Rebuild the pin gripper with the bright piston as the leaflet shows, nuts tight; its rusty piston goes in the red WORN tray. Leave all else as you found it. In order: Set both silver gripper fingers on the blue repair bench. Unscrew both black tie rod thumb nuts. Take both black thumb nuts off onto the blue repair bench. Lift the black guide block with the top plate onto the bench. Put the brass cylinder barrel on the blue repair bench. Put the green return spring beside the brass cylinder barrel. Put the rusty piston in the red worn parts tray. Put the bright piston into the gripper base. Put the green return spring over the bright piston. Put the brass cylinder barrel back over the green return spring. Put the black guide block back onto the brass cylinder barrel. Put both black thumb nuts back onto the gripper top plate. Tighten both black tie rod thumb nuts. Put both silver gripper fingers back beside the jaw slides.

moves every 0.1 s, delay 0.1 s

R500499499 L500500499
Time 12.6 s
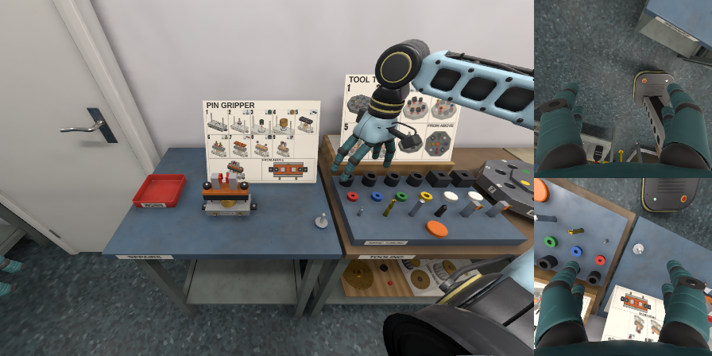C542 R561577346500600500408500462112t519434631i519566631m481566631r481434631e611531289 L386581277500600500592500538112t519566631i519434631m481434631r481566631e385524200 E477542

L500500498500499500500
L498499497501497500500
L496499494501493499500
L493499491502487498500
L490500487503481496500e499511484
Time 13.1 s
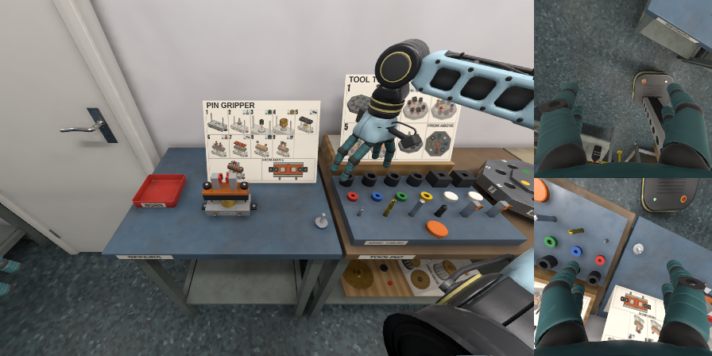C542 R561577346500600500408500462112t519434631i519566631m481566631r481434631e611531289 L386581276500600501591499541112t519566631i519434631m481434631r481566631e385525199 E477542

L488501485504475494500e499514480
L488503483504470492500e498520478
L491505484503466490500e496527479
L496509487503464487500e495534482
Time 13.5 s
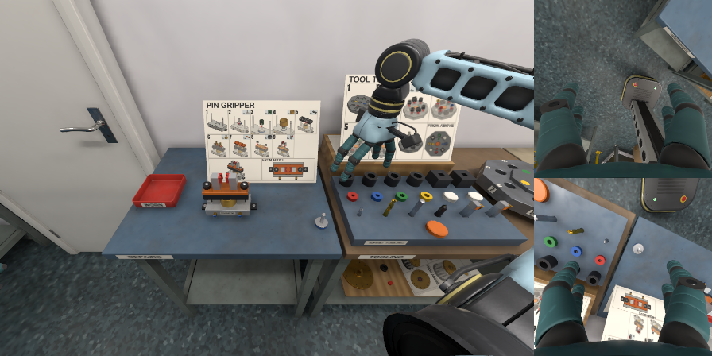C542 R561577346500600500408500462112t519434631i519566631m481566631r481434631e611531289 L383581272506600505579493561112t519566631i519434631m481434631r481566631e384530193 E477542

R501500499 L502512492502463485500e494539487
L510514499501464483500e493543494
R501500499 L518514507499466481500e491544503
L527513516496469481500
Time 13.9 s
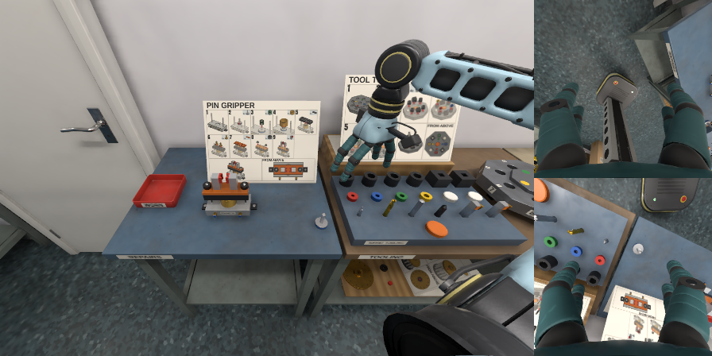C542 R561577346500600500408500462112t519434631i519566631m481566631r481434631e611531289 L382585270517598513547481586112t519566631i519434631m481434631r481566631e383541188 E477542

Re500501500 L535510524494472482500e489545525
L542506530492475484500e488538536
L548500534490478487500e490528544
L552495535488481492500e492519552
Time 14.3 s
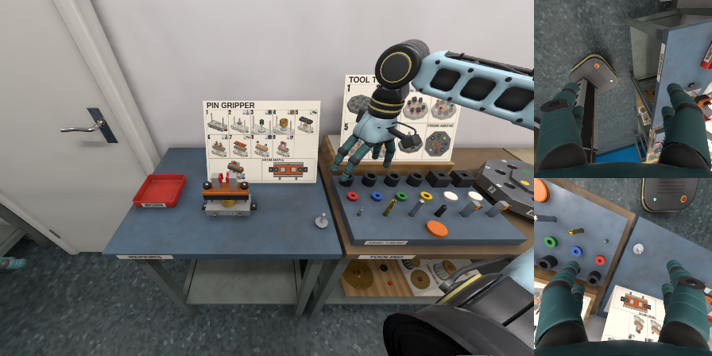C542 R561577346500600500408500462112t519434631i519566631m481566631r481434631e611531289 L392588276532593516513479597112t519566631i519434631m481434631r481566631e380555193 E477542

L552490534487484497500e493506554
L550486531487485502500e496495555
L546484527488485507500e499484554
Re500499500 L541482521489485511500e503476550
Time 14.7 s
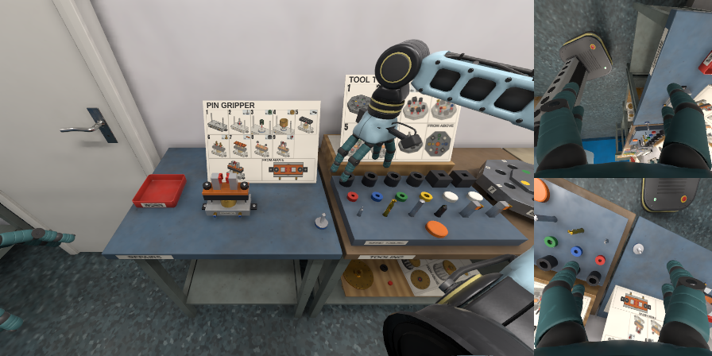C542 R561577346500600500408500462112t519434631i519566631m481566631r481434631e611531289 L407586286535593509493493599112t519566631i519434631m481434631r481566631e378558209 E477542

L534483517490485514500e506470546
L527483512492486516500e507467537
L520485509494486517500e509466532
L514486506496487516500e510468526
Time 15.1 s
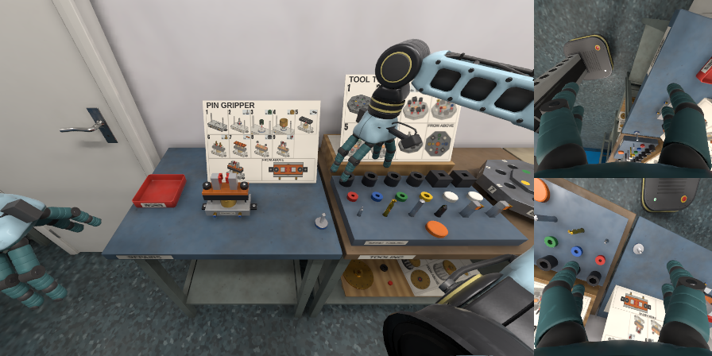C542 R561577346500600500408500462112t519434631i519566631m481566631r481434631e611531289 L419581293521598502478503597112t519566631i519434631m481434631r481566631e379551224 E477542

L509488504497488515500e509472519
L506490502498490512500e508477514
L503493501499493509500e506483509
hold
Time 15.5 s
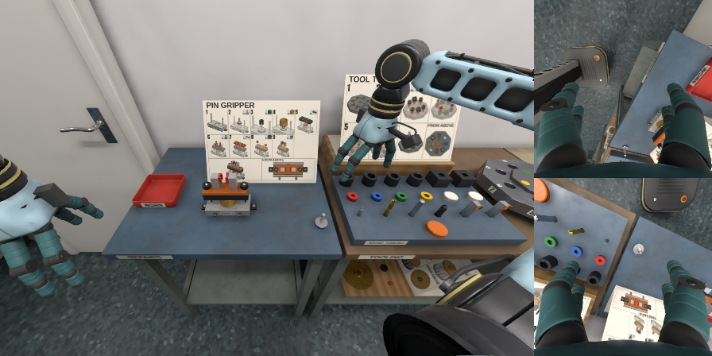C542 R561577346500600500408500462112t519434631i519566631m481566631r481434631e611531289 L422578294505600500464502593112t519566631i519434631m481434631r481566631e382541231 E477542

hold
hold
hold
hold
hold
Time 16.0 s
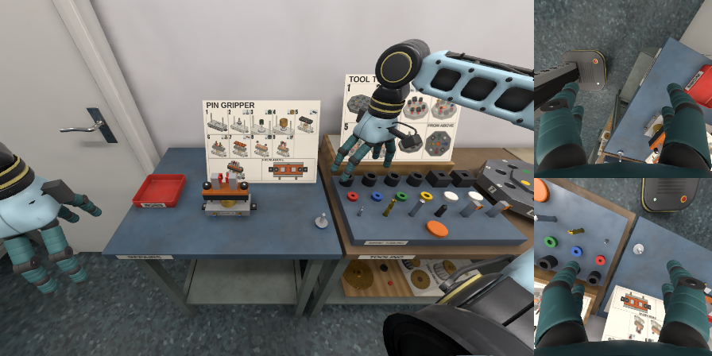C542 R561577346500600500408500462112t519434631i519566631m481566631r481434631e611531289 L422577295500600500461501592112t519566631i519434631m481434631r481566631e382539232 E477542

L500499498
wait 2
L500499498
R501500498500500501500
R504501498500499502500e503503497
R506503497499499504500e506507495
R508505496499497506500e508512494
R508507495499496508500e510518493
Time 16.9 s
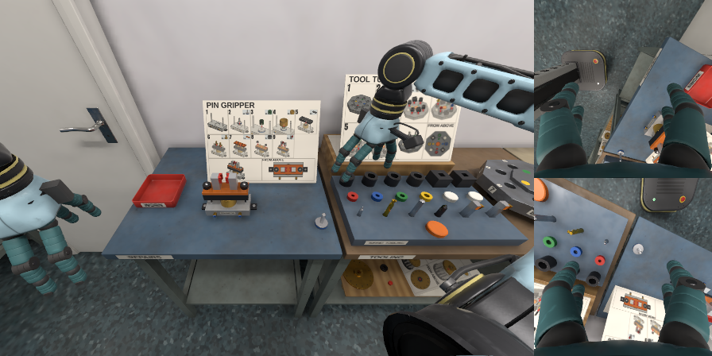C542 R562577346498600500408498461112t519434631i519566631m481566631r481434631e612532288 L422576294500600500461501592112t519566631i519434631m481434631r481566631e382539231 E477542

R506510494498494510500e510523494
R501513494498491512500e509528496
R494516493498487513500e508533498
R484517493498483515500e505538504
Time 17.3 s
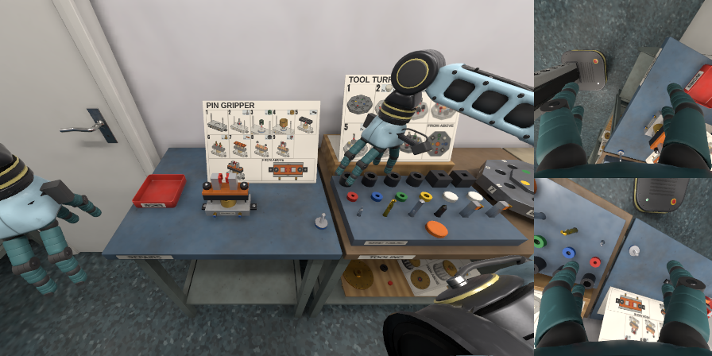C542 R563580345488599497411488456112t519434631i519566631m481566631r481434631e615539286 L422577294500600500461501592112t519566631i519434631m481434631r481566631e382539232 E477542

R473517493499479515500
R461515492500474515500e493541519 Le501500501
R451512492501470515500e487539526
R442506491503465513500e480533532
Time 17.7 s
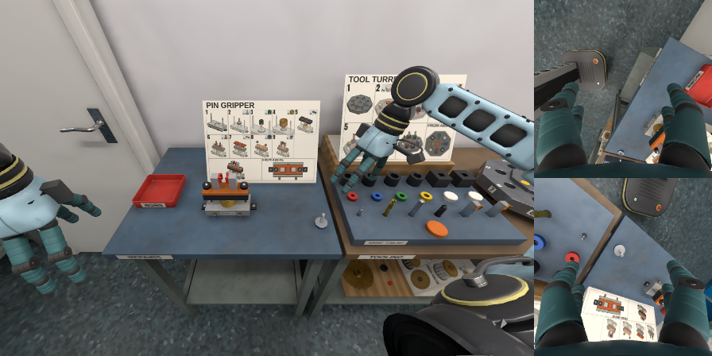C542 R557585343473596492425474440112t519434631i519566631m481566631r481434631e616551288 L422576295500600500461501592112t519566631i519434631m481434631r481566631e382539232 E477542

R435501489505462511500e473522538
R432495487508460508500e467513541
R433490484510459505500e463500542
R437486482512459501500e462489540
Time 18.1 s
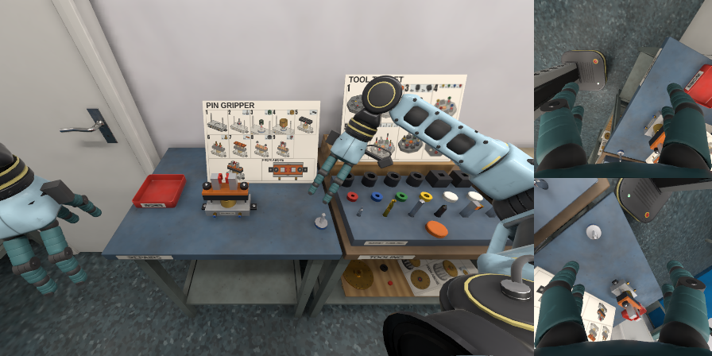C542 R538587340466593484457469415112t519434631i519566631m481566631r481434631e609560298 L422577294500600500461501592112t519566631i519434631m481434631r481566631e382539231 E477542

R444484481513460497500e461480537
R452484482514462494500e462471532 Le500500500
R461484484515465492500e463467526
R469486487515469490500e468463519
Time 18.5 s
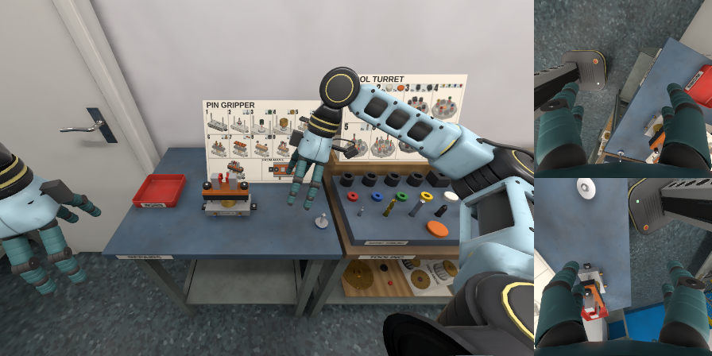C542 R520583335475595482497481402112t519434631i519566631m481566631r481434631e597555310 L423577294500600500461501592112t519566631i519434631m481434631r481566631e383539231 E477542

R478487490514474489500e472462513
R485488492513478489500e476464508
R490489495511483490500e479468505
R494491497509487491500e485474502
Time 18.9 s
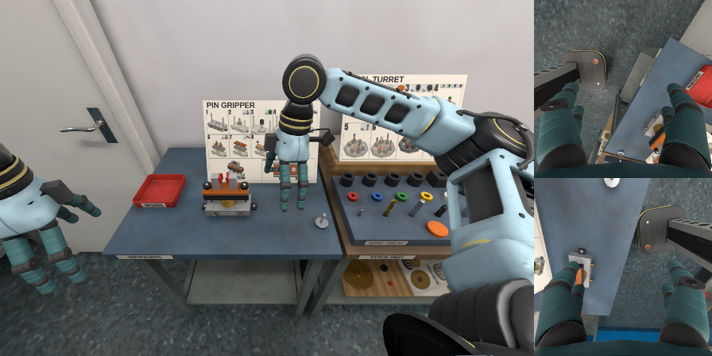C542 R512579332491599491527494404112t519434631i519566631m481566631r481434631e588544316 L423577294500600500461501592112t519566631i519434631m481434631r481566631e383539231 E477542

R497494498507491493500e489481501
Re493488500
hold
hold
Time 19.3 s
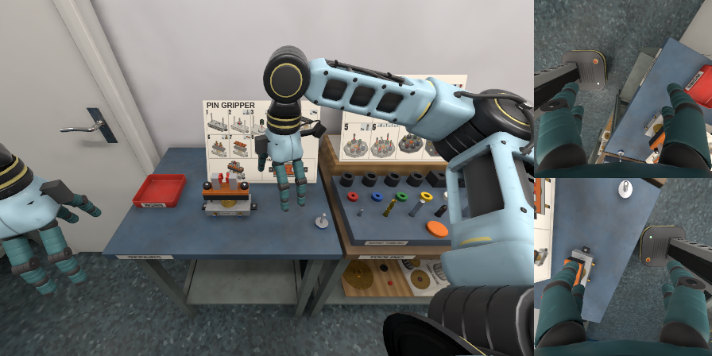C542 R510577332500600499538500408112t519434631i519566631m481566631r481434631e584537316 L423577294500600500461501592112t519566631i519434631m481434631r481566631e383539231 E477542

hold
R500499499
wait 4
R501499498
hold
hold
hold
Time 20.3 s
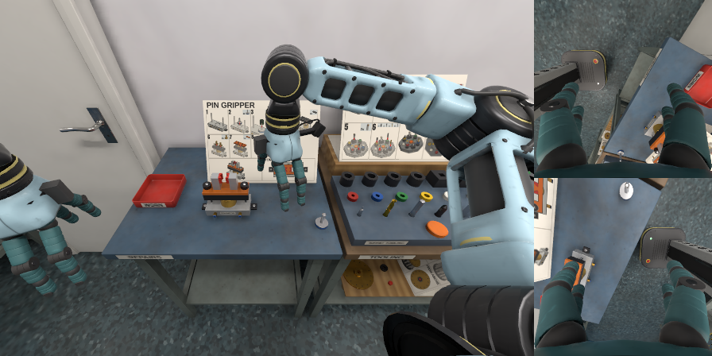C542 R510577332500600500539500408112t519434631i519566631m481566631r481434631e583536316 L423576294500600500461501592112t519566631i519434631m481434631r481566631e383539231 E477542

R486502498t500503500i500497500m500497500r500503500 L499506509t500497500i500504500m500504500r500496500
R470505498t500512500i500488500m500488500r500512500 L497513519t500488500i500512500m500512500r500488500
R449509497500499500500t500512500 L495521531t500488500i500512500m500512500r500488500
R434512497t500511500i500489500m500489500r500511500e439495515 L493525537t500489500i500511500m500511500r500489500
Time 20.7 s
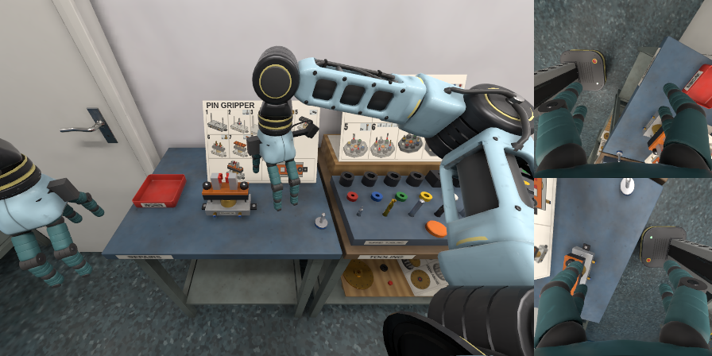C542 R505577332500600500539500408101t519442632i519559632m481559632r481441632e580536317 L422579298501600499461501592101t519558631i519441631m481441631r481559631e383539233 E477542

R424514496t500511499i500490499m500490499r500510499e430495512 L494523533501499501500t500489500i500511500m500511500r500489500
R420514495t500511500i500489500m500489500r500511500 L496518526t500489500i500511500m500511500r500489500
R423513495t500511500i500489500m500489500r500511500 L498511515t500489500i500511500m500511500r500489500
R429512495t500512500i500488500m500488500r500512500 Lt500489500i500511500m500511500r500489500
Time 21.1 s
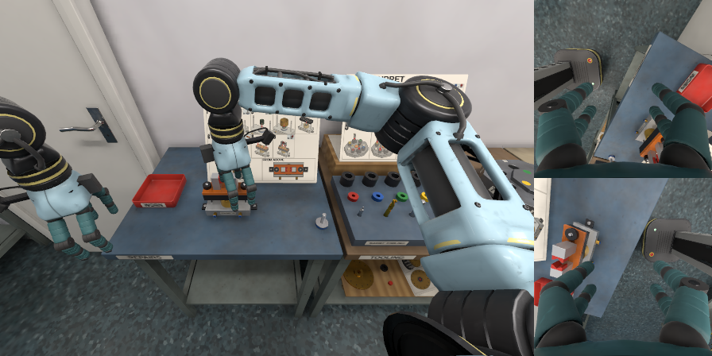C542 R483581331501600499539499408074t519456631i519546631m481546631r481454631e561534321 L421585308500600499461501592074t519544631i519454631m481454631r481546631e386541240 E477542

R443510496t500512500i500489500m500489500r500511500 Lt500489500i500511500m500511500r500489500
R458508496t500510500i500488500m500489500r500512500 Lt500489500i500511500m500511500r500489500
R475505497t500505500i500494500m500494500r500506500 Lt500495500i500510500m500510500r500490500
R487502499t500503500i500495500m500495500r500505500 Lt500496500i500505500m500505500r500495500
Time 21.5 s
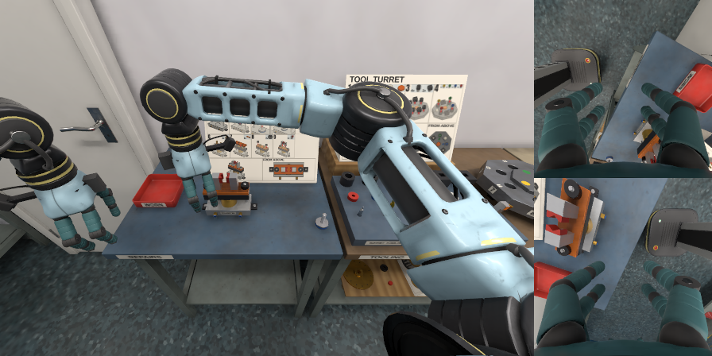C542 R465585330501600499539499408047t519470631i519533631m481533631r481467631e542536321 L420586309500600500460500592048t519531631i519467632m481467632r481533632e387542241 E477542

Rt500504499i500494499m500494499r500506499 Lt500495499i500505499m500505499r500495499
Rt500515496i500478494m500478494r500522494 Lt500486496i500518495m500518495r500482495
Rt500505499i500492498m500492498r500508498 Lt500500499i500501500m500501500r500499500
Rt500496501i500504501m500503501r500496501 Lt500504501
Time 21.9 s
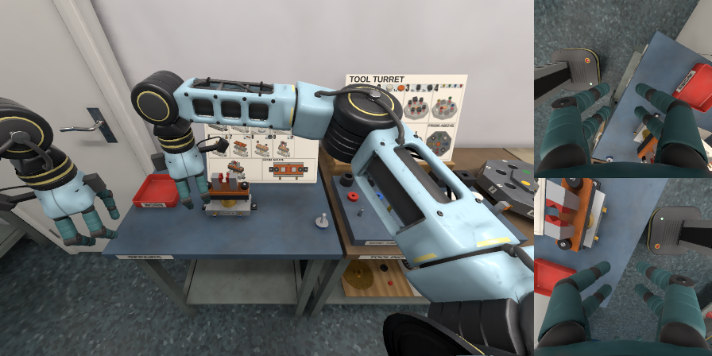C542 R462585330500600500539500408024t519480629i519520629m481520629r481480629e538536320 L420586309500600500461500592026t519521629i519479630m481479630r481521630e386542241 E477542

Lt500507502
Rm500507502
hold
hold
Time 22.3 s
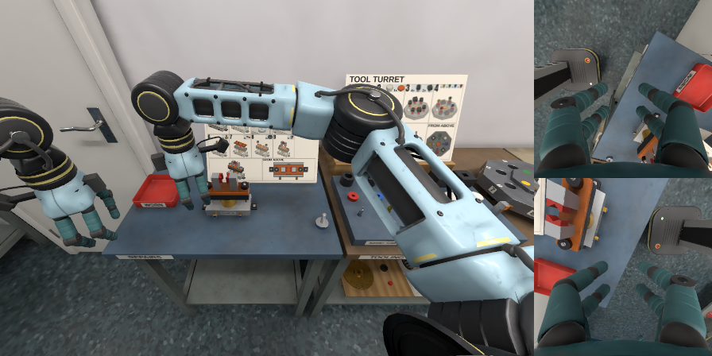C542 R462585330500600500539500408039t519473631i519528631m481527631r481472631e538536320 L420586309500600500460500592040t519528631i519472631m481472631r481528631e386542241 E477542

R502500499
L502499500
hold
R502499499
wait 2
B502502496
B508508485
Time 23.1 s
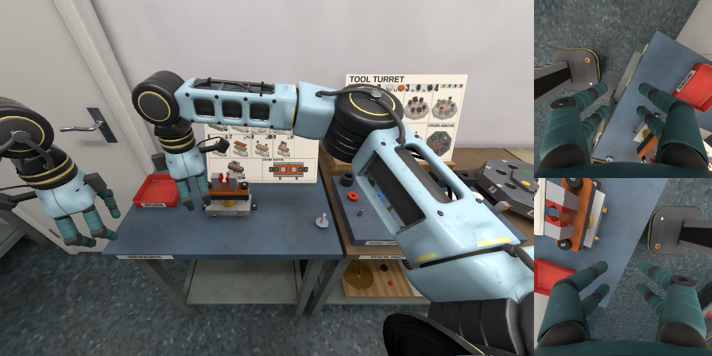C542 R463585330500600500539500408039t519473631i519528631m481528631r481472631e539536320 L421586309500600500460500592040t519528631i519472631m481472631r481528631e387542241 E477542

R501500500 B518517468
B527525452
B534532439
B539536431
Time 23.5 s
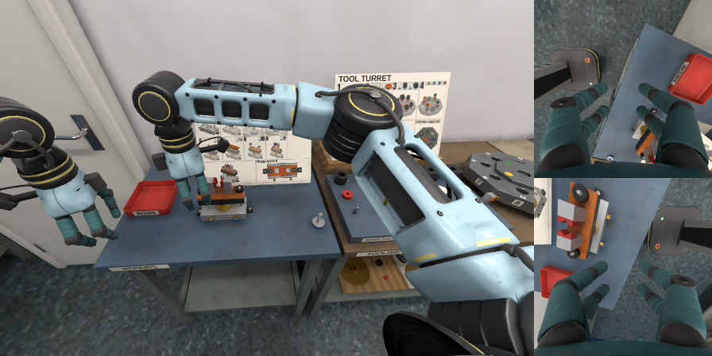C542 R462585331500600500539500408039t519473631i519528631m481528631r481472631e537537321 L420586310500600500460499592040t519528631i519472631m481472631r481528631e385542243 E477542

B542537427
B541536429
B537533435
B531528445
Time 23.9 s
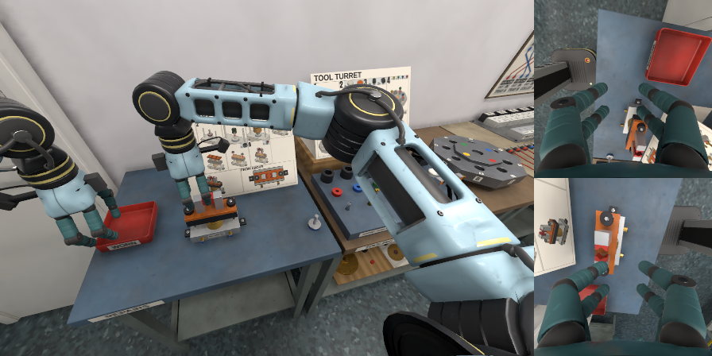C542 R463585330500600500539500408039t519473631i519528631m481528631r481472631e539536320 L421586310500600500460500592040t519528631i519472631m481472631r481528631e387542242 E477542

B523521459
B513512476
hold
hold
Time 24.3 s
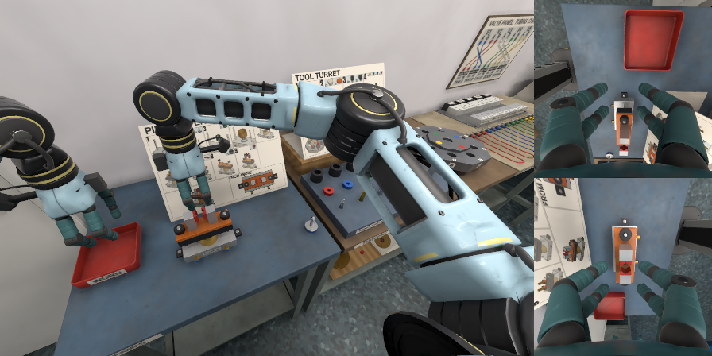C543 R464585330500600500539499408039t519473631i519528631m481528631r481472631e540536319 L421587309500600500461500592040t519528631i519472631m481472631r481528631e388541240 E477542

hold
hold
hold
hold
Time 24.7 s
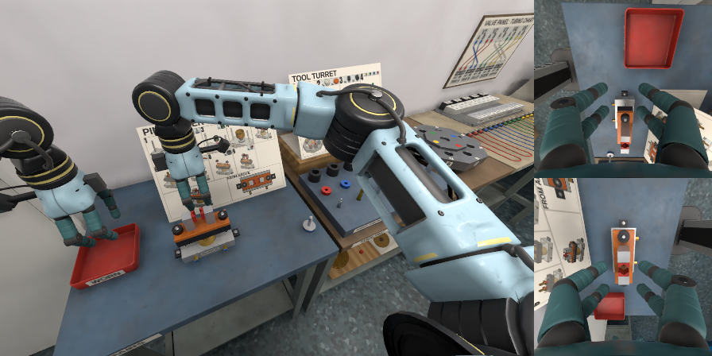C542 R463585330500600500539500408039t519473631i519528631m481528631r481472631e538536320 L420586309500600500460500592040t519528631i519472631m481472631r481528631e386542242 E477542

hold
hold
hold
hold
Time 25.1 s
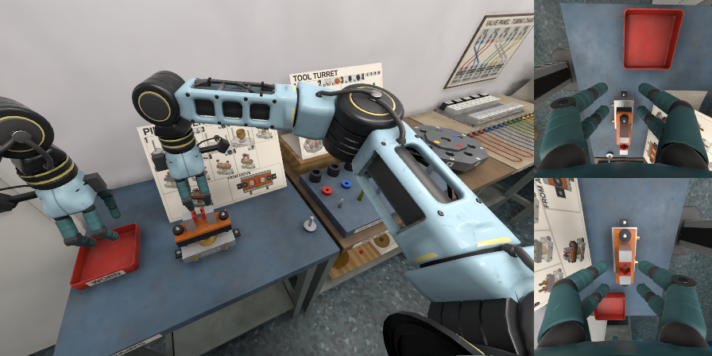C542 R463585330500600500539500408039t519473631i519528631m481528631r481472631e539536320 L421586309500600500461500592040t519528631i519472631m481472631r481528631e387542241 E477542

hold
E507501
E529506
E558512
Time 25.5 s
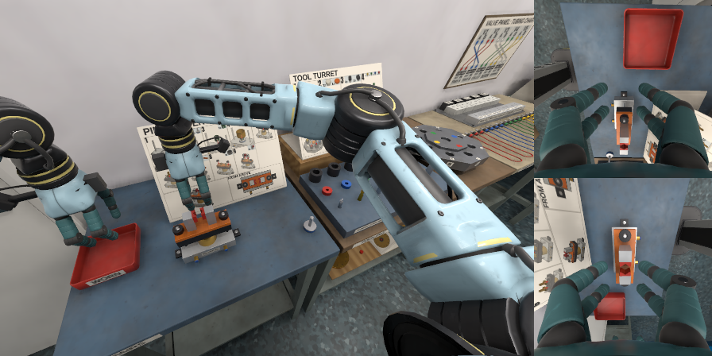C542 R463585330500600500539500408039t519473631i519528631m481528631r481472631e539536320 L421586310500600500461500592040t519528631i519472631m481472631r481528631e387542242 E477542

E581517
E584517
E564513
hold
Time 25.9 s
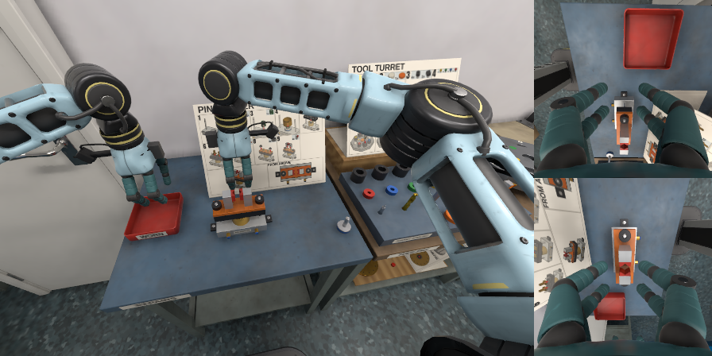C546 R491584338500600500513500401039t519473631i519528631m481528631r481472631e562535308 L445585329500600500487500599040t519528631i519472631m481472631r481528631e394540273 E493546

hold
hold
hold
hold
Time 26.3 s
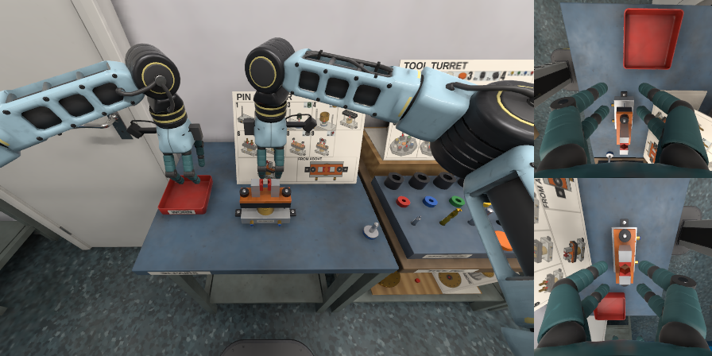C547 R505583339500600500500500400039t519473631i519528631m481528631r481472631e571535300 L458585336500600500499500600040t519528631i519472631m481472631r481528631e400540287 E500547

hold
R496511497t500498500i500501500m500501500r500499500
R492523495
R491534495t500499500
R494538496m500501500
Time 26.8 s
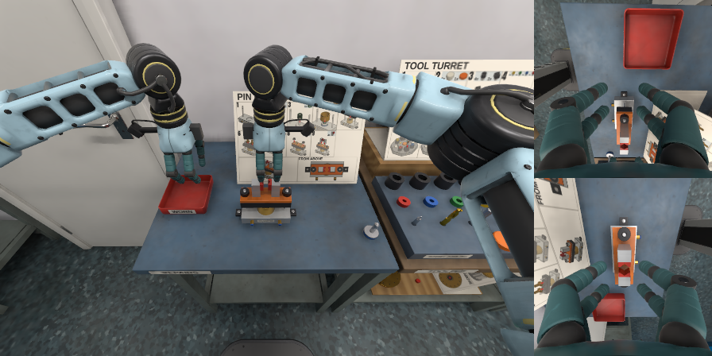C547 R504587338500600500500500400041t519471631i519528631m481528631r481471631e571536300 L458585336500600500499500600040t519528631i519472631m481472631r481528631e400540287 E500547

R497533497
R500526498
R501516498
R501508499
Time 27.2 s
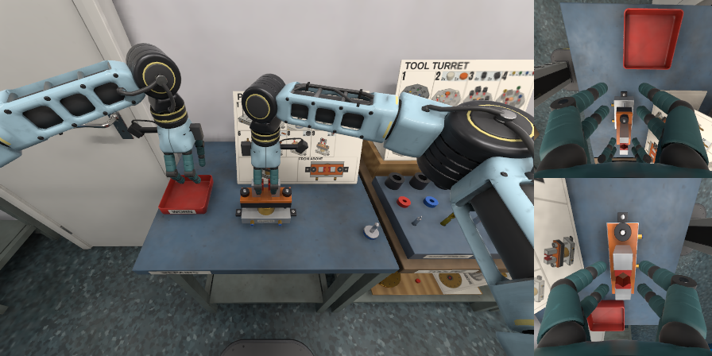C547 R503597337500600500500500400042t519471631i519529631m481529631r481471631e570541301 L458585336500600500500500600040t519528631i519472631m481472631r481528631e401540287 E500547

hold
hold
hold
hold
Rt500512500i500488500m500488500r500512500
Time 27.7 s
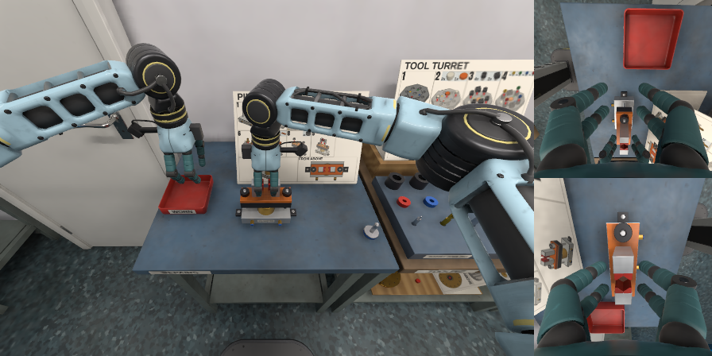C547 R503599338500600500500500400042t519471631i519529631m481529631r481471631e570542301 L458585336500600500499500600040t519528631i519472631m481472631r481528631e401540287 E500547

hold
R501500499t500512500i500488500m500488500r500512500
Rt500504499i500494498m500494498r500506498
Rt500513494i500479491m500479491r500520491
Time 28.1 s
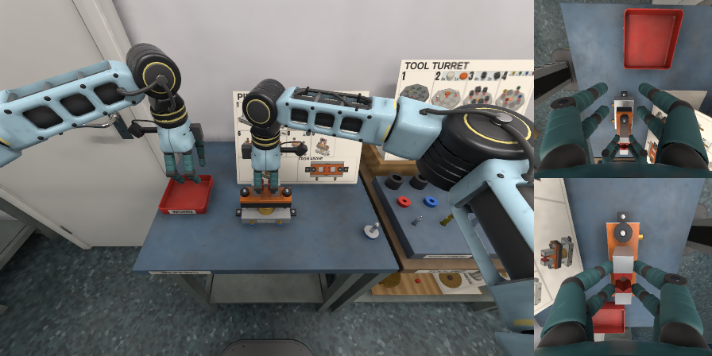C547 R503599338500600500500500400021t519482631i519519632m481519632r481482632e570542301 L458585336500600500499500600040t519528631i519472631m481472631r481528631e401540287 E500547

Rt500523488i500465480m500465480r500534480
Rt500526485i500460474m500461474r500539474
Rt500525487r500538475
hold
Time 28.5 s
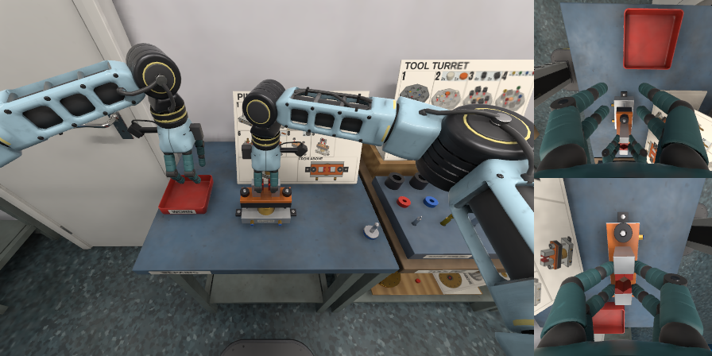C547 R503599338500600500500500400017t519485629i519518631m481517630r481483630e570542301 L458585336500600500499500600040t519528631i519472631m481472631r481528631e401540287 E500547

Rm500462475
Ri500460473
R500494499
R500485499e497491499
R507477495
R519473490
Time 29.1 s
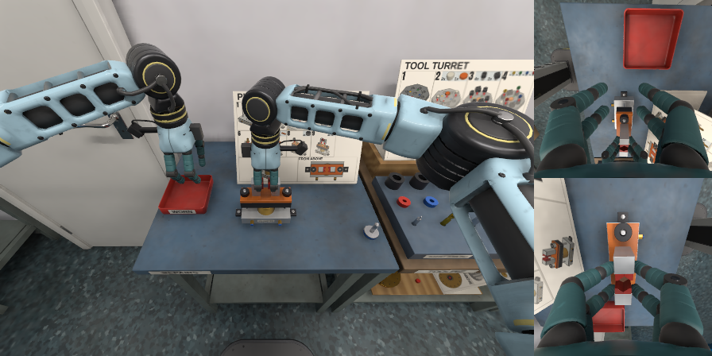C547 R502597337500600500500500400017t519485629i519518631m481517630r481483630e570542301 L458585336500600500499500600040t519528631i519472631m481472631r481528631e400540287 E500547

R536476482
R553484474
R565493468e565497478
R571500464e570502471
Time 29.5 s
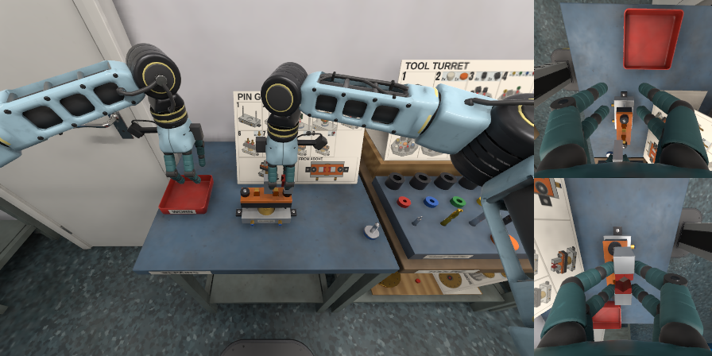C547 R513591332500600500500500400017t519485629i519518631m481517630r481483630e580538299 L458585336500600500500500600040t519528631i519472631m481472631r481528631e401540287 E500547

R568513465e565507468
R559530470e554514470
R544549477
R527564486
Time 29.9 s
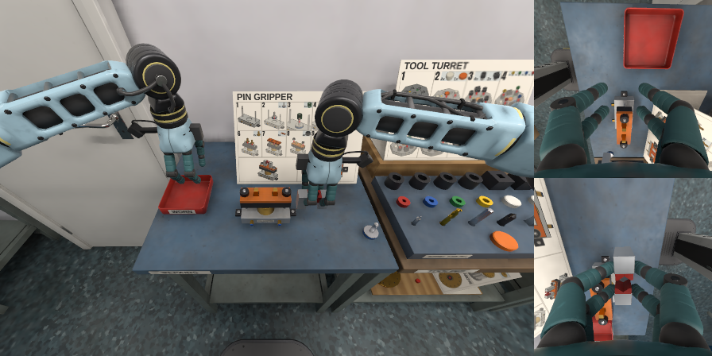C547 R533595323499600501500501400017t519485629i519518631m481517630r481483630e600539290 L458585336500600500500500600040t519528631i519472631m481472631r481528631e400540287 E500547

R513568492
R505563496
R501551497
R500538497
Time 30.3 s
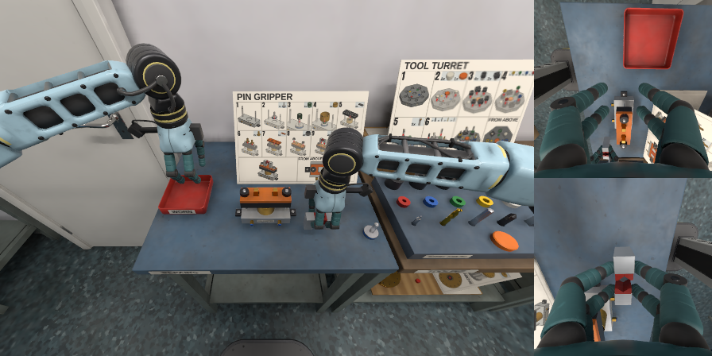C547 R538616320500600500500500400017t519485629i519518631m481517630r481483630e605548287 L458585336500600500499500600040t519528631i519472631m481472631r481528631e400540287 E500547

R500525498
hold
hold
R500501499
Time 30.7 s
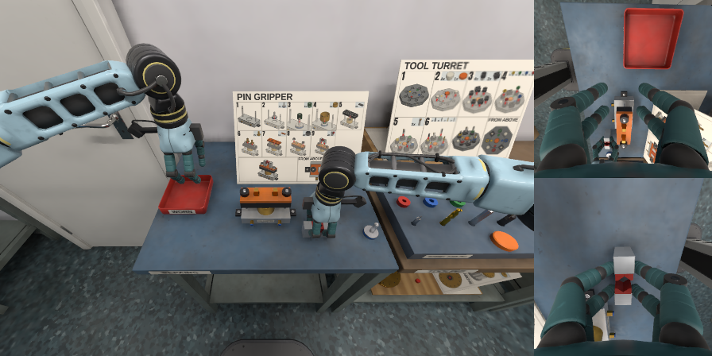C547 R538624320500600500500500400017t519485629i519518631m481517630r481483630e605552287 L458585336500600500499500600040t519528631i519472631m481472631r481528631e400540287 E500547

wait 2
Rt500512495i500477489m500478490r500521490 Lt500496499i500506499m500506499r500494499
Rt500501500i500501500m500500501r500499500 Lt500485496i500522493m500522493r500478493
Rt500498500i500502500m500502500r500498500 Lt500494499i500510498m500510498r500490498
R500498499t500496500i500504500m500504500r500496500 Lt500503501i500496501m500496501r500504501
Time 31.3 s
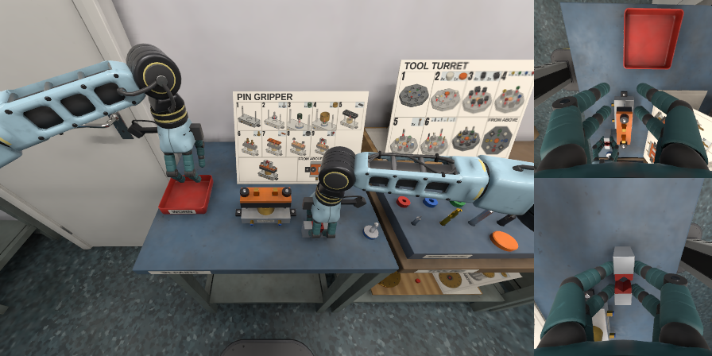C547 R538624320500600500500500400019t519484630i519519631m481517631r481482630e605552287 L458585336500600500499500600027t519522630i519479630m481479630r481521630e400540287 E500547

R500486499t500493500i500506500m500507499r500494500e499492500
R500469499t500492501i500506500m500507500r500493500e502484498 L502500499500502500500
R499448500500502500500t500495501i500504500m500505500r500496500e501478498 L511504500500510500500
R496434502500506500500e498473499 L522510503500521500500
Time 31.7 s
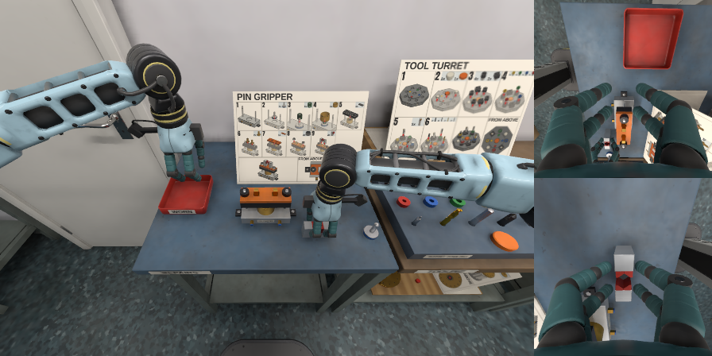C547 R538621320500600500500500400032t519477630i519525631m481524631r481476631e605551287 L458585336500600500500500600032t519525631i519477631m481477631r481523631e400540287 E500547

R485436511500521500500e485473508 L539518506500536500500
R473447521500539500500e471475517 L552525509500549500500
R461466530499555500500 L559529511501556500500
R455483534500562500500 L559531510501556499500
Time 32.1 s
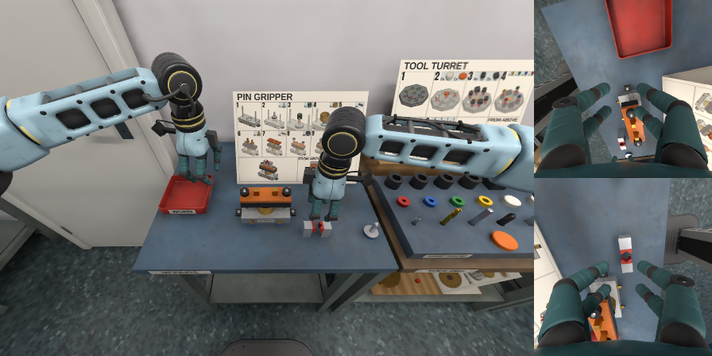C547 R534602323500600500483500401036t519474631i519526631m481526631r481475631e602543289 L468589338500600500530500595034t519525631i519476631m481476631r481524631e407541292 E500547

R460502528500554500500 L546533508501544499500
R470516520501540500500 L530533503501529499500
R483522510501524500500 L515530501
R492521504 L507523499
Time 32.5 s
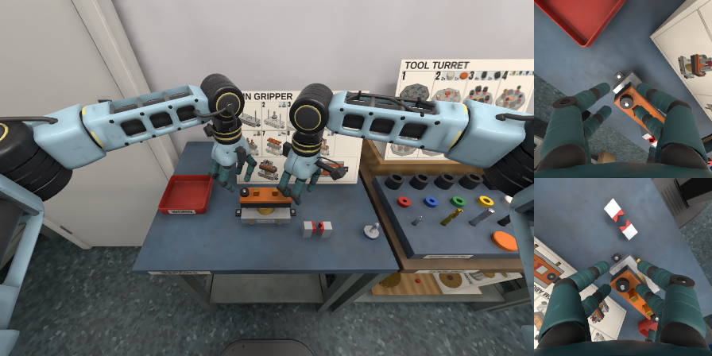C547 R522599332500600499431500427036t519474631i519526631m481526631r481475631e589541296 L483599340500600499573501568034t519525631i519475631m481476631r481524631e419546298 E500547

R497515501 L502515499
L501508499
hold
R500501499
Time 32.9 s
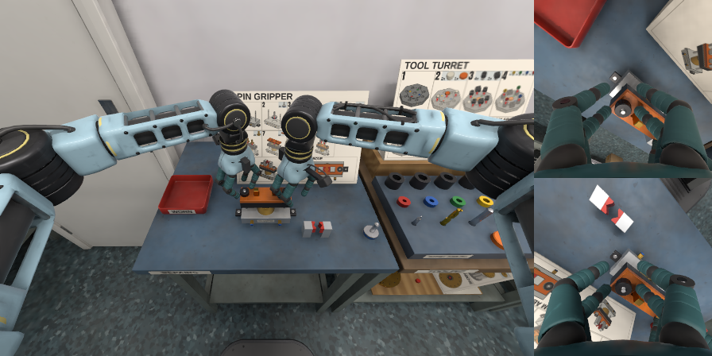C547 R520605334500600500424500435036t519474631i519526631m481526631r481475631e587543297 L485605341500600500576500565034t519525631i519475631m481476631r481524631e420548299 E500547

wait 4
L499499499
R499500499
hold
hold
hold
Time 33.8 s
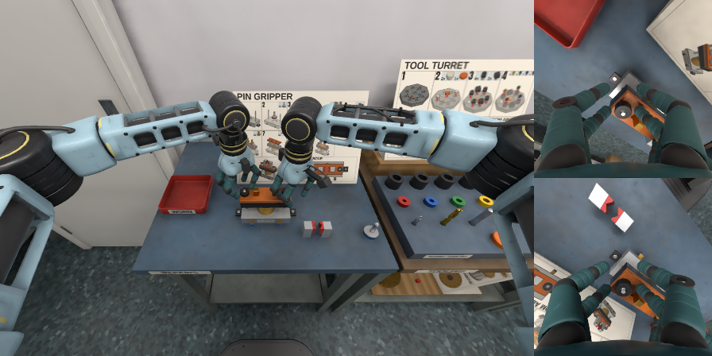C547 R520605334500600500424500435036t519474631i519526631m481526631r481475631e587543297 L485606341500600500576500565034t519525631i519475631m481476631r481524631e420548299 E500547

hold
Rt500511500i500488500m500489500r500511500 Lt500489500i500511500m500511500r500489500
R500500499
Rt500511500i500488500m500489500r500511500 Lt500488500i500511500m500511500r500489500
Rt500502499i500495498m500495498r500505498 Lt500493496i500514494m500515494r500484494
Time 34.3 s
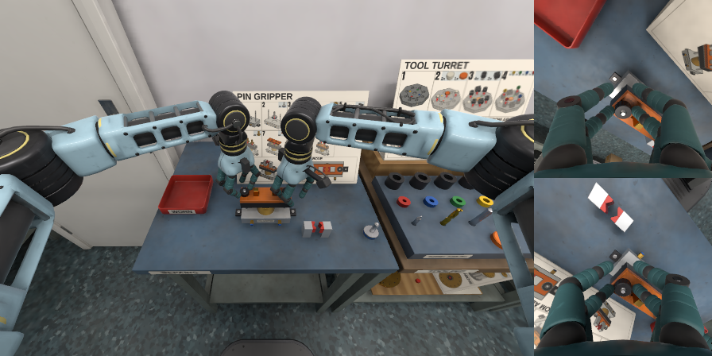C547 R520606334500600500424500435020t519482631i519519631m481520631r481481631e587543297 L485605341500600500576500565019t519517631i519482631m481481631r481519631e420548299 E500547

Rt500514492i500476486m500473486r500527486 Lt500480488i500532479m500537477r500463477
Rt500527481i500460466m500455465r500545465 Lt500470477i500543458m500550454r500449453
Rt500533473i500457453m500448446r500552446 Lt500472477i500537459m500551446r500448445
Rt500528478i500464461m500449447r500551447 Lm500551445
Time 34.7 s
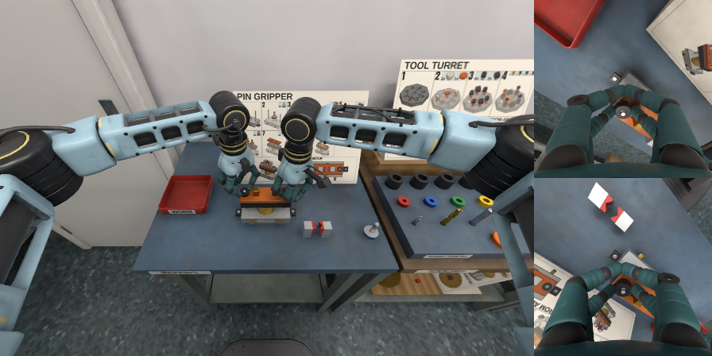C547 R520606334500600500424500435000t519493626i519503624m481517630r481483630e587544297 L485606341500600500576500565000t519507626i519498625m481483631r481517631e420548299 E500547

Li500535461
Ri500465462 Lr500449445
hold
R501499501500485500500e499498500 L499499497500485500500
R504499504500462500500 L496499494500462500500
R504499505500454501500 L496499493500455500500
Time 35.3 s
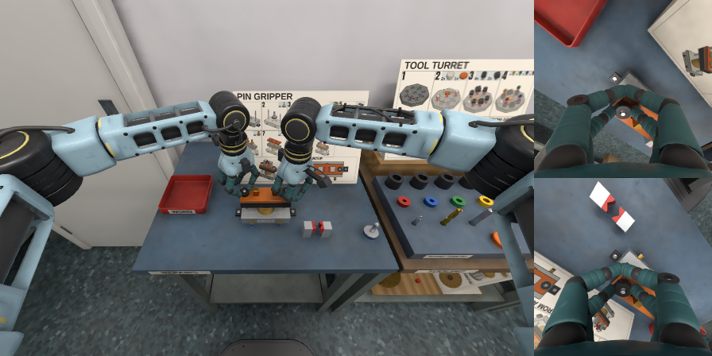C547 R520606334500600500428500430000t519494626i519502624m481517630r481483630e586543297 L484606341500600500572500569000t519507626i519498624m481484631r481517631e420548299 E500547

R503499504500465501500 L497499494500465500500
hold
hold
R500499499
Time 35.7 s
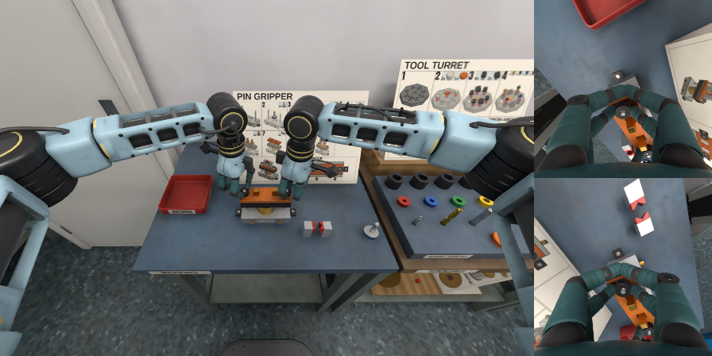C547 R521606336500600499458499409000t519494626i519502624m481517630r481483630e587544297 L483606339500600501543500590000t519507626i519498624m481484631r481517631e418548298 E500547

hold
hold
R501499503500475500500e497499501 L499499495500476500500
R501499507500451500500 L499499491500451500500
R500499510500431500500 L499499488500431500500
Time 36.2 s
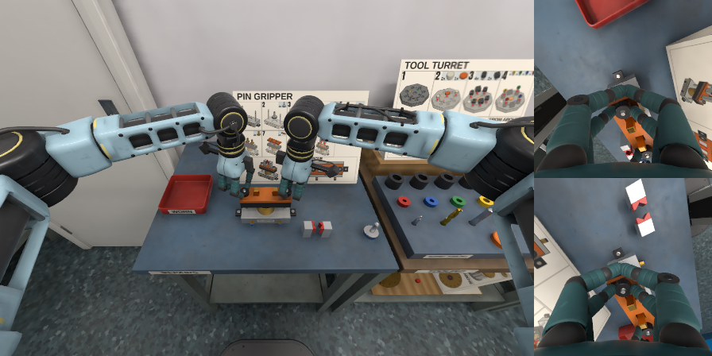C547 R521606336500600500462499408000t519494626i519502624m481517630r481483630e587544297 L483606339500600500539500592000t519507626i519498624m481484631r481517631e418548298 E500547

R498499511501423500500e492504504 L501499486500423500500e497495498
R496499511501420500500e490503504 L504499487500420500500
R494499510501423500500e489502504 L506499488500422500500
R495499507500443500500 L505499491500442499500
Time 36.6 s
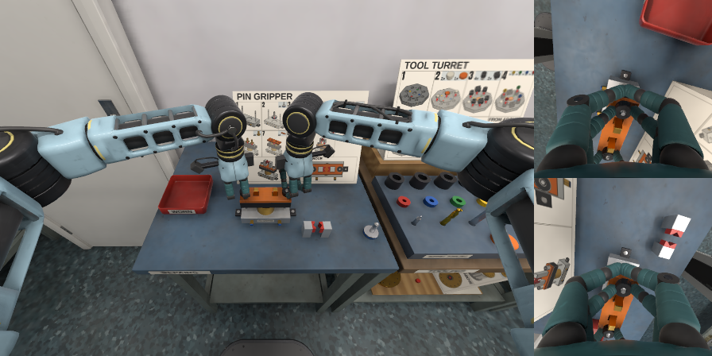C547 R521606339500600499536499407000t519494626i519502624m481517630r481484630e585545298 L483606336499600500464499593000t519507626i519498624m481484631r481517631e417547298 E500547

R497499503500466500500
hold
L500499498500495500500
R500499499 L500499499r500449445
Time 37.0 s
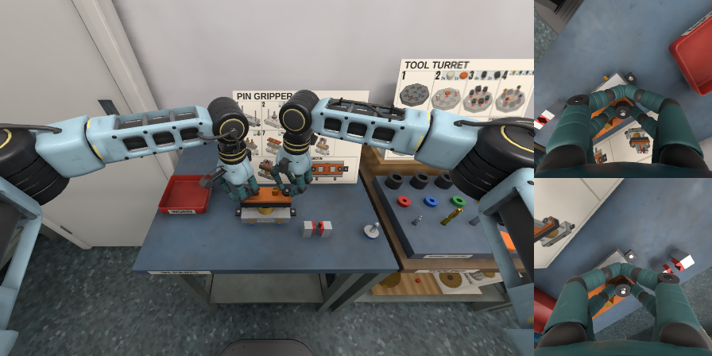C547 R520605341500600499577499436000t519494626i519502624m481517630r481484630e583545299 L485605334500600500424500565000t519507626i519498624m481484631r481517631e417546298 E500547

hold
L500499499500500500500
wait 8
R500499499500501500500t500521485i500470473m500453460r500546460 L500499499500501500500t500479485i500530472m500547458r500453458
Rt500504498i500492495m500474486r500525486 Lt500496498i500508495m500526485r500474485
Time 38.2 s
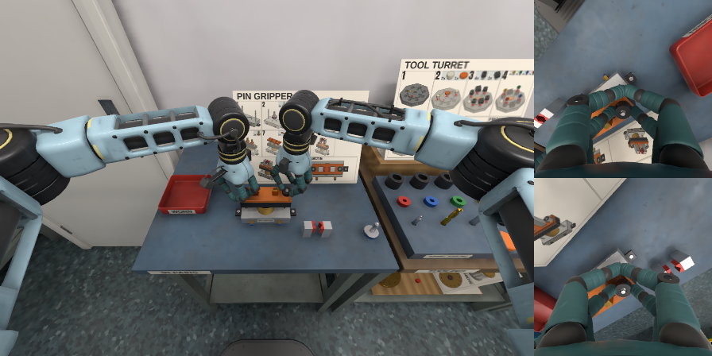C547 R520605341500600500577499436000t519493626i519502624m481517630r481484630e583545299 L485605334500600500423500564000t519507626i519498624m481484631r481517631e417546298 E500547

R501499498500506500500t500486505i500516507m500501500r500499500 L499499499500505500500t500514505i500484506m500499499r500501499
R503499496500525500500t500483505i500522507m500507501r500492501 L497499502500525500500t500517505i500478507m500492500r500507500
R505499493500549500500t500486504m500507501r500492501 L495499505500549500500t500514504m500492500r500507500
R506500490500567500500m500507501r500493501e508497497 L495499509500568500500m500493500r500506500
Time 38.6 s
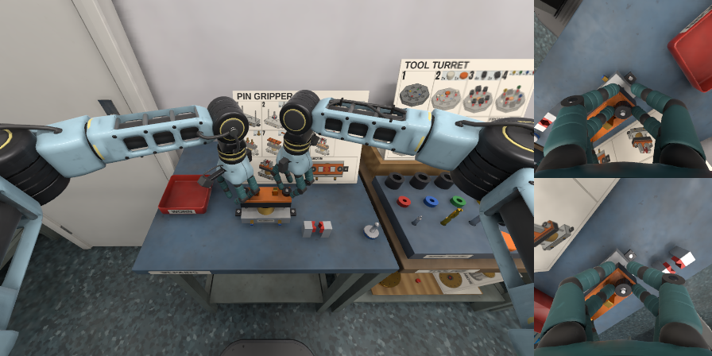C547 R520605341500600500568499427021t519480630i519516630m481521631r481479631e583545299 L484605334500600500432500573021t519520630i519483630m481479631r481521631e417547298 E500547

R504500487500577500500m500503500r500498500e507494497 L496500510500577500500m500498500r500502500
R502499486500580500500m500500499 L498500511500580500500
R500500486500581500500m500499500 L501500511501581500500
R497499487500581500500m500499500 L503499511501581500500
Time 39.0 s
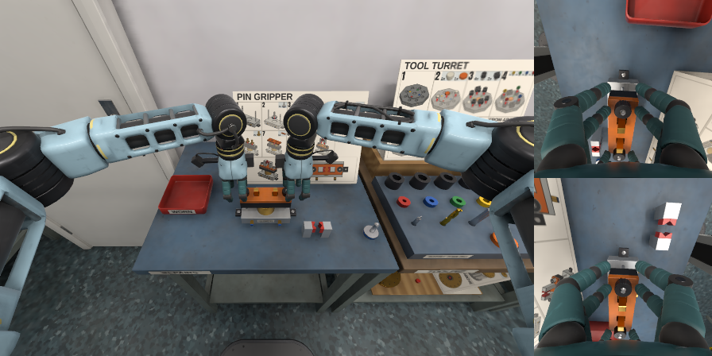C547 R521606337500600500495500400032t518476631i519524631m481525631r481475631e586544297 L483606337500600500505500600031t519524631i519476631m481475631r481525631e417548298 E500547

R495499488500577500500e499497500 L505499510501577500500
R495499491500557500500e498495500 L504499507500557500500
R497499494500534500500 L503499503500534500500
hold
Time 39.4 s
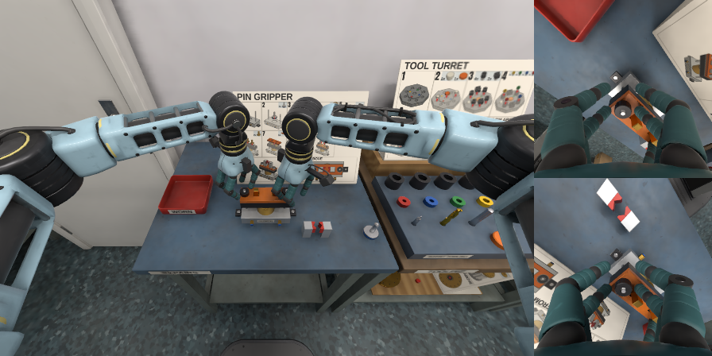C547 R520606334500600500428500431032t518476631i519524631m481524631r481475631e587543297 L484606341500600500572500569032t519524631i519476631m481475631r481525631e420549299 E500547

R499500498
hold
hold
Rt500506500i500495500m500494500r500505500 L500500499t500494500i500506500m500505500r500495500
R500499499500499500500t500512500i500489500m500488500r500512500 Lt500488500i500512500m500511500r500489500
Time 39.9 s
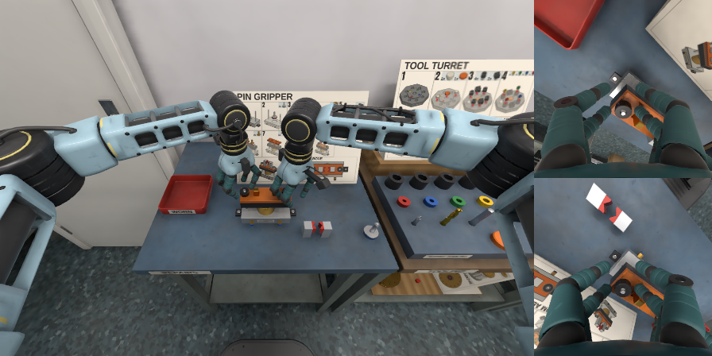C547 R520606334500600500423500436032t518476631i519524631m481524631r481475631e587543297 L485605341500600500578500563032t519524631i519476631m481475631r481525631e420549299 E500547

Rt500511500i500489500m500488500 L500500499500499500500t500489500i500512500m500511500r500489500
R501499500500495500500t500505500i500496500m500500499r500504500 L500499498500495500500t500495500i500506500m500507500r500493500
R503499503500475500500t500503500i500496500m500501499r500499499 L498499496500474500500t500499499i500503499m500503499r500496499
R505500506500452500500t500503499i500496499m500492498r500508498 L495500492501451500500t500493497i500511495m500513495r500486495
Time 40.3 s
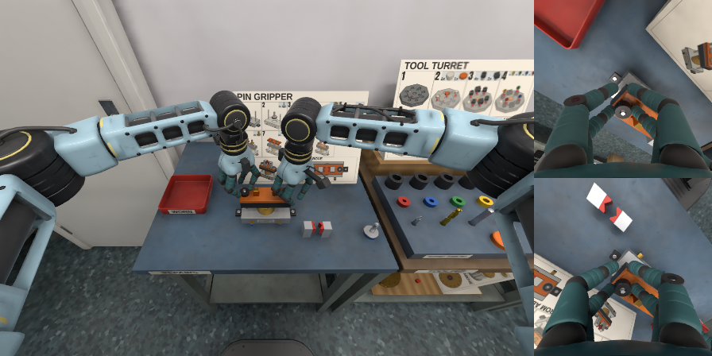C547 R520606334500600500424500435011t518487631i519514631m481519632r481481632e587543297 L485605341500600500577500564009t519513631i519487631m481481632r481519632e420549299 E500547

R505499508500433500500t500509496i500487495m500481494r500518494e499505501 L495500489501432500500t500486493i500521488m500525488r500475488e492496497
R504500510500424500500t500515492i500478488m500471487r500528487e496503502 L495500487500423500500t500483491i500526484m500532483r500468483
R502499511500420500500t500516491i500475485m500465482r500533482 L498499487500420500500i500520487
R500499511500419500500i500480487 L501499486500419500500i500519488r500469483
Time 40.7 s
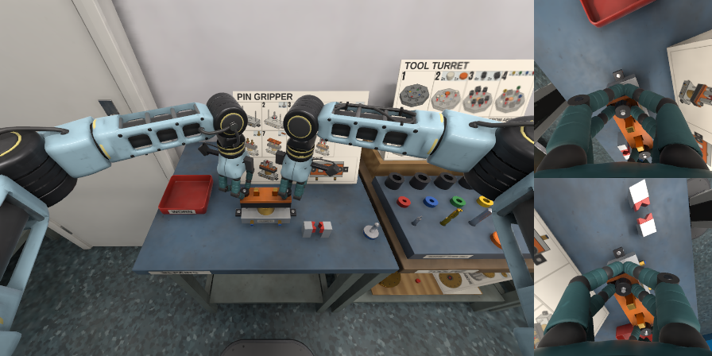C547 R521606336500600500472500404000t518494628i519506628m481518632r481483631e587544297 L484606338500600501528499596000t519506628i519496627m481483631r481518631e418548298 E500547

R497499511501419500500 L504499487500419500500
R495499510501423500500e490504504 L506499488500422500500
R496499507501443500500i500481488 L505499491499442500500
R497499504501466500500
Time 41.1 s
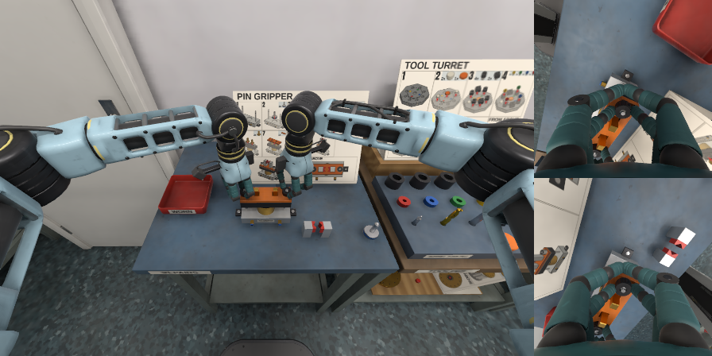C547 R520605340500600499554499416000t518495628i519505627m481518632r481483631e584546298 L484605335499600501445499584000t519506628i519496627m481483631r481517631e417547298 E500547

hold
hold
hold
hold
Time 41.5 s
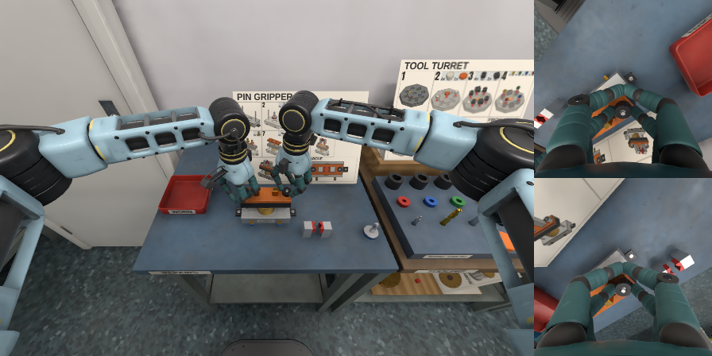C547 R519606341500600500577499436000t518495628i519505627m481518632r481483631e583546299 L485606334499600500423500564000t519506628i519496627m481483631r481517631e418547298 E500547

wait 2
Rt500511494i500481489m500467482r500531483 Lt500489494i500518489m500530484r500470484
R501500500500502500500t500504498i500490495m500476489r500522490 Lt500496498i500509495m500521490r500478490
Rt500490502i500507501m500494497r500505497 L500499499501501500500t500509502i500492502m500505497r500495497
R502499499500506500500t500482503i500518503m500505499r500494499 L499499499501506500500t500517503i500481504m500494500r500505500
R503499497500526500500t500484503i500518504m500506500r500493500 L497499502500526500500i500481504m500493500r500506500
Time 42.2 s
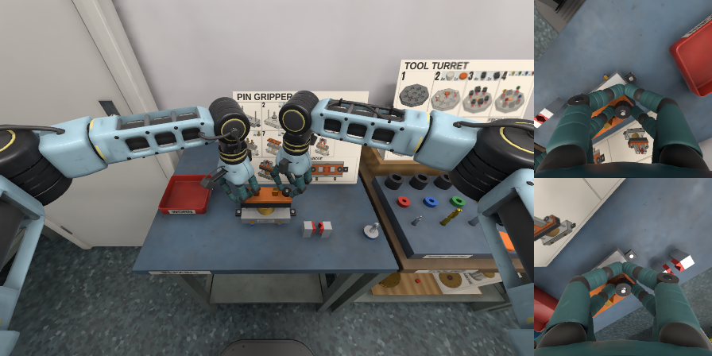C547 R520606341500600500576499436000t518492628i519506627m481518632r481482631e583546299 L485606334499600500423500564000t519509628i519495627m481482631r481518631e418547298 E500547

R505499493500549500500m500506500r500493501 L495499505500549500500m500493500r500506500
R505499489500567500500i500506501m500503500r500496500e507495497 L495500508500568500500m500497500r500504500
R505500487500576500500r500499500 L496500510500577500500r500501500
R502499486500579500500 L498499511500580500500
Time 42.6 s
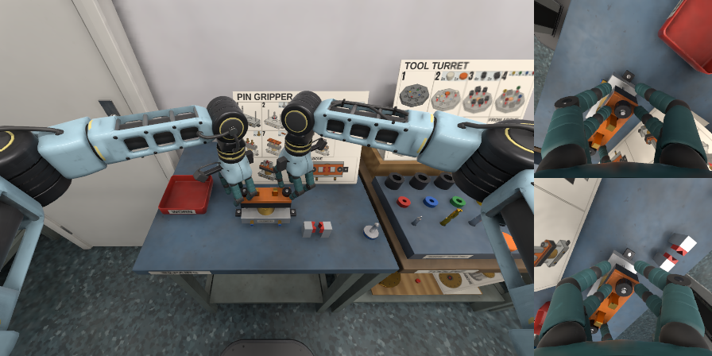C547 R521606340500600500546500411030t518477631i519523631m481524631r481475631e585546298 L484605335500600500454500589030t519523631i519477631m481475631r481524631e417548298 E500547

R500500486500581500500 L500499512500581500500t500501500m500501500
R497500487500581500500e501495499 L503500511500581500500e509500504
R495500488500577500500e498494500 L505500510500578500500
R495499491500557500500 L505500507501557500500
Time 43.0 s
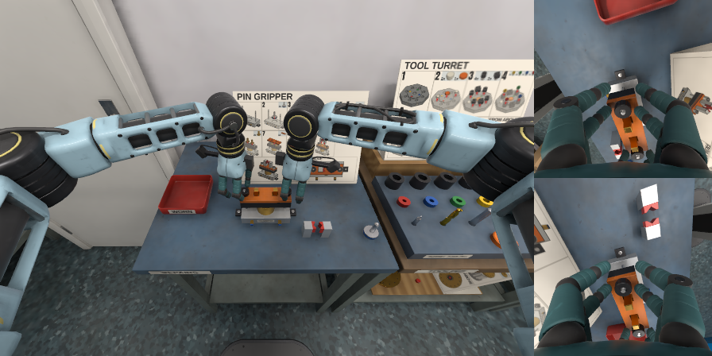C547 R521606336500600500463500407032t518476631i519524631m481524631r481475631e587544297 L484605339500600500537500593032t519524631i519476631m481476631r481524631e419548299 E500547

R497499494500534500500 L503499503501534500500
hold
hold
hold
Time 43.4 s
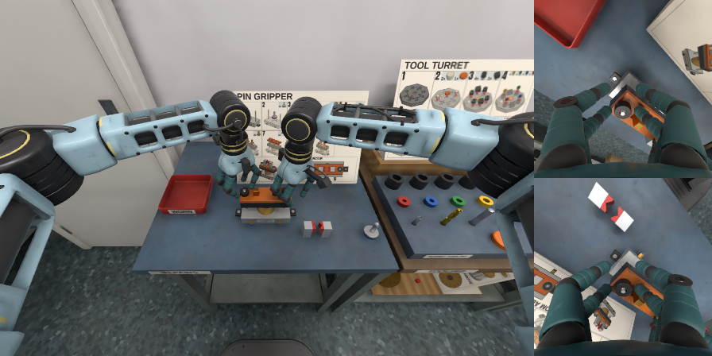C547 R520605334500600500423500436032t518476631i519524631m481524631r481476631e587542297 L485605341500600500577500564032t519524631i519476631m481476631r481524631e420548299 E500547

hold
Rt500506500i500494500m500494500r500506500 Lt500495500i500506500m500505500r500494500
R500500499500499500500t500512500i500488500m500488500r500512500 L500500499500499500500t500489500i500512500m500511500r500488500
Rt500511500i500488500m500488500r500512500 Lt500489500i500512500m500511500r500488500
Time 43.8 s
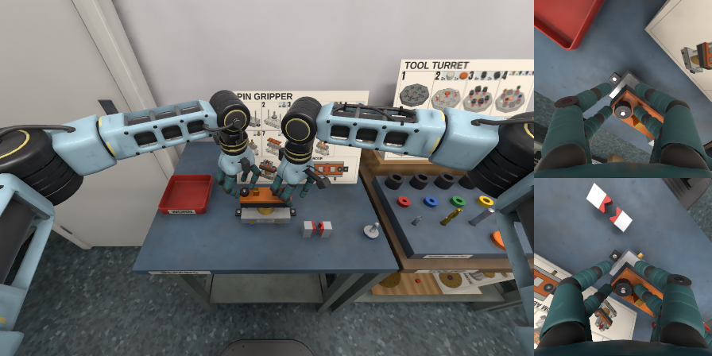C547 R520605334500600500423500436025t518480631i519521631m481522631r481478631e587542297 L485605341500600500578500563026t519521631i519479631m481478631r481521631e420548299 E500547

R500500500500494500500t500502499i500496499m500496499r500504499 L500500498500495500500t500499499i500503499m500502499r500497499
R502500502500475500500t500505496i500490495m500487494r500513494 L498500495500475500500t500497497i500509495m500512495r500488494
R504500506500452500500t500511493i500481489m500476487r500524487 L495500492500451500500t500490494i500518490m500523489r500477488
R505499509500433500500t500515492i500477486m500470484r500530484e499504501 L495499489500432500500t500485493i500524486m500530485r500470484
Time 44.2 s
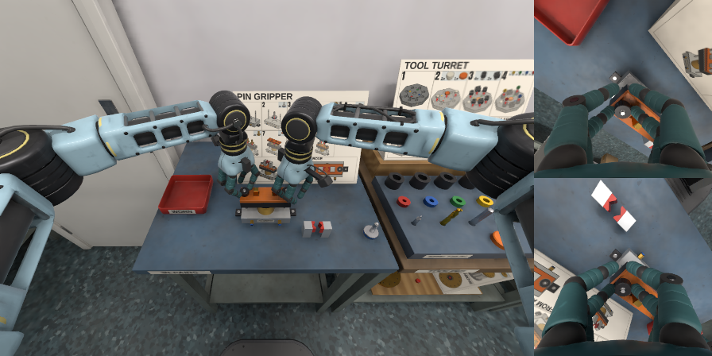C547 R520605334500600500431500427004t518489629i519509628m481518631r481482631e587543297 L484605341500600500569500572008t519514629i519490629m481482631r481518631e420548299 E500547

R504499510500423500500i500484490e497505502 L496499487500423500500i500517490m500529485
R502499511500420500500t500509496i500487492e494504503 L498499486500420500500t500492496i500512493
R499499512500419500500e493505503 L501499486500419500500
R496499511501419500500e490504504 L504499486500418500500
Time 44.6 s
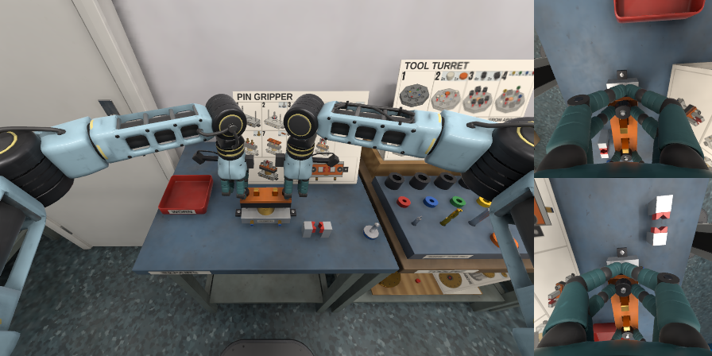C547 R521606338500600499504499400000t519493627i519504625m481518631r481483630e586545297 L483606337500600501496499600000t519509627i519498625m481483630r481517631e417548298 E500547

R495499510501423500500e488504505 L506499488500422500500
R495499507501443500500 L505499491500443499500
L503499495500467499500
L502499497
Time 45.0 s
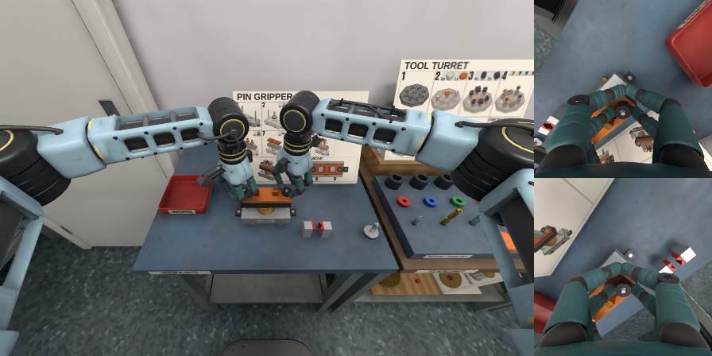C547 R520606341501600499572499430000t519493627i519504625m481518631r481483630e584546299 L485606334499600500428499569000t519509626i519498625m481483630r481517631e417547298 E500547

L501499498500495500500
hold
hold
hold
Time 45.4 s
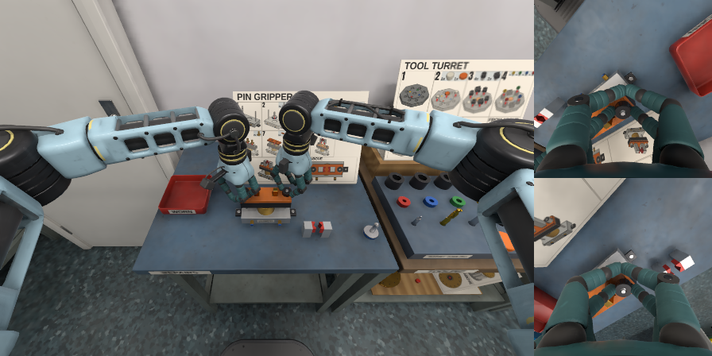C547 R520606341500600500577500436000t519493627i519504625m481518631r481483630e583546299 L485606334500600500423499564000t519509626i519498625m481483630r481518631e417547298 E500547

R500499499500500500500
hold
Rt500508496m500471485r500528486 Lt500493497i500511493m500527486r500472485
Rt500502499i500496498m500480491r500519491 L500499499500501500500t500499499i500503498m500519491r500480491
R501499499500502501500t500491503i500510504m500495498r500504498 Lt500509503i500489504m500504498r500495498
Rt500484504i500519505m500505500r500494500 Lt500514504i500479506m500494500r500505500
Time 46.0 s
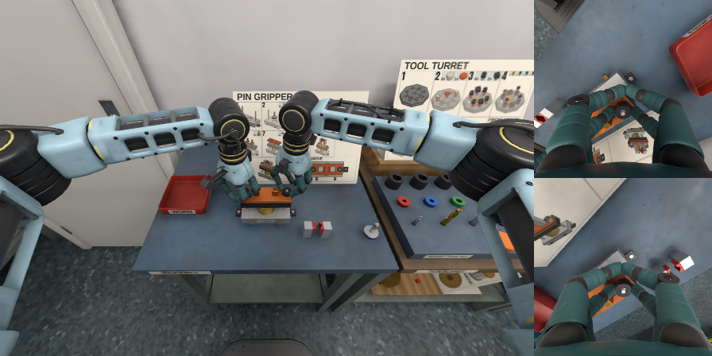C547 R520606341501600500577499436000t519492627i519504626m481518631r481483630e583546299 L485606334500600500423499564000t519510627i519497625m481482630r481518631e417547298 E500547

R501499499500507500500i500519505m500506501r500493501 L499499499500507500500t500513504m500493501r500507501
R503499496500528500500t500491502m500506501r500493501 L497499502500528500500i500487503m500494501
R505499492500550500500i500506501m500503500r500496500e505496498 L495499506500551500500m500497501
R505499489500569500500r500499500 L495499509500568500500r500501500
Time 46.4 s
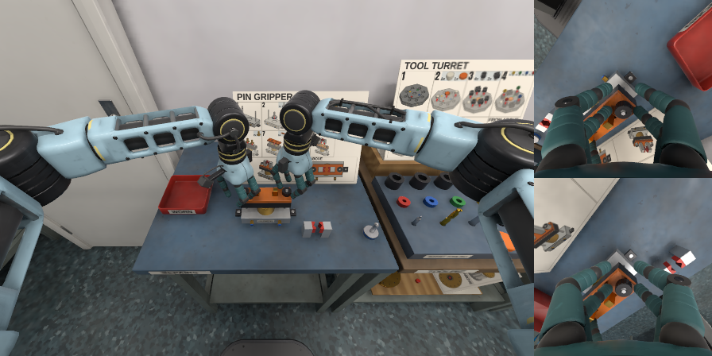C547 R520606341500600500567500426030t518477631i519523631m481524632r481476631e584546299 L484605334500600500433500574030t519523631i519478631m481476631r481524631e417547298 E500547

R504499487500577500500 L496499511500577500500
R502500486500580500500 L498500511500580500500
R500500486500581500500e504496498 L500500511500581500500m500501500
R497500487500581500500e501495499 L504500511500582500500
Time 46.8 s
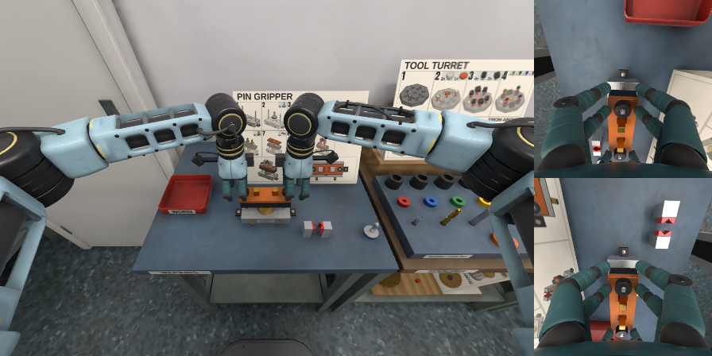C547 R521605337500600500493500400032t518476631i519524631m481525631r481476631e586545297 L483605338500600500507500600031t519524631i519476631m481475631r481524631e417548298 E500547

R495499489499575500500e498494500 L505499509501576500500
R495499492499554500500e496496501 L505499506501555500500
R497500495499531500500 L503499503501532500500
hold
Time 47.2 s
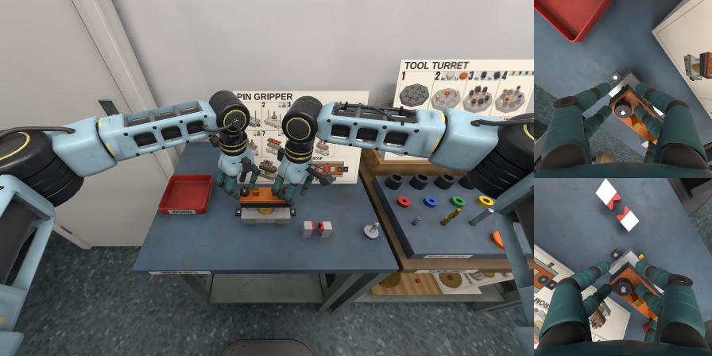C547 R520605334500600500427500431032t518476631i519524631m481525631r481476631e587543297 L485605341500600500573500568031t519524631i519476631m481476631r481524631e420549299 E500547

hold
hold
hold
R500499498t500508500i500493500m500493500r500507500 L500500499500499500500t500493500i500507500m500508500r500492500
R500499498500499500500t500513500i500488500m500488500r500512500 Lt500488500i500512500m500513500r500487500
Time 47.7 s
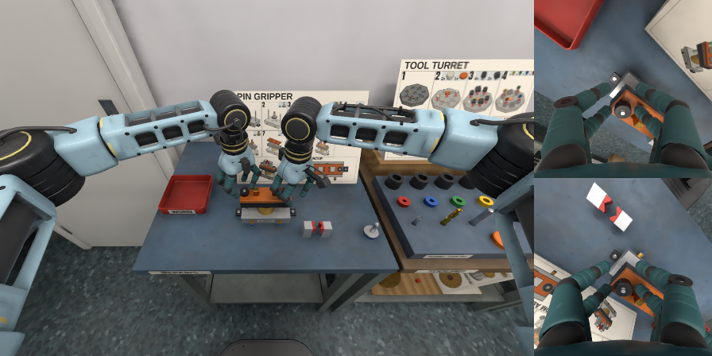C547 R520605334500600500423500436032t518476631i519524631m481525631r481476631e586543297 L485605341500600500578500563031t519524631i519476631m481476631r481524631e420549299 E500547

Ri500488500m500488500r500512500 L500500498500498500500t500491500i500509500m500509500r500491500
R501499500500495500500i500495500m500499500r500499500 L499499498500495500500t500497498i500506498m500508497r500493497
R503499502500475500500m500496498r500504498 L497500495500475500500t500493495i500514493m500519491r500482491
R505500506500452500500t500505497i500493496m500488495r500513495 L495500492500452500500t500486492i500523486m500529484r500471484e495495498
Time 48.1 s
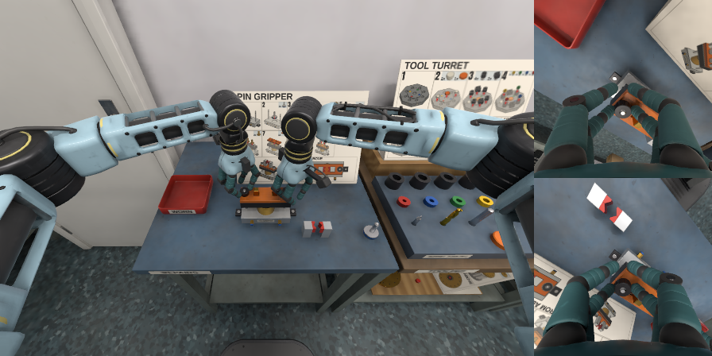C547 R520605334500600500424500435009t518488631i519513631m481519632r481481632e587543297 L485605341500600500576500565011t519514631i519486631m481481632r481519632e420549299 E500547

R505499508500433500500t500512494i500482491m500477490r500523490 L495499489500432500500t500487493i500521487m500530483r500470483e493494497
R504499510501424500500t500517490i500474484m500468483r500532483 L496499487500423500500t500492496i500513492r500470484
R502499511501421500500t500514492i500478487m500466482r500533483e494504503 L499499486500420500500
R500499511501420500500i500480488m500467482e493503503 L501498486500419500500
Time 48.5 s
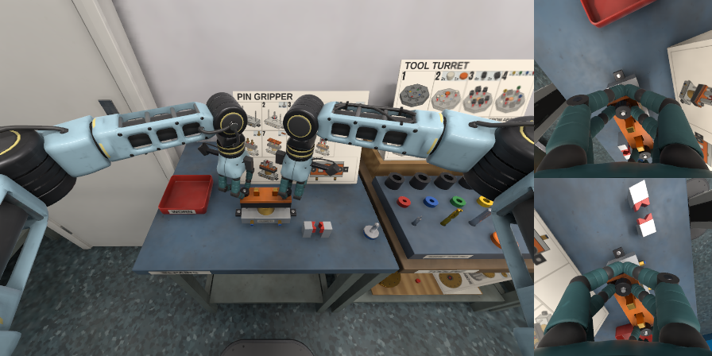C547 R521605336500600499472499404000t518495628i519505627m481518631r481483631e587544297 L483606338500600500528500596000t519508626i519497625m481483631r481518631e418548298 E500547

R497499511500419500500r500532483e490504504 L504498487500418500500
R496499510500423500500e490505504 L506499488500422500500
R496499507500443500500e492504503 L505499491500442500500
R498499504501467501500e495501502
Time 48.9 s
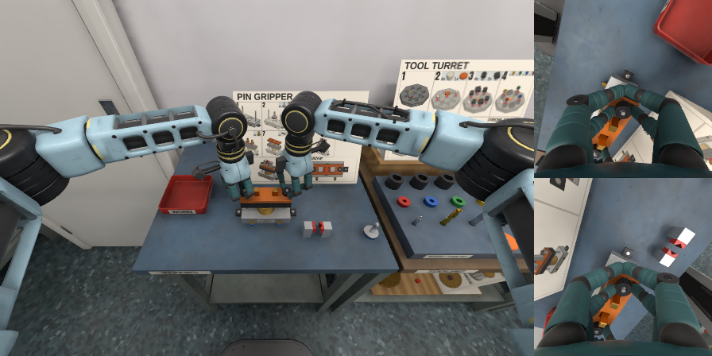C547 R520606340500600499554499416000t518495628i519505627m481518631r481483631e584546298 L484606335500600500445499584000t519508626i519497625m481483631r481518631e417547298 E500547

R499499501501486501500
hold
L500499499
R501499500
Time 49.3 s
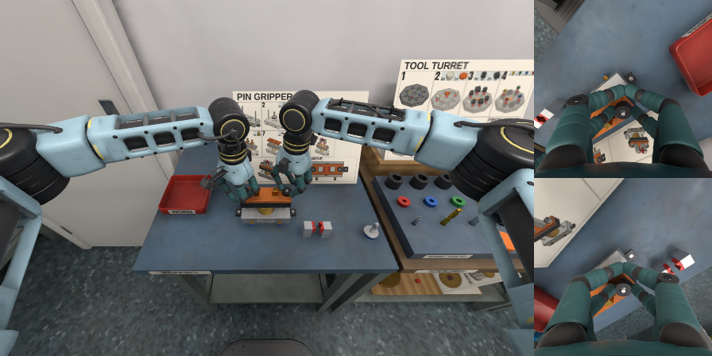C547 R520605341500600499576500435000t518495628i519505627m481518631r481483631e583546299 L485605334499600500423499564000t519508626i519497625m481483631r481518631e417546298 E500547

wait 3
Rt500511494i500482489m500468483r500531484 Lt500493497i500511494m500528485r500472485
Rt500503498i500492496m500478491r500521491 Lt500499500i500502499m500519491r500481491
R501499500500502500500t500489502i500509502m500495498r500503498 Lt500510503i500488504m500503498r500497498
R501499499500506500500t500482503i500518504m500505500r500493500 L499499499500505500500t500516504i500480506m500494500r500506500
R503499496500526500500t500484503i500518504m500506500r500493500 L497499502500525500500m500493500r500506500
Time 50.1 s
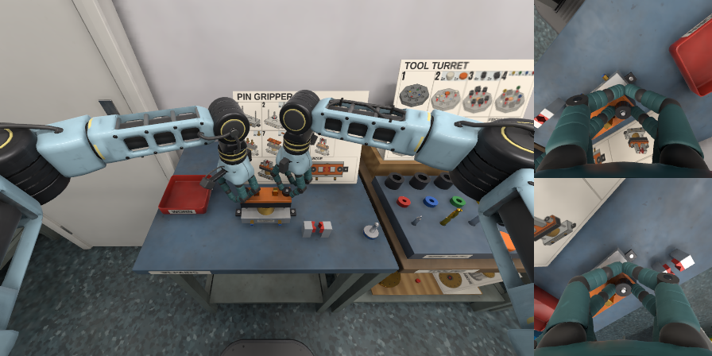C547 R520605341500600500576500435000t518492628i519506627m481519631r481482631e583546299 L485605334500600500423500564000t519510628i519494626m481482631r481518631e417546298 E500547

R505499493500549500500m500506499r500493500 L495499505500549500500m500493501r500506501
R505499489500567500500m500503500r500497500e508497497 L495499509500567500500m500497501r500503501
R504499487500576500500m500501500e507495497 L496499510500577500500m500499500r500501500
R502499486500579499500e506495497 L499499511500580500500m500501500
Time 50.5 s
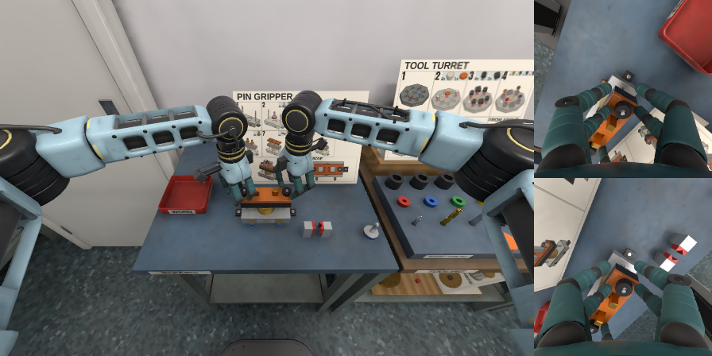C547 R521605340500600500546500411031t518476631i519523631m481525631r481475631e585546298 L484605335500600500453500588030t519524631i519477631m481475631r481525631e417547298 E500547

R500500486500580499500m500499500e503495498 L501499511500581500500i500499500r500499500
R497500487500581500500e501495499 L504499511500582500500
R495500488500577500500e498494500 L505500510500578500500
R495499491500557500500 L504500507501558500500
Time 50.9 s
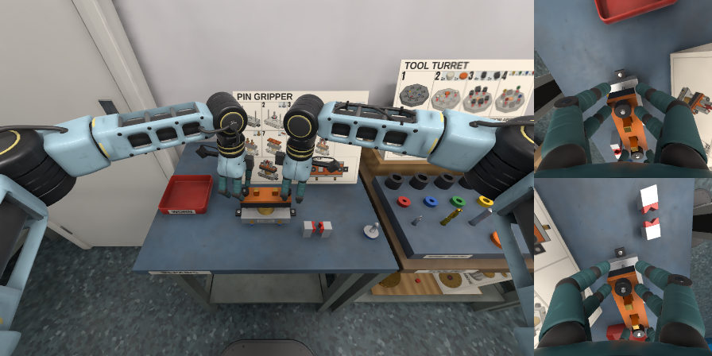C547 R521605336500600500463500407032t518476631i519524631m481524631r481475631e587544297 L484605339500600500537500593031t519524631i519476631m481476631r481524631e419548299 E500547

R497500494499533500500
hold
hold
R500499499 L500499499500501500500
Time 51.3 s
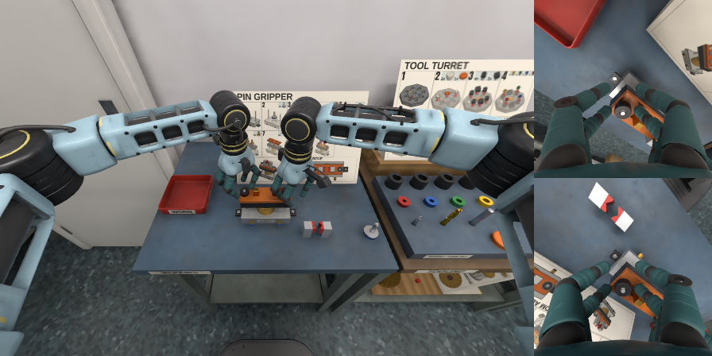C547 R520605334500600500424500435032t518476631i519524631m481524631r481475631e586542297 L485605341500600500577500564032t519524631i519476631m481476631r481524631e420548299 E500547

hold
hold
Rt500506500i500494500m500494500r500506500 Lt500495500i500506500m500507500r500494500
Rt500512500i500488500m500488500r500512500 L500499498500499500500t500489500i500513500m500513500r500488500
R500499499500499500500t500512500i500488500m500488500r500512500 Lt500489500r500488500
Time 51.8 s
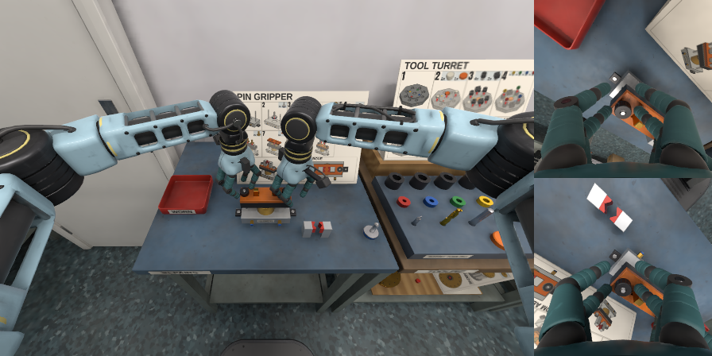C547 R520605334500600500423500436029t518477631i519523631m481523631r481476631e586543297 L485605341500600500577500563030t519523631i519477631m481477631r481523631e420548299 E500547

R501499499500495500500t500502499i500496499m500496499r500503499 L500499498500495500500t500497498i500506497m500507497r500493497
R503500502500475500500t500504497i500491495m500487494r500513495 L498500496500475500500t500494496i500513493m500518491r500482491
R505500505500452500500t500510493i500481489m500476487r500524488 L496500493500452500500t500488493i500521487m500528484r500471484
R505500509500433500500t500515492i500476486m500470483r500530484e499505501 L495499489500432500500t500487493i500521487m500531483r500469483
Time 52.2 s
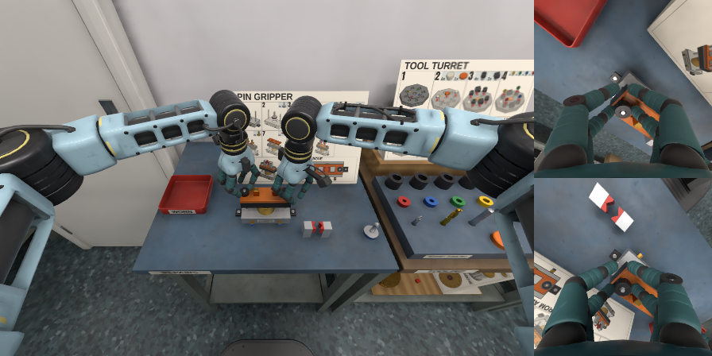C547 R520605334500600500427500431009t518487630i519512630m481518632r481481632e587543297 L485605341500600500573500568007t519513629i519490629m481482632r481518631e420548299 E500547

R504499511500424500500i500483490e496504502 L496499487500423500500t500492496i500513492m500530484r500470484
R502499512501421500500t500509496i500487492e496505502 L499499486500420500500
R499499512501420501500e494506503 L501499486500419500500
R497499511501420501500m500470484e491504504 L504499487500418500500
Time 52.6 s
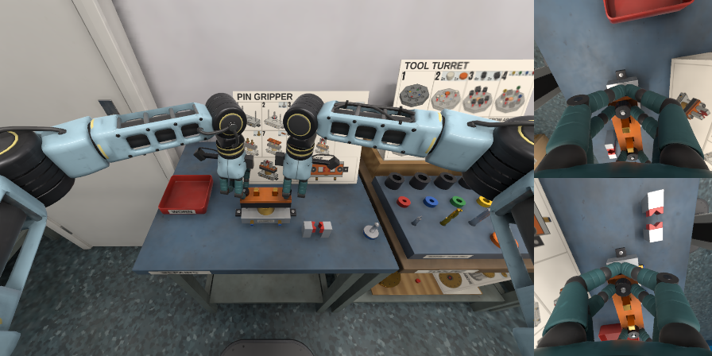C547 R521605337500600499493499400000t519492627i519503625m481518631r481483631e586544297 L483605338500600500507500600000t519508626i519497625m481483631r481518631e417548298 E500547

R495499510500424500500 L506499488500422500500
R495499507501443500500 L505499491500442500500
hold
L502499497
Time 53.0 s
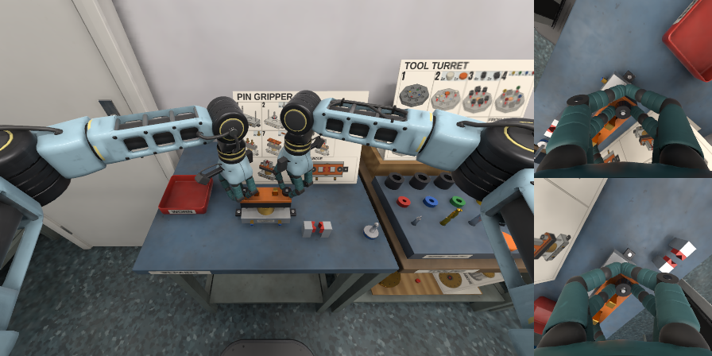C547 R520605341500600499567499426000t519492627i519503625m481518631r481483631e584546299 L484605334499600500432499573000t519508626i519497625m481483631r481518631e417547298 E500547

hold
R500499500500499500500
hold
hold
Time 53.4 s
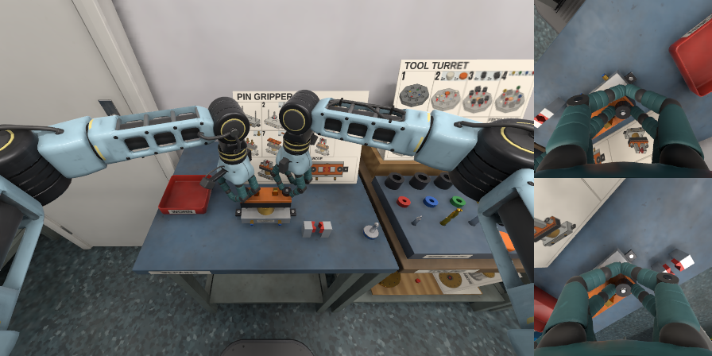C547 R520605341500600500576500435000t519492627i519503625m481518631r481483631e583546299 L485605334499600500423499564000t519508626i519497625m481483631r481518631e417547298 E500547

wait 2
Rt500507497i500490494m500473486r500525487 Lt500494497i500509495m500527486r500473486
R501499499t500498500i500501500m500485493r500513494 L500499499t500503501i500498501m500514494r500485494
R501499499501502500500t500488504i500516505m500500499r500499500 L500499499500501500500t500512504i500484505m500499499r500501499
R501499499500506500500t500484504i500520505m500506500r500493500 L499499499500505500500t500515504i500479506m500493500r500506500
R503499496500526500500m500506501r500493501 L497499502500525500500m500493500r500506500
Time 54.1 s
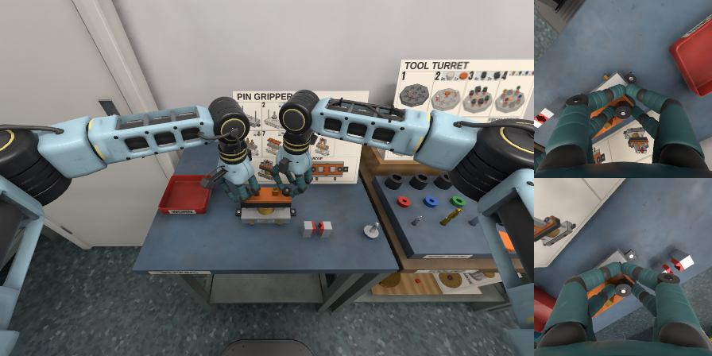C547 R520605341500600500576499435002t519488628i519507627m481519631r481482630e583546299 L485605334499600500423500564003t519513628i519494626m481482631r481519631e417547298 E500547

R505499493500549501500i500510502m500505501e506498498 L495499505500549500500r500505500
R505499489500567500500m500502500r500498500e507495497 L495499509500568500500m500498500r500502500
R504499487500576500500e507495497 L496499510500577500500
R502499486500579500500e506495497 L498500511500580500500
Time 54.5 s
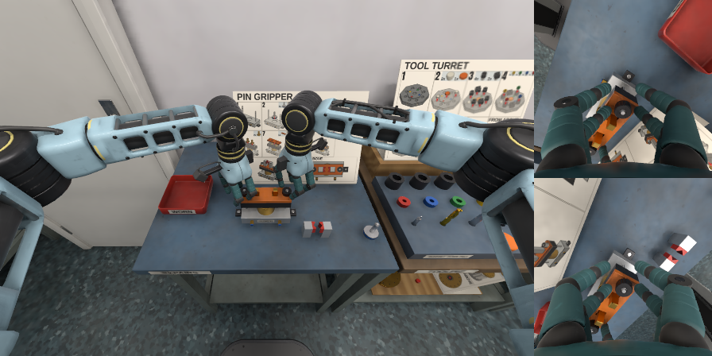C547 R521605340500600500545500411031t518476631i519523631m481525631r481476631e585545298 L484605335500600500454500589031t519524631i519477631m481475631r481525631e417547298 E500547

R500500486500580500500e504496498 L500500511500581500500
R497500487500581500500e501495499 L503500511500581500500
R495499488500577500500e499497500 L505499510501577500500
R495500491499557500500e497498501 L505499507501557500500
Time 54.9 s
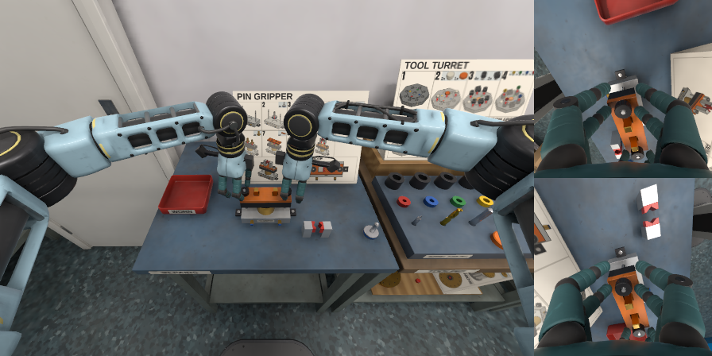C547 R521605336500600500463500407032t518476631i519524631m481524631r481476631e587543297 L484605339500600500537501593032t519524631i519476631m481475631r481525631e419548299 E500547

L504499503501534500500
R499500497499514500500
hold
hold
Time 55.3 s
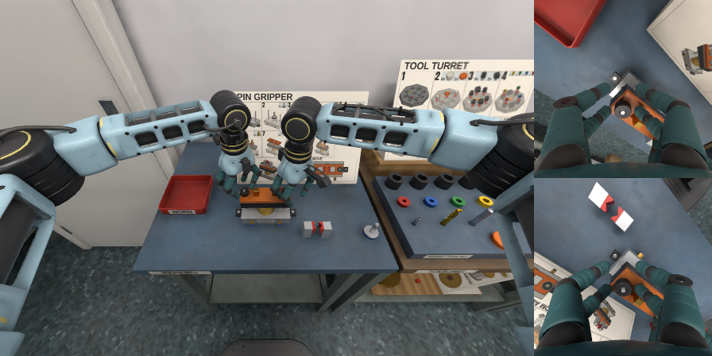C547 R520605334500600500424500435032t518476631i519524631m481524631r481476631e587543297 L485605341500600500577500564032t519524631i519476631m481475631r481525631e420549299 E500547

hold
Rt500506500i500494500m500494500r500505500 Lt500495500i500506500m500505500r500495500
R500499499501499500500t500512500i500488500m500488500r500511500 L499500499500499500500t500489500i500512500m500512500r500488500
Rt500512500i500488500m500488500r500511500 Lt500489500i500512500
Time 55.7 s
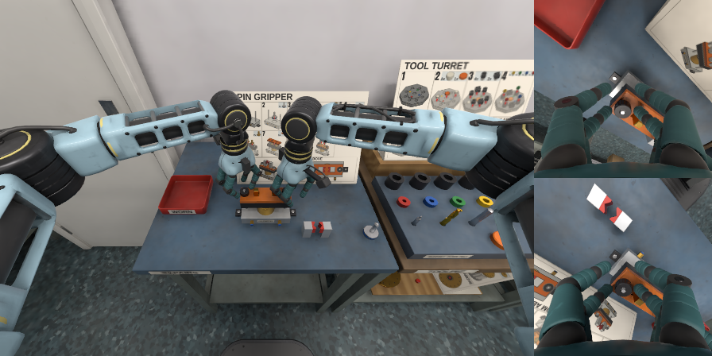C547 R520605334500600499423500436026t518479631i519521631m481522631r481478631e587543297 L485605341500600500577500563026t519521631i519479631m481478631r481522631e420549299 E500547

R500499499500495500500t500501499i500497499m500497499r500502499 L499500498500495500500t500499500i500503499m500503499r500497499
R503500502500475500500t500503497i500491495m500488494r500511495 L497500496500475500500t500497498i500509496m500512495r500488495
R505500505500452500500t500510494i500482490m500477488r500523489 L495500493500451500500t500490494i500518490m500523489r500477489
R505499509500433500500t500516492i500476486m500470484r500530485e499505501 L495499490500432500500t500484492i500524486m500530484r500470484
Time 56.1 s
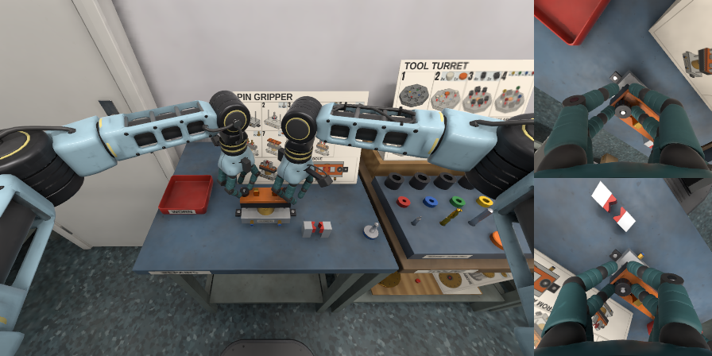C547 R520605334500600500431500427007t518487629i519510629m481518631r481482631e587543297 L484605340500600500569500572008t519514630i519490629m481482631r481518631e420549299 E500547

R504498510500424500500t500511494i500483490e496503502 L496499488500423500500
R502498512500421500500i500487493m500471485r500528485e494503502 L498499487500420500500t500491496i500513493e494495498
R499498512501419500500t500508496i500488493e493504503 L501499486500419500500i500512493
R496499511501419501500e491505504 L504499487500418500500
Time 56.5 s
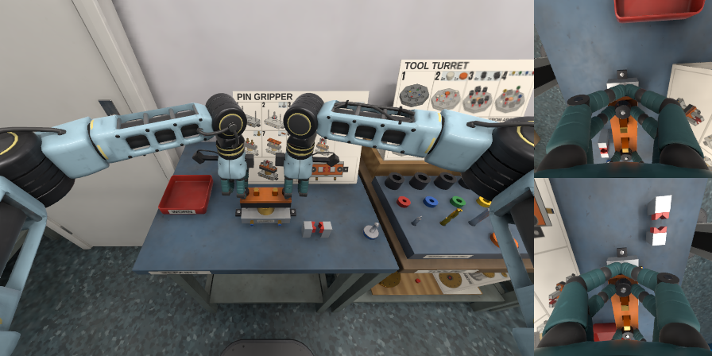C547 R521605338500600499504499400000t519492627i519503625m481518631r481483630e586544297 L483605337500600500496500600000t519508627i519497625m481483631r481517630e418548298 E500547

R495499510501423501500e490503504 L506498488500422500500
R495499507500443500500e493503502 L505499491500443500500
L503499494500466500500
R499498501501486500500
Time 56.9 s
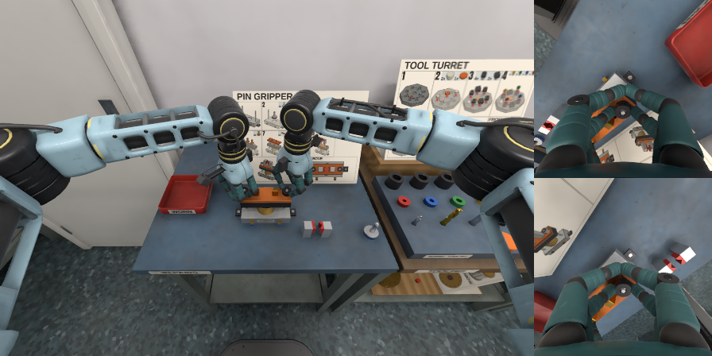C547 R520605341500600499571499430000t519492627i519503625m481518631r481483630e584545298 L485605334499600500428499569000t519508627i519497625m481483630r481518630e417546298 E500547

hold
hold
hold
hold
R501499499500501500500t500506498i500491495m500475488r500524488 L500499499500501500500t500494497i500509494m500525487r500475487
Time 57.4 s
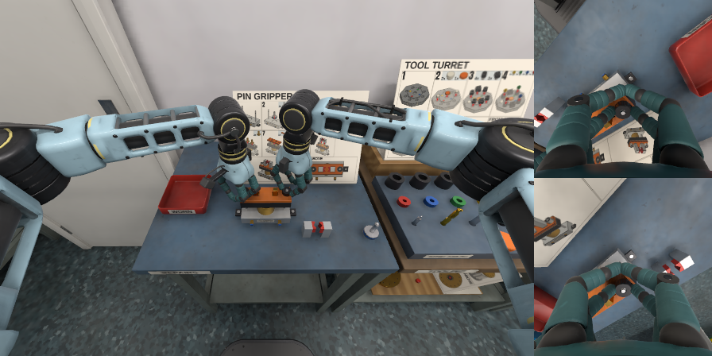C547 R520605341500600500576500436000t519492627i519503625m481518630r481483630e583545298 L485605334499600500423500563000t519508627i519497625m481483630r481518630e417546298 E500547

Rt500496501i500503501m500487495r500512495 Lt500503501i500497501m500512495r500488495
R501499499500502500500t500487504i500517505m500502500r500498500 Lt500513504i500483505m500498500r500502500
R501499499500506500500t500485504i500520506m500506501r500493501 L499499499500505500500t500515504i500479506m500494501r500506501
R503499496500525500500m500506501r500493501 L497499502500525500500m500493501r500506501
R505499493500548500500i500509502m500505501 L495499505500549500500i500491502r500505501
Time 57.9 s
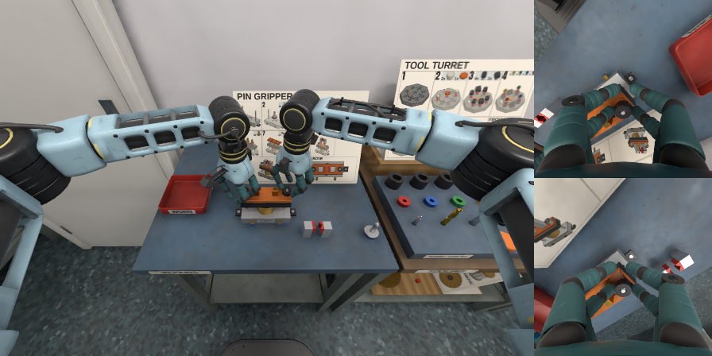C547 R520605341500600500575500434018t518481630i519515629m481520631r481480631e583546299 L485605334499600500424500565018t519519630i519485629m481480631r481520631e418546298 E500547

R505499489500567500500m500502500r500498500e507495497 L495499509500568500500m500498500r500502500
R504499487500576500500 L496499510500577500500
R502499486500579500500 L498499511500580500500
R500500486500580500500 L500500511500581500500
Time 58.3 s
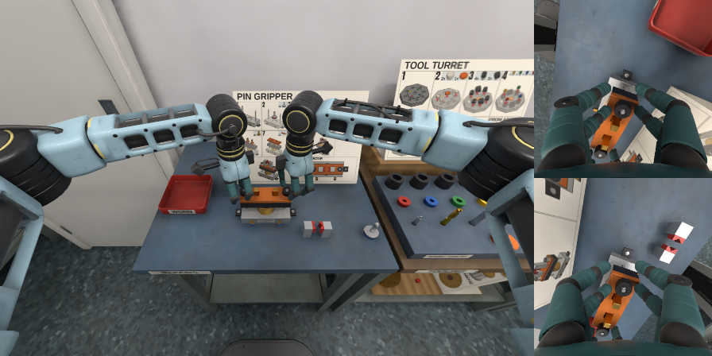C547 R521605339500600500527500404031t518476631i519524631m481524631r481475631e586545298 L483605336499600500473500596031t519524631i519476631m481476631r481524631e417547298 E500547

R496500487500581500500e501495499 L503500511500582500500
R494500488500577500500e498494500 L505500510500578499500
R495499491500557500500 L505499507501558499500
hold
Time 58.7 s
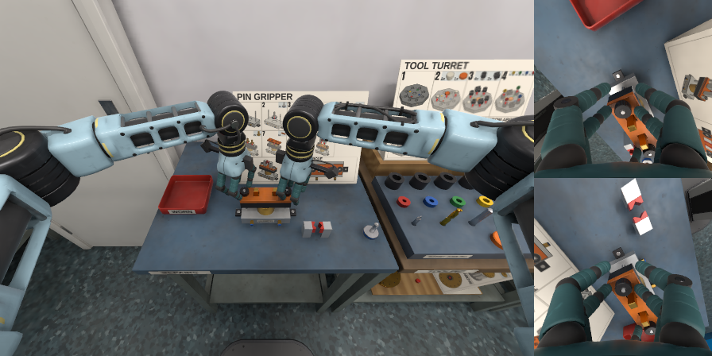C547 R520605335500600500445500417031t518476631i519524631m481524631r481476631e587543297 L484605340500600500556501583031t519524631i519476631m481476631r481524631e419548299 E500547

R499499497499514500500 L501499501501514500500
hold
R500500499
hold
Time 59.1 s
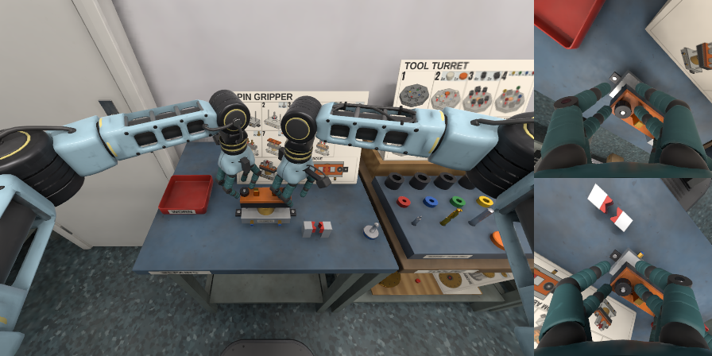C547 R520605334500600500423500436031t518476631i519524631m481524631r481476631e586543297 L485605341500600500577500563031t519524631i519476631m481476631r481524631e420549299 E500547

Rt500506500i500494500m500494500r500506500 Lt500494500i500506500m500506500r500494500
Rt500512500i500488500m500488500r500512500 Lt500488500i500512500m500512500r500488500
Rt500511500i500488500m500488500r500512500 L500499498500499500500t500489500i500512500m500512500r500488500
R500500499501499500500t500502499i500496499m500495499r500504499 Lt500496498i500508497m500508497r500492497
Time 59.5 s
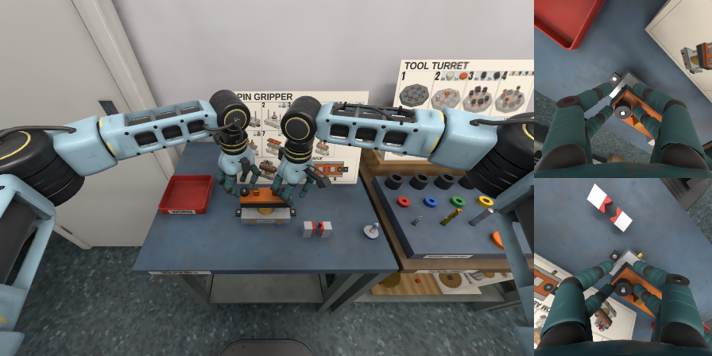C547 R520605334500600499423500436021t518482631i519519631m481520631r481480631e586543297 L485605341500600500577500563021t519518631i519481631m481480631r481520631e420549299 E500547

R501500500500495500500t500505497i500490495m500486494r500513494 L500500498500495500500t500493495i500514492m500518491r500482491
R503500502500475500500t500511493i500481489m500475487r500524488 L498500495500475500500t500487492i500522486m500528484r500471484
R505499505500452500500t500515492i500476486m500469483r500530484 L496499492500452500500t500487493i500520487m500530483r500469483
R505499508500433500500i500484490e499505501 L495499489500432500500i500514492m500530484r500470484
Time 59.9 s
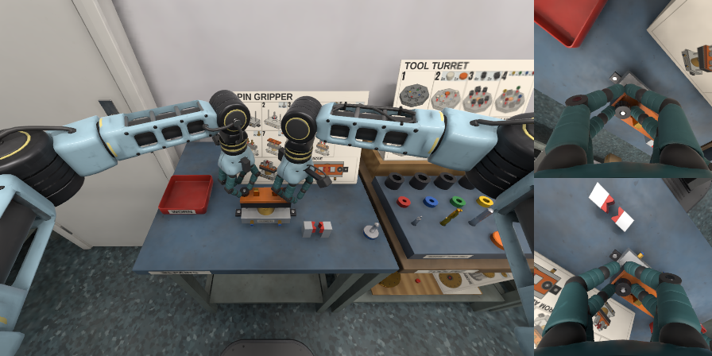C547 R520605334500600500427500431000t518491628i519506627m481518631r481482631e587543297 L485605341500600500573500568000t519508627i519496625m481482631r481518631e420549299 E500547

R504499510500424500500t500509495e497504501 L496499487500423500500t500491496e492494497
R502499512500421500500e495503502 L499499486500420500500e496494498
R499499512501419501500e493503503 L502499486500419500500
R497499511501419501500 L505498487500418500500
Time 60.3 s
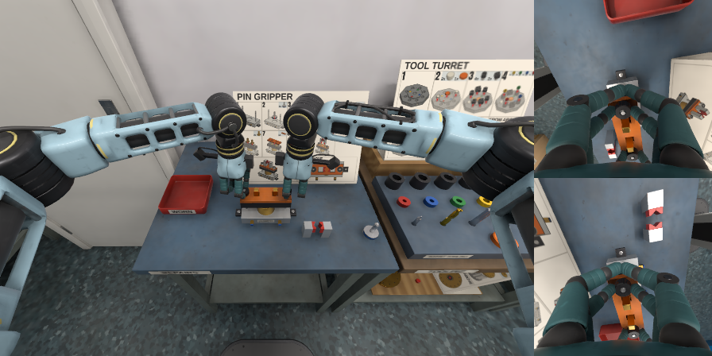C547 R521605337500600499493499400000t519493627i519503626m481517631r481483631e586544297 L483605338500600501507499600000t519508627i519497625m481483631r481518631e417547298 E500547

R495499510501423501500 L506499488500422500500
R495499507501443500500 L506499491500442500500
hold
R499499501501486500500
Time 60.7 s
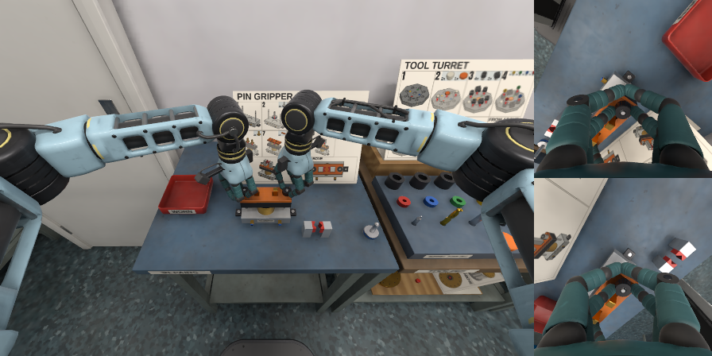C547 R520605341500600499568500426000t519493627i519503626m481518631r481483631e584546298 L484605334499600501432499573000t519508627i519497625m481483631r481518631e417546298 E500547

hold
L500499499
hold
hold
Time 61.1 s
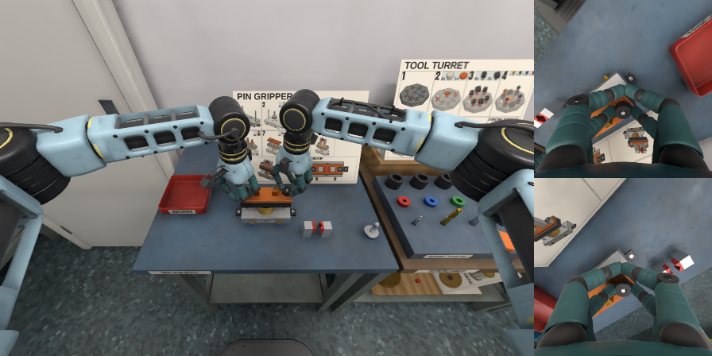C547 R520605341500600500577500436000t519493627i519503626m481518631r481483631e584546299 L485605334499600500423499564000t519508627i519497625m481483631r481518631e418546298 E500547

Rt500506497i500489494m500473486r500526487 Lt500494497i500510494m500527486r500473486
Rt500497501i500501500m500485493r500514494 Lt500502501i500499501m500514494r500485494
R501499500500502500500t500487503i500515504m500501498r500499499 L500499499500501500500t500513503i500485505m500499499r500501499
R501499499500506500500t500484504i500520505m500506500r500493500 L500499499500505500500t500516504i500480506m500493500r500506500
R503499496500526500500t500488503m500506500r500493500e502497499 L498499502500525500500t500512503m500493500r500507500
R505499492500548500500m500505500e505496498 L496499505500549500500i500490502
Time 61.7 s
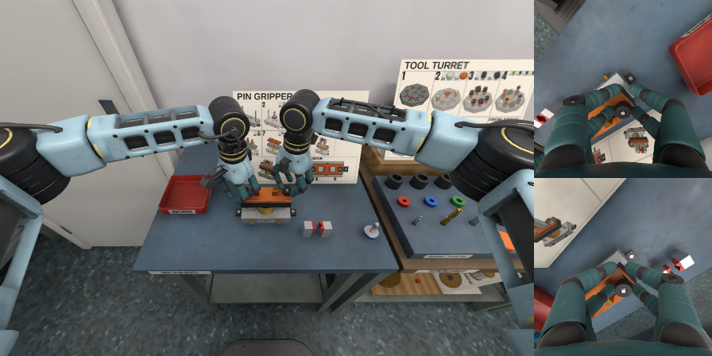C547 R520605341500600500575500434017t519482630i519514629m481521631r481480630e584546299 L485605334499600500424499565016t519518630i519486629m481480631r481520631e418546298 E500547

R505499489500567500500m500502500r500498500e507495497 L494499509500568500500m500498500r500502500
R504499487500576500500e507496497 L495499510500577500500
R502500486500579500500e506495497 L498499511500580500500
R500500486500580500500e504496498 L501500511500581500500
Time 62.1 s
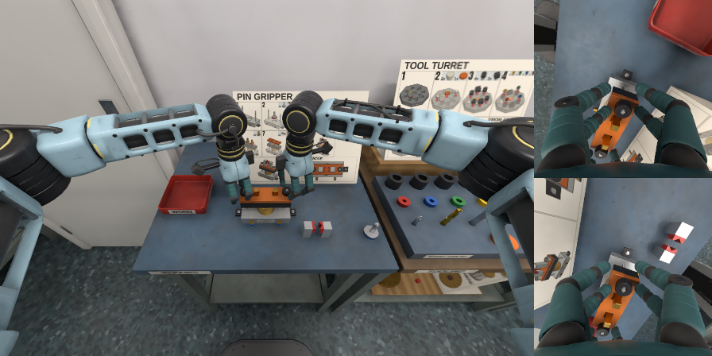C547 R521605339500600500527500404031t518476631i519523631m481525631r481476631e586545298 L483605336500600500473500596031t519524631i519477631m481475631r481525631e417547298 E500547

R497500487500581500500e501496499 L504500511500581500500
R495499488499577500500e499497500 L505500510500577500500
R495499491499557500500e498496500 L504499507500557500500
R497499495499533500500e497498501 L503499503501534500500
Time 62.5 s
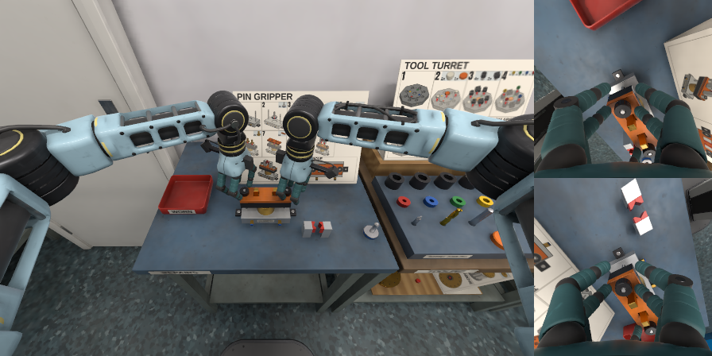C547 R521605335500600501445501417031t518476631i519523631m481525631r481476631e587543297 L484605340500600500555500583031t519524631i519476631m481475631r481525631e419548299 E500547

R498500497500514500500
hold
hold
hold
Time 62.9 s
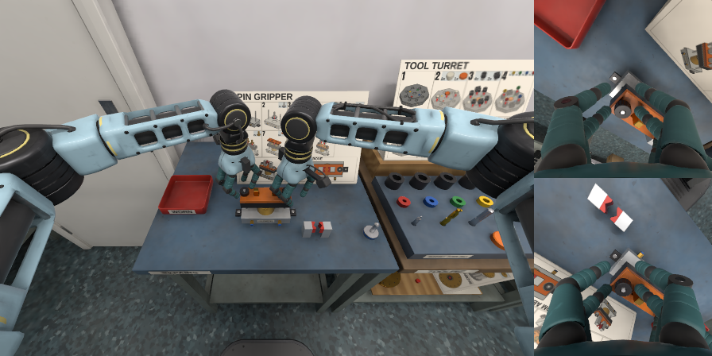C547 R520605334500600500423500436031t518476631i519523631m481525631r481476631e586543297 L485605341500600500577500563031t519524631i519476631m481475631r481525631e420548299 E500547

Rt500506500i500495500m500495500r500505500 Lt500494500i500506500m500505500r500494500
R501499499500499500500t500512500i500489500m500489500r500511500 L500500499500499500500t500488500i500512500m500511500r500488500
Rt500511500i500489500m500489500r500511500 Lt500489500m500511500r500488500
R501499500500495500500t500505500i500496500m500493500r500506500 L499500498500495500500t500494500i500506500m500509500r500499500
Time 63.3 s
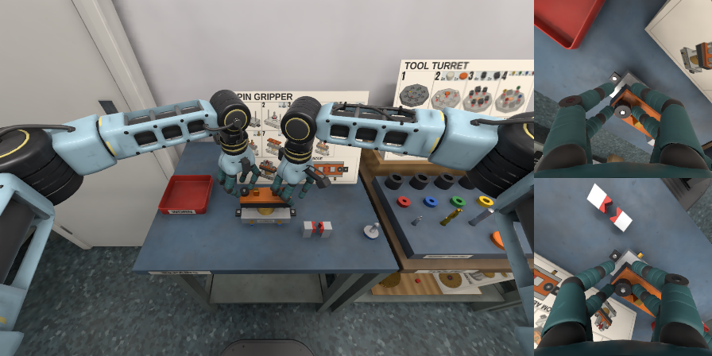C547 R520605334500600500423500436017t518484631i519517631m481519631r481481631e586543297 L485605341500600501577500564016t519515631i519484631m481481631r481519631e420548299 E500547

R503499502500475500500t500503500i500496501m500501500r500499500 L497500495500475500500t500498499i500503499m500504499r500496498
R505500506500452500500t500504498i500494498m500491497r500509497 L495500493500451500500t500494496i500511494m500514494r500485494
R505500509500433500500t500511495i500484493m500479492r500521492e499505501 L495500490500432500500t500487493i500521488m500524488r500474488
R504500511500424500500t500517491i500475486m500469485r500531485e497506502 L496499488500423500500t500483491i500526484m500531483r500467483
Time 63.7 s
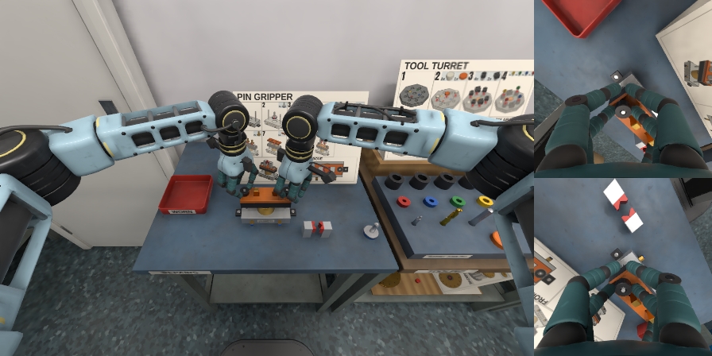C547 R521605335500600500445500417004t518490630i519510630m481519632r481482631e587543297 L484605340500600500556500583000t519508629i519493628m481482631r481518631e419548299 E500547

R502499511500421500500t500515492i500478486m500467482r500532483e496505502 L498499487500420500500t500487493i500519488
R499499511500420500500e493504503 L501499486500419500500
R497499511500419500500m500467482e490504504 L504499487500418500500
R495499510501423500500e490504504 L506499488500422500500
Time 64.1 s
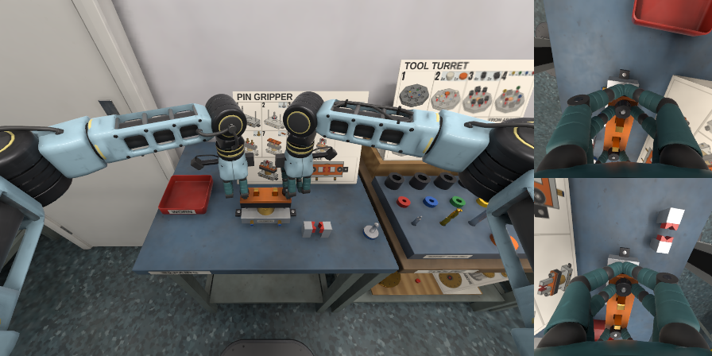C547 R521605339500600499525499403000t518495628i519505627m481518631r481483631e586545298 L483605336500600501474499597000t519506628i519496627m481483631r481517631e417547298 E500547

R495499506501443501500e492502503 L505499491500443500500
R497499503501466501500e495501502 L503499494500466499500
hold
hold
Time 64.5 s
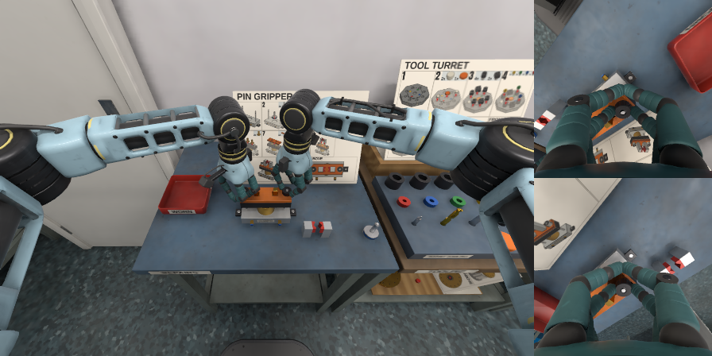C547 R520605341500600499575500434000t518495628i519505627m481518631r481483631e583545298 L485605334499600500424499565000t519506628i519496627m481483631r481517631e417547298 E500547

hold
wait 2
R501499499500501500500t500509495i500485491m500471486r500527486 L500499499500501500500t500491495i500514491m500527486r500472486
Rt500498500i500499498m500485494r500513494 Lt500502500i500500499m500513494r500486494
R501499499500502500500t500485503i500514503m500501499r500498499 L500499499500502500500t500514503i500485504m500498499r500502499
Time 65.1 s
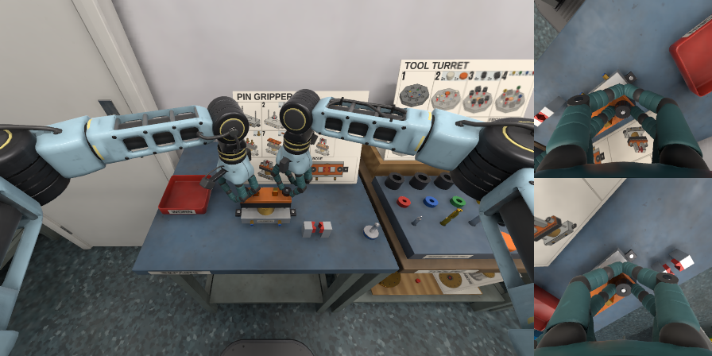C547 R520605341500600500576500435000t518494628i519505628m481518631r481483631e583545298 L485605334500600500423500564000t519507628i519496627m481483631r481518631e417547298 E500547

R501499499500505500500t500482503i500519504m500506500r500493500 L499499499500506500500t500517503i500481504m500494500r500506500
R503499496500525500500t500486502m500506499r500493500 L497499502500526500500m500494500r500507500
R505499493500548500500m500505499r500494500 L495499505500549500500m500495501
R505500489500567500500i500504500m500502500r500498500e508499497 L495499508500567500500i500496501m500498500r500502500
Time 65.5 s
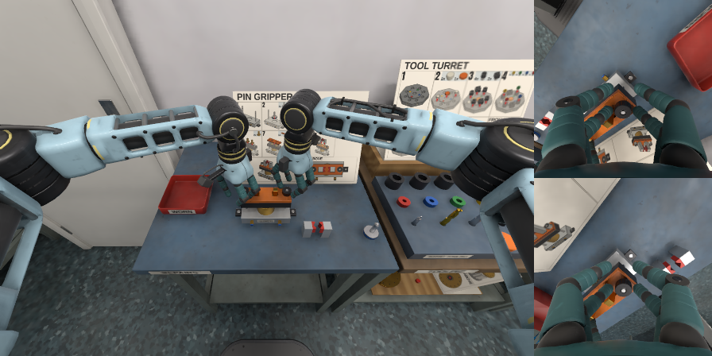C547 R520605341500600500568500426029t518477631i519522631m481523631r481477631e584545298 L484605334500600500432500573028t519523631i519479630m481477631r481523631e417547298 E500547

R504500487500576500500e507496497 L496499510500576500500
R502500486500579500500e506494497 L498500511500580501500
R500500486500580500500e504496498 L500500512501581500500
R497499487499581500500e501495499 L504500511501582500500
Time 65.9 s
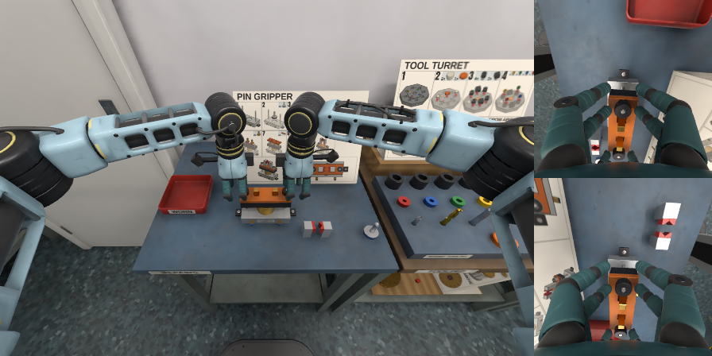C547 R521605337500600500495500400032t518476631i519524631m481525631r481475631e587544297 L483605338500600500505500600032t519524631i519476631m481476631r481525631e417548298 E500547

R495499488499577500500e497497501 L505499510501578500500
R495499491499557500500e497498501 L505499506501558500500
Re497499501 L503499503
R498500497500514500500 L501499501500514500500
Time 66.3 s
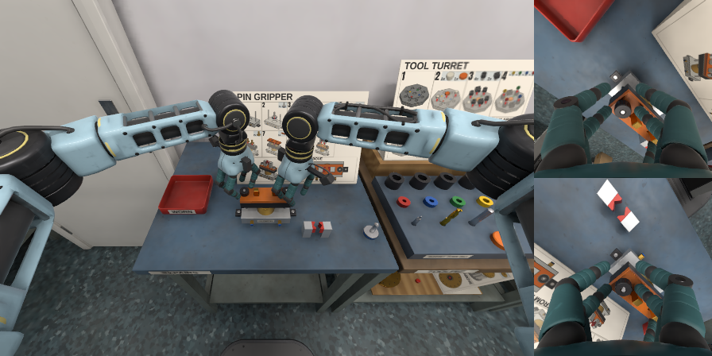C547 R520605334500600500428500431032t518476631i519524631m481525631r481475631e587543297 L485605341500600500573500569032t519524631i519476631m481476631r481525631e420548299 E500547

hold
hold
hold
R501499499t500506500i500494500m500494500r500506500 Lt500495500i500506500m500505500r500495500
Rt500512500i500488500m500488500r500512500 L500500498501499500500t500489500i500512500m500512500r500489500
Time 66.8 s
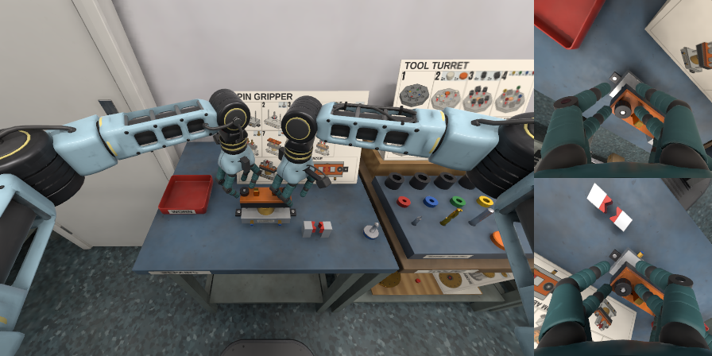C547 R520605334500600500423500436032t518476631i519524631m481525631r481475631e587543297 L485605341500600500577500563032t519524631i519476631m481476631r481525631e420548299 E500547

R501499499500499500500t500512500i500488500m500488500r500512500 Lt500489500i500512500r500489500
R501499499500495500500t500502499i500496499m500495499r500504499 L500500498500495500500t500499500i500503499m500502499r500498499
R503500502500475500500t500504497i500491495m500486494r500513494 L498500496500475500500t500497498i500509495m500511495r500489495
R505500505500452500500t500510493i500482489m500475487r500524487 L496500493500451500500t500490494i500518490m500522489r500477489
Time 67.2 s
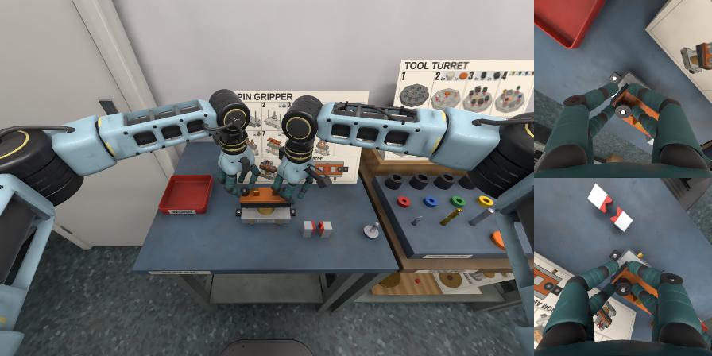C547 R520605334500600500424500435011t518487631i519514631m481519632r481481632e587543297 L485605341500600501577500564011t519514631i519487631m481481632r481519632e420548299 E500547

R505500509500433500500t500515492i500477486m500470483r500530483e499505501 L495499489500432500500t500484492i500524486m500530485r500470485
R504499510500424500500t500510495i500484491e496503502 L496499487500423500500t500489494i500517490m500529485r500471485
R502499512500421500500i500488493e493502503 L498499486500420500500t500492496i500513492
R499499512501420500500r500528485e493504503 L501499486500419500500
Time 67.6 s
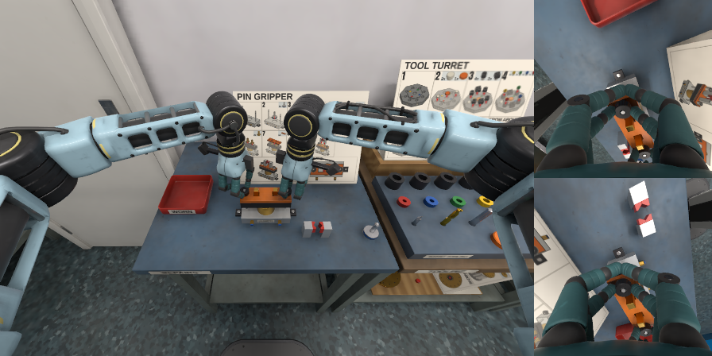C547 R521605336500600499472499404000t519493626i519503625m481518631r481483630e587544297 L483605338500600501528500596000t519508627i519498625m481483630r481518630e418548298 E500547

R497498511501419500500e491506504 L504499487500418500500
R495499510501423500500e490505504 L506499488500422500500e501495500
R495499506501443500500e492503503 L505499491500442500500e503495501
R497499503
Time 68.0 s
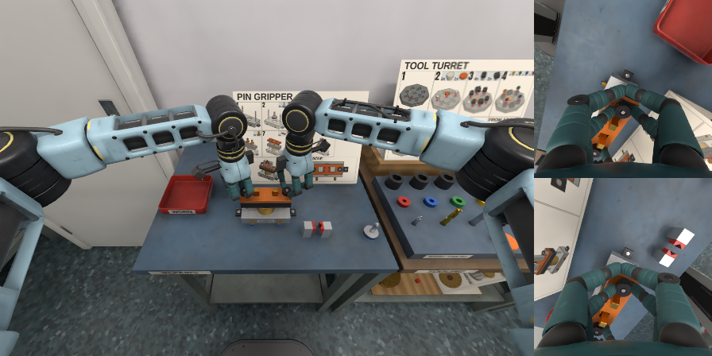C547 R521605340500600499554499416000t519493626i519503625m481518631r481483630e585545298 L484605335500600501445499583000t519508627i519498625m481483630r481518630e417547298 E500547

R499499501501486501500
hold
hold
R501499499500500500500
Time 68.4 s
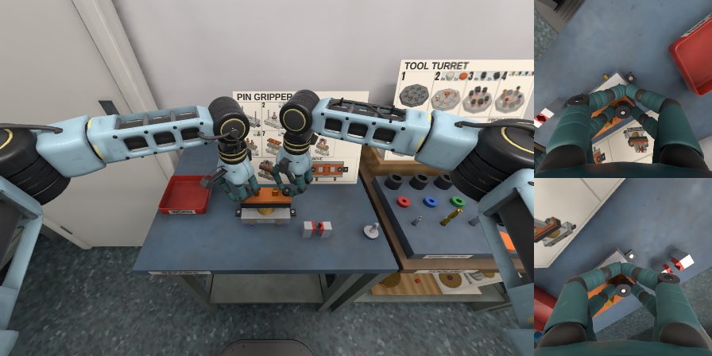C547 R520605341500600500576500435000t519493626i519503625m481518631r481483630e584546299 L485605334499600500423499564000t519508627i519498625m481483630r481518630e417546298 E500547

hold
Rt500506497i500490495m500473486r500526487 Lt500494497i500510494m500526487r500474487
Rt500497501i500502501m500486494r500514494 Lt500502501i500498501m500514495r500486495
R501499499500501500500t500487504i500515505m500501499r500499499 Lt500512503i500484505m500499499r500501499
Rt500484505i500520506m500506501r500493501 L500499499500501500500t500515504i500479506m500494501r500506501
R502499498500514500500t500488503m500506501r500493501 L499499500500514500500m500493501r500507501
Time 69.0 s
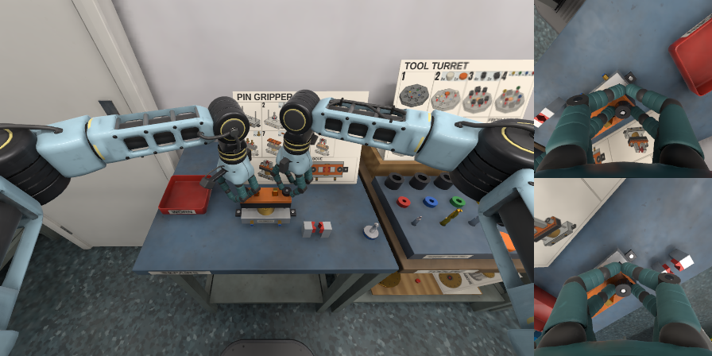C547 R520605341500600500576500435003t519488628i519507626m481519631r481482630e584546299 L485605334499600500423499564002t519512628i519494627m481482631r481519630e417546298 E500547

R504499494500537500500m500506501r500494501 L496499504500537500500
R505499491500559500500m500502500r500498500e507497497 L495499507500559500500m500498500r500502500
R505499488500573500500e507496497 L495499510500573500500
R503499487500578500500e506494497 L497499511500579500500
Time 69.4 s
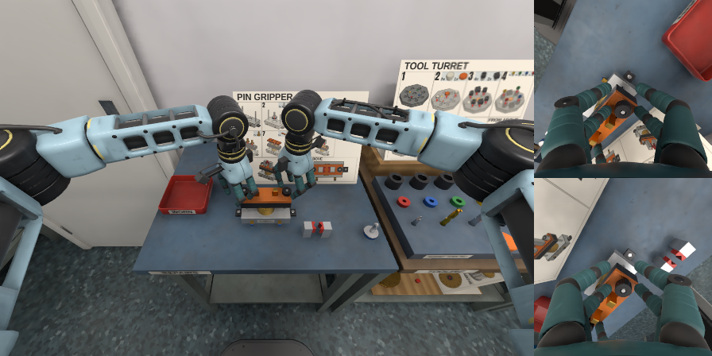C547 R521605340500600500554500416031t518476631i519523631m481525631r481475631e585546298 L484605335500600500445500583031t519524631i519477631m481476631r481525631e417547298 E500547

R501499486500580500500e504495498 L499500511500581500500
R498500486500581500500e502497499 L502500511500582500500
R495500487500581500500e499496500 L505500510500582500500
R494500489499568500500e498496500 L505499508500569500500
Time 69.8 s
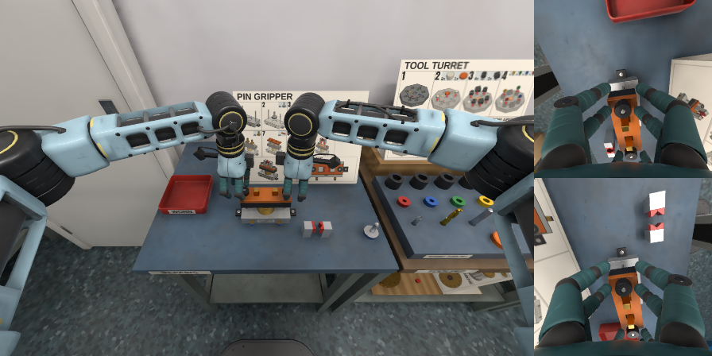C547 R521605336500600500473500404032t518476631i519524631m481524631r481476631e587544297 L483605339500600500526500596032t519524631i519476631m481476631r481524631e418548298 E500547

R496499493499545500500 L504499505501545500500
hold
hold
hold
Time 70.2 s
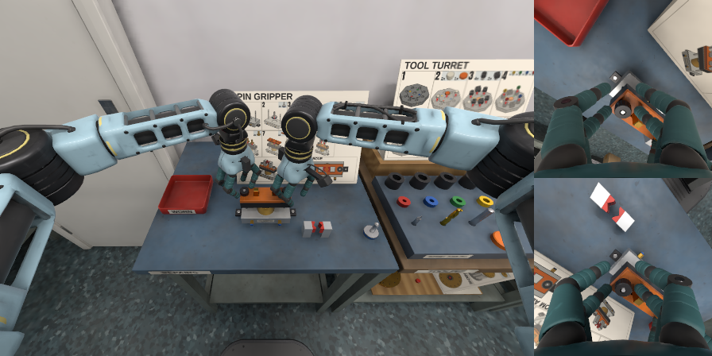C547 R520605334500600500424500435032t518476631i519524631m481524631r481476631e587542297 L485605341500600500576500565032t519524631i519476631m481476631r481524631e420548299 E500547

L500500499500501500500
hold
hold
hold
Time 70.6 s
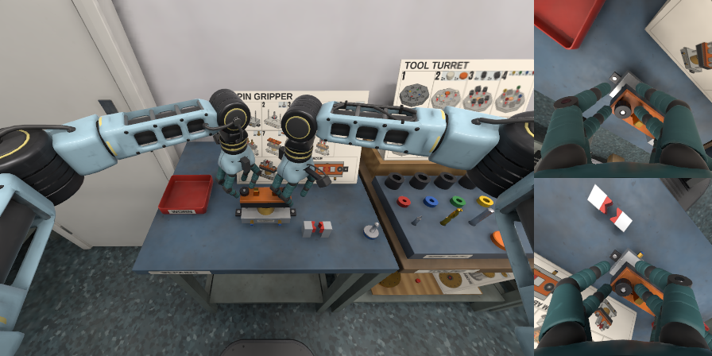C547 R520605334500600500423500436032t518476631i519524631m481524631r481476631e587542297 L485605341500600500577500563032t519524631i519476631m481476631r481524631e420548299 E500547

R500500499t500512500i500488500m500488500r500512500 Lt500488500i500512500m500512500r500488500
R500500499500499500500 L500499498500499500500
Rt500508500i500492500m500491500r500509500 Lt500492500i500508500m500508500r500491500
R501500500500495500500t500502498i500495497m500492496r500507497 L499499498500494500500t500499498i500505497m500508497r500493497
R503500502500475500500t500507495i500486492m500481491r500518491 L498500496500475500500t500493495i500514492m500519491r500482491
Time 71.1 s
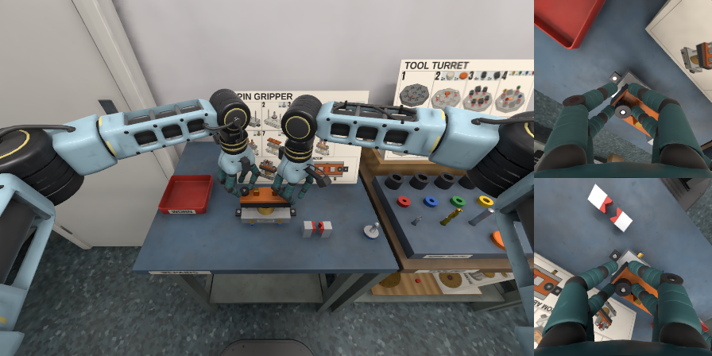C547 R520605334500600500423500436011t518487631i519514631m481519632r481481632e587542297 L485605341500600500577500564011t519513631i519486631m481481632r481519632e420548299 E500547

R505500505500452500500t500514492i500477486m500471484r500528485 L496500493500451500500t500486492i500523486m500529484r500471484
R505499508501433500500t500513493i500479488m500469484r500529484e500506501 L495499489501433500500t500487493i500521488m500530483r500470484
R504499510501424500500i500486492m500470484e497504502 L496499487501423500500i500514492
R502499512500421500500t500508496e495503502 L499498486500420500500
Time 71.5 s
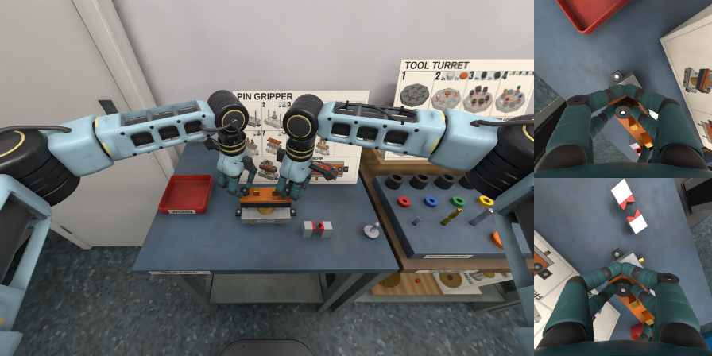C547 R521605335500600499453500412000t519492627i519503625m481518631r481483631e587544297 L484605339500600500547500588000t519508627i519497625m481483631r481518631e419548299 E500547

R499499512500420500500e493505503 L501498486500419500500t500492496
R496499511500419500500e490505504 L504498487500418500500
R495499510500423501500e490504504 L506499488500422500500
R495499507501443501500 L505499491500442499500
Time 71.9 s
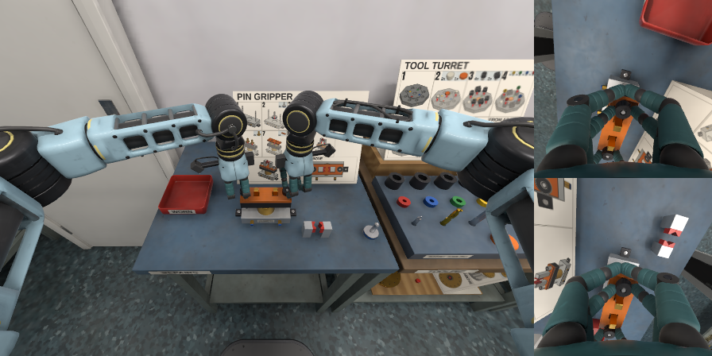C547 R521605339500600499535499406000t519492627i519503625m481518631r481483631e585545298 L484605335499600501464499593000t519508627i519497625m481483631r481518631e417547298 E500547

R497499503501467501500
hold
hold
hold
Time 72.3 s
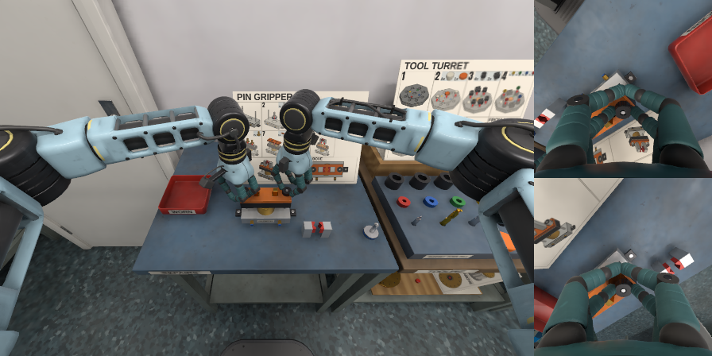C547 R520605341500600500575500434000t519492627i519503625m481518631r481483631e583546299 L485605334500600500424500565000t519508627i519497625m481483631r481518631e417547298 E500547

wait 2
Rt500506497i500490494m500473486r500525487 Lt500494497i500510495m500526487r500474487
Rt500496501i500503501m500487494r500512495 Lt500504501i500497501m500512494r500487494
Rt500487504i500516505m500502499r500498500 L500498499500501500500t500513504i500483505m500498499r500502499
R501499499500505500500t500485504i500520505m500506500r500493500 L499499499500505500500t500515504i500479505m500493500r500506500
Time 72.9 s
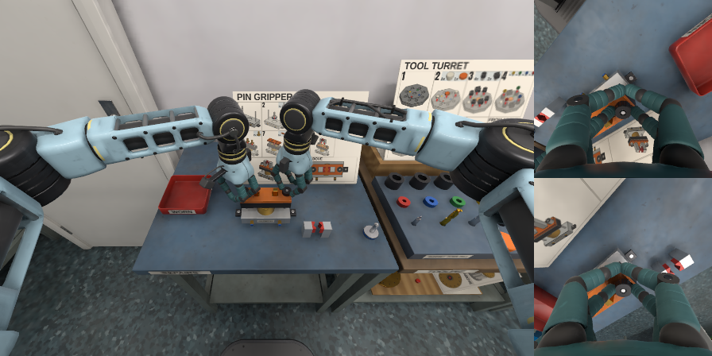C547 R520605341500600500576500435000t519490628i519505626m481518631r481482631e584546299 L485605334500600500423500564000t519510627i519495626m481482631r481518631e417547298 E500547

R503499496500525500500i500517504m500506500r500493500 L498498502500525500500m500493501r500506501
R505499492500548500500m500505501 L495499505500548500500i500491502r500505501
R505499489500567500500i500504501m500502500r500498500e507496497 L495500509500567500500m500498500r500502500
R504500487500576500500t500499500e507496497 L496500510500577500500
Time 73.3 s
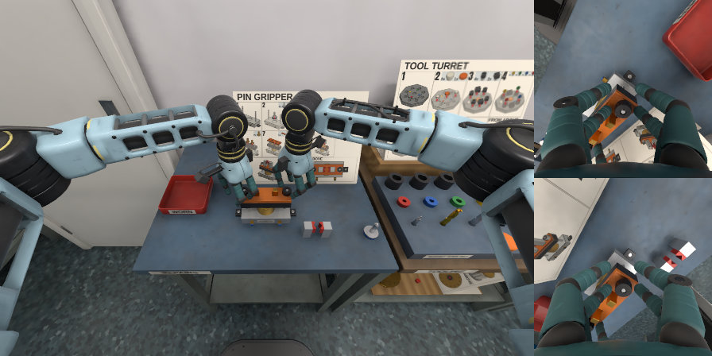C547 R521605340500600500554500416030t518477631i519523631m481525631r481476631e585546298 L484605335500600500445500583031t519523631i519477631m481475631r481524631e417547298 E500547

R502499487500579500500e504494498 L498500511500580500500
R500500486499580500500e504497498 L501499511501582500500
R497500487499581500500e501496499 L504499511501582500500
R495500488499577500500e498495500 L505499510501578500500
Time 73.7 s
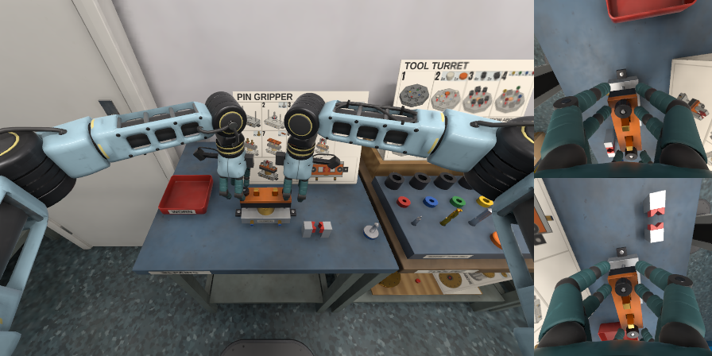C547 R521605336500600500474500404032t518476631i519524631m481525631r481475631e587544297 L483605338500600500526500596032t519524631i519476631m481475631r481524631e418548298 E500547

R495499491500557500500 L504499507501557500500
R496499494500533500500 L503500503501534500500
hold
hold
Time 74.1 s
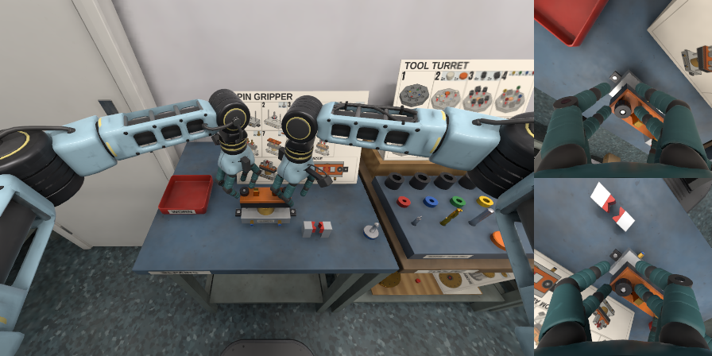C547 R520605334500600500424500435032t518476631i519524631m481525631r481475631e587542297 L485605341500600500576500565032t519524631i519476631m481475631r481524631e420549299 E500547

L500499499500501500500
hold
hold
R501500499t500506500i500494500m500495500r500505500 L500499499500499500500t500494500i500506500m500505500r500495500
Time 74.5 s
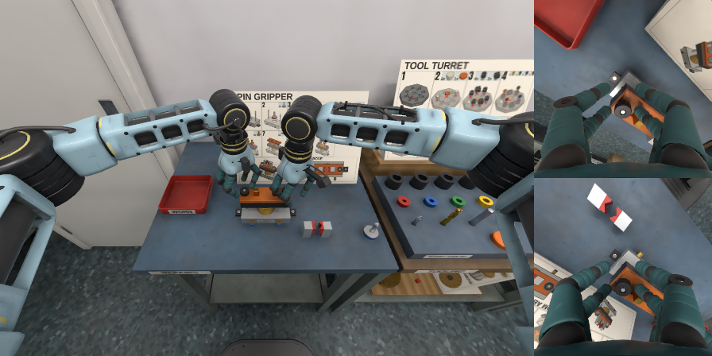C547 R520605334500600500423500436032t518476631i519524631m481525631r481475631e587542297 L485605341500600500578500563032t519524631i519476631m481475631r481524631e420549299 E500547

Rt500512500i500488500m500489500r500511500 Lt500488500i500512500m500512500r500489500
R501500499500499500500t500512500i500488500m500489500r500511500 Lt500489500i500512500r500489500
R501499500500495500500t500505500i500495500m500494500r500507500 L499500498500495500500t500499499i500503499m500503499r500497499
R503499502500475500500m500498499r500502499 L497500496500475500500t500496497i500509495m500512495r500488495
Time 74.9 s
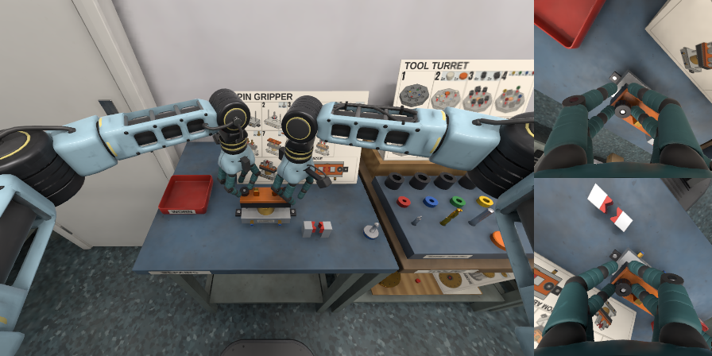C547 R520605334500600500423500436010t518487631i519514631m481519632r481481632e587542297 L485605341500600500577500564011t519513631i519486631m481481632r481519632e420549299 E500547

R505500506500452500500t500504498i500493497m500489496r500510496 L495500493500451500500t500489494i500519490m500523489r500477489
R505500509500433500500t500512494i500482491m500478491r500521491e498505501 L495499489500432500500t500484492i500525486m500530484r500470484e493495498
R504500510500424500500t500518490i500473484m500468483r500531484e497506502 L496499487500423500500t500489494i500518489
R502499511500421500500m500468482r500531483e494505503 L499499486500420500500i500514491r500471485
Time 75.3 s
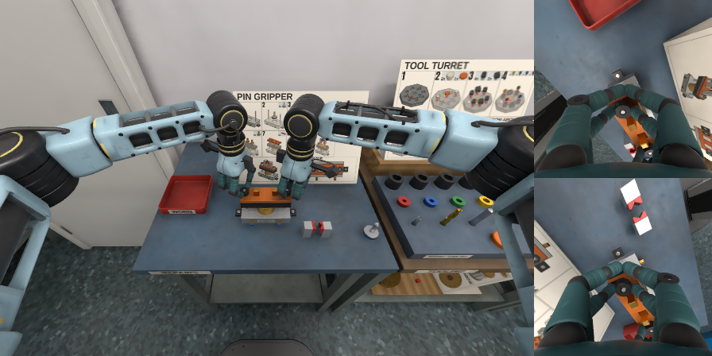C547 R521605336500600500462499407000t518493628i519505627m481519631r481483631e587544297 L484605339500600500538500593000t519507627i519497626m481483631r481518630e419548299 E500547

R499499511501420500500i500481488e491503504 L501499486500419500500
R497499511501419500500t500512494m500468483 L504499487500418500500
R495499510501423500500 L506499488500422500500
R495499507501443500500 L505499491499442500500
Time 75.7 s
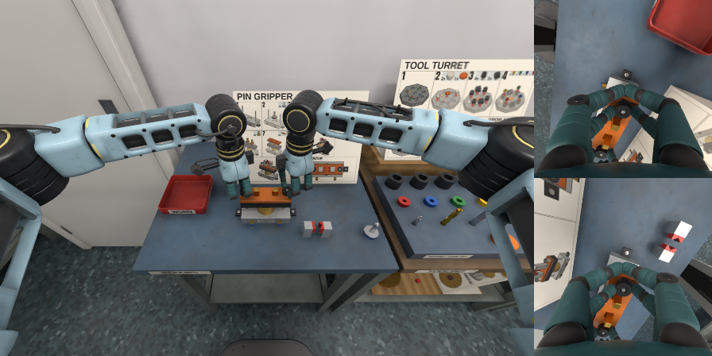C547 R521605340500600499545499411000t518494627i519504627m481518631r481483631e585545298 L484605335500600501454499589000t519507627i519497626m481483630r481518630e417547298 E500547

R497499503501466500500
hold
hold
R501499499500499500500
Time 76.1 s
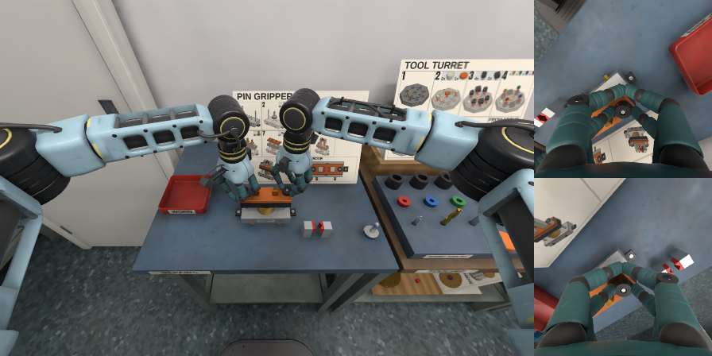C547 R520605341500600500576500435000t518494628i519504627m481518631r481483631e583546299 L485605334500600500423500564000t519507627i519497626m481483630r481518630e417546298 E500547

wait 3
R501499499500501500500t500508495i500485491m500472486r500527486 Lt500494497i500510494m500525488r500475488
Rt500497500i500499499m500486494r500513494 Lt500503501i500497501m500512495r500487495
R501499499500502500500t500486503i500515503m500501499r500498499 L500499499501501500500t500513504i500484505m500498500r500502500
R501499499500506500500t500483503i500520504m500506500r500493500 L499499499501505500500t500516504i500480505m500494500r500506500
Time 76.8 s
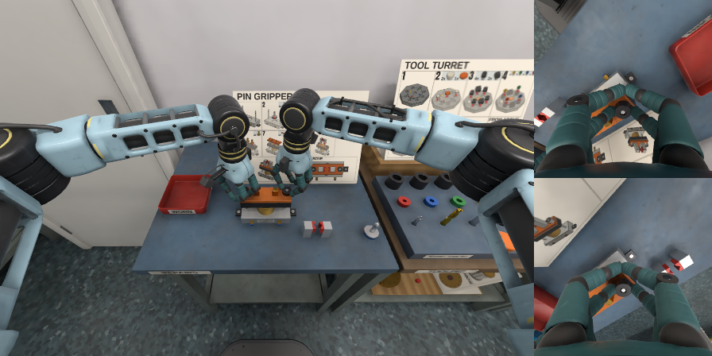C547 R520605341500600500576500435000t519491628i519505627m481518631r481482631e583546299 L485605334500600500423500564000t519510627i519495626m481482631r481518631e417546298 E500547

R503499496500525500500m500506500r500493500 L497499502500525500500m500493501r500507501
R505499493500548500500t500494501m500505500e505496498 L495499505500548500500
R505500489500567500500m500502500r500498500e507494497 L495500508500568500500m500498500r500502500
R504500487500576500500e507494497 L496500510500577500500
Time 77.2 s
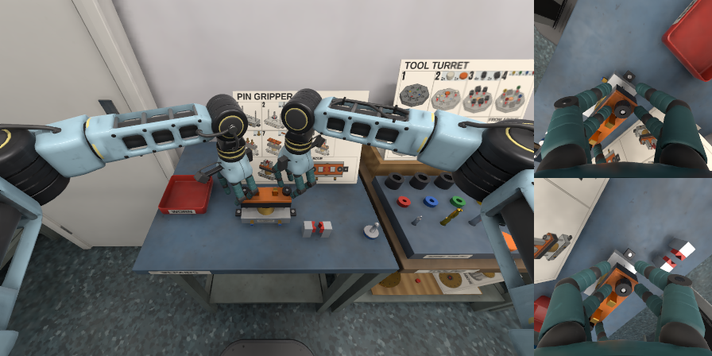C547 R521605340500600500554500416031t518476631i519523631m481524631r481476631e584546298 L484604335500600500445500583031t519524631i519477631m481476631r481525631e417547298 E500547

R502500486500579500500e506495497 L498500511500580500500
R500500486500580500500e504496498 L501499512500581500500
R497499487500581500500e501496499 L504499511500582500500
R494499488500577500500e498495500 L505499510501578500500
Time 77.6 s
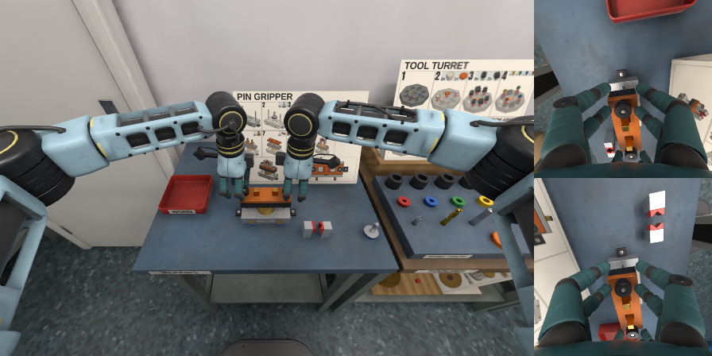C547 R521605336500600500474500404032t518476631i519524631m481525631r481475631e587544297 L483605339500600500526500597032t519524631i519476631m481476631r481524631e418548298 E500547

R495499491499557500500 L505499506501557500500
R497500494499533500500 L503499503501534500500
hold
R500499499500505500500
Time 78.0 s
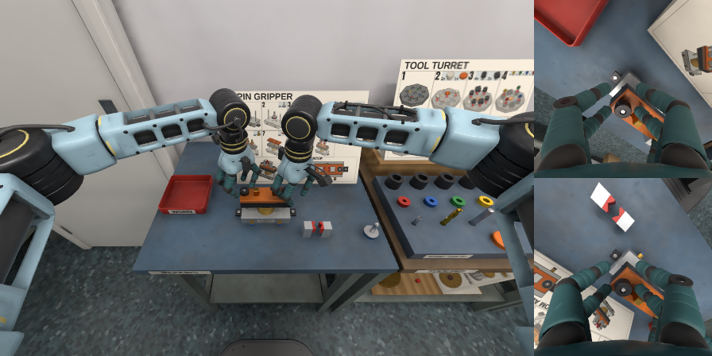C547 R520605334500600500424500435032t518476631i519524631m481525631r481475631e587542297 L485604341500600500576500565032t519524631i519476631m481476631r481524631e420548299 E500547

R500499499 L500500499
hold
hold
R500500499500499500500t500506500i500495500m500494500r500505500 L500500499500499500500t500494500i500505500m500505500r500495500
Rt500512500i500489500m500488500r500511500 Lt500488500i500511500m500511500r500489500
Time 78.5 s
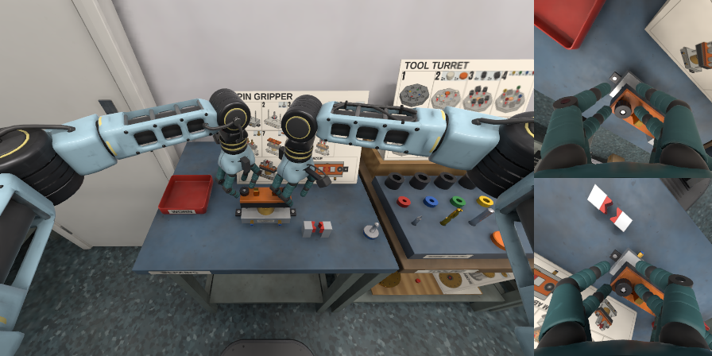C547 R520605334500600500423500437032t518476631i519524631m481525631r481475631e587542297 L485605341500600500578500563032t519524631i519476631m481476631r481524631e420548299 E500547

Rt500511500i500489500m500488500r500511500 Lt500488500i500511500m500511500r500489500
R500499499500495500500t500501499i500498499m500498499r500502499 L499499498500495500500t500498499i500502499m500503499r500497499
R503499502500475500500t500503497i500492496m500489495r500510495 L498499495500475500500t500496497i500509496m500512495r500488495
R505500506500452500500t500510494i500482491m500477489r500522490 L495500492500451500500t500490494i500518491m500523489r500477489
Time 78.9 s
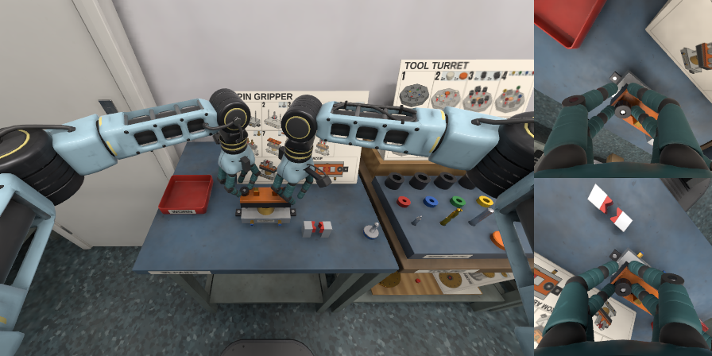C547 R520605334500600500424500435012t518486631i519515631m481519632r481481632e587542297 L485604341500600500577500564011t519513631i519486631m481481632r481519632e421548299 E500547

R505499509500433500500t500516492i500475486m500470484r500529485e501505500 L495499489500432500500t500484492i500525486m500530484r500470484
R504499510501424500500t500511495i500482490e497505502 L496499487500423500500t500489494i500518489
R502499511501420500500i500488493e496504502 L499499487500420500500i500513492
R499499512501419500500e493504503 L501499486500419500500t500492496
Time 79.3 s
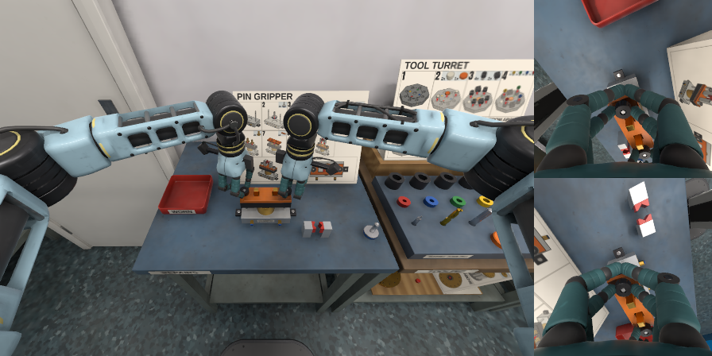C547 R521605336500600499472499404000t519493626i519504625m481518631r481483630e587544297 L483605338500600500528500596000t519507627i519497625m481483630r481518631e418548298 E500547

R497499511500419500500i500488493e490504504 L504498487500418500500
R495499510500423500500e488504505 L506498488500422500500
R495499507500443500500 L505499491500442500500
hold
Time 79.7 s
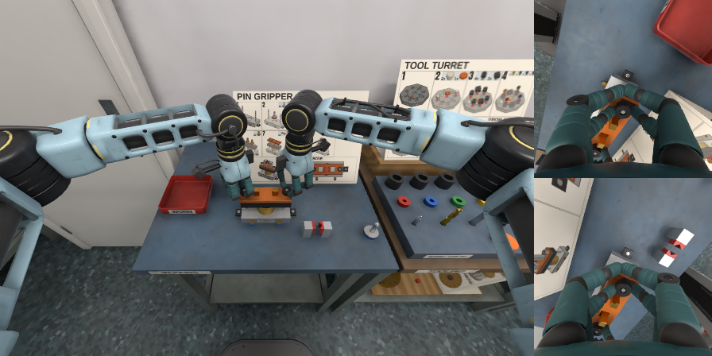C547 R521605340501600499554499416000t519493627i519504625m481518631r481483630e584545298 L484605335500600500445499583000t519507627i519496625m481483630r481518630e417547298 E500547

R499499501501486501500m500471485
hold
hold
hold
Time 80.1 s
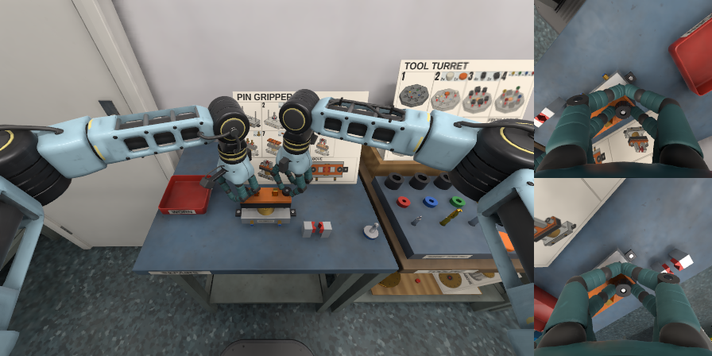C547 R520605341500600500576500436000t519493627i519504625m481518631r481483630e583546299 L485605334499600500423499564000t519507627i519496625m481483630r481518630e417547298 E500547

hold
R501499499500501500500t500505497i500491495m500475487r500524488 Lt500494498i500509495m500525488r500474488
R501499499500502500500t500496501i500503501m500487494r500511495 Lt500504501i500497501m500512495r500487495
Rt500486504i500516505m500502500r500497500 L500499499500501500500t500514504i500484505m500498500r500502500
R501499499500506500500t500484504i500520506m500506501r500493501 L499499499500505500500t500516504i500480506m500493501r500506501
R503499496500526500500m500506501r500493501 L497499502500525500500m500493501r500507501
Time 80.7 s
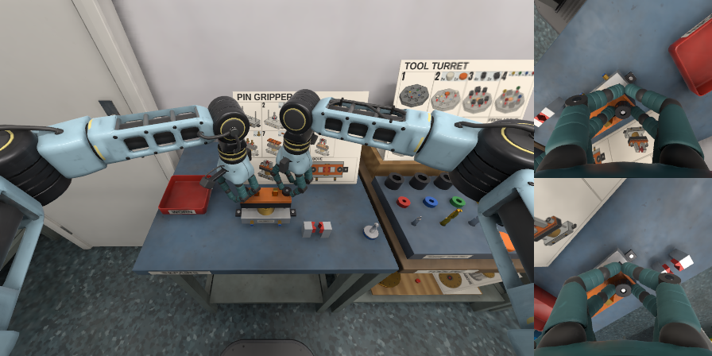C547 R520605341500600500576500435004t519488628i519508627m481519630r481482630e583546299 L485605334500600500423500564004t519512628i519492627m481481631r481519631e417547298 E500547

R505499493500548500500t500495501m500505500e505497498 L495499505500548500500i500491502
R505499489500567500500m500502500r500498500e509496496 L495499509500567500500m500498500r500502500
R504499487500576500500e507496497 L496499510500577500500
R502499486500579500500e506495497 L499499511500580500500
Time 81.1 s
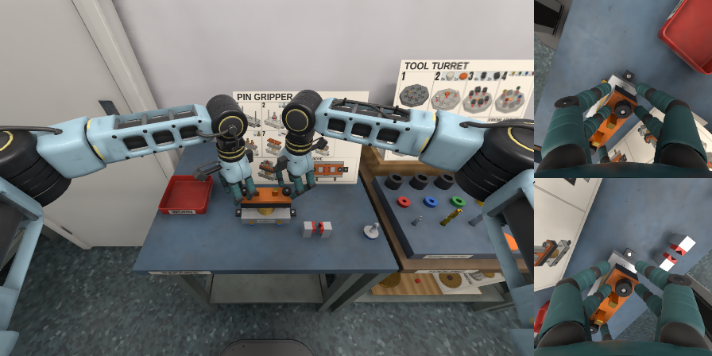C547 R521605340500600500546500411031t518476631i519523631m481525631r481475631e585545298 L484605335500600500453500588031t519524631i519477631m481475631r481525631e417547298 E500547

R500500486500580500500e504496498 L501500511500582500500
R497500487499581500500e501496499 L504500511500582500500
R495499488499577500500e499497500 L505500510501578500500
R495499491499557500500e497498501 L504499507501557499500
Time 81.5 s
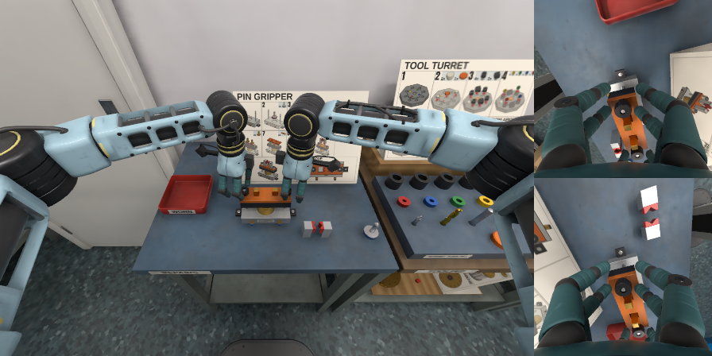C547 R521605336500600500464500407032t518476631i519524631m481525631r481475631e587544297 L484605339500600500537501593032t519524631i519476631m481476631r481524631e419548299 E500547

R497499494500533500500e497498501 L503499503501534500500
R498500497500514500500
hold
L500499499500501500500
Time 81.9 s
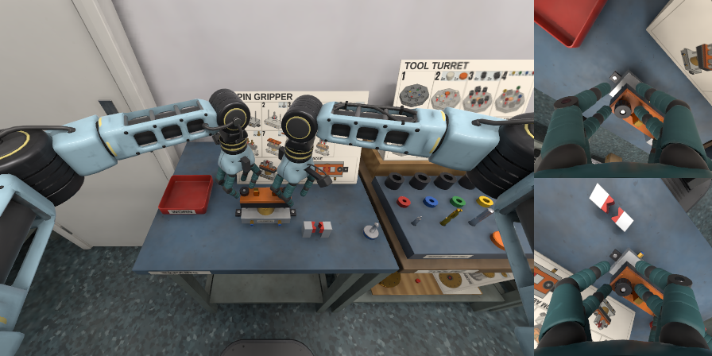C547 R520605334500600500424500435032t518476631i519524631m481525631r481475631e587543297 L485605341500600500577500564032t519524631i519476631m481476631r481524631e420548299 E500547

hold
hold
Rt500506500i500494500m500494500r500505500 Lt500494500i500506500m500506500r500494500
R500499499500499500500t500512500i500488500m500488500r500511500 L500500499500499500500t500488500i500513500m500512500r500487500
Rt500512500i500488500m500488500r500511500 Lt500488500m500512500
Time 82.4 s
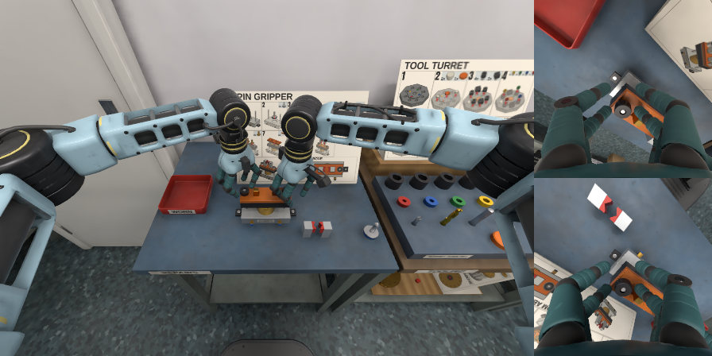C547 R520605334500600500423500436030t518477631i519523631m481523631r481476631e587543297 L485604341500600500577500563029t519523631i519477631m481477631r481523631e420548299 E500547

R501499499500495500500t500505500i500494500m500498500r500507500 L499500498500494500500t500496498i500508497m500508497r500492497
R503500502500475500500t500501499i500497498m500495498r500504498 L497500496500475500500t500493496i500514493m500518492r500482492
R505500505500452500500t500506497i500489495m500485494r500514495 L495500493500451500500t500487492i500522487m500528485r500472485
R505500508500433500500t500513493i500479488m500474487r500525488e499505501 L495499489501433500500t500486492i500521487m500531483r500469483
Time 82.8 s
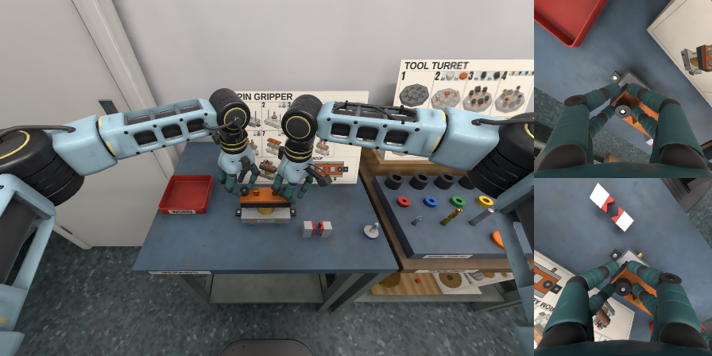C547 R520605334500600500427500431009t518487631i519513631m481519632r481481632e587543297 L485605341500600500573500569005t519512629i519491629m481482631r481518632e420548299 E500547

R504499510500424500500t500517491i500475485m500467482r500532483e496503502 L496499487501423500500t500490495i500515491
R502499512501421500500t500512493i500481488e495504502 L498499486500420500500m500530484e494495498
R499499512501420500500e493504503 L501499486500419500500e496496498
R497499511501419500500e491505504 L504499487499418500500t500491495e501495500
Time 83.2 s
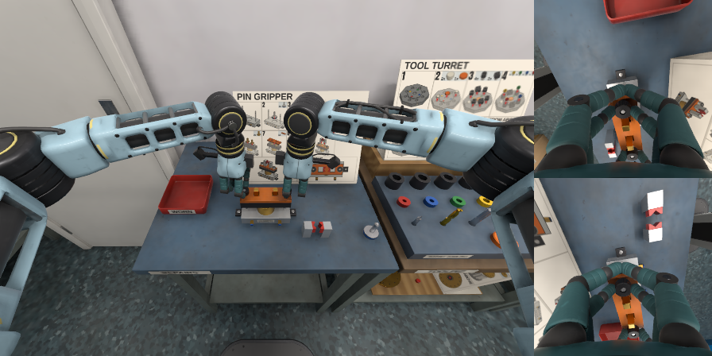C547 R521605337500600499493499400000t518493627i519504627m481518631r481483631e586544297 L483605338500600501507499600000t519508627i519497626m481483631r481517631e417548298 E500547

R495499510500423500500e489503504 L506499488500422500500
R495499507500443500500 L505499491500442500500
hold
R499499501501486501500
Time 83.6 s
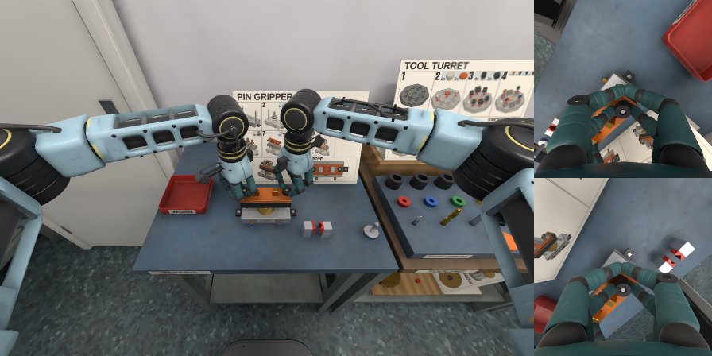C547 R520605341501600499568499426000t518493627i519504627m481518631r481483631e584545299 L484604334499600501431499573000t519508627i519497626m481483631r481517631e417546298 E500547

hold
hold
hold
hold
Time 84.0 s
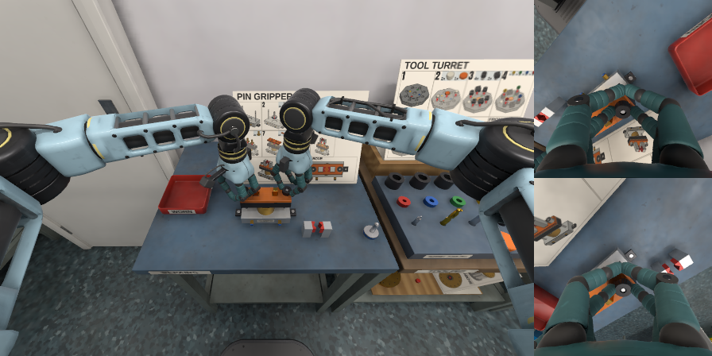C547 R520605341500600500577500436000t518493627i519504627m481518631r481483631e583545299 L485604334499600500423499564000t519508627i519497626m481483631r481517631e417546298 E500547

Rt500508496i500486492m500472486r500527487 Lt500494497i500510494m500526487r500474486
Rt500497500i500500499m500486494r500513494 Lt500503501i500497500m500513494r500487494
R501499499500502500500t500486503i500515504m500501499r500498499 L500499499500501500500t500513504i500483505m500498499r500502499
R501499499500506500500t500484503i500520504m500506500r500493500 L499499499500505500500t500515504i500480505m500494500r500506500
R503499496500526500500m500506500r500493500 L497499502500525500500m500493500r500506500
R505499493500548500500t500494501m500506500 L495499505500548500500i500491502r500505501
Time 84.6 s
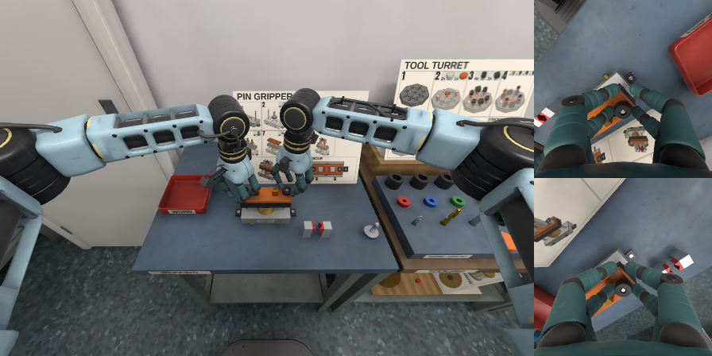C547 R520605341500600500575500434017t519482630i519514629m481520631r481480631e584545299 L485604334499600500424499565017t519519630i519485629m481480631r481520631e417546298 E500547

R505499489500567500500i500504501m500502500r500498500e508498497 L495500509500567500500t500502500m500498500r500502500
R504499487500576500500e507495497 L496500510500577500500
R502499486500579500500e504493498 L498500511500580500500
R500500486499580500500r500501500e504496498 L500499511500582500500
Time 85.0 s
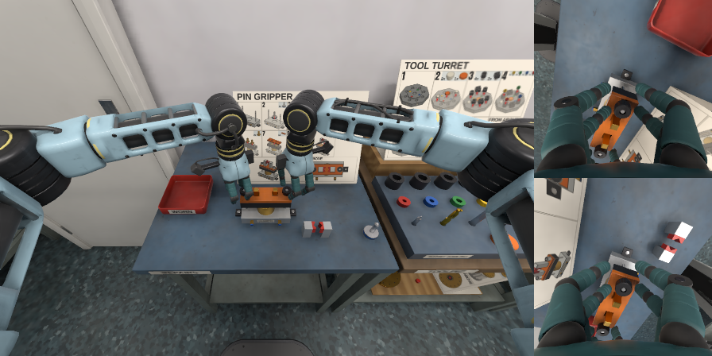C547 R521604339499600500527500404032t518476631i519524631m481525631r481475631e586545298 L483605336500600500472500596031t519524631i519476631m481475631r481524631e417547298 E500547

R497500487499580500500e501496499 L503499511500582500500
R495500488499577500500e498495500 L505499510500578500500
R495499491500557500500e497498501 L505500507500557500500
R497499494500534500500e497499501 L504500503501534500500
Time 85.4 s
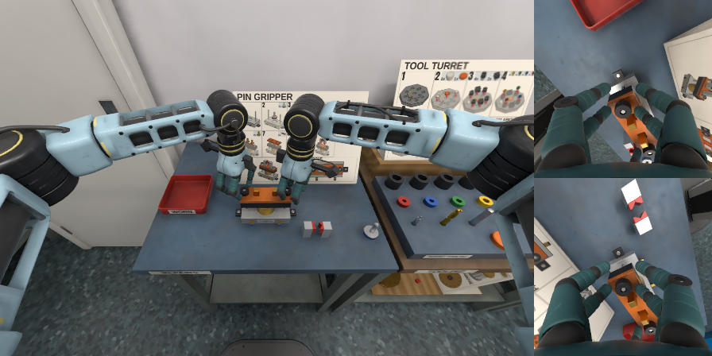C547 R521605335500600500445500417032t518476631i519524631m481525631r481476631e587543297 L484605340500600500555500583032t519524631i519476631m481475631r481524631e419548299 E500547

hold
hold
L500499499
R500500499
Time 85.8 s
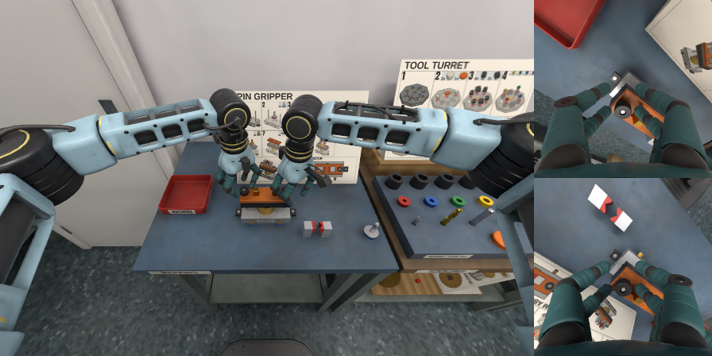C547 R520604334500600500423500436032t518476631i519524631m481525631r481476631e587542297 L485604341500600500577500563032t519524631i519476631m481475631r481524631e420548299 E500547

Rt500505500i500494500m500494500r500505500 Lt500494500i500506500m500505500r500494500
Rt500511500i500488500m500488500r500511500 L500499499500499500500t500488500i500512500m500511500r500488500
R500500499500499500500t500512500i500488500m500488500r500511500 Lt500488500i500512500m500511500
Rt500501499i500496498m500496498r500503499 Lt500495500i500506500m500506500r500499500
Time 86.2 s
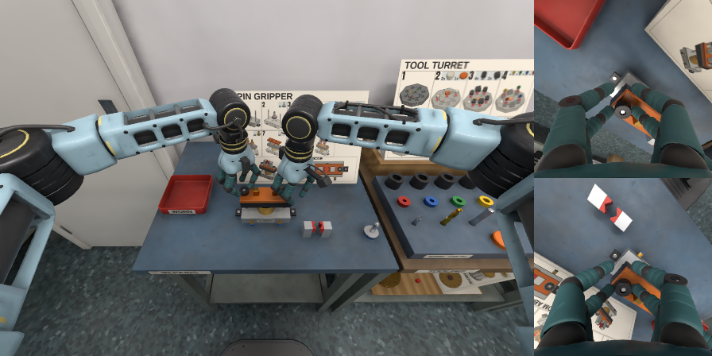C547 R520604334500600500423500436017t518483631i519517631m481519632r481481631e587543297 L485604341500600500577500564016t519516631i519483631m481481631r481519631e420548299 E500547

R500500500500494500500t500503497i500491495m500487494r500512495 L499499498500495500500i500503499m500504499r500496499
R502500503500475500500t500510494i500482489m500476488r500523488 L497500496500475500500t500494497i500511495m500514495r500485494
R504499506500452500500t500515492i500477486m500470484r500530484 L495500493500451500500t500487493i500521489m500524489r500474488
R505499509500433500500t500511495i500483491r500529485e499504501 L495499489500432500500t500483490i500526484m500532482r500467482
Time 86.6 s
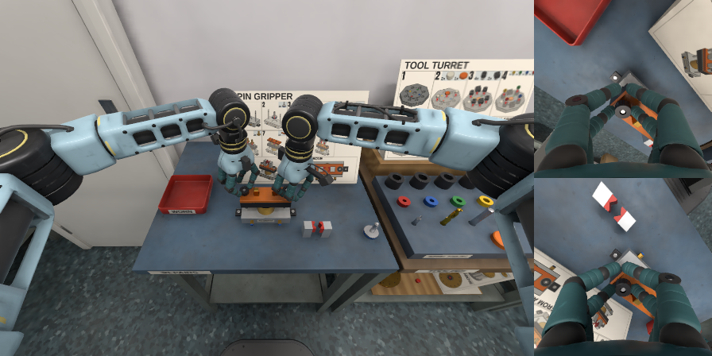C547 R520605334500600500432500427000t519491627i519503625m481518631r481483630e587543297 L484604341500600500569500573000t519509629i519493629m481482632r481518631e420548299 E500547

R504499510500424500500t500508496i500488493e496502502 L496499487500423500500t500487493i500519488
R502499511500420500500 L498499486500420500500m500531483
R499499512501419500500i500488493 L501499486500419500500
R496499511501419500500 L504499487500418500500e499494499
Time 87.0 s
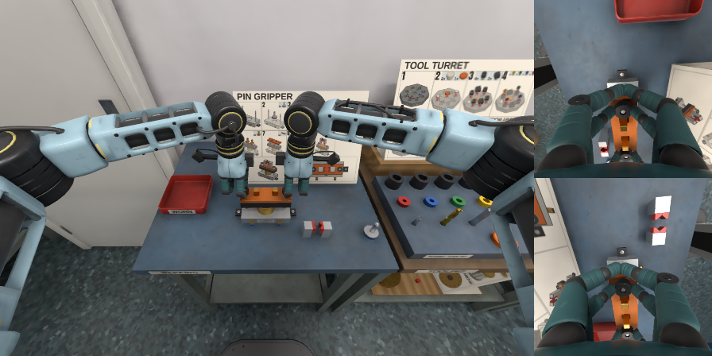C547 R521605338500600499504499400000t519492627i519502625m481518631r481483630e587544297 L483604337500600500496500600000t519507628i519496627m481483631r481518631e418548298 E500547

R494499510501423500500 L506499488500422500500
R495499507501443500500 L505499491500442500500
hold
hold
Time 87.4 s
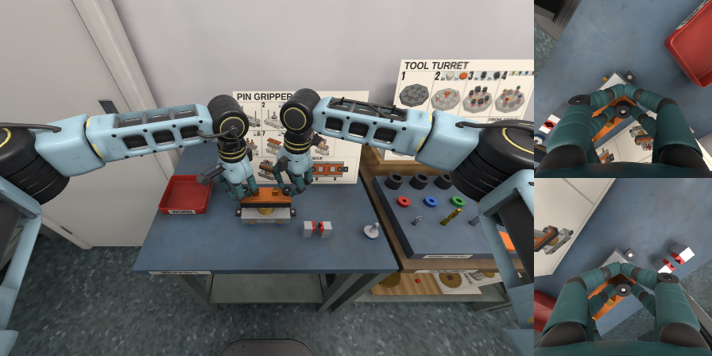C547 R520605341500600499572499430000t519492627i519502625m481518631r481483630e584546299 L485604334499600500428499569000t519507628i519496627m481483631r481518631e417546298 E500547

hold
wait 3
Rt500505498i500491496m500474488r500524488 Lt500491496i500514491m500527487r500472486
Rt500496501i500504501m500487494r500512495 Lt500502500i500500499m500513494r500486494
R501499499500502500500t500487504i500517506m500502500r500498500 L500499499500501500500t500514503i500485503m500498499r500501499
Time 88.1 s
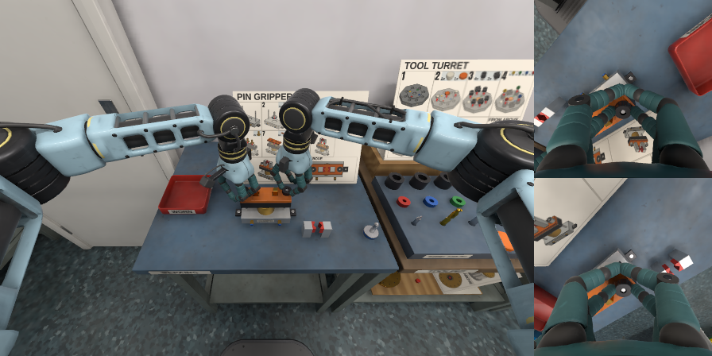C547 R520605341500600500577500436000t519492627i519503625m481518631r481483630e583546299 L485604334499600500423499564000t519507628i519496627m481483631r481518631e417546298 E500547

R501499499500506500500t500485504i500521506m500506500r500493501 L499499499500505500500t500517503i500480504m500494500r500506500
R503499496500526500500t500489503m500506501r500493501e502496499 L497499502500525500500m500493500r500507500
R505499492500548500500m500505500e505496498 L495499505500548499500t500506501
R505499489500567500500m500502500r500498500e507495497 L495499509500567500500m500498500r500502500
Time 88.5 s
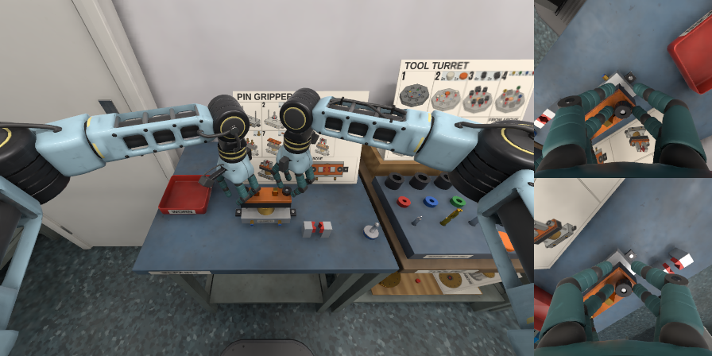C547 R520605341500600500572500431027t518477631i519520631m481523631r481478631e584546299 L485604334499600500427500569026t519522631i519480630m481478631r481522631e417546298 E500547

R504499487500576500500e507496497 L496500510500577500500
R502499487500579500500m500499500e506495497 L499500511500580500500
R500500486500580500500e504495498 L501500511500582500500
R497500487500581500500e501495499 L503499511500582500500
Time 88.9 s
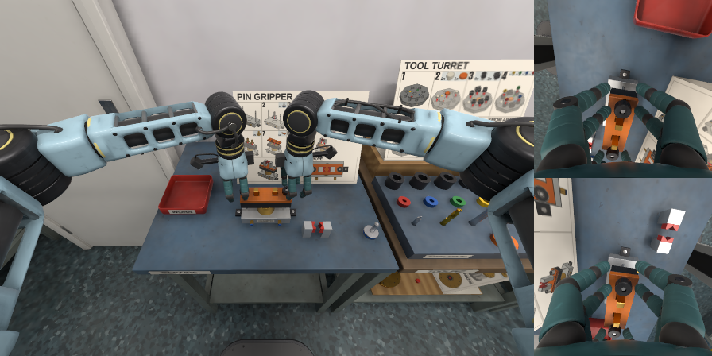C547 R521604338500600500506500400032t518476631i519524631m481525631r481476631e586544297 L483604337500600500494500600032t519524631i519476631m481475631r481525631e418547298 E500547

R495500488500577500500e499497500 L505499510501578500500
R495499491500557500500e498496500 L504499507501557499500
L503499503501534499500
R498499497499514500500
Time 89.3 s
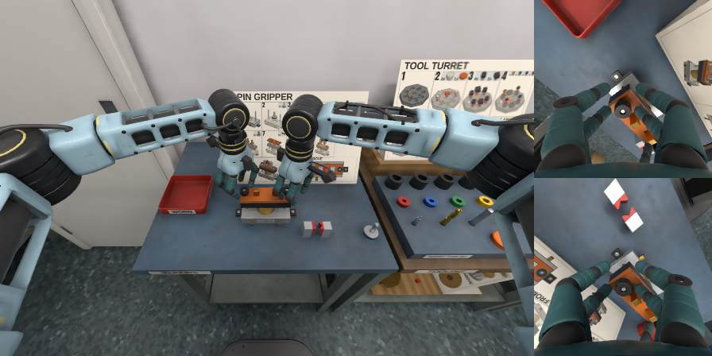C547 R520605334500600500432501427032t518476631i519524631m481524631r481476631e587543297 L484604340500600500569500573032t519524631i519476631m481475631r481525631e420548299 E500547

hold
R500500499 L500500499500501500500
hold
hold
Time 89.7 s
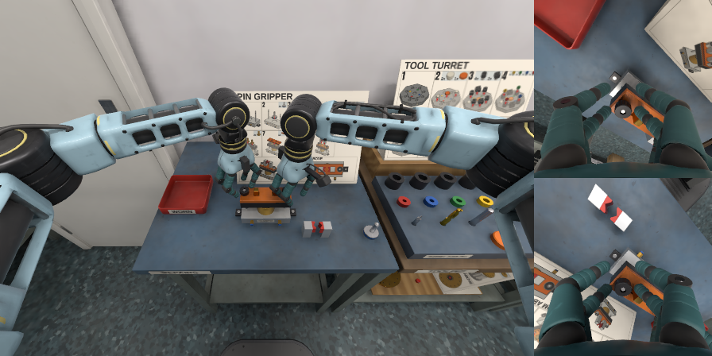C547 R520604334500600500423500436032t518476631i519524631m481524631r481476631e586542297 L485604341500600500577499563032t519524631i519476631m481475631r481525631e420548299 E500547

Rt500506500i500494500m500494500r500506500 Lt500494500i500506500m500505500r500494500
Rt500512500i500488500m500488500r500512500 L500499498500499500500t500488500i500512500m500511500r500488500
R500499499501499500500t500512500i500488500m500488500r500512500 Lt500488500i500512500m500511500r500488500
R501499499501495500500t500503499i500494498m500493498r500506498 L500499498500494500500t500494500i500505500m500507500r500498500
R503499502500475500500t500506495i500487493m500483492r500517492 L498499496500475500500t500499500m500502500r500497499
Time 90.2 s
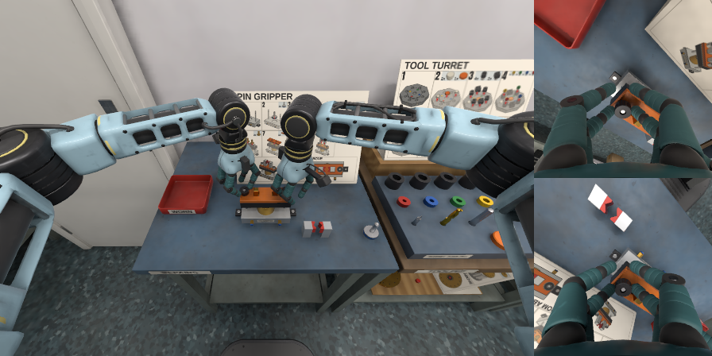C547 R520604334500600500423500436013t518486631i519515631m481519632r481482632e586542297 L485604341500600500577500564013t519514631i519485631m481481632r481519632e420548299 E500547

R505499505500452500500t500512492i500479487m500472485r500527485 L496499493500451500500t500496498i500507497m500510496r500488496
R505498509500433500500t500514492i500479487m500470483r500530483e499504501 L495499490500433500500t500488494i500518491m500521490r500477490
R504498510500424501500t500509496i500486492r500529484e499505501 L496498487500423500500t500482490i500527484m500531483r500468483
R502497511500421500500t500508496e495502502 L498498486500420500500m500532483r500467482
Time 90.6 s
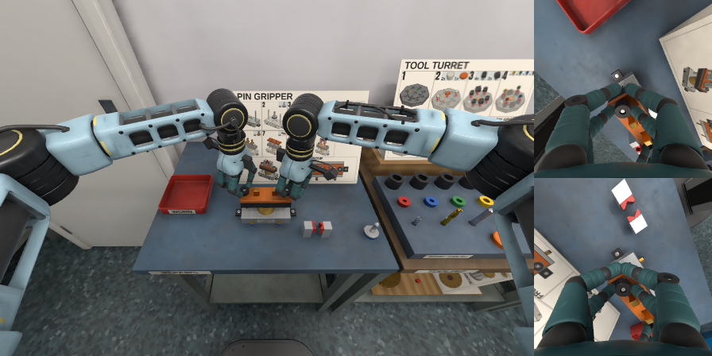C547 R521604335500600500453500412000t519492626i519503625m481518631r481483631e587544297 L484604339500600500547500588000t519507629i519493628m481482632r481518632e419548298 E500547

R499497511500420500500e493504503 L501497486500419500500i500519488m500532483
R497496511501420500500e491505504 L504497486500418500500
R495496510501423501500e490503504 L506496488500422500500
R496496507501443501500m500470484 L505497491499442500500
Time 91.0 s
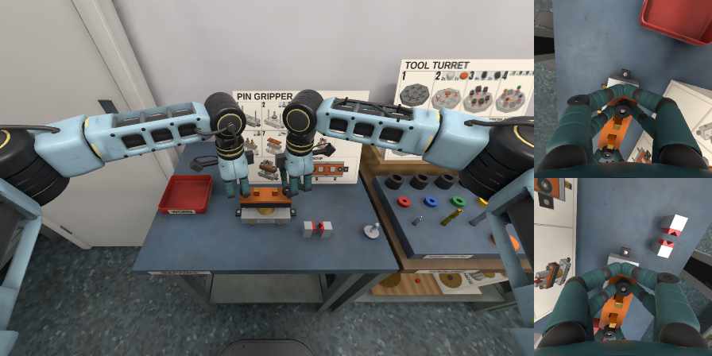C547 R521604339501600499535499406000t519492627i519503625m481518631r481483631e585545298 L484604335500600501464499593000t519506628i519495627m481482631r481517631e417547297 E500547

R497496503 L503497494499466500500
hold
hold
hold
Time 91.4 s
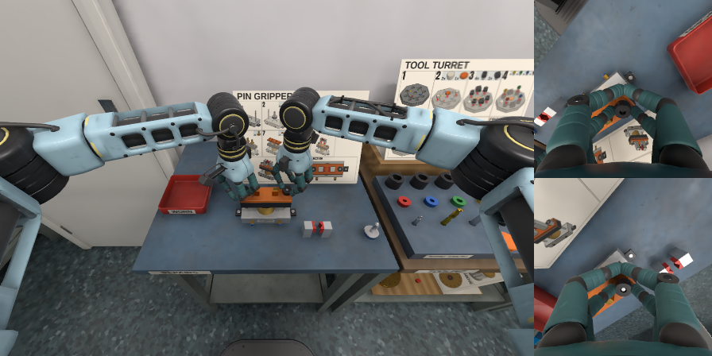C547 R520604341500600500575499434000t519492627i519503625m481518631r481483631e583545298 L485603333500600500423500564000t519506628i519495627m481482631r481517631e417546298 E500547

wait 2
R501498499t500505498i500491495m500474487r500525488
R501500499t500496501i500503501m500487494r500512495
Rt500487504i500517505m500501499r500497499
R501500499500505500500t500485504i500520506m500506500r500493500
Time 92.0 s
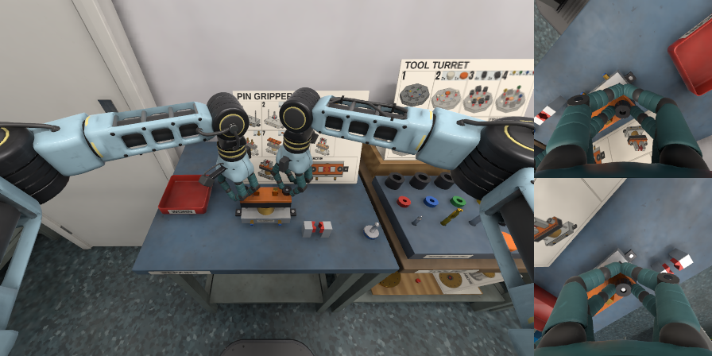C547 R520604341500600500576500435000t519490627i519505626m481519631r481482631e584545298 L485603333500600500423500564000t519506628i519495627m481482631r481517631e417546298 E500547

R503500496500525500500m500506500r500493500
R505500493500548500500i500509502
R505500489500567500500m500502500r500498500e508499497
R504499487500576500500e507496497
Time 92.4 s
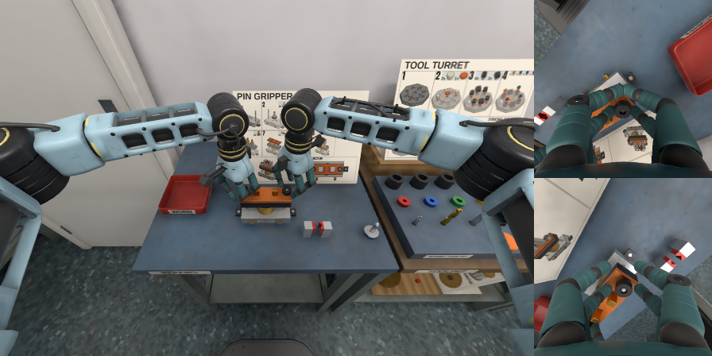C547 R521604340500600500554500416030t518476631i519523631m481524631r481476631e584545298 L485603333500600500423500564000t519506628i519495627m481482631r481517631e417546298 E500547

R502499486500579500500e506494497
R500499486500580500500e504496498 L500499499
R497500486499581500500e501495499
R495500488499577500500e499497500
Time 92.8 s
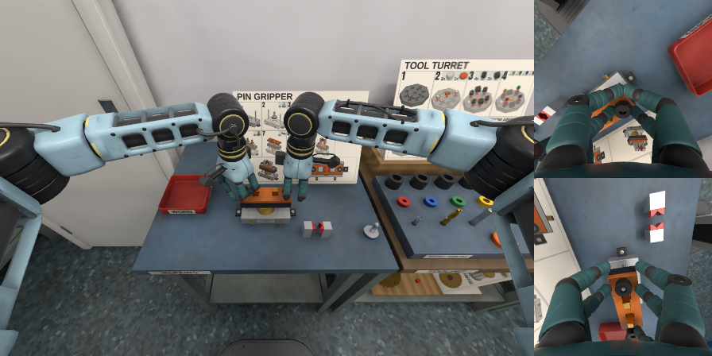C547 R521604336500600501474501403032t518476631i519524631m481525631r481475631e587544297 L485604334500600500423500564000t519506628i519495627m481482631r481517631e417546298 E500547

R495499491499557500500e498496500
R496499495500533500500
R498499497500514500500
hold
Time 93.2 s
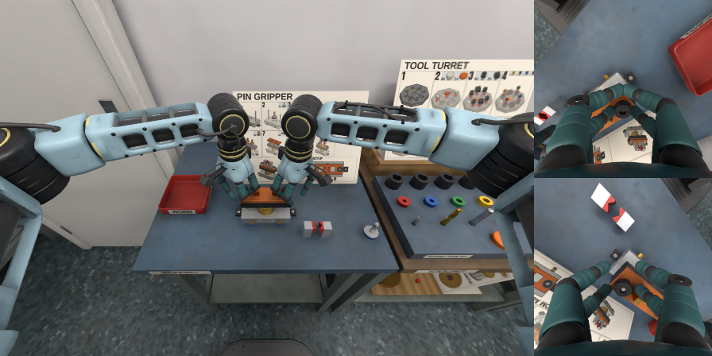C547 R520604334500600500424500434032t518476631i519524631m481525631r481475631e587543297 L485603334500600500423500564000t519506628i519495627m481482631r481517631e417546298 E500547

hold
hold
hold
Rt500512500i500488500m500489500r500511500
R500500499500499500500
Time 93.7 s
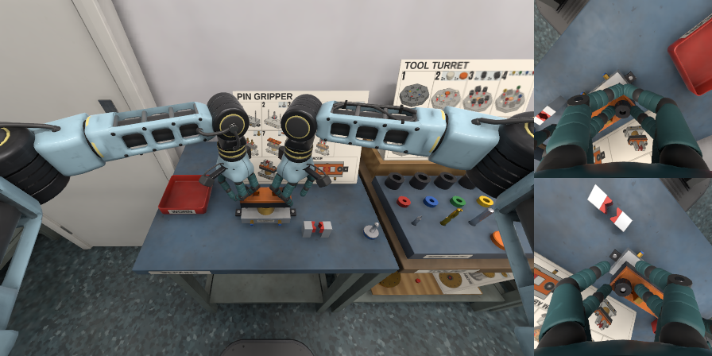C547 R520604334500600500423500436031t518477631i519523631m481524631r481476631e587542297 L485603334500600500423500564000t519506628i519495627m481482631r481517631e417546298 E500547

Rt500508500i500492500m500489500r500511500
R501500500500495500500m500499500r500501500
R503499502500475500500t500504498i500493497m500491496r500509497
R505499506500451500500t500511495i500482491m500480491r500520491
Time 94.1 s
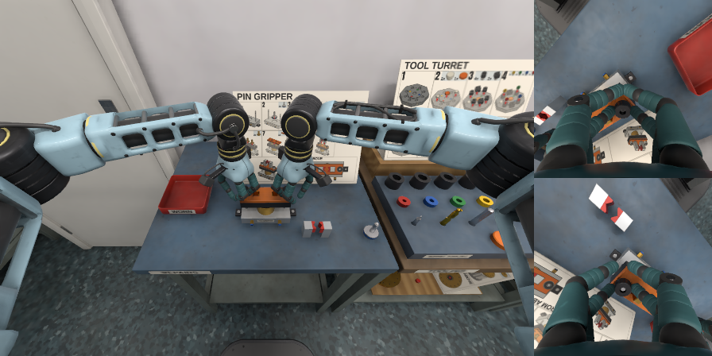C547 R520604334500600500425500434010t518487631i519514631m481519632r481481632e587542297 L485603334500600500423500564000t519506628i519495627m481482631r481517631e417546298 E500547

R505498509500432500500t500517491i500474484m500469484r500530484e499504501
R504498511500423500500t500514492i500478486m500468483r500531483e498503501
R502497511500420500500i500481488e495502502
R500497511500423500500e493503503
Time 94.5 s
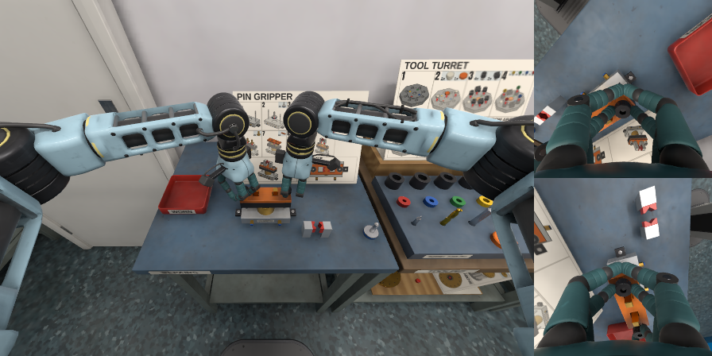C547 R521604337500600499484499401000t518494628i519504627m481518631r481483631e587544297 L485603334500600500423500564000t519506628i519495627m481482631r481517631e417546298 E500547

R499498508501443500500
R499498504501466500500
hold
hold
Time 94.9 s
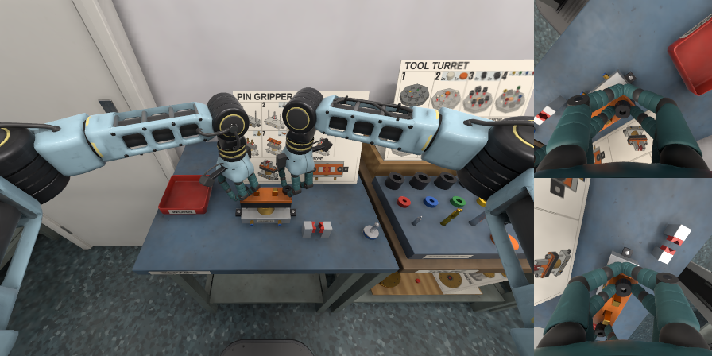C547 R521604339500600500542500409000t518494628i519504627m481518631r481483631e585545298 L485603334500600500423500564000t519506628i519495627m481482631r481517631e417546298 E500547

hold
hold
hold
R503487498500501500500 L499487500500502500500
R508476495500503500500 L495477503500507500500
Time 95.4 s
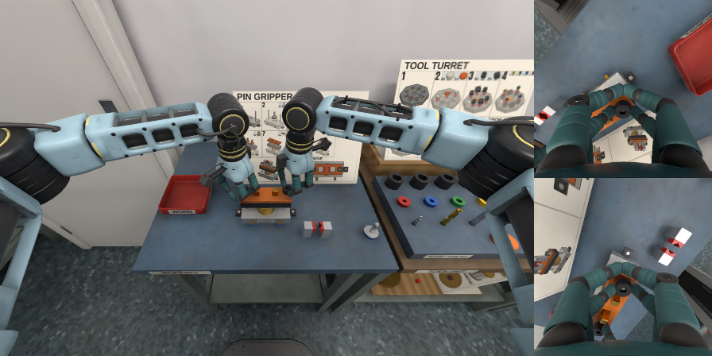C547 R521604340500600500544500410000t518494628i519504627m481518631r481483631e585545298 L485603334500600500423500564000t519506628i519495627m481482631r481517631e417546298 E500547

R527475485500509500500 L483475513501525500500
R548483473500516500500 L470484524500544500500
R564493465500521500500e561498465 L460499533500559500500
R573499461499524500500e566500455 L457514536500563500500
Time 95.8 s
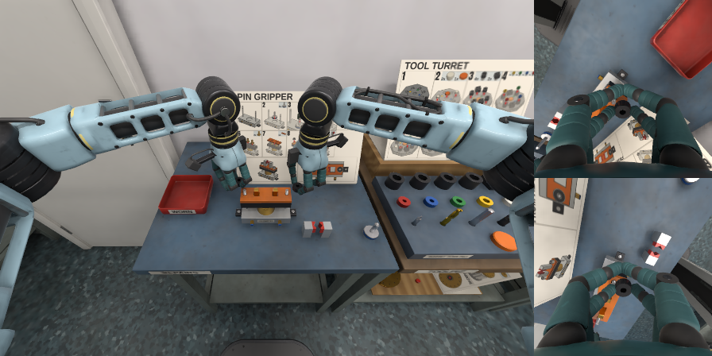C547 R530597335500600501534501406000t518494628i519504627m481518631r481483631e592542295 L479597338500600500443500582000t519506628i519495627m481482631r481517631e416544297 E500547

R574506460499525500500 L464532530501553500500
R571515460499524500500 L474545521501538500500
R556531467499519500500 L485547511501522501500
R540545476498513500500 L493539504
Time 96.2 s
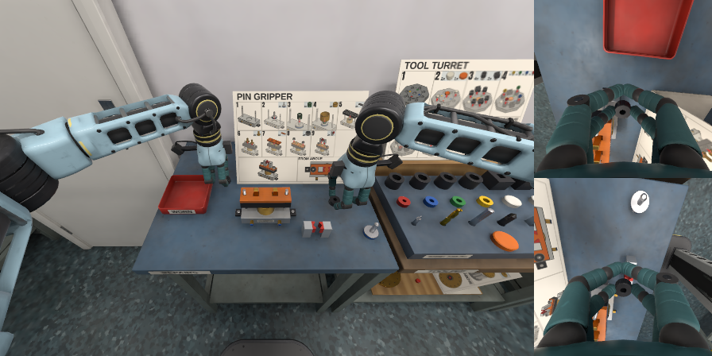C547 R552599324500600501509501400000t518494628i519504627m481518631r481483631e612543280 L469607348500600499494501600000t519506628i519495627m481482631r481517631e412549296 E500547

R522547486 L497525501
R510540493499504499500 L498513500
R503525496 L499505499
R501513498
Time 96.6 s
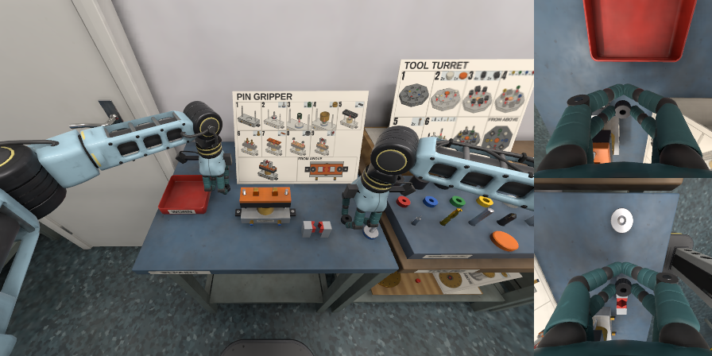C547 R559613319500600500501500400000t518494628i519504627m481518631r481483631e619549272 L467615349499600500500500600000t519506628i519495627m481482631r481517631e412553296 E500547

hold
hold
hold
hold
hold
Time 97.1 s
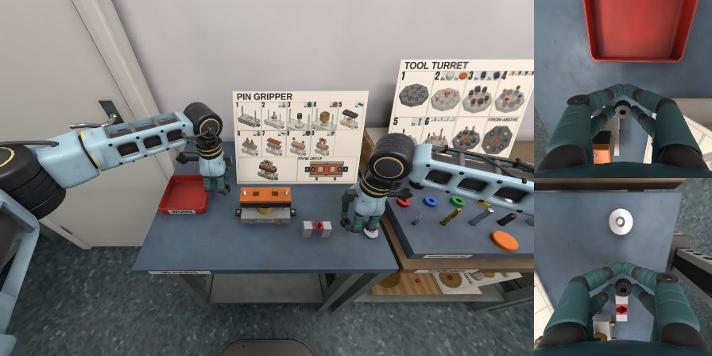C547 R560615319500600500500500400000t518494628i519504627m481518631r481483631e619550272 L468615349499600500500500600000t519506628i519495627m481482631r481517631e412553296 E500547

hold
hold
R499498499
hold
hold
R499499499
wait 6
R500511499 L499512499
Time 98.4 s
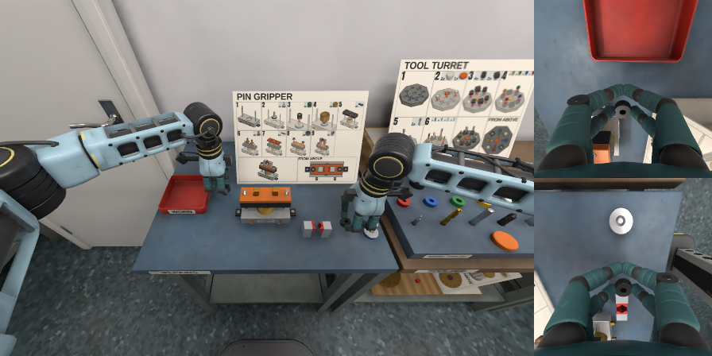C547 R559615319500600500500500400000t518494628i519504627m481518631r481483631e619550272 L468615349499600500500500600000t519506628i519495627m481482631r481517631e412553296 E500547

R500524499 L499524499
R500535498e497508505 L499535499
R500538498 L499538499
R499533498 L500533499
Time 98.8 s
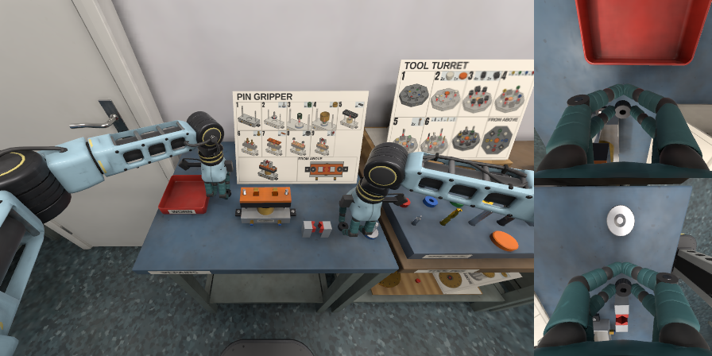C547 R559622319500600500500500400000t518494628i519504627m481518631r481483631e618552272 L467622349499600500500500600000t519506628i519495627m481482631r481517631e413555296 E500547

R499525498 L500526498
R499515499 L500515498
hold
L499502499
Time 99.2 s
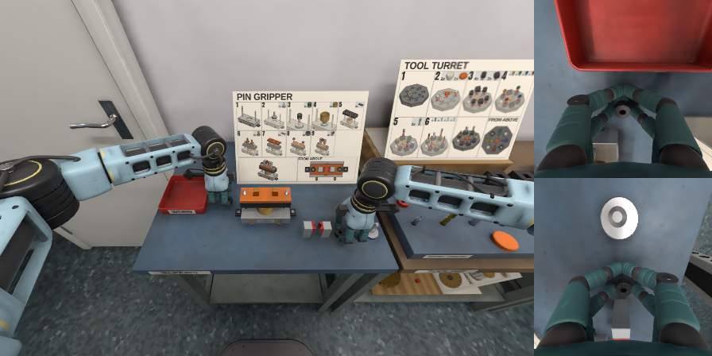C547 R559630319500600500500500400000t518494628i519504627m481518631r481483631e617554274 L468630349499600500500500600000t519506628i519495627m481482631r481517631e414559296 E500547

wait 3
R500500499
Rt500511494i500482489r500530484
R500500499500499500500t500503498i500492495m500478490r500521490 Lt500497498i500510495m500522490r500477489
Rt500484503i500514503m500501498r500498499 L499501499500499500500t500515503i500487503m500500498r500500498
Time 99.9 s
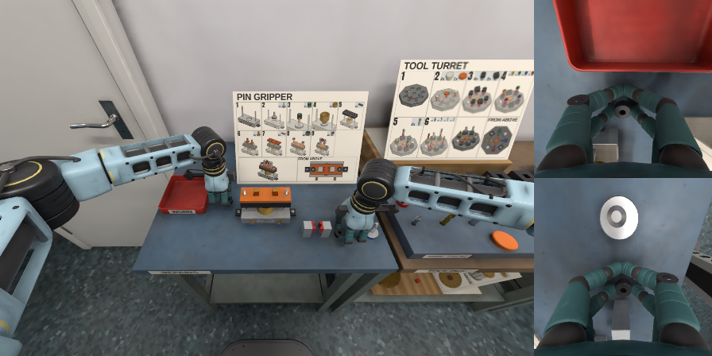C547 R559630319500600500500500400000t518494628i519504627m481518631r481483631e617555274 L468630349500600500500500600000t519506628i519495627m481482631r481517631e414560297 E500547

Rt500469503i500533504m500519500r500480500 Lt500529503i500470504m500483500r500518500
R500498499t500470503i500535504m500523500r500477500 L499499499500500500500t500529503i500467504m500479500r500521500
R500487499m500521500r500480500 L499486499m500481500r500520500
R499472499m500510500r500490500 L500470499t500507500i500489500m500487500
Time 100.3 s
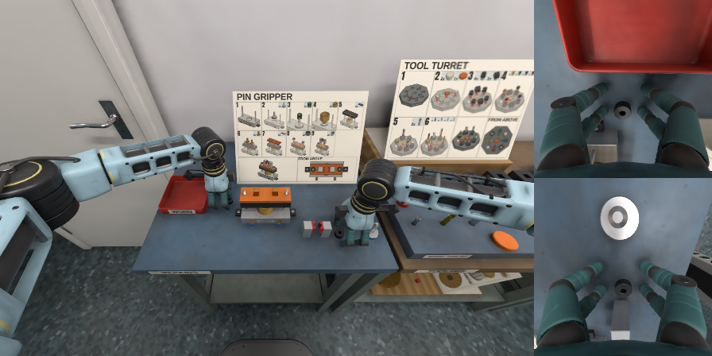C547 R559630319500600500501500400053t518464631i519533631m481535631r481465631e617555274 L467630349500600500500500600049t519534631i519469631m481467631r481533631e413560296 E500547

R499453499m500503500r500497500 L500448499m500496500r500504500
R499438499e501490497 L500433498m500501500r500499500e496470499
R495429501e499477500 L495424492m500502500e491466495
R488427503e492473508 L488425483r500499500
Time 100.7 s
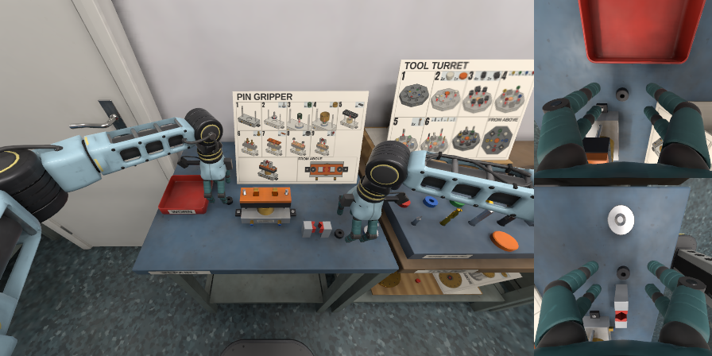C547 R559616319500600500501500400064t518460631i519540631m481540631r481460631e619552272 L468615349500600501500499600059t519538631i519462631m481461631r481539631e412554296 E500547

R470440508 L479441469
R451457514 L470462459
R435475519 L470481458
R427488522 L474492465
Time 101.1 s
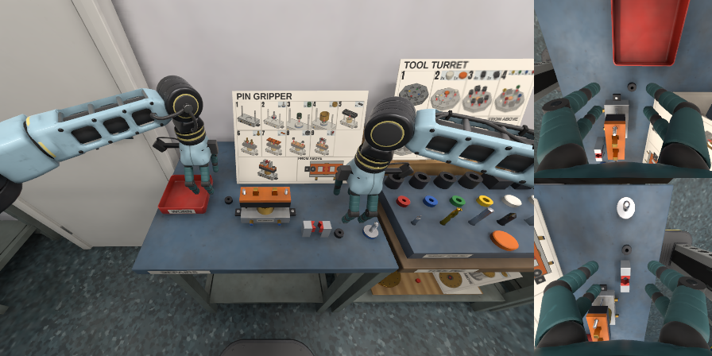C547 R550598322500600500501500400064t518460631i519540631m481540631r481460631e614544277 L461598340500600501500499600060t519538631i519462631m481462631r481538631e404546291 E500547

R424495523e439493547 L483498476
R423499523e434494542 L491499486
R423500522e431496536
R424502522e428499530
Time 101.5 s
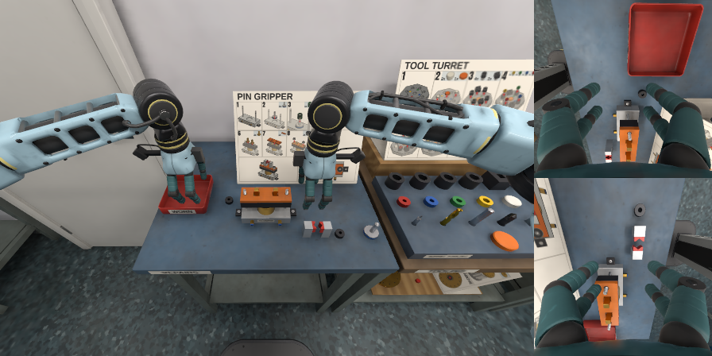C547 R527597330501600499501499400064t518460631i519540631m481540631r481460631e597541292 L456597333500600501500499600060t519538631i519462631m481462631r481538631e397546285 E500547

R430510520e433506523
R439522517e439511517
R457534512
R476541506
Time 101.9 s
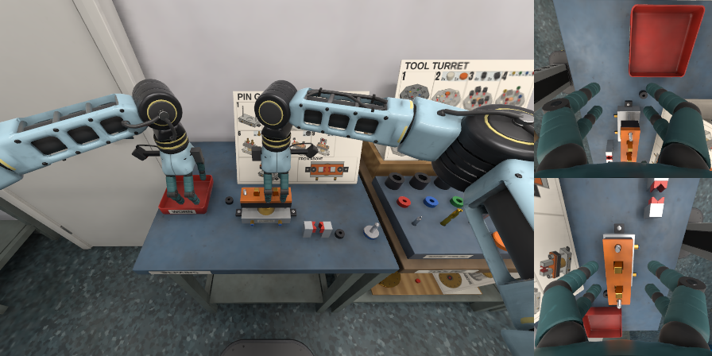C547 R506600336501600499501498400064t518460631i519540631m481540631r481460631e576542300 L456597332500600500500500600060t519538631i519462631m481462631r481538631e397546284 E500547

R491538502
R499530500
R501519499
R501510499
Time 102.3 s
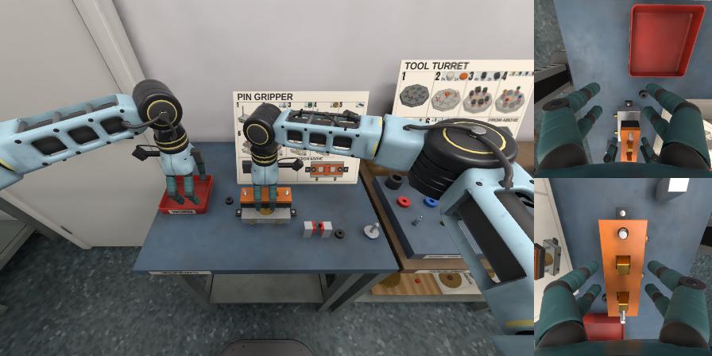C547 R502612337500600499501499400064t518460631i519540631m481540631r481460631e569548302 L456597332500600500500500600060t519538631i519462631m481462631r481538631e397546284 E500547

L500500499
hold
hold
hold
hold
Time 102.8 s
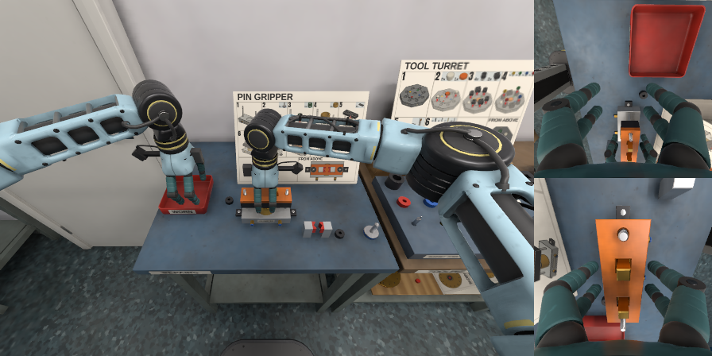C547 R502613338500600500501500400064t518460631i519540631m481540631r481460631e569549302 L456597332500600500500500600060t519538631i519462631m481462631r481538631e397546284 E500547

hold
R502500499 L502499499
R503500499
hold
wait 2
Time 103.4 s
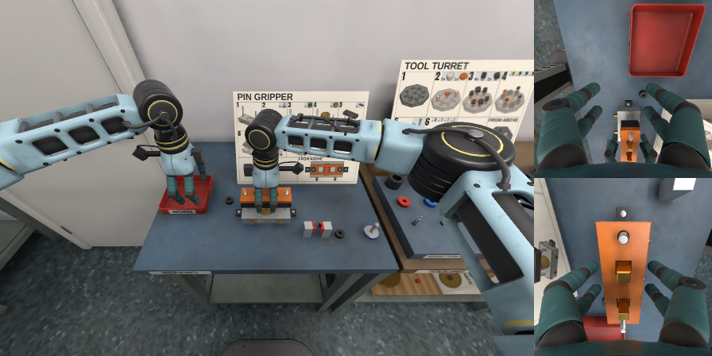C547 R503613338500600500501500400064t518460631i519540631m481540631r481460631e570549302 L456597332500600500500500600060t519538631i519462631m481462631r481538631e397546284 E500547

hold
Rt500510500i500489500m500489500r500511500
R502499499t500512500i500488500m500488500r500512500
Rt500512500i500488500m500488500r500512500
Rt500505499i500493499m500493499r500507499
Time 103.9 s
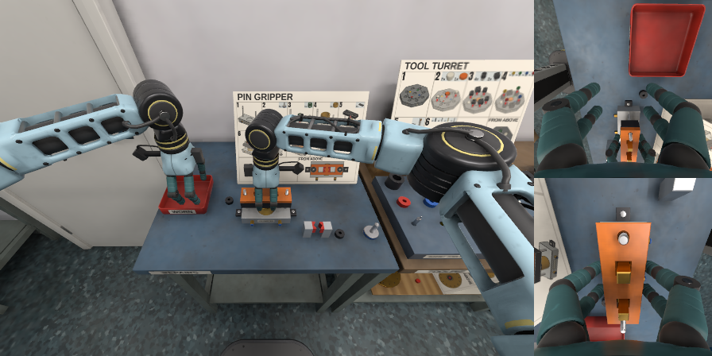C547 R503613338500600500501500400046t518469631i519532631m481532631r481468631e570549302 L456597333500600500500500600060t519538631i519462631m481462631r481538631e397546284 E500547

Rt500518494i500472491m500473491r500527491
Rt500531487i500454478m500455478r500545478
Rt500536482i500448468m500449468r500551469
Rt500535483
L501499498
Rt500534484
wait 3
R501498498
hold
hold
R501489498
R501479498
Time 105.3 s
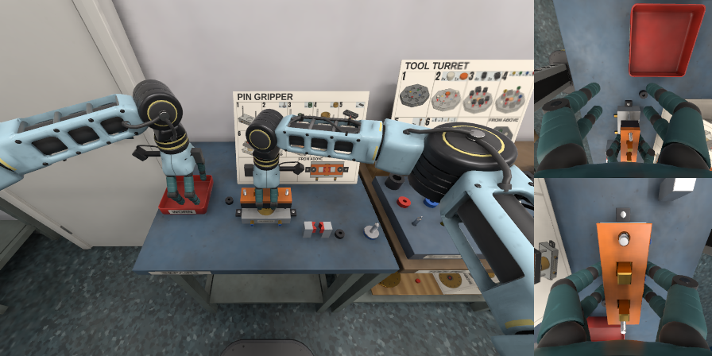C547 R503614337500600500501500400041t518473630i519530631m481529631r481472631e570549302 L456597332500600500500500600060t519538631i519462631m481462631r481538631e397546284 E500547

R501465498
R504455499e501479498
R517450501e511477496
R533452505e523478493 L503499499
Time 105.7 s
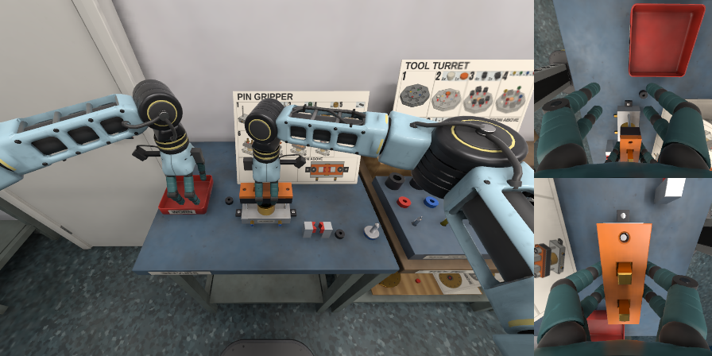C547 R503606337500600500501500400041t518473630i519530631m481529631r481472631e571546301 L456597332500600500500500600060t519538631i519462631m481462631r481538631e397546284 E500547

R556465509e539487490 L517499500
R572479512e549495486 L535499502
R581490514e552500483 L555499505
R583497515e551503480 L569500507
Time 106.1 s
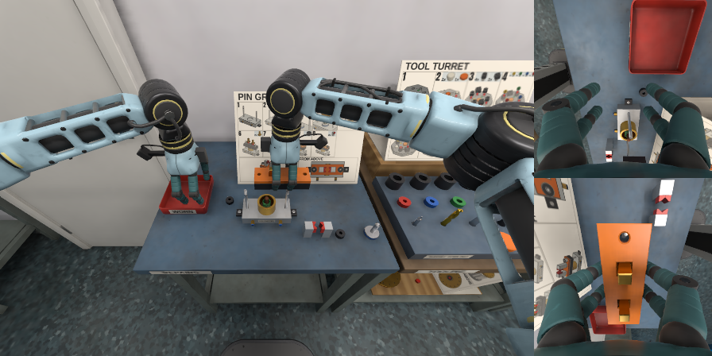C547 R516595340500600500501500400041t518473630i519530631m481529631r481472631e581541299 L460597333500600500500500600060t519538631i519462631m481462631r481538631e400545286 E500547

R580507514e547507479 L578500507
R575518512e542512479 L583499506
R558535509500501499500e529516485 L581500506
R539547505e518521491 L574501505
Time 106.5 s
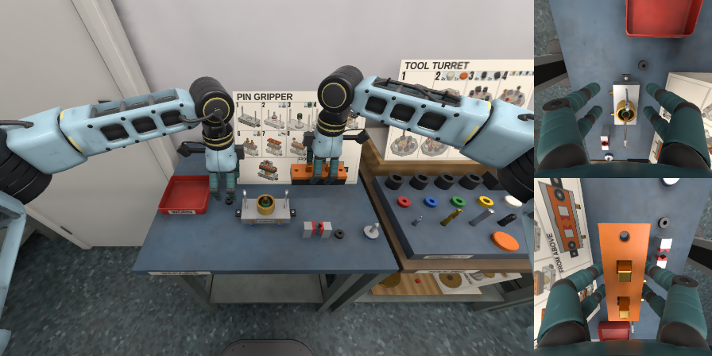C547 R540596344499600500501500400041t518473630i519530631m481529631r481472631e596542292 L482597335499600499500501600060t519538631i519462631m481462631r481538631e416544297 E500547

R520547502e507518497 L554508504
R507537500 L532513502
R501522499 L514513500
R499510498 L504509499
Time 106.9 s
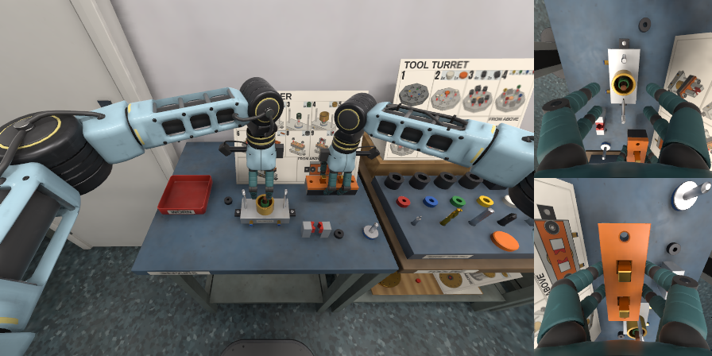C547 R549610346500600500500500400041t518473630i519530631m481529631r481472631e600548289 L500599337499600499500501600060t519538631i519462631m481462631r481538631e432545302 E500547

hold
hold
hold
hold
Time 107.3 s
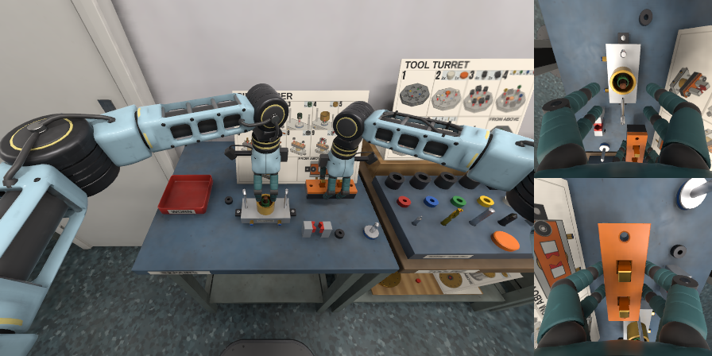C547 R550614346500600500500500400041t518473630i519530631m481529631r481472631e601549289 L502601337500600500500500600060t519538631i519462631m481462631r481538631e434546302 E500547

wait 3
R498497498 L498499498
R496497498 L497499498
hold
hold
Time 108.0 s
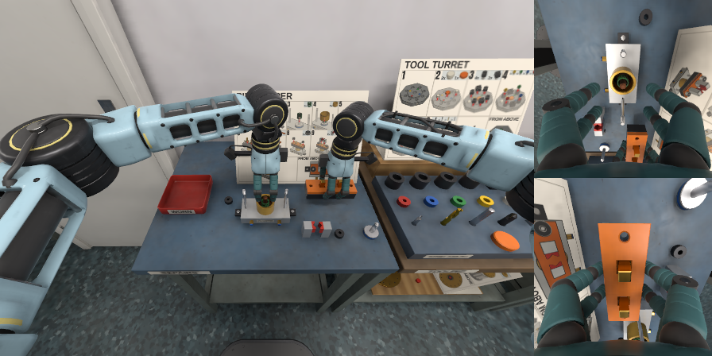C547 R550614346500600500500500400041t518473630i519530631m481529631r481472631e601549290 L502601337500600500500500600060t519538631i519462631m481462631r481538631e434546302 E500547

hold
L499499498
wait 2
R499508499
R499521499
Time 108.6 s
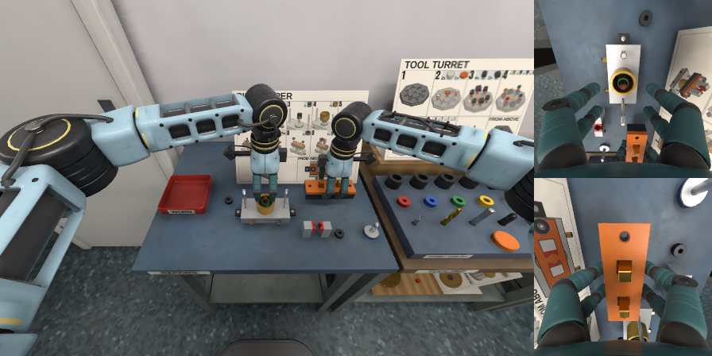C547 R549614346500600500500500400041t518473630i519530631m481529631r481472631e601549290 L502601337500600500500500600060t519538631i519462631m481462631r481538631e433546302 E500547

R500532498
R500536498
R500530498
R499523498
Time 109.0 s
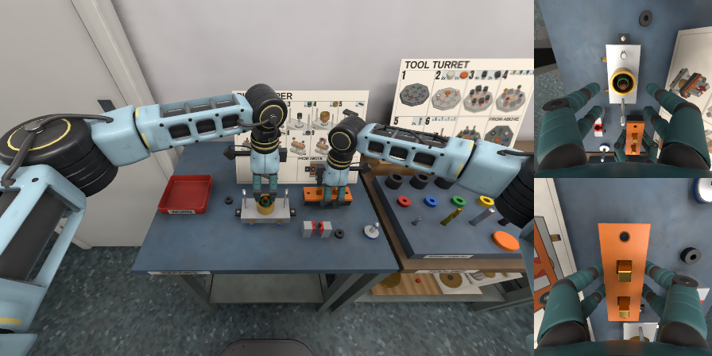C547 R549624346500600500500500400041t518473630i519530631m481529631r481472631e600553290 L502601337500600500500500600060t519538631i519462631m481462631r481538631e433546302 E500547

R499512498
hold
hold
R499501499500500500500
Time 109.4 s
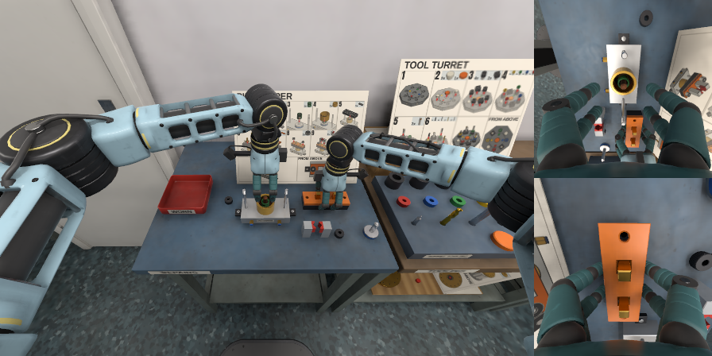C547 R549628346500600500500500400041t518473630i519530631m481529631r481472631e599555291 L502601337500600500500500600060t519538631i519462631m481462631r481538631e433546302 E500547

hold
hold
L499513499
L499528499
L499541499
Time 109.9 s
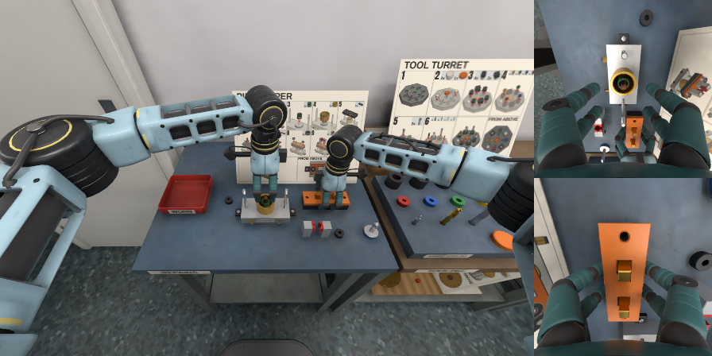C547 R549628347500600500500500400041t518473630i519530631m481529631r481472631e599556291 L502603337500600500500500600060t519538631i519462631m481462631r481538631e433546303 E500547

L499545499
L499540499
L499531499
L499519499
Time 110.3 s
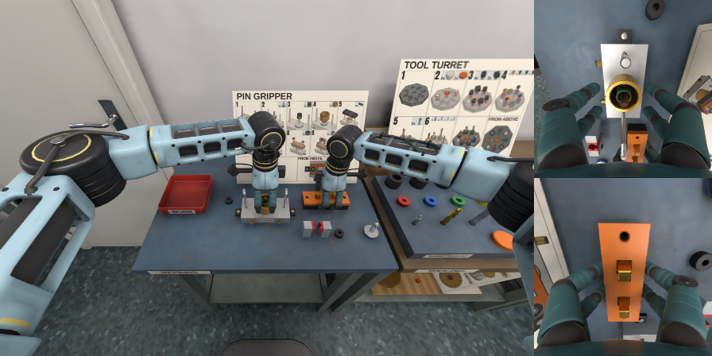C547 R549628347500600500500500400041t518473630i519530631m481529631r481472631e599555291 L502616337500600500500500600060t519538631i519462631m481462631r481538631e434552303 E500547

L499510499
hold
hold
hold
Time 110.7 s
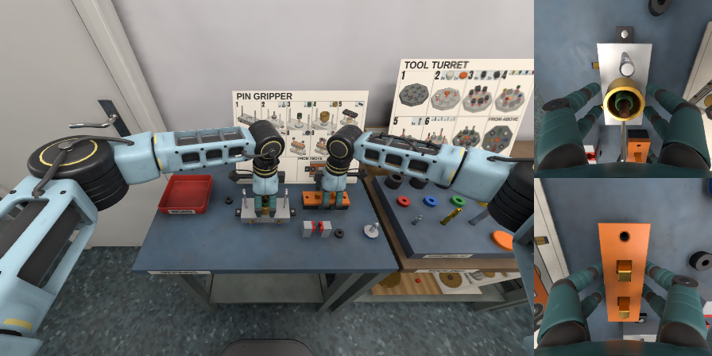C547 R549628347500600500500500400041t518473630i519530631m481529631r481472631e599556291 L502619337500600500500500600060t519538631i519462631m481462631r481538631e434554303 E500547

hold
hold
hold
L499500500
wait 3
L499500500t500494500i500506500m500506500r500494500
L500500501t500488500i500512500m500512500r500488500
Lt500488500i500512500m500512500r500488500
Li500511500m500511500r500489500
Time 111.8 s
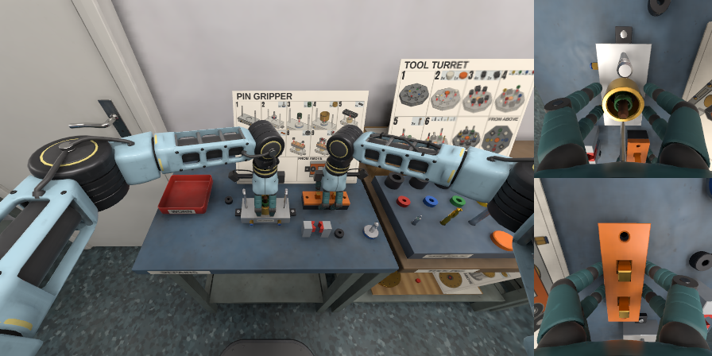C547 R549628347500600500500500400041t518473630i519530631m481529631r481472631e599556291 L502620338500600500500500600049t519532631i519467631m481467631r481533631e434554303 E500547

Lt500493498i500511497m500511497r500489497
Lt500484494i500526491m500525491r500476492
Lt500481493i500529489m500528489r500473490
Lt500483494r500475490
Li500527490
Lm500526490
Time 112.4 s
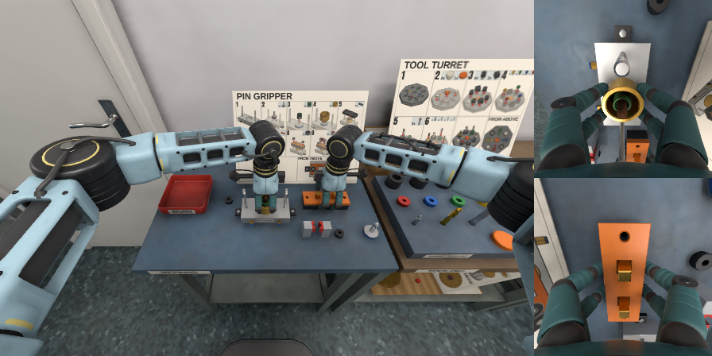C547 R549628346500600500500500400041t518473630i519530631m481529631r481472631e599556291 L502620338500600500500500600035t519525630i519474631m481474631r481525631e435555303 E500547

L499497499
L499488499
L499476499
L499457499
L497442498t499483495i500529489m500528489r500474490
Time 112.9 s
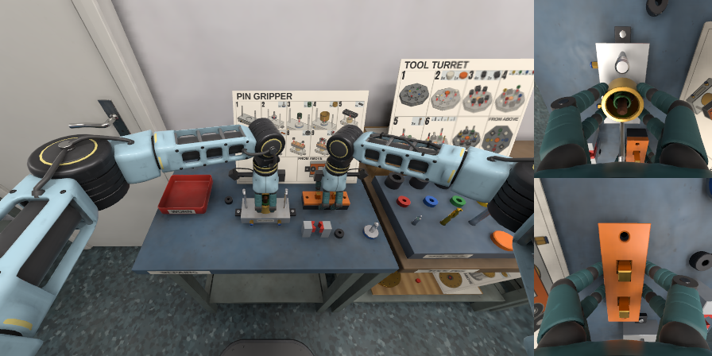C547 R549628346500600500500500400041t518473630i519530631m481529631r481472631e599555291 L502617338500600500500500600035t519525630i519473631m481474631r481525630e434553303 E500547

L488437492t499480493i500533485m500532486r500470487
L475441484t499478492i500536483m500535484r500466485
L457459474t499477491i500538482m500537482r500465483
L443478466i500537482
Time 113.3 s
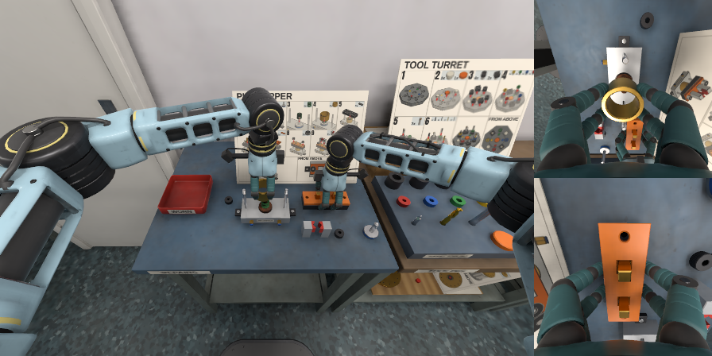C547 R549628346499600500500500400041t518473630i519530631m481529631r481472631e599555291 L499600336500600501500499600035t519525630i519474631m481474631r481525630e430546302 E500547

L434497461e433497473
L434512460
L446529467
L462542476
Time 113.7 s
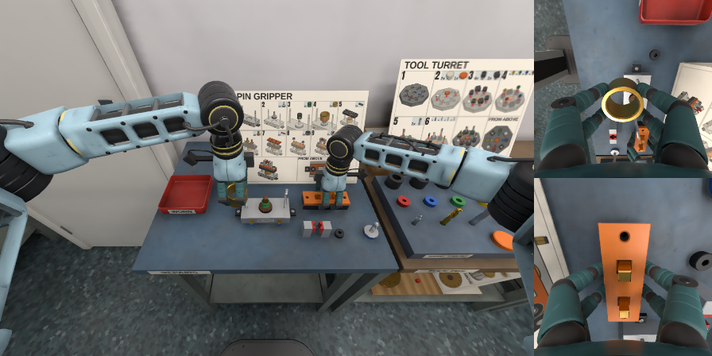C547 R549628346500600500500500400041t518473630i519530631m481529631r481472631e599556291 L482596326500600501500499600034t519524630i519474631m481474631r481525630e411544295 E500547

L479544486
L490537493
L496523496
hold
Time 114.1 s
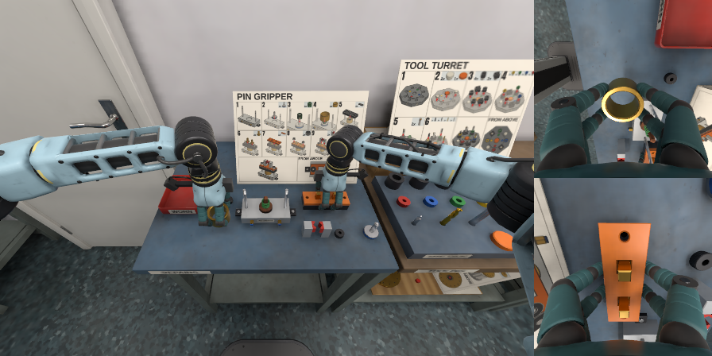C547 R549628347500600500500500400041t518473630i519530631m481529631r481472631e600556291 L472609320500600500500500600034t519524630i519474631m481474631r481525630e402549290 E500547

L499504498
hold
hold
hold
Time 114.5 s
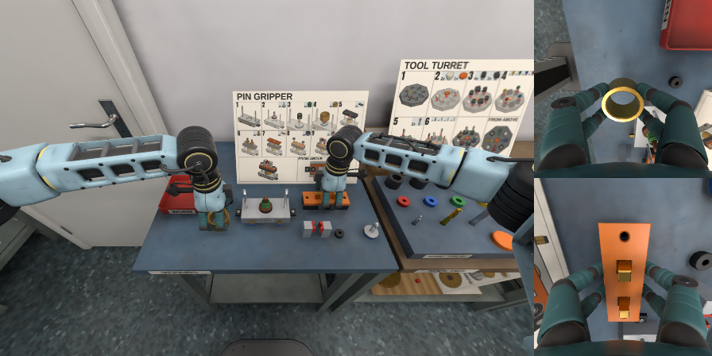C547 R549628347500600500500500400041t518473630i519530631m481529631r481472631e600556291 L472612320500600500500500600034t519524630i519474631m481474631r481525630e402551290 E500547

hold
hold
hold
L501499499
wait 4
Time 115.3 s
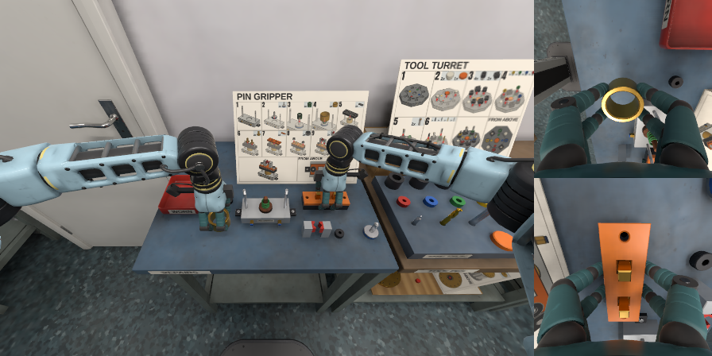C547 R549628347500600500500500400041t518473630i519530631m481529631r481472631e599556291 L472612320500600500500500600034t519524630i519474631m481474631r481525630e402551290 E500547

L500511499
L499523499
L499534499i501537481m501536482r501465483
L499537499i501537481m501536482r501465483
L500533499i501537482m501536482r501465483
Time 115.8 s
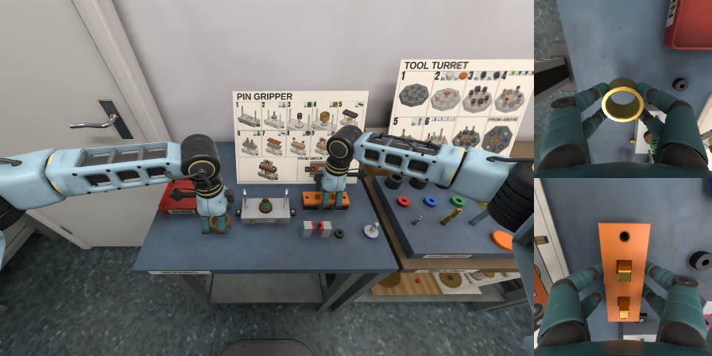C547 R549628347500600500500500400041t518473630i519530631m481529631r481472631e599556291 L472618320500600500500500600034t519524630i519474631m481474630r481525630e402553290 E500547

L500525499i501537482m501536483r501465483
L499515499i501537482m501536483r501465483
Li501537482m501536483r501465483
Li501537482m501536483r501465483
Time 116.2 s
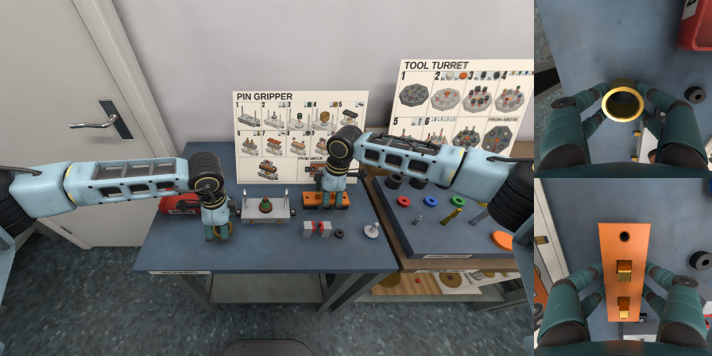C547 R549628347500600500500500400041t518473630i519530631m481529631r481472631e600556291 L472627320500600500500500600034t519524630i519474631m481474630r481525630e403557290 E500547

Li501537482m501536483r501465483
L500499499i501537482m501536483r501465483
Li502537482m502536483r502465483
L500500499t499483495i501529488m501528489r501472489
Lt500494498i500510497m500510497r500490497
Lt500501500i500499500m500499500r500501500
Lt500503500i500497500m500497500r500503500
L500497499t500504500i500496500m500495500r500504500
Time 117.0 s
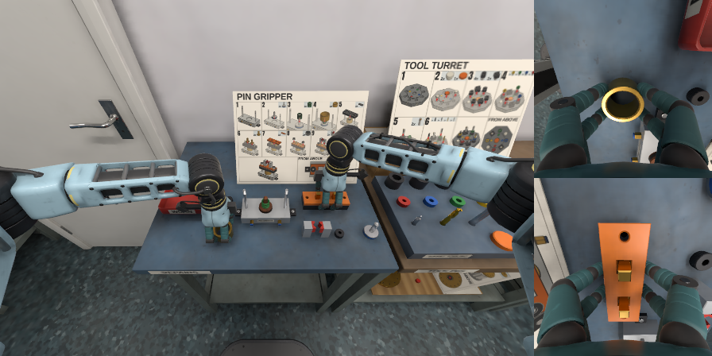C547 R549628347500600500500500400041t518473630i519530631m481529631r481472631e599556291 L472628320500600500500500600037t520526630i519473631m481473630r481526630e403557290 E500547

L500485499t499509500i500491500m500491500r500509500
L500468500t499510500m500492500r500510500
Re499501501 L500448500t499506501i500495501m500495501r500506501e497476499
L502433500
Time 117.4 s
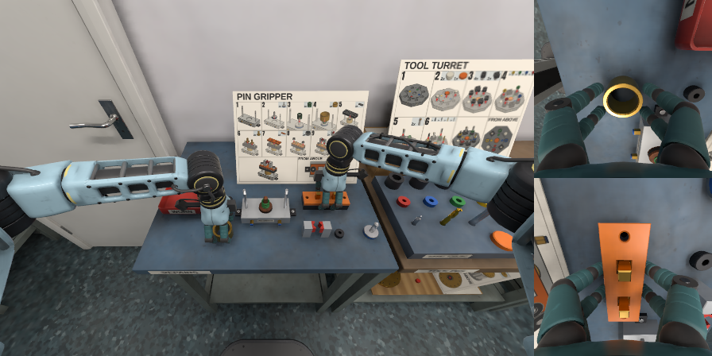C547 R549628347500600500500500400041t518473630i519530631m481529631r481472631e599556291 L472624320500600500500500600053t519535630i519465631m481466631r481534631e403556290 E500547

L513429506
L528434513t500499500r500499500
L546454523
L561473529
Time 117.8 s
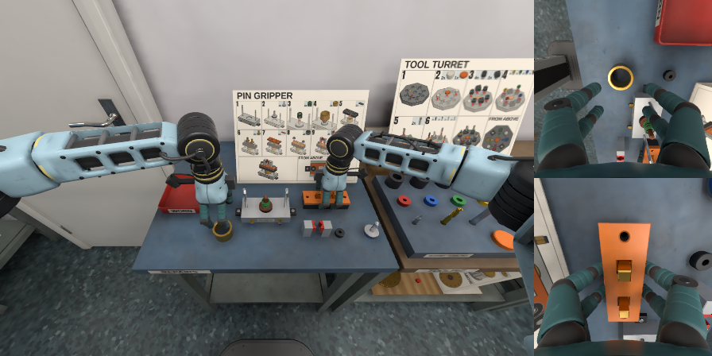C547 R549628347500600500500500400041t518473630i519530631m481529631r481472631e600555291 L475603322500600501500499600057t519537631i519464632m481463631r481537631e405547292 E500547

L571488534
L573499534
L562518529
L546537521
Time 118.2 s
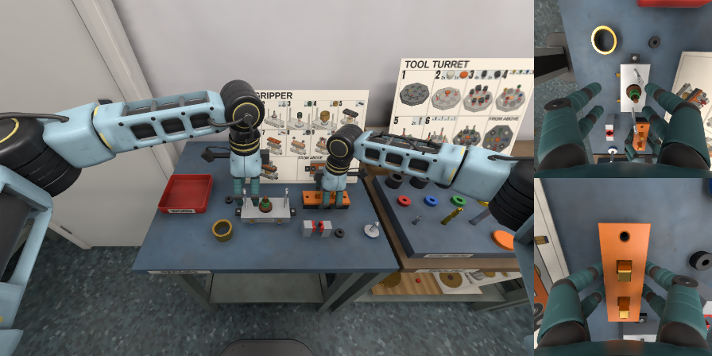C547 R549628347500600500500500400041t518473630i519530631m481529631r481472631e599555291 L495597332499600499500501600056t519536631i519464632m481463631r481536631e425544301 E500547

L527551513
L513554506
L504546502
L501534499
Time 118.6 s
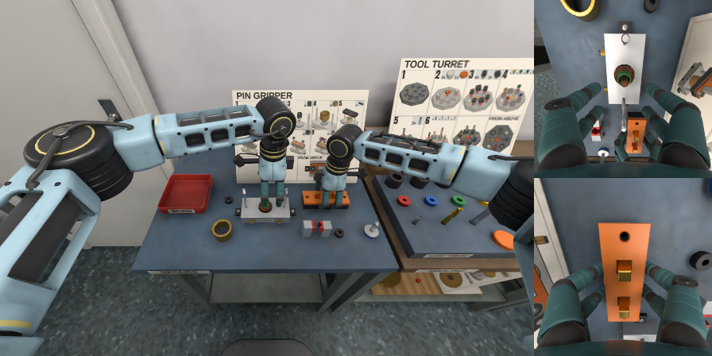C547 R549628346500600500500500400041t518473630i519530631m481529631r481472631e599555291 L506609337499600499500501600056t519536631i519464632m481464631r481536631e438550303 E500547

L499521499
L499511499
hold
hold
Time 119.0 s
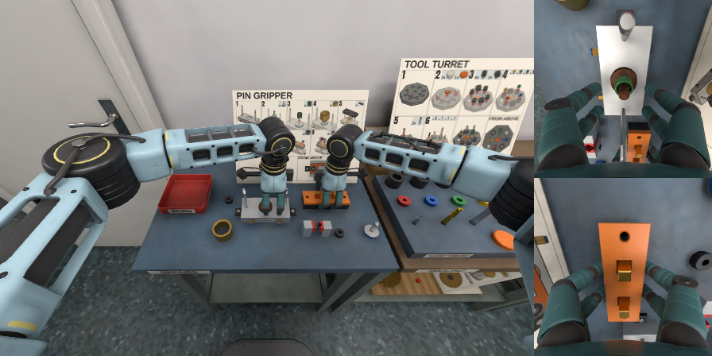C547 R549628346500600500500500400041t518473630i519530631m481529631r481472631e599555291 L507618337499600500500500600056t519536631i519464632m481464631r481536631e439554303 E500547

hold
hold
L499500500t500488500i500512500m500512500r500488500
hold
Lt500488500i500513499m500513499r500488500
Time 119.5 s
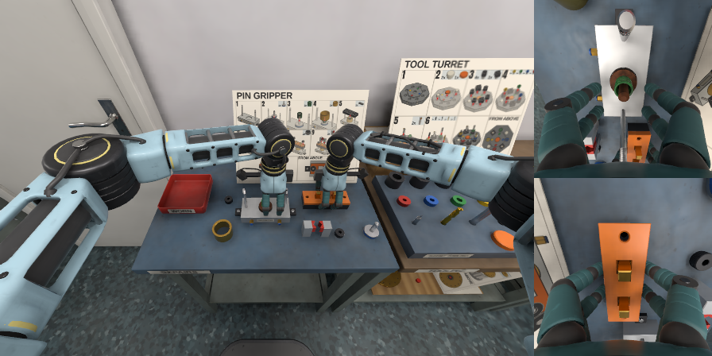C547 R549628347500600500500500400041t518473630i519530631m481529631r481472631e599555291 L507618337500600500500500600051t519533631i519466632m481466632r481534631e439554303 E500547

Lt500488500i500514499m500513499r500487499
L499499499500501500500t500489500i500513500m500513500r500488500
Lt500496499i500507498m500507498r500493498
Lt500492496i500514494m500513495r500487495
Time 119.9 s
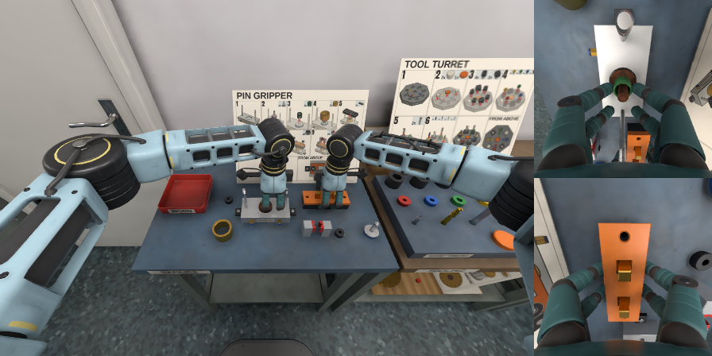C547 R549628347500600500500500400041t518473630i519530631m481529631r481472631e599555291 L507618338500600500500500600021t519518631i519481632m481482631r481518631e439554303 E500547

Lt500486493i500523489m500519490r500481490
Lt500485494m500517492r500482492
Lt500485494i500524489m500512494
Lm500511495
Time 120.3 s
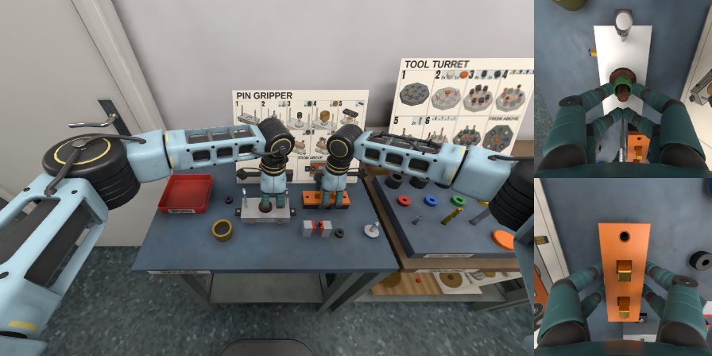C547 R549628347500600500500500400041t518473630i519530631m481529631r481472631e599555291 L507618337500600500501500600018t519517630i519483631m481494626r481506627e439554303 E500547

hold
L499497500
L499486500
L499471500
L499450499
L494437497
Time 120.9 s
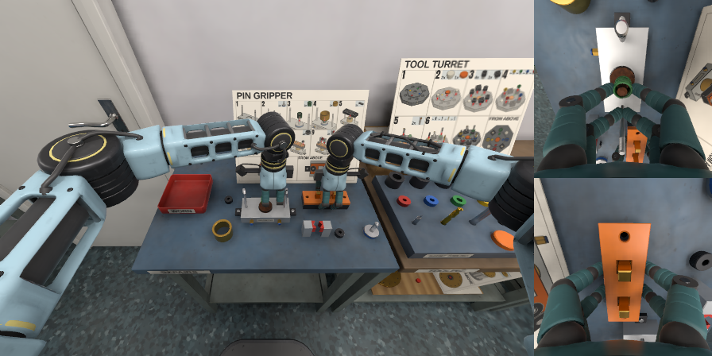C547 R549628346500600500500500400041t518473630i519530631m481529631r481472631e599555291 L507613338500600500501500600018t519517630i519483631m481494627r481506627e439552303 E500547

L476442490
L454458481
L435477474e433488483
L424490470e426493476
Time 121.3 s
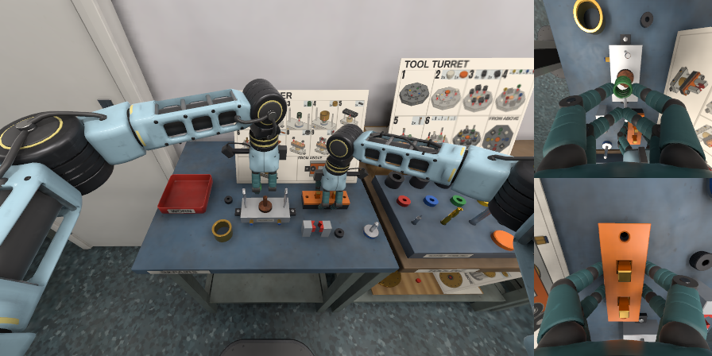C547 R549628347499600500500500400041t518473630i519530631m481529631r481472631e599555291 L499597335500600501501499600018t519517630i519483631m481494627r481506627e432545302 E500547

L420497468
L419501467
L419506467
L423514469
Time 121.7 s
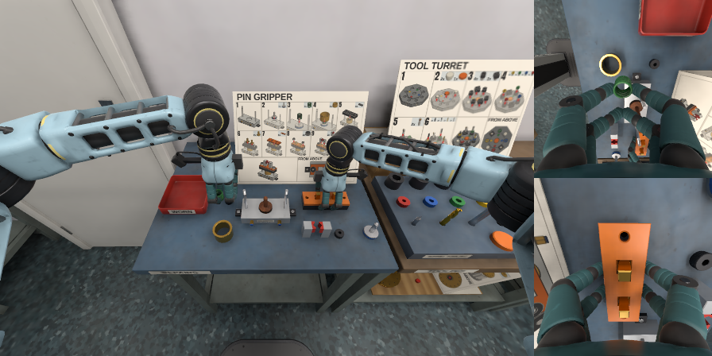C547 R549629347500600500500500400041t518473630i519530631m481529631r481472631e599555291 L475596326501600501501499600018t519517630i519483631m481494627r481506627e409544294 E500547

L437530474
L455544480
L474546488
L487540493
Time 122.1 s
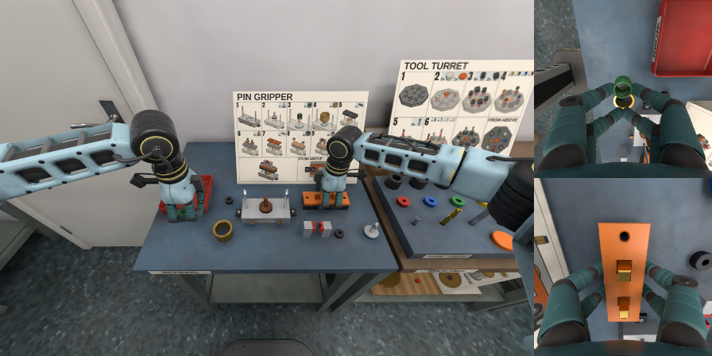C547 R550628347500600500500500400041t518473630i519530631m481529631r481472631e600555291 L457606319500600501501499600017t519517630i519483631m481494627r481506627e392548280 E500547

L495525496
L498513498
hold
hold
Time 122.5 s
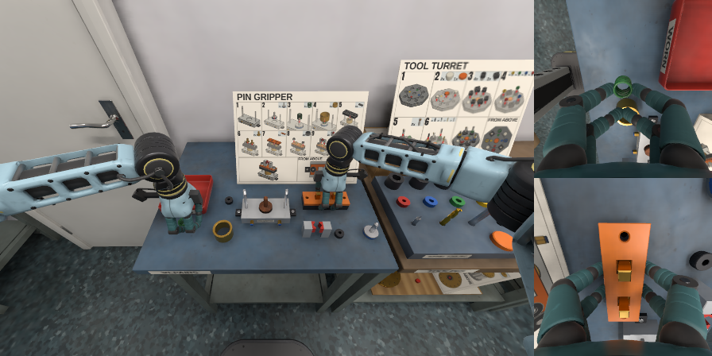C547 R549629347500600500500500400041t518473630i519530631m481529631r481472631e599555291 L454614318500600500501500600017t519517630i519483631m481494627r481506627e390552278 E500547

hold
Ri501449468m501449469r501549469 L500500499
L500502499
L500512499
L500524499
L500534499
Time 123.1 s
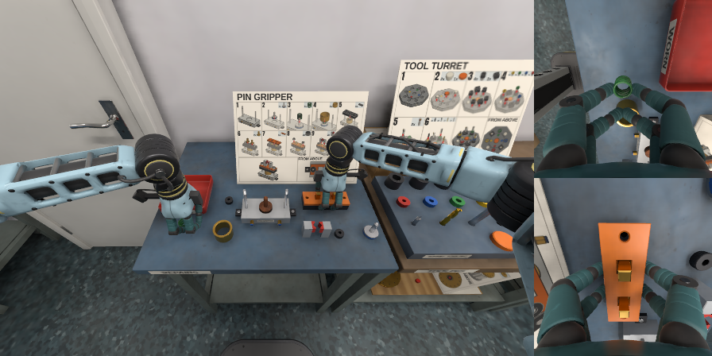C547 R549629347500600500500500400041t518473630i519530631m481529631r481472631e599555291 L454615318500600500501500600017t519517630i519483631m481494627r481506627e389553278 E500547

L500537499
L500533499e504509504
L500526499
hold
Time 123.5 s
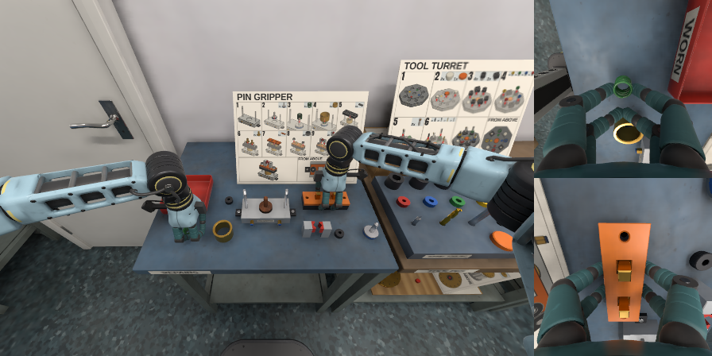C547 R549629347500600500500500400041t518473630i519530631m481529631r481472631e599555291 L454625318500600500501500600017t519517630i519483631m481494627r481506627e390557278 E500547

L500507499
Ri501449468m501449469r501549469
Ri501449468m501449469r501549469 L500501499
Ri501449468m501449469r501549469
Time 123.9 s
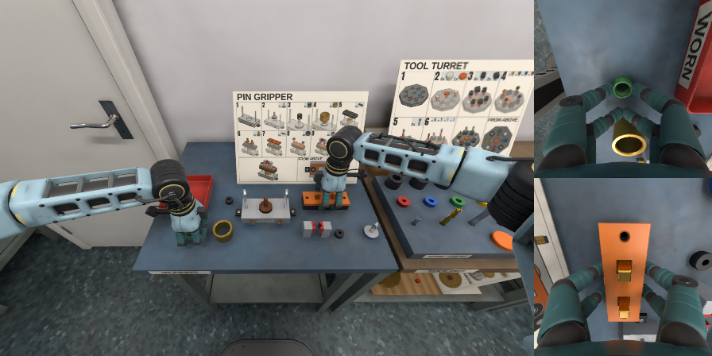C547 R549629347500600500500500400041t518473630i519530631m481529631r481472631e599555291 L454629318500600500501500600017t519517630i519483631m481494627r481506627e391557279 E500547

Ri501449468m501449469r501549469
Ri501449468m501449469r501549469 Lt500489496i500519492m500508496r500492496
Ri501449468m501449469r501549469 L500499499500499500500t500496499i500507498m500503499r500497499
Ri501449468m501449469r501549469 Lt500501500i500499500m500499500r500501500
Ri501449468m501449469r501549469 Lt500503500i500497500m500497500r500503500
Ri501449468m501449469r501549469 L500497500t500505500i500495500m500495500r500505500
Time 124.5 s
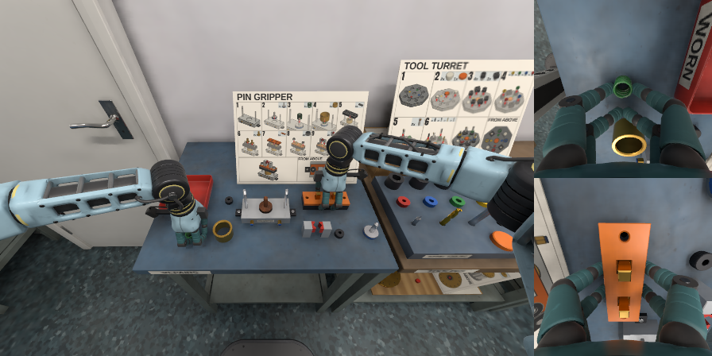C547 R549629347500600500500500400041t518473630i519530631m481529631r481472631e599555291 L454629318500600500500500600021t519518630i519481631m481493627r481507627e391557279 E500547

Ri501449468m501449469r501549469 L500484500t500508500i500493500m500488502r500512502
Ri501449468m501449469r501549469 L500467500t500505501i500495500m500486503r500513503
Ri501448468m501449469r501549469 L500446499t500502501m500488503r500512503
Ri501448468m501449469r501549469 L502431500
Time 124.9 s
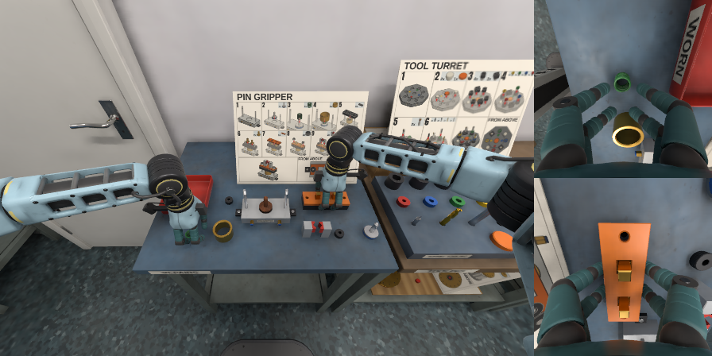C547 R549629347500600500500500400041t518473630i519530631m481529631r481472631e599555291 L455624318500600500500500600034t519525631i519475631m481481629r481518629e390556279 E500547

Ri501449468m501449469r501549469 L513427504m500496501r500505501
Ri501449468m501449469r501549469 L527432510e521472522
Ri501449468m501449469r501549469 L547450517m500498501
Ri501449468m501449469r501549469 L564470523
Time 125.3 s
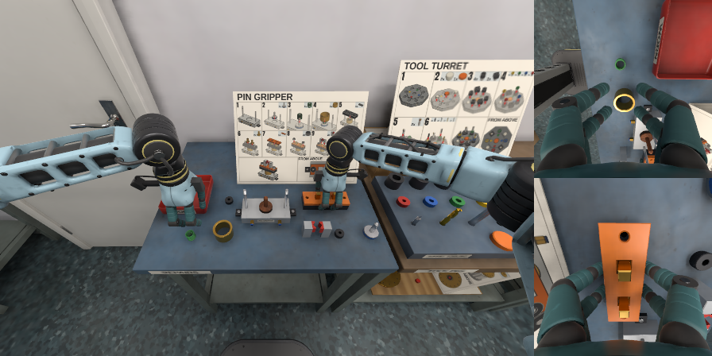C547 R550628347500600500500500400041t518473630i519530631m481529631r481472631e600555291 L459603320500600501500499600034t519525631i519475631m481476631r481524631e392549280 E500547

Ri501449468m501449469r501549469 L575486527
Ri501449468m501449469r501549469 L580495529
Ri501448468m501449469r501549469 L581499529
Ri501448468m501449469r501549469 L580502529
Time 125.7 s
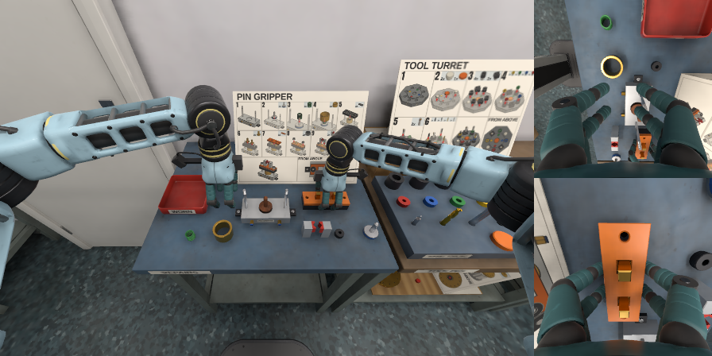C547 R549628347500600500500500400041t518473630i519530631m481529631r481472631e599555291 L481597328499600499500501600034t519525631i519475631m481475631r481525631e409544294 E500547

Ri501448468m501449469r501549469 L573513526
Ri501449468m501449469r501549469 L562526522
Ri501449468m501449469r501549469 L542540514
Ri501448468m501449469r501549469 L522548507
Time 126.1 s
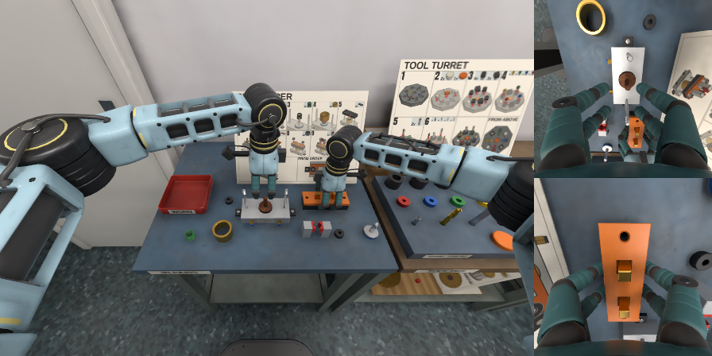C547 R549628347500600500500500400041t518473630i519530631m481529631r481472631e599555291 L503601336499600499500501600034t519525631i519475631m481475631r481525631e433546302 E500547

Ri501448468m501449469r501549469 L508544502
Ri501448468m501449469r501549469 L501535500
Ri501449468m501449469r501549469 L499522500
Ri501449468m501449469r501549469
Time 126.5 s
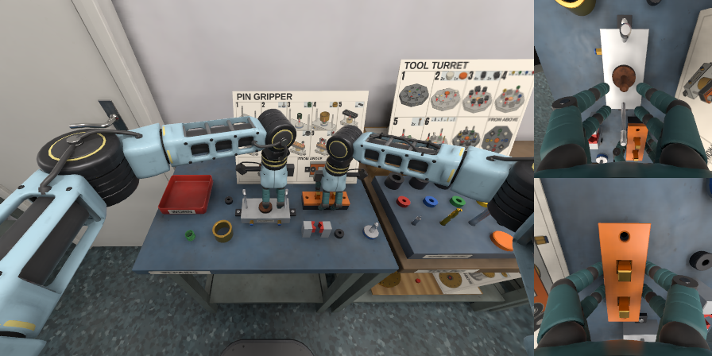C547 R549628346500600500500500400041t518473630i519530631m481529631r481472631e599555291 L507614337499600499500501600034t519525631i519475631m481475631r481525631e439552303 E500547

Ri501449468m501449469r501549469
Ri501448468m501449469r501549469
Ri501449468m501449469r501549469
Ri501449468m501449469r501549469 L499500499
Ri501449468m501449469r501549469
Ri501448468m501449469r501549469
Ri501448468m501449469r501549469 Lt500494500i500506500m500507500r500495501
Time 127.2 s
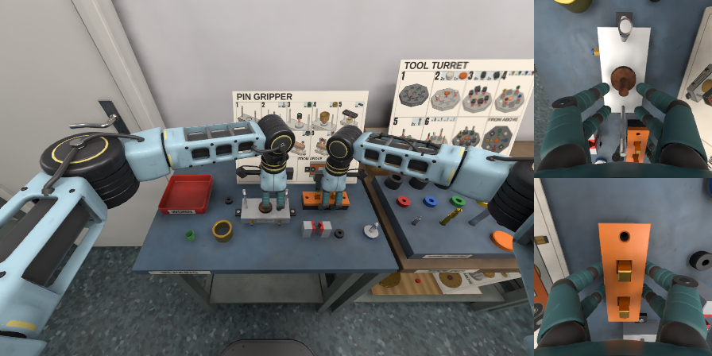C547 R549628347500600500500500400041t518473630i519530631m481529631r481472631e599555291 L507616337500600500500500600034t519525631i519475631m481475631r481525631e439553303 E500547

Ri501449468m501449469r501549469 Lt500488500i500512500m500513500r500489501
Ri501449468m501449469r501549469 Lt500488500i500512500m500513500r500488500
Ri501449468m501449469r501549469 Lt500494500i500507500m500506500r500494500
Ri501448468m501449469r501549469 Lt500496500i500505500m500505500r500494500
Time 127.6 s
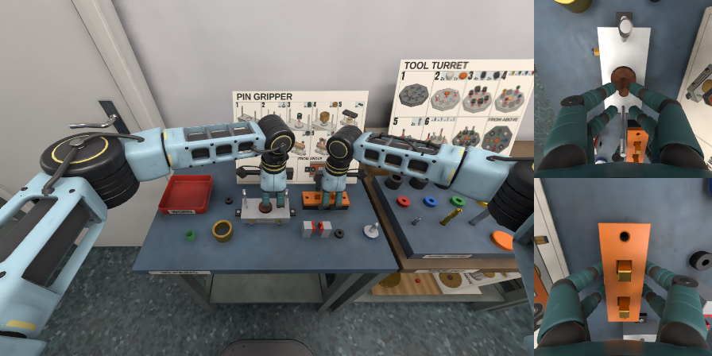C547 R549628347500600500500500400041t518473630i519530631m481529631r481472631e599555291 L507616337500600500500500600012t519514631i519485631m481486632r481515631e439553303 E500547

Ri501448468m501449469r501549469 L499499500500501500500t500497498i500504498m500505498r500495498
Ri501448468m501449469r501549469 Lt500489495i500516493m500517492r500484493
Ri501449468m501449469r501549469 Lt500482490i500526485m500526484r500475485
Ri501449468m501449469r501549469 Lt500480489i500530482m500526483r500475483
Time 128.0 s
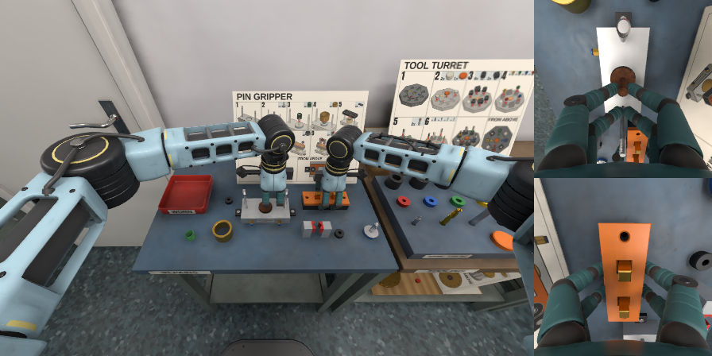C547 R549628346500600500500500400041t518473630i519530631m481529631r481472631e599555291 L507616337500600500501500600007t519511630i519488630m481495628r481507629e439553303 E500547

Ri501448468m501449469r501549469 L499499499i500530481r500476484
Ri501448469m501449469r501549469 Lt500480490m500524484r500476484
Ri501448468m501449469r501549469 Li500530481
Ri501448468m501449469r501549469
Ri501448468m502449469r501549469
Ri502449468m502449469r502549469
Ri502449468m502449469r502549469
Ri502448469m502449469r502549469
Ri502448469m502449469r502549469
Ri502448468m502449469r502549469
Ri502448468m502449469r502549469
Ri502448468m502449469r502549469
Ri502449468m502449469r502549469
Ri502449469m502449469r502549469
Ri502448469m502449469r502549469 L499491499
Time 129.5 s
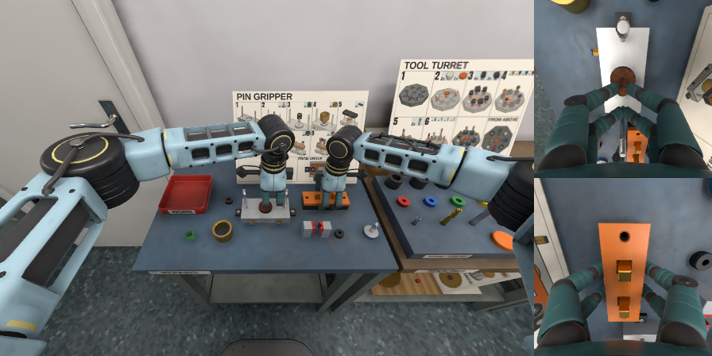C547 R549628346500600500500500400041t518473630i519530631m481529631r481472631e599555291 L507616337500600500501500600005t519510630i519489630m481496628r481506628e439553303 E500547

Ri502448469m502449469r502549469 L499478499
Ri502448468m502449469r502549469 L499458499
Ri502448468m502449469r502549469 L499439499
Ri502448469m502449469r502549469 L489433501t500481490i500531480
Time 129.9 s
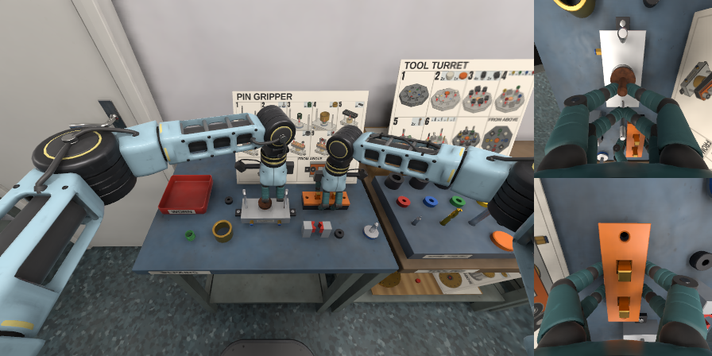C547 R549628346500600500500500400041t518473630i519530631m481529631r481472631e599555291 L507609338500600500501500600005t519510630i519489630m481496628r481506628e438551303 E500547

Ri502448469m502449469r502549469 L470441506
Ri502448469m502449469r502549469 L449458511
Ri502448468m502449469r502549469 L431476515
Ri502448468m502449469r502549469 L421489518
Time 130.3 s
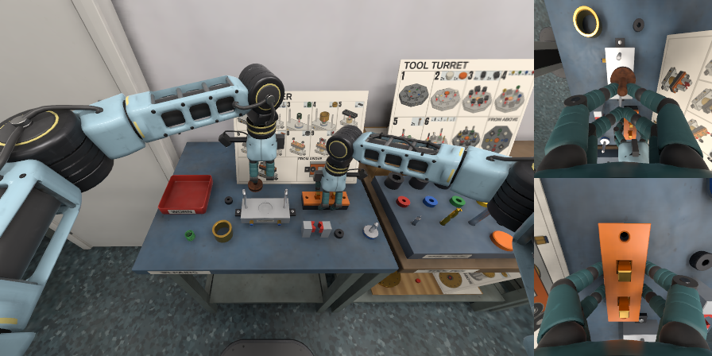C547 R549628347500600500500500400041t518473630i519530631m481529631r481472631e599555291 L498592340500600500501500600005t519510630i519489630m481496628r481506628e433543302 E500547

Ri502448469m502449469r502549469 L416496519
Ri502448469m502449469r502549469 L414498520
Ri502448469m502449469r502549469 L414499520
Ri502448468m502449469r502549469 L415504519e460503479
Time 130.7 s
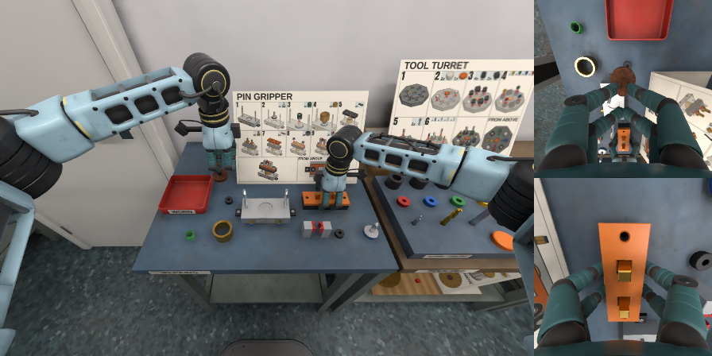C547 R549628346500600500500500400041t518473630i519530631m481529631r481472631e599555291 L473590346500600500501500600005t519510630i519489630m481496628r481506628e416543297 E500547

Ri502448468m502449469r502549469 L417512518e464505478
Ri502448469m502449469r502549469 L429527515
Ri502448469m502449469r502549469 L448543511
Ri502449469m502449469r502549469 L469550506
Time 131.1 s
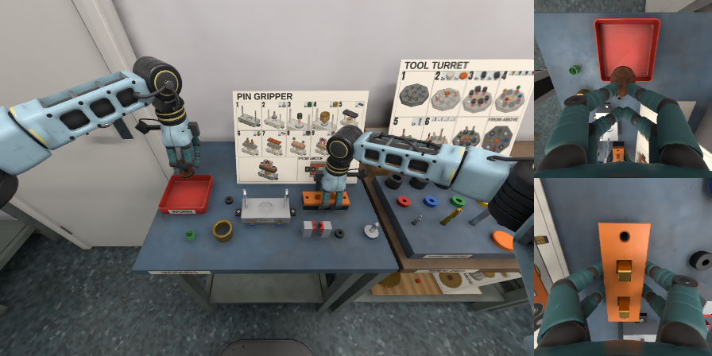C547 R549628347500600500500500400041t518473630i519530631m481529631r481472631e600555291 L449595352500600500501500600005t519510630i519489630m481496628r481506628e404544291 E500547

Ri502449469m502449469r502549469 L484546502
Ri502448469m502449469r502549469 L494533500
Ri502448469m502449469r502549469 L498519499
Ri502448469m502449469r502549469 L500509499
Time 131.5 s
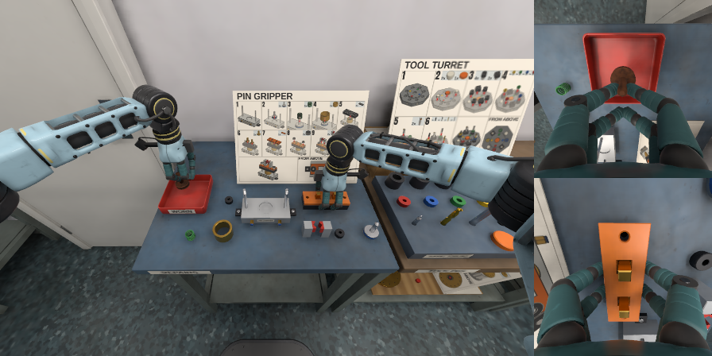C547 R549628346500600500500500400041t518473630i519530631m481529631r481472630e600555291 L443608353500600500501500600005t519510630i519489630m481496628r481506628e401550289 E500547

Ri502448469m502449469r502549469 L500503499
Ri502448469m502449469r502549469
Ri502448469m502449469r502549469
Ri502448469m502449469r502549469
Ri502448468m502449469r502549469
Ri502448468m502449469r502549469
Ri502448469m502449469r502549469
Ri502448469m502449469r502549469
Ri502448469m502449469r502549469 L501499499
Ri502448468m502449469r502549469
Ri502448468m502449469r502549469
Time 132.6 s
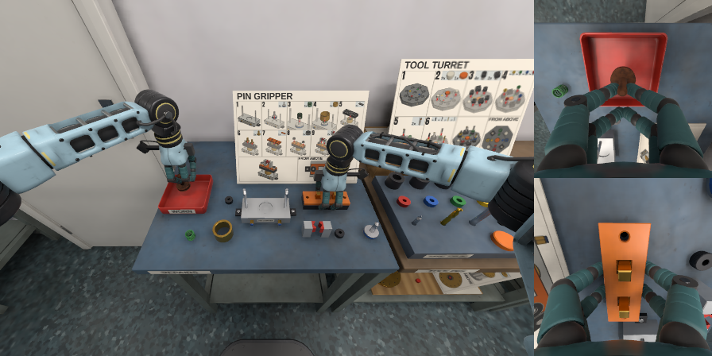C547 R549628346500600500500500400041t518473630i519530631m481529631r481472630e600555291 L443610354500600500501500600005t519510630i519489630m481496628r481506628e401551289 E500547

Ri502448468m502449469r502549469
Ri502448469m502449469r502549469
Ri502448469m502449469r502549469 Lt500482491i500532479
Ri502448468m502449469r502549469
Ri502448468m502449469r502549469 L500501499
Ri502448468m502449469r502549469 L500509499
Ri502448468m502449469r502549469 L500518499
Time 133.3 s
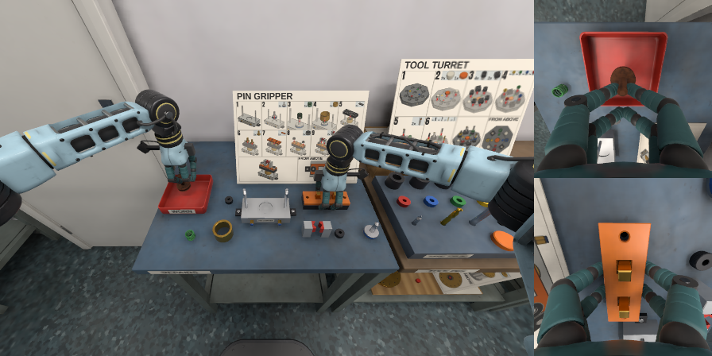C547 R549628346500600500500500400041t518473630i519530631m481529631r481472630e600555291 L443610354500600500501500600005t519510630i519489630m481496628r481506628e401551289 E500547

Ri502449469m502449469r502549469 L500525499
Ri502449469m502449469r502549469 L500527499
Ri502448468m502449469r502549469 L500524499
Ri502448468m502449469r502549469 L500518498
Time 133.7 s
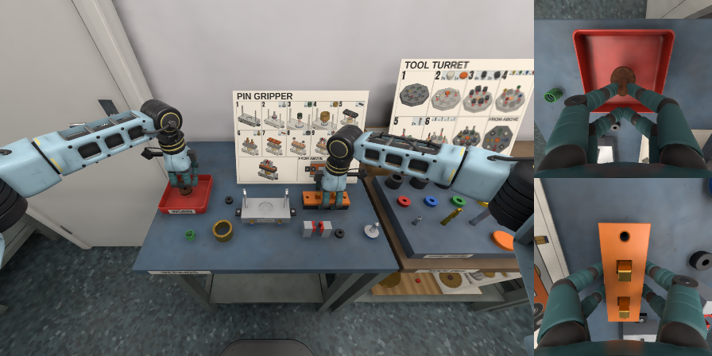C547 R549628346500600500500500400041t518473630i519530631m481529631r481472630e600555291 L443616354500600500501500600005t519510630i519489630m481496628r481506628e402554289 E500547

Ri502448468m502449469r502549469 L500511498
Ri502448468m502449469r502549469
Ri502448468m502449469r502549469
Ri502448468m502449469r502549469 L500500499
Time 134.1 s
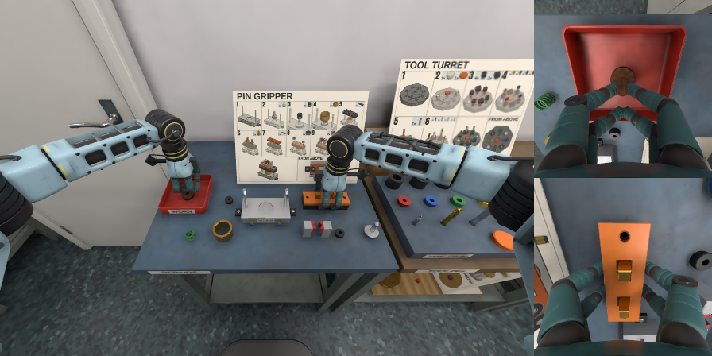C547 R549628346500600500500500400041t518473630i519530631m481529631r481472630e600555291 L443621353500600500501500600005t519510630i519489630m481496628r481506628e402555289 E500547

Ri502448468m502449469r502549469
Ri502448468m502449469r502549469
R500503498t500526490i502458480m502458480r502540480 L500500499500499500500t500486494i500525486m500519489r500481489
Rt500509498i501484496m501484496r501515496 Lt500495498i500509496m500507497r500493497
R500503499500499500500t500499500i500501500m500501500r500499500 L500499499t500501500i500499500m500499500r500501500
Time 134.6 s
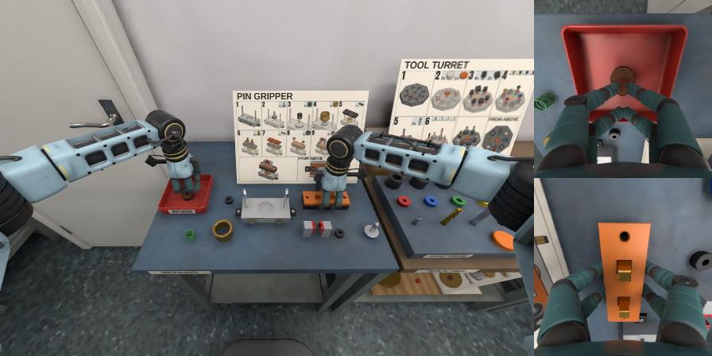C547 R549628346500600500500500400041t518473630i519530631m481529631r481472631e600555291 L443622353500600500501500600005t519510630i519489630m481495628r481506628e402556290 E500547

Rt500497500i500503500m500503500r500497500 Lt500503500i500497500m500497500r500503500
R500501499500500500500t500496500i500505500m500505500r500496500 L500497500t500504500i500495500m500495500r500505500
R500488499t500490500i500509500m500509500r500490500 L500484499t500510500i500490500m500488501r500510501
R500472498t500491501 L501468496t500508501i500492501m500488502r500511502
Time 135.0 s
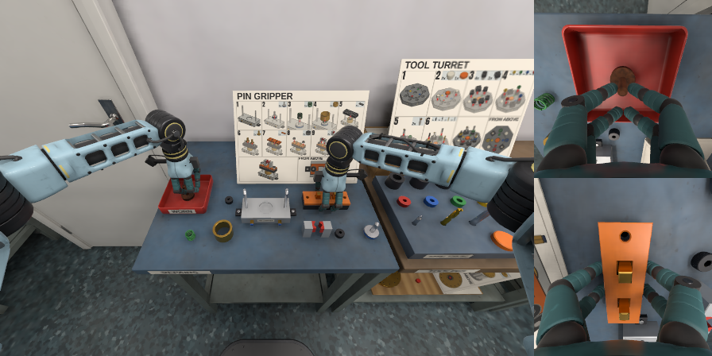C547 R549629346500600500501500400050t518468630i519534631m481534631r481468631e600555291 L443621353500600500500500600014t519515630i519484630m481491629r481510629e402555289 E500547

R501453497t500495500i500504500m500504500r500494500e504480497 L507452483i500495501m500490502r500509502e498491499
R504441493t500499500r500498500e508475494 L513445467m500494501r500506501e487479489
R516445481i500499500 L519448453e483476484
R530458466 L522455447r500502501e484477484
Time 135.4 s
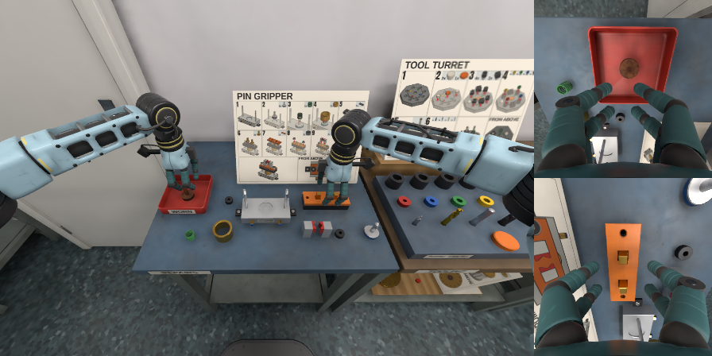C547 R550615345500600500500500400062t518461630i519540631m481539631r481461631e601551290 L446608348500600501500499600027t519522631i519478631m481480630r481520630e400552287 E500547

R542477453 L520466452
R549492446 L516476462
R548501447e542501448 L510485476m500499501
R543505451 L505493487
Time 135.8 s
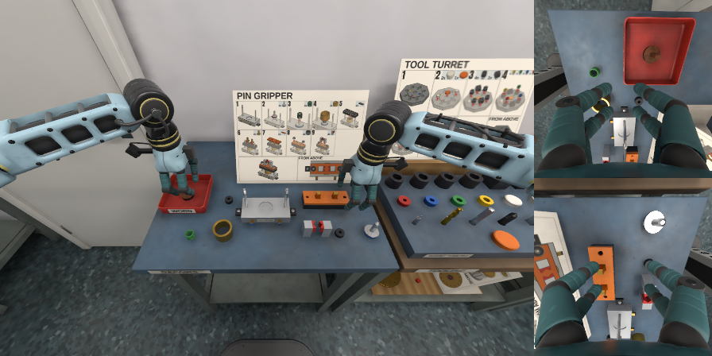C547 R562607333499600501500501400062t518461630i519539631m481539631r481461631e613547279 L451597335499600501500499600028t519522631i519478631m481479631r481522631e395546283 E500547

R532508462 L502497494
R522510474
R512509485
R506506492
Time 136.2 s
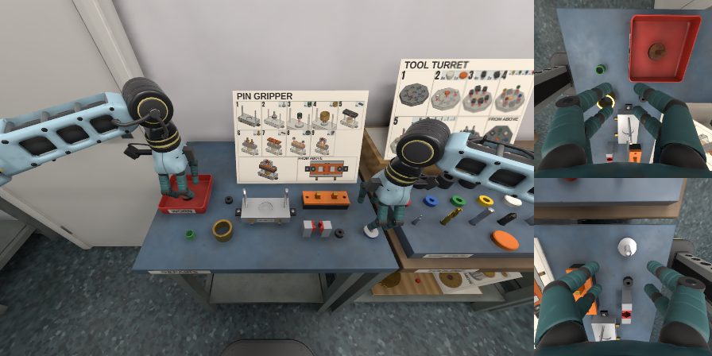C547 R572610321499600501500501400062t518461630i519539631m481539631r481461631e623549265 L452596333500600500500500600028t519522631i519478631m481478631r481522631e394545283 E500547

hold
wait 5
R500500500
R501500500
hold
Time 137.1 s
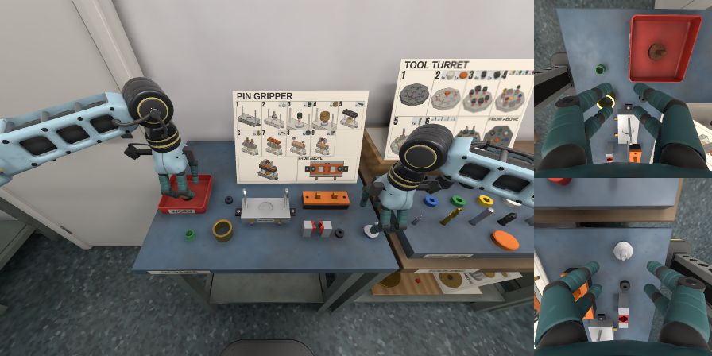C547 R573611320500600500500500400062t518461630i519539631m481539631r481461631e624549263 L452596333500600500500500600028t519522631i519478631m481478631r481522631e394545283 E500547

hold
hold
hold
R499513498t500512500i500488500m500488500r500512500
R498526498
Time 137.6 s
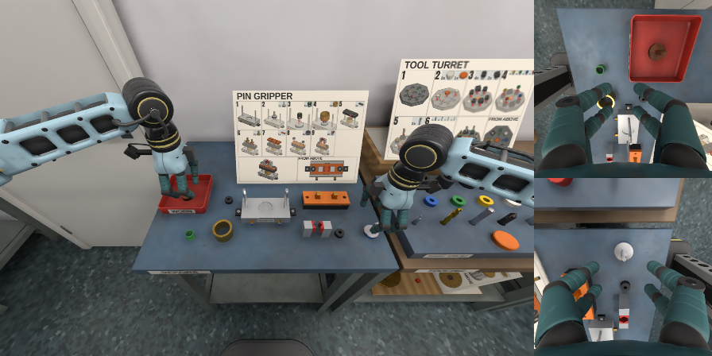C547 R573611320500600500500500400062t518461630i519539631m481539631r481461631e624549263 L452596333500600500500500600028t519522631i519478631m481478631r481522631e394545283 E500547

R498533498t500512500i500488500m500488500r500512500
R499530498t500504500i500495500m500495500r500505500
R499520498t500509498i500485497m500485497r500515497
R500511498t500504500i500496500m500496500r500504500
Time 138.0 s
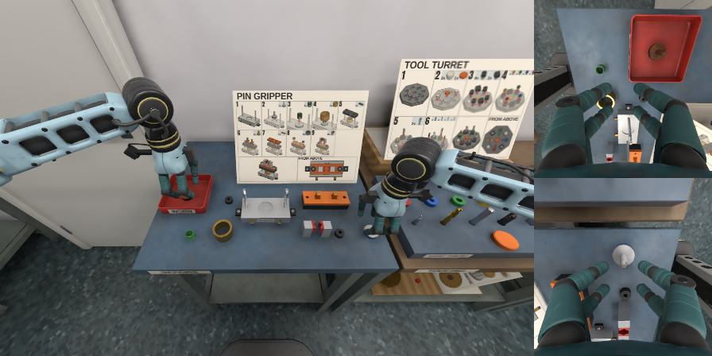C547 R573619320500600499500499400036t518475631i519527631m481527631r481473631e623551264 L452596333500600500500500600028t519522631i519478631m481478631r481522631e394545283 E500547

Rt500501500i500498500m500498500r500502500
Rt500513496i500480493m500480493r500520493
Rt500499500i500499500m500500501r500500501
Rt500510497i500483494m500483494r500516494
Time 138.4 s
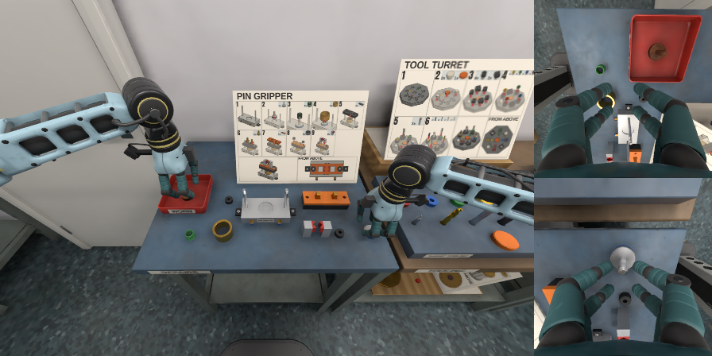C547 R573622320500600500500500400020t518481629i519517630m481517629r481483629e623552264 L452596333500600500500500600028t519522631i519478631m481478631r481522631e394545283 E500547

Rt500494503i500510503m500510503r500491503
hold
Rt500495502i500507503m500502503r500497503
R499499500i500503501m500498501r500501501
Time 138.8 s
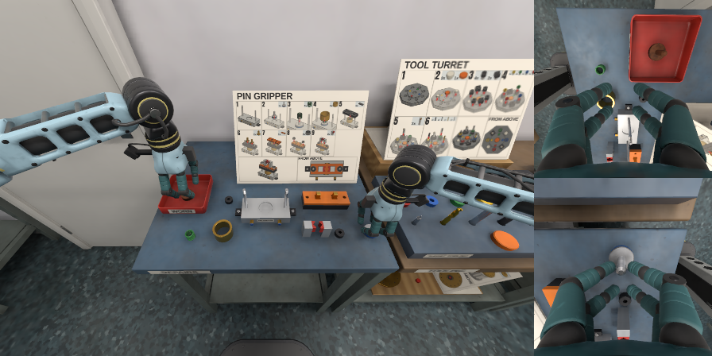C547 R573622320500600500500500400019t518481631i519517630m481516630r481485629e623552264 L452596333500600500500500600028t519522631i519478631m481478631r481522631e394545283 E500547

Rr500503501
R499500501i500501500m500496500r500504500
R499500500r500504500
Rt500505499i500492498m500494498r500506498
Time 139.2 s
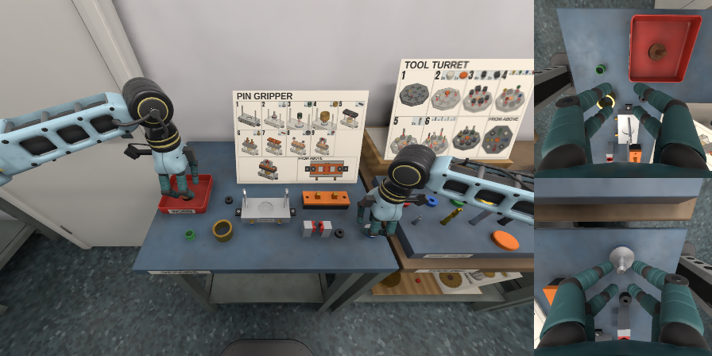C547 R573622320500600500500500400024t518480631i519519631m481513631r481486631e623552264 L452596333500600500500500600028t519522631i519478631m481478631r481522631e394545283 E500547

Rt500514495i500479492m500482491r500518491
Rt500504501i500496501m500500501r500500501
Rt500501502i500505503
Rt500503499i500494498m500494498r500506498
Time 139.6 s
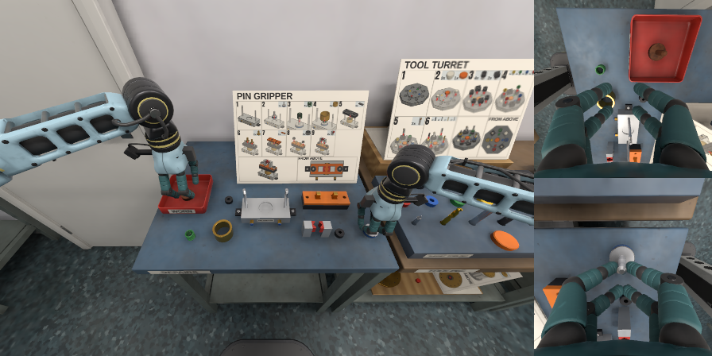C547 R573622320500600500500500400009t518487630i519511629m481506628r481493629e623552265 L452596333500600500500500600028t519522631i519478631m481478631r481522631e394545283 E500547

Rt500513493i500479489m500480489r500520489
Rt500519489i500470481m500471480r500529480
Rt500517491i500473483m500474482r500526482
Rt500518491i500472483m500473482r500527482
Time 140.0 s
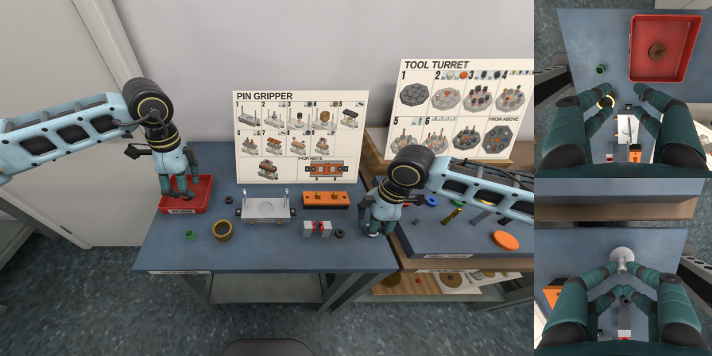C547 R573623320500600500500500400006t518489629i519510629m481505629r481495629e623552264 L452596333500600500500500600028t519522631i519478631m481478631r481522631e394545282 E500547

R500498499500499500500
Rt500512495i500480490m500481489r500519489
Rt500506498i500488495m500489495r500511495
hold
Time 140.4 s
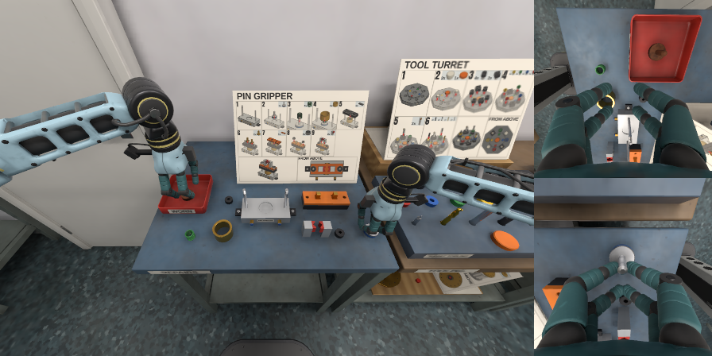C547 R573622320500600500501500400006t518488629i519510629m481505629r481495629e623552264 L452596333500600500500500600028t519522631i519478631m481478631r481522631e394545282 E500547

Ri500488495m500489495
hold
hold
R499491499
R499478499
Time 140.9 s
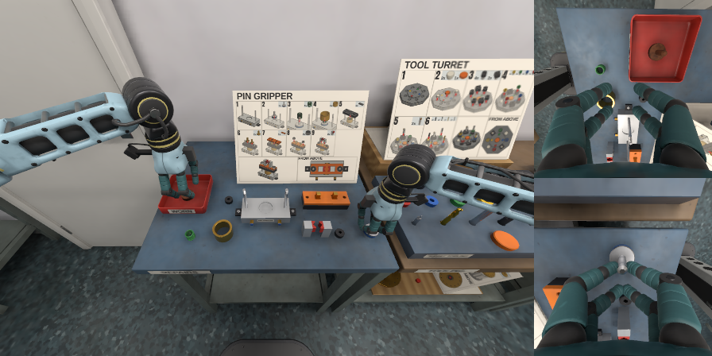C547 R573622320499600500501500400007t518488629i519511630m481505629r481494629e623552264 L452596333500600500500500600028t519522631i519478631m481478631r481522631e394545282 E500547

R499459499
R499441499
R493430500t500508497i500486494m500487493r500514493e496480505
R483426503t500510496i500483492m500483491r500517491e491476514
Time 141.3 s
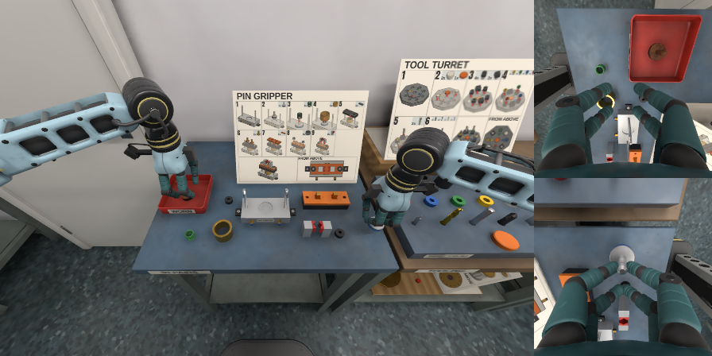C547 R572610320499600500501500400007t518488629i519511630m481505629r481494629e624550263 L452596333500600500500500600028t519522631i519478631m481478631r481522631e394545282 E500547

R465437507t500513495i500480490m500480489r500520489e482474528
R446455511t500515493i500477487m500478486r500522486
R431475514t500517492i500474485m500475484r500525484
R423488516t500518490i500471482m500473481r500528481
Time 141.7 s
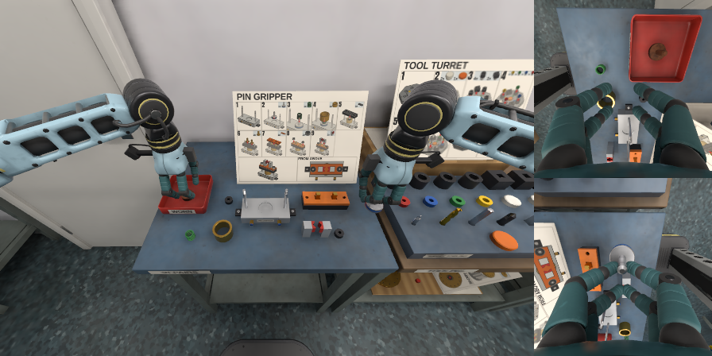C547 R562592323500600500501500400006t518488629i519510629m481505629r481495629e620543270 L452596333499600500500500600028t519522631i519478631m481478631r481522631e394545283 E500547

R419495516500501500500
R418498516t500519490m500472481e439489550
R418499516t500518491
R418499516
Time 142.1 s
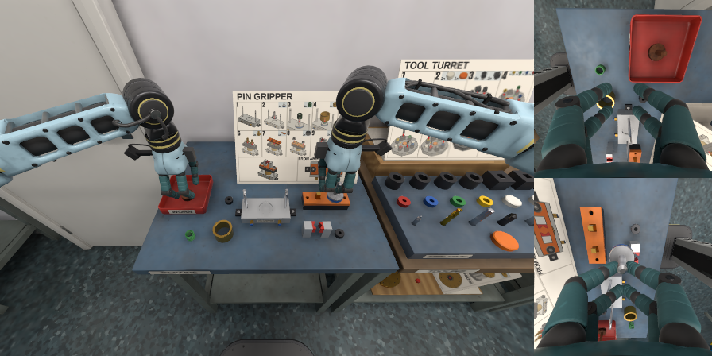C547 R537590329500600499501499400005t518489629i519510629m481505629r481495629e604540286 L452596332500600500500500600028t519522631i519478631m481478631r481522631e394545282 E500547

R418499516
R418500516e424498527
R424509515
R435522513
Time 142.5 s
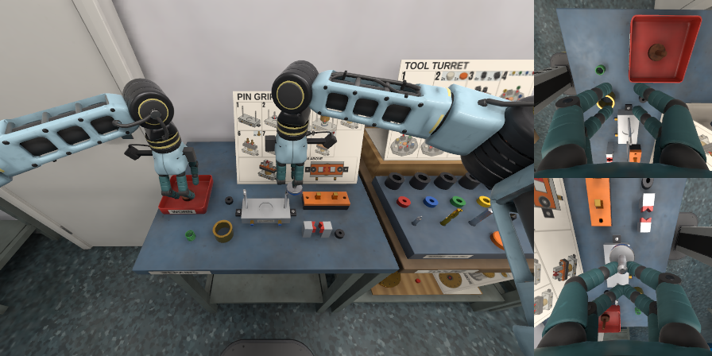C547 R512590334501600498500498400005t518489629i519510629m481505629r481495629e583538298 L452596332500600500500500600028t519522631i519478631m481478631r481522631e395545282 E500547

R453539509
R473552505
R489553502e488524504
R498545500
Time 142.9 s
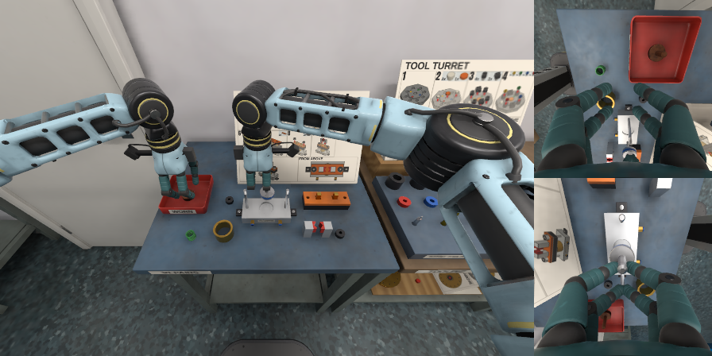C547 R498602337501600499500499400005t518489629i519510629m481505629r481495629e566542302 L452596332500600500500500600028t519522631i519478631m481478631r481522631e395545282 E500547

R501531499
hold
R501508498
hold
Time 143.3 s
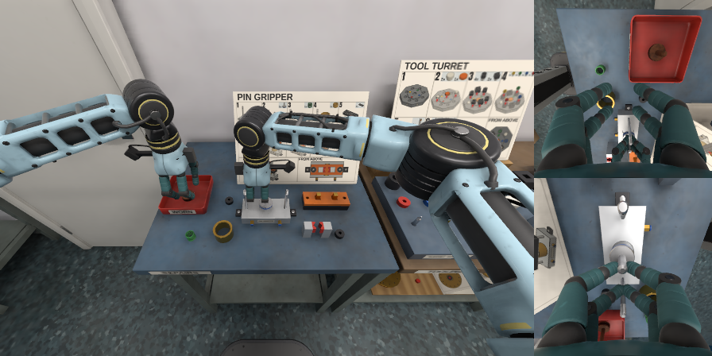C547 R497612337500600499500499400005t518489629i519510629m481505629r481495629e565548302 L452597332500600500500500600028t519522631i519478631m481478631r481522631e395545282 E500547

R502500499
hold
hold
R501499499
hold
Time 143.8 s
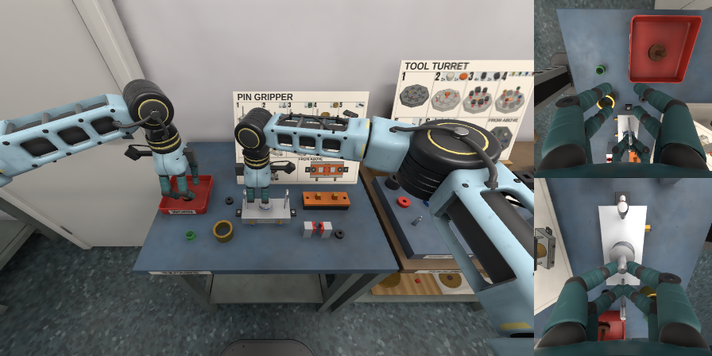C547 R497613338500600500500500400005t518489629i519510629m481505629r481495629e565548302 L452597332500600500500500600028t519522631i519478631m481478631r481522631e395545282 E500547

hold
hold
R502499499
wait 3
R501500498
R501503497 L501499499
R501508497
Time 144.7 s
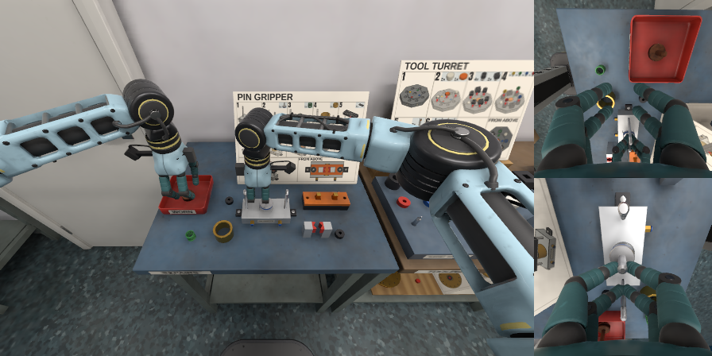C547 R498613338500600500500500400005t518489629i519510629m481505629r481495629e565548302 L452597332500600500500500600028t519522631i519478631m481478631r481522631e395545282 E500547

R501510497
R501510498
R501507498
Ri500471481
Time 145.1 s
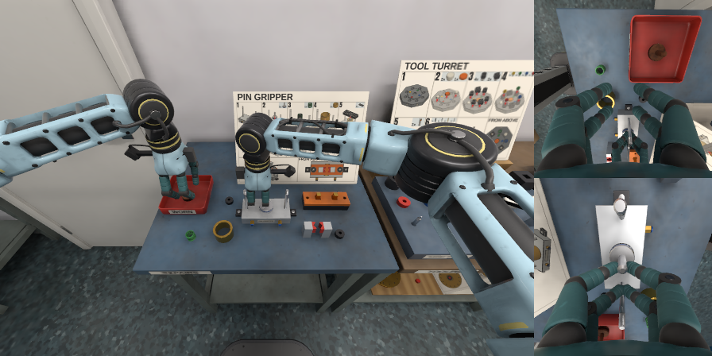C547 R498616337500600500500500400005t518489629i519510629m481505629r481495629e565550302 L452597332500600500500500600028t519522631i519478631m481478631r481522631e395545282 E500547

hold
hold
Rt500509496i500484492m500485492r500515492 Lt500504500i500496500m500496500r500504500
Rt500501500i500501500m500499500r500499500
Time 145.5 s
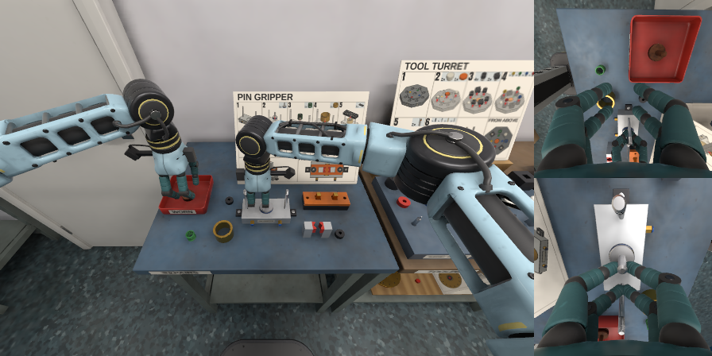C547 R498617337500600500500500400005t518489629i519510629m481505629r481495629e565550302 L452597332500600500500500600028t519522631i519478631m481478631r481522631e395545282 E500547

Rt500498500i500502500m500502500r500498500
R501498499t500496500i500504500m500504500r500496500
R501487499t500489500i500511500m500515500r500487500 Lt500501500
R502472499t500474501i500523501m500527501r500474501
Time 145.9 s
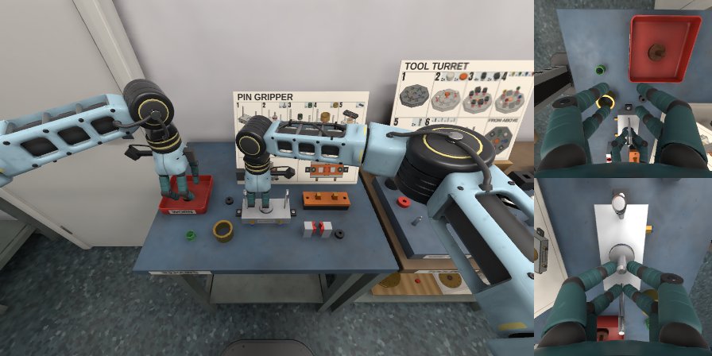C547 R498617337500600500500500400013t518485629i519513630m481508630r481491630e565550302 L452597332500600500500500600035t519526631i519474631m481474632r481526631e395545282 E500547

R507454500t500476501i500524501m500528501r500472501e506479498
R515444501t500486501i500518501m500520501e511474497
R533452505m500511500r500489500e527477494
R553468508e541486492
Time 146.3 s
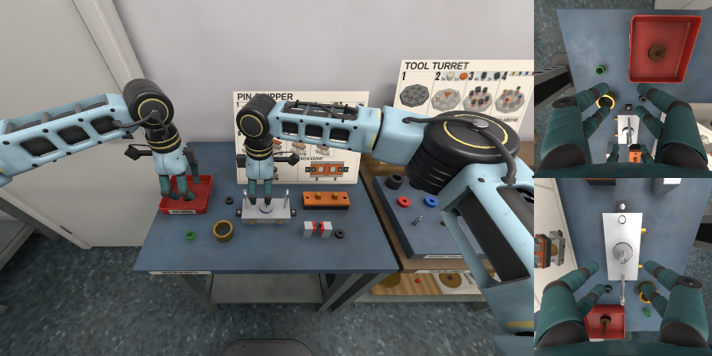C547 R500603337500600500500500400061t518460631i519537631m481536631r481464631e567545302 L452597332500600500500500600036t519526631i519474631m481474632r481526631e395545282 E500547

R568484511e550492489
R576493512 L502499497
R579497513r500499500 L503500486
R579500513 L504504473
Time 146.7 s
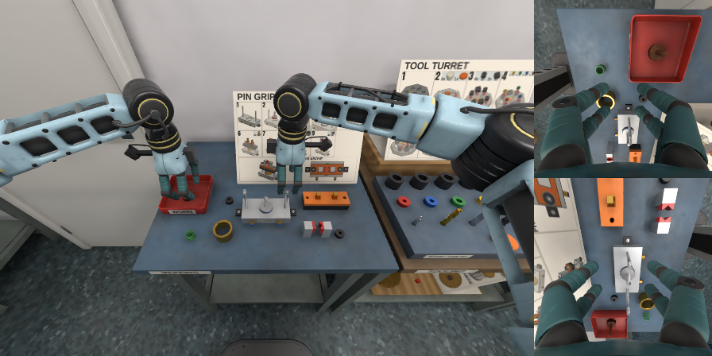C547 R519597341499600500500500400063t518460631i519539631m481539631r481461631e581541299 L452596332500600500500500600036t519526631i519474631m481474632r481526631e395545282 E500547

R578503512 L506516460
R574509511e540506479 L507531455
R558523509 L506544463
R539536506 L503551477
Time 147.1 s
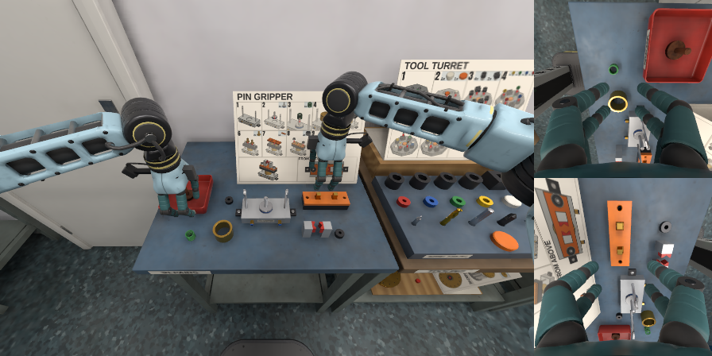C547 R542599345499600500500500400063t518460631i519539631m481539631r481460631e597543292 L454602321499600501500499600036t519526631i519474631m481474632r481526631e391547279 E500547

R520540503 L501546489
R509534501 L500536496
R503521499 L500522497
R501511498 L500511498
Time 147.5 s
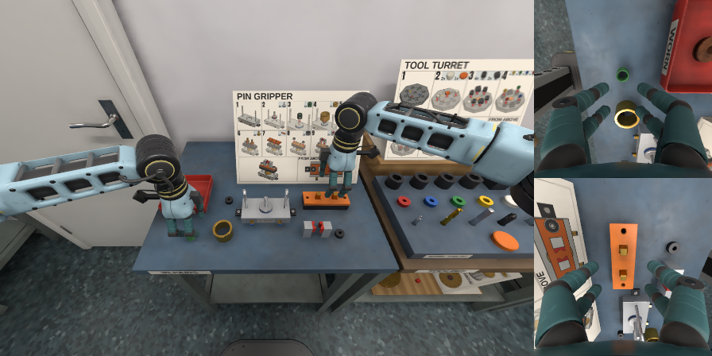C547 R550610346500600499500499400063t518460631i519540631m481540631r481460631e601547290 L454616317500600500500500600036t519526631i519474631m481474632r481526631e390552277 E500547

hold
hold
hold
hold
hold
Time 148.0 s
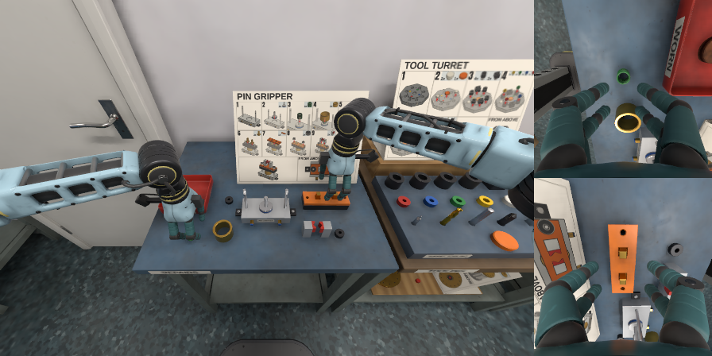C547 R550612346500600500500500400063t518460631i519540631m481540631r481460631e601548290 L454618317500600500500500600036t519526631i519474631m481474632r481526631e390553278 E500547

hold
hold
R500499499
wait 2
L500513499
L500526499
L500533499
L499530498
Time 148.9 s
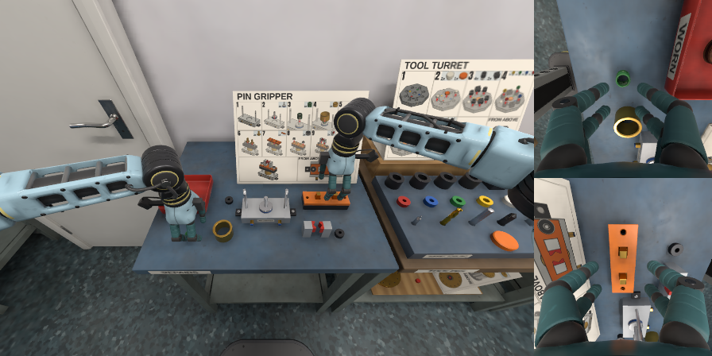C547 R550612346500600500500500400063t518460631i519540631m481540631r481460631e601548290 L454622317500600500500500600036t519526631i519474631m481474632r481526631e390554278 E500547

L499520498
L499511498
L500504499
hold
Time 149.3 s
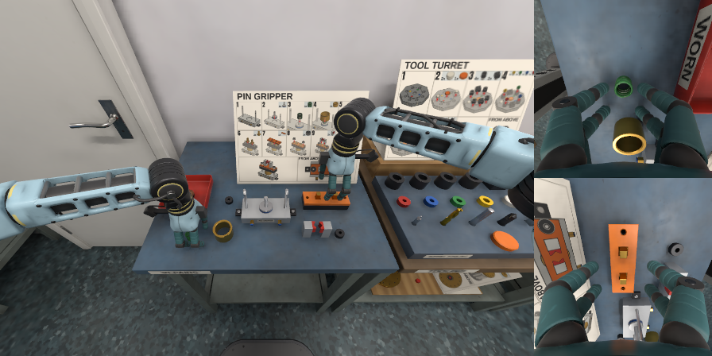C547 R550612346500600500500500400063t518460631i519540631m481540631r481460631e601548290 L454628317500600500500500600036t519526631i519474631m481474632r481526631e390557278 E500547

hold
hold
Lt500488500i500513500m500513500r500487500
hold
Lt500496499i500503499m500504499r500497499
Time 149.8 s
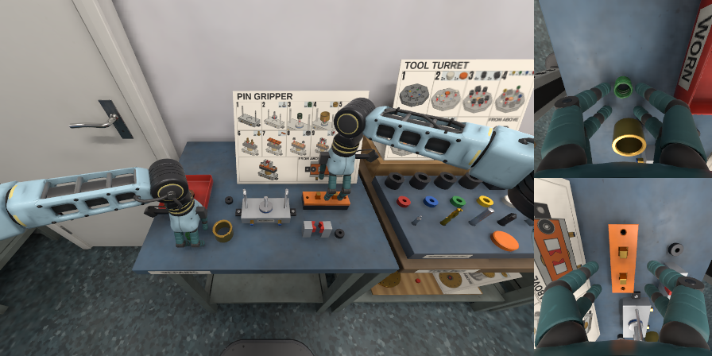C547 R550612346500600500500500400063t518460631i519540631m481540631r481460631e601548290 L454629317500600500500500600024t519520631i519480632m481479632r481520632e390557278 E500547

Lt500495498i500509497m500508497r500492497
Lt500489495i500518492m500515493r500485493
Lt500484493i500525488m500522489r500478489
Lt500485494i500524489m500517492r500484492
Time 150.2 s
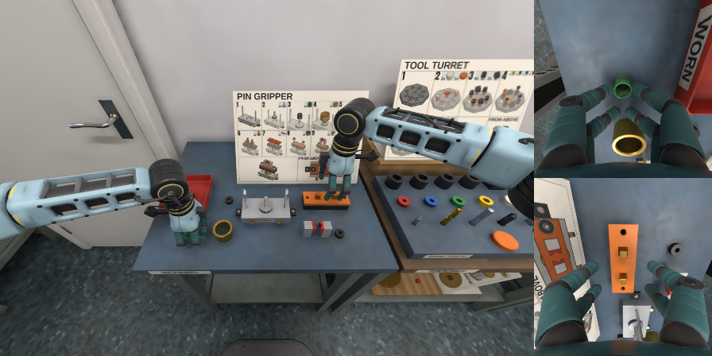C547 R550612346500600500500500400063t518460631i519540631m481540631r481460631e601548290 L454629317500600500500500600019t519517630i519483631m481492628r481507627e390557278 E500547

Lt500485494i500525489r500488494
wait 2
L500485499
L500469499
L500447499
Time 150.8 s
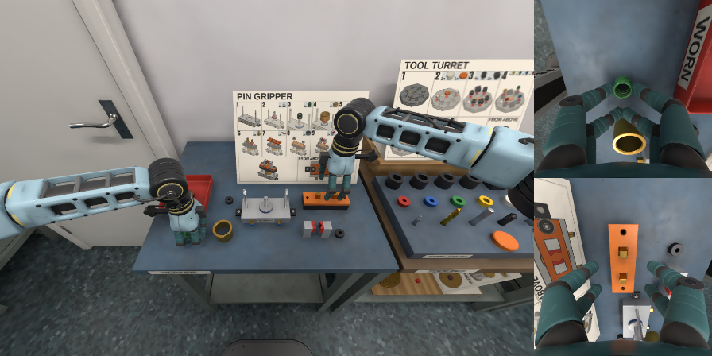C547 R550612346500600500500500400063t518460631i519540631m481540631r481460631e601548290 L454627317500600500500500600018t519517630i519483631m481494627r481506627e390557278 E500547

Re499501501 L502432500e499475499
L513425504e509472510
Re498499501 L528428510e521470523
L548446517500501500500
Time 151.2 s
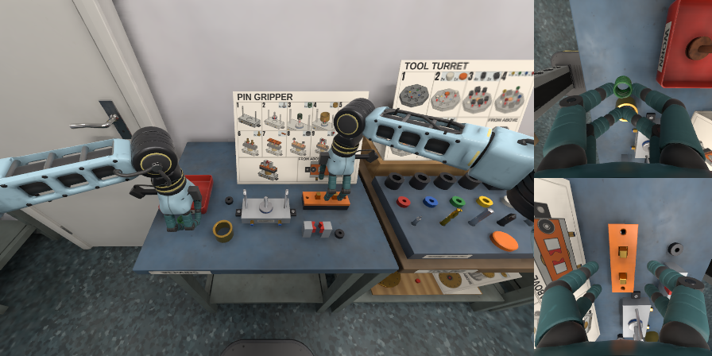C547 R550612346500600500500500400063t518460631i519540631m481540631r481460631e601548290 L456608318500600501500499600018t519517630i519483631m481494627r481506627e390551278 E500547

L565466523
L577484528
L582494529
L584498529
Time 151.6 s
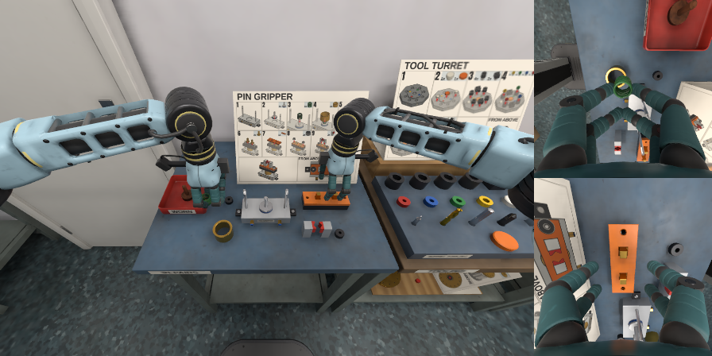C547 R550612346500600500500500400063t518460631i519540631m481540631r481460631e601548290 L474597325499600500501500600017t519517630i519483631m481494627r481506627e403545290 E500547

L582501528
L575508526
L563517522
L543525514
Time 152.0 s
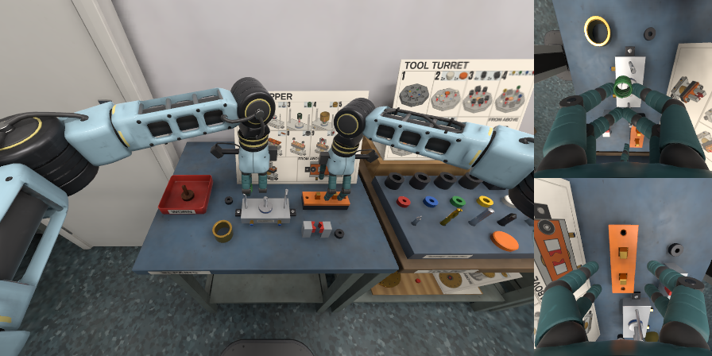C547 R550612346500600500500500400063t518460631i519540631m481540631r481460631e601548290 L499597334499600499501501600017t519517630i519483631m481494627r481506627e427544301 E500547

L523527507
L509521502
hold
L500505499
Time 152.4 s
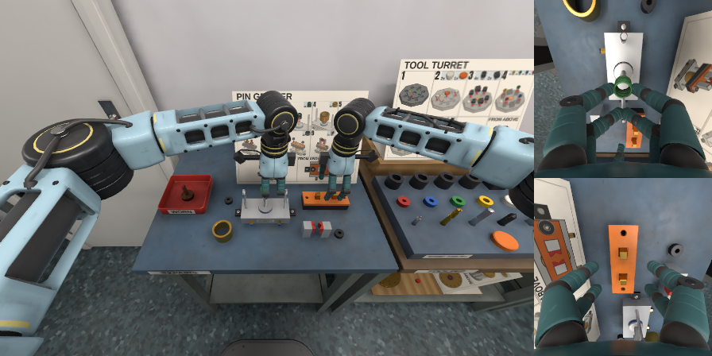C547 R550612346500600500500500400063t518460631i519540631m481540631r481460631e601548290 L507605337499600500501500600017t519517630i519483631m481494627r481506627e438548303 E500547

hold
L499501499
hold
hold
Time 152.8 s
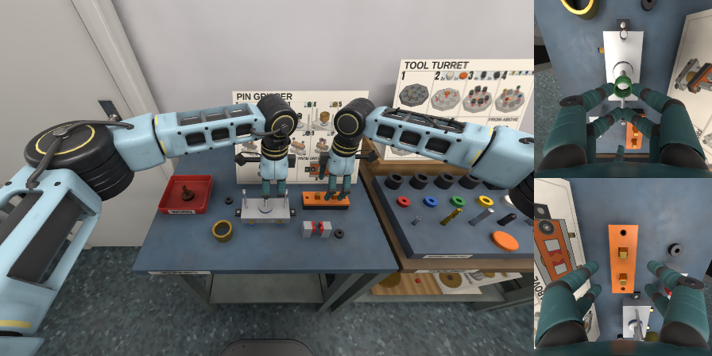C547 R550612346500600500500500400063t518460631i519540631m481540631r481460631e601548290 L507606337500600500501500600017t519517630i519483631m481494627r481506627e438548303 E500547

hold
L499499499
hold
R499499499
hold
L498499499
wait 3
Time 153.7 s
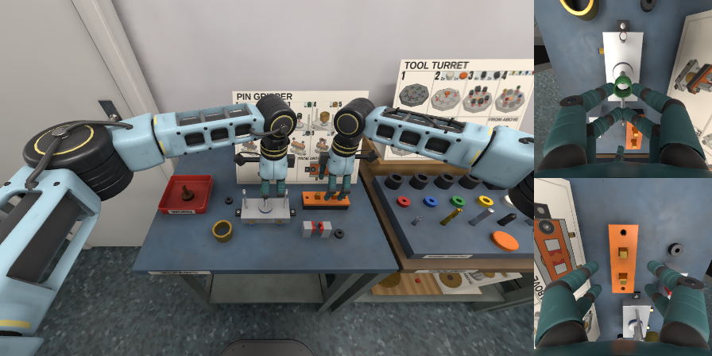C547 R550612346500600500500500400063t518460631i519540631m481540631r481460631e601548290 L507606337500600500501500600017t519517630i519483631m481494627r481506627e438549303 E500547

hold
L500504498
L500510498
L500515498
L500517499
L500520499
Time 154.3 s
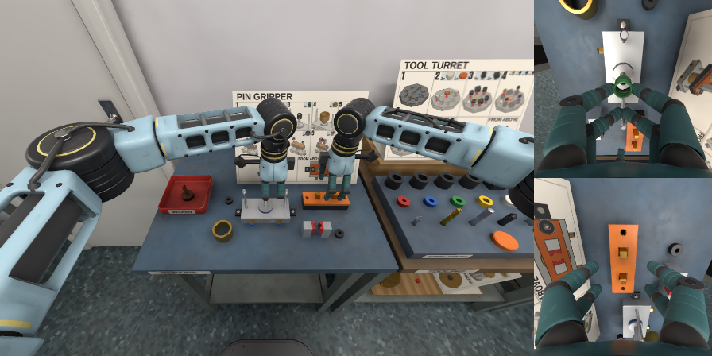C547 R550612346500600500500500400063t518460631i519540631m481540631r481460631e601548290 L507608337500600500501500600017t519517630i519483631m481494627r481506627e438550303 E500547

L499523499
L499525499
L499524499
L499517499
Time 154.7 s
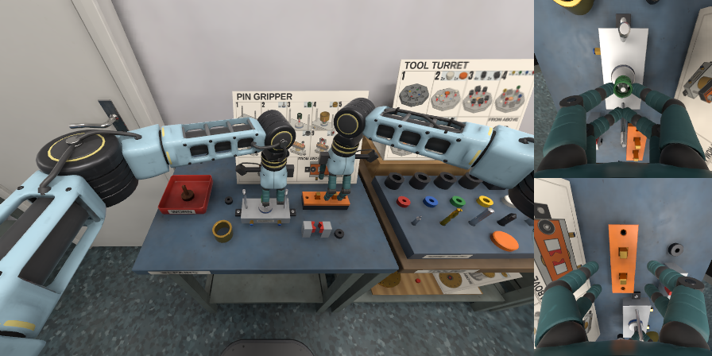C547 R550612346500600500500500400063t518460631i519540631m481540631r481460631e601548290 L507615337500600500501500600017t519517630i519483631m481494627r481506627e439553303 E500547

hold
L499503499
hold
hold
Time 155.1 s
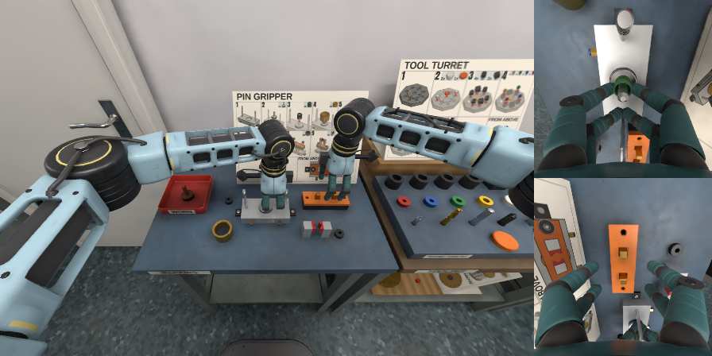C547 R550612346500600500500500400063t518460631i519540631m481540631r481460631e601548290 L507619337500600500501500600017t519517630i519483631m481494627r481506627e439555303 E500547

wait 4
L499501499
hold
hold
Lt500493498i500513495m500506497r500494497
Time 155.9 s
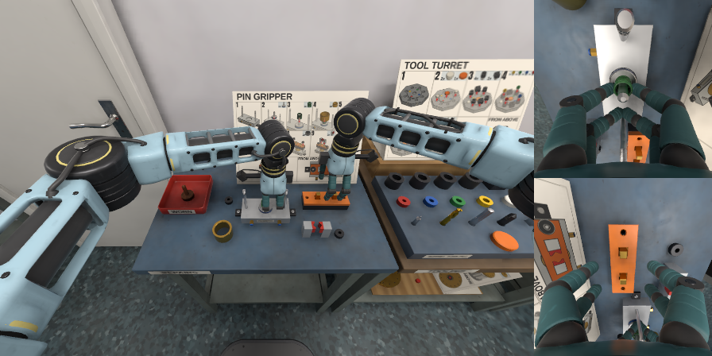C547 R550612346500600500500500400063t518460631i519540631m481540631r481460631e601548290 L507619337500600500501500600017t519517630i519483631m481494627r481506627e439555303 E500547

L499500499500499500500t500499500i500499500m500499500r500499500
Lt500502500i500498500m500498500r500502500
L499498499500500500500t500504500i500496500m500496500r500504500
L499486498t500511500i500490500m500486502r500515502
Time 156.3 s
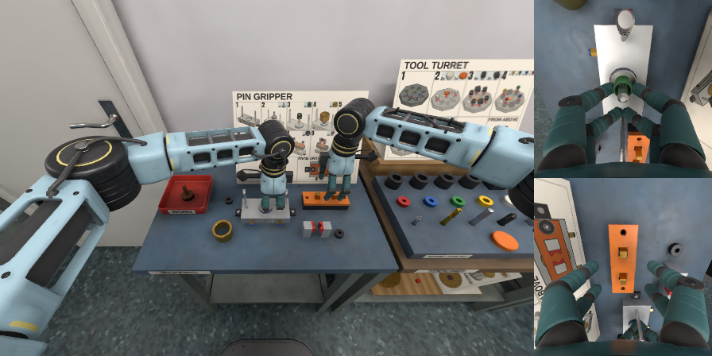C547 R550612346500600500500500400063t518460631i519540631m481540631r481460631e601548290 L507619337500600500500500600021t519518630i519481631m481492627r481507627e439555303 E500547

L499470498t500521500i500480499m500474503r500526503
L496450497t500515500i500484500m500476503r500525503
L490439494t500508500m500483502r500518502
L473445485m500491501
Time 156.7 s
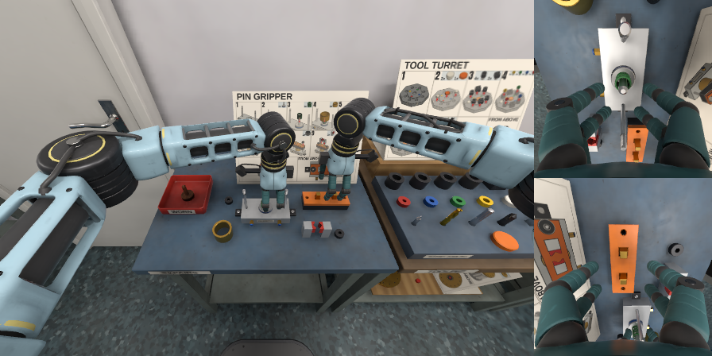C547 R550612346500600500500500400063t518460631i519540631m481540631r481460631e601548290 L507613337500600500501500600054t519536631i519466631m481472630r481528630e438552303 E500547

L454460476
L438478468m500497500r500502500
L430491464e430495476
L429505463r500501500e430502470
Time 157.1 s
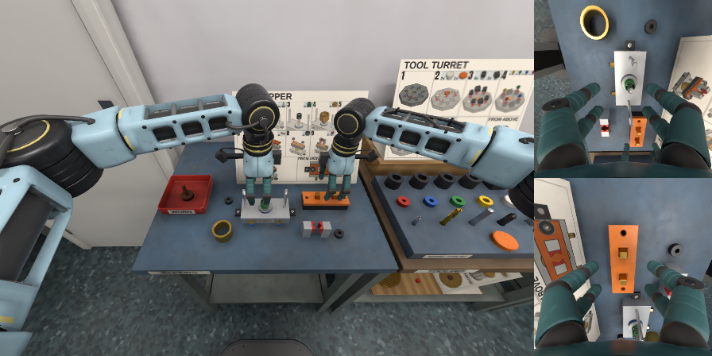C547 R549612346500600500500500400063t518460631i519540631m481540631r481460631e601548290 L496598332500600501501499600059t519537631i519462631m481463631r481537631e425545301 E500547

L434518465e438508468
L451535473e454516474
L469547482e472519483
L485548490
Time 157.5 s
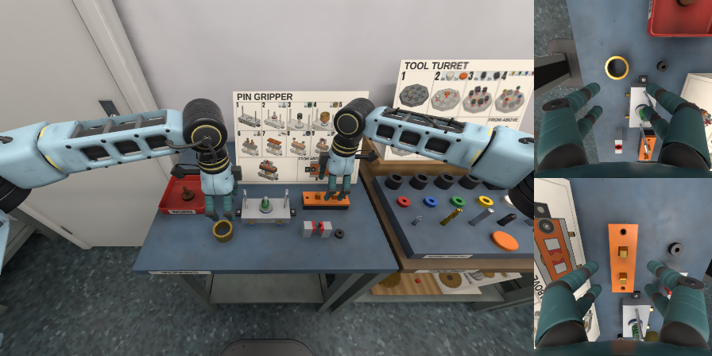C547 R550612346500600500500500400063t518460631i519540631m481540631r481460631e601548290 L476602322500600502501498600059t519537631i519462631m481462631r481537631e405547292 E500547

L494538495
L498524498
hold
hold
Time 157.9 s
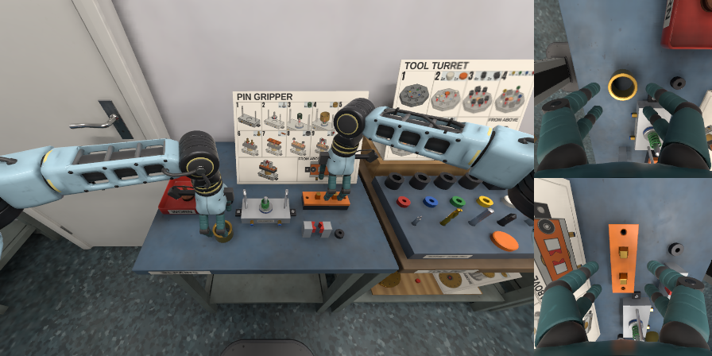C547 R550612346500600500500500400063t518460631i519540631m481540631r481460631e601548290 L472615320500600500501500600059t519537631i519462631m481462631r481537631e402552290 E500547

hold
hold
L500500499
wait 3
L501500499
hold
hold
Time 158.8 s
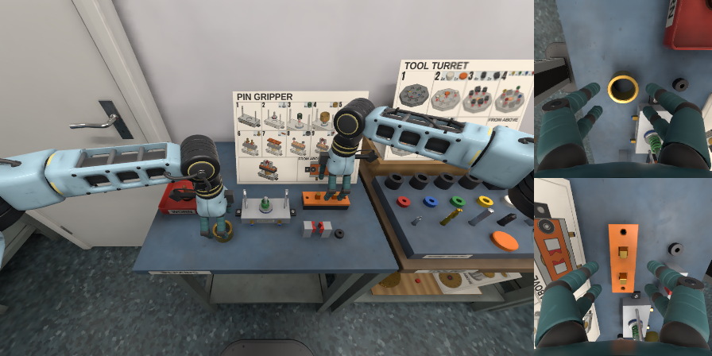C547 R550612346500600500500500400063t518460631i519540631m481540631r481460631e601548290 L472616320500600500501500600059t519537631i519462631m481462631r481537631e402552290 E500547

hold
hold
L500513499
L500526499
L500532499
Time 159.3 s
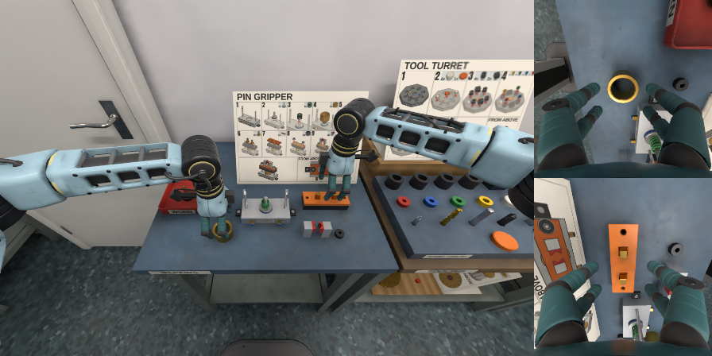C547 R550612346500600500500500400063t518460631i519540631m481540631r481460631e601548290 L472617320500600500501500600059t519537631i519462631m481462631r481537631e403553290 E500547

L500529499
L500520499
hold
hold
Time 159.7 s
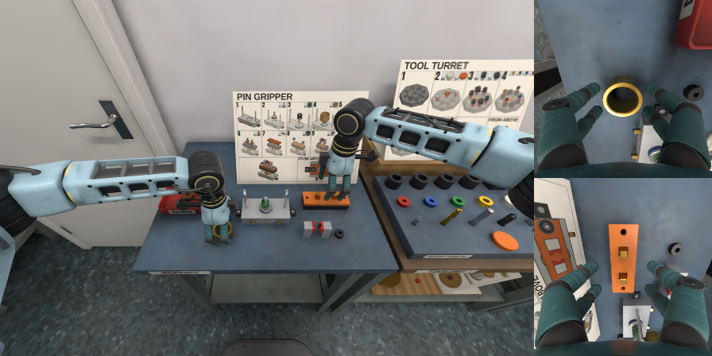C547 R550612346500600500500500400063t518460631i519540631m481540631r481460631e601548290 L472626320499600500501500600059t519537631i519462631m481462631r481537631e403557290 E500547

L500501499
hold
hold
L499500499t500488500i500512500m500512500r500488500
hold
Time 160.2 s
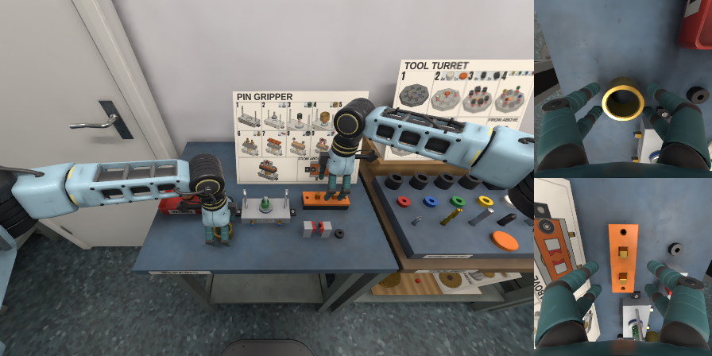C547 R550612346500600500500500400063t518460631i519540631m481540631r481460631e601548290 L472628320500600500501500600059t519537631i519462631m481462631r481537631e404557290 E500547

Lt500488500i500512500m500512500r500488500
L499499499t500498499i500504499m500504499r500496499
Lt500490497i500516495m500516495r500484495
Lt500483494i500527490m500526490r500474490
Lm500526491
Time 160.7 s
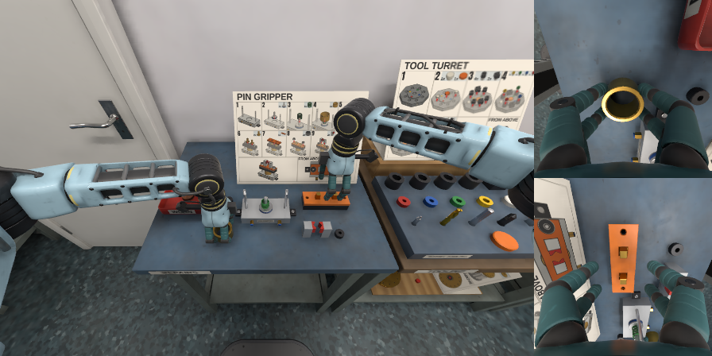C547 R550612346500600500500500400063t518460631i519540631m481540631r481460631e601548290 L472628320500600500501500600036t519526630i519473630m481474630r481526630e403557290 E500547

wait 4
L500498500
hold
hold
L500498499
hold
hold
L500487499
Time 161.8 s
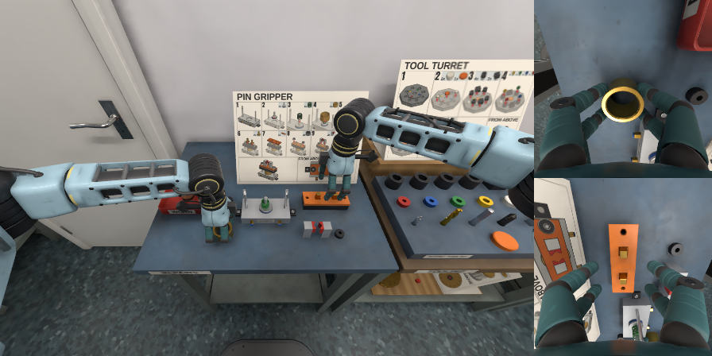C547 R550612346500600500500500400063t518460631i519540631m481540631r481460631e601548290 L472627320500600500501500600036t519525630i519474630m481474630r481526630e403557290 E500547

L500473499
L500453499
L501438499t499484495i500527490m500527490r500474490
L506429502t499481494i500531488m500530488r500470488e503471502
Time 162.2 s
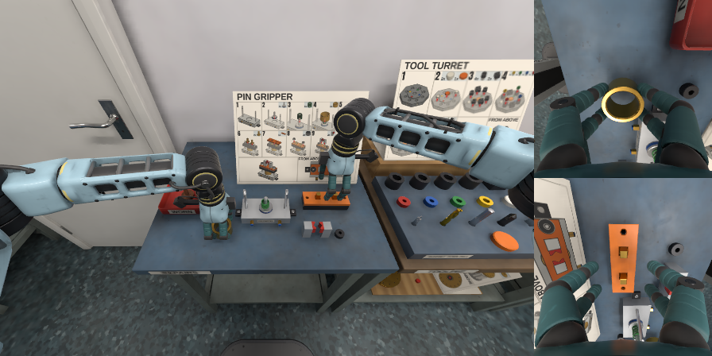C547 R550612346500600500500500400063t518460631i519540631m481540631r481460631e601548290 L472621320500600500501500600036t519525630i519474630m481474630r481526630e403555290 E500547

L514428507t499479492i500534485m500534485r500466485e514468508
L530441516t499477492i500535484m500535484r500465484
L545457525
L558475532
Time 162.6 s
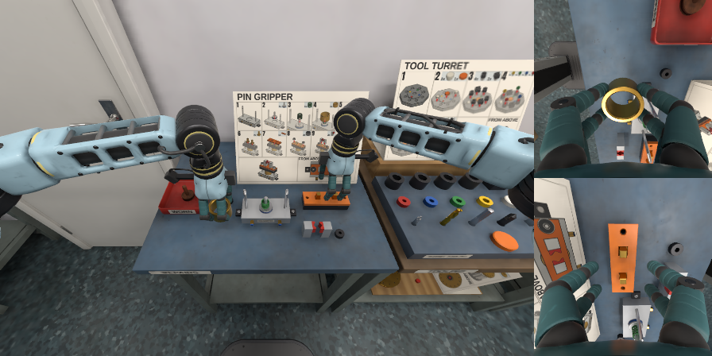C547 R550612346500600500500500400063t518460631i519540631m481540631r481460631e601548290 L476600322500600501501499600035t519525630i519474630m481474630r481525630e406546292 E500547

L564490535
L560507532
L551524527
L534540517
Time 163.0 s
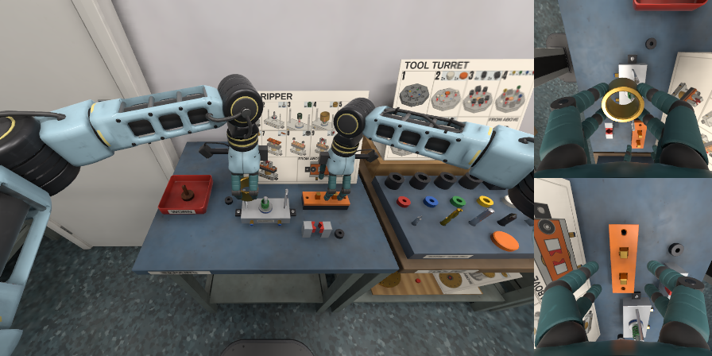C547 R550612346500600500500500400063t518460631i519540631m481540631r481460631e601548290 L493595332499600499501501600035t519525630i519474630m481474630r481525630e424543300 E500547

L518549509
L506546503
L501536500
L499523499
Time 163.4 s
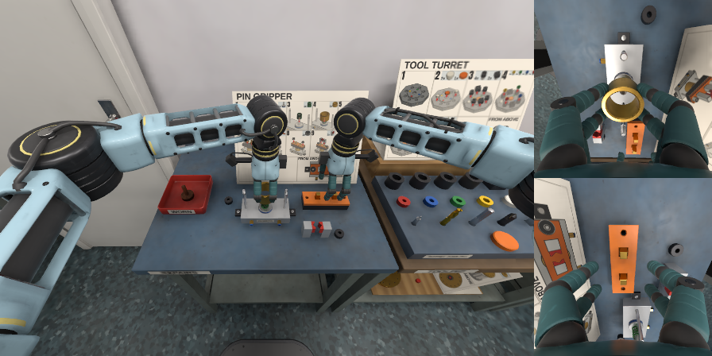C547 R550612346500600500500500400063t518460631i519540631m481540631r481460631e601548290 L502608337499600499501501600034t519525630i519474630m481474630r481525630e434549303 E500547

hold
hold
hold
hold
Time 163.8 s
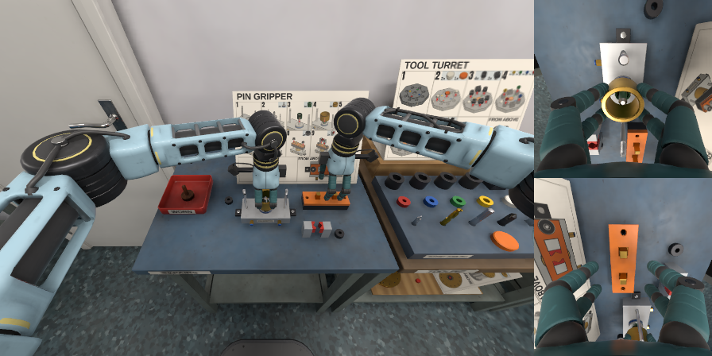C547 R550612346500600500500500400063t518460631i519540631m481540631r481460631e601548290 L502614337500600500501500600034t519525630i519474630m481474630r481525630e434552303 E500547

hold
hold
L499499498t499478492i501536483m501535483r501465483
L498500498
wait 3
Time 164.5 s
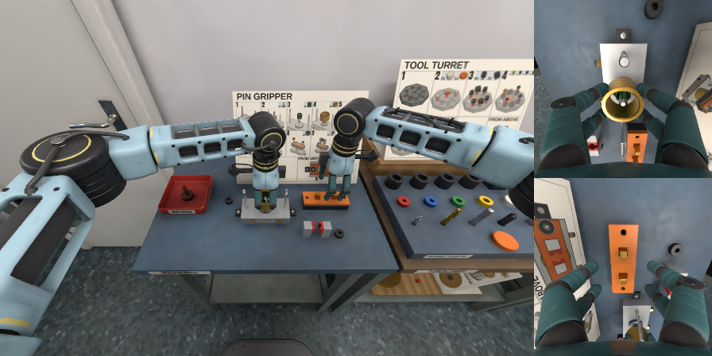C547 R550612346500600500500500400063t518460631i519540631m481540631r481460631e601548290 L502615337500600500501500600034t519525630i519474630m481475630r481525630e434552303 E500547

hold
L499503499
L499507499
L499510499
L500510499
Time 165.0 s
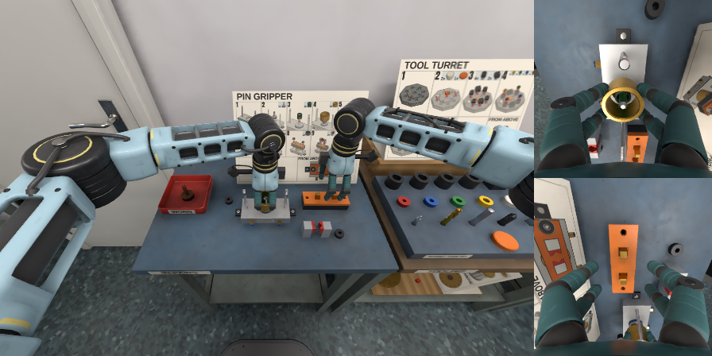C547 R550612346500600500500500400063t518460631i519540631m481540631r481460631e601548290 L502616337500600500501500600034t519525630i519474630m481475630r481525630e434553303 E500547

L500510499
L500510499
hold
hold
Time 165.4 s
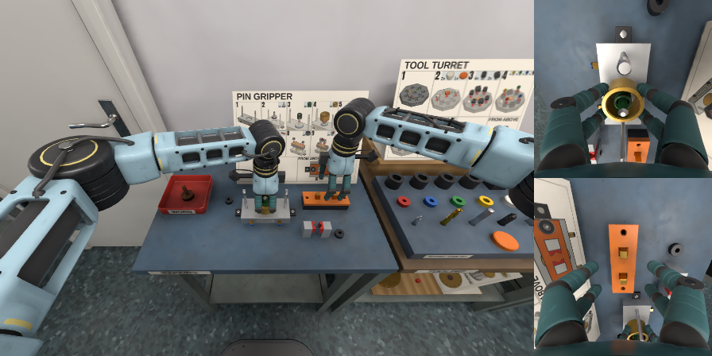C547 R550612346500600500500500400063t518460631i519540631m481540631r481460631e601548290 L502620337500600500501500600034t519525630i519474630m481475630r481525630e434554303 E500547

hold
hold
R499513498500501500500
R498526498
R498538498
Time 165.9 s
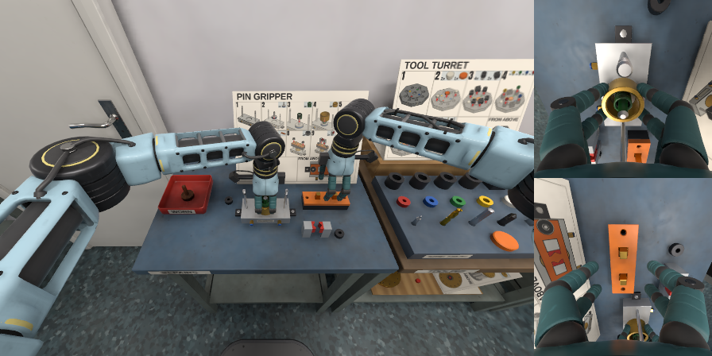C547 R549613346500600500500500400063t518460631i519540631m481540631r481460631e601548290 L502620337500600500501500600034t519525630i519474630m481475630r481525630e434555303 E500547

R498542499
R499537499 Li501535483m501535483r501465483
R499529499 Li501535483m501535483r501465483
R499518499 Li501536483m501535483r501465483
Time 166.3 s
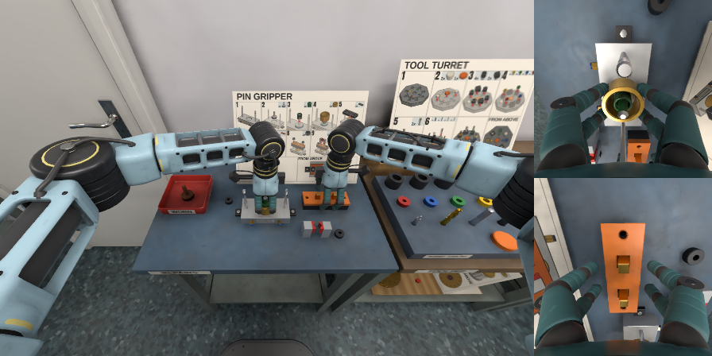C547 R549626346500600499499499400063t518460631i519540631m481540631r481460631e600553291 L502620337500600500501500600034t519525630i519474630m481475630r481525630e434555303 E500547

Li501535483m501535483r501465483
Li501535483m501535483r501465483
Li501535483m501535483r501465483
Li501535483m501535483r501465483
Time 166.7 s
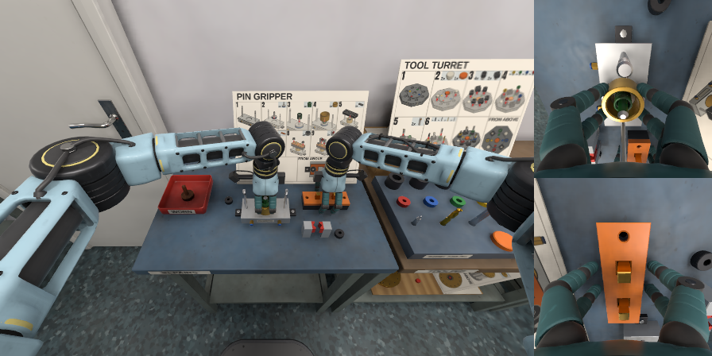C547 R549629346500600499499499400063t518460631i519540631m481540631r481460631e599555291 L502620337500600500501500600034t519525630i519474630m481475630r481525630e434555303 E500547

Li501535483m501535483r501465483
Li501535483m501535483r501465483
Li501535483m501535483r501465483
Rt500506500i500494500m500494500r500506500 Li501535483m501535483r501465483
Rt500512500i500488500m500488500r500512500 Li501535483m501535483r501465483
Rt500512500i500488500m500488500r500512500 Li501535483m501535483r501465483
Rt500504499i500495499m500494499r500506499 Li501535483m501535483r501465483
Rt500515496i500476493m500476494r500523494 Li501535483m502535483r501465483
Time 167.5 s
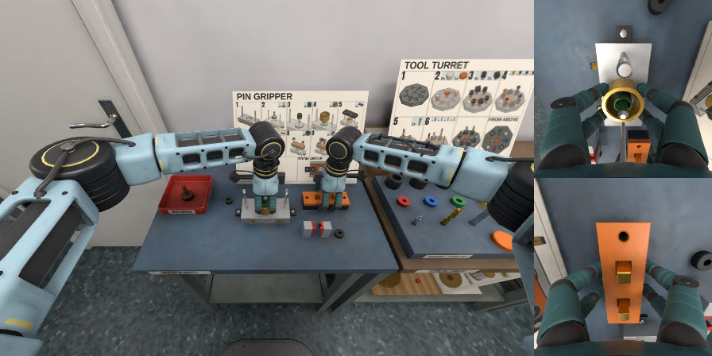C547 R549629346500600500499500400045t518470631i519531631m481531631r481469631e599555291 L502620337500600500501500600034t519525630i519474630m481475630r481525630e434555303 E500547

Rt500529489i500457480m500457481r500542481 Li502535483m502535483r502465483
Rt500536482i500448468m500448468r500551469 Li502535483m502535483r502465483
Rt500535483 Li502535483m502535483r502465483
R499499498 Li502535483m502535483r502465483
Li502535483m502535483r502465483
Li502535483m502535483r502465483
L499500499t499483495i501528489m501527489r501473489
Lt500494499i500510498m500510498r500490498
L499500499500499500500t500501500i500499500m500499500r500501500
Lt500503500i500497500m500497500r500503500
R500497499 L499498498500500500500t500505500i500496500m500496500r500505500
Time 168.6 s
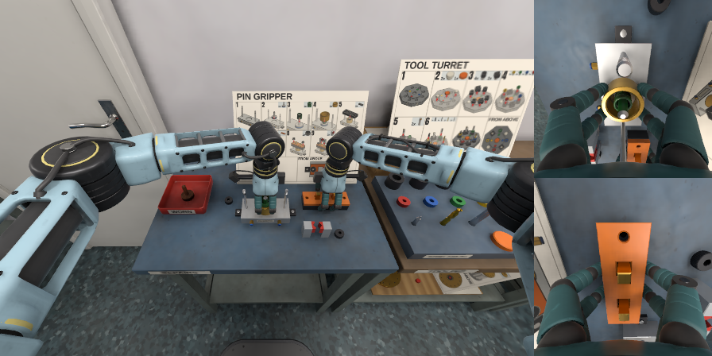C547 R549629346499600499499499400041t518472630i519529631m481529631r481472631e599556291 L502620337500600500501500600037t520526630i519473631m481473631r481526631e434555303 E500547

R500486499e500492501 L499487498t499509500i500492500m500492500r500509500e500500500
R500472499e502486500 L499473498t499508501i500492500m500491500r500509500e498487501
R499450499e503478498 L498454499t499505501i500495500m500495500r500505500e498488500
R498433498e503473497 L494441498e494470498
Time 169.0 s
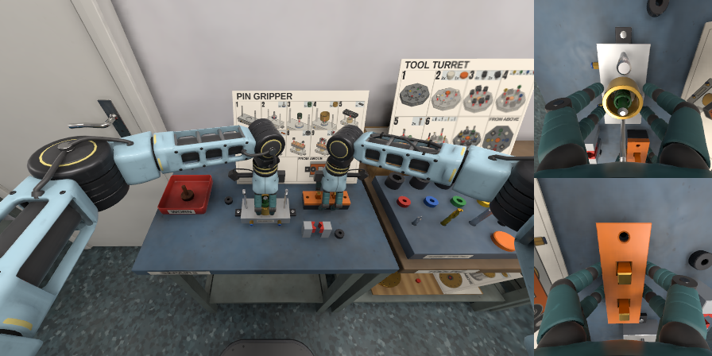C547 R549627346499600499499499400041t518472630i519529631m481529631r481472631e600554290 L502617337500600500500500600053t519535630i519466631m481466631r481534631e434554302 E500547

R497419498e500469498 L480441495
R492417498 L462449494
R475428494 L443466492
R454445491 L431482491
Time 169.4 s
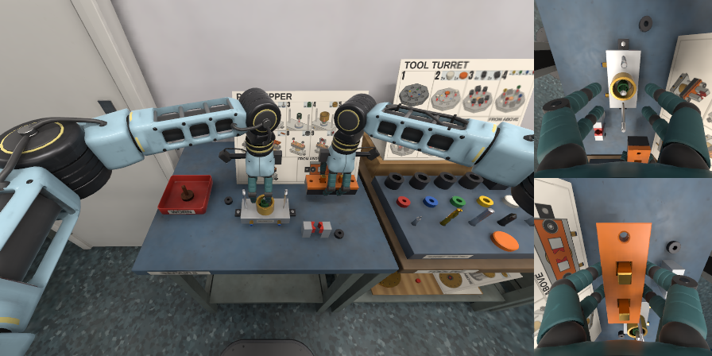C547 R549606346499600500499500400041t518473630i519529631m481529631r481472631e600545289 L497601336500600501500499600056t518536631i519464631m481464631r481536631e429546301 E500547

R435465487e462485519 L424493491
R425481485e453489522 L423498490
R421491483e447491522 L427499490
R421496482e444495520 L435499490
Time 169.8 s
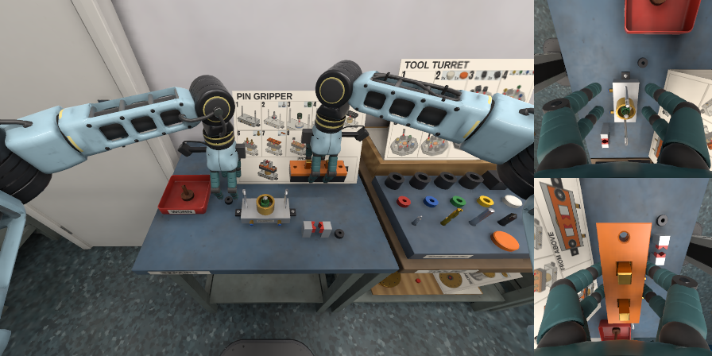C547 R533593343500600500499500400041t518473630i519529631m481529631r481472631e592540294 L476596334500600501501499600056t518536631i519464631m481464631r481536631e411544294 E500547

R425499483e445498516 L448499492
R433503485e447502513 L462500494
R452509489t501534485e462505508 L477500496
R472514493501499501500e475508506
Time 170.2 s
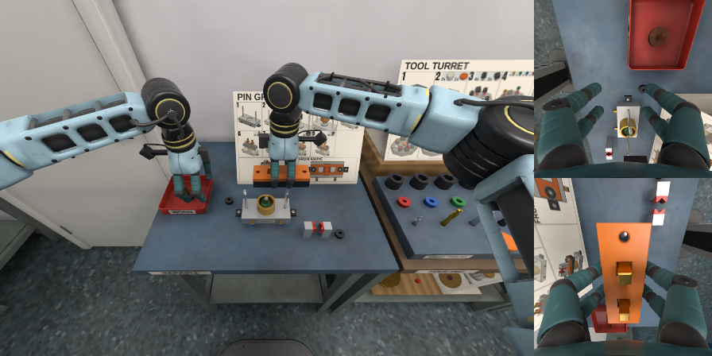C547 R510593339500600499499499400041t518473630i519529631m481529631r481472631e576539300 L459596333500600501501499600056t518536631i519464631m481464631r481536631e398545285 E500547

R488512496e489507503
Re497505501
R500502498
hold
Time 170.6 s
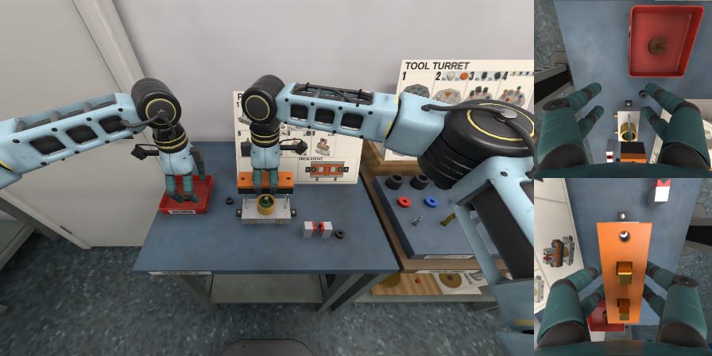C547 R502597337500600500500500400041t519473630i519529631m481529631r481472631e570541301 L456596332500600500501500600056t518536631i519464631m481464631r481536631e397545284 E500547

hold
R501497499
hold
hold
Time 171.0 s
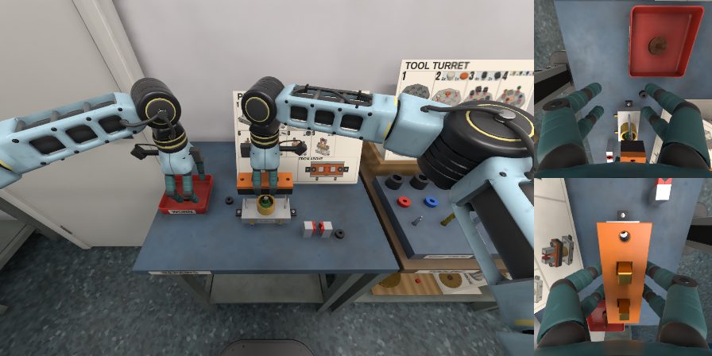C547 R502598337500600500500500400041t519473630i519529631m481529631r481472631e570541301 L456596332500600500501500600056t518536631i519464631m481464631r481536631e397545284 E500547

R502497498 L502499498
R502496498 L503499498
hold
R502497499
hold
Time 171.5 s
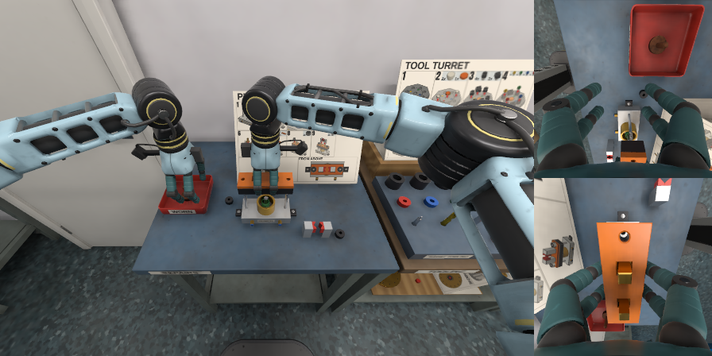C547 R502598337500600500500500400041t519473630i519529631m481529631r481472631e570541301 L456596332500600500501500600056t518536631i519464631m481464631r481536631e397545284 E500547

hold
R501502499
R500506498500499500500
R500510498
R501510498
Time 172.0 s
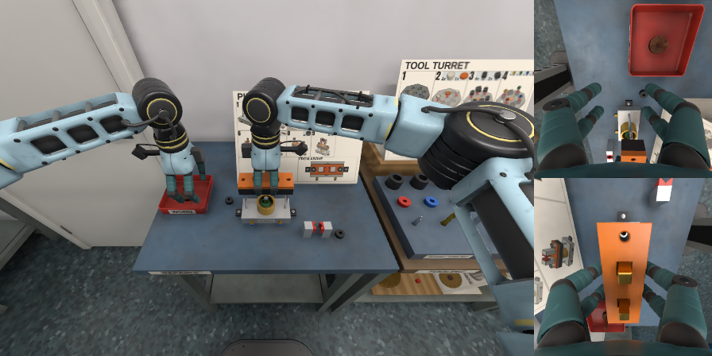C547 R502599337500600500500500400041t519473630i519529631m481529631r481472631e570541301 L456596332500600500501500600056t518536631i519464631m481464631r481536631e397545284 E500547

R501507498
hold
hold
hold
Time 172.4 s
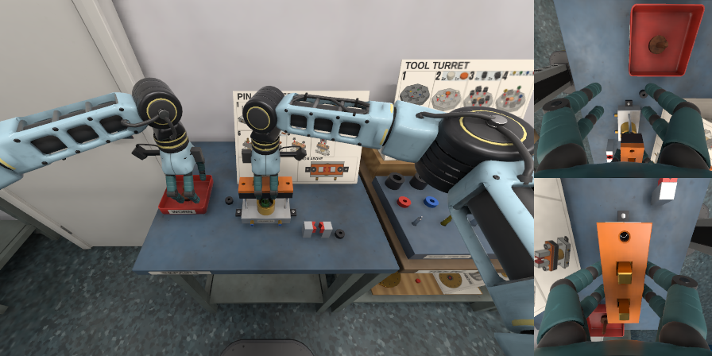C547 R502602337500600500501500400041t519473630i519529631m481529631r481472631e570543301 L456596332500600500501500600056t518536631i519464631m481464631r481536631e397545284 E500547

hold
hold
R501506499
R501514499
R501522499t499533486m501449467e496509502
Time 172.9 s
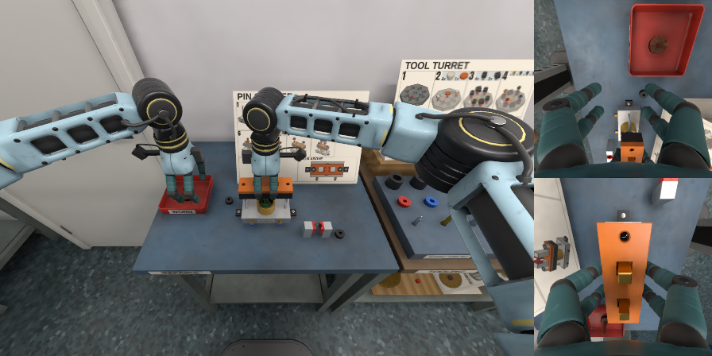C547 R502603337500600500501500400041t519473630i519529631m481529631r481472631e570543301 L456596332500600500501500600056t518536631i519464631m481464631r481536631e397545284 E500547

R501524499e498509501
R501521498
R501516498
R500510498
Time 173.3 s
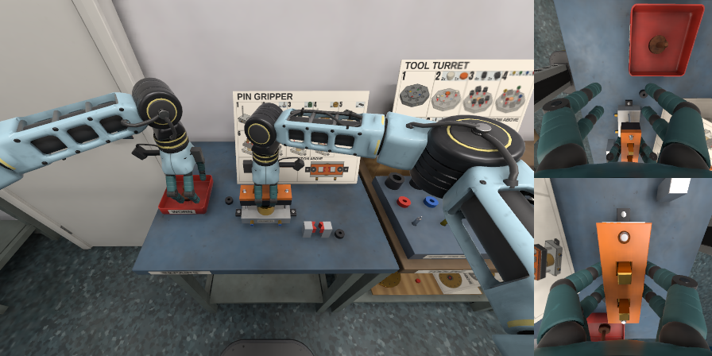C547 R502611337500600500501500400041t518473630i519529631m481529631r481472631e570546302 L456596332500600500501500600056t518536631i519464631m481464631r481536631e397545284 E500547

hold
hold
hold
R501500499t500518495i500470489m500470489r500529489 Lt500490500i500510500m500510500r500495500
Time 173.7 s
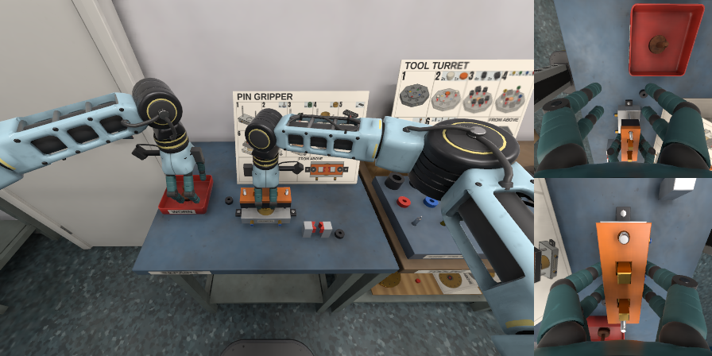C547 R502613337500600500501500400041t518472630i519529631m481529631r481472631e570548302 L456596332500600500501500600056t518536631i519464631m481464631r481536631e397545284 E500547

Rt500501500i500501500m500501500r500501500
Rt500498500i500502500m500502500r500498500 Lt500495500i500505500m500505500
R501498499t500496500i500504500m500504500r500496500 Lt500497500i500504500m500504500r500495500
R501487499t500491500i500508500m500508500r500491500 Lr500495500
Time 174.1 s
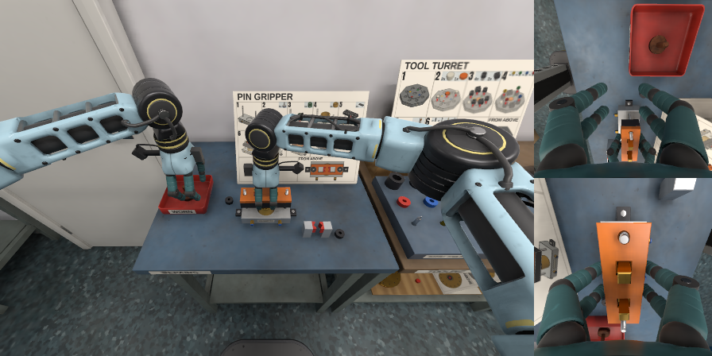C547 R502613338500600500501500400046t518470630i519532631m481532631r481469631e570548302 L456596332500600500501500600040t518528631i519472631m481472631r481532631e397546284 E500547

R502473498t500491500i500508500m500508500r500490500
R510457496i500505500m500505500r500494500 Lt500497499i500504499m500504499r500496499
R521450492t500498501e520476494 Lt500490498i500514497m500514497r500487497
R540459486e537479490 Lt500501500i500500501m500500501r500499500
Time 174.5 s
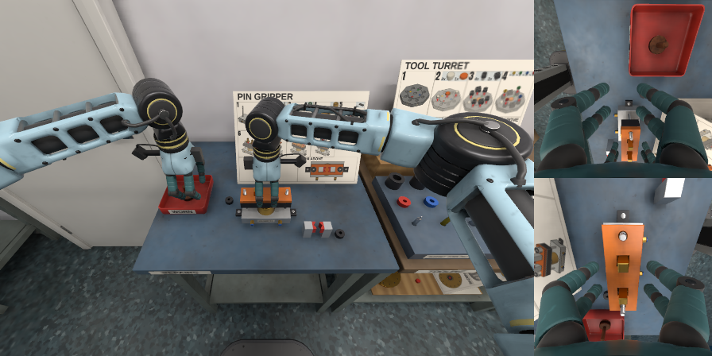C547 R504605337500600500501500400062t518461630i519539631m481539631r481461631e571545302 L456596332500600500501500600033t518525631i519476630m481476630r481526630e397545284 E500547

R557475481e553486484 Lt500503501i500496501m500496501r500502501
R569489477 Lt500505501
R575496476
R577499475499501499500
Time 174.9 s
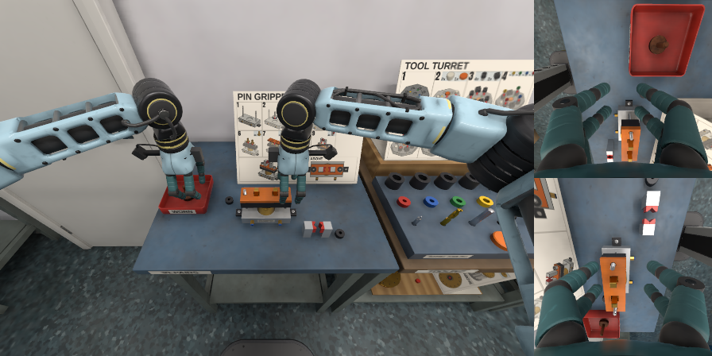C547 R520597332499600501501501400062t518461631i519539631m481539631r481461631e586540297 L456596332500600500501500600034t518526631i519475631m481475631r481525631e397546284 E500547

R577499474e564504459 L502499501
R576500474e560505454 L509500512
R574503474e554507451 L519502526
R566518477 L530512540
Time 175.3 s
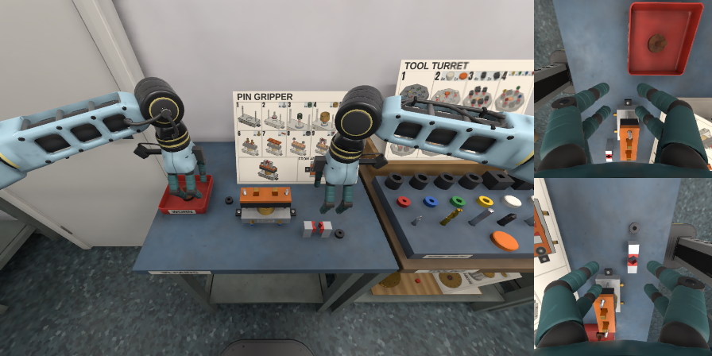C547 R543597325499600501500501400062t518461631i519539631m481539631r481461631e606541285 L458596334500600500500500600035t518526631i519474631m481474631r481526631e397546285 E500547

R555534482 L535524546
R537549488 L529543537
R519554493 L517556523
R507547495 L507555510
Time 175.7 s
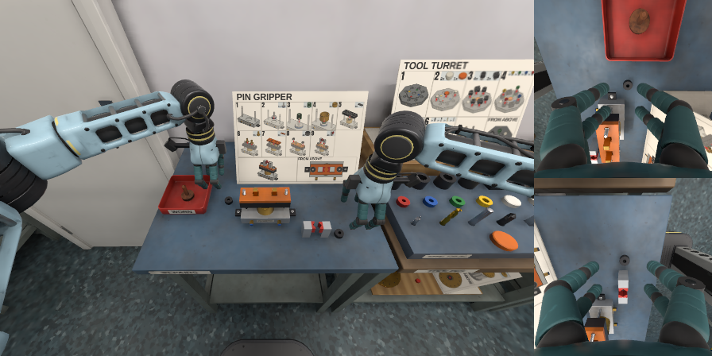C547 R559607320500600500500500400062t518461631i519539631m481539631r481461631e618546272 L467604347499600499500501600036t518526631i519474631m481474631r481526631e409548294 E500547

R501536497 L501545502
R500522498 L499528499
R500512498 L500515498
hold
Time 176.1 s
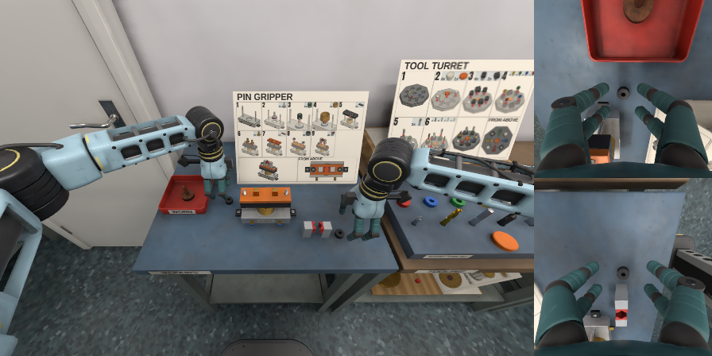C547 R560618319500600499500499400062t518461631i519539631m481539631r481461631e619551271 L468618348500600500501500600036t518526631i519474631m481474631r481526631e413554296 E500547

hold
hold
L499500499
hold
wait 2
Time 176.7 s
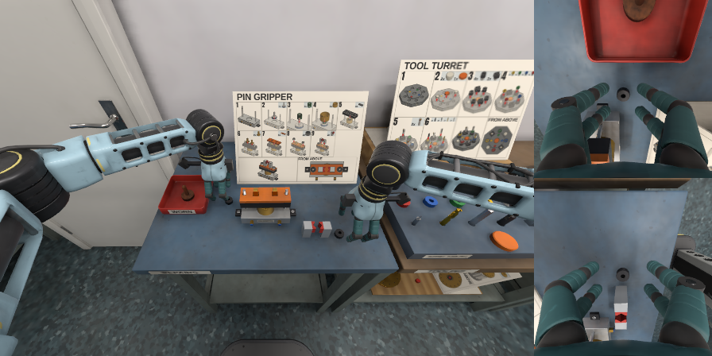C547 R560619319500600500500500400062t518461631i519539631m481539631r481461631e619551272 L468619348500600500501500600036t518526631i519474631m481474631r481526631e412555296 E500547

R499499499
R498499499 L498499499
hold
R498500499
L499500499
hold
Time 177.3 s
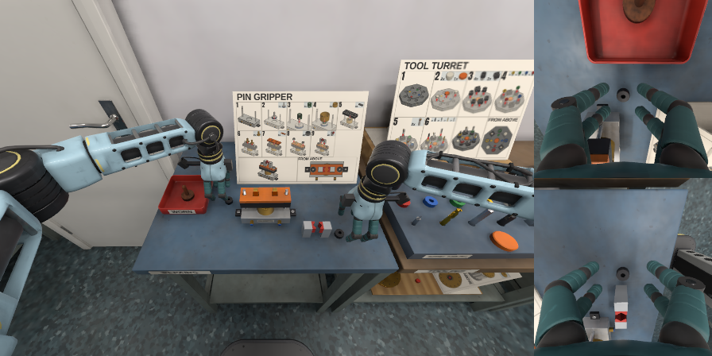C547 R560619319500600500500500400062t518461631i519539631m481539631r481461631e619551272 L468619348500600500501500600036t518526631i519474631m481474631r481526631e412555296 E500547

hold
hold
R499513500t501506500i500494500m500494500r500506500 L499513499i500501500m500501500
R499526500t501512500i500488500m500488500r500512500e498505505 L499526499t500495499i500507499m500507499r500493499
R499533499t500512500i500488500m500488500r500512500 L499533499t500499500i500501500m500501500r500499500
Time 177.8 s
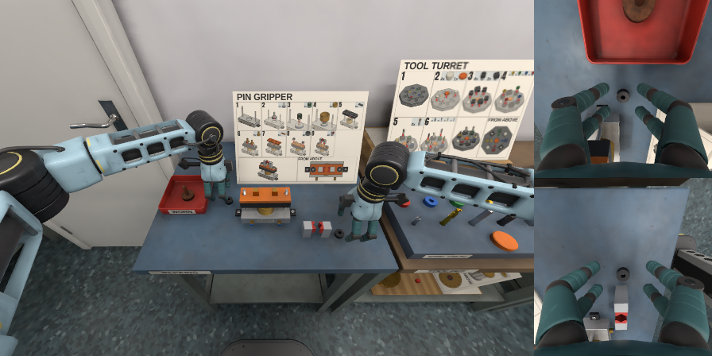C547 R560621319500600500500500400056t519464631i519536631m481536631r481464631e619551272 L467621349500600500501500600035t518526631i519475631m481475631r481526631e412555296 E500547

R499529499t500504499i500493499m500493499r500507499 L499530500
R500519499t500516495i500475493m500475493r500525493 L499520500
R500511499t500506499i500492499m500492499r500508499 L500511499
Rt500518495i500475491m500475491r500524491
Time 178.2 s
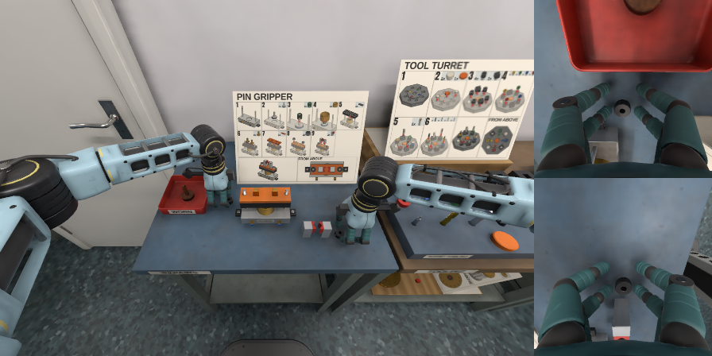C547 R560630319500600500500500400022t519480629i519518629m481518629r481481629e617553274 L467630349500600500501500600033t518525631i519476631m481476631r481524631e413559296 E500547

Rt500494503i500509503m500508503r500492503
R500501499m500510503r500491503
Rt500489503m500511503r500490503
Rm500505501r500495501
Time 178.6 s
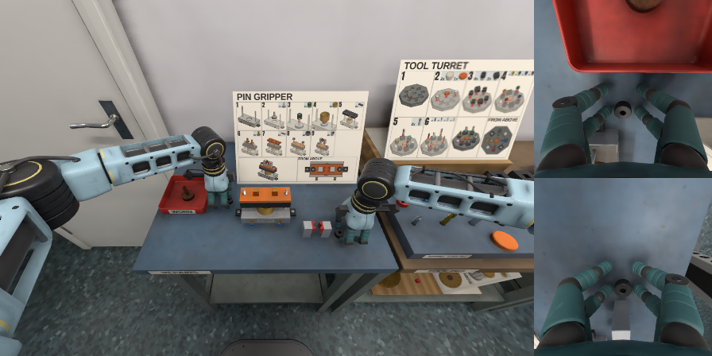C547 R560630319500600500500500400027t519477631i519520630m481524631r481476631e617554274 L467630349500600500501500600033t518525631i519476631m481476631r481524631e414560296 E500547

Rm500500499r500500499
Rt500507499i500494500m500492499r500508499 Lt500494500i500505500m500505500r500495500
Rt500513500i500488500m500487500r500513500 Lt500488500i500511500m500511500r500489500
Rt500512500i500488500m500488500r500512500 L499499500500499500500t500488500i500511500m500511500r500489500
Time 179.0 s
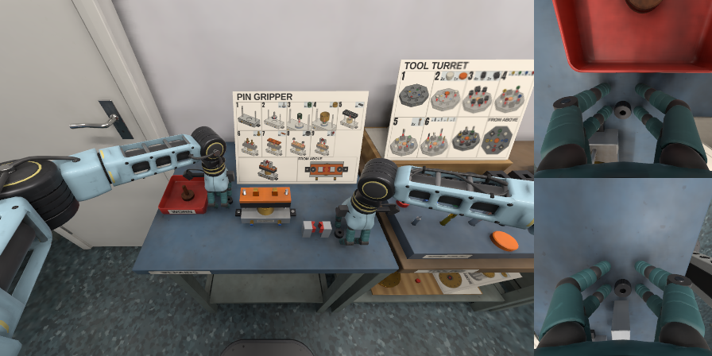C547 R560630319500600500500500400026t519479631i519521631m481523631r481477631e617554274 L467630349500600500501500600027t518521631i519478631m481478631r481522631e414560296 E500547

Rt500502499i500497499m500497499r500503499 Lt500499500i500502500m500502500r500498500
Rt500503497i500492496m500489495r500510495 L499500499500500500500t500497498i500507497m500510496r500491496
Rt500509494i500483491m500479490r500521490 L500500499t500491495i500516492m500520491r500480491
Rt500514493i500477487m500472486r500528486 Lt500485492i500523487m500527486r500473486
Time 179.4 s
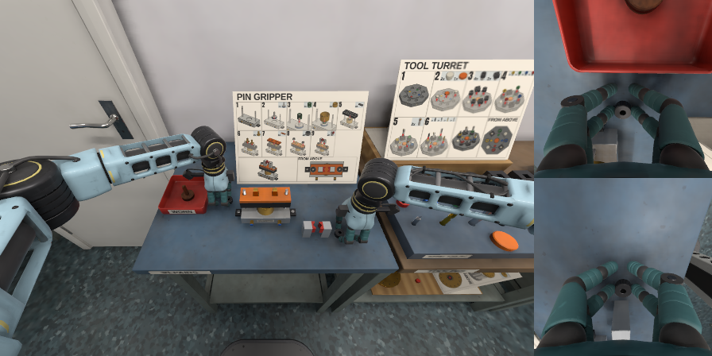C547 R560630319500600500500500400007t519487629i519511629m481518631r481482631e617554274 L467630349500600500500500600010t518513630i519487629m481482631r481518631e414559296 E500547

Ri500483491r500527487 Lt500490495i500517491r500474487
Rt500508497i500488493 Li500510494
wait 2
R500486499 L499487499
R500470499 L499473499
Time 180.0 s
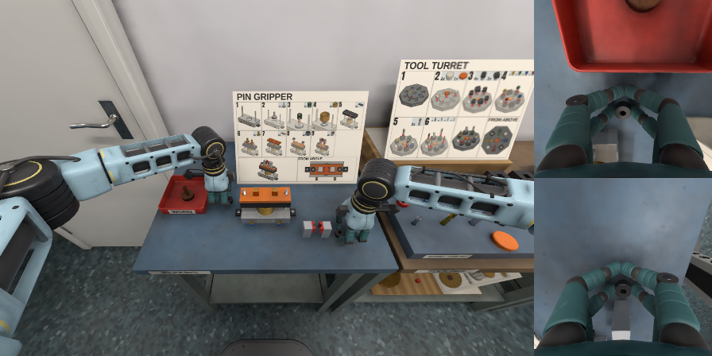C547 R560630319500600500500500400000t519492627i519503626m481517631r481482630e617554274 L467630349500600500500500600000t518507627i519496625m481483630r481518630e414560296 E500547

R500448499 L499453499
R498433499 L501439498500499500500
R490425503500495500500e496475504 L504429495500494500500e499469499
R479426510500488500500e486473516 L509428490500486500500e502468500
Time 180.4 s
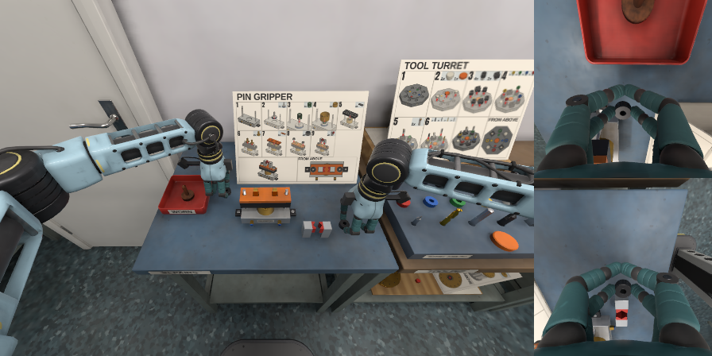C547 R559615319500600500500500400000t519492627i519503626m481517631r481482630e619550272 L467616349500600500500500600000t518507627i519496625m481483630r481518630e412555296 E500547

R460443520499477500500e470475534 L521440481500470500500e505472501
R444462529499467500500e455481547 L531457471500455500500e510479503
R432481536499460500500e442488554 L538475466499446500500
R427491538500457500500e435495552 L539488465499445499500
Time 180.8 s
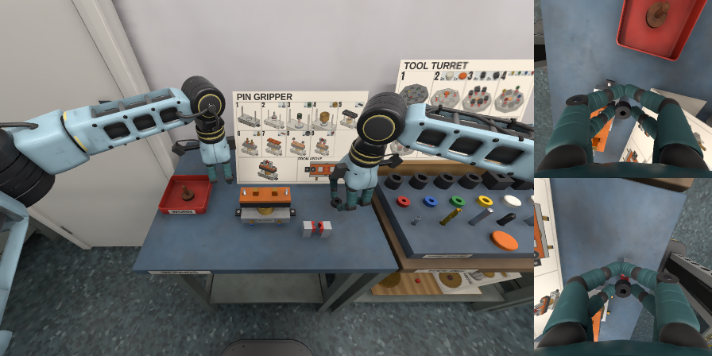C547 R548598326500600499524499403000t519492627i519503626m481517631r481482630e612543279 L474599343499600501469499595000t518507627i519496625m481483630r481518630e413546296 E500547

R428497537501458500500e433498545 L532498471499455499500
R434500533501462501500e436501536 L523505478500467499500
R448503525501470501500 L513506487500481500500
R464506517501479501500 L506504493
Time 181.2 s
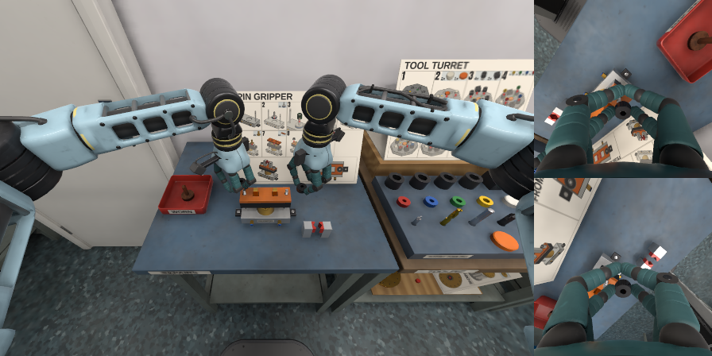C547 R527597337501600499563498422000t519492627i519503626m481517631r481482630e592541294 L483598335499600501429499570000t518507627i519496625m481483630r481518630e416544297 E500547

R480506509
R491504504502494501500
R497502501
hold
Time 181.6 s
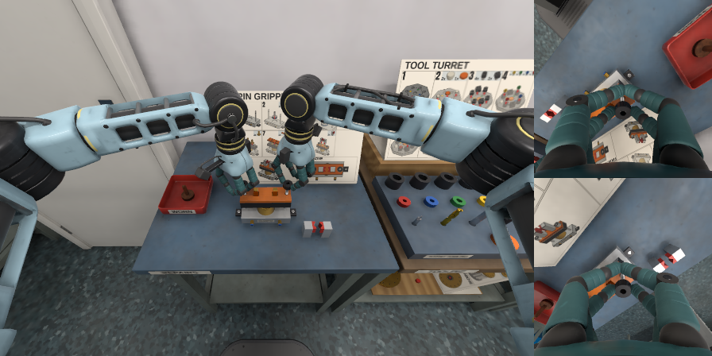C547 R520598341500600499573499432000t519492627i519503626m481517631r481482630e583542298 L484598334499600500426499567000t518507627i519496625m481483630r481518630e417544297 E500547

hold
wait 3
R501504499 L500503498
R501508500 L500507498
R501510500 L500510498
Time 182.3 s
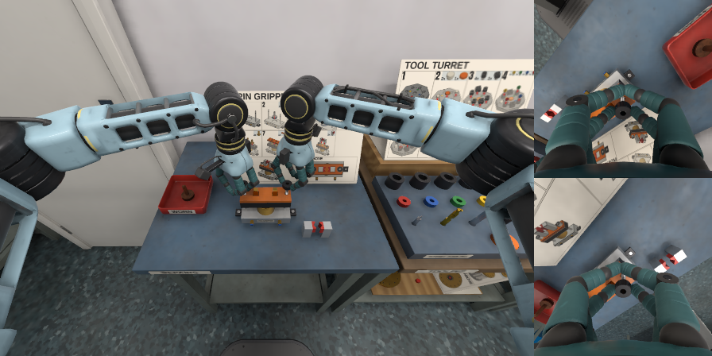C547 R520599341500600500574500432000t519492627i519503626m481517631r481482630e584542298 L484599334499600500426499567000t518507627i519496625m481483630r481518630e417544298 E500547

R501510500 L500511498
R501511499 L500512498
R500511498 L500512498
R500509498 L500509499
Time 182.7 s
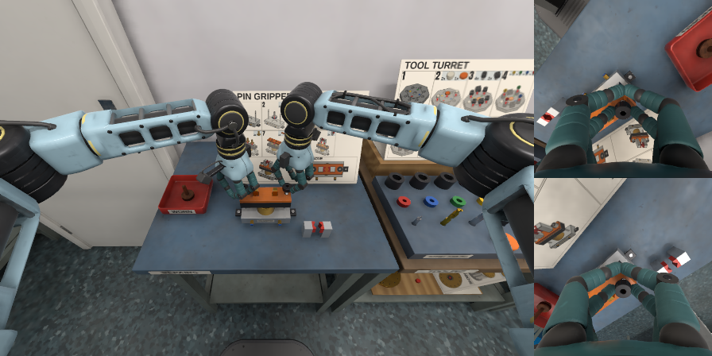C547 R520602341500600500574500432000t519492627i519503626m481517631r481482630e584544298 L484602333499600500426499567000t518507627i519496625m481483630r481518630e417545298 E500547

hold
R500502499
hold
hold
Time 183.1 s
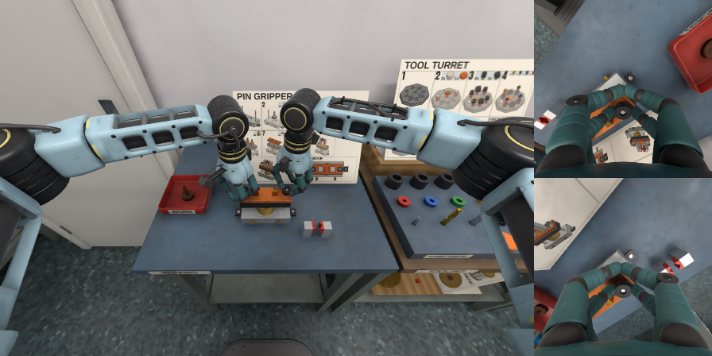C547 R520605341500600500574500432000t519492627i519503626m481517631r481482630e584545298 L484604334499600500426499567000t518507627i519496625m481483630r481518630e417546298 E500547

R501499499500504500500 L499500499500503500500
R502499496500524500500 L498500502500523500500
R503500493500547500500e504495498 L496500506500547500500
R503500489500566500500 L495500509500567500500
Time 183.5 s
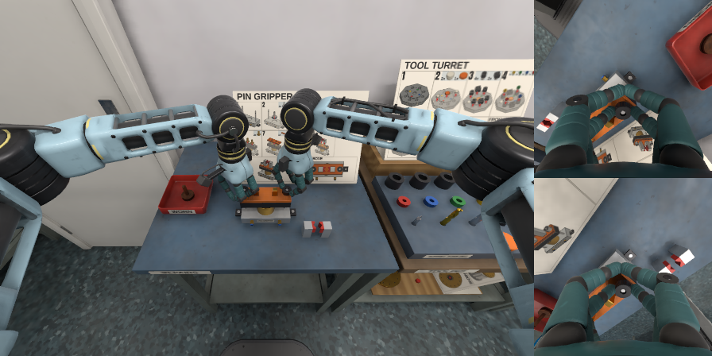C547 R520605341500600500566500425000t519492627i519503626m481517631r481482630e584545298 L484604334499600500433499574000t518507627i519496625m481483630r481518630e417547298 E500547

R503500487500575500500 L496500511500576500500
R500500486500579500500 L498500512500579500500
R498500486500580500500e503495498 L501500512500580500500
R495499487500580500500e500494499 L504500511500581500500
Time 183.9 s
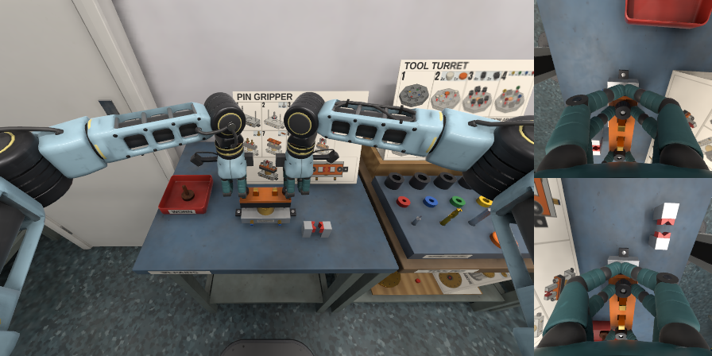C547 R521605337500600500494500400000t519492627i519503626m481518631r481483630e586544298 L483605338500600500506500600000t518507627i519496625m481483630r481518630e417548298 E500547

R493499488499576500500e497493500 L506500510500577500500
R494500492499556500500 L505500506501557500500
R496500495499533500500 L504500503501533500500
hold
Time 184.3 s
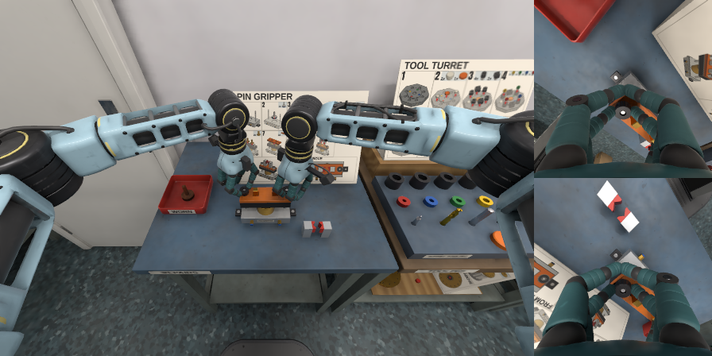C547 R520605334500600500428500431000t519492627i519503626m481518631r481483630e586542297 L484605341500600500572500569000t518507627i519496625m481483630r481518630e420549299 E500547

R499499499500505500500
R499499499
hold
hold
hold
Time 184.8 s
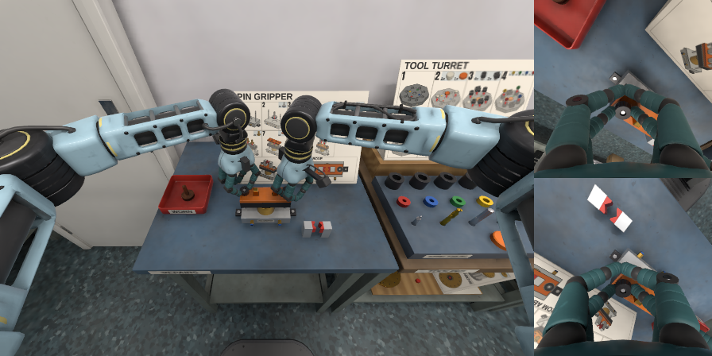C547 R520605334500600500423500436000t519492627i519503626m481518631r481483630e586542297 L485605341500600500577500564000t518507627i519496625m481483630r481518630e420549299 E500547

Rt500506497i500491495m500476489r500524489 L500499498t500496498i500508496m500523489r500477489
Rt500497501i500502501m500487495r500512495 Lt500504501i500497501m500512495r500488495
R499499499500499501500t500487503i500516504m500501499r500499499 Lt500513504i500485505m500498500r500501500
R500499500500495501500t500485504i500520505m500506501r500494501 L499499498500495500500t500516504i500480506m500493501r500506501
R502499502500475500500m500506501r500493501 L497499496500475500500t500512503m500493501r500506501
R504499505500452500500m500506501r500494501 L495499493500451500500r500506501
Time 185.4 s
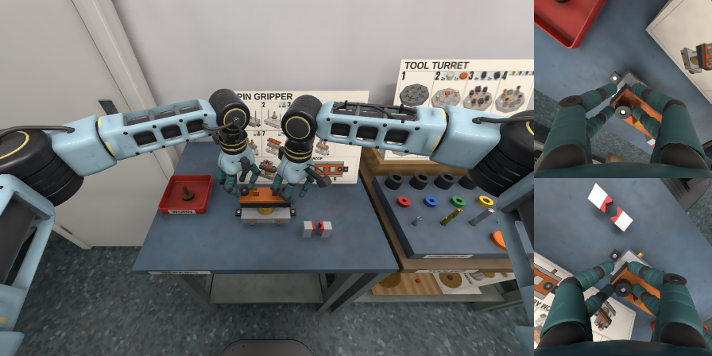C547 R520605334500600500425500434022t519479631i519518630m481521631r481479631e586542297 L485605341500600500576500566023t518521631i519482630m481479631r481521631e420549299 E500547

R505499508500433500500t500498500m500502500r500498500e499504501 L495499490500432500500m500498500r500502500
R504499510500424500500e497505502 L496499487500423500500
R502500511501421500500e496504502 L498499486500420500500
R499500511501419500500e493504503 L501499486500419500500
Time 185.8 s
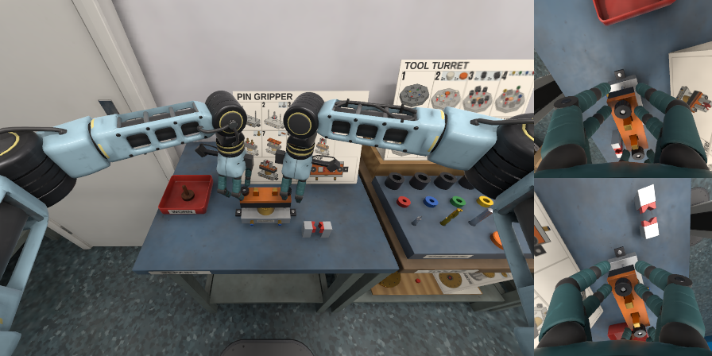C547 R521605337500600499482499402031t519476631i519523631m481524631r481476631e587543297 L483604338500600501517499599032t518524631i519476631m481476631r481524631e418548298 E500547

R497499511501419500500e491505504 L504499487500419500500e501495500
R495499510500423500500e490505504 L506500488500422500500e501496500
R496499507500443500500 L505500491500443500500e503496501
R497500503 L503500494499466500500
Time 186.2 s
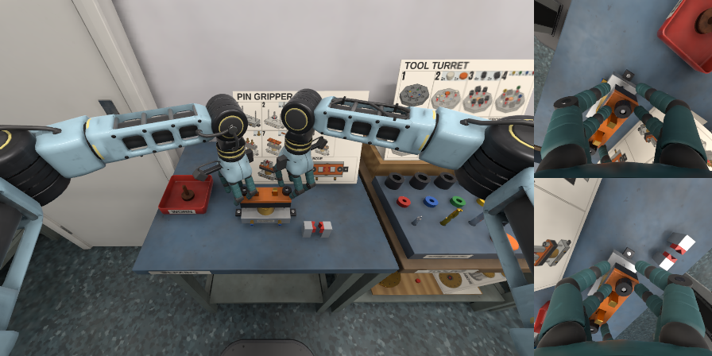C547 R520605340500600499562499421031t519476631i519524631m481524631r481476631e584545298 L484604334499600501437499578032t518524631i519476631m481476631r481524631e417547298 E500547

hold
hold
L500499499
hold
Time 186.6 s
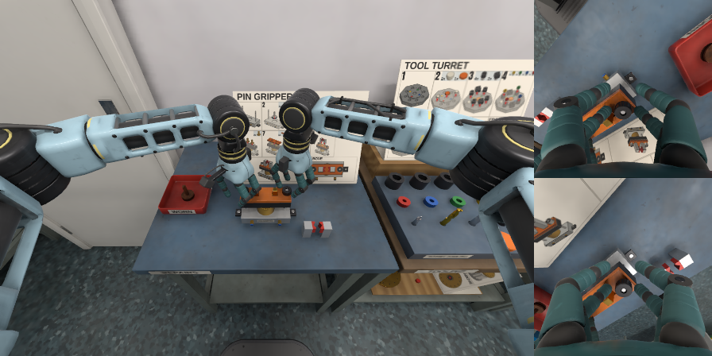C547 R520605341500600499576499435031t519476631i519524631m481524631r481476631e583545299 L485604333499600500423500564032t518524631i519476631m481476631r481524631e417547298 E500547

Rt500506500i500494500m500494500r500506500 Lt500493500i500506500m500506500r500494500
Rt500512500i500488500m500488500r500512500 Lt500487500i500512500m500512500r500488500
Rt500511500m500488500r500512500 L500500499501501500500i500512500m500512500r500488500
Rt500501499i500497499m500496498r500503499 Lt500498498i500505498m500504498r500495498
R501500498500505500500t500503497i500491495m500486494r500512494 L499500500500506500500t500495497i500510495m500513494r500486494
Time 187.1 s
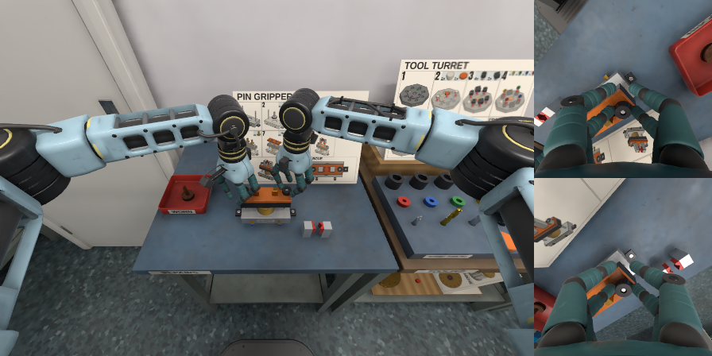C547 R520605341500600500576500435013t519486631i519515631m481519632r481482632e583545299 L485604334499600500423500564012t518513631i519485631m481481632r481519632e417547298 E500547

R503500496500525500500t500510494i500482490m500475488r500523488 L497500503500525500500t500489493i500519489m500524488r500475487
R505499493500548500500t500515492i500477486m500470483r500529484e505496498 L496499506500549500500t500485492i500523486m500530484r500470483
R505499490500567500500t500510495i500484491m500470484r500528485 L495499509500567500500i500516490r500470484
R504499487500576500500i500488493 L496499510500577500500t500491495
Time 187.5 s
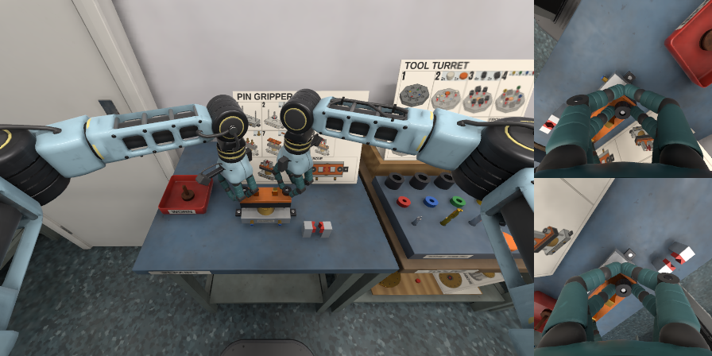C547 R520605340500600500562500421000t519492627i519503625m481518631r481483630e584545298 L484605334500600500437500578000t518507627i519496626m481482631r481517631e417547298 E500547

R502499486500580500500e506495497 L499499511500581500500i500514492
R499499486500581500500e505494497 L502499512500582500500
R496499487500581500500e500493499 L505499511501582500500
R494499488500577500500 L506499509501578499500
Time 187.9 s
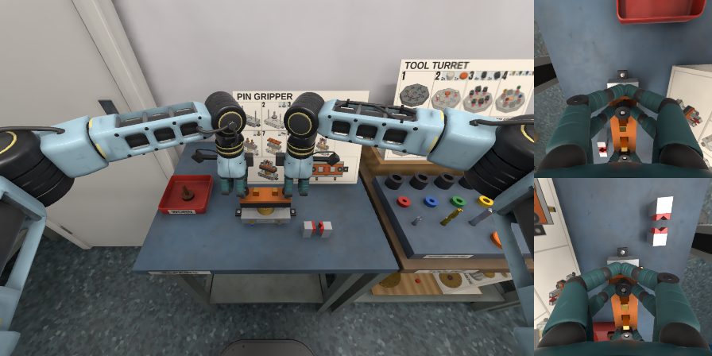C547 R521605337500600500484500401000t519492627i519503625m481518631r481483630e587543297 L483605338499600500516501599000t518507627i519496625m481482631r481517631e418548298 E500547

R495499491500557500500 L506499506501558499500
hold
L502499500500515500500
hold
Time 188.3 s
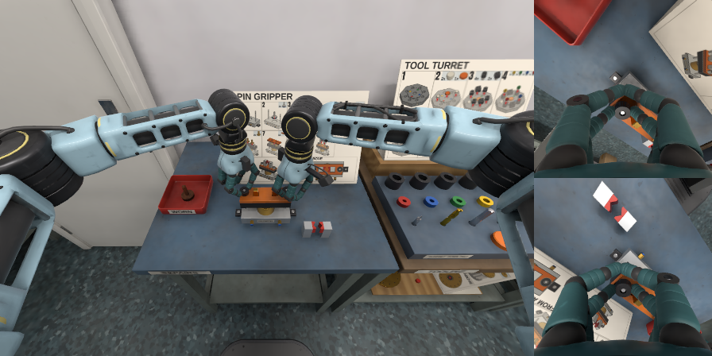C547 R520605334500600500426500433000t519492627i519503625m481518631r481483630e587542297 L485605341500600500575500567000t518507627i519496625m481482631r481517631e420549299 E500547

hold
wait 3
Rt500505498i500492496m500474487r500524488 Lt500494497i500510494m500526487r500475487
Rt500496501i500504501m500487494r500512495 L500499498500499500500t500504501i500498501m500513495r500488495
R500499499500499500500t500487504i500517506m500502500r500498500 Lt500514504i500484505m500498500r500502500
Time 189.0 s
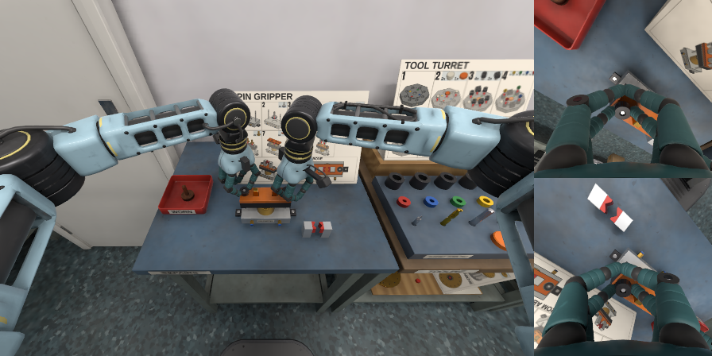C547 R520605334500600500423500436000t519492627i519503625m481518631r481483630e587542297 L485605341500600500577500563000t518507627i519496625m481482631r481517631e420549299 E500547

R500499499500495500500t500485504i500520506m500506500r500494501 L499499498500495500500t500516504i500480505m500494500r500506500
R502499502500475500500m500506501r500493501 L498499495501475500500i500483504m500493500r500507500
R504499505500452500500e499503501 L495499492501451500500
R505499509500433500500m500502500r500498500e499504501 L495499489500432500500m500498500r500502500
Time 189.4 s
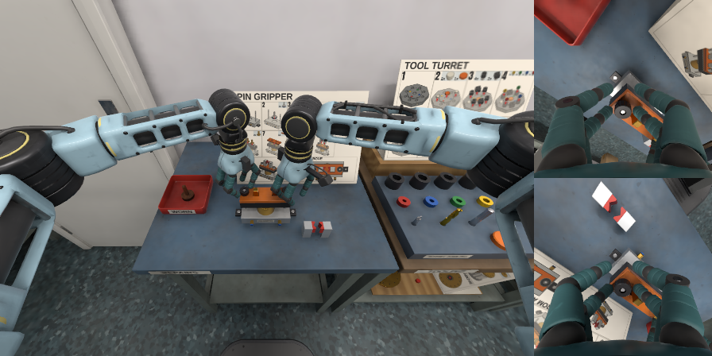C547 R520605334500600500432500427029t519477631i519521631m481523631r481477631e586542297 L484605340500600500569500572029t518523631i519478631m481476631r481523631e420549299 E500547

R505499511500424500500e498503501 L496500488500423500500
R502500511500421500500 L498500487500420500500m500501500
R500500511500420500500 L501500487500419500500e496497498
R497500511501420500500 L503499487500419500500e499494499
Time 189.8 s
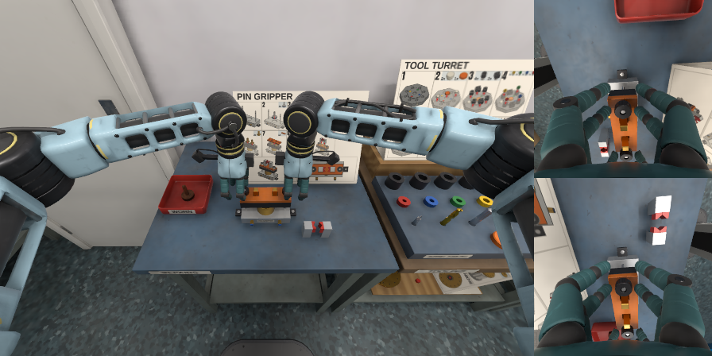C547 R521605338500600499504499400031t519476631i519523631m481524631r481476631e586543297 L483604337500600501496499600032t518524631i519476631m481476631r481525631e417548298 E500547

R495499510501423500500 L505499488500422500500
R495499506501443500500 L505499491500443500500
L503499494500466500500
hold
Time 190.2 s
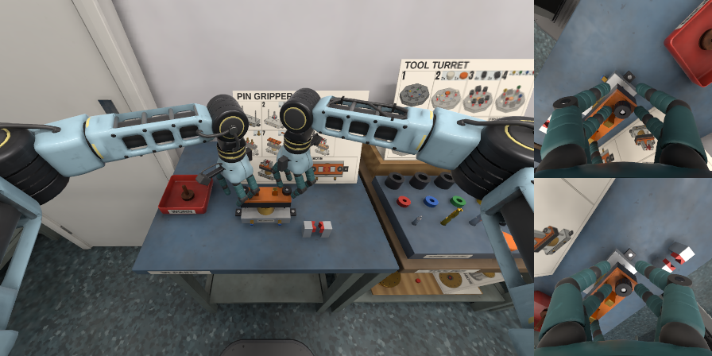C547 R520604341500600500571499430031t519476631i519523631m481524631r481476631e584545299 L484604334499600500428499569032t518524631i519476631m481476631r481525631e417546298 E500547

hold
R500500499500499500500
hold
hold
R501499499t500506500i500494500m500494500r500506500 Lt500494500i500506500m500505500r500495500
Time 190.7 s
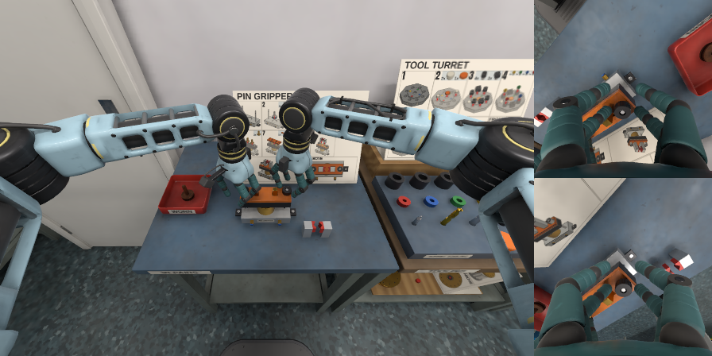C547 R520604341500600500576500435031t519476631i519523631m481524631r481476631e583545299 L485604334499600500423499564032t518524631i519476631m481476631r481525631e417546298 E500547

Rt500512500i500488500m500488500r500512500 L501500499500501500500t500488500i500512500m500511500r500488500
R501499499500501500500t500511500m500488500r500512500 Lt500488500i500512500m500511500
R501499499500505500500t500502499i500496498m500496498r500505498 L500500499500505500500t500499499i500502499m500502499r500498499
R503500496500525500500t500504497i500490495m500487494r500514494e502496499 L498500502500525500500t500497497i500508496m500511495r500489495
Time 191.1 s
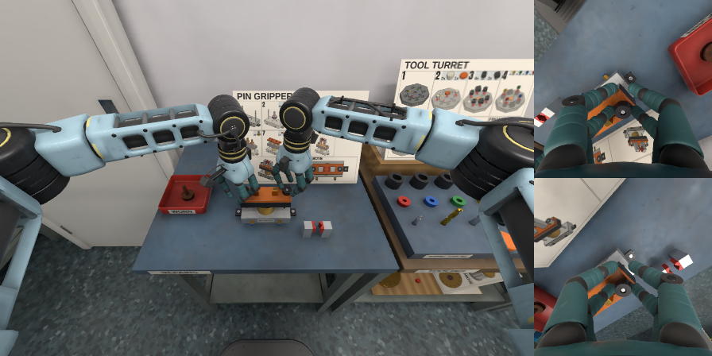C547 R520604341500600500576500435011t519487631i519514631m481519632r481481633e583545299 L485604334499600500423499564011t518513631i519486631m481481632r481519632e417546298 E500547

R505500493500548500500t500511493i500481489m500476487r500525487 L495500506500549500500t500491494i500517490m500522489r500478489
R505499489501567500500t500515492i500477486m500470484r500530483 L495499509500568500500t500485492i500524486m500529485r500471485
R504499487500576500500t500510495i500484491e509496496 L496499511500577500500i500518489
R502499486500579500500r500529484e506495497 L499499511500580500500t500492496i500512493
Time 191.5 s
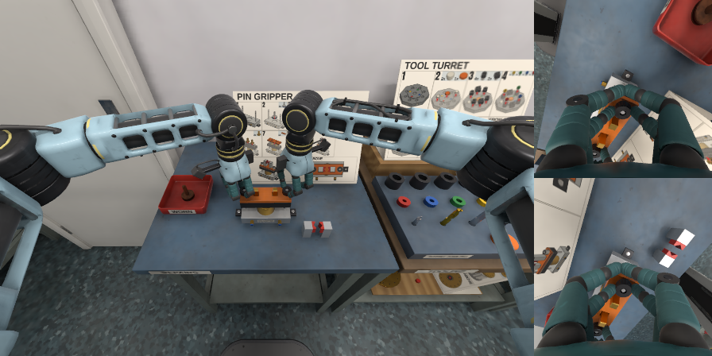C547 R521605339500600500537500407000t519492627i519503625m481518631r481483631e585545298 L483605336500600500463500593000t518508626i519497625m481482630r481517630e417547298 E500547

R499499486500580500500e503494498 L501499512500581500500
R496499487500581500500e500494499 L504499511500582500500
R494499488500577501500i500487492e498494500 L506499510500578500500
R495499491500557501500e497497501 L505499506501558500500
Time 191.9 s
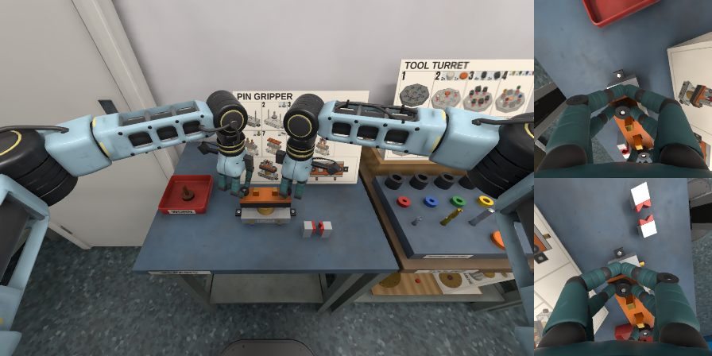C547 R521605335500600500454500411000t519492627i519503625m481518631r481483631e587543297 L484605340500600500547501588000t518508626i519497625m481482630r481517630e419548298 E500547

L504499503501534499500
R498499497500514500500
hold
L500499499
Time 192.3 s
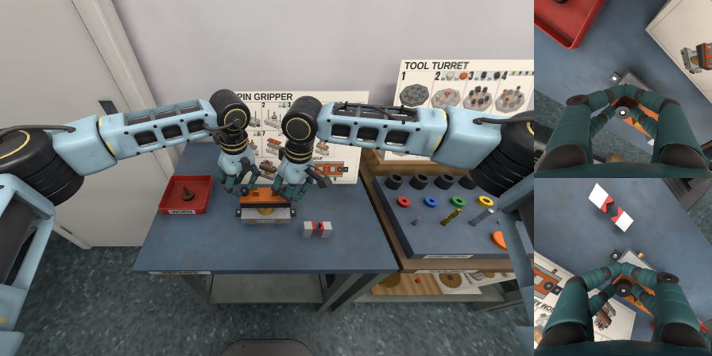C547 R520605334500600500423500436000t519492627i519503625m481518631r481483631e587542297 L485605341500600500577500563000t518508626i519497625m481482630r481517630e420548299 E500547

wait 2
Rt500506497i500490494m500473487r500526486 Lt500494498i500509495m500526487r500475488
R500499499500499500500t500498501i500501500m500485494r500514494 L500499499500499500500t500503501i500498501m500514494r500487495
Rt500488503i500516504m500500499r500499499 Lt500513504i500484506m500499500r500501500
R500499500500495500500t500485504i500521505m500506500r500493500 L499499498500495500500t500516504i500480506m500494501r500506501
R502499502500475500500i500517505m500507501 L497499495500475500500m500494501r500507501
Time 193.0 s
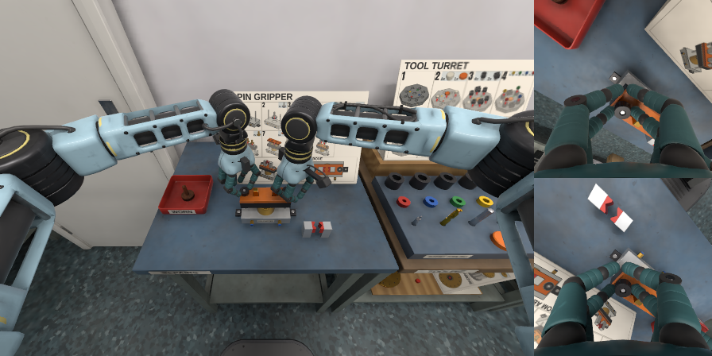C547 R520605334500600500424500435009t519485629i519510628m481519631r481481631e587542297 L485605341500600500577500564010t518516629i519489628m481481631r481519630e420548299 E500547

R504499505500452500500r500494501 L495499492500451500500m500494500
R505499508500433500500i500504501m500502500r500498500e499504501 L495499489500432500500m500498500r500503500
R505500510500424500500t500499500e497505502 L496500488500423500500r500501500
R502500511500421500500e496505502 L498500487500420500500
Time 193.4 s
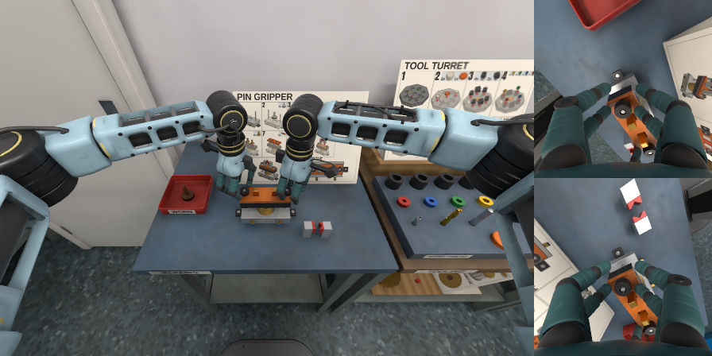C547 R521605336500600500462500407031t519477631i519523631m481525631r481475631e587543297 L484605339500600501538499593031t518524631i519477631m481475631r481525631e419548299 E500547

R500500512500420500500e493505503 L501500486500419500500
R497499511500419500500e491506504 L504499487499419500500
R495499510500423500500e490506504 L506499488499422500500
R496499506501443500500e491504504 L505499491499443500500
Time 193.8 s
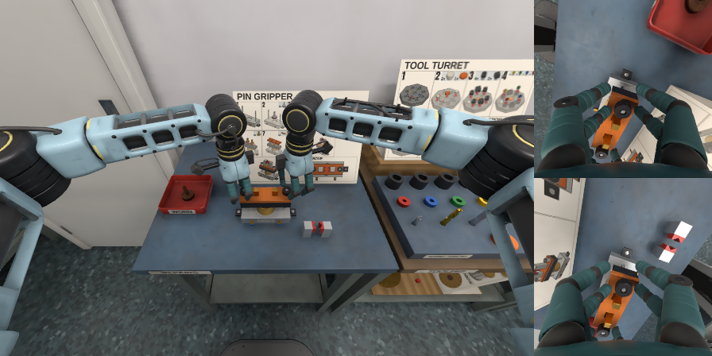C547 R521605340500600499546499411032t519476631i519524631m481524631r481476631e585544298 L484605335500600501454499589032t518524631i519476631m481476631r481525631e417548298 E500547

R497500503 L503500494500466500500
R499499501501486501500
hold
hold
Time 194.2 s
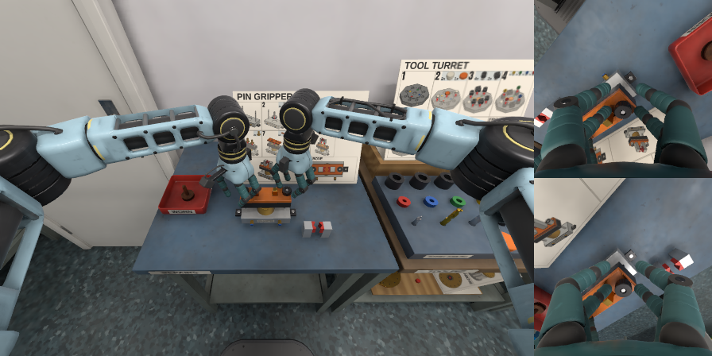C547 R520605341500600500576500435032t519476631i519524631m481524631r481476631e583545299 L485605334500600500423500564032t518524631i519476631m481476631r481525631e417547298 E500547

R500500499500500500500
hold
Rt500506500i500494500m500495500r500505500 Lt500495500i500506500m500506500r500494500
Rt500512500i500488500m500489500r500511500 Lt500489500i500512500m500512500r500488500
R500499499500501500500t500511500i500488500m500489500r500511500 L500499499500501500500t500489500m500512500r500488500
Rt500505500i500495500m500496500r500505500 Lt500498500i500504499m500504499r500496499
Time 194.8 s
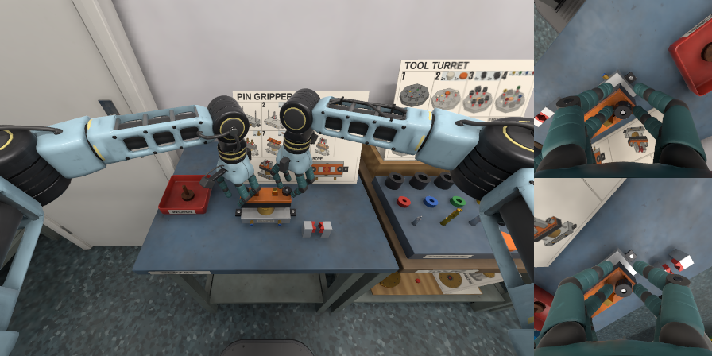C547 R520605341500600500576500435021t519482631i519519631m481520631r481480631e583545299 L485605334500600500423500564022t518519631i519481631m481480631r481520631e417547298 E500547

R501499498500505500500r500502499 L499499500500505500500t500496497i500510495m500513494r500487494
R503500496500525500500t500504498i500493497m500489496r500511496 L497500502500525500500t500490494i500519490m500524488r500476488
R505500492500548500500t500512494i500482491m500478490r500521490e505496498 L495499505500549500500t500485492i500524486m500531483r500469483
R505500489500567500500t500518490i500473484m500468483r500531483 L495499508500568500500i500517490r500470484
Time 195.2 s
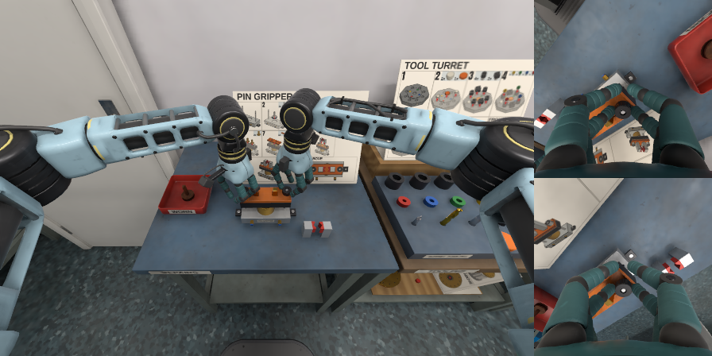C547 R520605341500600500572500431008t519488631i519512631m481519632r481482631e584545298 L485605334500600500427500569000t518511628i519494627m481482631r481518631e417547298 E500547

R504499487500576500500m500468483r500532483 L496499510500577500500t500491496i500513492m500530484
R501499486500579500500i500481488m500468483 L498499511500580500500t500492496i500512492
R499499486500581500500t500512494e504496498 L501499512501581500500
R496499487500581500500e499495500 L504499511501582500500
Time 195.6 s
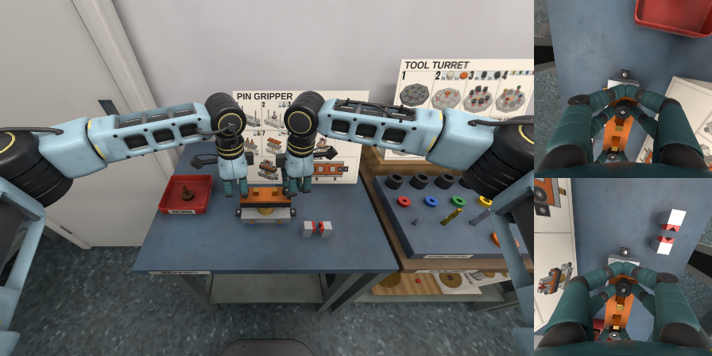C547 R521605338500600500506500400000t519494627i519504627m481518631r481483631e587544297 L483605337500600500494500600000t518508627i519498625m481483631r481517631e417548298 E500547

R494499488499577500500e497492500 L506499510501578500500
R494499491499557500500e496496501 L505499506501558500500
Re496497501 L503499503
R498499497500514500500
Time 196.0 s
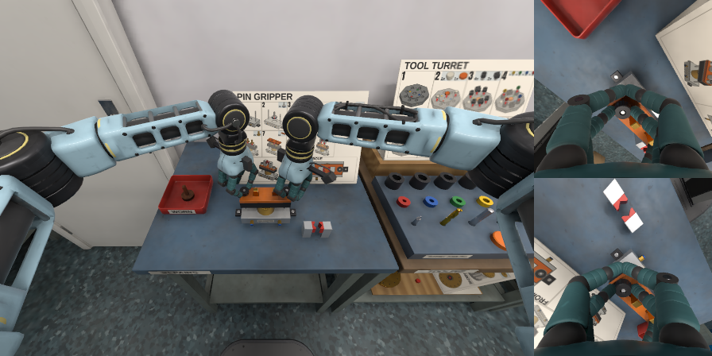C547 R520605334500600500432500427000t519494627i519504627m481518631r481483631e587542297 L484605341500600500569500572000t518508627i519498625m481483631r481517631e420549299 E500547

hold
L500499499
hold
hold
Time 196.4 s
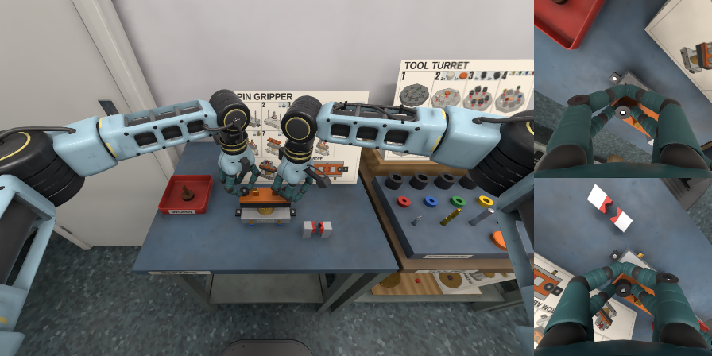C547 R520605334500600500423500436000t519494627i519504627m481518631r481483631e586542297 L485605341500600501577500563000t518509627i519498625m481483631r481517631e420549299 E500547

Rt500508495i500485491m500472486r500527486 Lt500494497i500509495m500526487r500474487
Rt500497500i500499499m500486494r500513494 Lt500503501i500496501m500513494r500487494
R500499499500499500500t500486503i500515503m500501499r500498499 Lt500513503i500483505m500498499r500502499
Rt500483503i500520504m500506500r500493500 L500499499500499500500t500515504i500479506m500494500r500506500
R501499501500484500500t500487503m500506501r500493501 L498499497500484500500m500494500r500507500
R504499504500461500500m500505500 L496499494500460500500m500495501
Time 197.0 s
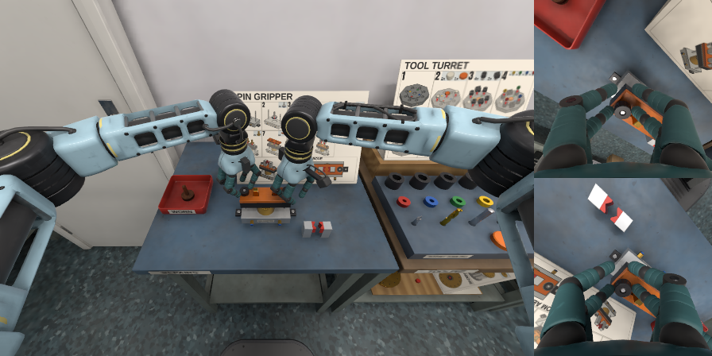C547 R520605334500600500424500435023t519479630i519518630m481521631r481479631e587542297 L485605341500600501577500564023t518521630i519482630m481479631r481521631e420549299 E500547

R505500508500439500500m500502500r500498500 L495499490500439500500m500498500r500502500e493497497
R505500510500427500500 L495499488500426500500e493496497
R503500511500422500500 L497499486500421499500e493496497
R500500511500420500500 L499500486500419499500e495498498
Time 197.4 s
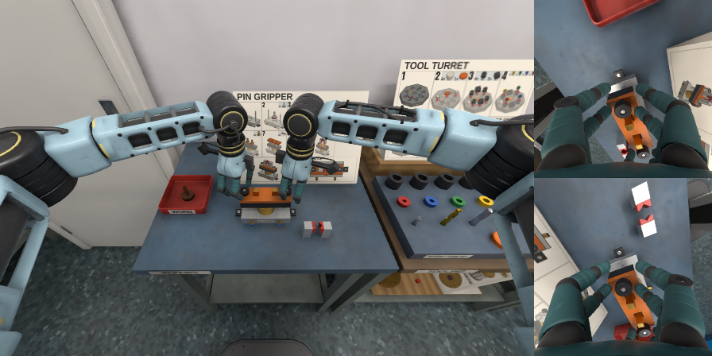C547 R521605336500600499474499403032t519476631i519524631m481524631r481476631e587543297 L483605338500600501526499597032t518524631i519476631m481476631r481525631e418548298 E500547

R498499511501419500500 L502500487500418500500e498498499
R495499510501419500500 L505500487499419500500e503496501
R496500508501434500500 L506500490499434500500e503498501
R497500505500458500500 L504499493499457500500
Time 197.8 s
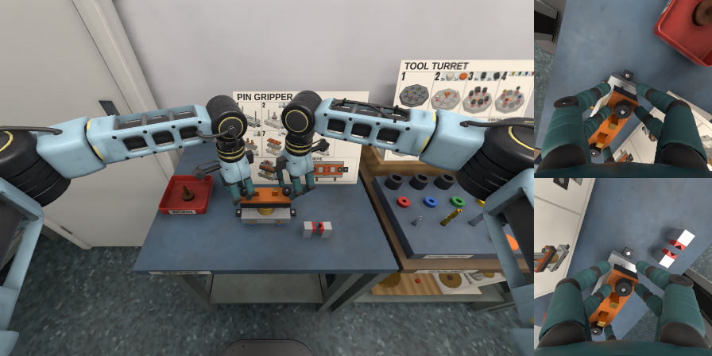C547 R520605340500600500556499417032t519476631i519524631m481524631r481476631e585545298 L484605335500600500443499582032t518524631i519476631m481476631r481525631e417547298 E500547

hold
R499499500
hold
hold
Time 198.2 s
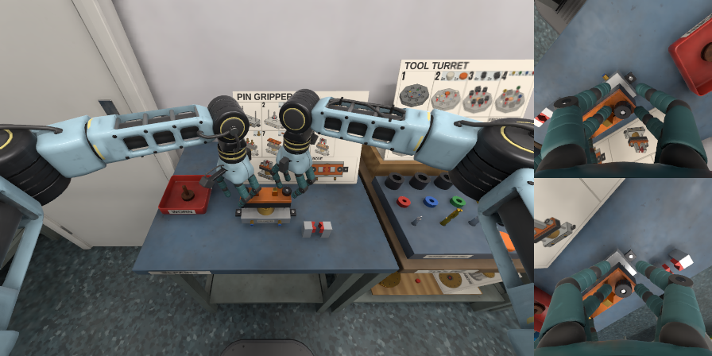C547 R520605341501600499576499435032t519476631i519524631m481524631r481476631e583546299 L485605334500600500423500564032t518524631i519476631m481476631r481525631e417547298 E500547

Rt500502500i500499500m500499500r500501500 Lt500499500i500502500m500501500
Rt500513500i500489500m500488500r500511500 Lt500488500i500512500m500511500r500489500
L500500499501501500500i500512500
Rt500506500i500489500m500489500r500511500 Lt500492500i500506500m500511500r500489500
R501499498500505500500t500503500i500495500m500501499r500499500 L500500500500505500500i500503500m500502500r500499500
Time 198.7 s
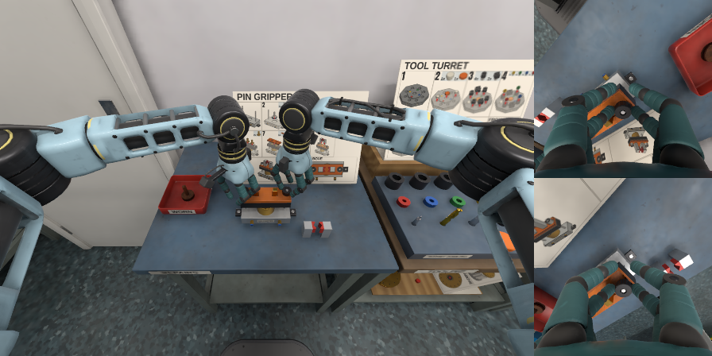C547 R520605341500600500576499435012t519487631i519515631m481519632r481482632e583546299 L485605334500600500423500564012t518514631i519486631m481481632r481519632e417547298 E500547

R503500496500525500500t500503499i500498499m500493498r500505498 L498500503500525500500t500496498i500508497m500509496r500491497
R505500493501548500500t500510496i500490495m500483493r500516494e507496497 L496500506500549500500t500490495i500518491m500520491r500480491
R505500490501567500500t500515492i500480489m500472487r500527488e509495496 L495500509500568500500t500483491i500526484m500530484r500470484
R504499487501576500500t500517490i500475485m500465481r500533482e509495496 L496500510500577500500t500486492i500522486m500532483r500468483
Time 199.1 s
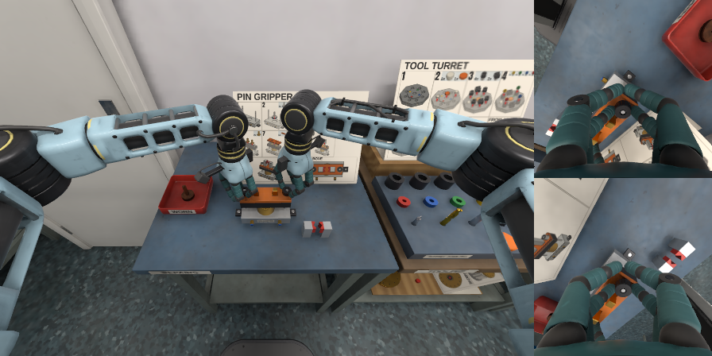C547 R521605340500600500554500416000t519494629i519508628m481518632r481482631e584545298 L484605335500600500445500584000t518507628i519496627m481482631r481518631e417547298 E500547

R502499486500580500500i500479487e506495497 L498499511500580500500i500519489
R499499486499581500500t500513493e503495498 L501499512500581500500i500518489
R496499487499581500500e500494499 L504499511501581500500
R494499488500577501500e498494500 L506499510501578500500
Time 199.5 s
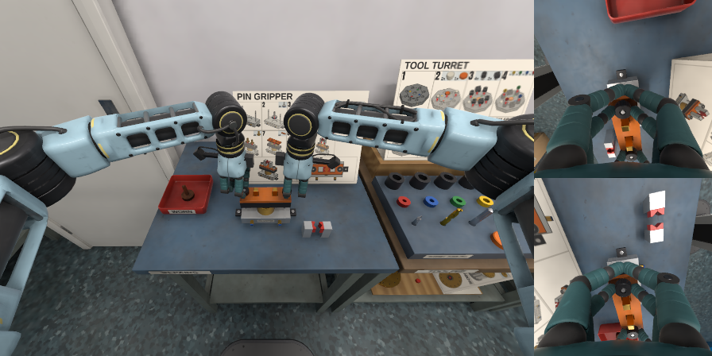C547 R521605336500600500473500404000t519496628i519506628m481518632r481483631e587543297 L483605339500600499527501596000t518507628i519496627m481483631r481517631e418548298 E500547

R495499491500556500500 L505499507501558500500
R497499495500533500500
hold
hold
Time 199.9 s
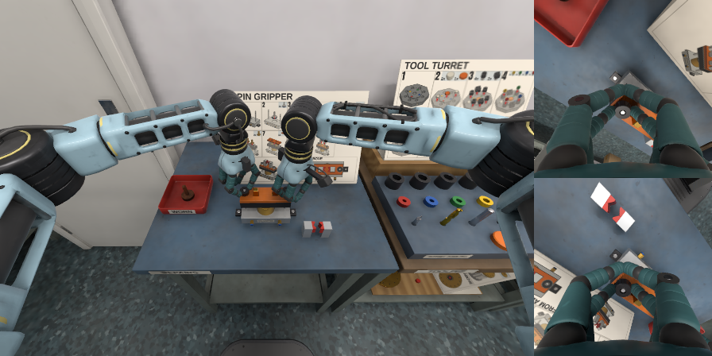C547 R520605334500600500425500434000t519496628i519506628m481518632r481483631e587542297 L485605341500600500576500565000t518507628i519496627m481483631r481517631e421548299 E500547

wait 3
Rt500509495i500484491m500470485r500528486 Lt500491496i500514492m500528486r500473487
Rt500497500i500498498m500485493r500514494 Lt500502500i500500499m500514494r500487494
R500499499500499500500t500484503i500513503m500501499r500498499 L500499499500499500500t500514503i500485503m500498499r500502499
R500499499500495500500t500482503i500518503m500506499r500493499 L499499498500495500500t500516503i500480504m500494500r500506500
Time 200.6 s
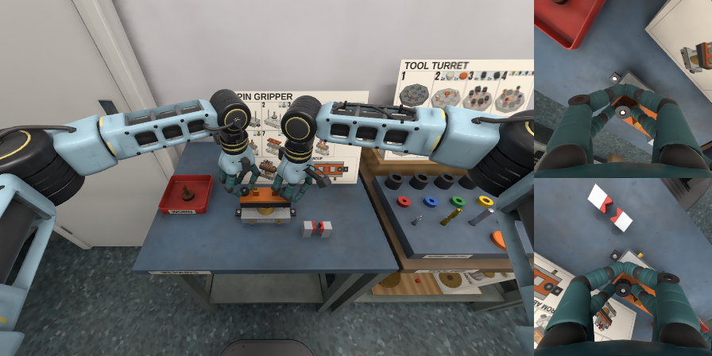C547 R520605334500600500423500436000t519494628i519506627m481518632r481483631e586542297 L485605341500600500577500563000t518508628i519496627m481482631r481518631e421548299 E500547

R502499502500475500500i500516503m500506499r500493499 L497499496500475499500m500494500r500507501
R504500505500452500500m500505500r500494500 L495500492500452499500m500495500
R505500508500433500500i500504501m500502500r500498500e500507501 L495500489500432500500m500498500r500502500
R505500510500424500500t500499500e499505501 L496500487500423500500
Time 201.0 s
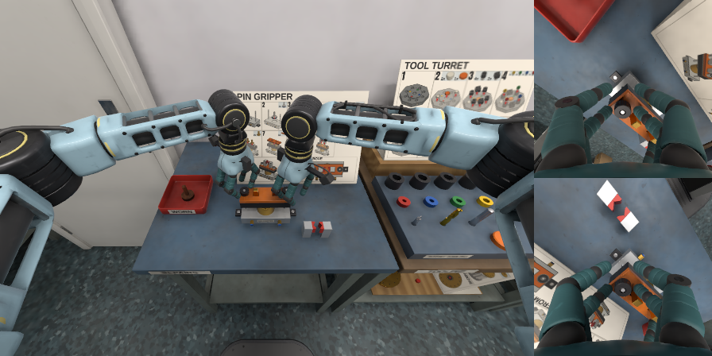C547 R520605335500600500438500422029t519477631i519522630m481524631r481476631e586543297 L484605340500600501563499577029t518523631i519478631m481476631r481524631e419548299 E500547

R502500511500421500500e496505502 L499499487500420500500
R500499512500420500500e493504503 L501499486500419500500
R496499511500420501500e491506504 L504500487500419500500
R495499510500424501500e490504504 L505500488499422500500
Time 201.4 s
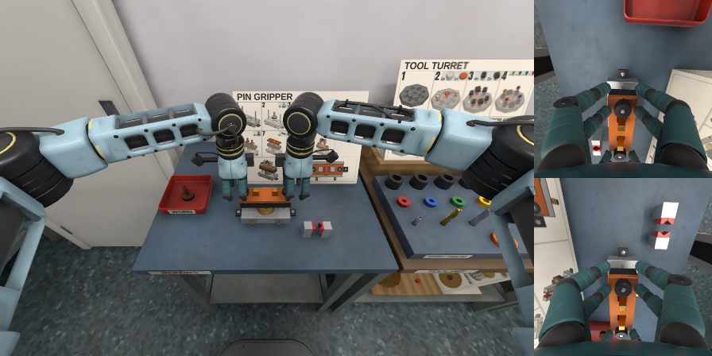C547 R521605338500600499515499401032t519476631i519524631m481524631r481475631e586544298 L483605337500600501485499599031t518523631i519476631m481475631r481524631e417548298 E500547

R495500506501443500500 L505500491499442500500
hold
R499499501501486500500 L501499497500486500500
hold
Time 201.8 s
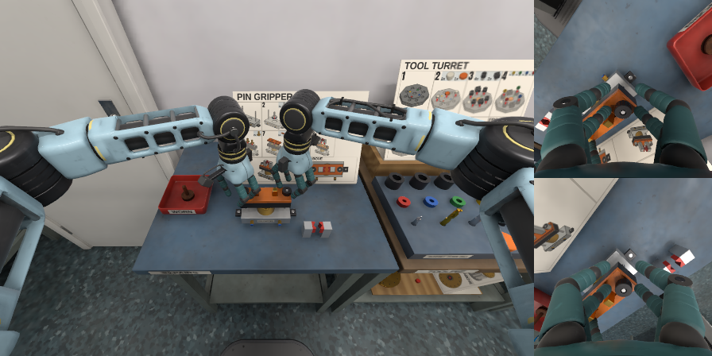C547 R520605341500600499573499432032t519476631i519524631m481524631r481475631e583545299 L485605334500600500426500567031t518523631i519476631m481475631r481524631e417547298 E500547

hold
hold
Rt500506500i500494500m500495500r500505500 Lt500495500i500506500m500506500r500494500
R501500498500501500500t500512500i500488500m500489500r500511500 Lt500489500i500512500m500512500r500488500
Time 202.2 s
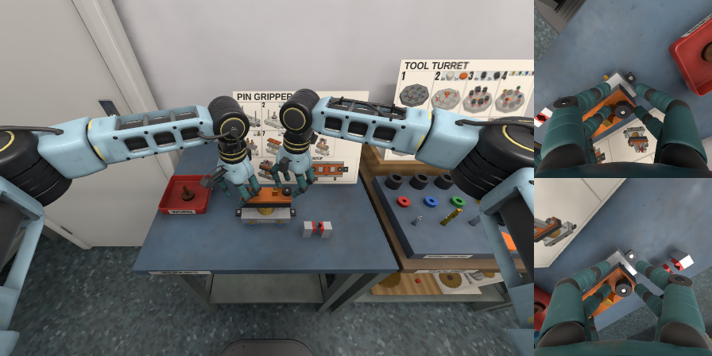C547 R520605341500600500576500435032t519476631i519524631m481524631r481475631e583545299 L485605334500600500423500564031t518523631i519476631m481476631r481524631e417547298 E500547

Rt500512500i500488500m500489500r500511500 L500499499500501500500t500489500i500512500m500512500r500488500
R501500498500505500500t500505500i500495500m500496500r500509500 L500499499500505500500t500498499i500504499m500504499r500496499
R502500496500525500500i500498499m500496499r500503499 L498500502500525500500t500496497i500509495m500513494r500487494
R504500493500548500500t500506497i500489495m500486495r500513495 L495500505500549500500t500490494i500518490m500524488r500476488
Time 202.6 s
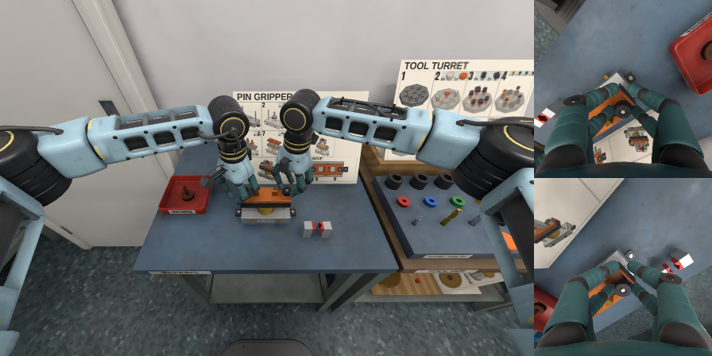C547 R520605341500600500574500433010t519488631i519513631m481519632r481481632e583545299 L485605334500600500425500566011t518514630i519487630m481481632r481519632e417547298 E500547

R505500489500567500500t500513493i500479489m500475488r500524488e508498497 L495500508500568500500t500485492i500523486m500530483r500470483
R504500487500576500500t500517490i500474484m500467482r500531483e507495497 L496499510500577500500t500490494i500516490m500529484
R502500486500579500500t500513493i500481488e506494497 L499499511500580500500t500492496i500512493
R499499486500580500500t500512494e503494498 L501499512500581500500i500512493
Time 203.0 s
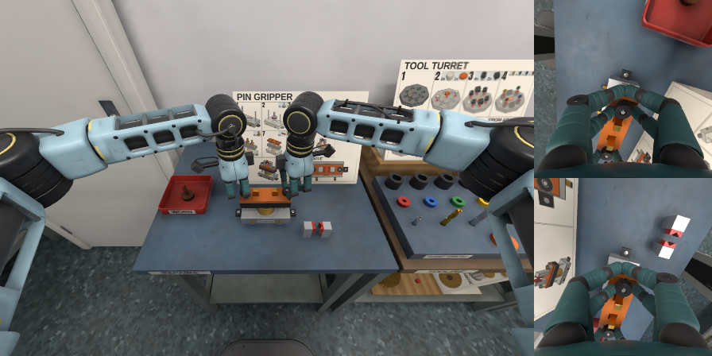C547 R521605338500600500516500401000t519494627i519504627m481518631r481483631e586545298 L483605336500600500483500599000t518508626i519497625m481483631r481517631e417548298 E500547

R496499487500580500500e500494499 L504499511501582500500r500471485
R494499488500577500500 L506499510501578500500
R495499491499557500500 L505499507501558499500
hold
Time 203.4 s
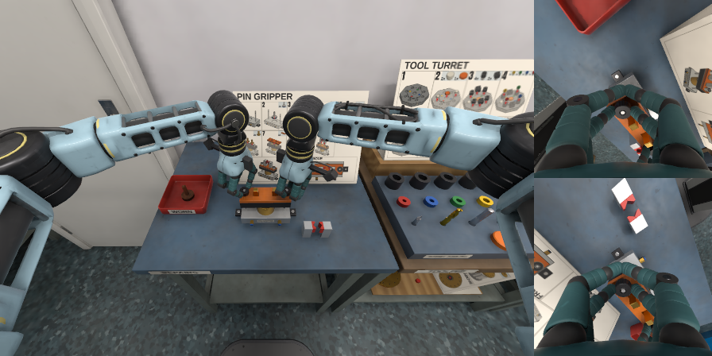C547 R520605335500600500437500422000t519494628i519504627m481518631r481483631e587542297 L484605340500600500563500577000t518508626i519497625m481482631r481517630e419549299 E500547

R498499497500514500500
hold
hold
L500499499
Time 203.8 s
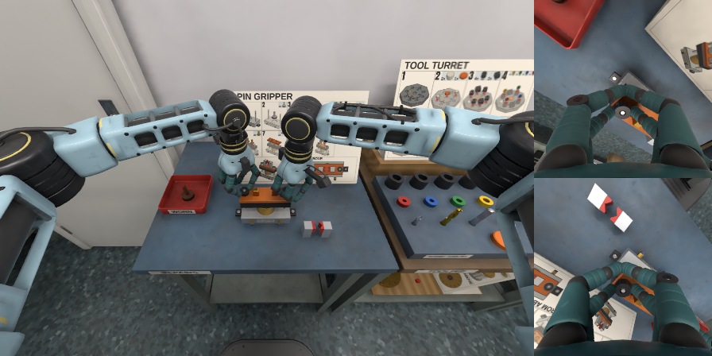C547 R520605334500600500423500436000t519494628i519504627m481518631r481483631e587542297 L485605341500600500577500563000t518508626i519497625m481482631r481517630e420549299 E500547

Rm500469483 L500499499500500500500
hold
Rt500509495i500486491m500472486r500527486 Lt500495497i500509495m500525487r500475487
R500499499t500498500i500500499m500486494r500513494 Lt500504502i500496502m500513495r500488495
R500499499500499500500t500486503i500515503m500502499r500498499 L500499499500499500500t500513504i500483506m500498500r500502500
Rt500483503i500520504m500506500r500494500 Lt500515505i500480506m500494501r500507501
R502499501500484500500i500517504m500507500r500493500 L498499497500483500500t500511502m500494500r500507500
R504500504500461500500t500494501 L496499494500460500500m500495500r500505500
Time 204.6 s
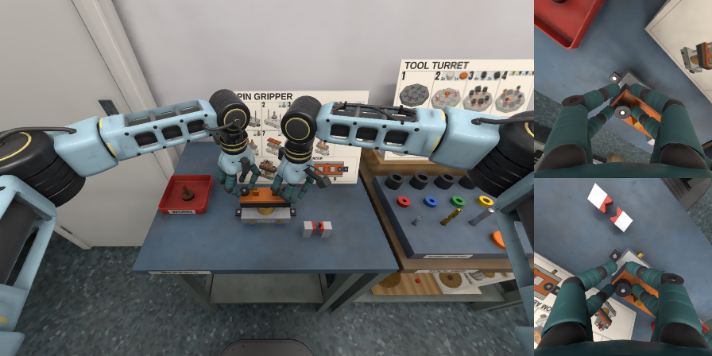C547 R520605334500600500423500436017t519482630i519515629m481520631r481480631e587542297 L485605341500600500577500564018t518519630i519485630m481479631r481520631e420549299 E500547

R506500507500439500500m500502501r500498501e500504501 L495499490500439500500m500498500r500502500e492496496
R505500510500426500500e498504501 L495500488500426500500i500498500e493495498
R503500511500421500500m500499500r500501500e496504502 L497500486500421500500
R500500511500420500500e494506503 L499500486500419500500
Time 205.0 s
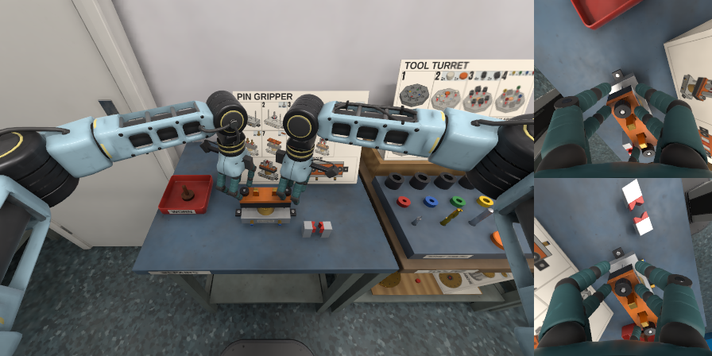C547 R521605336500600500464500407032t519476631i519524631m481525631r481475631e587543297 L484605339500600500536499593031t518524631i519477631m481475631r481525631e418548298 E500547

R498499511500419500500e491505504 L502499487500419500500
R495499510500419500500e490505504 L505499487499419500500
R495499508500434500500e490505504 L506499490499434500500
R496500504501458500500e494502502 L504499493499457500500
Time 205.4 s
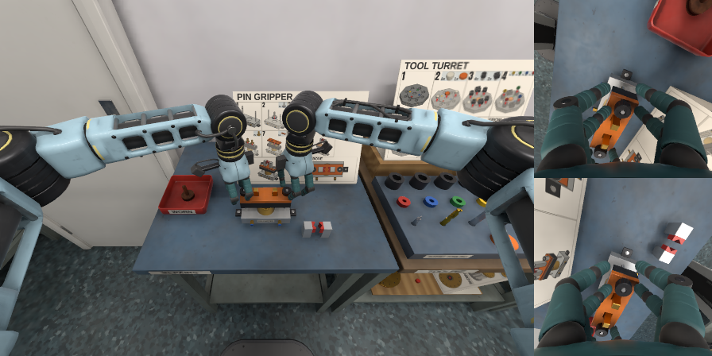C547 R521605340500600499548499412032t519476631i519524631m481524631r481476631e585545298 L484605335500600501452499588032t518524631i519476631m481475631r481525631e417547298 E500547

Re497501501
R500499500 L501500498500492500500
R500499499500498500500
hold
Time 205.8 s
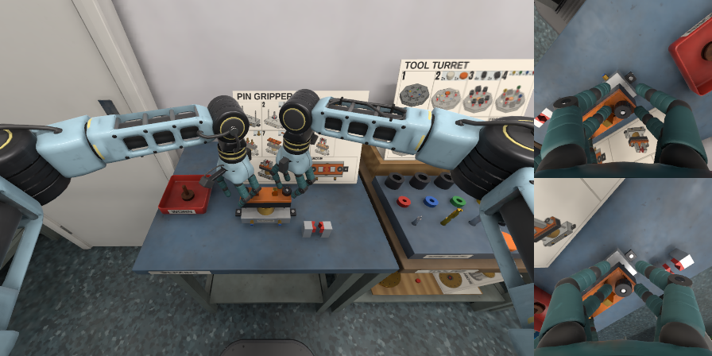C547 R520605341500600500576500435032t519476631i519524631m481524631r481476631e583545299 L485605334500600500423500564032t518524631i519476631m481475631r481525631e417547298 E500547

hold
Rt500501500i500499500m500499500r500501500 Li500501500m500501500r500499500
Rt500512500i500488500m500488500r500512500 L500499499500501500500t500489501i500512500m500512500r500488500
Lm500512500
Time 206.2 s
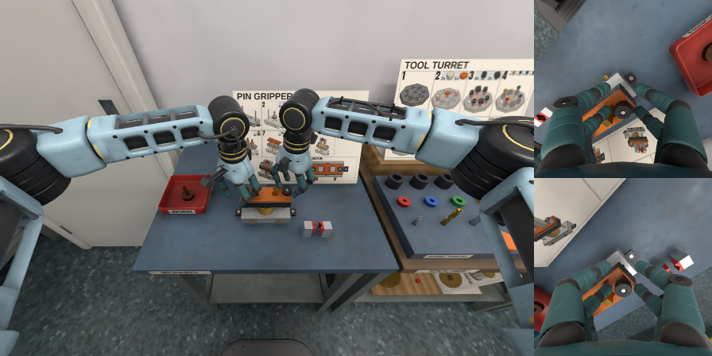C547 R520605341500600500576499436032t519476631i519524631m481524631r481476631e583545299 L485605334500600500423500564032t518524631i519476631m481476631r481524631e417547298 E500547

R501499499500501500500t500504500i500497500m500497500r500503500 Li500508500m500509500r500491500
R501500499500505500500t500501498i500495497m500492496r500507496 L499499499500505500500t500499498i500505497m500508497r500492497
R503500496500525500500t500507495i500486492m500481491r500519491 L497500502500525500500t500494495i500514492m500518491r500481491
R505500493501548500500t500515492i500475486m500471484r500529485 L495500505500549500500t501487492i500523486m500529484r500471484
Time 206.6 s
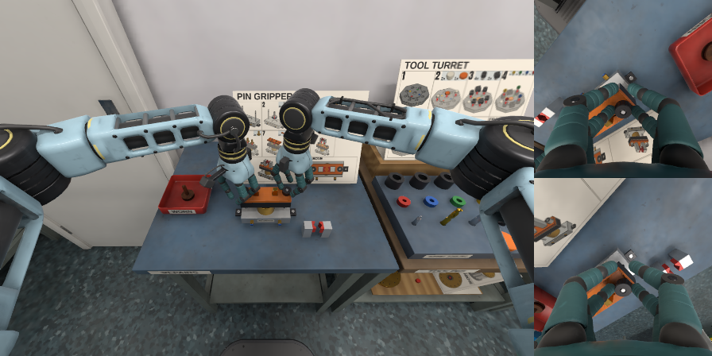C547 R520605341500600499576499435014t519485631i519515631m481519632r481481632e583545299 L485605334500600500424500565010t518514631i519487631m481482632r481519632e417547298 E500547

R505499489501567500500i500479488m500470484r500529485e508496497 L495500508500568500500t500487493i500521488m500530483r500470483
R504499487501577500500t500508496i500487493e507494497 L496499510500577500500i500513492
R502499487500580500500e506494497 L498499511500580500500i500512493r500471484
R499499487500581500500e503495498 L501499512501581500500t500492496
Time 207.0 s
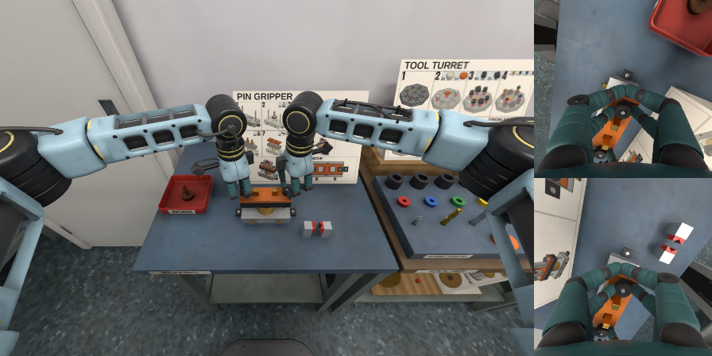C547 R521605339500600500527500404000t519492627i519503625m481517631r481483630e586544298 L483605336500600500473500596000t518508627i519498625m481483631r481518631e417548298 E500547

R496499487500581500500i500488493e501497499 L504499511501582500500
R494499488500577500500e498495500 L506499510501578500500
R495499491500557501500 L505499507500558500500
hold
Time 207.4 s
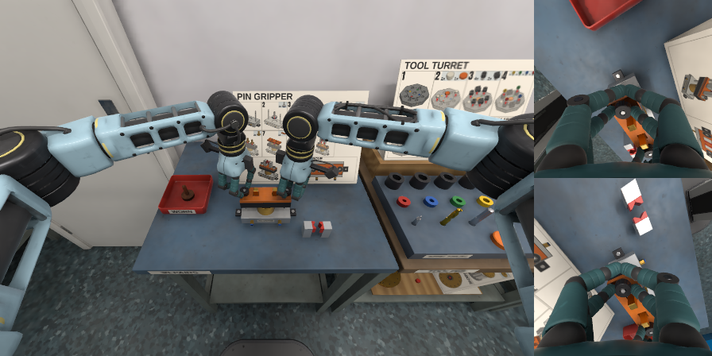C547 R521605335500600500445501417000t519492627i519503625m481517631r481483630e587543297 L484605340500600500556500583000t518508627i519498625m481483631r481517631e419548299 E500547

R498499498499514501500
L500499499501505499500
R500499499 L500499499
hold
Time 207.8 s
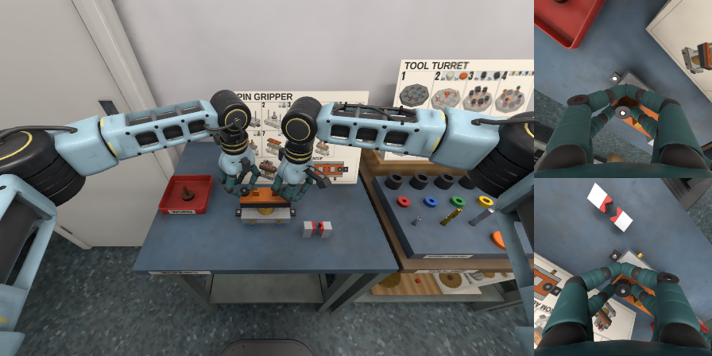C547 R520605334500600500423500436000t519492627i519503625m481517631r481483630e587542297 L485605341500600500577500563000t518508627i519498625m481483631r481517631e421549299 E500547

hold
hold
Rt500506497i500491495m500474487r500526487 L500499499500499500500t500494497i500510495m500527486r500474487
Rt500497501i500502501m500486494r500514494 Lt500502501i500498501m500514494r500486494
R500499499501499500500t500488504i500516505m500501499r500499499 Lt500512503i500484505m500499499r500501499
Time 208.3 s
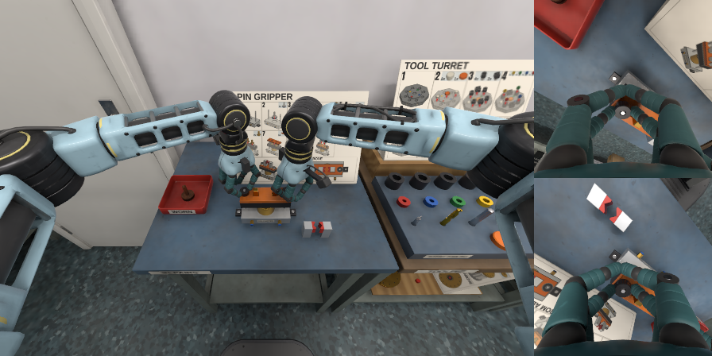C547 R520605334500600499423499436000t519492627i519503625m481518631r481483630e587542297 L485605341500600500578500563000t518509627i519497625m481483631r481518631e420549299 E500547

R500499500501495500500t500485504i500521505m500506500r500494500 L499499498500495500500t500515504i500479506m500494500r500506500
R502499502501475500500i500517505m500506501r500493501 L497499496500475500500m500494500r500507501
R504499505500452500500m500505501r500494501 L495499493500451500500m500494500
R505499508500434500500i500504501m500502501r500498501e499505501 L495499490500432500500m500498500r500502500
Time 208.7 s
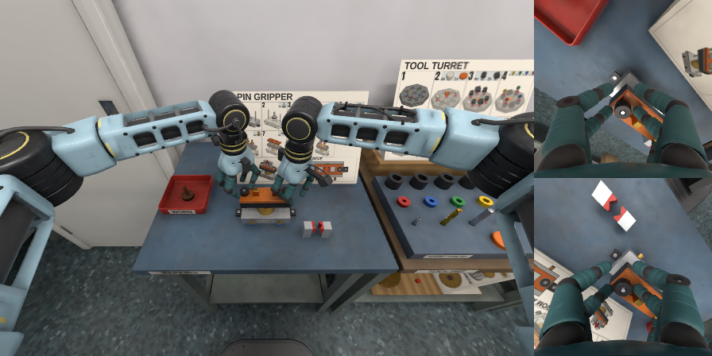C547 R520605334500600500432500427028t519477631i519522631m481523631r481477631e587543297 L484605340500600500569500572028t518523631i519479631m481477631r481523631e420549299 E500547

R505500510500424499500e496503502 L496499487500423500500
R502500511500421500500e493502503 L498499486500420500500
R500499511501420500500 L501500486500419500500
R497499511500420500500 L504500487500419500500
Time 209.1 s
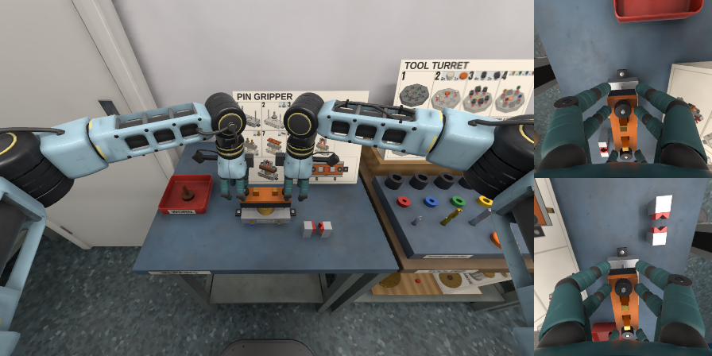C547 R521605338500600499504499400032t519476631i519524631m481524632r481476631e586544297 L483605337500600501496499600031t518524631i519476631m481475631r481524631e417548298 E500547

R495499510501424500500 L506500488499422500500e501496500
R495500507501443500500 L505499491499443500500
R497500503 L503499494499466500500
L501499497
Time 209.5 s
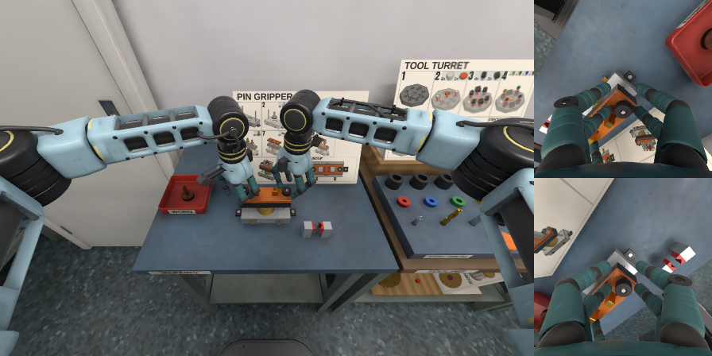C547 R520605341500600499571499429032t519476631i519524631m481524632r481476631e584545298 L485605334500600500428500570032t518524631i519476631m481476631r481524631e417547298 E500547

hold
R500499499500499500500
hold
hold
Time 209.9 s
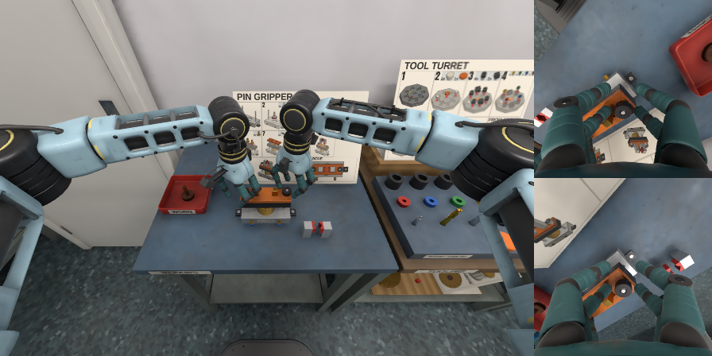C547 R520605341500600500576500435032t519476631i519524631m481524632r481476631e584546299 L485605334500600500423500564032t518524631i519476631m481476631r481524631e417547298 E500547

Rt500505501i500494500m500493500r500507500 Lt500494500i500506500m500505500r500495500
Rt500511501i500488500m500487500r500513500 L500500499501501500500t500488500i500512500m500511500r500489500
R501500498500501500500t500512500i500488500 Lt500488500m500511500r500489500
R501500498500505500500t500504498i500493498m500491497r500508497 L499499499500505500500t500498499i500504499m500503499r500497499
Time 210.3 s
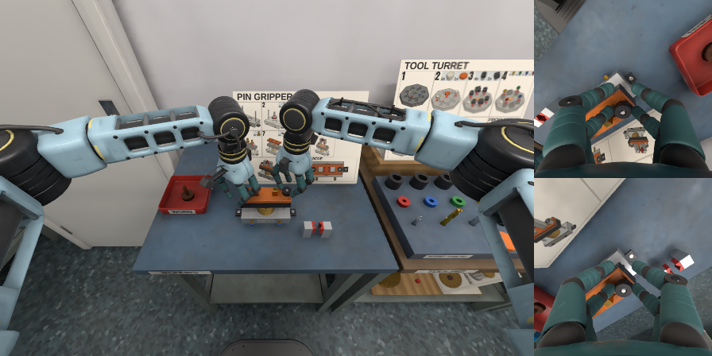C547 R520605341500600500576500435017t519484632i519517631m481519633r481482632e583546299 L485605334500600500423500564016t518516631i519483631m481481631r481519631e417547298 E500547

R503500496500525500500t500507495i500486493m500481491r500518491 L497500502500525500500t500496497i500509495m500512495r500488495
R504500493500548500500t500512492i500478487m500471484r500529484e505498498 L495500505500549500500t500490494i500519490m500523489r500477489
R505500489500567500500t500513493i500479487m500469482r500531483e507495497 L495500508500568500500t500485491i500524485m500530484r500470484
R504499487500576500500t500508495i500486491e506492497 L496499510500577500500t500489494i500517490
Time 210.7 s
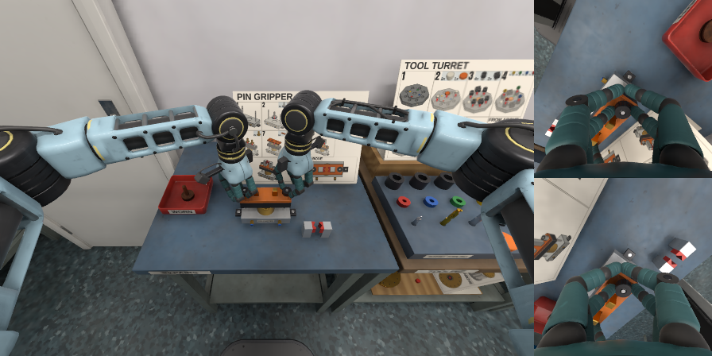C547 R521605340500600500554500416000t519492627i519503626m481518632r481483631e584546298 L484605335500600500445500584000t518508627i519496626m481482631r481518631e417547298 E500547

R502499486500579500500t500508496i500487492m500469483 L498499511500580500500
R499499486500580500500i500488492 L501499512500581500500i500513492m500528485
R496499487500580500500 L504499511501582500500
R494499488500577500500e498495500 L506499510501578500500
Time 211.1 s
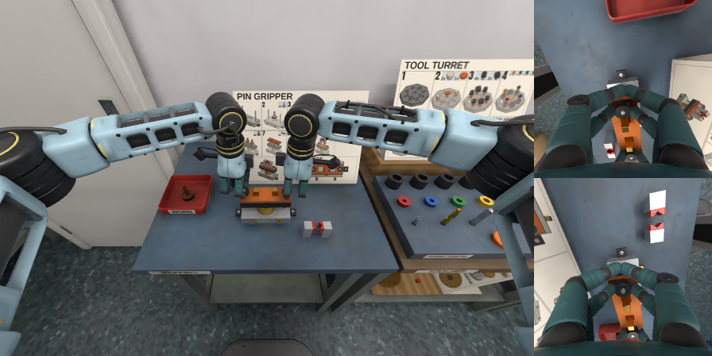C547 R521605336500600500474500404000t519492626i519503625m481518631r481483631e587543297 L483605338500600499526501596000t518508627i519497625m481483630r481517630e418548298 E500547

R495499491499557500500 L505499506501558500500
L503499503
R498499497500514500500
hold
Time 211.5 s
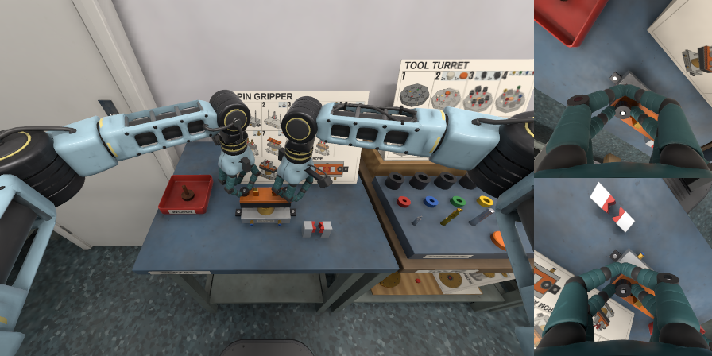C547 R520605334500600500425500434000t519492626i519503625m481518631r481483631e587542297 L485605341500600500576500565000t518508627i519497625m481483630r481517630e420549299 E500547

L500499499
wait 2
R500499499
Rt500505498i500491495m500473486r500526486 Lt500494498i500510495m500525488r500475488
R500499499500499500500t500496501i500503501m500487494r500513494 Lt500503501i500497501m500512495r500488495
Rt500487504i500517505m500502499r500498499 L500499499500499500500t500513504i500483505m500498500r500502500
R500499500500495500500t500485504i500520506m500506500r500494500 L499499498500495500500t500515504i500480506m500494501r500506501
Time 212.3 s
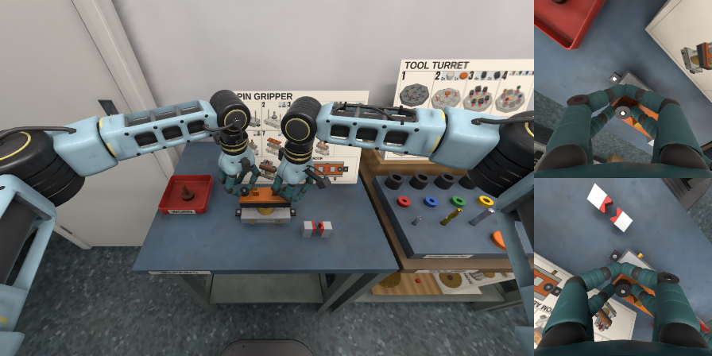C547 R520605334500600500423500436000t519491627i519504625m481518631r481482631e587542297 L485605341500600501577500563000t518509627i519496626m481482630r481518630e420549299 E500547

R502499502500475500500m500507500r500493500 L497499496500475500500i500483504m500494501r500507501
R505499505500452500500i500509502 L495499492500452500500m500495501
R506499508500433500500m500502500r500498500e500505501 L495500490500433500500m500498500r500502500
R505500510500424500500e497504502 L496500487500423500500
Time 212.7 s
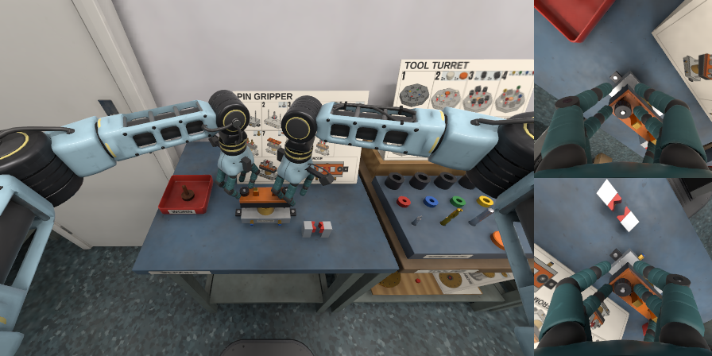C547 R520605335500600500438500422030t519477631i519522631m481524631r481476631e587543297 L484605340500600500563500578030t518523631i519477631m481476631r481524631e419549299 E500547

R502500511500421500500m500499500e494504503 L499500487500420500500
R499500511500419500500e492505503 L501499486500419500500e496496499
R496499511500419500500e490505504 L504499487500418500500e499494499
R495499510500423500500e490505504 L505499488500422500500
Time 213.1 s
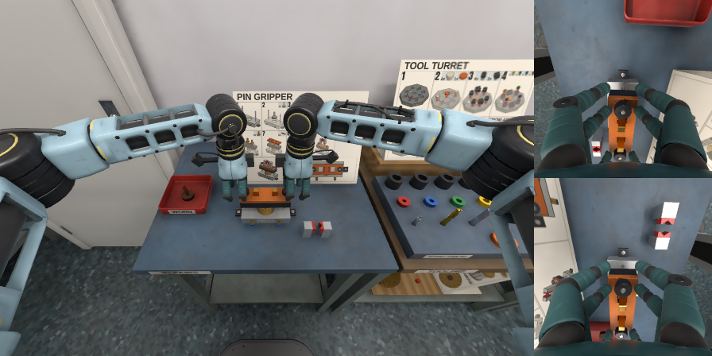C547 R521605338500600499515499401032t519476631i519524631m481524631r481475631e586544298 L483605337500600500485499599032t518523631i519476631m481476631r481524631e417548298 E500547

R495499506500443500500e492504503 L505500491500442500500
R497500503
R499500501501486501500
hold
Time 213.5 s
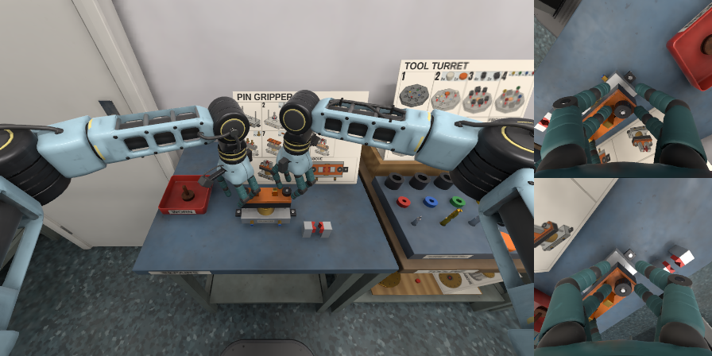C547 R520605341501600499574499433032t519476631i519524631m481524631r481475631e583546299 L485605334499600500426499567032t518523631i519476631m481476631r481524631e417547298 E500547

hold
hold
Rt500506500i500494500m500494500r500505500 Lt501494500i500506500m500506500r500494500
R500499499500501500500t500512500i500488500m500488500r500512500 L499499499t501488500i500512500m500512500r500488500
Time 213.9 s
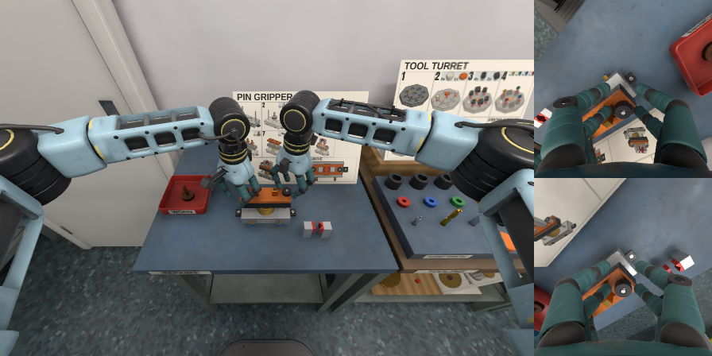C547 R520606341500600500577500436032t519476631i519524631m481524631r481475631e584546299 L485605334499600500423499564032t518523631i519476631m481476631r481524631e417547298 E500547

Rt500511500i500488500m500488500 L499499499500501500500t500489500i500512500m500512500r500488500
R501499498500505500500t500500499i500498499m500498499r500501499 L499499499500505500500t500498499i500503499m500504499r500496499
R503499496500525500500t500502497i500492495m500488494r500510495 L497500502500525500500t500496496i500509495m500514493r500486493
R505500493500548500500t500510494i500482490m500477489r500522489e505497498 L495500505500549500500t500489493i500518489m500524487r500475487
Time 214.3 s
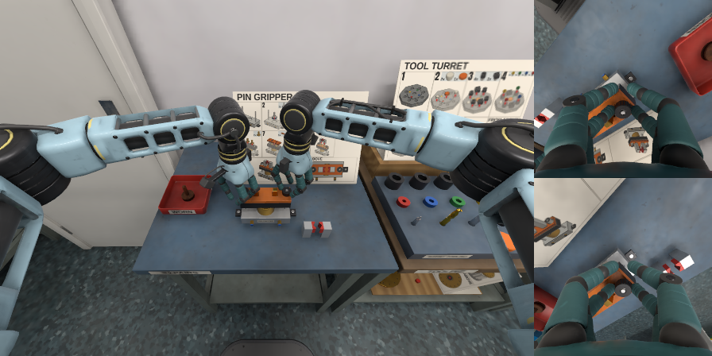C547 R520605341500600500576500435011t519486631i519514631m481519632r481481632e584546299 L485605334499600500424499565011t519513631i519486631m481481633r481519633e417547298 E500547

R505499490500567500500t500516492i500476486m500470484r500529485e505495498 L495499508500568500500t500485492i500523486m500530483r500470483
R504499487500576499500t500511495i500483490e506494497 L496499510500577500500t500490495i500516491
R501499486500580500500i500488493e506495497 L498499511500580500500i500513493
R499498486500581500500i500488493e503494498 L501499512500581500500
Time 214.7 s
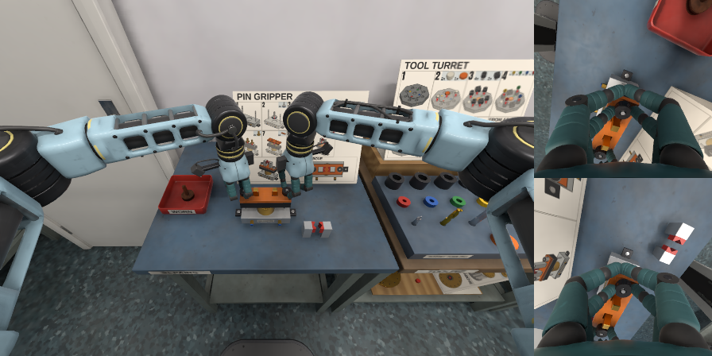C547 R521605339500600500528500404000t519492627i519503625m481518631r481483630e586544298 L483605336500600500473500596000t519507626i519496625m481483631r481517631e417547298 E500547

R496498487500582500500 L504498511500581500500
R494499488499578500500 L506498510500578500500
R495499491499558500500m500471485 L505499506501558499500r500471485
L503499503501534499500
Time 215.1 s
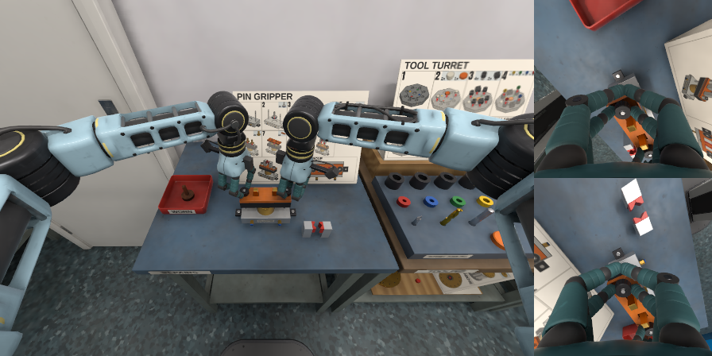C547 R521605335500600500445500416000t519492627i519503625m481518631r481483630e587543297 L484605340499600500555501583000t519507626i519496625m481482631r481517631e420548299 E500547

hold
R499499498500505500500
hold
hold
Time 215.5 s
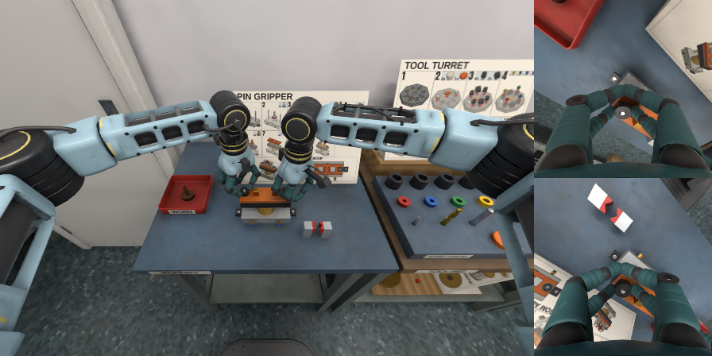C547 R520605334500600499423500436000t519492627i519503625m481518631r481483630e587543297 L485605341500600500577500563000t519507626i519496625m481483631r481517631e420549299 E500547

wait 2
Rt500505497i500491495m500475487r500524488 Lt500495497i500509495m500526487r500475487
R500499499501499500500t500496501i500503501m500488494r500512495 L500498499500499500500t500504502i500497502m500513495r500488495
Rt500487504i500517505m500502499r500498500 Lt500514504i500484505m500498499r500502499
R501498500500495500500t500485504i500521506m500506501r500494501 L499498498500495500500t500516504i500480505m500494500r500506500
R503498502500475500500t500489503m500507501r500493501e500500500 L497499496500475500500i500484504m500494501r500507501
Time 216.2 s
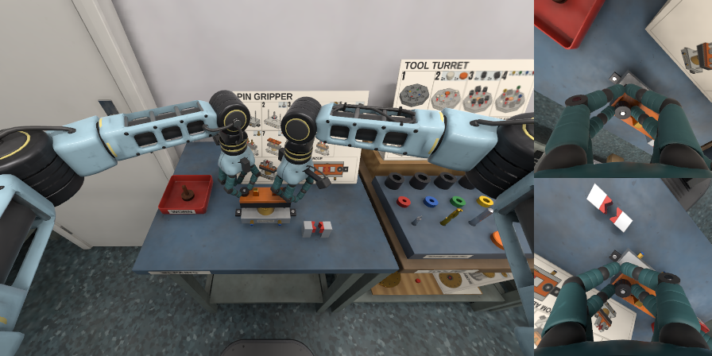C547 R520605334500600500423500436004t519487628i519507626m481519630r481481630e587543297 L485605341500600500577500564004t519512628i519492627m481481631r481519631e420549299 E500547

R505499505500452500500 L495499492500452500500m500495501r500505501
R505500508500433500500m500502500r500498500 L495500489500432500500m500498500r500502500
R504500511500424500500e497506502 L496500487500423500500
R501500512500421500500e495503502 L499500487500420500500
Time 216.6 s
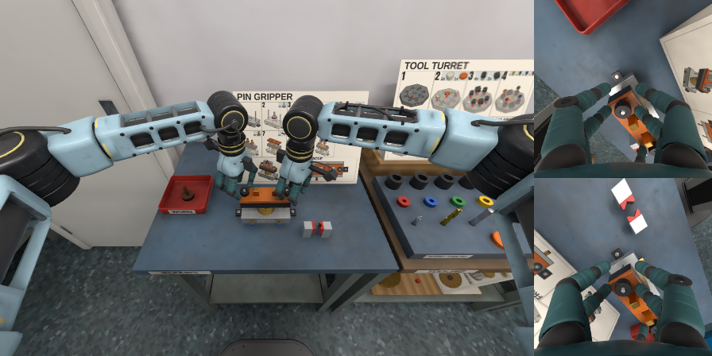C547 R521605335500600500453500412031t519476631i519524631m481525631r481475631e587544297 L484605339500600501547499588031t519524631i519477631m481476631r481524631e419548299 E500547

R499499512500420500500e492502503 L501500487500419500500
R496499511500419500500e490505504 L504499487500419500500
R495499510500423500500e490506504 L505499488500422500500
R496499506501443500500e493505503 L505499491499443500500
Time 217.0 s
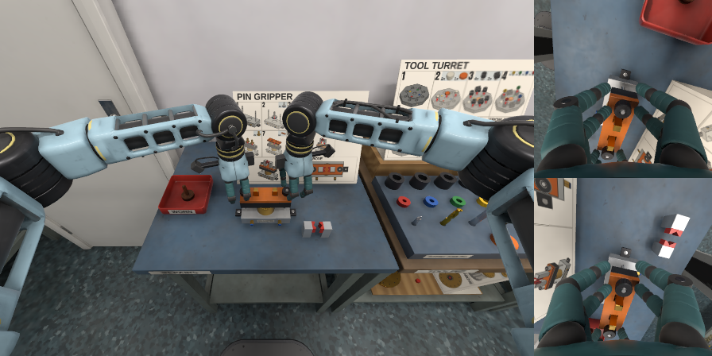C547 R521605339500600499535499406032t519476631i519524631m481524631r481476631e585544298 L484605336500600501464499593032t519524631i519476631m481476631r481524631e417548298 E500547

R498500503501466501500e496503502 L503500494499466500500
R499499501501486501500
hold
hold
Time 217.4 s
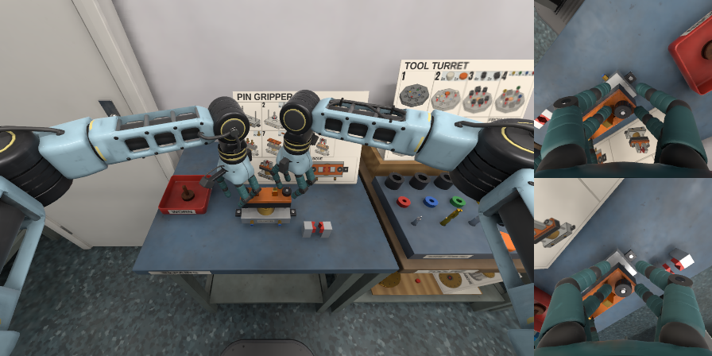C547 R520605341500600500576500435032t519476631i519524631m481524631r481476631e584546299 L485605334499600500424500565032t519524631i519476631m481476631r481524631e417547298 E500547

hold
Rt500506500i500494500m500494500r500505500 L500499499t500495500i500506500m500505500r500495500
R500500498500501500500t500512500i500488500m500488500r500511500 L500499499501501500500t500489500i500512500m500512500r500489500
Rt500511500i500488500m500488500r500511500 Lt500489500i500512500r500489500
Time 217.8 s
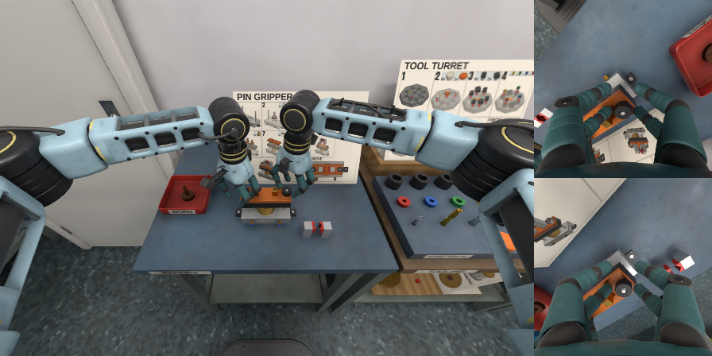C547 R520605341500600500576500435026t519479631i519521631m481522631r481478631e584546299 L485605334499600500423500564026t519521631i519479631m481478631r481522631e417548298 E500547

R501500498500505500500t500501499i500498499m500498499r500502499 L499499499500506500500t500499499i500503499m500502499r500498499
R503500496500525500500t500503497i500492495m500488495r500511495 L497500502500525500500t500497497i500509495m500511495r500489495
R505500493500548500500t500510494i500482490m500477489r500522489e505497498 L495500506500549500500t500490494i500518490m500522489r500477489
R505499489500567500500t500515492i500476486m500471484r500529485e507495497 L495499509500567500500t500484493i500524486m500529485r500470485
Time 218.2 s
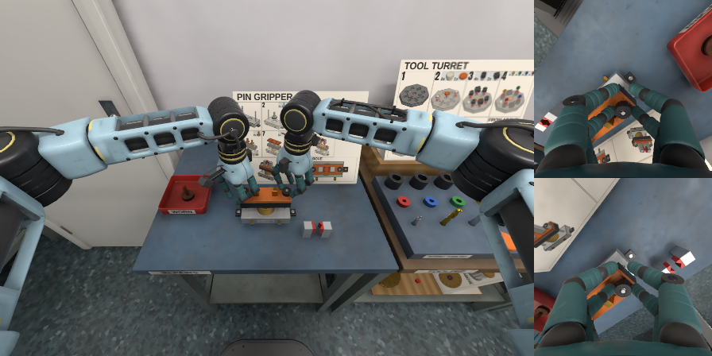C547 R520606341500600500568500426008t519487629i519511629m481518631r481482631e584546298 L484605334499600500432500573007t519513629i519490629m481482631r481519631e417548298 E500547

R504499487500576500500i500483490e507495497 L496499510500577500500t500489495i500517490m500529485
R501499486500579500500t500508496i500488493e506495497 L498499511500580500500i500513492
R499499486500581500500m500472485e502496499 L501499512500582500500
R496499487499581500500e499496500 L504499511500582500500
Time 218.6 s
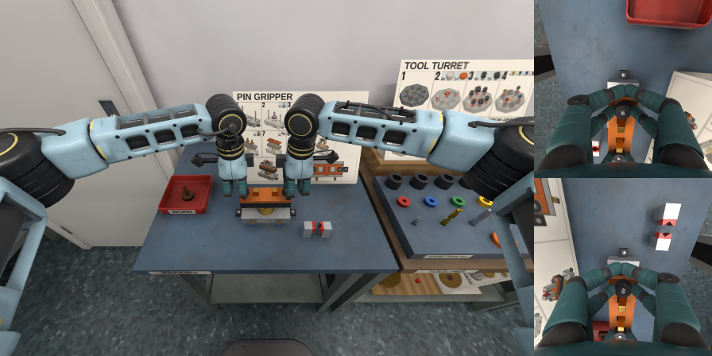C547 R521606337500600500495500400000t519492626i519503625m481517630r481483630e587544297 L483605337500600500505500600000t519508627i519497625m481483631r481518630e417548298 E500547

R494499488499577500500e498495500 L506499510501578499500
R495499492499557500500 L505499506501557499500
R496499495500534500500 L503499503501534499500
hold
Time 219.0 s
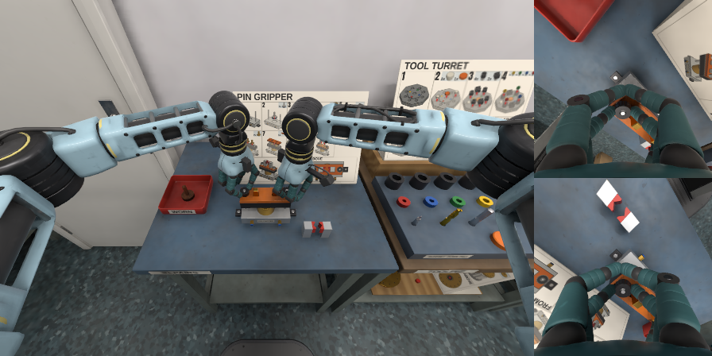C547 R520606334500600500428500431000t519492626i519503625m481518630r481483630e587543297 L485605341500600500573500569000t519508627i519497625m481483631r481518630e420549299 E500547

hold
hold
hold
hold
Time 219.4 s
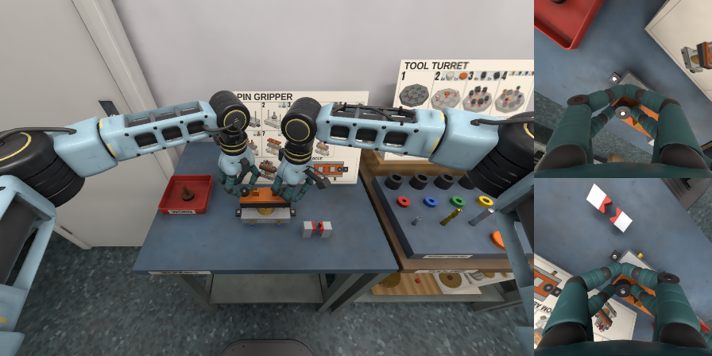C547 R520606334500600500423500436000t519492626i519503625m481517630r481483630e586542297 L485605341500600500578500563000t519508627i519497625m481483631r481518630e420549299 E500547

R500499499500499500500t500506497i500491495m500475487r500525487 L500499499500499500500t500494497i500510494m500526487r500475487
Rt500497501i500502501m500486494r500513494 Lt500502501i500498501m500514494r500486495
Rt500487504i500516506m500501500r500499500 Lt500512503i500484505m500499499r500501499
R500499500500495500500t500484504i500520506m500506501r500494501 L499499498500495500500t500515504i500479506m500494501r500506501
R502499502500475500500t500488503m500507501r500493501 L497499496500475500500m500494501r500507501
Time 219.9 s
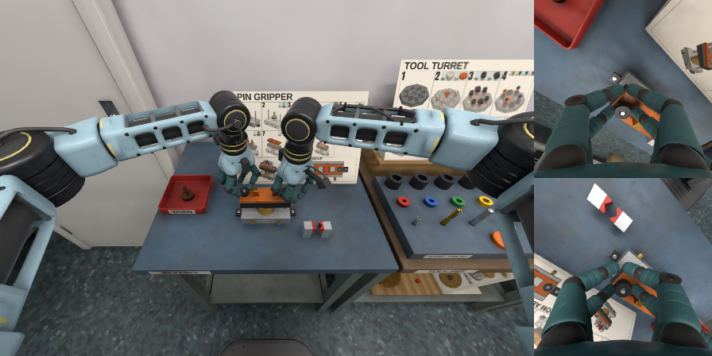C547 R520606334500600500423500436010t519485629i519511628m481519631r481481630e587542297 L485605341500600500577500564009t519515629i519490628m481481630r481519630e420549299 E500547

R505499505500452500500 L495499492500451500500m500494501r500506501
R506500508500433500500m500502500r500498500e499504501 L495499489500432500500m500498500r500502500
R505500510500424500500 L496499487500423500500
R502500511500420500500i500501500 L499499487500420500500e494496497
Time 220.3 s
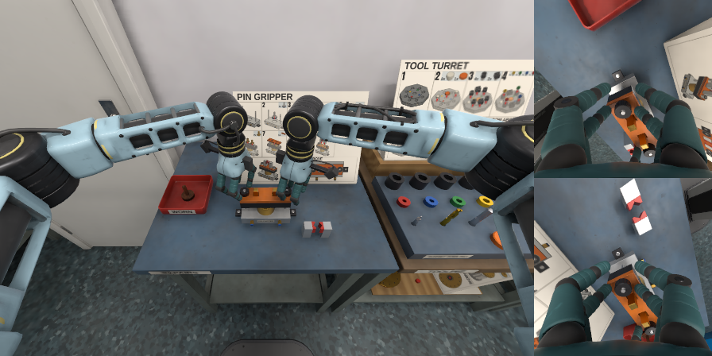C547 R521605336500600500462500407031t519476631i519523631m481524631r481476631e587544297 L484605339500600501538499593031t519524631i519476631m481475631r481524631e419549299 E500547

R499499511500419500500 L501500487500419500500e498496499
R496499511500419500500 L504500487500419500500e501494500
R495499510501423500500 L505500488499423500500e503496501
R495500507501443500500 L505499491499443500500e503497501
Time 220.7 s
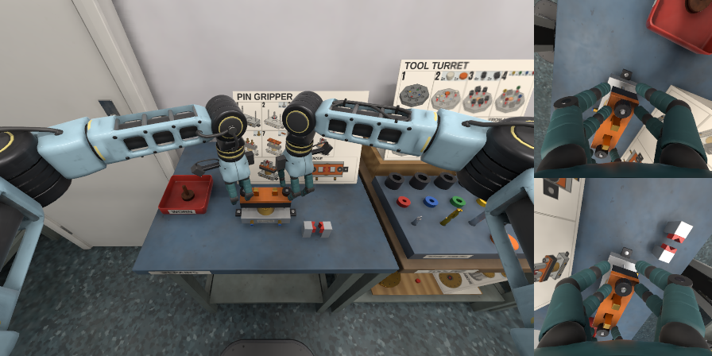C547 R521605340500600499546499411032t519476631i519524631m481524631r481476631e585545298 L484605335500600501454499589032t519524631i519476631m481476631r481524631e417548298 E500547

L503499494499466500500e502501501
R499499501500486500500 Le502501501
L500500498500495500500
hold
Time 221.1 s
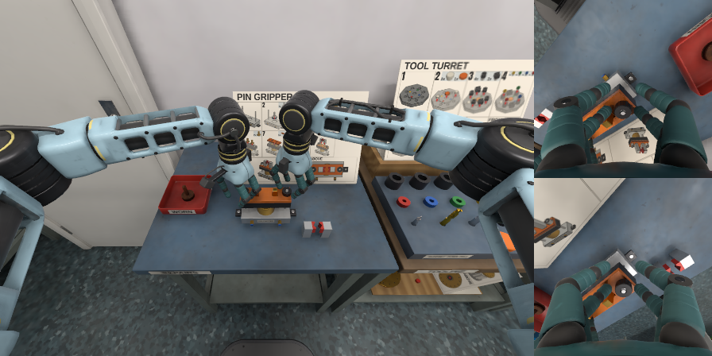C547 R520606341500600500576499435032t519476631i519524631m481524631r481476631e583546299 L485605334500600500423500564032t519524631i519476631m481476631r481524631e417547298 E500547

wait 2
Rt500506500i500494500m500494500r500506500 Lt500494500i500506500m500506500r500494500
R500500499501501500500t500512500i500488500m500488500r500512500 L500499499500501500500t500488500i500512500m500512500r500488500
Rt500512500i500488500m500488500r500512500 Lt500489500i500512500m500512500r500488500
R501500498500505500500t500502499i500496499m500495499r500504499 L500499500500506500500t500498499i500504498m500505498r500496498
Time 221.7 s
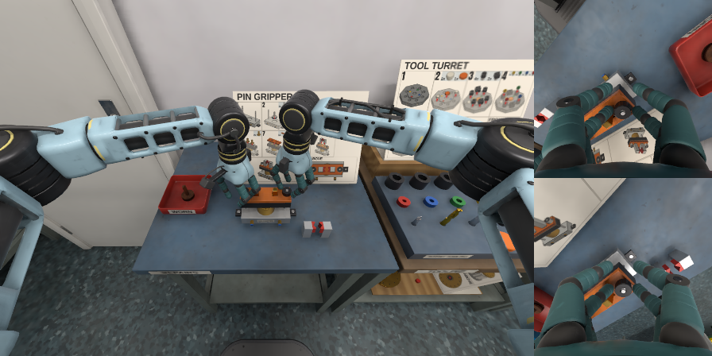C547 R520605341500600500576499436021t519482631i519519631m481520631r481481631e583546299 L485605334500600500423500564021t519518631i519481631m481480631r481519631e417547298 E500547

R503500495500525500500t500504497i500490495m500486494r500513494 L498500502500525500500t500496497i500510495m500514494r500487494
R505500492500548500500t500510493i500481489m500475487r500524488 L496500506500549500500t500490493i500519489m500525487r500476487
R505500490500567500500t500515492i500477486m500469483r500530484e509496496 L495499509500567500500t500485492i500524486m500530483r500470484
R504499487500576500500t500510494i500484490e507495497 L496499510500577500500t500490495i500516490m500530484
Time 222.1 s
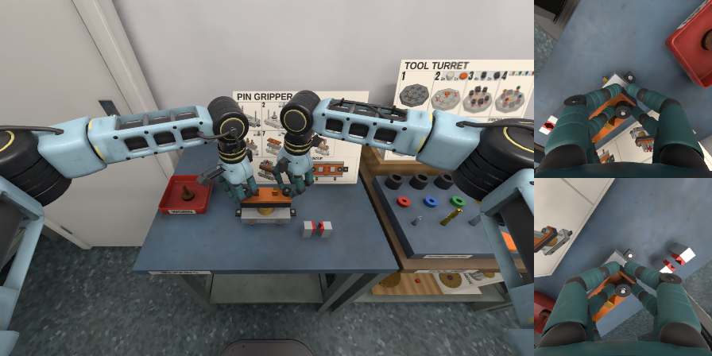C547 R521605340500600500562500422000t519491628i519506627m481518631r481482631e584546298 L484605334500600500438500578000t519509628i519494627m481482631r481518631e417547298 E500547

R501499487500580500500t500509496i500487492m500471484e506495497 L498499511500580500500i500513492
R499499486500581500500t500508496e504496498 L501499512501582500500
R496499487500581500500e501496499 L504499511501582499500
R494499488500577500500e498495500 L506499510501578499500
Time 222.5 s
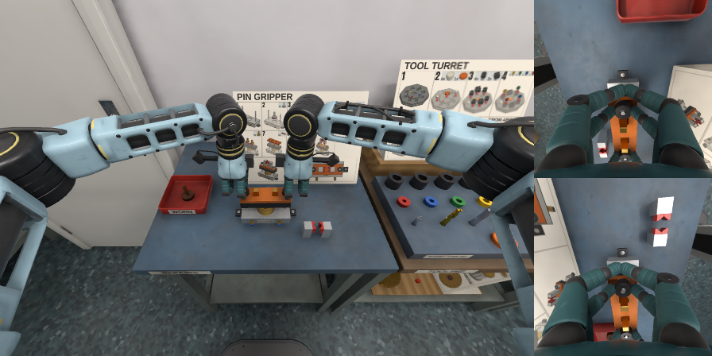C547 R521606337500600500484500401000t519492627i519503625m481517631r481483631e587544297 L483606338499600499516501599000t519508627i519497625m481483631r481518630e418548298 E500547

R495499492500557500500e498496500 L505499507500557500500
R497499495500534500500e496496501 L504499503501534500500
Re497498501
hold
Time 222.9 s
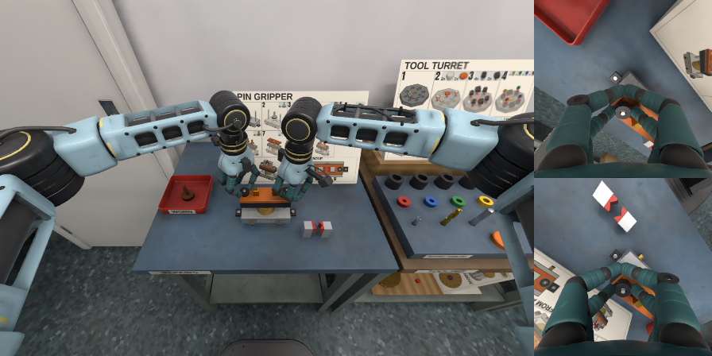C547 R520606334500600500426500433000t519492627i519503625m481517631r481483631e587543297 L485605341500600500575500566000t519508627i519497625m481483631r481518630e421549299 E500547

R500499499
L500499499
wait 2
Ri500488493m500472485r500528485 Lt500492497i500512493m500528485r500472486
R500499499500499500500t500501499i500497498m500481491r500519491 L500499499500499500500t500499500i500503499m500519492r500481492
Rt500490503i500512504m500497498r500503498 Lt500510503i500488504m500503498r500497498
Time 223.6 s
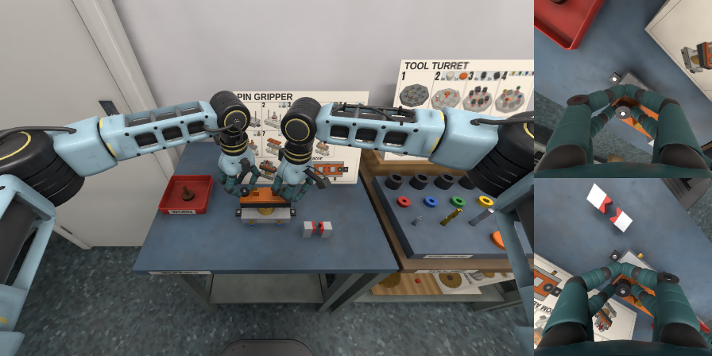C547 R520606334500600500423500436000t519492627i519503625m481517631r481483631e586542297 L485606341500600501578500563000t519508627i519497625m481483631r481518630e420549299 E500547

R501499500500495500500t500484504i500520506m500506500r500494500 L500499498500495500500t500515504i500480506m500494500r500506501
R503499502500475501500i500519505m500506500r500493500 L498499496500475500500t500514503i500481505m500493500r500507501
R505499505500452501500m500506501r500494501 L495499492500451500500m500494500
R505500508500433500500m500503501r500497501e499505501 L494499489500432500500m500497500r500503500
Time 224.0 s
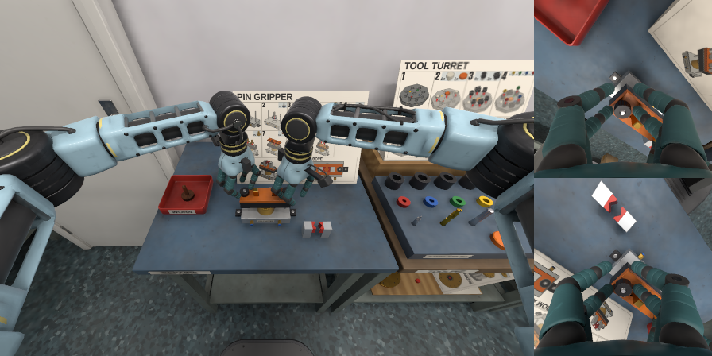C547 R520605334500600500432500427027t519477631i519521630m481523631r481477631e587543297 L485605341500600501569500572027t519523631i519479631m481477631r481523631e420549299 E500547

R504500510500424500500m500501500e497506502 L495499487500423500500
R501500511500421500500e493503503 L498500487500420500500m500501500
R499499511500420500500r500501500 L501500487500419500500
R497499511501419500500 L504500487500419500500r500499500
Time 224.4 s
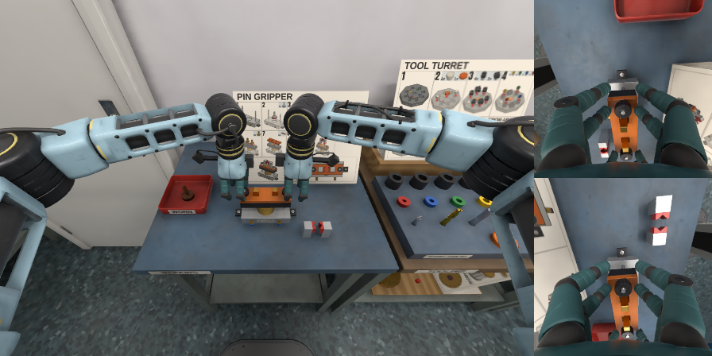C547 R521605338500600499504499400032t519476631i519524631m481524631r481475632e586544297 L483605337500600501496499600032t519524631i519476631m481475631r481525631e417548298 E500547

R495499510501423500500 L506499488500422500500e501496500
R496500506501443500500 L505499491500443500500
R497500503 L503499494500466500500
R499499501501486500500
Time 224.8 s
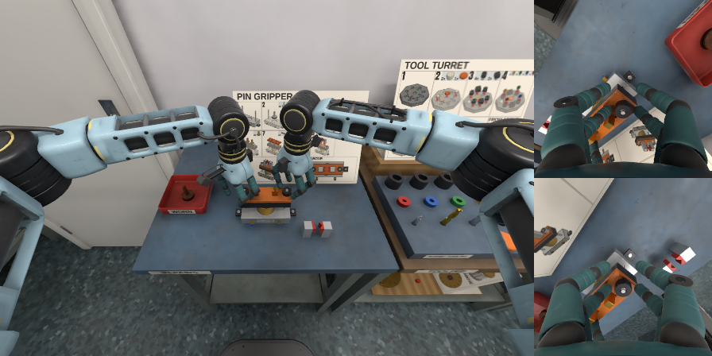C547 R520605341500600499571499430032t519476631i519524631m481524631r481476631e584546299 L485605334499600501428499570032t519524631i519476631m481476631r481524631e417547298 E500547

hold
hold
hold
Rt500505500i500495500m500494500r500507499 Lt500495500i500506500m500506500r500494500
R500500499500501500500t500511500i500489500m500488500r500513499 L500500499500501499500t500489500i500512500m500512500r500488500
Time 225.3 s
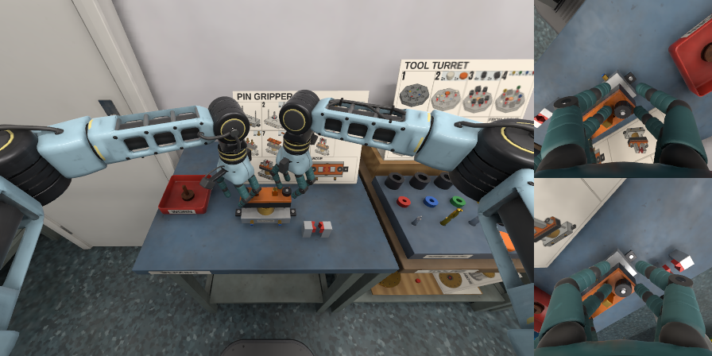C547 R520605341500600500576500435032t519476631i519524631m481524631r481476631e583546299 L485605334499600500423499564032t519524631i519476631m481476631r481524631e417547298 E500547

Rt500511500i500489500m500488500r500512500 Lt500489500i500512500m500512500r500489500
R501500498500505500500t500500499i500498500m500497499r500503499 L500500500500506500500t500499500i500503499m500503499r500497499
R503500496500525500500t500503497i500492496m500488494r500513494e502497499 L498500502500525500500t500497497i500509495m500512494r500487494
R505500493500548500500t500510494i500482490m500476488r500524488e505496498 L496500506500549500500t500490494i500518489m500523488r500476488
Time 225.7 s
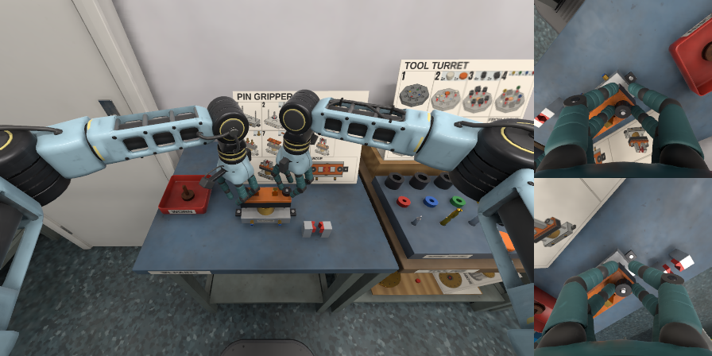C547 R520605341500600500575500434013t519486631i519515631m481519632r481482632e583546299 L485605334500600500424500565012t519515631i519487631m481481632r481519632e417547298 E500547

R505500489500567500500t500515493i500476486m500470484r500530484e507495497 L495500509500567500500t500485492i500524486m500530484r500470483
R504499487500576500500i500483490e507496497 L496499510500577500500i500517490m500529485r500470484
R501499486500580500500t500507497i500489494e506496497 L499499511500580500500t500492496i500512493
R499499486500581500500i500489494r500529484e504497498 L501499511500581500500
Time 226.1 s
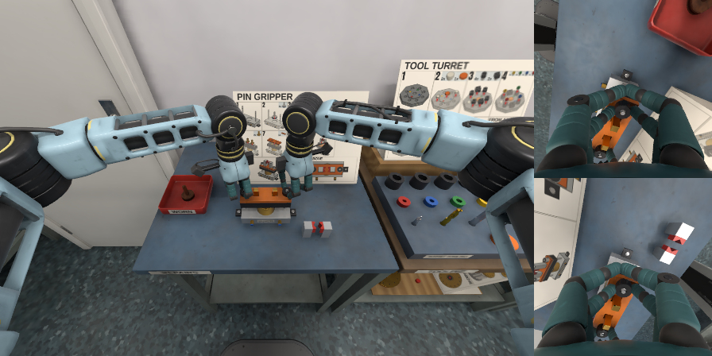C547 R521606339500600500527500404000t519492626i519503624m481518631r481483631e586545298 L483605336500600500473500596000t519509626i519498625m481482631r481517631e417548298 E500547

R496499486500581500500e501496499 L504499511501582500500
R494499488500577501500e499496500 L506499510501578500500
R494499491500557501500e498495500 L505499506501558500500
Re497498501 L504499503501534500500
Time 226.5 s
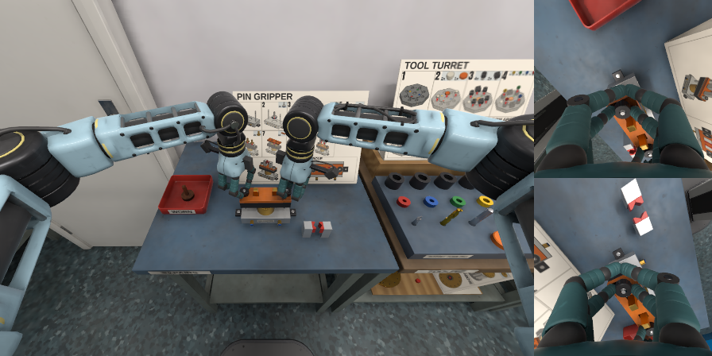C547 R521606335500600500445500417000t519492626i519503625m481518631r481483631e587543297 L484605340500600500556500583000t519509626i519498625m481482631r481517631e419548299 E500547

R498499497500514500500
hold
L500499499
hold
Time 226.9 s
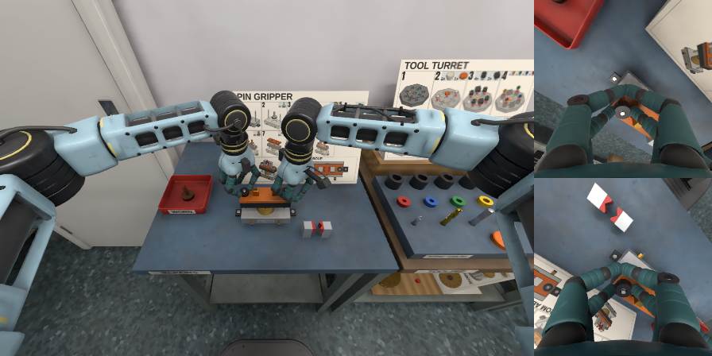C547 R520606334500600500423500436000t519492626i519503625m481518631r481483631e587542297 L485605341500600500577500563000t519509626i519498625m481482631r481517631e420549299 E500547

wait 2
Ri500490494m500471485r500528485 Lt500493497i500511494m500528485r500472485
R500499499500499500500t500501500i500497499m500480491r500520491 L500499499500499500500t500499500i500503499m500520491r500480491
Rt500491503i500511504m500495498r500504498 Lt500509503i500488504m500505498r500496498
R500499500500495500500t500485504i500520506m500505500r500494500 L499499498500495500500t500515504i500479506m500495500r500506500
R502499502500475500500i500519505m500506500r500493500 L497499496500475500500m500494500r500507500
R504499505500452500500t500492502m500506501r500493501 L495499492500451500500i500487503m500494501r500507501
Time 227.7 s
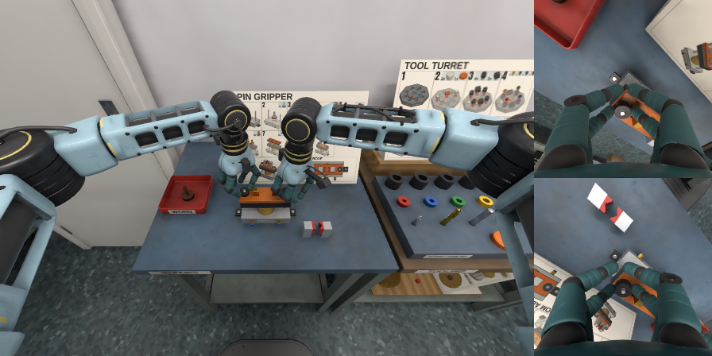C547 R520606334500600500424500435012t519484629i519511628m481520631r481481631e587543297 L485605341500600500577500564012t519517629i519489628m481480631r481519631e420549299 E500547

R505500508500433500500m500503500r500497500e499505501 L495500489500432500500m500497500r500503500
R505500510500424500500m500501500r500499500e497505502 L496500487500423500500m500499500r500501500
R502500511500421500500e496505502 L498500487500420500500
R500499511500420500500e493504503 L500499487500419500500
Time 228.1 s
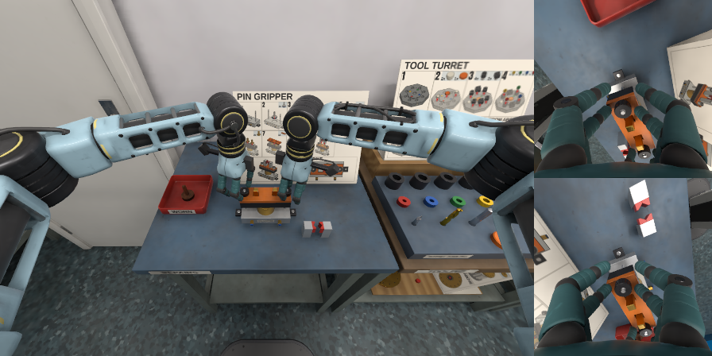C547 R521606336500600500472500404031t519476631i519523631m481524631r481475631e587544297 L484605339500600500528500596031t519524631i519476631m481476631r481524631e418548298 E500547

R496499511500419500500e490505504 L503500487500419500500
R495499510501423500500e490504504 L506500488500423500500
R495500507501443500500 L505500491500443500500
R497500503501466500500 L503499494500466500500
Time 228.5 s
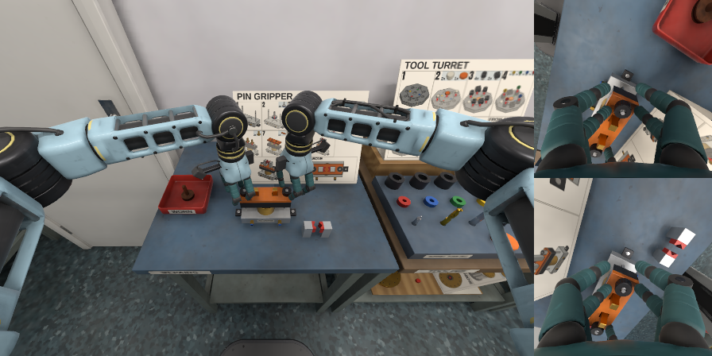C547 R520605340500600499554499416032t519476631i519524631m481524631r481476631e584545298 L484605335500600500445499584032t519524631i519476631m481476631r481524631e417548298 E500547

hold
hold
hold
hold
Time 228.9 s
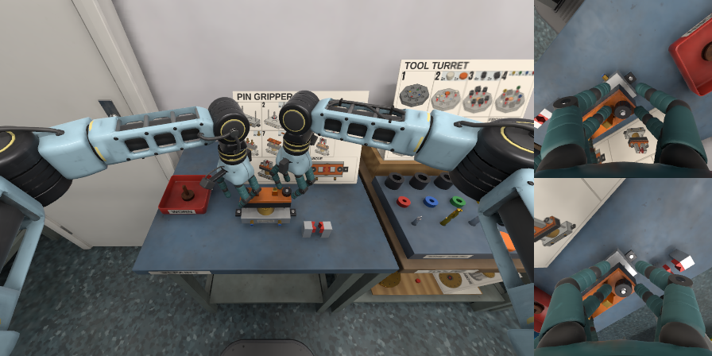C547 R520606341500600500577500436032t519476631i519524631m481524631r481476631e583546299 L485605334499600500423499564032t519524631i519476631m481476631r481524631e417547298 E500547

R501499499500501500500t500506500i500495500m500494500r500506500 Lt500495500i500506500m500506500r500495500
Rt500512500i500489500m500488500r500512500 L500500499500501500500t500488500i500512500m500512500r500489500
R501499499500502500500t500512500i500489500m500488500r500512500 Lt500488500i500512500m500512500r500489500
R501499499500505500500t500502499i500497499m500497499r500503499 L500500500500505500500t500499499i500503499m500503499r500497499
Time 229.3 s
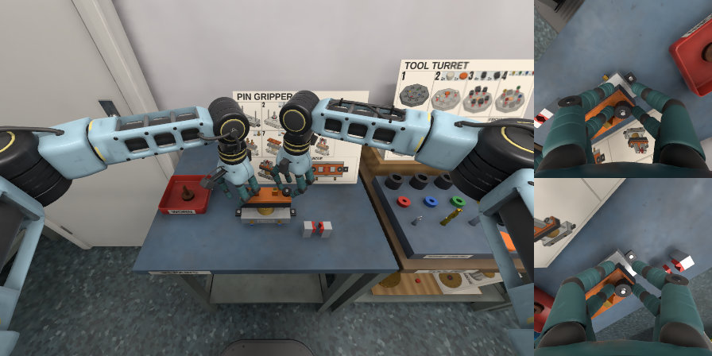C547 R520606341500600500576500435017t519484631i519517631m481519632r481481631e583546299 L485605334499600500423499564017t519516631i519483631m481481632r481519631e417548298 E500547

R502500496500525500500t500504496i500491495m500488494r500512494 L498500502500525500500t500497497i500509495m500512494r500488495
R504500493500548500500t500510493i500482490m500476488r500524488e505498498 L496500506500549500500t500491494i500518490m500523488r500477489
R505499490500567500500t500515492i500476487m500470484r500530484e509496496 L495500509500568500500t500485492i500524486m500530484r500470484
R504499487500576500500t500510495i500483491r500528485e507495497 L496499511500577500500t500489495i500517490m500529485r500471485
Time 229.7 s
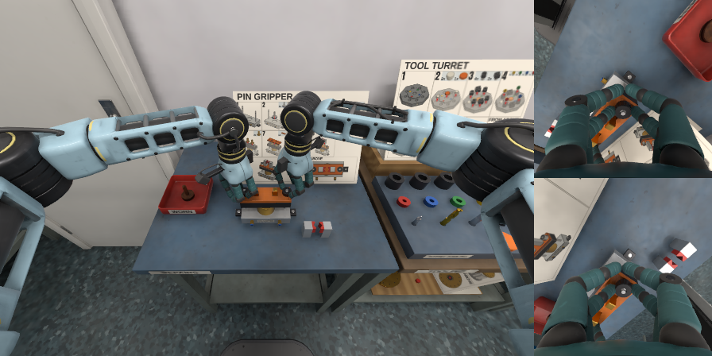C547 R521606340500600500555500416000t519492626i519505625m481518631r481483630e584546298 L484605335500600500445500584000t519509627i519496626m481482631r481518631e417548298 E500547

R502499486500580500500i500487493r500528485e506494497 L498499511500580500500t500492496i500512493
R499499486500581500500i500488493 L501499512500581500500
R496499487500581500500 L504499511500582500500
R494499488500577500500 L506499510501578500500
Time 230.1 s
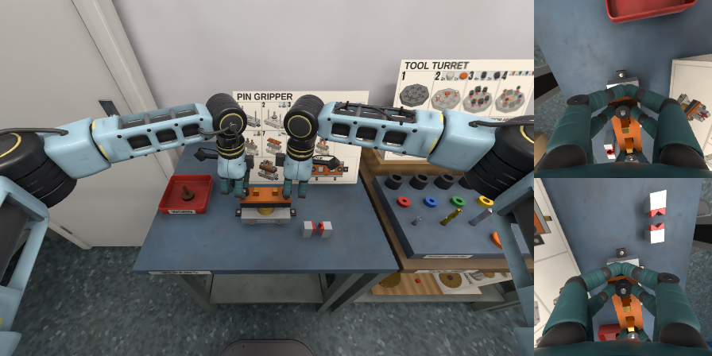C547 R521606336500600500474500404000t519493626i519504625m481518631r481483630e587544297 L483606339500600500526500596000t519508626i519497625m481483631r481518630e418549298 E500547

R495499491500557500500e498496500 L505499507501558499500
R496499495500534501500
hold
hold
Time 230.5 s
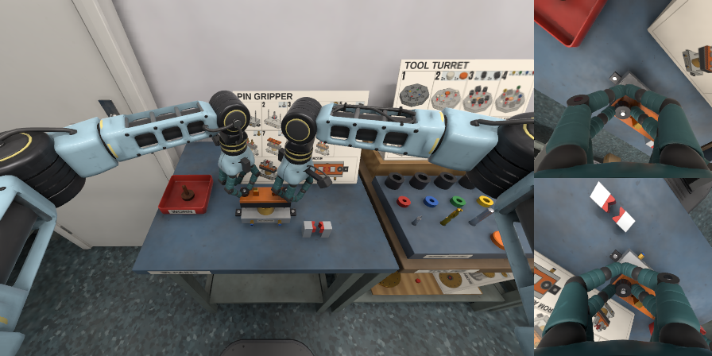C547 R520606334500600500424500435000t519493626i519504625m481518631r481483630e587543297 L485605341500600500576500565000t519508626i519497625m481483631r481518630e420549299 E500547

L500499499500501500500
R500499499500500500500
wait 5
Rt500506498i500490495m500474487r500525488 Lt500494498i500509495m500526487r500475488
Rt500497501i500502500m500486494r500513494 Lt500503501i500498501m500514494r500486494
R500499499500499500500t500487504i500515505m500500499r500499500 L500499499500499500500t500512503i500484505m500499499r500501499
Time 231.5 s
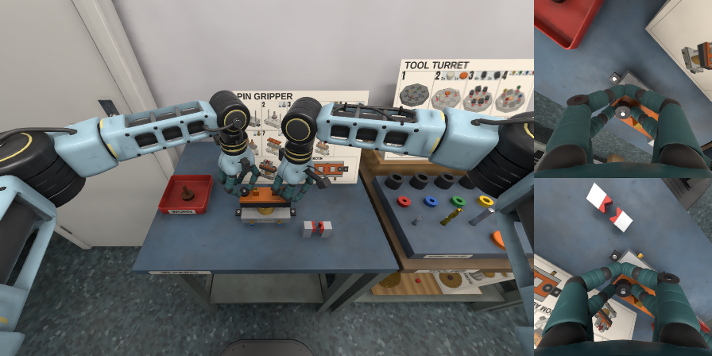C547 R520606334500600500423500436000t519492627i519504625m481518631r481483630e587542297 L485605341500600500577500563000t519508627i519497625m481482631r481518630e420549299 E500547

R500499500500495500500t500484504i500520505m500506500r500493500 L500499498500495500500t500515504i500479506m500494501r500506501
R502499502500475500500m500506501r500493501 L498499496500475500500m500493501r500507501
R504499505500452500500m500506501r500494501 L496499492500452500500e495497498
R505499508500433500500i500504501m500502500r500498500 L495499490500432500500m500498500r500502500e493495497
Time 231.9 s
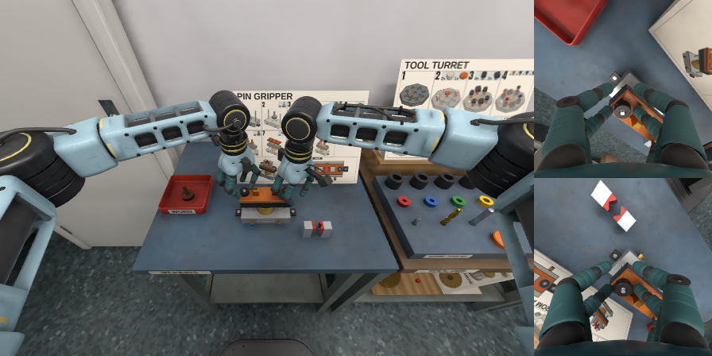C547 R520605334500600500431500427029t519477631i519521630m481523631r481477631e587543297 L485605341500600500569500572028t519523631i519478631m481477631r481523631e420549299 E500547

R505500510500424500500 L495499488500423500500
R502500511500421500500m500499500e494505503 L498499487500420500500
R500499512501420500500e493503503 L500500486500419500500
R497499511501419500500e490502504 L503500486500418500500
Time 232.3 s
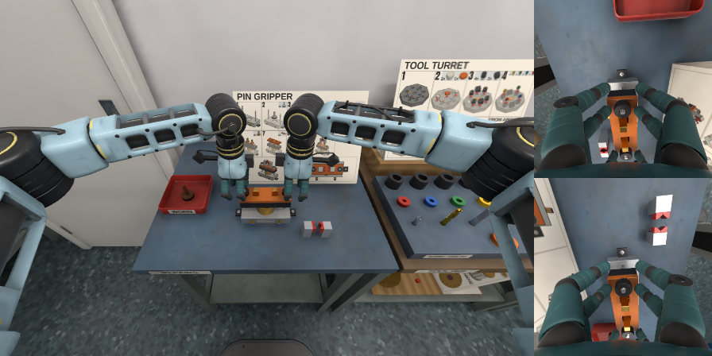C547 R521606338500600499504499400032t519476631i519524631m481524631r481476631e586545297 L483605337500600501496499600032t519524631i519476631m481476631r481524631e417548298 E500547

R495500510501423500500e490504504 L505500487500422500500
R495500506500443500500 L505499491499443500500
R497500503500466500500 L504499495499466500500
hold
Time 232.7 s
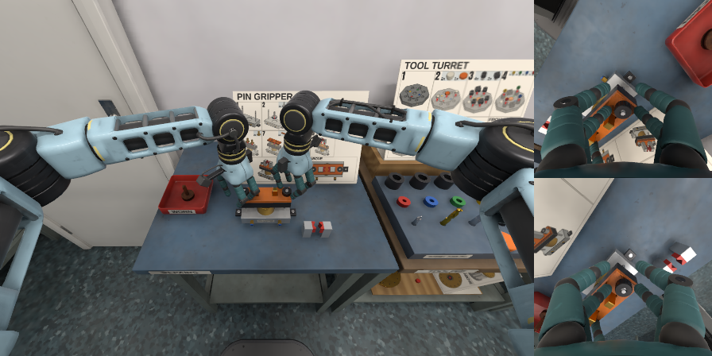C547 R520606341500600499571499430032t519476631i519524631m481524631r481476631e584545299 L485605334500600500428499570032t519524631i519476631m481476631r481524631e417547298 E500547

hold
hold
hold
R500499499501501500500t500505500i500494500m500494500r500505500 L500499499500501500500t500494500i500506500m500506500r500494500
Rt500511500i500488500m500488500r500511500 Lt500488500i500512500m500512500r500488500
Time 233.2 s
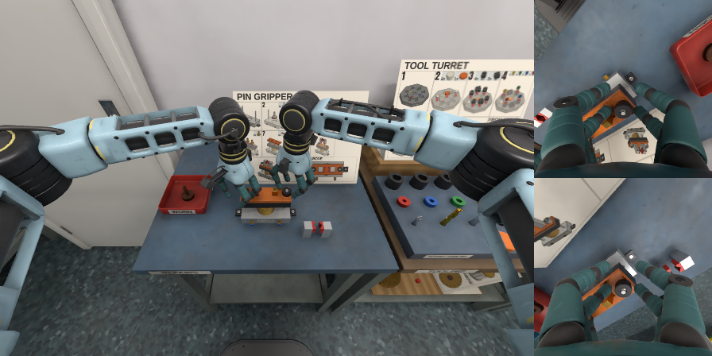C547 R520606341500600499576499436032t519476631i519524631m481524631r481476631e583546299 L485605334500600500423500564032t519524631i519476631m481476631r481524631e417547298 E500547

Rt500511500i500488500m500488500r500511500 Lt500489500i500512500m500512500r500488500
R501499498500505500500t500500499i500498499m500497498r500501499 L499500499501505500500t500498499i500504499m500504499r500496499
R503499495500525500500t500502497i500493495m500488494r500510495 L497500502500526500500t500496497i500510495m500513494r500486494
R504500492500549500500t500509494i500483490m500477488r500521489e507498497 L495501505500549500500t500489493i500519488m500524487r500475487
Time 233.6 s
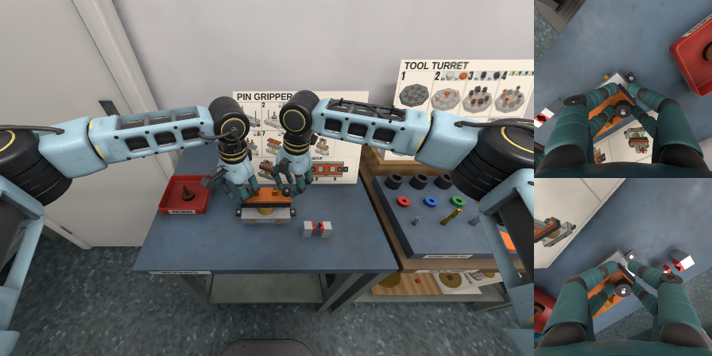C547 R520606341500600500576500434012t519485631i519514631m481519632r481481632e583546299 L485605334500600500424500565011t519513631i519487631m481482632r481519632e417547298 E500547

R505499489500567500500t500516492i500476486m500470484r500529485e507495497 L494500508500568500500t500485492i500524486m500530484r500470484
R503499487500576500500t500512495i500483491e507496497 L496499510500577500500i500516490m500530484
R501499486500580500500t500508497i500489494e506495497 L498499511500580500500t500492496i500513492
R498499486500581500500t500507497e504497498 L501499511500581500500
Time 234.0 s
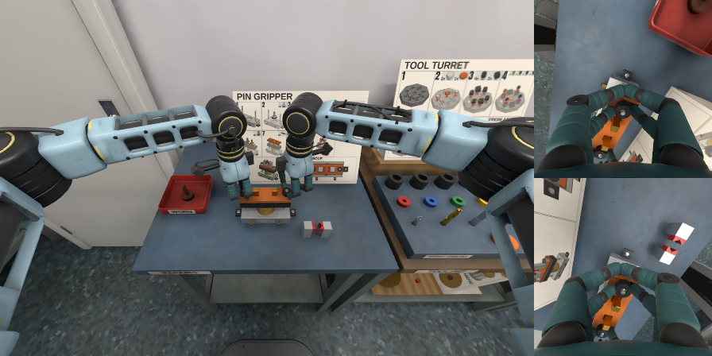C547 R521606339500600500527500404000t519492626i519502624m481517630r481482630e586545298 L483606336500600500473500596000t519507627i519497625m481483631r481517631e417548298 E500547

R496499487500581501500e501495499 L503499511501582500500
R494499488500577501500e498494500 L505499510501578499500
R494498492500557500500e496496501 L505499507501558499500
R496498495500534500500r500527486 L503499503
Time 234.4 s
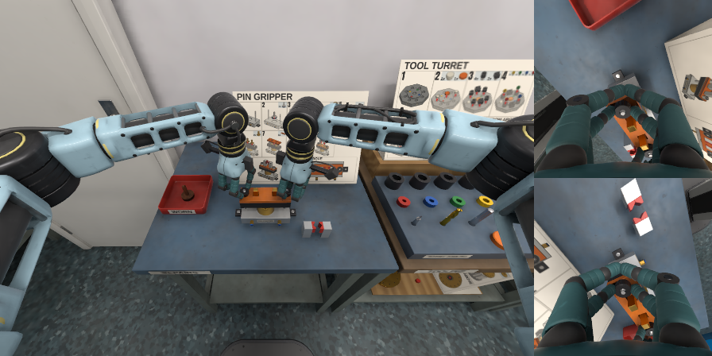C547 R521606335500600500445500417000t519492626i519503624m481518630r481483630e587543297 L484606340500600500556500583000t519507627i519497625m481482631r481517631e419549299 E500547

hold
hold
hold
hold
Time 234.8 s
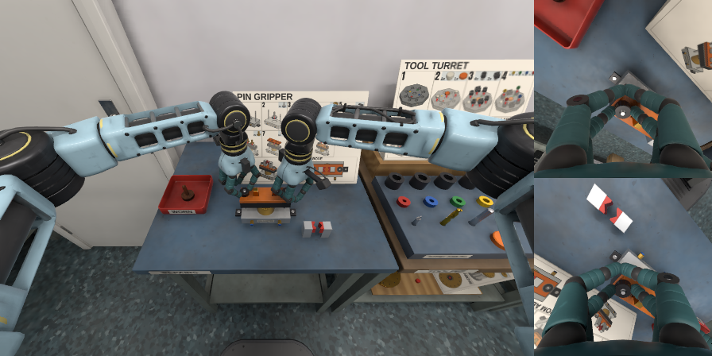C547 R520606334500600500423500436000t519492626i519503624m481517630r481483630e587543297 L485606341500600500577500563000t519507627i519497625m481483631r481517631e420549299 E500547

L500499499500500500500
hold
Rm500472485r500527487 Li500512493m500529485
Rt500501500i500497499m500480491r500519492 Lt500498499i500504498m500520491r500480491
R500499500500499500500t500491503i500511504m500495498r500504498 Lt500509503i500490504m500505498r500496498
Rt500485504i500520506m500505500r500494501 L499499499500499500500t500516504i500480506m500495500r500506500
R500499500500493500500i500519505m500506500r500493501 L499499498500493500500i500481505m500494500r500507500
R502499503500473500500t500492502i500513503m500506500r500493501 L497499496500472500500m500494500r500506500
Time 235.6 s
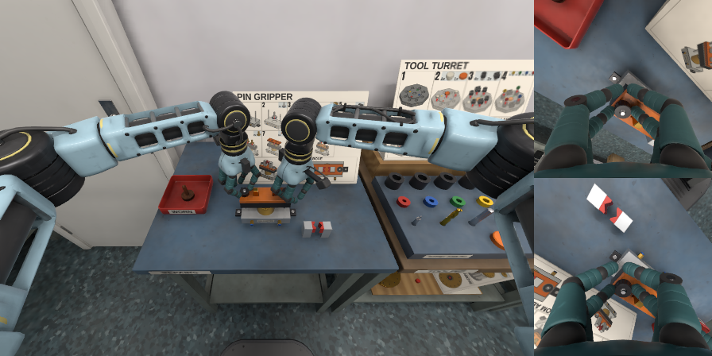C547 R520606334500600500423500436011t519484629i519511628m481520631r481481630e587543297 L485606341500600500577500563011t519516629i519489628m481481631r481519631e420549299 E500547

R504499505500450500500m500503501r500497501 L495500492500450500500r500503500
R505500508500432500500e501505500 L495500489500431500500m500499500
R504500510500423500500e498504501 L496500487500423500500
R502499511500420500500r500501500e495502502 L499499486500420500500
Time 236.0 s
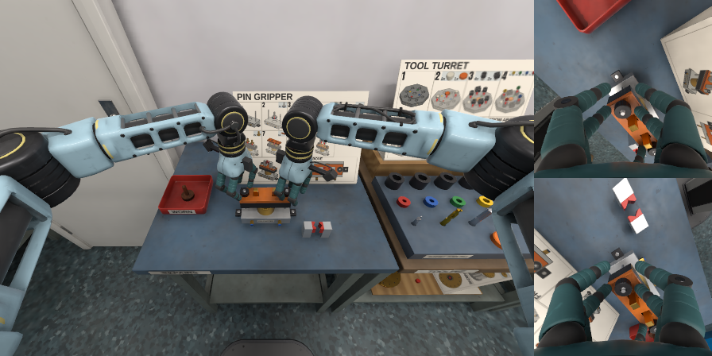C547 R521606335500600500454500411032t519476631i519524631m481525631r481475631e587544297 L484606339500600500546499589031t519524631i519477631m481475631r481525631e418549298 E500547

R499499512500419500500m500499500e493505503 L501499486500419500500
R496499511500419500500e490504504 L504499487499419500500
R495500510500424500500 L505500489499424500500
R496500506501445500500 L505500492499445500500
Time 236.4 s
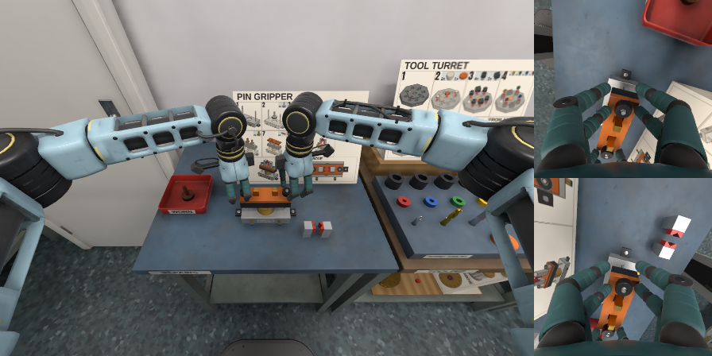C547 R521606339500600499538499407032t519476631i519524631m481524632r481476631e585545298 L484606336500600501462499593031t519524631i519476631m481476631r481525631e417548298 E500547

L503500495500468500500
hold
hold
R500499499500499500500
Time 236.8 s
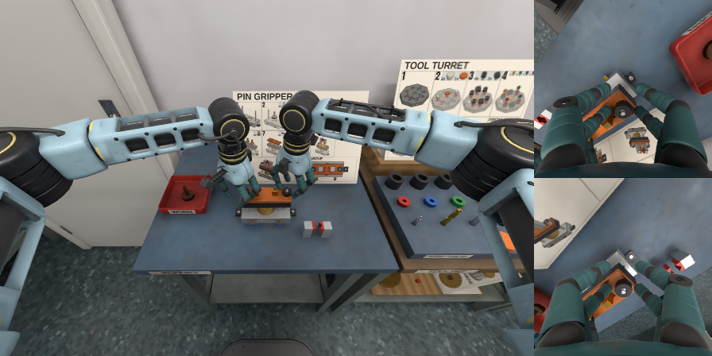C547 R520606341500600500576500435032t519476631i519524631m481524632r481476631e583546299 L485606334500600500424500565031t519524631i519476631m481476631r481525631e417548298 E500547

hold
hold
hold
Rt500507500i500493501m500492500r500508500 Lt500494500i500507500m500507500r500493500
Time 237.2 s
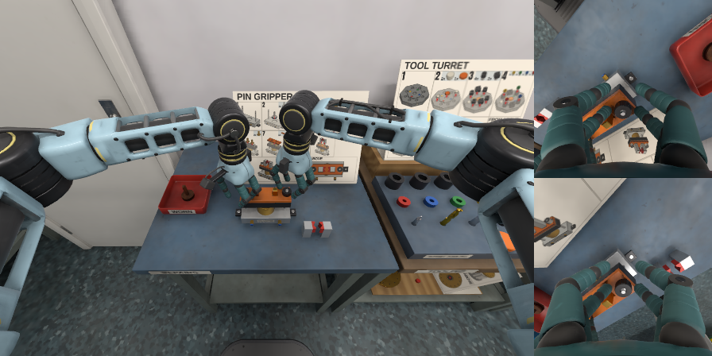C547 R520606341500600500576500436032t519476631i519524631m481524632r481476631e583546299 L485606334500600500423500564031t519524631i519476631m481476631r481525631e417548298 E500547

R500500499500501500500t500512500i500489501m500487500r500513500 L500499498500501500500t500489500i500512500m500512500r500488500
Rt500511500i500488500 Lt500489500i500511500m500512500r500488500
R501500498500505500500t500503498i500494497m500492497r500507497 L499499499500505500500t500499500i500503499m500504499r500497499
R503500496500525500500t500506495i500487492m500481490r500518491 L497500502500525500500t500497497i500509495m500513494r500487494
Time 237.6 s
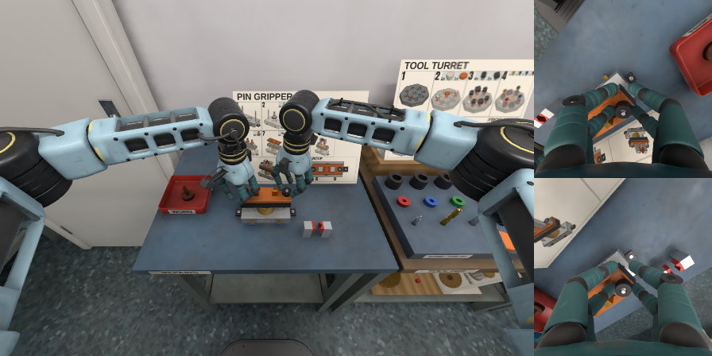C547 R520605341500600500576500435011t519487631i519514631m481519633r481482633e583546299 L485605334500600500424500565011t519513631i519486631m481482632r481519632e417548298 E500547

R505500492500548500500t500512492i500479487m500471484r500528484e506499498 L495500506500549500500t500490494i500518490m500524488r500476488
R505499489500567500500t500513493i500479488m500469483r500530483e508497497 L495499509500568500500t500485492i500524486m500530483r500469484
R504499487500576500500t500508496i500487493e507494497 L496499510500577500500i500517490
R501499486500580500500e504494498 L498499511500580500500t500492496i500512493m500529484r500471485
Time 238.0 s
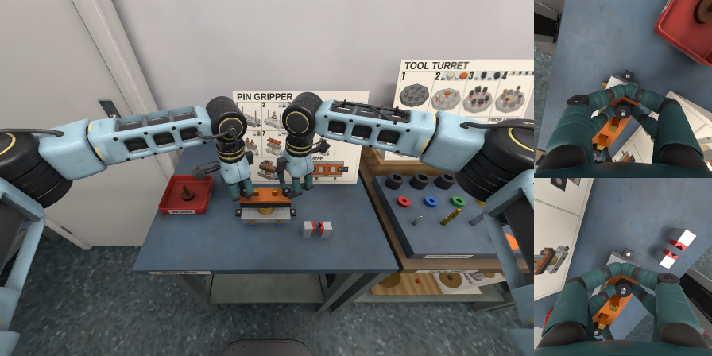C547 R521606339500600500537500407000t519492626i519503625m481518631r481483631e585546298 L484606335500600500463500593000t519508627i519497625m481483631r481518631e417548298 E500547

R499499486500581500500e503494498 L501499512501581500500t500492496i500512493
R496499487500581500500e501496499 L504499511501582500500
R494499488500577500500i500488493e498495500 L506499510501578500500
R494499491500557500500 L505499507501558500500
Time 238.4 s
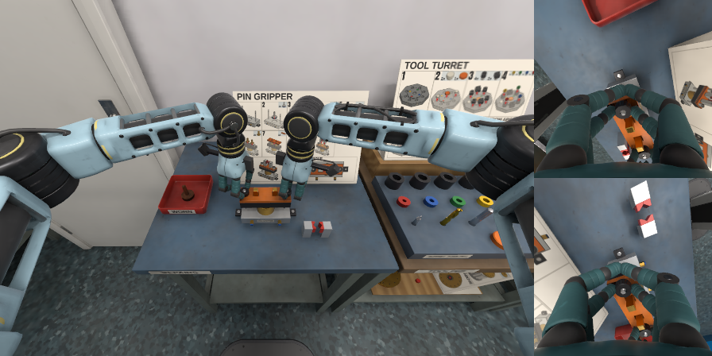C547 R521606335500600500454500411000t519492626i519503625m481518631r481483631e587544297 L484606339500600500547500588000t519508627i519497625m481483631r481518631e418549299 E500547

R496499495
R498499498500514500500
hold
hold
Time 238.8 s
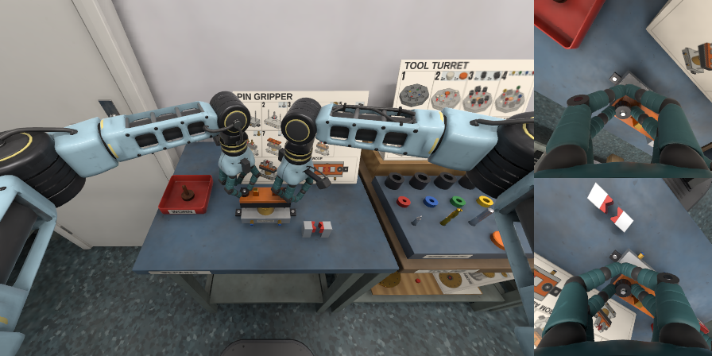C547 R520606334500600500423500436000t519492626i519503625m481518631r481483631e586543297 L485606341500600500577500563000t519508627i519497625m481483631r481518631e420549299 E500547

hold
R500499499
hold
Ri500489493m500470484r500529484 Lm500528485
Rt500501499i500497498m500479490r500520490 Lt500498499i500504498m500520491r500480491
Rt500491503i500511504m500495497r500504497 Lt500509503i500489504m500504498r500495498
R500499499500499500500t500485505i500520506m500505500r500494500 L500499499500499500500t500515504i500480506m500494500r500505500
R500499500500493500500t500486504i500519505m500506500r500493500 L499499498500493500500i500480505m500493500r500506500
R502499503500473500500m500506500r500493501 L497499495500472500500t500508502i500487503m500494500r500506500
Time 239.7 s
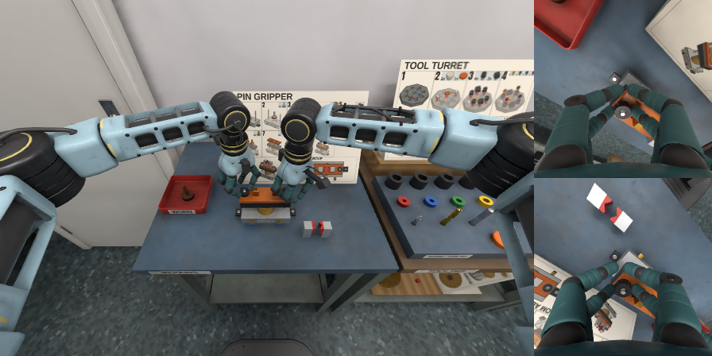C547 R520606334500600500423500436011t519484629i519512628m481520631r481481630e586543297 L485606341500600501577500563011t519516629i519489628m481480631r481519631e420549299 E500547

R505499506500450500500i500506501m500503500r500497500 L495499492500450500500m500497500r500503500
R505500508500432500500r500499500e499504501 L495499489500432500500
R505500510500424500500 L496499487500423500500
R502500511500421500500 L499500486500420500500m500501500e496495498
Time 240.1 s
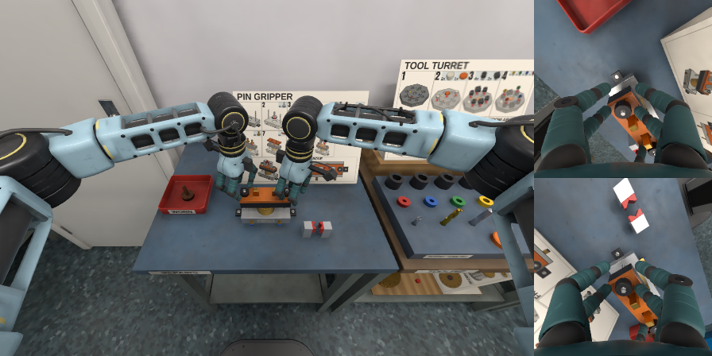C547 R521606336500600500455500411032t519476631i519524631m481524631r481475631e587544297 L484606339500600501546499589031t519524631i519477631m481475631r481524631e419549299 E500547

R499499511500420500500 L501500486500418500500
R496499511500419500500e492505503 L504500487500418500500
R495499510500424500500e491503503 L505499489500424500500
R496500506501445500500 L505499492500445499500
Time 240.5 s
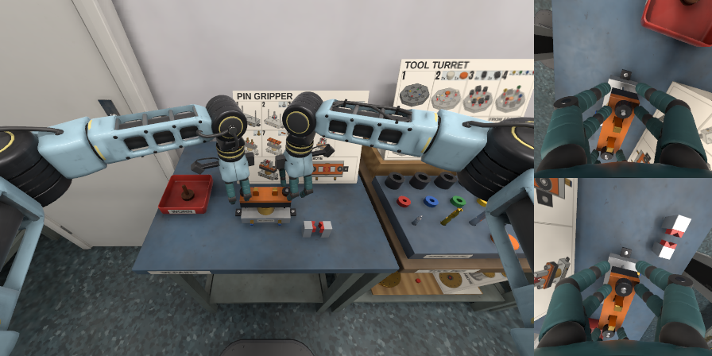C547 R521605339500600499537499407032t519476631i519524631m481524631r481475631e585545298 L484605335499600501462499593031t519524631i519476631m481476631r481524631e417547298 E500547

hold
hold
R500499499500496500500 L500499498499496500500
hold
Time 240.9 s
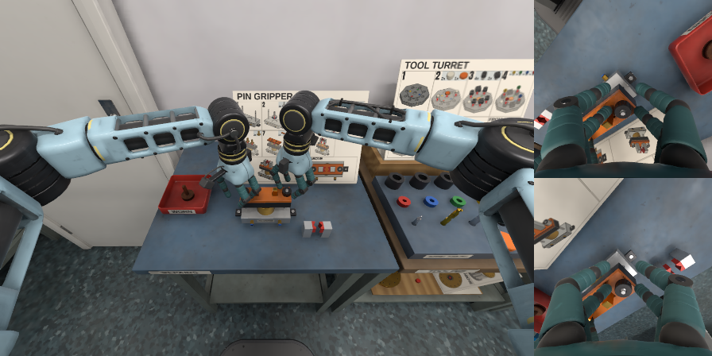C547 R520606341500600500575500434032t519476631i519524631m481524631r481475631e583545299 L485605334500600501424500565031t519524631i519476631m481476631r481524631e417547298 E500547

hold
L500500499
hold
Rt500501500i500499500m500499500 Lt500498500i500501500m500501500
Rt500512500i500488500m500488500r500511500 Lt500488500i500512500m500512500r500489500
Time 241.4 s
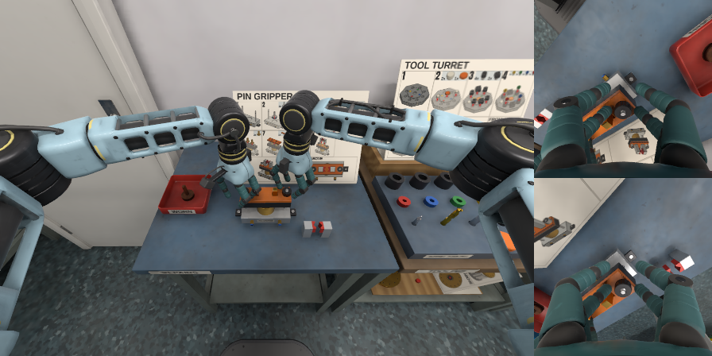C547 R520606341500600500576499435032t519476631i519524631m481524631r481475631e583546299 L485605334500600500423500564031t519524631i519476631m481476631r481524631e417547298 E500547

Lt500488500
R500499499500501500500t500508500i500490500m500489500r500511500 L500499499501501500500t500494500i500507500m500510500r500489500
R500499499500502500500t500504500m500501500r500499500 Lt500498499i500503499m500502499r500499499
R501500498500514500500t500503498i500496498m500492497r500507497 L498500501500516500500t500494497i500508496m500512495r500489495
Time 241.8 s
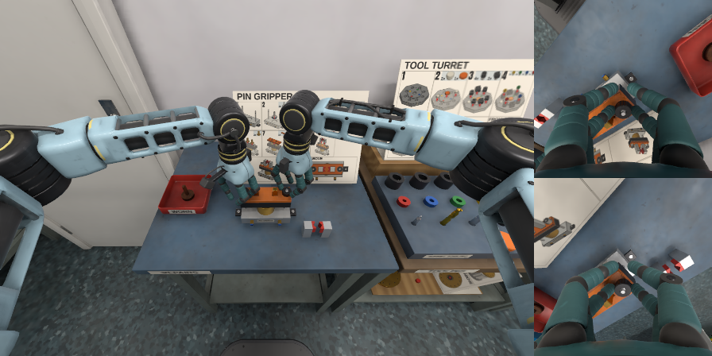C547 R520605341500600500576499435010t519487631i519513631m481518632r481481632e583545299 L485605334500600500424500565011t519513631i519486631m481482632r481519632e417547298 E500547

R503500495501534500500t500509495i500486493m500481491r500519492 L496500504500537500500t500486494i500520491m500524489r500477490
R504500492501553500500t500516491i500476486m500469484r500530485e506499498 L495500507500558500500t500481490i500528483m500534481r500467482
R504499490501564500500t500517491i500475484m500464480r500534481e507495497 L495499509500570500500t500485491i500523485m500535480r500465481
R503499489500568500500t500514492m500465480r500534481 L497499510500575500500r500466481
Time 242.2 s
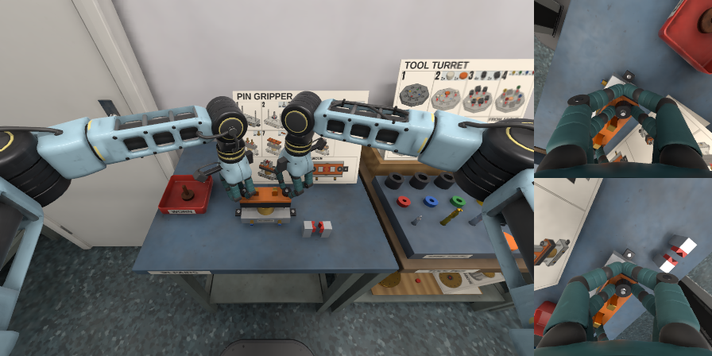C547 R521606340500600500549500413000t519494627i519504627m481518631r481483631e584546298 L484606335500600500454500589000t519506628i519495627m481483631r481518631e417548298 E500547

R501499488500570501500 L499499511500576500500
R499499488500570501500 L501499509501563500500
R497499488500570500500t500513493e501496499 L501499505501541500500
R496499491500558500500e498494500
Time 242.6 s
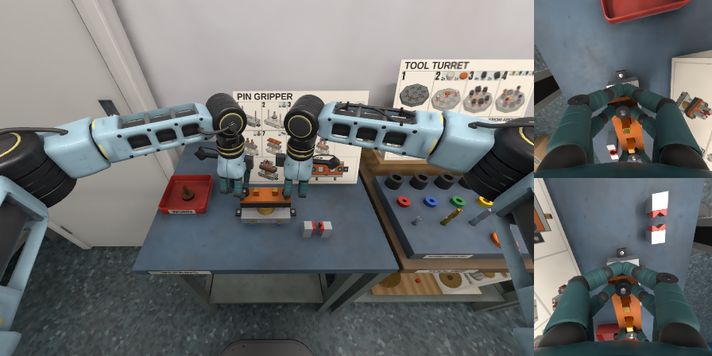C547 R521606336500600500478500403000t519494627i519504627m481518631r481483631e587544297 L483606338500600500527500596000t519506627i519495627m481483631r481518631e418548298 E500547

R497499494500538500500e499497500 L500499500
Re500500500
hold
hold
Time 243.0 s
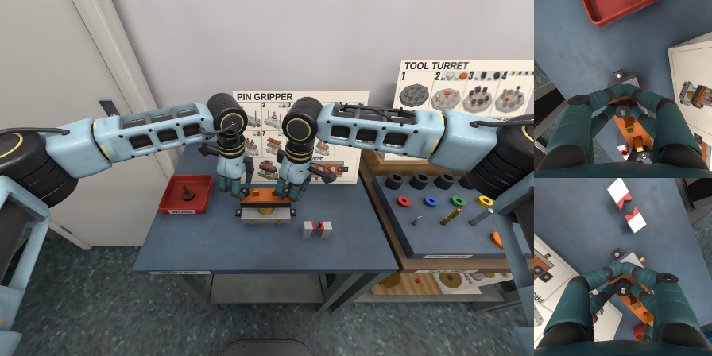C547 R520606335500600500440500420000t519494627i519504627m481518631r481483631e587543297 L484606339500600500537500593000t519506627i519495627m481483631r481518631e418549298 E500547

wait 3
R501499498500500500500t500512493i500480487m500466481r500532482 Lt500487493i500520487m500533481r500467482
Rt500504498i500491495m500477489r500522490 L500499499500500500500t500496498i500509495m500523489r500478490
R501499499500499500500t500490502i500509502m500495497r500504498 Lt500510502i500492502m500504497r500495498
R501499499500495500500t500483504i500519504m500506500r500494500 L500499498500496500500t500518503i500481504m500494500r500506500
R502499502500478500500t500484503i500519504m500506500r500493500 L499499495500477500500t500516503m500493500r500507500
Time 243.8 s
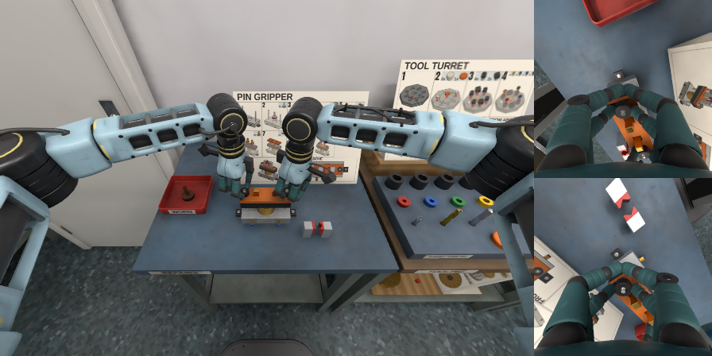C547 R520606335500600500440500420000t519492628i519505627m481518631r481482631e587544297 L484606339500600500536500593000t519508628i519495627m481482631r481518631e418549298 E500547

R503499505500458500500m500506500r500493500e498502501 L499499491500454500500i500487502m500493500r500507500
R503499508500442500500m500503500r500497500e498503501 L500500489500436500500m500497500r500503500
R502499509500434500500t500499500m500501500e496504502 L502500488500427500500
R500499510500431500500e493503503 L504500488500425500500m500501500r500499500
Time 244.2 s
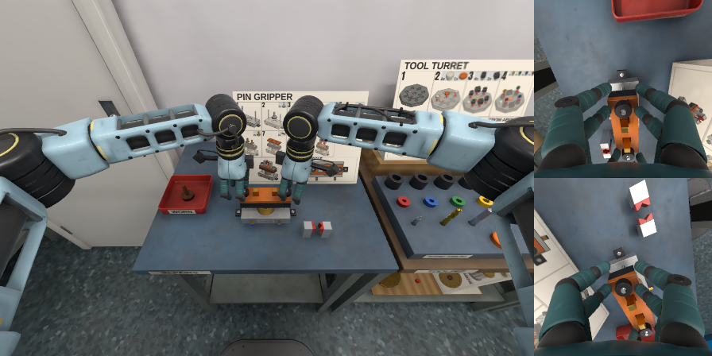C547 R521606336500600500470500405031t519476631i519523631m481525631r481475631e587544297 L483606337500600500500500600031t519524631i519477631m481475631r481525631e417548298 E500547

R498500510500430500500e492503503 L505499488500427500500
R496500509500430500500 L505499491500446500500
R495500508501434500500 L503499494500468500500
R496499505501451500500
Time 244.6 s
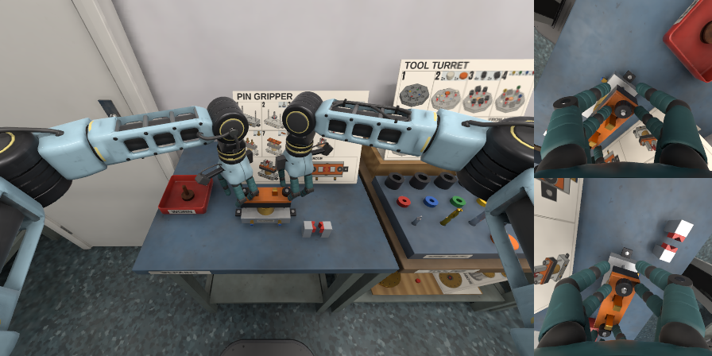C547 R521606340500600499542499409032t519476631i519524631m481525631r481475631e585545298 L484605334500600500431499573032t519524631i519476631m481476631r481524631e417548298 E500547

R497500502501471500500
R499499501 L500500499
hold
hold
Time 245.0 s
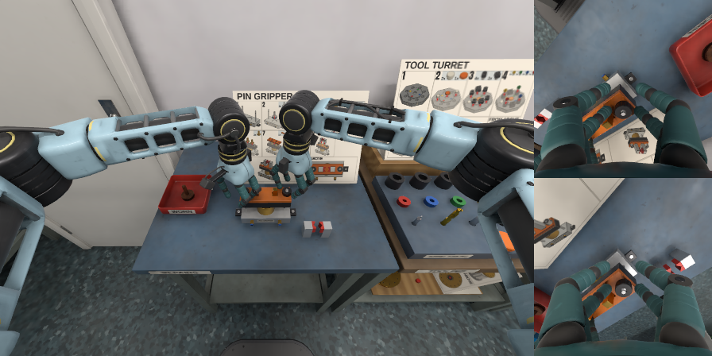C547 R520606341500600500576500435032t519476631i519524631m481525631r481475631e583546299 L485605333499600500423499564032t519524631i519476631m481476631r481524631e417548298 E500547

hold
Rt500505500i500494500m500494500r500506500 Lt500494500i500505500m500506500r500494500
R500499498500501500500t500511500i500488500m500488500r500512500 L500499499500501500500t500488500i500512500m500512500r500488500
Rt500511500i500488500m500488500r500512500 Lt500488500m500512500r500488500
R501499498500504500500t500501500i500497499m500496499r500503499 L500499499500504500500t500498499i500504499m500505499r500495499
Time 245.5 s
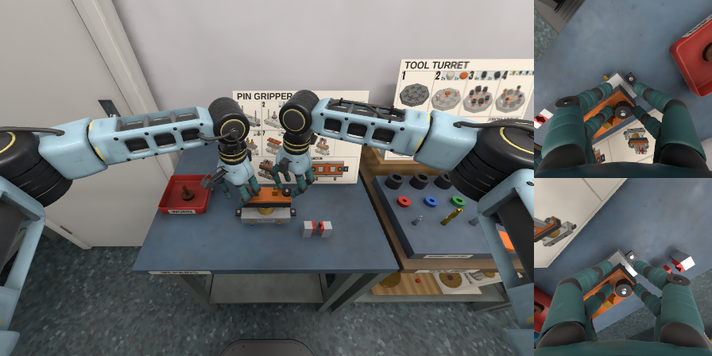C547 R520605341500600500576500436022t519481631i519519631m481520631r481480631e583546299 L485605334499600500423500564022t519518631i519481631m481481631r481520631e417548298 E500547

R502500497500517500500t500504497i500490494m500486493r500512494 L498500501500517500500t500495496i500510494m500515493r500485493
R503500495500532500500t500511493i500480488m500474486r500525487e504496498 L496500503500532500500t500488493i500521489m500526486r500473486
R504500493500545500500t500517491i500474484m500467481r500531482 L495500505500545500500t500484491i500525485m500532481r500467481
R504499492500549500500t500512494i500482489m500468482 L496499506500548500500t500489494i500518490
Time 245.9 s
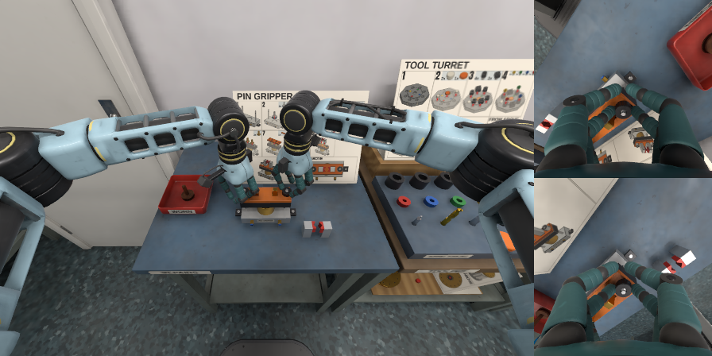C547 R520606341500600500567500426000t519490628i519506626m481518631r481483631e584546298 L484605334500600500433500574000t519508627i519494626m481483631r481518631e417548298 E500547

R502499493500538500500t500509495i500486492 L497499504500537500500i500515491r500468482
Ri500487492 L497499501500522500500
Rr500529484
Rm500469483
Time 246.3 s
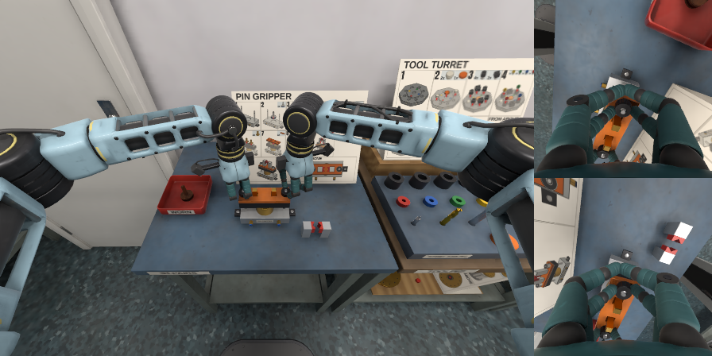C547 R521606339500600500530500405000t519492626i519502624m481517630r481484630e585545297 L483606336499600500469500595000t519507627i519497625m481483631r481517631e416548298 E500547

hold
L497499498
hold
Rt500508496m500470484r500528485 Lt500491495i500514491m500530483r500469483
Rt500501499i500497498m500480490r500518491 Lt500498499i500505497m500521490r500478490
Rt500488503i500514505m500498498r500500499 Lt500510503i500489504m500504498r500496498
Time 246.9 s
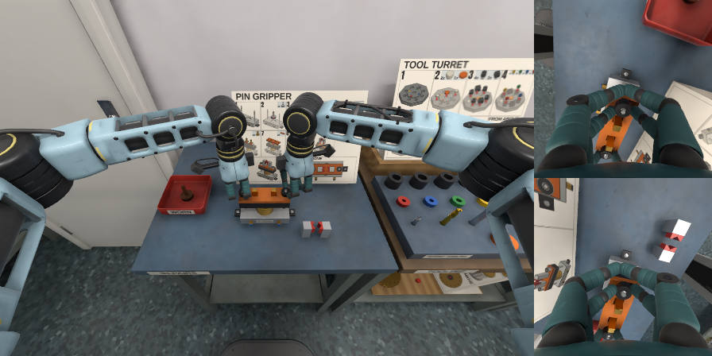C547 R521606339500600500527500404000t519491626i519502624m481517630r481484630e585545297 L483606336500600500472500596000t519507627i519497625m481483631r481517631e416548298 E500547

Rt500481505i500526507m500510501r500488502 Lt500518504i500478505m500492500r500507500
R496495497t500483504i500525506m500512501r500487502 L497496498i500479505m500491500r500509500
R499485498m500512501r500487501 L498486499m500490500r500508500
R504475495500502500500m500505500r500494500 L496476499500501500500m500495500r500504500
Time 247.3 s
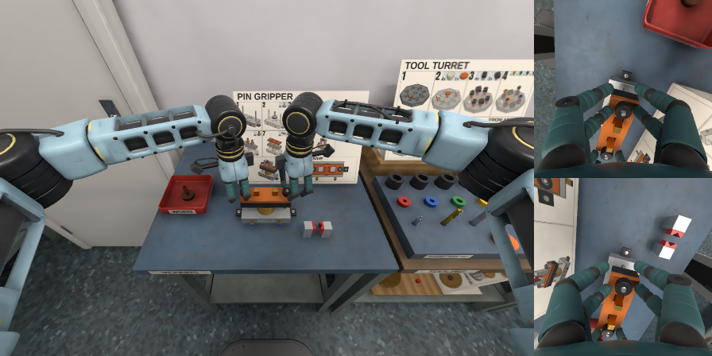C547 R521605339500600500527500404035t519473631i519525631m481527631r481474631e586545298 L483605336500600500472500596030t519524631i519478630m481476631r481524631e417548298 E500547

R517473482500507500500m500501500r500499500 L482470497500505500500m500499500
R530478467500514500500t500499500e535488482 L464470494500510500500
R540488453500519500500e549492473 L447475492500514500500r500499500
R543500449500521500500e553499468 L438481491500517500500
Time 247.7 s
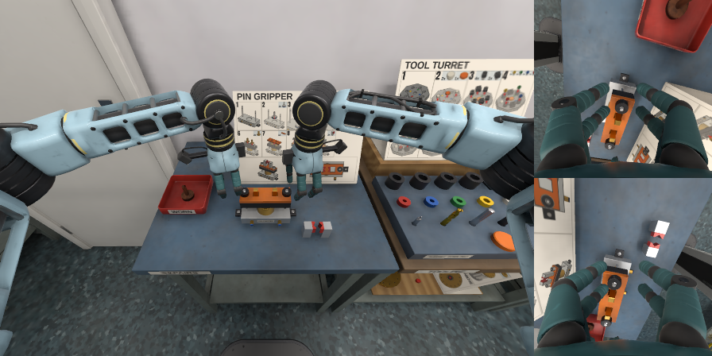C547 R526598333500600500519500402042t519471631i519529631m481530631r481471631e590542295 L477597335500600500478500597035t519525631i519474631m481473631r481527631e413546296 E500547

R536518457499517500500e540506474 L438486491500517500500
R525532471499512500500 L444489492500515501500
R513536484 L456492494499511501500
R506530492 L468495496499508501500
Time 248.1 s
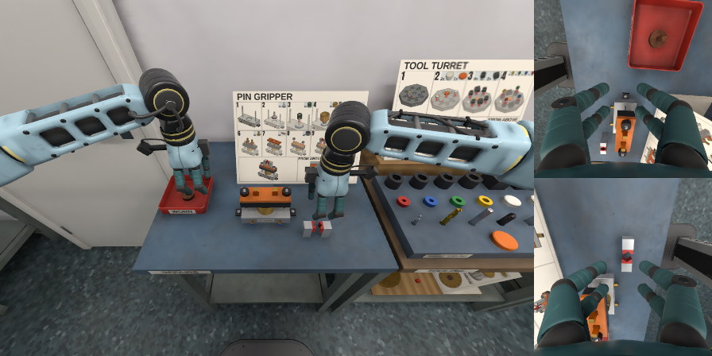C547 R537603322500600501502501400042t519471631i519529631m481529631r481471631e604542287 L459592333500600501495499600035t519525631i519474631m481474631r481526631e399545287 E500547

R502519496 L481497497
R501510498
hold
L499499499
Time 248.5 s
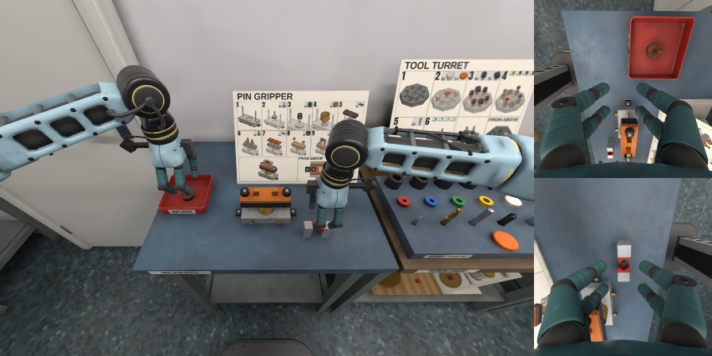C547 R538609320500600500500500400042t519471631i519529631m481529631r481471631e606545286 L453591333500600500500500600035t519525631i519474631m481474631r481526631e395545283 E500547

hold
hold
hold
R500501499
R500510499500501500500
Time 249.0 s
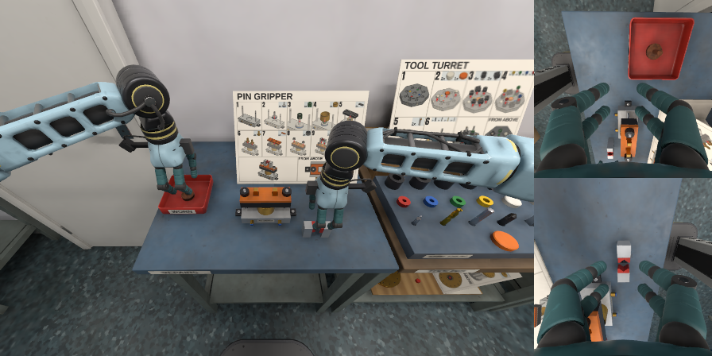C547 R538610320500600500500500400042t519471631i519529631m481529631r481471631e606546286 L452591333500600500500500600035t519525631i519474631m481474631r481526631e395545283 E500547

R500520498500502500500
R501529498
R501533498
R500529499500501500500
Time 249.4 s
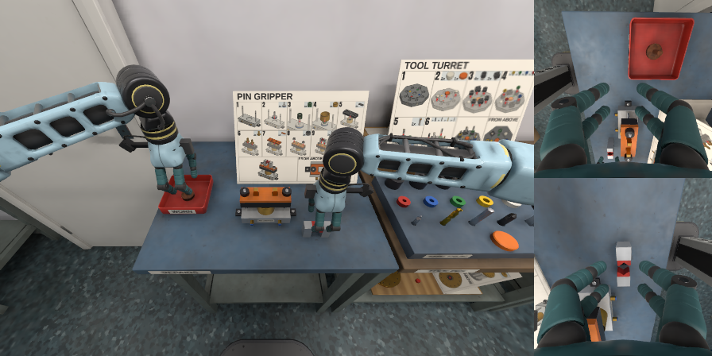C547 R538614320500600500499500400042t519471631i519529631m481529631r481471631e606548287 L452591333500600500500500600035t519525631i519474631m481474631r481526631e395545283 E500547

R500523498
R500514499
hold
hold
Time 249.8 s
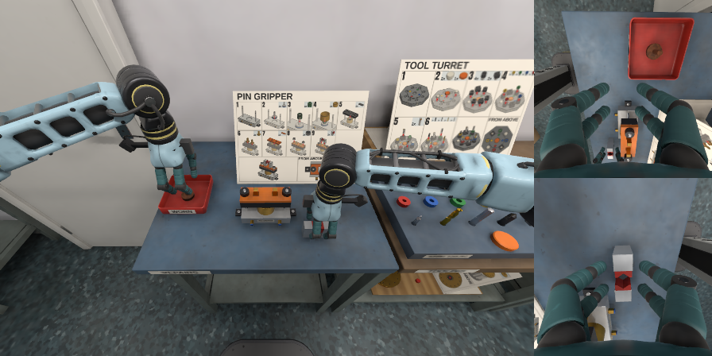C547 R538623320500600499498499400042t519471631i519529631m481529631r481471631e605551287 L452591333500600500500500600035t519525631i519474631m481474631r481526631e395545283 E500547

R500501499
hold
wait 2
Rt500506500i500494500m500494500r500506500
R500499499500499500500t500512500i500488500m500488500r500512500
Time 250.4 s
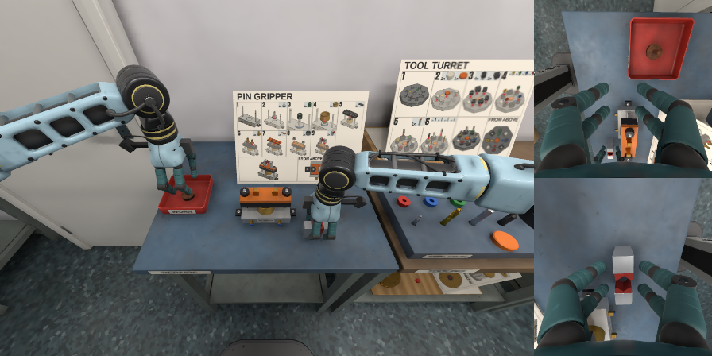C547 R538623320500600500498500400042t519471631i519529631m481529631r481471631e605552287 L452591333500600500500500600035t519525631i519474631m481474631r481526631e395545283 E500547

Rt500512500i500488500m500488500r500513500
R501499499500500500500t500508500m500491500r500509500
Rt500507497i500489496m500489496r500512496
Rt500517492i500473487m500474487r500526487
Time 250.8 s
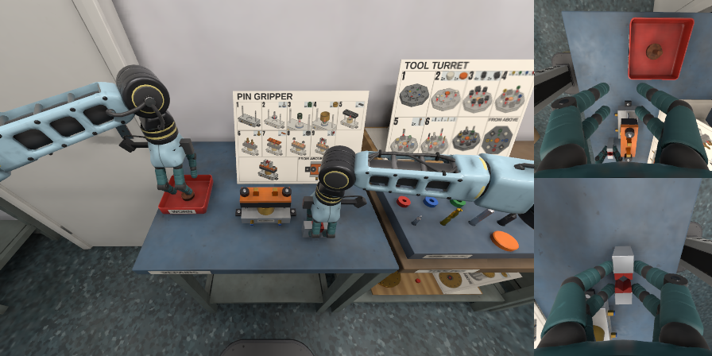C547 R538623320500600500498500400021t519482631i519519632m481519632r481482632e605552287 L452591333500600500500500600035t519525631i519474631m481474631r481526631e395545283 E500547

Rt500526486i500461475m500462476r500538475
Rt500526486i500460474m500461475r500539474
hold
hold
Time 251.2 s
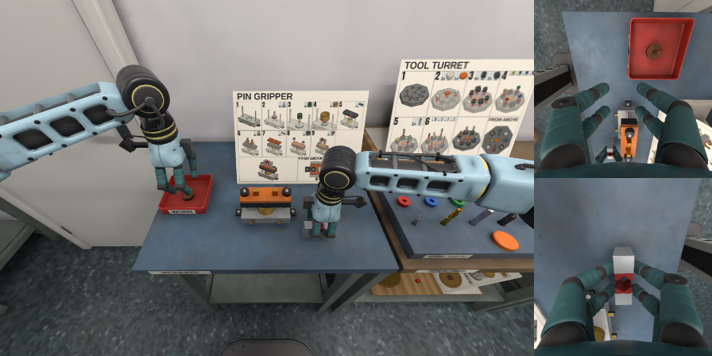C547 R538623320500600500498500400017t519484630i519518631m481517631r481484631e605552287 L452591333500600500500500600035t519525631i519474631m481474631r481526631e395545283 E500547

R500487499
R500474499e502487498
R500454499e502479497 Le500497500
R499440499e501475497
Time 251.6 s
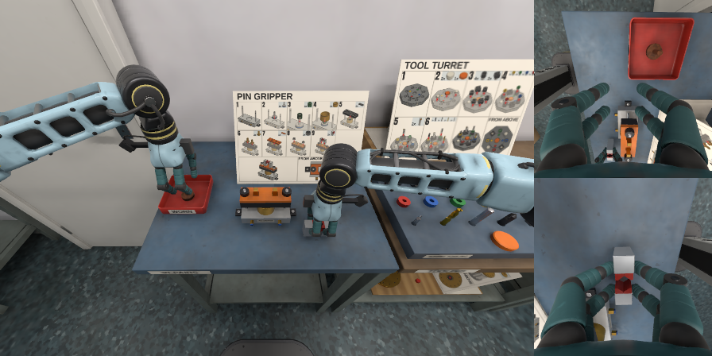C547 R538621320500600500498500400017t519484630i519518631m481517631r481484631e605550287 L452591333500600500500500600035t519525631i519474631m481474631r481526631e395545283 E500547

R494430501e496473500
R487429505e488472505
R471441513e472475516
R454457521500499500500e455481526
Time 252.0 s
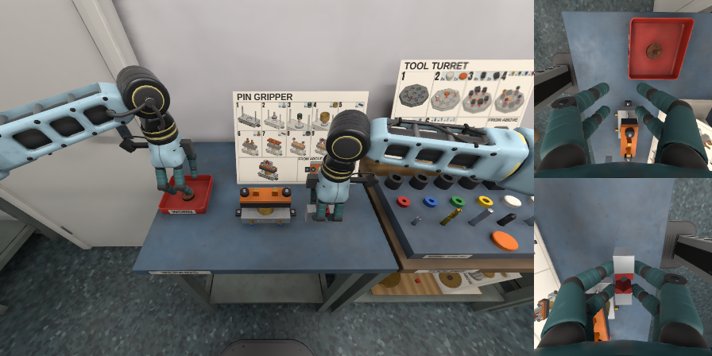C547 R536602321500600500498500400017t519484630i519518631m481517631r481484631e605543286 L452591333500600500500500600035t519525631i519474631m481474631r481526631e395544283 E500547

R440476527e441489532
R434489530500498500500e433493531
R435496530
R441500527
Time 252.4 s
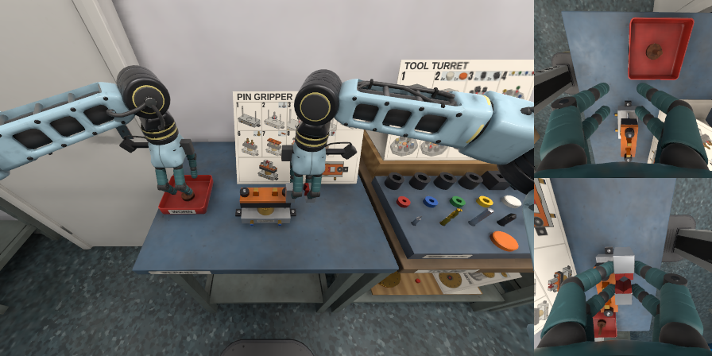C547 R521591328500600499499499400017t519484630i519518631m481517631r481484631e590538295 L452591333500600500500500600035t519525631i519474631m481474631r481526631e395544283 E500547

R453500521
R466501515
R480500508
R491500504
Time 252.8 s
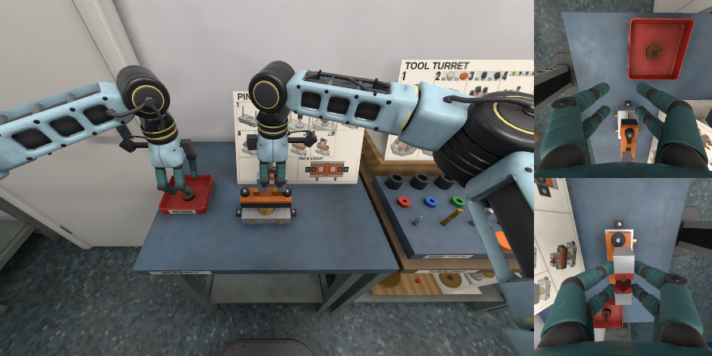C547 R505591336501600499500499400017t519485630i519518631m481517631r481484631e572538300 L452591332500600500500500600035t519525631i519474631m481474631r481526631e395544282 E500547

Rt500524487i500460473
hold
hold
hold
hold
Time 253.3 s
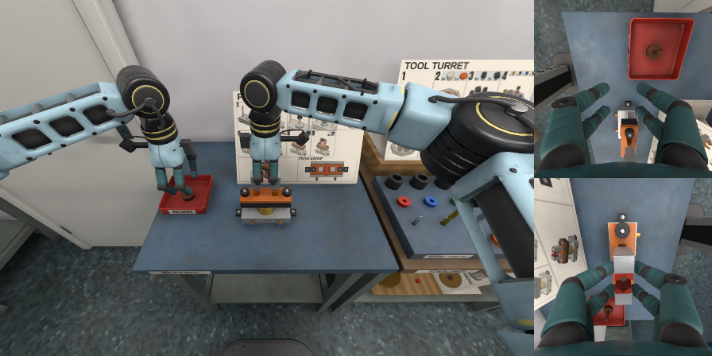C547 R502591338500600500500500400017t519485630i519518631m481517631r481484631e570538301 L452591333500600500500500600035t519525631i519474631m481474631r481526631e395544282 E500547

hold
R502500499
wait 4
R501503498
R501508497500499500500
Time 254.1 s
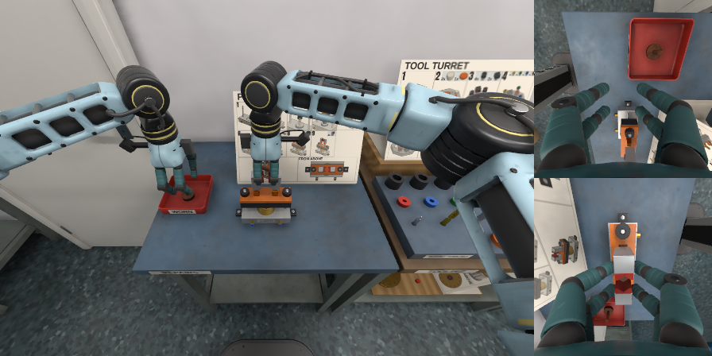C547 R503592338500600500500500400017t519485630i519518631m481517631r481484631e570538301 L452591333500600500500500600035t519525631i519474631m481474631r481526631e395544282 E500547

R501512497
R501512498t500523488m500461474
hold
R501505499
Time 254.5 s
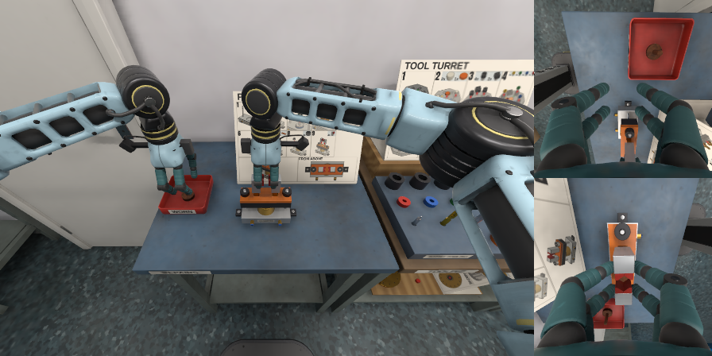C547 R503595337500600500500500400017t519484630i519518631m481517630r481484631e570540301 L452591333500600500500500600035t519525631i519474631m481474631r481526631e395544283 E500547

hold
hold
hold
R501503498
R501507498
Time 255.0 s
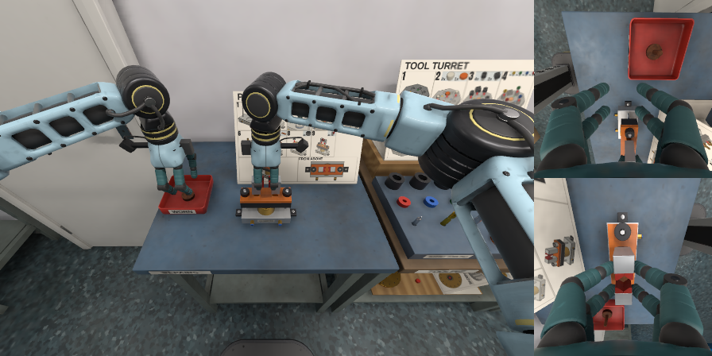C547 R503596337500600500500500400017t519484630i519518631m481517630r481484631e570541301 L452591333500600500500500600035t519525631i519474631m481474631r481526631e395544282 E500547

R501509498
R501509499
R501506498
hold
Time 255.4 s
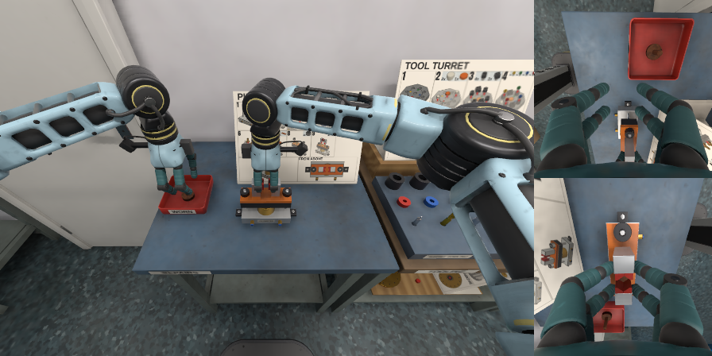C547 R503599337500600500500500400017t519484630i519518631m481517630r481484631e570542301 L452591332500600500500500600035t519525631i519474631m481474631r481526631e395544282 E500547

hold
hold
Rt500512495i500477490m500478490r500522490
Rt500501500i500501500m500501500r500501500
Rt500498500i500502500m500502500r500498500
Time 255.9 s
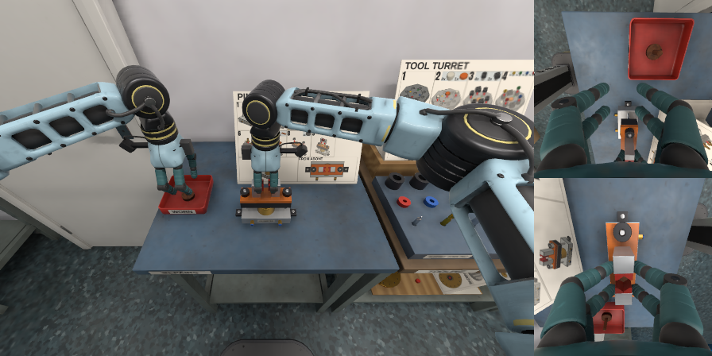C547 R503599337500600500500500400018t519484630i519517631m481517631r481484631e570542301 L452591332500600500500500600035t519525631i519474631m481474631r481526631e395544282 E500547

R502498499t500497500i500504500m500504500r500496500
R502485499t500489500i500510500m500510500r500489500e498491499
R504469499t500478500i500519500m500519500r500478499e501485497
R517455496t500482501i500515500m500516500r500482500e512478494
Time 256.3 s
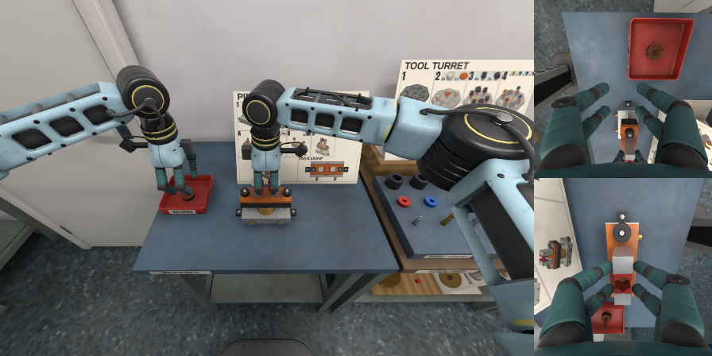C547 R503599337500600499501499400028t519478630i519523631m481522631r481478631e570542301 L452591333500600500500500600035t519525631i519474631m481474631r481526631e395544282 E500547

R534451492t500491501m500510500r500490500
R555460489
R571473486
R578484485e566498474
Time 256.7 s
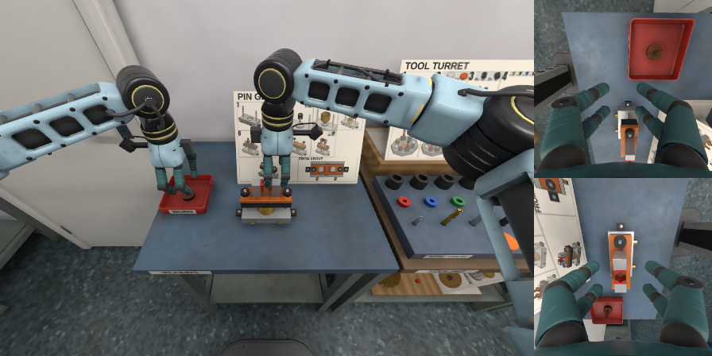C547 R510585336500600500501500400059t519462631i519537631m481537631r481462631e578535299 L452591333500600500500500600035t519525631i519474631m481474631r481526631e395544283 E500547

R577490485e562500471
R563493487
R547495489
R528497493
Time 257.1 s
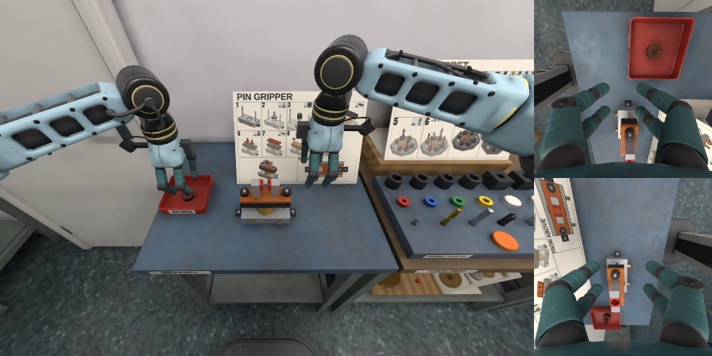C547 R533581332499600501501501400060t519462631i519537631m481538631r481462631e597535290 L452591333500600500500500600035t519525631i519474631m481474631r481526631e395544283 E500547

R515498496
hold
hold
hold
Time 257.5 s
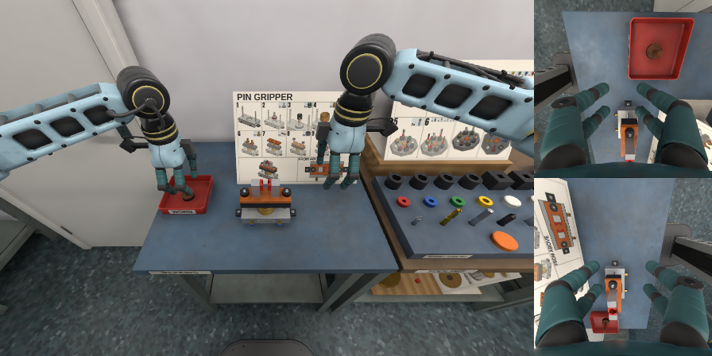C547 R540580330500600500501500400060t519462631i519537631m481538631r481462631e602536287 L452592333500600500500500600035t519525631i519474631m481474631r481526631e395545283 E500547

hold
hold
hold
hold
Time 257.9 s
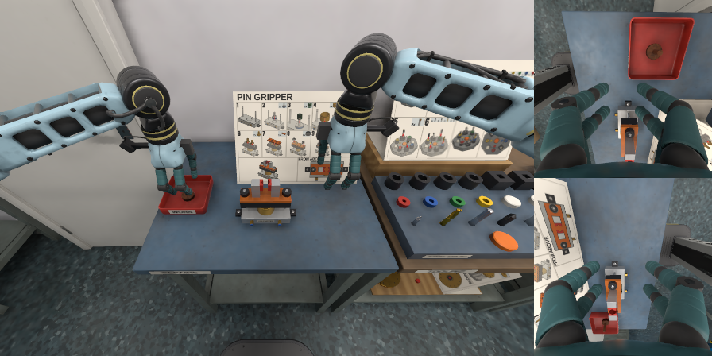C547 R540580330500600500501500400060t519462631i519537631m481538631r481462631e602536287 L452592333500600500500500600035t519525631i519474631m481474631r481526631e395545283 E500547

hold
hold
hold
hold
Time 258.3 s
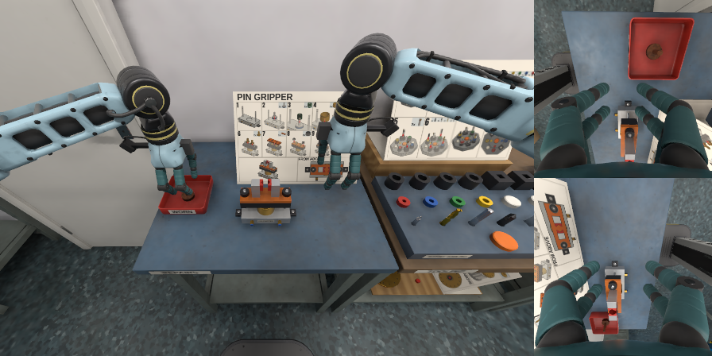C547 R540580330500600500501500400060t519462631i519537631m481538631r481462631e602536287 L452592333500600500500500600035t519525631i519474631m481474631r481526631e395545283 E500547

done
